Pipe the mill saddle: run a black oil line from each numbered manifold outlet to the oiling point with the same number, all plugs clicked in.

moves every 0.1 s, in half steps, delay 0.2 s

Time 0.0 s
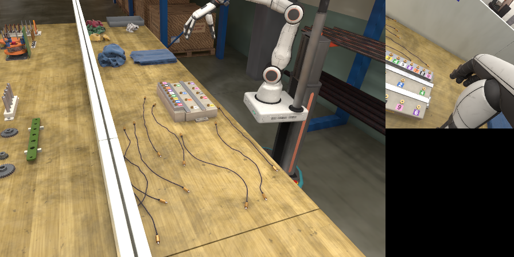C533 R518619691500600499402500482137t521485675i530648677m506649678r482650673l460647646e645575665

hold
Ri499500500m500498500
Ri497500500m500473498r500485502l500497502
Ri494500500m501437479r501441491l502469509
Ri493500499m502424446r502417458l509424494
Rm503447440r503432425l510415454
Rm502479458r502470436l506448436
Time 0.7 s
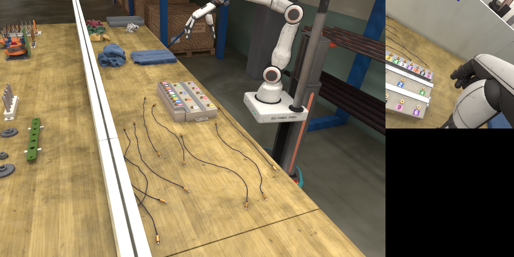C533 R518619691500600499402500483126t521485675i527648677m506615673r482624674l461637651e645575665

Rm501495484l501486452
R500500500m500498491r501500492l500500482
Ri500501500m500500494r501500497l501502492
R500492500t500506501i500496500
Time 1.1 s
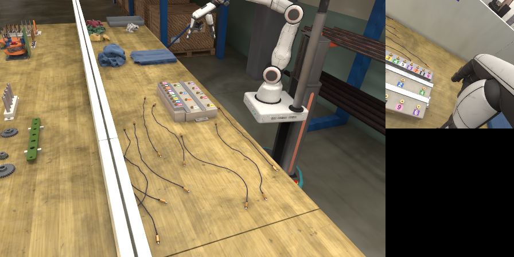C533 R518619691500600499402500483097t521484675i522643678m509562612r485557597l469554593e645575665

R502480500t500511501i500490500
R502472500t500514501i500488500
R502472500t500513500i500489500
R500478500t500512500i500488500
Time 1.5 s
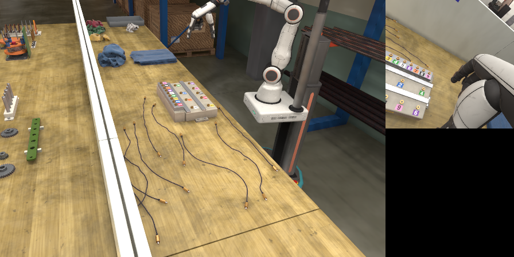C533 R518617691500600499402500483088t522491676i522637678m509562606r486557594l470556585e644575665

R500490500t500512500i500488500
Rt500513500i500489500
Rt500512500i500488494
Rt500509499i500488488
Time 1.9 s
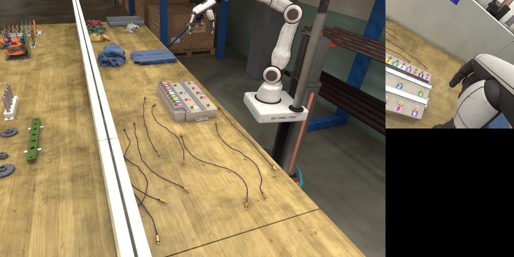C533 R518613691500600499402500483063t522507677i522621678m509562606r486557594l470556585e643575666

Rt500509493i501488480
Rt500510485i501490485
Rt500507486i502490492 B501501501
Rt500503491i501491498 B504507504
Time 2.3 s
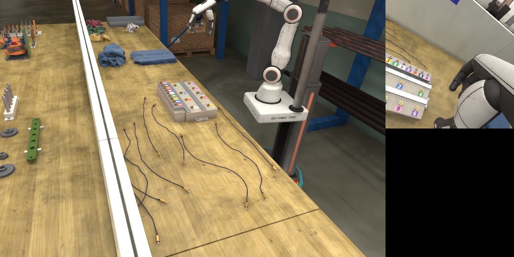C533 R518613691500600499402500482040t522522675i522604665m509562606r486557594l470556585e643575666

Rt502506491 B510518508
Rt502511494 B517529513
Rt502510496i500499500 B523539518
Rt499499502i500497499m500500499l500500499 B527546522
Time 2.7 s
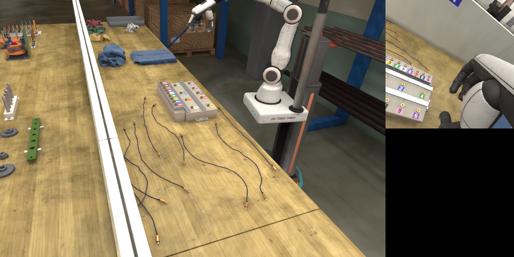C533 R517613687500600499402500481026t522530659i524593657m509562606r486557594l470556585e642575662

Rt500497500i500499500m501500500 B529552525
Rt500501499m500500501 B530555527
Rt501510496i501494498m500500498r500501498l500500498 B531556527
Rt501505499i500501500m499500500r499500500l501500500 B530553525
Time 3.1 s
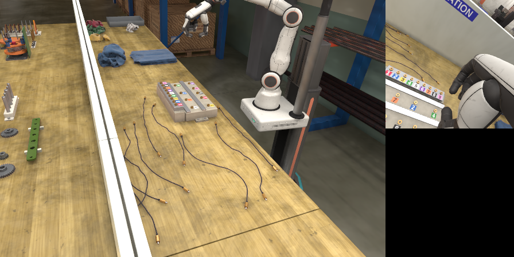C533 R508613657500600499403500475020t523535657i524591656m509562605r486557594l470556584e635575641

B528549524
Ri499503501r500500501l500500501 B524542521
B519533516
B514524511
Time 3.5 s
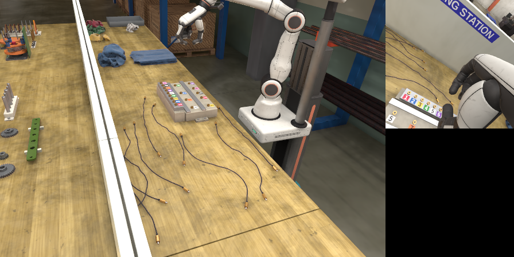C533 R502613620500600500405500468013t524542654i525591656m509562605r486557594l470556584e629575615

B508513506
hold
hold
R501498504
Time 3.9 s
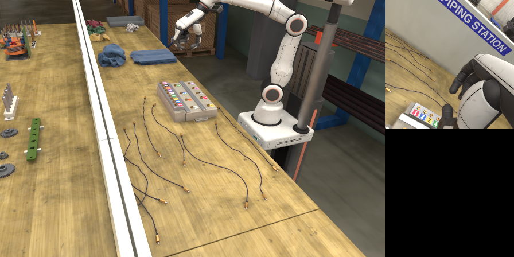C533 R499613603500600500407500464014t524541655i524592657m508562605r486557594l469556584e627575602

hold
hold
hold
hold
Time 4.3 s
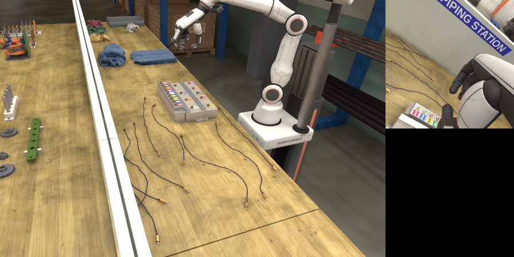C533 R499613604500600499407500464014t524541655i524592657m508562605r486557594l469556584e627575602

R481500495507496505500
R459500488514492512500
R440502479520490517500
R431502477525490522500
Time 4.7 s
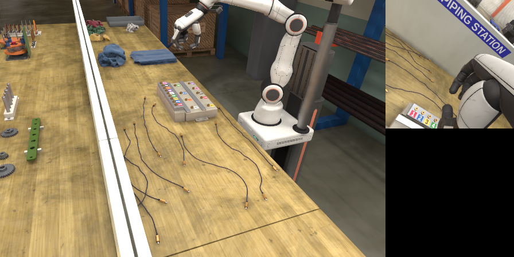C533 R496613603498600503407499462014t524541655i524592657m508562605r486557594l469556584e626575602

R417508473532488527500
R412512468536486532500
R410516464537486536500
R416518465538488540500
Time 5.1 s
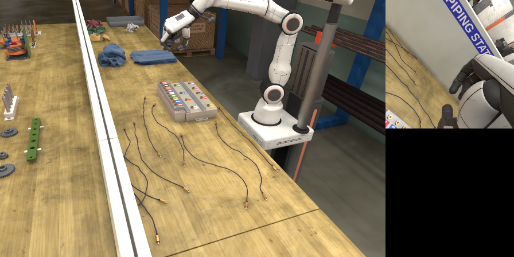C533 R479615599482596522411494454014t524541655i524592657m508562605r486557594l469556584e621574604

R428522467538488540500
R442524469536488540500
R458526473529486535500
R471524477522484528500
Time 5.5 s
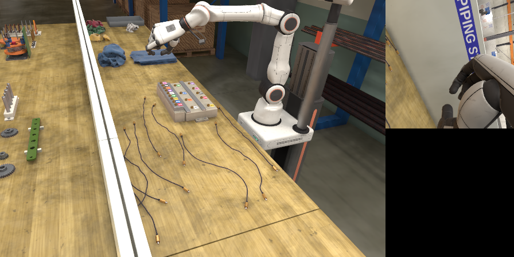C533 R461618593457578545418487444014t524541655i524592657m508562605r486557594l469556584e617574604

R480522483517484523500
R488522486513482518500
R494520489510482512500
R493518493509482509500
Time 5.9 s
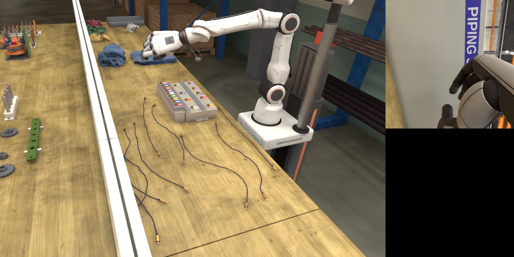C533 R453623589438560551427482434014t524541655i524592657m508562605r486557594l469556584e616574604

R493518493507482507500
R500538488510470503500
R507556483514456502500
R513558484514454498500
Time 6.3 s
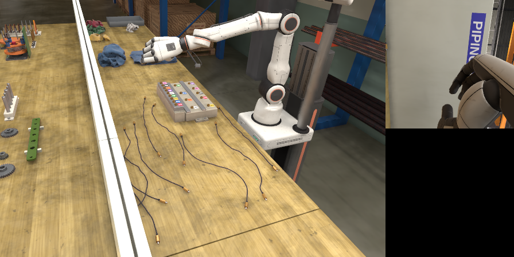C533 R451627587428553545439482423014t524541655i524592657m508562605r486557594l469556584e616574604

R518546489512466490500
R517536493508474485500
R521536493509474481500
R529544494514472476500
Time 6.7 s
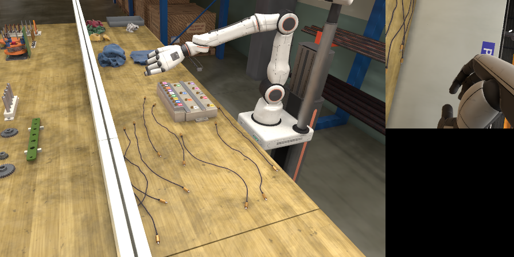C533 R453637582419551528463493407014t524541655i524592657m508562605r486557594l469556584e615574604

R537548494519470470500
R547556495523468465500
R555558496526466461500
R565562496528466460500
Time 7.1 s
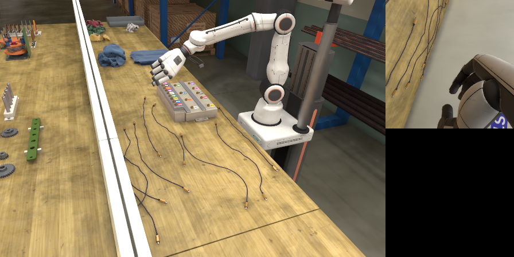C533 R461648580424563517485509402014t524541655i524592657m508562605r486557594l469556584e612574604

R571562497528466462500
R576562495526464461500
R580562496524464461500
R581562496524464459500
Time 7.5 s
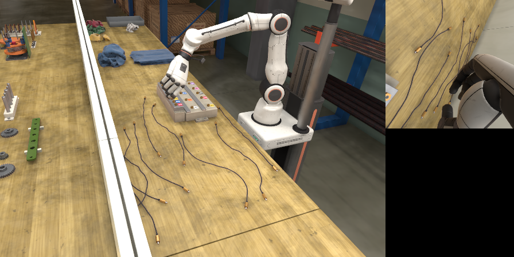C533 R476663579440579514517529406014t524541655i524592657m508562605r486557594l469556584e607575604

R585564497524462459500
R585562499522462461500
R587560499520462459500
R587558497520462459500
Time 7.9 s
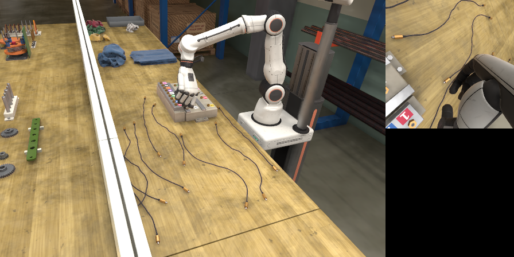C533 R496678578460590516550536421014t524541655i524592657m508562605r486557594l469556584e600576603

R587558497520462459500
R585556497518462458500
R581554498518462458500
R573548499518466462500
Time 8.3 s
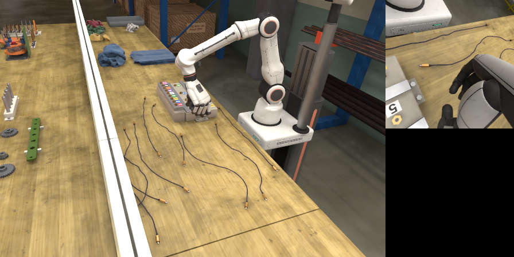C533 R516691579482596522579527446014t524541655i524592657m508562605r486557594l469556584e592578599

R567542498515468466500
R555532498510474471500
R543526498510480477500
R533520499507486483500
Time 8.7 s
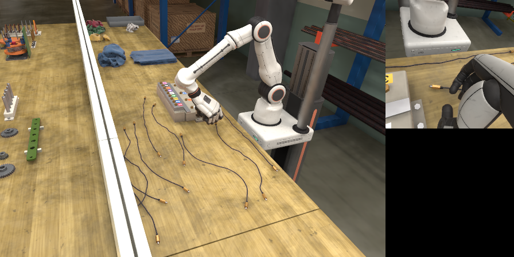C533 R532700579500595532595510471014t524541655i524592657m508562605r486557594l469556584e583582593

R522512499504492488500
R512504500501496494500
R504500501
R500500502500500500500
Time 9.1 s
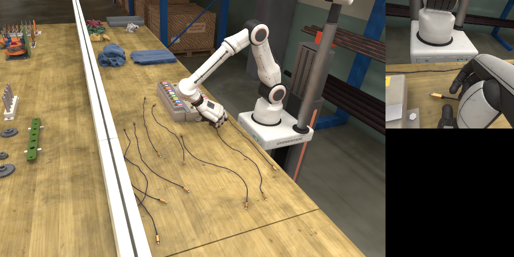C533 R539704579507593537598500481014t524541655i524592657m508562605r486557594l469556584e578584589

R500500502
R502500502t500502500
R510502512500492500500t500504499i500497499m500500499r500500499
R520506525500484500500t500502500i500498500m500500501r499500500
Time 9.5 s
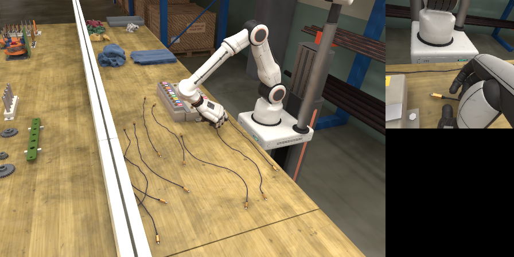C533 R539704580507593537598500481014t524541655i524592657m508562605r486557594l469556584e578585589

R524510530500482500500t500503499i500497499m500500499r500500499l501500499
R520514525500484500500t500505498i501495498m500500496r500500496l501500496
R512520514500490500500t501507498i502492497l501501496
R505522507t500497501i500501501m500501502r500500502l500500502
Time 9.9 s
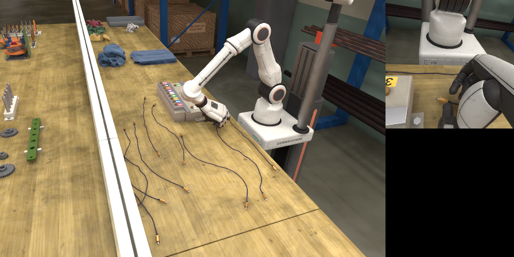C533 R542706585503593538600500491009t525545654i525590656m509561604r486557593l470556584e580583590

R500518502m500500503r500500503l500500503
R500512500m500500503r500500503
R502506500m500500502l500500501
hold
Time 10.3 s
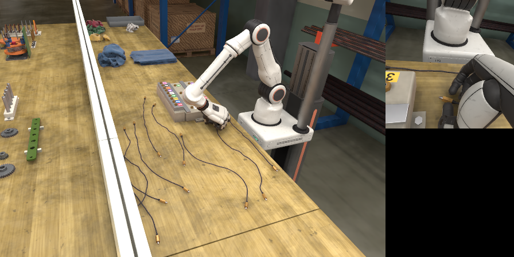C533 R543711586502593538600500494010t525544654i525589656m509561604r486557593l470556584e579584589

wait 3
Ri499501500
Rt500501501
R502500502
hold
hold
R502494502t500504500i501495500
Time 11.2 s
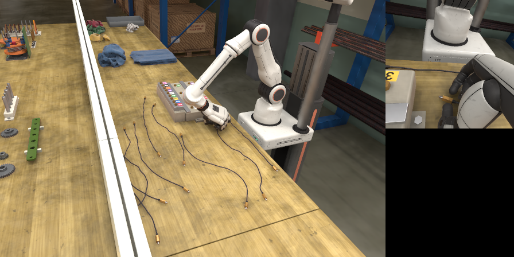C533 R543711586502593538600500494011t525544655i525590656m509562606r486557594l469556585e579584589

R502490502
R502492502t500504500i501495500
Rt500503500i500495500
Ri500495500
R500502502t500503500i500495500
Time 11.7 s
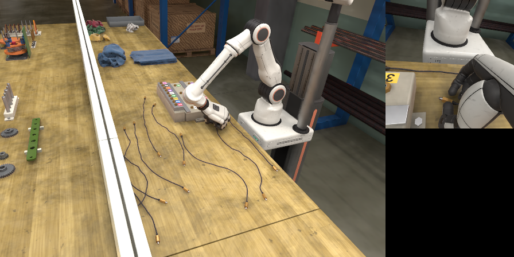C533 R543710586502593538600500494005t525548655i526586657m509561606r486557594l469556585e580583589

Rt500503500i501495500
Rt500504500i501495500
R502500500t500504500i501495500
Rt500500499i500499499
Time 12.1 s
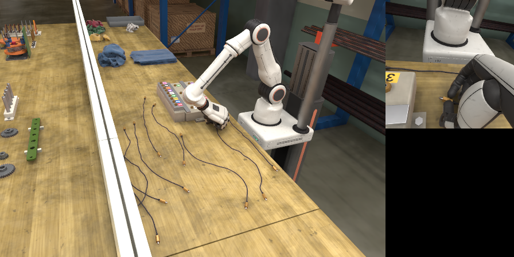C533 R543710586502593538600500494000t525551655i526580657m509561605r486557594l469556585e579584589

Rt501507495i501492495m500500498r500500498l501500498
Rt502515491i503485490m500499495r500500496l501500496
Rt503521489i504481488r500500496
Rm500500495r500500496l501501496
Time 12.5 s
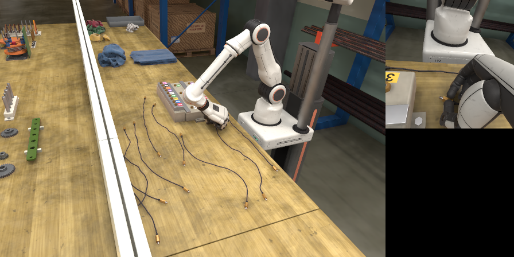C533 R543710586502593538600500494000t525552655i526578657m509561605r486557593l470556584e579584589

Ri502480487m500500495r500500496l501501496
Rr500500496
R500496502m500500496r500501496l500501497
R500484502t503521489m500500496r500501496l500501497
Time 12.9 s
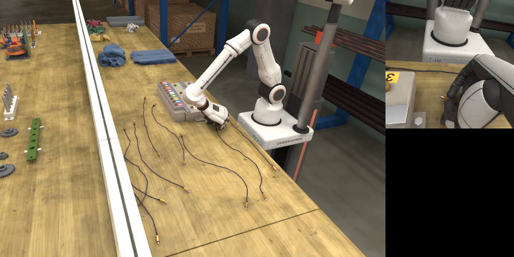C533 R543710586502593538600500494000t524553654i526578657m509561598r486557588l470557579e579584589

R500470502
R498452502495502503500m500501496r499501497l500501497
R489440504489506506500
R472436510478512515500m500502498r499502498
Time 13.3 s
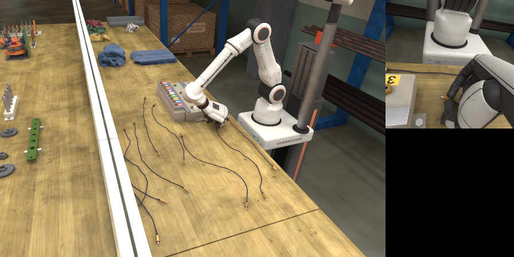C533 R543707586502593538600500494000t524553654i526578657m509561593r486557583l470558575e581583590

R457440516468520522500m500502498r500502498l500501499
R449444519462524527500
R445448518459524528500r500502499
R442448520457524530500
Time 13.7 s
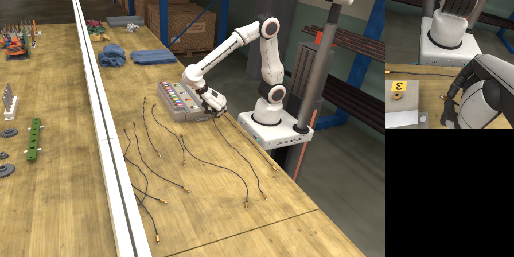C533 R537694587495597522598509485000t524553654i526578657m509563590r486559580l469559573e593578598

R442452520455526532500
R445458518457526532500
R445462516457526530500
R445468516457526530500
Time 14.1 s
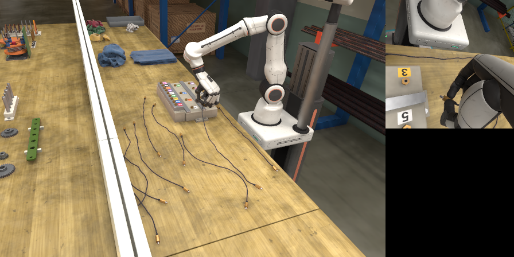C533 R523683589475597493590521461000t524553654i526578657m509564589r486561580l469560572e604575604

R445476516457524532500
R443482516457526532500
R443486516457526532500
R443492516457526532500
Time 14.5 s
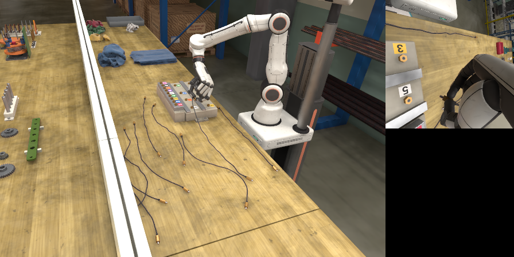C533 R509675591451582471575523437000t524553654i526578657m509564589r486561580l469560572e608575606

R445500514457526532500
R450508513459524530500
R454510511462522527500
R460512508468518524500
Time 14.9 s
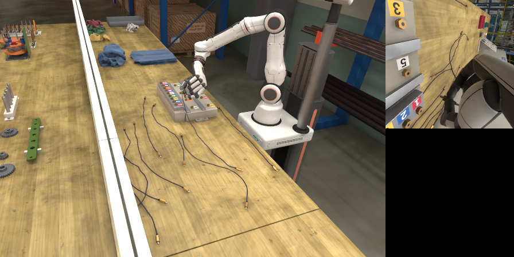C533 R495672594428557461556514418000t524553654i526578657m509564589r486561580l469560572e604575610

R471514506475514518500
R483522504484508512500
R494524501493504505500
R500516498
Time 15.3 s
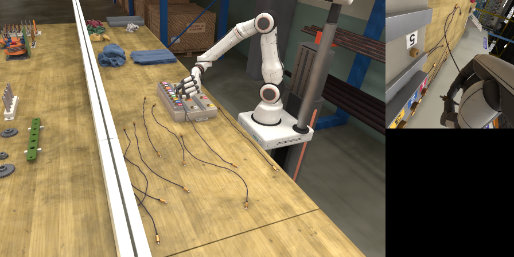C533 R485673597414533461542501409000t524553654i526578657m509564589r486561580l469560572e594578616

hold
hold
hold
hold
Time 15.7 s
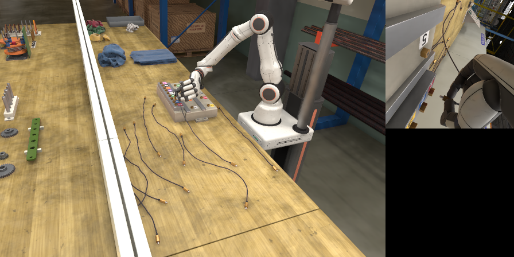C533 R484677597413530462540500408000t524553654i526578657m509564589r486561580l469560572e591579618

hold
R500498498
hold
R500498498
hold
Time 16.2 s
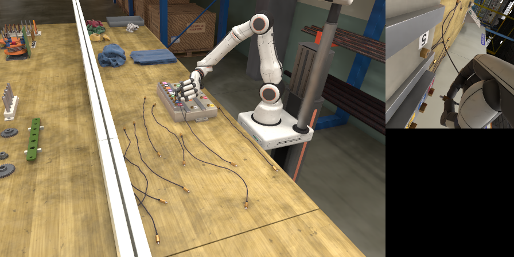C533 R484677597413530462540500408000t524553654i526578657m509564589r486561580l469560572e591579618

hold
R504504501502500500500
R506510503
R506512503502502502500
R506512503504502503500
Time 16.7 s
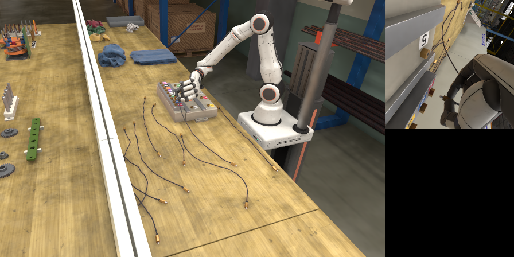C533 R485677597413531462540500408000t524553654i526578657m509564589r486561580l469560572e591579618

R504510503
R502508502
R500508500
R500508498
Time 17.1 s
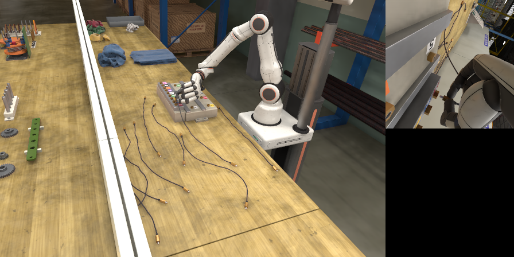C533 R485680598412530463539502408000t524553654i526578657m509564589r486561580l469560572e591579618

R500508498
R502508500
hold
hold
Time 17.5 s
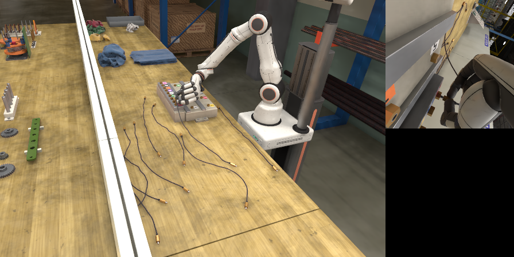C533 R485681598412530463539503408000t524554654i526578657m509564589r486561580l469560572e589580619

R502504500
hold
hold
Rt504519490
hold
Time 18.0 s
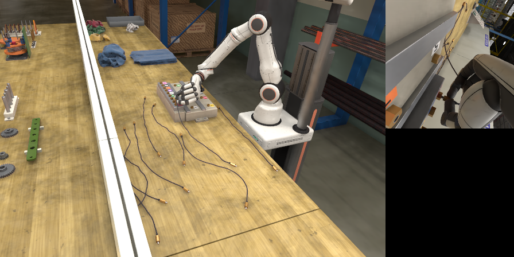C533 R485682598412530463539503408000t524554654i526578657m509564589r486561580l469560572e589580619

R502506500
R502510500
R502512500
R502514500
R502516500
R502516500
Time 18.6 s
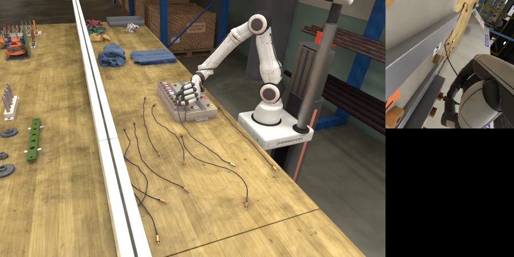C533 R485682598412530463539503408000t523554654i526578657m509564589r486561580l469560572e589580619

R502516500
R502518500t505520489
R502518500
hold
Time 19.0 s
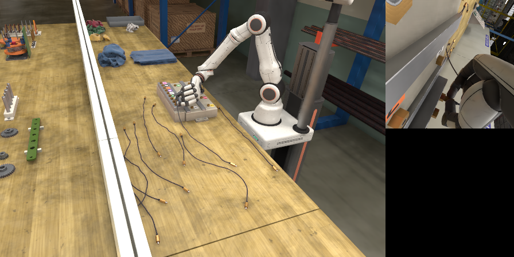C533 R485684598412530463539503408000t522554654i526578657m509564589r486561580l469560572e588580620

hold
R502506498
R502498498
hold
R502498500
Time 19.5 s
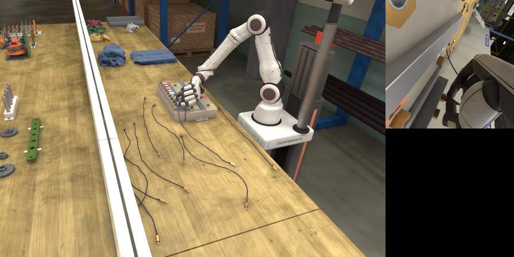C533 R485684598412530463539502408000t521554654i526578657m509564589r486561580l469560572e588580620

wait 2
Rt503510495i502489494
Rt499500500i500499500
Rt500499500i500501500
Rt500498500i500502500
Rt501498500i500503500
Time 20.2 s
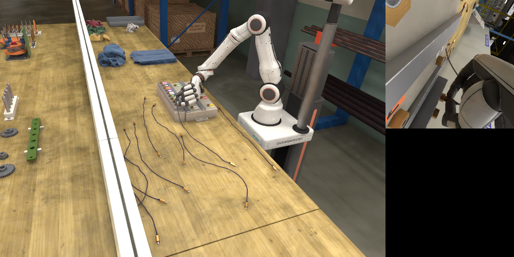C533 R485684598412530463539502408000t521553654i526578658m509564589r486561580l469560572e588580619

Rt500497500
Rt501494500i499508499m500499506r500499502l501497503
Rt502496500i499506499m500499508r500497509l500498504
Rt502497500m500499508r500499507l501497508
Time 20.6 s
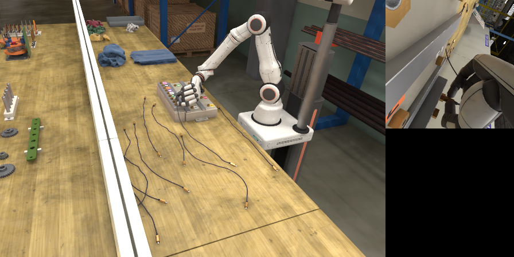C533 R485683598412530463539502408000t522551654i526581658m509564589r486561580l469560572e588580619

Rt502499500m500500508r500499504l500499505
Rm500499507r500500503
Rm500499505l500500502
Rm500500503r500500503l501500502
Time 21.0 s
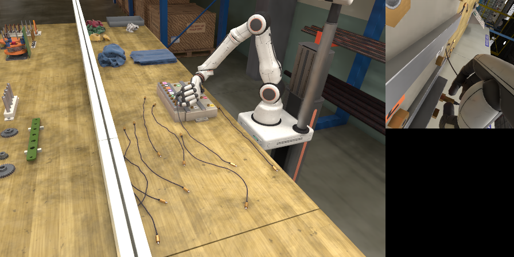C533 R485684598412530463539502408007t524546654i525587657m509562599r486559587l469556580e588580619

R502500500m500500502r500500503l501500502
R510498503r500500503l501500502
R519496507r500499502l500500502
R529484510r500499502
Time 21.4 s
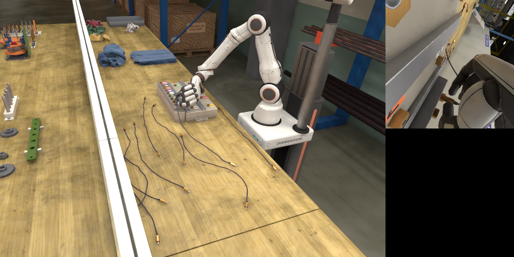C533 R485684598412530463539502408007t524546654i525588657m509561604r486558591l469556582e588580620

R532470513l501499501
R527468510l501499501
hold
hold
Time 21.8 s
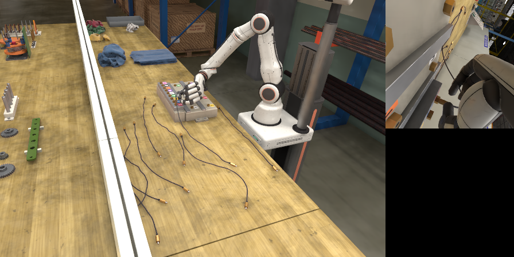C533 R491680600412530463539502408007t524546654i525588657m509561605r486557594l469556584e593578618

hold
hold
hold
R502480500t500497500i500502499
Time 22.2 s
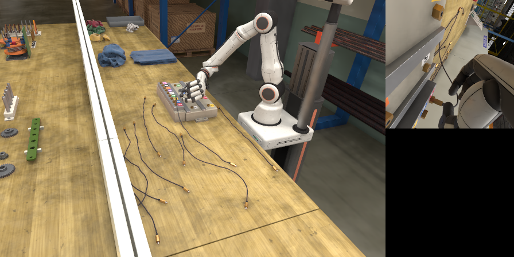C533 R492678601412530463539502408007t524546654i525588657m509561605r486557594l470555585e595578617

R502460500t500495500i500504499
R502442500
R501430496502498498500
R499426480515488492500
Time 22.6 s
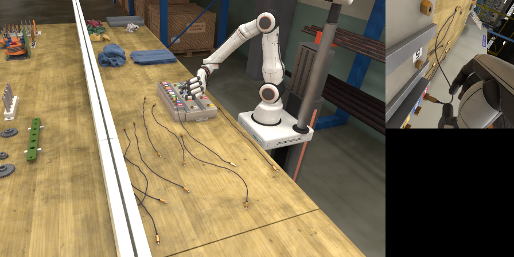C533 R492673601412530463539502408012t524543654i525590656m509561605r486557594l470555585e598577615

R499432464528480486500
R499452451539474482500
R498474445544472478500
R496490443546470477500
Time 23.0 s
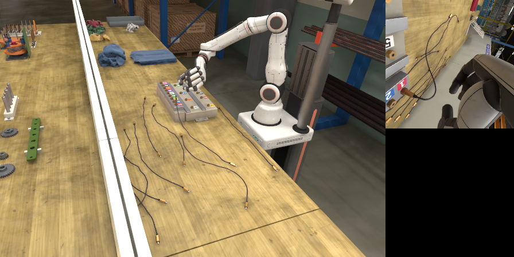C533 R493659595419543460549512414014t524541654i525592656m509561605r486557594l470555585e608575608

R498496445546470477500
R498502445544470476500
R498510443544470476500
R499514441544470476500
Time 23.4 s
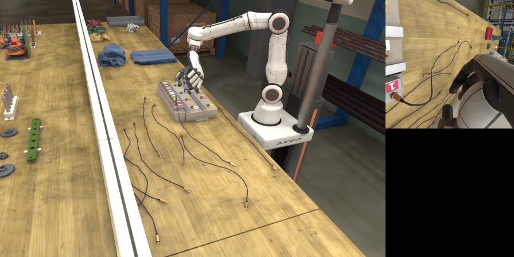C533 R493658583438569464570529435014t524541654i525592656m509561605r486557594l470555585e608575606

R498516443544470478500
R498518443544470478500
R498524443544472478500
R499532441546470477500
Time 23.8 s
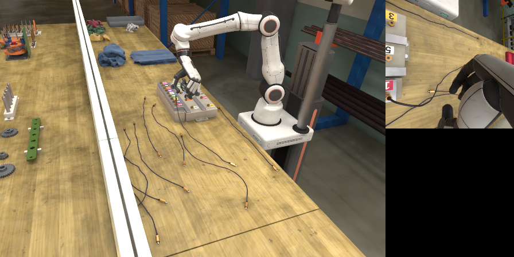C533 R494663571459589479588532464014t524541654i525592656m509561605r486557594l470555585e594577603

R499544441544470476500
R499570441544472478500
R500592445541474480500
R501602452537476481500
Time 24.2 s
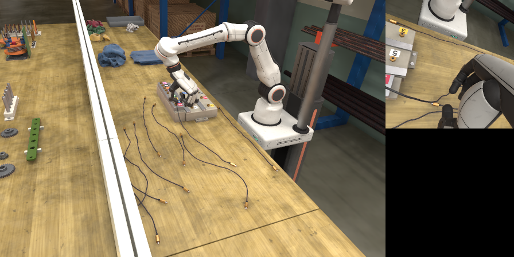C533 R494672559478597504597523496014t524541654i525592656m509561605r486557594l470555585e575586591

R502602460533478485500
R503586468524482487500
R502570474518486491500
R501550482513490494500
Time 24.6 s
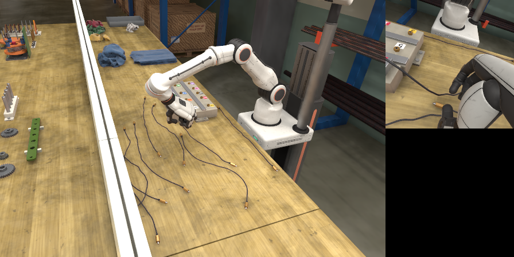C533 R495693550488595528598507517014t524541654i525592656m509561605r486557594l470555585e559602573

R502534488509494497500
R501516494504496499500
hold
hold
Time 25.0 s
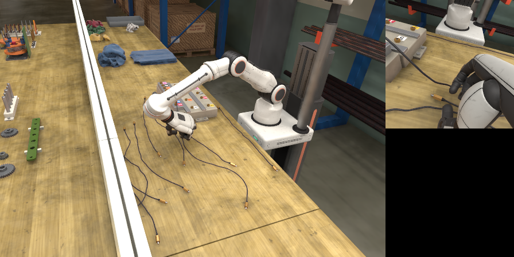C533 R495703547491593537597500524014t524541654i525592656m509561605r486557594l470555585e554614565

hold
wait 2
R501498504
R501498506
hold
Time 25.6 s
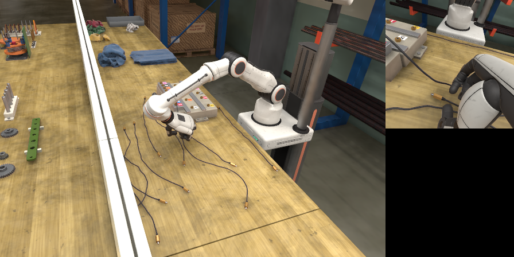C533 R495704547491593537597500525014t524541654i525592656m509561605r486557594l470555585e553615564

hold
hold
R501500508500514500500t500498500i499502500
R502502514500528500500
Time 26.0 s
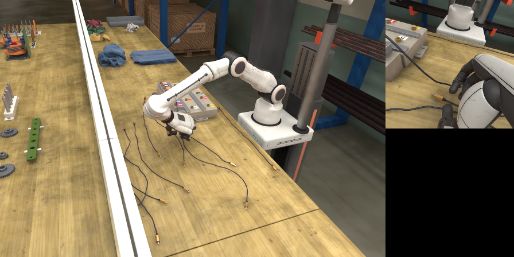C533 R495703547491593536597500525014t524541654i525592656m509561605r486557594l470555585e553614565

R502504516498534500500
R502504516498534500500
R501504518500534500500
R501504518500534500500
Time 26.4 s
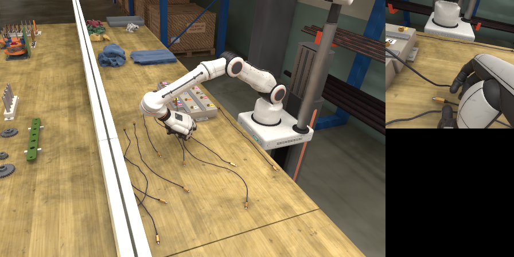C533 R496704550498593537600500505017t524539654i524594656m509561605r486557594l470555585e551616567

R502502516498532500500
R502502516498532500500
R500506514500534500500
R500512510500530500500
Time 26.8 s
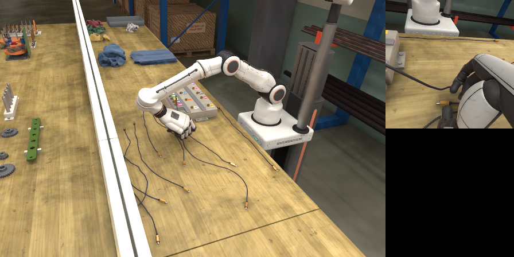C533 R496705553508593537598500480017t524539654i524594656m509561605r486557594l470555585e548616572

R501520506500518500500
R502522502
R502518502
R502512502498500502500
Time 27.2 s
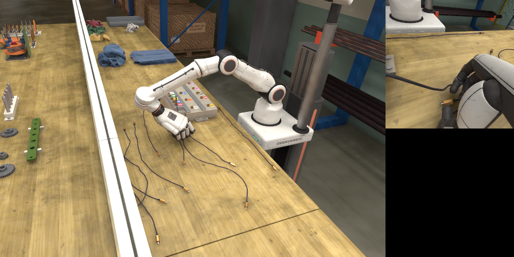C533 R496709554514592535593500463017t524539654i524594656m509561605r486557594l470555585e546617577

hold
hold
hold
hold
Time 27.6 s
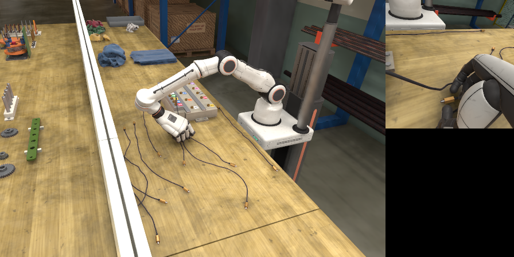C533 R496711554514593535593500462017t524539654i524594656m509561605r486557594l470555585e545617577

hold
hold
R502500500
R502504500
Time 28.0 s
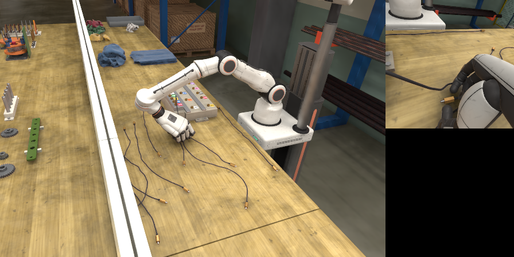C533 R496711554514593534593500463017t524539654i524594656m509561605r486557594l470555585e545617577

R502506500
R502498502
Rt499500501i500500501
hold
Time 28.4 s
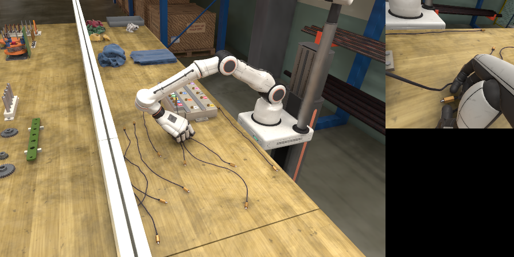C533 R496711554513593535593500463017t525539654i524593656m509561605r486557594l470555585e545617576

hold
hold
hold
Rt499502501i500497500
R502502500502498498500t500505500i501495500
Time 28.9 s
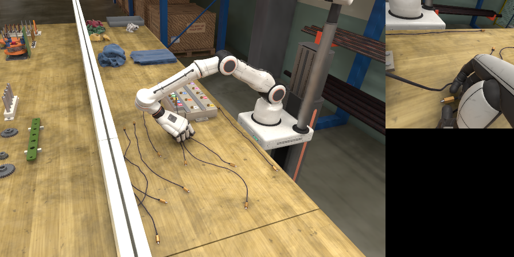C533 R496711554514593534593500463017t524539655i524594657m509561605r486557594l470555585e545617577

Ri501495500
R502502500i501495500
Rt499498500i500495500
Ri500495500
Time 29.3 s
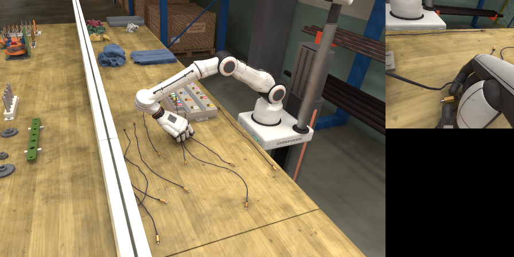C533 R496711554514592536593500463011t525543655i525589657m509561605r486557594l470555585e545618576

Ri500495500
Ri501495500
Ri501494500
Ri501494500
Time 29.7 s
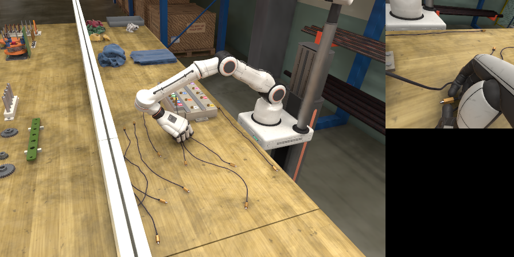C533 R496711554514592536593500463009t525542654i525583657m509561605r486557594l470555585e545618576

Ri500494500
Rt500503500i500499499
Rt500512497i501492495m500500498r500500498l500501498
Rt501516495i502489493m500500496r500500496l501500496
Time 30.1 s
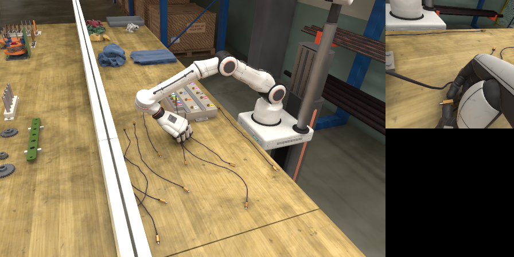C533 R496711554514592536593500463006t525542654i526576657m509561605r486557594l470555585e545618576

Rt500510498i501493497m500500495r500500496l501500496
Rt500508498i501493497m500500496r500500496l500500496
Rt501509497i502492496m500500496r499501496l500501497
R502498502t501510496i502491496m500501497
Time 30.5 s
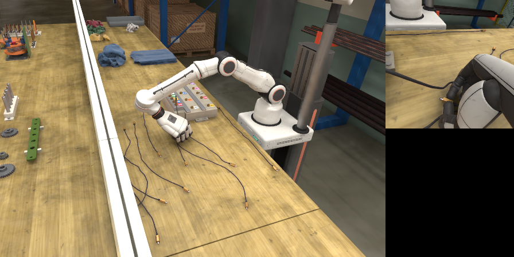C533 R496711554514592536593500463000t525548654i527574656m509561600r486557590l470556581e545618576

R502486502498500502500t501511496i502490495m500501497r500501498l500501498
R504472503497500504500t501512495i502489494r500501498
R504452503497500508500t501513494i502488493m500500498r500501497l500501498
R502438500497502510500t501511495i501489494m500501496r500501497l500501497
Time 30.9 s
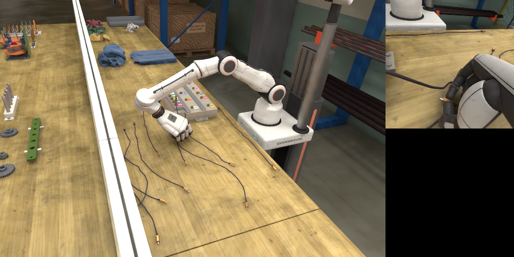C533 R496710554513593535593500463000t525549655i528574657m509562596r486558586l469557577e545617576

R502422502496502512500i498490495m500500496r500501496
R502406502494500513500m500501496l500501497
R504392503492500515500r499501497
R505386505487502516500t501512495i501488493m500501498r499502498
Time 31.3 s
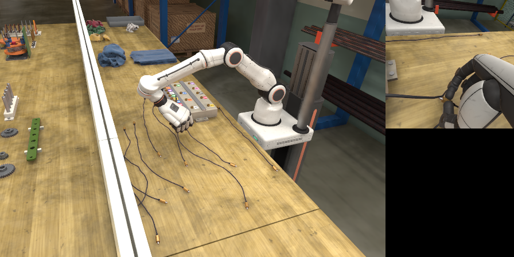C533 R496695554506594532593507463000t524549655i528573657m510563592r486559582l469558574e551608579

R509390505474502510500t502514494i502486491l501501499
R511396506461502504500t502516493i503484490
R513416508452504497500t503518492i504483489
R515434508447504492500t502518491i502483488
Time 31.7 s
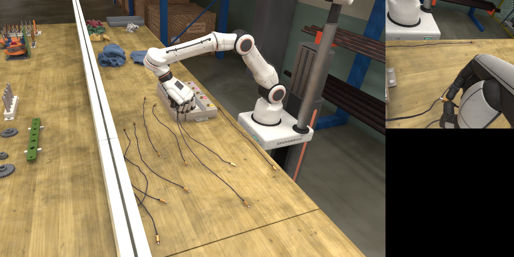C533 R496671554496598517591511461000t524549655i527574658m510564589r485561580l469559572e563595585

R515450506445504490500i503482488m500500501l500499501
R515458506447504490500t503519490i504482487
R515470506453504491500t503520490i504481487
R514478504459504492500
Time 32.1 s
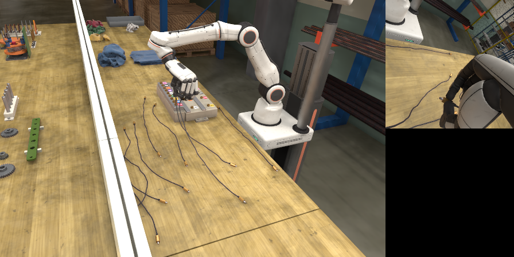C533 R499657553499598479590491458000t524549655i526574658m510564590r485561580l469559573e569588595

R512486502467504493500t503521490i504480486l501500500
R510492503475504494500
R506496503484502496500t503522489i504479485m500500499
hold
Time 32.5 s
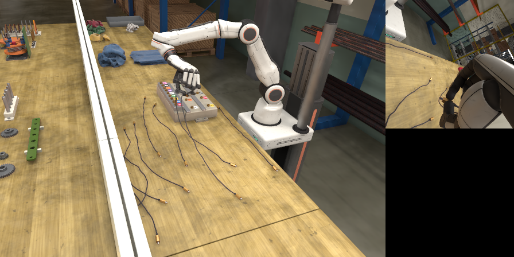C533 R502652552502588452588476459000t524550655i527574658m510564590r485561580l468559573e571587600

R502500500500500498500t503520489i504480486l501501499
Rt502516492i503484489m500501498r500501498l500501499
Rt501511494i502488492l500501498
Rt501510495i502489493l500500499
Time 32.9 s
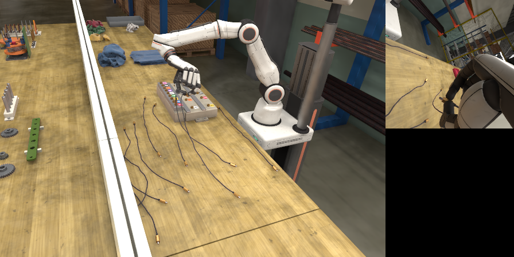C533 R502652552503585448587472460000t524550655i527574658m510564589r485561580l469559572e571587602

Rt502511495l501500500
Rm500499501 B500496500
B501487500
B502473500
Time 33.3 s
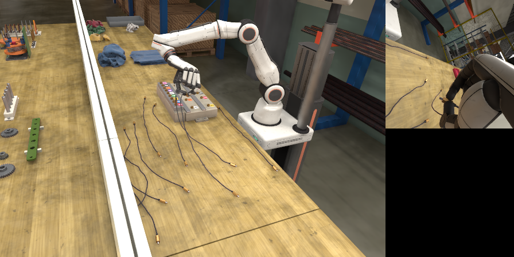C533 R502652552503585448587472460000t524549655i526574658m510565588r486562578l468560571e571587602

B503460500
B503450500
Rr500500501 B504443500
B504439501
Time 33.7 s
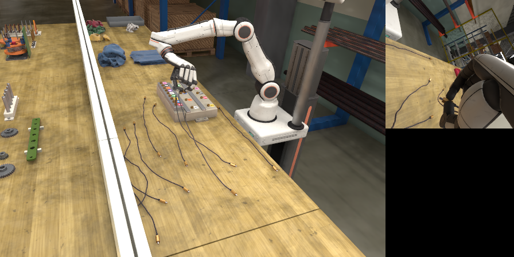C533 R497652564503586449587473460000t524549655i526574658m510564589r486562578l468560571e567587611

B505437501
B504440500
B504445500
B503453500
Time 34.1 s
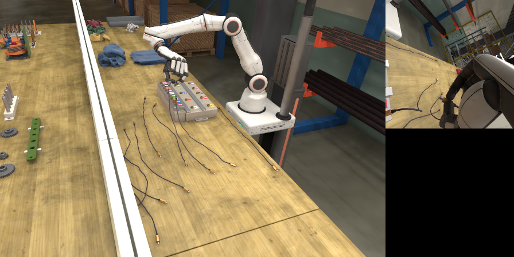C533 R486652588503586448587472460000t524549655i526574658m510564589r486561579l469560572e556587634

B503464500
B502476500
B501489500
hold
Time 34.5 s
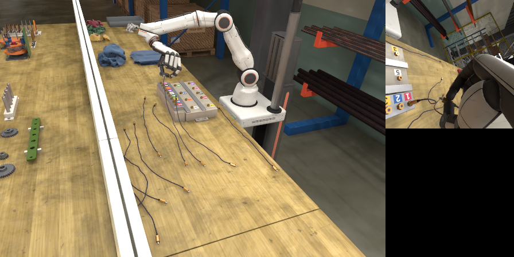C533 R478652605503585448587472460000t524549655i526574658m510564589r486561579l469560572e547587653

hold
hold
hold
hold
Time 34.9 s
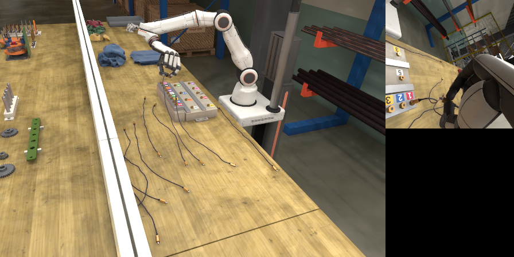C533 R478652606503585448587472460000t524549655i526574658m510564589r486561579l469560572e546587656

hold
hold
R498496484495506507500
R494496463490510515500
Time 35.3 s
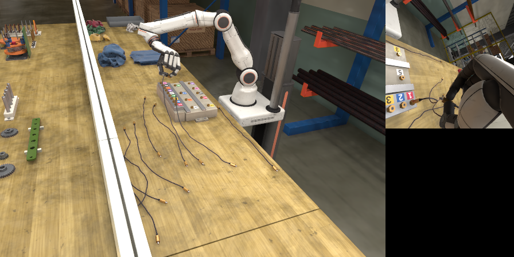C533 R477652606503586448587472460000t524549655i526574658m510564589r486561579l469560572e546587656

R490496444485516522500i503488492
R484496429479522529500t502514494i503486491l501499501
R490498430476526537500t502516493i502485490
R498500443471530542500t502518491i500484489
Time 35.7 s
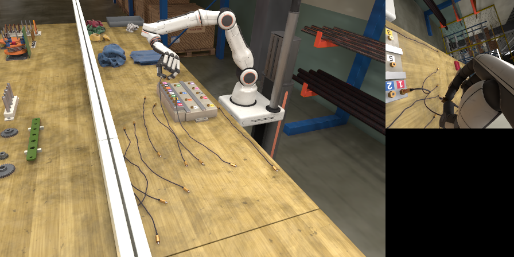C533 R474651596489580441586479454000t524549655i530573657m510564589r486561579l469560572e550584655

R518502491471530542500t503520490i503481487
R535506536471530542500t503522489i505479485
R548516570472530540500
R554528585474530539500
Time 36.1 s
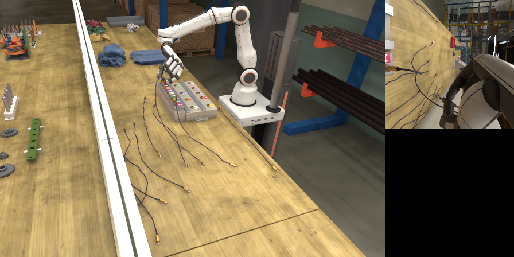C533 R473651588455560434579492439000t524549655i527573658m510564589r486561580l469559572e568577657

R544548573479524531500
R529576549487514520500
R511586522495506509500
R503580509
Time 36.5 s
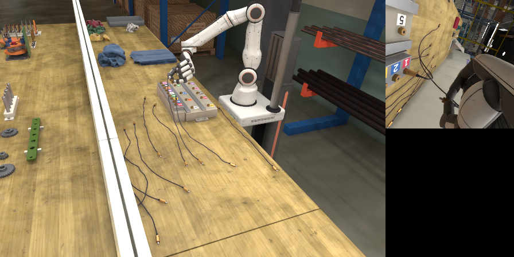C533 R481658605429532437566499425000t524549655i526573658m510564589r486561580l469559572e589574659

R500560502
R500542500
R502524498
hold
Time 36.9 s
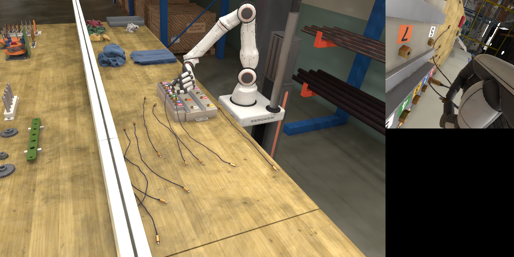C533 R482673606428529438565500424000t524549655i526573658m510564589r486561580l469559572e578575661

Rt503520490i504481487
Rt502516492i503485489m500501499r500500499l500501499
Rt501511495i502489493r499501498
hold
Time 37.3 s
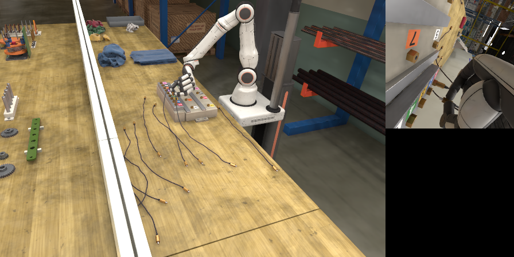C533 R482675606428530438565500424000t524549655i527573658m510564589r486561580l469559572e576576661

hold
R500500500m500499501r500499500
hold
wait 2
R502504500500492500500
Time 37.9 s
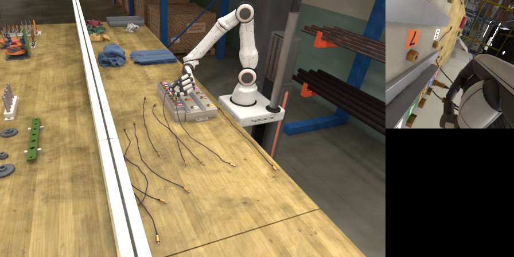C533 R482675606428530438565500424000t524549655i526574658m510564588r485561579l468560571e576576661

R502510500502484502500
R502512502502480502500t502512495l501499501
R504512501502480500500
R504512501502482500500t501511495
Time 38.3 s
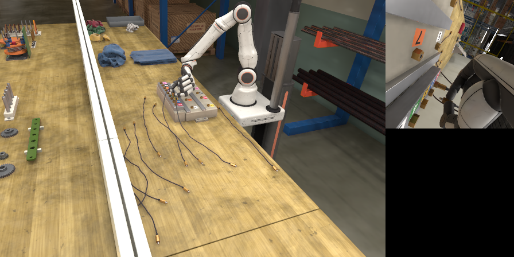C533 R482677606432530433571501429000t524549655i526574658m510564588r485561579l468560571e573576661

R502512500502482502500r500501500
R500510500
R500510500500496500500
R502508500
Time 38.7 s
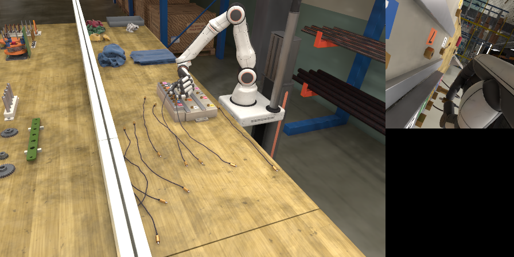C533 R483680605442530424580503440000t524549655i526574658m510564588r486561579l468559572e564578663

R502508500
R502508500i503488492
R502510500t502514494i503486491
Rt503516493i502484489
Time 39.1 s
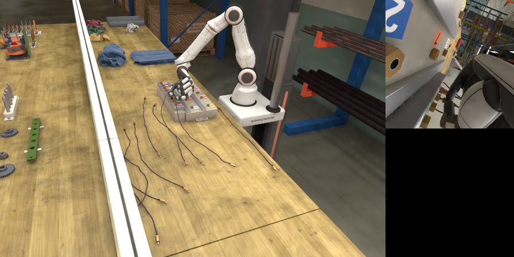C533 R484681605443530424580503441000t523549655i527574658m510564589r486561579l468559572e562579663

Rt505517491i500482487
Rt506519490i503480486
Rt506521489i505478485
hold
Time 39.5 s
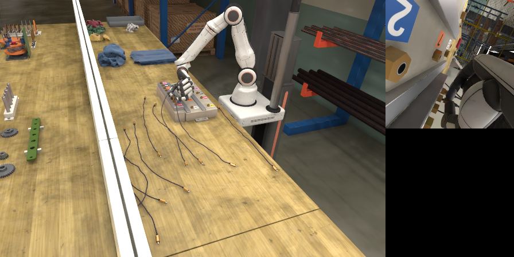C533 R484682605443530424580503440000t522550655i527574658m510564589r486561579l468559572e561580663

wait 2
R500500502
R500504502
R502508502
R502510500
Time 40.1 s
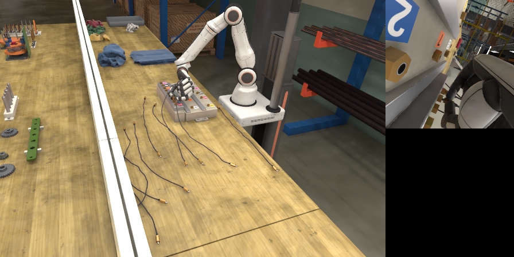C533 R484682605443530424580503440000t522550655i526574658m510564589r486561579l468559572e561580663

R500510500
R502510502
R502512500
R502516500
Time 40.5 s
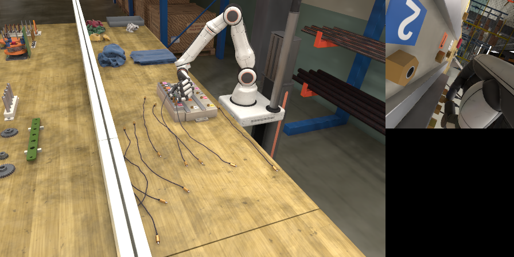C533 R483684605442530424580503440000t522550655i526574658m510564589r486561579l468559572e560580663

R502518500
hold
hold
R502512500
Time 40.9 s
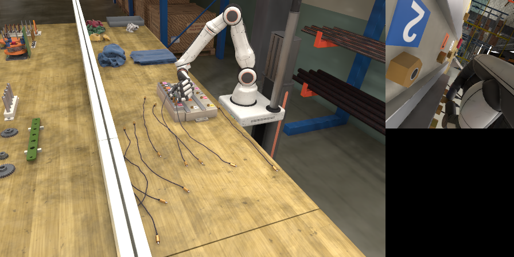C533 R483684605442530424580503440000t520550654i526574658m510564589r486561579l468559572e560580663

R502506500
R502502500
R502498500
R502496500
hold
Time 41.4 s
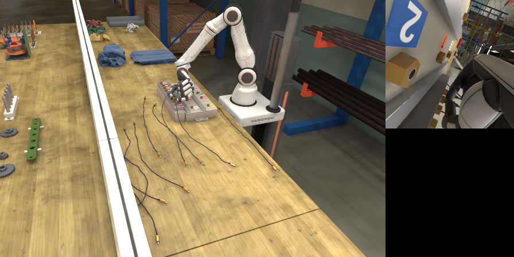C533 R484684605442531424580503440000t520550654i526574658m510564589r486561579l468559572e560580663

Rt505520490i504480486
Rt505515493i504484489m500501499r500501499l500501499
Rt503510495i502489493
Rt501503499i501496498m500500499r500500499
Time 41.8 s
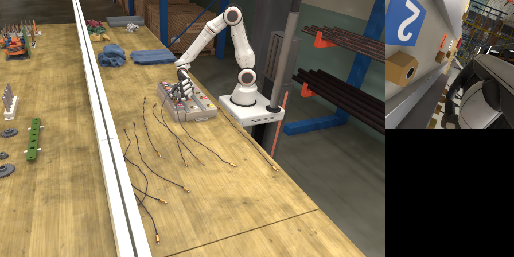C533 R484684605443530424580502440000t521550655i526574658m510564589r486561579l468559572e560580663

Rt500499500i500501500m500499501r500499500l500499501
Rt500499500
R500500500t500498500i499502500
Rt500498500i499502500
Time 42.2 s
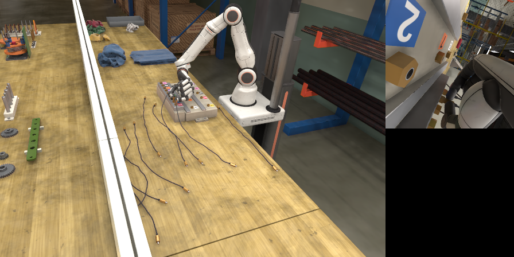C533 R484684605443530424580502440000t521549655i526574658m510564588r486562578l468560571e560580663

Rt501494500i499507500m500499502r500499502l501500502
Rt502494500i499512499m500500503r500498506l502497504
Rt502497500i499509499m499498512r500497510l502497508
Rt502501500m499499513r500499506l501499504
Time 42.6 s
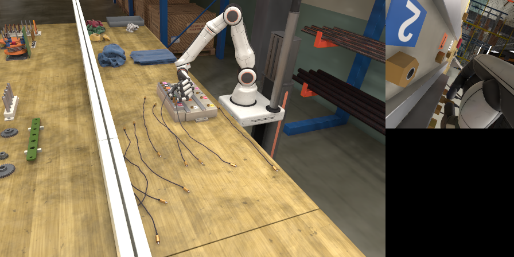C533 R484684605442530424580503440004t521546655i526578658m510563589r486561579l468559572e560580663

Rt501504500i500501499m499499510r500499503l501500502
Rm500500503r500500503l500500502
Rm500500503
Rr500500503l500500502
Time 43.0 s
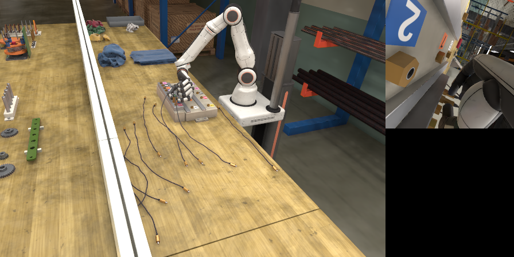C533 R484684605442530424580503440009t524544655i525587657m509561602r486558588l469557579e560580663

Rr500500503l501500502
R502498502i500499500m500501501l501500502
R503498505r500499502l501500502
R510496512l500500502
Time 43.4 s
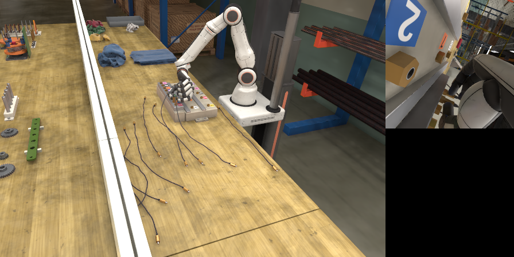C533 R484684605442530424580503440007t524546655i525588657m509561605r486558592l469556581e560580663

R515492519l500499502
R520478525
R522466528
R515474519
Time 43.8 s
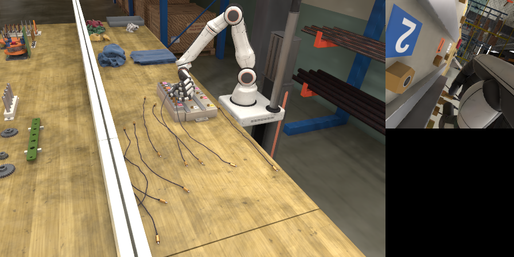C533 R485683608442530424580503440007t524547655i525587657m509562605r486557594l469556584e562579664

hold
hold
hold
R500482500501500506500t500497500i499503500
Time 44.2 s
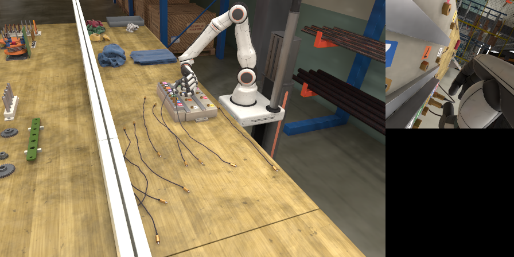C533 R488678612442530424580503440007t524547655i525587657m509562605r486557594l469555585e568578664

R500464500502500510500t500495500i499505500
R502444500504500517500
R505432495505500519500
R509426469506502513500
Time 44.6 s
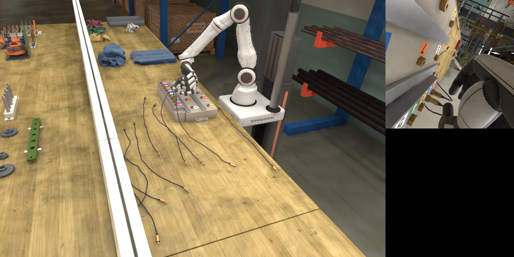C533 R488674611441529424580506440011t524544655i525590657m509562606r486557594l469555585e571577663

R515426440506504503500
R521440412503508490500
R528454395501510478500
R531466385499510467500
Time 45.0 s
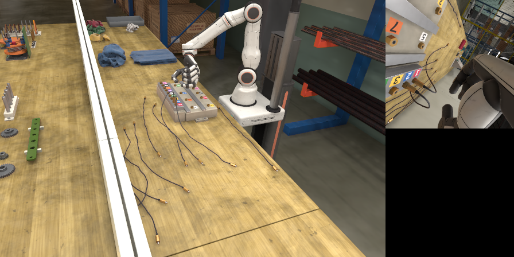C533 R489659605438527427578516439014t524542655i524592657m509562606r486557594l469555585e589574659

R533472388497510463500
R537480386496514459500
R541488389495516455500
R543498389496518449500
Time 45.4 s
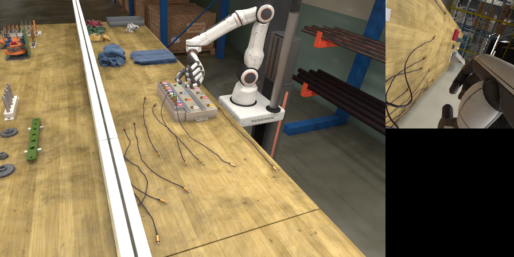C533 R496652581439542433574500433014t524542655i524592657m509562606r486557594l469555585e601575660

R544506393496518447500
R548510396496520445500
R549512404498522445500
R550516412498526447500
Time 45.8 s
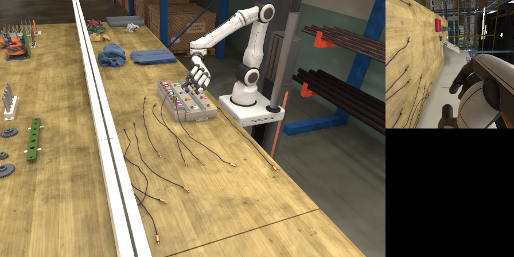C533 R505652557449562441559475423014t524542655i524592657m509562606r486557594l469555585e599575663

R553518417500528447500
R554520421500528447500
R555522427500528449500
R557526434499530451500
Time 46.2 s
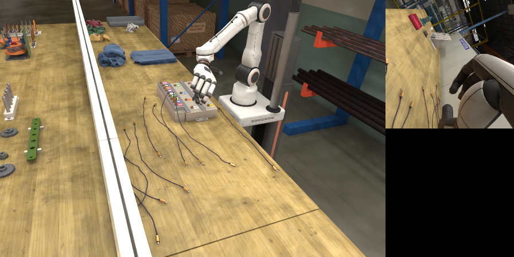C533 R517656537467580450528458414014t524542655i524592657m509562606r486557594l469555585e594574661

R560528436501534452500
R568534439503536452500
R573536442503536456500
R581542445505534464500
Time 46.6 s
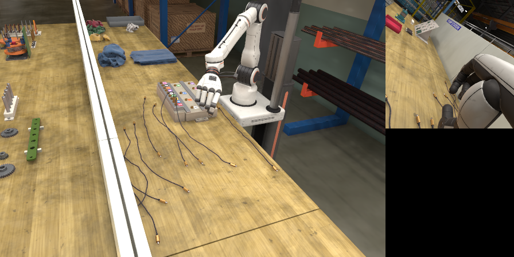C533 R530662522488590457491456411014t524542655i524592657m509562606r486557594l469555585e590574657

R593548447508530471500
R598552454513526482500
R601552461514524488500
R600550469512528486500
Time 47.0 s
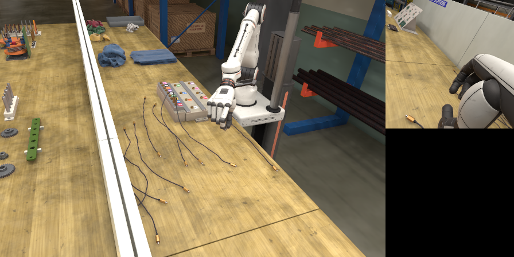C533 R549672510504593462457468416014t524542655i524592657m509562606r486557594l469555585e588575650

R598554478509534479500
R597558486506540475500
R594560492502544476500
R591556500501542480500
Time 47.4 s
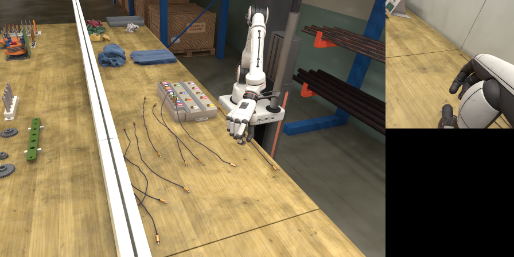C533 R571684503509595470436483425014t524542655i524592657m509562606r486557594l469555585e590576639

R585552503501538482500
R572546505500532486500
R556538506500526490500
R542528506499518494500
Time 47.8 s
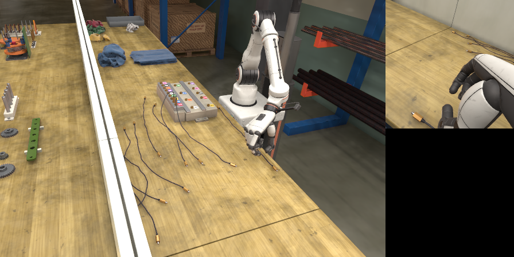C533 R591697502513594467414495450014t524542655i524592657m509562606r486557594l469555585e596580628

R529518506501512496500
R516508504500506498500
R504502503500502498500
hold
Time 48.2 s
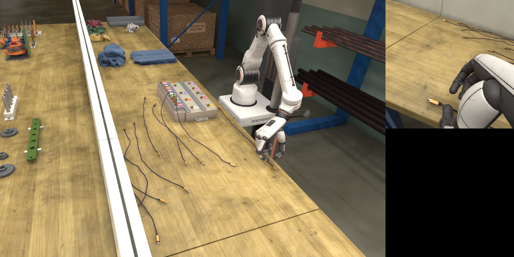C533 R601703503512593465407499464014t524542655i524592657m509562606r486557594l469555585e601583622

hold
hold
hold
hold
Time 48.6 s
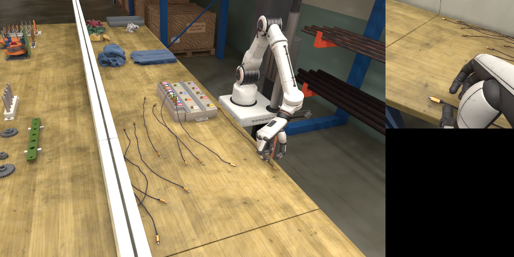C533 R602704503513593465406500465014t524542655i524592657m509562606r486557594l469555585e601583622

R498498502
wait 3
R502504488t500502500i500498500
R506508475
R508514471
R508516477
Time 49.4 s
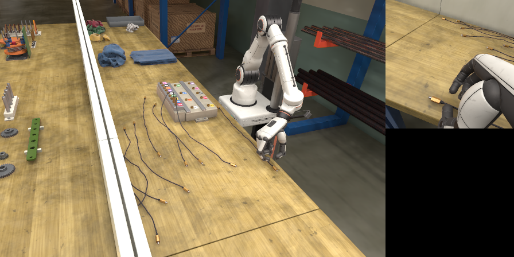C533 R602704502513593465406500465014t524542655i524592657m509562606r486557594l469555585e601583621

R504520488
R500522498
R500518502
R500512502
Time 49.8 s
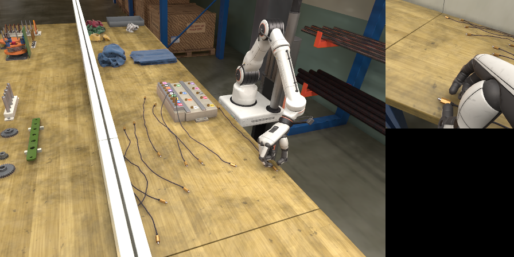C533 R603708497513593465406500465012t524543655i524591657m509562606r486557594l469555585e603587615

hold
hold
Rt500499499i500499499
Rt501502499i501496499m500500498r500500499l501501499
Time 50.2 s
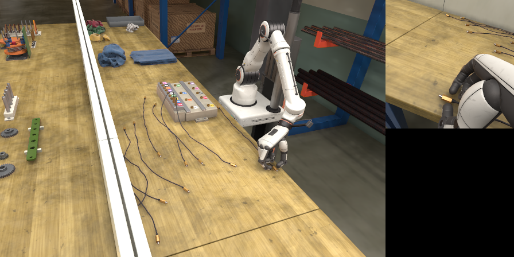C533 R603711497513593465406500465012t524544655i524591657m509562606r486557594l469555585e603588613

Rt501503498i501495498m500499495r500500496l501501496
R500502502t500500501i500500501m500500501r500500501l501500500
R500506502i499502501r500500502
hold
R500498502l500500501
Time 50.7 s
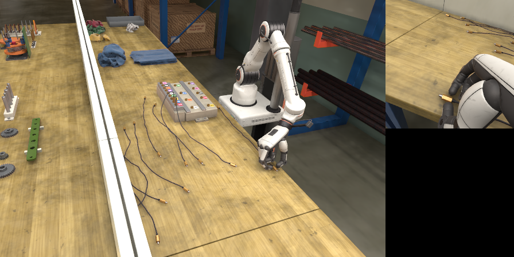C533 R603712497513593465406500465008t525545654i525588656m509561604r486557593l470556583e603588613

Rt500497501i500502501
hold
Ri500501500
hold
Rt499504500i500496500
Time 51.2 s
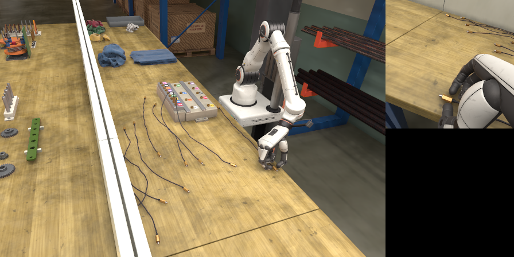C533 R604711497513593465406500465011t525543655i525590657m509562606r486557594l470555585e603588613

R498494500t499505500i500495500
R496492499t500505500
Ri500495500
Rt500502500i500495500
R500498502t500502500i501495500
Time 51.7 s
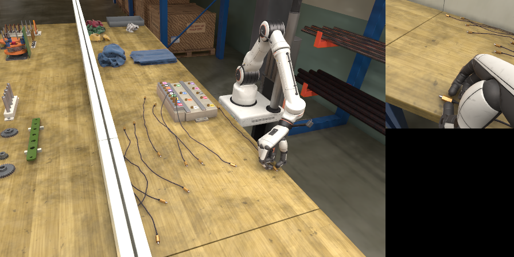C533 R603711497513593465406500465005t524548654i525586657m509562606r486557594l470555585e603587614

R500500502t500503500i501494500
Rt500504500i501495500
Rt500504500i500494500
R500500502t501504498i501495497m500500499r500500499l500500499
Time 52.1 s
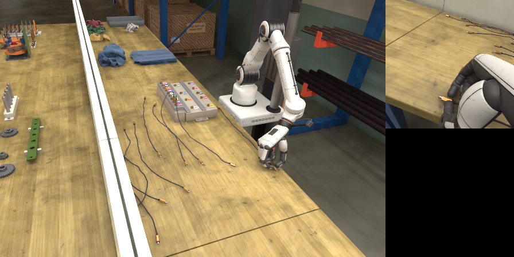C533 R603711497513593465406500465000t524550655i526580657m509562606r486557594l470555585e603587614

Rt502512493i502488492m500500496r500500496l500500496
Rt503519489i504483488m500499495l501500496
Rt502517491i503484490m500500495r500500496l501501496
Rt501512494i502488492m500500495r500500496l501501496
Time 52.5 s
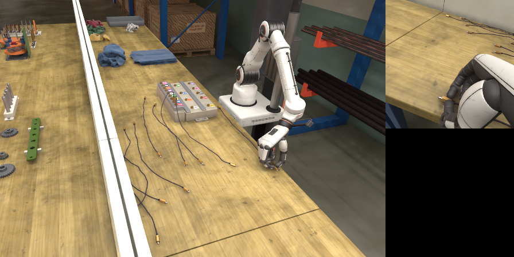C533 R603711497513593465406500465000t525552654i526577657m509562604r486557593l470555583e603587614

Rt500507497i500492495m500500495r500500496
Ri499492495m500500496r500501496l500501497
Rm500500496r500501496l500501497
R498494502m500500496r499501496l500501497
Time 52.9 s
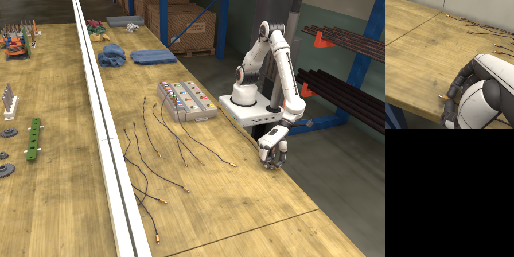C533 R603711497513593465406500465000t524553654i526578657m509562597r486557587l470556578e603588613

R498482502498500498500m500500496r499501496l500501497
R493472495494502497500
R477472476492504499500m500501497r500502498l500501498
R460480454492508499500
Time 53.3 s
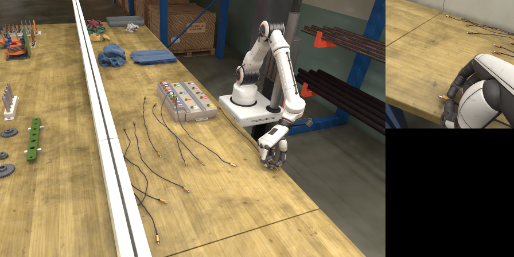C533 R603709497513592464406500465000t524552654i527578657m509562592r486558582l470558574e603587614

R445488433492512497500m500502498r500502499l500501499
R437490424490514499500t501508496r499502499
R428488416488514498500t502510495i502490493m500501500
R425488410488516498500t502512494i502488492
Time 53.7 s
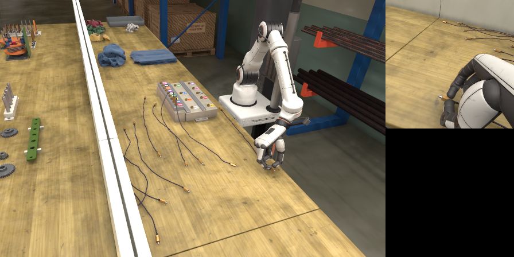C533 R596705487513590459405500470000t524552654i527578657m509563589r486560580l469559573e601589611

R423488407486516500500t502514493i503486491
R421488407484514500500t502516492i503484490
R421488409482512499500t503518490i503482488
R422486411482514499500
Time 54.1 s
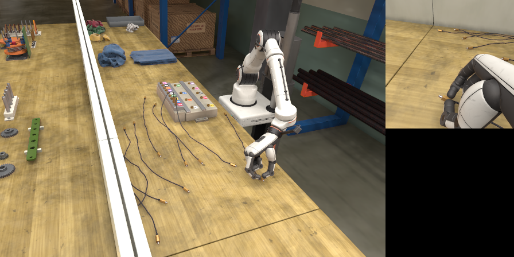C533 R580703467509587451402499481000t525553654i527578657m509564589r485561580l469560572e597597599

R419484417482516499500
R414478440484520496500
R408468494490526484500
R408456547496534473500
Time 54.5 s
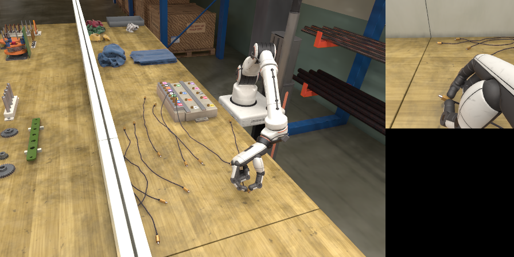C533 R562700447505581441400499491000t524553654i526577656m509564589r485561580l469560572e591610588

R415452578499536467500
R422458589501536466500
R423460594503534464500
R425460594502534462500
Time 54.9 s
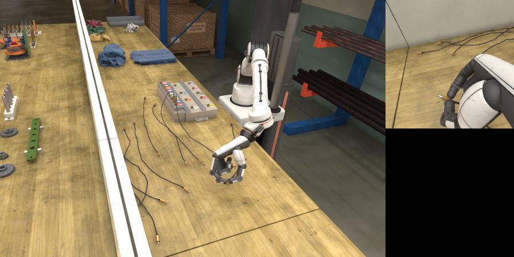C533 R543693453505577437402517514000t524553654i526577656m509564589r485561580l469560572e583606591

R425462594500534462500
R425462596500536462500
R425462594497536463500
R425464596495536463500
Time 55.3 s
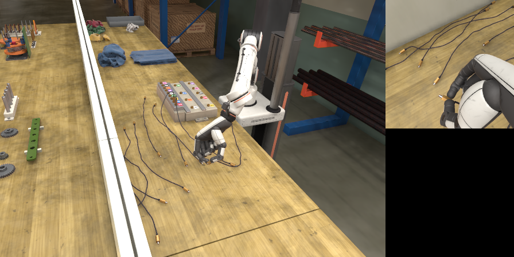C533 R526684472509575434417542537000t524553654i526577656m509564589r485561580l469560572e576596602

R425466596494534463500
R425464596492536462500
R427466596490536462500
R427466596488538462500
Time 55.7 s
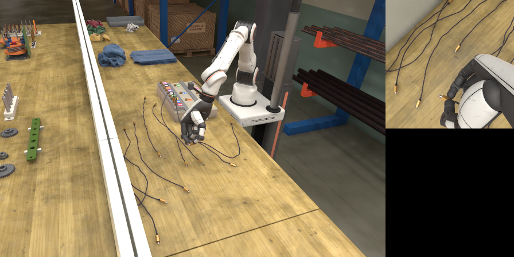C533 R510676492510569428445564553000t524553654i526577656m509564589r485561580l469560572e569589614

R427468596485538463500
R427468596485538465500
R429470596485536467500
R431470597483536467500
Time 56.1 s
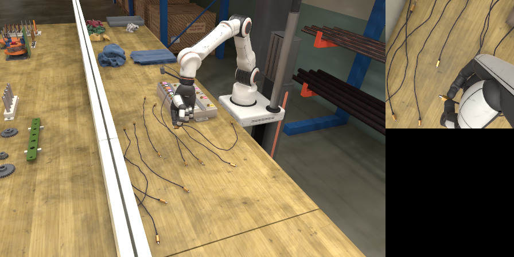C533 R493668511506558419482580557000t524553654i526577656m509564589r485561580l469560572e564585625

R430470599481538467500
R433474597478538468500
R435476597478538470500
R436480602478538470500
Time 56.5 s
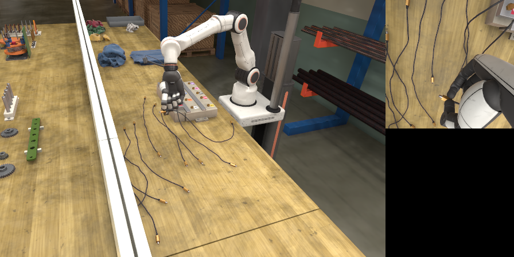C533 R477661532495547412518587545000t524553654i526577656m509564589r485561580l469560572e560583635

R442482604476536470500
R448484603476536470500
R455484609476538470500
R469484613474538470500
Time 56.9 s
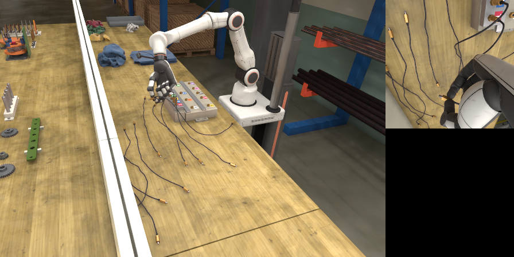C533 R461656553478534409548585520000t524553654i526577656m509564589r485561580l469560572e557582644

R489488616472538470500
R509490615473540468500
R536490611471540465500
R560494600471538465500
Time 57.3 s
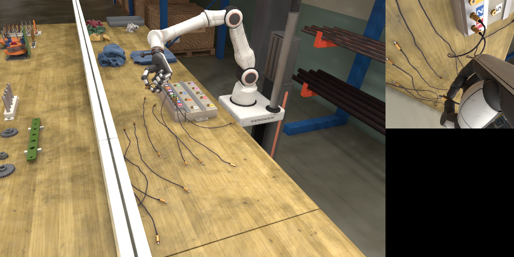C533 R453653578459524412568572488000t524553654i526577656m509564589r485561580l469560572e559581653

R577500591471536467500
R585506580469536467500
R585520569469536465500
R576538558473532464500
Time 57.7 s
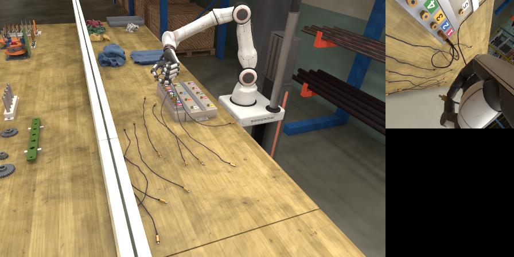C533 R463651601439518423574547452000t524553654i526577656m509564589r485561580l469560572e573576660

R551566538479520464500
R526582518487510468500
R507582505492504474500
R504566501495500481500
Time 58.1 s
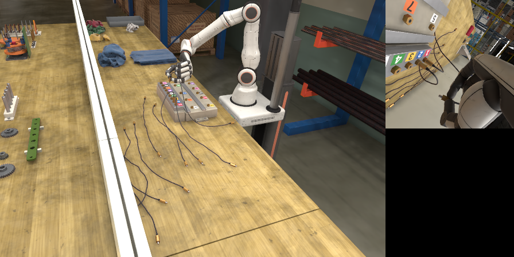C533 R477659614427521435568515428000t524553654i526577656m509564589r485561580l469560572e583575660

R502548500498498486500t504518491
R502532500500498490500t504516492i504484490r500501499
Rt503514493i503486491
Rt503510496i502490494m500500499r500501498l500500499
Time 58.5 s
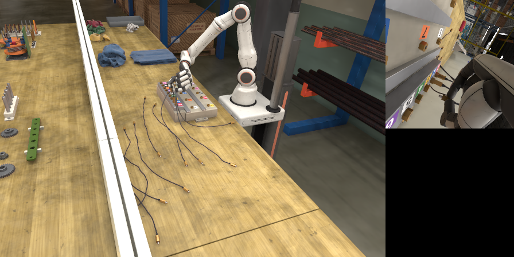C533 R478674615430528435568501427000t524553654i526577656m509564589r485561580l469560572e571577664

Rt503508497i502492495
Rt503507497r500500499
Rl501500501
hold
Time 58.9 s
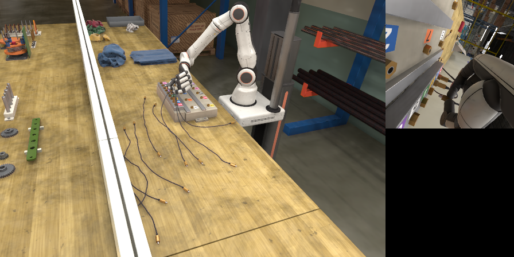C533 R479676615431530434569500427000t524552654i526577656m509564588r486562578l468560571e569577664

R502500500
hold
hold
hold
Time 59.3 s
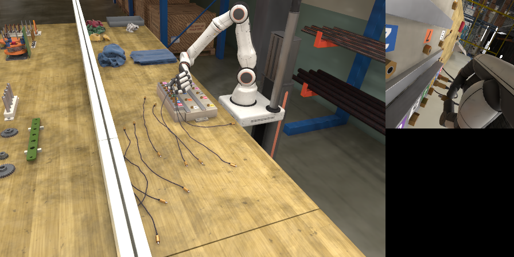C533 R479676615431530434569500427000t525552654i527577656m509564588r486561579l468560572e569577664

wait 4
R502504500504494503500
R502508498506486503500
R500508498505482505500t501509496m500500501r500500501
R500508498505484505500t502511495i502490494
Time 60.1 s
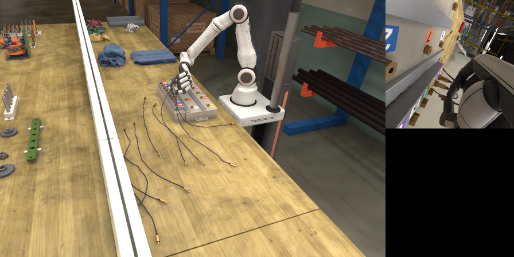C533 R479676615432530434570501428000t525552654i527577656m509564588r486561579l468560572e569577664

R502508500504490503500t501509496i501492495
R502508500t501508496r500500499
R500510500
R500510500i501493496
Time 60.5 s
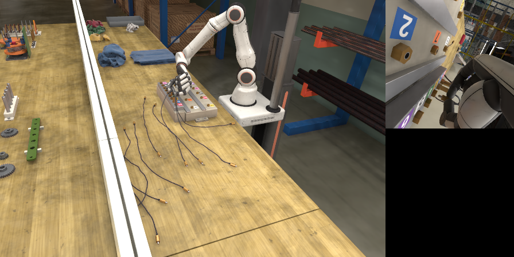C533 R479679614438531428577506437000t525552654i527577656m509564589r486561580l469560572e564579665

R502508500t502509496i502492495
R502506500t502511495i502489494r499500500
R502506500t503513494i503487493
Rt503515492i503485491
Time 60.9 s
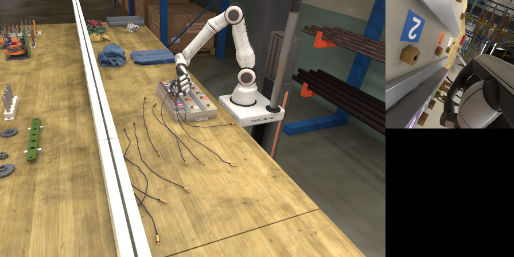C533 R479680614438531427577505437000t524552654i526578656m509564589r486561579l469560572e563579665

Rt503517491i503484490
Rt503518490i503481488
Rt504518490
R502506502
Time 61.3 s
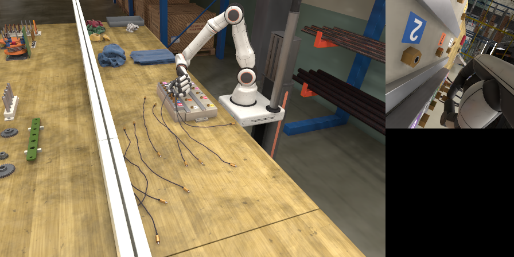C533 R479681614438531428577505437000t524553654i527578657m509564589r485561579l468560572e563579665

R502510502
R502514502
R502514502
R502514502
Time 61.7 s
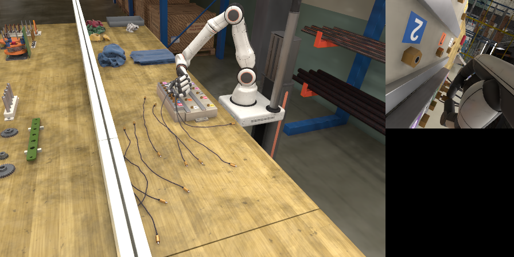C533 R479681614438531428577505437000t524553654i527578657m509564589r485561579l468560572e562579665

R502516502
R502518502
R502520500
hold
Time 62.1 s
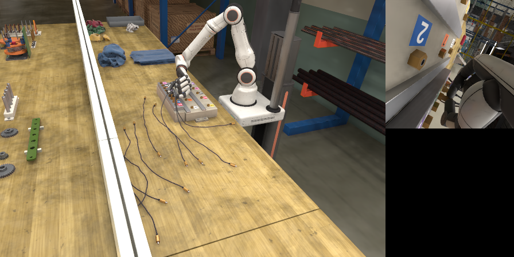C533 R479682614438531428577505436000t523553654i527578657m509564589r485561579l468560572e561580665

hold
hold
R502506500
R502498500
R502496500
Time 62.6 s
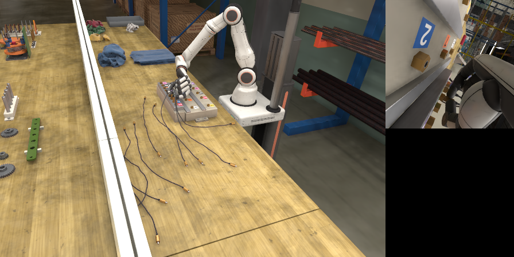C533 R479683614438531428577505436000t521553653i527578657m509564589r485561579l468560572e560580666

Rt505518490
hold
hold
Rt502509495i501490494
Rt501500500i500499500
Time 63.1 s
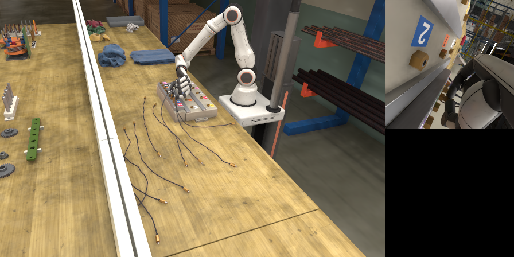C533 R479683614439531427577505437000t523553654i527578657m509564589r485561579l468560572e561580665

Rt500499500i500501500
Rt500498500i500502500
Rt500498500i500503500
R500500500t500497500i500503500
Rt501495500i499507500m500498506r500498505l501497503
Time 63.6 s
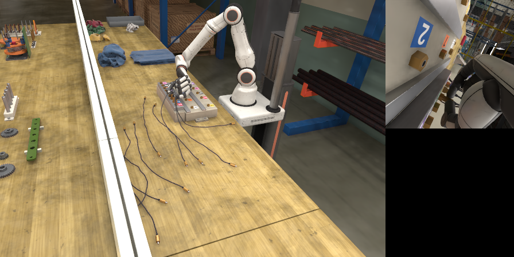C533 R479683614438531428577505437000t523551654i527579657m509564589r485561579l468560572e561580665

Rt501496501m500499508l500498504
Rt501498501m500499508r500497509l501497508
Ri499501500m499500509r500499506l501500505
Rt501500500m499499508r500500505l501500503
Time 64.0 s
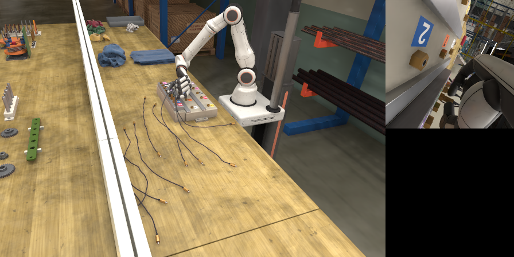C533 R479683614438531428577505437006t523547654i526585657m509562594r485559583l469557575e561580665

Rr500500503l501500502
Rm500500503r500500503l500500502
R502498502r500500503l500500502
R507498507r500499502l501500502
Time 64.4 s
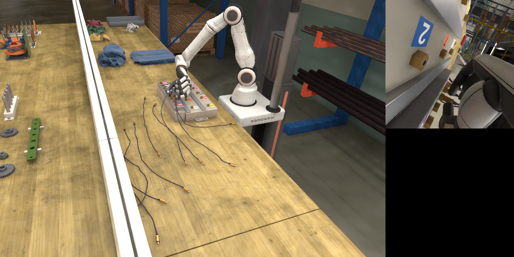C533 R479683614438531428577506437007t524546655i525587657m509561604r485558590l469557581e561580665

R514496516r500499502
R521484523l501499501
R524468526l500499501
R519470519
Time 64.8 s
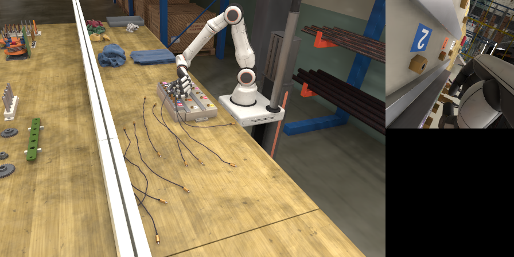C533 R481682616438531428577506437007t524546655i525587657m509562605r486557593l470556583e562579666

R509484509
hold
hold
hold
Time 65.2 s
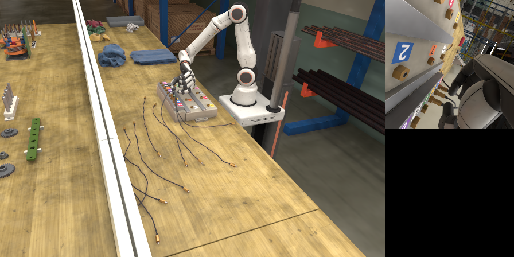C533 R484677620438531428577506437007t524546655i525587657m509562605r486557594l469555584e568578665

R502482500501500504500t500495500i499505500
R502464500502500510500t499489500i498511499
R504446501506500517500t499488500i498512499
R502436500507500521500
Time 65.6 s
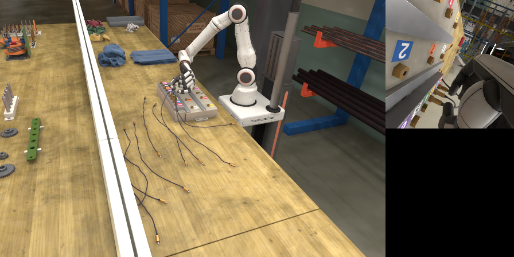C533 R484676620438531428577507437009t524545655i525588657m509562605r486557594l469555584e569577665

R492432497514496530500
R481436495520492539500
R470446496528488545500
R466458495530486543500
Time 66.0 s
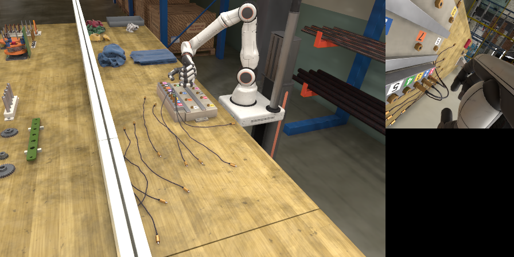C533 R484663620434525429575523438026t523534655i523600656m509562605r486557594l469555584e583575661

R462464496532486543500
R460468496534486546500
R460470496534486546500
R458472496534488544500
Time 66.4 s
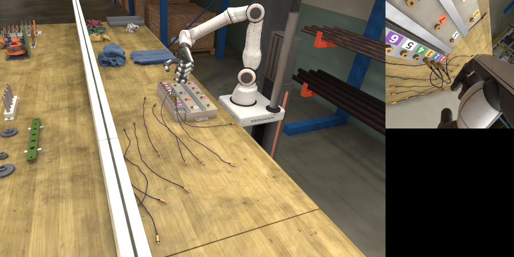C533 R476653618434519427567559455026t523533655i523600656m509562605r486557594l469555584e591574659

R458472496534488544500
R458474496536488542500
R458476496536488542500
R456476497536488542500
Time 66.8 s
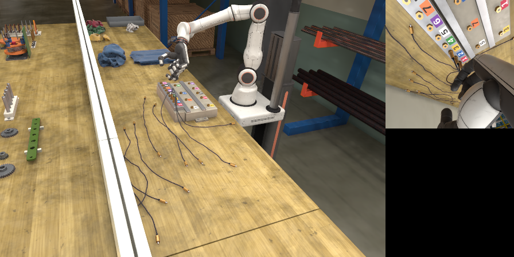C533 R467646617437516424545587481026t523533655i523600656m509562605r486557594l469555584e595574658

R458480498538488540500
R458482498540488540500
R458486498541490539500
R460490498541490539500
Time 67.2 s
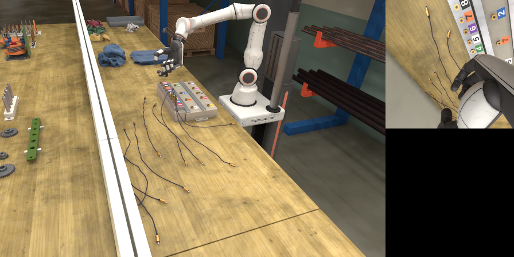C533 R458642616440518422517598510026t523533655i523600656m509562605r486557594l469555584e596574659

R460492498543490537500
R462496500543490535500
R464498501543492535500
R465500501543492537500
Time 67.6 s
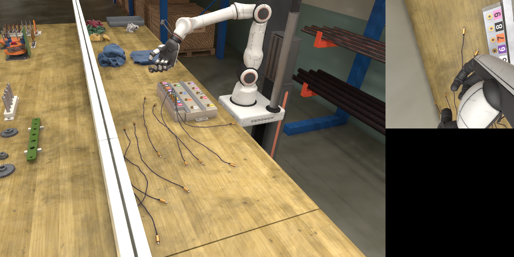C533 R449640615441525423486590541026t523533655i523600656m509562605r486557594l469555584e597574659

R467498501541492537500
R469502501537492534500
R476502500528492529500
R480506501519492523500
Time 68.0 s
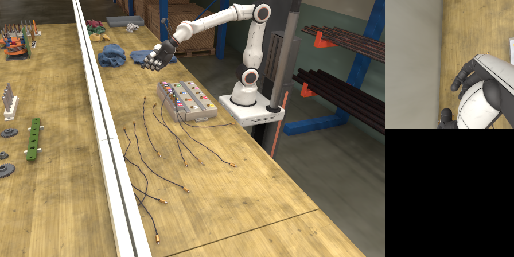C533 R441639615439534428460566564026t523533655i523600656m509562605r486557594l469555584e595574659

R483508506515492519500
R483508507513492518500
R481512507515486522500
R471524508516474529500
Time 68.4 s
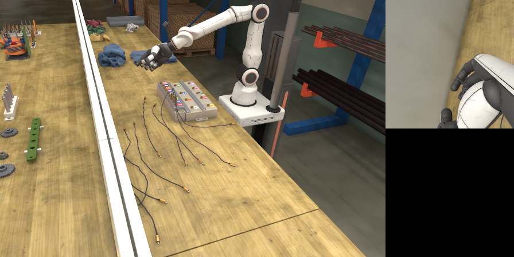C533 R435640615438535429445545570026t523533655i523600656m509562605r486557594l469555584e592574659

R466528511516466529500
R474526512513466520500
R484518510510470512500
R491514507509476505500
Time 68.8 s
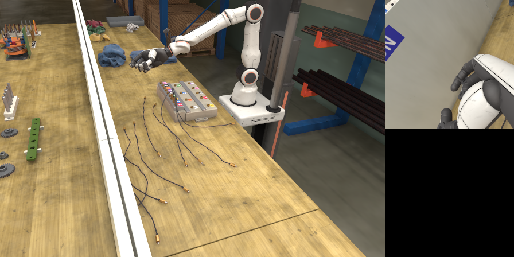C533 R430644615446532423426524562026t523533655i523600656m509562605r486557594l469555584e584575658

R497508506506488503500
hold
hold
R502498502500500500500
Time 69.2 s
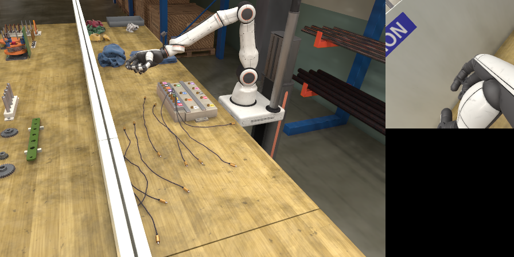C533 R428648616458535416414516549026t523533655i523600656m509562605r486557594l469555584e576576658

hold
hold
R493508503510478503500
R487518506517456505500
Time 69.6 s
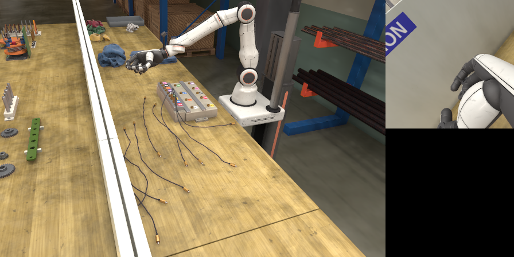C533 R428648616458535416414516549026t523533655i523600656m509562605r486557594l469555584e576576658

R486530512521448505500
R492530511523448508500
R496528512523448510500
R498526512521448511500
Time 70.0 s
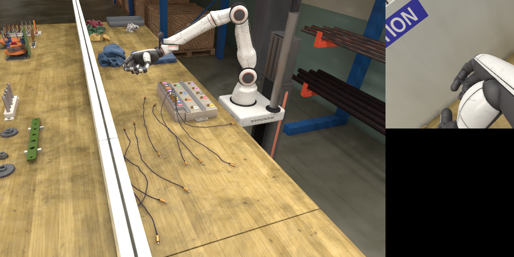C533 R427652617479543412404509527026t523533655i523600656m509562605r486557594l469555584e565578660

R500526510520448513500
R502524510520450515500
R507524509518450517500
R507524509517450519500
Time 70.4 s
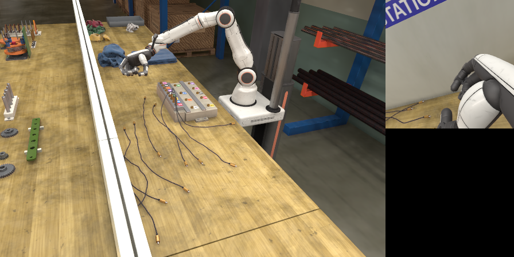C533 R428659619508557419401499489027t523533655i523600656m509562605r486557594l469555584e549585665

R509524507517450519500
R511522508515450519500
R511522508515450519500
R513524508515450519500
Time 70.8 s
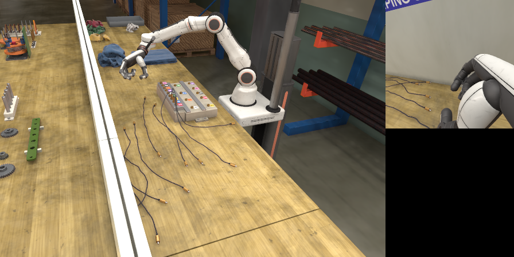C533 R430665622528571435413490452027t523533655i523600656m509562605r486557594l469555584e536594668

R515524506515450520500
R517524505513450520500
R519522505513448518500
R519524507514448516500
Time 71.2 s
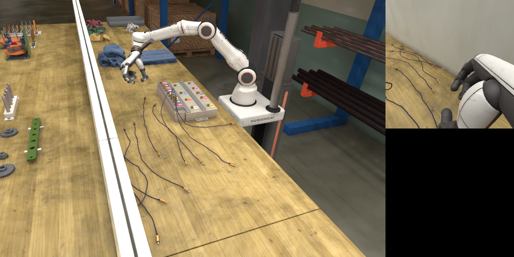C533 R433672625537582457439487422027t523533655i523600656m509562605r486557594l469555584e527603668

R521524505512448514500
R523526506512448514500
R525528508512446514500
R527528506512446512500
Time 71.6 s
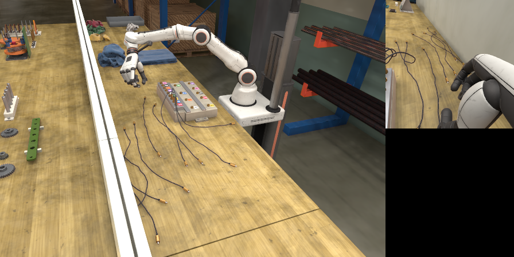C533 R437678627537591481475490404027t523533655i523600656m509562605r486557594l469555584e519611665

R529530506511446508500
R529532506510446503500
R527544506508450499500
R523554506507460495500
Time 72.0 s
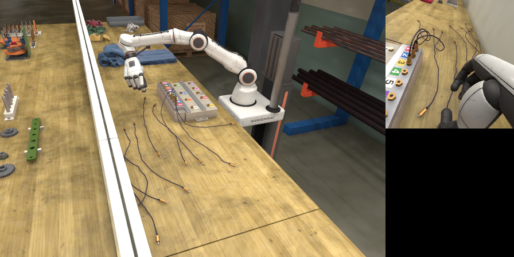C533 R442684630531595503516498401027t523533655i523600656m509562605r486557594l469555584e515617660

R516560502505476493500
R508558501503492492500
R504546501501500492500
R502532500
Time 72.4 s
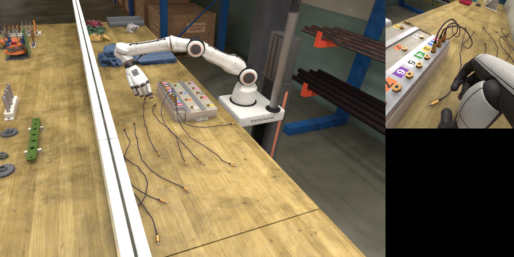C533 R446695633529594516544502410026t523533655i523600656m509562605r486557594l469555584e511625655

R502516498
R502504498500500500500
R502498500
hold
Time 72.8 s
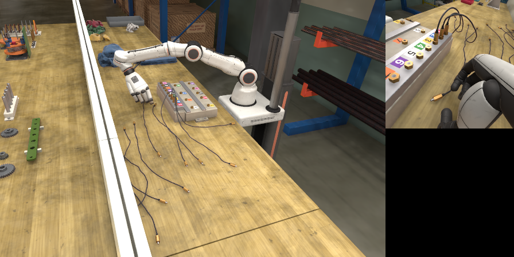C533 R446703633533593517544501410026t523533655i523600656m509562605r486557594l469555584e509630655

R504498501500498500500t500506500i500498500
R508500499500486500500t501508500i501492500
R514502498498474500500i501496500
R519502497500468500500t501503500i501495500
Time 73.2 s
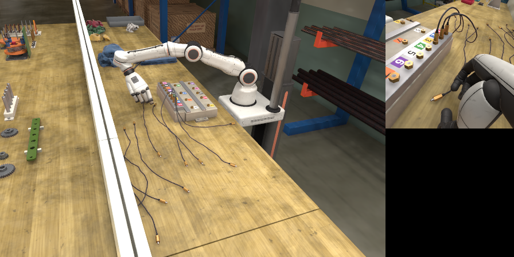C533 R446703633533593517545501411025t523534655i523600656m509562605r486557594l469555584e508631655

R520502499500468500500i500496500
R522502499500466500500
R522504501500466498500t500501500
R520504499500466498500t500502499i501496499m500500499r500500499l501500499
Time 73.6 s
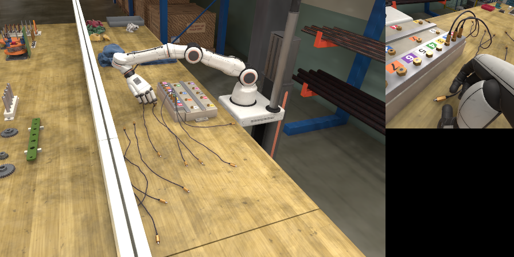C533 R449704632528593523563500423015t525541655i525593656m509562605r486557594l469555584e508632651

R520506499502468498500t499500500i500499500m500500501r501500500l501500500
R516508498502468500500t500502499i501497499m500500499r500500499
R512512500500470500500t500500501i500501501m500500501r500500501l500500501
R506518501500480500500
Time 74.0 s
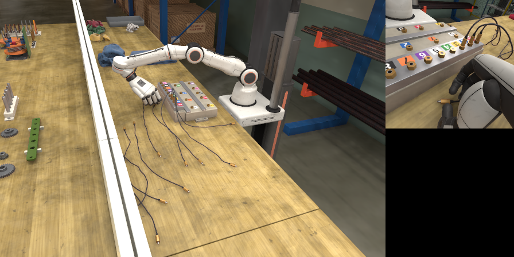C533 R453705633522593530581500441012t525543654i525590656m509561605r486557594l470555584e510630646

R504522501
R502520500
R502512500r500500499
R502504500
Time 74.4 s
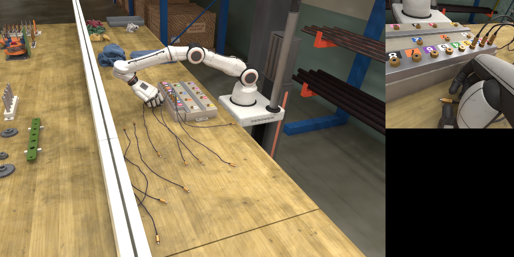C533 R454709633517593533589500454012t524543655i525591657m509561605r486557594l470555585e510629643

hold
hold
hold
hold
hold
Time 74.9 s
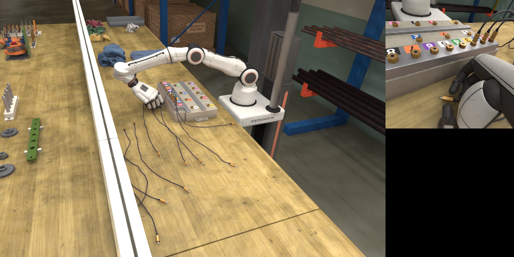C533 R454711633517593533589500454012t524543655i525591657m509561606r486557594l470555585e510630643

R504498503
hold
R502498500
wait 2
R502502500
R502504502
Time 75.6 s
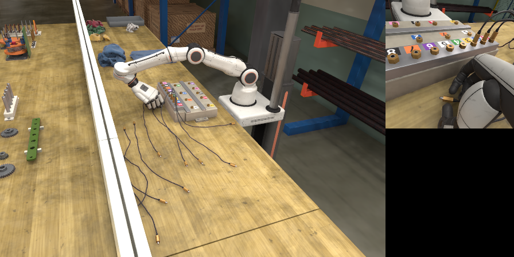C533 R454711633517593533589500454012t524543655i525591657m509561606r486557594l470555585e510630643

R502498500
Ri499500500
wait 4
R502494502500500498500t500501500i500498500
R502492502t500505500i501495500
R502494502i501495500
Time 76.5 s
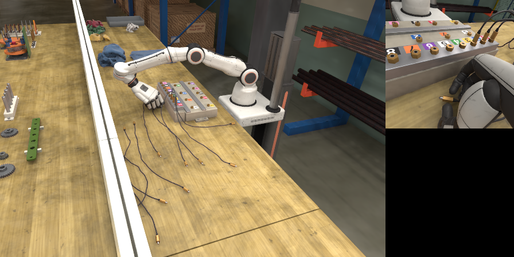C533 R454711633517593533589500454012t525543655i524591657m509561606r486557594l470555585e510630643

R504498503i501495500
Rt500503500i500495500
Ri500495500
R502500500t500503500i501495500
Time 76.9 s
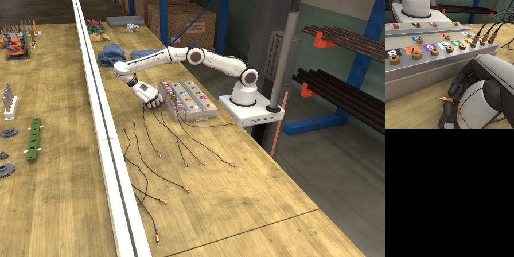C533 R454710633518593533589500454005t525547655i526585657m509561605r486557594l470555585e510630643

R502502500t500504500i501494500
Rt500504500i501494500
Rt500504499i500494499
Rt500504497i500496497m500500498r500500499l501500499
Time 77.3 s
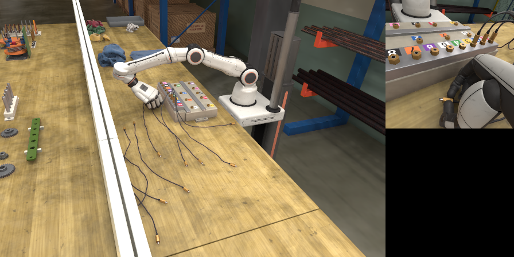C533 R454711633518593533589499454000t525551655i526579657m509561605r486557594l470555585e510631643

Ri501496496m500500496r500501497l501501497
Rt500507497i501494497r500500496
Rt501508497i501493498m500500496r500501496l500501497
R502496500m500500496r500501496l500501497
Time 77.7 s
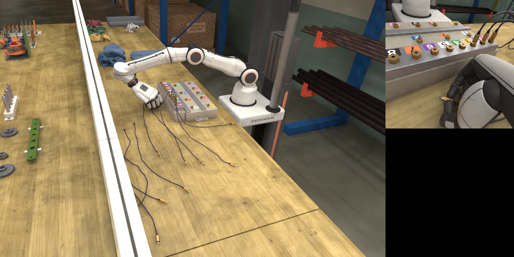C533 R454711633518593533589499454000t525551655i526577656m509561603r486557592l470556583e510631643

R502484500500500502500t501509496i502492496m500500496r500500496l500501497
R504470501499500504500m500500496r500501496l500501497
R504452503499500506500t500509496i501491495m500500496r500501496l500501497
R502438502499500508500t500510495m500500496r500501496l500501497
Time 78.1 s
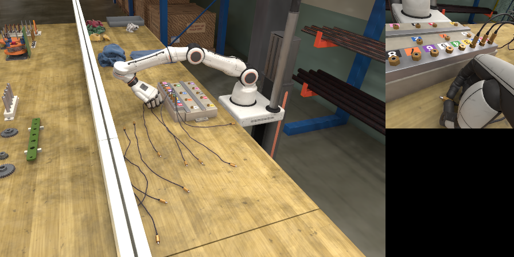C533 R454709633517593533589500454000t525552655i527577657m509562598r486558587l470557579e510630643

R504422501497500510500i502490494m500500496r499501496l500501497
R504406501496500514500
R506394503498502516500m500501497r499502498l500501498
R505388505495502517500r500502498
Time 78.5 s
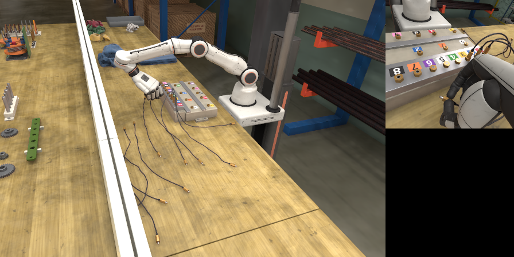C533 R453694633510594531589506454000t525552655i526577657m509562593r486559582l469559575e515620644

R504386515489502519500t501512494i502489493m500502498l501500498
R501390533481504517500t501513493i502488492
R498414566465506515500t501514493i502487492l501500500
R494440594454506513500m500500501
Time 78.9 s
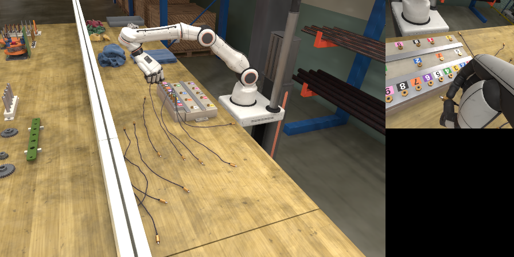C533 R453670634497597525586515452000t525552655i527577657m509563590r486561580l469559573e524606647

R491456610448508512500t502515493i502486492r500500501l501499501
R491464610447508514500t502515492i502485491
R494474608451508519500t501516492
R493478610452510525500i499484490m500500501
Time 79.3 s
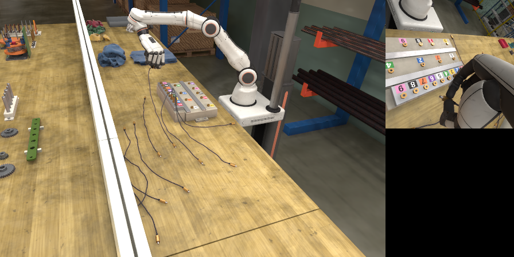C533 R450657652486599492583507444000t525553655i529577657m509564590r486561580l469559573e532597662

R492482604453512527500t502517491l500500501
R494486604455512530500t504518490i496485490
R494490604457512532500t505518490i497484489
R495494600460514534500
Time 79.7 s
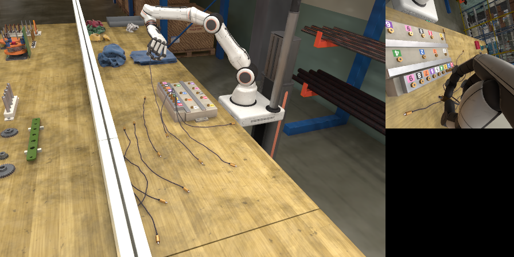C533 R447651674466585459577500436000t523553655i532576657m509564591r486561581l469559574e537596678

R493500600462516537500t506519490i502482488m500500499l501500500
R494502594466516535500
R496506582471516532500t506520489i504481487l501500499
R496506568475514531500
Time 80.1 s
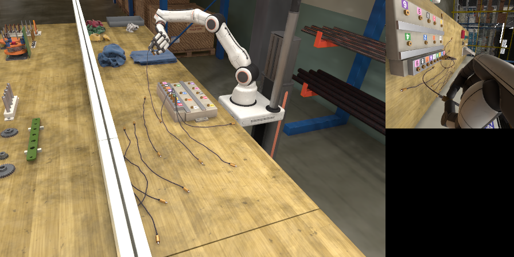C533 R444649695442557442570499429000t523553655i526577658m509564591r486561581l469559574e540599693

R496506554482512526500t505521488i504480487m500500499r499500499l500501499
R498506542487510518500t505520489i504481488r499501498
R501502520494506511500i504481487
R501500506t505517491i503484490m500501499l500500499
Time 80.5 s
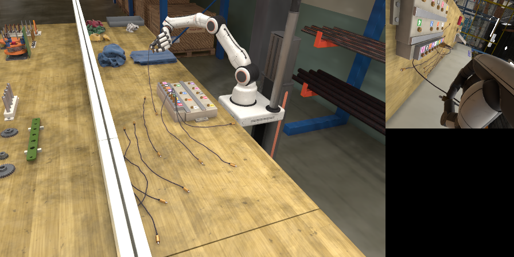C533 R442649710427533440563500422000t524553655i527577658m509564590r486561580l469559573e542604703

Rt504512494i502488493m500501498r500501498l500501498
Rt504510495i502490494l500500499
Rl501500500
Rm500500501r500500501
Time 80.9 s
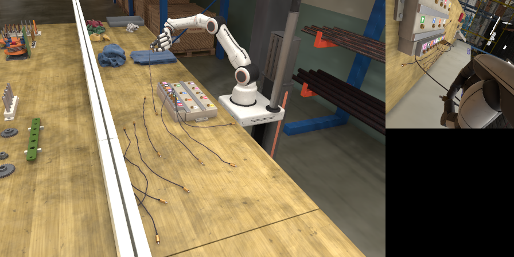C533 R442649712425530441562501421000t524553655i526577657m509565588r485562578l468560571e543605705

R503498496
R503498494
hold
hold
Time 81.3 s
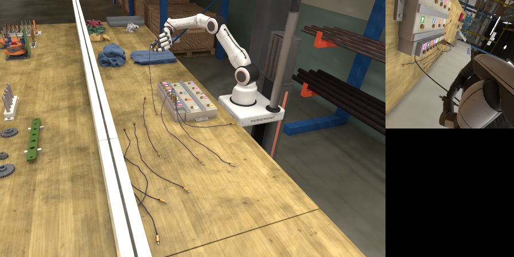C533 R442649712425530441562501421000t526552655i526577657m509565589r486562579l468560572e543605705

hold
B500502500
B500509500
B500520500
R503498494500500500500 B500530500
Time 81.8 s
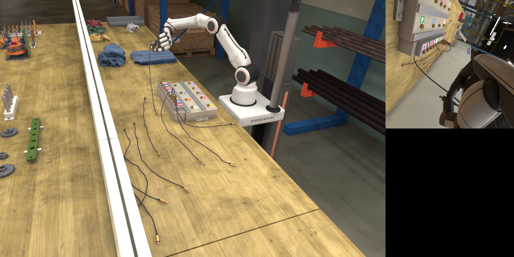C533 R442649711425530441562500421000t526552655i526577657m509565589r486562579l468560572e543604704

B500539500
B500548500
B500555499
B500560499
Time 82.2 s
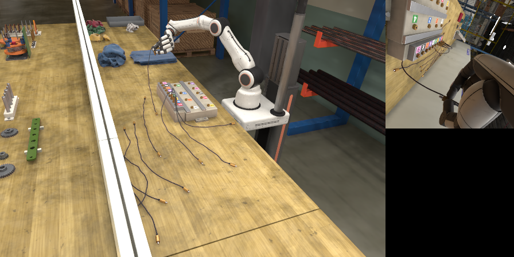C533 R447650698425530441562500421000t526552655i526577657m509565589r486562579l468560572e547604693

B500564500
B500566500
B500567500
B500567500
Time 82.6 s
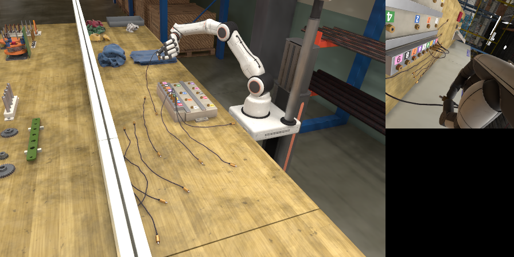C533 R457649673425530441562500421000t526552655i526577657m509565589r486562579l468560572e556604669

B500566500
B500561499
B500556499
B500549500
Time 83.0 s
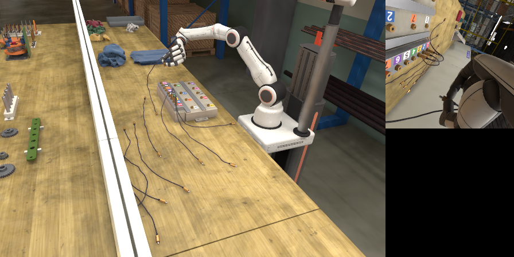C533 R467649646425530441562500421000t526552655i526577657m509565589r486562579l468560572e567604642

Rt501510495 B499541500
B499531500
B500522500
B501512500
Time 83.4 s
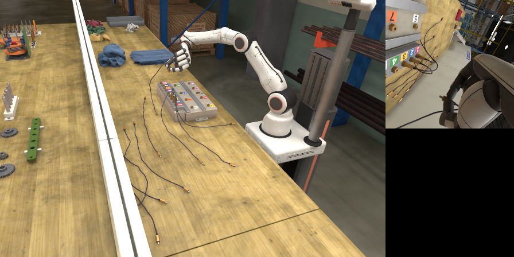C533 R474649627425530442561500421000t526552655i526577657m509565589r486562579l468560572e574604622

hold
hold
hold
hold
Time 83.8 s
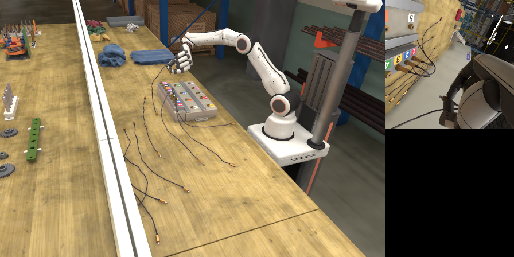C533 R476649623425530442561500421000t526552655i526577657m509565589r486562579l468560572e577604616

hold
hold
hold
hold
hold
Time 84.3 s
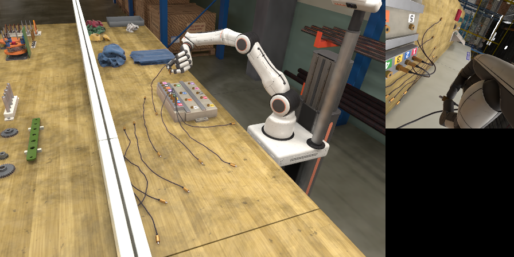C533 R476649623425530441561500421000t526552655i526577657m509565589r486562579l468560572e576604616

R500518500
R500542500500498500500
R500568500
R500578498
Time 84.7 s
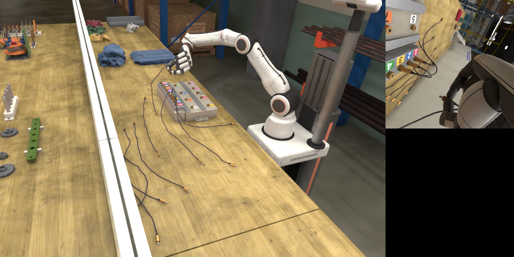C533 R476653624425530441562500421000t526552655i526577657m509565589r486562579l468560572e576605617

R502578498t500511494i502489493
R502564498t500514493i503487492m500499500
R502550500t501516492i503485491
R502536498t502518491i504483489
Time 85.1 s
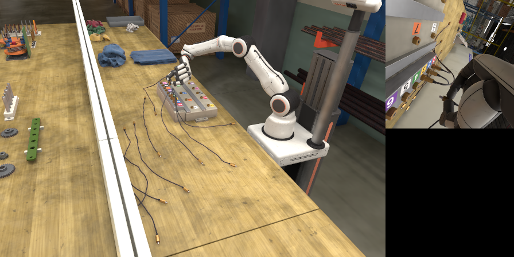C533 R475669624425529440562500422000t525552655i526577657m509565589r486562579l468560572e573610619

R502516498t502520490i503481488
Rt503522488i505480486
Rt502518491i504483489m500501500
Rt501513493i503487492m500501498r500501498l500500499
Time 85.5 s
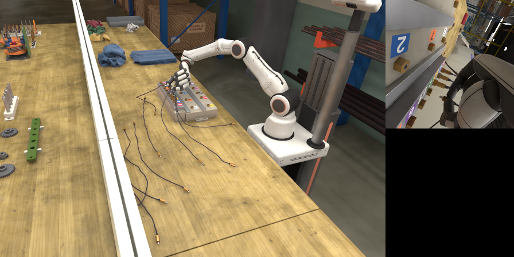C533 R475676623425529441562500422000t525553655i526577657m509564589r486562579l468560572e572613621

Rt501510495i502490494m500501499
Rr500500499l501500500
R502498500m500500501r500499501
hold
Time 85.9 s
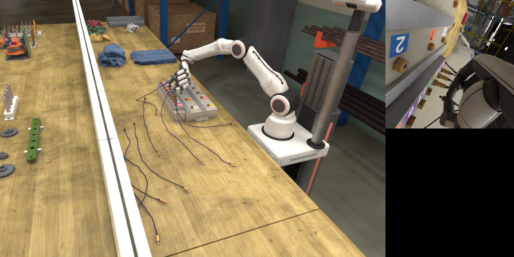C533 R475676624425530441562500422000t525552655i527577657m509565587r486562578l468560571e572612621

hold
hold
hold
hold
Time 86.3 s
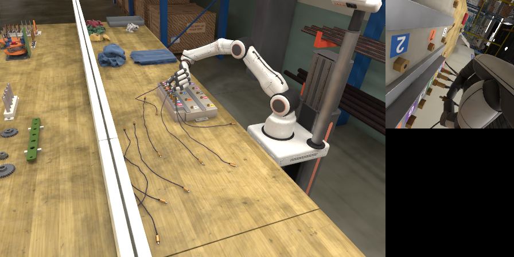C533 R475676624425530441562500422000t524552655i526577657m509565588r486561579l469560571e572613621

hold
hold
hold
hold
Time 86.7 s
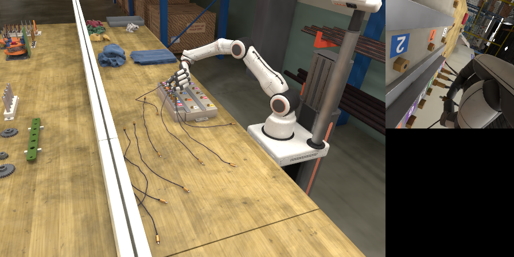C533 R475676624425530441562500422000t524552655i526577657m509565588r486561579l469560571e572613621

hold
hold
hold
hold
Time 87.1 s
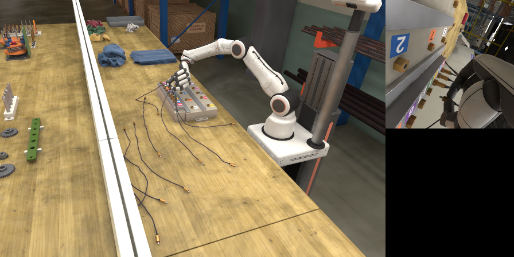C533 R475676624425530441562500422000t524552655i526577657m509565588r486561579l469560571e572613621

hold
R502504498502500500500
R503510496504500501500
R503514496
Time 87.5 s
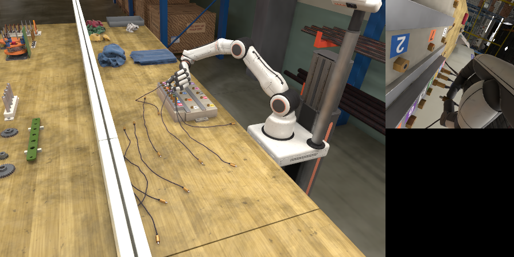C533 R475676624425530441562500422000t524552655i526577657m509565588r486561579l469560571e572613621

R503514496504500503500
R505512497
R502508498t501511495i503489493m500499501l501500501
R502508500t501510495i502490493
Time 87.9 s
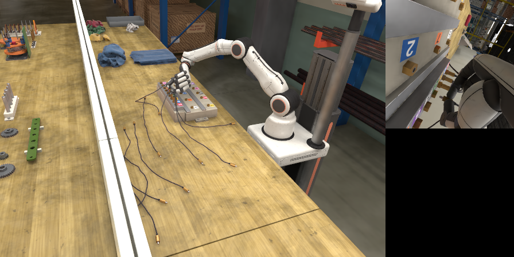C533 R475679623425531441562503422000t524552655i526577657m509565588r486561579l469560571e572613621

R502508498
R502506498i501490494
R502506498
R502506498t502512495i503487493
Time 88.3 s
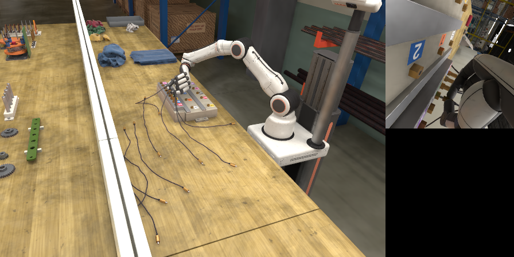C533 R475681623425531442562503422000t524553655i526577657m509564589r486561579l469560572e571613621

Rt502514493i503485491
Rt502516492i503483489
R502500500t502518491i503481488
Rt502516492i503483489
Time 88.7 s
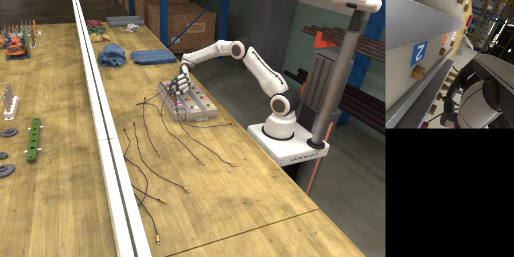C533 R475682623425531442562503422000t524553655i526577657m509564589r486561579l469560572e571613621

Rt502518491i503481488
Rt503519489i502479485
Rt503520488i502478484
Rt504518490i504480487
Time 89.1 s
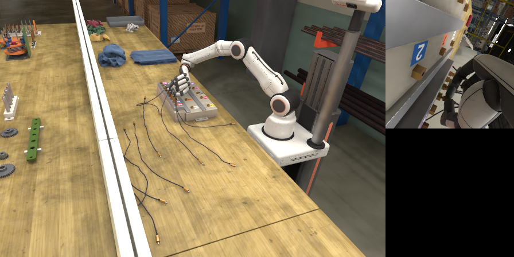C533 R475682623425531442562503422000t523553655i527577658m509564589r486561579l469560572e571614621

Rt504520489i504479486
Rt504518490i504481487m500501499
Rt503513493i503484490r499501499l500500499
Rt503514492
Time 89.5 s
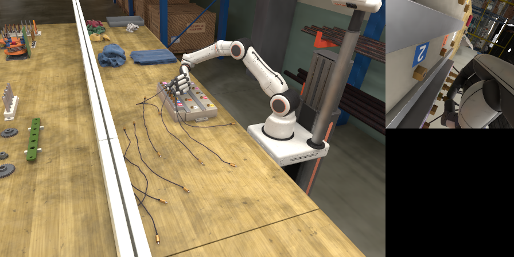C533 R475682623425531442562503422000t523553655i526577658m509564589r486561579l469560572e571614621

R504502503t503516491i501481487
R503506505t503518490i495479484l501500501
R504508503t505520489i497477483m500499501r500499500
R504506501t507520489i503478484
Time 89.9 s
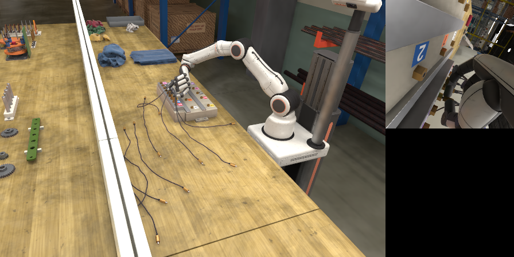C533 R475683623425531442562503422000t522554655i530578659m509565588r485562578l468560571e571614621

R502508500i504478485
R502510500
R502510498
R502510498
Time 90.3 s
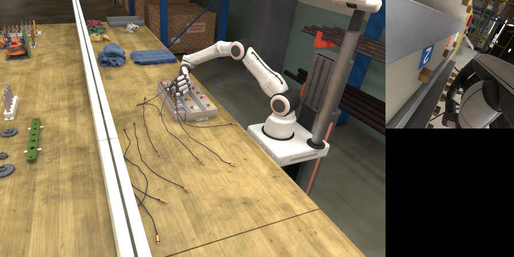C533 R475684623425531442562503422000t521554655i526578658m509564589r485561579l469560572e571614621

R502512498500500498500
hold
Rt506520488
hold
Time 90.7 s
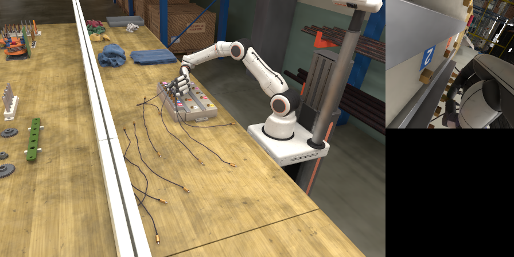C533 R475684623424531442562503421000t521554655i526578658m509564589r485561579l469560572e571615622

R502510498
R502502498
R502496498
R502496498i505479486
R502496498
Rt506517491i504482489m500501499
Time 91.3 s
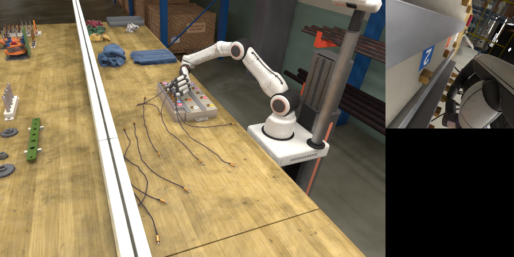C533 R475684623425531442562502421000t521553655i526577658m509564589r485561579l469560572e571614621

Rt505513494i503486492m500501498r500501498l500500499
Rt503508496i502491495r500501499
Rt501503499i501497499m500499500
Rt499500500i499500500m500499502r500499501l501500501
Rt499499500i499501500
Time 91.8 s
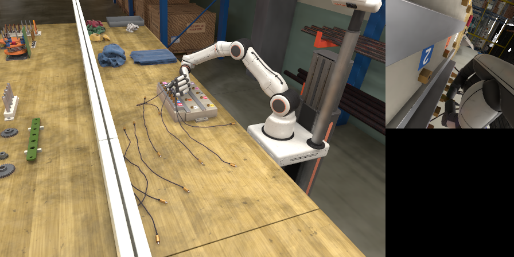C533 R475684623425531442562503422000t522553655i527577658m509565587r486562578l468560571e571614621

Rt500498500i500502500m500500501
Rt500497499i500503499
Rt501494500i499507499m500499502r500499502l500499502
Rt502494500i499508499m500499508r500496504l502496504
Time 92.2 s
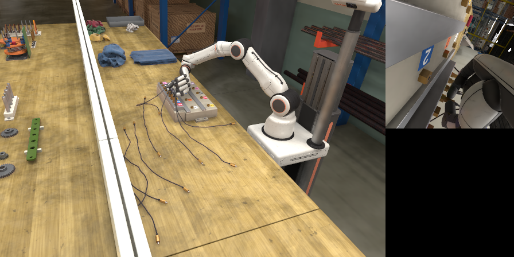C533 R476684623425531442562503422000t521551655i526579658m509564589r486561579l468560572e571614621

Rt502497500m500497510r500497508l501498506
Rt502500500i500502500m500499510r500499506l502497505
Rm499500508r500500504l501499507
Rr500500503
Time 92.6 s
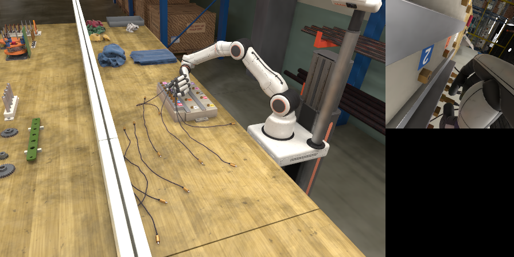C533 R475684623425531442562503422008t523546655i525588657m509561598r486557586l469557577e571614621

Rr500500503l500501504
Rm500500502r500500503l500500502
R506498501r500500503l501500502
R513496508r500500503l501500501
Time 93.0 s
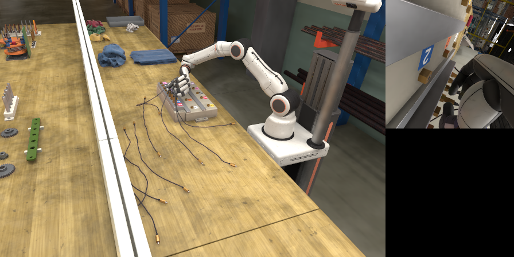C533 R475684623425531442562503422007t524547655i525588657m508561604r486558590l469556583e571614621

R522490515
R528476518m500501500
R528464516
R519474511
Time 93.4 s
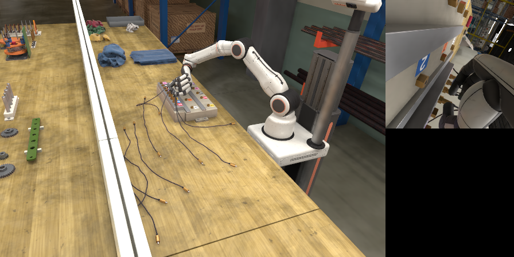C533 R479683626425531442562503421007t524547655i525588657m509561605r486558593l470556585e572614622

R508490503
hold
hold
hold
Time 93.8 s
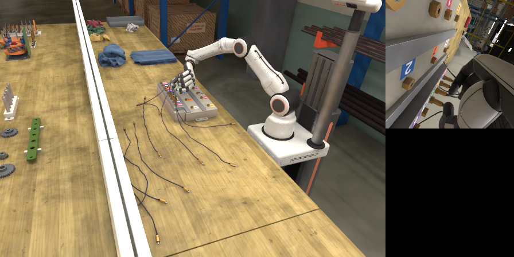C533 R481678628425531442562503421007t524547655i525588657m509562605r486558593l470556585e575611622

hold
R502482498t500494500i499505500
R502462498t500493500i499506500
R502444498t500494500i499505499
R501432496500500498500
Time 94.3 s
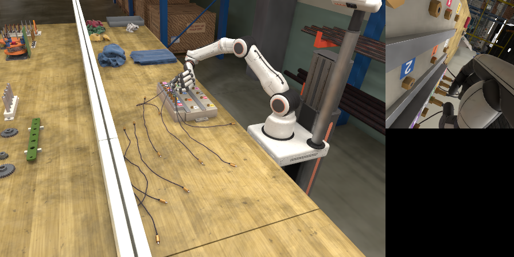C533 R481677628425531442562503422009t524545655i525589657m509562605r486558593l470556585e575611622

R496424489500506486500
R489422480498510471500
R486442472498514459500
R482462469499518451500
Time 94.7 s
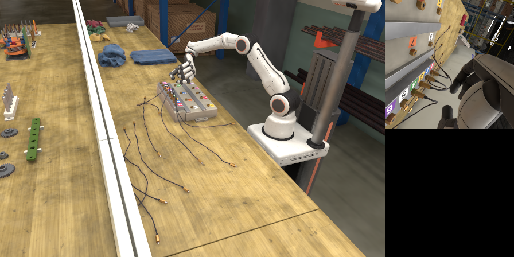C533 R481664627425535443560500420017t524540655i524594656m509562605r486558593l470556585e577605619

R481476467500520447500
R481484467500520447500
R481488467500520449500
R482490469499518451500
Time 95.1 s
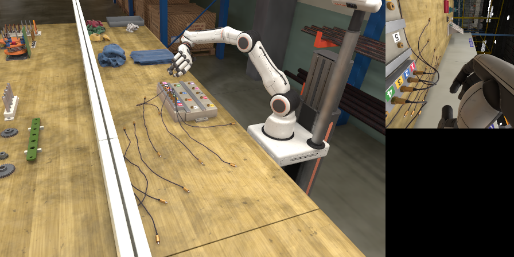C533 R478656622436560452546480414017t524540655i524594656m509562605r486558593l470556585e577601613

R486494474498516457500
R487498476497514463500
R489498480499512469500
R492498485499510478500
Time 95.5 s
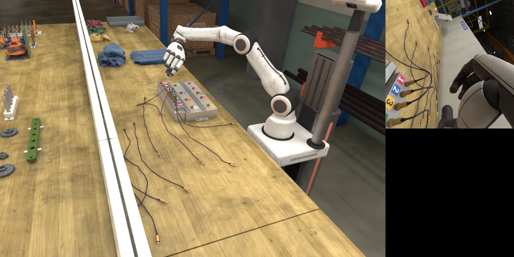C533 R474655616456580459524466409017t524540655i524594656m509562605r486558593l470556585e572603610

R497500491500506490500
hold
hold
hold
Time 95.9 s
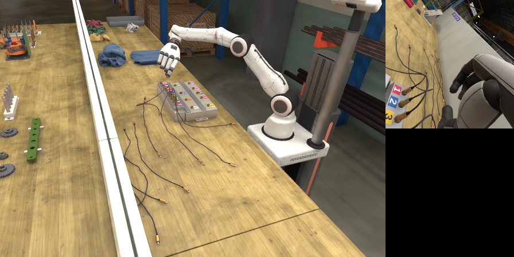C533 R473656612469587461512463408017t524540655i524594656m509562605r486558593l470556585e569606609

B500495500
B500483500
B500468500
B499459500
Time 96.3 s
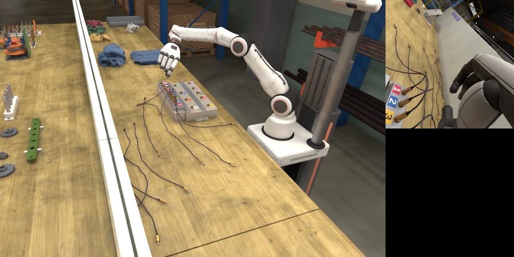C533 R473656613468586461512463408017t524540655i524594656m509562605r486558593l470556585e569605610

B499459499
B500469499
R505496497 B500487500
R503494490502500500500
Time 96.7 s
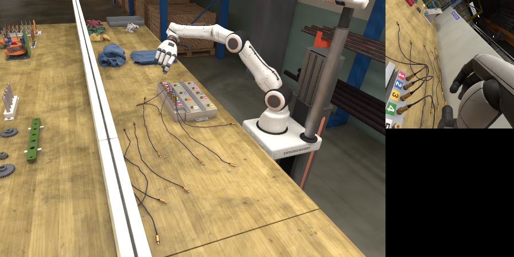C533 R467656628468586461512463408017t524540655i524594656m509562605r486558593l470556585e564605625

hold
hold
R501502504
hold
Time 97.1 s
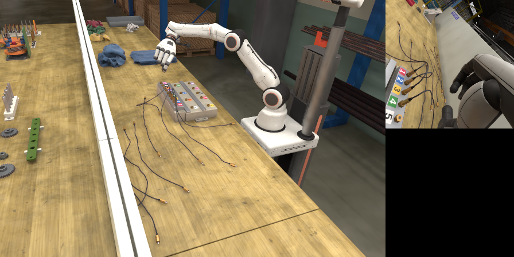C533 R466655630468586461512463408017t524540655i524594656m509562605r486558593l470556585e563605627

hold
hold
R498496490501508492500
R493494481503516482500
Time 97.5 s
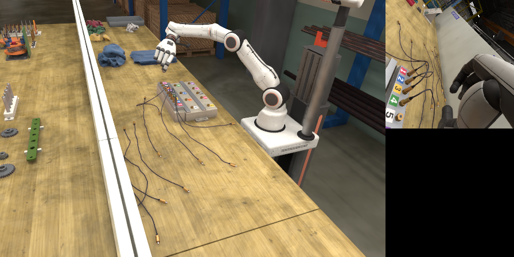C533 R466656631468586461512463408017t524540655i524594656m509562605r486558593l470556585e563605628

R488492472504524474500
R484496469506528471500
R483500465509534467500
R481506463510540463500
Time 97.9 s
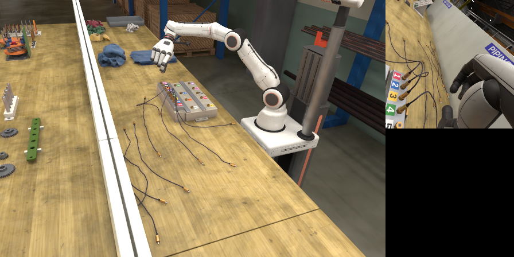C533 R464656627477591466494464407017t524540655i524594656m509562605r486558593l470556585e563603625

R480512461512542463500
R479522462516540464500
R483546465516538464500
R486574470513534466500
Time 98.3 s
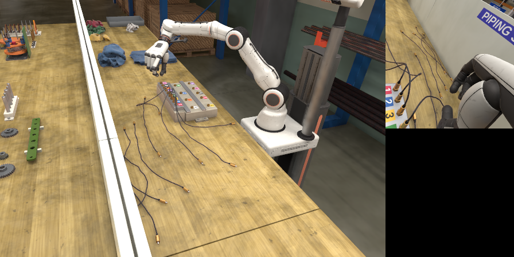C533 R461659620497597477459478412017t524540655i524594656m509562605r486558593l470556585e564600619

R491600480506522473500
R495612493499510480500
R500612500494502483500
R502602500494500487500
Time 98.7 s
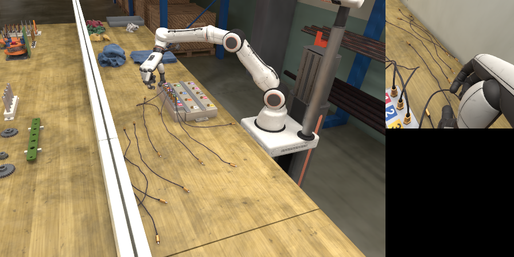C533 R459676615518597482439497421017t524540655i524594656m509562605r486558593l470556585e559602615

R502584500495500491500
R502566500497500493500
R502550500499500496500
R502534500499500496500
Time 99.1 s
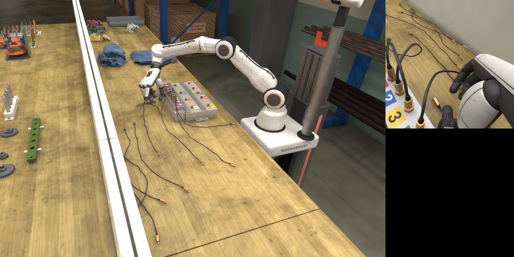C533 R459697615528594478439499421017t524540655i524594656m509562605r486558593l470556585e551612618

R502514500
hold
hold
R502498498
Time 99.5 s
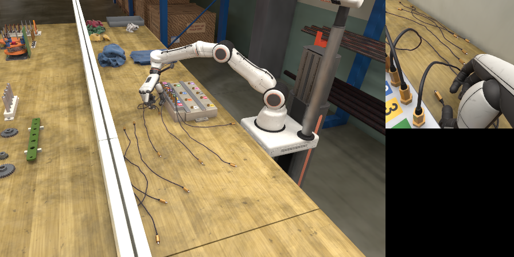C533 R459704615530592477439500421017t524540655i524594656m509562605r486558593l470556585e548618620

R503500494
R511502483
R517506470
R517514468502500502500
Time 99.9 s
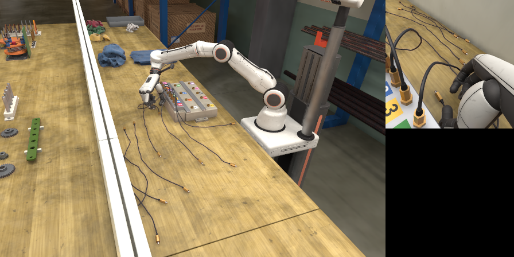C533 R459704614530593477439500421017t524540655i524594656m509562605r486558593l470556585e548617619

R514520472
R511522483t501500500
R507524495
R504520501
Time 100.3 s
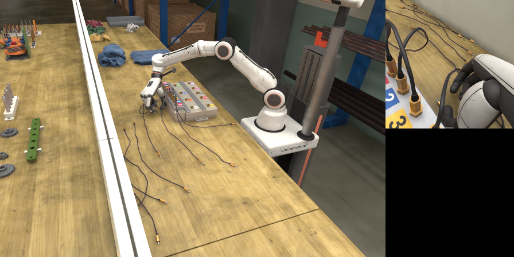C533 R462707608530593478439500421017t524540655i524594656m509562605r486558593l470556585e550613616

R504516501t500498501
R504516499t499497502
hold
Rt498496504
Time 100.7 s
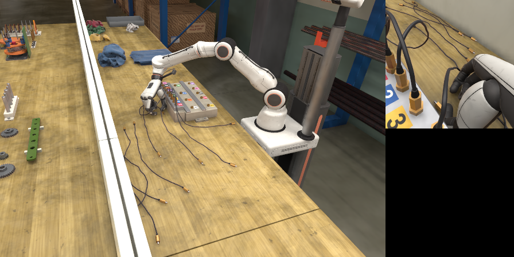C533 R462710608529593478439501421015t526542652i524594656m509562605r486558593l470556585e550614616

Rt497495504
Rt498499504i500498500
R505510497t498502503i500495500
hold
R505510497i501495500
Rt499500502i501495500
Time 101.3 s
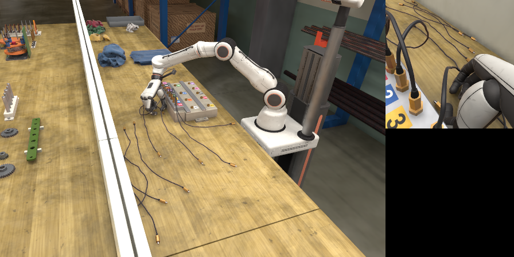C533 R462710609530593478439501421012t526544653i524591656m509562605r486558593l470556585e550614616

Rt499500502i500495500
Rt499500502i500495500
Rt499501503i500495500
Rt500501503i501495500
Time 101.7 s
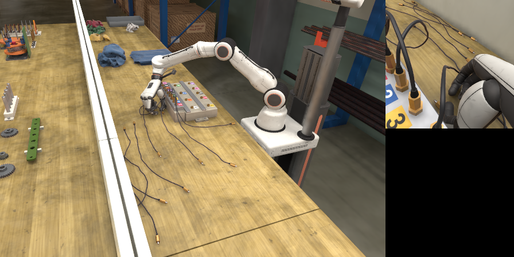C533 R462710608529593478439501421006t525547652i525586657m509562605r486558593l470556585e550614616

Rt500501502i501495500
Rt500502502i501495500
Rt499504501i500495500
Rt500504500i500495500
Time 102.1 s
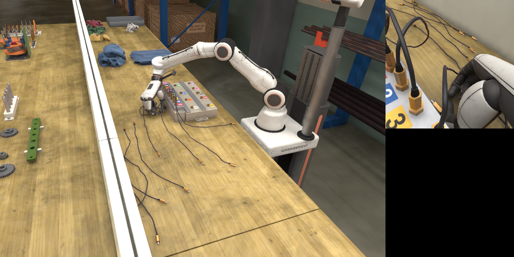C533 R462711608530593478439501421001t525549654i526580657m509562605r486558593l470556585e549614616

Rt500505500i500495499
Rt500504500i501494499
Rt500504500i501495499
Rt500505500
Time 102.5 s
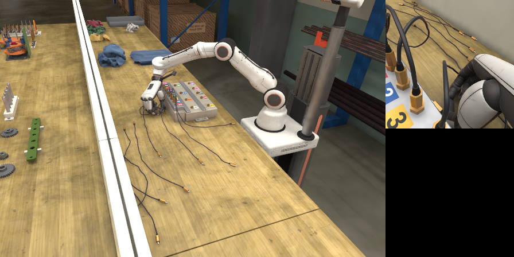C533 R462711608529593478439500421000t524554655i526575657m509562605r486558593l470556585e550614616

R502498498
Rt500505499
Rt500506499
R502496500t500500499i499503499
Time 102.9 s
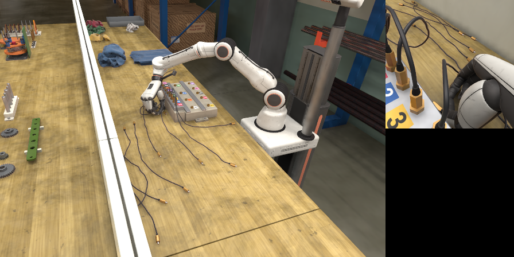C533 R462711608529593477439500421000t524556656i527573658m509562605r486558593l470556585e550614616

R493482509t500494499i499508499
R481466521500502500500t500488501i498513499
R473462534500508500500t500486501i498514500
R471472544498516500500t500491500
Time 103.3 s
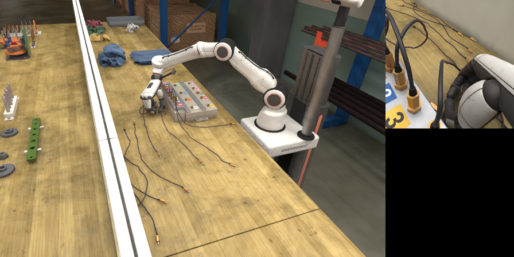C533 R461709609529593478439500421000t524554655i526579657m509562605r486558593l470556585e549614617

R472482548498520500500
R474486553500520500500t500499499
R476492553500518502500
R477498555500518502500
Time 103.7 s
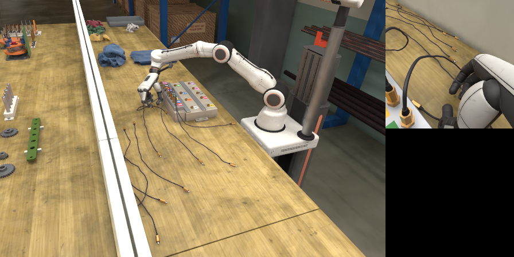C533 R454703619527593473430500429013t524542655i524591657m509562605r486558593l470556585e548619621

R479504556500520500500
R480504550502518500500
R489502533502510502500
hold
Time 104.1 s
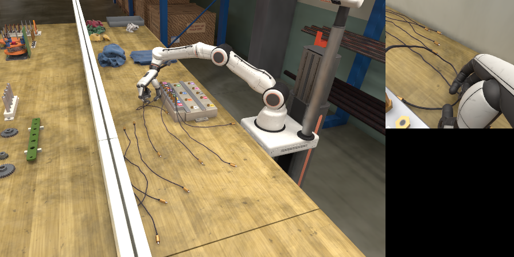C533 R449704631523592469421500439013t524542655i524591657m509562605r486558593l470556585e547625626

R502498498
hold
hold
hold
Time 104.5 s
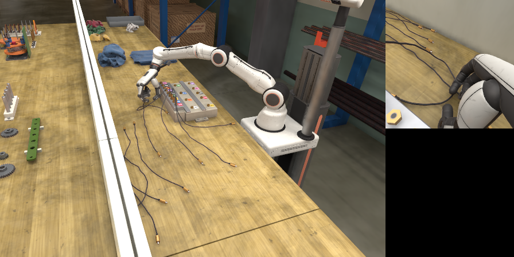C533 R448704634522593469419499441013t524542655i524591657m509562605r486558593l470556585e547627628

R512510490502502500500t500501500i500499500
R519522481
R517526484
R507524495
R502520500
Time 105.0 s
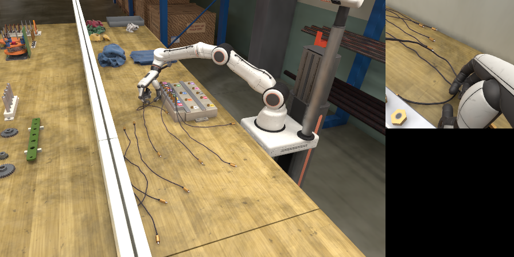C533 R449707632522593470418500442012t524543655i525590657m509562605r486558593l470556585e549623627

R502514498
R502504498
hold
hold
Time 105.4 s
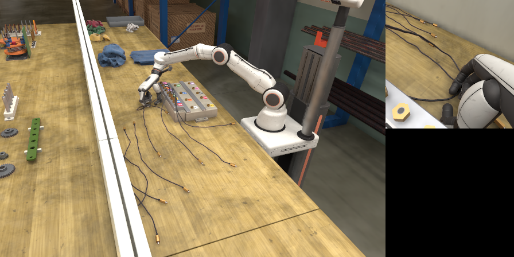C533 R450711631521593470419500442012t524543655i525590657m509562605r486558593l470556585e548624627

Rt500504500i500495500
hold
Rt500504500i501495500
Rt500503500i501495500
Ri501495500
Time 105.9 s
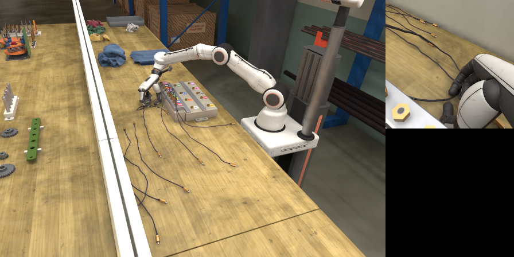C533 R450711631521593470419500442006t525546655i525586657m509562605r486558593l470556585e548624627

Rt499503500i500495500
Rt499503500i500495500
Rt499503500i500495500
Rt500504500i501495500
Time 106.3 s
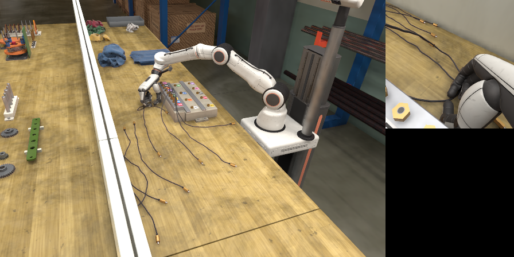C533 R450711631521593470419500442000t525550654i526581657m509562605r486558593l470556585e548624627

Ri501495500
Rt500504500i500495499
Rt500504500i500495499
hold
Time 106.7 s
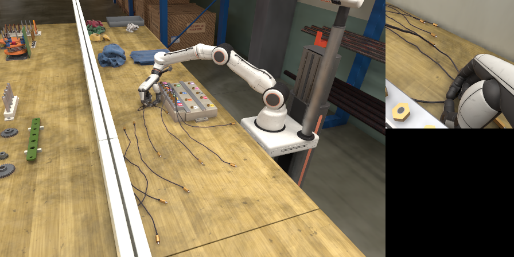C533 R450711631521593470418500442000t525554654i527575657m509562605r486558593l470556585e548624627

Rt500504500
Rt499504500
Rt499500500i500499499
Rt501507496i502491495m500500498r500500498l500500498
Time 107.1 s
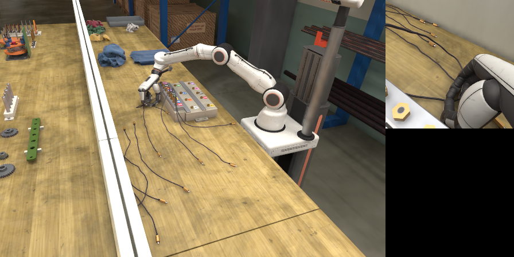C533 R450711631521593470419500442000t525556655i527574657m509562605r486558593l470556585e548624627

Rt502515492i504484490m500500495r500500496l500500496
Rt503521488i505479486r500500496l501500496
Rm500500495r500500496l501501496
Rm500500496r500500496l501501496
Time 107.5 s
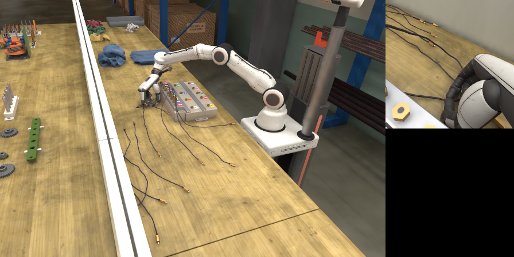C533 R450711631521593470419500442000t525556655i527573657m509562601r486557590l470556582e548624627

Rm500500496r500501496
Rm500500496r500501496l500501497
Rm500500496r500501496l500501497
Rm500500496r499501496l500501497
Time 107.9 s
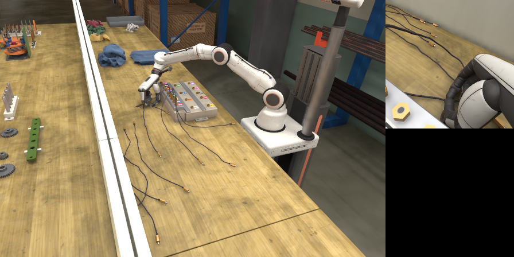C533 R450711631521593470419500442000t525556655i527573657m509562596r486558585l470557577e548624627

Rm500500496r499501497l500501497
Rm500501497r499502498l500501498
Rm500501497r500502498l500501498
Rm500502498
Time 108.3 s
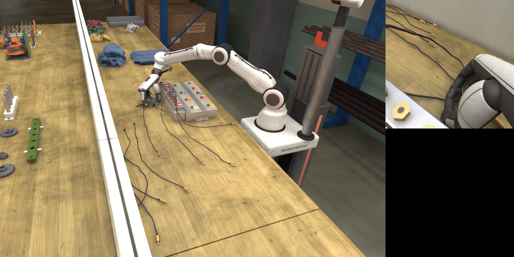C533 R450711631521593470419500442000t525556655i527573657m509562591r486559581l469558573e548624627

Rm500501499r500501499
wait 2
R503494496
R501488494500498498500
R499480494t502520489i504481487
R497478493500500500500t501516492i503485490m500500499r499501499l500501499
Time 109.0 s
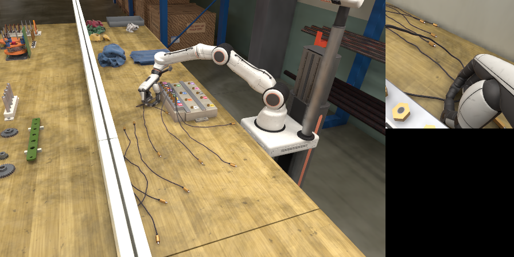C533 R450711631521593470419500442000t525556655i527573657m509564589r486561579l469559572e548624627

R495472491t501511494i503489493m500501498r499502498
R494470487500504500500t500510495i502489493m500500499r500501499
R492464485l501500500
R492464485500504500500m500500501l501499501
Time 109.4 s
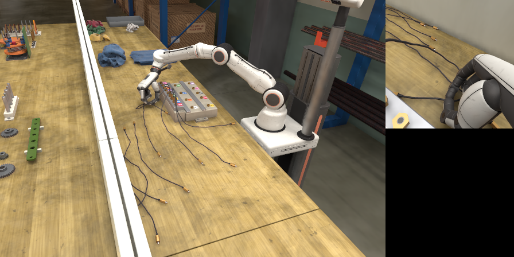C533 R449707630522593470419501442000t527556655i530573657m509564588r485562578l468560571e548623626

R495474491m500500501
Rr499500500
hold
hold
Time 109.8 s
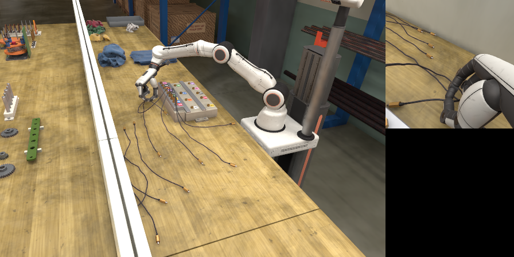C533 R447700627522593470417501444000t526556655i528573657m509565588r486562579l469560571e549620624

hold
R491484491498508502500
R476472482498514502500
R465462475500516502500t500512494i501488492
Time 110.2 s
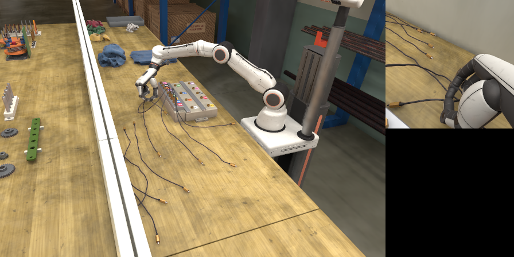C533 R447701627522593469417501444000t526556655i528573657m509564588r485561579l468559572e549621624

R460456470502520500500t500510494i501489493
R459450461502522500500t500511494i501488492
R462448454500520502500t500514493i501486491
R468448445500518502500t500516491i501485489
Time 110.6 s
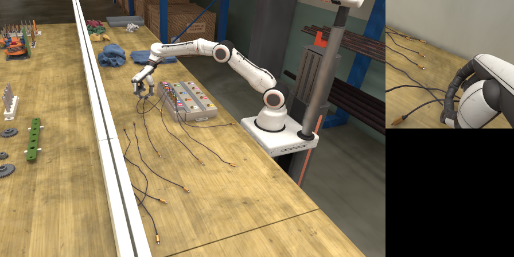C533 R439694622518592466411500454000t526556655i529573657m509564588r485561579l468559572e549618621

R471448437502516502500t500515492i501485490
R481450426502514502500t502516491i503484489
R490454420500512502500t502518490i504482488
R503460415500508502500t502520488i503481486
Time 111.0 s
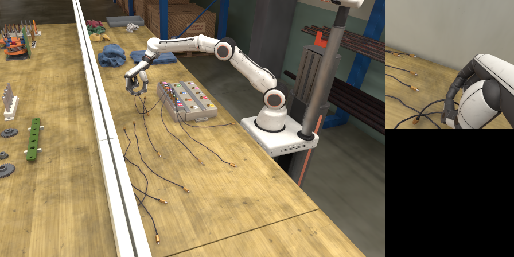C533 R431683611513592464406500467000t525556655i527573658m509564588r485561579l468559572e550612614

R513468415t503522487i505479485
R520474408
R528480411
R534484412
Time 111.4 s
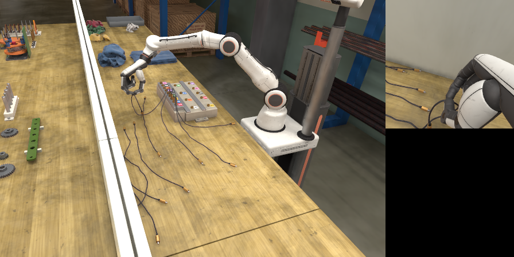C533 R430675593510593463404500473000t525556655i527573658m509564588r485561579l468559572e555603605

R537486413500498500500
R543490415500496500500
R547492418500494500500
R553494419
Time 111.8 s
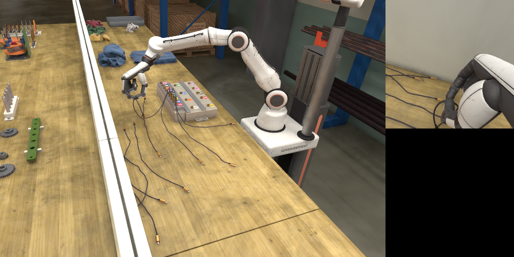C533 R437672574510593464404499473000t525556655i527573658m509564588r485561579l468559572e562594597

R556496422500496500500
R560498426498494500500
R561500430498494500500
R563504433500494498500
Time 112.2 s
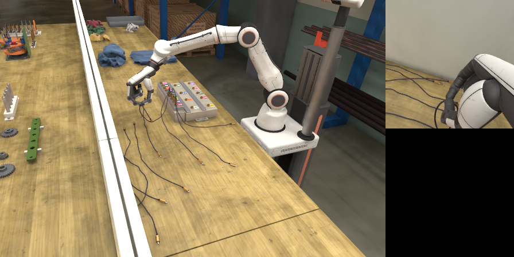C533 R448671556511593465405499470000t525556655i527573658m509564588r485561579l468559572e572587590

R565504433500492498500
R568506435498492500500
R569508442498492500500
R568510450500492500500t503520488i505480486
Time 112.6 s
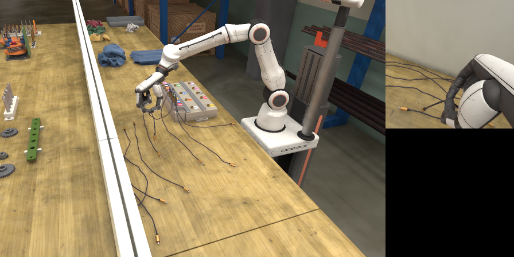C533 R461672541513593465406500465000t525556655i527573658m509564588r485561579l468559572e581582586

R563510457500492498500t503521488
R554510466498494498500t503522487i505479485
R543508472498494500500
R536506479t503520488i505480486
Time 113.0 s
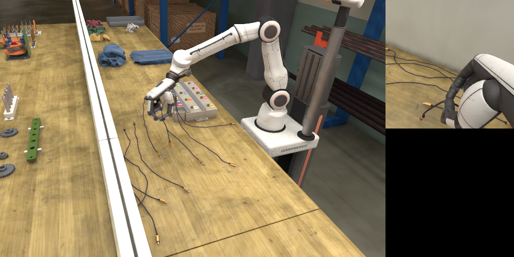C533 R475674529514593466408499460000t525556655i527573658m509564588r485561579l468559572e591579584

R527502484500496498500t502516491i504484489m500500499l500501500
R517502493t501512494i503488492r500501499
Rl501500500
Rt501511495i502489493m500500501
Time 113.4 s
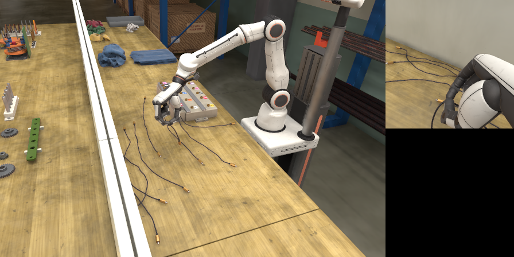C533 R483676524516593466410500457000t525556655i527573658m509564588r485561579l468560572e595577584

Rt501511494r500499500
hold
hold
hold
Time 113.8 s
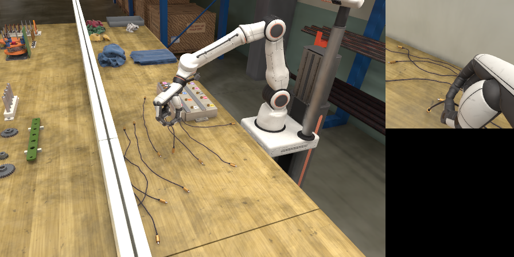C533 R484676523516593466410500457000t525556655i526573658m509564588r485562578l468560571e595577584

hold
hold
hold
hold
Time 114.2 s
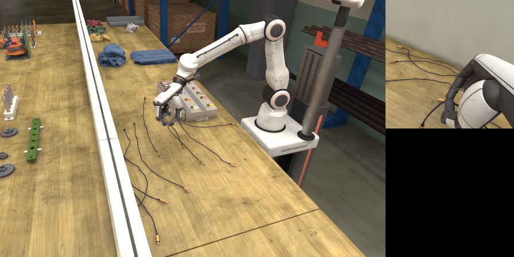C533 R484676523516593466410500457000t525556655i527573658m509564588r486561579l468560572e595577584

hold
hold
hold
hold
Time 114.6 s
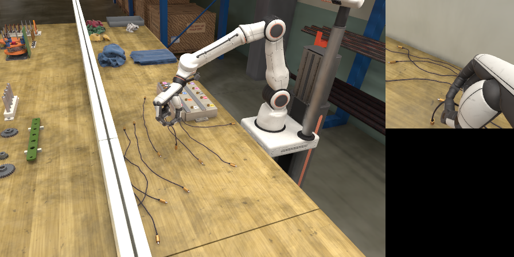C533 R484676523516593466410500457000t525556655i527573658m509564588r486561579l468560572e595577584

hold
hold
hold
hold
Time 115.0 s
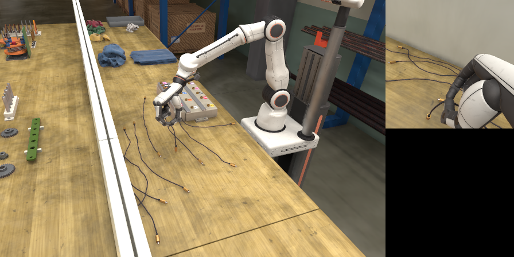C533 R484676523516593466410500457000t525556655i527573658m509564588r486561579l468560572e595577584

hold
hold
hold
hold
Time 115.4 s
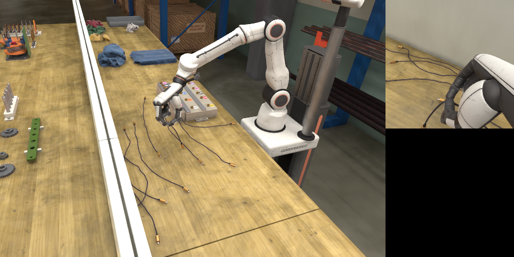C533 R484676523516593466410500457000t525556655i527573658m509564588r486561579l468560572e595577584

hold
hold
hold
hold
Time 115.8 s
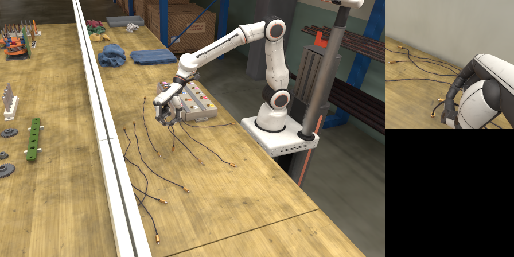C533 R484676523516593466410500457000t525556655i527573658m509564588r486561579l468560572e595577584

hold
hold
hold
hold
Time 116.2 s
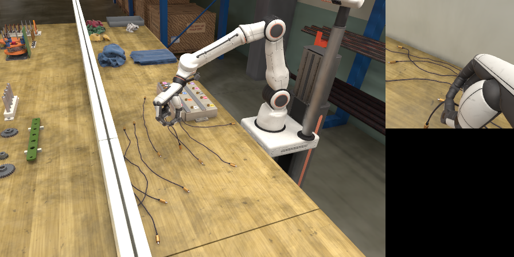C533 R484676523516593466410500457000t525556655i527573658m509564588r486561579l468560572e595577584

hold
hold
hold
hold
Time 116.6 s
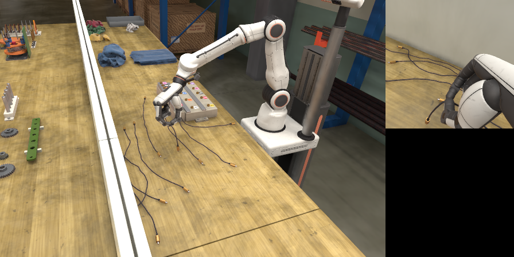C533 R484676523516593466410500457000t525556655i527573658m509564588r486561579l468560572e595577584

hold
hold
hold
hold
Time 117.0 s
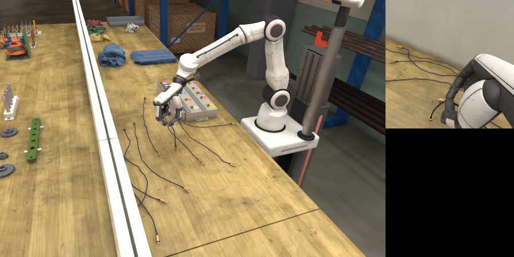C533 R484676523516593466410500457000t525556655i527573658m509564588r486561579l468560572e595577584

hold
hold
hold
hold
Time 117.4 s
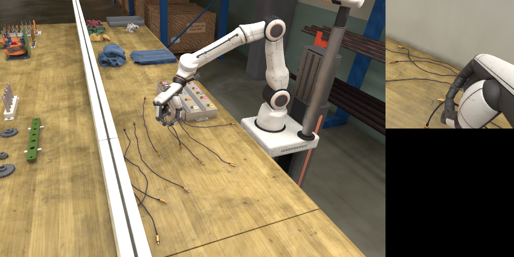C533 R484676523516593466410500457000t525556655i527573658m509564588r486561579l468560572e595577584

hold
hold
hold
hold
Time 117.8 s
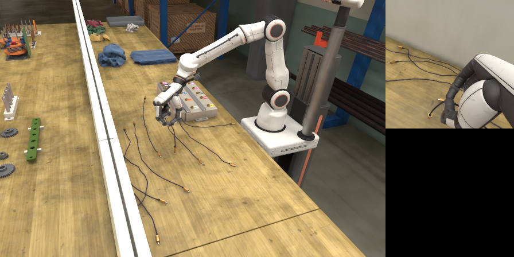C533 R484676523516593466410500457000t525556655i527573658m509564588r486561579l468560572e595577584

hold
hold
hold
hold
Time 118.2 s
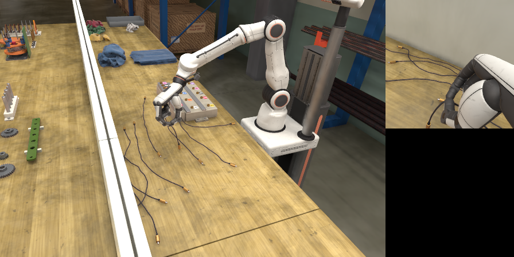C533 R484676523516593466410500457000t525556655i527573658m509564588r486561579l468560572e595577584

hold
hold
hold
hold
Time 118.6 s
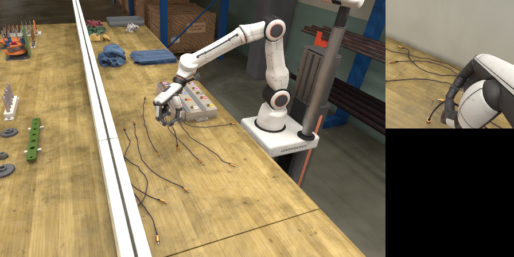C533 R484676523516593466410500457000t525556655i527573658m509564588r486561579l468560572e595577584

hold
hold
hold
hold
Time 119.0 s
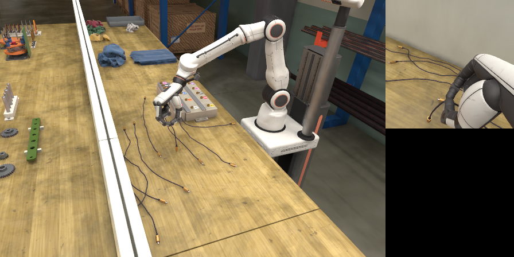C533 R484676523516593466410500457000t525556655i527573658m509564588r486561579l468560572e595577584

hold
hold
hold
hold
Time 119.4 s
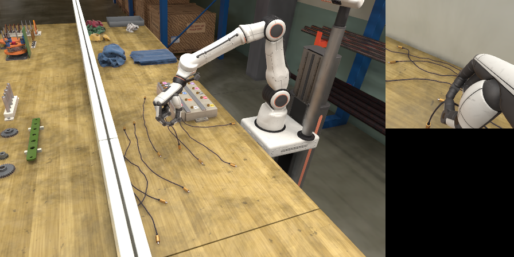C533 R484676523516593466410500457000t525556655i527573658m509564588r486561579l468560572e595577584

hold
hold
hold
hold
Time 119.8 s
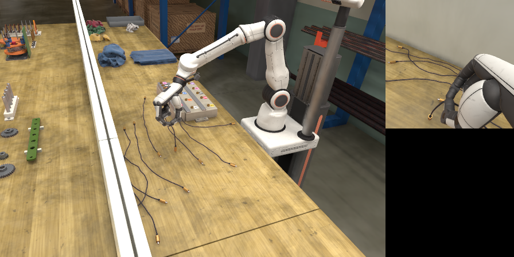C533 R484676523516593466410500457000t525556655i527573658m509564588r486561579l468560572e595577584

hold
hold
hold
hold
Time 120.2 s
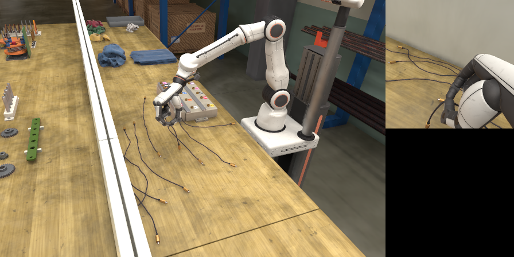C533 R484676523516593466410500457000t525556655i527573658m509564588r486561579l468560572e595577584

R493510503500502502500
R485526504500506502500
R480538509500508500500
R480544513500510500500t501512494i502488492
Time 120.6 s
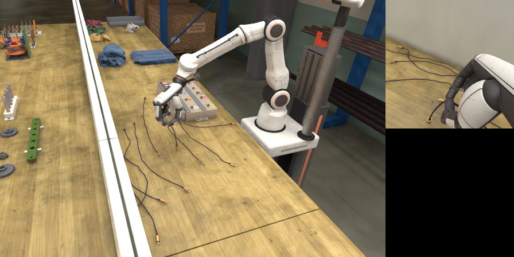C533 R483677524516593466410500457000t525556655i527573658m509564588r486561579l468560572e594578584

R481548521500510500500t501511495i502489493
R483550530500510500500t501513493i503487491
R486548536500510502500t502515492i504485490
R488546541500510502500t502517490i504483488
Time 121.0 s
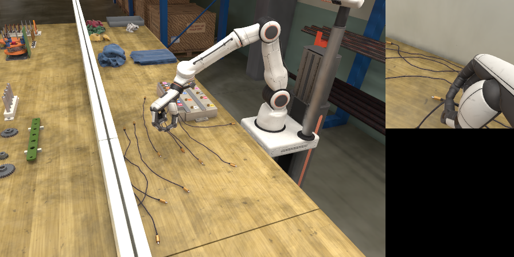C533 R479686526514593465407500463000t525556655i527573658m509564588r486561579l468560572e589579583

R489544545500508500500t502519489i504481487
R489542547500506500500t503521488i505480486
R489542547500506502500t503522487i505479485
R491540545
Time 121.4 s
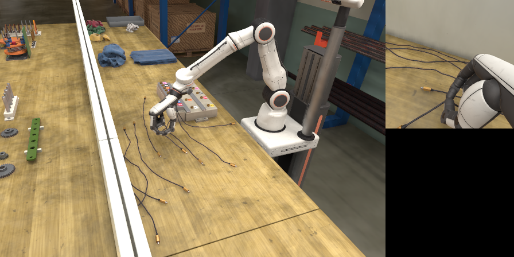C533 R475697534512593464405500469000t525556655i527573658m509564588r486561579l468560572e584581584

R494534538502502500500
R497528532
R498522526
R499518520t503520488i505480486
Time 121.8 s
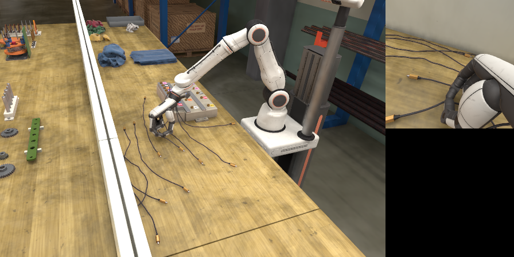C533 R473706544510593464404500472000t525556655i527573658m509564588r486561579l468560572e578584586

R498508512t502519489i504481487
Rt502515492i504485490m500500499r500501499
Rt501511495i502489493l500500499
hold
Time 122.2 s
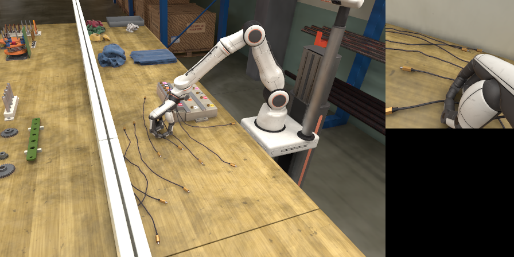C533 R472710548510593464404500472000t525556655i527573658m509564588r486561579l468560572e575585588

Rt501510494m500500501r499500500l500500501
Rt500504496i501497495m500499503r500499502l501498503
Rt500492498i499511498m500496508r500498505l502497507
Rt500483502i498518500m499498514r500497508l502497508
Rt499482503i497520501m499499509r500497513l501498510
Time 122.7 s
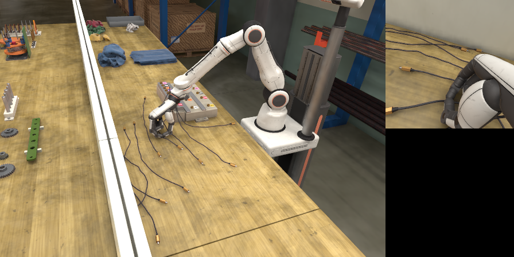C533 R472710548510593464404500472000t525556655i527573657m509564589r485561579l468559572e575585588

hold
Rt500497500m500500503l501499503
Rt500500499i500501500m500501505l501500501
hold
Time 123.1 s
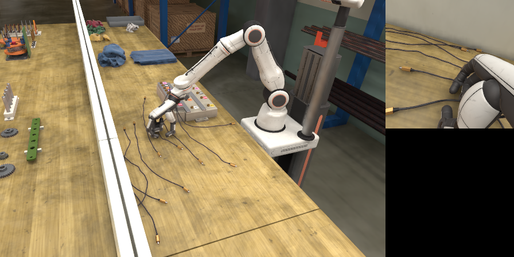C533 R472710548510593464404500472018t524539656i524594656m509561601r486557592l469555583e575585588

Rt500500499
Rm500500501
hold
hold
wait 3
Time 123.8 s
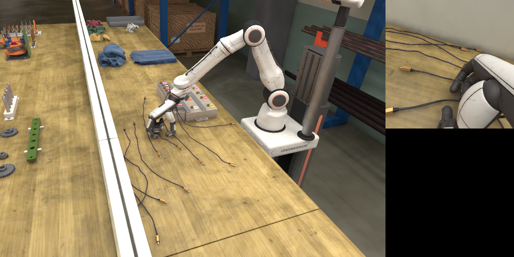C533 R472710548510593464404500472019t524538655i524595656m509562606r486557594l470555584e575585588

hold
R502496500
R502492500
R502476500
R502464500
R502470502
hold
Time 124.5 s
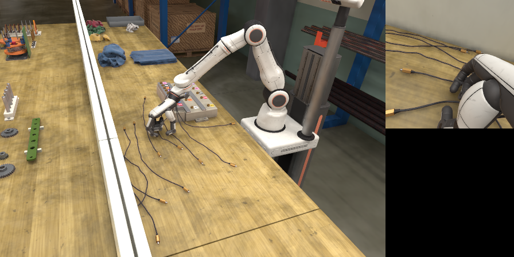C533 R472707548510593464404500472019t524538655i524595656m509562606r486557594l470555584e577584588

hold
hold
R502482500499500504500t500499500i500501500
R504464501499500506500
R504446501499502508500
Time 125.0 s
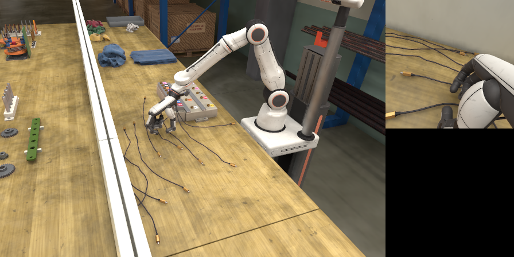C533 R472704548510593464404500472019t524538655i524595657m509562606r486557594l470555584e579583588

R504434501500502510500t500499500
R502416502500500516500
R501404508499504518500
R498398524497516520500
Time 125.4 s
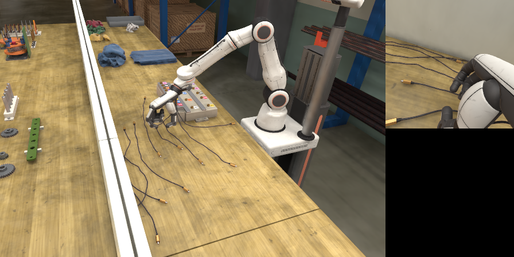C533 R472694548504593464404494473020t524537655i524596657m509562606r486557594l470555584e586580588

R494404540497528522500
R485422556495540519500
R482442568494548515500
R478456580494554513500
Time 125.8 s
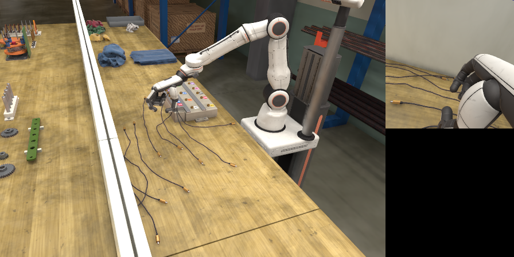C533 R470673553485592463404478485021t524537655i524596657m509562606r486557594l470555584e603576588

R477464586496556512500
R475470587499558508500
R472472591499560506500
R472478591497560504500
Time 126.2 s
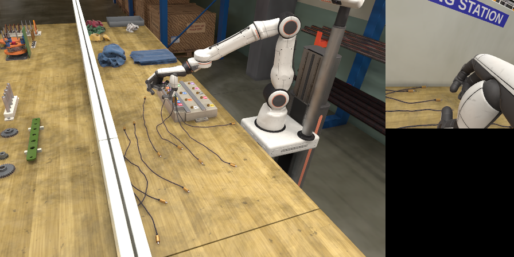C533 R464662570463588469408469523021t524537655i524596657m509562606r486557594l470555584e614574588

R472486589496558499500
R473494583492558497500
R474500577491556495500
R475506575491556495500
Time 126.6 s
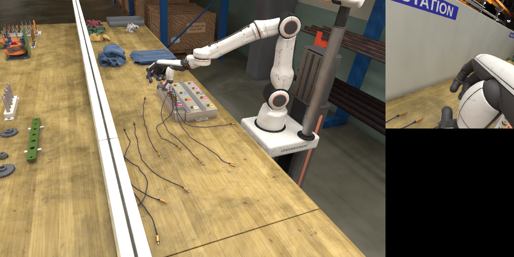C533 R458657590451586485427468560021t524537655i524596657m509562606r486557594l470555584e612574588

R475508575491556495500
R475510573488556496500
R475510573488556498500
R475512571488556498500
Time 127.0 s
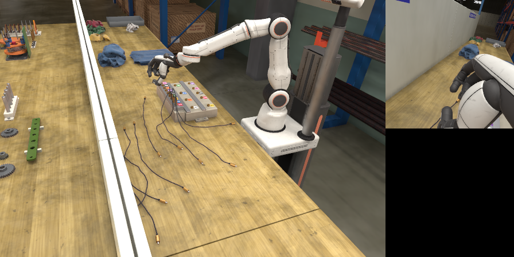C533 R453657607451587498456477587021t524537655i524596657m509562606r486557594l470555584e600576588

R475512571488558500500
R475514569488556502500
R478516567487556504500
R478520565487556506500
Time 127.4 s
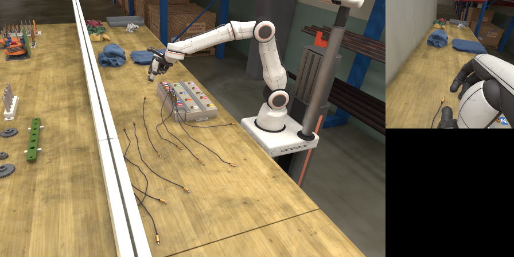C533 R447659623453588509496488599021t524537655i524596657m509562606r486557594l470555584e584581588

R476526565487556506500
R476544565487554506500
R479562561489550504500
R483586548492540501500
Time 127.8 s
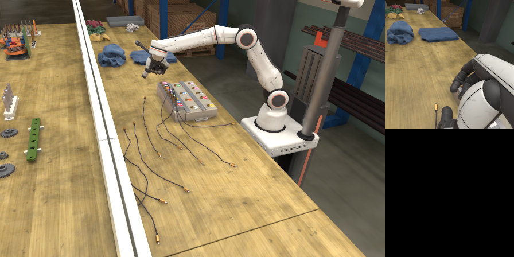C533 R443664638456588519537499593021t524537655i524596657m509562606r486557594l470555584e565592590

R489600533493528495500
R494602515495514491500
R499592506500504490500
R502574500499500492500
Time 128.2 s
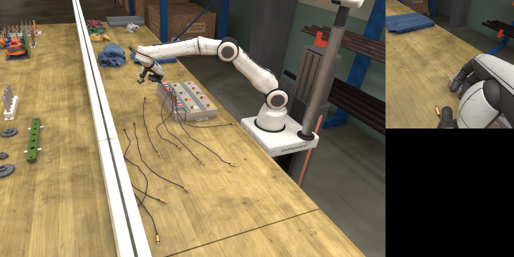C533 R439682649463590524563505577021t524537655i524596657m509562606r486557594l470555584e548609595

R502562498499500494500
R502544500501500496500
R502530498501500496500
R500512498
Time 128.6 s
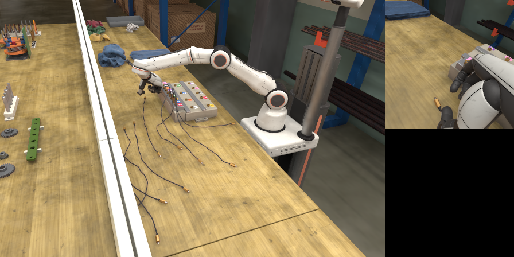C533 R439699650470592524565501576021t524537655i524596657m509562606r486557594l470555584e541619596

hold
hold
hold
hold
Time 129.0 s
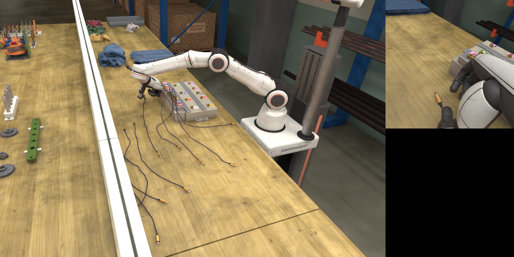C533 R439704649472593525565500576021t524537655i524596657m509562606r486557594l470555584e540622596

hold
hold
R504496499
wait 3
R490502511500506500500t500503500i500497500
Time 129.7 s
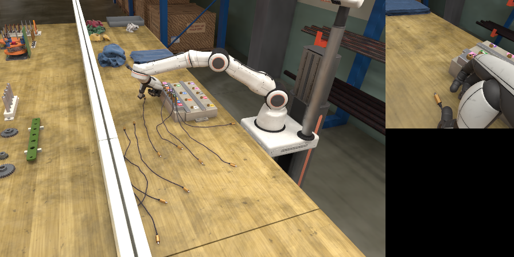C533 R439704649472593524565500576021t524537655i524596657m509562606r486557594l470555584e540621596

R479508521500514500500t500504499i500496499m500500499r500500499
R479516521500516500500t500502500i500498500m500500499r500499500
R483518516500516500500t500503499i500496499m500500499r500500499l500500499
R491518509500512500500t500499500i500499500m500500501r500500501l501500500
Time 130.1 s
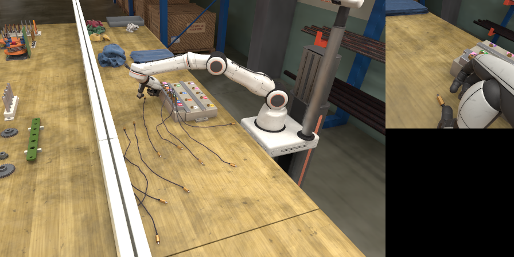C533 R437704652473593526569500572018t524539654i524594656m509562605r486557594l470555584e537629597

R497524504t500499500i500501500l500500501
R502522500
R502516500i500501500
R502508498
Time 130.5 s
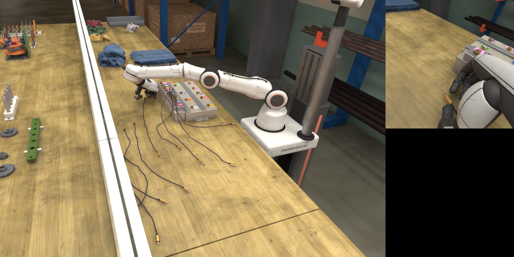C533 R435709654476593527575500566016t524540654i524593656m509561605r486557594l470555584e531646599

R502502498r500500499
hold
hold
R502498500
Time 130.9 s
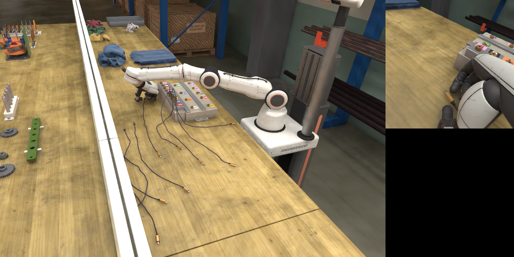C533 R435712654476593528575500566017t524539654i524594656m509562606r486557594l469555585e531646599

R502502500
R502506498
R502498498
Rt500500501
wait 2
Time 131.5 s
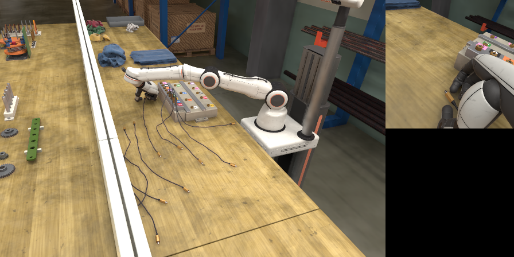C533 R434712654475593528575500566017t524539654i524594656m509562606r486557594l469555585e531647599

hold
R504498501
Rt500501500i500499500
R504498499500502500500t500505500i500495500
R504500499502502502500
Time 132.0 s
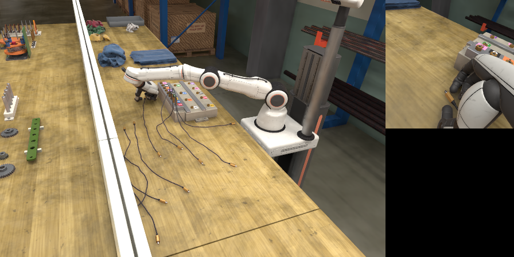C533 R434712654475593528575500566017t524539655i524594656m509562606r486557594l469555585e531646599

Ri500495500
Ri501495500
Rt500501500
Rt500502500i501495500
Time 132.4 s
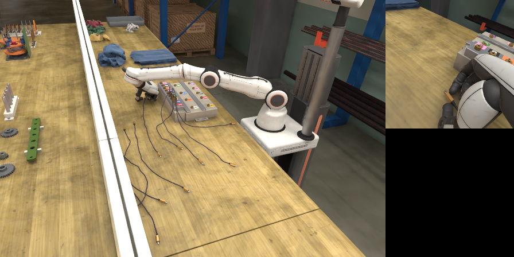C533 R435712654475592529575500566011t524544655i525590656m509561605r486557594l469555585e532645599

Rt500503500i500495500
R504498501t500504500i500495500
Ri500495500
Rt499503500i500495500
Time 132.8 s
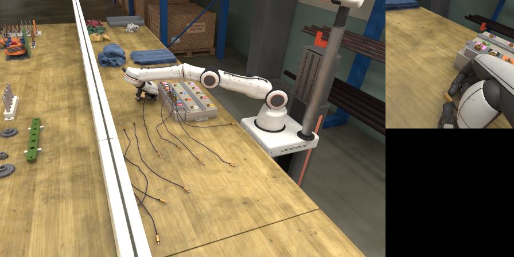C533 R435712654475593528575500566006t525546654i526584657m509562605r486557594l469555585e532645599

Rt500501499i500498499
Rt500502499i500497498m500500498r500500498l501500498
Rt501504499i501496498m500500497r500500497l501501497
Rm500500496l501501497
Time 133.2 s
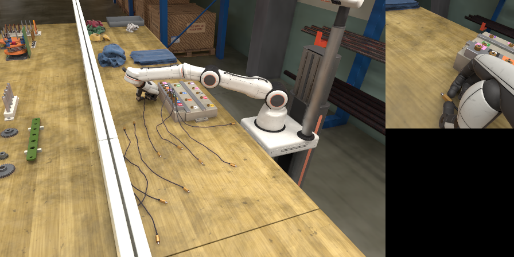C533 R435712654475593528575500566001t524548654i526580657m509561605r486557594l469555585e532645599

Rm500500497r500501497l500501497
Rt500504499i500497499m500500497r500501497
Rt500505498i500496498m500500496r500501496l500500497
Rm500500496l501500497
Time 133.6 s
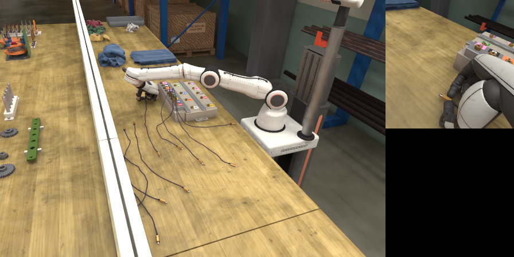C533 R435712654475593528575500566000t525550654i526579656m509562601r486557590l470556581e532645599

R502494498t501506498i501495498m500501496r500501497l501501497
R502492498r500501497
R502490498i501495498m500501498
R502490500t501506498i501494498l500500499
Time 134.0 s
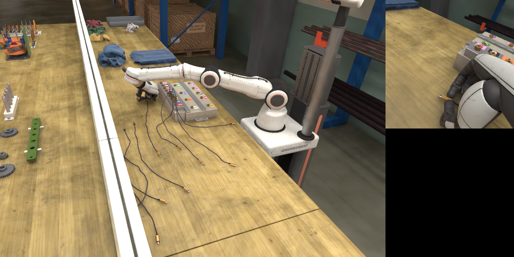C533 R435712654475593528575500566000t524552654i526578656m509562596r486558586l470557578e532645599

R502490500
R504492501t501508497i501492497m500500498r499501498l500501498
R504492499
Rt502510496i502491495m500500497r500501497l500501498
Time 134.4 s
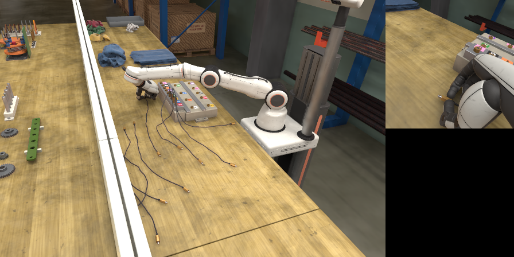C533 R435710654475593528575500566000t525552654i526577657m509563595r486559584l469558576e532645599

hold
Rt502511495i502490495m500501497r500501498l500500498
hold
hold
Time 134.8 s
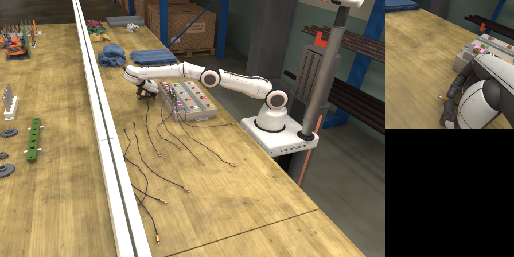C533 R435709654475593528575500566000t525552655i527577657m509563592r486560581l469559574e532644599

R502486500
R502472500500500502500
R504452499499500504500r500501499l501501499
R506436499501500506500
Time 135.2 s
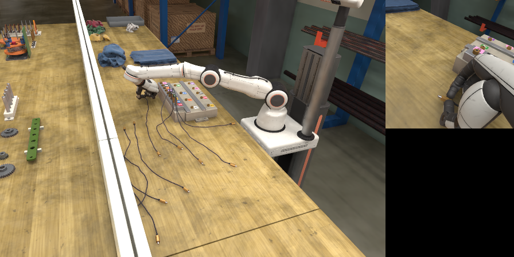C533 R435708654475592529575500566000t525552655i526577657m509564590r486560580l469559573e532644599

R505418495497502510500t502513494i502488493
R506404489490504511500t502512495i502490494m500500499
R508398477477508517500i502489494
R512404463462510523500t502513494
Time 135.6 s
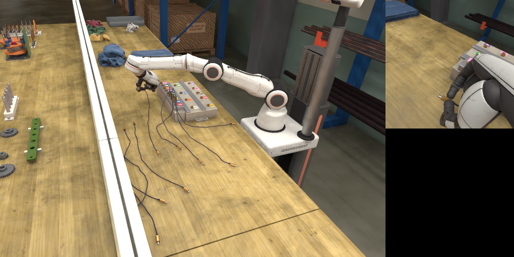C533 R435693653470591527576506565000t524552655i526577657m509564590r486561580l469560572e534634599

R515412456450512523500t502511494
R519424452446512520500t503514493i503487492
R533434454443512514500t503516492i503485491
R551434457442512509500t503518491i503483490
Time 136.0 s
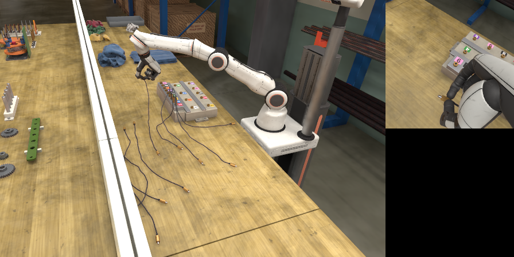C533 R436673644457590504578535553000t524552655i526577657m509564589r486561580l469560572e540622602

R570438468443514505500t503520489i503482488
R579442473443518504500i503481488
R580452482441520501500t503520489m500500501l500500501
R579464488441520499500t504521488i503480487
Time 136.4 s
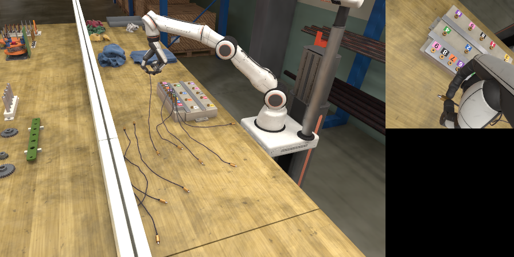C533 R446659634449582474578557525000t525553655i528577657m509564589r486561580l469560572e550609608

R568482494444520496500
R561492495442522493500
R551502498443522491500
R546506501445524492500
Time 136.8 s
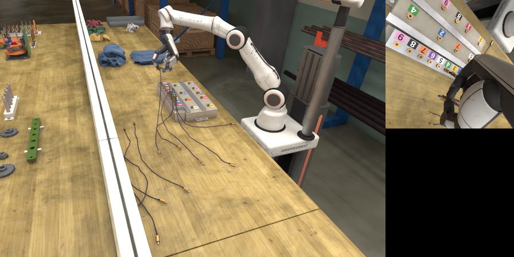C533 R460651631442566452579559487000t525553655i526577657m509564589r486561580l469560573e563598615

R538510502445524492500
R532512503445524492500
R527520506445524490500
R521528507447522488500
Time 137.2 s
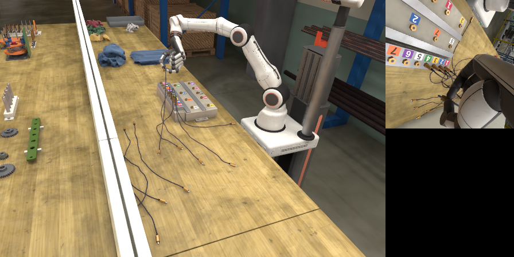C533 R468651630435547440576543451000t525553655i526577657m509564589r486561580l469560573e570596622

R515550506453518487500
R508570503464512486500
R504576503476506486500
R502570500486502488500
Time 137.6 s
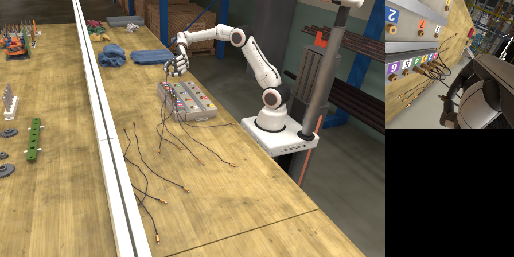C533 R472659632429531437569514429000t525553655i526577657m509564589r486561580l469560573e571600629

R502552498493500493500
R503536496497500495500
R502520498i504481488m500500499l501500499
R502506498500500498500t503517491i503485491m500501498r499501498
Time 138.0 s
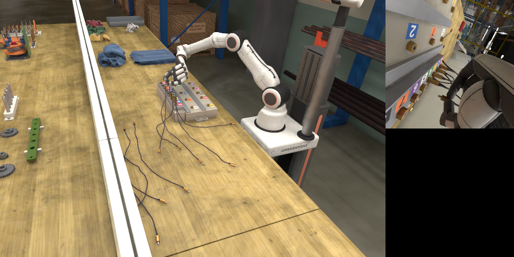C533 R472672632430529435568501427000t525553655i526577657m509564589r486561580l469560573e566608634

Rt503512494i502489494m500501497l500501498
Rt502510495i501490495m500500499l500500499
hold
R502506498m500500501r500500501l501499501
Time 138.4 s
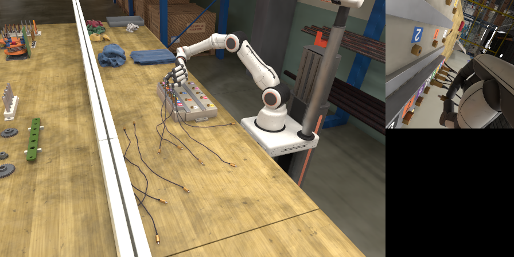C533 R472674632430530435568500427000t525552655i527577657m509565587r485562578l468560571e565609635

R504514499502500500500
R505518497502498502500
R503516496502498502500
R502514498502500500500
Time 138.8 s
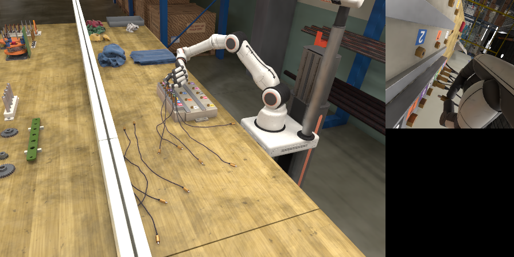C533 R472676632430530435568500427000t525552655i526577657m509565588r486562579l468559572e565609635

R502510498
R502508498
R502508498
R502508498
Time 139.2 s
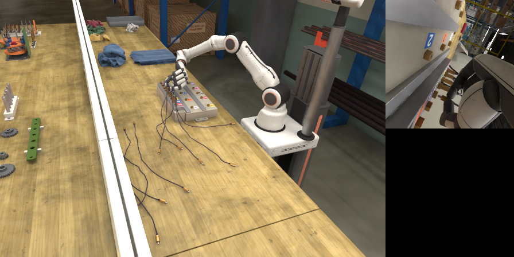C533 R472679632431530435569501427000t525552655i526577657m509565588r486562579l468559572e564610635

R502506498
R502506498t503511494i502490494m500499501
Rt504514493i503488493
Rt504516492i503485491
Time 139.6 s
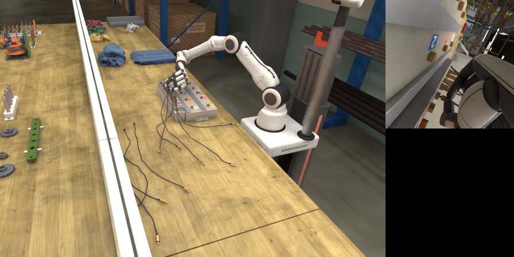C533 R472681632430530435569501427000t525552655i526577657m509565588r486562579l468559572e564611636

Rt504518491i503483490
Rt504520489i503481488
Rt504522488i504480487
hold
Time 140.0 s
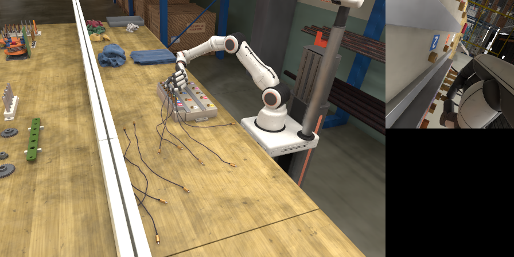C533 R472681632430530435569501427000t525553655i526577657m509564589r486562579l468559572e564611636

R502502500
R502506500
R502510498
R502510498
R502512498
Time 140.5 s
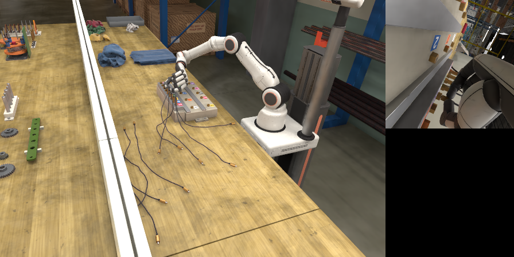C533 R472682632430530435569501427000t525553655i527577657m509564589r486562579l468559572e564611636

R502516498
R502518498
R502522498t503521488i504479486
hold
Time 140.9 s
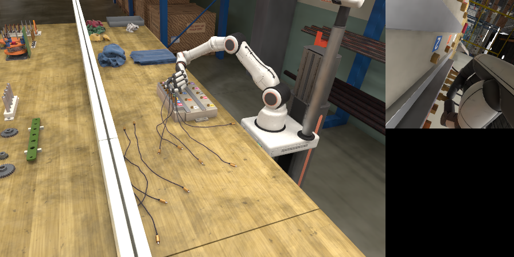C533 R472682632430530435568502427000t524553655i526577658m509564589r486562579l468559572e564611636

hold
hold
R502512498
R502506498
R502502498
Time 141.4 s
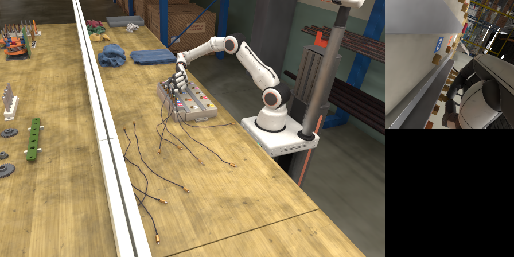C533 R472683632430530435568501427000t521553654i526577658m509564589r486562579l468559572e564612636

R502498498
R502496498
hold
Rt505519490i503480487
Rt504515492i502484490m500501499r500500499
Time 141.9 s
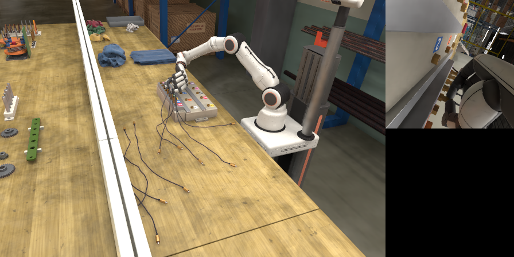C533 R472683632431531435569501427000t522553655i527577658m509564589r486562579l468559572e564611636

Rt503510495i501489494l500501499
Rt500503498i497496497l500501500
Rt498500500i494500498m500499501r500500501l500500501
Rt500499500i499501500r500500501l500499501
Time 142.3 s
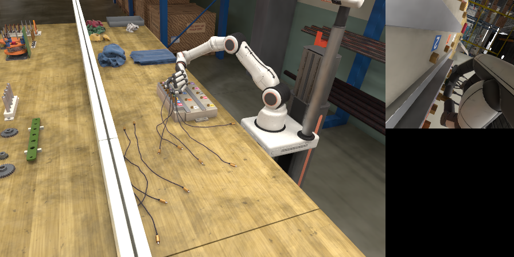C533 R472682631430530435569501427000t524553655i534578659m509564588r486562579l468560571e564611636

Rt500498500i499502500
Rt500497500i499502500
Rt501494500i499507499m500499502r500499502l501499501
Rt502494500i499508499m500499508r500498506l502496504
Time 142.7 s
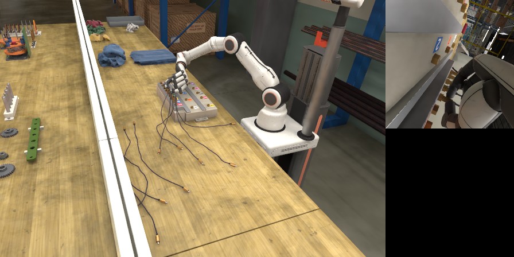C533 R472683632431531435569501427000t522552655i527579658m509563589r486561579l468559572e564611636

Rt502497500m500499508r500498504l501499504
Rm500500509r500498508l501498508
Rt501501500m499500508r500500505l501499506
Rm499500507r500501505l501500503
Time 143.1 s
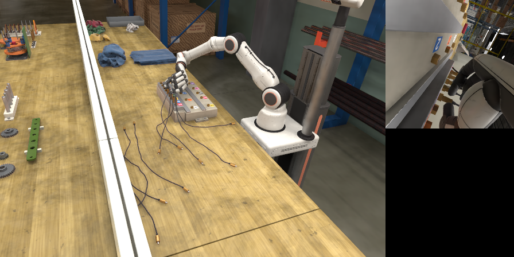C533 R472682632431531435569501427008t523545655i526587657m509562596r486559584l469556576e564611636

Rm500500503r500500503l501500502
Rm500500502l501500503
R504498503r500499502
R513496508r500499502l500500502
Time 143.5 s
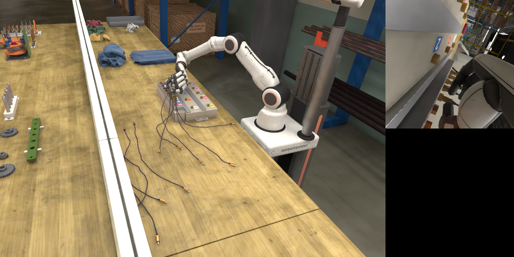C533 R472682632431531435569501427007t524546655i525588657m509562604r486559591l470556582e564611636

R520490515i499499500
R525476520r500499501
R527466522
R516474513
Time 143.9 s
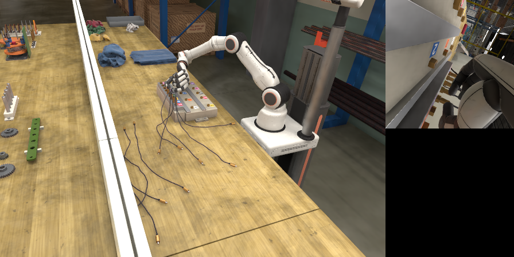C533 R475681634430530435569501427007t524546655i525588657m509562605r486558593l469556584e565611637

R506490503i500499499
R500500498
hold
R502496498t500497500i500503500
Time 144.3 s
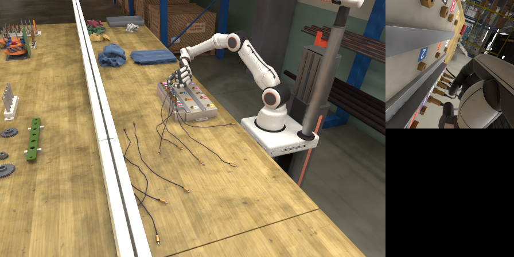C533 R478677637430531435569502427007t524546655i525587657m509562605r486557594l469556585e567609637

R502480498502500502500t500495500i499505500
R502462498505500507500
R503442496509500509500
R503430492512498512500
R503424480519492523500
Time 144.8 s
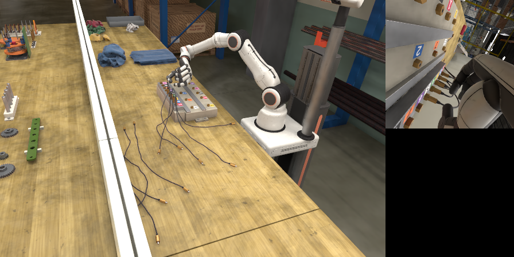C533 R478673637430530435569504427013t524542655i524592657m509562605r486557594l469556585e569607636

R501432466525486534500
R499444453530480541500
R500456447530476543500
R500464447530474543500
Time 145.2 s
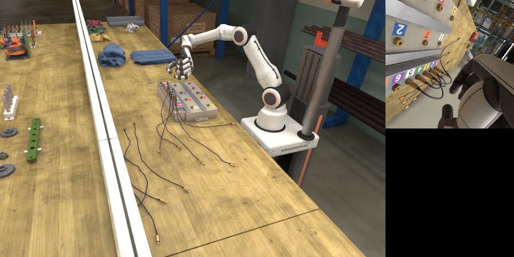C533 R478658633428527436570526433014t524541655i524592657m509562605r486557594l469556585e574597628

R500468445530474543500
R498470445528472543500
R498472447528472543500
R498474447528472543500
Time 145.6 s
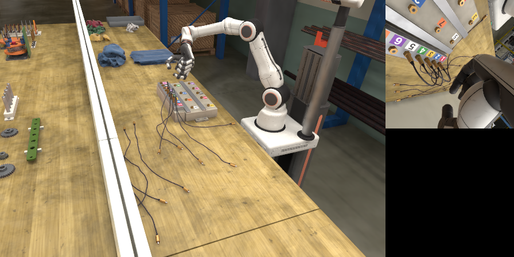C533 R477650621433519428565562456015t524541655i524592657m509562605r486557594l469556585e581588618

R500474447528472543500
R500478449526470540500
R498478447526468542500
R496482447526470542500
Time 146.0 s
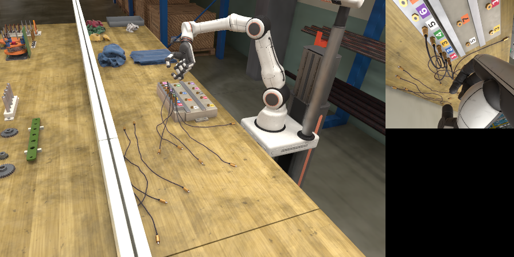C533 R477644609444515418547587484015t524541655i524592657m509562605r486557594l469556585e587583609

R496482447526470542500
R498486447526468540500
R498488445526468542500
R496492447524468540500
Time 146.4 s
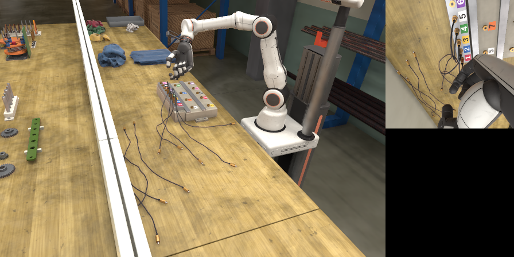C533 R477640597460516410517598510015t524541655i524592657m509562605r486557594l469556585e592579602

R496496445524468540500
R494500446524468540500
R496502445524466540500
R495506443524466540500
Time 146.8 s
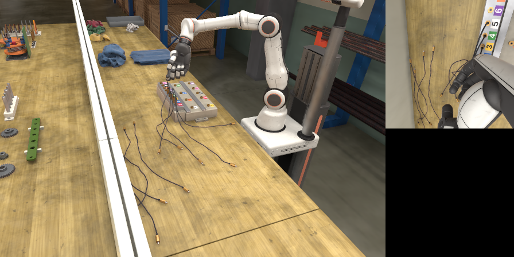C533 R477639585478524405481594528015t524541655i524592657m509562605r486557594l469556585e597577597

R495510443522466540500
R495514441522466540500
R495520443524466540500
R495522439524466540500
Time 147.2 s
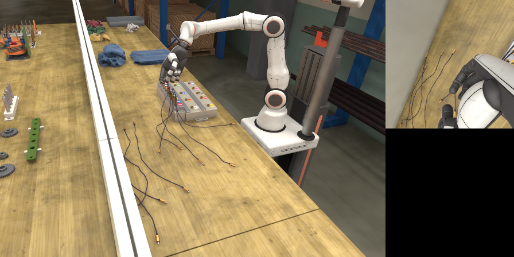C533 R476641573495537407446577534015t524541655i524592657m509562605r486557594l469556585e600576594

R495524439524466540500
R495530437524466540500
R493538436524464540500
R493552436525466536500
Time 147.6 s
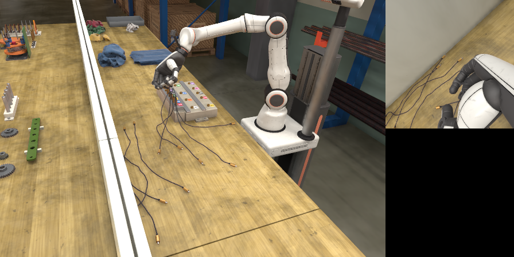C533 R475647561505553416418551527015t524541655i524592657m509562605r486557594l469556585e602576591

R494566432527466534500
R496580431529464535500
R494588430527464532500
R496598435526468528500
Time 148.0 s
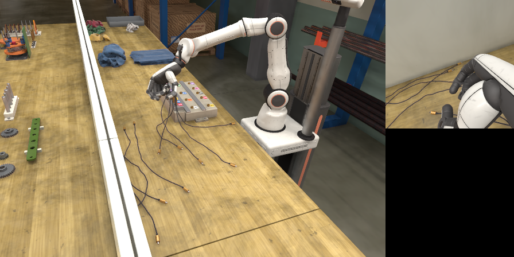C533 R474659547510572431403522508015t524541655i524592657m509562605r486557594l469556585e599576589

R495604439527470524500
R496602447525474520500
R497594455522476515500
R499580467515484508500
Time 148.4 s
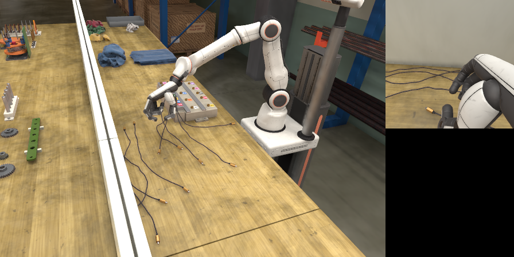C533 R472681534509587451401501484015t524541655i524592657m509562605r486557594l469556585e590579586

R499566482510492503500
R501550494504498499500
R502534500501500496500
R502516502
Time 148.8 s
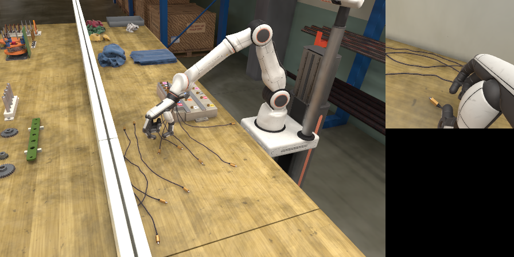C533 R471699527509593464404497471015t524541655i524592657m509562605r486557594l469556585e580583581

hold
hold
hold
R500498500
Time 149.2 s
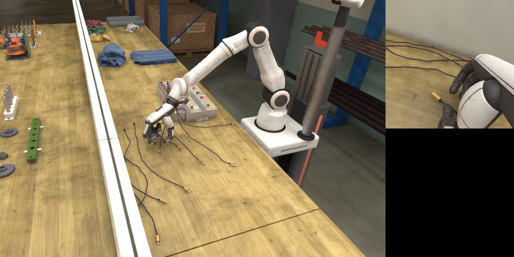C533 R471704527510593464405499470015t524541655i524592657m509562605r486557594l469556585e577585581

R500498498500502500500t500502500i500498500
R504502484500512500500
R506506471500522500500
R505512466500528500500
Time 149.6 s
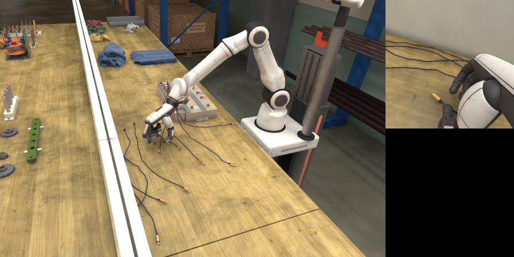C533 R471704526510593464404499472013t524542655i524591657m509562605r486557594l469556585e577585581

R504518472500526500500
R504522484500516500500
R501522494
R502518500
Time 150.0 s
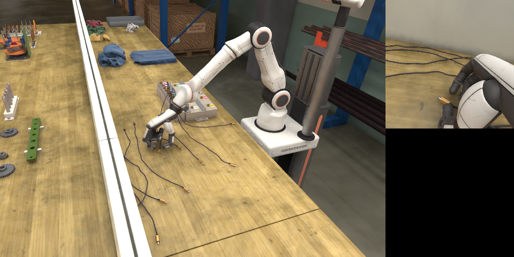C533 R472708520504593463400500490012t524543655i524591657m509562605r486557594l469556585e579584577

R502512502
hold
hold
Rt500500499i500498499
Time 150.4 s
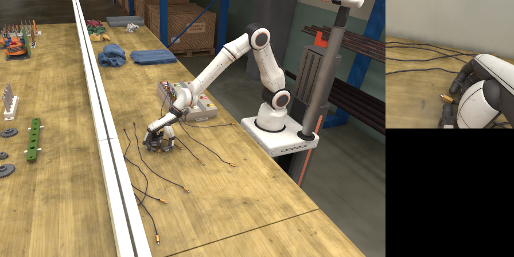C533 R472711520503593463400500491012t524543655i524591657m509562605r486557594l469556585e577585576

Rt501503499i501496499m500500497r500500497l501500497
Rt500506498i501492497m500500495r500500496l501501496
R502494500t501513495i502487494r500500496
R502486500t502519492i503482491m500500495r500500496l501501496
Rt502516493i503485493m500500496r500500496
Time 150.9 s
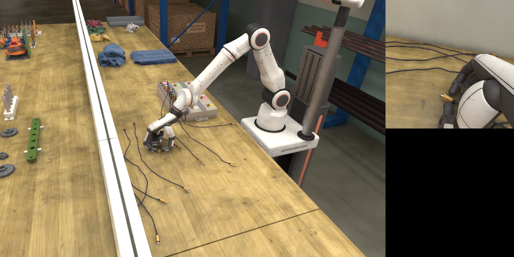C533 R472711520503593463400500491005t525548653i526585654m509562601r486557590l470556581e577585576

Rt501511496i502489496m500500496r500501496l500501497
Rt500507498i501492498m500500496r499501496l500501497
Rt500502499i501496499m500500496r499501496l500501497
R502494502i501496498m500500496r500501496l500501497
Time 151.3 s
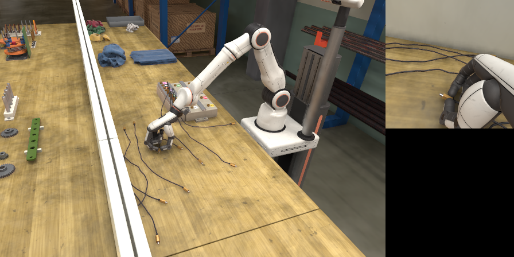C533 R472710519503593463400500491000t525554652i526580654m509562596r486558585l470557577e578585576

R502482502500500502500t500507498i501493498m500501496r500501496l500501497
R502466502499500506500r500501497l500501497
R503448507500500510500m500502498r499502498
R502434514506500515500t501508497i502491496
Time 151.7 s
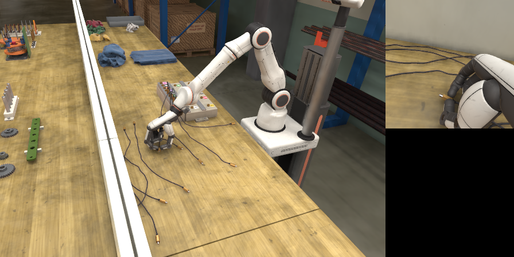C533 R472708520502593463400499491000t525553653i526579655m509562590r486559580l469559573e579584576

R497424534517500523500t501510496i502490495r499502500
R496420554526500530500t501512495i502488494
R494414566529502537500t501514493i502486492
R494416568529504539500t502516492i503484491
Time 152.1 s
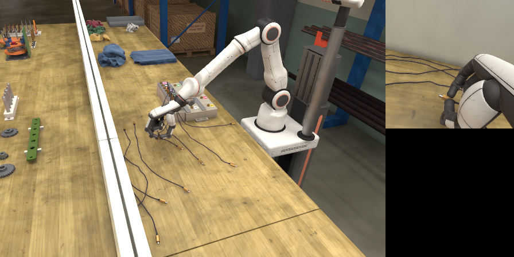C533 R470693525489595470402485491000t525554654i526579656m509564589r485561579l469559572e589580579

R495432560525500536500t503518490i504482489
R496448550522496532500t503519490i504481488
R495456544520494529500
R498456542518492527500
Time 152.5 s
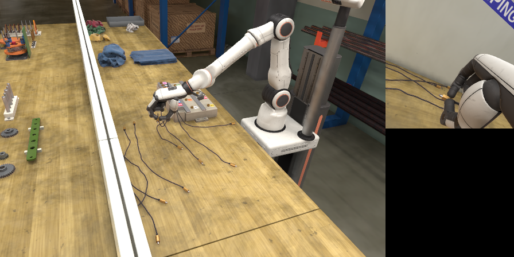C533 R468676539463592489409462486000t525554654i526579656m509564589r485561580l469559572e604576584

R498458542516488527500
R498460542514484526500
R498464542515482524500
R499464544517480523500
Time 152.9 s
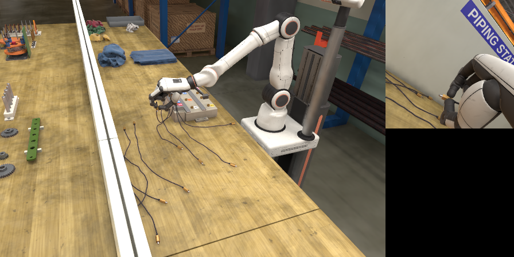C533 R466666549445583497420446474000t525554654i527579656m509564589r485561580l469559572e611575586

R501464549519476521500
R504466555521474521500
R507466564529470523500
R512466571535468523500
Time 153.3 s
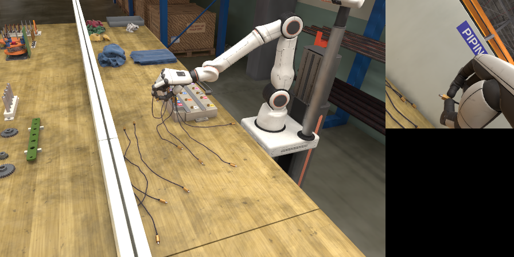C533 R465658559432573497436438454000t525554654i527579656m509564589r485561580l469559572e615574588

R520470572539466522500
R528476569541468520500
R537484566543468521500
R543490561543468521500
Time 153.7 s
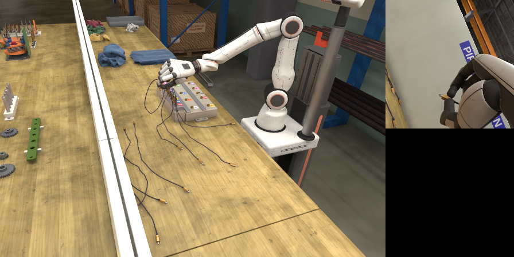C533 R468650573420560497462445426000t525554654i527579656m509564589r485561580l469559572e617574589

R548498556543468521500
R554502555543468523500
R557506551541466522500
R559508549541466522500
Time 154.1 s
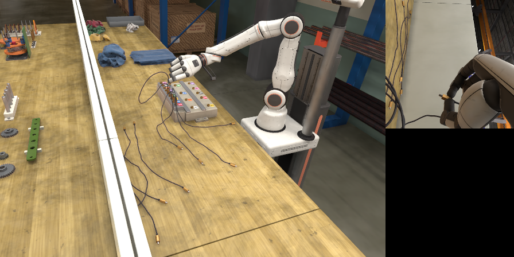C533 R478648586412547494490469405000t525554654i527579656m509564589r485561580l469559572e619574588

R562514548539466524500
R564526546535464521500
R562552546526464516500
R555576541513466510500
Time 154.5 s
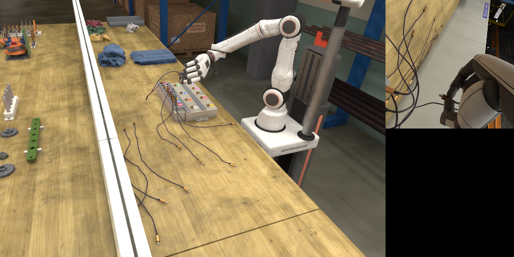C533 R492650596408534482519499402000t525554654i527579656m509564589r485561580l469559572e619574588

R540590532500472502500
R527590522495480495500
R518578515493488495500
R514562512493492495500
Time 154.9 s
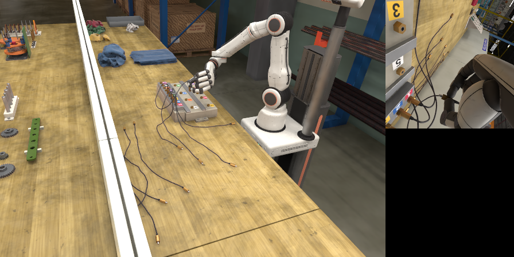C533 R504667603412530463541507409000t525554654i527579656m509564589r485561580l469559572e607576599

R511546510492494497500
R505528505494496497500
R502514500
hold
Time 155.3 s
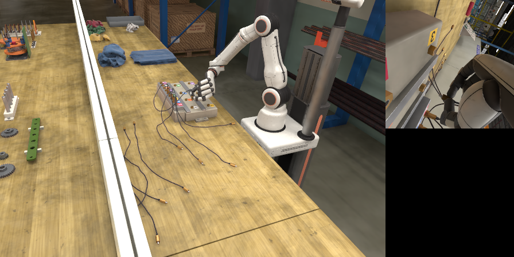C533 R507679605416529455547500412000t525554654i527579656m509564589r485561580l469559572e596580611

hold
hold
hold
Ri504480487
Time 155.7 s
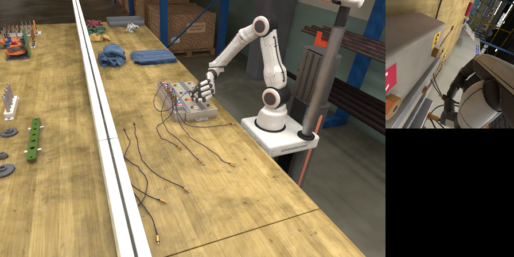C533 R507680605416530455547500412000t525554654i527579656m509564589r485561580l469559572e594581612

R500500500
R498500500
hold
hold
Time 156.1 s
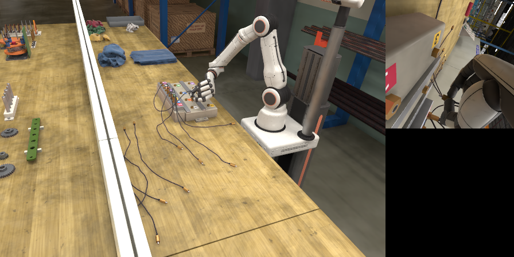C533 R507680605416530455547500412000t525554654i526579656m509564589r485561580l469559572e594581612

hold
R502506500502500500500
R502514500
R502516500
R502516500502498502500
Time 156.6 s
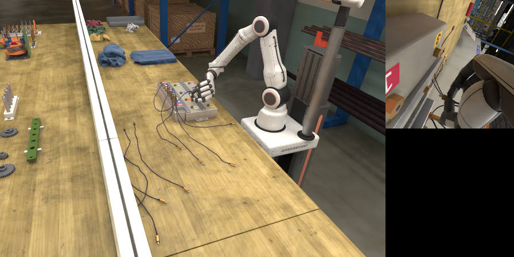C533 R507682605416530455547500412000t525554654i526579656m509564589r485561580l469559572e594581612

R502516500t502515493i503484489r500501499
R500516500502500500500t502510495i503488492m500501498r500502498l500501499
R500512500t501507497i499490494r500501498
R502510498m500500499r500500499
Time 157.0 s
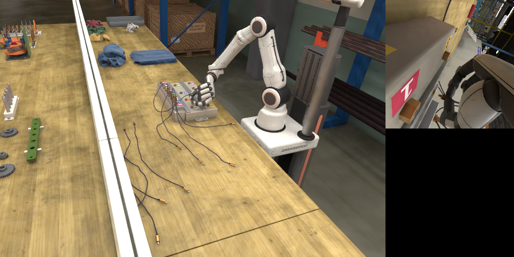C533 R507685605416530454548501412000t525554654i534578656m509564589r485561579l469560572e592582615

R502508498m500500501l501499501
R500508498
R500510500t503509496i501490494m500500501r500500501
R500512500t504511495i502488493
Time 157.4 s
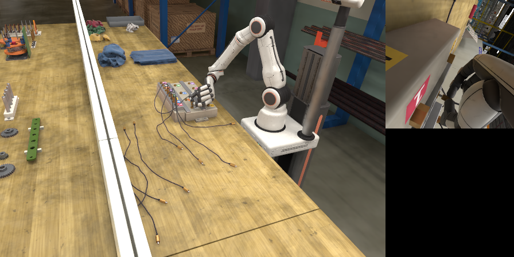C533 R507687605416530455548502412000t524553654i527579656m509565588r486562578l468560571e591583616

Rt504513494i502486491
Rt504515493i502484490
Rt505517492i503483489
Rt505519490i503480486
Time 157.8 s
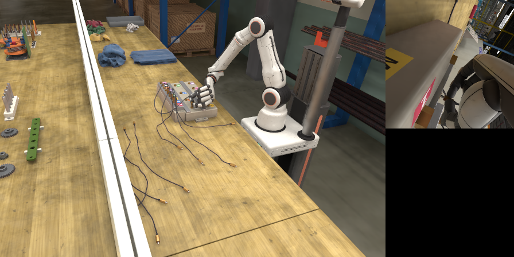C533 R507689605416530455548502412000t524554654i527579656m509565588r486561579l469559572e590583616

hold
Ri504481487
hold
hold
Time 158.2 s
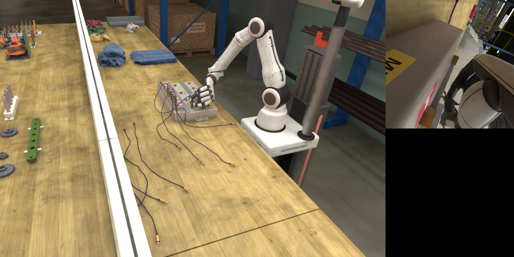C533 R507689605416530455548502412000t524554655i526579656m509565588r486561579l469559572e590584616

hold
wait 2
R500504498
R499506494
hold
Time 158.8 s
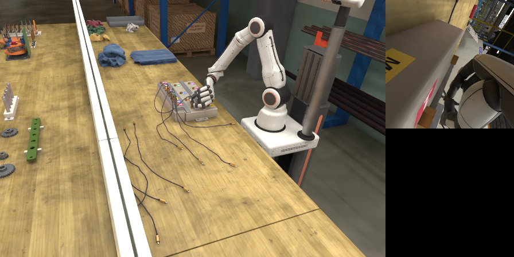C533 R507689605416530455548502412000t525554654i527579656m509565588r486561579l469559572e590584616

hold
R500506498
R500510498
R500514498
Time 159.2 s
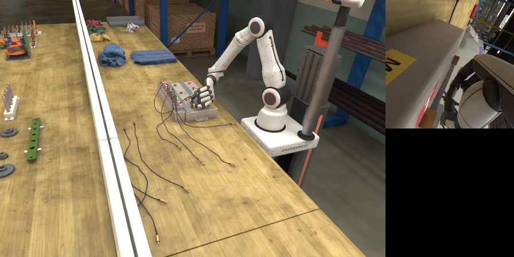C533 R507689605416530455548502412000t524554654i527579656m509565588r486561579l469559572e590584616

R498514498
R499514496
R499516496
R499518496t504519489i503482489
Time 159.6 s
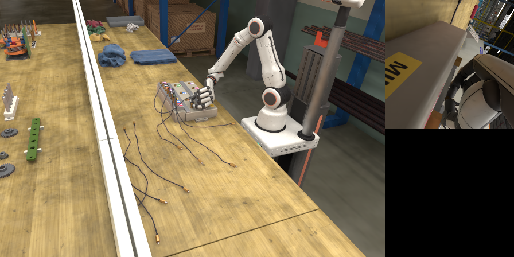C533 R507691605416530455548502412000t524554654i527579656m509565588r486561579l469559572e589584617

R499518496
hold
R497514495
hold
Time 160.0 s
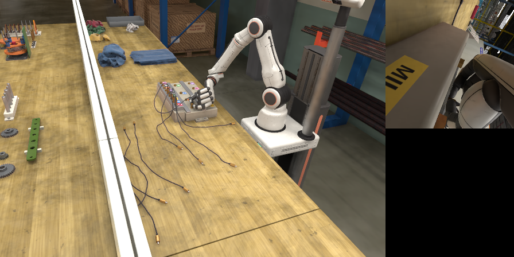C533 R507692605416530455548502412000t520554653i526579656m509565588r486561579l469559572e589584618

hold
R497506495
R497498495
hold
R499498496
hold
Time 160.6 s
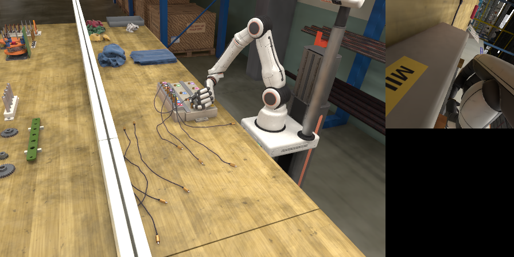C533 R507692605416531455548502412000t521554653i526579656m509565588r486561579l469559572e589584617

hold
R500500498500500500500
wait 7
Rt504514493i503487493
Rt501504498i501496498
Rt500499500i500501500
R500500498t500498500
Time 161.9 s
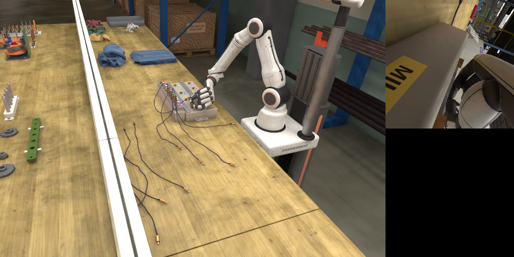C533 R507692605416530455548502412000t521554654i526579656m509565588r486561579l469559572e589584617

Rt500498500i499502500
Rt500497500i499503500
Rt501495500i499507500m500499503r500499502l500499502
Rt502494501m500499508r500496505l501498505
Rt503497501m500499508r500497509l502496506
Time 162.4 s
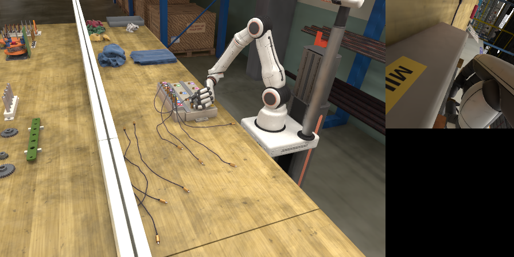C533 R507692605416530455548502412002t521550653i526582656m509564588r486561579l469559572e589584617

Ri500501501m500500509r500500506l501498507
Rm500501505r500499504
Rm500500503r500500503l500501504
Rm500500503r500500503l501500502
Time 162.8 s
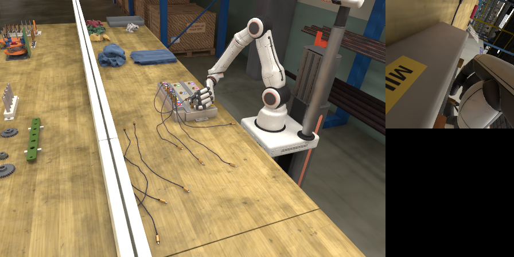C533 R507692605416530455548502412008t524546654i525587656m509563599r486559588l469556580e589584617

Rr500500503l501500502
R502498498m500500503r500500503l501500502
R512496504r500499502l500499502
R523490510m500499502r500499502
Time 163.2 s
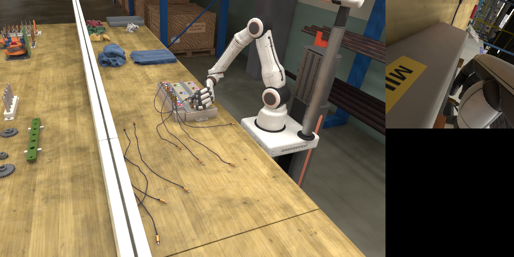C533 R507692605416530455548502412008t524546654i525587657m509563602r486558592l470556583e589584617

R530476515
R530466515m500499502
R517478509l501500500
hold
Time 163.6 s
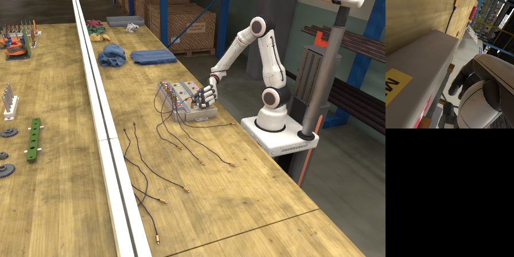C533 R512688607416530455548502412007t524546654i525587657m509562605r486557594l469555585e592583616

hold
R500498498
R502494498502500502500t500497500i499503500
R502482498505500505500t500491500i499509500
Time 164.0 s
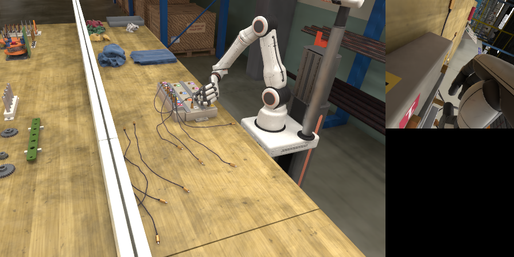C533 R513686608416530455548502412007t524546654i525587657m509562606r486557594l470555585e594582615

R500466500507500507500t499487501i498512500
R500446498512500512500t500490500
R498430498516500515500
R491414495520506513500t500499500
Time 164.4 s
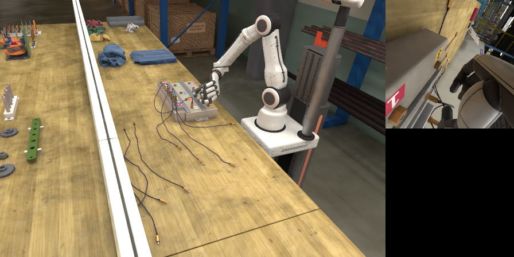C533 R513681608415529456547507412023t524536655i524597657m509562606r486557594l470555585e597580612

R477408490519514507500
R454420483511528496500
R434444482498542484500
R428466481487546476500
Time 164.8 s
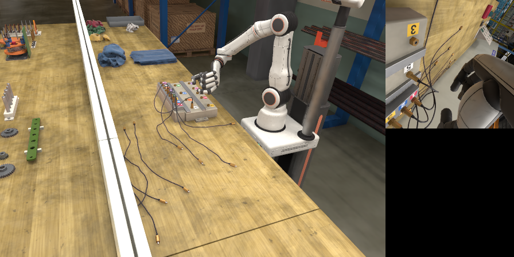C533 R509662607410529468539523411026t524533655i523600657m509562606r486557594l470555585e611575596

R430480481480546475500
R432486482475546476500
R436490482473544478500
R438490485471544479500
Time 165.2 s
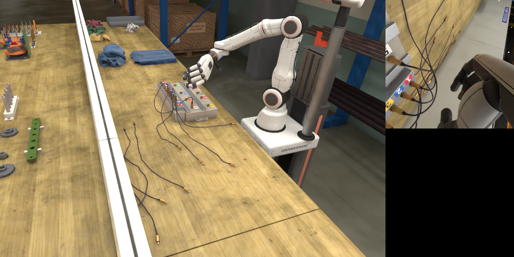C533 R494656604411544495510509401026t524533655i523600657m509562606r486557594l470555585e621574586

R442492485469544479500
R444492483468544481500
R446494484468544485500
R450496484468544487500
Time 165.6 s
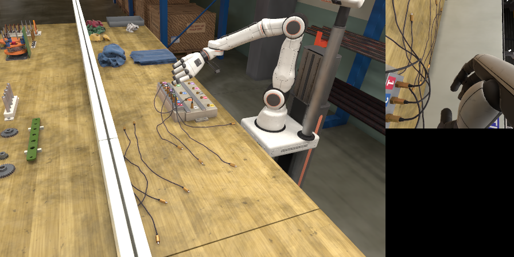C533 R481655602421560512476488404026t524533655i523600657m509562606r486557594l470555585e622574587

R449496486466544487500
R451496487466544487500
R456498485465544489500
R458496486467544493500
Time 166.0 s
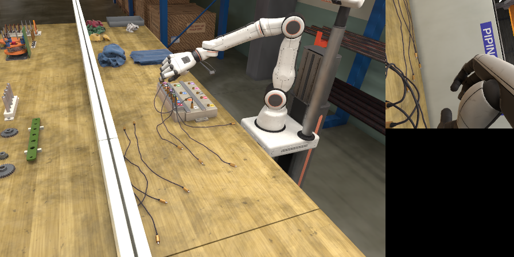C533 R470655599435573519444471422026t524533655i523600657m509562606r486557594l470555585e620574588

R456498485467544493500
R452498483469546493500
R450498480473550494500
R449498478477552492500
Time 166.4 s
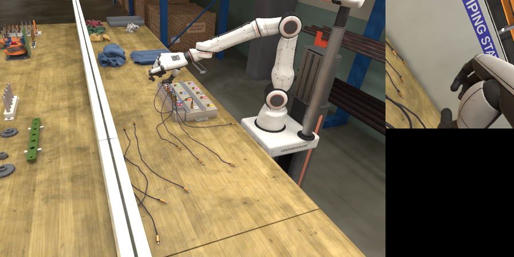C533 R461655596448583519420460454026t524533655i523600657m509562606r486557594l470555585e616574589

R449498476479554493500
R457496479477552494500
R464496482474550498500
R474502486471548502500
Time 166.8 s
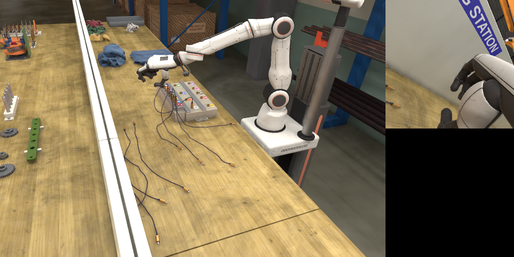C533 R451656590461590521408461496026t524533655i523600657m509562606r486557594l470555585e606575588

R476504486469548503500
R480506487471548504500
R480508487471548504500
R482510485473548504500
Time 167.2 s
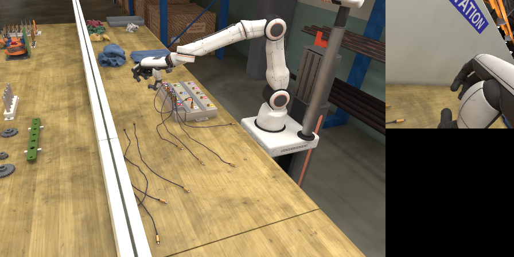C533 R445656587467593513415464538026t524533655i523600657m509562606r486557594l470555585e596577586

R486512486473548506500
R488512486475548506500
R488510486474548508500
R488512484474550508500
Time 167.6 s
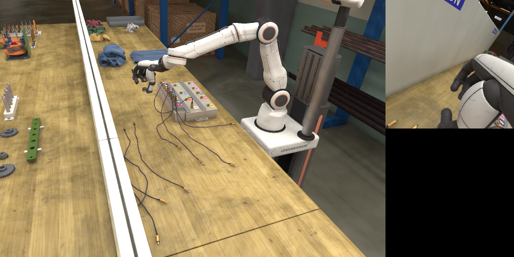C533 R442659583466594505437474573026t524533655i523600657m509562606r486557594l470555585e587580582

R490512484476550509500
R492512487478550511500
R492514485478550511500
R494516485478550511500
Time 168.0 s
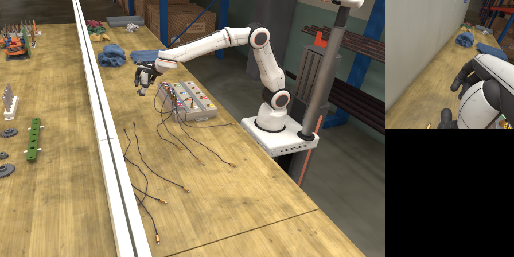C533 R439661579461592501471487595026t524533655i523600657m509562606r486557594l470555585e577585577

R494520485480552511500
R494532485482552509500
R494552485485550508500
R493584491490536499500
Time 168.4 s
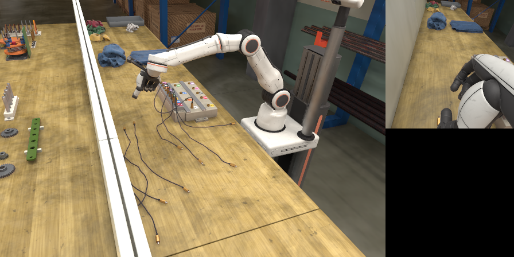C533 R437665576453588504510501599026t524533655i523600657m509562606r486557594l470555585e567592573

R497604495497520491500
R498608500502508488500
R500594500504502488500
R500576500503500490500
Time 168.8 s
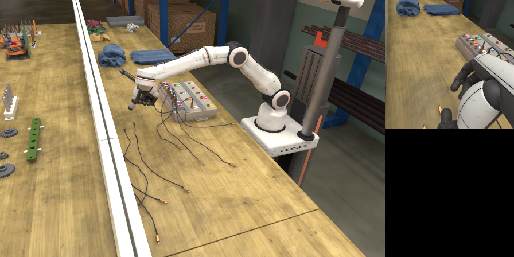C533 R436684574457589510534505594026t524533655i523600657m509562606r486557594l470555585e555604568

R500562500501498492500
R502544502501498494500
R502530502
R502512500500500498500
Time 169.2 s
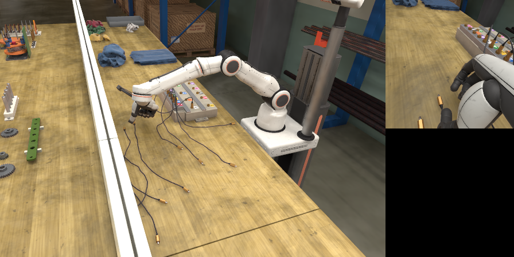C533 R436700574463592513534501594026t524533655i523600657m509562606r486557594l470555585e548613565

R502502500
hold
hold
hold
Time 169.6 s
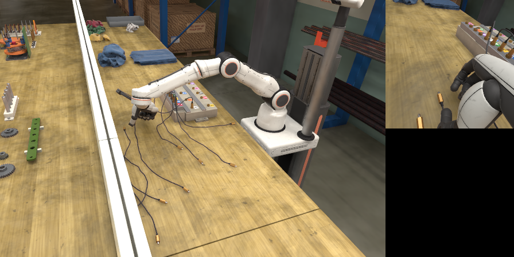C533 R436703574464593513534500594026t524533655i523600657m509562606r486557594l470555585e546616565

hold
hold
R504498503
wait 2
R500498502t500502500i500499500
R493500507500510500500t500503500i500498500
R486504512500520500500t501507498i501494498m500500498r500500498l500500499
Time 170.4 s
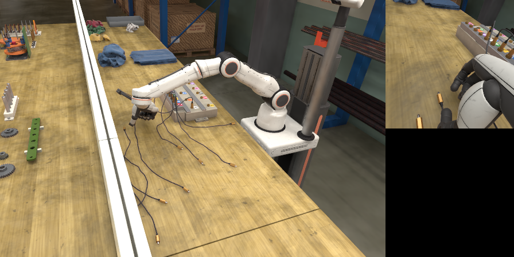C533 R436703575464593513534500594026t524533655i523600657m509562606r486557594l470555585e547615565

R484508514500524500500t500502500i500497500m499500500r499500500l500501500
R484508514500524500500t500503499i500496499m500500499
R486510510500524500500t501510497i502490496m500500497r500501497l500501497
R491516507500522500500t500499500i500499500m500500501r501500500l501500500
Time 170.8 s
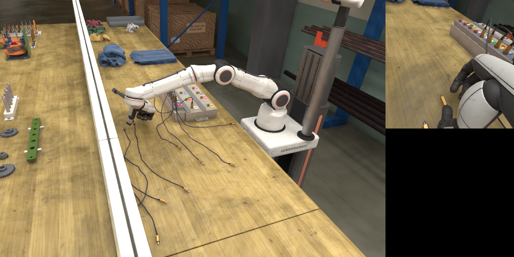C533 R433704577467593518547500588019t524538654i524595656m509562605r486557593l470556584e541625565

R497522504500514502500t500504499i501495499m500500499r500500499l501500499
R500524502500506502500t500495502i499505502m500500502r500500502l500499502
R502518502i499503501
R502514500
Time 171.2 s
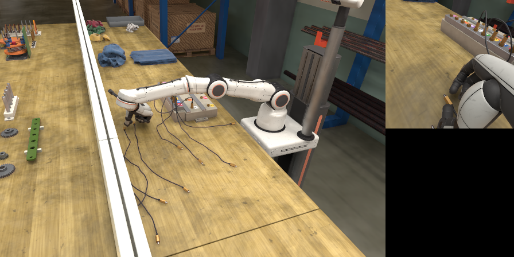C533 R432709578470593522558500581012t524542653i525590655m509561604r486557592l470556583e535642564

R502506500
Rl501500500
hold
hold
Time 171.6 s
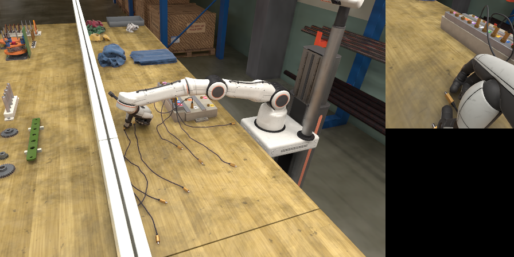C533 R431711578469593522558500581018t524539655i524594656m509561605r486557594l470555585e535644564

hold
R502502502
R502504502
R504506501
R504506501
R502498500t499500500
hold
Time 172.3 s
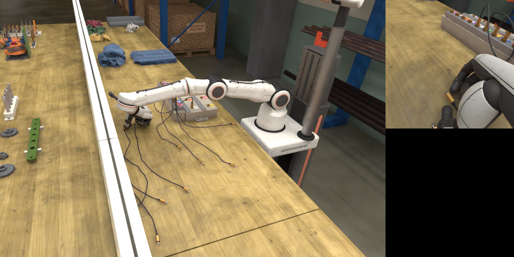C533 R431712578469593522558500581018t525539654i524594656m509561605r486557594l470555585e535644564

Ri500500501
hold
hold
hold
R504500503t500501500i500499500
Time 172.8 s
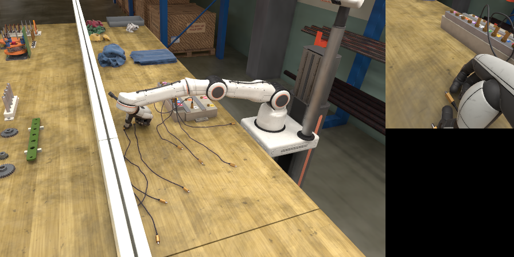C533 R431712578469593522558500581018t524539654i524594656m509561605r486557594l470555585e534645564

R506500503t500505500i500495500
hold
Ri500495500
R502500500t500502500i500495500
hold
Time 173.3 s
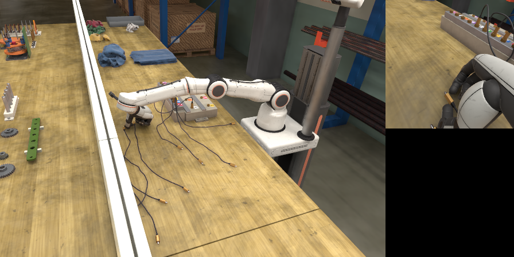C533 R432712579469593522558500581012t524542654i525590656m509561605r486557594l470555585e535643564

Rt500502500i500495500
Rt500503500i500495500
Rt500503500
Rt500504500i501495500
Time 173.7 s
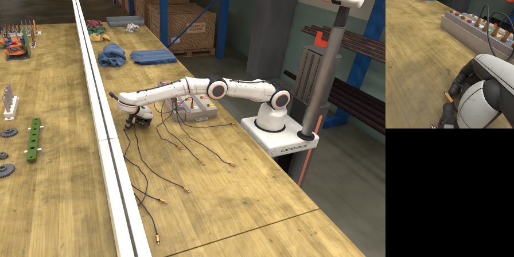C533 R432712578469593522558500581008t524545654i525585656m509561605r486557594l470555585e535643564

Rt500504500i501495500
Rt500502499i500497498
Rt500502499i500498498m500501498r500500498l500500498
Rt500504499i500496498m500501497r500500497l500501497
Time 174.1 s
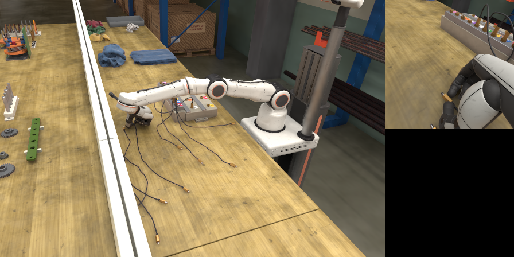C533 R432712578469593522558500581001t524548654i526580657m509561605r486557594l470555585e535643564

Rm500500496r500501496l500501497
Rm500500497r500501497l500501497
Rt501503499m500500497r500501497
Rt501504499
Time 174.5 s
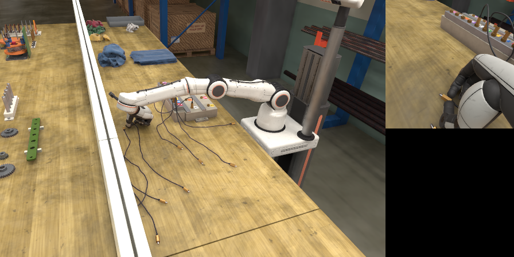C533 R432712578469593522558500581000t524550654i526578656m509562602r486557591l470556582e535643564

Rl501500499
R502498500m500500499
R502496500
R502492502i501496499r499500499l500500499
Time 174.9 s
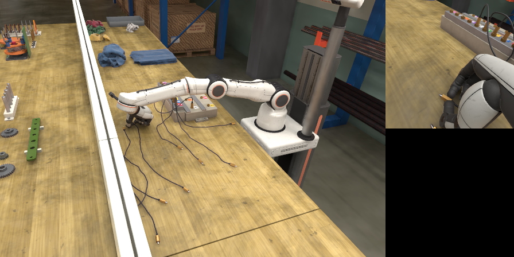C533 R432712578469593522558500581000t524550654i526578656m509562599r486558588l470557580e535643564

R502490502
R502490500t501504499i501496499m500500498r500501498l500500498
R502492500t501506498i501495498m500500497r500501498
R504492501i501494498r500501498l501501498
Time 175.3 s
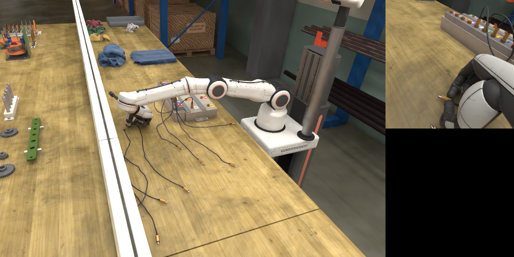C533 R432711579469593522558500581000t525551654i527577656m509562598r486558587l469557579e535643564

R504494503t501507497i501493497m500500497r500501498
R502494500t501508497r500501498l500501498
Rt501509496i501492496m500501497r500501497
Rt501510496l500501498
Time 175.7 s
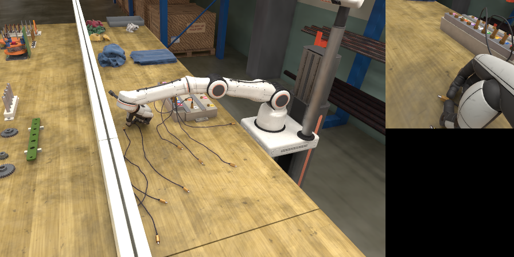C533 R432710578469593522558500581000t525552654i527577657m509562595r486559585l470558577e535642564

Ri501491495m500501498r499501498
R504496503
R504484503t502510495i502490495m500501498r500501498l500500498
R502468502500500502500
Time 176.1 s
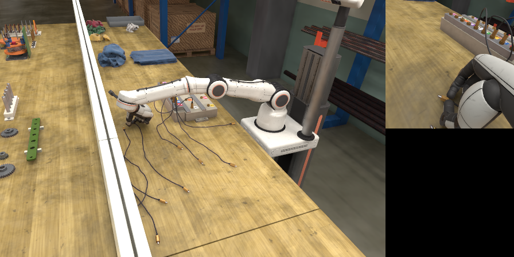C533 R432709578469593522558500581000t525552655i526577657m509563592r486560582l469559574e535643564

R502448500499500506500
R504432501497500506500
R506410503497502508500t502512494i502489494m500500499r499500499l501501500
R509398507495502509500t502511495i502490495
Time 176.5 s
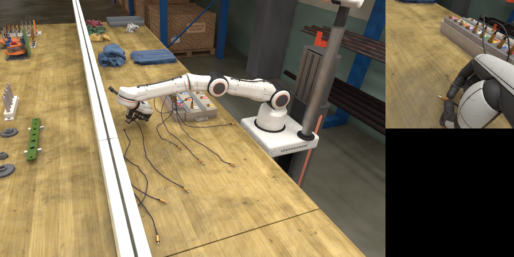C533 R432703578468592522558502581000t525552655i526577657m509564590r486561580l469559573e536638565

R516388515488506510500
R524382528478510511500t502512494i502489494
R534388546469516507500t502514493i502487492
R541398561459520506500t502516492i503486491
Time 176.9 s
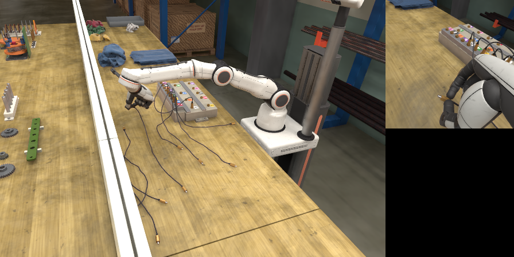C533 R433682579462591518560510580000t525552655i527577657m509564589r485561580l469560572e541624567

R544416573453524503500t502517491i503485490
R546428584447528502500i503484490
R541448587447528502500t502518491m500499501r500500501l501499501
R537462589447530502500t504518490i499483489
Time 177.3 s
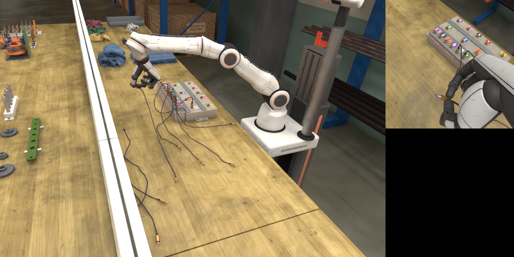C533 R440660590458591498569534564000t525552655i531576657m509564589r485561580l469560572e549608580

R533478588447530500500t505519490
R534488586447528500500
R536496586447530500500t504520489i504482488
R538500581447528500500
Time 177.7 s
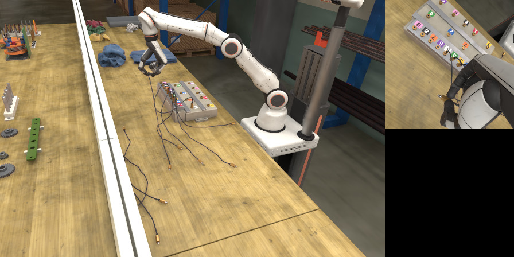C533 R447651607452584473579554529000t524552655i526577657m510563590r485561581l469559573e554602597

R544504573446528498500t504521488i504481487r500500499
R545504563448528496500
R547506552448528496500i504480487m500501499l500501499
R546508543448526496500
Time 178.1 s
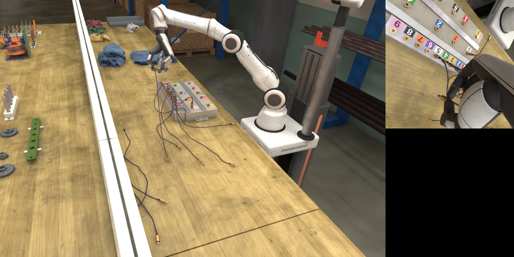C533 R455650624444569454581557488000t524553655i527577657m510563590r485561581l469559573e559602614

R544510541446526496500
R537514534446526496500
R532524531448524494500
R526534530449524492500
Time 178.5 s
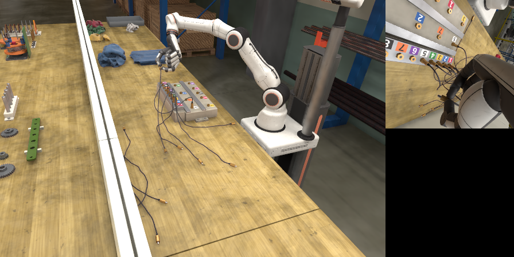C533 R463650634435550443576543451000t524552655i526577657m509564589r486561580l468560572e566601625

R519558523455518489500
R512578514465512489500
R505580505477506489500
R502566500489502490500
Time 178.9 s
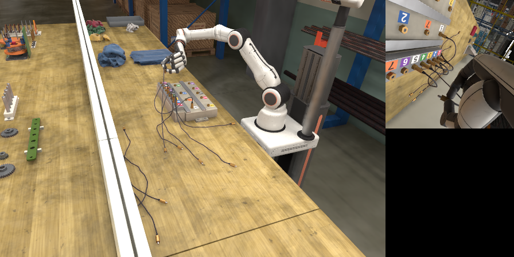C533 R468657640427532440567515427000t524552655i526577657m510564589r486561580l468560572e568605634

R502550498495500491500
R502536498
R502516498500500498500
R502504498
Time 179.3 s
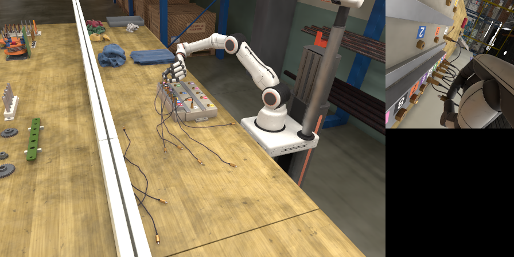C533 R469672641427530438565501424000t524552655i526577657m510564589r486561580l468560572e565613639

hold
Rt505522488r500501499
hold
hold
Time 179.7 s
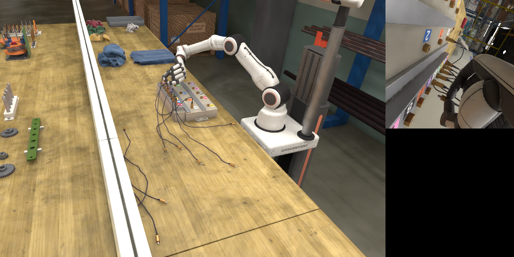C533 R469675641428531438565500424000t524552655i526577657m510564589r486561580l468560572e564614639

hold
R503498496
hold
hold
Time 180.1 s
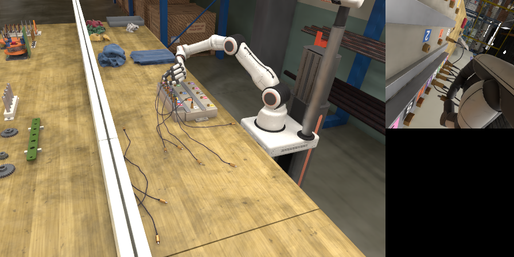C533 R469675641428531438565500424000t524553655i526576657m510564589r486562579l468560572e564614639

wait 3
R503506496
R503512496502498502500
R501516496
R500514498502500502500
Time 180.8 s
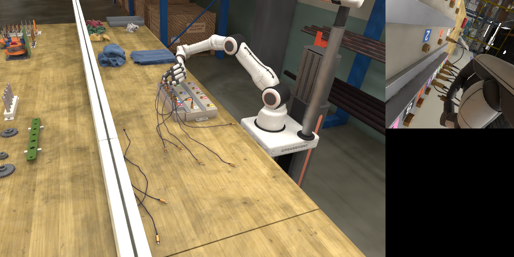C533 R469675641428531438565501424000t525553655i526576657m510564589r486562579l468560572e564614639

R502512498
R504508499
R502508498
R502508498
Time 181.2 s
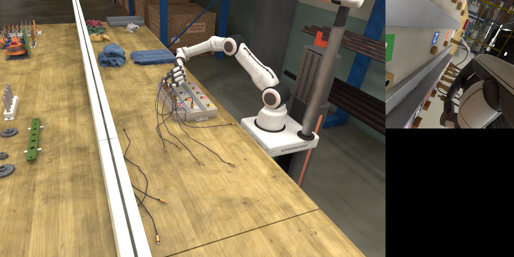C533 R469679640428530438566502425000t525553655i526576657m510564589r486562579l468560572e563615639

R502508498
R502508498
hold
hold
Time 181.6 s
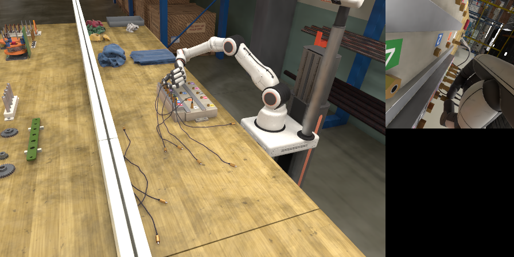C533 R469680640428530438566502424000t525553655i526577657m510564589r486562579l468560572e563615639

hold
hold
hold
R502504498
R502506498
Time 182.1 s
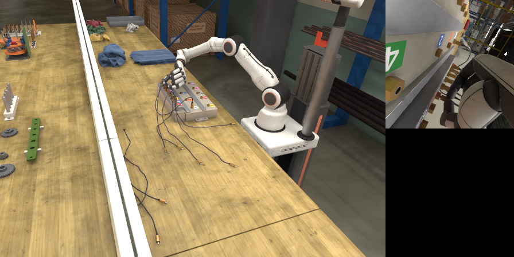C533 R469681640428530438566502424000t525553655i526577657m510564589r486562579l468560572e563616640

R502510500
R502510500
R502512498
R500516498
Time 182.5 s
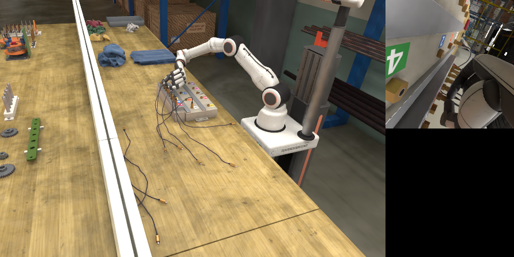C533 R469682640427530438565502424000t524553655i526577657m510564589r486562579l468560572e563616640

R500518498
R500522498t504521488
hold
hold
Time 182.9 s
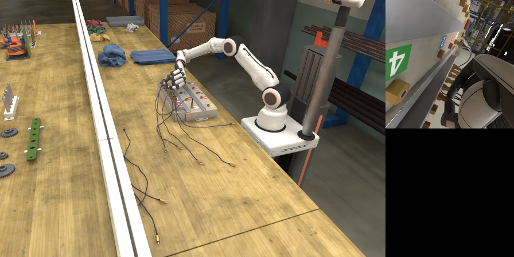C533 R469682641427530438565502424000t523553655i526577657m510564589r486562579l468560572e563616640

hold
R500512498
R500506498502498500500
R500502498
R500498498
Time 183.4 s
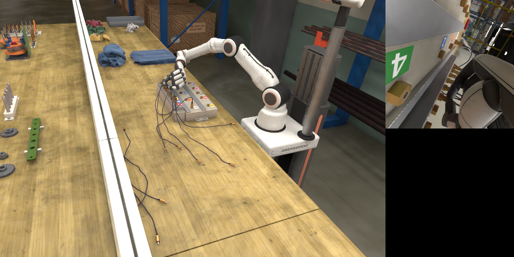C533 R469683641427530438565502424000t521553654i526577657m510564589r486562579l468560572e563616640

R500496498
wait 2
R500498498t502511495i502489494
Rt499500500i500499500
Rt500499500i500501500
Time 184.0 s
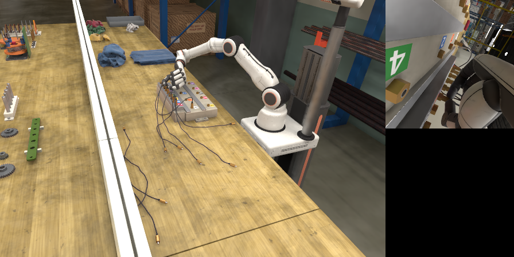C533 R469682641428531438566502425000t522553654i526577657m510564589r486562579l468560572e563616640

Rt500498500i500502500
Rt501498500i500502500
Rt500497500i499503500
Rt501493500i499510499m500498506r500497504l501498504
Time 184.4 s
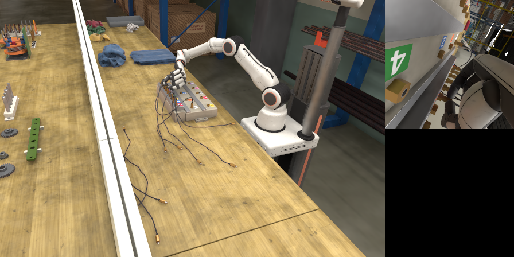C533 R469682641428531438566502425000t522551655i526579658m510564589r486562579l468560572e563616640

Rt501494500m500497510r500498504
Rt502498500i500505499m499497511r500497509l501497508
Ri500499500m499500509r500499506l500499505
Ri500499500m500501506l500500504
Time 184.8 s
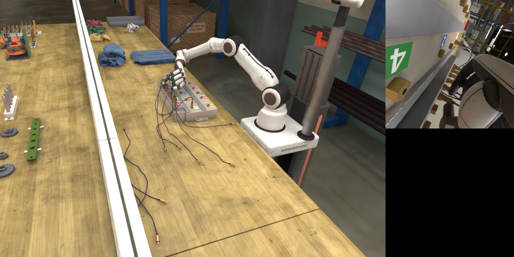C533 R469682640428530438566503425009t523545655i525588657m509561597r486559583l469557576e563616640

Ri500499500m500501503r500500503l501500502
Rm500501502r500500503l501500502
R504498501m500500501r500500503l501500502
R510496503m500500501r500500503l500500502
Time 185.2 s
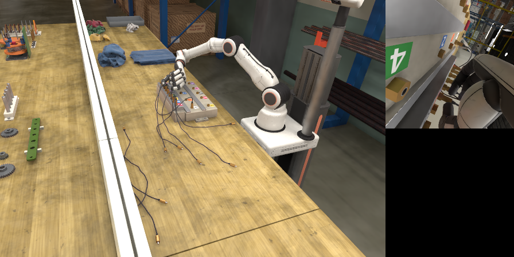C533 R469682640428530438566503425008t524546655i525587657m509562604r486558590l469556581e563616640

R517494511r500499502
R524484518l501499501
R527470522l501499501
R524468518
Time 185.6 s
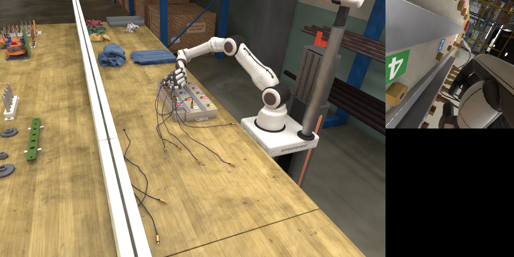C533 R471681642428530438566503425007t524546655i525587657m509562605r486557593l469556584e564616640

R511482506
hold
hold
hold
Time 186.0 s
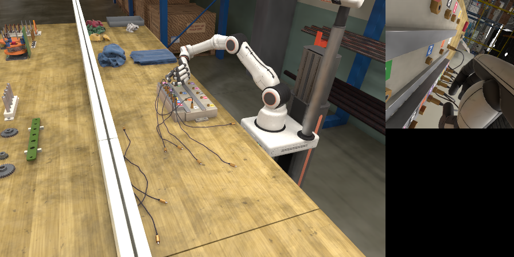C533 R474677645428530438566503425007t524546655i525587657m509562605r486557594l470555584e567613641

R502482498502500502500t500495500i499504500
R504462499505500505500
R504440499509500507500
R500428498512498512500
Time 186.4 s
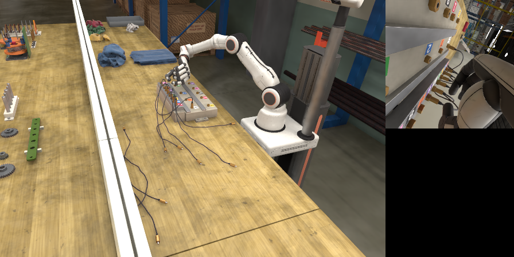C533 R474675645427530438566504425011t524544655i525589657m509562605r486557594l470555584e567613641

R492430501523494520500
R481434503534490527500
R475446504542486533500
R471456506543484535500
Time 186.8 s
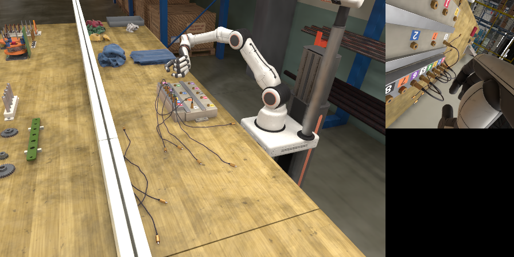C533 R473660646425530440566522428014t524541655i524591657m509562605r486557594l470555584e570605636

R471462508544484533500
R471464508546482533500
R471466506546482531500
R471466508546482531500
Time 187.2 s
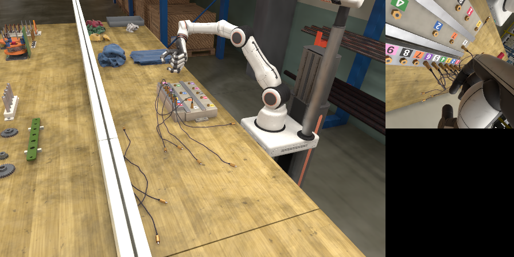C533 R466651648425530441564559450014t524541655i524591657m509562605r486557594l470555584e572600631

R471468508546480531500
R472470508546480529500
R473470506548480528500
R475472504548478528500
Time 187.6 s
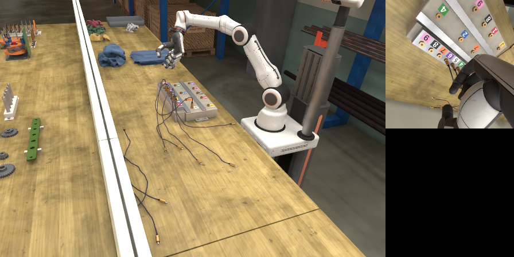C533 R460645649428533439552584484014t524541655i524591657m509562605r486557594l470555584e573596626

R475476504549478526500
R477480507547478523500
R479482505549476522500
R481486503550476520500
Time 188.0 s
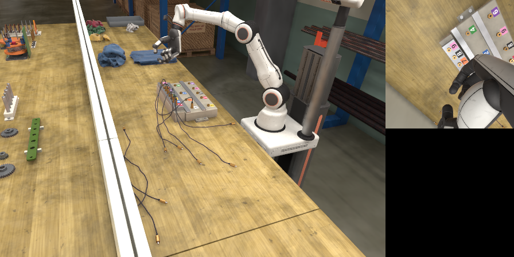C533 R454640651431541440533591524014t524541655i524591657m509562605r486557594l470555584e575592619

R482486501550476518500
R486488502550476516500
R490490500551476514500
R490490499552474514500
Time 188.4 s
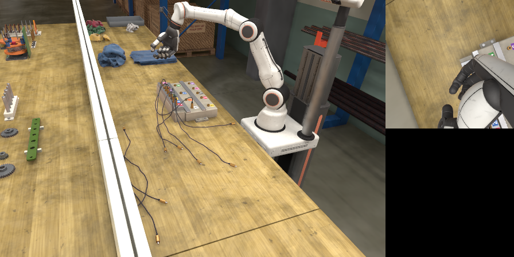C533 R449638652436553444512579560014t524541655i524591657m509562605r486557594l470555584e579587613

R495492495551476512500
R497494495551476510500
R501494494551476508500
R503496494551476508500
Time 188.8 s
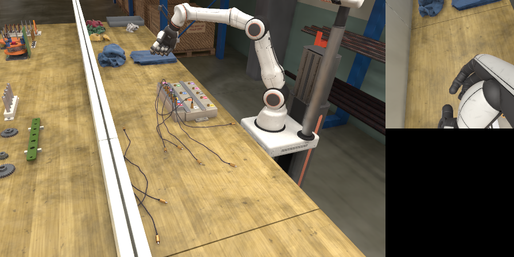C533 R447637653441567454491551586014t524541655i524591657m509562605r486557594l470555584e584583606

R507496491554476506500
R510498489554476506500
R512498490554476506500
R514500490550478505500
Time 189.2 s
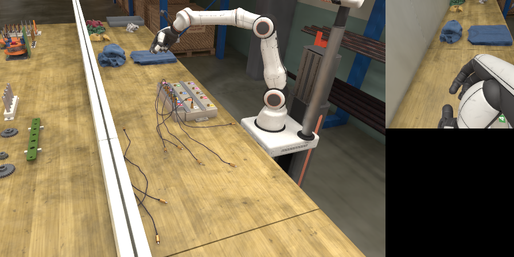C533 R447636653445579472471513595014t524541655i524591657m509562605r486557594l470555584e591579600

R511500492530486504500
R505502495510496501500
hold
hold
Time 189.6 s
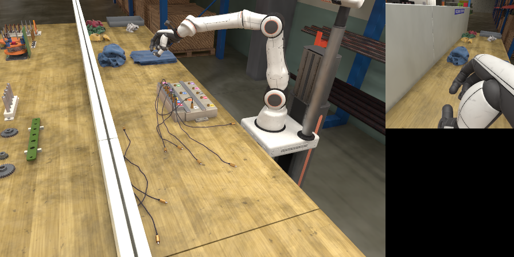C533 R449636652445583488458485590014t524541655i524591657m509562605r486557594l470555584e599577596

hold
hold
R504498501
hold
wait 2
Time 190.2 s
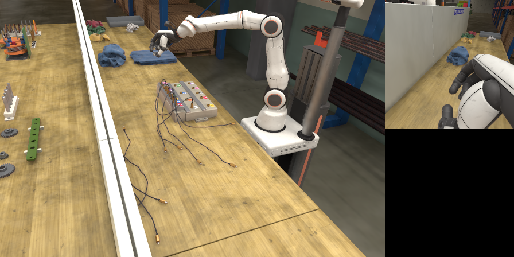C533 R449637652445583489459485590014t524541655i524591657m509562605r486557594l470555584e599577596

R509500495520490503500
R518500491538478506500
R522500485538474506500
R524502485527474506500
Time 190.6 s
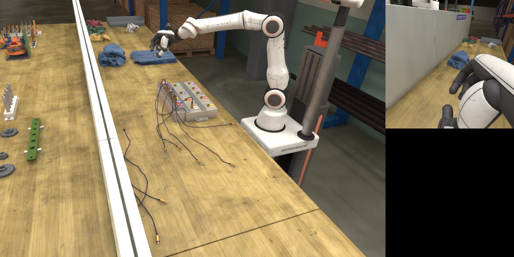C533 R450637652445583494454476586014t524541655i524591657m509562605r486557594l470555584e600576595

R524504487521474505500
R533506485523470506500
R548510475524460504500
R557514470522454501500
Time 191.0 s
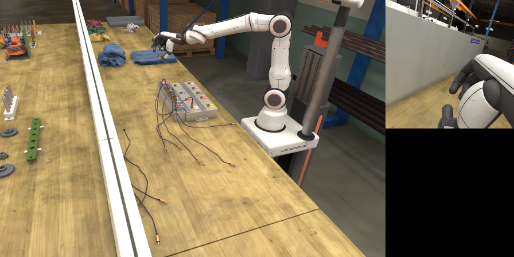C533 R455637650442581500440457567014t524541655i524591657m509562605r486557594l470555584e608575593

R553518472519456493500
R546516477518460489500
R546514477519460483500
R552514476522458477500
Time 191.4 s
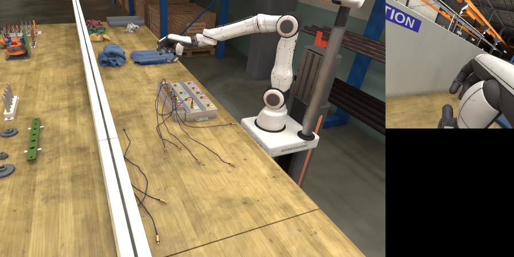C533 R466639644443582497423448537014t524541655i524591657m509562605r486557594l470555584e616574590

R558514474526456474500
R560516475526454474500
R563516473526454474500
R563514471524454473500
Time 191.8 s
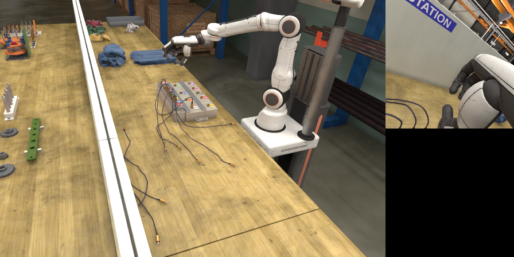C533 R479643638458591497409458501014t524541655i524591657m509562605r486557594l470555584e619574588

R565514469524452475500
R567516470524452475500
R570518468522450475500
R568518468518450476500
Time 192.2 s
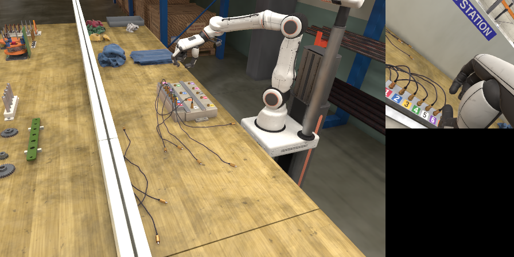C533 R494648632475597504410478463014t524541655i524591657m509562605r486557594l470555584e621574587

R570520466516448476500
R572524466516446476500
R572528464512446475500
R570532466508448475500
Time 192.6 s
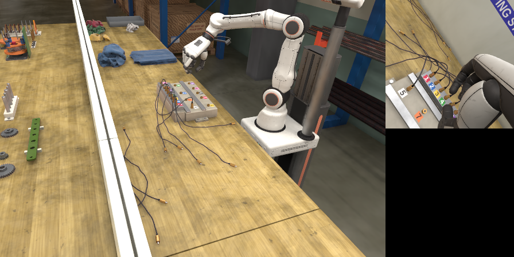C533 R510653625488599512428500430014t524541655i524591657m509562605r486557594l470555584e622574585

R570534466506446475500
R568536466502448474500
R570540466498448473500
R566544467496448473500
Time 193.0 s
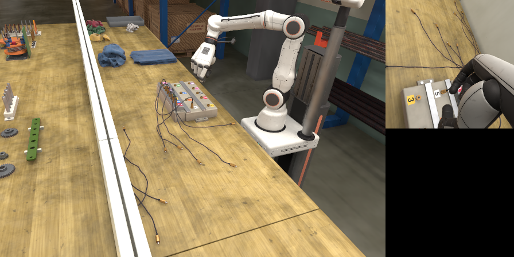C533 R527660618499598517463516409014t524541655i524591657m509562605r486557594l470555584e622574586

R561550469492450471500
R557558470489452466500
R546560477487460466500
R535564481485468467500
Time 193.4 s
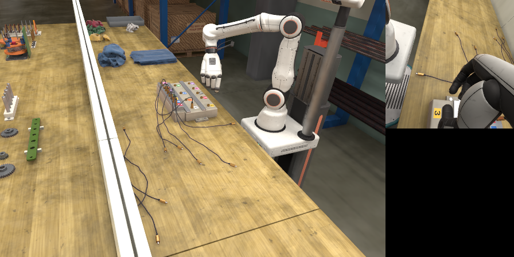C533 R542670611512598517503517402014t524541655i524591657m509562605r486557594l470555584e619574588

R524558485484478471500
R518550489487484476500
R509532493492492485500
R505514497
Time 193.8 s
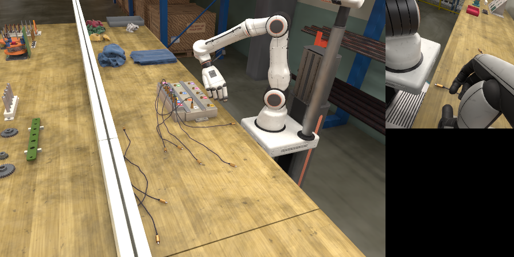C533 R551683607531594512528504404014t524541655i524591657m509562605r486557594l470555584e604576594

hold
hold
hold
R500498500500500500500
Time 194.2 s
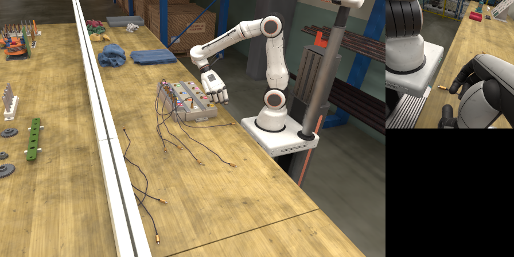C533 R552686607535593511530500405014t524541655i524591657m509562605r486557594l470555584e599577596

B500502500
B500511500
B500526500
B500538500
B500541501
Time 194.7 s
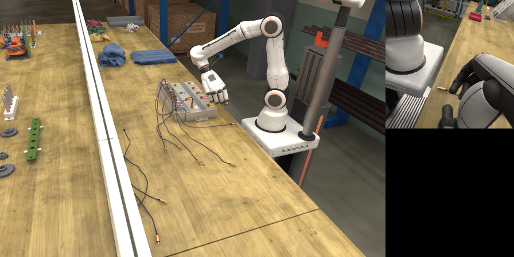C533 R553686605536593511530499405014t524541655i524591657m509562605r486557594l470555584e599577595

B500532501
B500517500
R499500504
hold
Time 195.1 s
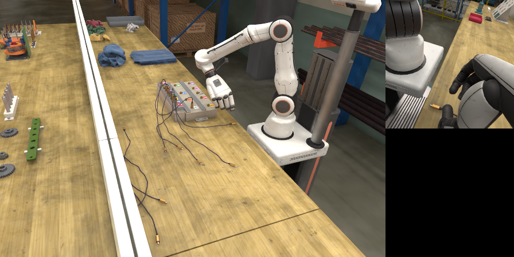C533 R559686589535593511530500405014t524541655i524591657m509562605r486557594l470555584e605577580

hold
hold
hold
hold
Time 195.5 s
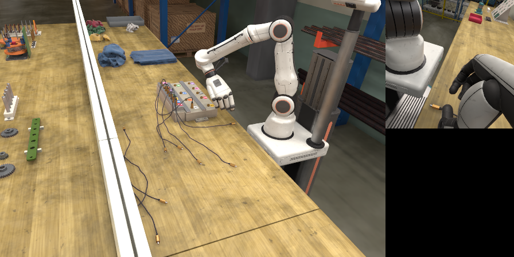C533 R558686590535593511530500405014t524541655i524591657m509562605r486557594l470555584e605577579

R500516498
R501536496
R501550496
R501552496500498500500
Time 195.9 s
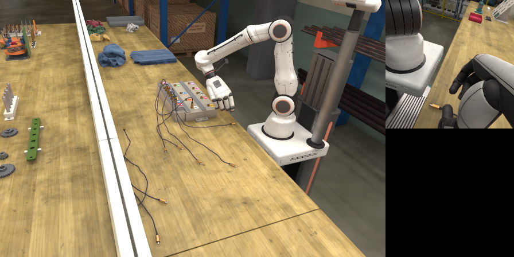C533 R558688589535593511530500405014t524541655i524591657m509562605r486557594l470555584e604577580

R501550496
R500542498
R500532498
R500524498
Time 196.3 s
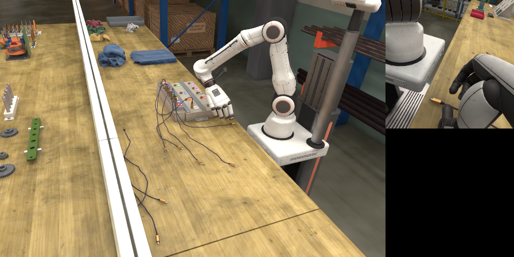C533 R558699589536592511530499405014t524541655i524591657m509562605r486557594l470555584e598579582

hold
R502502500
hold
hold
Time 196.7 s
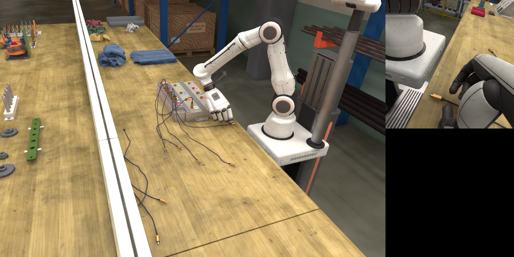C533 R558704588536593511531500405014t524541655i524591657m509562605r486557594l470555584e595580583

R500498500
hold
hold
R498500500
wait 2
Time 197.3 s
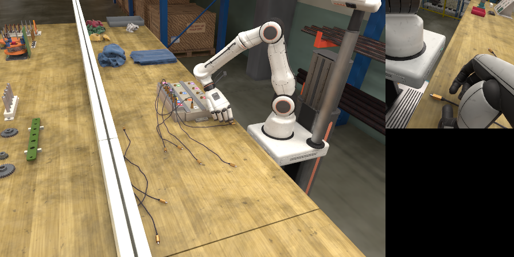C533 R558704588536593511531500405014t524541655i524591657m509562605r486557594l470555584e595580583

hold
R516502498500496500500t500502500i500498500
R533508499500492500500
R535514497500490500500
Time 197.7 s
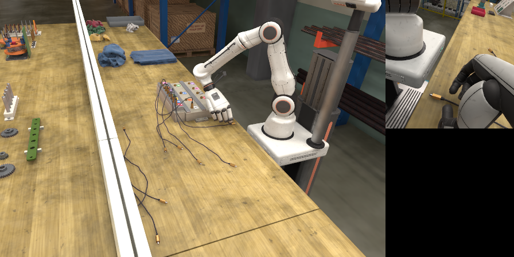C533 R558704588536593511531500405014t524541655i524591657m509562605r486557594l470555584e595580583

R529518496500492500500
R516522498t500501500
R506522499500498500500
R500518500
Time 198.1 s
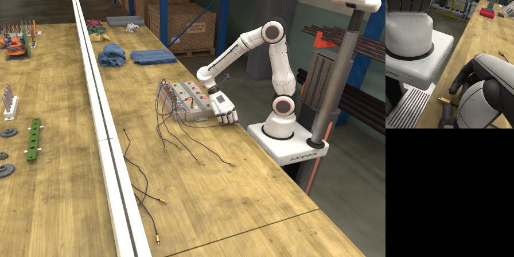C533 R565707588535593514537500407012t524543655i525590657m509562605r486557594l470555584e597579582

R500512500
hold
R500502500
hold
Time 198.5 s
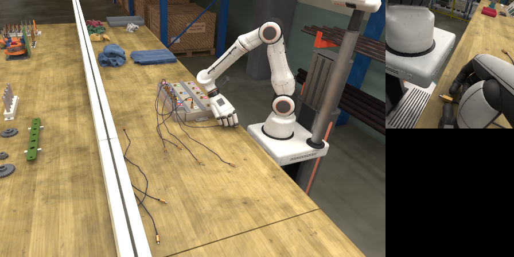C533 R565711588535593514537500407011t524544655i525590657m509562605r486557594l470555584e595580583

hold
R500494500t500504500i500495500
R500488500
Rt500504500i501495500
Rt500503500i501495500
Ri501495500
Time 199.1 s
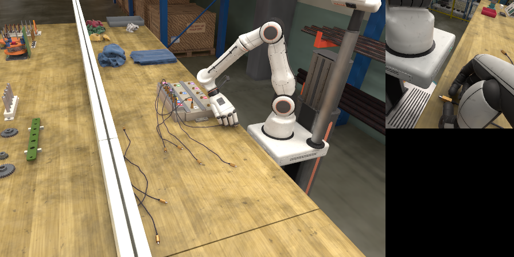C533 R565710588535593514537500407006t524547655i525586657m509562605r486557594l470555584e595580582

R502502500t500503500i500495500
Rt500503500i500495500
Rt500504500i500495500
Rt500504500i501494500
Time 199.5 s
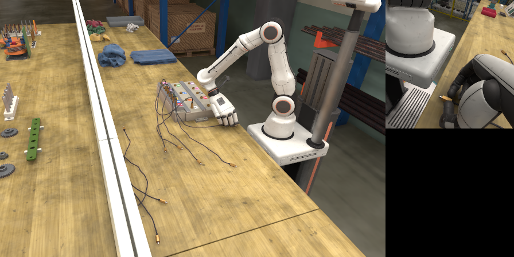C533 R565710588535593514537500407000t524550655i526580657m509562605r486557594l470555584e595580582

R500500500t500500499i500499499
Rt501507496i502492495m500500498r500500498l500500498
Rt502515491i503485490m500500495r500500496l501500496
Rt503521488i504481487r500500496l501501496
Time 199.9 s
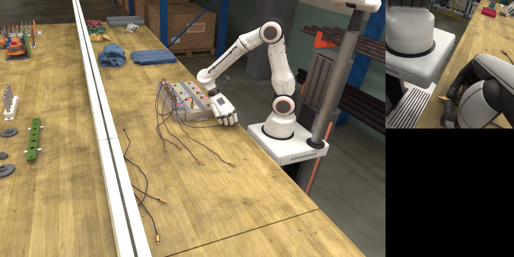C533 R565710588535593514537500407000t524552655i526578657m509562605r486557593l470555584e595580582

Rt503521489m500500495r500500496l501501496
Rt503522489i504480488m500500496r500500496l501501496
Rm500500496r500501496
Ri504480487m500500496r500501496l500501497
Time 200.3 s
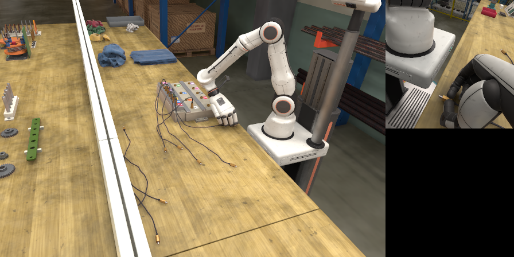C533 R565710588535593514537500407000t525552654i526577657m509562599r486557588l470556579e595580583

Rm500500496r500501496l500501497
Rm500500496r499501496l500501497
Rm500501496r499501497l500501497
hold
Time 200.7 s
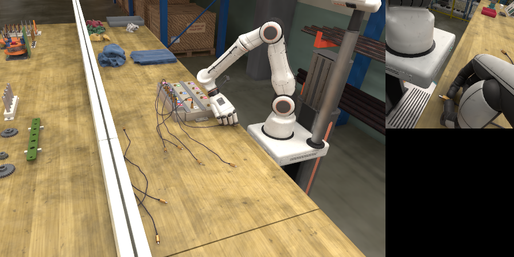C533 R565710588535593514537500407000t524553655i526577657m509562593r486558583l470558575e595580582

Rm500502498r500502498l500501499
R500490498
R500476500
R500458502500500502500m500500499r499502499
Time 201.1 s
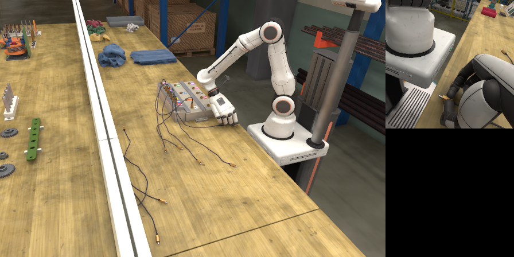C533 R565710588535593514537500407000t524553655i526577657m509564590r486559580l469559573e595580583

R497446504497500506500
R490440511493500519500
R481442521487500532500
R473448528481502544500
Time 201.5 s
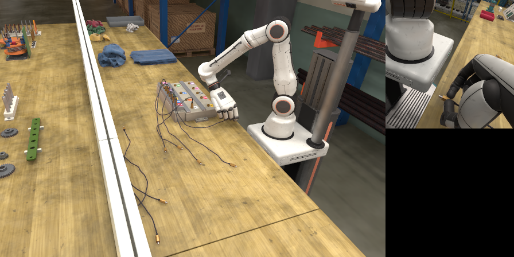C533 R564700589531594512538500407000t524553655i526577657m509564589r485561580l469559572e602578580

R469452532478502549500
R467454531480500552500
R467460531480500552500
R467466531480500552500
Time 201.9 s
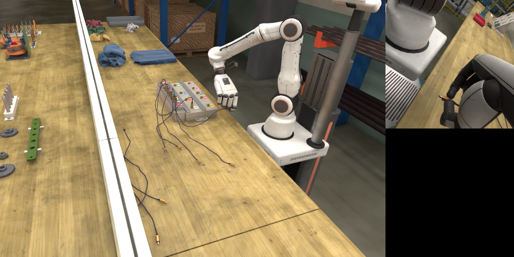C533 R556689594497600499537500407000t524553655i526577657m509564589r485561580l469559572e616575576

R467472533480500552500
R467480533480500552500
R467488533480500554500
R467498531480500554500
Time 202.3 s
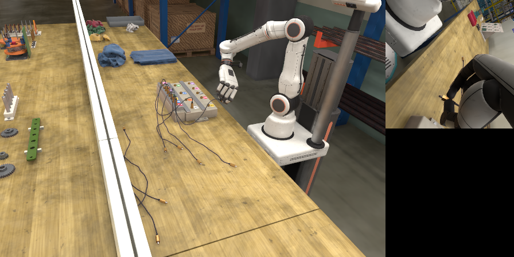C533 R547681600459590484537500407000t524553655i526577657m509564589r485561580l469559572e622574574

R465504531480500552500
R467508529482502550500
R470510528483502546500
R474510522486500540500
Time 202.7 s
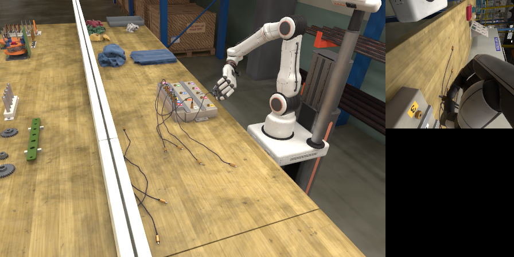C533 R538679607428564472536500407000t524553655i526577657m509564589r485561580l469559572e617575582

R479508519489500535500
R483508516490502527500
R488508510493502519500
R493506505497500510500
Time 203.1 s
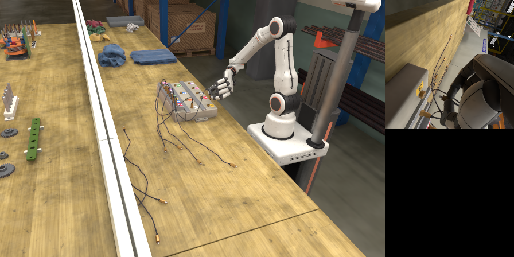C533 R532680612413537467536500407000t524553655i526577657m509564589r485561580l469559572e611579596

hold
hold
hold
hold
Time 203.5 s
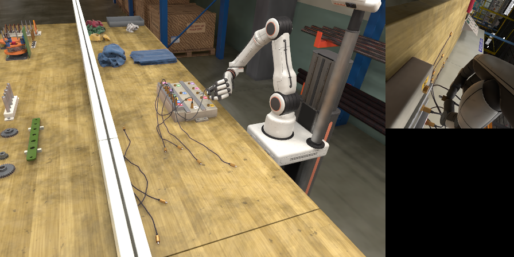C533 R530681613411530466536500407000t524553655i526577657m509564589r485561580l469559572e608581602

hold
hold
R501500496
hold
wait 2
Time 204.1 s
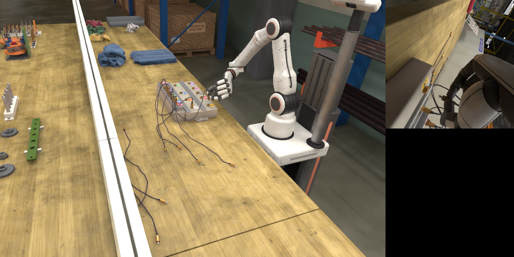C533 R530681613411530466536500407000t524553655i526577657m509564589r485561580l469559572e608581602

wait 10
R500506500
R500512500
R500516498498500502500
R500516498
R500516500
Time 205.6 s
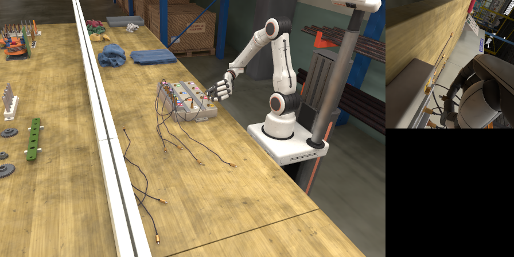C533 R530682613411530466536500407000t524553655i526577657m509564589r485561580l469559572e608582603

R500516500
R500514498
R500510498
R500508498
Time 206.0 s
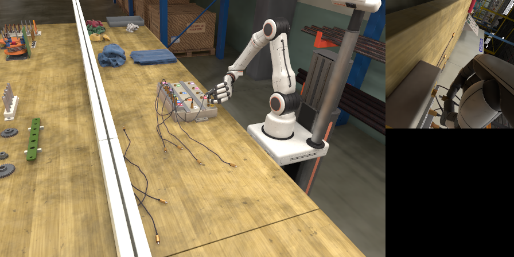C533 R530686613411529466536499407000t524553655i526577657m509564589r485561580l469559572e606583606

R500508498
R500508498
R500508498
hold
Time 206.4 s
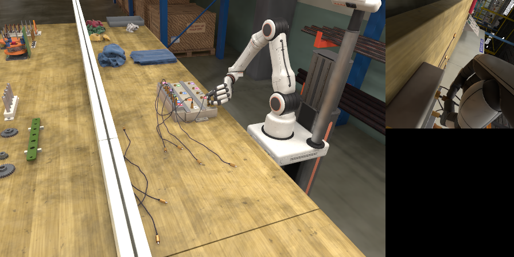C533 R530688613411529466536500407000t524553655i526577657m509564589r485561580l469559572e605584607

hold
R498502498
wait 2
R498504498
R498508498
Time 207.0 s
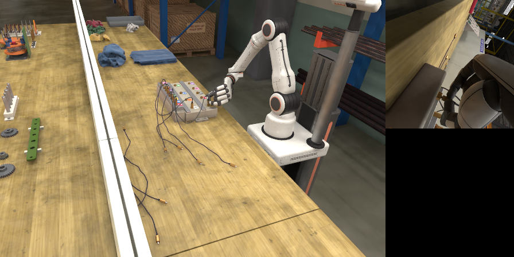C533 R530689613411530466536500407000t524553655i526577657m509564589r485561580l469559572e605584608

R498510498
R498510498
R496512497
R496514497
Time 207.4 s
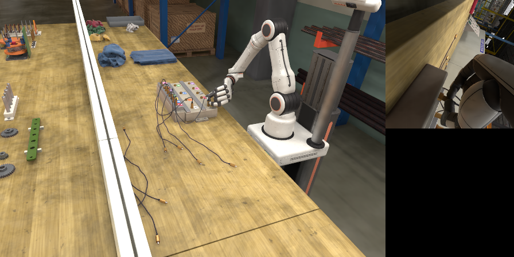C533 R530690613411529466536500407000t523553655i526577657m509564589r485561580l469559572e605585608

R496516497
R496518497
hold
R497514495
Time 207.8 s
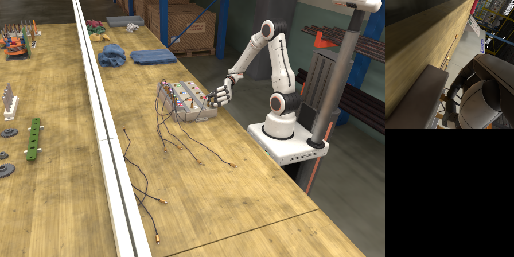C533 R531691613411529466536500407000t520554654i526578657m509564589r485561580l469559572e605585609

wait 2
R497504495
R497498495
R497496495
hold
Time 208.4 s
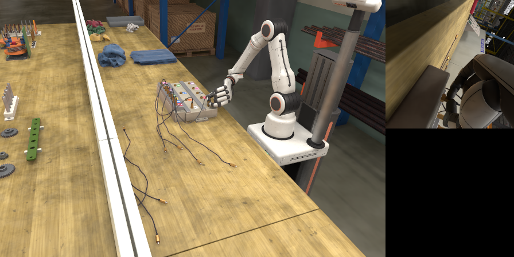C533 R531691613411530466535499407000t520554654i526578657m509564589r485561580l469559572e605585609

hold
R500500498500500500500
hold
hold
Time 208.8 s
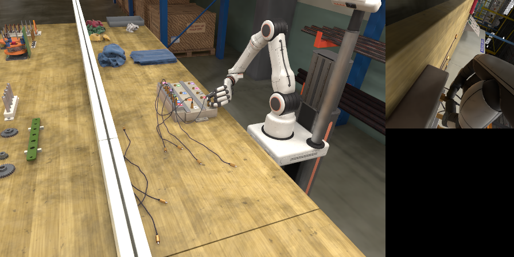C533 R530691613411530466536499407000t521554654i526577657m509564589r485561580l469559572e605585609

hold
Rt505517491i504482489
Rt502507497i501492496
Rt500499500i501500500
Ri500501500
Rt500498500i500502500
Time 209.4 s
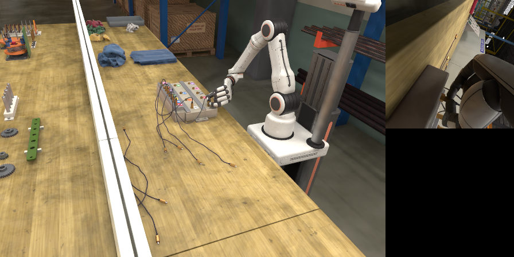C533 R531691613411530466536499407000t521553654i526577657m509564589r485561580l469559572e605585609

Rt501498500i500503500
Rt501495500i500505500m500500501r501500501l499500501
Rt502492501i499509499m500499507r501500504l499500504
Rt502495500i499506499m500497510r501499506l500499505
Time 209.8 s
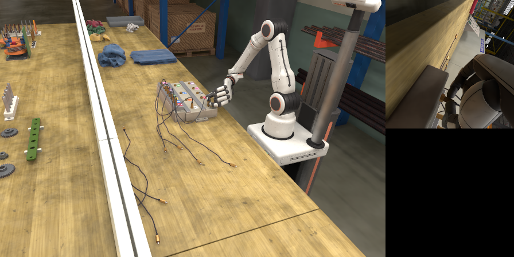C533 R531691613411530466536499407000t521551654i526580657m509564589r485561580l469559572e605585609

Rt502499500m500498511r500495507l501498505
Rm499500508r499497508l501499504
Rm499501506r499498506l502497505
Rt501501500r500501504l502498505
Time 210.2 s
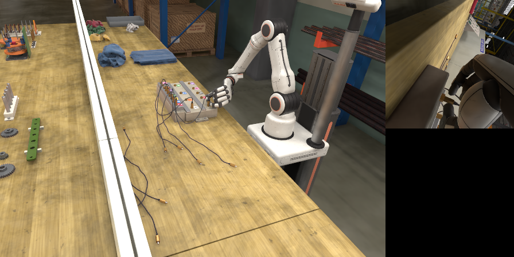C533 R530691613411530466536499407008t523545654i525587657m509561599r487559586l468558578e605585609

Rm500500502r500500503
R500498500l500500502
R510496503m500500501l500500501
R521494507
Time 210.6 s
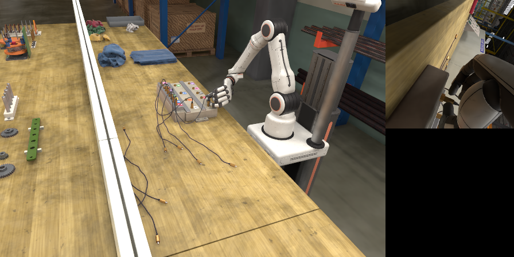C533 R530691613411530466536499407007t524546654i525588657m509562604r486557593l470555583e605585609

R529482508
R531466511
R521472507
R508488501
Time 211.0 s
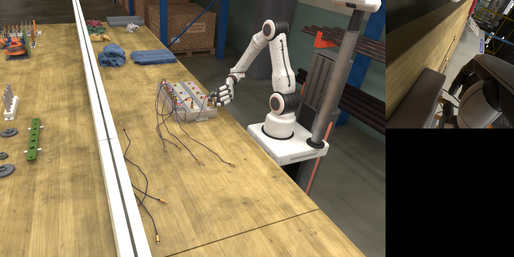C533 R534689614411530466536499407007t524546654i525588657m509561605r486557594l470555584e607584608

hold
hold
R500484498506500503500t500498500i499502500
R500466498511500506500t500495500i499504500
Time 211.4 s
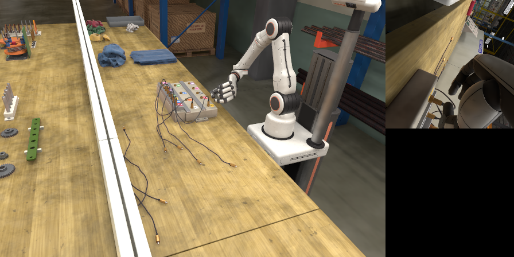C533 R537685616411530466536499407007t524546654i525588657m509561605r486557594l470555584e609583606

R503446496517500509500
R501434494521500509500
R494418483525502508500
R485412467525504506500
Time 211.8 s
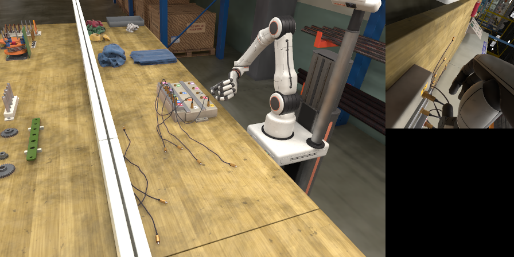C533 R537679616410529468535508407013t524542655i525591657m509562605r486557594l470555584e612579599

R471426439518506501500
R461446413507508493500
R453466398496510487500
R451482396488510486500
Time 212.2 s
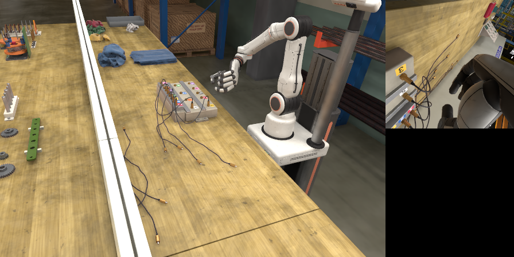C533 R534661609408532477532525409014t524541655i525591657m509562605r486557594l470555584e623574574

R451492394482508483500
R452496392481506481500
R453500394479506481500
R455506394477506478500
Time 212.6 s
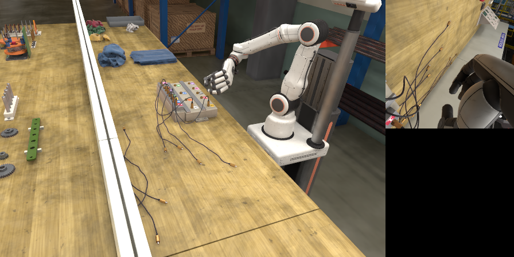C533 R523657586411542482526516405014t524541655i525592657m509562605r486557594l470555584e634575561

R455512394475506476500
R455516394476506474500
R455518394476508472500
R456518392476510470500
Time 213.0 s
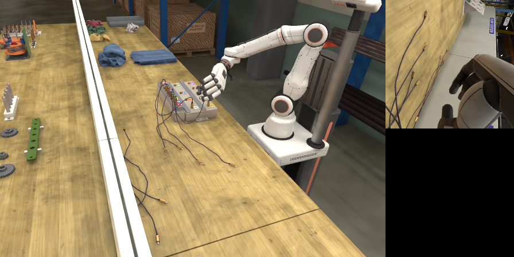C533 R513658563418554481522498402014t524541655i525592657m509562605r486557594l470555584e638576564

R460518393478512470500
R462520393478514470500
R462522391478516470500
R462524391476518468500
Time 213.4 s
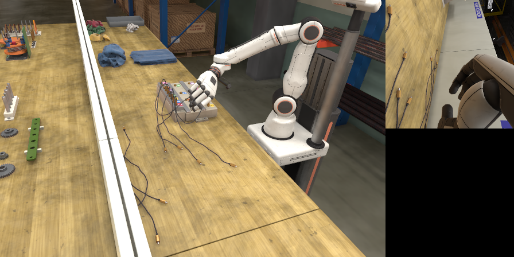C533 R504663540430568478510479403014t524541655i525592657m509562605r486557594l470555584e632575570

R462522391478520470500
R464524389478522470500
R468526390480524471500
R468528390480526471500
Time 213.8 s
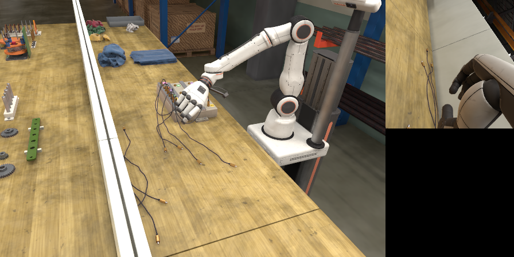C533 R496668516445580476490465407014t524541655i525592657m509562605r486557594l470555584e620574571

R470528390480528473500
R472530391480532475500
R474530389482532475500
R476532391482532475500
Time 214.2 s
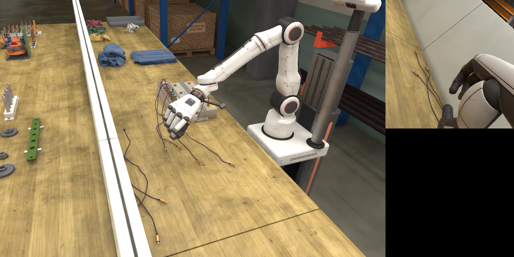C533 R490674492460588474463459416014t524541655i525592657m509562605r486557594l470555584e608576566

R478532391485532476500
R480534392489532478500
R483534388493528481500
R484536390497522481500
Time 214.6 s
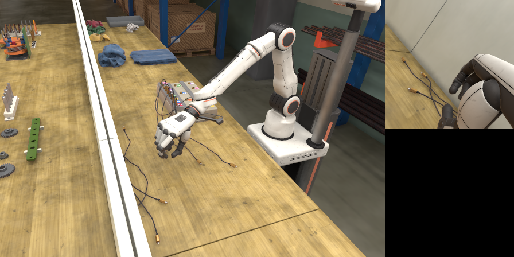C533 R485682468472592472437460433014t524541655i525592657m509562605r486557594l470555584e597580556

R483536384499520482500
R483534388501520482500
R482530394497524479500
R482530402491526476500
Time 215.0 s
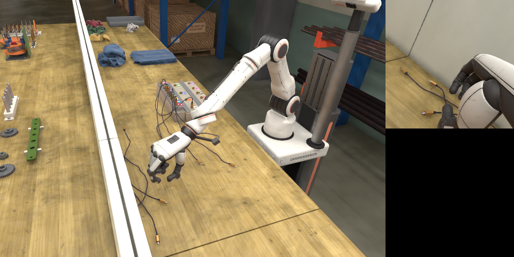C533 R483691443482595475420470448014t524541655i525592657m509562605r486557594l470555584e587589540

R489534415488526474500
R493534424486524474500
R497530437487520478500
R499524453489516482500
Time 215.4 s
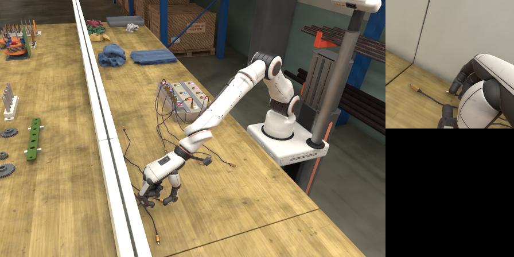C533 R481697421495596473408485464014t524541655i525592657m509562605r486557594l470555584e579602525

R499516467490514484500
R501512478494510489500
R502506488495504495500
hold
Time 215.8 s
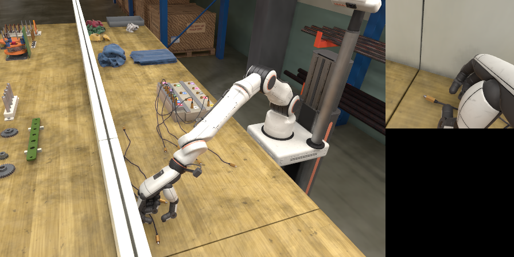C533 R481703410506594465403498477014t524541655i525592657m509562605r486557594l470555584e575612518

hold
hold
hold
hold
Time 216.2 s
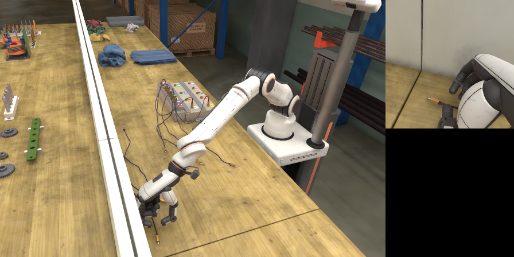C533 R481704408508593463402500479014t524541655i525592657m509562605r486557594l470555584e574614517

R501496504
R501496506
hold
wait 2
R506502487t500502500i500498500
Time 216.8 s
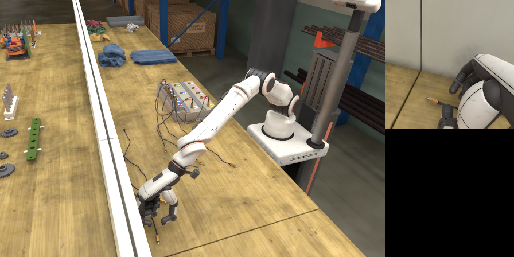C533 R481703408507593463402499479014t524541655i525592657m509562605r486557594l470555584e574614517

R508508471
R509516467502500500500
R508520477
R506522489
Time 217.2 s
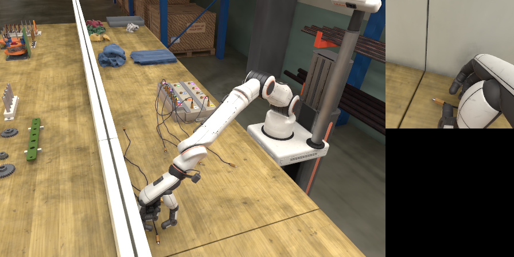C533 R482705404508593463402500479012t524543655i525590657m509562605r486557594l470555584e574616515

R502522498
R500516502498500500500
R502512502
R502504502
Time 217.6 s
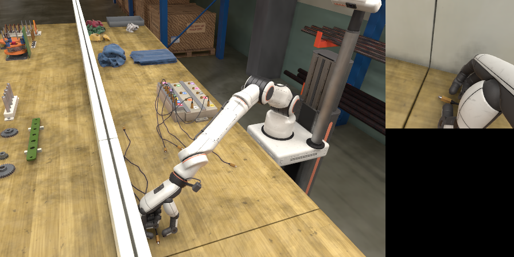C533 R483710401508593464402500479012t524543655i525590657m509562605r486557594l470555584e573621512

hold
hold
R502500502
R502502502
R502506502
R502498502
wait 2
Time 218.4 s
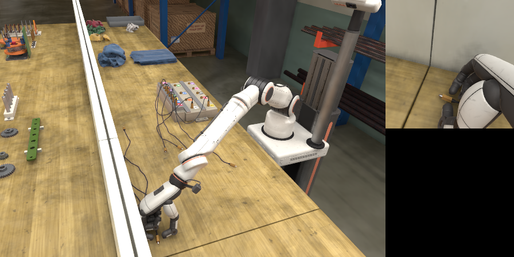C533 R483712401508593464402500479011t524543654i525590657m509562605r486557594l470555584e573621512

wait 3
R500492502i500498500
R500488502t500503500i501495500
Rt500504500
Rt500504500i500495500
R502498502t500503500i500495500
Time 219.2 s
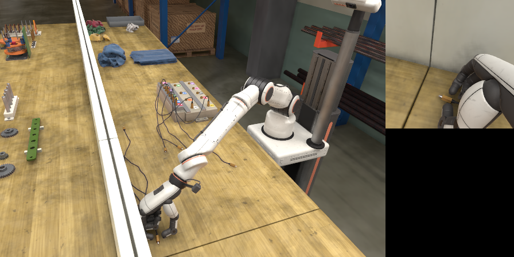C533 R483711401508593464402500479010t524544655i525588657m509562605r486557594l470555584e573621512

R502500502t500503500i500495500
Rt500503500i501494500
Rt500503500i501494500
Rt500504500i501494500
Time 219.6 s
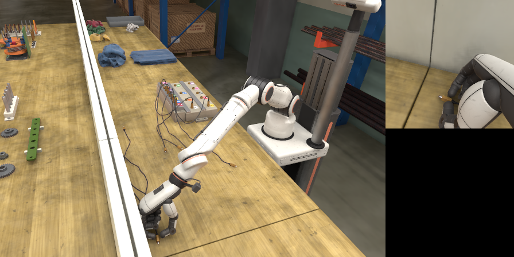C533 R483711401508593464402500479002t525548655i526582657m509561605r486557594l470555584e573621512

R501498504t500504500i500495499
Rt500503499i500496498
Rt501510494i502489493m500500497r500500497l500501497
Rt503518489i504482488m500500495r500500496l501501496
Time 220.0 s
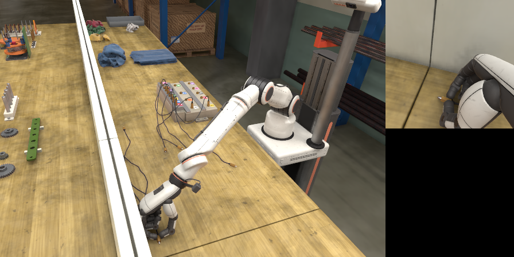C533 R483711401508593464402500479000t524551655i526577658m509561605r486557594l470555584e573621512

Rt503520489i505480487r500500496
Rt503522489i505479487m500500495r500500496l501501496
Rm500500496r500500496
R502496500m500500496r500501496l501501497
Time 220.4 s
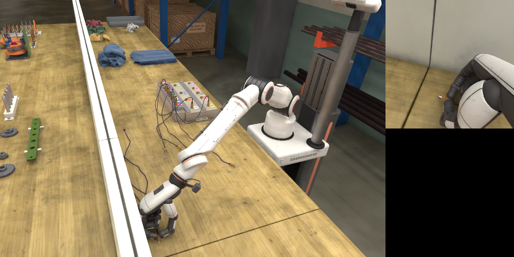C533 R483711401508593464402500479000t525552655i526576657m509562601r486557590l470556581e573621512

Rm500500496r500501496l500501497
Rm500500496r500501496l500501497
Rt502521488m500500496r500501496l500501497
Rm500501496r500501497l500501497
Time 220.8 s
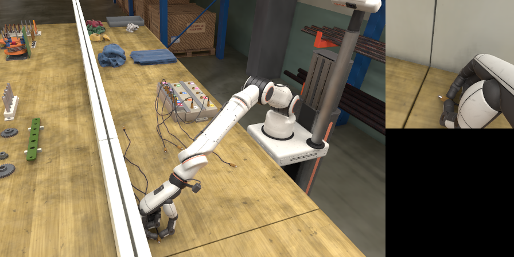C533 R483711401508593464402500479000t525552655i526576657m509562596r486558585l470558577e573621512

hold
R502490502m500502498r499502498
R502476502
R511468494
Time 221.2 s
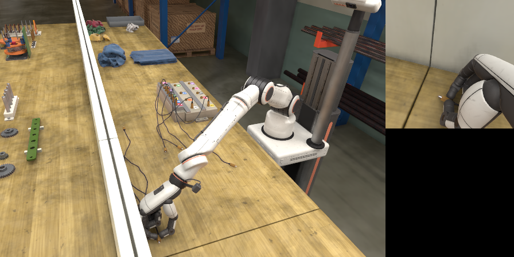C533 R483711401508593464402500479000t524552655i526576657m509563590r486559581l469559573e573621512

R530470478
R549476459
R563476445
R575478434
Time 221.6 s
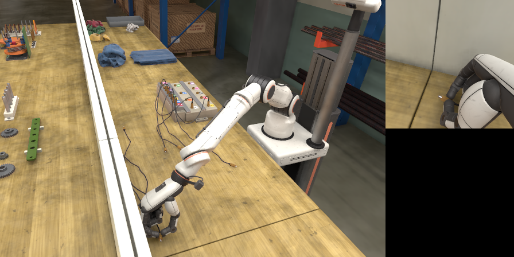C533 R486706399508593464402500479000t524552655i526576657m509564589r486560580l469559572e575619512

R581480429
R577478433
R570472438
R549466459
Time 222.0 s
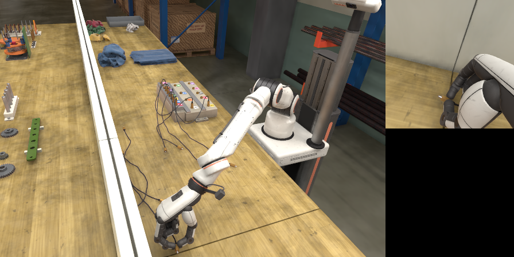C533 R501702385508593464402500479000t524552655i526576657m509564589r486560580l469559572e582621506

R527460480
R509464497
hold
R502494502
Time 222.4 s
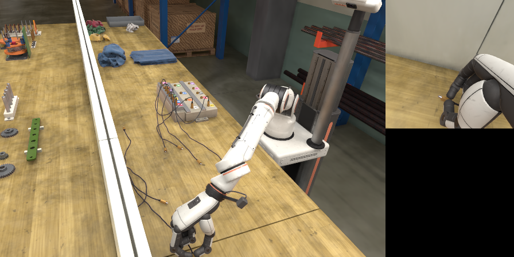C533 R511696375507593464402500479000t524552655i526576657m509564589r486560580l469559572e586624501

hold
hold
hold
hold
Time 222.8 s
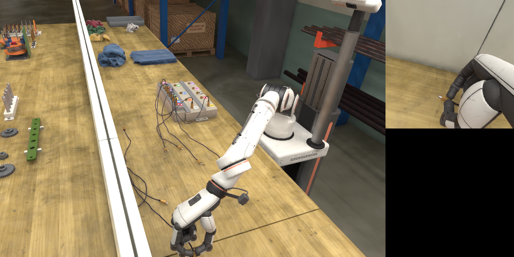C533 R512693375508593464402500479000t524552655i526576657m509564589r486560580l469559572e586624501

hold
B500494500
B500482500
B500468500
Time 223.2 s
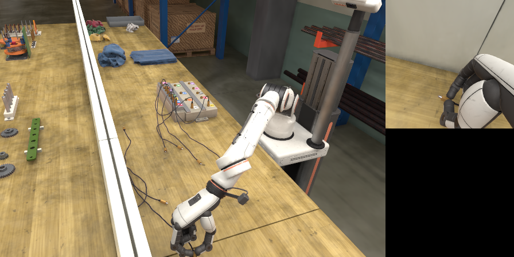C533 R512693375508593464402500479000t524552655i526576657m509564589r486560580l469559572e586624501

B500456500
B500446500
B501441500
B501439500
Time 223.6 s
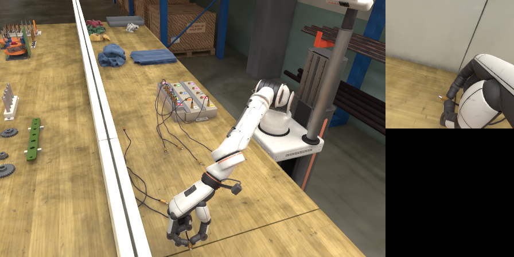C533 R507693386508593464402500479000t524552655i526576657m509564589r486560580l469559572e582623513

B500439500
B500443499
B500451499
B500461500
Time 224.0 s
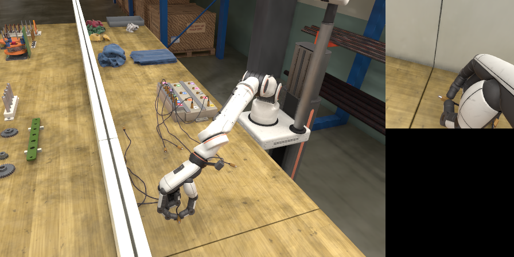C533 R498694411508593464402500479000t524552655i526576657m509564589r486560580l469559572e573624537

B500474500
B500487500
hold
hold
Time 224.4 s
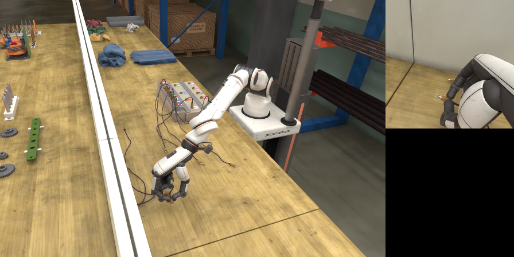C533 R492693428508593463402500479000t524552655i526576657m509564589r486560580l469559572e566624554

hold
hold
R501496504
hold
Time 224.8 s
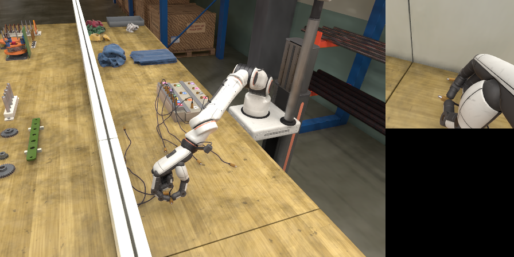C533 R492694428508593464402500479000t524552655i526576657m509564589r486560580l469559572e566624554

hold
hold
hold
hold
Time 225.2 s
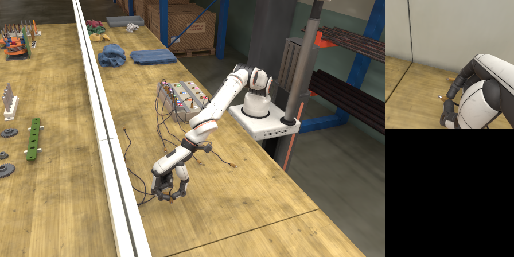C533 R492693428508593464402500479000t524552655i526576657m509564589r486560580l469559572e566624555

hold
hold
R495490521503496505500
R487482543506490511500
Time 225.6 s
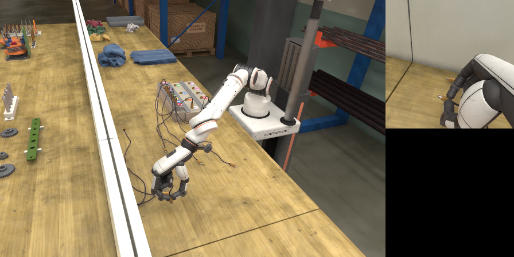C533 R492693428508593464402500479000t524552655i526576657m509564589r486560580l469559572e566624555

R478472563506484517500
R477470573507482519500
R473468587509480522500
R470466593511478524500
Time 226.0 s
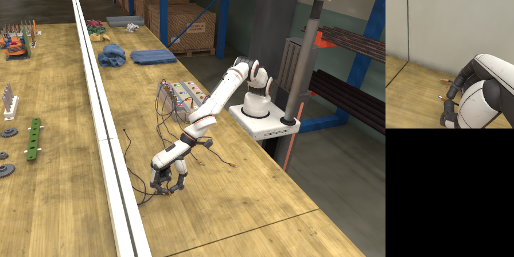C533 R489691435503594467404493472000t524552655i526576657m509564589r486560580l469559572e567614560

R467464600508478526500
R466462602508478526500
R468464602506480525500
R466464604505480523500
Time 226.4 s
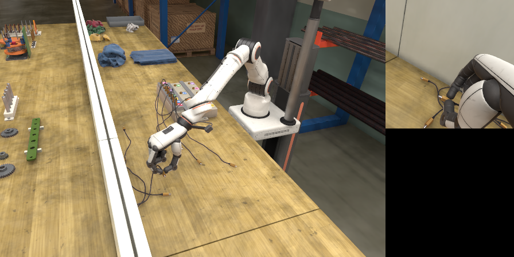C533 R481684455490596473413479456000t524552655i526576657m509564589r486560580l469559572e569599574

R468468604501482518500
R466468604498486516500
R471472597496488514500
R474474589496490512500
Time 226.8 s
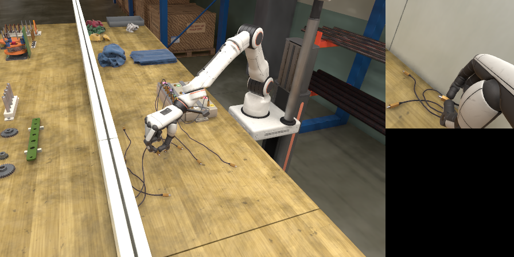C533 R473676477477593473426465443000t524552655i526576657m509564589r486560580l469559572e573588590

R477478586498492512500
R474476593500490516500
R470472605501486518500
R469468611503484521500
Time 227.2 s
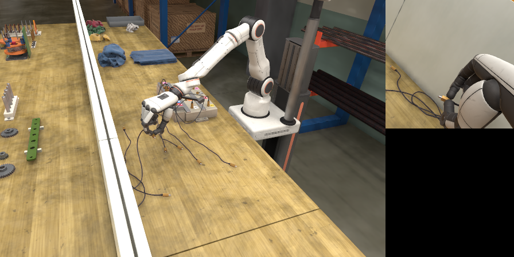C533 R466669497470590468435456438000t524552655i526576657m509564589r486560580l469559572e576582602

R471470611505482523500
R471470611507482523500
R471470611509482524500
R471472611510482526500
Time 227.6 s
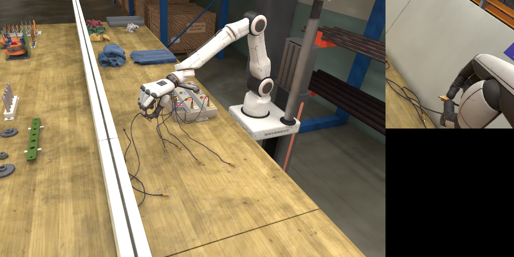C533 R459663519459584465451448431000t524552655i526576657m509564589r486560580l469559572e579579612

R471474609512482526500
R473476609512482526500
R473476611512482528500
R473482613514482528500
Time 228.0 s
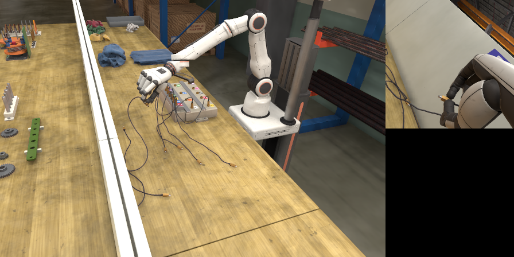C533 R452656543448578464472445421000t524552655i526576657m509564589r486560580l469559572e581578619

R472488615514482528500
R475490614514482526500
R476492616516482529500
R480492616516482531500
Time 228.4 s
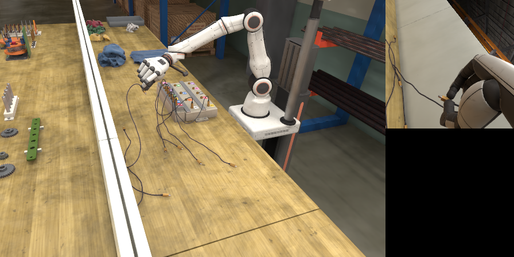C533 R446652567437568463495449414000t524552655i526576657m509564589r486560580l469559572e578578624

R484494617516482531500
R488494622517480533500
R494496620519478533500
R502500618520478531500
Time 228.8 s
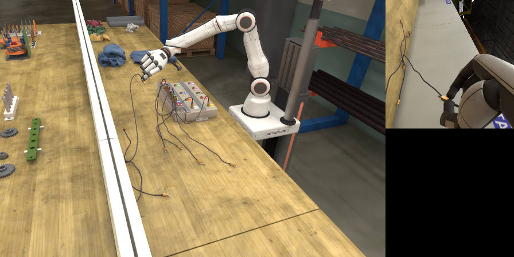C533 R442650592428556460518460410000t524552655i526576657m509564589r486560580l469559572e572580631

R512504619519478533500
R527506615519476533500
R540508611520476531500
R553510603518476529500
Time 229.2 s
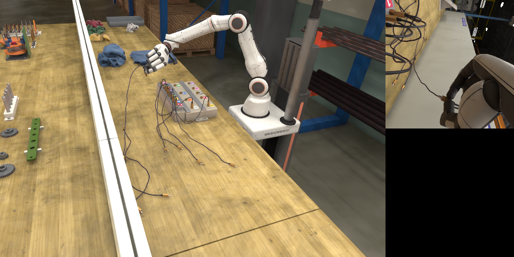C533 R443649617422543454541480411000t524552655i526576657m509564589r486560580l469559572e566584640

R564514597518474527500
R567526589515474524500
R561544576509476518500
R538566546501484504500
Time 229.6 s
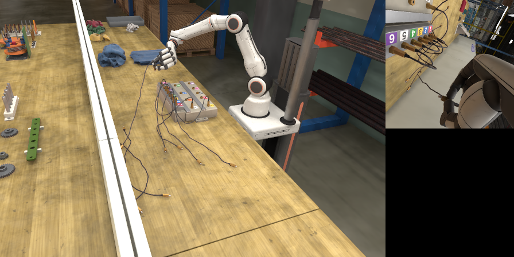C533 R455651639423532444559503420000t524552655i526576657m509564589r486560580l469559572e566587649

R513578520495492491500
R501576504492498487500
R498560500494500489500
R500542498495502491500
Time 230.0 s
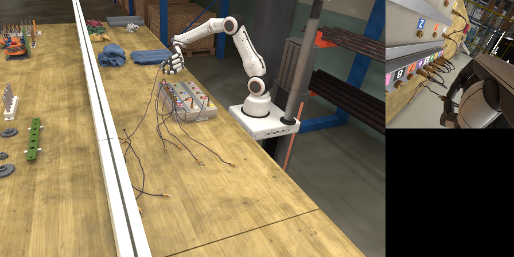C533 R465664650429528435569508428000t524552655i526576657m509564589r486560580l469559572e561593658

R500528498497502493500
hold
hold
R502498498
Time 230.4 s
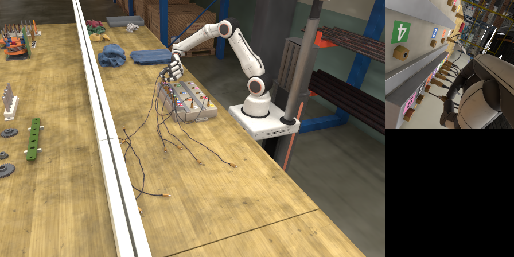C533 R464674650431530434569500427000t524552655i526576657m509564589r486560580l469559572e557598661

hold
hold
hold
hold
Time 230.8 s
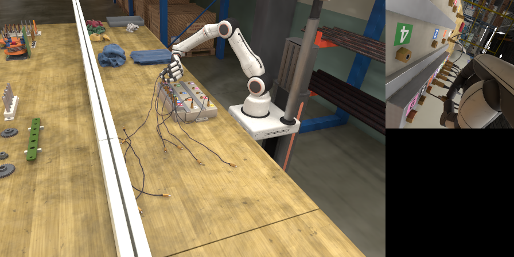C533 R464675650431530435569500427000t524552655i526576657m509564589r486560580l469559572e556598661

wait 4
R504506499502496502500
R507512497502494502500
R507516497502494500500
R507516497502494500500
R505512497
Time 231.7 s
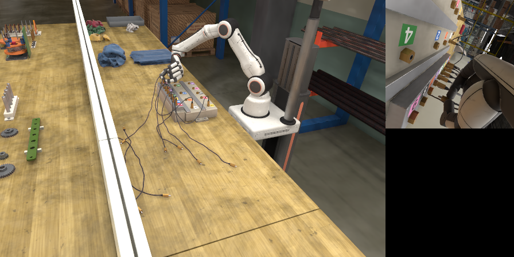C533 R465676650432530433570501429000t524552655i526576657m509564589r486560580l469559572e556599662

R503508496
R502508498502500500500
R502508498
R502508498
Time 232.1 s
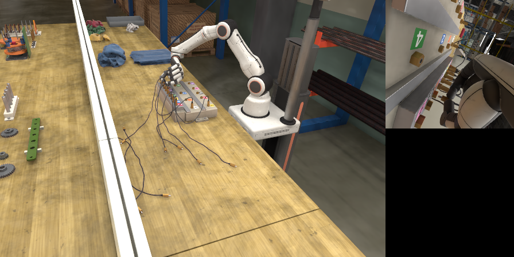C533 R466679649434530432572502431000t524552655i526576657m509564589r486560580l469559572e554600662

R502508498
hold
hold
R502504500
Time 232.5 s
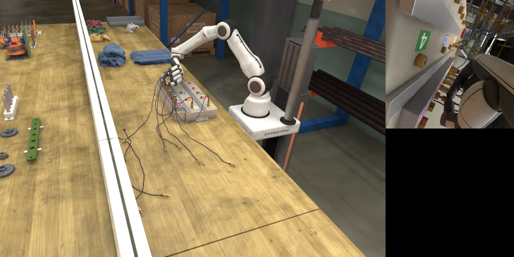C533 R466681649434531432572502431000t524553655i526576658m509564589r486560580l469559572e554600662

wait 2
R502506500
R502510500
R502514500
R502516500
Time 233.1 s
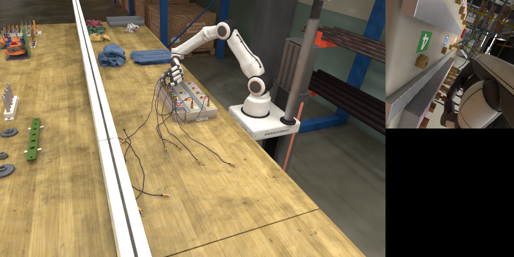C533 R466681649434531432572502431000t524553655i526577658m509564589r486560580l469559572e554600662

R500516500
R502514500
R502516500
R502518500
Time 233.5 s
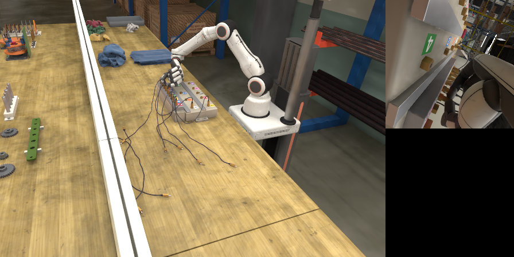C533 R466683649434531432572503431000t522553655i526577658m509564589r486560580l469559572e553601663

R500518498
hold
hold
R500506498
R502498498
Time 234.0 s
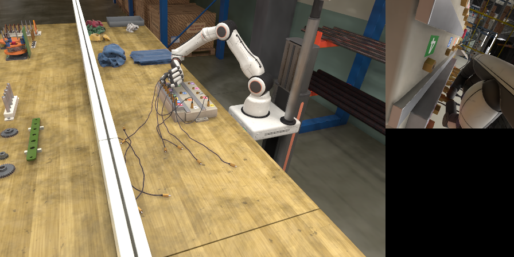C533 R466683650433531432572502431000t520553654i526577658m509564589r486560580l469559572e553601663

R500498498
hold
hold
R502498498500500500500
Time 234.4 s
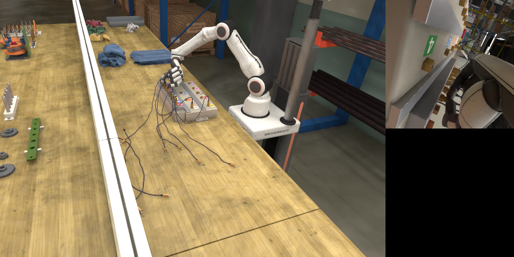C533 R466683649434531432572502431000t521553654i526577658m509564589r486560580l469559572e553601663

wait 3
Rt504513494i503486492
Rt501502499i501497499
Rt500499500i500501500
Rt500498500i499502500
Rt500498500i499503500
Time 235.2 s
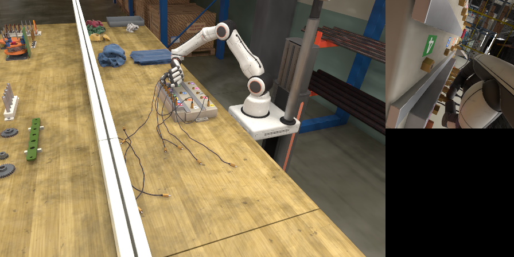C533 R466683649434531432572502431000t521552655i527577658m509564589r486560580l469559572e553601663

Rt500497500i499503500r501500500l499500500
Rt501493500i499509499m500498504r501499502l500498503
Rt502494500m500497506r501496505l501497504
Rt503498500m500500508r500498508l501498507
Rt502501500m500500509r499499506l501499504
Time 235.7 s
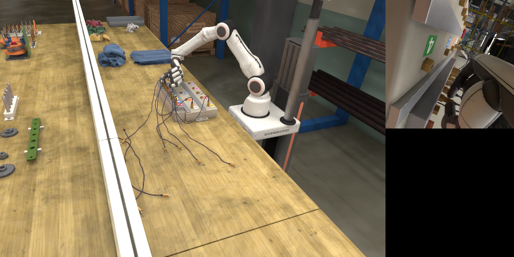C533 R466683649434531432572502431004t521548655i525582658m509563590r486560581l468559573e553601663

Ri500500499m500500509r499500504
Rt501501500m500500503r500500503l501500502
Rm500500503r500500503
R502500500i500499500r500500503l500500502
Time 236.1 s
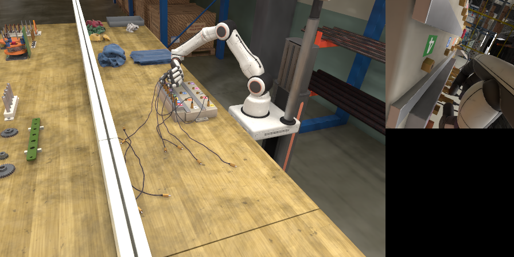C533 R466683649434531432572502431008t524546655i525588657m509562602r486557588l469556579e553601663

R506498503500500502500r500500503l500500502
R515496510m499500501r500500503l500500503
R521486519
R525472524
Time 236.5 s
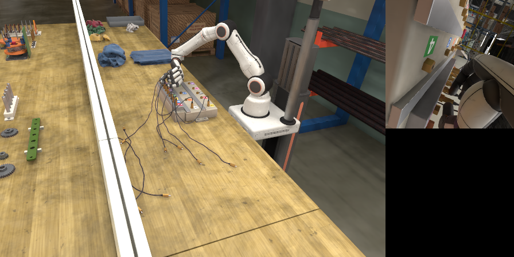C533 R466683650434531432572502431007t524546655i525587657m509561604r486557592l469556582e554601663

R523466522l501499501
R515480508
hold
R500500498
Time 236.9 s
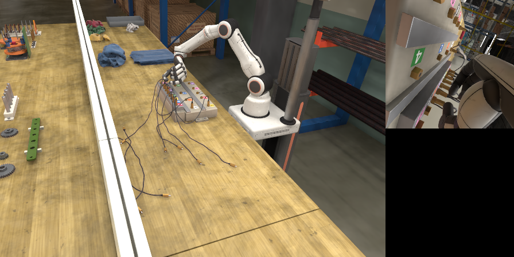C533 R471679655433531432572502431007t524546655i525587657m508561605r486557594l470556584e557599664

hold
R502492498t500495500i499504500
R502476498503500505500i499505500
R502456498507500507500
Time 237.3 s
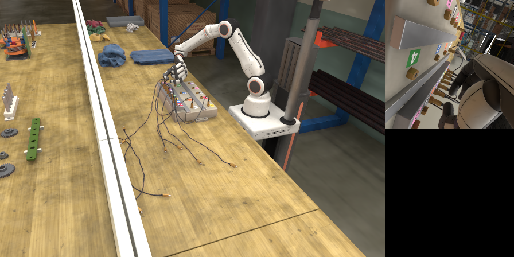C533 R471678655434531432572502431007t524546655i525587657m508561605r486557594l470555585e557599664

R502438498509500509500
R500428490507506505500
R492430471501520492500
R487438450493530479500
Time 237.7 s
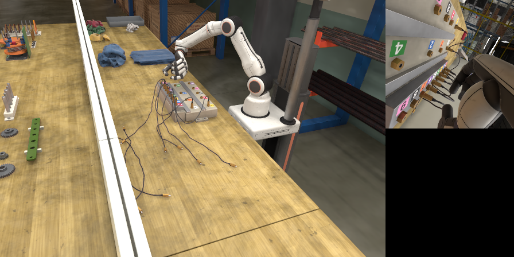C533 R471669655432530433572508431014t524541655i524592657m508561605r486557594l470555585e561594661

R483456439486536470500
R479470436483540465500
R477478436481540463500
R478480434477540462500
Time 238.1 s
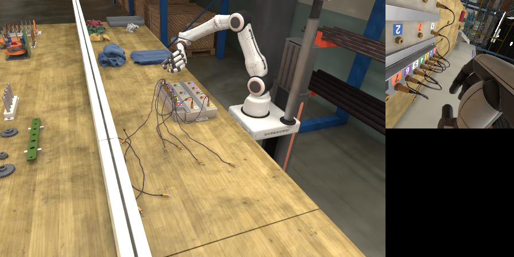C533 R467657647425539447556497418014t524541655i524592657m508561605r486557594l470555585e571585650

R478482432477538464500
R476482430475538464500
R475482427475538462500
R475484427473538464500
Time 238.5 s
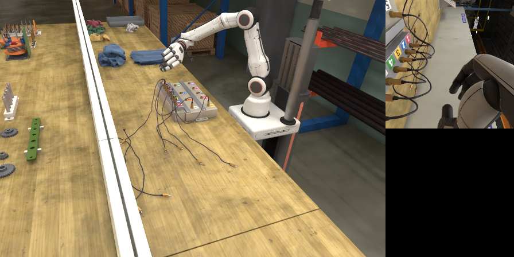C533 R462654634424554463526472408014t524541655i524592657m508561605r486557594l470555585e579579640

R475486427473538466500
R475488427471538465500
R473488425469538465500
R475492427471536467500
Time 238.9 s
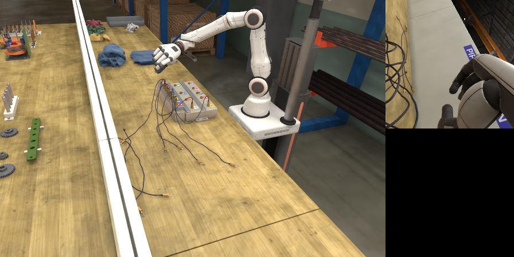C533 R456651619433568472489452413014t524541655i524592657m508561605r486557594l470555585e586576632

R475496427468536469500
R473496425466538469500
R473500425468538469500
R473504423468538471500
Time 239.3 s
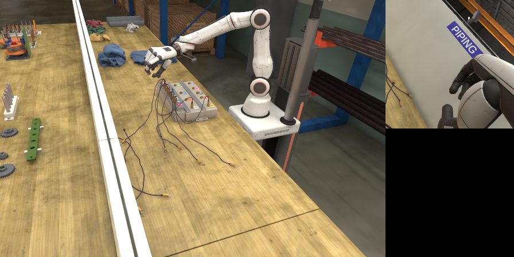C533 R451650603445579472452443433014t524541655i524592657m508561605r486557594l470555585e591575627

R473508423466538471500
R473514425468538471500
R470522419468540471500
R472538419474538472500
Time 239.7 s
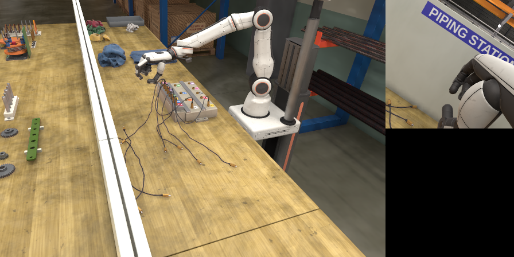C533 R445652586456583466424445465014t524541655i524592657m508561605r486557594l470555585e591575625

R472560419482536469500
R470580421490534470500
R469590425498530473500
R472592431502526474500
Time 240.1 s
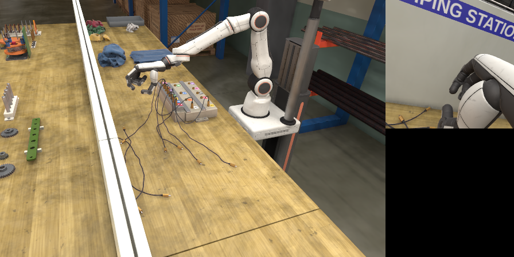C533 R439661568466585460407462498014t524541655i524592657m508561605r486557594l470555585e583577620

R475586438500528476500
R478582446497528477500
R481578453495526481500
R486572461496524483500
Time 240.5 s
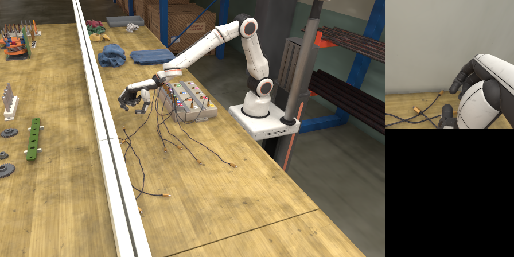C533 R434681553476591465403482519014t524541655i524592657m508561605r486557594l470555585e567584610

R490562470496520487500
R493548477497516491500
R494534485499512496500
R498520490498508498500
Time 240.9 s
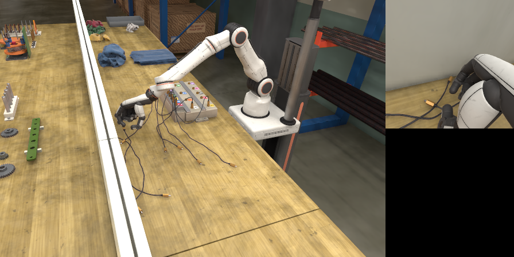C533 R431698544483592466407496537014t524541655i524592657m508561605r486557594l470555585e556592601

R499508496
hold
hold
R492502487500496498500t500502500i500498500
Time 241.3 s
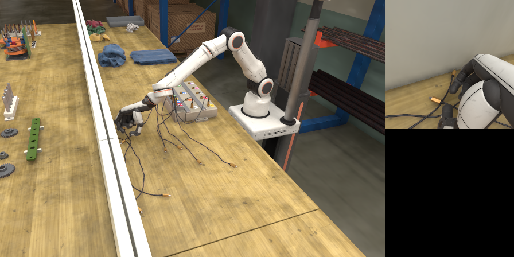C533 R430703542483593466410499543014t524541655i524592657m508561605r486557594l470555585e553596597

R482508473500494498500
R482516473i500498500
R488518484
R497518493
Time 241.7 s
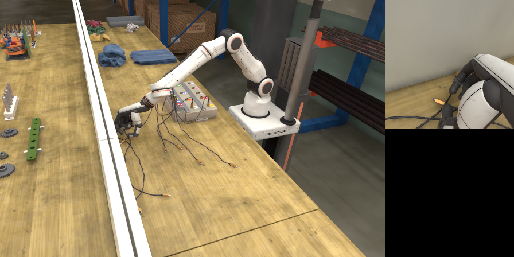C533 R428704538485593466409500540013t524543655i524591657m508561605r486557594l470555585e551598596

R500516500
R502514502
R500510502
hold
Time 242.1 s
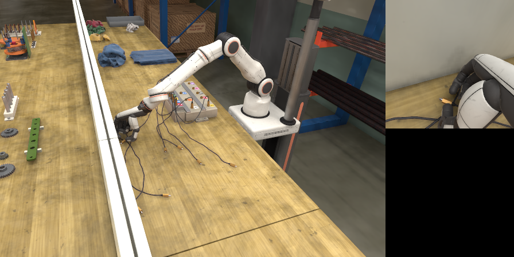C533 R426709536485593466408500540012t524543655i524591657m508561605r486557594l470555585e548601594

R502500502
hold
hold
hold
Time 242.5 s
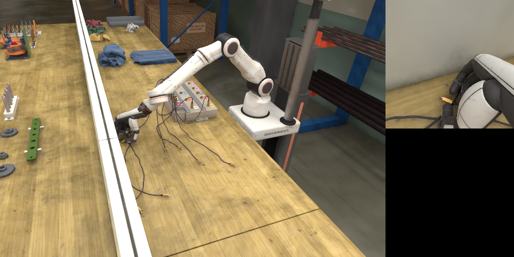C533 R426710536485593466408500540012t524543655i524591657m508561605r486557594l470555585e548602594

hold
R502502502
R502504500
R502506500
R500506502
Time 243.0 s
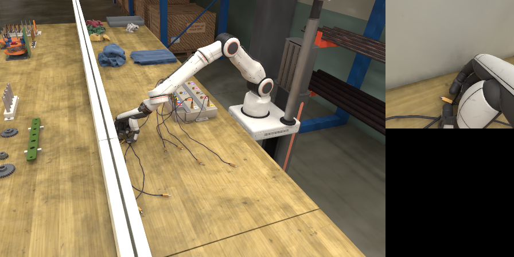C533 R426710536485593466408500540012t524543655i524591657m508561605r486557594l470555585e548602594

R502498502
R502496502
hold
hold
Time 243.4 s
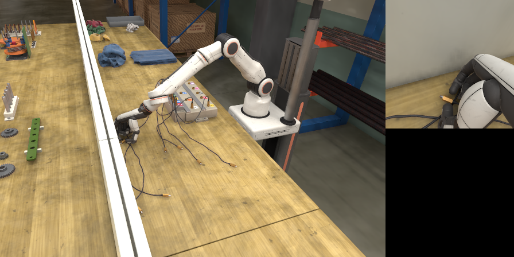C533 R426711536485593466408500540012t524543654i524591657m508561605r486557594l470555585e548602594

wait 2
R500494502500498500500t500503500i501494500
R500490500
Rt500503500i501494500
Rt500503500i501494499
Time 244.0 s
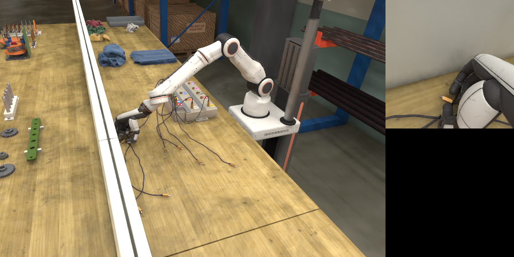C533 R426711536485593466408500540011t524544655i525590657m508561605r486557594l470555585e548602594

Ri500494500
Rt500503500i500495500
Rt500504500i500495500
R500500502t500504500i501494500m500501501
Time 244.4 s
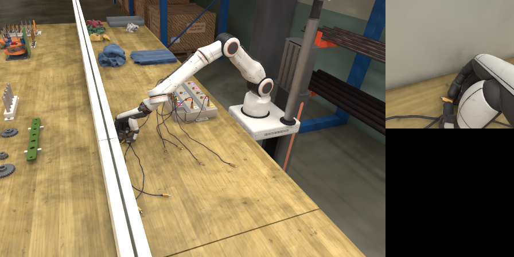C533 R426710536485593466408500539003t524548655i526582657m508561605r486557594l470555585e548602594

Rt500504500i501494500
Rt500499500i500499499
Rt501507496i501492495m500500498r500500498l500501498
Rt502516491i503486490m500500495r500500496l501500496
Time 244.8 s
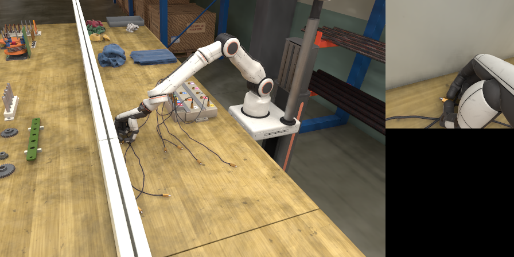C533 R426710536485593466408500539000t524551655i526577658m509562605r486557594l470555585e548602594

Rt503522488i504480487r500500496l501501496
Rm500500495r500500496l501501496
Rt503522488i502480487m500500496r500500496l501501496
Rm501500496r500500496
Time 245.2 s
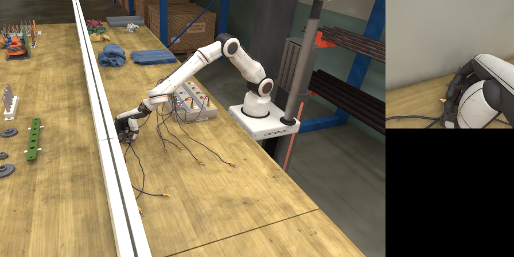C533 R426710536485593466408500539000t524551655i529577657m509562601r486557591l470556581e548602594

Rm500500496r500501496l500501497
Rm500500496r499501496l500501497
R502492502498500502500t505523487m500500496r499501496l500501497
R502478502m500500496r499501496l500501497
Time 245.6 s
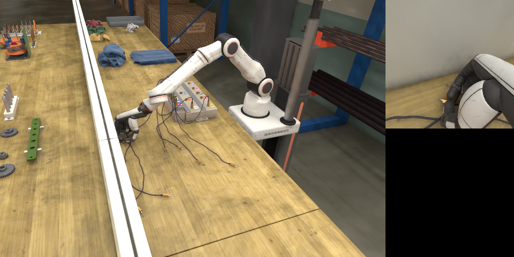C533 R426710536485593466408500539000t523551655i526577657m509562596r487557586l470557577e548602594

R503460505499498504500
R503446507499496506500m500501497r500502498l500501498
R509436520502488510500
R515428537510476516500
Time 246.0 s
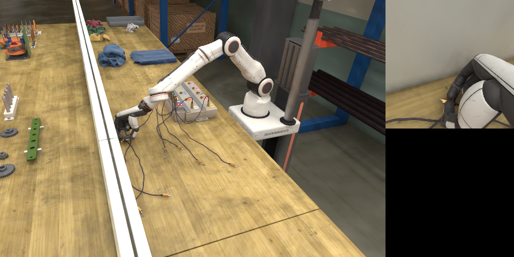C533 R426706536484592465408499539000t523551655i526577657m509562591r486558581l469559573e549600595

R524422554515466519500i504480488m500501500r499502499
R529420563519460521500
R530416571515462524500
R531416575509468524500
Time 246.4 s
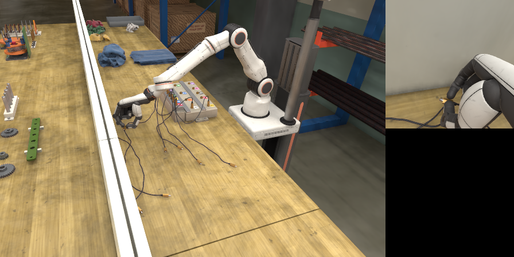C533 R429691543479592468404487523000t523551655i526577657m509563589r486560580l469559572e558591602

R535418576505474523500
R537416578502476525500
R539422579506474525500
R541428577514470528500
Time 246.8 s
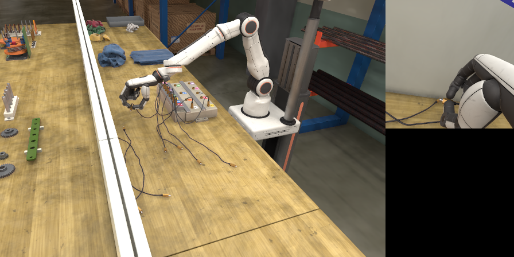C533 R434672559470590470405468497000t524551655i527577658m509564589r485561579l469559572e573580614

R541440575524466530500
R538454570532464531500
R535470564534466527500
R535480560536468528500
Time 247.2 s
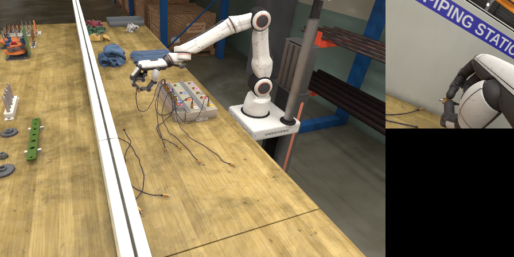C533 R442655576457585471418449473000t524551655i527577658m509564589r485561579l469559572e589576622

R539486561538466528500
R542492559538466528500
R542496555539468526500
R545500553539468526500
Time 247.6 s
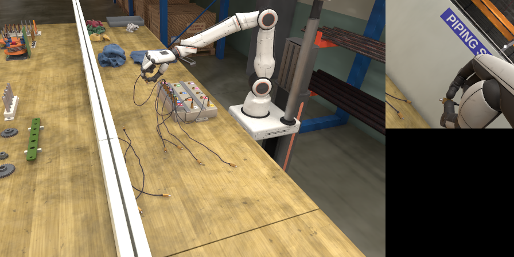C533 R449649590443580482442445440000t524551655i527577658m509564589r485561579l469559572e598575625

R547502552536468528500
R551506550536468530500
R553506549536468530500t506523487
R556508547538468530500
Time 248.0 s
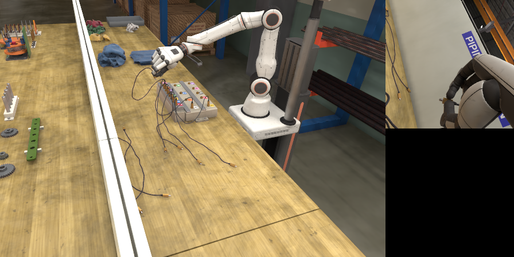C533 R459648602430570488471456415000t524551655i527577658m509564589r485561579l469559572e604574625

R556510545536468532500
R558510545534468531500
R562512546533470533500
R562512544533470533500
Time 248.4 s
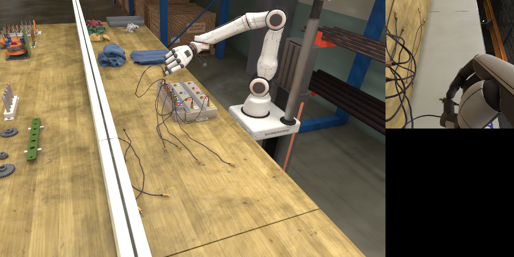C533 R470649611417554487501478402000t524551655i527577658m509564589r485561579l469559572e610574623

R568516547533468535500
R568518547531468535500
R564538546522472532500
R560564541509474522500
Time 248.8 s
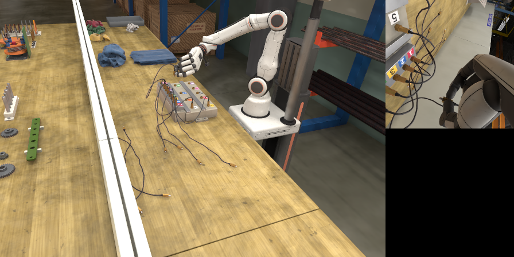C533 R485650621409534477526506404000t525551655i527577658m509564589r485561579l469559572e612575620

R540584530497482504500
R516594517486492486500
R501588506481498479500
R498574502485500480500
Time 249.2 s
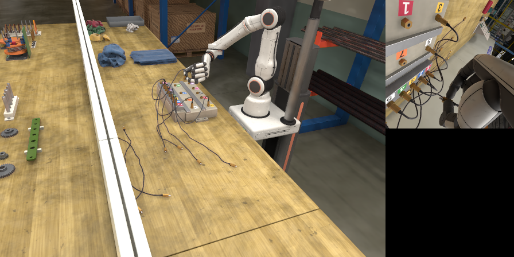C533 R498662628410521463541520411000t525551655i527577658m509564589r485561579l469559572e603574626

R498556500489500482500
R498538500492500487500
R500522500
hold
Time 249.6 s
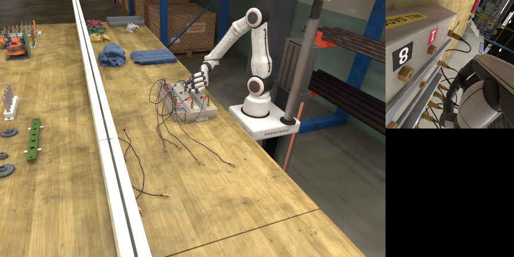C533 R498679629414528458545503410000t525551655i527577658m509564589r485561579l469559572e588577639

R502500500500502498500
hold
hold
hold
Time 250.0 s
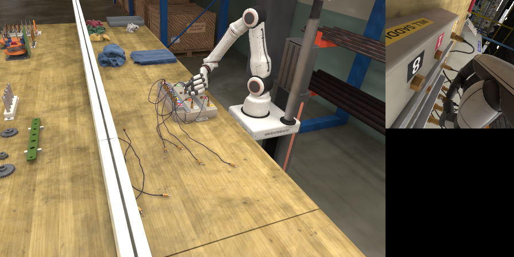C533 R498682629414530458544500410000t525551655i527577658m509564589r485561579l469559572e586578641

R500500498
R499502496
hold
hold
hold
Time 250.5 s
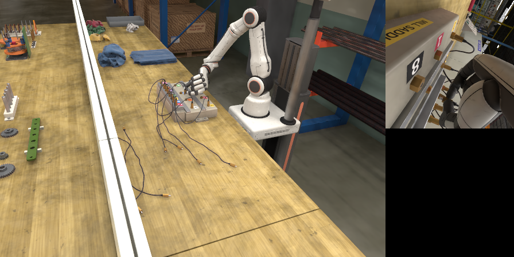C533 R498682628414530458544499410000t525551655i527577658m509564589r485561579l469559572e586578641

R504504501
R506510499
R506512499
R506512499498500500500
R506512499
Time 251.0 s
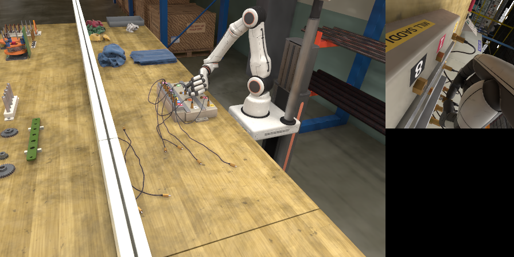C533 R498683628414530458544499410000t525551655i527577658m509564589r485561579l469559572e585578642

R505512497
R505510497
R502510498
R500510500
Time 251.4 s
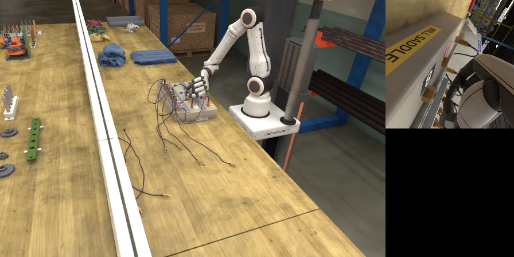C533 R499686628414529458544499410000t525551655i527577658m509564589r485561579l469559572e584579644

R500508500
R500508500
R500508500500500498500
R500508500
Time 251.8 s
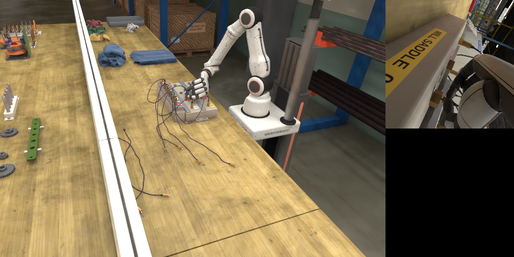C533 R499688628414529458544499410000t525551655i527577658m509564589r485561579l469559572e582579645

hold
hold
hold
hold
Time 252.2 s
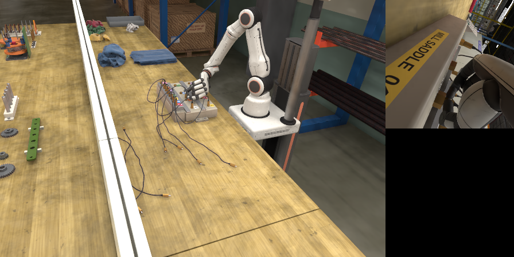C533 R499689628415530458544498410000t526552655i527578658m509564589r485561579l469559572e582580645

R500490498
R500476500
R498460502502500500500
R496452501504500503500
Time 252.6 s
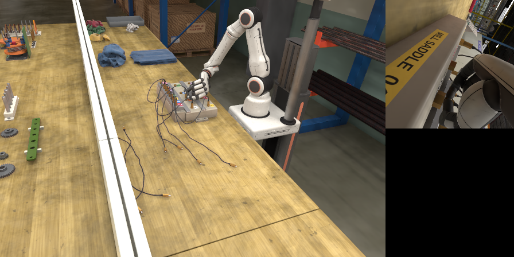C533 R499689628415530458544498410000t527552655i527578659m509564589r485561579l469559572e582580645

R496466499t502522487i504478485
hold
hold
hold
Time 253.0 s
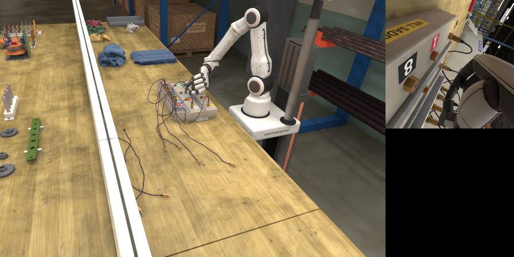C533 R499680628414531458544500410000t527552655i527578659m509564589r485561579l469559572e588577639

hold
hold
R500506500
R502512500502500500500
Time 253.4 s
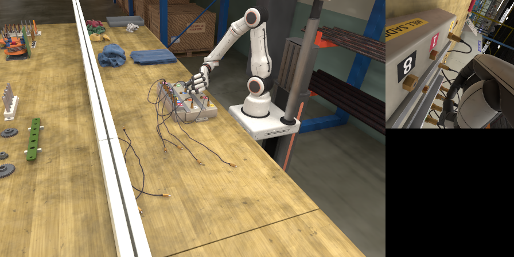C533 R498680628414530458544500410000t526552655i526578659m509564589r485561579l469559572e588577640

R502516500
R502516498502500502500
R502516498504500503500
R502516500
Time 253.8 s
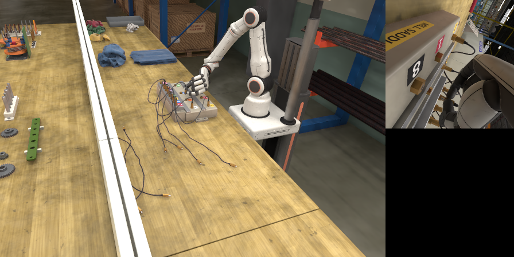C533 R499683629414530458544501410000t526552655i526578659m509564589r485561579l469559572e586578641

R502516500502500500500
R500514500502500500500
R500512498t502521488
R500510498502500500500
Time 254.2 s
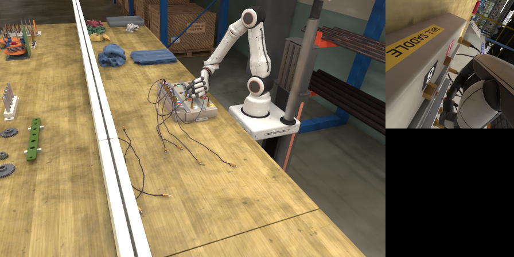C533 R499687629414529459544503410000t526552655i526578659m509564589r485561579l469559572e585578643

R500508500
R502508500
R502508500
R500508500
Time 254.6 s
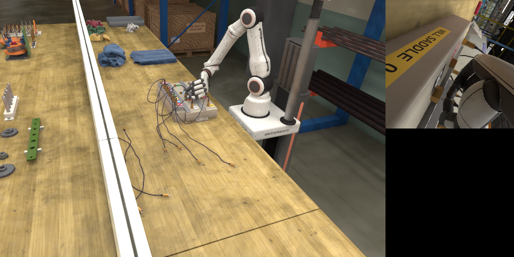C533 R499689628414530459544504410000t526552655i526578659m509564589r485561579l469559572e583579644

hold
hold
hold
R500506498
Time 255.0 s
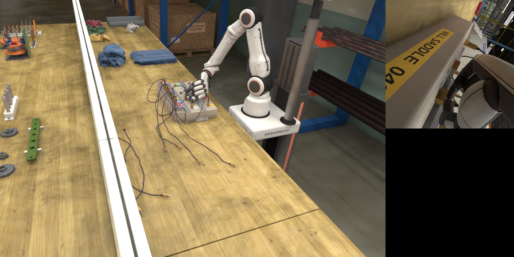C533 R499690629414529459544505410000t526552655i526578659m509564589r485561579l469559572e582579645

R500510498
R500512500
R500510500t501521488
R500510500
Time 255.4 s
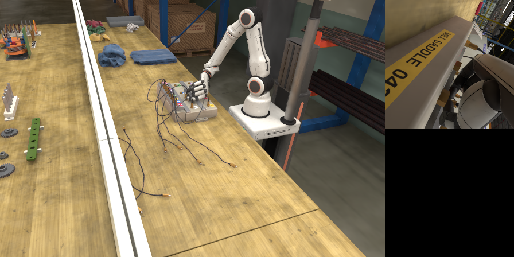C533 R499691628414530459544505410000t526552655i526578659m509564589r485561579l469559572e582580645

R500512498
R500514498
R500518498
hold
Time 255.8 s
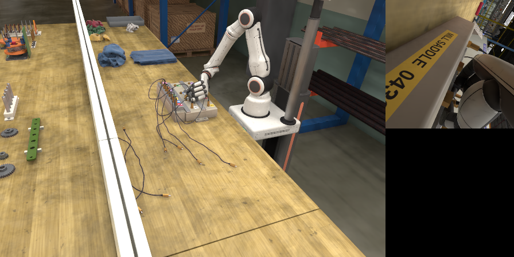C533 R499692629414529459544505410000t526552655i526578658m509564589r485561579l469559572e581580646

hold
R500510498t501511494i503488493
R500504498t501500500i500499500
R500502498t500499500i500501500
R500500498t500498500i499502500
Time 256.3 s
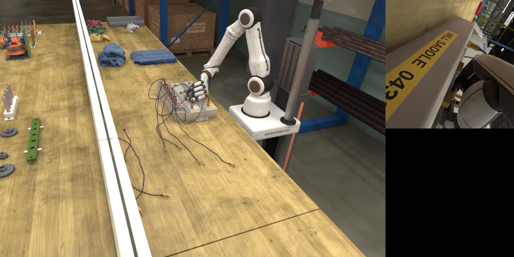C533 R499692629414530459544504410000t526552655i526578659m509564589r485561579l469559572e581580646

R500488498t500497500i500503500
R500476498t500497500i500504500
R500470500t499497500i499506499m500499506r500498505l501498505
R500470500t499499500m500499508l500498505
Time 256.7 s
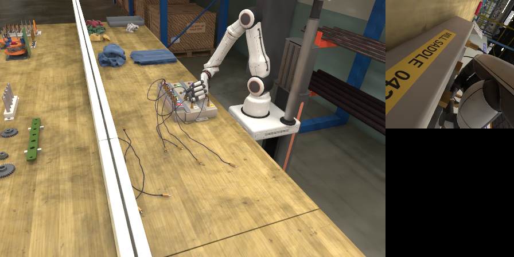C533 R499691628414530459544504410000t526550655i526580659m509564589r485561579l469559572e582580645

R500482500t499501500i500502499m500500508r501496506l501498508
Rm500501506r500498507l501498506
Rm500501505r500499506l500500504
Rr500501505l500500502
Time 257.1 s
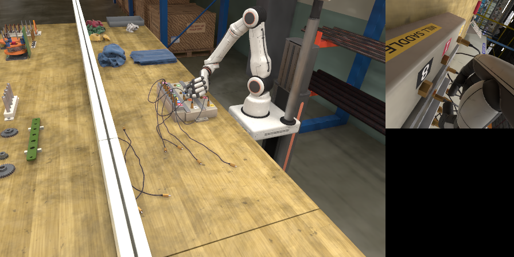C533 R499685628414530459544505410005t525548655i525585658m509563597r486558585l469557578e586578641

Rm500500503r500500503l501500502
Rr500500503l501500502
Rt499503499i500496499m500498504l501499502
Rt499505499i500494499
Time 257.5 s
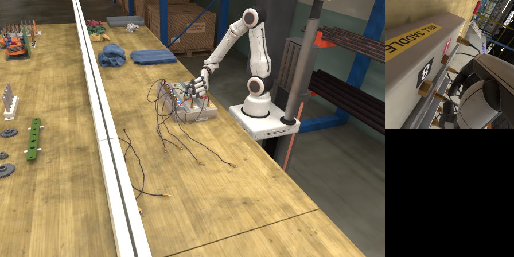C533 R499685628414530459544504410004t525549655i526585657m509563602r486557592l470556583e586578641

hold
Rt500503500i500495500
Rt500503500i500495500
hold
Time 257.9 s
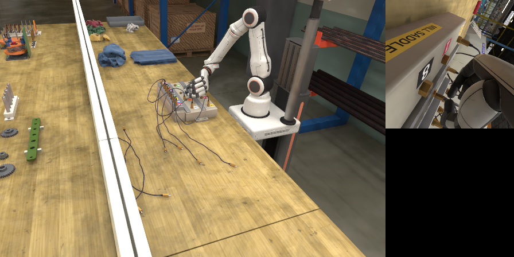C533 R499685628414530459544504410000t524553654i526580656m509561606r486557594l470555584e586578641

Rt500503500i500496500
Rt500504500i500497500
Rt501500500i500499500
R500502498t501505498i501494497m499500498r500500498l500500499
R500506500t501502499i501496498m500499495r500500496l501500496
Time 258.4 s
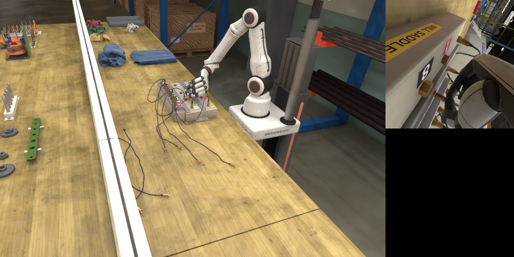C533 R499685628414530459544504410000t524557655i526575657m509561606r486557594l470555584e586578641

R500510500r500500496
R500510500m500500495r500500496l501501496
R500508498t500502499r500501496
R500508498t500501499i500498499m500501497l500501498
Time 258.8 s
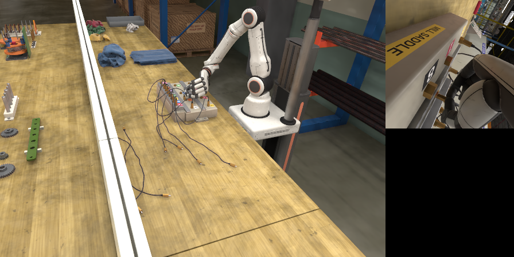C533 R498687628414530459544504410000t525557655i527574657m509561601r486557590l470555581e585578642

R502510500m500501498r499502498
R502510500
R500508500
R500508498
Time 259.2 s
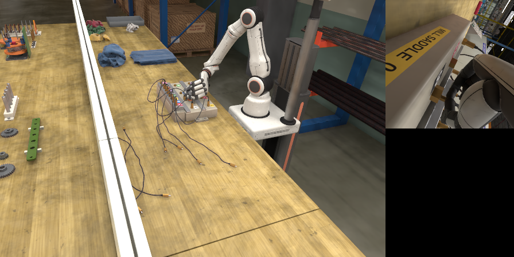C533 R499689628414530459544504410000t524556654i527574657m509562597r486558587l470557578e583579644

Ri500499499
hold
hold
hold
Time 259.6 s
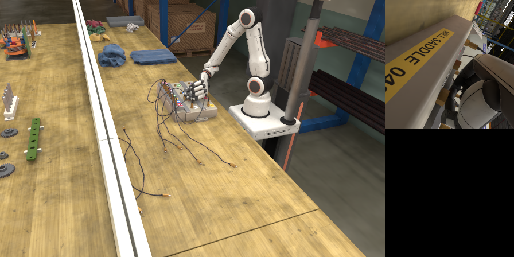C533 R499690628414530459544504410000t524556654i526574657m509562597r486559586l470557578e582579645

R500498500
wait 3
R502498500t500500499i500500499m500500501
R504496501t500494500i499507500m500500503r500500503l501500502
R504494501t500488502i498514500m500498505r500501504l500500504
R504494501t500488501i498515501m500498506r500501505
R504492501t500492500i499509500m500499504r500500503
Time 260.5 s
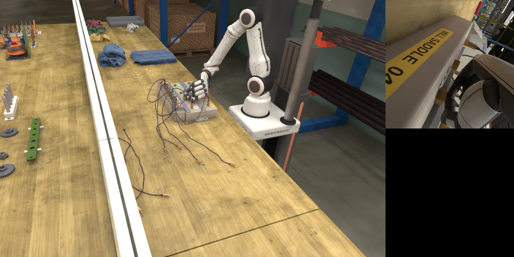C533 R499690628414530459544504410000t524555654i526576656m509562598r486558587l470557579e583579644

R502490500m500501503r500499502l501499502
R502492500
R500492500r500499501
Rr500499501l500500501
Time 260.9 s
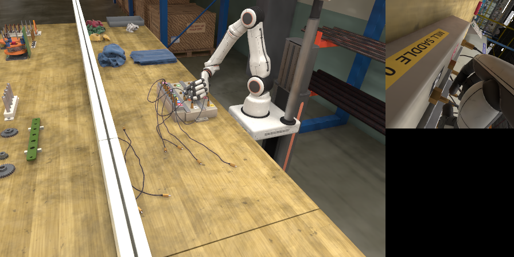C533 R499688629414530459544504410011t524543655i525590657m509561604r486559592l469556583e584579643

R500496500t500501500r500499501
hold
hold
Rl501500500
hold
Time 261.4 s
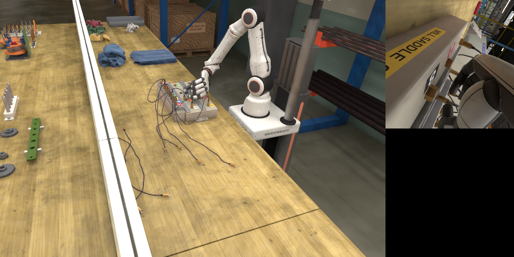C533 R499687629414530459544504410011t524543655i525591657m509561605r486557594l470556584e585578643

R498500498
R493508493
R488514488
R486514488
R487508490
R491502493
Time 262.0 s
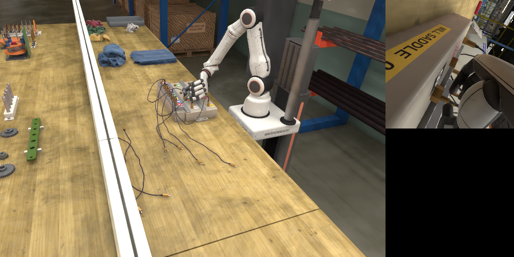C533 R497689627414530459544504410011t524543655i525591657m509561605r486557594l470556584e583579643

R495500495
hold
R500500498
hold
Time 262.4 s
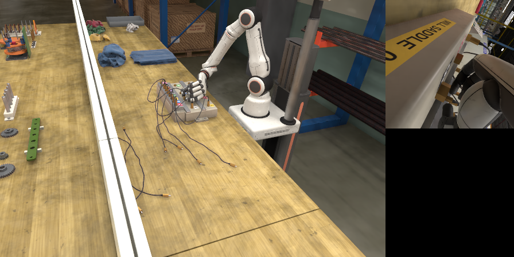C533 R495690626414530459544504410011t524543655i525591657m509561605r486557594l470556584e581579644

hold
Rt500502500i500498500
Rt500504500i500496500
Rt500504500
Rt500503500i501496500
Rt500502500i501496500
Rt500502500i500496500
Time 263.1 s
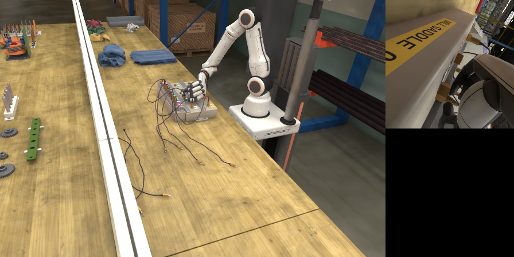C533 R495690626414530459544504410007t524547655i525588657m509561605r486557594l470556584e581579644

Rt500503500i500496500
Rt500503500i500496500
Rt500504500i501496500
Rt500504500i501496500
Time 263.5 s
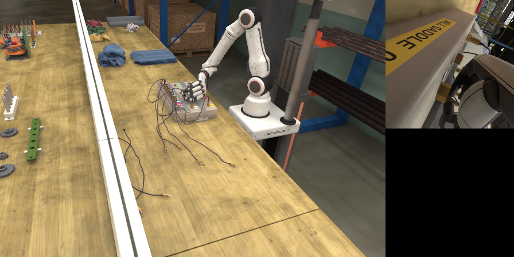C533 R495690626414530459544504410002t524549655i525583657m509561605r486557594l470556584e581579644

Rt500499500i500500499
Rt501506496i501493496m499501498r500500498l500500499
Rt501509495i501491495m500500496r500500496l500500496
Rt501509496i501490496m500500495r500500496
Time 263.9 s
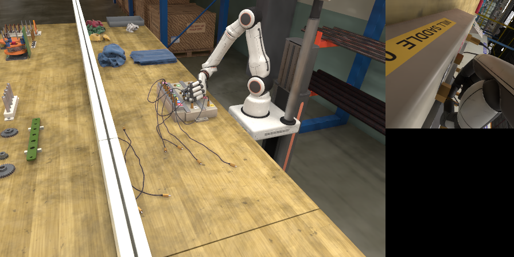C533 R495690626414530459544504410000t524552655i526580657m509561605r486557594l470556584e581579644

Rt501509496i502490495m500500495r500500496l501501496
Rt501510496i502490495m500500496r500501496l501501497
Rt501511495i502489494m500501496l501501497
Rr500501497l500501498
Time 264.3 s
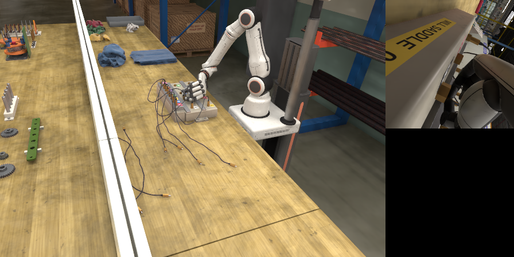C533 R495690626414530459544504410000t524553654i526578656m509562600r486557589l470556580e581579644

Rt501512494i502488493m500500498r500502498
hold
Rt502513494i503487493m500500498r499501498l500500499
hold
Rt502514493i503486492l501500498
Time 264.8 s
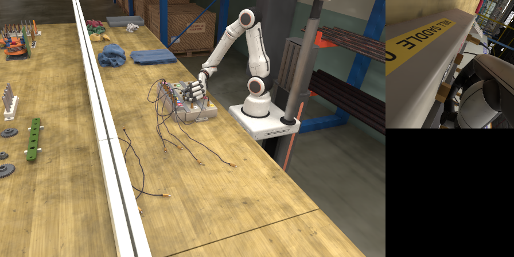C533 R495690626414530459544504410000t524553654i526578657m509562595r486559585l469558577e581579644

hold
Rt502515492i502485491m500500499r500501499
hold
Rt502516491i501484490m500501498r500501499l500501499
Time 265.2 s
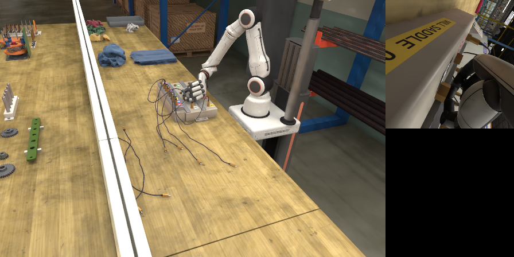C533 R495690626414530459544504410000t525553654i527578657m509563594r485559583l469558575e581579644

hold
R502494502t503517491i499483490r500501498
R502488500
R502480500t504518490i501482488m500500499l501500499
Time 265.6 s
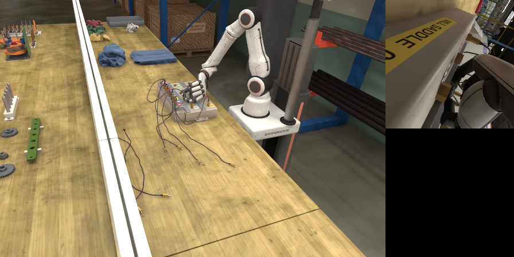C533 R495690625414530459544504410000t524554654i531577657m509563592r486560582l469559575e581580644

R500474500
R505472507498492498500t504520489m500500498r500501499
R512474516494476497500t504520489i503481487l500500499
R511482520492476497500
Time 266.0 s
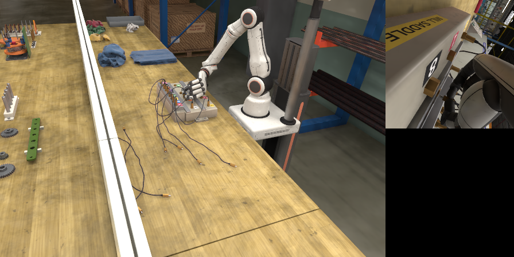C533 R495686626414530459544504410000t524554655i527578657m509564591r486560581l469559574e584578641

R504494511496488497500
R502498500
hold
hold
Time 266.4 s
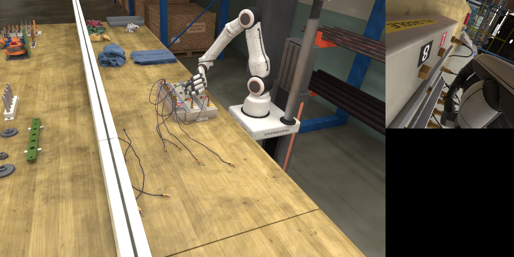C533 R498683628421531447556500417000t524554655i526578657m509564589r486561580l469559573e581580645

hold
hold
R502508498500500502500
R504516499502500502500
R504518499504500503500
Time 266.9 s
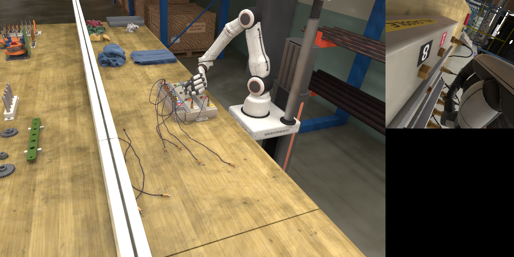C533 R498683628421530447556500417000t524554655i526578657m509564589r486561580l469559573e581580645

R504516501504500503500
R502514500
R502512500
R500510498
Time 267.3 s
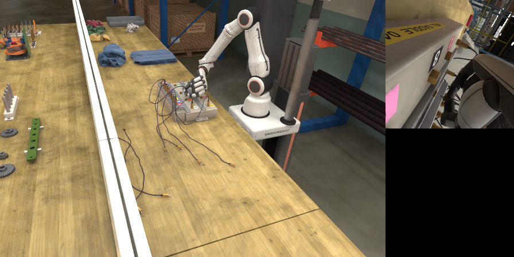C533 R498686628420529447556503417000t524554655i526578657m509564589r486561580l469559573e580580646

R500508498
R500508498
R500508500
hold
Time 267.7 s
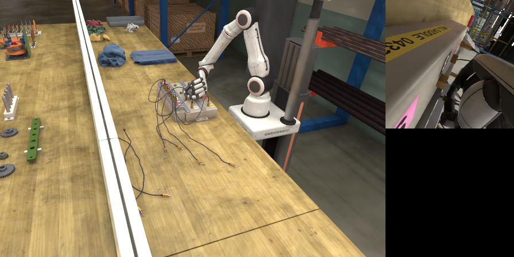C533 R498689628420530447556503417000t524554655i526578657m509564589r486561580l469559573e578581647

hold
hold
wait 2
R500500500
R500502500
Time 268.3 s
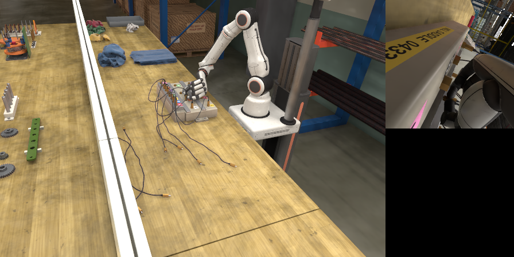C533 R499690628420530448556503417000t524554655i526578657m509564589r486561580l469559573e578582648

R500506500
R500510500
R500510500
R500512500
R500514500
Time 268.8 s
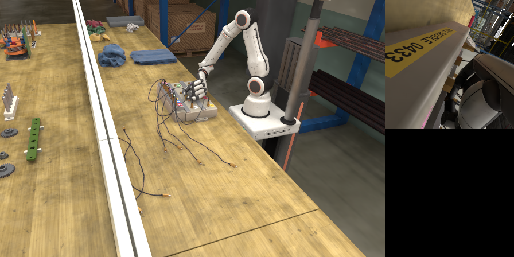C533 R499690628420529448556503417000t523554654i526578657m509564589r486561580l469559573e577582648

R500518500
R500518498
R500516498
hold
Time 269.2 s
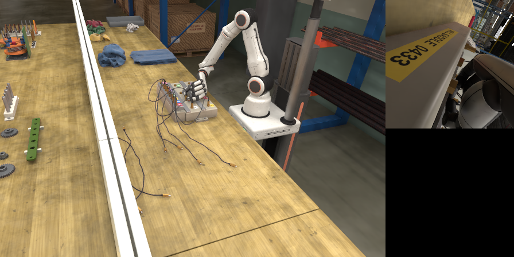C533 R499692628420530448556503417000t521554654i526578657m509564589r486561580l469559573e576582649

hold
R500504498
R500498498
hold
hold
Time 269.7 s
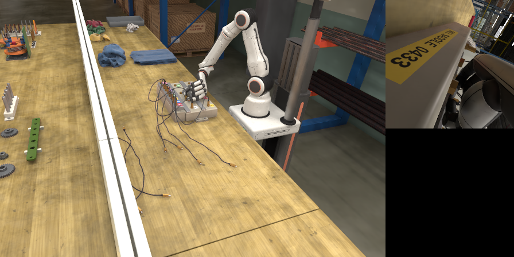C533 R499692628420530448556503417000t521554654i526578657m509564589r486561580l469559573e576582649

Rt504515492i503485491r500500499
Rt502505498i501495498
R500500500t500499500i499500500r500500501
Rt500498500i499501500r500500501
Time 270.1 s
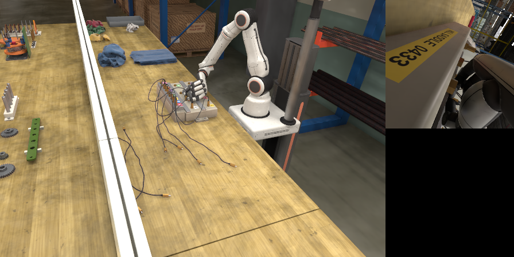C533 R499691628420530448556503417000t522554654i527578657m509564589r486561580l469559573e577582649

Rt500498500i499502500
Rt500498500i500503500
Rt500495500i499507500m500499502r500499502l500499502
Rt502495500i499507499m500499508r500498506l501497504
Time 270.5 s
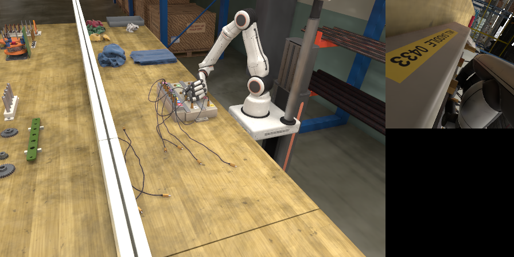C533 R499691628420530448556503417000t521552654i526580657m509564589r486561581l469559573e577582649

Rm500499508r499499506l501498507
Rt502498500i500501500m499500509r499500505l501499504
Rm499500508r499501504l501500502
Rm500499505r500500503l500500502
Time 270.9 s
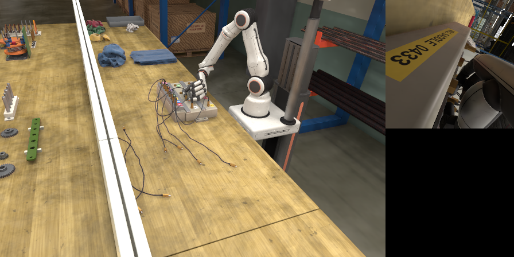C533 R499691628420530448556503417007t523547654i525587656m509562597r486559587l469556578e576582649

Rm500500503r500500503l500500502
Rm500500502l500500502
R504498501r500499502l501500502
R513496508l501500502
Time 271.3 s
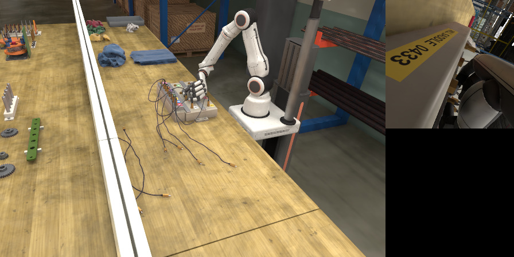C533 R499691628420530448556503417007t524546654i525587657m509561604r485560590l469556581e576582649

R522492513l501500502
R528478516r500499501l501500502
R528468516r500499501
R519476511r500499501
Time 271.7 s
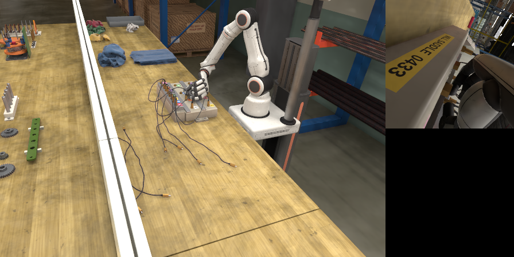C533 R502690630420530448556503417007t524546654i525587657m509561605r486559592l470556583e578582649

Rr500499501
hold
hold
R500480500t500497500i499503500
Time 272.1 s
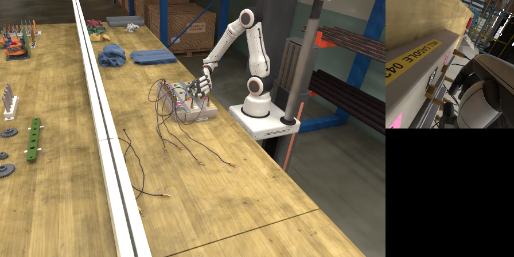C533 R505686632420530448556503417007t524546654i525587657m509561605r486557594l470556584e583580646

R500460500t501495501i499505500
R502442500
R501428496
R496410487498502498500
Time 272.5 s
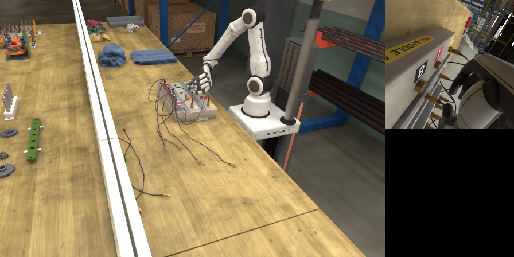C533 R505680632420530448556503417013t524542655i525591657m509562605r486557594l470556584e585579644

R492402472499504492500
R481418436499510482500
R470444402496516471500
R468464380495520465500
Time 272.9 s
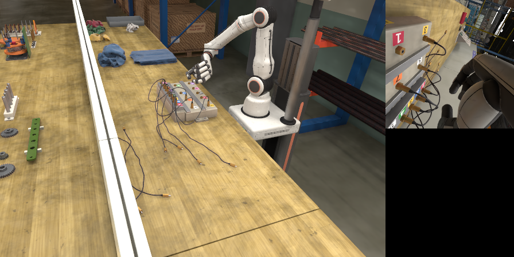C533 R504662628420535450553501415015t525541655i524592657m509562605r486557594l470556584e596575632

R468474376496522461500
R474482377496524461500
R476484375494524459500
R481486374494524457500
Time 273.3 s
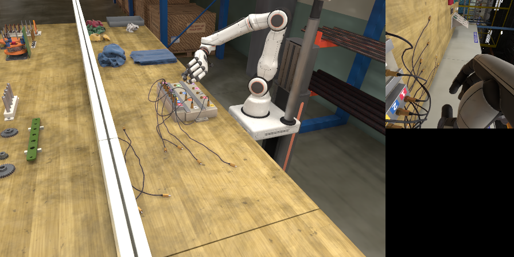C533 R496656604426556462537487408015t525541655i524592657m509562605r486557594l470556584e612575621

R485488374494526457500
R491496375494526457500
R496506378494526457500
R502526379493526454500
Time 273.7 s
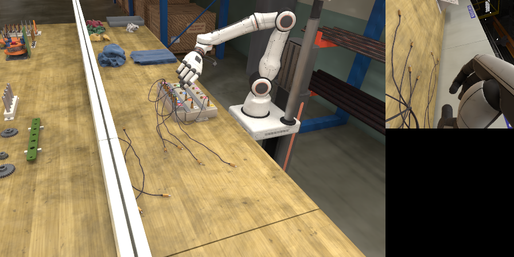C533 R493655577443578474512477403015t525541655i524592657m509562605r486557594l470556584e619576624

R507544386492526456500
R512558395494524459500
R515564401494524461500
R520572406494522461500
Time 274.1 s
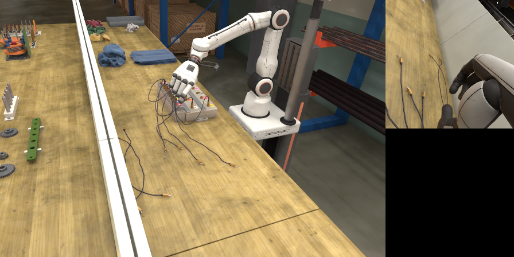C533 R495663552469593481484475404015t525541655i524592657m509562605r486557594l470556584e610574626

R526578411494522461500
R529582415495522463500
R533580418495522463500
R536578424495522463500
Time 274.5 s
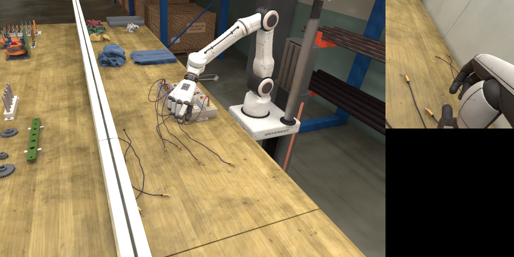C533 R501679532496598482461482410015t525541655i524592657m509562605r486557594l470556584e595575620

R534574432495522467500
R533564444496518471500
R529552458497514477500
R523538469496510483500
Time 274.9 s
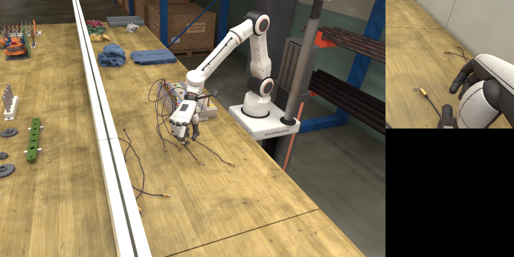C533 R509696516519596480444494417015t525541655i524592657m509562605r486557594l470556584e582578610

R517526480498508490500
R509512491
R504502499498502500500
hold
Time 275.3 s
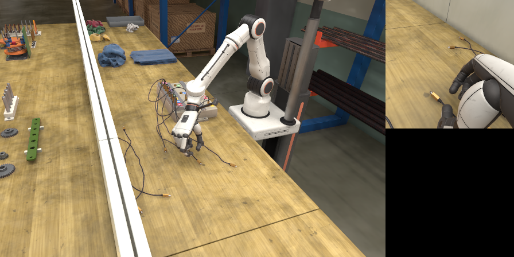C533 R514703509529593477438500421015t525541655i524592657m509562605r486557594l470556584e577581604

hold
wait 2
R501498504
R501498506
hold
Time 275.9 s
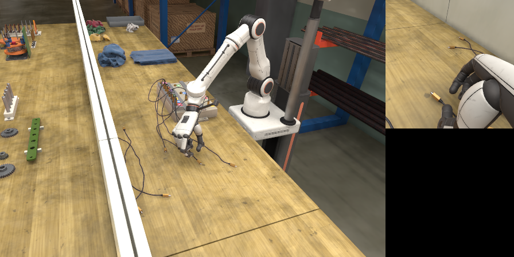C533 R514703509529593477438499422015t525541655i524592657m509562605r486557594l470556584e577581603

hold
hold
R507500493500510500500t500502500i500498500
R515504484500520498500
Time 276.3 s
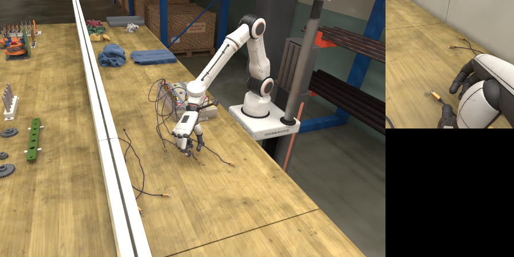C533 R514703509529593477438499422015t525541655i524592657m509562605r486557594l470556584e577581604

R519506479500524500500
R517506480500524500500t500501499
R514510486500524500500
R512516490500524500500
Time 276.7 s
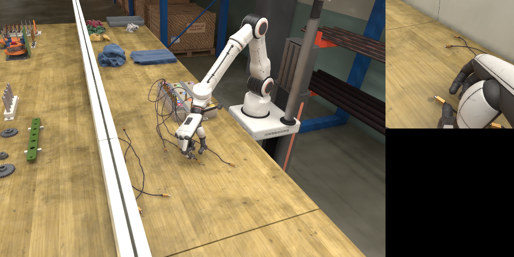C533 R516705505526593473427500431012t525543655i524591657m509561605r486557594l470556584e579581603

R507520495500514500500
R502522500
R500518502
R502512502
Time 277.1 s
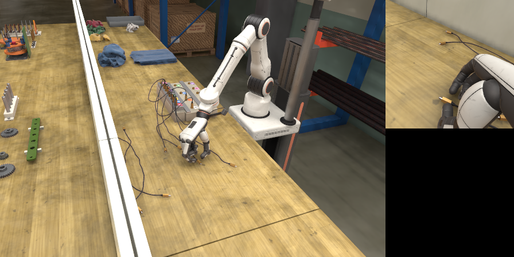C533 R518709503522593470419501442012t525543654i524591657m509561605r486557594l470556584e581581601

R502504502
Ri500499500
hold
hold
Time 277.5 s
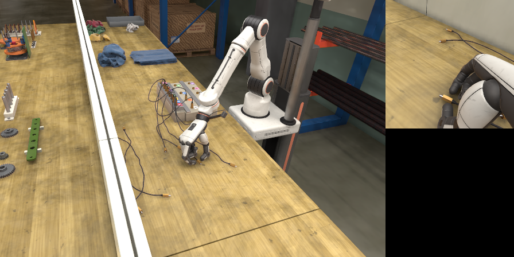C533 R518711503522593470419500441011t525543654i525591656m509561605r486557594l470556584e580581600

R502494502t500504500i501495500
R501490504
R502490502i500495500
Rt499503500i500495500
Ri500495500
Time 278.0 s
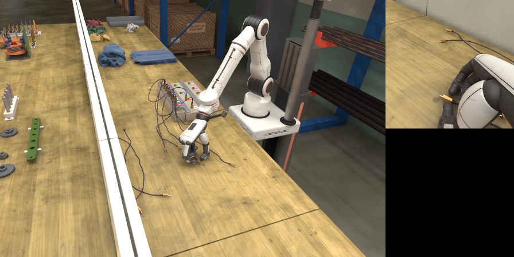C533 R518710503522593470419501442007t525546654i525587657m509561605r486557594l470556584e580581600

R500500502t500503500i501495500
Rt500503500i500495500
Rt500503500i500495500
Rt500504500i501495500
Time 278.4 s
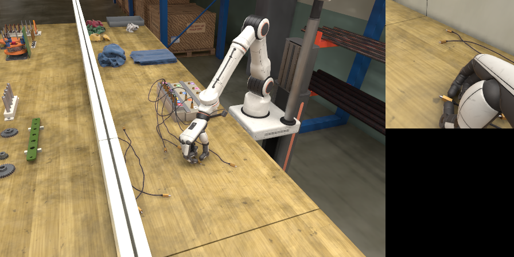C533 R518710503522593470419501441001t524549654i526582657m509561605r486557594l470556584e580581600

Rt500504500i501495499
R502500502t501503498i501496497r500500499
Rt502511494i502489493m500500497r500501496l500500497
Rt503518489i504482488m500500495r500500496l501500496
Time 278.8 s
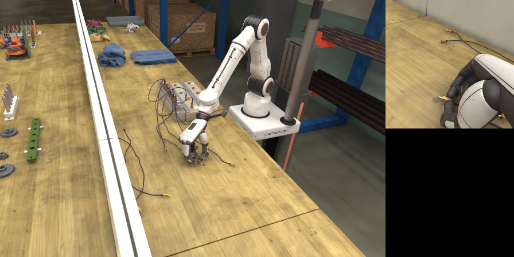C533 R518710503522593470419501441000t524552655i526578658m509561605r486557594l470556584e580581600

Rt503520489i504481488r500500496
Rt503522489i504480488m500500495r500500496l501501496
Rm500500496r500501496
R500496502m500500496r500501496l501501497
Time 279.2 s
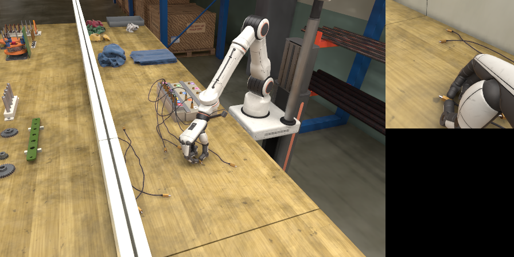C533 R518711503522593470419501441000t525552654i526577657m509562600r486557590l470556581e580581600

R500486502498500502500t503521488i504480487m500500496r500501496l500501497
R501472504495500503500m500500496r500501496l500501497
R499456508495500507500m500500496r500501496l500501497
R496442512493498509500m500501496l500501497
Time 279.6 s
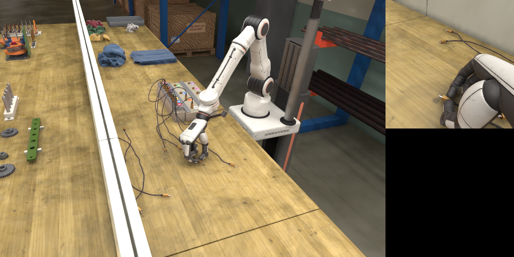C533 R518710503522593469419500441000t524553655i527577657m509562595r486558585l470557577e581581601

R483432530494490515500r499502498
R468434554495482521500
R455430572496476528500m500502499r499502498
R451430584499474532500
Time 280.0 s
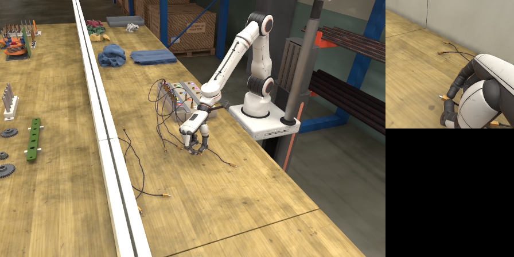C533 R516698506516593466421491439000t524553655i526577657m509563590r486559581l469559573e587578608

R454430588501472536500
R458434589502474539500
R460434593504474543500
R462436593506476543500
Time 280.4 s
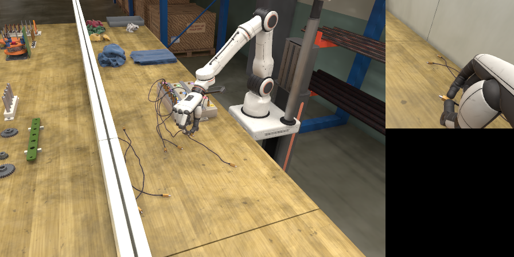C533 R505683522499594466438473426000t524553655i526577657m509564589r485561579l469559572e595575619

R465438596508476544500
R469438598509478546500
R473442599511480548500
R477442600515480549500
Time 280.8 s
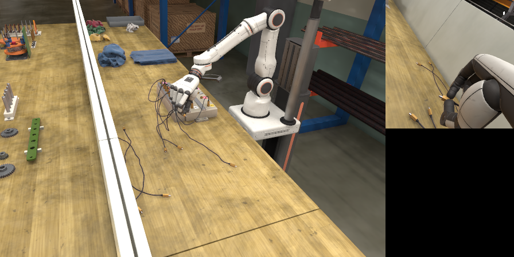C533 R495668542474590466465458416000t524553655i526577657m509564589r485561579l469559572e605574625

R481448600517482547500
R482450606519484549500
R485462611521486548500
R487478615525486546500
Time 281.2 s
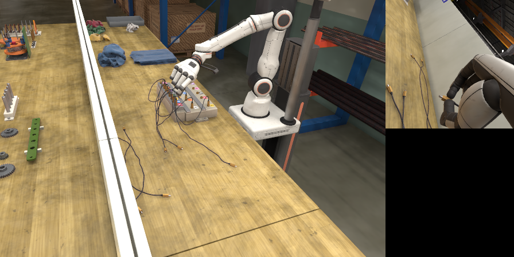C533 R489655564447578468493458409000t524553655i526577657m509564589r485561579l469559572e616575626

R490494620526486542500
R494504622527488538500
R500510623527490534500
R502514624525490534500
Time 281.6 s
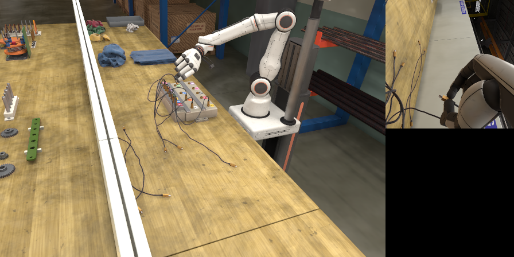C533 R485648589425559471516475405000t524553655i526577657m509564589r485561579l469559572e619576622

R506516624524492532500
R508516623524492530500
R514516623524492530500
R516520624520492529500
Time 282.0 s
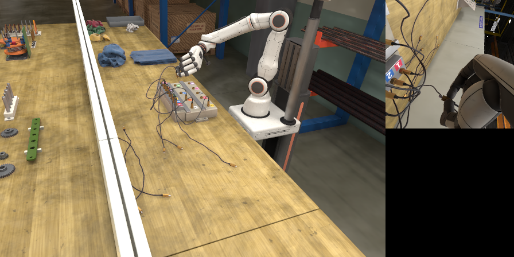C533 R485649615413542473528497404000t524553655i526577657m509564589r485561579l469559572e613575620

R517536612515494522500
R515558601508494515500
R510578570496496501500
R505594535486500488500
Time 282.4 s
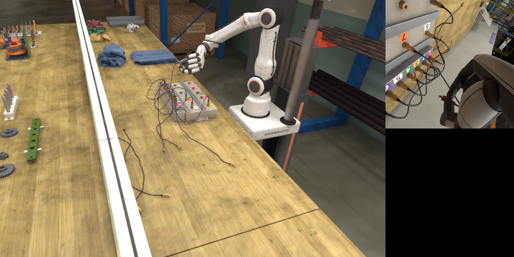C533 R489653641407525472533517407000t524553655i526577657m509564589r485561579l469559572e602574627

R501590508482502483500
R500580500484502483500
R500556500490502486500
R500540498494502489500
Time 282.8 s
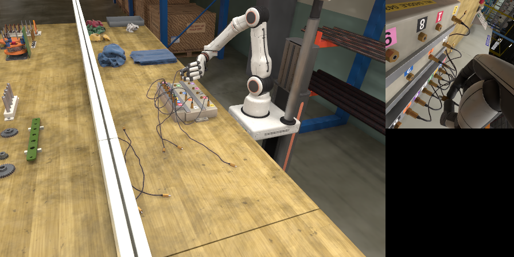C533 R490671651409525467536508407000t524553655i526577657m509564589r485561579l469559572e587578644

R500520498
R500506498498500498500
R502500500
hold
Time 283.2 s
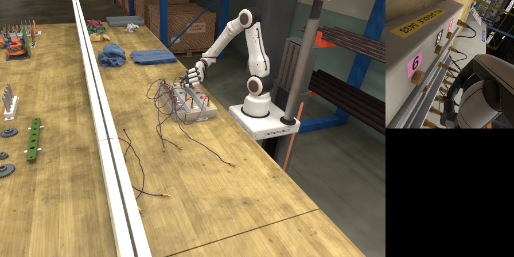C533 R490680651411529466535500406000t524553655i526577657m509564589r485561579l469559572e582581650

hold
R500498498
hold
R499500494
hold
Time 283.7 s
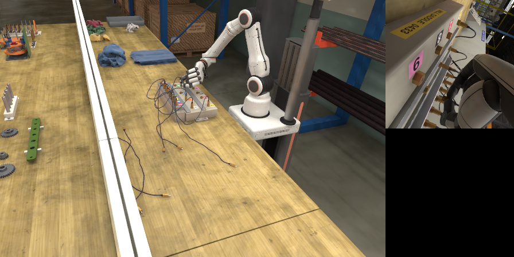C533 R490681651411529466536500407000t524553655i526577657m509564589r485561579l469559572e582581650

hold
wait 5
R500506500
R500512498
R500514498
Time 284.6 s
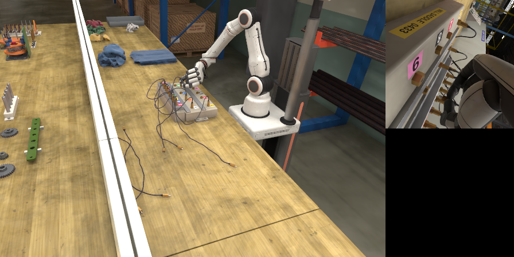C533 R490681650411529466536500407000t524553655i526577657m509564589r485561579l469559572e582581650

R500516498500500498500
R500516500
R500514498
R502512498502500500500
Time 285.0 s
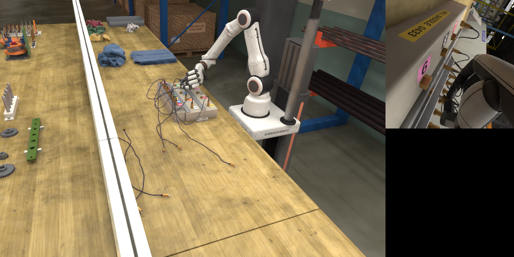C533 R490684650411530466536499407000t524553655i526577657m509564589r485561579l469559572e580582652

R502510498
R500508500
R500508500
R500508498
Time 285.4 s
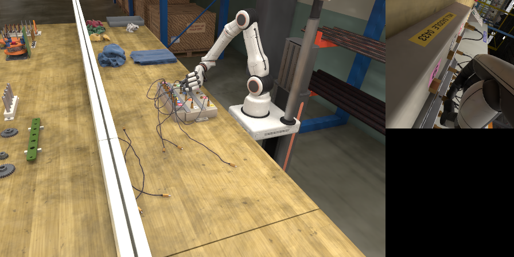C533 R490687650411530466536500407000t524553655i526577657m509564589r485561579l469559572e579583653

R500508498
hold
hold
hold
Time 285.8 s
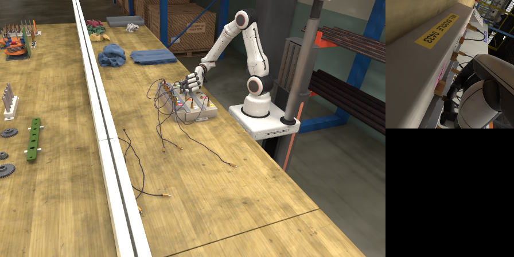C533 R490688650411530466536500407000t524553655i526577657m509564589r485561579l469559572e578583654

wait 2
R500504500
R500508500
R500512500
R500514498
R500512498
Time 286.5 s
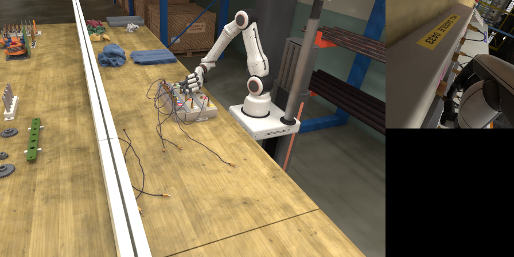C533 R490689650411530466536500407000t524553655i526577657m509564589r485561579l469559572e578584654

R500514500
R500516500
R498518498
hold
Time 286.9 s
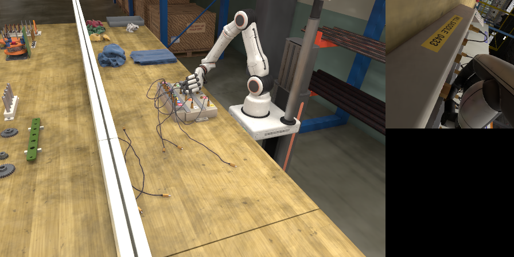C533 R490690650411530466536501407000t522553654i526577657m509564589r485561579l469559572e577584655

hold
hold
R498504498
R498498498
R498496498
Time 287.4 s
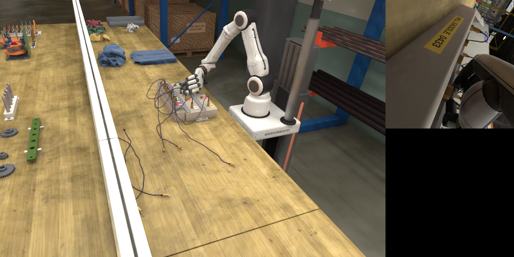C533 R490691650411530466536500407000t520554654i526578658m509564589r485561579l469559572e577584655

hold
hold
hold
Rt504515492i503484490
Rt501505498i501494497
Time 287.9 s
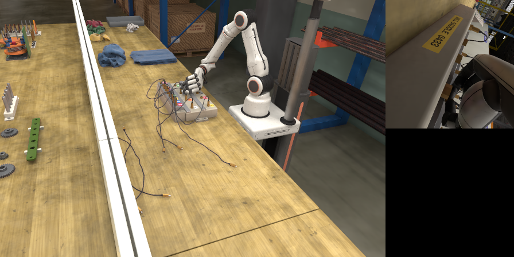C533 R490691650411530466536500407000t522553654i526577657m509564589r485561579l469559572e577584655

Rt499499500i498500500
Rt499498500i495501499
R500500500t500498500i499502500
Rt500497500i499502499
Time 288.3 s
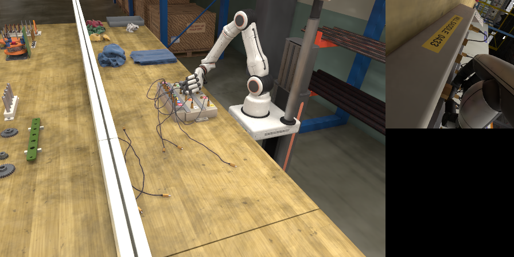C533 R490691650411530466536500407000t521552654i527578658m509564589r485561579l469559572e577584655

Rt501494500i499507499m500499502r500499502l500499502
Rt502495500i498510499m500499508
Rt502498500i499506499m500499508r500497508l501498507
Rt502500500i500502500m500500509r500498506l501499505
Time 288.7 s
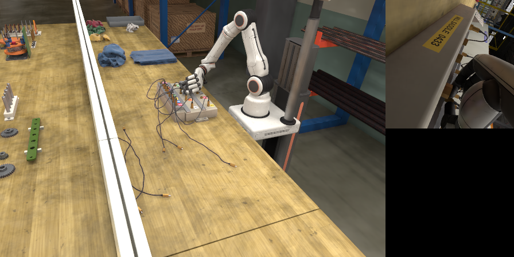C533 R490691650411530466536500407005t522548654i525584657m509564590r486560581l469558573e577584655

Ri500499500m500499508l502497505
Rm500498506r500500503l501498504
Ri500499500m499499504r500500503l501498504
Rr500500503
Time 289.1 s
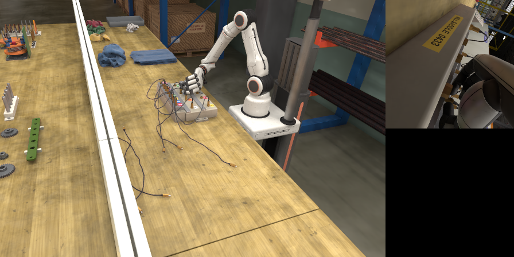C533 R490691650411530466536500407007t524547654i525588657m509562602r486558587l470555580e577584655

R506500501r500500503l500500502
R516496504r500500503l500501502
R523490508
R529478510r500500502
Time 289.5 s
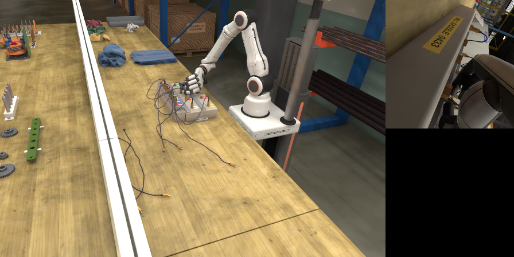C533 R491691650411530466536500407007t524547654i525588657m509561605r486557592l470554584e577584655

R531468511
R521476505
hold
hold
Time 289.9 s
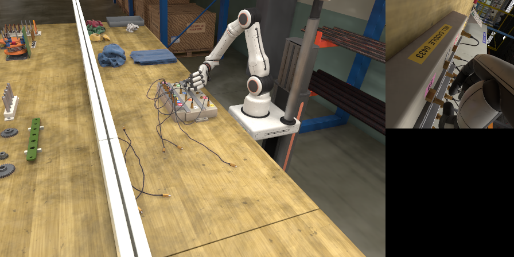C533 R497685653411530466535500406007t524547654i525588657m509561605r486557594l469555585e582582653

hold
R500482500504500503500t500497500i499502500
R500464500507500507500t500493501i499506500
R502446498513500510500t500493500
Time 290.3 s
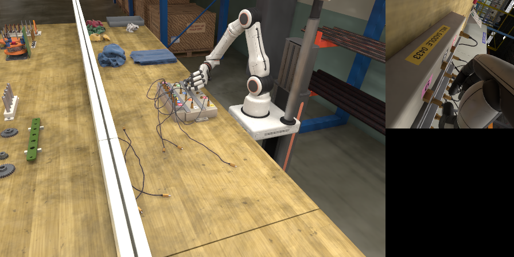C533 R497685653411530466536500407007t524546654i525588657m509561605r486557594l469555585e583582652

R503434496516500513500m500500501
R498420488520500515500
R494412475520502513500
R484424443513506506500
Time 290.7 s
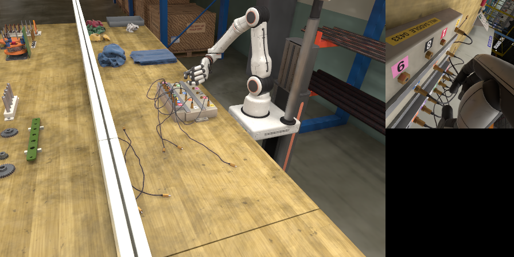C533 R497672653409526469535513407017t524539654i524594657m509562605r486557594l469555585e590577643

R475444413502508498500
R467466394495508491500
R466480388490508488500
R468488388486506488500
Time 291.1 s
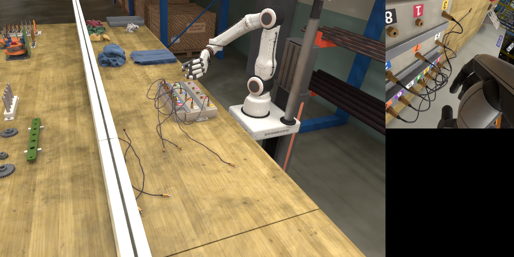C533 R492658639407527476530521407017t524539654i524594657m509561606r486557594l469555585e604574625

R470490388484506485500
R471490386482504483500
R471490384480504485500
R472492389480506485500
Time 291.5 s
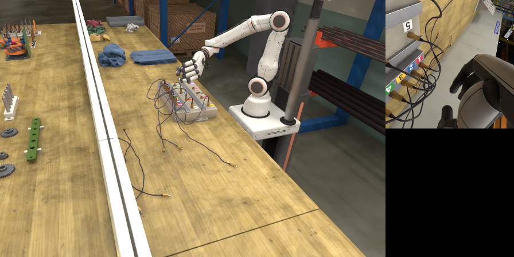C533 R485655615409536480525509404018t524539654i524594657m509562606r486557594l469555585e615575619

R476492389480506483500
R477492385479506481500
R477494385479508481500
R479498386479510481500
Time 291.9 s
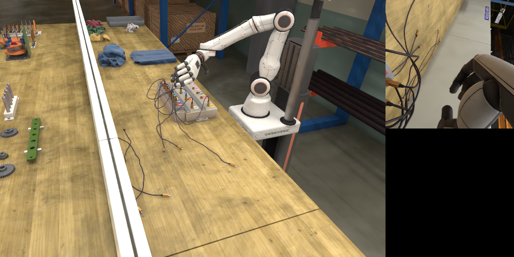C533 R479654590413545480520493402018t524539654i524594657m509562606r486557594l469555585e618575622

R479502384477510478500
R481514386477512476500
R483524388479514477500
R486532391482516475500
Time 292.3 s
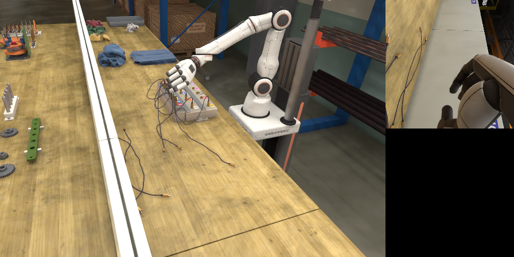C533 R475654565420556480508477403018t524539654i524594657m509562606r486557594l469555585e613575626

R486536389484518475500
R488540389486520474500
R490540389488522474500
R494540392490522474500
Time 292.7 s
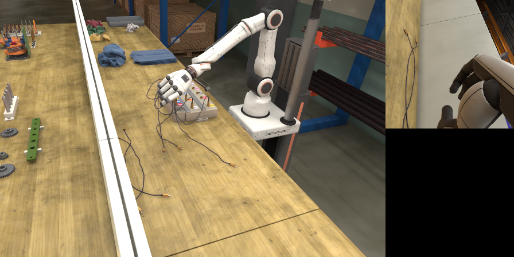C533 R472662541429569484488466407018t524539654i524594657m509562606r486557594l469555585e601574623

R496544390492520472500
R498546393496516471500
R498548393500512472500
R501550389503510470500
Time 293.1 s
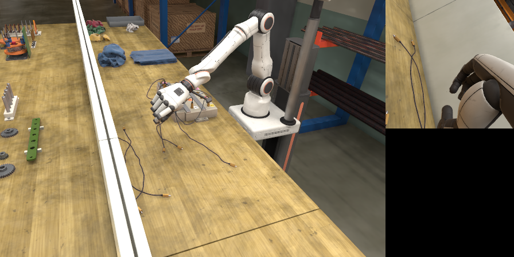C533 R471671517443582490466466412018t524539654i524594657m509562606r486557594l469555585e588577613

R503550389503510470500
R504552391499510465500
R506554394494510459500
R509554398487510454500
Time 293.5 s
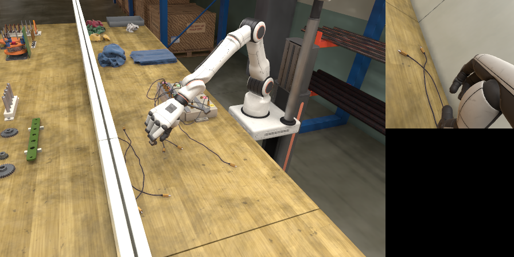C533 R473682494464593497452478415018t524539654i524594657m509562606r486557594l469555585e576584597

R510554404481510451500
R511552413479508452500
R510548423478506456500
R510540437479506462500
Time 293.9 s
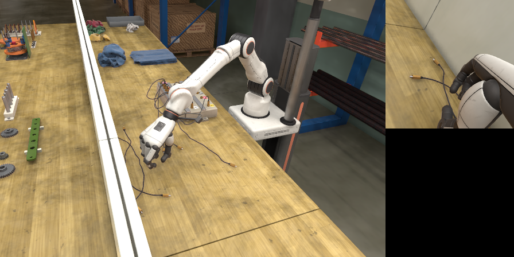C533 R476694472498600491440491421018t524539654i524594657m509562606r486557594l469555585e563598581

R510534449483506467500
R508526463487504476500
R504520474490502484500
R502512488493502491500
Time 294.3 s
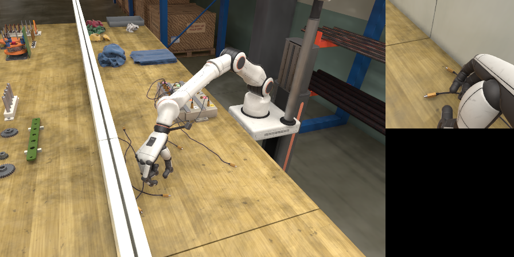C533 R480701458523595479435499424018t524539654i524594657m509562606r486557594l469555585e553612573

hold
hold
hold
hold
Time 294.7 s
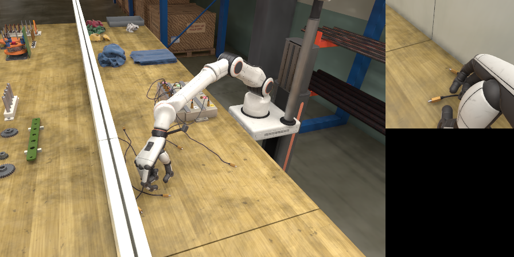C533 R481703455528593476435500424018t524539654i524594657m509562606r486557594l469555585e551617571

hold
R501498504
R501498506
hold
hold
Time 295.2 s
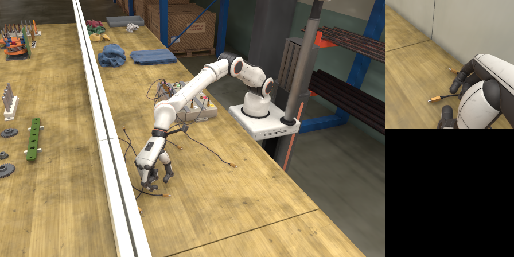C533 R481704455528593476434500424018t524539654i524594657m509562606r486557594l469555585e551617571

hold
R509500493500486500500t500504500i500499499
R515504482500474500500t501507499i501496498m500500498r500500498l501500498
R516508476500470500500t500503500i500498500m500501500r500499500l501500500
R513508478500468500500t500505499i500495499m500500498r500500498l500501498
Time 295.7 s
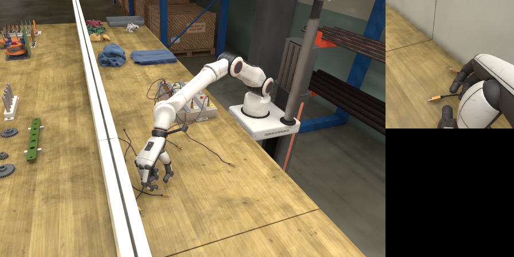C533 R481703455529593477437500422017t524540654i524594657m509562606r486557594l469555585e550618570

R511510483498468498500t500508497i501492497m500500495r500500496l500501496
R508516487498472498500t501511496i502489495l501501496
R507522495498484498500t500495502i500503502m500500503r500500503l500500502
R504522501m500500503r500500503l500500502
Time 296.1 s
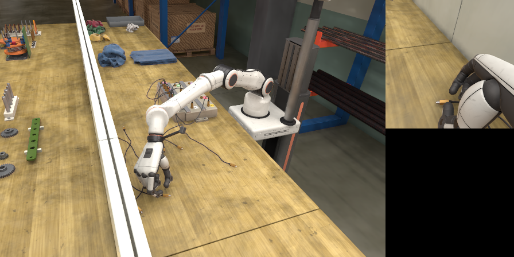C533 R484706450533593485458500409006t525547653i525588655m509561602r486557591l470556582e545633566

R501516504m500500503r500500503l500500503
R499512504m500501502r500500501l501499502
hold
Ri499500500
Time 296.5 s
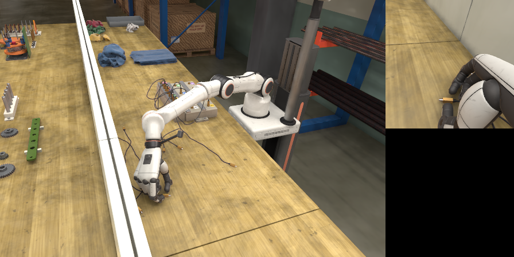C533 R485711449535593487465500406012t525543655i525591657m509561603r486557593l470556583e543642564

R502500502
Rt499500500
Rt499503500i500497500
R502494502t500505500i501495500
R501488504
Rt500503500i500495500
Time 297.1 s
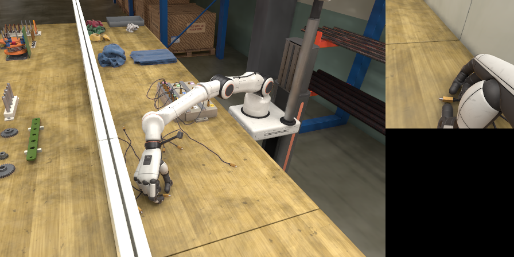C533 R485711449535593486464500407012t524543655i525591657m509562605r486557594l470555585e543642564

Rt500502500i500495500
R502500502t500502500i501495500
Rt500503500i501495500
Rt500504500i501495500
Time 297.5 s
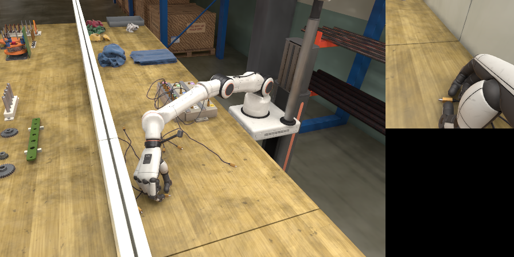C533 R485710449535593487464500407004t524548655i525584657m509562605r486557594l470555585e543642564

R502498502t500504500i500495500
Rt500504500i500494500
Rt500503498i500496497r500500499l500500499
Rt501511494i502488492m500500496r500501496l500501497
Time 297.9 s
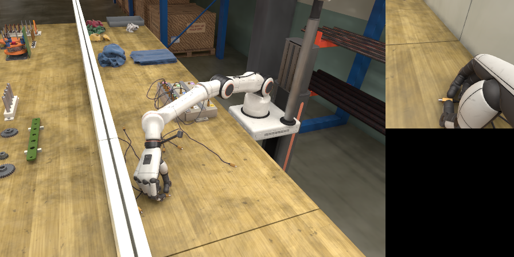C533 R485710449535593487464500407000t525551655i526579658m509562605r486557594l470555585e543642564

Rt502519489i504482487r500500496l501500496
Rt503520489i504482489m500500495r500500496l501501496
Rt502521489i504481489m500500495r500500496l501501496
Rr500500496l501501496
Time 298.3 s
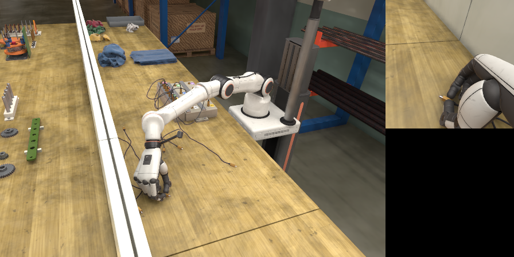C533 R485711449535593487464500407000t525552655i526577656m509562602r486557591l470556582e543642564

Rm500500496r500501496l500501497
Ri504481488m500500496r500501496l500501497
R503496505
Rm500500496r499501496l500501497
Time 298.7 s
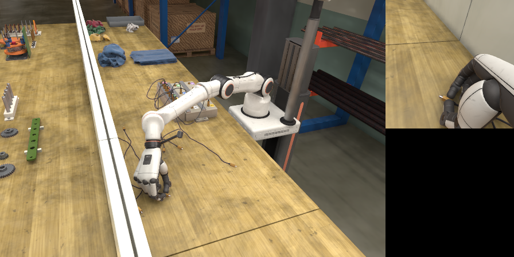C533 R485711449535593487464500407000t525553655i526577657m509562597r486557586l470557577e543642564

Rm500500496l500501497
hold
Rm500502498r500502498l500501499
hold
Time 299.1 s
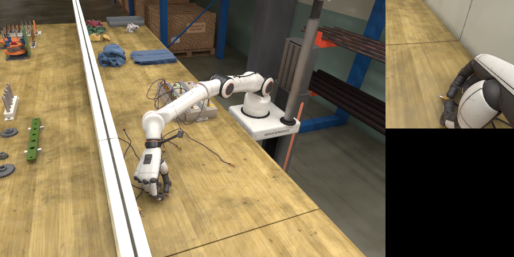C533 R485710449535593487464500407000t525553655i527577657m509562591r486559581l469558573e543641564

R502490502
R502478502498500502500
R514468502500498502500
R535468499502496500500
R559472495505494497500
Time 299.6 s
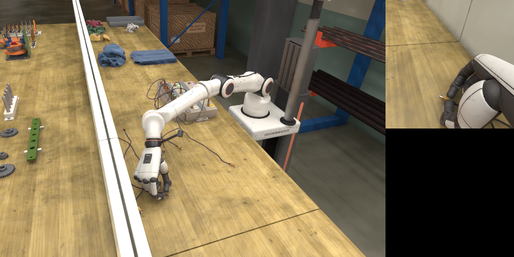C533 R485709449535593486464499407000t525553655i527577657m509564589r486560580l469559572e543640564

R580476494505490495500
R591472500507490497500
R595462514508490503500
R563452540508496511500
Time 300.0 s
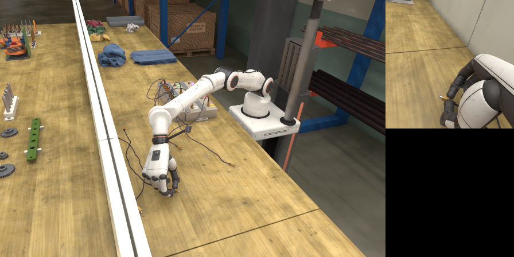C533 R496703448537592490469502405000t525553655i527577657m509564589r486560580l469559572e548630564

R506450570507504521500
R459452587506508529500
R444452593507510533500
R444454589507510533500
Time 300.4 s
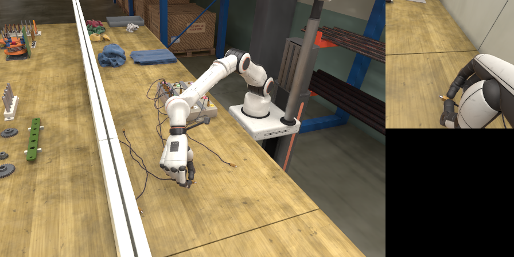C533 R508695456529596495470504405000t525553655i527577657m509564589r486560580l469559572e559609571

R444456589505510533500
R442456592505510535500
R444458591507510535500
R444458591506510537500
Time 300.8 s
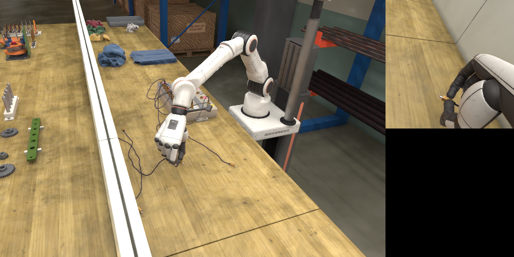C533 R495686475505600496462499408000t525553655i527577657m509564589r486560580l469559572e567594584

R444458591506510537500
R444458591507510535500
R446460589505510535500
R447460593503508535500
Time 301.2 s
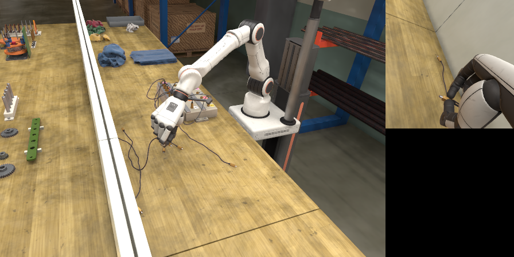C533 R481677494479598500456490411000t525553655i527577657m509564589r486560580l469559572e575584596

R449458595501506533500
R449460595501504531500
R449462597500504528500
R450460604498504528500
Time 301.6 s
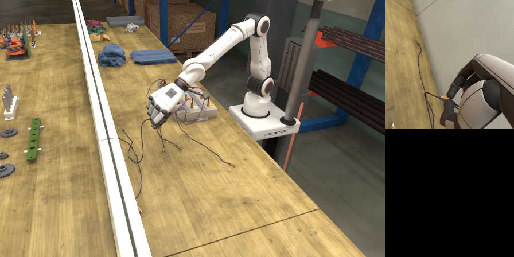C533 R469668513456590503454480413000t525553655i527577657m509564589r486560580l469559572e583579607

R449458610498504528500
R453458608498504526500
R453458612498504526500
R457460611500502524500
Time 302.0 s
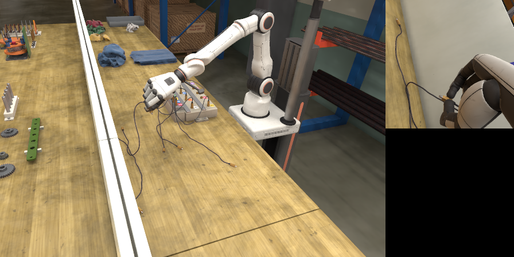C533 R458660534438578502458469415000t525553655i527577657m509564589r486560580l469559572e589576615

R462462607503500523500
R463462610503498521500t503521488r499501499
R467466610504496517500
R475474585502498512500
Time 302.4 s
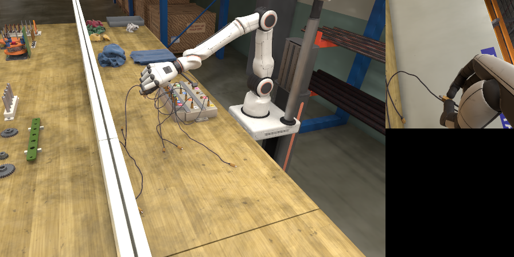C533 R448651557425566502464461415000t525553655i527577657m509564589r486560580l469559572e594575621

R487486543501500506500
hold
hold
hold
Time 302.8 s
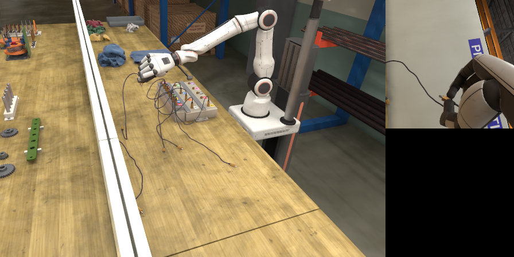C533 R443646574419559500470458414000t525553655i527577657m509564589r485561579l469560572e595575623

hold
hold
R500498500
hold
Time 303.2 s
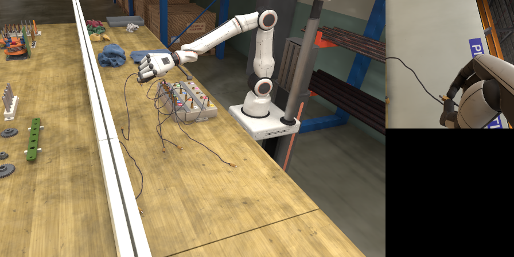C533 R443646574419559501469459414000t525553655i527577657m509564589r485561579l469560572e595575623

hold
R502498500
hold
hold
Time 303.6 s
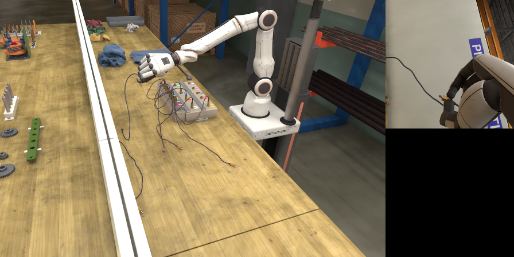C533 R442646574419559501469459414000t525553655i527577657m509564589r485561579l469560572e595575623

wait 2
R489492549503498505500
R477486596506494511500
R472488619506492511500
R474494617507492509500
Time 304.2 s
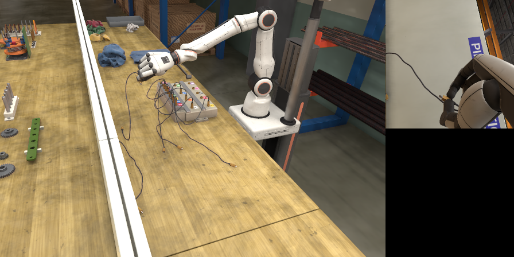C533 R441644580417556501471460413000t525553655i527577657m509564589r485561579l469560572e595575623

R476498616509492509500
R476500618509492509500
R478502618511494510500
R478504616511492510500
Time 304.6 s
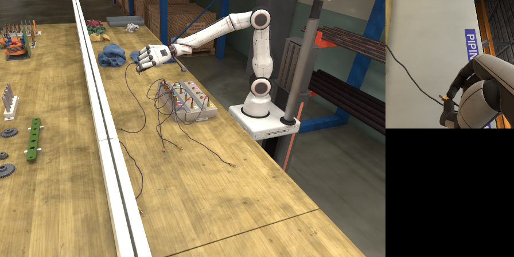C533 R435643605413549498481463409000t525553655i527577657m509564589r485561579l469560572e589576626

R480504616511490510500
R480506618513490510500
R482506619514490512500
R484508621514488512500
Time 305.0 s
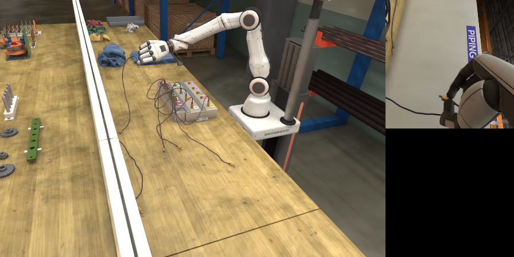C533 R430643630410543495490469406000t525553655i527577657m509564589r485561579l469560572e580578633

R488510620516486515500
R490510622518484515500
R496512619520484515500
R506512618522484517500
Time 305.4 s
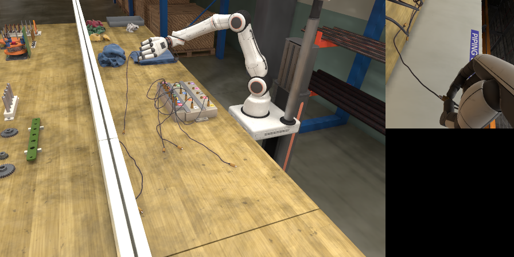C533 R427645656407534490503479402000t525553655i527577657m509564589r485561579l469560572e568585645

R530512610524480516500
R553512591524476514500
R576512532521472509500
R587512473517466505500
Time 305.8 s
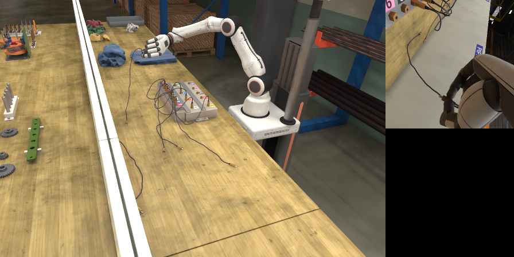C533 R431647680405526480520497402000t525553655i527577657m509564589r485561579l469560572e560595660

R585510434516462504500
R577514421512458502500
R567526417508456499500
R558540424505458497500
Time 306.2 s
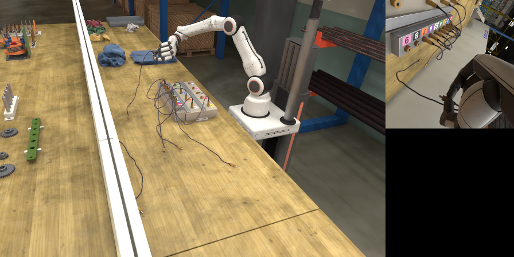C533 R449650673412525460544511411000t525553655i527577657m509564589r485561579l469560572e563594662

R538562447497472491500
R519578470492484487500
R506578487490492486500
R501562494492498489500
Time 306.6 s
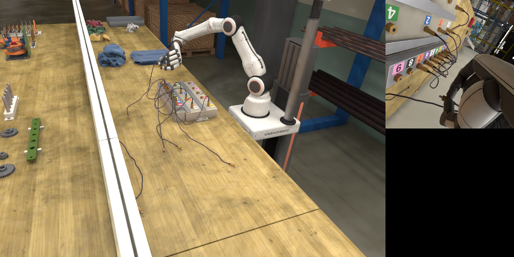C533 R460661660424528441564510424000t525553655i527577657m509564589r485561579l469560572e562594660

R503546496493500493500
R503530496495500495500
R502514498
hold
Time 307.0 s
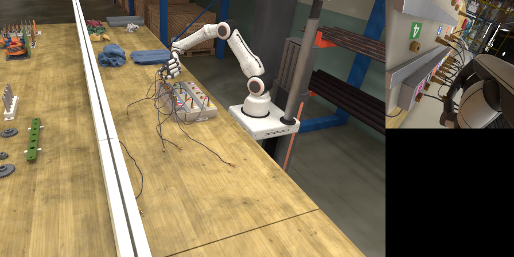C533 R460674659428529437566501425000t525553655i527577657m509564589r485561579l469560572e555601665

R502498498502500498500
hold
hold
hold
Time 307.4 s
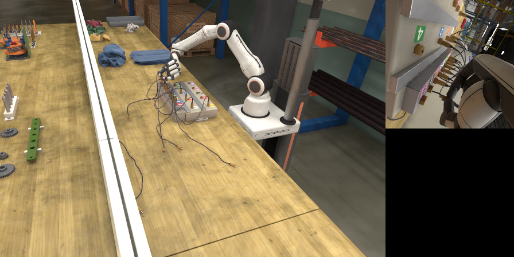C533 R460675659428530437566500425000t525553655i527577657m509564589r485561579l469560572e555602666

hold
R503498496
R503498494
hold
hold
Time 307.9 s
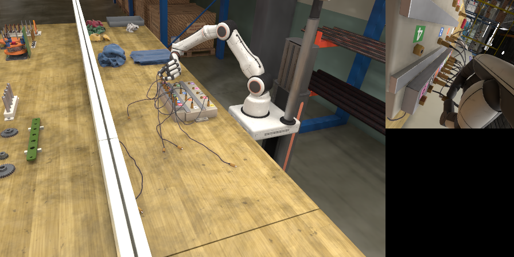C533 R460675658428530437566500425000t525553655i527577657m509564589r485561579l469560572e555602665

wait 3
R506506499502500502500
R509512497501500504500t502521487i503481489
R509514497501500504500
R509514497504500503500
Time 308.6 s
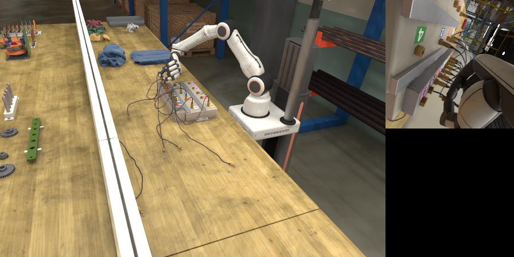C533 R461676658428530437566501425000t525553655i527577657m509564589r485561579l469560572e555601665

R506512499
R504508499
R502508498
R502508498
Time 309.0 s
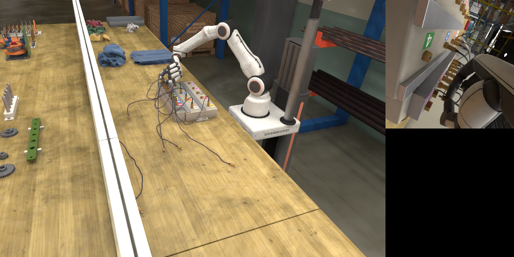C533 R462679658427529438566503425000t525553655i528577657m509564589r485561579l469560572e555601665

R502508498
R502510500
hold
hold
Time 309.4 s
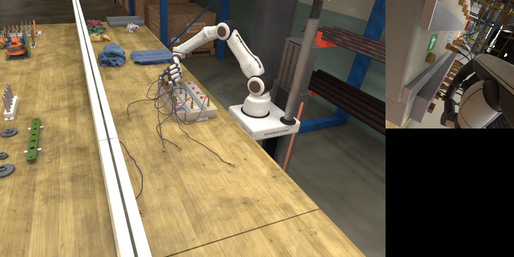C533 R462681658427530438566503425000t524553654i528577658m509564589r485561579l469560572e555602666

R502502500
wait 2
R502506500
R502508500t504521488i502480487
R502512500
R502514500
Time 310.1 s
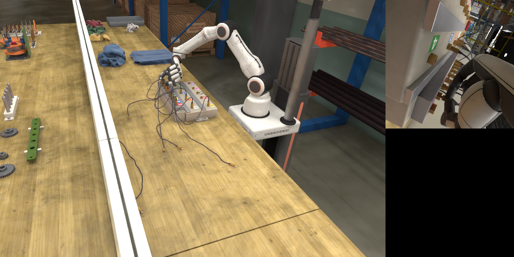C533 R462682658427529438566504425000t524553654i528577658m509564589r485561579l469560572e554602666

R502514500
R500516498
R500518498t505520489i504480486
R500520498
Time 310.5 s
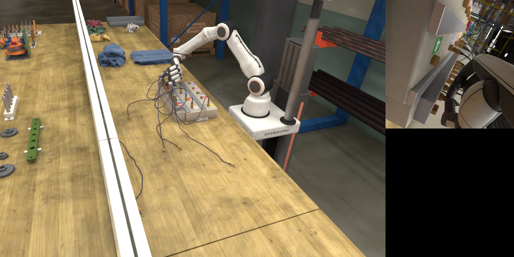C533 R462683658427529438566504425000t523554654i527577658m509564589r485561579l469560572e554603666

hold
hold
hold
R501512496
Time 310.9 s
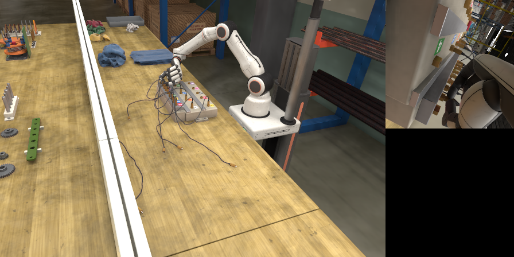C533 R462683658427530438565504424000t521554654i526578657m509564589r485561579l469560572e554603666

R503506496
R501502496
R500498498
R500496498
hold
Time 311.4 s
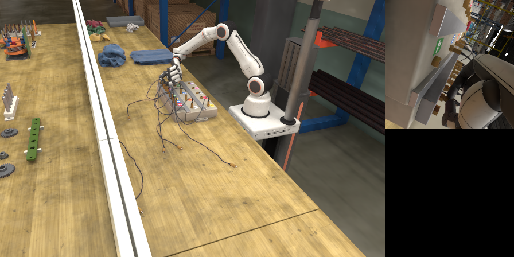C533 R462683658427530438566503425000t522554654i526578657m509564589r485561579l469560572e554603666

hold
Rt502510495i502489494
Rt499500500i500499500
Rt500499500i500501500
Rt500498500i500502500
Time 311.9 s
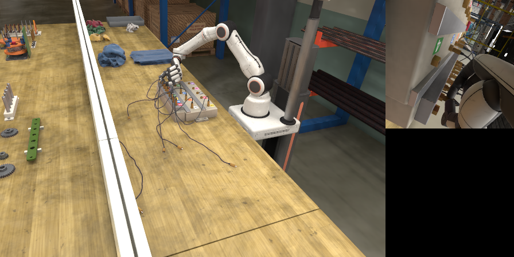C533 R462683658427530438566503425000t522553654i526578657m509564589r485561579l469560572e554603666

Rt500498500i500503500
Rt500497500i499503500
Rt501493500i499509499m500498506r500498505l501497503
Rt501495500i499507499m500497510l500498504
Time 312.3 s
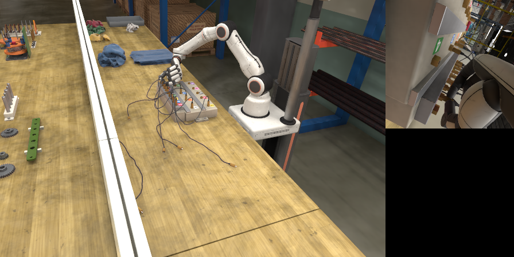C533 R462683658427530438566503425000t522551654i526580657m509564589r485561579l469560572e554603666

Rt502498500i500504500m500498511r500498510l501497508
Rm500500508r500499507l501500505
Ri500499500m500500503r500500505l501500503
Rm499500503r500500503l501500502
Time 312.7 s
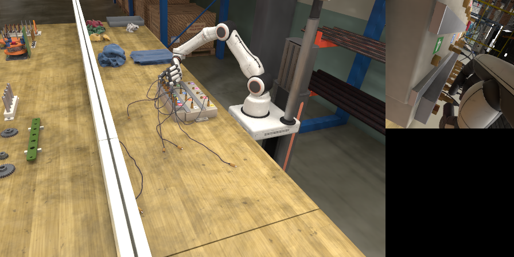C533 R462683658427530438566503425008t523546654i525588657m509561599r485558585l469557577e554603666

Rm499500503r500500503l500500502
R504500499l500500502
R510498503r500499502l501500502
R516494513
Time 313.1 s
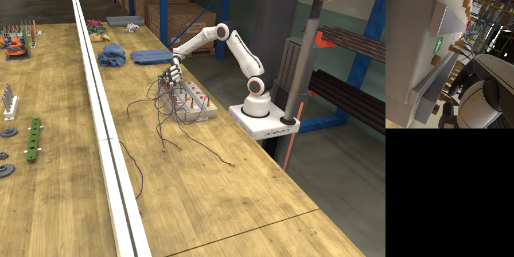C533 R462683658427530438566503425007t524546654i525587657m509561604r486558592l469556582e554603666

R524484518
R529468521l500499501
R524468516
R513482508
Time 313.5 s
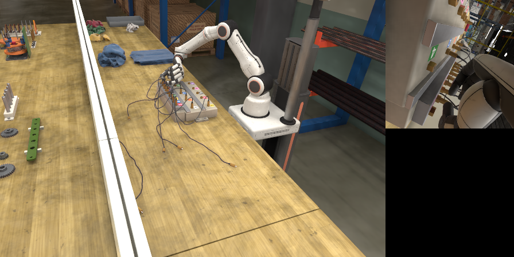C533 R466681661427530438566503425007t524546654i525587657m508561605r486557594l470556584e556602667

hold
hold
hold
R502480498502500502500t500496500i499504499
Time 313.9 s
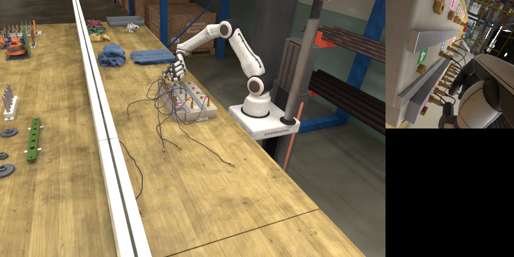C533 R468678663427530438566503425007t524546654i525587657m508561605r486557594l469555584e558600667

R503460496505500507500
R503440496509500509500i500503500
R501430492509502509500
R493424467502516500500
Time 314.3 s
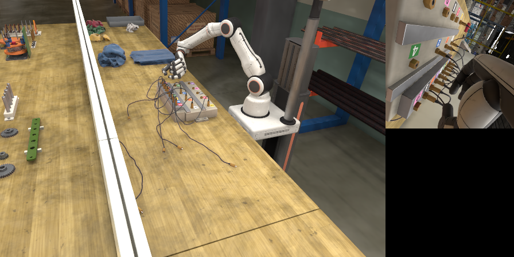C533 R468672663426529439565507425012t524543654i525591656m508562605r486557594l469555584e560598665

R484430435491530491500
R473446411485540481500
R469464398480544475500
R466474390476546474500
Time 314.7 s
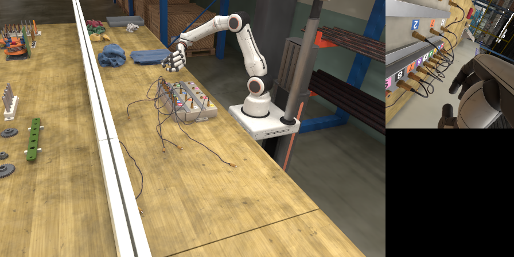C533 R464657654419531451553505415013t524542654i525591657m508562605r486557594l469555584e569588655

R465476383478546474500
R464478377480542475500
R464478377481540479500
R462482377479538481500
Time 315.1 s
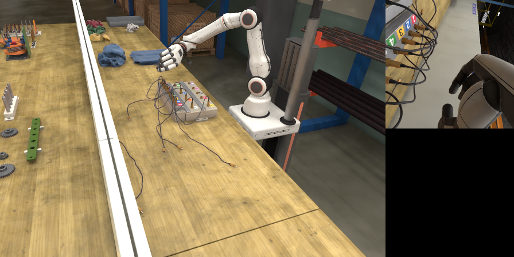C533 R456652632413542474520483404013t524542654i525591657m508562605r486557594l469555584e581578638

R464488377481536481500
R462494377481534481500
R462498379480534483500
R460506379482534483500
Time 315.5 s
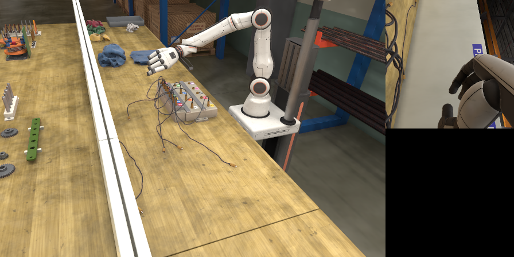C533 R447650606416554492488469406013t524542654i525591657m508562605r486557594l469555584e592575628

R461516381484532483500
R463532385485532480500
R465552396490528474500
R470570404495522469500
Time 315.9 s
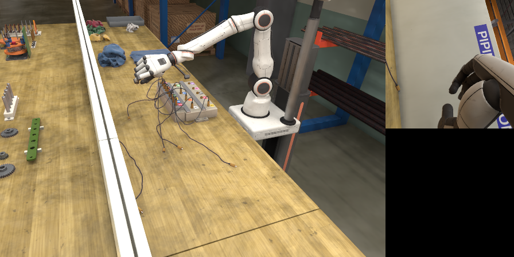C533 R438653581425566506460462417013t524542654i525591657m508562605r486557594l469555584e591575623

R469580410497518467500
R470586417499516467500
R469590423499514467500
R470588429497512467500
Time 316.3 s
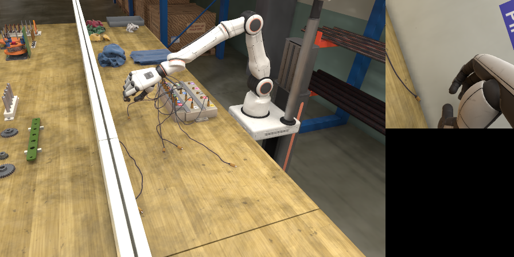C533 R432670561445582515438472427013t524542654i525591657m508562605r486557594l469555584e576579615

R474584433495512469500
R477582436493512469500
R478576442490510472500
R479566450487506476500
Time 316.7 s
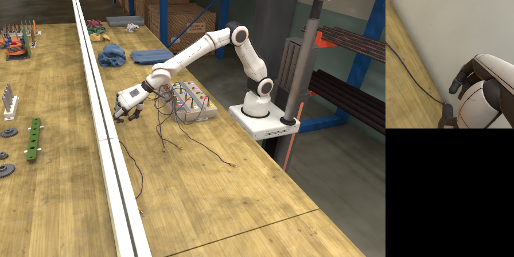C533 R428689546470594518425488434013t524542654i525591657m508562605r486557594l469555584e558590603

R484558459489504478500
R488546472492504485500
R494538483493504491500
R497530493
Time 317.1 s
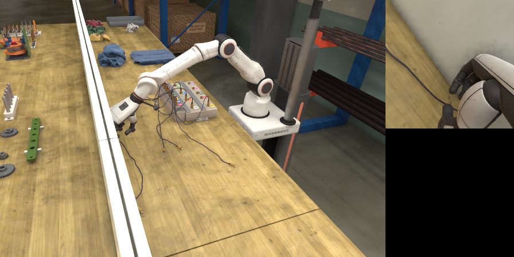C533 R425703535489598513421499439013t524542654i525591657m508562605r486557594l469555584e545604596

R498526500
R498520502i499501500
R500516502
hold
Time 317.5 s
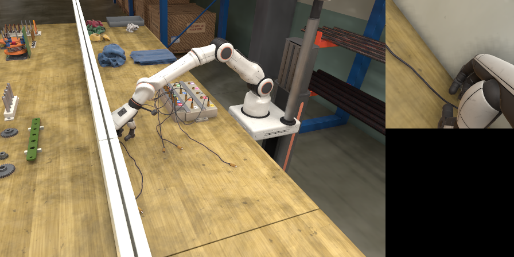C533 R425709534491599511420499440012t524542654i525590656m508562605r486557594l469555584e541608594

hold
Ri499502500
hold
Rt500503500i500498500
Rt500505500i500495500
hold
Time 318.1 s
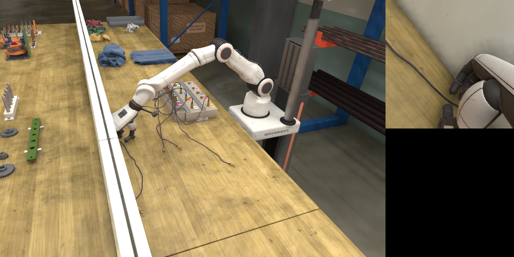C533 R425711534490599510420499440013t524542654i525591656m508562605r486557594l469555584e541608594

Rt500503500i501495500
Rt500502500i501495500
Rt500502500i501495500
Rt500503500i500495500
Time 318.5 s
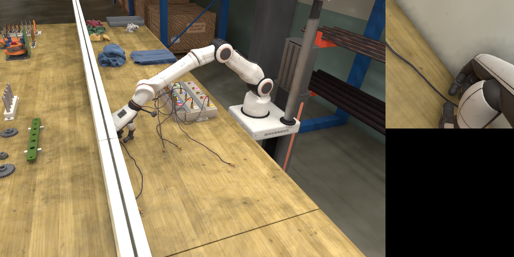C533 R424711534491599511420499440005t524547654i525586657m508561605r486557594l469555584e541609594

Rt500503500i500495500
Rt500504500i500495500
Rt500504500i501494500
Rt500504500i501494499
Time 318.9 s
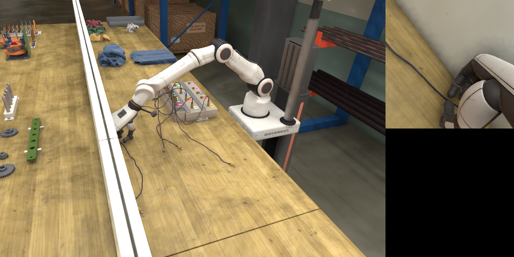C533 R424711534491599511420500440000t524550655i526580657m508561605r486557594l469555584e541609594

Rt500504500
Rt500504500
R500498502t500504500i500499500
Rt500500499l501500500
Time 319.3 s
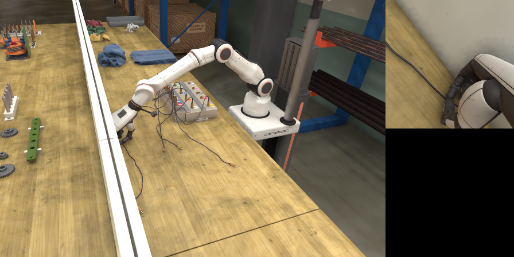C533 R424711534491599511420500440000t524555655i527575657m508561605r486557594l469555584e541609594

Rt500502499i500497499m500500498r500501498l501500498
Rt501508495i501491495m500500496r500501496l501501497
Rt502516491i503484490m501500495r500500496l501501496
Rt503521488i504480487m500500495r500500496l501501496
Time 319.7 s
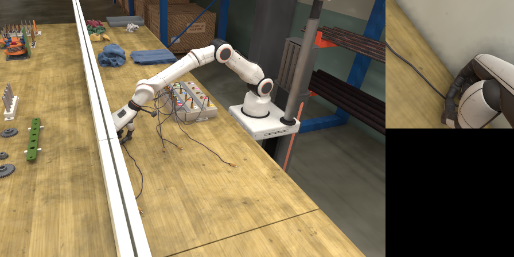C533 R424711534491599511420500440000t524556655i527574657m509561604r486557592l470555583e541609594

Rm500500495r500500496l501501497
R504496503500498500500m500500496r500501496l501501497
R508492511500494500500t503521488i504480486m500500496r500501496l500501497
R515486522500488500500m500500496r500501496l500501497
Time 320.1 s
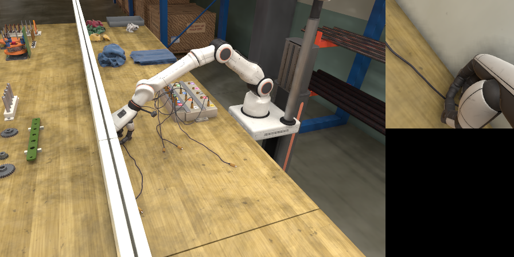C533 R424711534491599511420500440000t525557655i527573657m509561597r486557587l470557578e541609594

R521488534500480500500m500500496r500501496l500501497
R524492540500474500500m500501496r500501496l500501497
R529496547500472498500
R533496551500468498500m500502498r499502498l500501498
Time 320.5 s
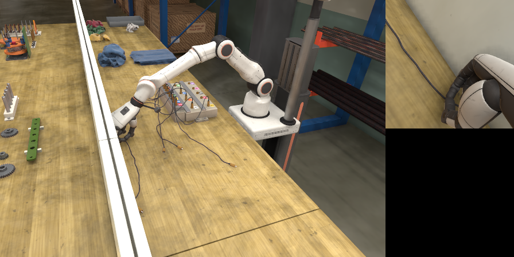C533 R428709539489599510428499431000t524557655i527573657m509562592r486559582l470558574e542605597

R536498556500466498500
R536500558498464498500r499502499
R536500556498466498500
R535500552500468498500
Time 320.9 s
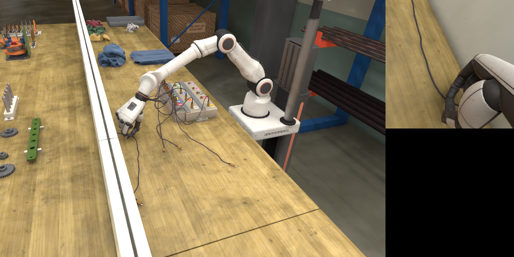C533 R434709549487599508446500416000t524557655i527573657m509564589r486560580l469560572e545600604

R533502548501470496500
R528502543501472496500
R523506536501478496500
R518506527500484498500
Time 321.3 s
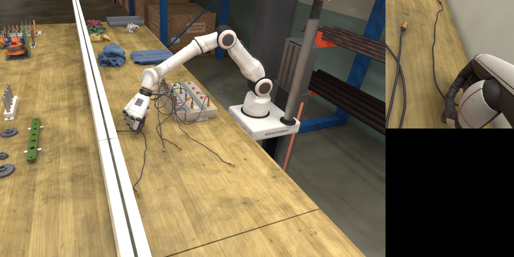C533 R441709560485599505468499405000t524557655i527573657m509564589r485561580l469560572e546597611

R512504516500490498500
R505500505
hold
hold
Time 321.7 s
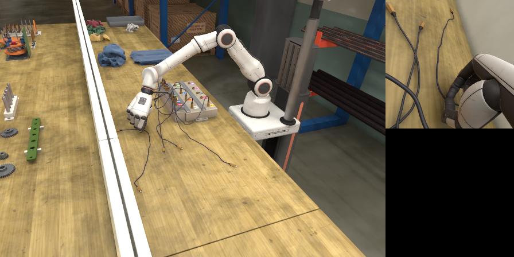C533 R444710564485599503478499403000t524557655i527573657m509564589r485561580l469560572e546597614

hold
hold
R502498502
R501500504
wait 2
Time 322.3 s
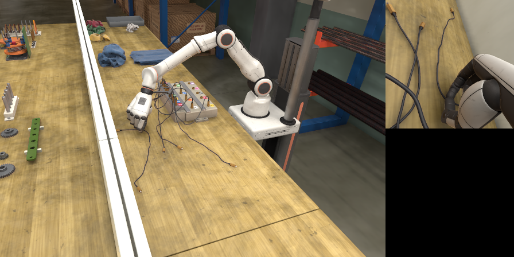C533 R444710564486599503478500403000t524557655i527573657m509564589r485561580l469560572e546597614

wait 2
Rt503518489i504483488m500500501r500500501l501499501
Rt501503497i501498495m500497505r500497504l502497504
Rt500488501i498515499m500496510r500499507l501498507
Rt500481501i498518500m500499514r500498508l501498507
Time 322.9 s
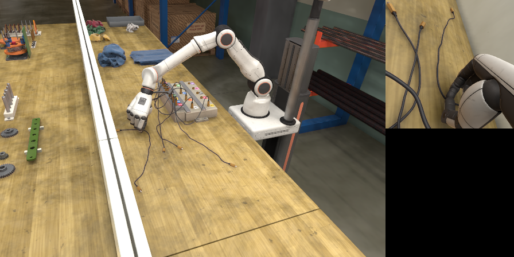C533 R444711564486599503478500403000t524557655i527574657m509564590r486561580l469559573e546597614

Rt499481502i497519502r500499505
Rt500491500i499509501r500500503l500499502
Rm499501502r500500503l500500502
Rr500500503l500500502
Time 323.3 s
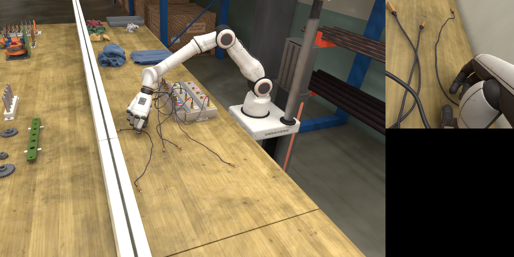C533 R444711564486599503478500403017t524539655i524593657m509561604r486558589l470556580e546597614

Rr500500503l501500502
Rr500499502l501500502
Rr500499502
Rl500500502
hold
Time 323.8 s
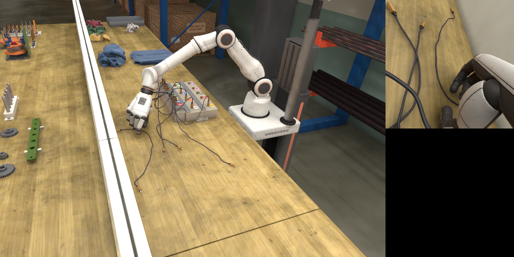C533 R444711564486599503478500403019t524538655i524595657m508562605r486557594l470556584e546597614

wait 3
R502496502
R502494502
R502484500
R502468500
R502466502
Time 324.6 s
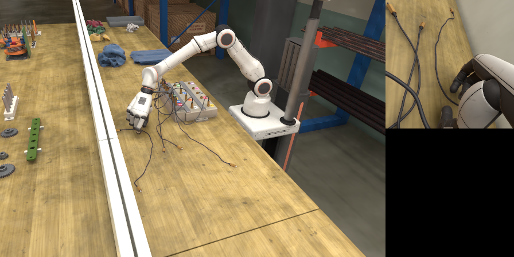C533 R444710565486599503478500403019t524538655i524595657m508562605r486557594l469556585e546597614

R502482502
hold
R500498500
hold
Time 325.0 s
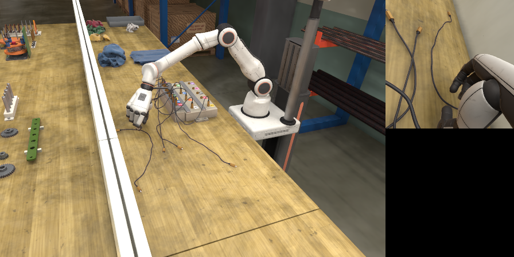C533 R444705565486599503478500403019t524538655i524595657m508562605r486557594l470556585e548595614

R502488500t500501500i500499500
R502474500t500505498i500495498m500500498r500500498l501500498
R502454502500502500500t500502500i500498500m501500500r500500499l501500500
R500438502500506498500t500503499i500496499m500500499l500500499
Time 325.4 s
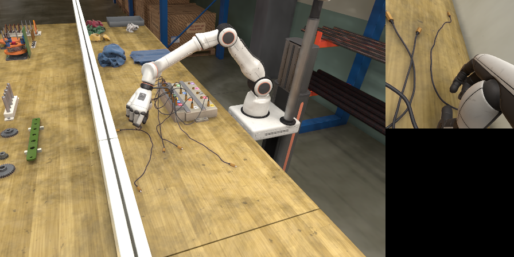C533 R444704564486599503478500403018t524539655i524595657m508562605r486557594l470556585e548595614

R496442501499518496500t501508498i502491497m500500497r500501497l500500497
R490462500497534493500t500499500i500499500m500500501r500500501l500499500
R486484500495548491500t500498501
R484494500495554491500i499505502l500500502
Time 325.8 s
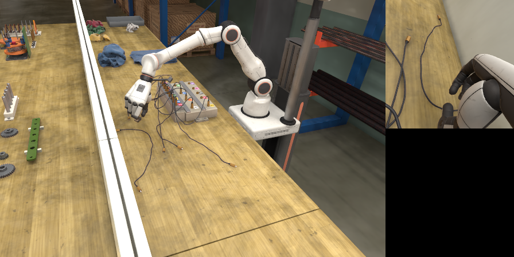C533 R443692565488599504468500405008t525546653i526587654m509562602r486557591l470556582e552592615

R484500500495556491500
R484502500493556493500
R484502500493556495500
R486502500492552497500
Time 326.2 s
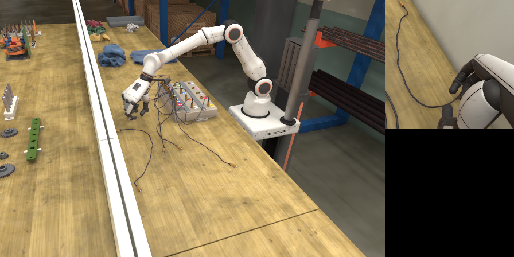C533 R440692565498600503433501425014t525542654i525592656m509562605r486557594l469556584e554591614

R488504498492548497500
R488506498492546497500
R488504498494542499500
R490504499494542499500
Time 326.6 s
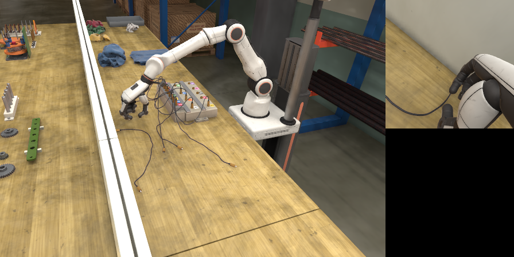C533 R437693564503600496410501456014t525542654i525592656m509562605r486557594l469556584e556590612

R490504500494542499500
R490506500494540501500
R492506499494540501500
R492506499492540501500
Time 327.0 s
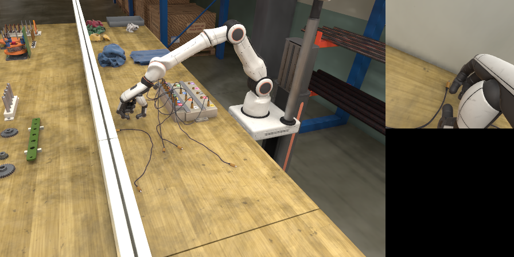C533 R434694564502599490401501486014t525542654i525592656m509562605r486557594l469556584e556590610

R490506499492542501500
R490508500492546501500
R488508500493550503500
R486510498493554505500
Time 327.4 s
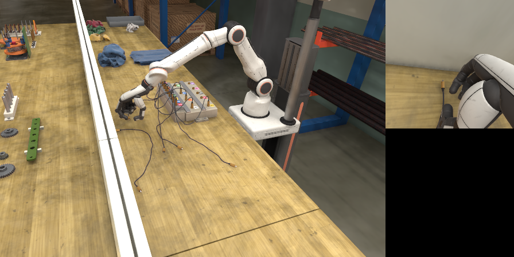C533 R431695563498598483402501518014t525542654i525592656m509562605r486557594l469556584e556591607

R486512496491556507500
R486514496491556507500
R486516498493558507500
R486516496495558507500
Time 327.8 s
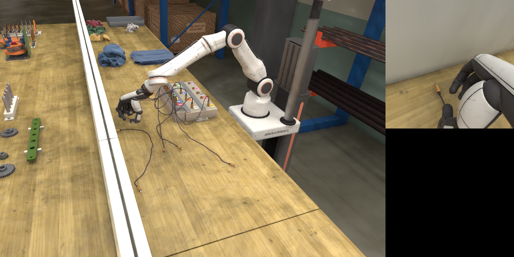C533 R428697562487597479417501555014t525542654i525592656m509562605r486557594l469556584e554593602

R486516496495554507500
R488516496495548509500
R490514497497542508500
R492512499499536506500
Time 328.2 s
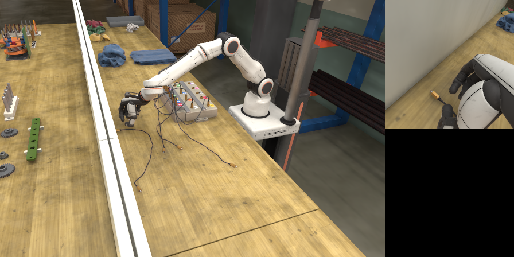C533 R423701561473595482446501584014t525542654i525592656m509562605r486557594l469556584e548601595

R494508499499526504500
R496506499499518504500
R498502500500510502500
R500502502500504500500
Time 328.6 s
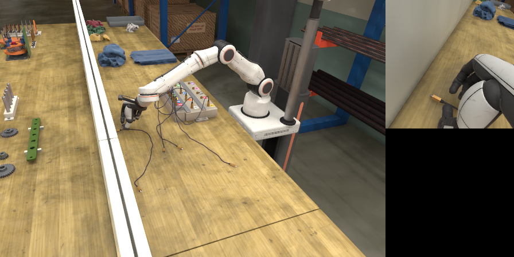C533 R421703561465593488468500595014t525542654i525592656m509562605r486557594l469556584e543609589

R502498502
hold
hold
R488504500t500502500i500498500
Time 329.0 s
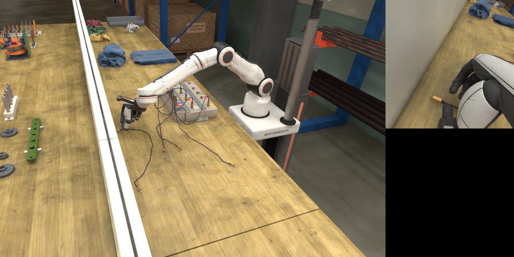C533 R421703561464593489471500596014t525542654i525592656m509562605r486557594l469556584e542611588

R474510500
R472516500t500501500
R480518501498500502500
R490520500
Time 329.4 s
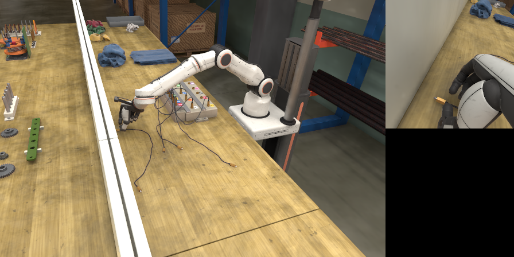C533 R417705561465593490471500596012t525543654i525591656m509562605r486557594l469556584e540614588

R498522502
R502518500
R502512500
hold
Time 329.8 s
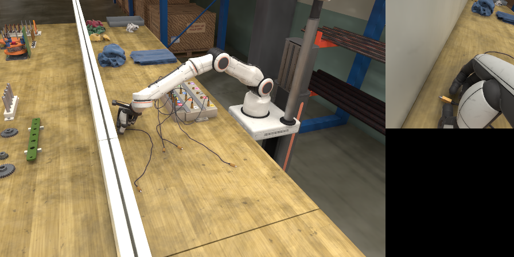C533 R415710561464593489471500596012t525543654i525591656m509562605r486557594l469556584e538618587

R502500502
hold
hold
hold
R502500502
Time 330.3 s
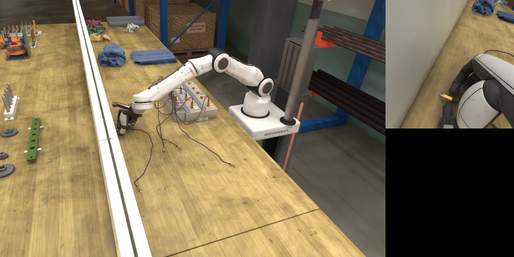C533 R415712561464593489471500596012t525543654i525591656m509562605r486557594l469556584e537618587

R502504502
R502506502
R502498502
Rt500502499i500497499m500500499r500500498l501500499
Rt500505498i501495498m500499495r500500496l501501496
Rt500506498i501493498r500500496
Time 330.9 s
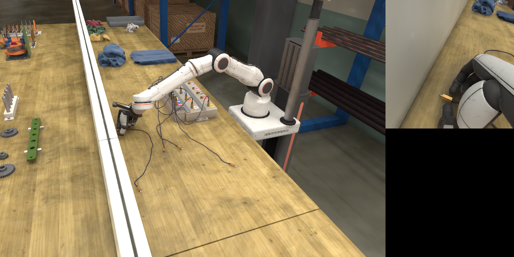C533 R415712561464593489471500596012t525543654i525590656m509562605r486557594l469556584e537618587

Rt500505499m500500495r500500496l501501496
Rm500500495r500500496l501501497
Rt500497502i500501502m500501506r500500505l500499504
R502494500t500501502i500498502r500500506
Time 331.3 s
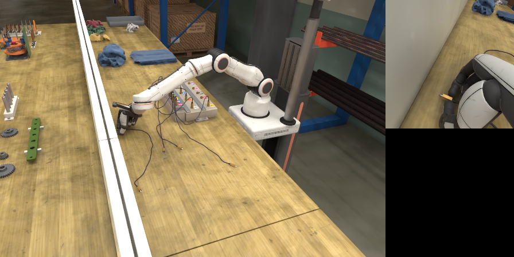C533 R415712561464593489471500596002t525549652i526583654m509561599r486557589l470557580e537618587

R502490500t500503502l500499505
Rt500505501i500496501
Rt499504500i500496500
Rt499504500i500495500
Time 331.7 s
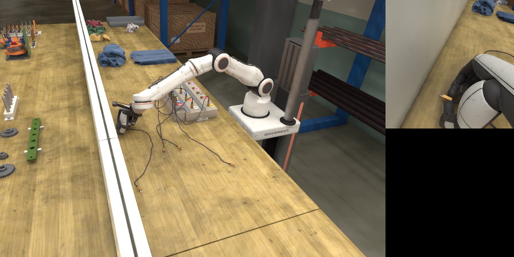C533 R415711560464593489471500596000t525551655i526582656m509562605r486557594l470556584e538618587

Ri501495500
R502500502t501505497i501494497m500500498r500500498l500500499
Rt503513492i503487491m500500496r500500496l500500496
Rt504520487i504481486m500499495r500500496l501500496
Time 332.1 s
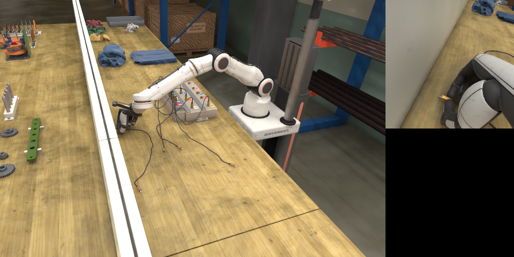C533 R415711560464593489471500596000t524553656i526579658m509562605r486557594l470556585e538618587

Rt503520488i504481487m500500495r500500496l501501496
Rt503521489i504480488m500500495r500500496l501501496
Rm500500496r500500496
Rm500500496r500501496l500501497
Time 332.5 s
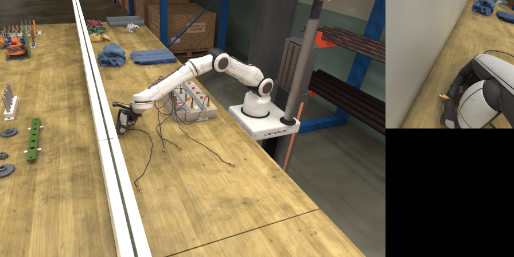C533 R415711561464593489471500596000t525554654i526578657m509562599r486557589l470556580e538618587

Rt503521488m500500496r500501496l500501497
Rm500500496r500501496l500501497
Rm500500496r499501496l500501497
R502486500
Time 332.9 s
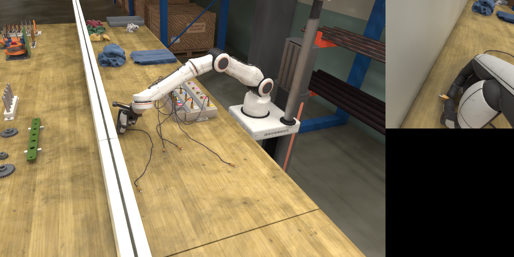C533 R415711561464593489471500596000t525554655i526578657m510562594r486558583l470558575e538618587

R502470502500500502500m500502498r499502498l500501498
R501450506497502504500
R502436514491506505500
R502426539482516499500m500501499r500502499
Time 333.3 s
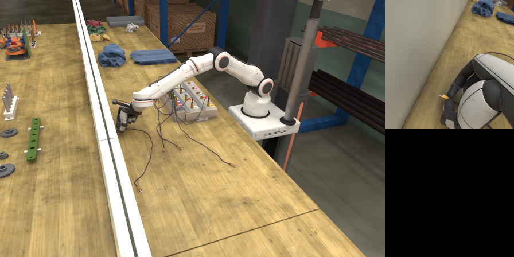C533 R415707561463592489471500596000t525554655i526578657m510563590r486559580l469559573e538617587

R502422565473528492500
R501424585463536488500
R502424595457540487500
R505424600456540485500
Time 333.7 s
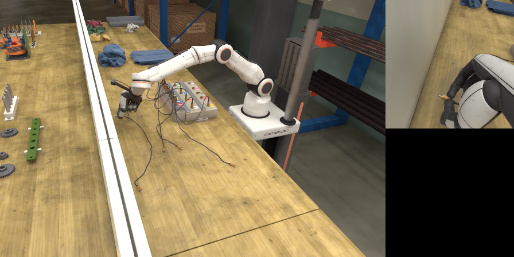C533 R416692569462590480486516598000t525554655i526578657m510564589r486561579l469559572e541609593

R505424600455540487500
R505426600455538489500
R507428604455538489500
R510428605455536489500
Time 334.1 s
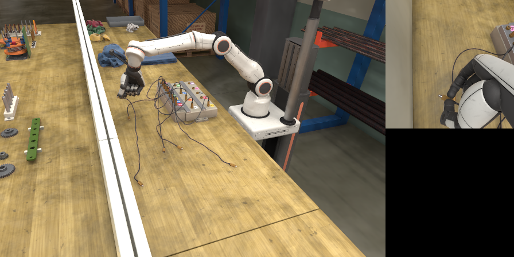C533 R416675589461584463517547587000t525554655i526578657m510564589r486561579l469559572e541604607

R514428605453536491500
R523432605453536491500
R529440603453536491500
R535456602451536487500
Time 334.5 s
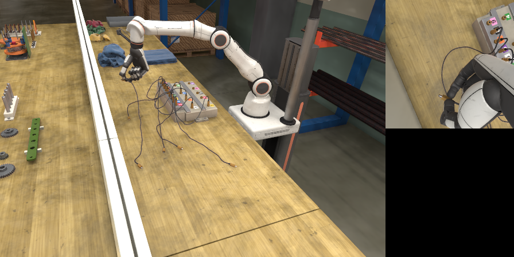C533 R418659610453571448542570558000t525554655i526578657m510564589r486561579l469559572e541601622

R544468598452534485500
R551482591452532483500
R558488582452530481500
R562498574453530477500
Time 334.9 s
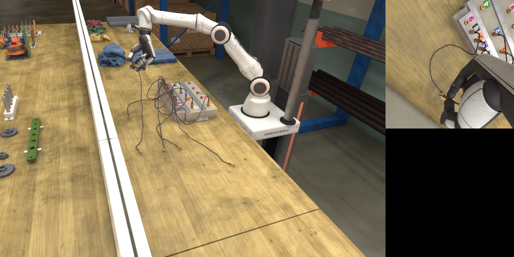C533 R425650631444556439560578517000t525554655i526578657m510564589r486561579l469559572e544599637

R564504570453530475500
R563508562455528475500
R564510558455528477500
R566514559453530477500
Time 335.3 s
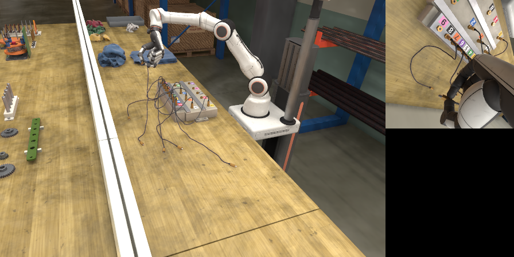C533 R437649647437544436571566476000t525554655i526578657m510564589r486561579l469559572e550597648

R564516556453528475500
R561522552453526475500
R556534547454526473500
R543556535459520476500
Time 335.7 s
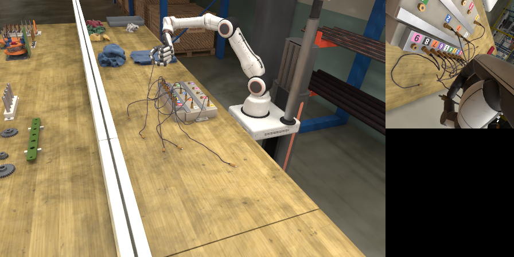C533 R450650660429534438571539441000t525554655i526578657m510564589r486561579l469559572e556596657

R527578520469512477500
R513582508478504483500
R504572503488500488500
R500554500493500491500
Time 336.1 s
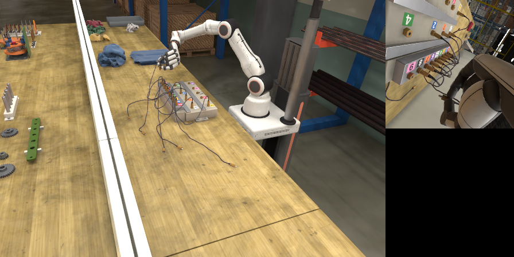C533 R458663667426529439566509425000t525554655i526578657m510564589r486561579l469559572e557600665

R502536498497500493500
R502518498
R502506498
hold
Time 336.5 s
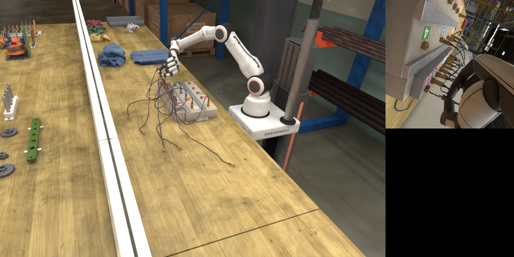C533 R458674667428530437566501425000t525554655i526578657m510564589r486561579l469559572e553606670

hold
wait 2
R503498496
hold
hold
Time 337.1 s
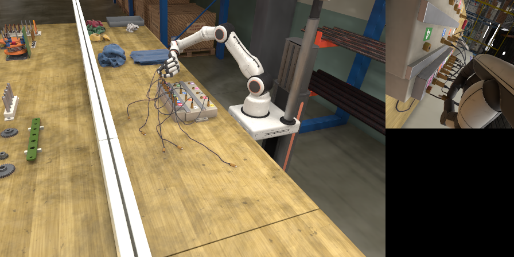C533 R458675667428530437566501425000t525554655i526578657m510564589r486561579l469559572e553607670

hold
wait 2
R503504496
R505512497
R504516499500500498500
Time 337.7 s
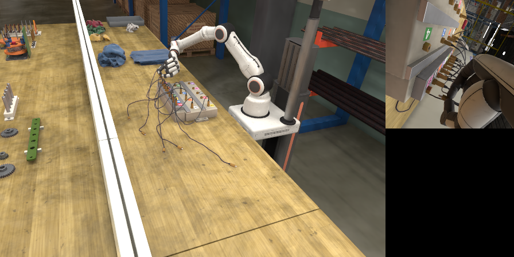C533 R458675667428530437566501425000t525554655i526578657m510564589r486561579l469559572e553607670

R504516499
R504512499
R502508498
R502506498
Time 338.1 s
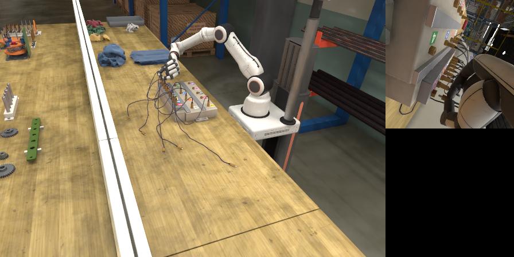C533 R458679667429531437566500425000t525554655i526578657m510564589r486561579l469559572e552608670

R502508498
R502508498
R502506498
R502506498
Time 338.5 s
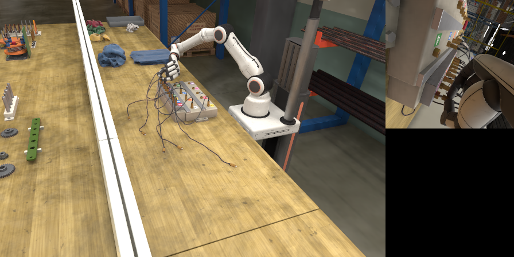C533 R458680667428531437566500425000t525554655i526578657m510564589r486561579l469559572e552608671

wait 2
R502508498
R502512498
R502514498
R502516498
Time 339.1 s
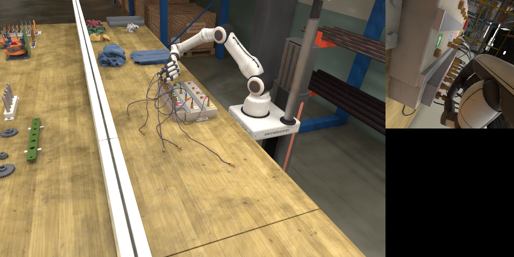C533 R458681667428531438566501425000t524554655i526578657m510564589r486561579l469559572e552608671

R502518498
R500518498
R501518496
R501520496
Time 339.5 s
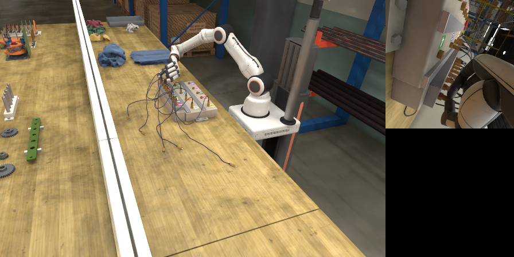C533 R458682667428531438566500425000t523554654i526579657m510564589r486561579l469559572e551609671

hold
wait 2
R501512496
R501506496
R501502496
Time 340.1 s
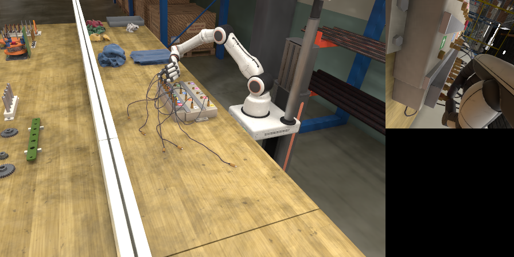C533 R458683667428531438566500424000t522555654i526579657m510564589r486561579l469559572e551609671

R501496496
hold
hold
hold
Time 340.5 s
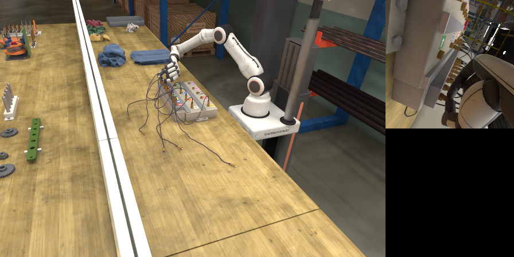C533 R459683667429532438566500425000t522554654i526578657m510564589r486561579l469559572e551609671

Rt503516492i503484491
Rt501505497i501494497
Rt500499500i500501500
Rt500499500
R500498498t500498500i500502500
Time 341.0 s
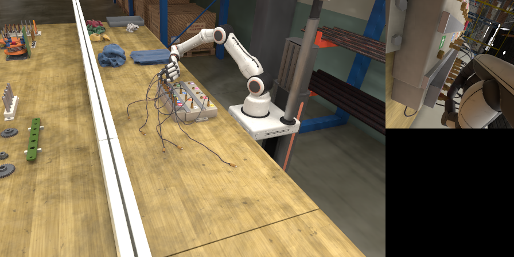C533 R459683667429531437566500425000t523554654i526578657m510564589r486561579l469559572e551609671

Rt500497500i500503500
Rt500494500i499507500m500499503r500499502l500499502
Rt501493500i499508499m500499508
Rt501497500i499505499m499499508r500497508l501497507
Rt501499500i500501500m499500509r500498506l501498505
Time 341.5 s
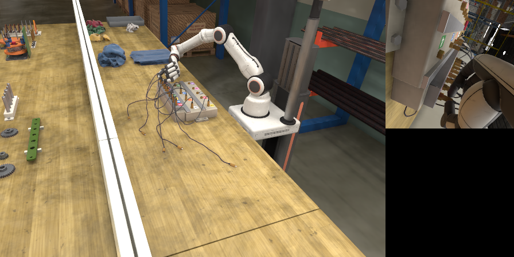C533 R458683667429531437566500425003t523550654i526583657m510564590r486561580l469559572e551609671

Rm500500503r500496506l502497505
Rm500500503r500498505l501498504
Rm500500503
Rr500500503l501500502
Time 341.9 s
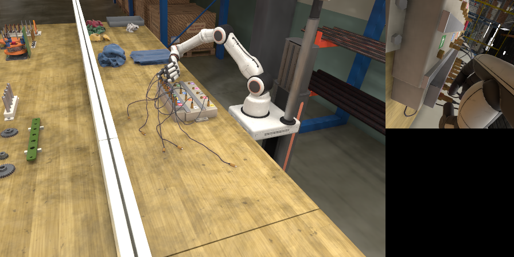C533 R458683667429531437566500425008t524546654i525588657m509563600r486557587l469556579e551609671

R506498501m500500503r500501502l501501502
R513496508m500500503r500501502
R520490515r500501502l500501502
R525474520m500500502
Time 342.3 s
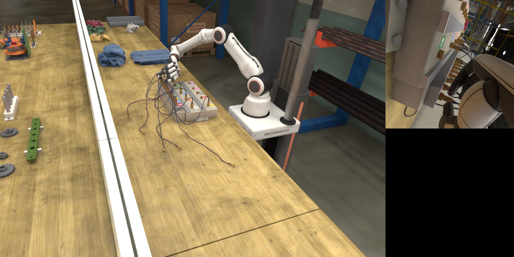C533 R459683667429531437566500425008t524546654i525588657m509562603r486556592l470554583e551609671

R527464520
R519472511
hold
R500500498500500500500
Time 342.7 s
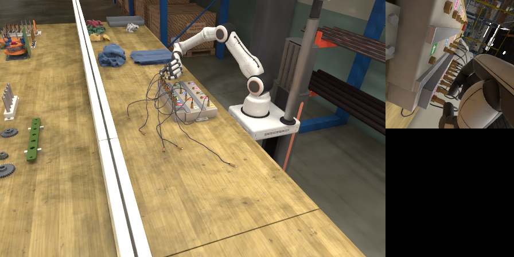C533 R463678671428531438566501425008t524546654i525587657m509562605r486557594l470555584e555607672

hold
hold
R502480498502500502500t500497501i499503500
R502462498505500505500t500495501i499504500
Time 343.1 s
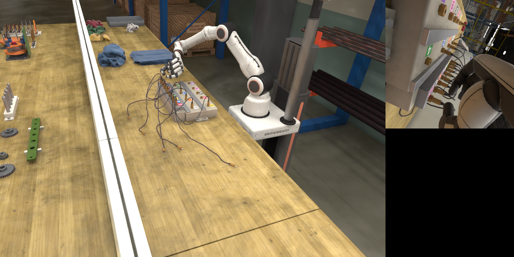C533 R464677672428531438566501425008t524546654i525587657m509562605r486557594l470555584e555606672

R504442499509500509500t500496500
R505430493510498514500
R508424477517492523500
R509430457523486534500
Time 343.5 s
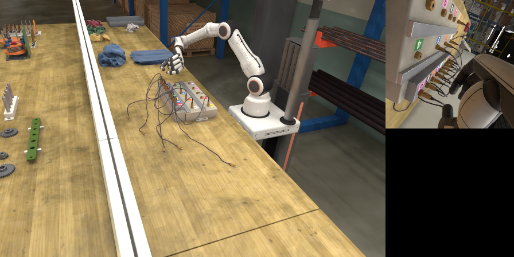C533 R464668672427530439565507425014t524542655i524591657m509562606r486557594l470555584e558602669

R511442443524482542500
R514454435524476544500
R514464433525474546500
R514468435525474546500
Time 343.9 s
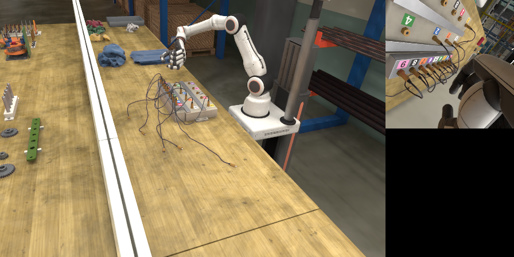C533 R466654662426521436567537436014t524542654i524591657m509562606r486557594l470555584e565591660

R514470435525472546500
R514470437524472544500
R514472437522470542500
R514474437524470544500
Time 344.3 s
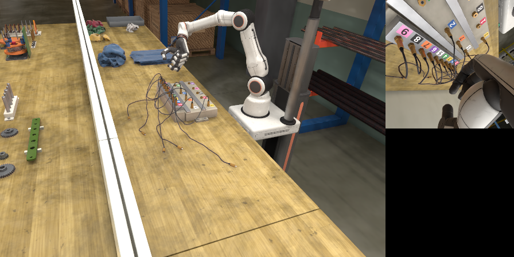C533 R469646648435509425558570458014t524542654i524591657m509562606r486557594l470555585e573583649

R511478441522470544500
R511478441522470544500
R511482441522470542500
R511484439522468542500
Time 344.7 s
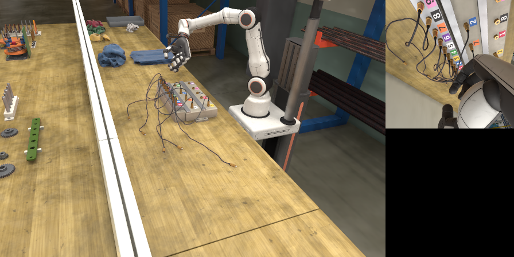C533 R472641633451503413536592483014t524542654i524591657m509562606r486557594l470555585e580579640

R511488441520468541500
R509488441520468543500
R509492439520466543500
R509494441518466541500
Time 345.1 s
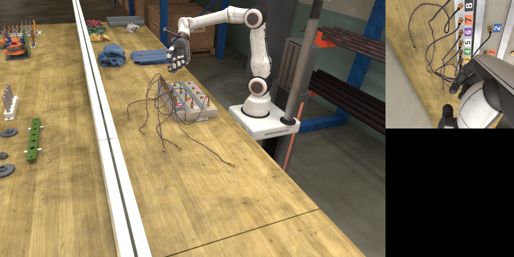C533 R475638620473505404506600504014t524542654i524591657m509562606r486557594l470555585e586577634

R509498441518466541500
R509500441518464541500
R509502439518464541500
R509504441516464541500
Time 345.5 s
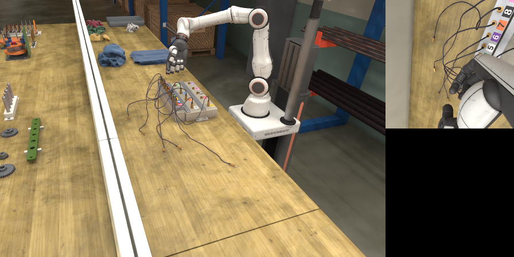C533 R478638606496514401471595515014t524542654i524591657m509562606r486557594l470555585e590576630

R509508441516464541500
R509510441516464541500
R510510437516464543500
R509510439514464541500
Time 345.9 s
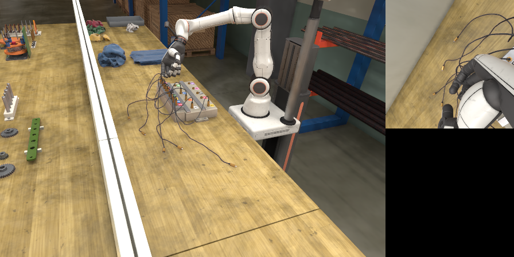C533 R481640593518529406439578513014t524542654i524591657m509562606r486557594l470555585e592575628

R507512438514464541500
R507514438514464541500
R509512439512464542500
R510512437512464542500
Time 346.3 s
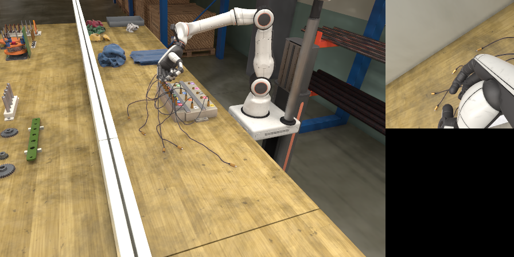C533 R483644580531547417416555499014t524542654i524591657m509562606r486557594l470555585e594575626

R509514439512464540500
R510516437512464542500
R510520437512464542500
R512524435512464542500
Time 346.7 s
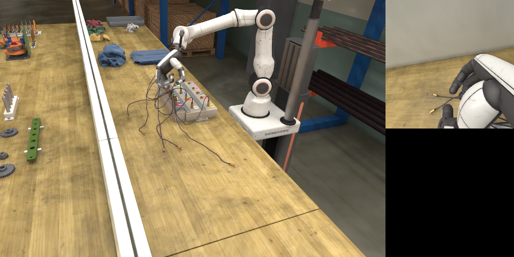C533 R485648567536565433407527477014t524542654i524591657m509562606r486557594l470555585e594575624

R512540431512462540500
R511556429512460538500
R511574429513460534500
R511590429513462532500
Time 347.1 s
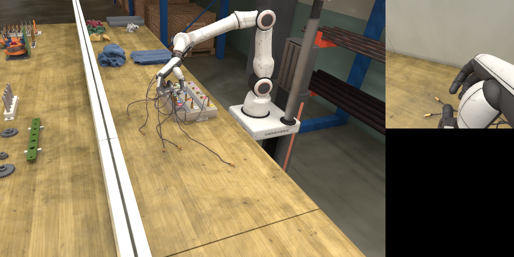C533 R487656553530582451413503451014t524542654i524591657m509562606r486557594l470555585e593575623

R512604437513466524500
R510608447510472516500
R506604460509478509500
R504598472508484503500
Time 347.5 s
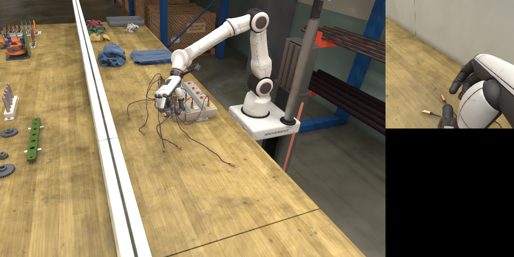C533 R489677540524592468431493428014t524542654i524591657m509562606r486557594l470555585e583577618

R504584486505492497500
R503570494503498492500
R500550500503502492500
R500532502501502494500
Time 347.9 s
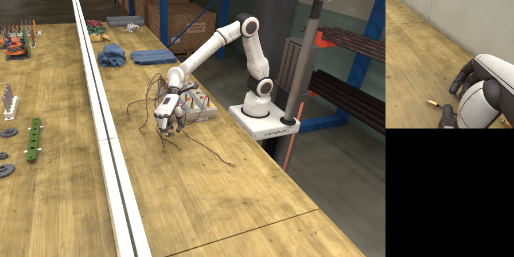C533 R490697535526594476439497421014t524542654i524591657m509562606r486557594l470555585e571582612

R502516502
hold
hold
hold
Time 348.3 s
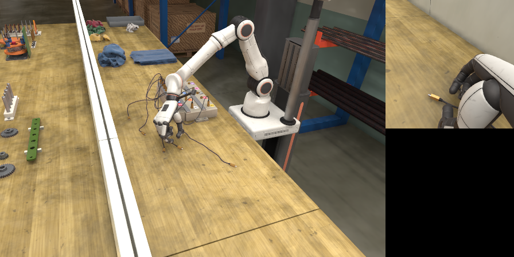C533 R490704534530593477439500421014t524542654i524591657m509562606r486557594l470555585e565585610

hold
R499498504
hold
R501498504
hold
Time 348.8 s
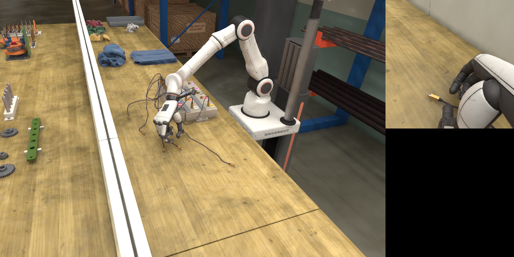C533 R490704535529593477439500421014t524542654i524591657m509562606r486557594l470555585e565585610

hold
hold
R512502488t500502500i500498500
R524508475
R527514470
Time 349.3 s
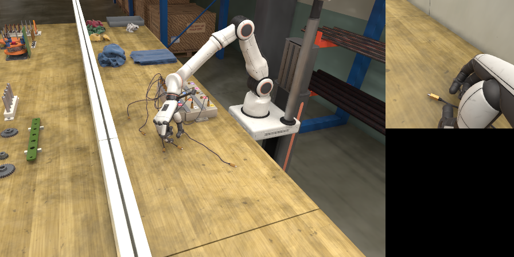C533 R490704535529593477439500421014t524542654i524591657m509562606r486557594l470555585e565585610

R522518475
R512522488
R504524499
R502518502
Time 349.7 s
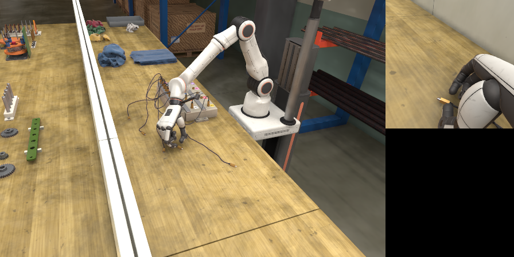C533 R494707529529593477439500421012t524544655i525590657m509562606r486557594l470555585e566585607

R502512502
hold
R502502502
hold
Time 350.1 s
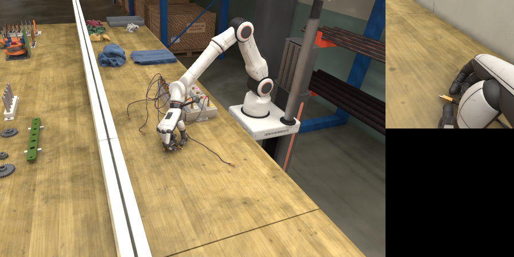C533 R495711529529593477439500421011t524544654i525590657m509562606r486557594l470555585e564586606

Rt501500500
R502500502t500501500i500497500
R502494502t500503500i500495500
R502488502t500504500i501495500
Rt500504500i501495500
Rt500503500i501495500
Rt500503500i500495500
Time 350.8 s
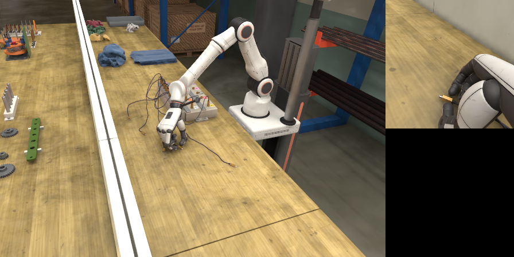C533 R495710529529593477439500421007t524546654i525586657m509562606r486557594l470555585e564586606

R502500502t500503500i500495500
Rt500503500i500495500
R502500502t500504500i501495500
Rt500504500i501495500
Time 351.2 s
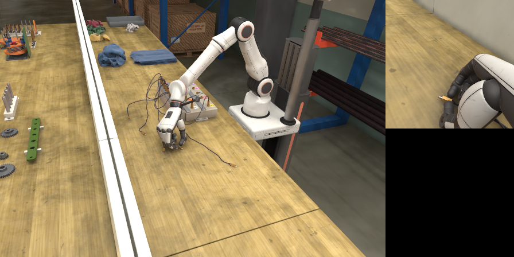C533 R495710529529593477439500421000t524550654i526580657m509562606r486557594l470555585e565586607

Rt501503498i501496497m500500499r500500499
Rt502511494i502489493m500500496r500500496l500501497
Rt503519489i504482487m500499495l501500496
Rt503521488i504481487m500500495r500500496l501501496
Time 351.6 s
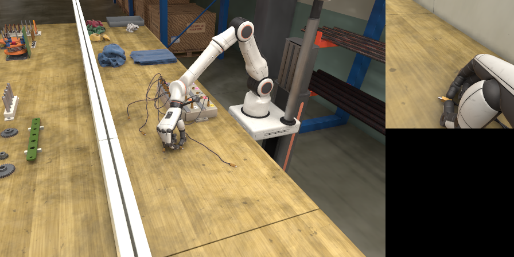C533 R495710529529593477439500421000t524551655i526577658m509562605r486557594l470555585e564586607

Rt503522488i505480487m500500495r500500496l501501496
Rm500500496r500500496
Rm500500496r500501496l500501497
Rm500500496r500501496l500501497
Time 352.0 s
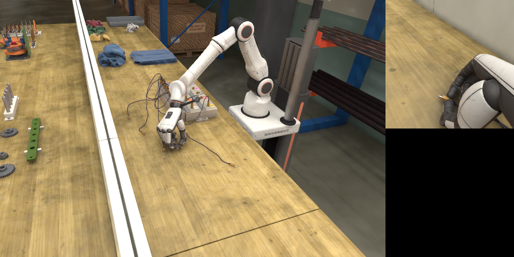C533 R495710529529593477439500421000t525552654i526577657m509562599r486557588l470557580e564586607

Rm500500496r499501496l500501497
R502486502500500502500m500500496r499501496l500501497
R504472499499500504500m500501496l500501497
R515466484497496506500r500502498
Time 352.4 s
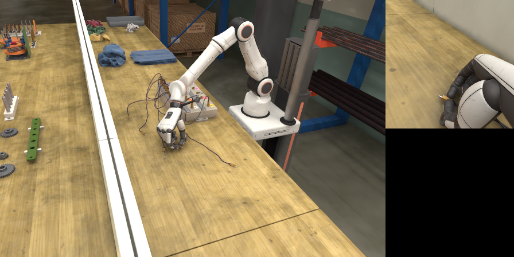C533 R495710529529593477439500421000t525552655i526577657m509562594r486558583l470558575e564586607

R527466468497490506500
R542464452499486508500
R542456448502484512500m500501499r499502499
R515442478510486528500
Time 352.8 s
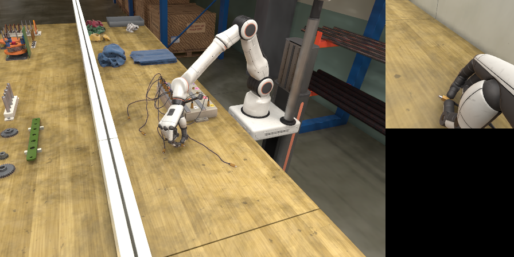C533 R497704525527593477441496419000t525552655i526577657m510563590r486560580l469559573e569583607

R477430519518492541500
R454426548521498548500
R444432560523504548500
R442436564523506546500
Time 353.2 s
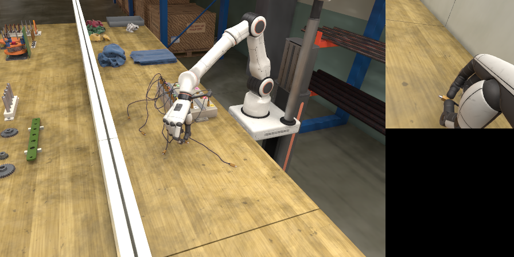C533 R499693521510599486450492414000t525552655i526577657m510564589r485561580l469559572e580579609

R444438564521506546500
R443440566517508545500
R443438570514508545500
R445438573510506544500
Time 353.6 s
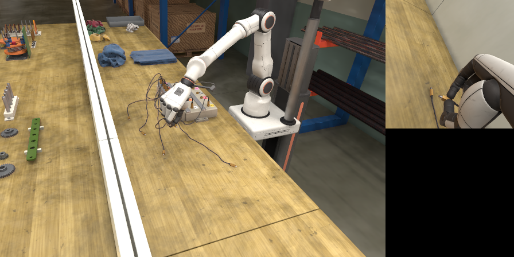C533 R485679534476597502451489414000t525552655i526577657m510564589r485561580l469559572e592576616

R446440577506506543500
R445440581504506541500
R440438586502506541500
R445444585503504537500
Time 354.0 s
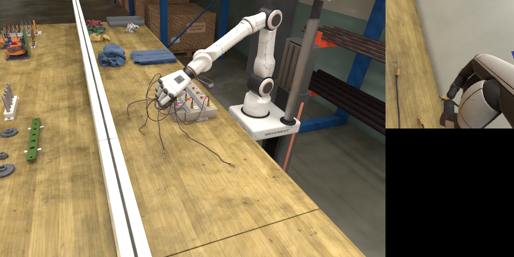C533 R472665549447584509451479415000t525552655i526577657m510564589r485561580l469559572e601574622

R451452582505502533500
R456464578508498528500
R460476579509494524500
R465486574507492519500
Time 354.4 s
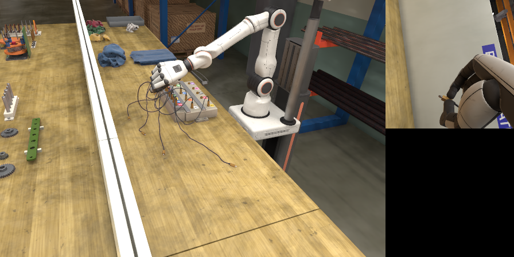C533 R459652565426566512457467416000t525552655i526577657m510564589r485561580l469559572e606574625

R463490581510490516500
R461494595514484514500
R464500606516482513500
R470502617518480513500
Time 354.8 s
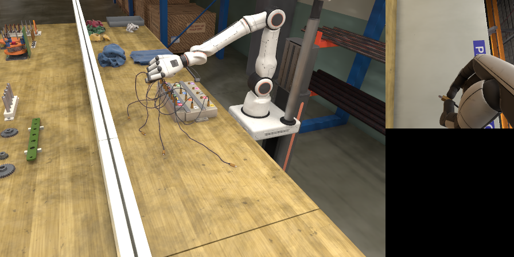C533 R450647582416553510468467411000t525552655i526577657m510564589r485561580l469559572e604574625

R481504623521480511500
R493504626521480511500
R507504625521480511500
R522506625523480511500
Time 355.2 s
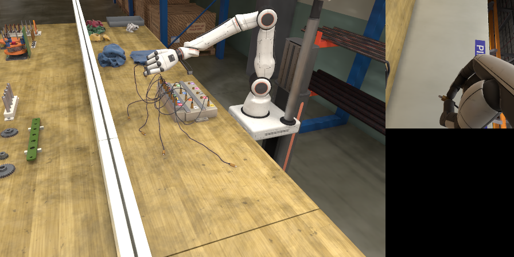C533 R444647606410544503485477404000t525552655i526577657m510564589r485561580l469559572e596575626

R534506620523482511500
R547506618521482511500
R556506614519482511500
R561508606519484511500
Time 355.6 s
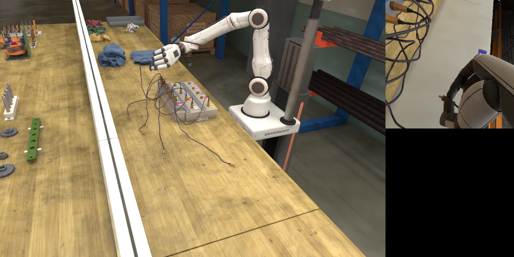C533 R449648632407536494503491400000t525552655i526577657m510564589r485561580l469559572e590576631

R565510603519484511500
R568514601517484511500
R566524597515484510500
R563542590511484508500
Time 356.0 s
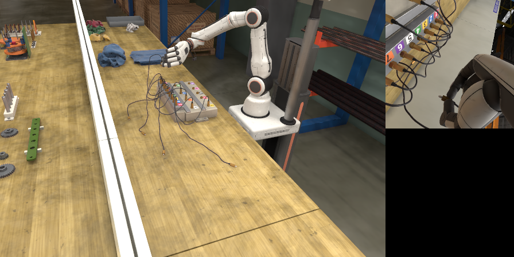C533 R463650655406529485517505402000t525552655i526577657m510564589r485561580l469559572e588577638

R553560575504486503500
R535578552495490495500
R514584526489496490500
R501578508487500490500
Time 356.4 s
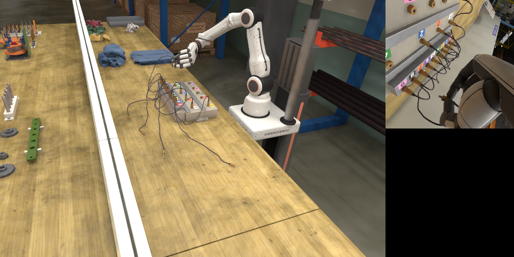C533 R477659674407526475529513405000t525552655i526577657m510564589r485561580l469559572e583581651

R498562502489502492500
R498544500493502493500
R498528498497502495500
hold
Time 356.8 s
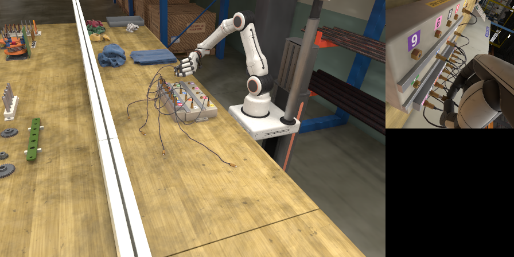C533 R480676678409529470532503405000t525552655i526577657m510564589r485561580l469559572e576588662

hold
hold
hold
hold
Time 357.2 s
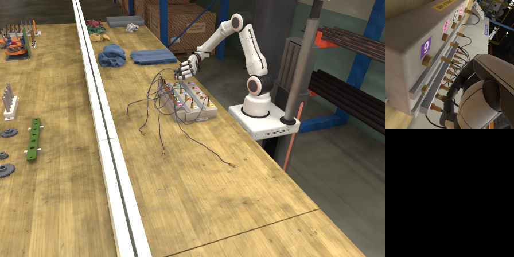C533 R479680678410530470532500405000t525552655i526577657m510564589r485561580l469559572e574589664

hold
R501500496
hold
hold
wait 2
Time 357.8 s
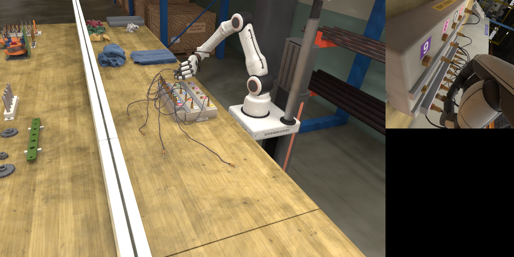C533 R479680677410530470532501405000t525552655i526577657m510564589r485561580l469559572e574589664

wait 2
R501506496500504500500
R501514496500510500500
R503516496500512500500
R503516496502512500500
R503518496502512500500
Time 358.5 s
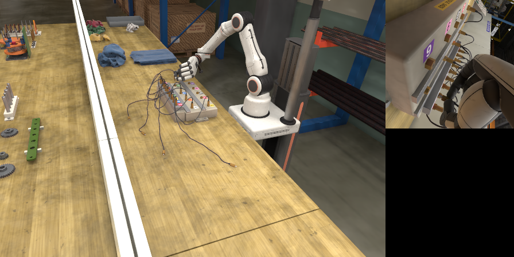C533 R479682677408530474527500404000t525552655i526577657m510564589r485561580l469559572e575589664

R501518496502510500500
R503514496
R503508496
R500508498
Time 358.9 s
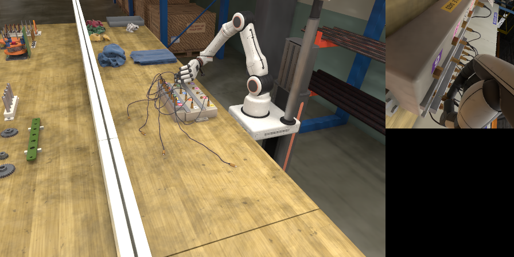C533 R479686677406530482520502402000t525552655i526577657m510564589r485561580l469559572e576588663

R500508500
R500508498
R500506498
R500504498
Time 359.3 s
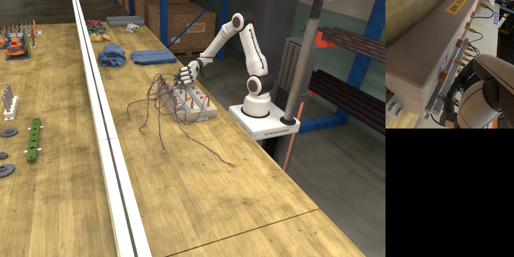C533 R479688677406530482520502402000t525552655i526577657m510564589r485561580l469559572e575589663

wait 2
R500506498
R500510498
R500512498
R500512498
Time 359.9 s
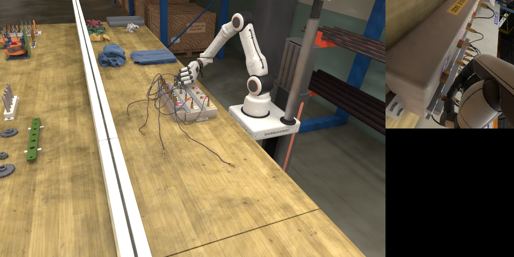C533 R479689677406530482520502402000t525552655i526577657m510564589r485561580l469559572e575589664

R500514498
R500514498
R501516496
R501518496
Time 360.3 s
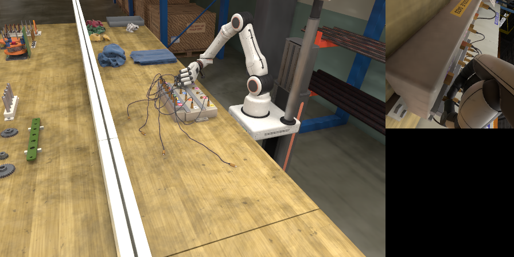C533 R479690677406530482520502402000t524553654i526577657m510564589r485561580l469559572e574590664

hold
hold
hold
R499504496
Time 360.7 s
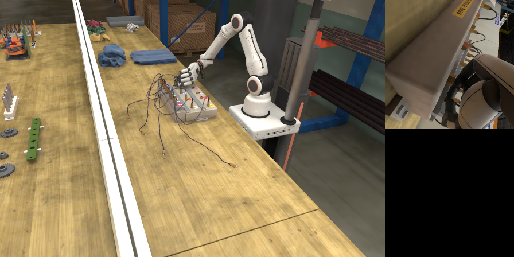C533 R480691677406530482519502402000t521553654i526577657m510564589r485561580l469559572e574590665

R499498496
R499496496500500500500
hold
hold
Rt502511495i502489494
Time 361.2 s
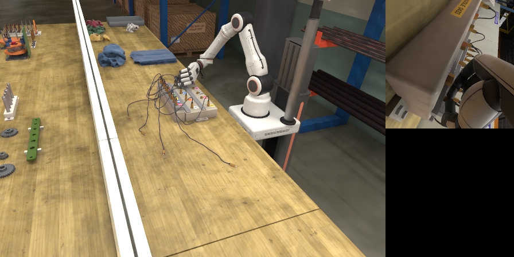C533 R479690677407531482519501402000t522553654i526577657m510564589r485561580l469559572e575590664

Rt499500500i500499500
Rt500499500i500501500
Rt500498500i500502500
Rt500498500i499503500
Rt500497500i499503500
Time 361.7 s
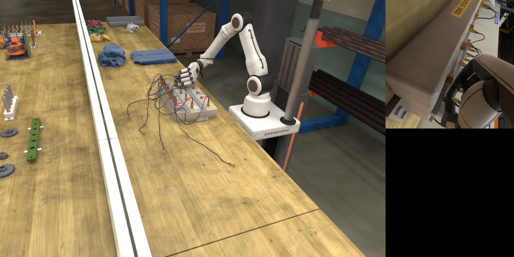C533 R480690677407531482519501402000t522551654i526577657m510564589r485561580l469559572e575589664

Rt501492501i499509500m500498506r500497504l501498504
Rt502492501i499507499m500497510r501496505l500498504
Rt502497500m500497511r500498509l501497505
Rt501502500m499500509r500500506l501499507
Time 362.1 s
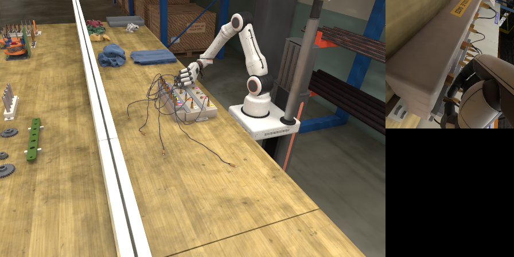C533 R479690677407531482519501402004t522547655i525582657m510563590r485560581l469558573e575589664

Rm499500503r500500504
Rt500502500m500500503r500500503l501500505
R502498500m500501503r500500503
R504498501m500501503r500500503
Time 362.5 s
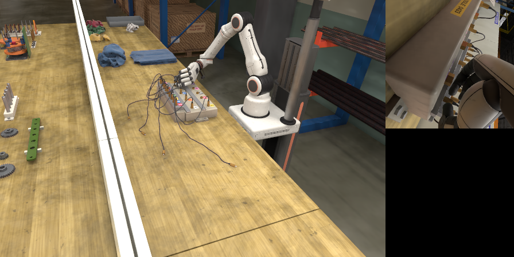C533 R479690677407531482519502402008t524545655i525587656m509561602r486558589l470556581e574589664

R510498500l500500501
R520496501r500499502
R530484504
R536468505
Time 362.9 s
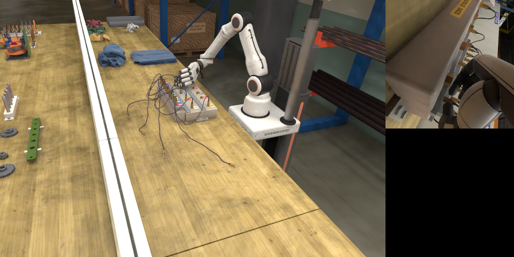C533 R480690677407531482519501402007t524546655i525587656m509561605r486558593l470556584e575589664

R528468504
R512484500
hold
R500500498
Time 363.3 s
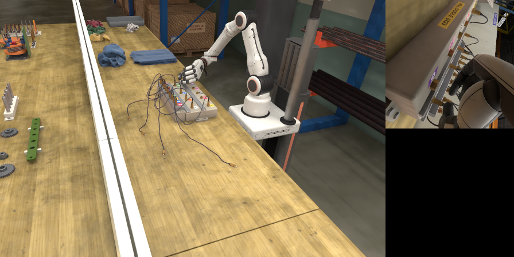C533 R487685679406531482519502402007t524546655i525587656m509561605r486557594l470556585e580586662

hold
R500488500t500495500i499504500
R500472500
R500454498
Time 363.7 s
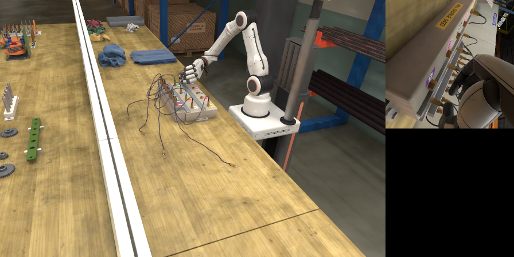C533 R487685678407531482519502402007t524546655i525587656m509561605r486557594l470556585e580586662

R502436498t500499500
R500422498
R500412498
R500416498
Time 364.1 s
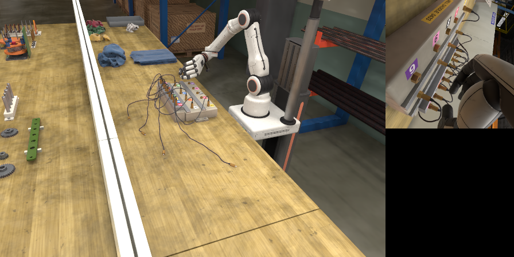C533 R487676679407531482519501402014t524541655i524591657m509562605r486557594l470556585e583583657

R502430498
R500452498
hold
hold
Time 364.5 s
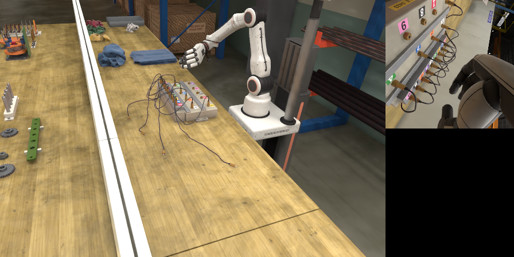C533 R487658679407531482519502402014t524541655i524591657m509562605r486557594l470556585e589579648

R500500500
hold
B500504500
B500515500
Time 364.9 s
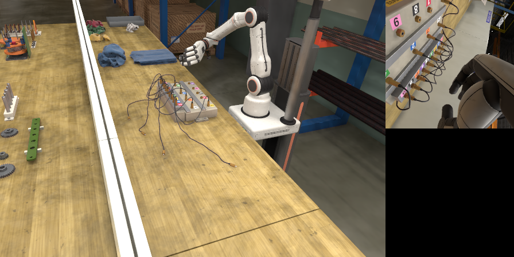C533 R487656679407531482519502402014t524541655i524591657m509562605r486557594l470556585e589579648

B500530500
R503498492 B500544500
B500553500
B500555500
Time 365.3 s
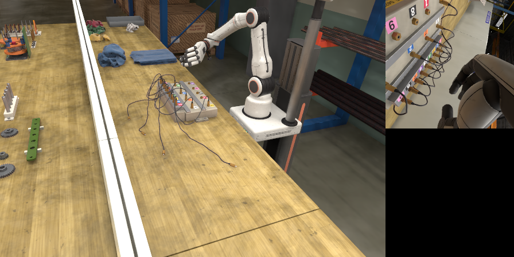C533 R489656673407530481520501402014t524541655i524591657m509562605r486557594l470556585e591579642

B500552500
B500543499
B500532499
B499515500
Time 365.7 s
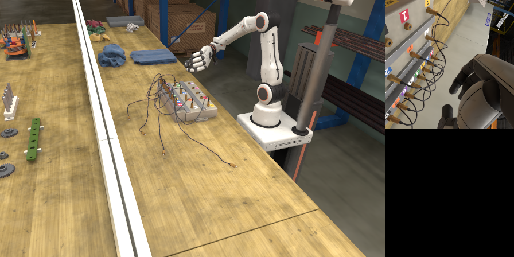C533 R497656651406530482519502402014t524541655i524591657m509562605r486557594l470556585e599579620

hold
hold
hold
hold
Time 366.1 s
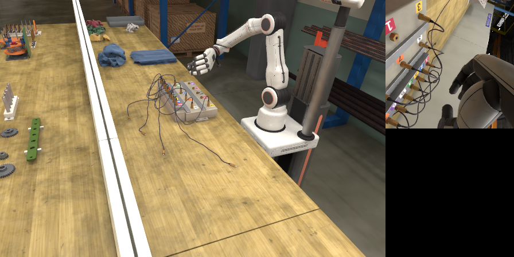C533 R501656643406530483519502402014t524541655i524591657m509562605r486557594l470556585e603579612

R496494473495506491500
R490490448491514482500
R483486425486520474500
R479484410483522467500
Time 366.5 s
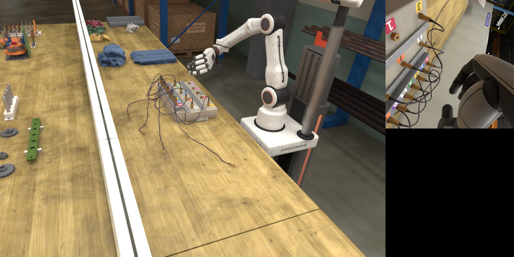C533 R500656642407532483518499402014t524541655i524591657m509562605r486557594l470556585e603578611

R476484393480526461500
R475484383476530458500
R475486381474530458500
R474488381474530458500
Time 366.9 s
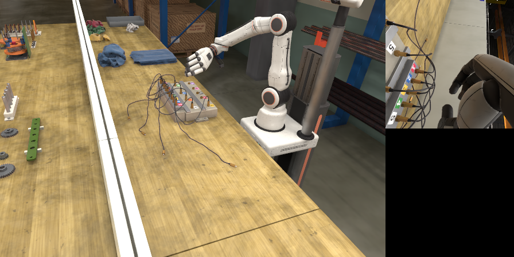C533 R495654624415553493499485401014t524541655i524591657m509562605r486557594l470556585e612575595

R472492380474530458500
R474494381474530458500
R472498380474530458500
R471502382474530460500
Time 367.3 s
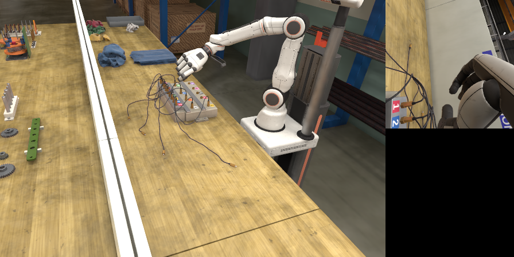C533 R490654598437577499469473409014t524541655i524591657m509562605r486557594l470556585e624575586

R471514384474530460500
R473526385473530462500
R474544391475528464500
R475558399477526466500
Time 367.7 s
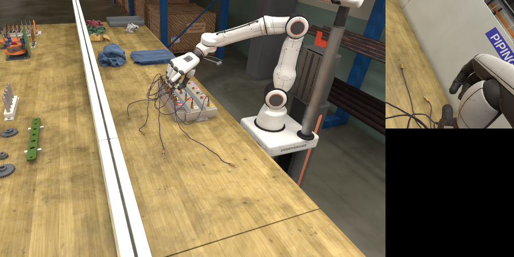C533 R486656573465593494440473425014t524541655i524591657m509562605r486557594l470556585e622574589

R476568403477526466500
R478574408478524468500
R481582412480522471500
R481586422482520473500
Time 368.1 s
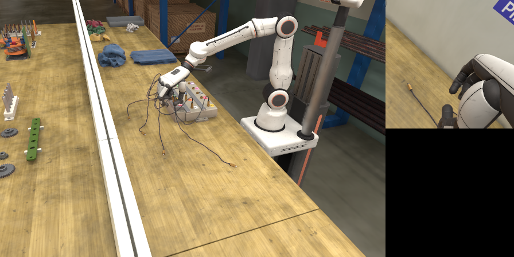C533 R481669550490598483420482443014t524541655i524591657m509562605r486557594l470556585e608575589

R484588431484520475500
R487586441485518480500
R492574458490512488500
R496564475493508493500
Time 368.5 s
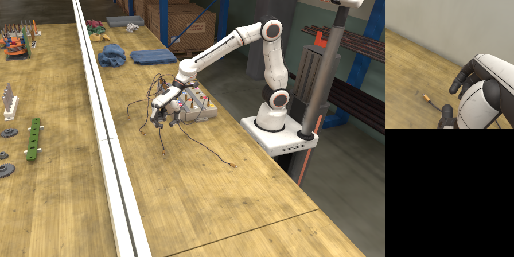C533 R478688532509595471409496458014t524541655i524591657m509562605r486557594l470556585e590579585

R498546490
R500534498
R502518500
hold
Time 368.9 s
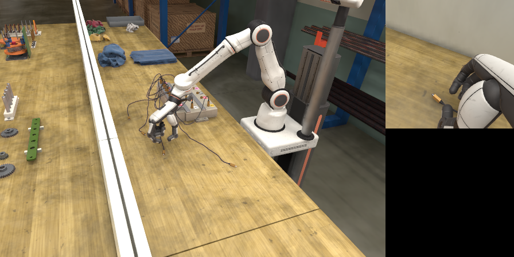C533 R477701525514593466407501464014t524541655i524591657m509562605r486557594l470556585e580583582

hold
hold
hold
hold
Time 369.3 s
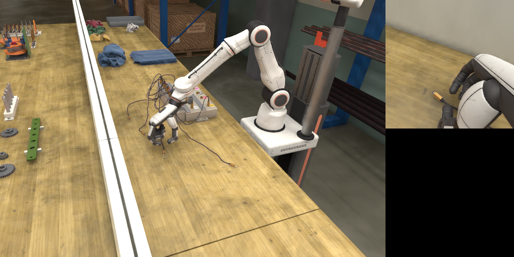C533 R477704525513593465407500464014t524541655i524591657m509562605r486557594l470556585e579584581

R501498504
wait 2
R502498502
hold
R502498500500502500500t500501500
R503500492500510500500t500504499i500497499m500500499r500500499l500500499
R503502482500520500500t500502500i500498500m500500501r500501500l501500500
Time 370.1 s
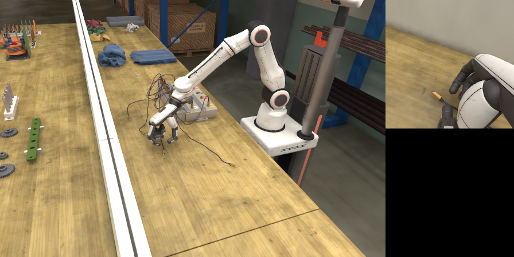C533 R477704526513593465407500464014t524541655i524591657m509562605r486557594l470556585e579584582

R504504476500524500500t500503499i500497499m500500499r500500499l500500499
R504506476500524502500t500499500i500500501m500500501r500500501l500500501
R505508481500524502500t500499500
R504512486500522500500i500501500
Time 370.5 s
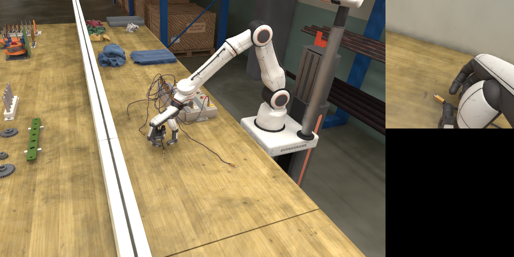C533 R477705522510593464403501476010t524544654i525590656m509561605r486557594l470556584e581583580

R503518492500514500500
R500522498
R500518502r500500499
R500510502
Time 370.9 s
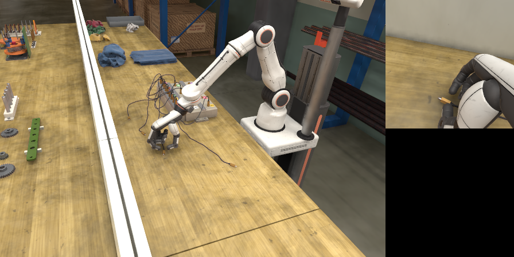C533 R477708519504593463400500491012t524543654i525590657m509561605r486557594l469556585e582583577

R502504502
hold
hold
Ri500499500
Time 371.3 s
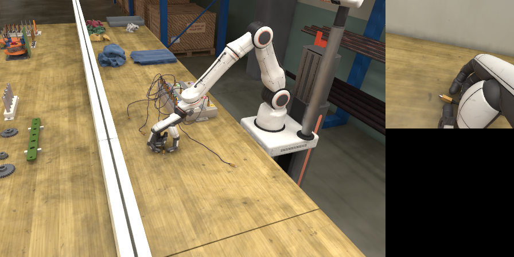C533 R477711519504593463400500491012t524543654i525590656m509561606r486557594l469556585e580584576

R502498500t500502500i500497500
R502494500t500505500i500495500
R502488500
Ri501495500
Rt500502500i501495500
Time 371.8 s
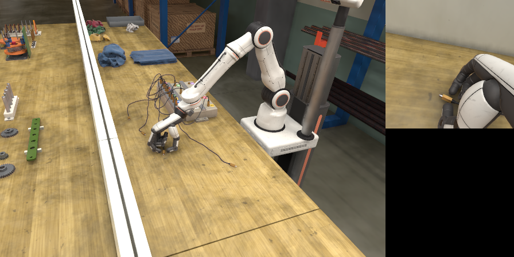C533 R477711519504593463400500491008t524545654i525588656m509561606r486557594l469556585e580584576

Ri501495500
R502500502t500503500i500495500
Rt500503500i500495500
R502500502t500504500i500495500
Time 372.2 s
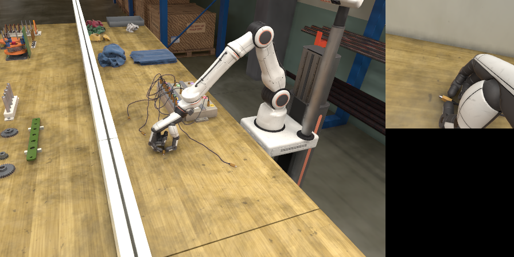C533 R477710519504593463400500491002t525549654i526582657m509561606r486557594l469556585e581583577

Rt500504500i501495500
Rt500502499i501497498l501500499
Rt501510494i502490493m500500496r500501497l501500497
Rt502518490i503483489m500499495r500500496l501500496
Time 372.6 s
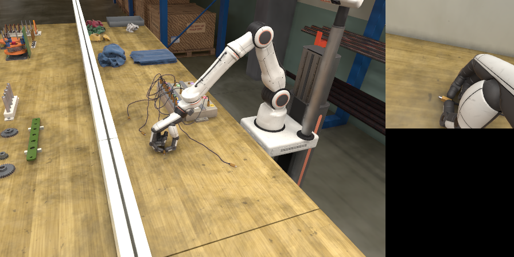C533 R477710519504593463400500491000t524552655i526578658m509561605r486557594l469556585e580583577

Rt503520489i504481488r500500496
Rt503521489i504480488m500500495r500500496l501501496
Rm500500495r500500496
Rm500500496r500501496l501501497
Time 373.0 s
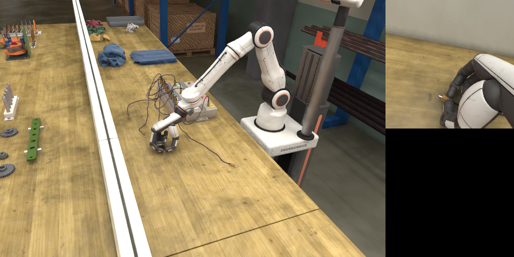C533 R477710519504593463400500491000t525552654i527577657m509561601r486557590l470556581e580583577

Rm500500496r500501496l500501497
Rm500500496r499501496l500501497
Rm500500496r499501496l500501497
R502496502m500501497l500501497
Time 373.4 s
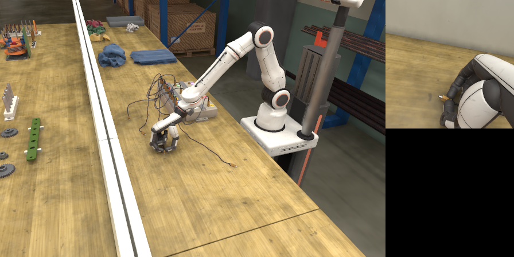C533 R477710519504593463400500491000t525552655i526577657m509561595r486558585l470557577e580583577

R502488502m500502498r500502497
R502480502m500502498l500501498
R502472500
R499458506m500501499r499502499
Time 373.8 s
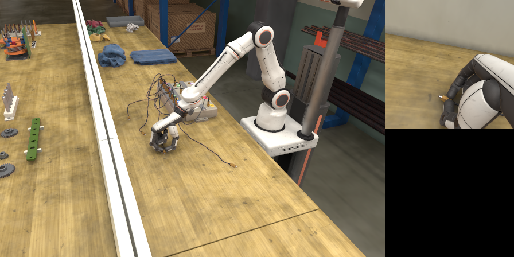C533 R477710519504593463400500491000t525552655i526577657m509562591r486559581l469559573e581583577

R493440517500496500500
R482426538502490500500
R472420563504482501500
R464418579506478501500
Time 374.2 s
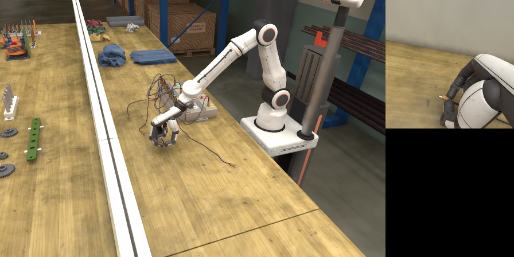C533 R476701520504593463401500490000t525552655i526577657m509564589r486561579l469559572e586581579

R459414587508476501500
R459418587508476501500
R459420585508476501500
R459420585510476501500
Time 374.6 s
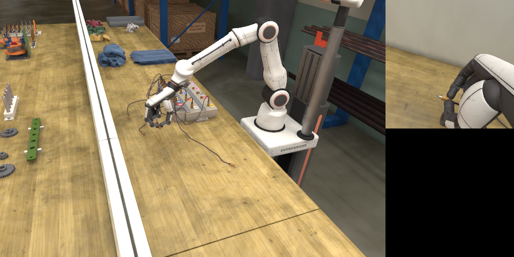C533 R469683536508594468403499475000t525552655i526577657m509564589r485561579l469559572e588580585

R461420587510476503500
R460428591511474506500
R459440595513474506500
R460452601513472508500
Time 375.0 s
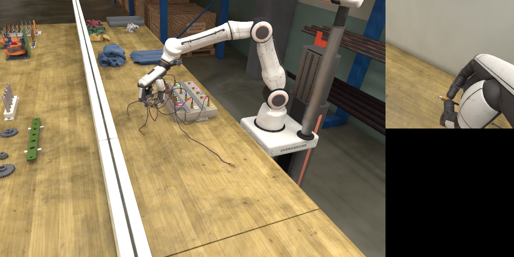C533 R460666555511596476409500458000t525552655i526577657m509564589r485561579l469559572e582582589

R462462607515470510500
R465472610515470510500
R469474611516470513500
R475476614516470517500
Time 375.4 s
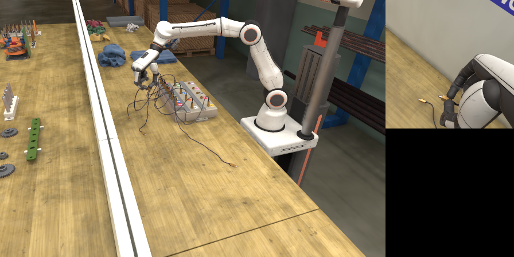C533 R451656577508599488420500440000t525552655i526577657m509564589r485561579l469559572e572587596

R483478613515472519500
R491484616517472519500
R499490615517470521500
R512496619516470525500
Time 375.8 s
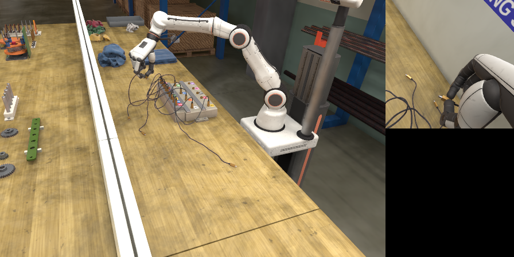C533 R445651603498600501436499423000t525552655i526577657m509564589r485561579l469559572e564594604

R529500618516470527500
R546500612516470529500
R562502609515468533500
R578504603513468534500
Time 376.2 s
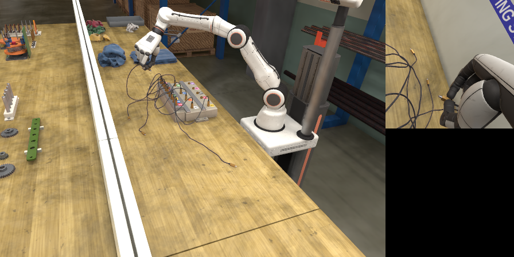C533 R446650629478597510455499411000t525552655i526577657m509564589r485561579l469559572e565595613

R587506596511468536500
R592506589509468536500
R598510588506468539500
R599514584504468541500
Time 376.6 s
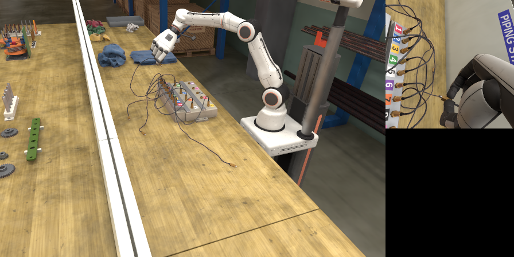C533 R459650652450586511477499403000t525552655i526577657m509564589r485561579l469559572e579588618

R601522580502468543500
R598540575500468542500
R587566570498470538500
R572584559495474534500
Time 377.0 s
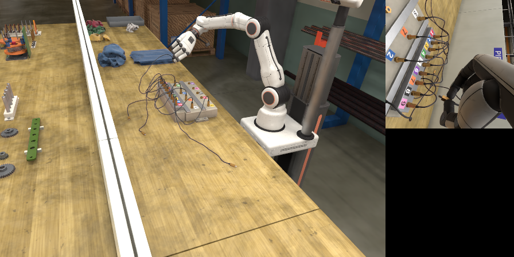C533 R479651670424565499501499400000t525552655i526577657m509564589r485561579l469559572e589587625

R558590547494480527500
R547588535495484521500
R539578526495488517500
R527560520496492514500
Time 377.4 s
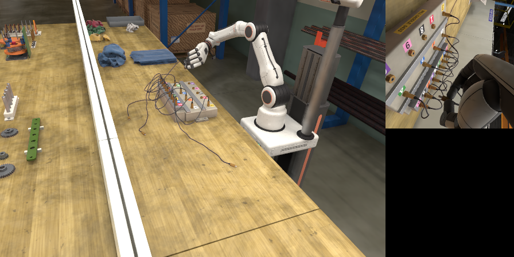C533 R495666683411541482520500402000t525552655i526577657m509564589r485561579l469559572e590597641

R518544513499494508500
R511526506499496504500
R504510501
hold
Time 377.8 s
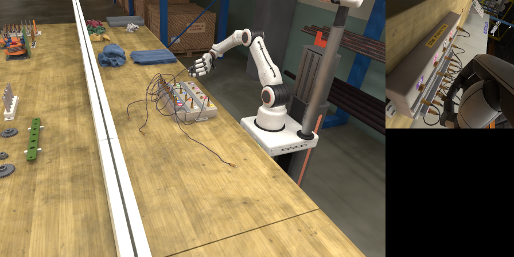C533 R502679687408530474527500404000t525552655i526577657m509564589r485561579l469559572e589607652

hold
R500500498
hold
hold
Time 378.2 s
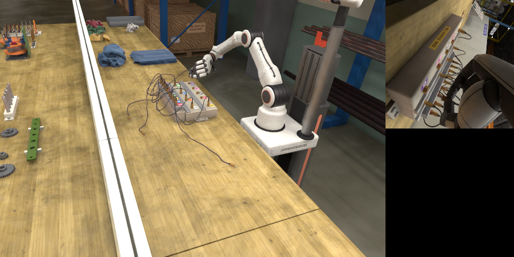C533 R502681688408530474527500404000t525552655i526577657m509564589r485561579l469559572e589608653

R501500496
hold
hold
hold
hold
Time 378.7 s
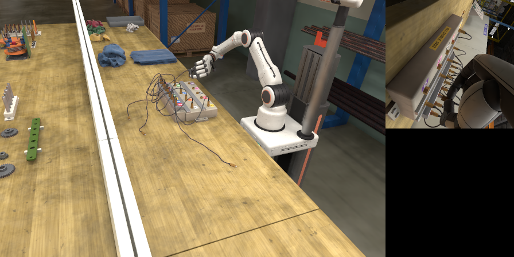C533 R502681688408530474527500404000t525552655i526577657m509564589r485561579l469559572e589608653

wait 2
R501504496500502500500
R501512496502506500500
R499514496502508500500
R499512496502508500500
R499514496502508500500
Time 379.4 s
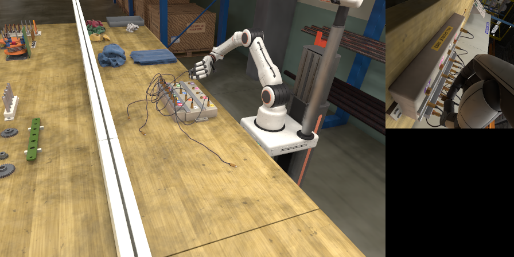C533 R502683687407530477525500403000t525552655i526577657m509564589r485561579l469559572e589607652

R501514496502506498500
R501510496
R501506496500502500500
R500508498
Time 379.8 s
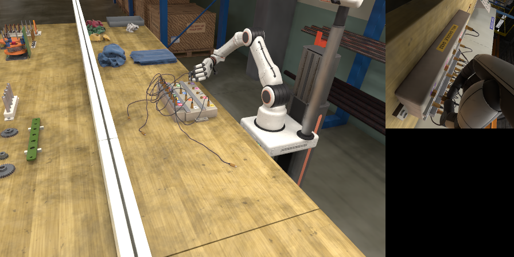C533 R502686687407530481520502402000t525552655i526577657m509564589r485561579l469559572e590606651

R500508498
R500508498
R500508498
hold
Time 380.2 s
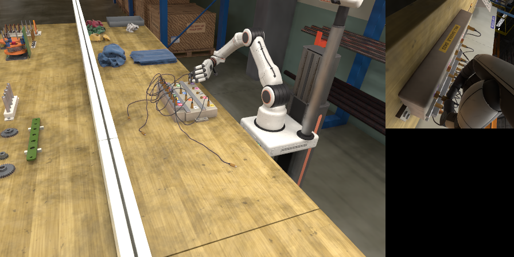C533 R502688687406530482519501402000t525552655i526577657m509564589r485561579l469559572e590606652

hold
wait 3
R500506498
R500508498
R500512498
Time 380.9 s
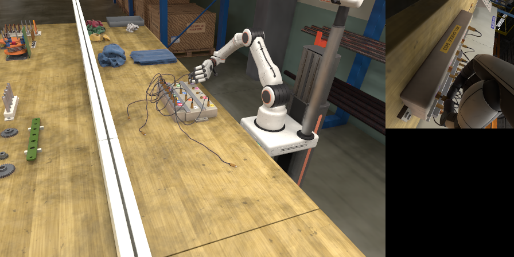C533 R502689687406530482519501402000t524553655i526577657m509564589r485561579l469559572e590607652

R500514498
R500516498
R500512498
R501516496
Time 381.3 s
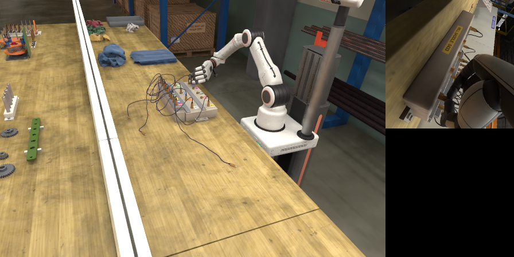C533 R502690687406530482519502402000t524553654i526577657m509564589r485561579l469559572e590607652

R499518496
hold
R499516496
hold
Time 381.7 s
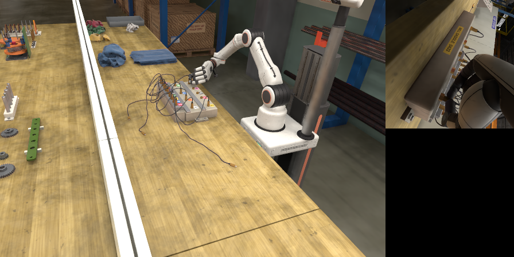C533 R502691687406530482519502402000t521553654i526577657m509564589r485561579l469559572e590607653

hold
R499504496
R499496496
R499496496
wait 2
Rt502511495i502489494
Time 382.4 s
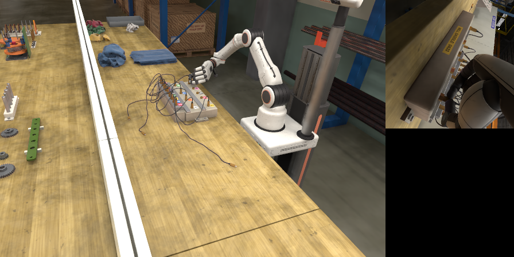C533 R502690687406530482519501402000t522553654i526577657m509564589r485561579l469559572e590607652

Rt499500500i500499500
Rt500499500i500501500
R498498498t500498500i500502500
Rt500498500i499503500
Rt500497500i499503500
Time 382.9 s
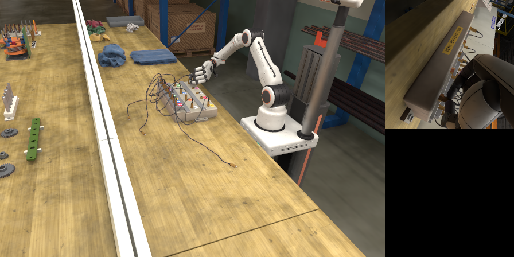C533 R502690687406530482519501402000t522551655i526578657m509564589r485561579l469559572e590607652

Rt501492500i499510499m500499506r500498505l501498504
Rt502493500i499507499m500499508l500498504
Rt502497500m500500508r500498510l501497508
Rt501502500m499500508r500498507l500499505
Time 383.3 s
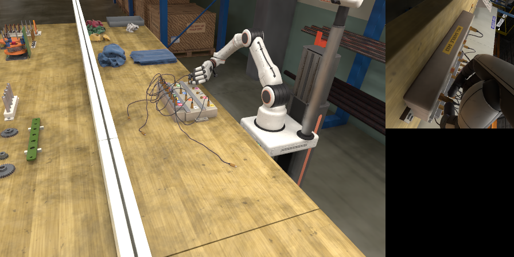C533 R502690687406530482519501402007t523546654i525585657m509563593r486559582l469558574e590607652

Rm499500503r500500505l501500504
Rm500500503r500500503l501500502
Rm500500503r500500503l501500502
R502498498l500500502
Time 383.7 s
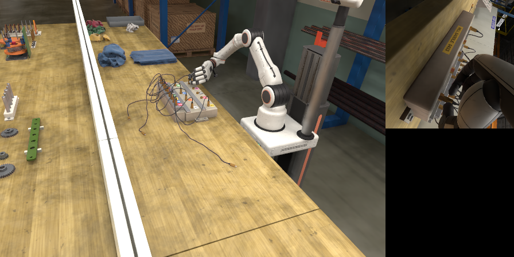C533 R502690687406530482519501402008t524546654i525587657m509563601r486558590l469557581e590607652

R510496500m500500503r500499502l500500502
R520494503
R530484504m500500502l501499501
R534470503
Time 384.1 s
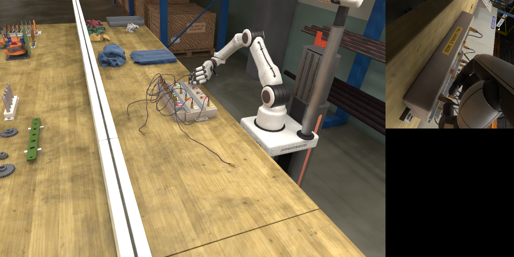C533 R503690687406530482519501402008t524546654i525588657m509562604r486557593l469556584e590607652

R528468502
hold
R502496500
hold
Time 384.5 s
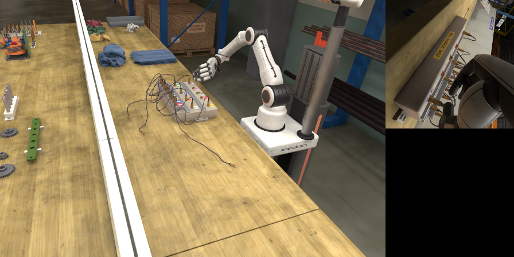C533 R509685688406530482519502402007t524546654i525588657m509562605r486557594l470555584e594604651

hold
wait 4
R500482498t500495500i499504500
R501462496
R501444496
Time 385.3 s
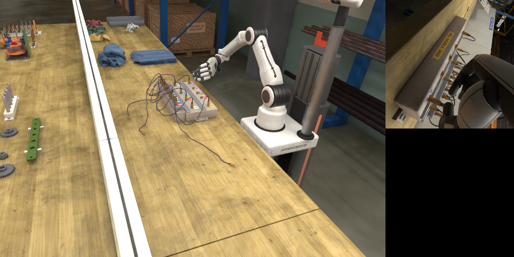C533 R509685689406530482519501402007t524546654i525588657m509562605r486557594l470555584e594604651

R499434496i500501500
R492416485499502496500
R484408469498504490500
R469418439493508481500
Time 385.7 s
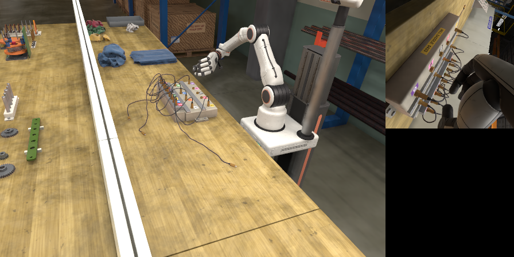C533 R509674688406530482519501402014t524541654i524591657m509562605r486557594l470555584e595599647

R454438414490514472500
R445460399487518466500
R443474394488518462500
R443484394488518462500
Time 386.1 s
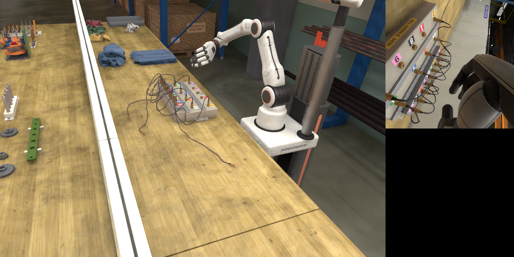C533 R503658677411543487512495401015t524541654i525592657m509562605r486557594l470555584e597588632

R441486392485518463500
R443488392485518463500
R443492394487518464500
R441492392488520462500
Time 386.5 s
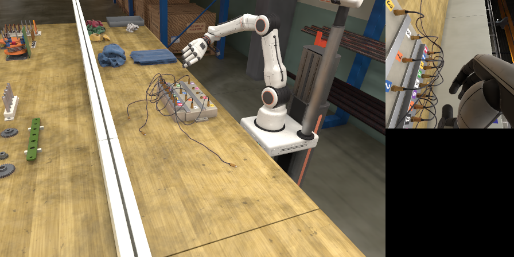C533 R490655655425566493494484402015t524541654i525592657m509562605r486557594l470555584e598580615

R441494392486520461500
R443496394485518463500
R441500394487518464500
R439504396487520464500
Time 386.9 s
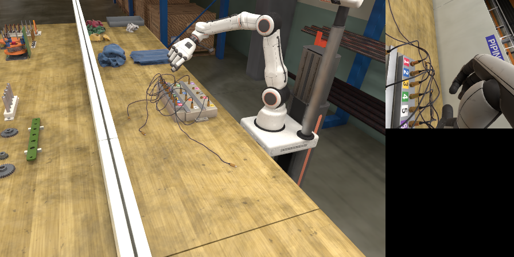C533 R479654632447585496474479406015t524541654i525592657m509562605r486557594l470555584e597578606

R441504396487520466500
R441506396485520465500
R441508396485520465500
R441514398487518466500
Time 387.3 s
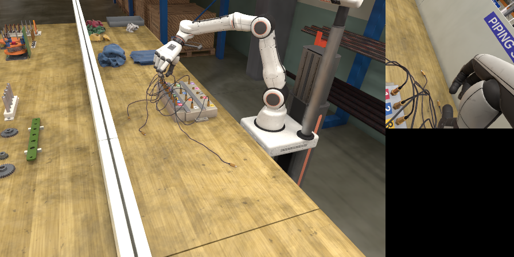C533 R468655609473596493455481413015t524541654i525592657m509562605r486557594l470555584e588580603

R441516396487518466500
R441522396485520463500
R444532403487520466500
R452556414488516472500
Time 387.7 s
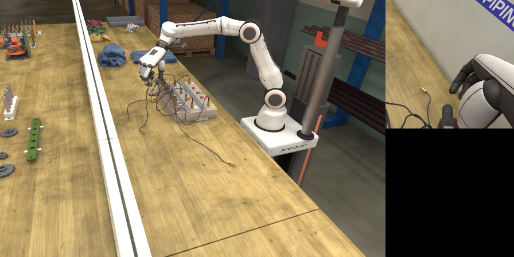C533 R456658586500599485439488422015t524541654i525592657m509562605r486557594l470555584e573587601

R460580429489514478500
R473600449492510485500
R482608469494506489500
R490606484
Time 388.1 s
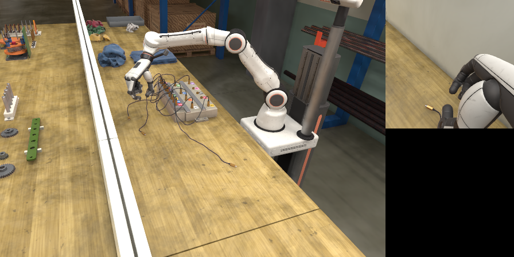C533 R447669567520595476428498431015t524541654i525592657m509562605r486557594l470555584e557599597

R495598493498502500500
R500584498
R502570502
R502548502
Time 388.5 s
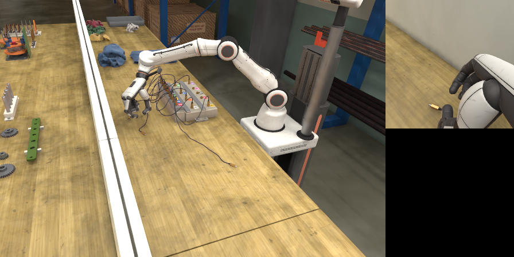C533 R444691562526593473426501433015t524541654i525592657m509562605r486557594l470555584e549607596

R502534502
R502516500
hold
R502498500
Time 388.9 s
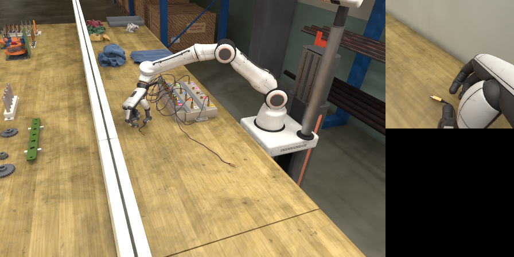C533 R444703562525593473426500433015t524541654i525592657m509562605r486557594l470555584e547610597

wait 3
R504498501
R504498503
hold
hold
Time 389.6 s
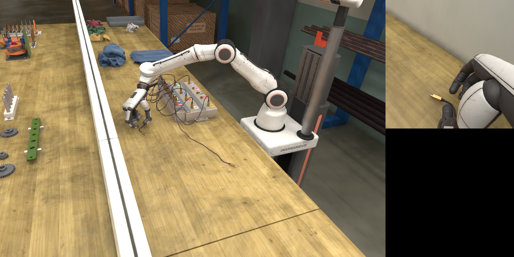C533 R444704562525593473426500433015t524541654i525592657m509562605r486557594l470555584e547610597

hold
R508502485t500502500i500498499
R512508472t501505499i501495498m500500498r500501498l500500498
R513514468498500500500t500502499i500498499m499500500r500501500l501500500
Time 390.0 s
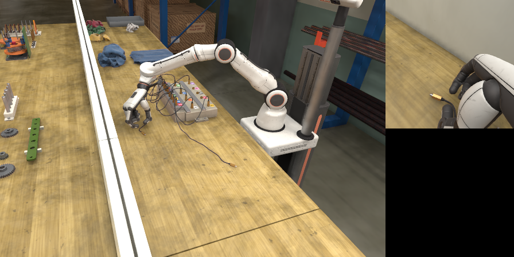C533 R444704562525593473426500433015t524541654i525592657m509562605r486557594l470555584e547610597

R512520475t500504499i500496499m500500497r500501498l501500498
R508524487t500499501i500501501m500500501r500500501l500500501
R503524496
R502518500l500500502
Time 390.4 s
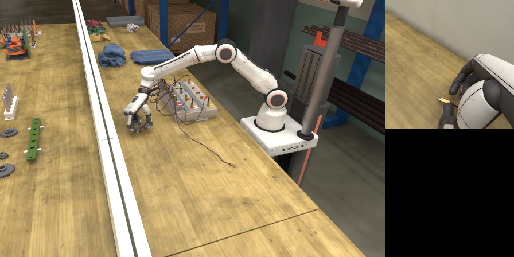C533 R446708556525593472426500433008t524545654i525588655m509562603r486558593l470555583e547609595

R502512500
hold
hold
R502494500t500503500i500497500
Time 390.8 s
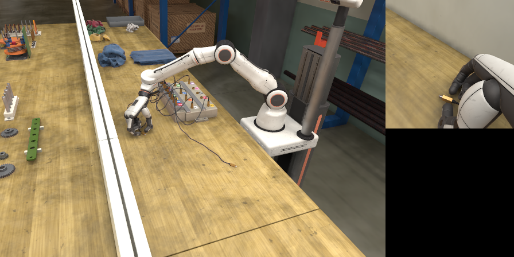C533 R446711556525593472426500433011t525544654i525589656m509562605r486557594l470555585e546611594

R502490500t499506500i500495500
R502490500
Rt500503500i500495500
R502498500t500502500i500495500
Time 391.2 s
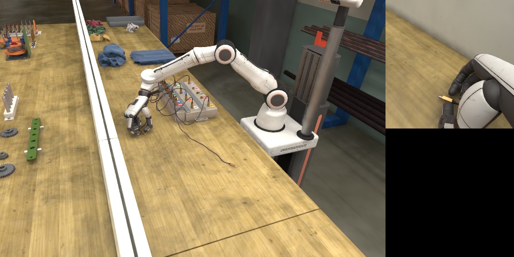C533 R446710556525593472426500433005t524548654i525586657m509562605r486557594l470555585e546610594

Rt500502500i500495500
R502500500t500503500i501495500
Rt500503500i501495500
Rt500504500i500495500
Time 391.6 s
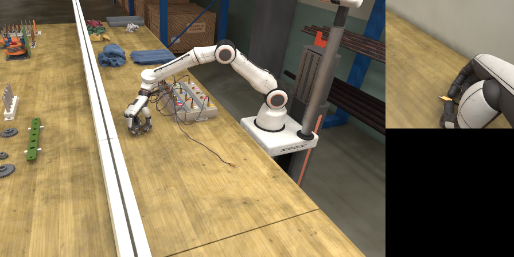C533 R446710556525593472426500433000t524551655i526581657m509562605r486557594l470555585e547610594

Rt500502498i500497498
R502500500t502510494i502490493m500500497r500500497l501501497
Rt503518490i504483489m500500495r500500496l501501496
Rt503521489i504481489r500500496
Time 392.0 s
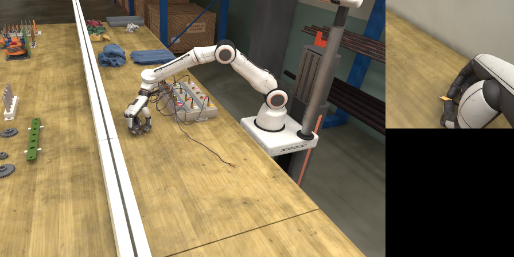C533 R446710556525593472426500433000t524552655i526578657m509562605r486557594l470555585e546610595

Rt503520490i504482490m500500495r500500496l501501496
Rt502515492i503487493m500500496r500500496
Rt501511494i502491495m500500496r500501496l501501497
Rt501510495i501492496m500500496r500501496l500501497
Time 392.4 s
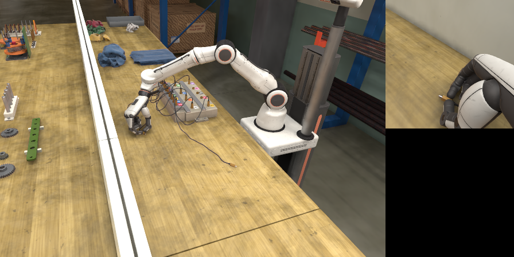C533 R446711556525593472426500433000t525553655i526577656m509562598r486557588l470557579e546610595

Rm500500496r500501496l500501497
Rm500500496r499501496l500501497
Rm500500496r499501496l500501497
hold
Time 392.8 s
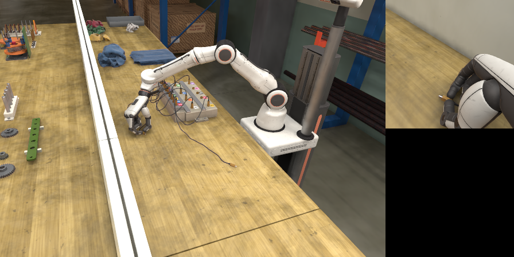C533 R446711556525593472426500433000t524553655i526577657m509562593r486558583l470558575e546610595

Rm500502498r500502498
R502490500
R502476500
R502456500
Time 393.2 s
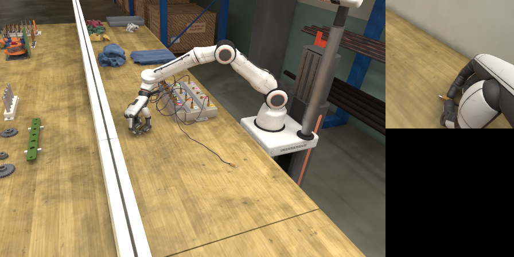C533 R446710556525593472426500433000t524553655i526577657m509563589r486560580l469559573e546610595

R502442500
R502424502
R502410502t502511495i502491495r499501499
R502398512501498504500t502513493i502489493
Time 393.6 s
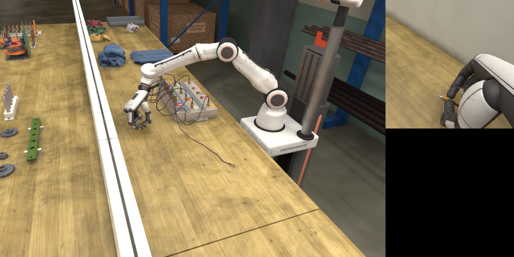C533 R446701556525593472426500433000t524553655i526577657m509564589r486560580l469559573e549607594

R500392528503496509500t502515492i503487492
R497392546504492515500t502517491i503485491
R497400560505488519500t503519489i504483490
R497410574507486523500t503521488i504481488
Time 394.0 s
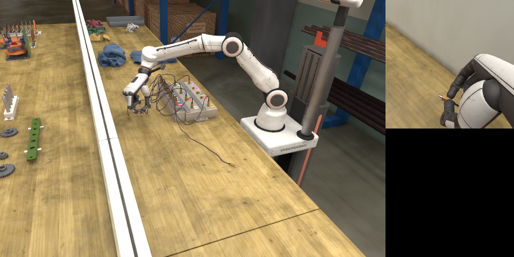C533 R446679561521594474427497432000t524553655i527577657m509564589r485561580l469559573e554601595

R497420585508486526500
R498436593510484530500
R497448601509482532500
R500460607509482534500
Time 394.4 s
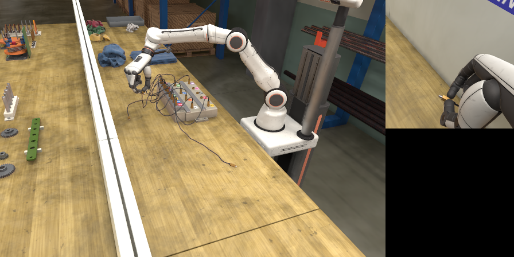C533 R444660578504598481436488424000t524553655i526577656m509564589r485561580l469559573e560596600

R504466608509482534500
R512472609511482534500
R521476612513480536500
R536484611510480538500
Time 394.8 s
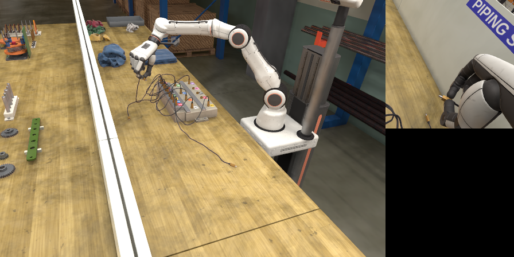C533 R442652601481597487451479415000t524553655i526577656m509564589r485561580l469559573e564594607

R551492607510480538500t503519489i504483490l500500499
R564498599513480536500t503521488i504481489
R579502593513480536500
R590504584512480538500
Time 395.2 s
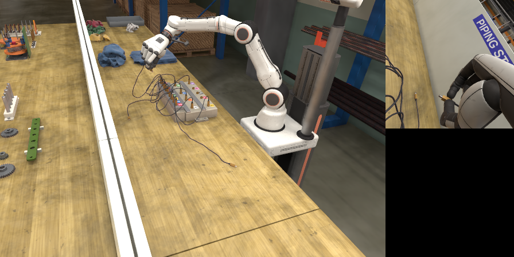C533 R449648626454588490471475408000t524553655i526577657m509564589r485561579l469559572e573591614

R596506577511480536500l501500500
R601508568511480536500
R604510564511478536500
R604512562511478534500
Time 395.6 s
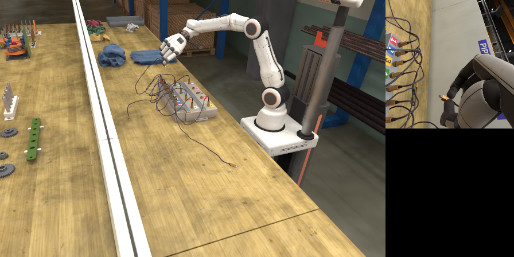C533 R467648644431572489492478403000t524553655i526577657m509564589r485561579l468559572e585585617

R604516560511480534500
R604518558511480534500
R604520558511478534500
R595538553509480532500
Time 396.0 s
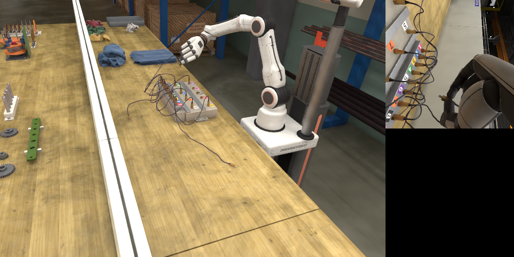C533 R489650658415551483512487402000t524553655i526577657m509564589r485561579l469559572e594584621

R580564544508484528500
R554584528506488517500
R525594512503494507500
R504590499
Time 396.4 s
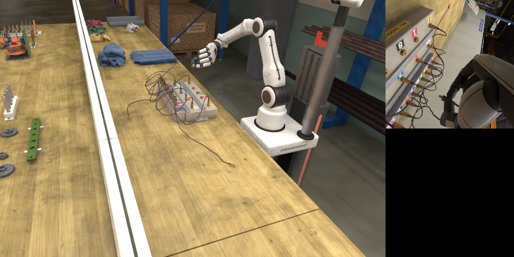C533 R508658668408531475526499403000t524553655i526577657m509564589r485561579l469559572e597587631

R501574496
R501554496
R500538498
R500522498
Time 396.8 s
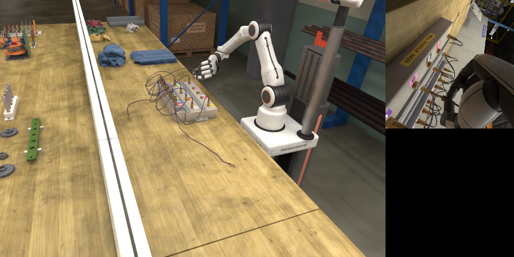C533 R509676669408529474527500404000t524553655i526577657m509564589r485561579l469559572e595593639

hold
Rt503517490i503486491m500500499
Rt502513493i502490495m500501498r500501498l500501499
Rt501510494i501492496
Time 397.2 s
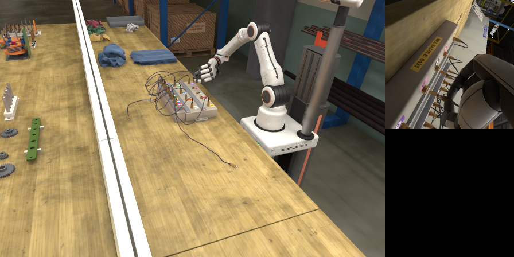C533 R509680669408530474527500404000t524553655i526577657m509564589r485561579l469559572e594595641

Rr500501499
Rm500499501r500500501l501499501
R499500496
hold
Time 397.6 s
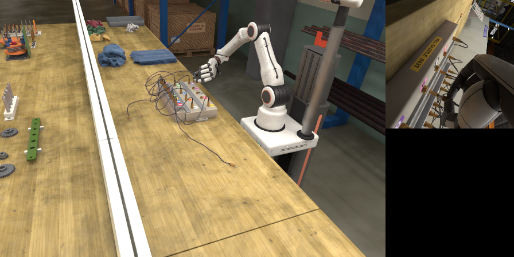C533 R509680669408530474527500404000t524553655i526577657m509565587r485562578l468560571e594595641

hold
hold
R501506496502502500500
R501514496502504500500
R501516496502506500500
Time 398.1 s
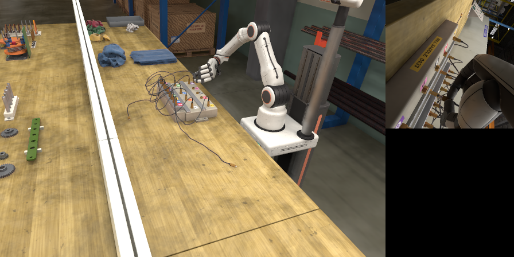C533 R509680669408530474527500404000t524553655i526577657m509564588r486561579l468559572e594595641

R501516496502508500500
R501516496500508500500t502512494
R501514496500506500500
R500512498
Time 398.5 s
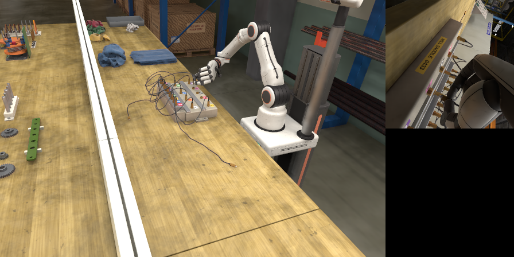C533 R509684669407530478523501403000t524553655i526577657m509564588r486561579l468559572e594595641

R500508498
R500508498
R502508498
R502508498
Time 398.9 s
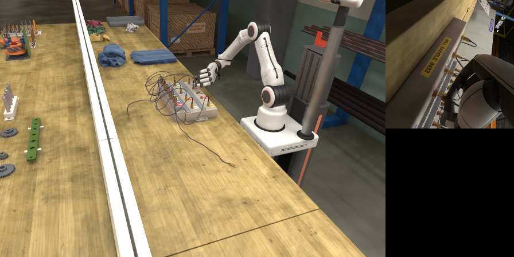C533 R509687669406530481520501402000t524553655i526577657m509564588r486561579l468559572e594595641

R500506498t502510494
R501504496
Rt502512493i502490495
Rt502515492i502488493
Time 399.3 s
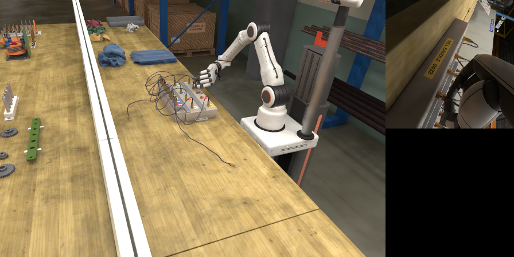C533 R509689669406530481520501402000t524553655i526577657m509564588r486561579l468559572e594596642

Rt503517491i503487492
Rt503520489i503484490
R500504498t504522488i504482489
R502508498t503521488i501481488
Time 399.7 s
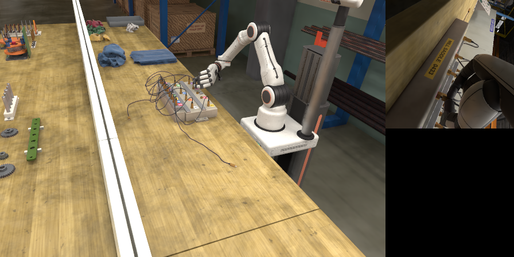C533 R509689669406530481520501402000t524553654i527577657m509564588r486561579l468559572e594596642

R502510498
R501510496i503481488
R502510498
R500512498
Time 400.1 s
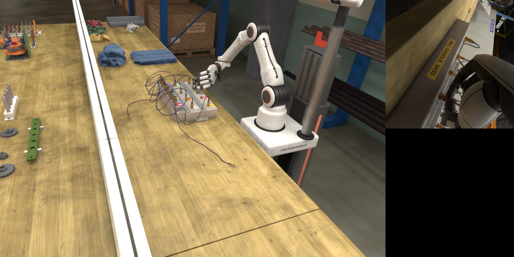C533 R509690669406530481520501402000t522554654i527578657m509564588r486561579l468559572e593596643

R501514496
R501516496500502498500
Rt506520489i504480487
hold
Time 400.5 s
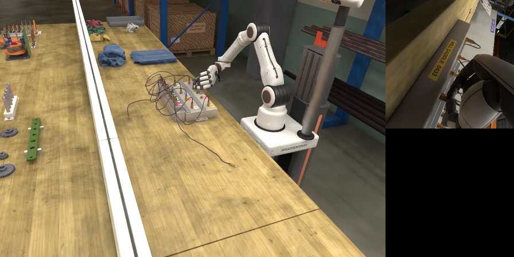C533 R509691669406530481520502402000t521554654i526578657m509564588r486561579l468559572e593597643

hold
R499504496
R501496496
R501496496
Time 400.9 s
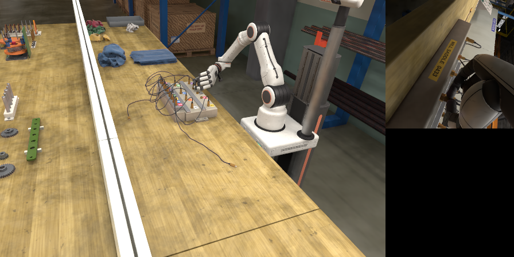C533 R509691669406531482519502402000t520554654i527578657m509564588r486561579l468559572e593596643

hold
Rt506518490i503482488
Rt505514493i502486491m500501499r500501499l500500499
Rt504509496i502490495
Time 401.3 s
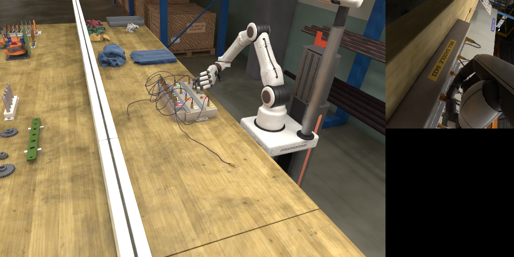C533 R509691669407530482520501402000t521554654i527578657m509564588r486561579l468559572e594596642

Rt501503498i501497498m500500499r500500499l500501500
Rt499500500i499500500m500499501r500499501l500500501
Rt500499500i500502500
Rt500498500i500502500
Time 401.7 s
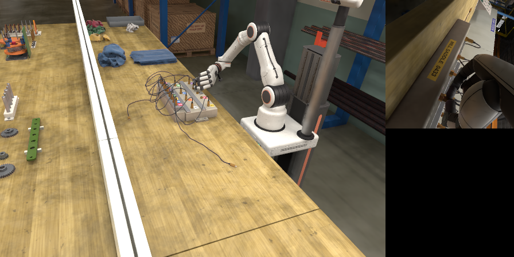C533 R509691669406530482520501402000t521553654i527578657m509564587r486562578l468560571e594596642

R498498498t500498500i500503500l501500500
Rt501494500i499507500m500499502r500499502l501499502
Rt502492501i498507500m500499508r500498506l501498505
Rt503495500m500498512r500498505l502496505
Rt502500500i499502499m500498510r500498509l501499504
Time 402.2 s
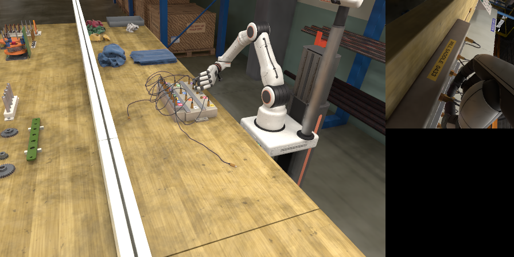C533 R509690669407530482520501402004t521548654i527584657m509563590r486560581l468559573e594596642

Rm499500508l502497505
Rm499500503r500499507
Rm500501503r500500503l501499504
Rt501500500r500500502
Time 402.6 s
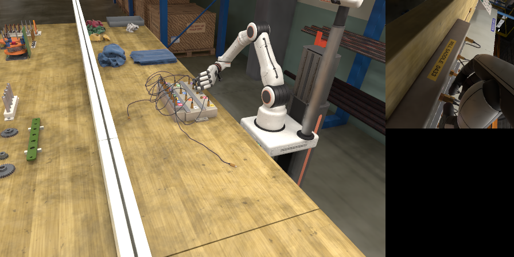C533 R509690669407530482520502402007t524546655i525587656m509561603r486558591l470555580e594596642

Rl500501502
R502500498m500500501l500501502
R506498499
R514496500
R524490504
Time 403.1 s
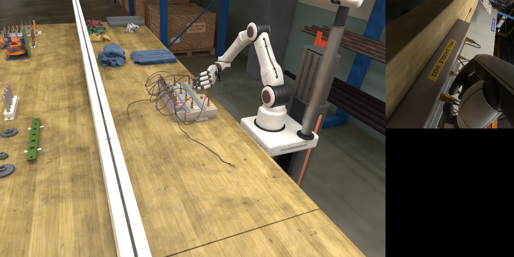C533 R509691669407530482520502402007t524546655i525588656m509562605r486558593l470555584e594596642

R532476505
R534466503
R522476501
R506490499
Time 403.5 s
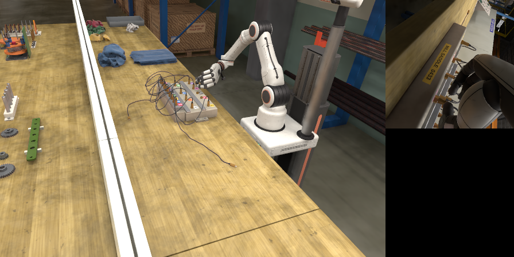C533 R515687670406530482519502402007t524546655i525588656m509562605r486558593l470555584e596594641

hold
hold
R500482498t500497500i499503500
R500462498t500495500i499504500
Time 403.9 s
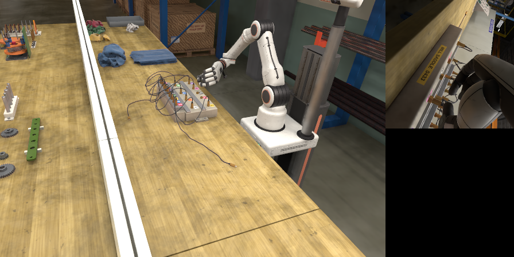C533 R516685670407531482520502402007t524546655i525588656m509562605r486558593l470555584e598593640

R500440498
R499428496
R486410488497504495500
R469404475492510489500
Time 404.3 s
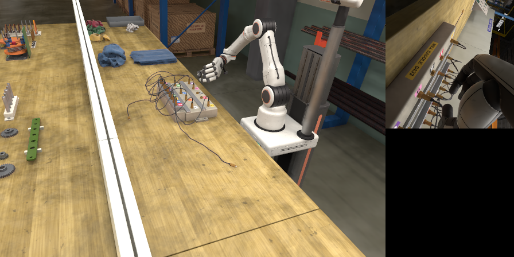C533 R516676670407531482519502402014t524542655i524591656m509562605r486558593l470555584e599590637

R442418455483518477500
R418438439477526466500
R406460429474530460500
R406474429474532460500
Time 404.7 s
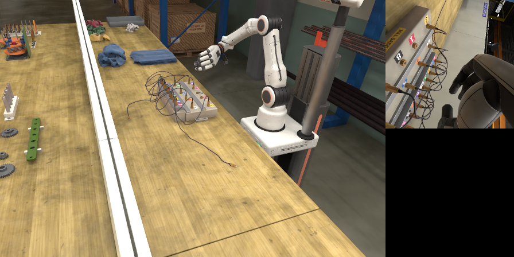C533 R507658664410542488508491401014t524541655i524592656m509562605r486558593l470555584e602583624

R404480429474532460500
R406484429473532462500
R404486429473534462500
R405490431473534462500
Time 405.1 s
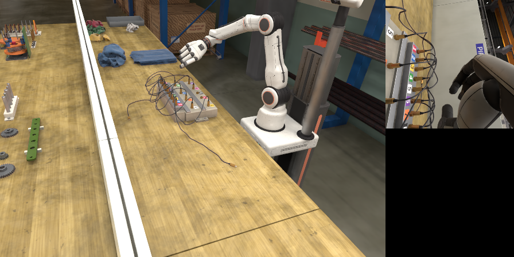C533 R487654649426568497480473406014t524541655i524592656m509562605r486558593l470555584e601579611

R403492431474534460500
R405498433474532460500
R401502430473532462500
R401506432475534462500
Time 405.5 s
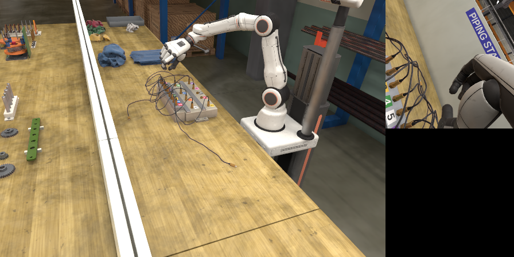C533 R468653635451587497448468421014t524541655i524592656m509562605r486558593l470555584e595579607

R405510433475534462500
R407514435475532464500
R410520438477530466500
R412528438477530466500
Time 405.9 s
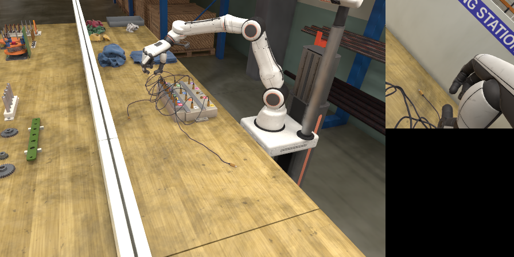C533 R448656620479597487422475442014t524541655i524592656m509562605r486558593l470555584e580585608

R420554443478528468500
R430580453482526473500
R445604461485520480500
R462614472490514486500
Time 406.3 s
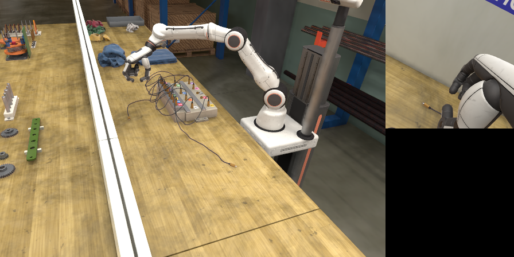C533 R431664606501596473408491463014t524541655i524592656m509562605r486558593l470555584e560598609

R474610482493510491500
R482602487495508495500
R489592492496506497500
R497574495
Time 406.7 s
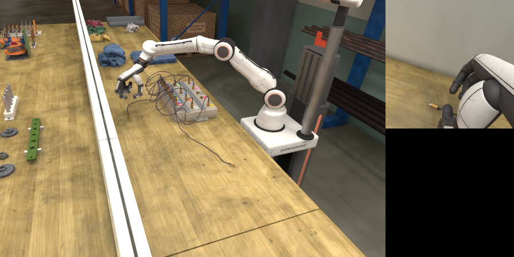C533 R423687600509593465404499473014t524541655i524592656m509562605r486558593l470555584e548612609

R500554500
R502536500
R502516500
R504506499
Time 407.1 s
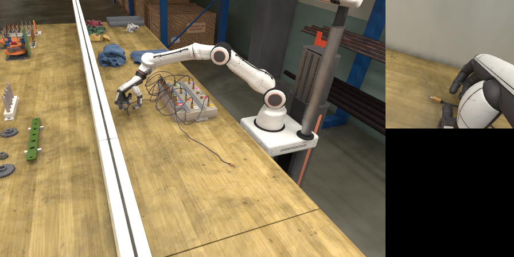C533 R422702600510593464403500474014t524541655i524592656m509562605r486558593l470555584e544618610

hold
hold
hold
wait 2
R504496501
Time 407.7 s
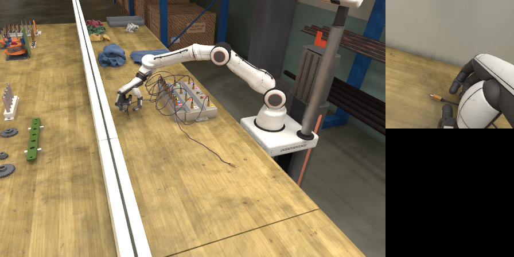C533 R422704600509593464403500475014t524541655i524592656m509562605r486558593l470555584e544618610

hold
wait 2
R501504482t500502500i500498500
R499510467
R497516465
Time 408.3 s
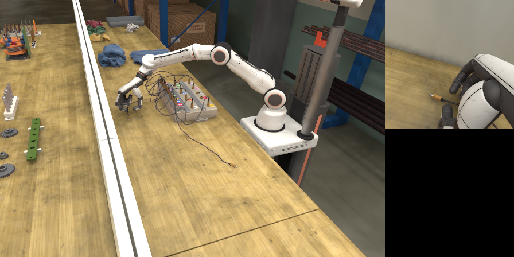C533 R423703600509593464403500475014t524541655i524592656m509562605r486558593l470555584e544618610

R498520475
R500524486
R503524494
R502518500500500500500
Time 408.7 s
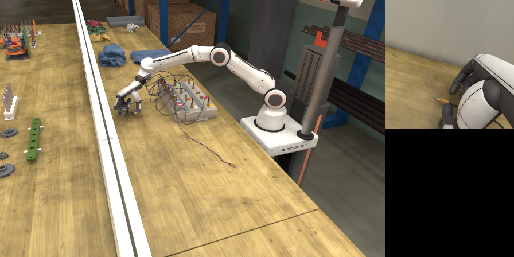C533 R422707594509593464403500475012t525543655i525590657m509562605r486558593l470555584e543618608

R502510500
R502504500
Rt500499500
Rt500502499i501497499m500500499r500500499l500500499
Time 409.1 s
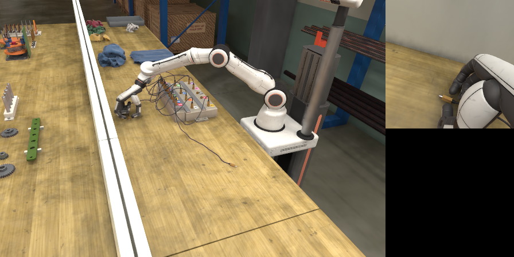C533 R422711593510593464403500474011t525543655i525590656m509562605r486558593l470555584e542620608

Rt500505498i501495498m500500495r500500496l501500496
R504500499t500508497i501492497
R504494499t501514495i502487494m500500495r500500496l501501496
R502486500t502517493i503484492m500500495r500500496l501501496
Rt502514495i503487495r500500496
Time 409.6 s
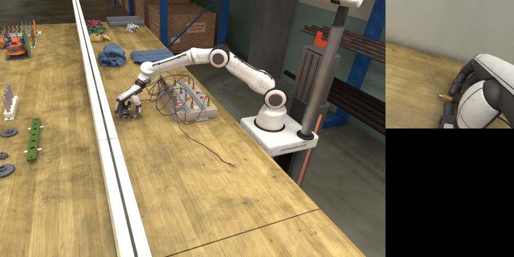C533 R422712593510593464403500474004t525548652i526585654m509562601r486557590l470556581e542620608

Rt501510497i502490497m500500496r500501496l500501497
R502498498t500506498i500494498m500500496r500501496l500501497
Rt499503498i499496498m500500496r499501496l500501497
Rt500503498m500500496r499501496l500501497
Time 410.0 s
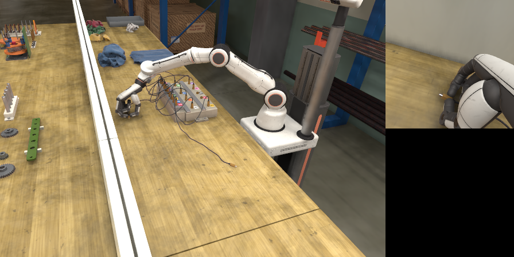C533 R422710593510593464403500474000t526554652i528580654m509562596r486558585l470557577e543619608

Rt500507498i501493498m500501497
R502488500t501507498m500502498r500502498l500501498
R502474500l500501499
R502452500t501508497i502492497m500501499r500502499
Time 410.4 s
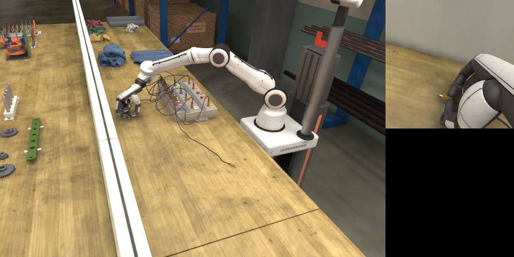C533 R422710593510593464403500474000t525553653i526579655m509562590r486559581l469558573e543619608

R504438501i502492496
R507420505502498502500t501509496i502491495
R512406514505494507500t501510496i501490495
R520392525508490511500t501512494i501488493
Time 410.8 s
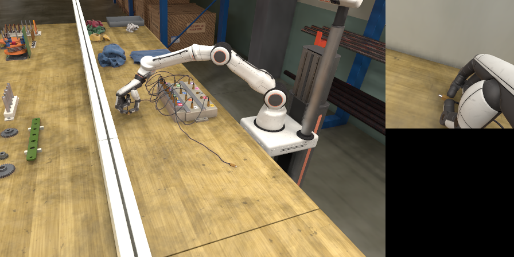C533 R422702593509593464403500475000t525553654i527579656m509564589r486561580l469559572e544616607

R526390530508488515500t501514493i502486492
R529386537509486518500t502516492i503484491
R534390542511484518500t503518490i504482489
R541396549513480524500t503520489i504481488
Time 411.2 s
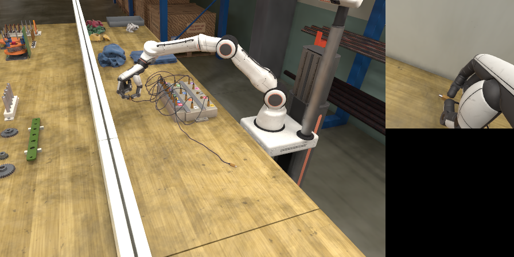C533 R425680598503595469405493469000t525554654i526579656m509564589r486561580l469559572e552606607

R552408558516476529500
R563428566519472533500
R572446570523468538500
R583466567522466540500
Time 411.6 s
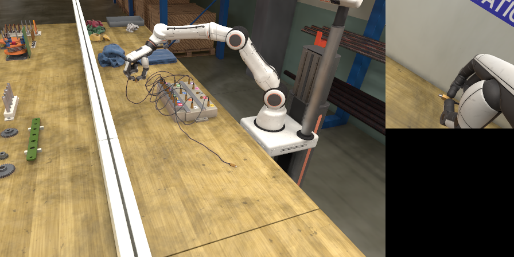C533 R432658610489597479413480454000t525554654i527579656m509564589r486561580l469559572e564595609

R590482562522468540500
R597494557522468540500
R601498552523466538500
R602502546523466538500
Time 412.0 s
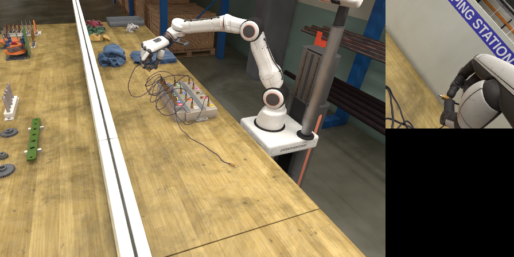C533 R448649625463592490435467432000t525554654i527579656m509564589r486561580l469559572e581585609

R607504544524466540500
R607508540525466538500
R607510540523466538500
R605514540523466538500
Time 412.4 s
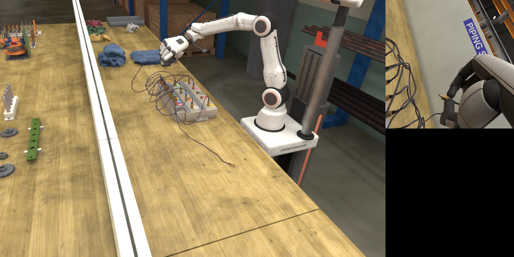C533 R469648636437577494465465413000t525554654i527579656m509564589r486561580l469559572e595579608

R607516540523466538500
R605518538523466538500
R605522538523466538500
R600542535523466538500
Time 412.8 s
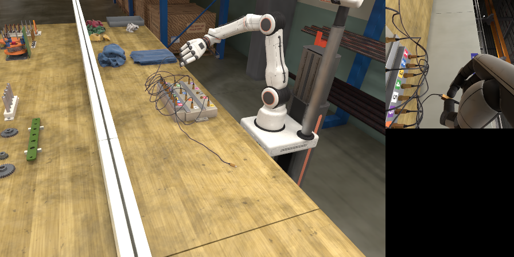C533 R491649644418556489497477403000t525554654i527579656m509564589r486561580l469559572e602578609

R590564532519470533500
R559584523513480520500
R527594510507490507500
R506592501502496500500
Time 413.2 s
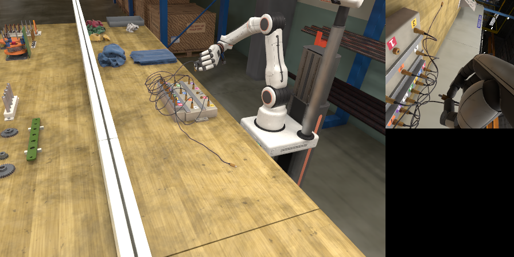C533 R512656651408533476524496403000t525554654i527579656m509564589r486561580l469559572e603580618

R500576498
R500558498
R500538498
R500522498
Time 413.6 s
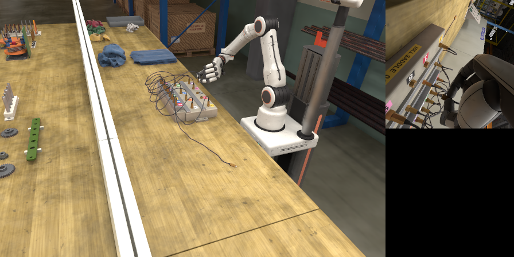C533 R515674653408529473528500404000t525554654i527579656m509564589r486561580l469559572e599586629

Rt502519490
Rt502515493i502485491m500501499r499501499
Rt501510495i501489494m500501498r499502498l500501499
Rt501508496i502492495m500501499
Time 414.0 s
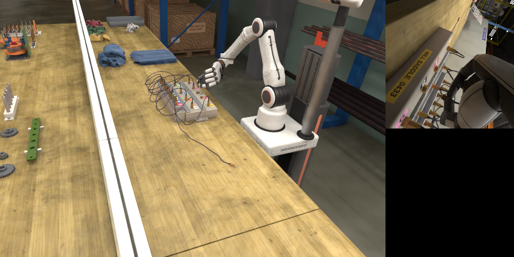C533 R515680653408530473528500404000t525554654i527579656m509564589r486561580l469559572e598587631

Rr500500499
Rm500500501l501499501
R499500496
hold
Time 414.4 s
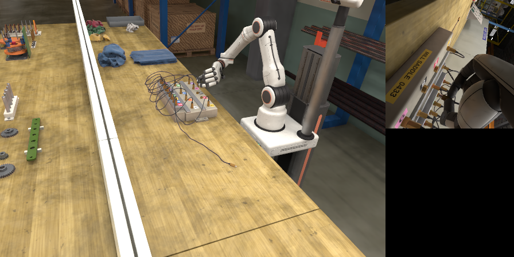C533 R515680653408530473528500404000t525554654i526579656m509565587r485562578l468560571e598587631

hold
hold
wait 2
R500506498500504500500
R500512498500508500500
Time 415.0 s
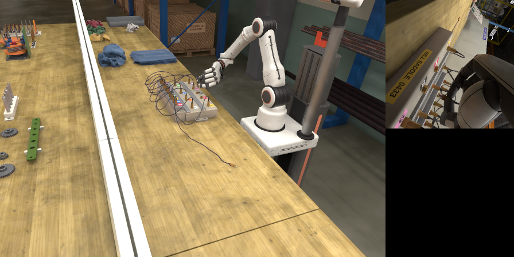C533 R515680653408530473528500404000t525554654i527579656m509565588r486561578l469560572e598587631

R500516498500508500500
R500516498500508500500
R500518498500508500500
R501516496502508500500
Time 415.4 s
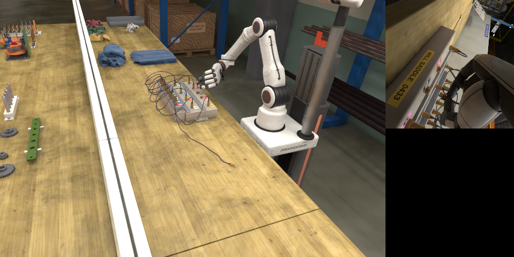C533 R515682653407530477524500403000t525554654i527579656m509565588r486561578l469560572e598587631

R500512498
R500508498t501509496i501490495m500499501r500500501
R500508498t501508496i501491495
R500508498
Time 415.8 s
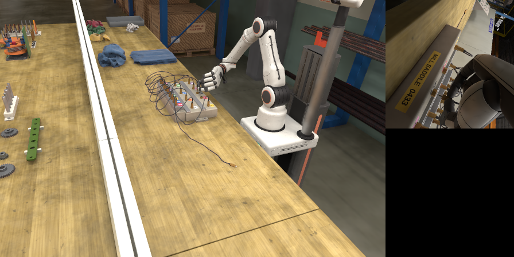C533 R515686653406530482519501402000t525554654i527579656m509565588r486561578l469560572e598587631

R500508498
R500508498
Rt502510495i502489494
Rt503512494i503487492
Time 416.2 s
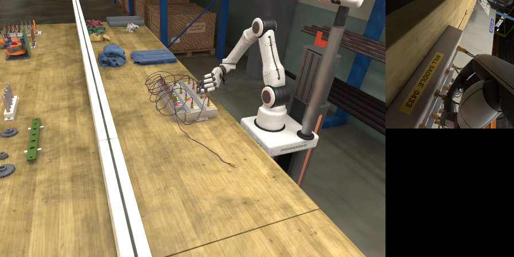C533 R515688653406530482519501402000t525554654i526579656m509564589r486561580l469559572e598588632

Rt503515493i503486491
Rt503517492i503484490
Rt503518490i503482488
R500504498t504519490i504481488
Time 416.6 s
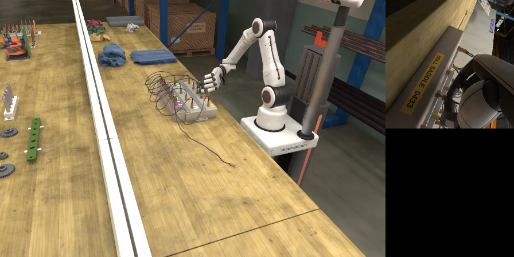C533 R515688653406530482519501402000t525554654i527579656m509564589r486561580l469559572e598588632

R502508500i502480487
R502510500
R500512498
R498514498
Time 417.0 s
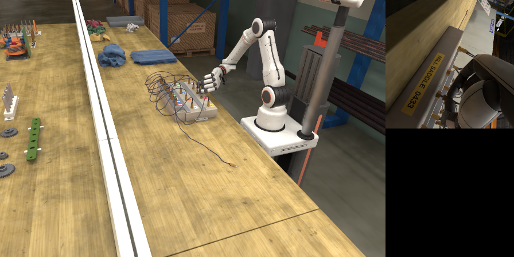C533 R515688653406530482519501402000t524554654i526579656m509564589r486561580l469559572e598588633

R498516498
R498516498498500500500t504519490i504481489
R498514498
R498516498
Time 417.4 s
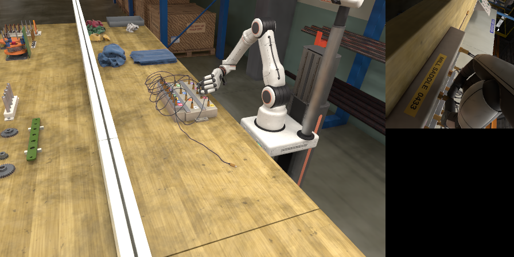C533 R515690653406530482519501402000t523554654i526579656m509564589r486561580l469559572e597589633

hold
hold
hold
R498504498
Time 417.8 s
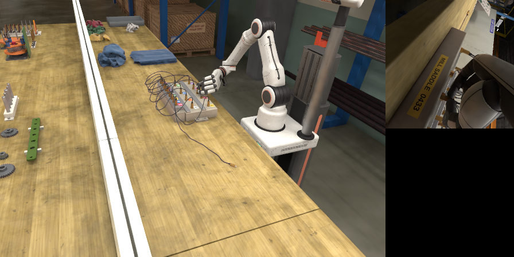C533 R515691653406530482519500402000t521555654i526579657m509564589r486561580l469559572e597589634

R498498498
R496496497
hold
hold
Rt504514493i503486492
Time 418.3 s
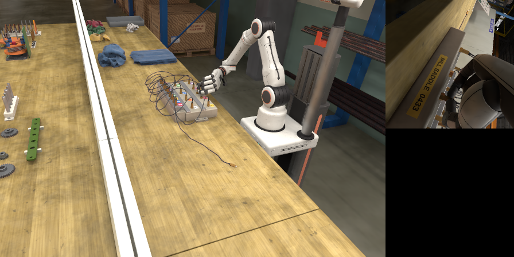C533 R515691653407530482519500402000t522555654i526579657m509564589r486561580l469559572e597589634

Rt501505498i501495498
Rt500499500i500501500
Rt500498500
Rt500498500i499502500
Rt500497500i499503500
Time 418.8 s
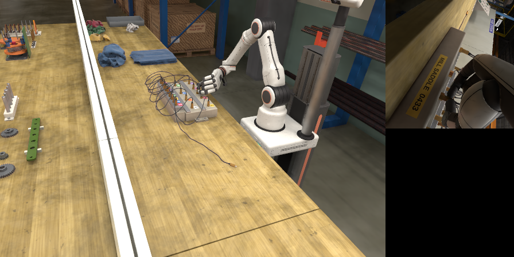C533 R515690653406530482519500402000t522553654i526580657m509564589r486561580l469559572e597589634

Rt500494500i499507500m500499503r500499502l500499502
Rt502493501i499507500m500499508r500500505
Rt502496501i499504500m500498510r500498505l501497507
Rm500499510r500495506l501499504
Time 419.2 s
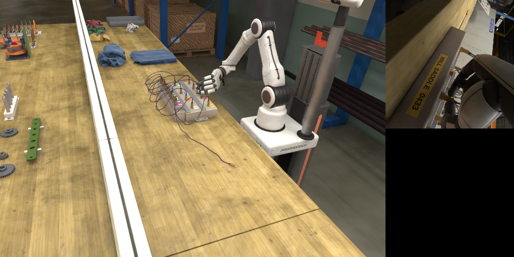C533 R515690653406530482519500402004t522549654i525585656m509563591r486560581l468559573e597589634

Ri500499500m500500503r500497506l501498507
Rt501501500m500500503r500498505l501499506
R502500498m499500503
Rr500500503
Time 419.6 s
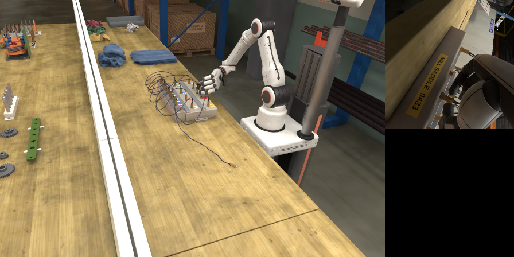C533 R515690653406530482519500402008t524546655i525588657m509562601r486556589l469556581e597589634

R504498499m500501503l501500501
R514496500r500501502
R526492504r500501502
R532478505
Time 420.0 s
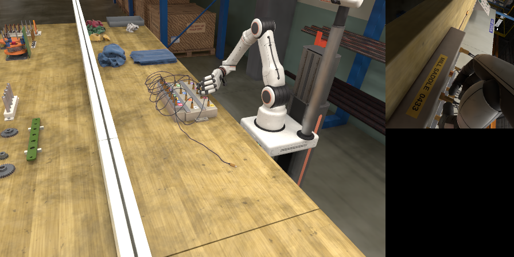C533 R515690653406530482519500402007t524547655i525587657m509562604r486556592l470556584e597589634

R532466505
R520474501
R506490499
hold
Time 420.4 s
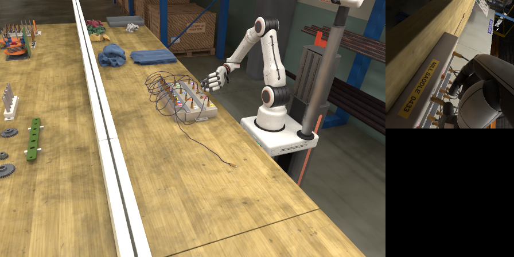C533 R522685654406530482519500402007t524547655i525587657m509562605r486557594l470556584e601587632

hold
R500482498t500497500i500503500
R500462498t500495500i499505500
R502444498
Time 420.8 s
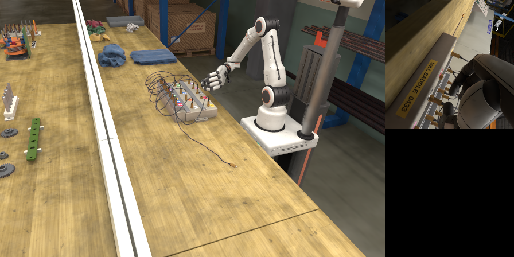C533 R522685654406530482519500402007t524547655i525587657m509562605r486557594l470556584e601586631

R501430494500500498500
R495414479501502490500
R488406458505502483500
R482422429507504469500
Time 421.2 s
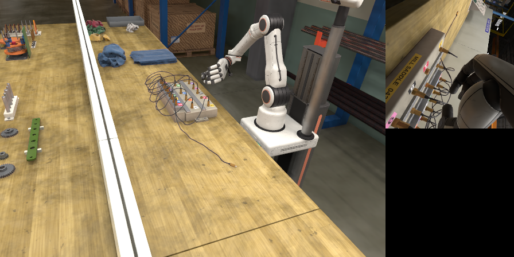C533 R522672654407532482519500402014t524542655i524592657m509562605r486557594l470556584e604582624

R478444408507506456500
R476464391507508451500
R477476381506508446500
R480484378506508446500
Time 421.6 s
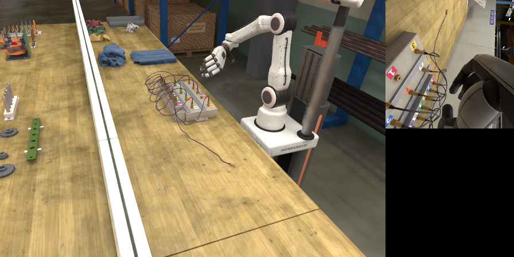C533 R518658638418557488514500401015t524542655i524592657m509562605r486557594l470556584e612575600

R484488380504508448500
R488488379503508452500
R493490375501508452500
R498496376499508455500
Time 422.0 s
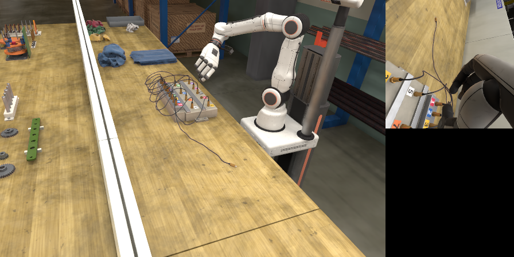C533 R516656612447585497507501400015t524542655i524592657m509562605r486557594l470556584e622574586

R502504379498508457500
R505516384496508461500
R509530384495508463500
R515544389495508467500
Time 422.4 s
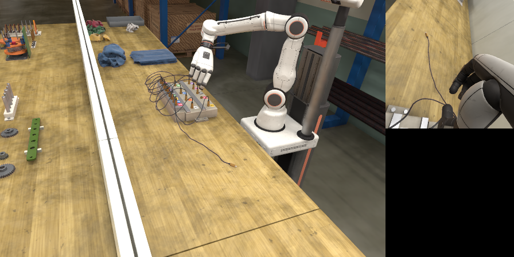C533 R517657586478598502501502400015t524542655i524592657m509562605r486557594l470556584e624575587

R518552394494508471500
R521556398494508473500
R525560399494508475500
R530562397495508477500
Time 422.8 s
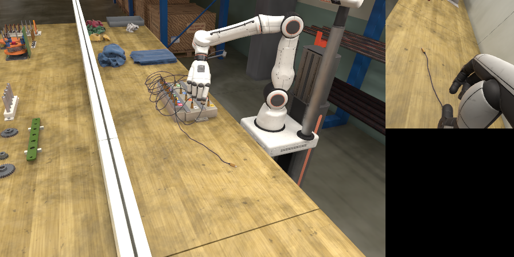C533 R522666562503600501494502400015t524542655i524592657m509562605r486557594l470556584e617574589

R533562402495508479500
R537564402493508481500
R538562407492508485500
R542562407494508487500
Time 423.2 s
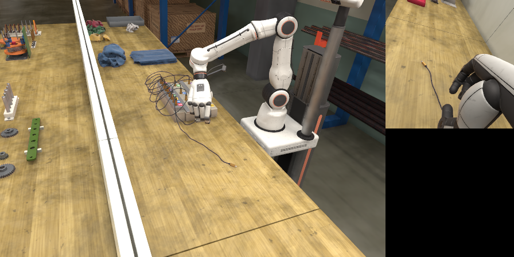C533 R529679540521598499489502401015t524542655i524592657m509562605r486557594l470556584e609575588

R546562410496508487500
R548562412496508489500
R544556422495508493500
R538548435495506495500
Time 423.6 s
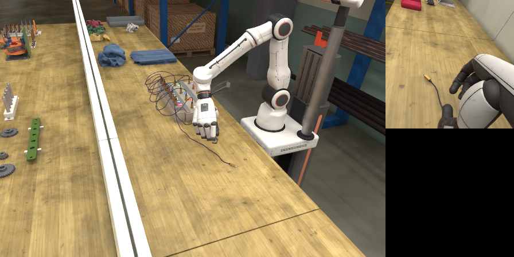C533 R539692520532595497484502401015t524542655i524592657m509562605r486557594l470556584e602576585

R534540447495506495500
R526530461
R520522475496504499500
R510512485
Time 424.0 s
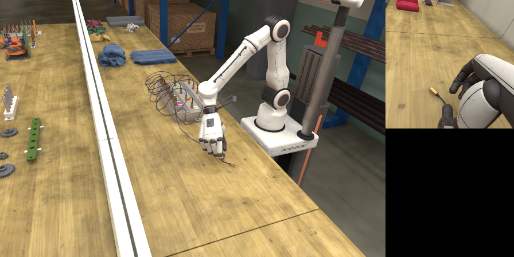C533 R547701506536593494479501402015t524542655i524592657m509562605r486557594l470556584e598577580

hold
hold
hold
R502500502
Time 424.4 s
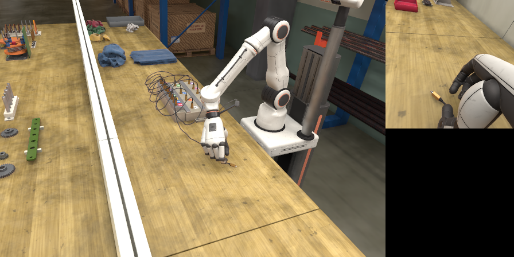C533 R549704503536593492478500402015t524542655i524592657m509562605r486557594l470556584e597577578

Rt500502500i500498500
R508502499500508498500
R517504493500518498500
R524506489500524500500
R524506489500524500500
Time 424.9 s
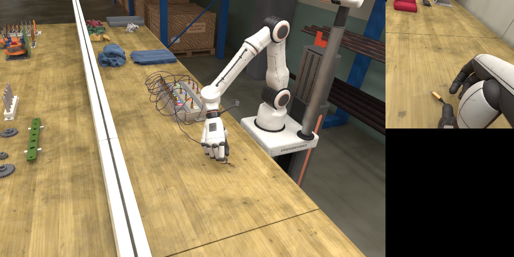C533 R549704503536593491476500403013t524543655i524591657m509562605r486557594l470556584e598577579

R522508491498524500500
R517514494498524500500
R512520498500516500500
R504524501
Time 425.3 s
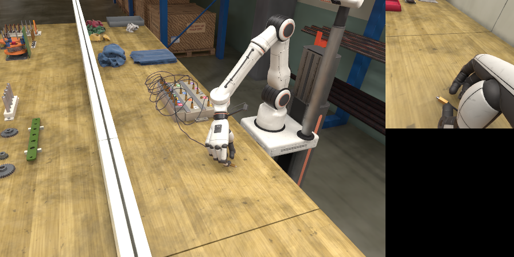C533 R554706500535593485459500409012t524544655i524591657m509562605r486557594l470556584e604576581

R500520502
R500514502
Ri500499500
Ri500499500
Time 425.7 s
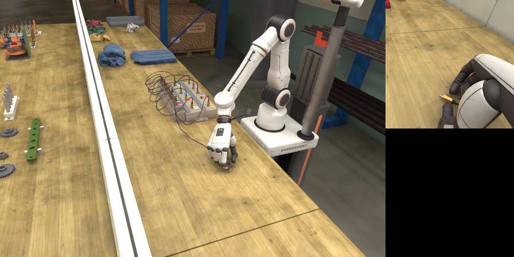C533 R555711499534593483453501412012t524544655i524591657m509562605r486557594l470556584e603576580

R502504502t500503499i501496499m500500497r500500497l500500498
Rt500506498i501493498m500499495r500500496l501500496
Rt500506498i501493498r500500496
R500496500t501512496i502489495m500500495r500500496l501501496
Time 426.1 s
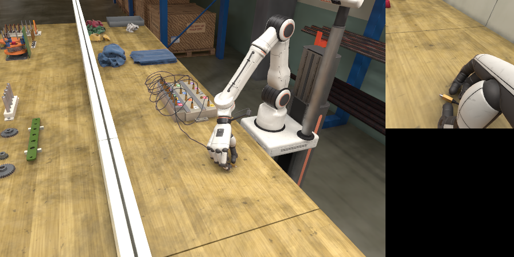C533 R555711499533593482453500412009t525545654i525588656m509562603r486557592l470556583e603576580

R500488500t502517493i503484492m500500495r500500496l501501496
Rt502516493i503486493m500500496r500500496
Rt501512495i502489496m500500496r500501496l500501497
Rt500507497i501493498m500500496r499501496l500501497
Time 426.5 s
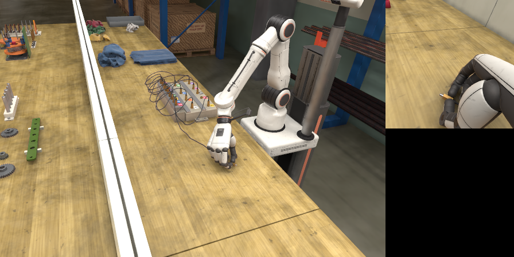C533 R555710499533593483453500412000t526553652i527580653m509562597r486557587l470557578e603576580

Rt500504499i500496499m500500496r499501496l500501497
Rt500504498m500501496r499501496l500501497
Rt500507498i500493498
R500492502m500502498r500502498l500501498
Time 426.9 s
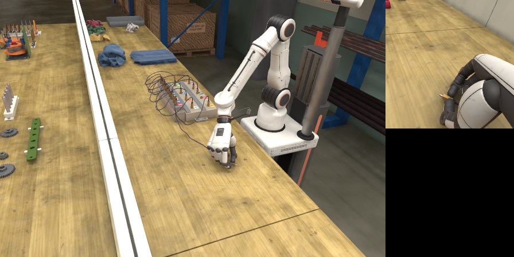C533 R555710499533593483453500412000t525554653i527580655m509562592r486558582l470558574e604576580

R500478502i501492497r500502499l500501499
R499462504t501509496i502491496r500502499
R497446508
R485440522502496502500t501510495i502490495r499502500
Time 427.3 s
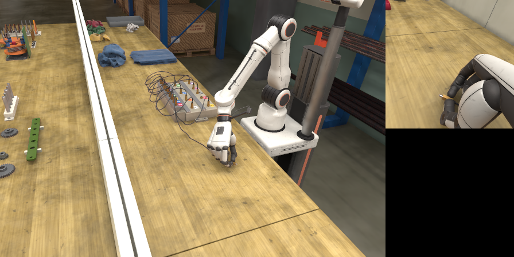C533 R555707499533593482453500412000t525554654i526579656m509564589r486560580l469559572e605576581

R465440545503490505500t501512495i502488494
R452444566503488505500t502514493i502486492
R443442580505486507500t502516492i503485491
R445444585506484511500t503518490i504483489
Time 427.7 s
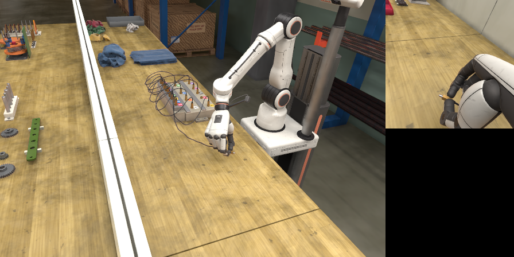C533 R550695506531594485456500410000t525554654i526579656m509564589r485561580l469560572e613574586

R446444587506484513500t503520489i504481488
R450446590508484513500
R454446592510484516500
R455444594509482520500
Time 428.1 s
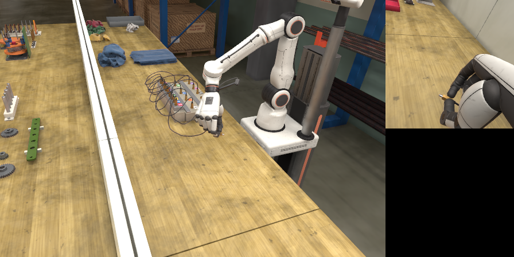C533 R538683524524596490466499406000t525554654i526579656m509564589r485561580l469560572e617574589

R459444595509482522500
R463448598509482524500
R469450598508482526500
R473450601508482529500
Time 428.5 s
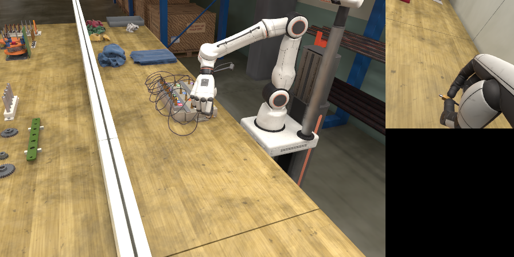C533 R528671545510599497478499402000t525554654i526579656m509564589r485561580l469560572e621574590

R474450603507484533500
R478452604507484535500
R484454607506482537500
R490458610504482539500
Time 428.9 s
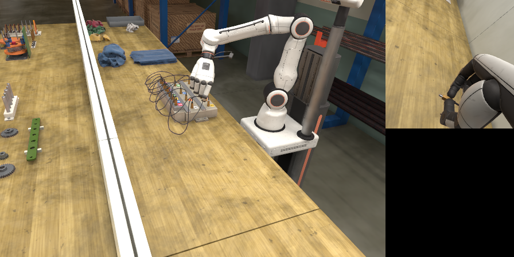C533 R521660566486599500490498401000t525554654i526579656m509564589r485561580l469560572e628575588

R493464612504482543500
R497478613503484545500
R501494615501484547500
R503506612499484548500
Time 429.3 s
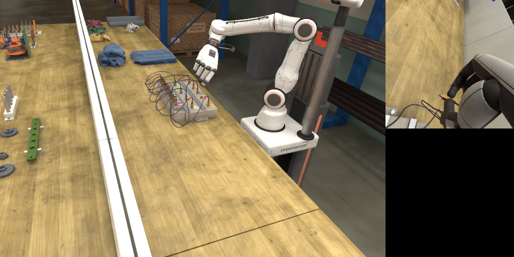C533 R517651590455590497504499400000t525554654i526579656m509564589r485561580l469560572e633576583

R507512612496484550500
R512516609495484550500
R514520609492484551500
R515530603491486549500
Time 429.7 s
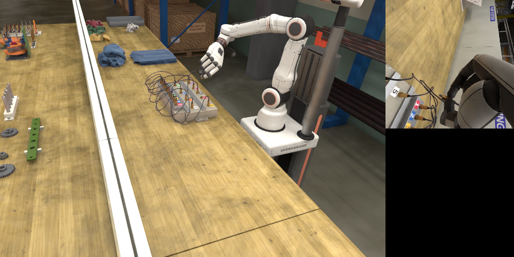C533 R517650614427567487516499401000t525554654i526579656m509564589r485561580l469560572e626575581

R515550591491490543500
R512568571493492535500
R508584542497496522500
R502588516499500508500
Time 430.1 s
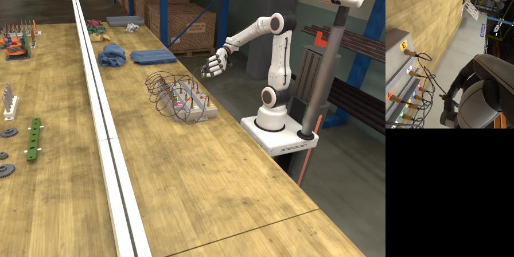C533 R520657634410536475527499404000t525554654i526579656m509564589r485561580l469560572e611575601

R500580500
R500566498502502498500
R500546498
R500532500
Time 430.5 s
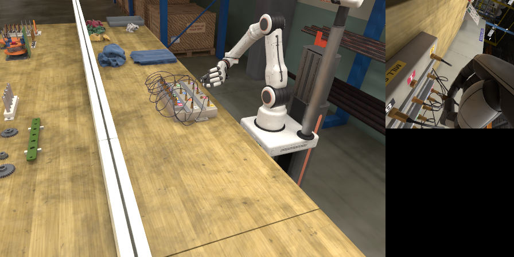C533 R521674638408529472529499404000t525554654i526579656m509564589r485561580l469560572e603580618

R500516500
hold
Rt503518490i504483489r500500499
Rt502513493i503487492m500501499
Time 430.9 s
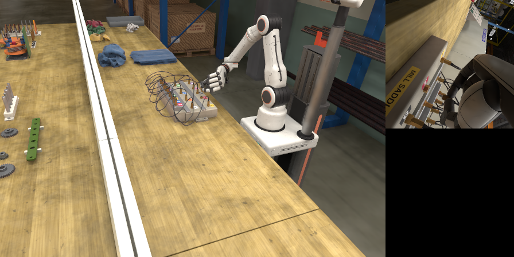C533 R521681638408530473528500404000t525554654i526579656m509564589r485561580l469560572e601582622

R500500498t501509496i502490495m500501498r500501498l500501499
R501506496502504500500t501508496i502491495m500500499r500501499
R501512496502508500500
R503516496502508500500m500500501l501499501
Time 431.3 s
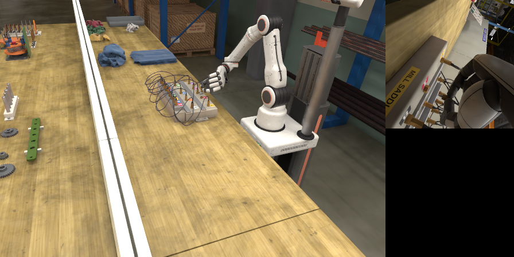C533 R521681638408530474528500404000t525554654i526579656m509565587r485562579l468560571e602582622

R503516496502508500500
R501516496502508500500
R501514496502508498500
R500512498502504498500
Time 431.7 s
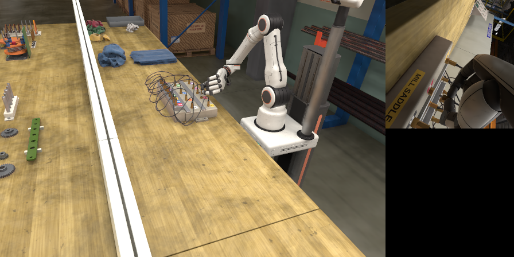C533 R521684638407530480522502402000t525554654i526579656m509565588r486562579l468560572e602582621

R502508498t501510495i502490494r500499500
R500508500t501509496i502491495
R500508498i501491495
R500508498
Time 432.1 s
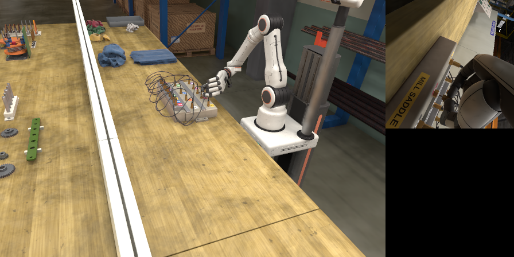C533 R521687638406530482519502402000t525554654i527579656m509565588r486561579l469560572e602582621

R500508498
hold
Ri502490494
Rt502512494i503488493
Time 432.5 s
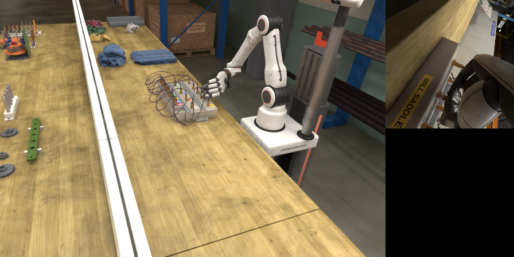C533 R521689637406530482519502402000t525554654i526579656m509565588r486561579l469559572e602582623

Rt502514493i503486492
Rt502517491i503483490m500499501
R500504500t503519490i503481488
R500508500t503520489i503480487
R502510500
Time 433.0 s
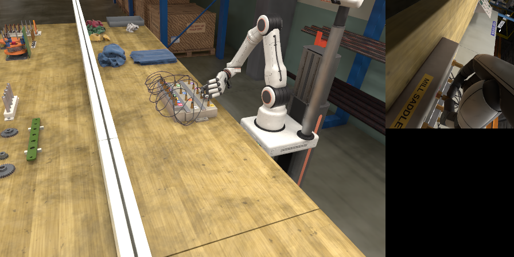C533 R521689637406531482519502402000t525554654i528579656m509564589r486561579l469559572e602582623

R500510498
R500510498
R500512498
R498514498
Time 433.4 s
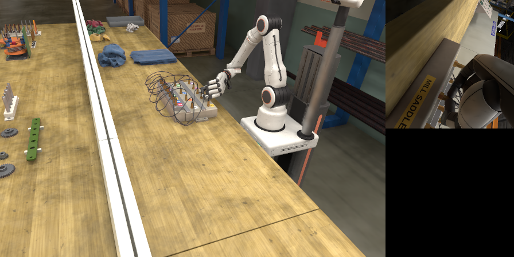C533 R521690638406530482519503402000t524554654i526579656m509564589r486561579l469559572e601583624

R498516498i504481488
hold
hold
hold
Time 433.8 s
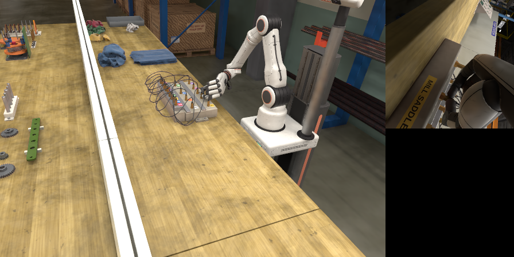C533 R521691638406530483519503402000t521555654i526579656m509564589r486561579l469559572e601583624

R498504498
R498498498
R498496498
hold
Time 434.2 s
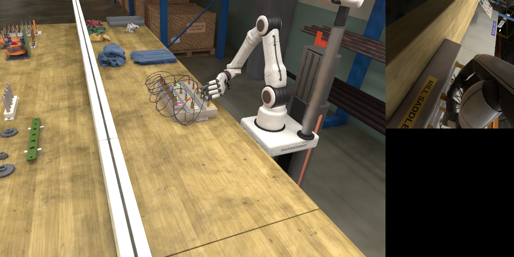C533 R521691638407531483519502402000t521555654i527579657m509564589r486561579l469559572e601583624

Rt505515492i503484491m500501499r500501499
Rt504511494i502488493
Rt503509496i499490494
Rt502512494i496487491
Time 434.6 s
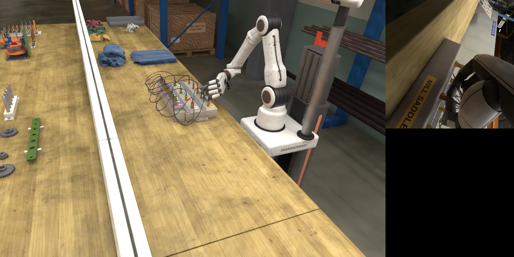C533 R521690637406531482519502402000t523555654i529579657m509564589r486561579l469559572e601583624

R500498498
R500496498t503508496i501492495
Rt503510495i502490494
Rt503513494i502488493r499500500
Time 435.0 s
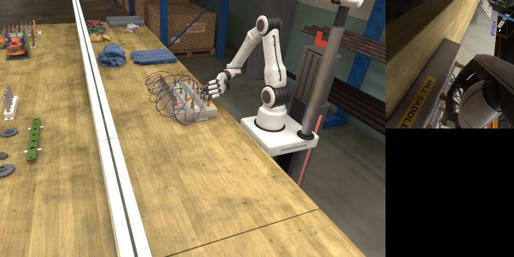C533 R521690638406531482519502402000t522554654i526579656m509565588r486562579l469559572e601583624

Rt503515493i503486492
Rt503517491i503484490
Rt504519490i504482489m500499501
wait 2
R500500498t503519490
Rt502516492i503485491
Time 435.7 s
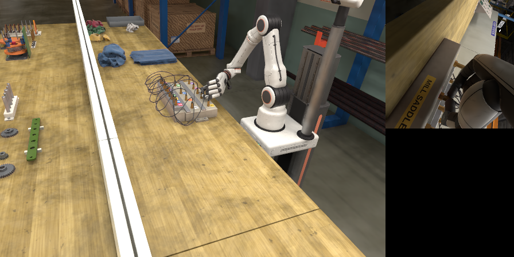C533 R521690638406531482519502402000t523554654i526579656m509564589r485562579l468559572e601583624

Rt501507497i501493497
Rt500499500i500501500
hold
Rt501498500i500502500
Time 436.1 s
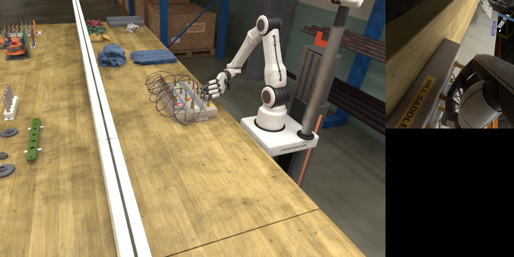C533 R521690637406531482519502402000t523554654i526579657m509564589r485562579l468559572e601583624

Rt501497500i500503500
Rt500495500i499505500m500500501r501500501l500500501
Rt501490500i499510500m500499507r501499502l499499502
Rt500486501i498513500m500499508r501497508l501497507
Rt500487500i498513500m500500509r500498505l502496507
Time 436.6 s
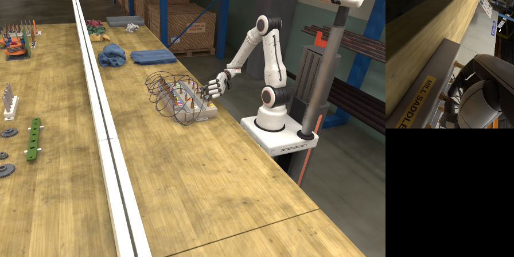C533 R521690637406531482519502402002t523550654i526583657m509564589r485562579l468559572e601583624

Ri499508500m499500508r499498509l502498507
Rm499499507r499498507l501501504
Rr500499506l500501504
Rm500500502
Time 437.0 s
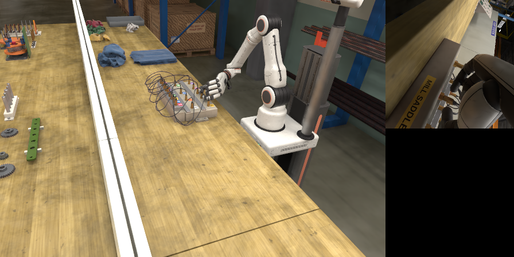C533 R521690637406531482519502402024t523535654i524598657m509563600r486559587l469555580e601583624

Rr500500502
Rm500500501l501499501
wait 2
R502498500
R512496502
R524492504
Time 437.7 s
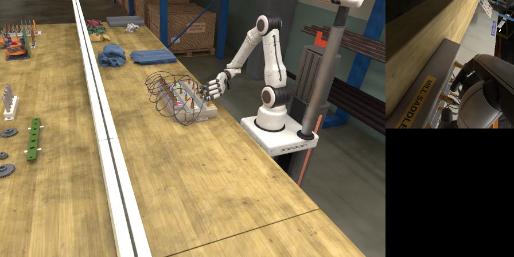C533 R521690637406531482519502402025t523534654i524599657m508562605r486557594l470556584e601583624

R534478503
R538460506
R534438505
R530420504
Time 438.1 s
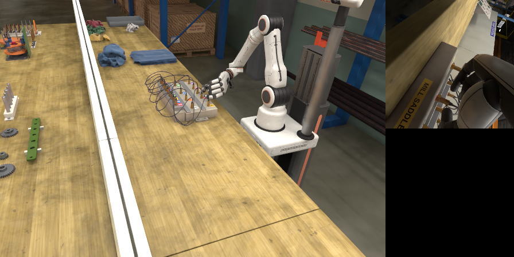C533 R526688638406531483519502402025t523534654i524599657m508562605r486557594l470556584e604582622

R522412501
R516408500
R508422499
R502442500
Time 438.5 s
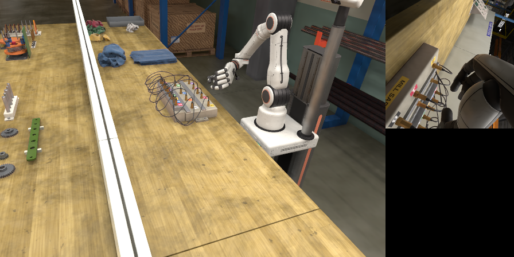C533 R532672640407531483519503402025t523534654i524599657m508562605r486557594l470556584e610577610

R498464500
hold
hold
hold
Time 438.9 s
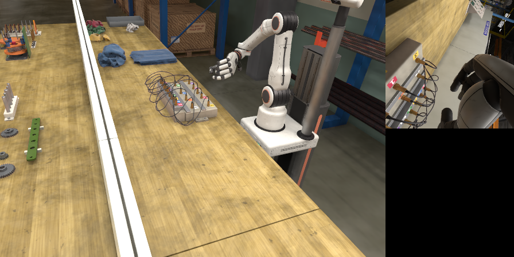C533 R534659640407532483519503402025t523534654i524599657m508562605r486557594l470556584e614575601

hold
hold
hold
hold
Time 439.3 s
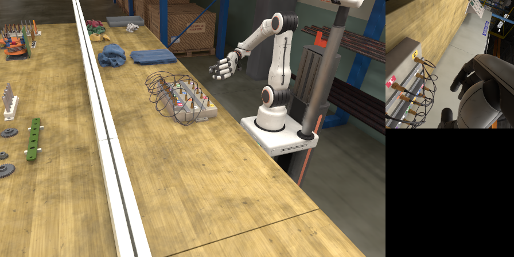C533 R533659640406531482519502402025t523534654i524599657m508562605r486557594l470556584e613575602

hold
hold
hold
hold
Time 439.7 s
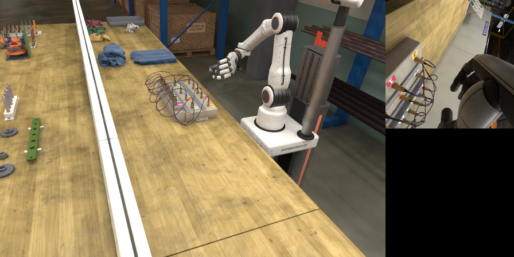C533 R533659640406530482519502402025t523534654i524599657m508562605r486557594l470556584e613575602

hold
hold
hold
hold
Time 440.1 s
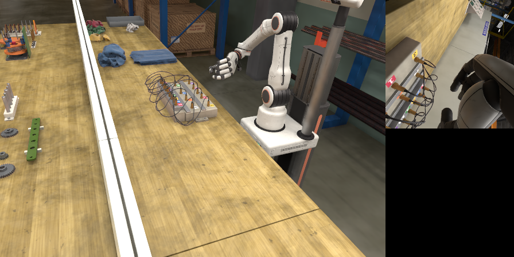C533 R533659640406530482519502402025t523534654i524599657m508562605r486557594l470556584e613575602

done
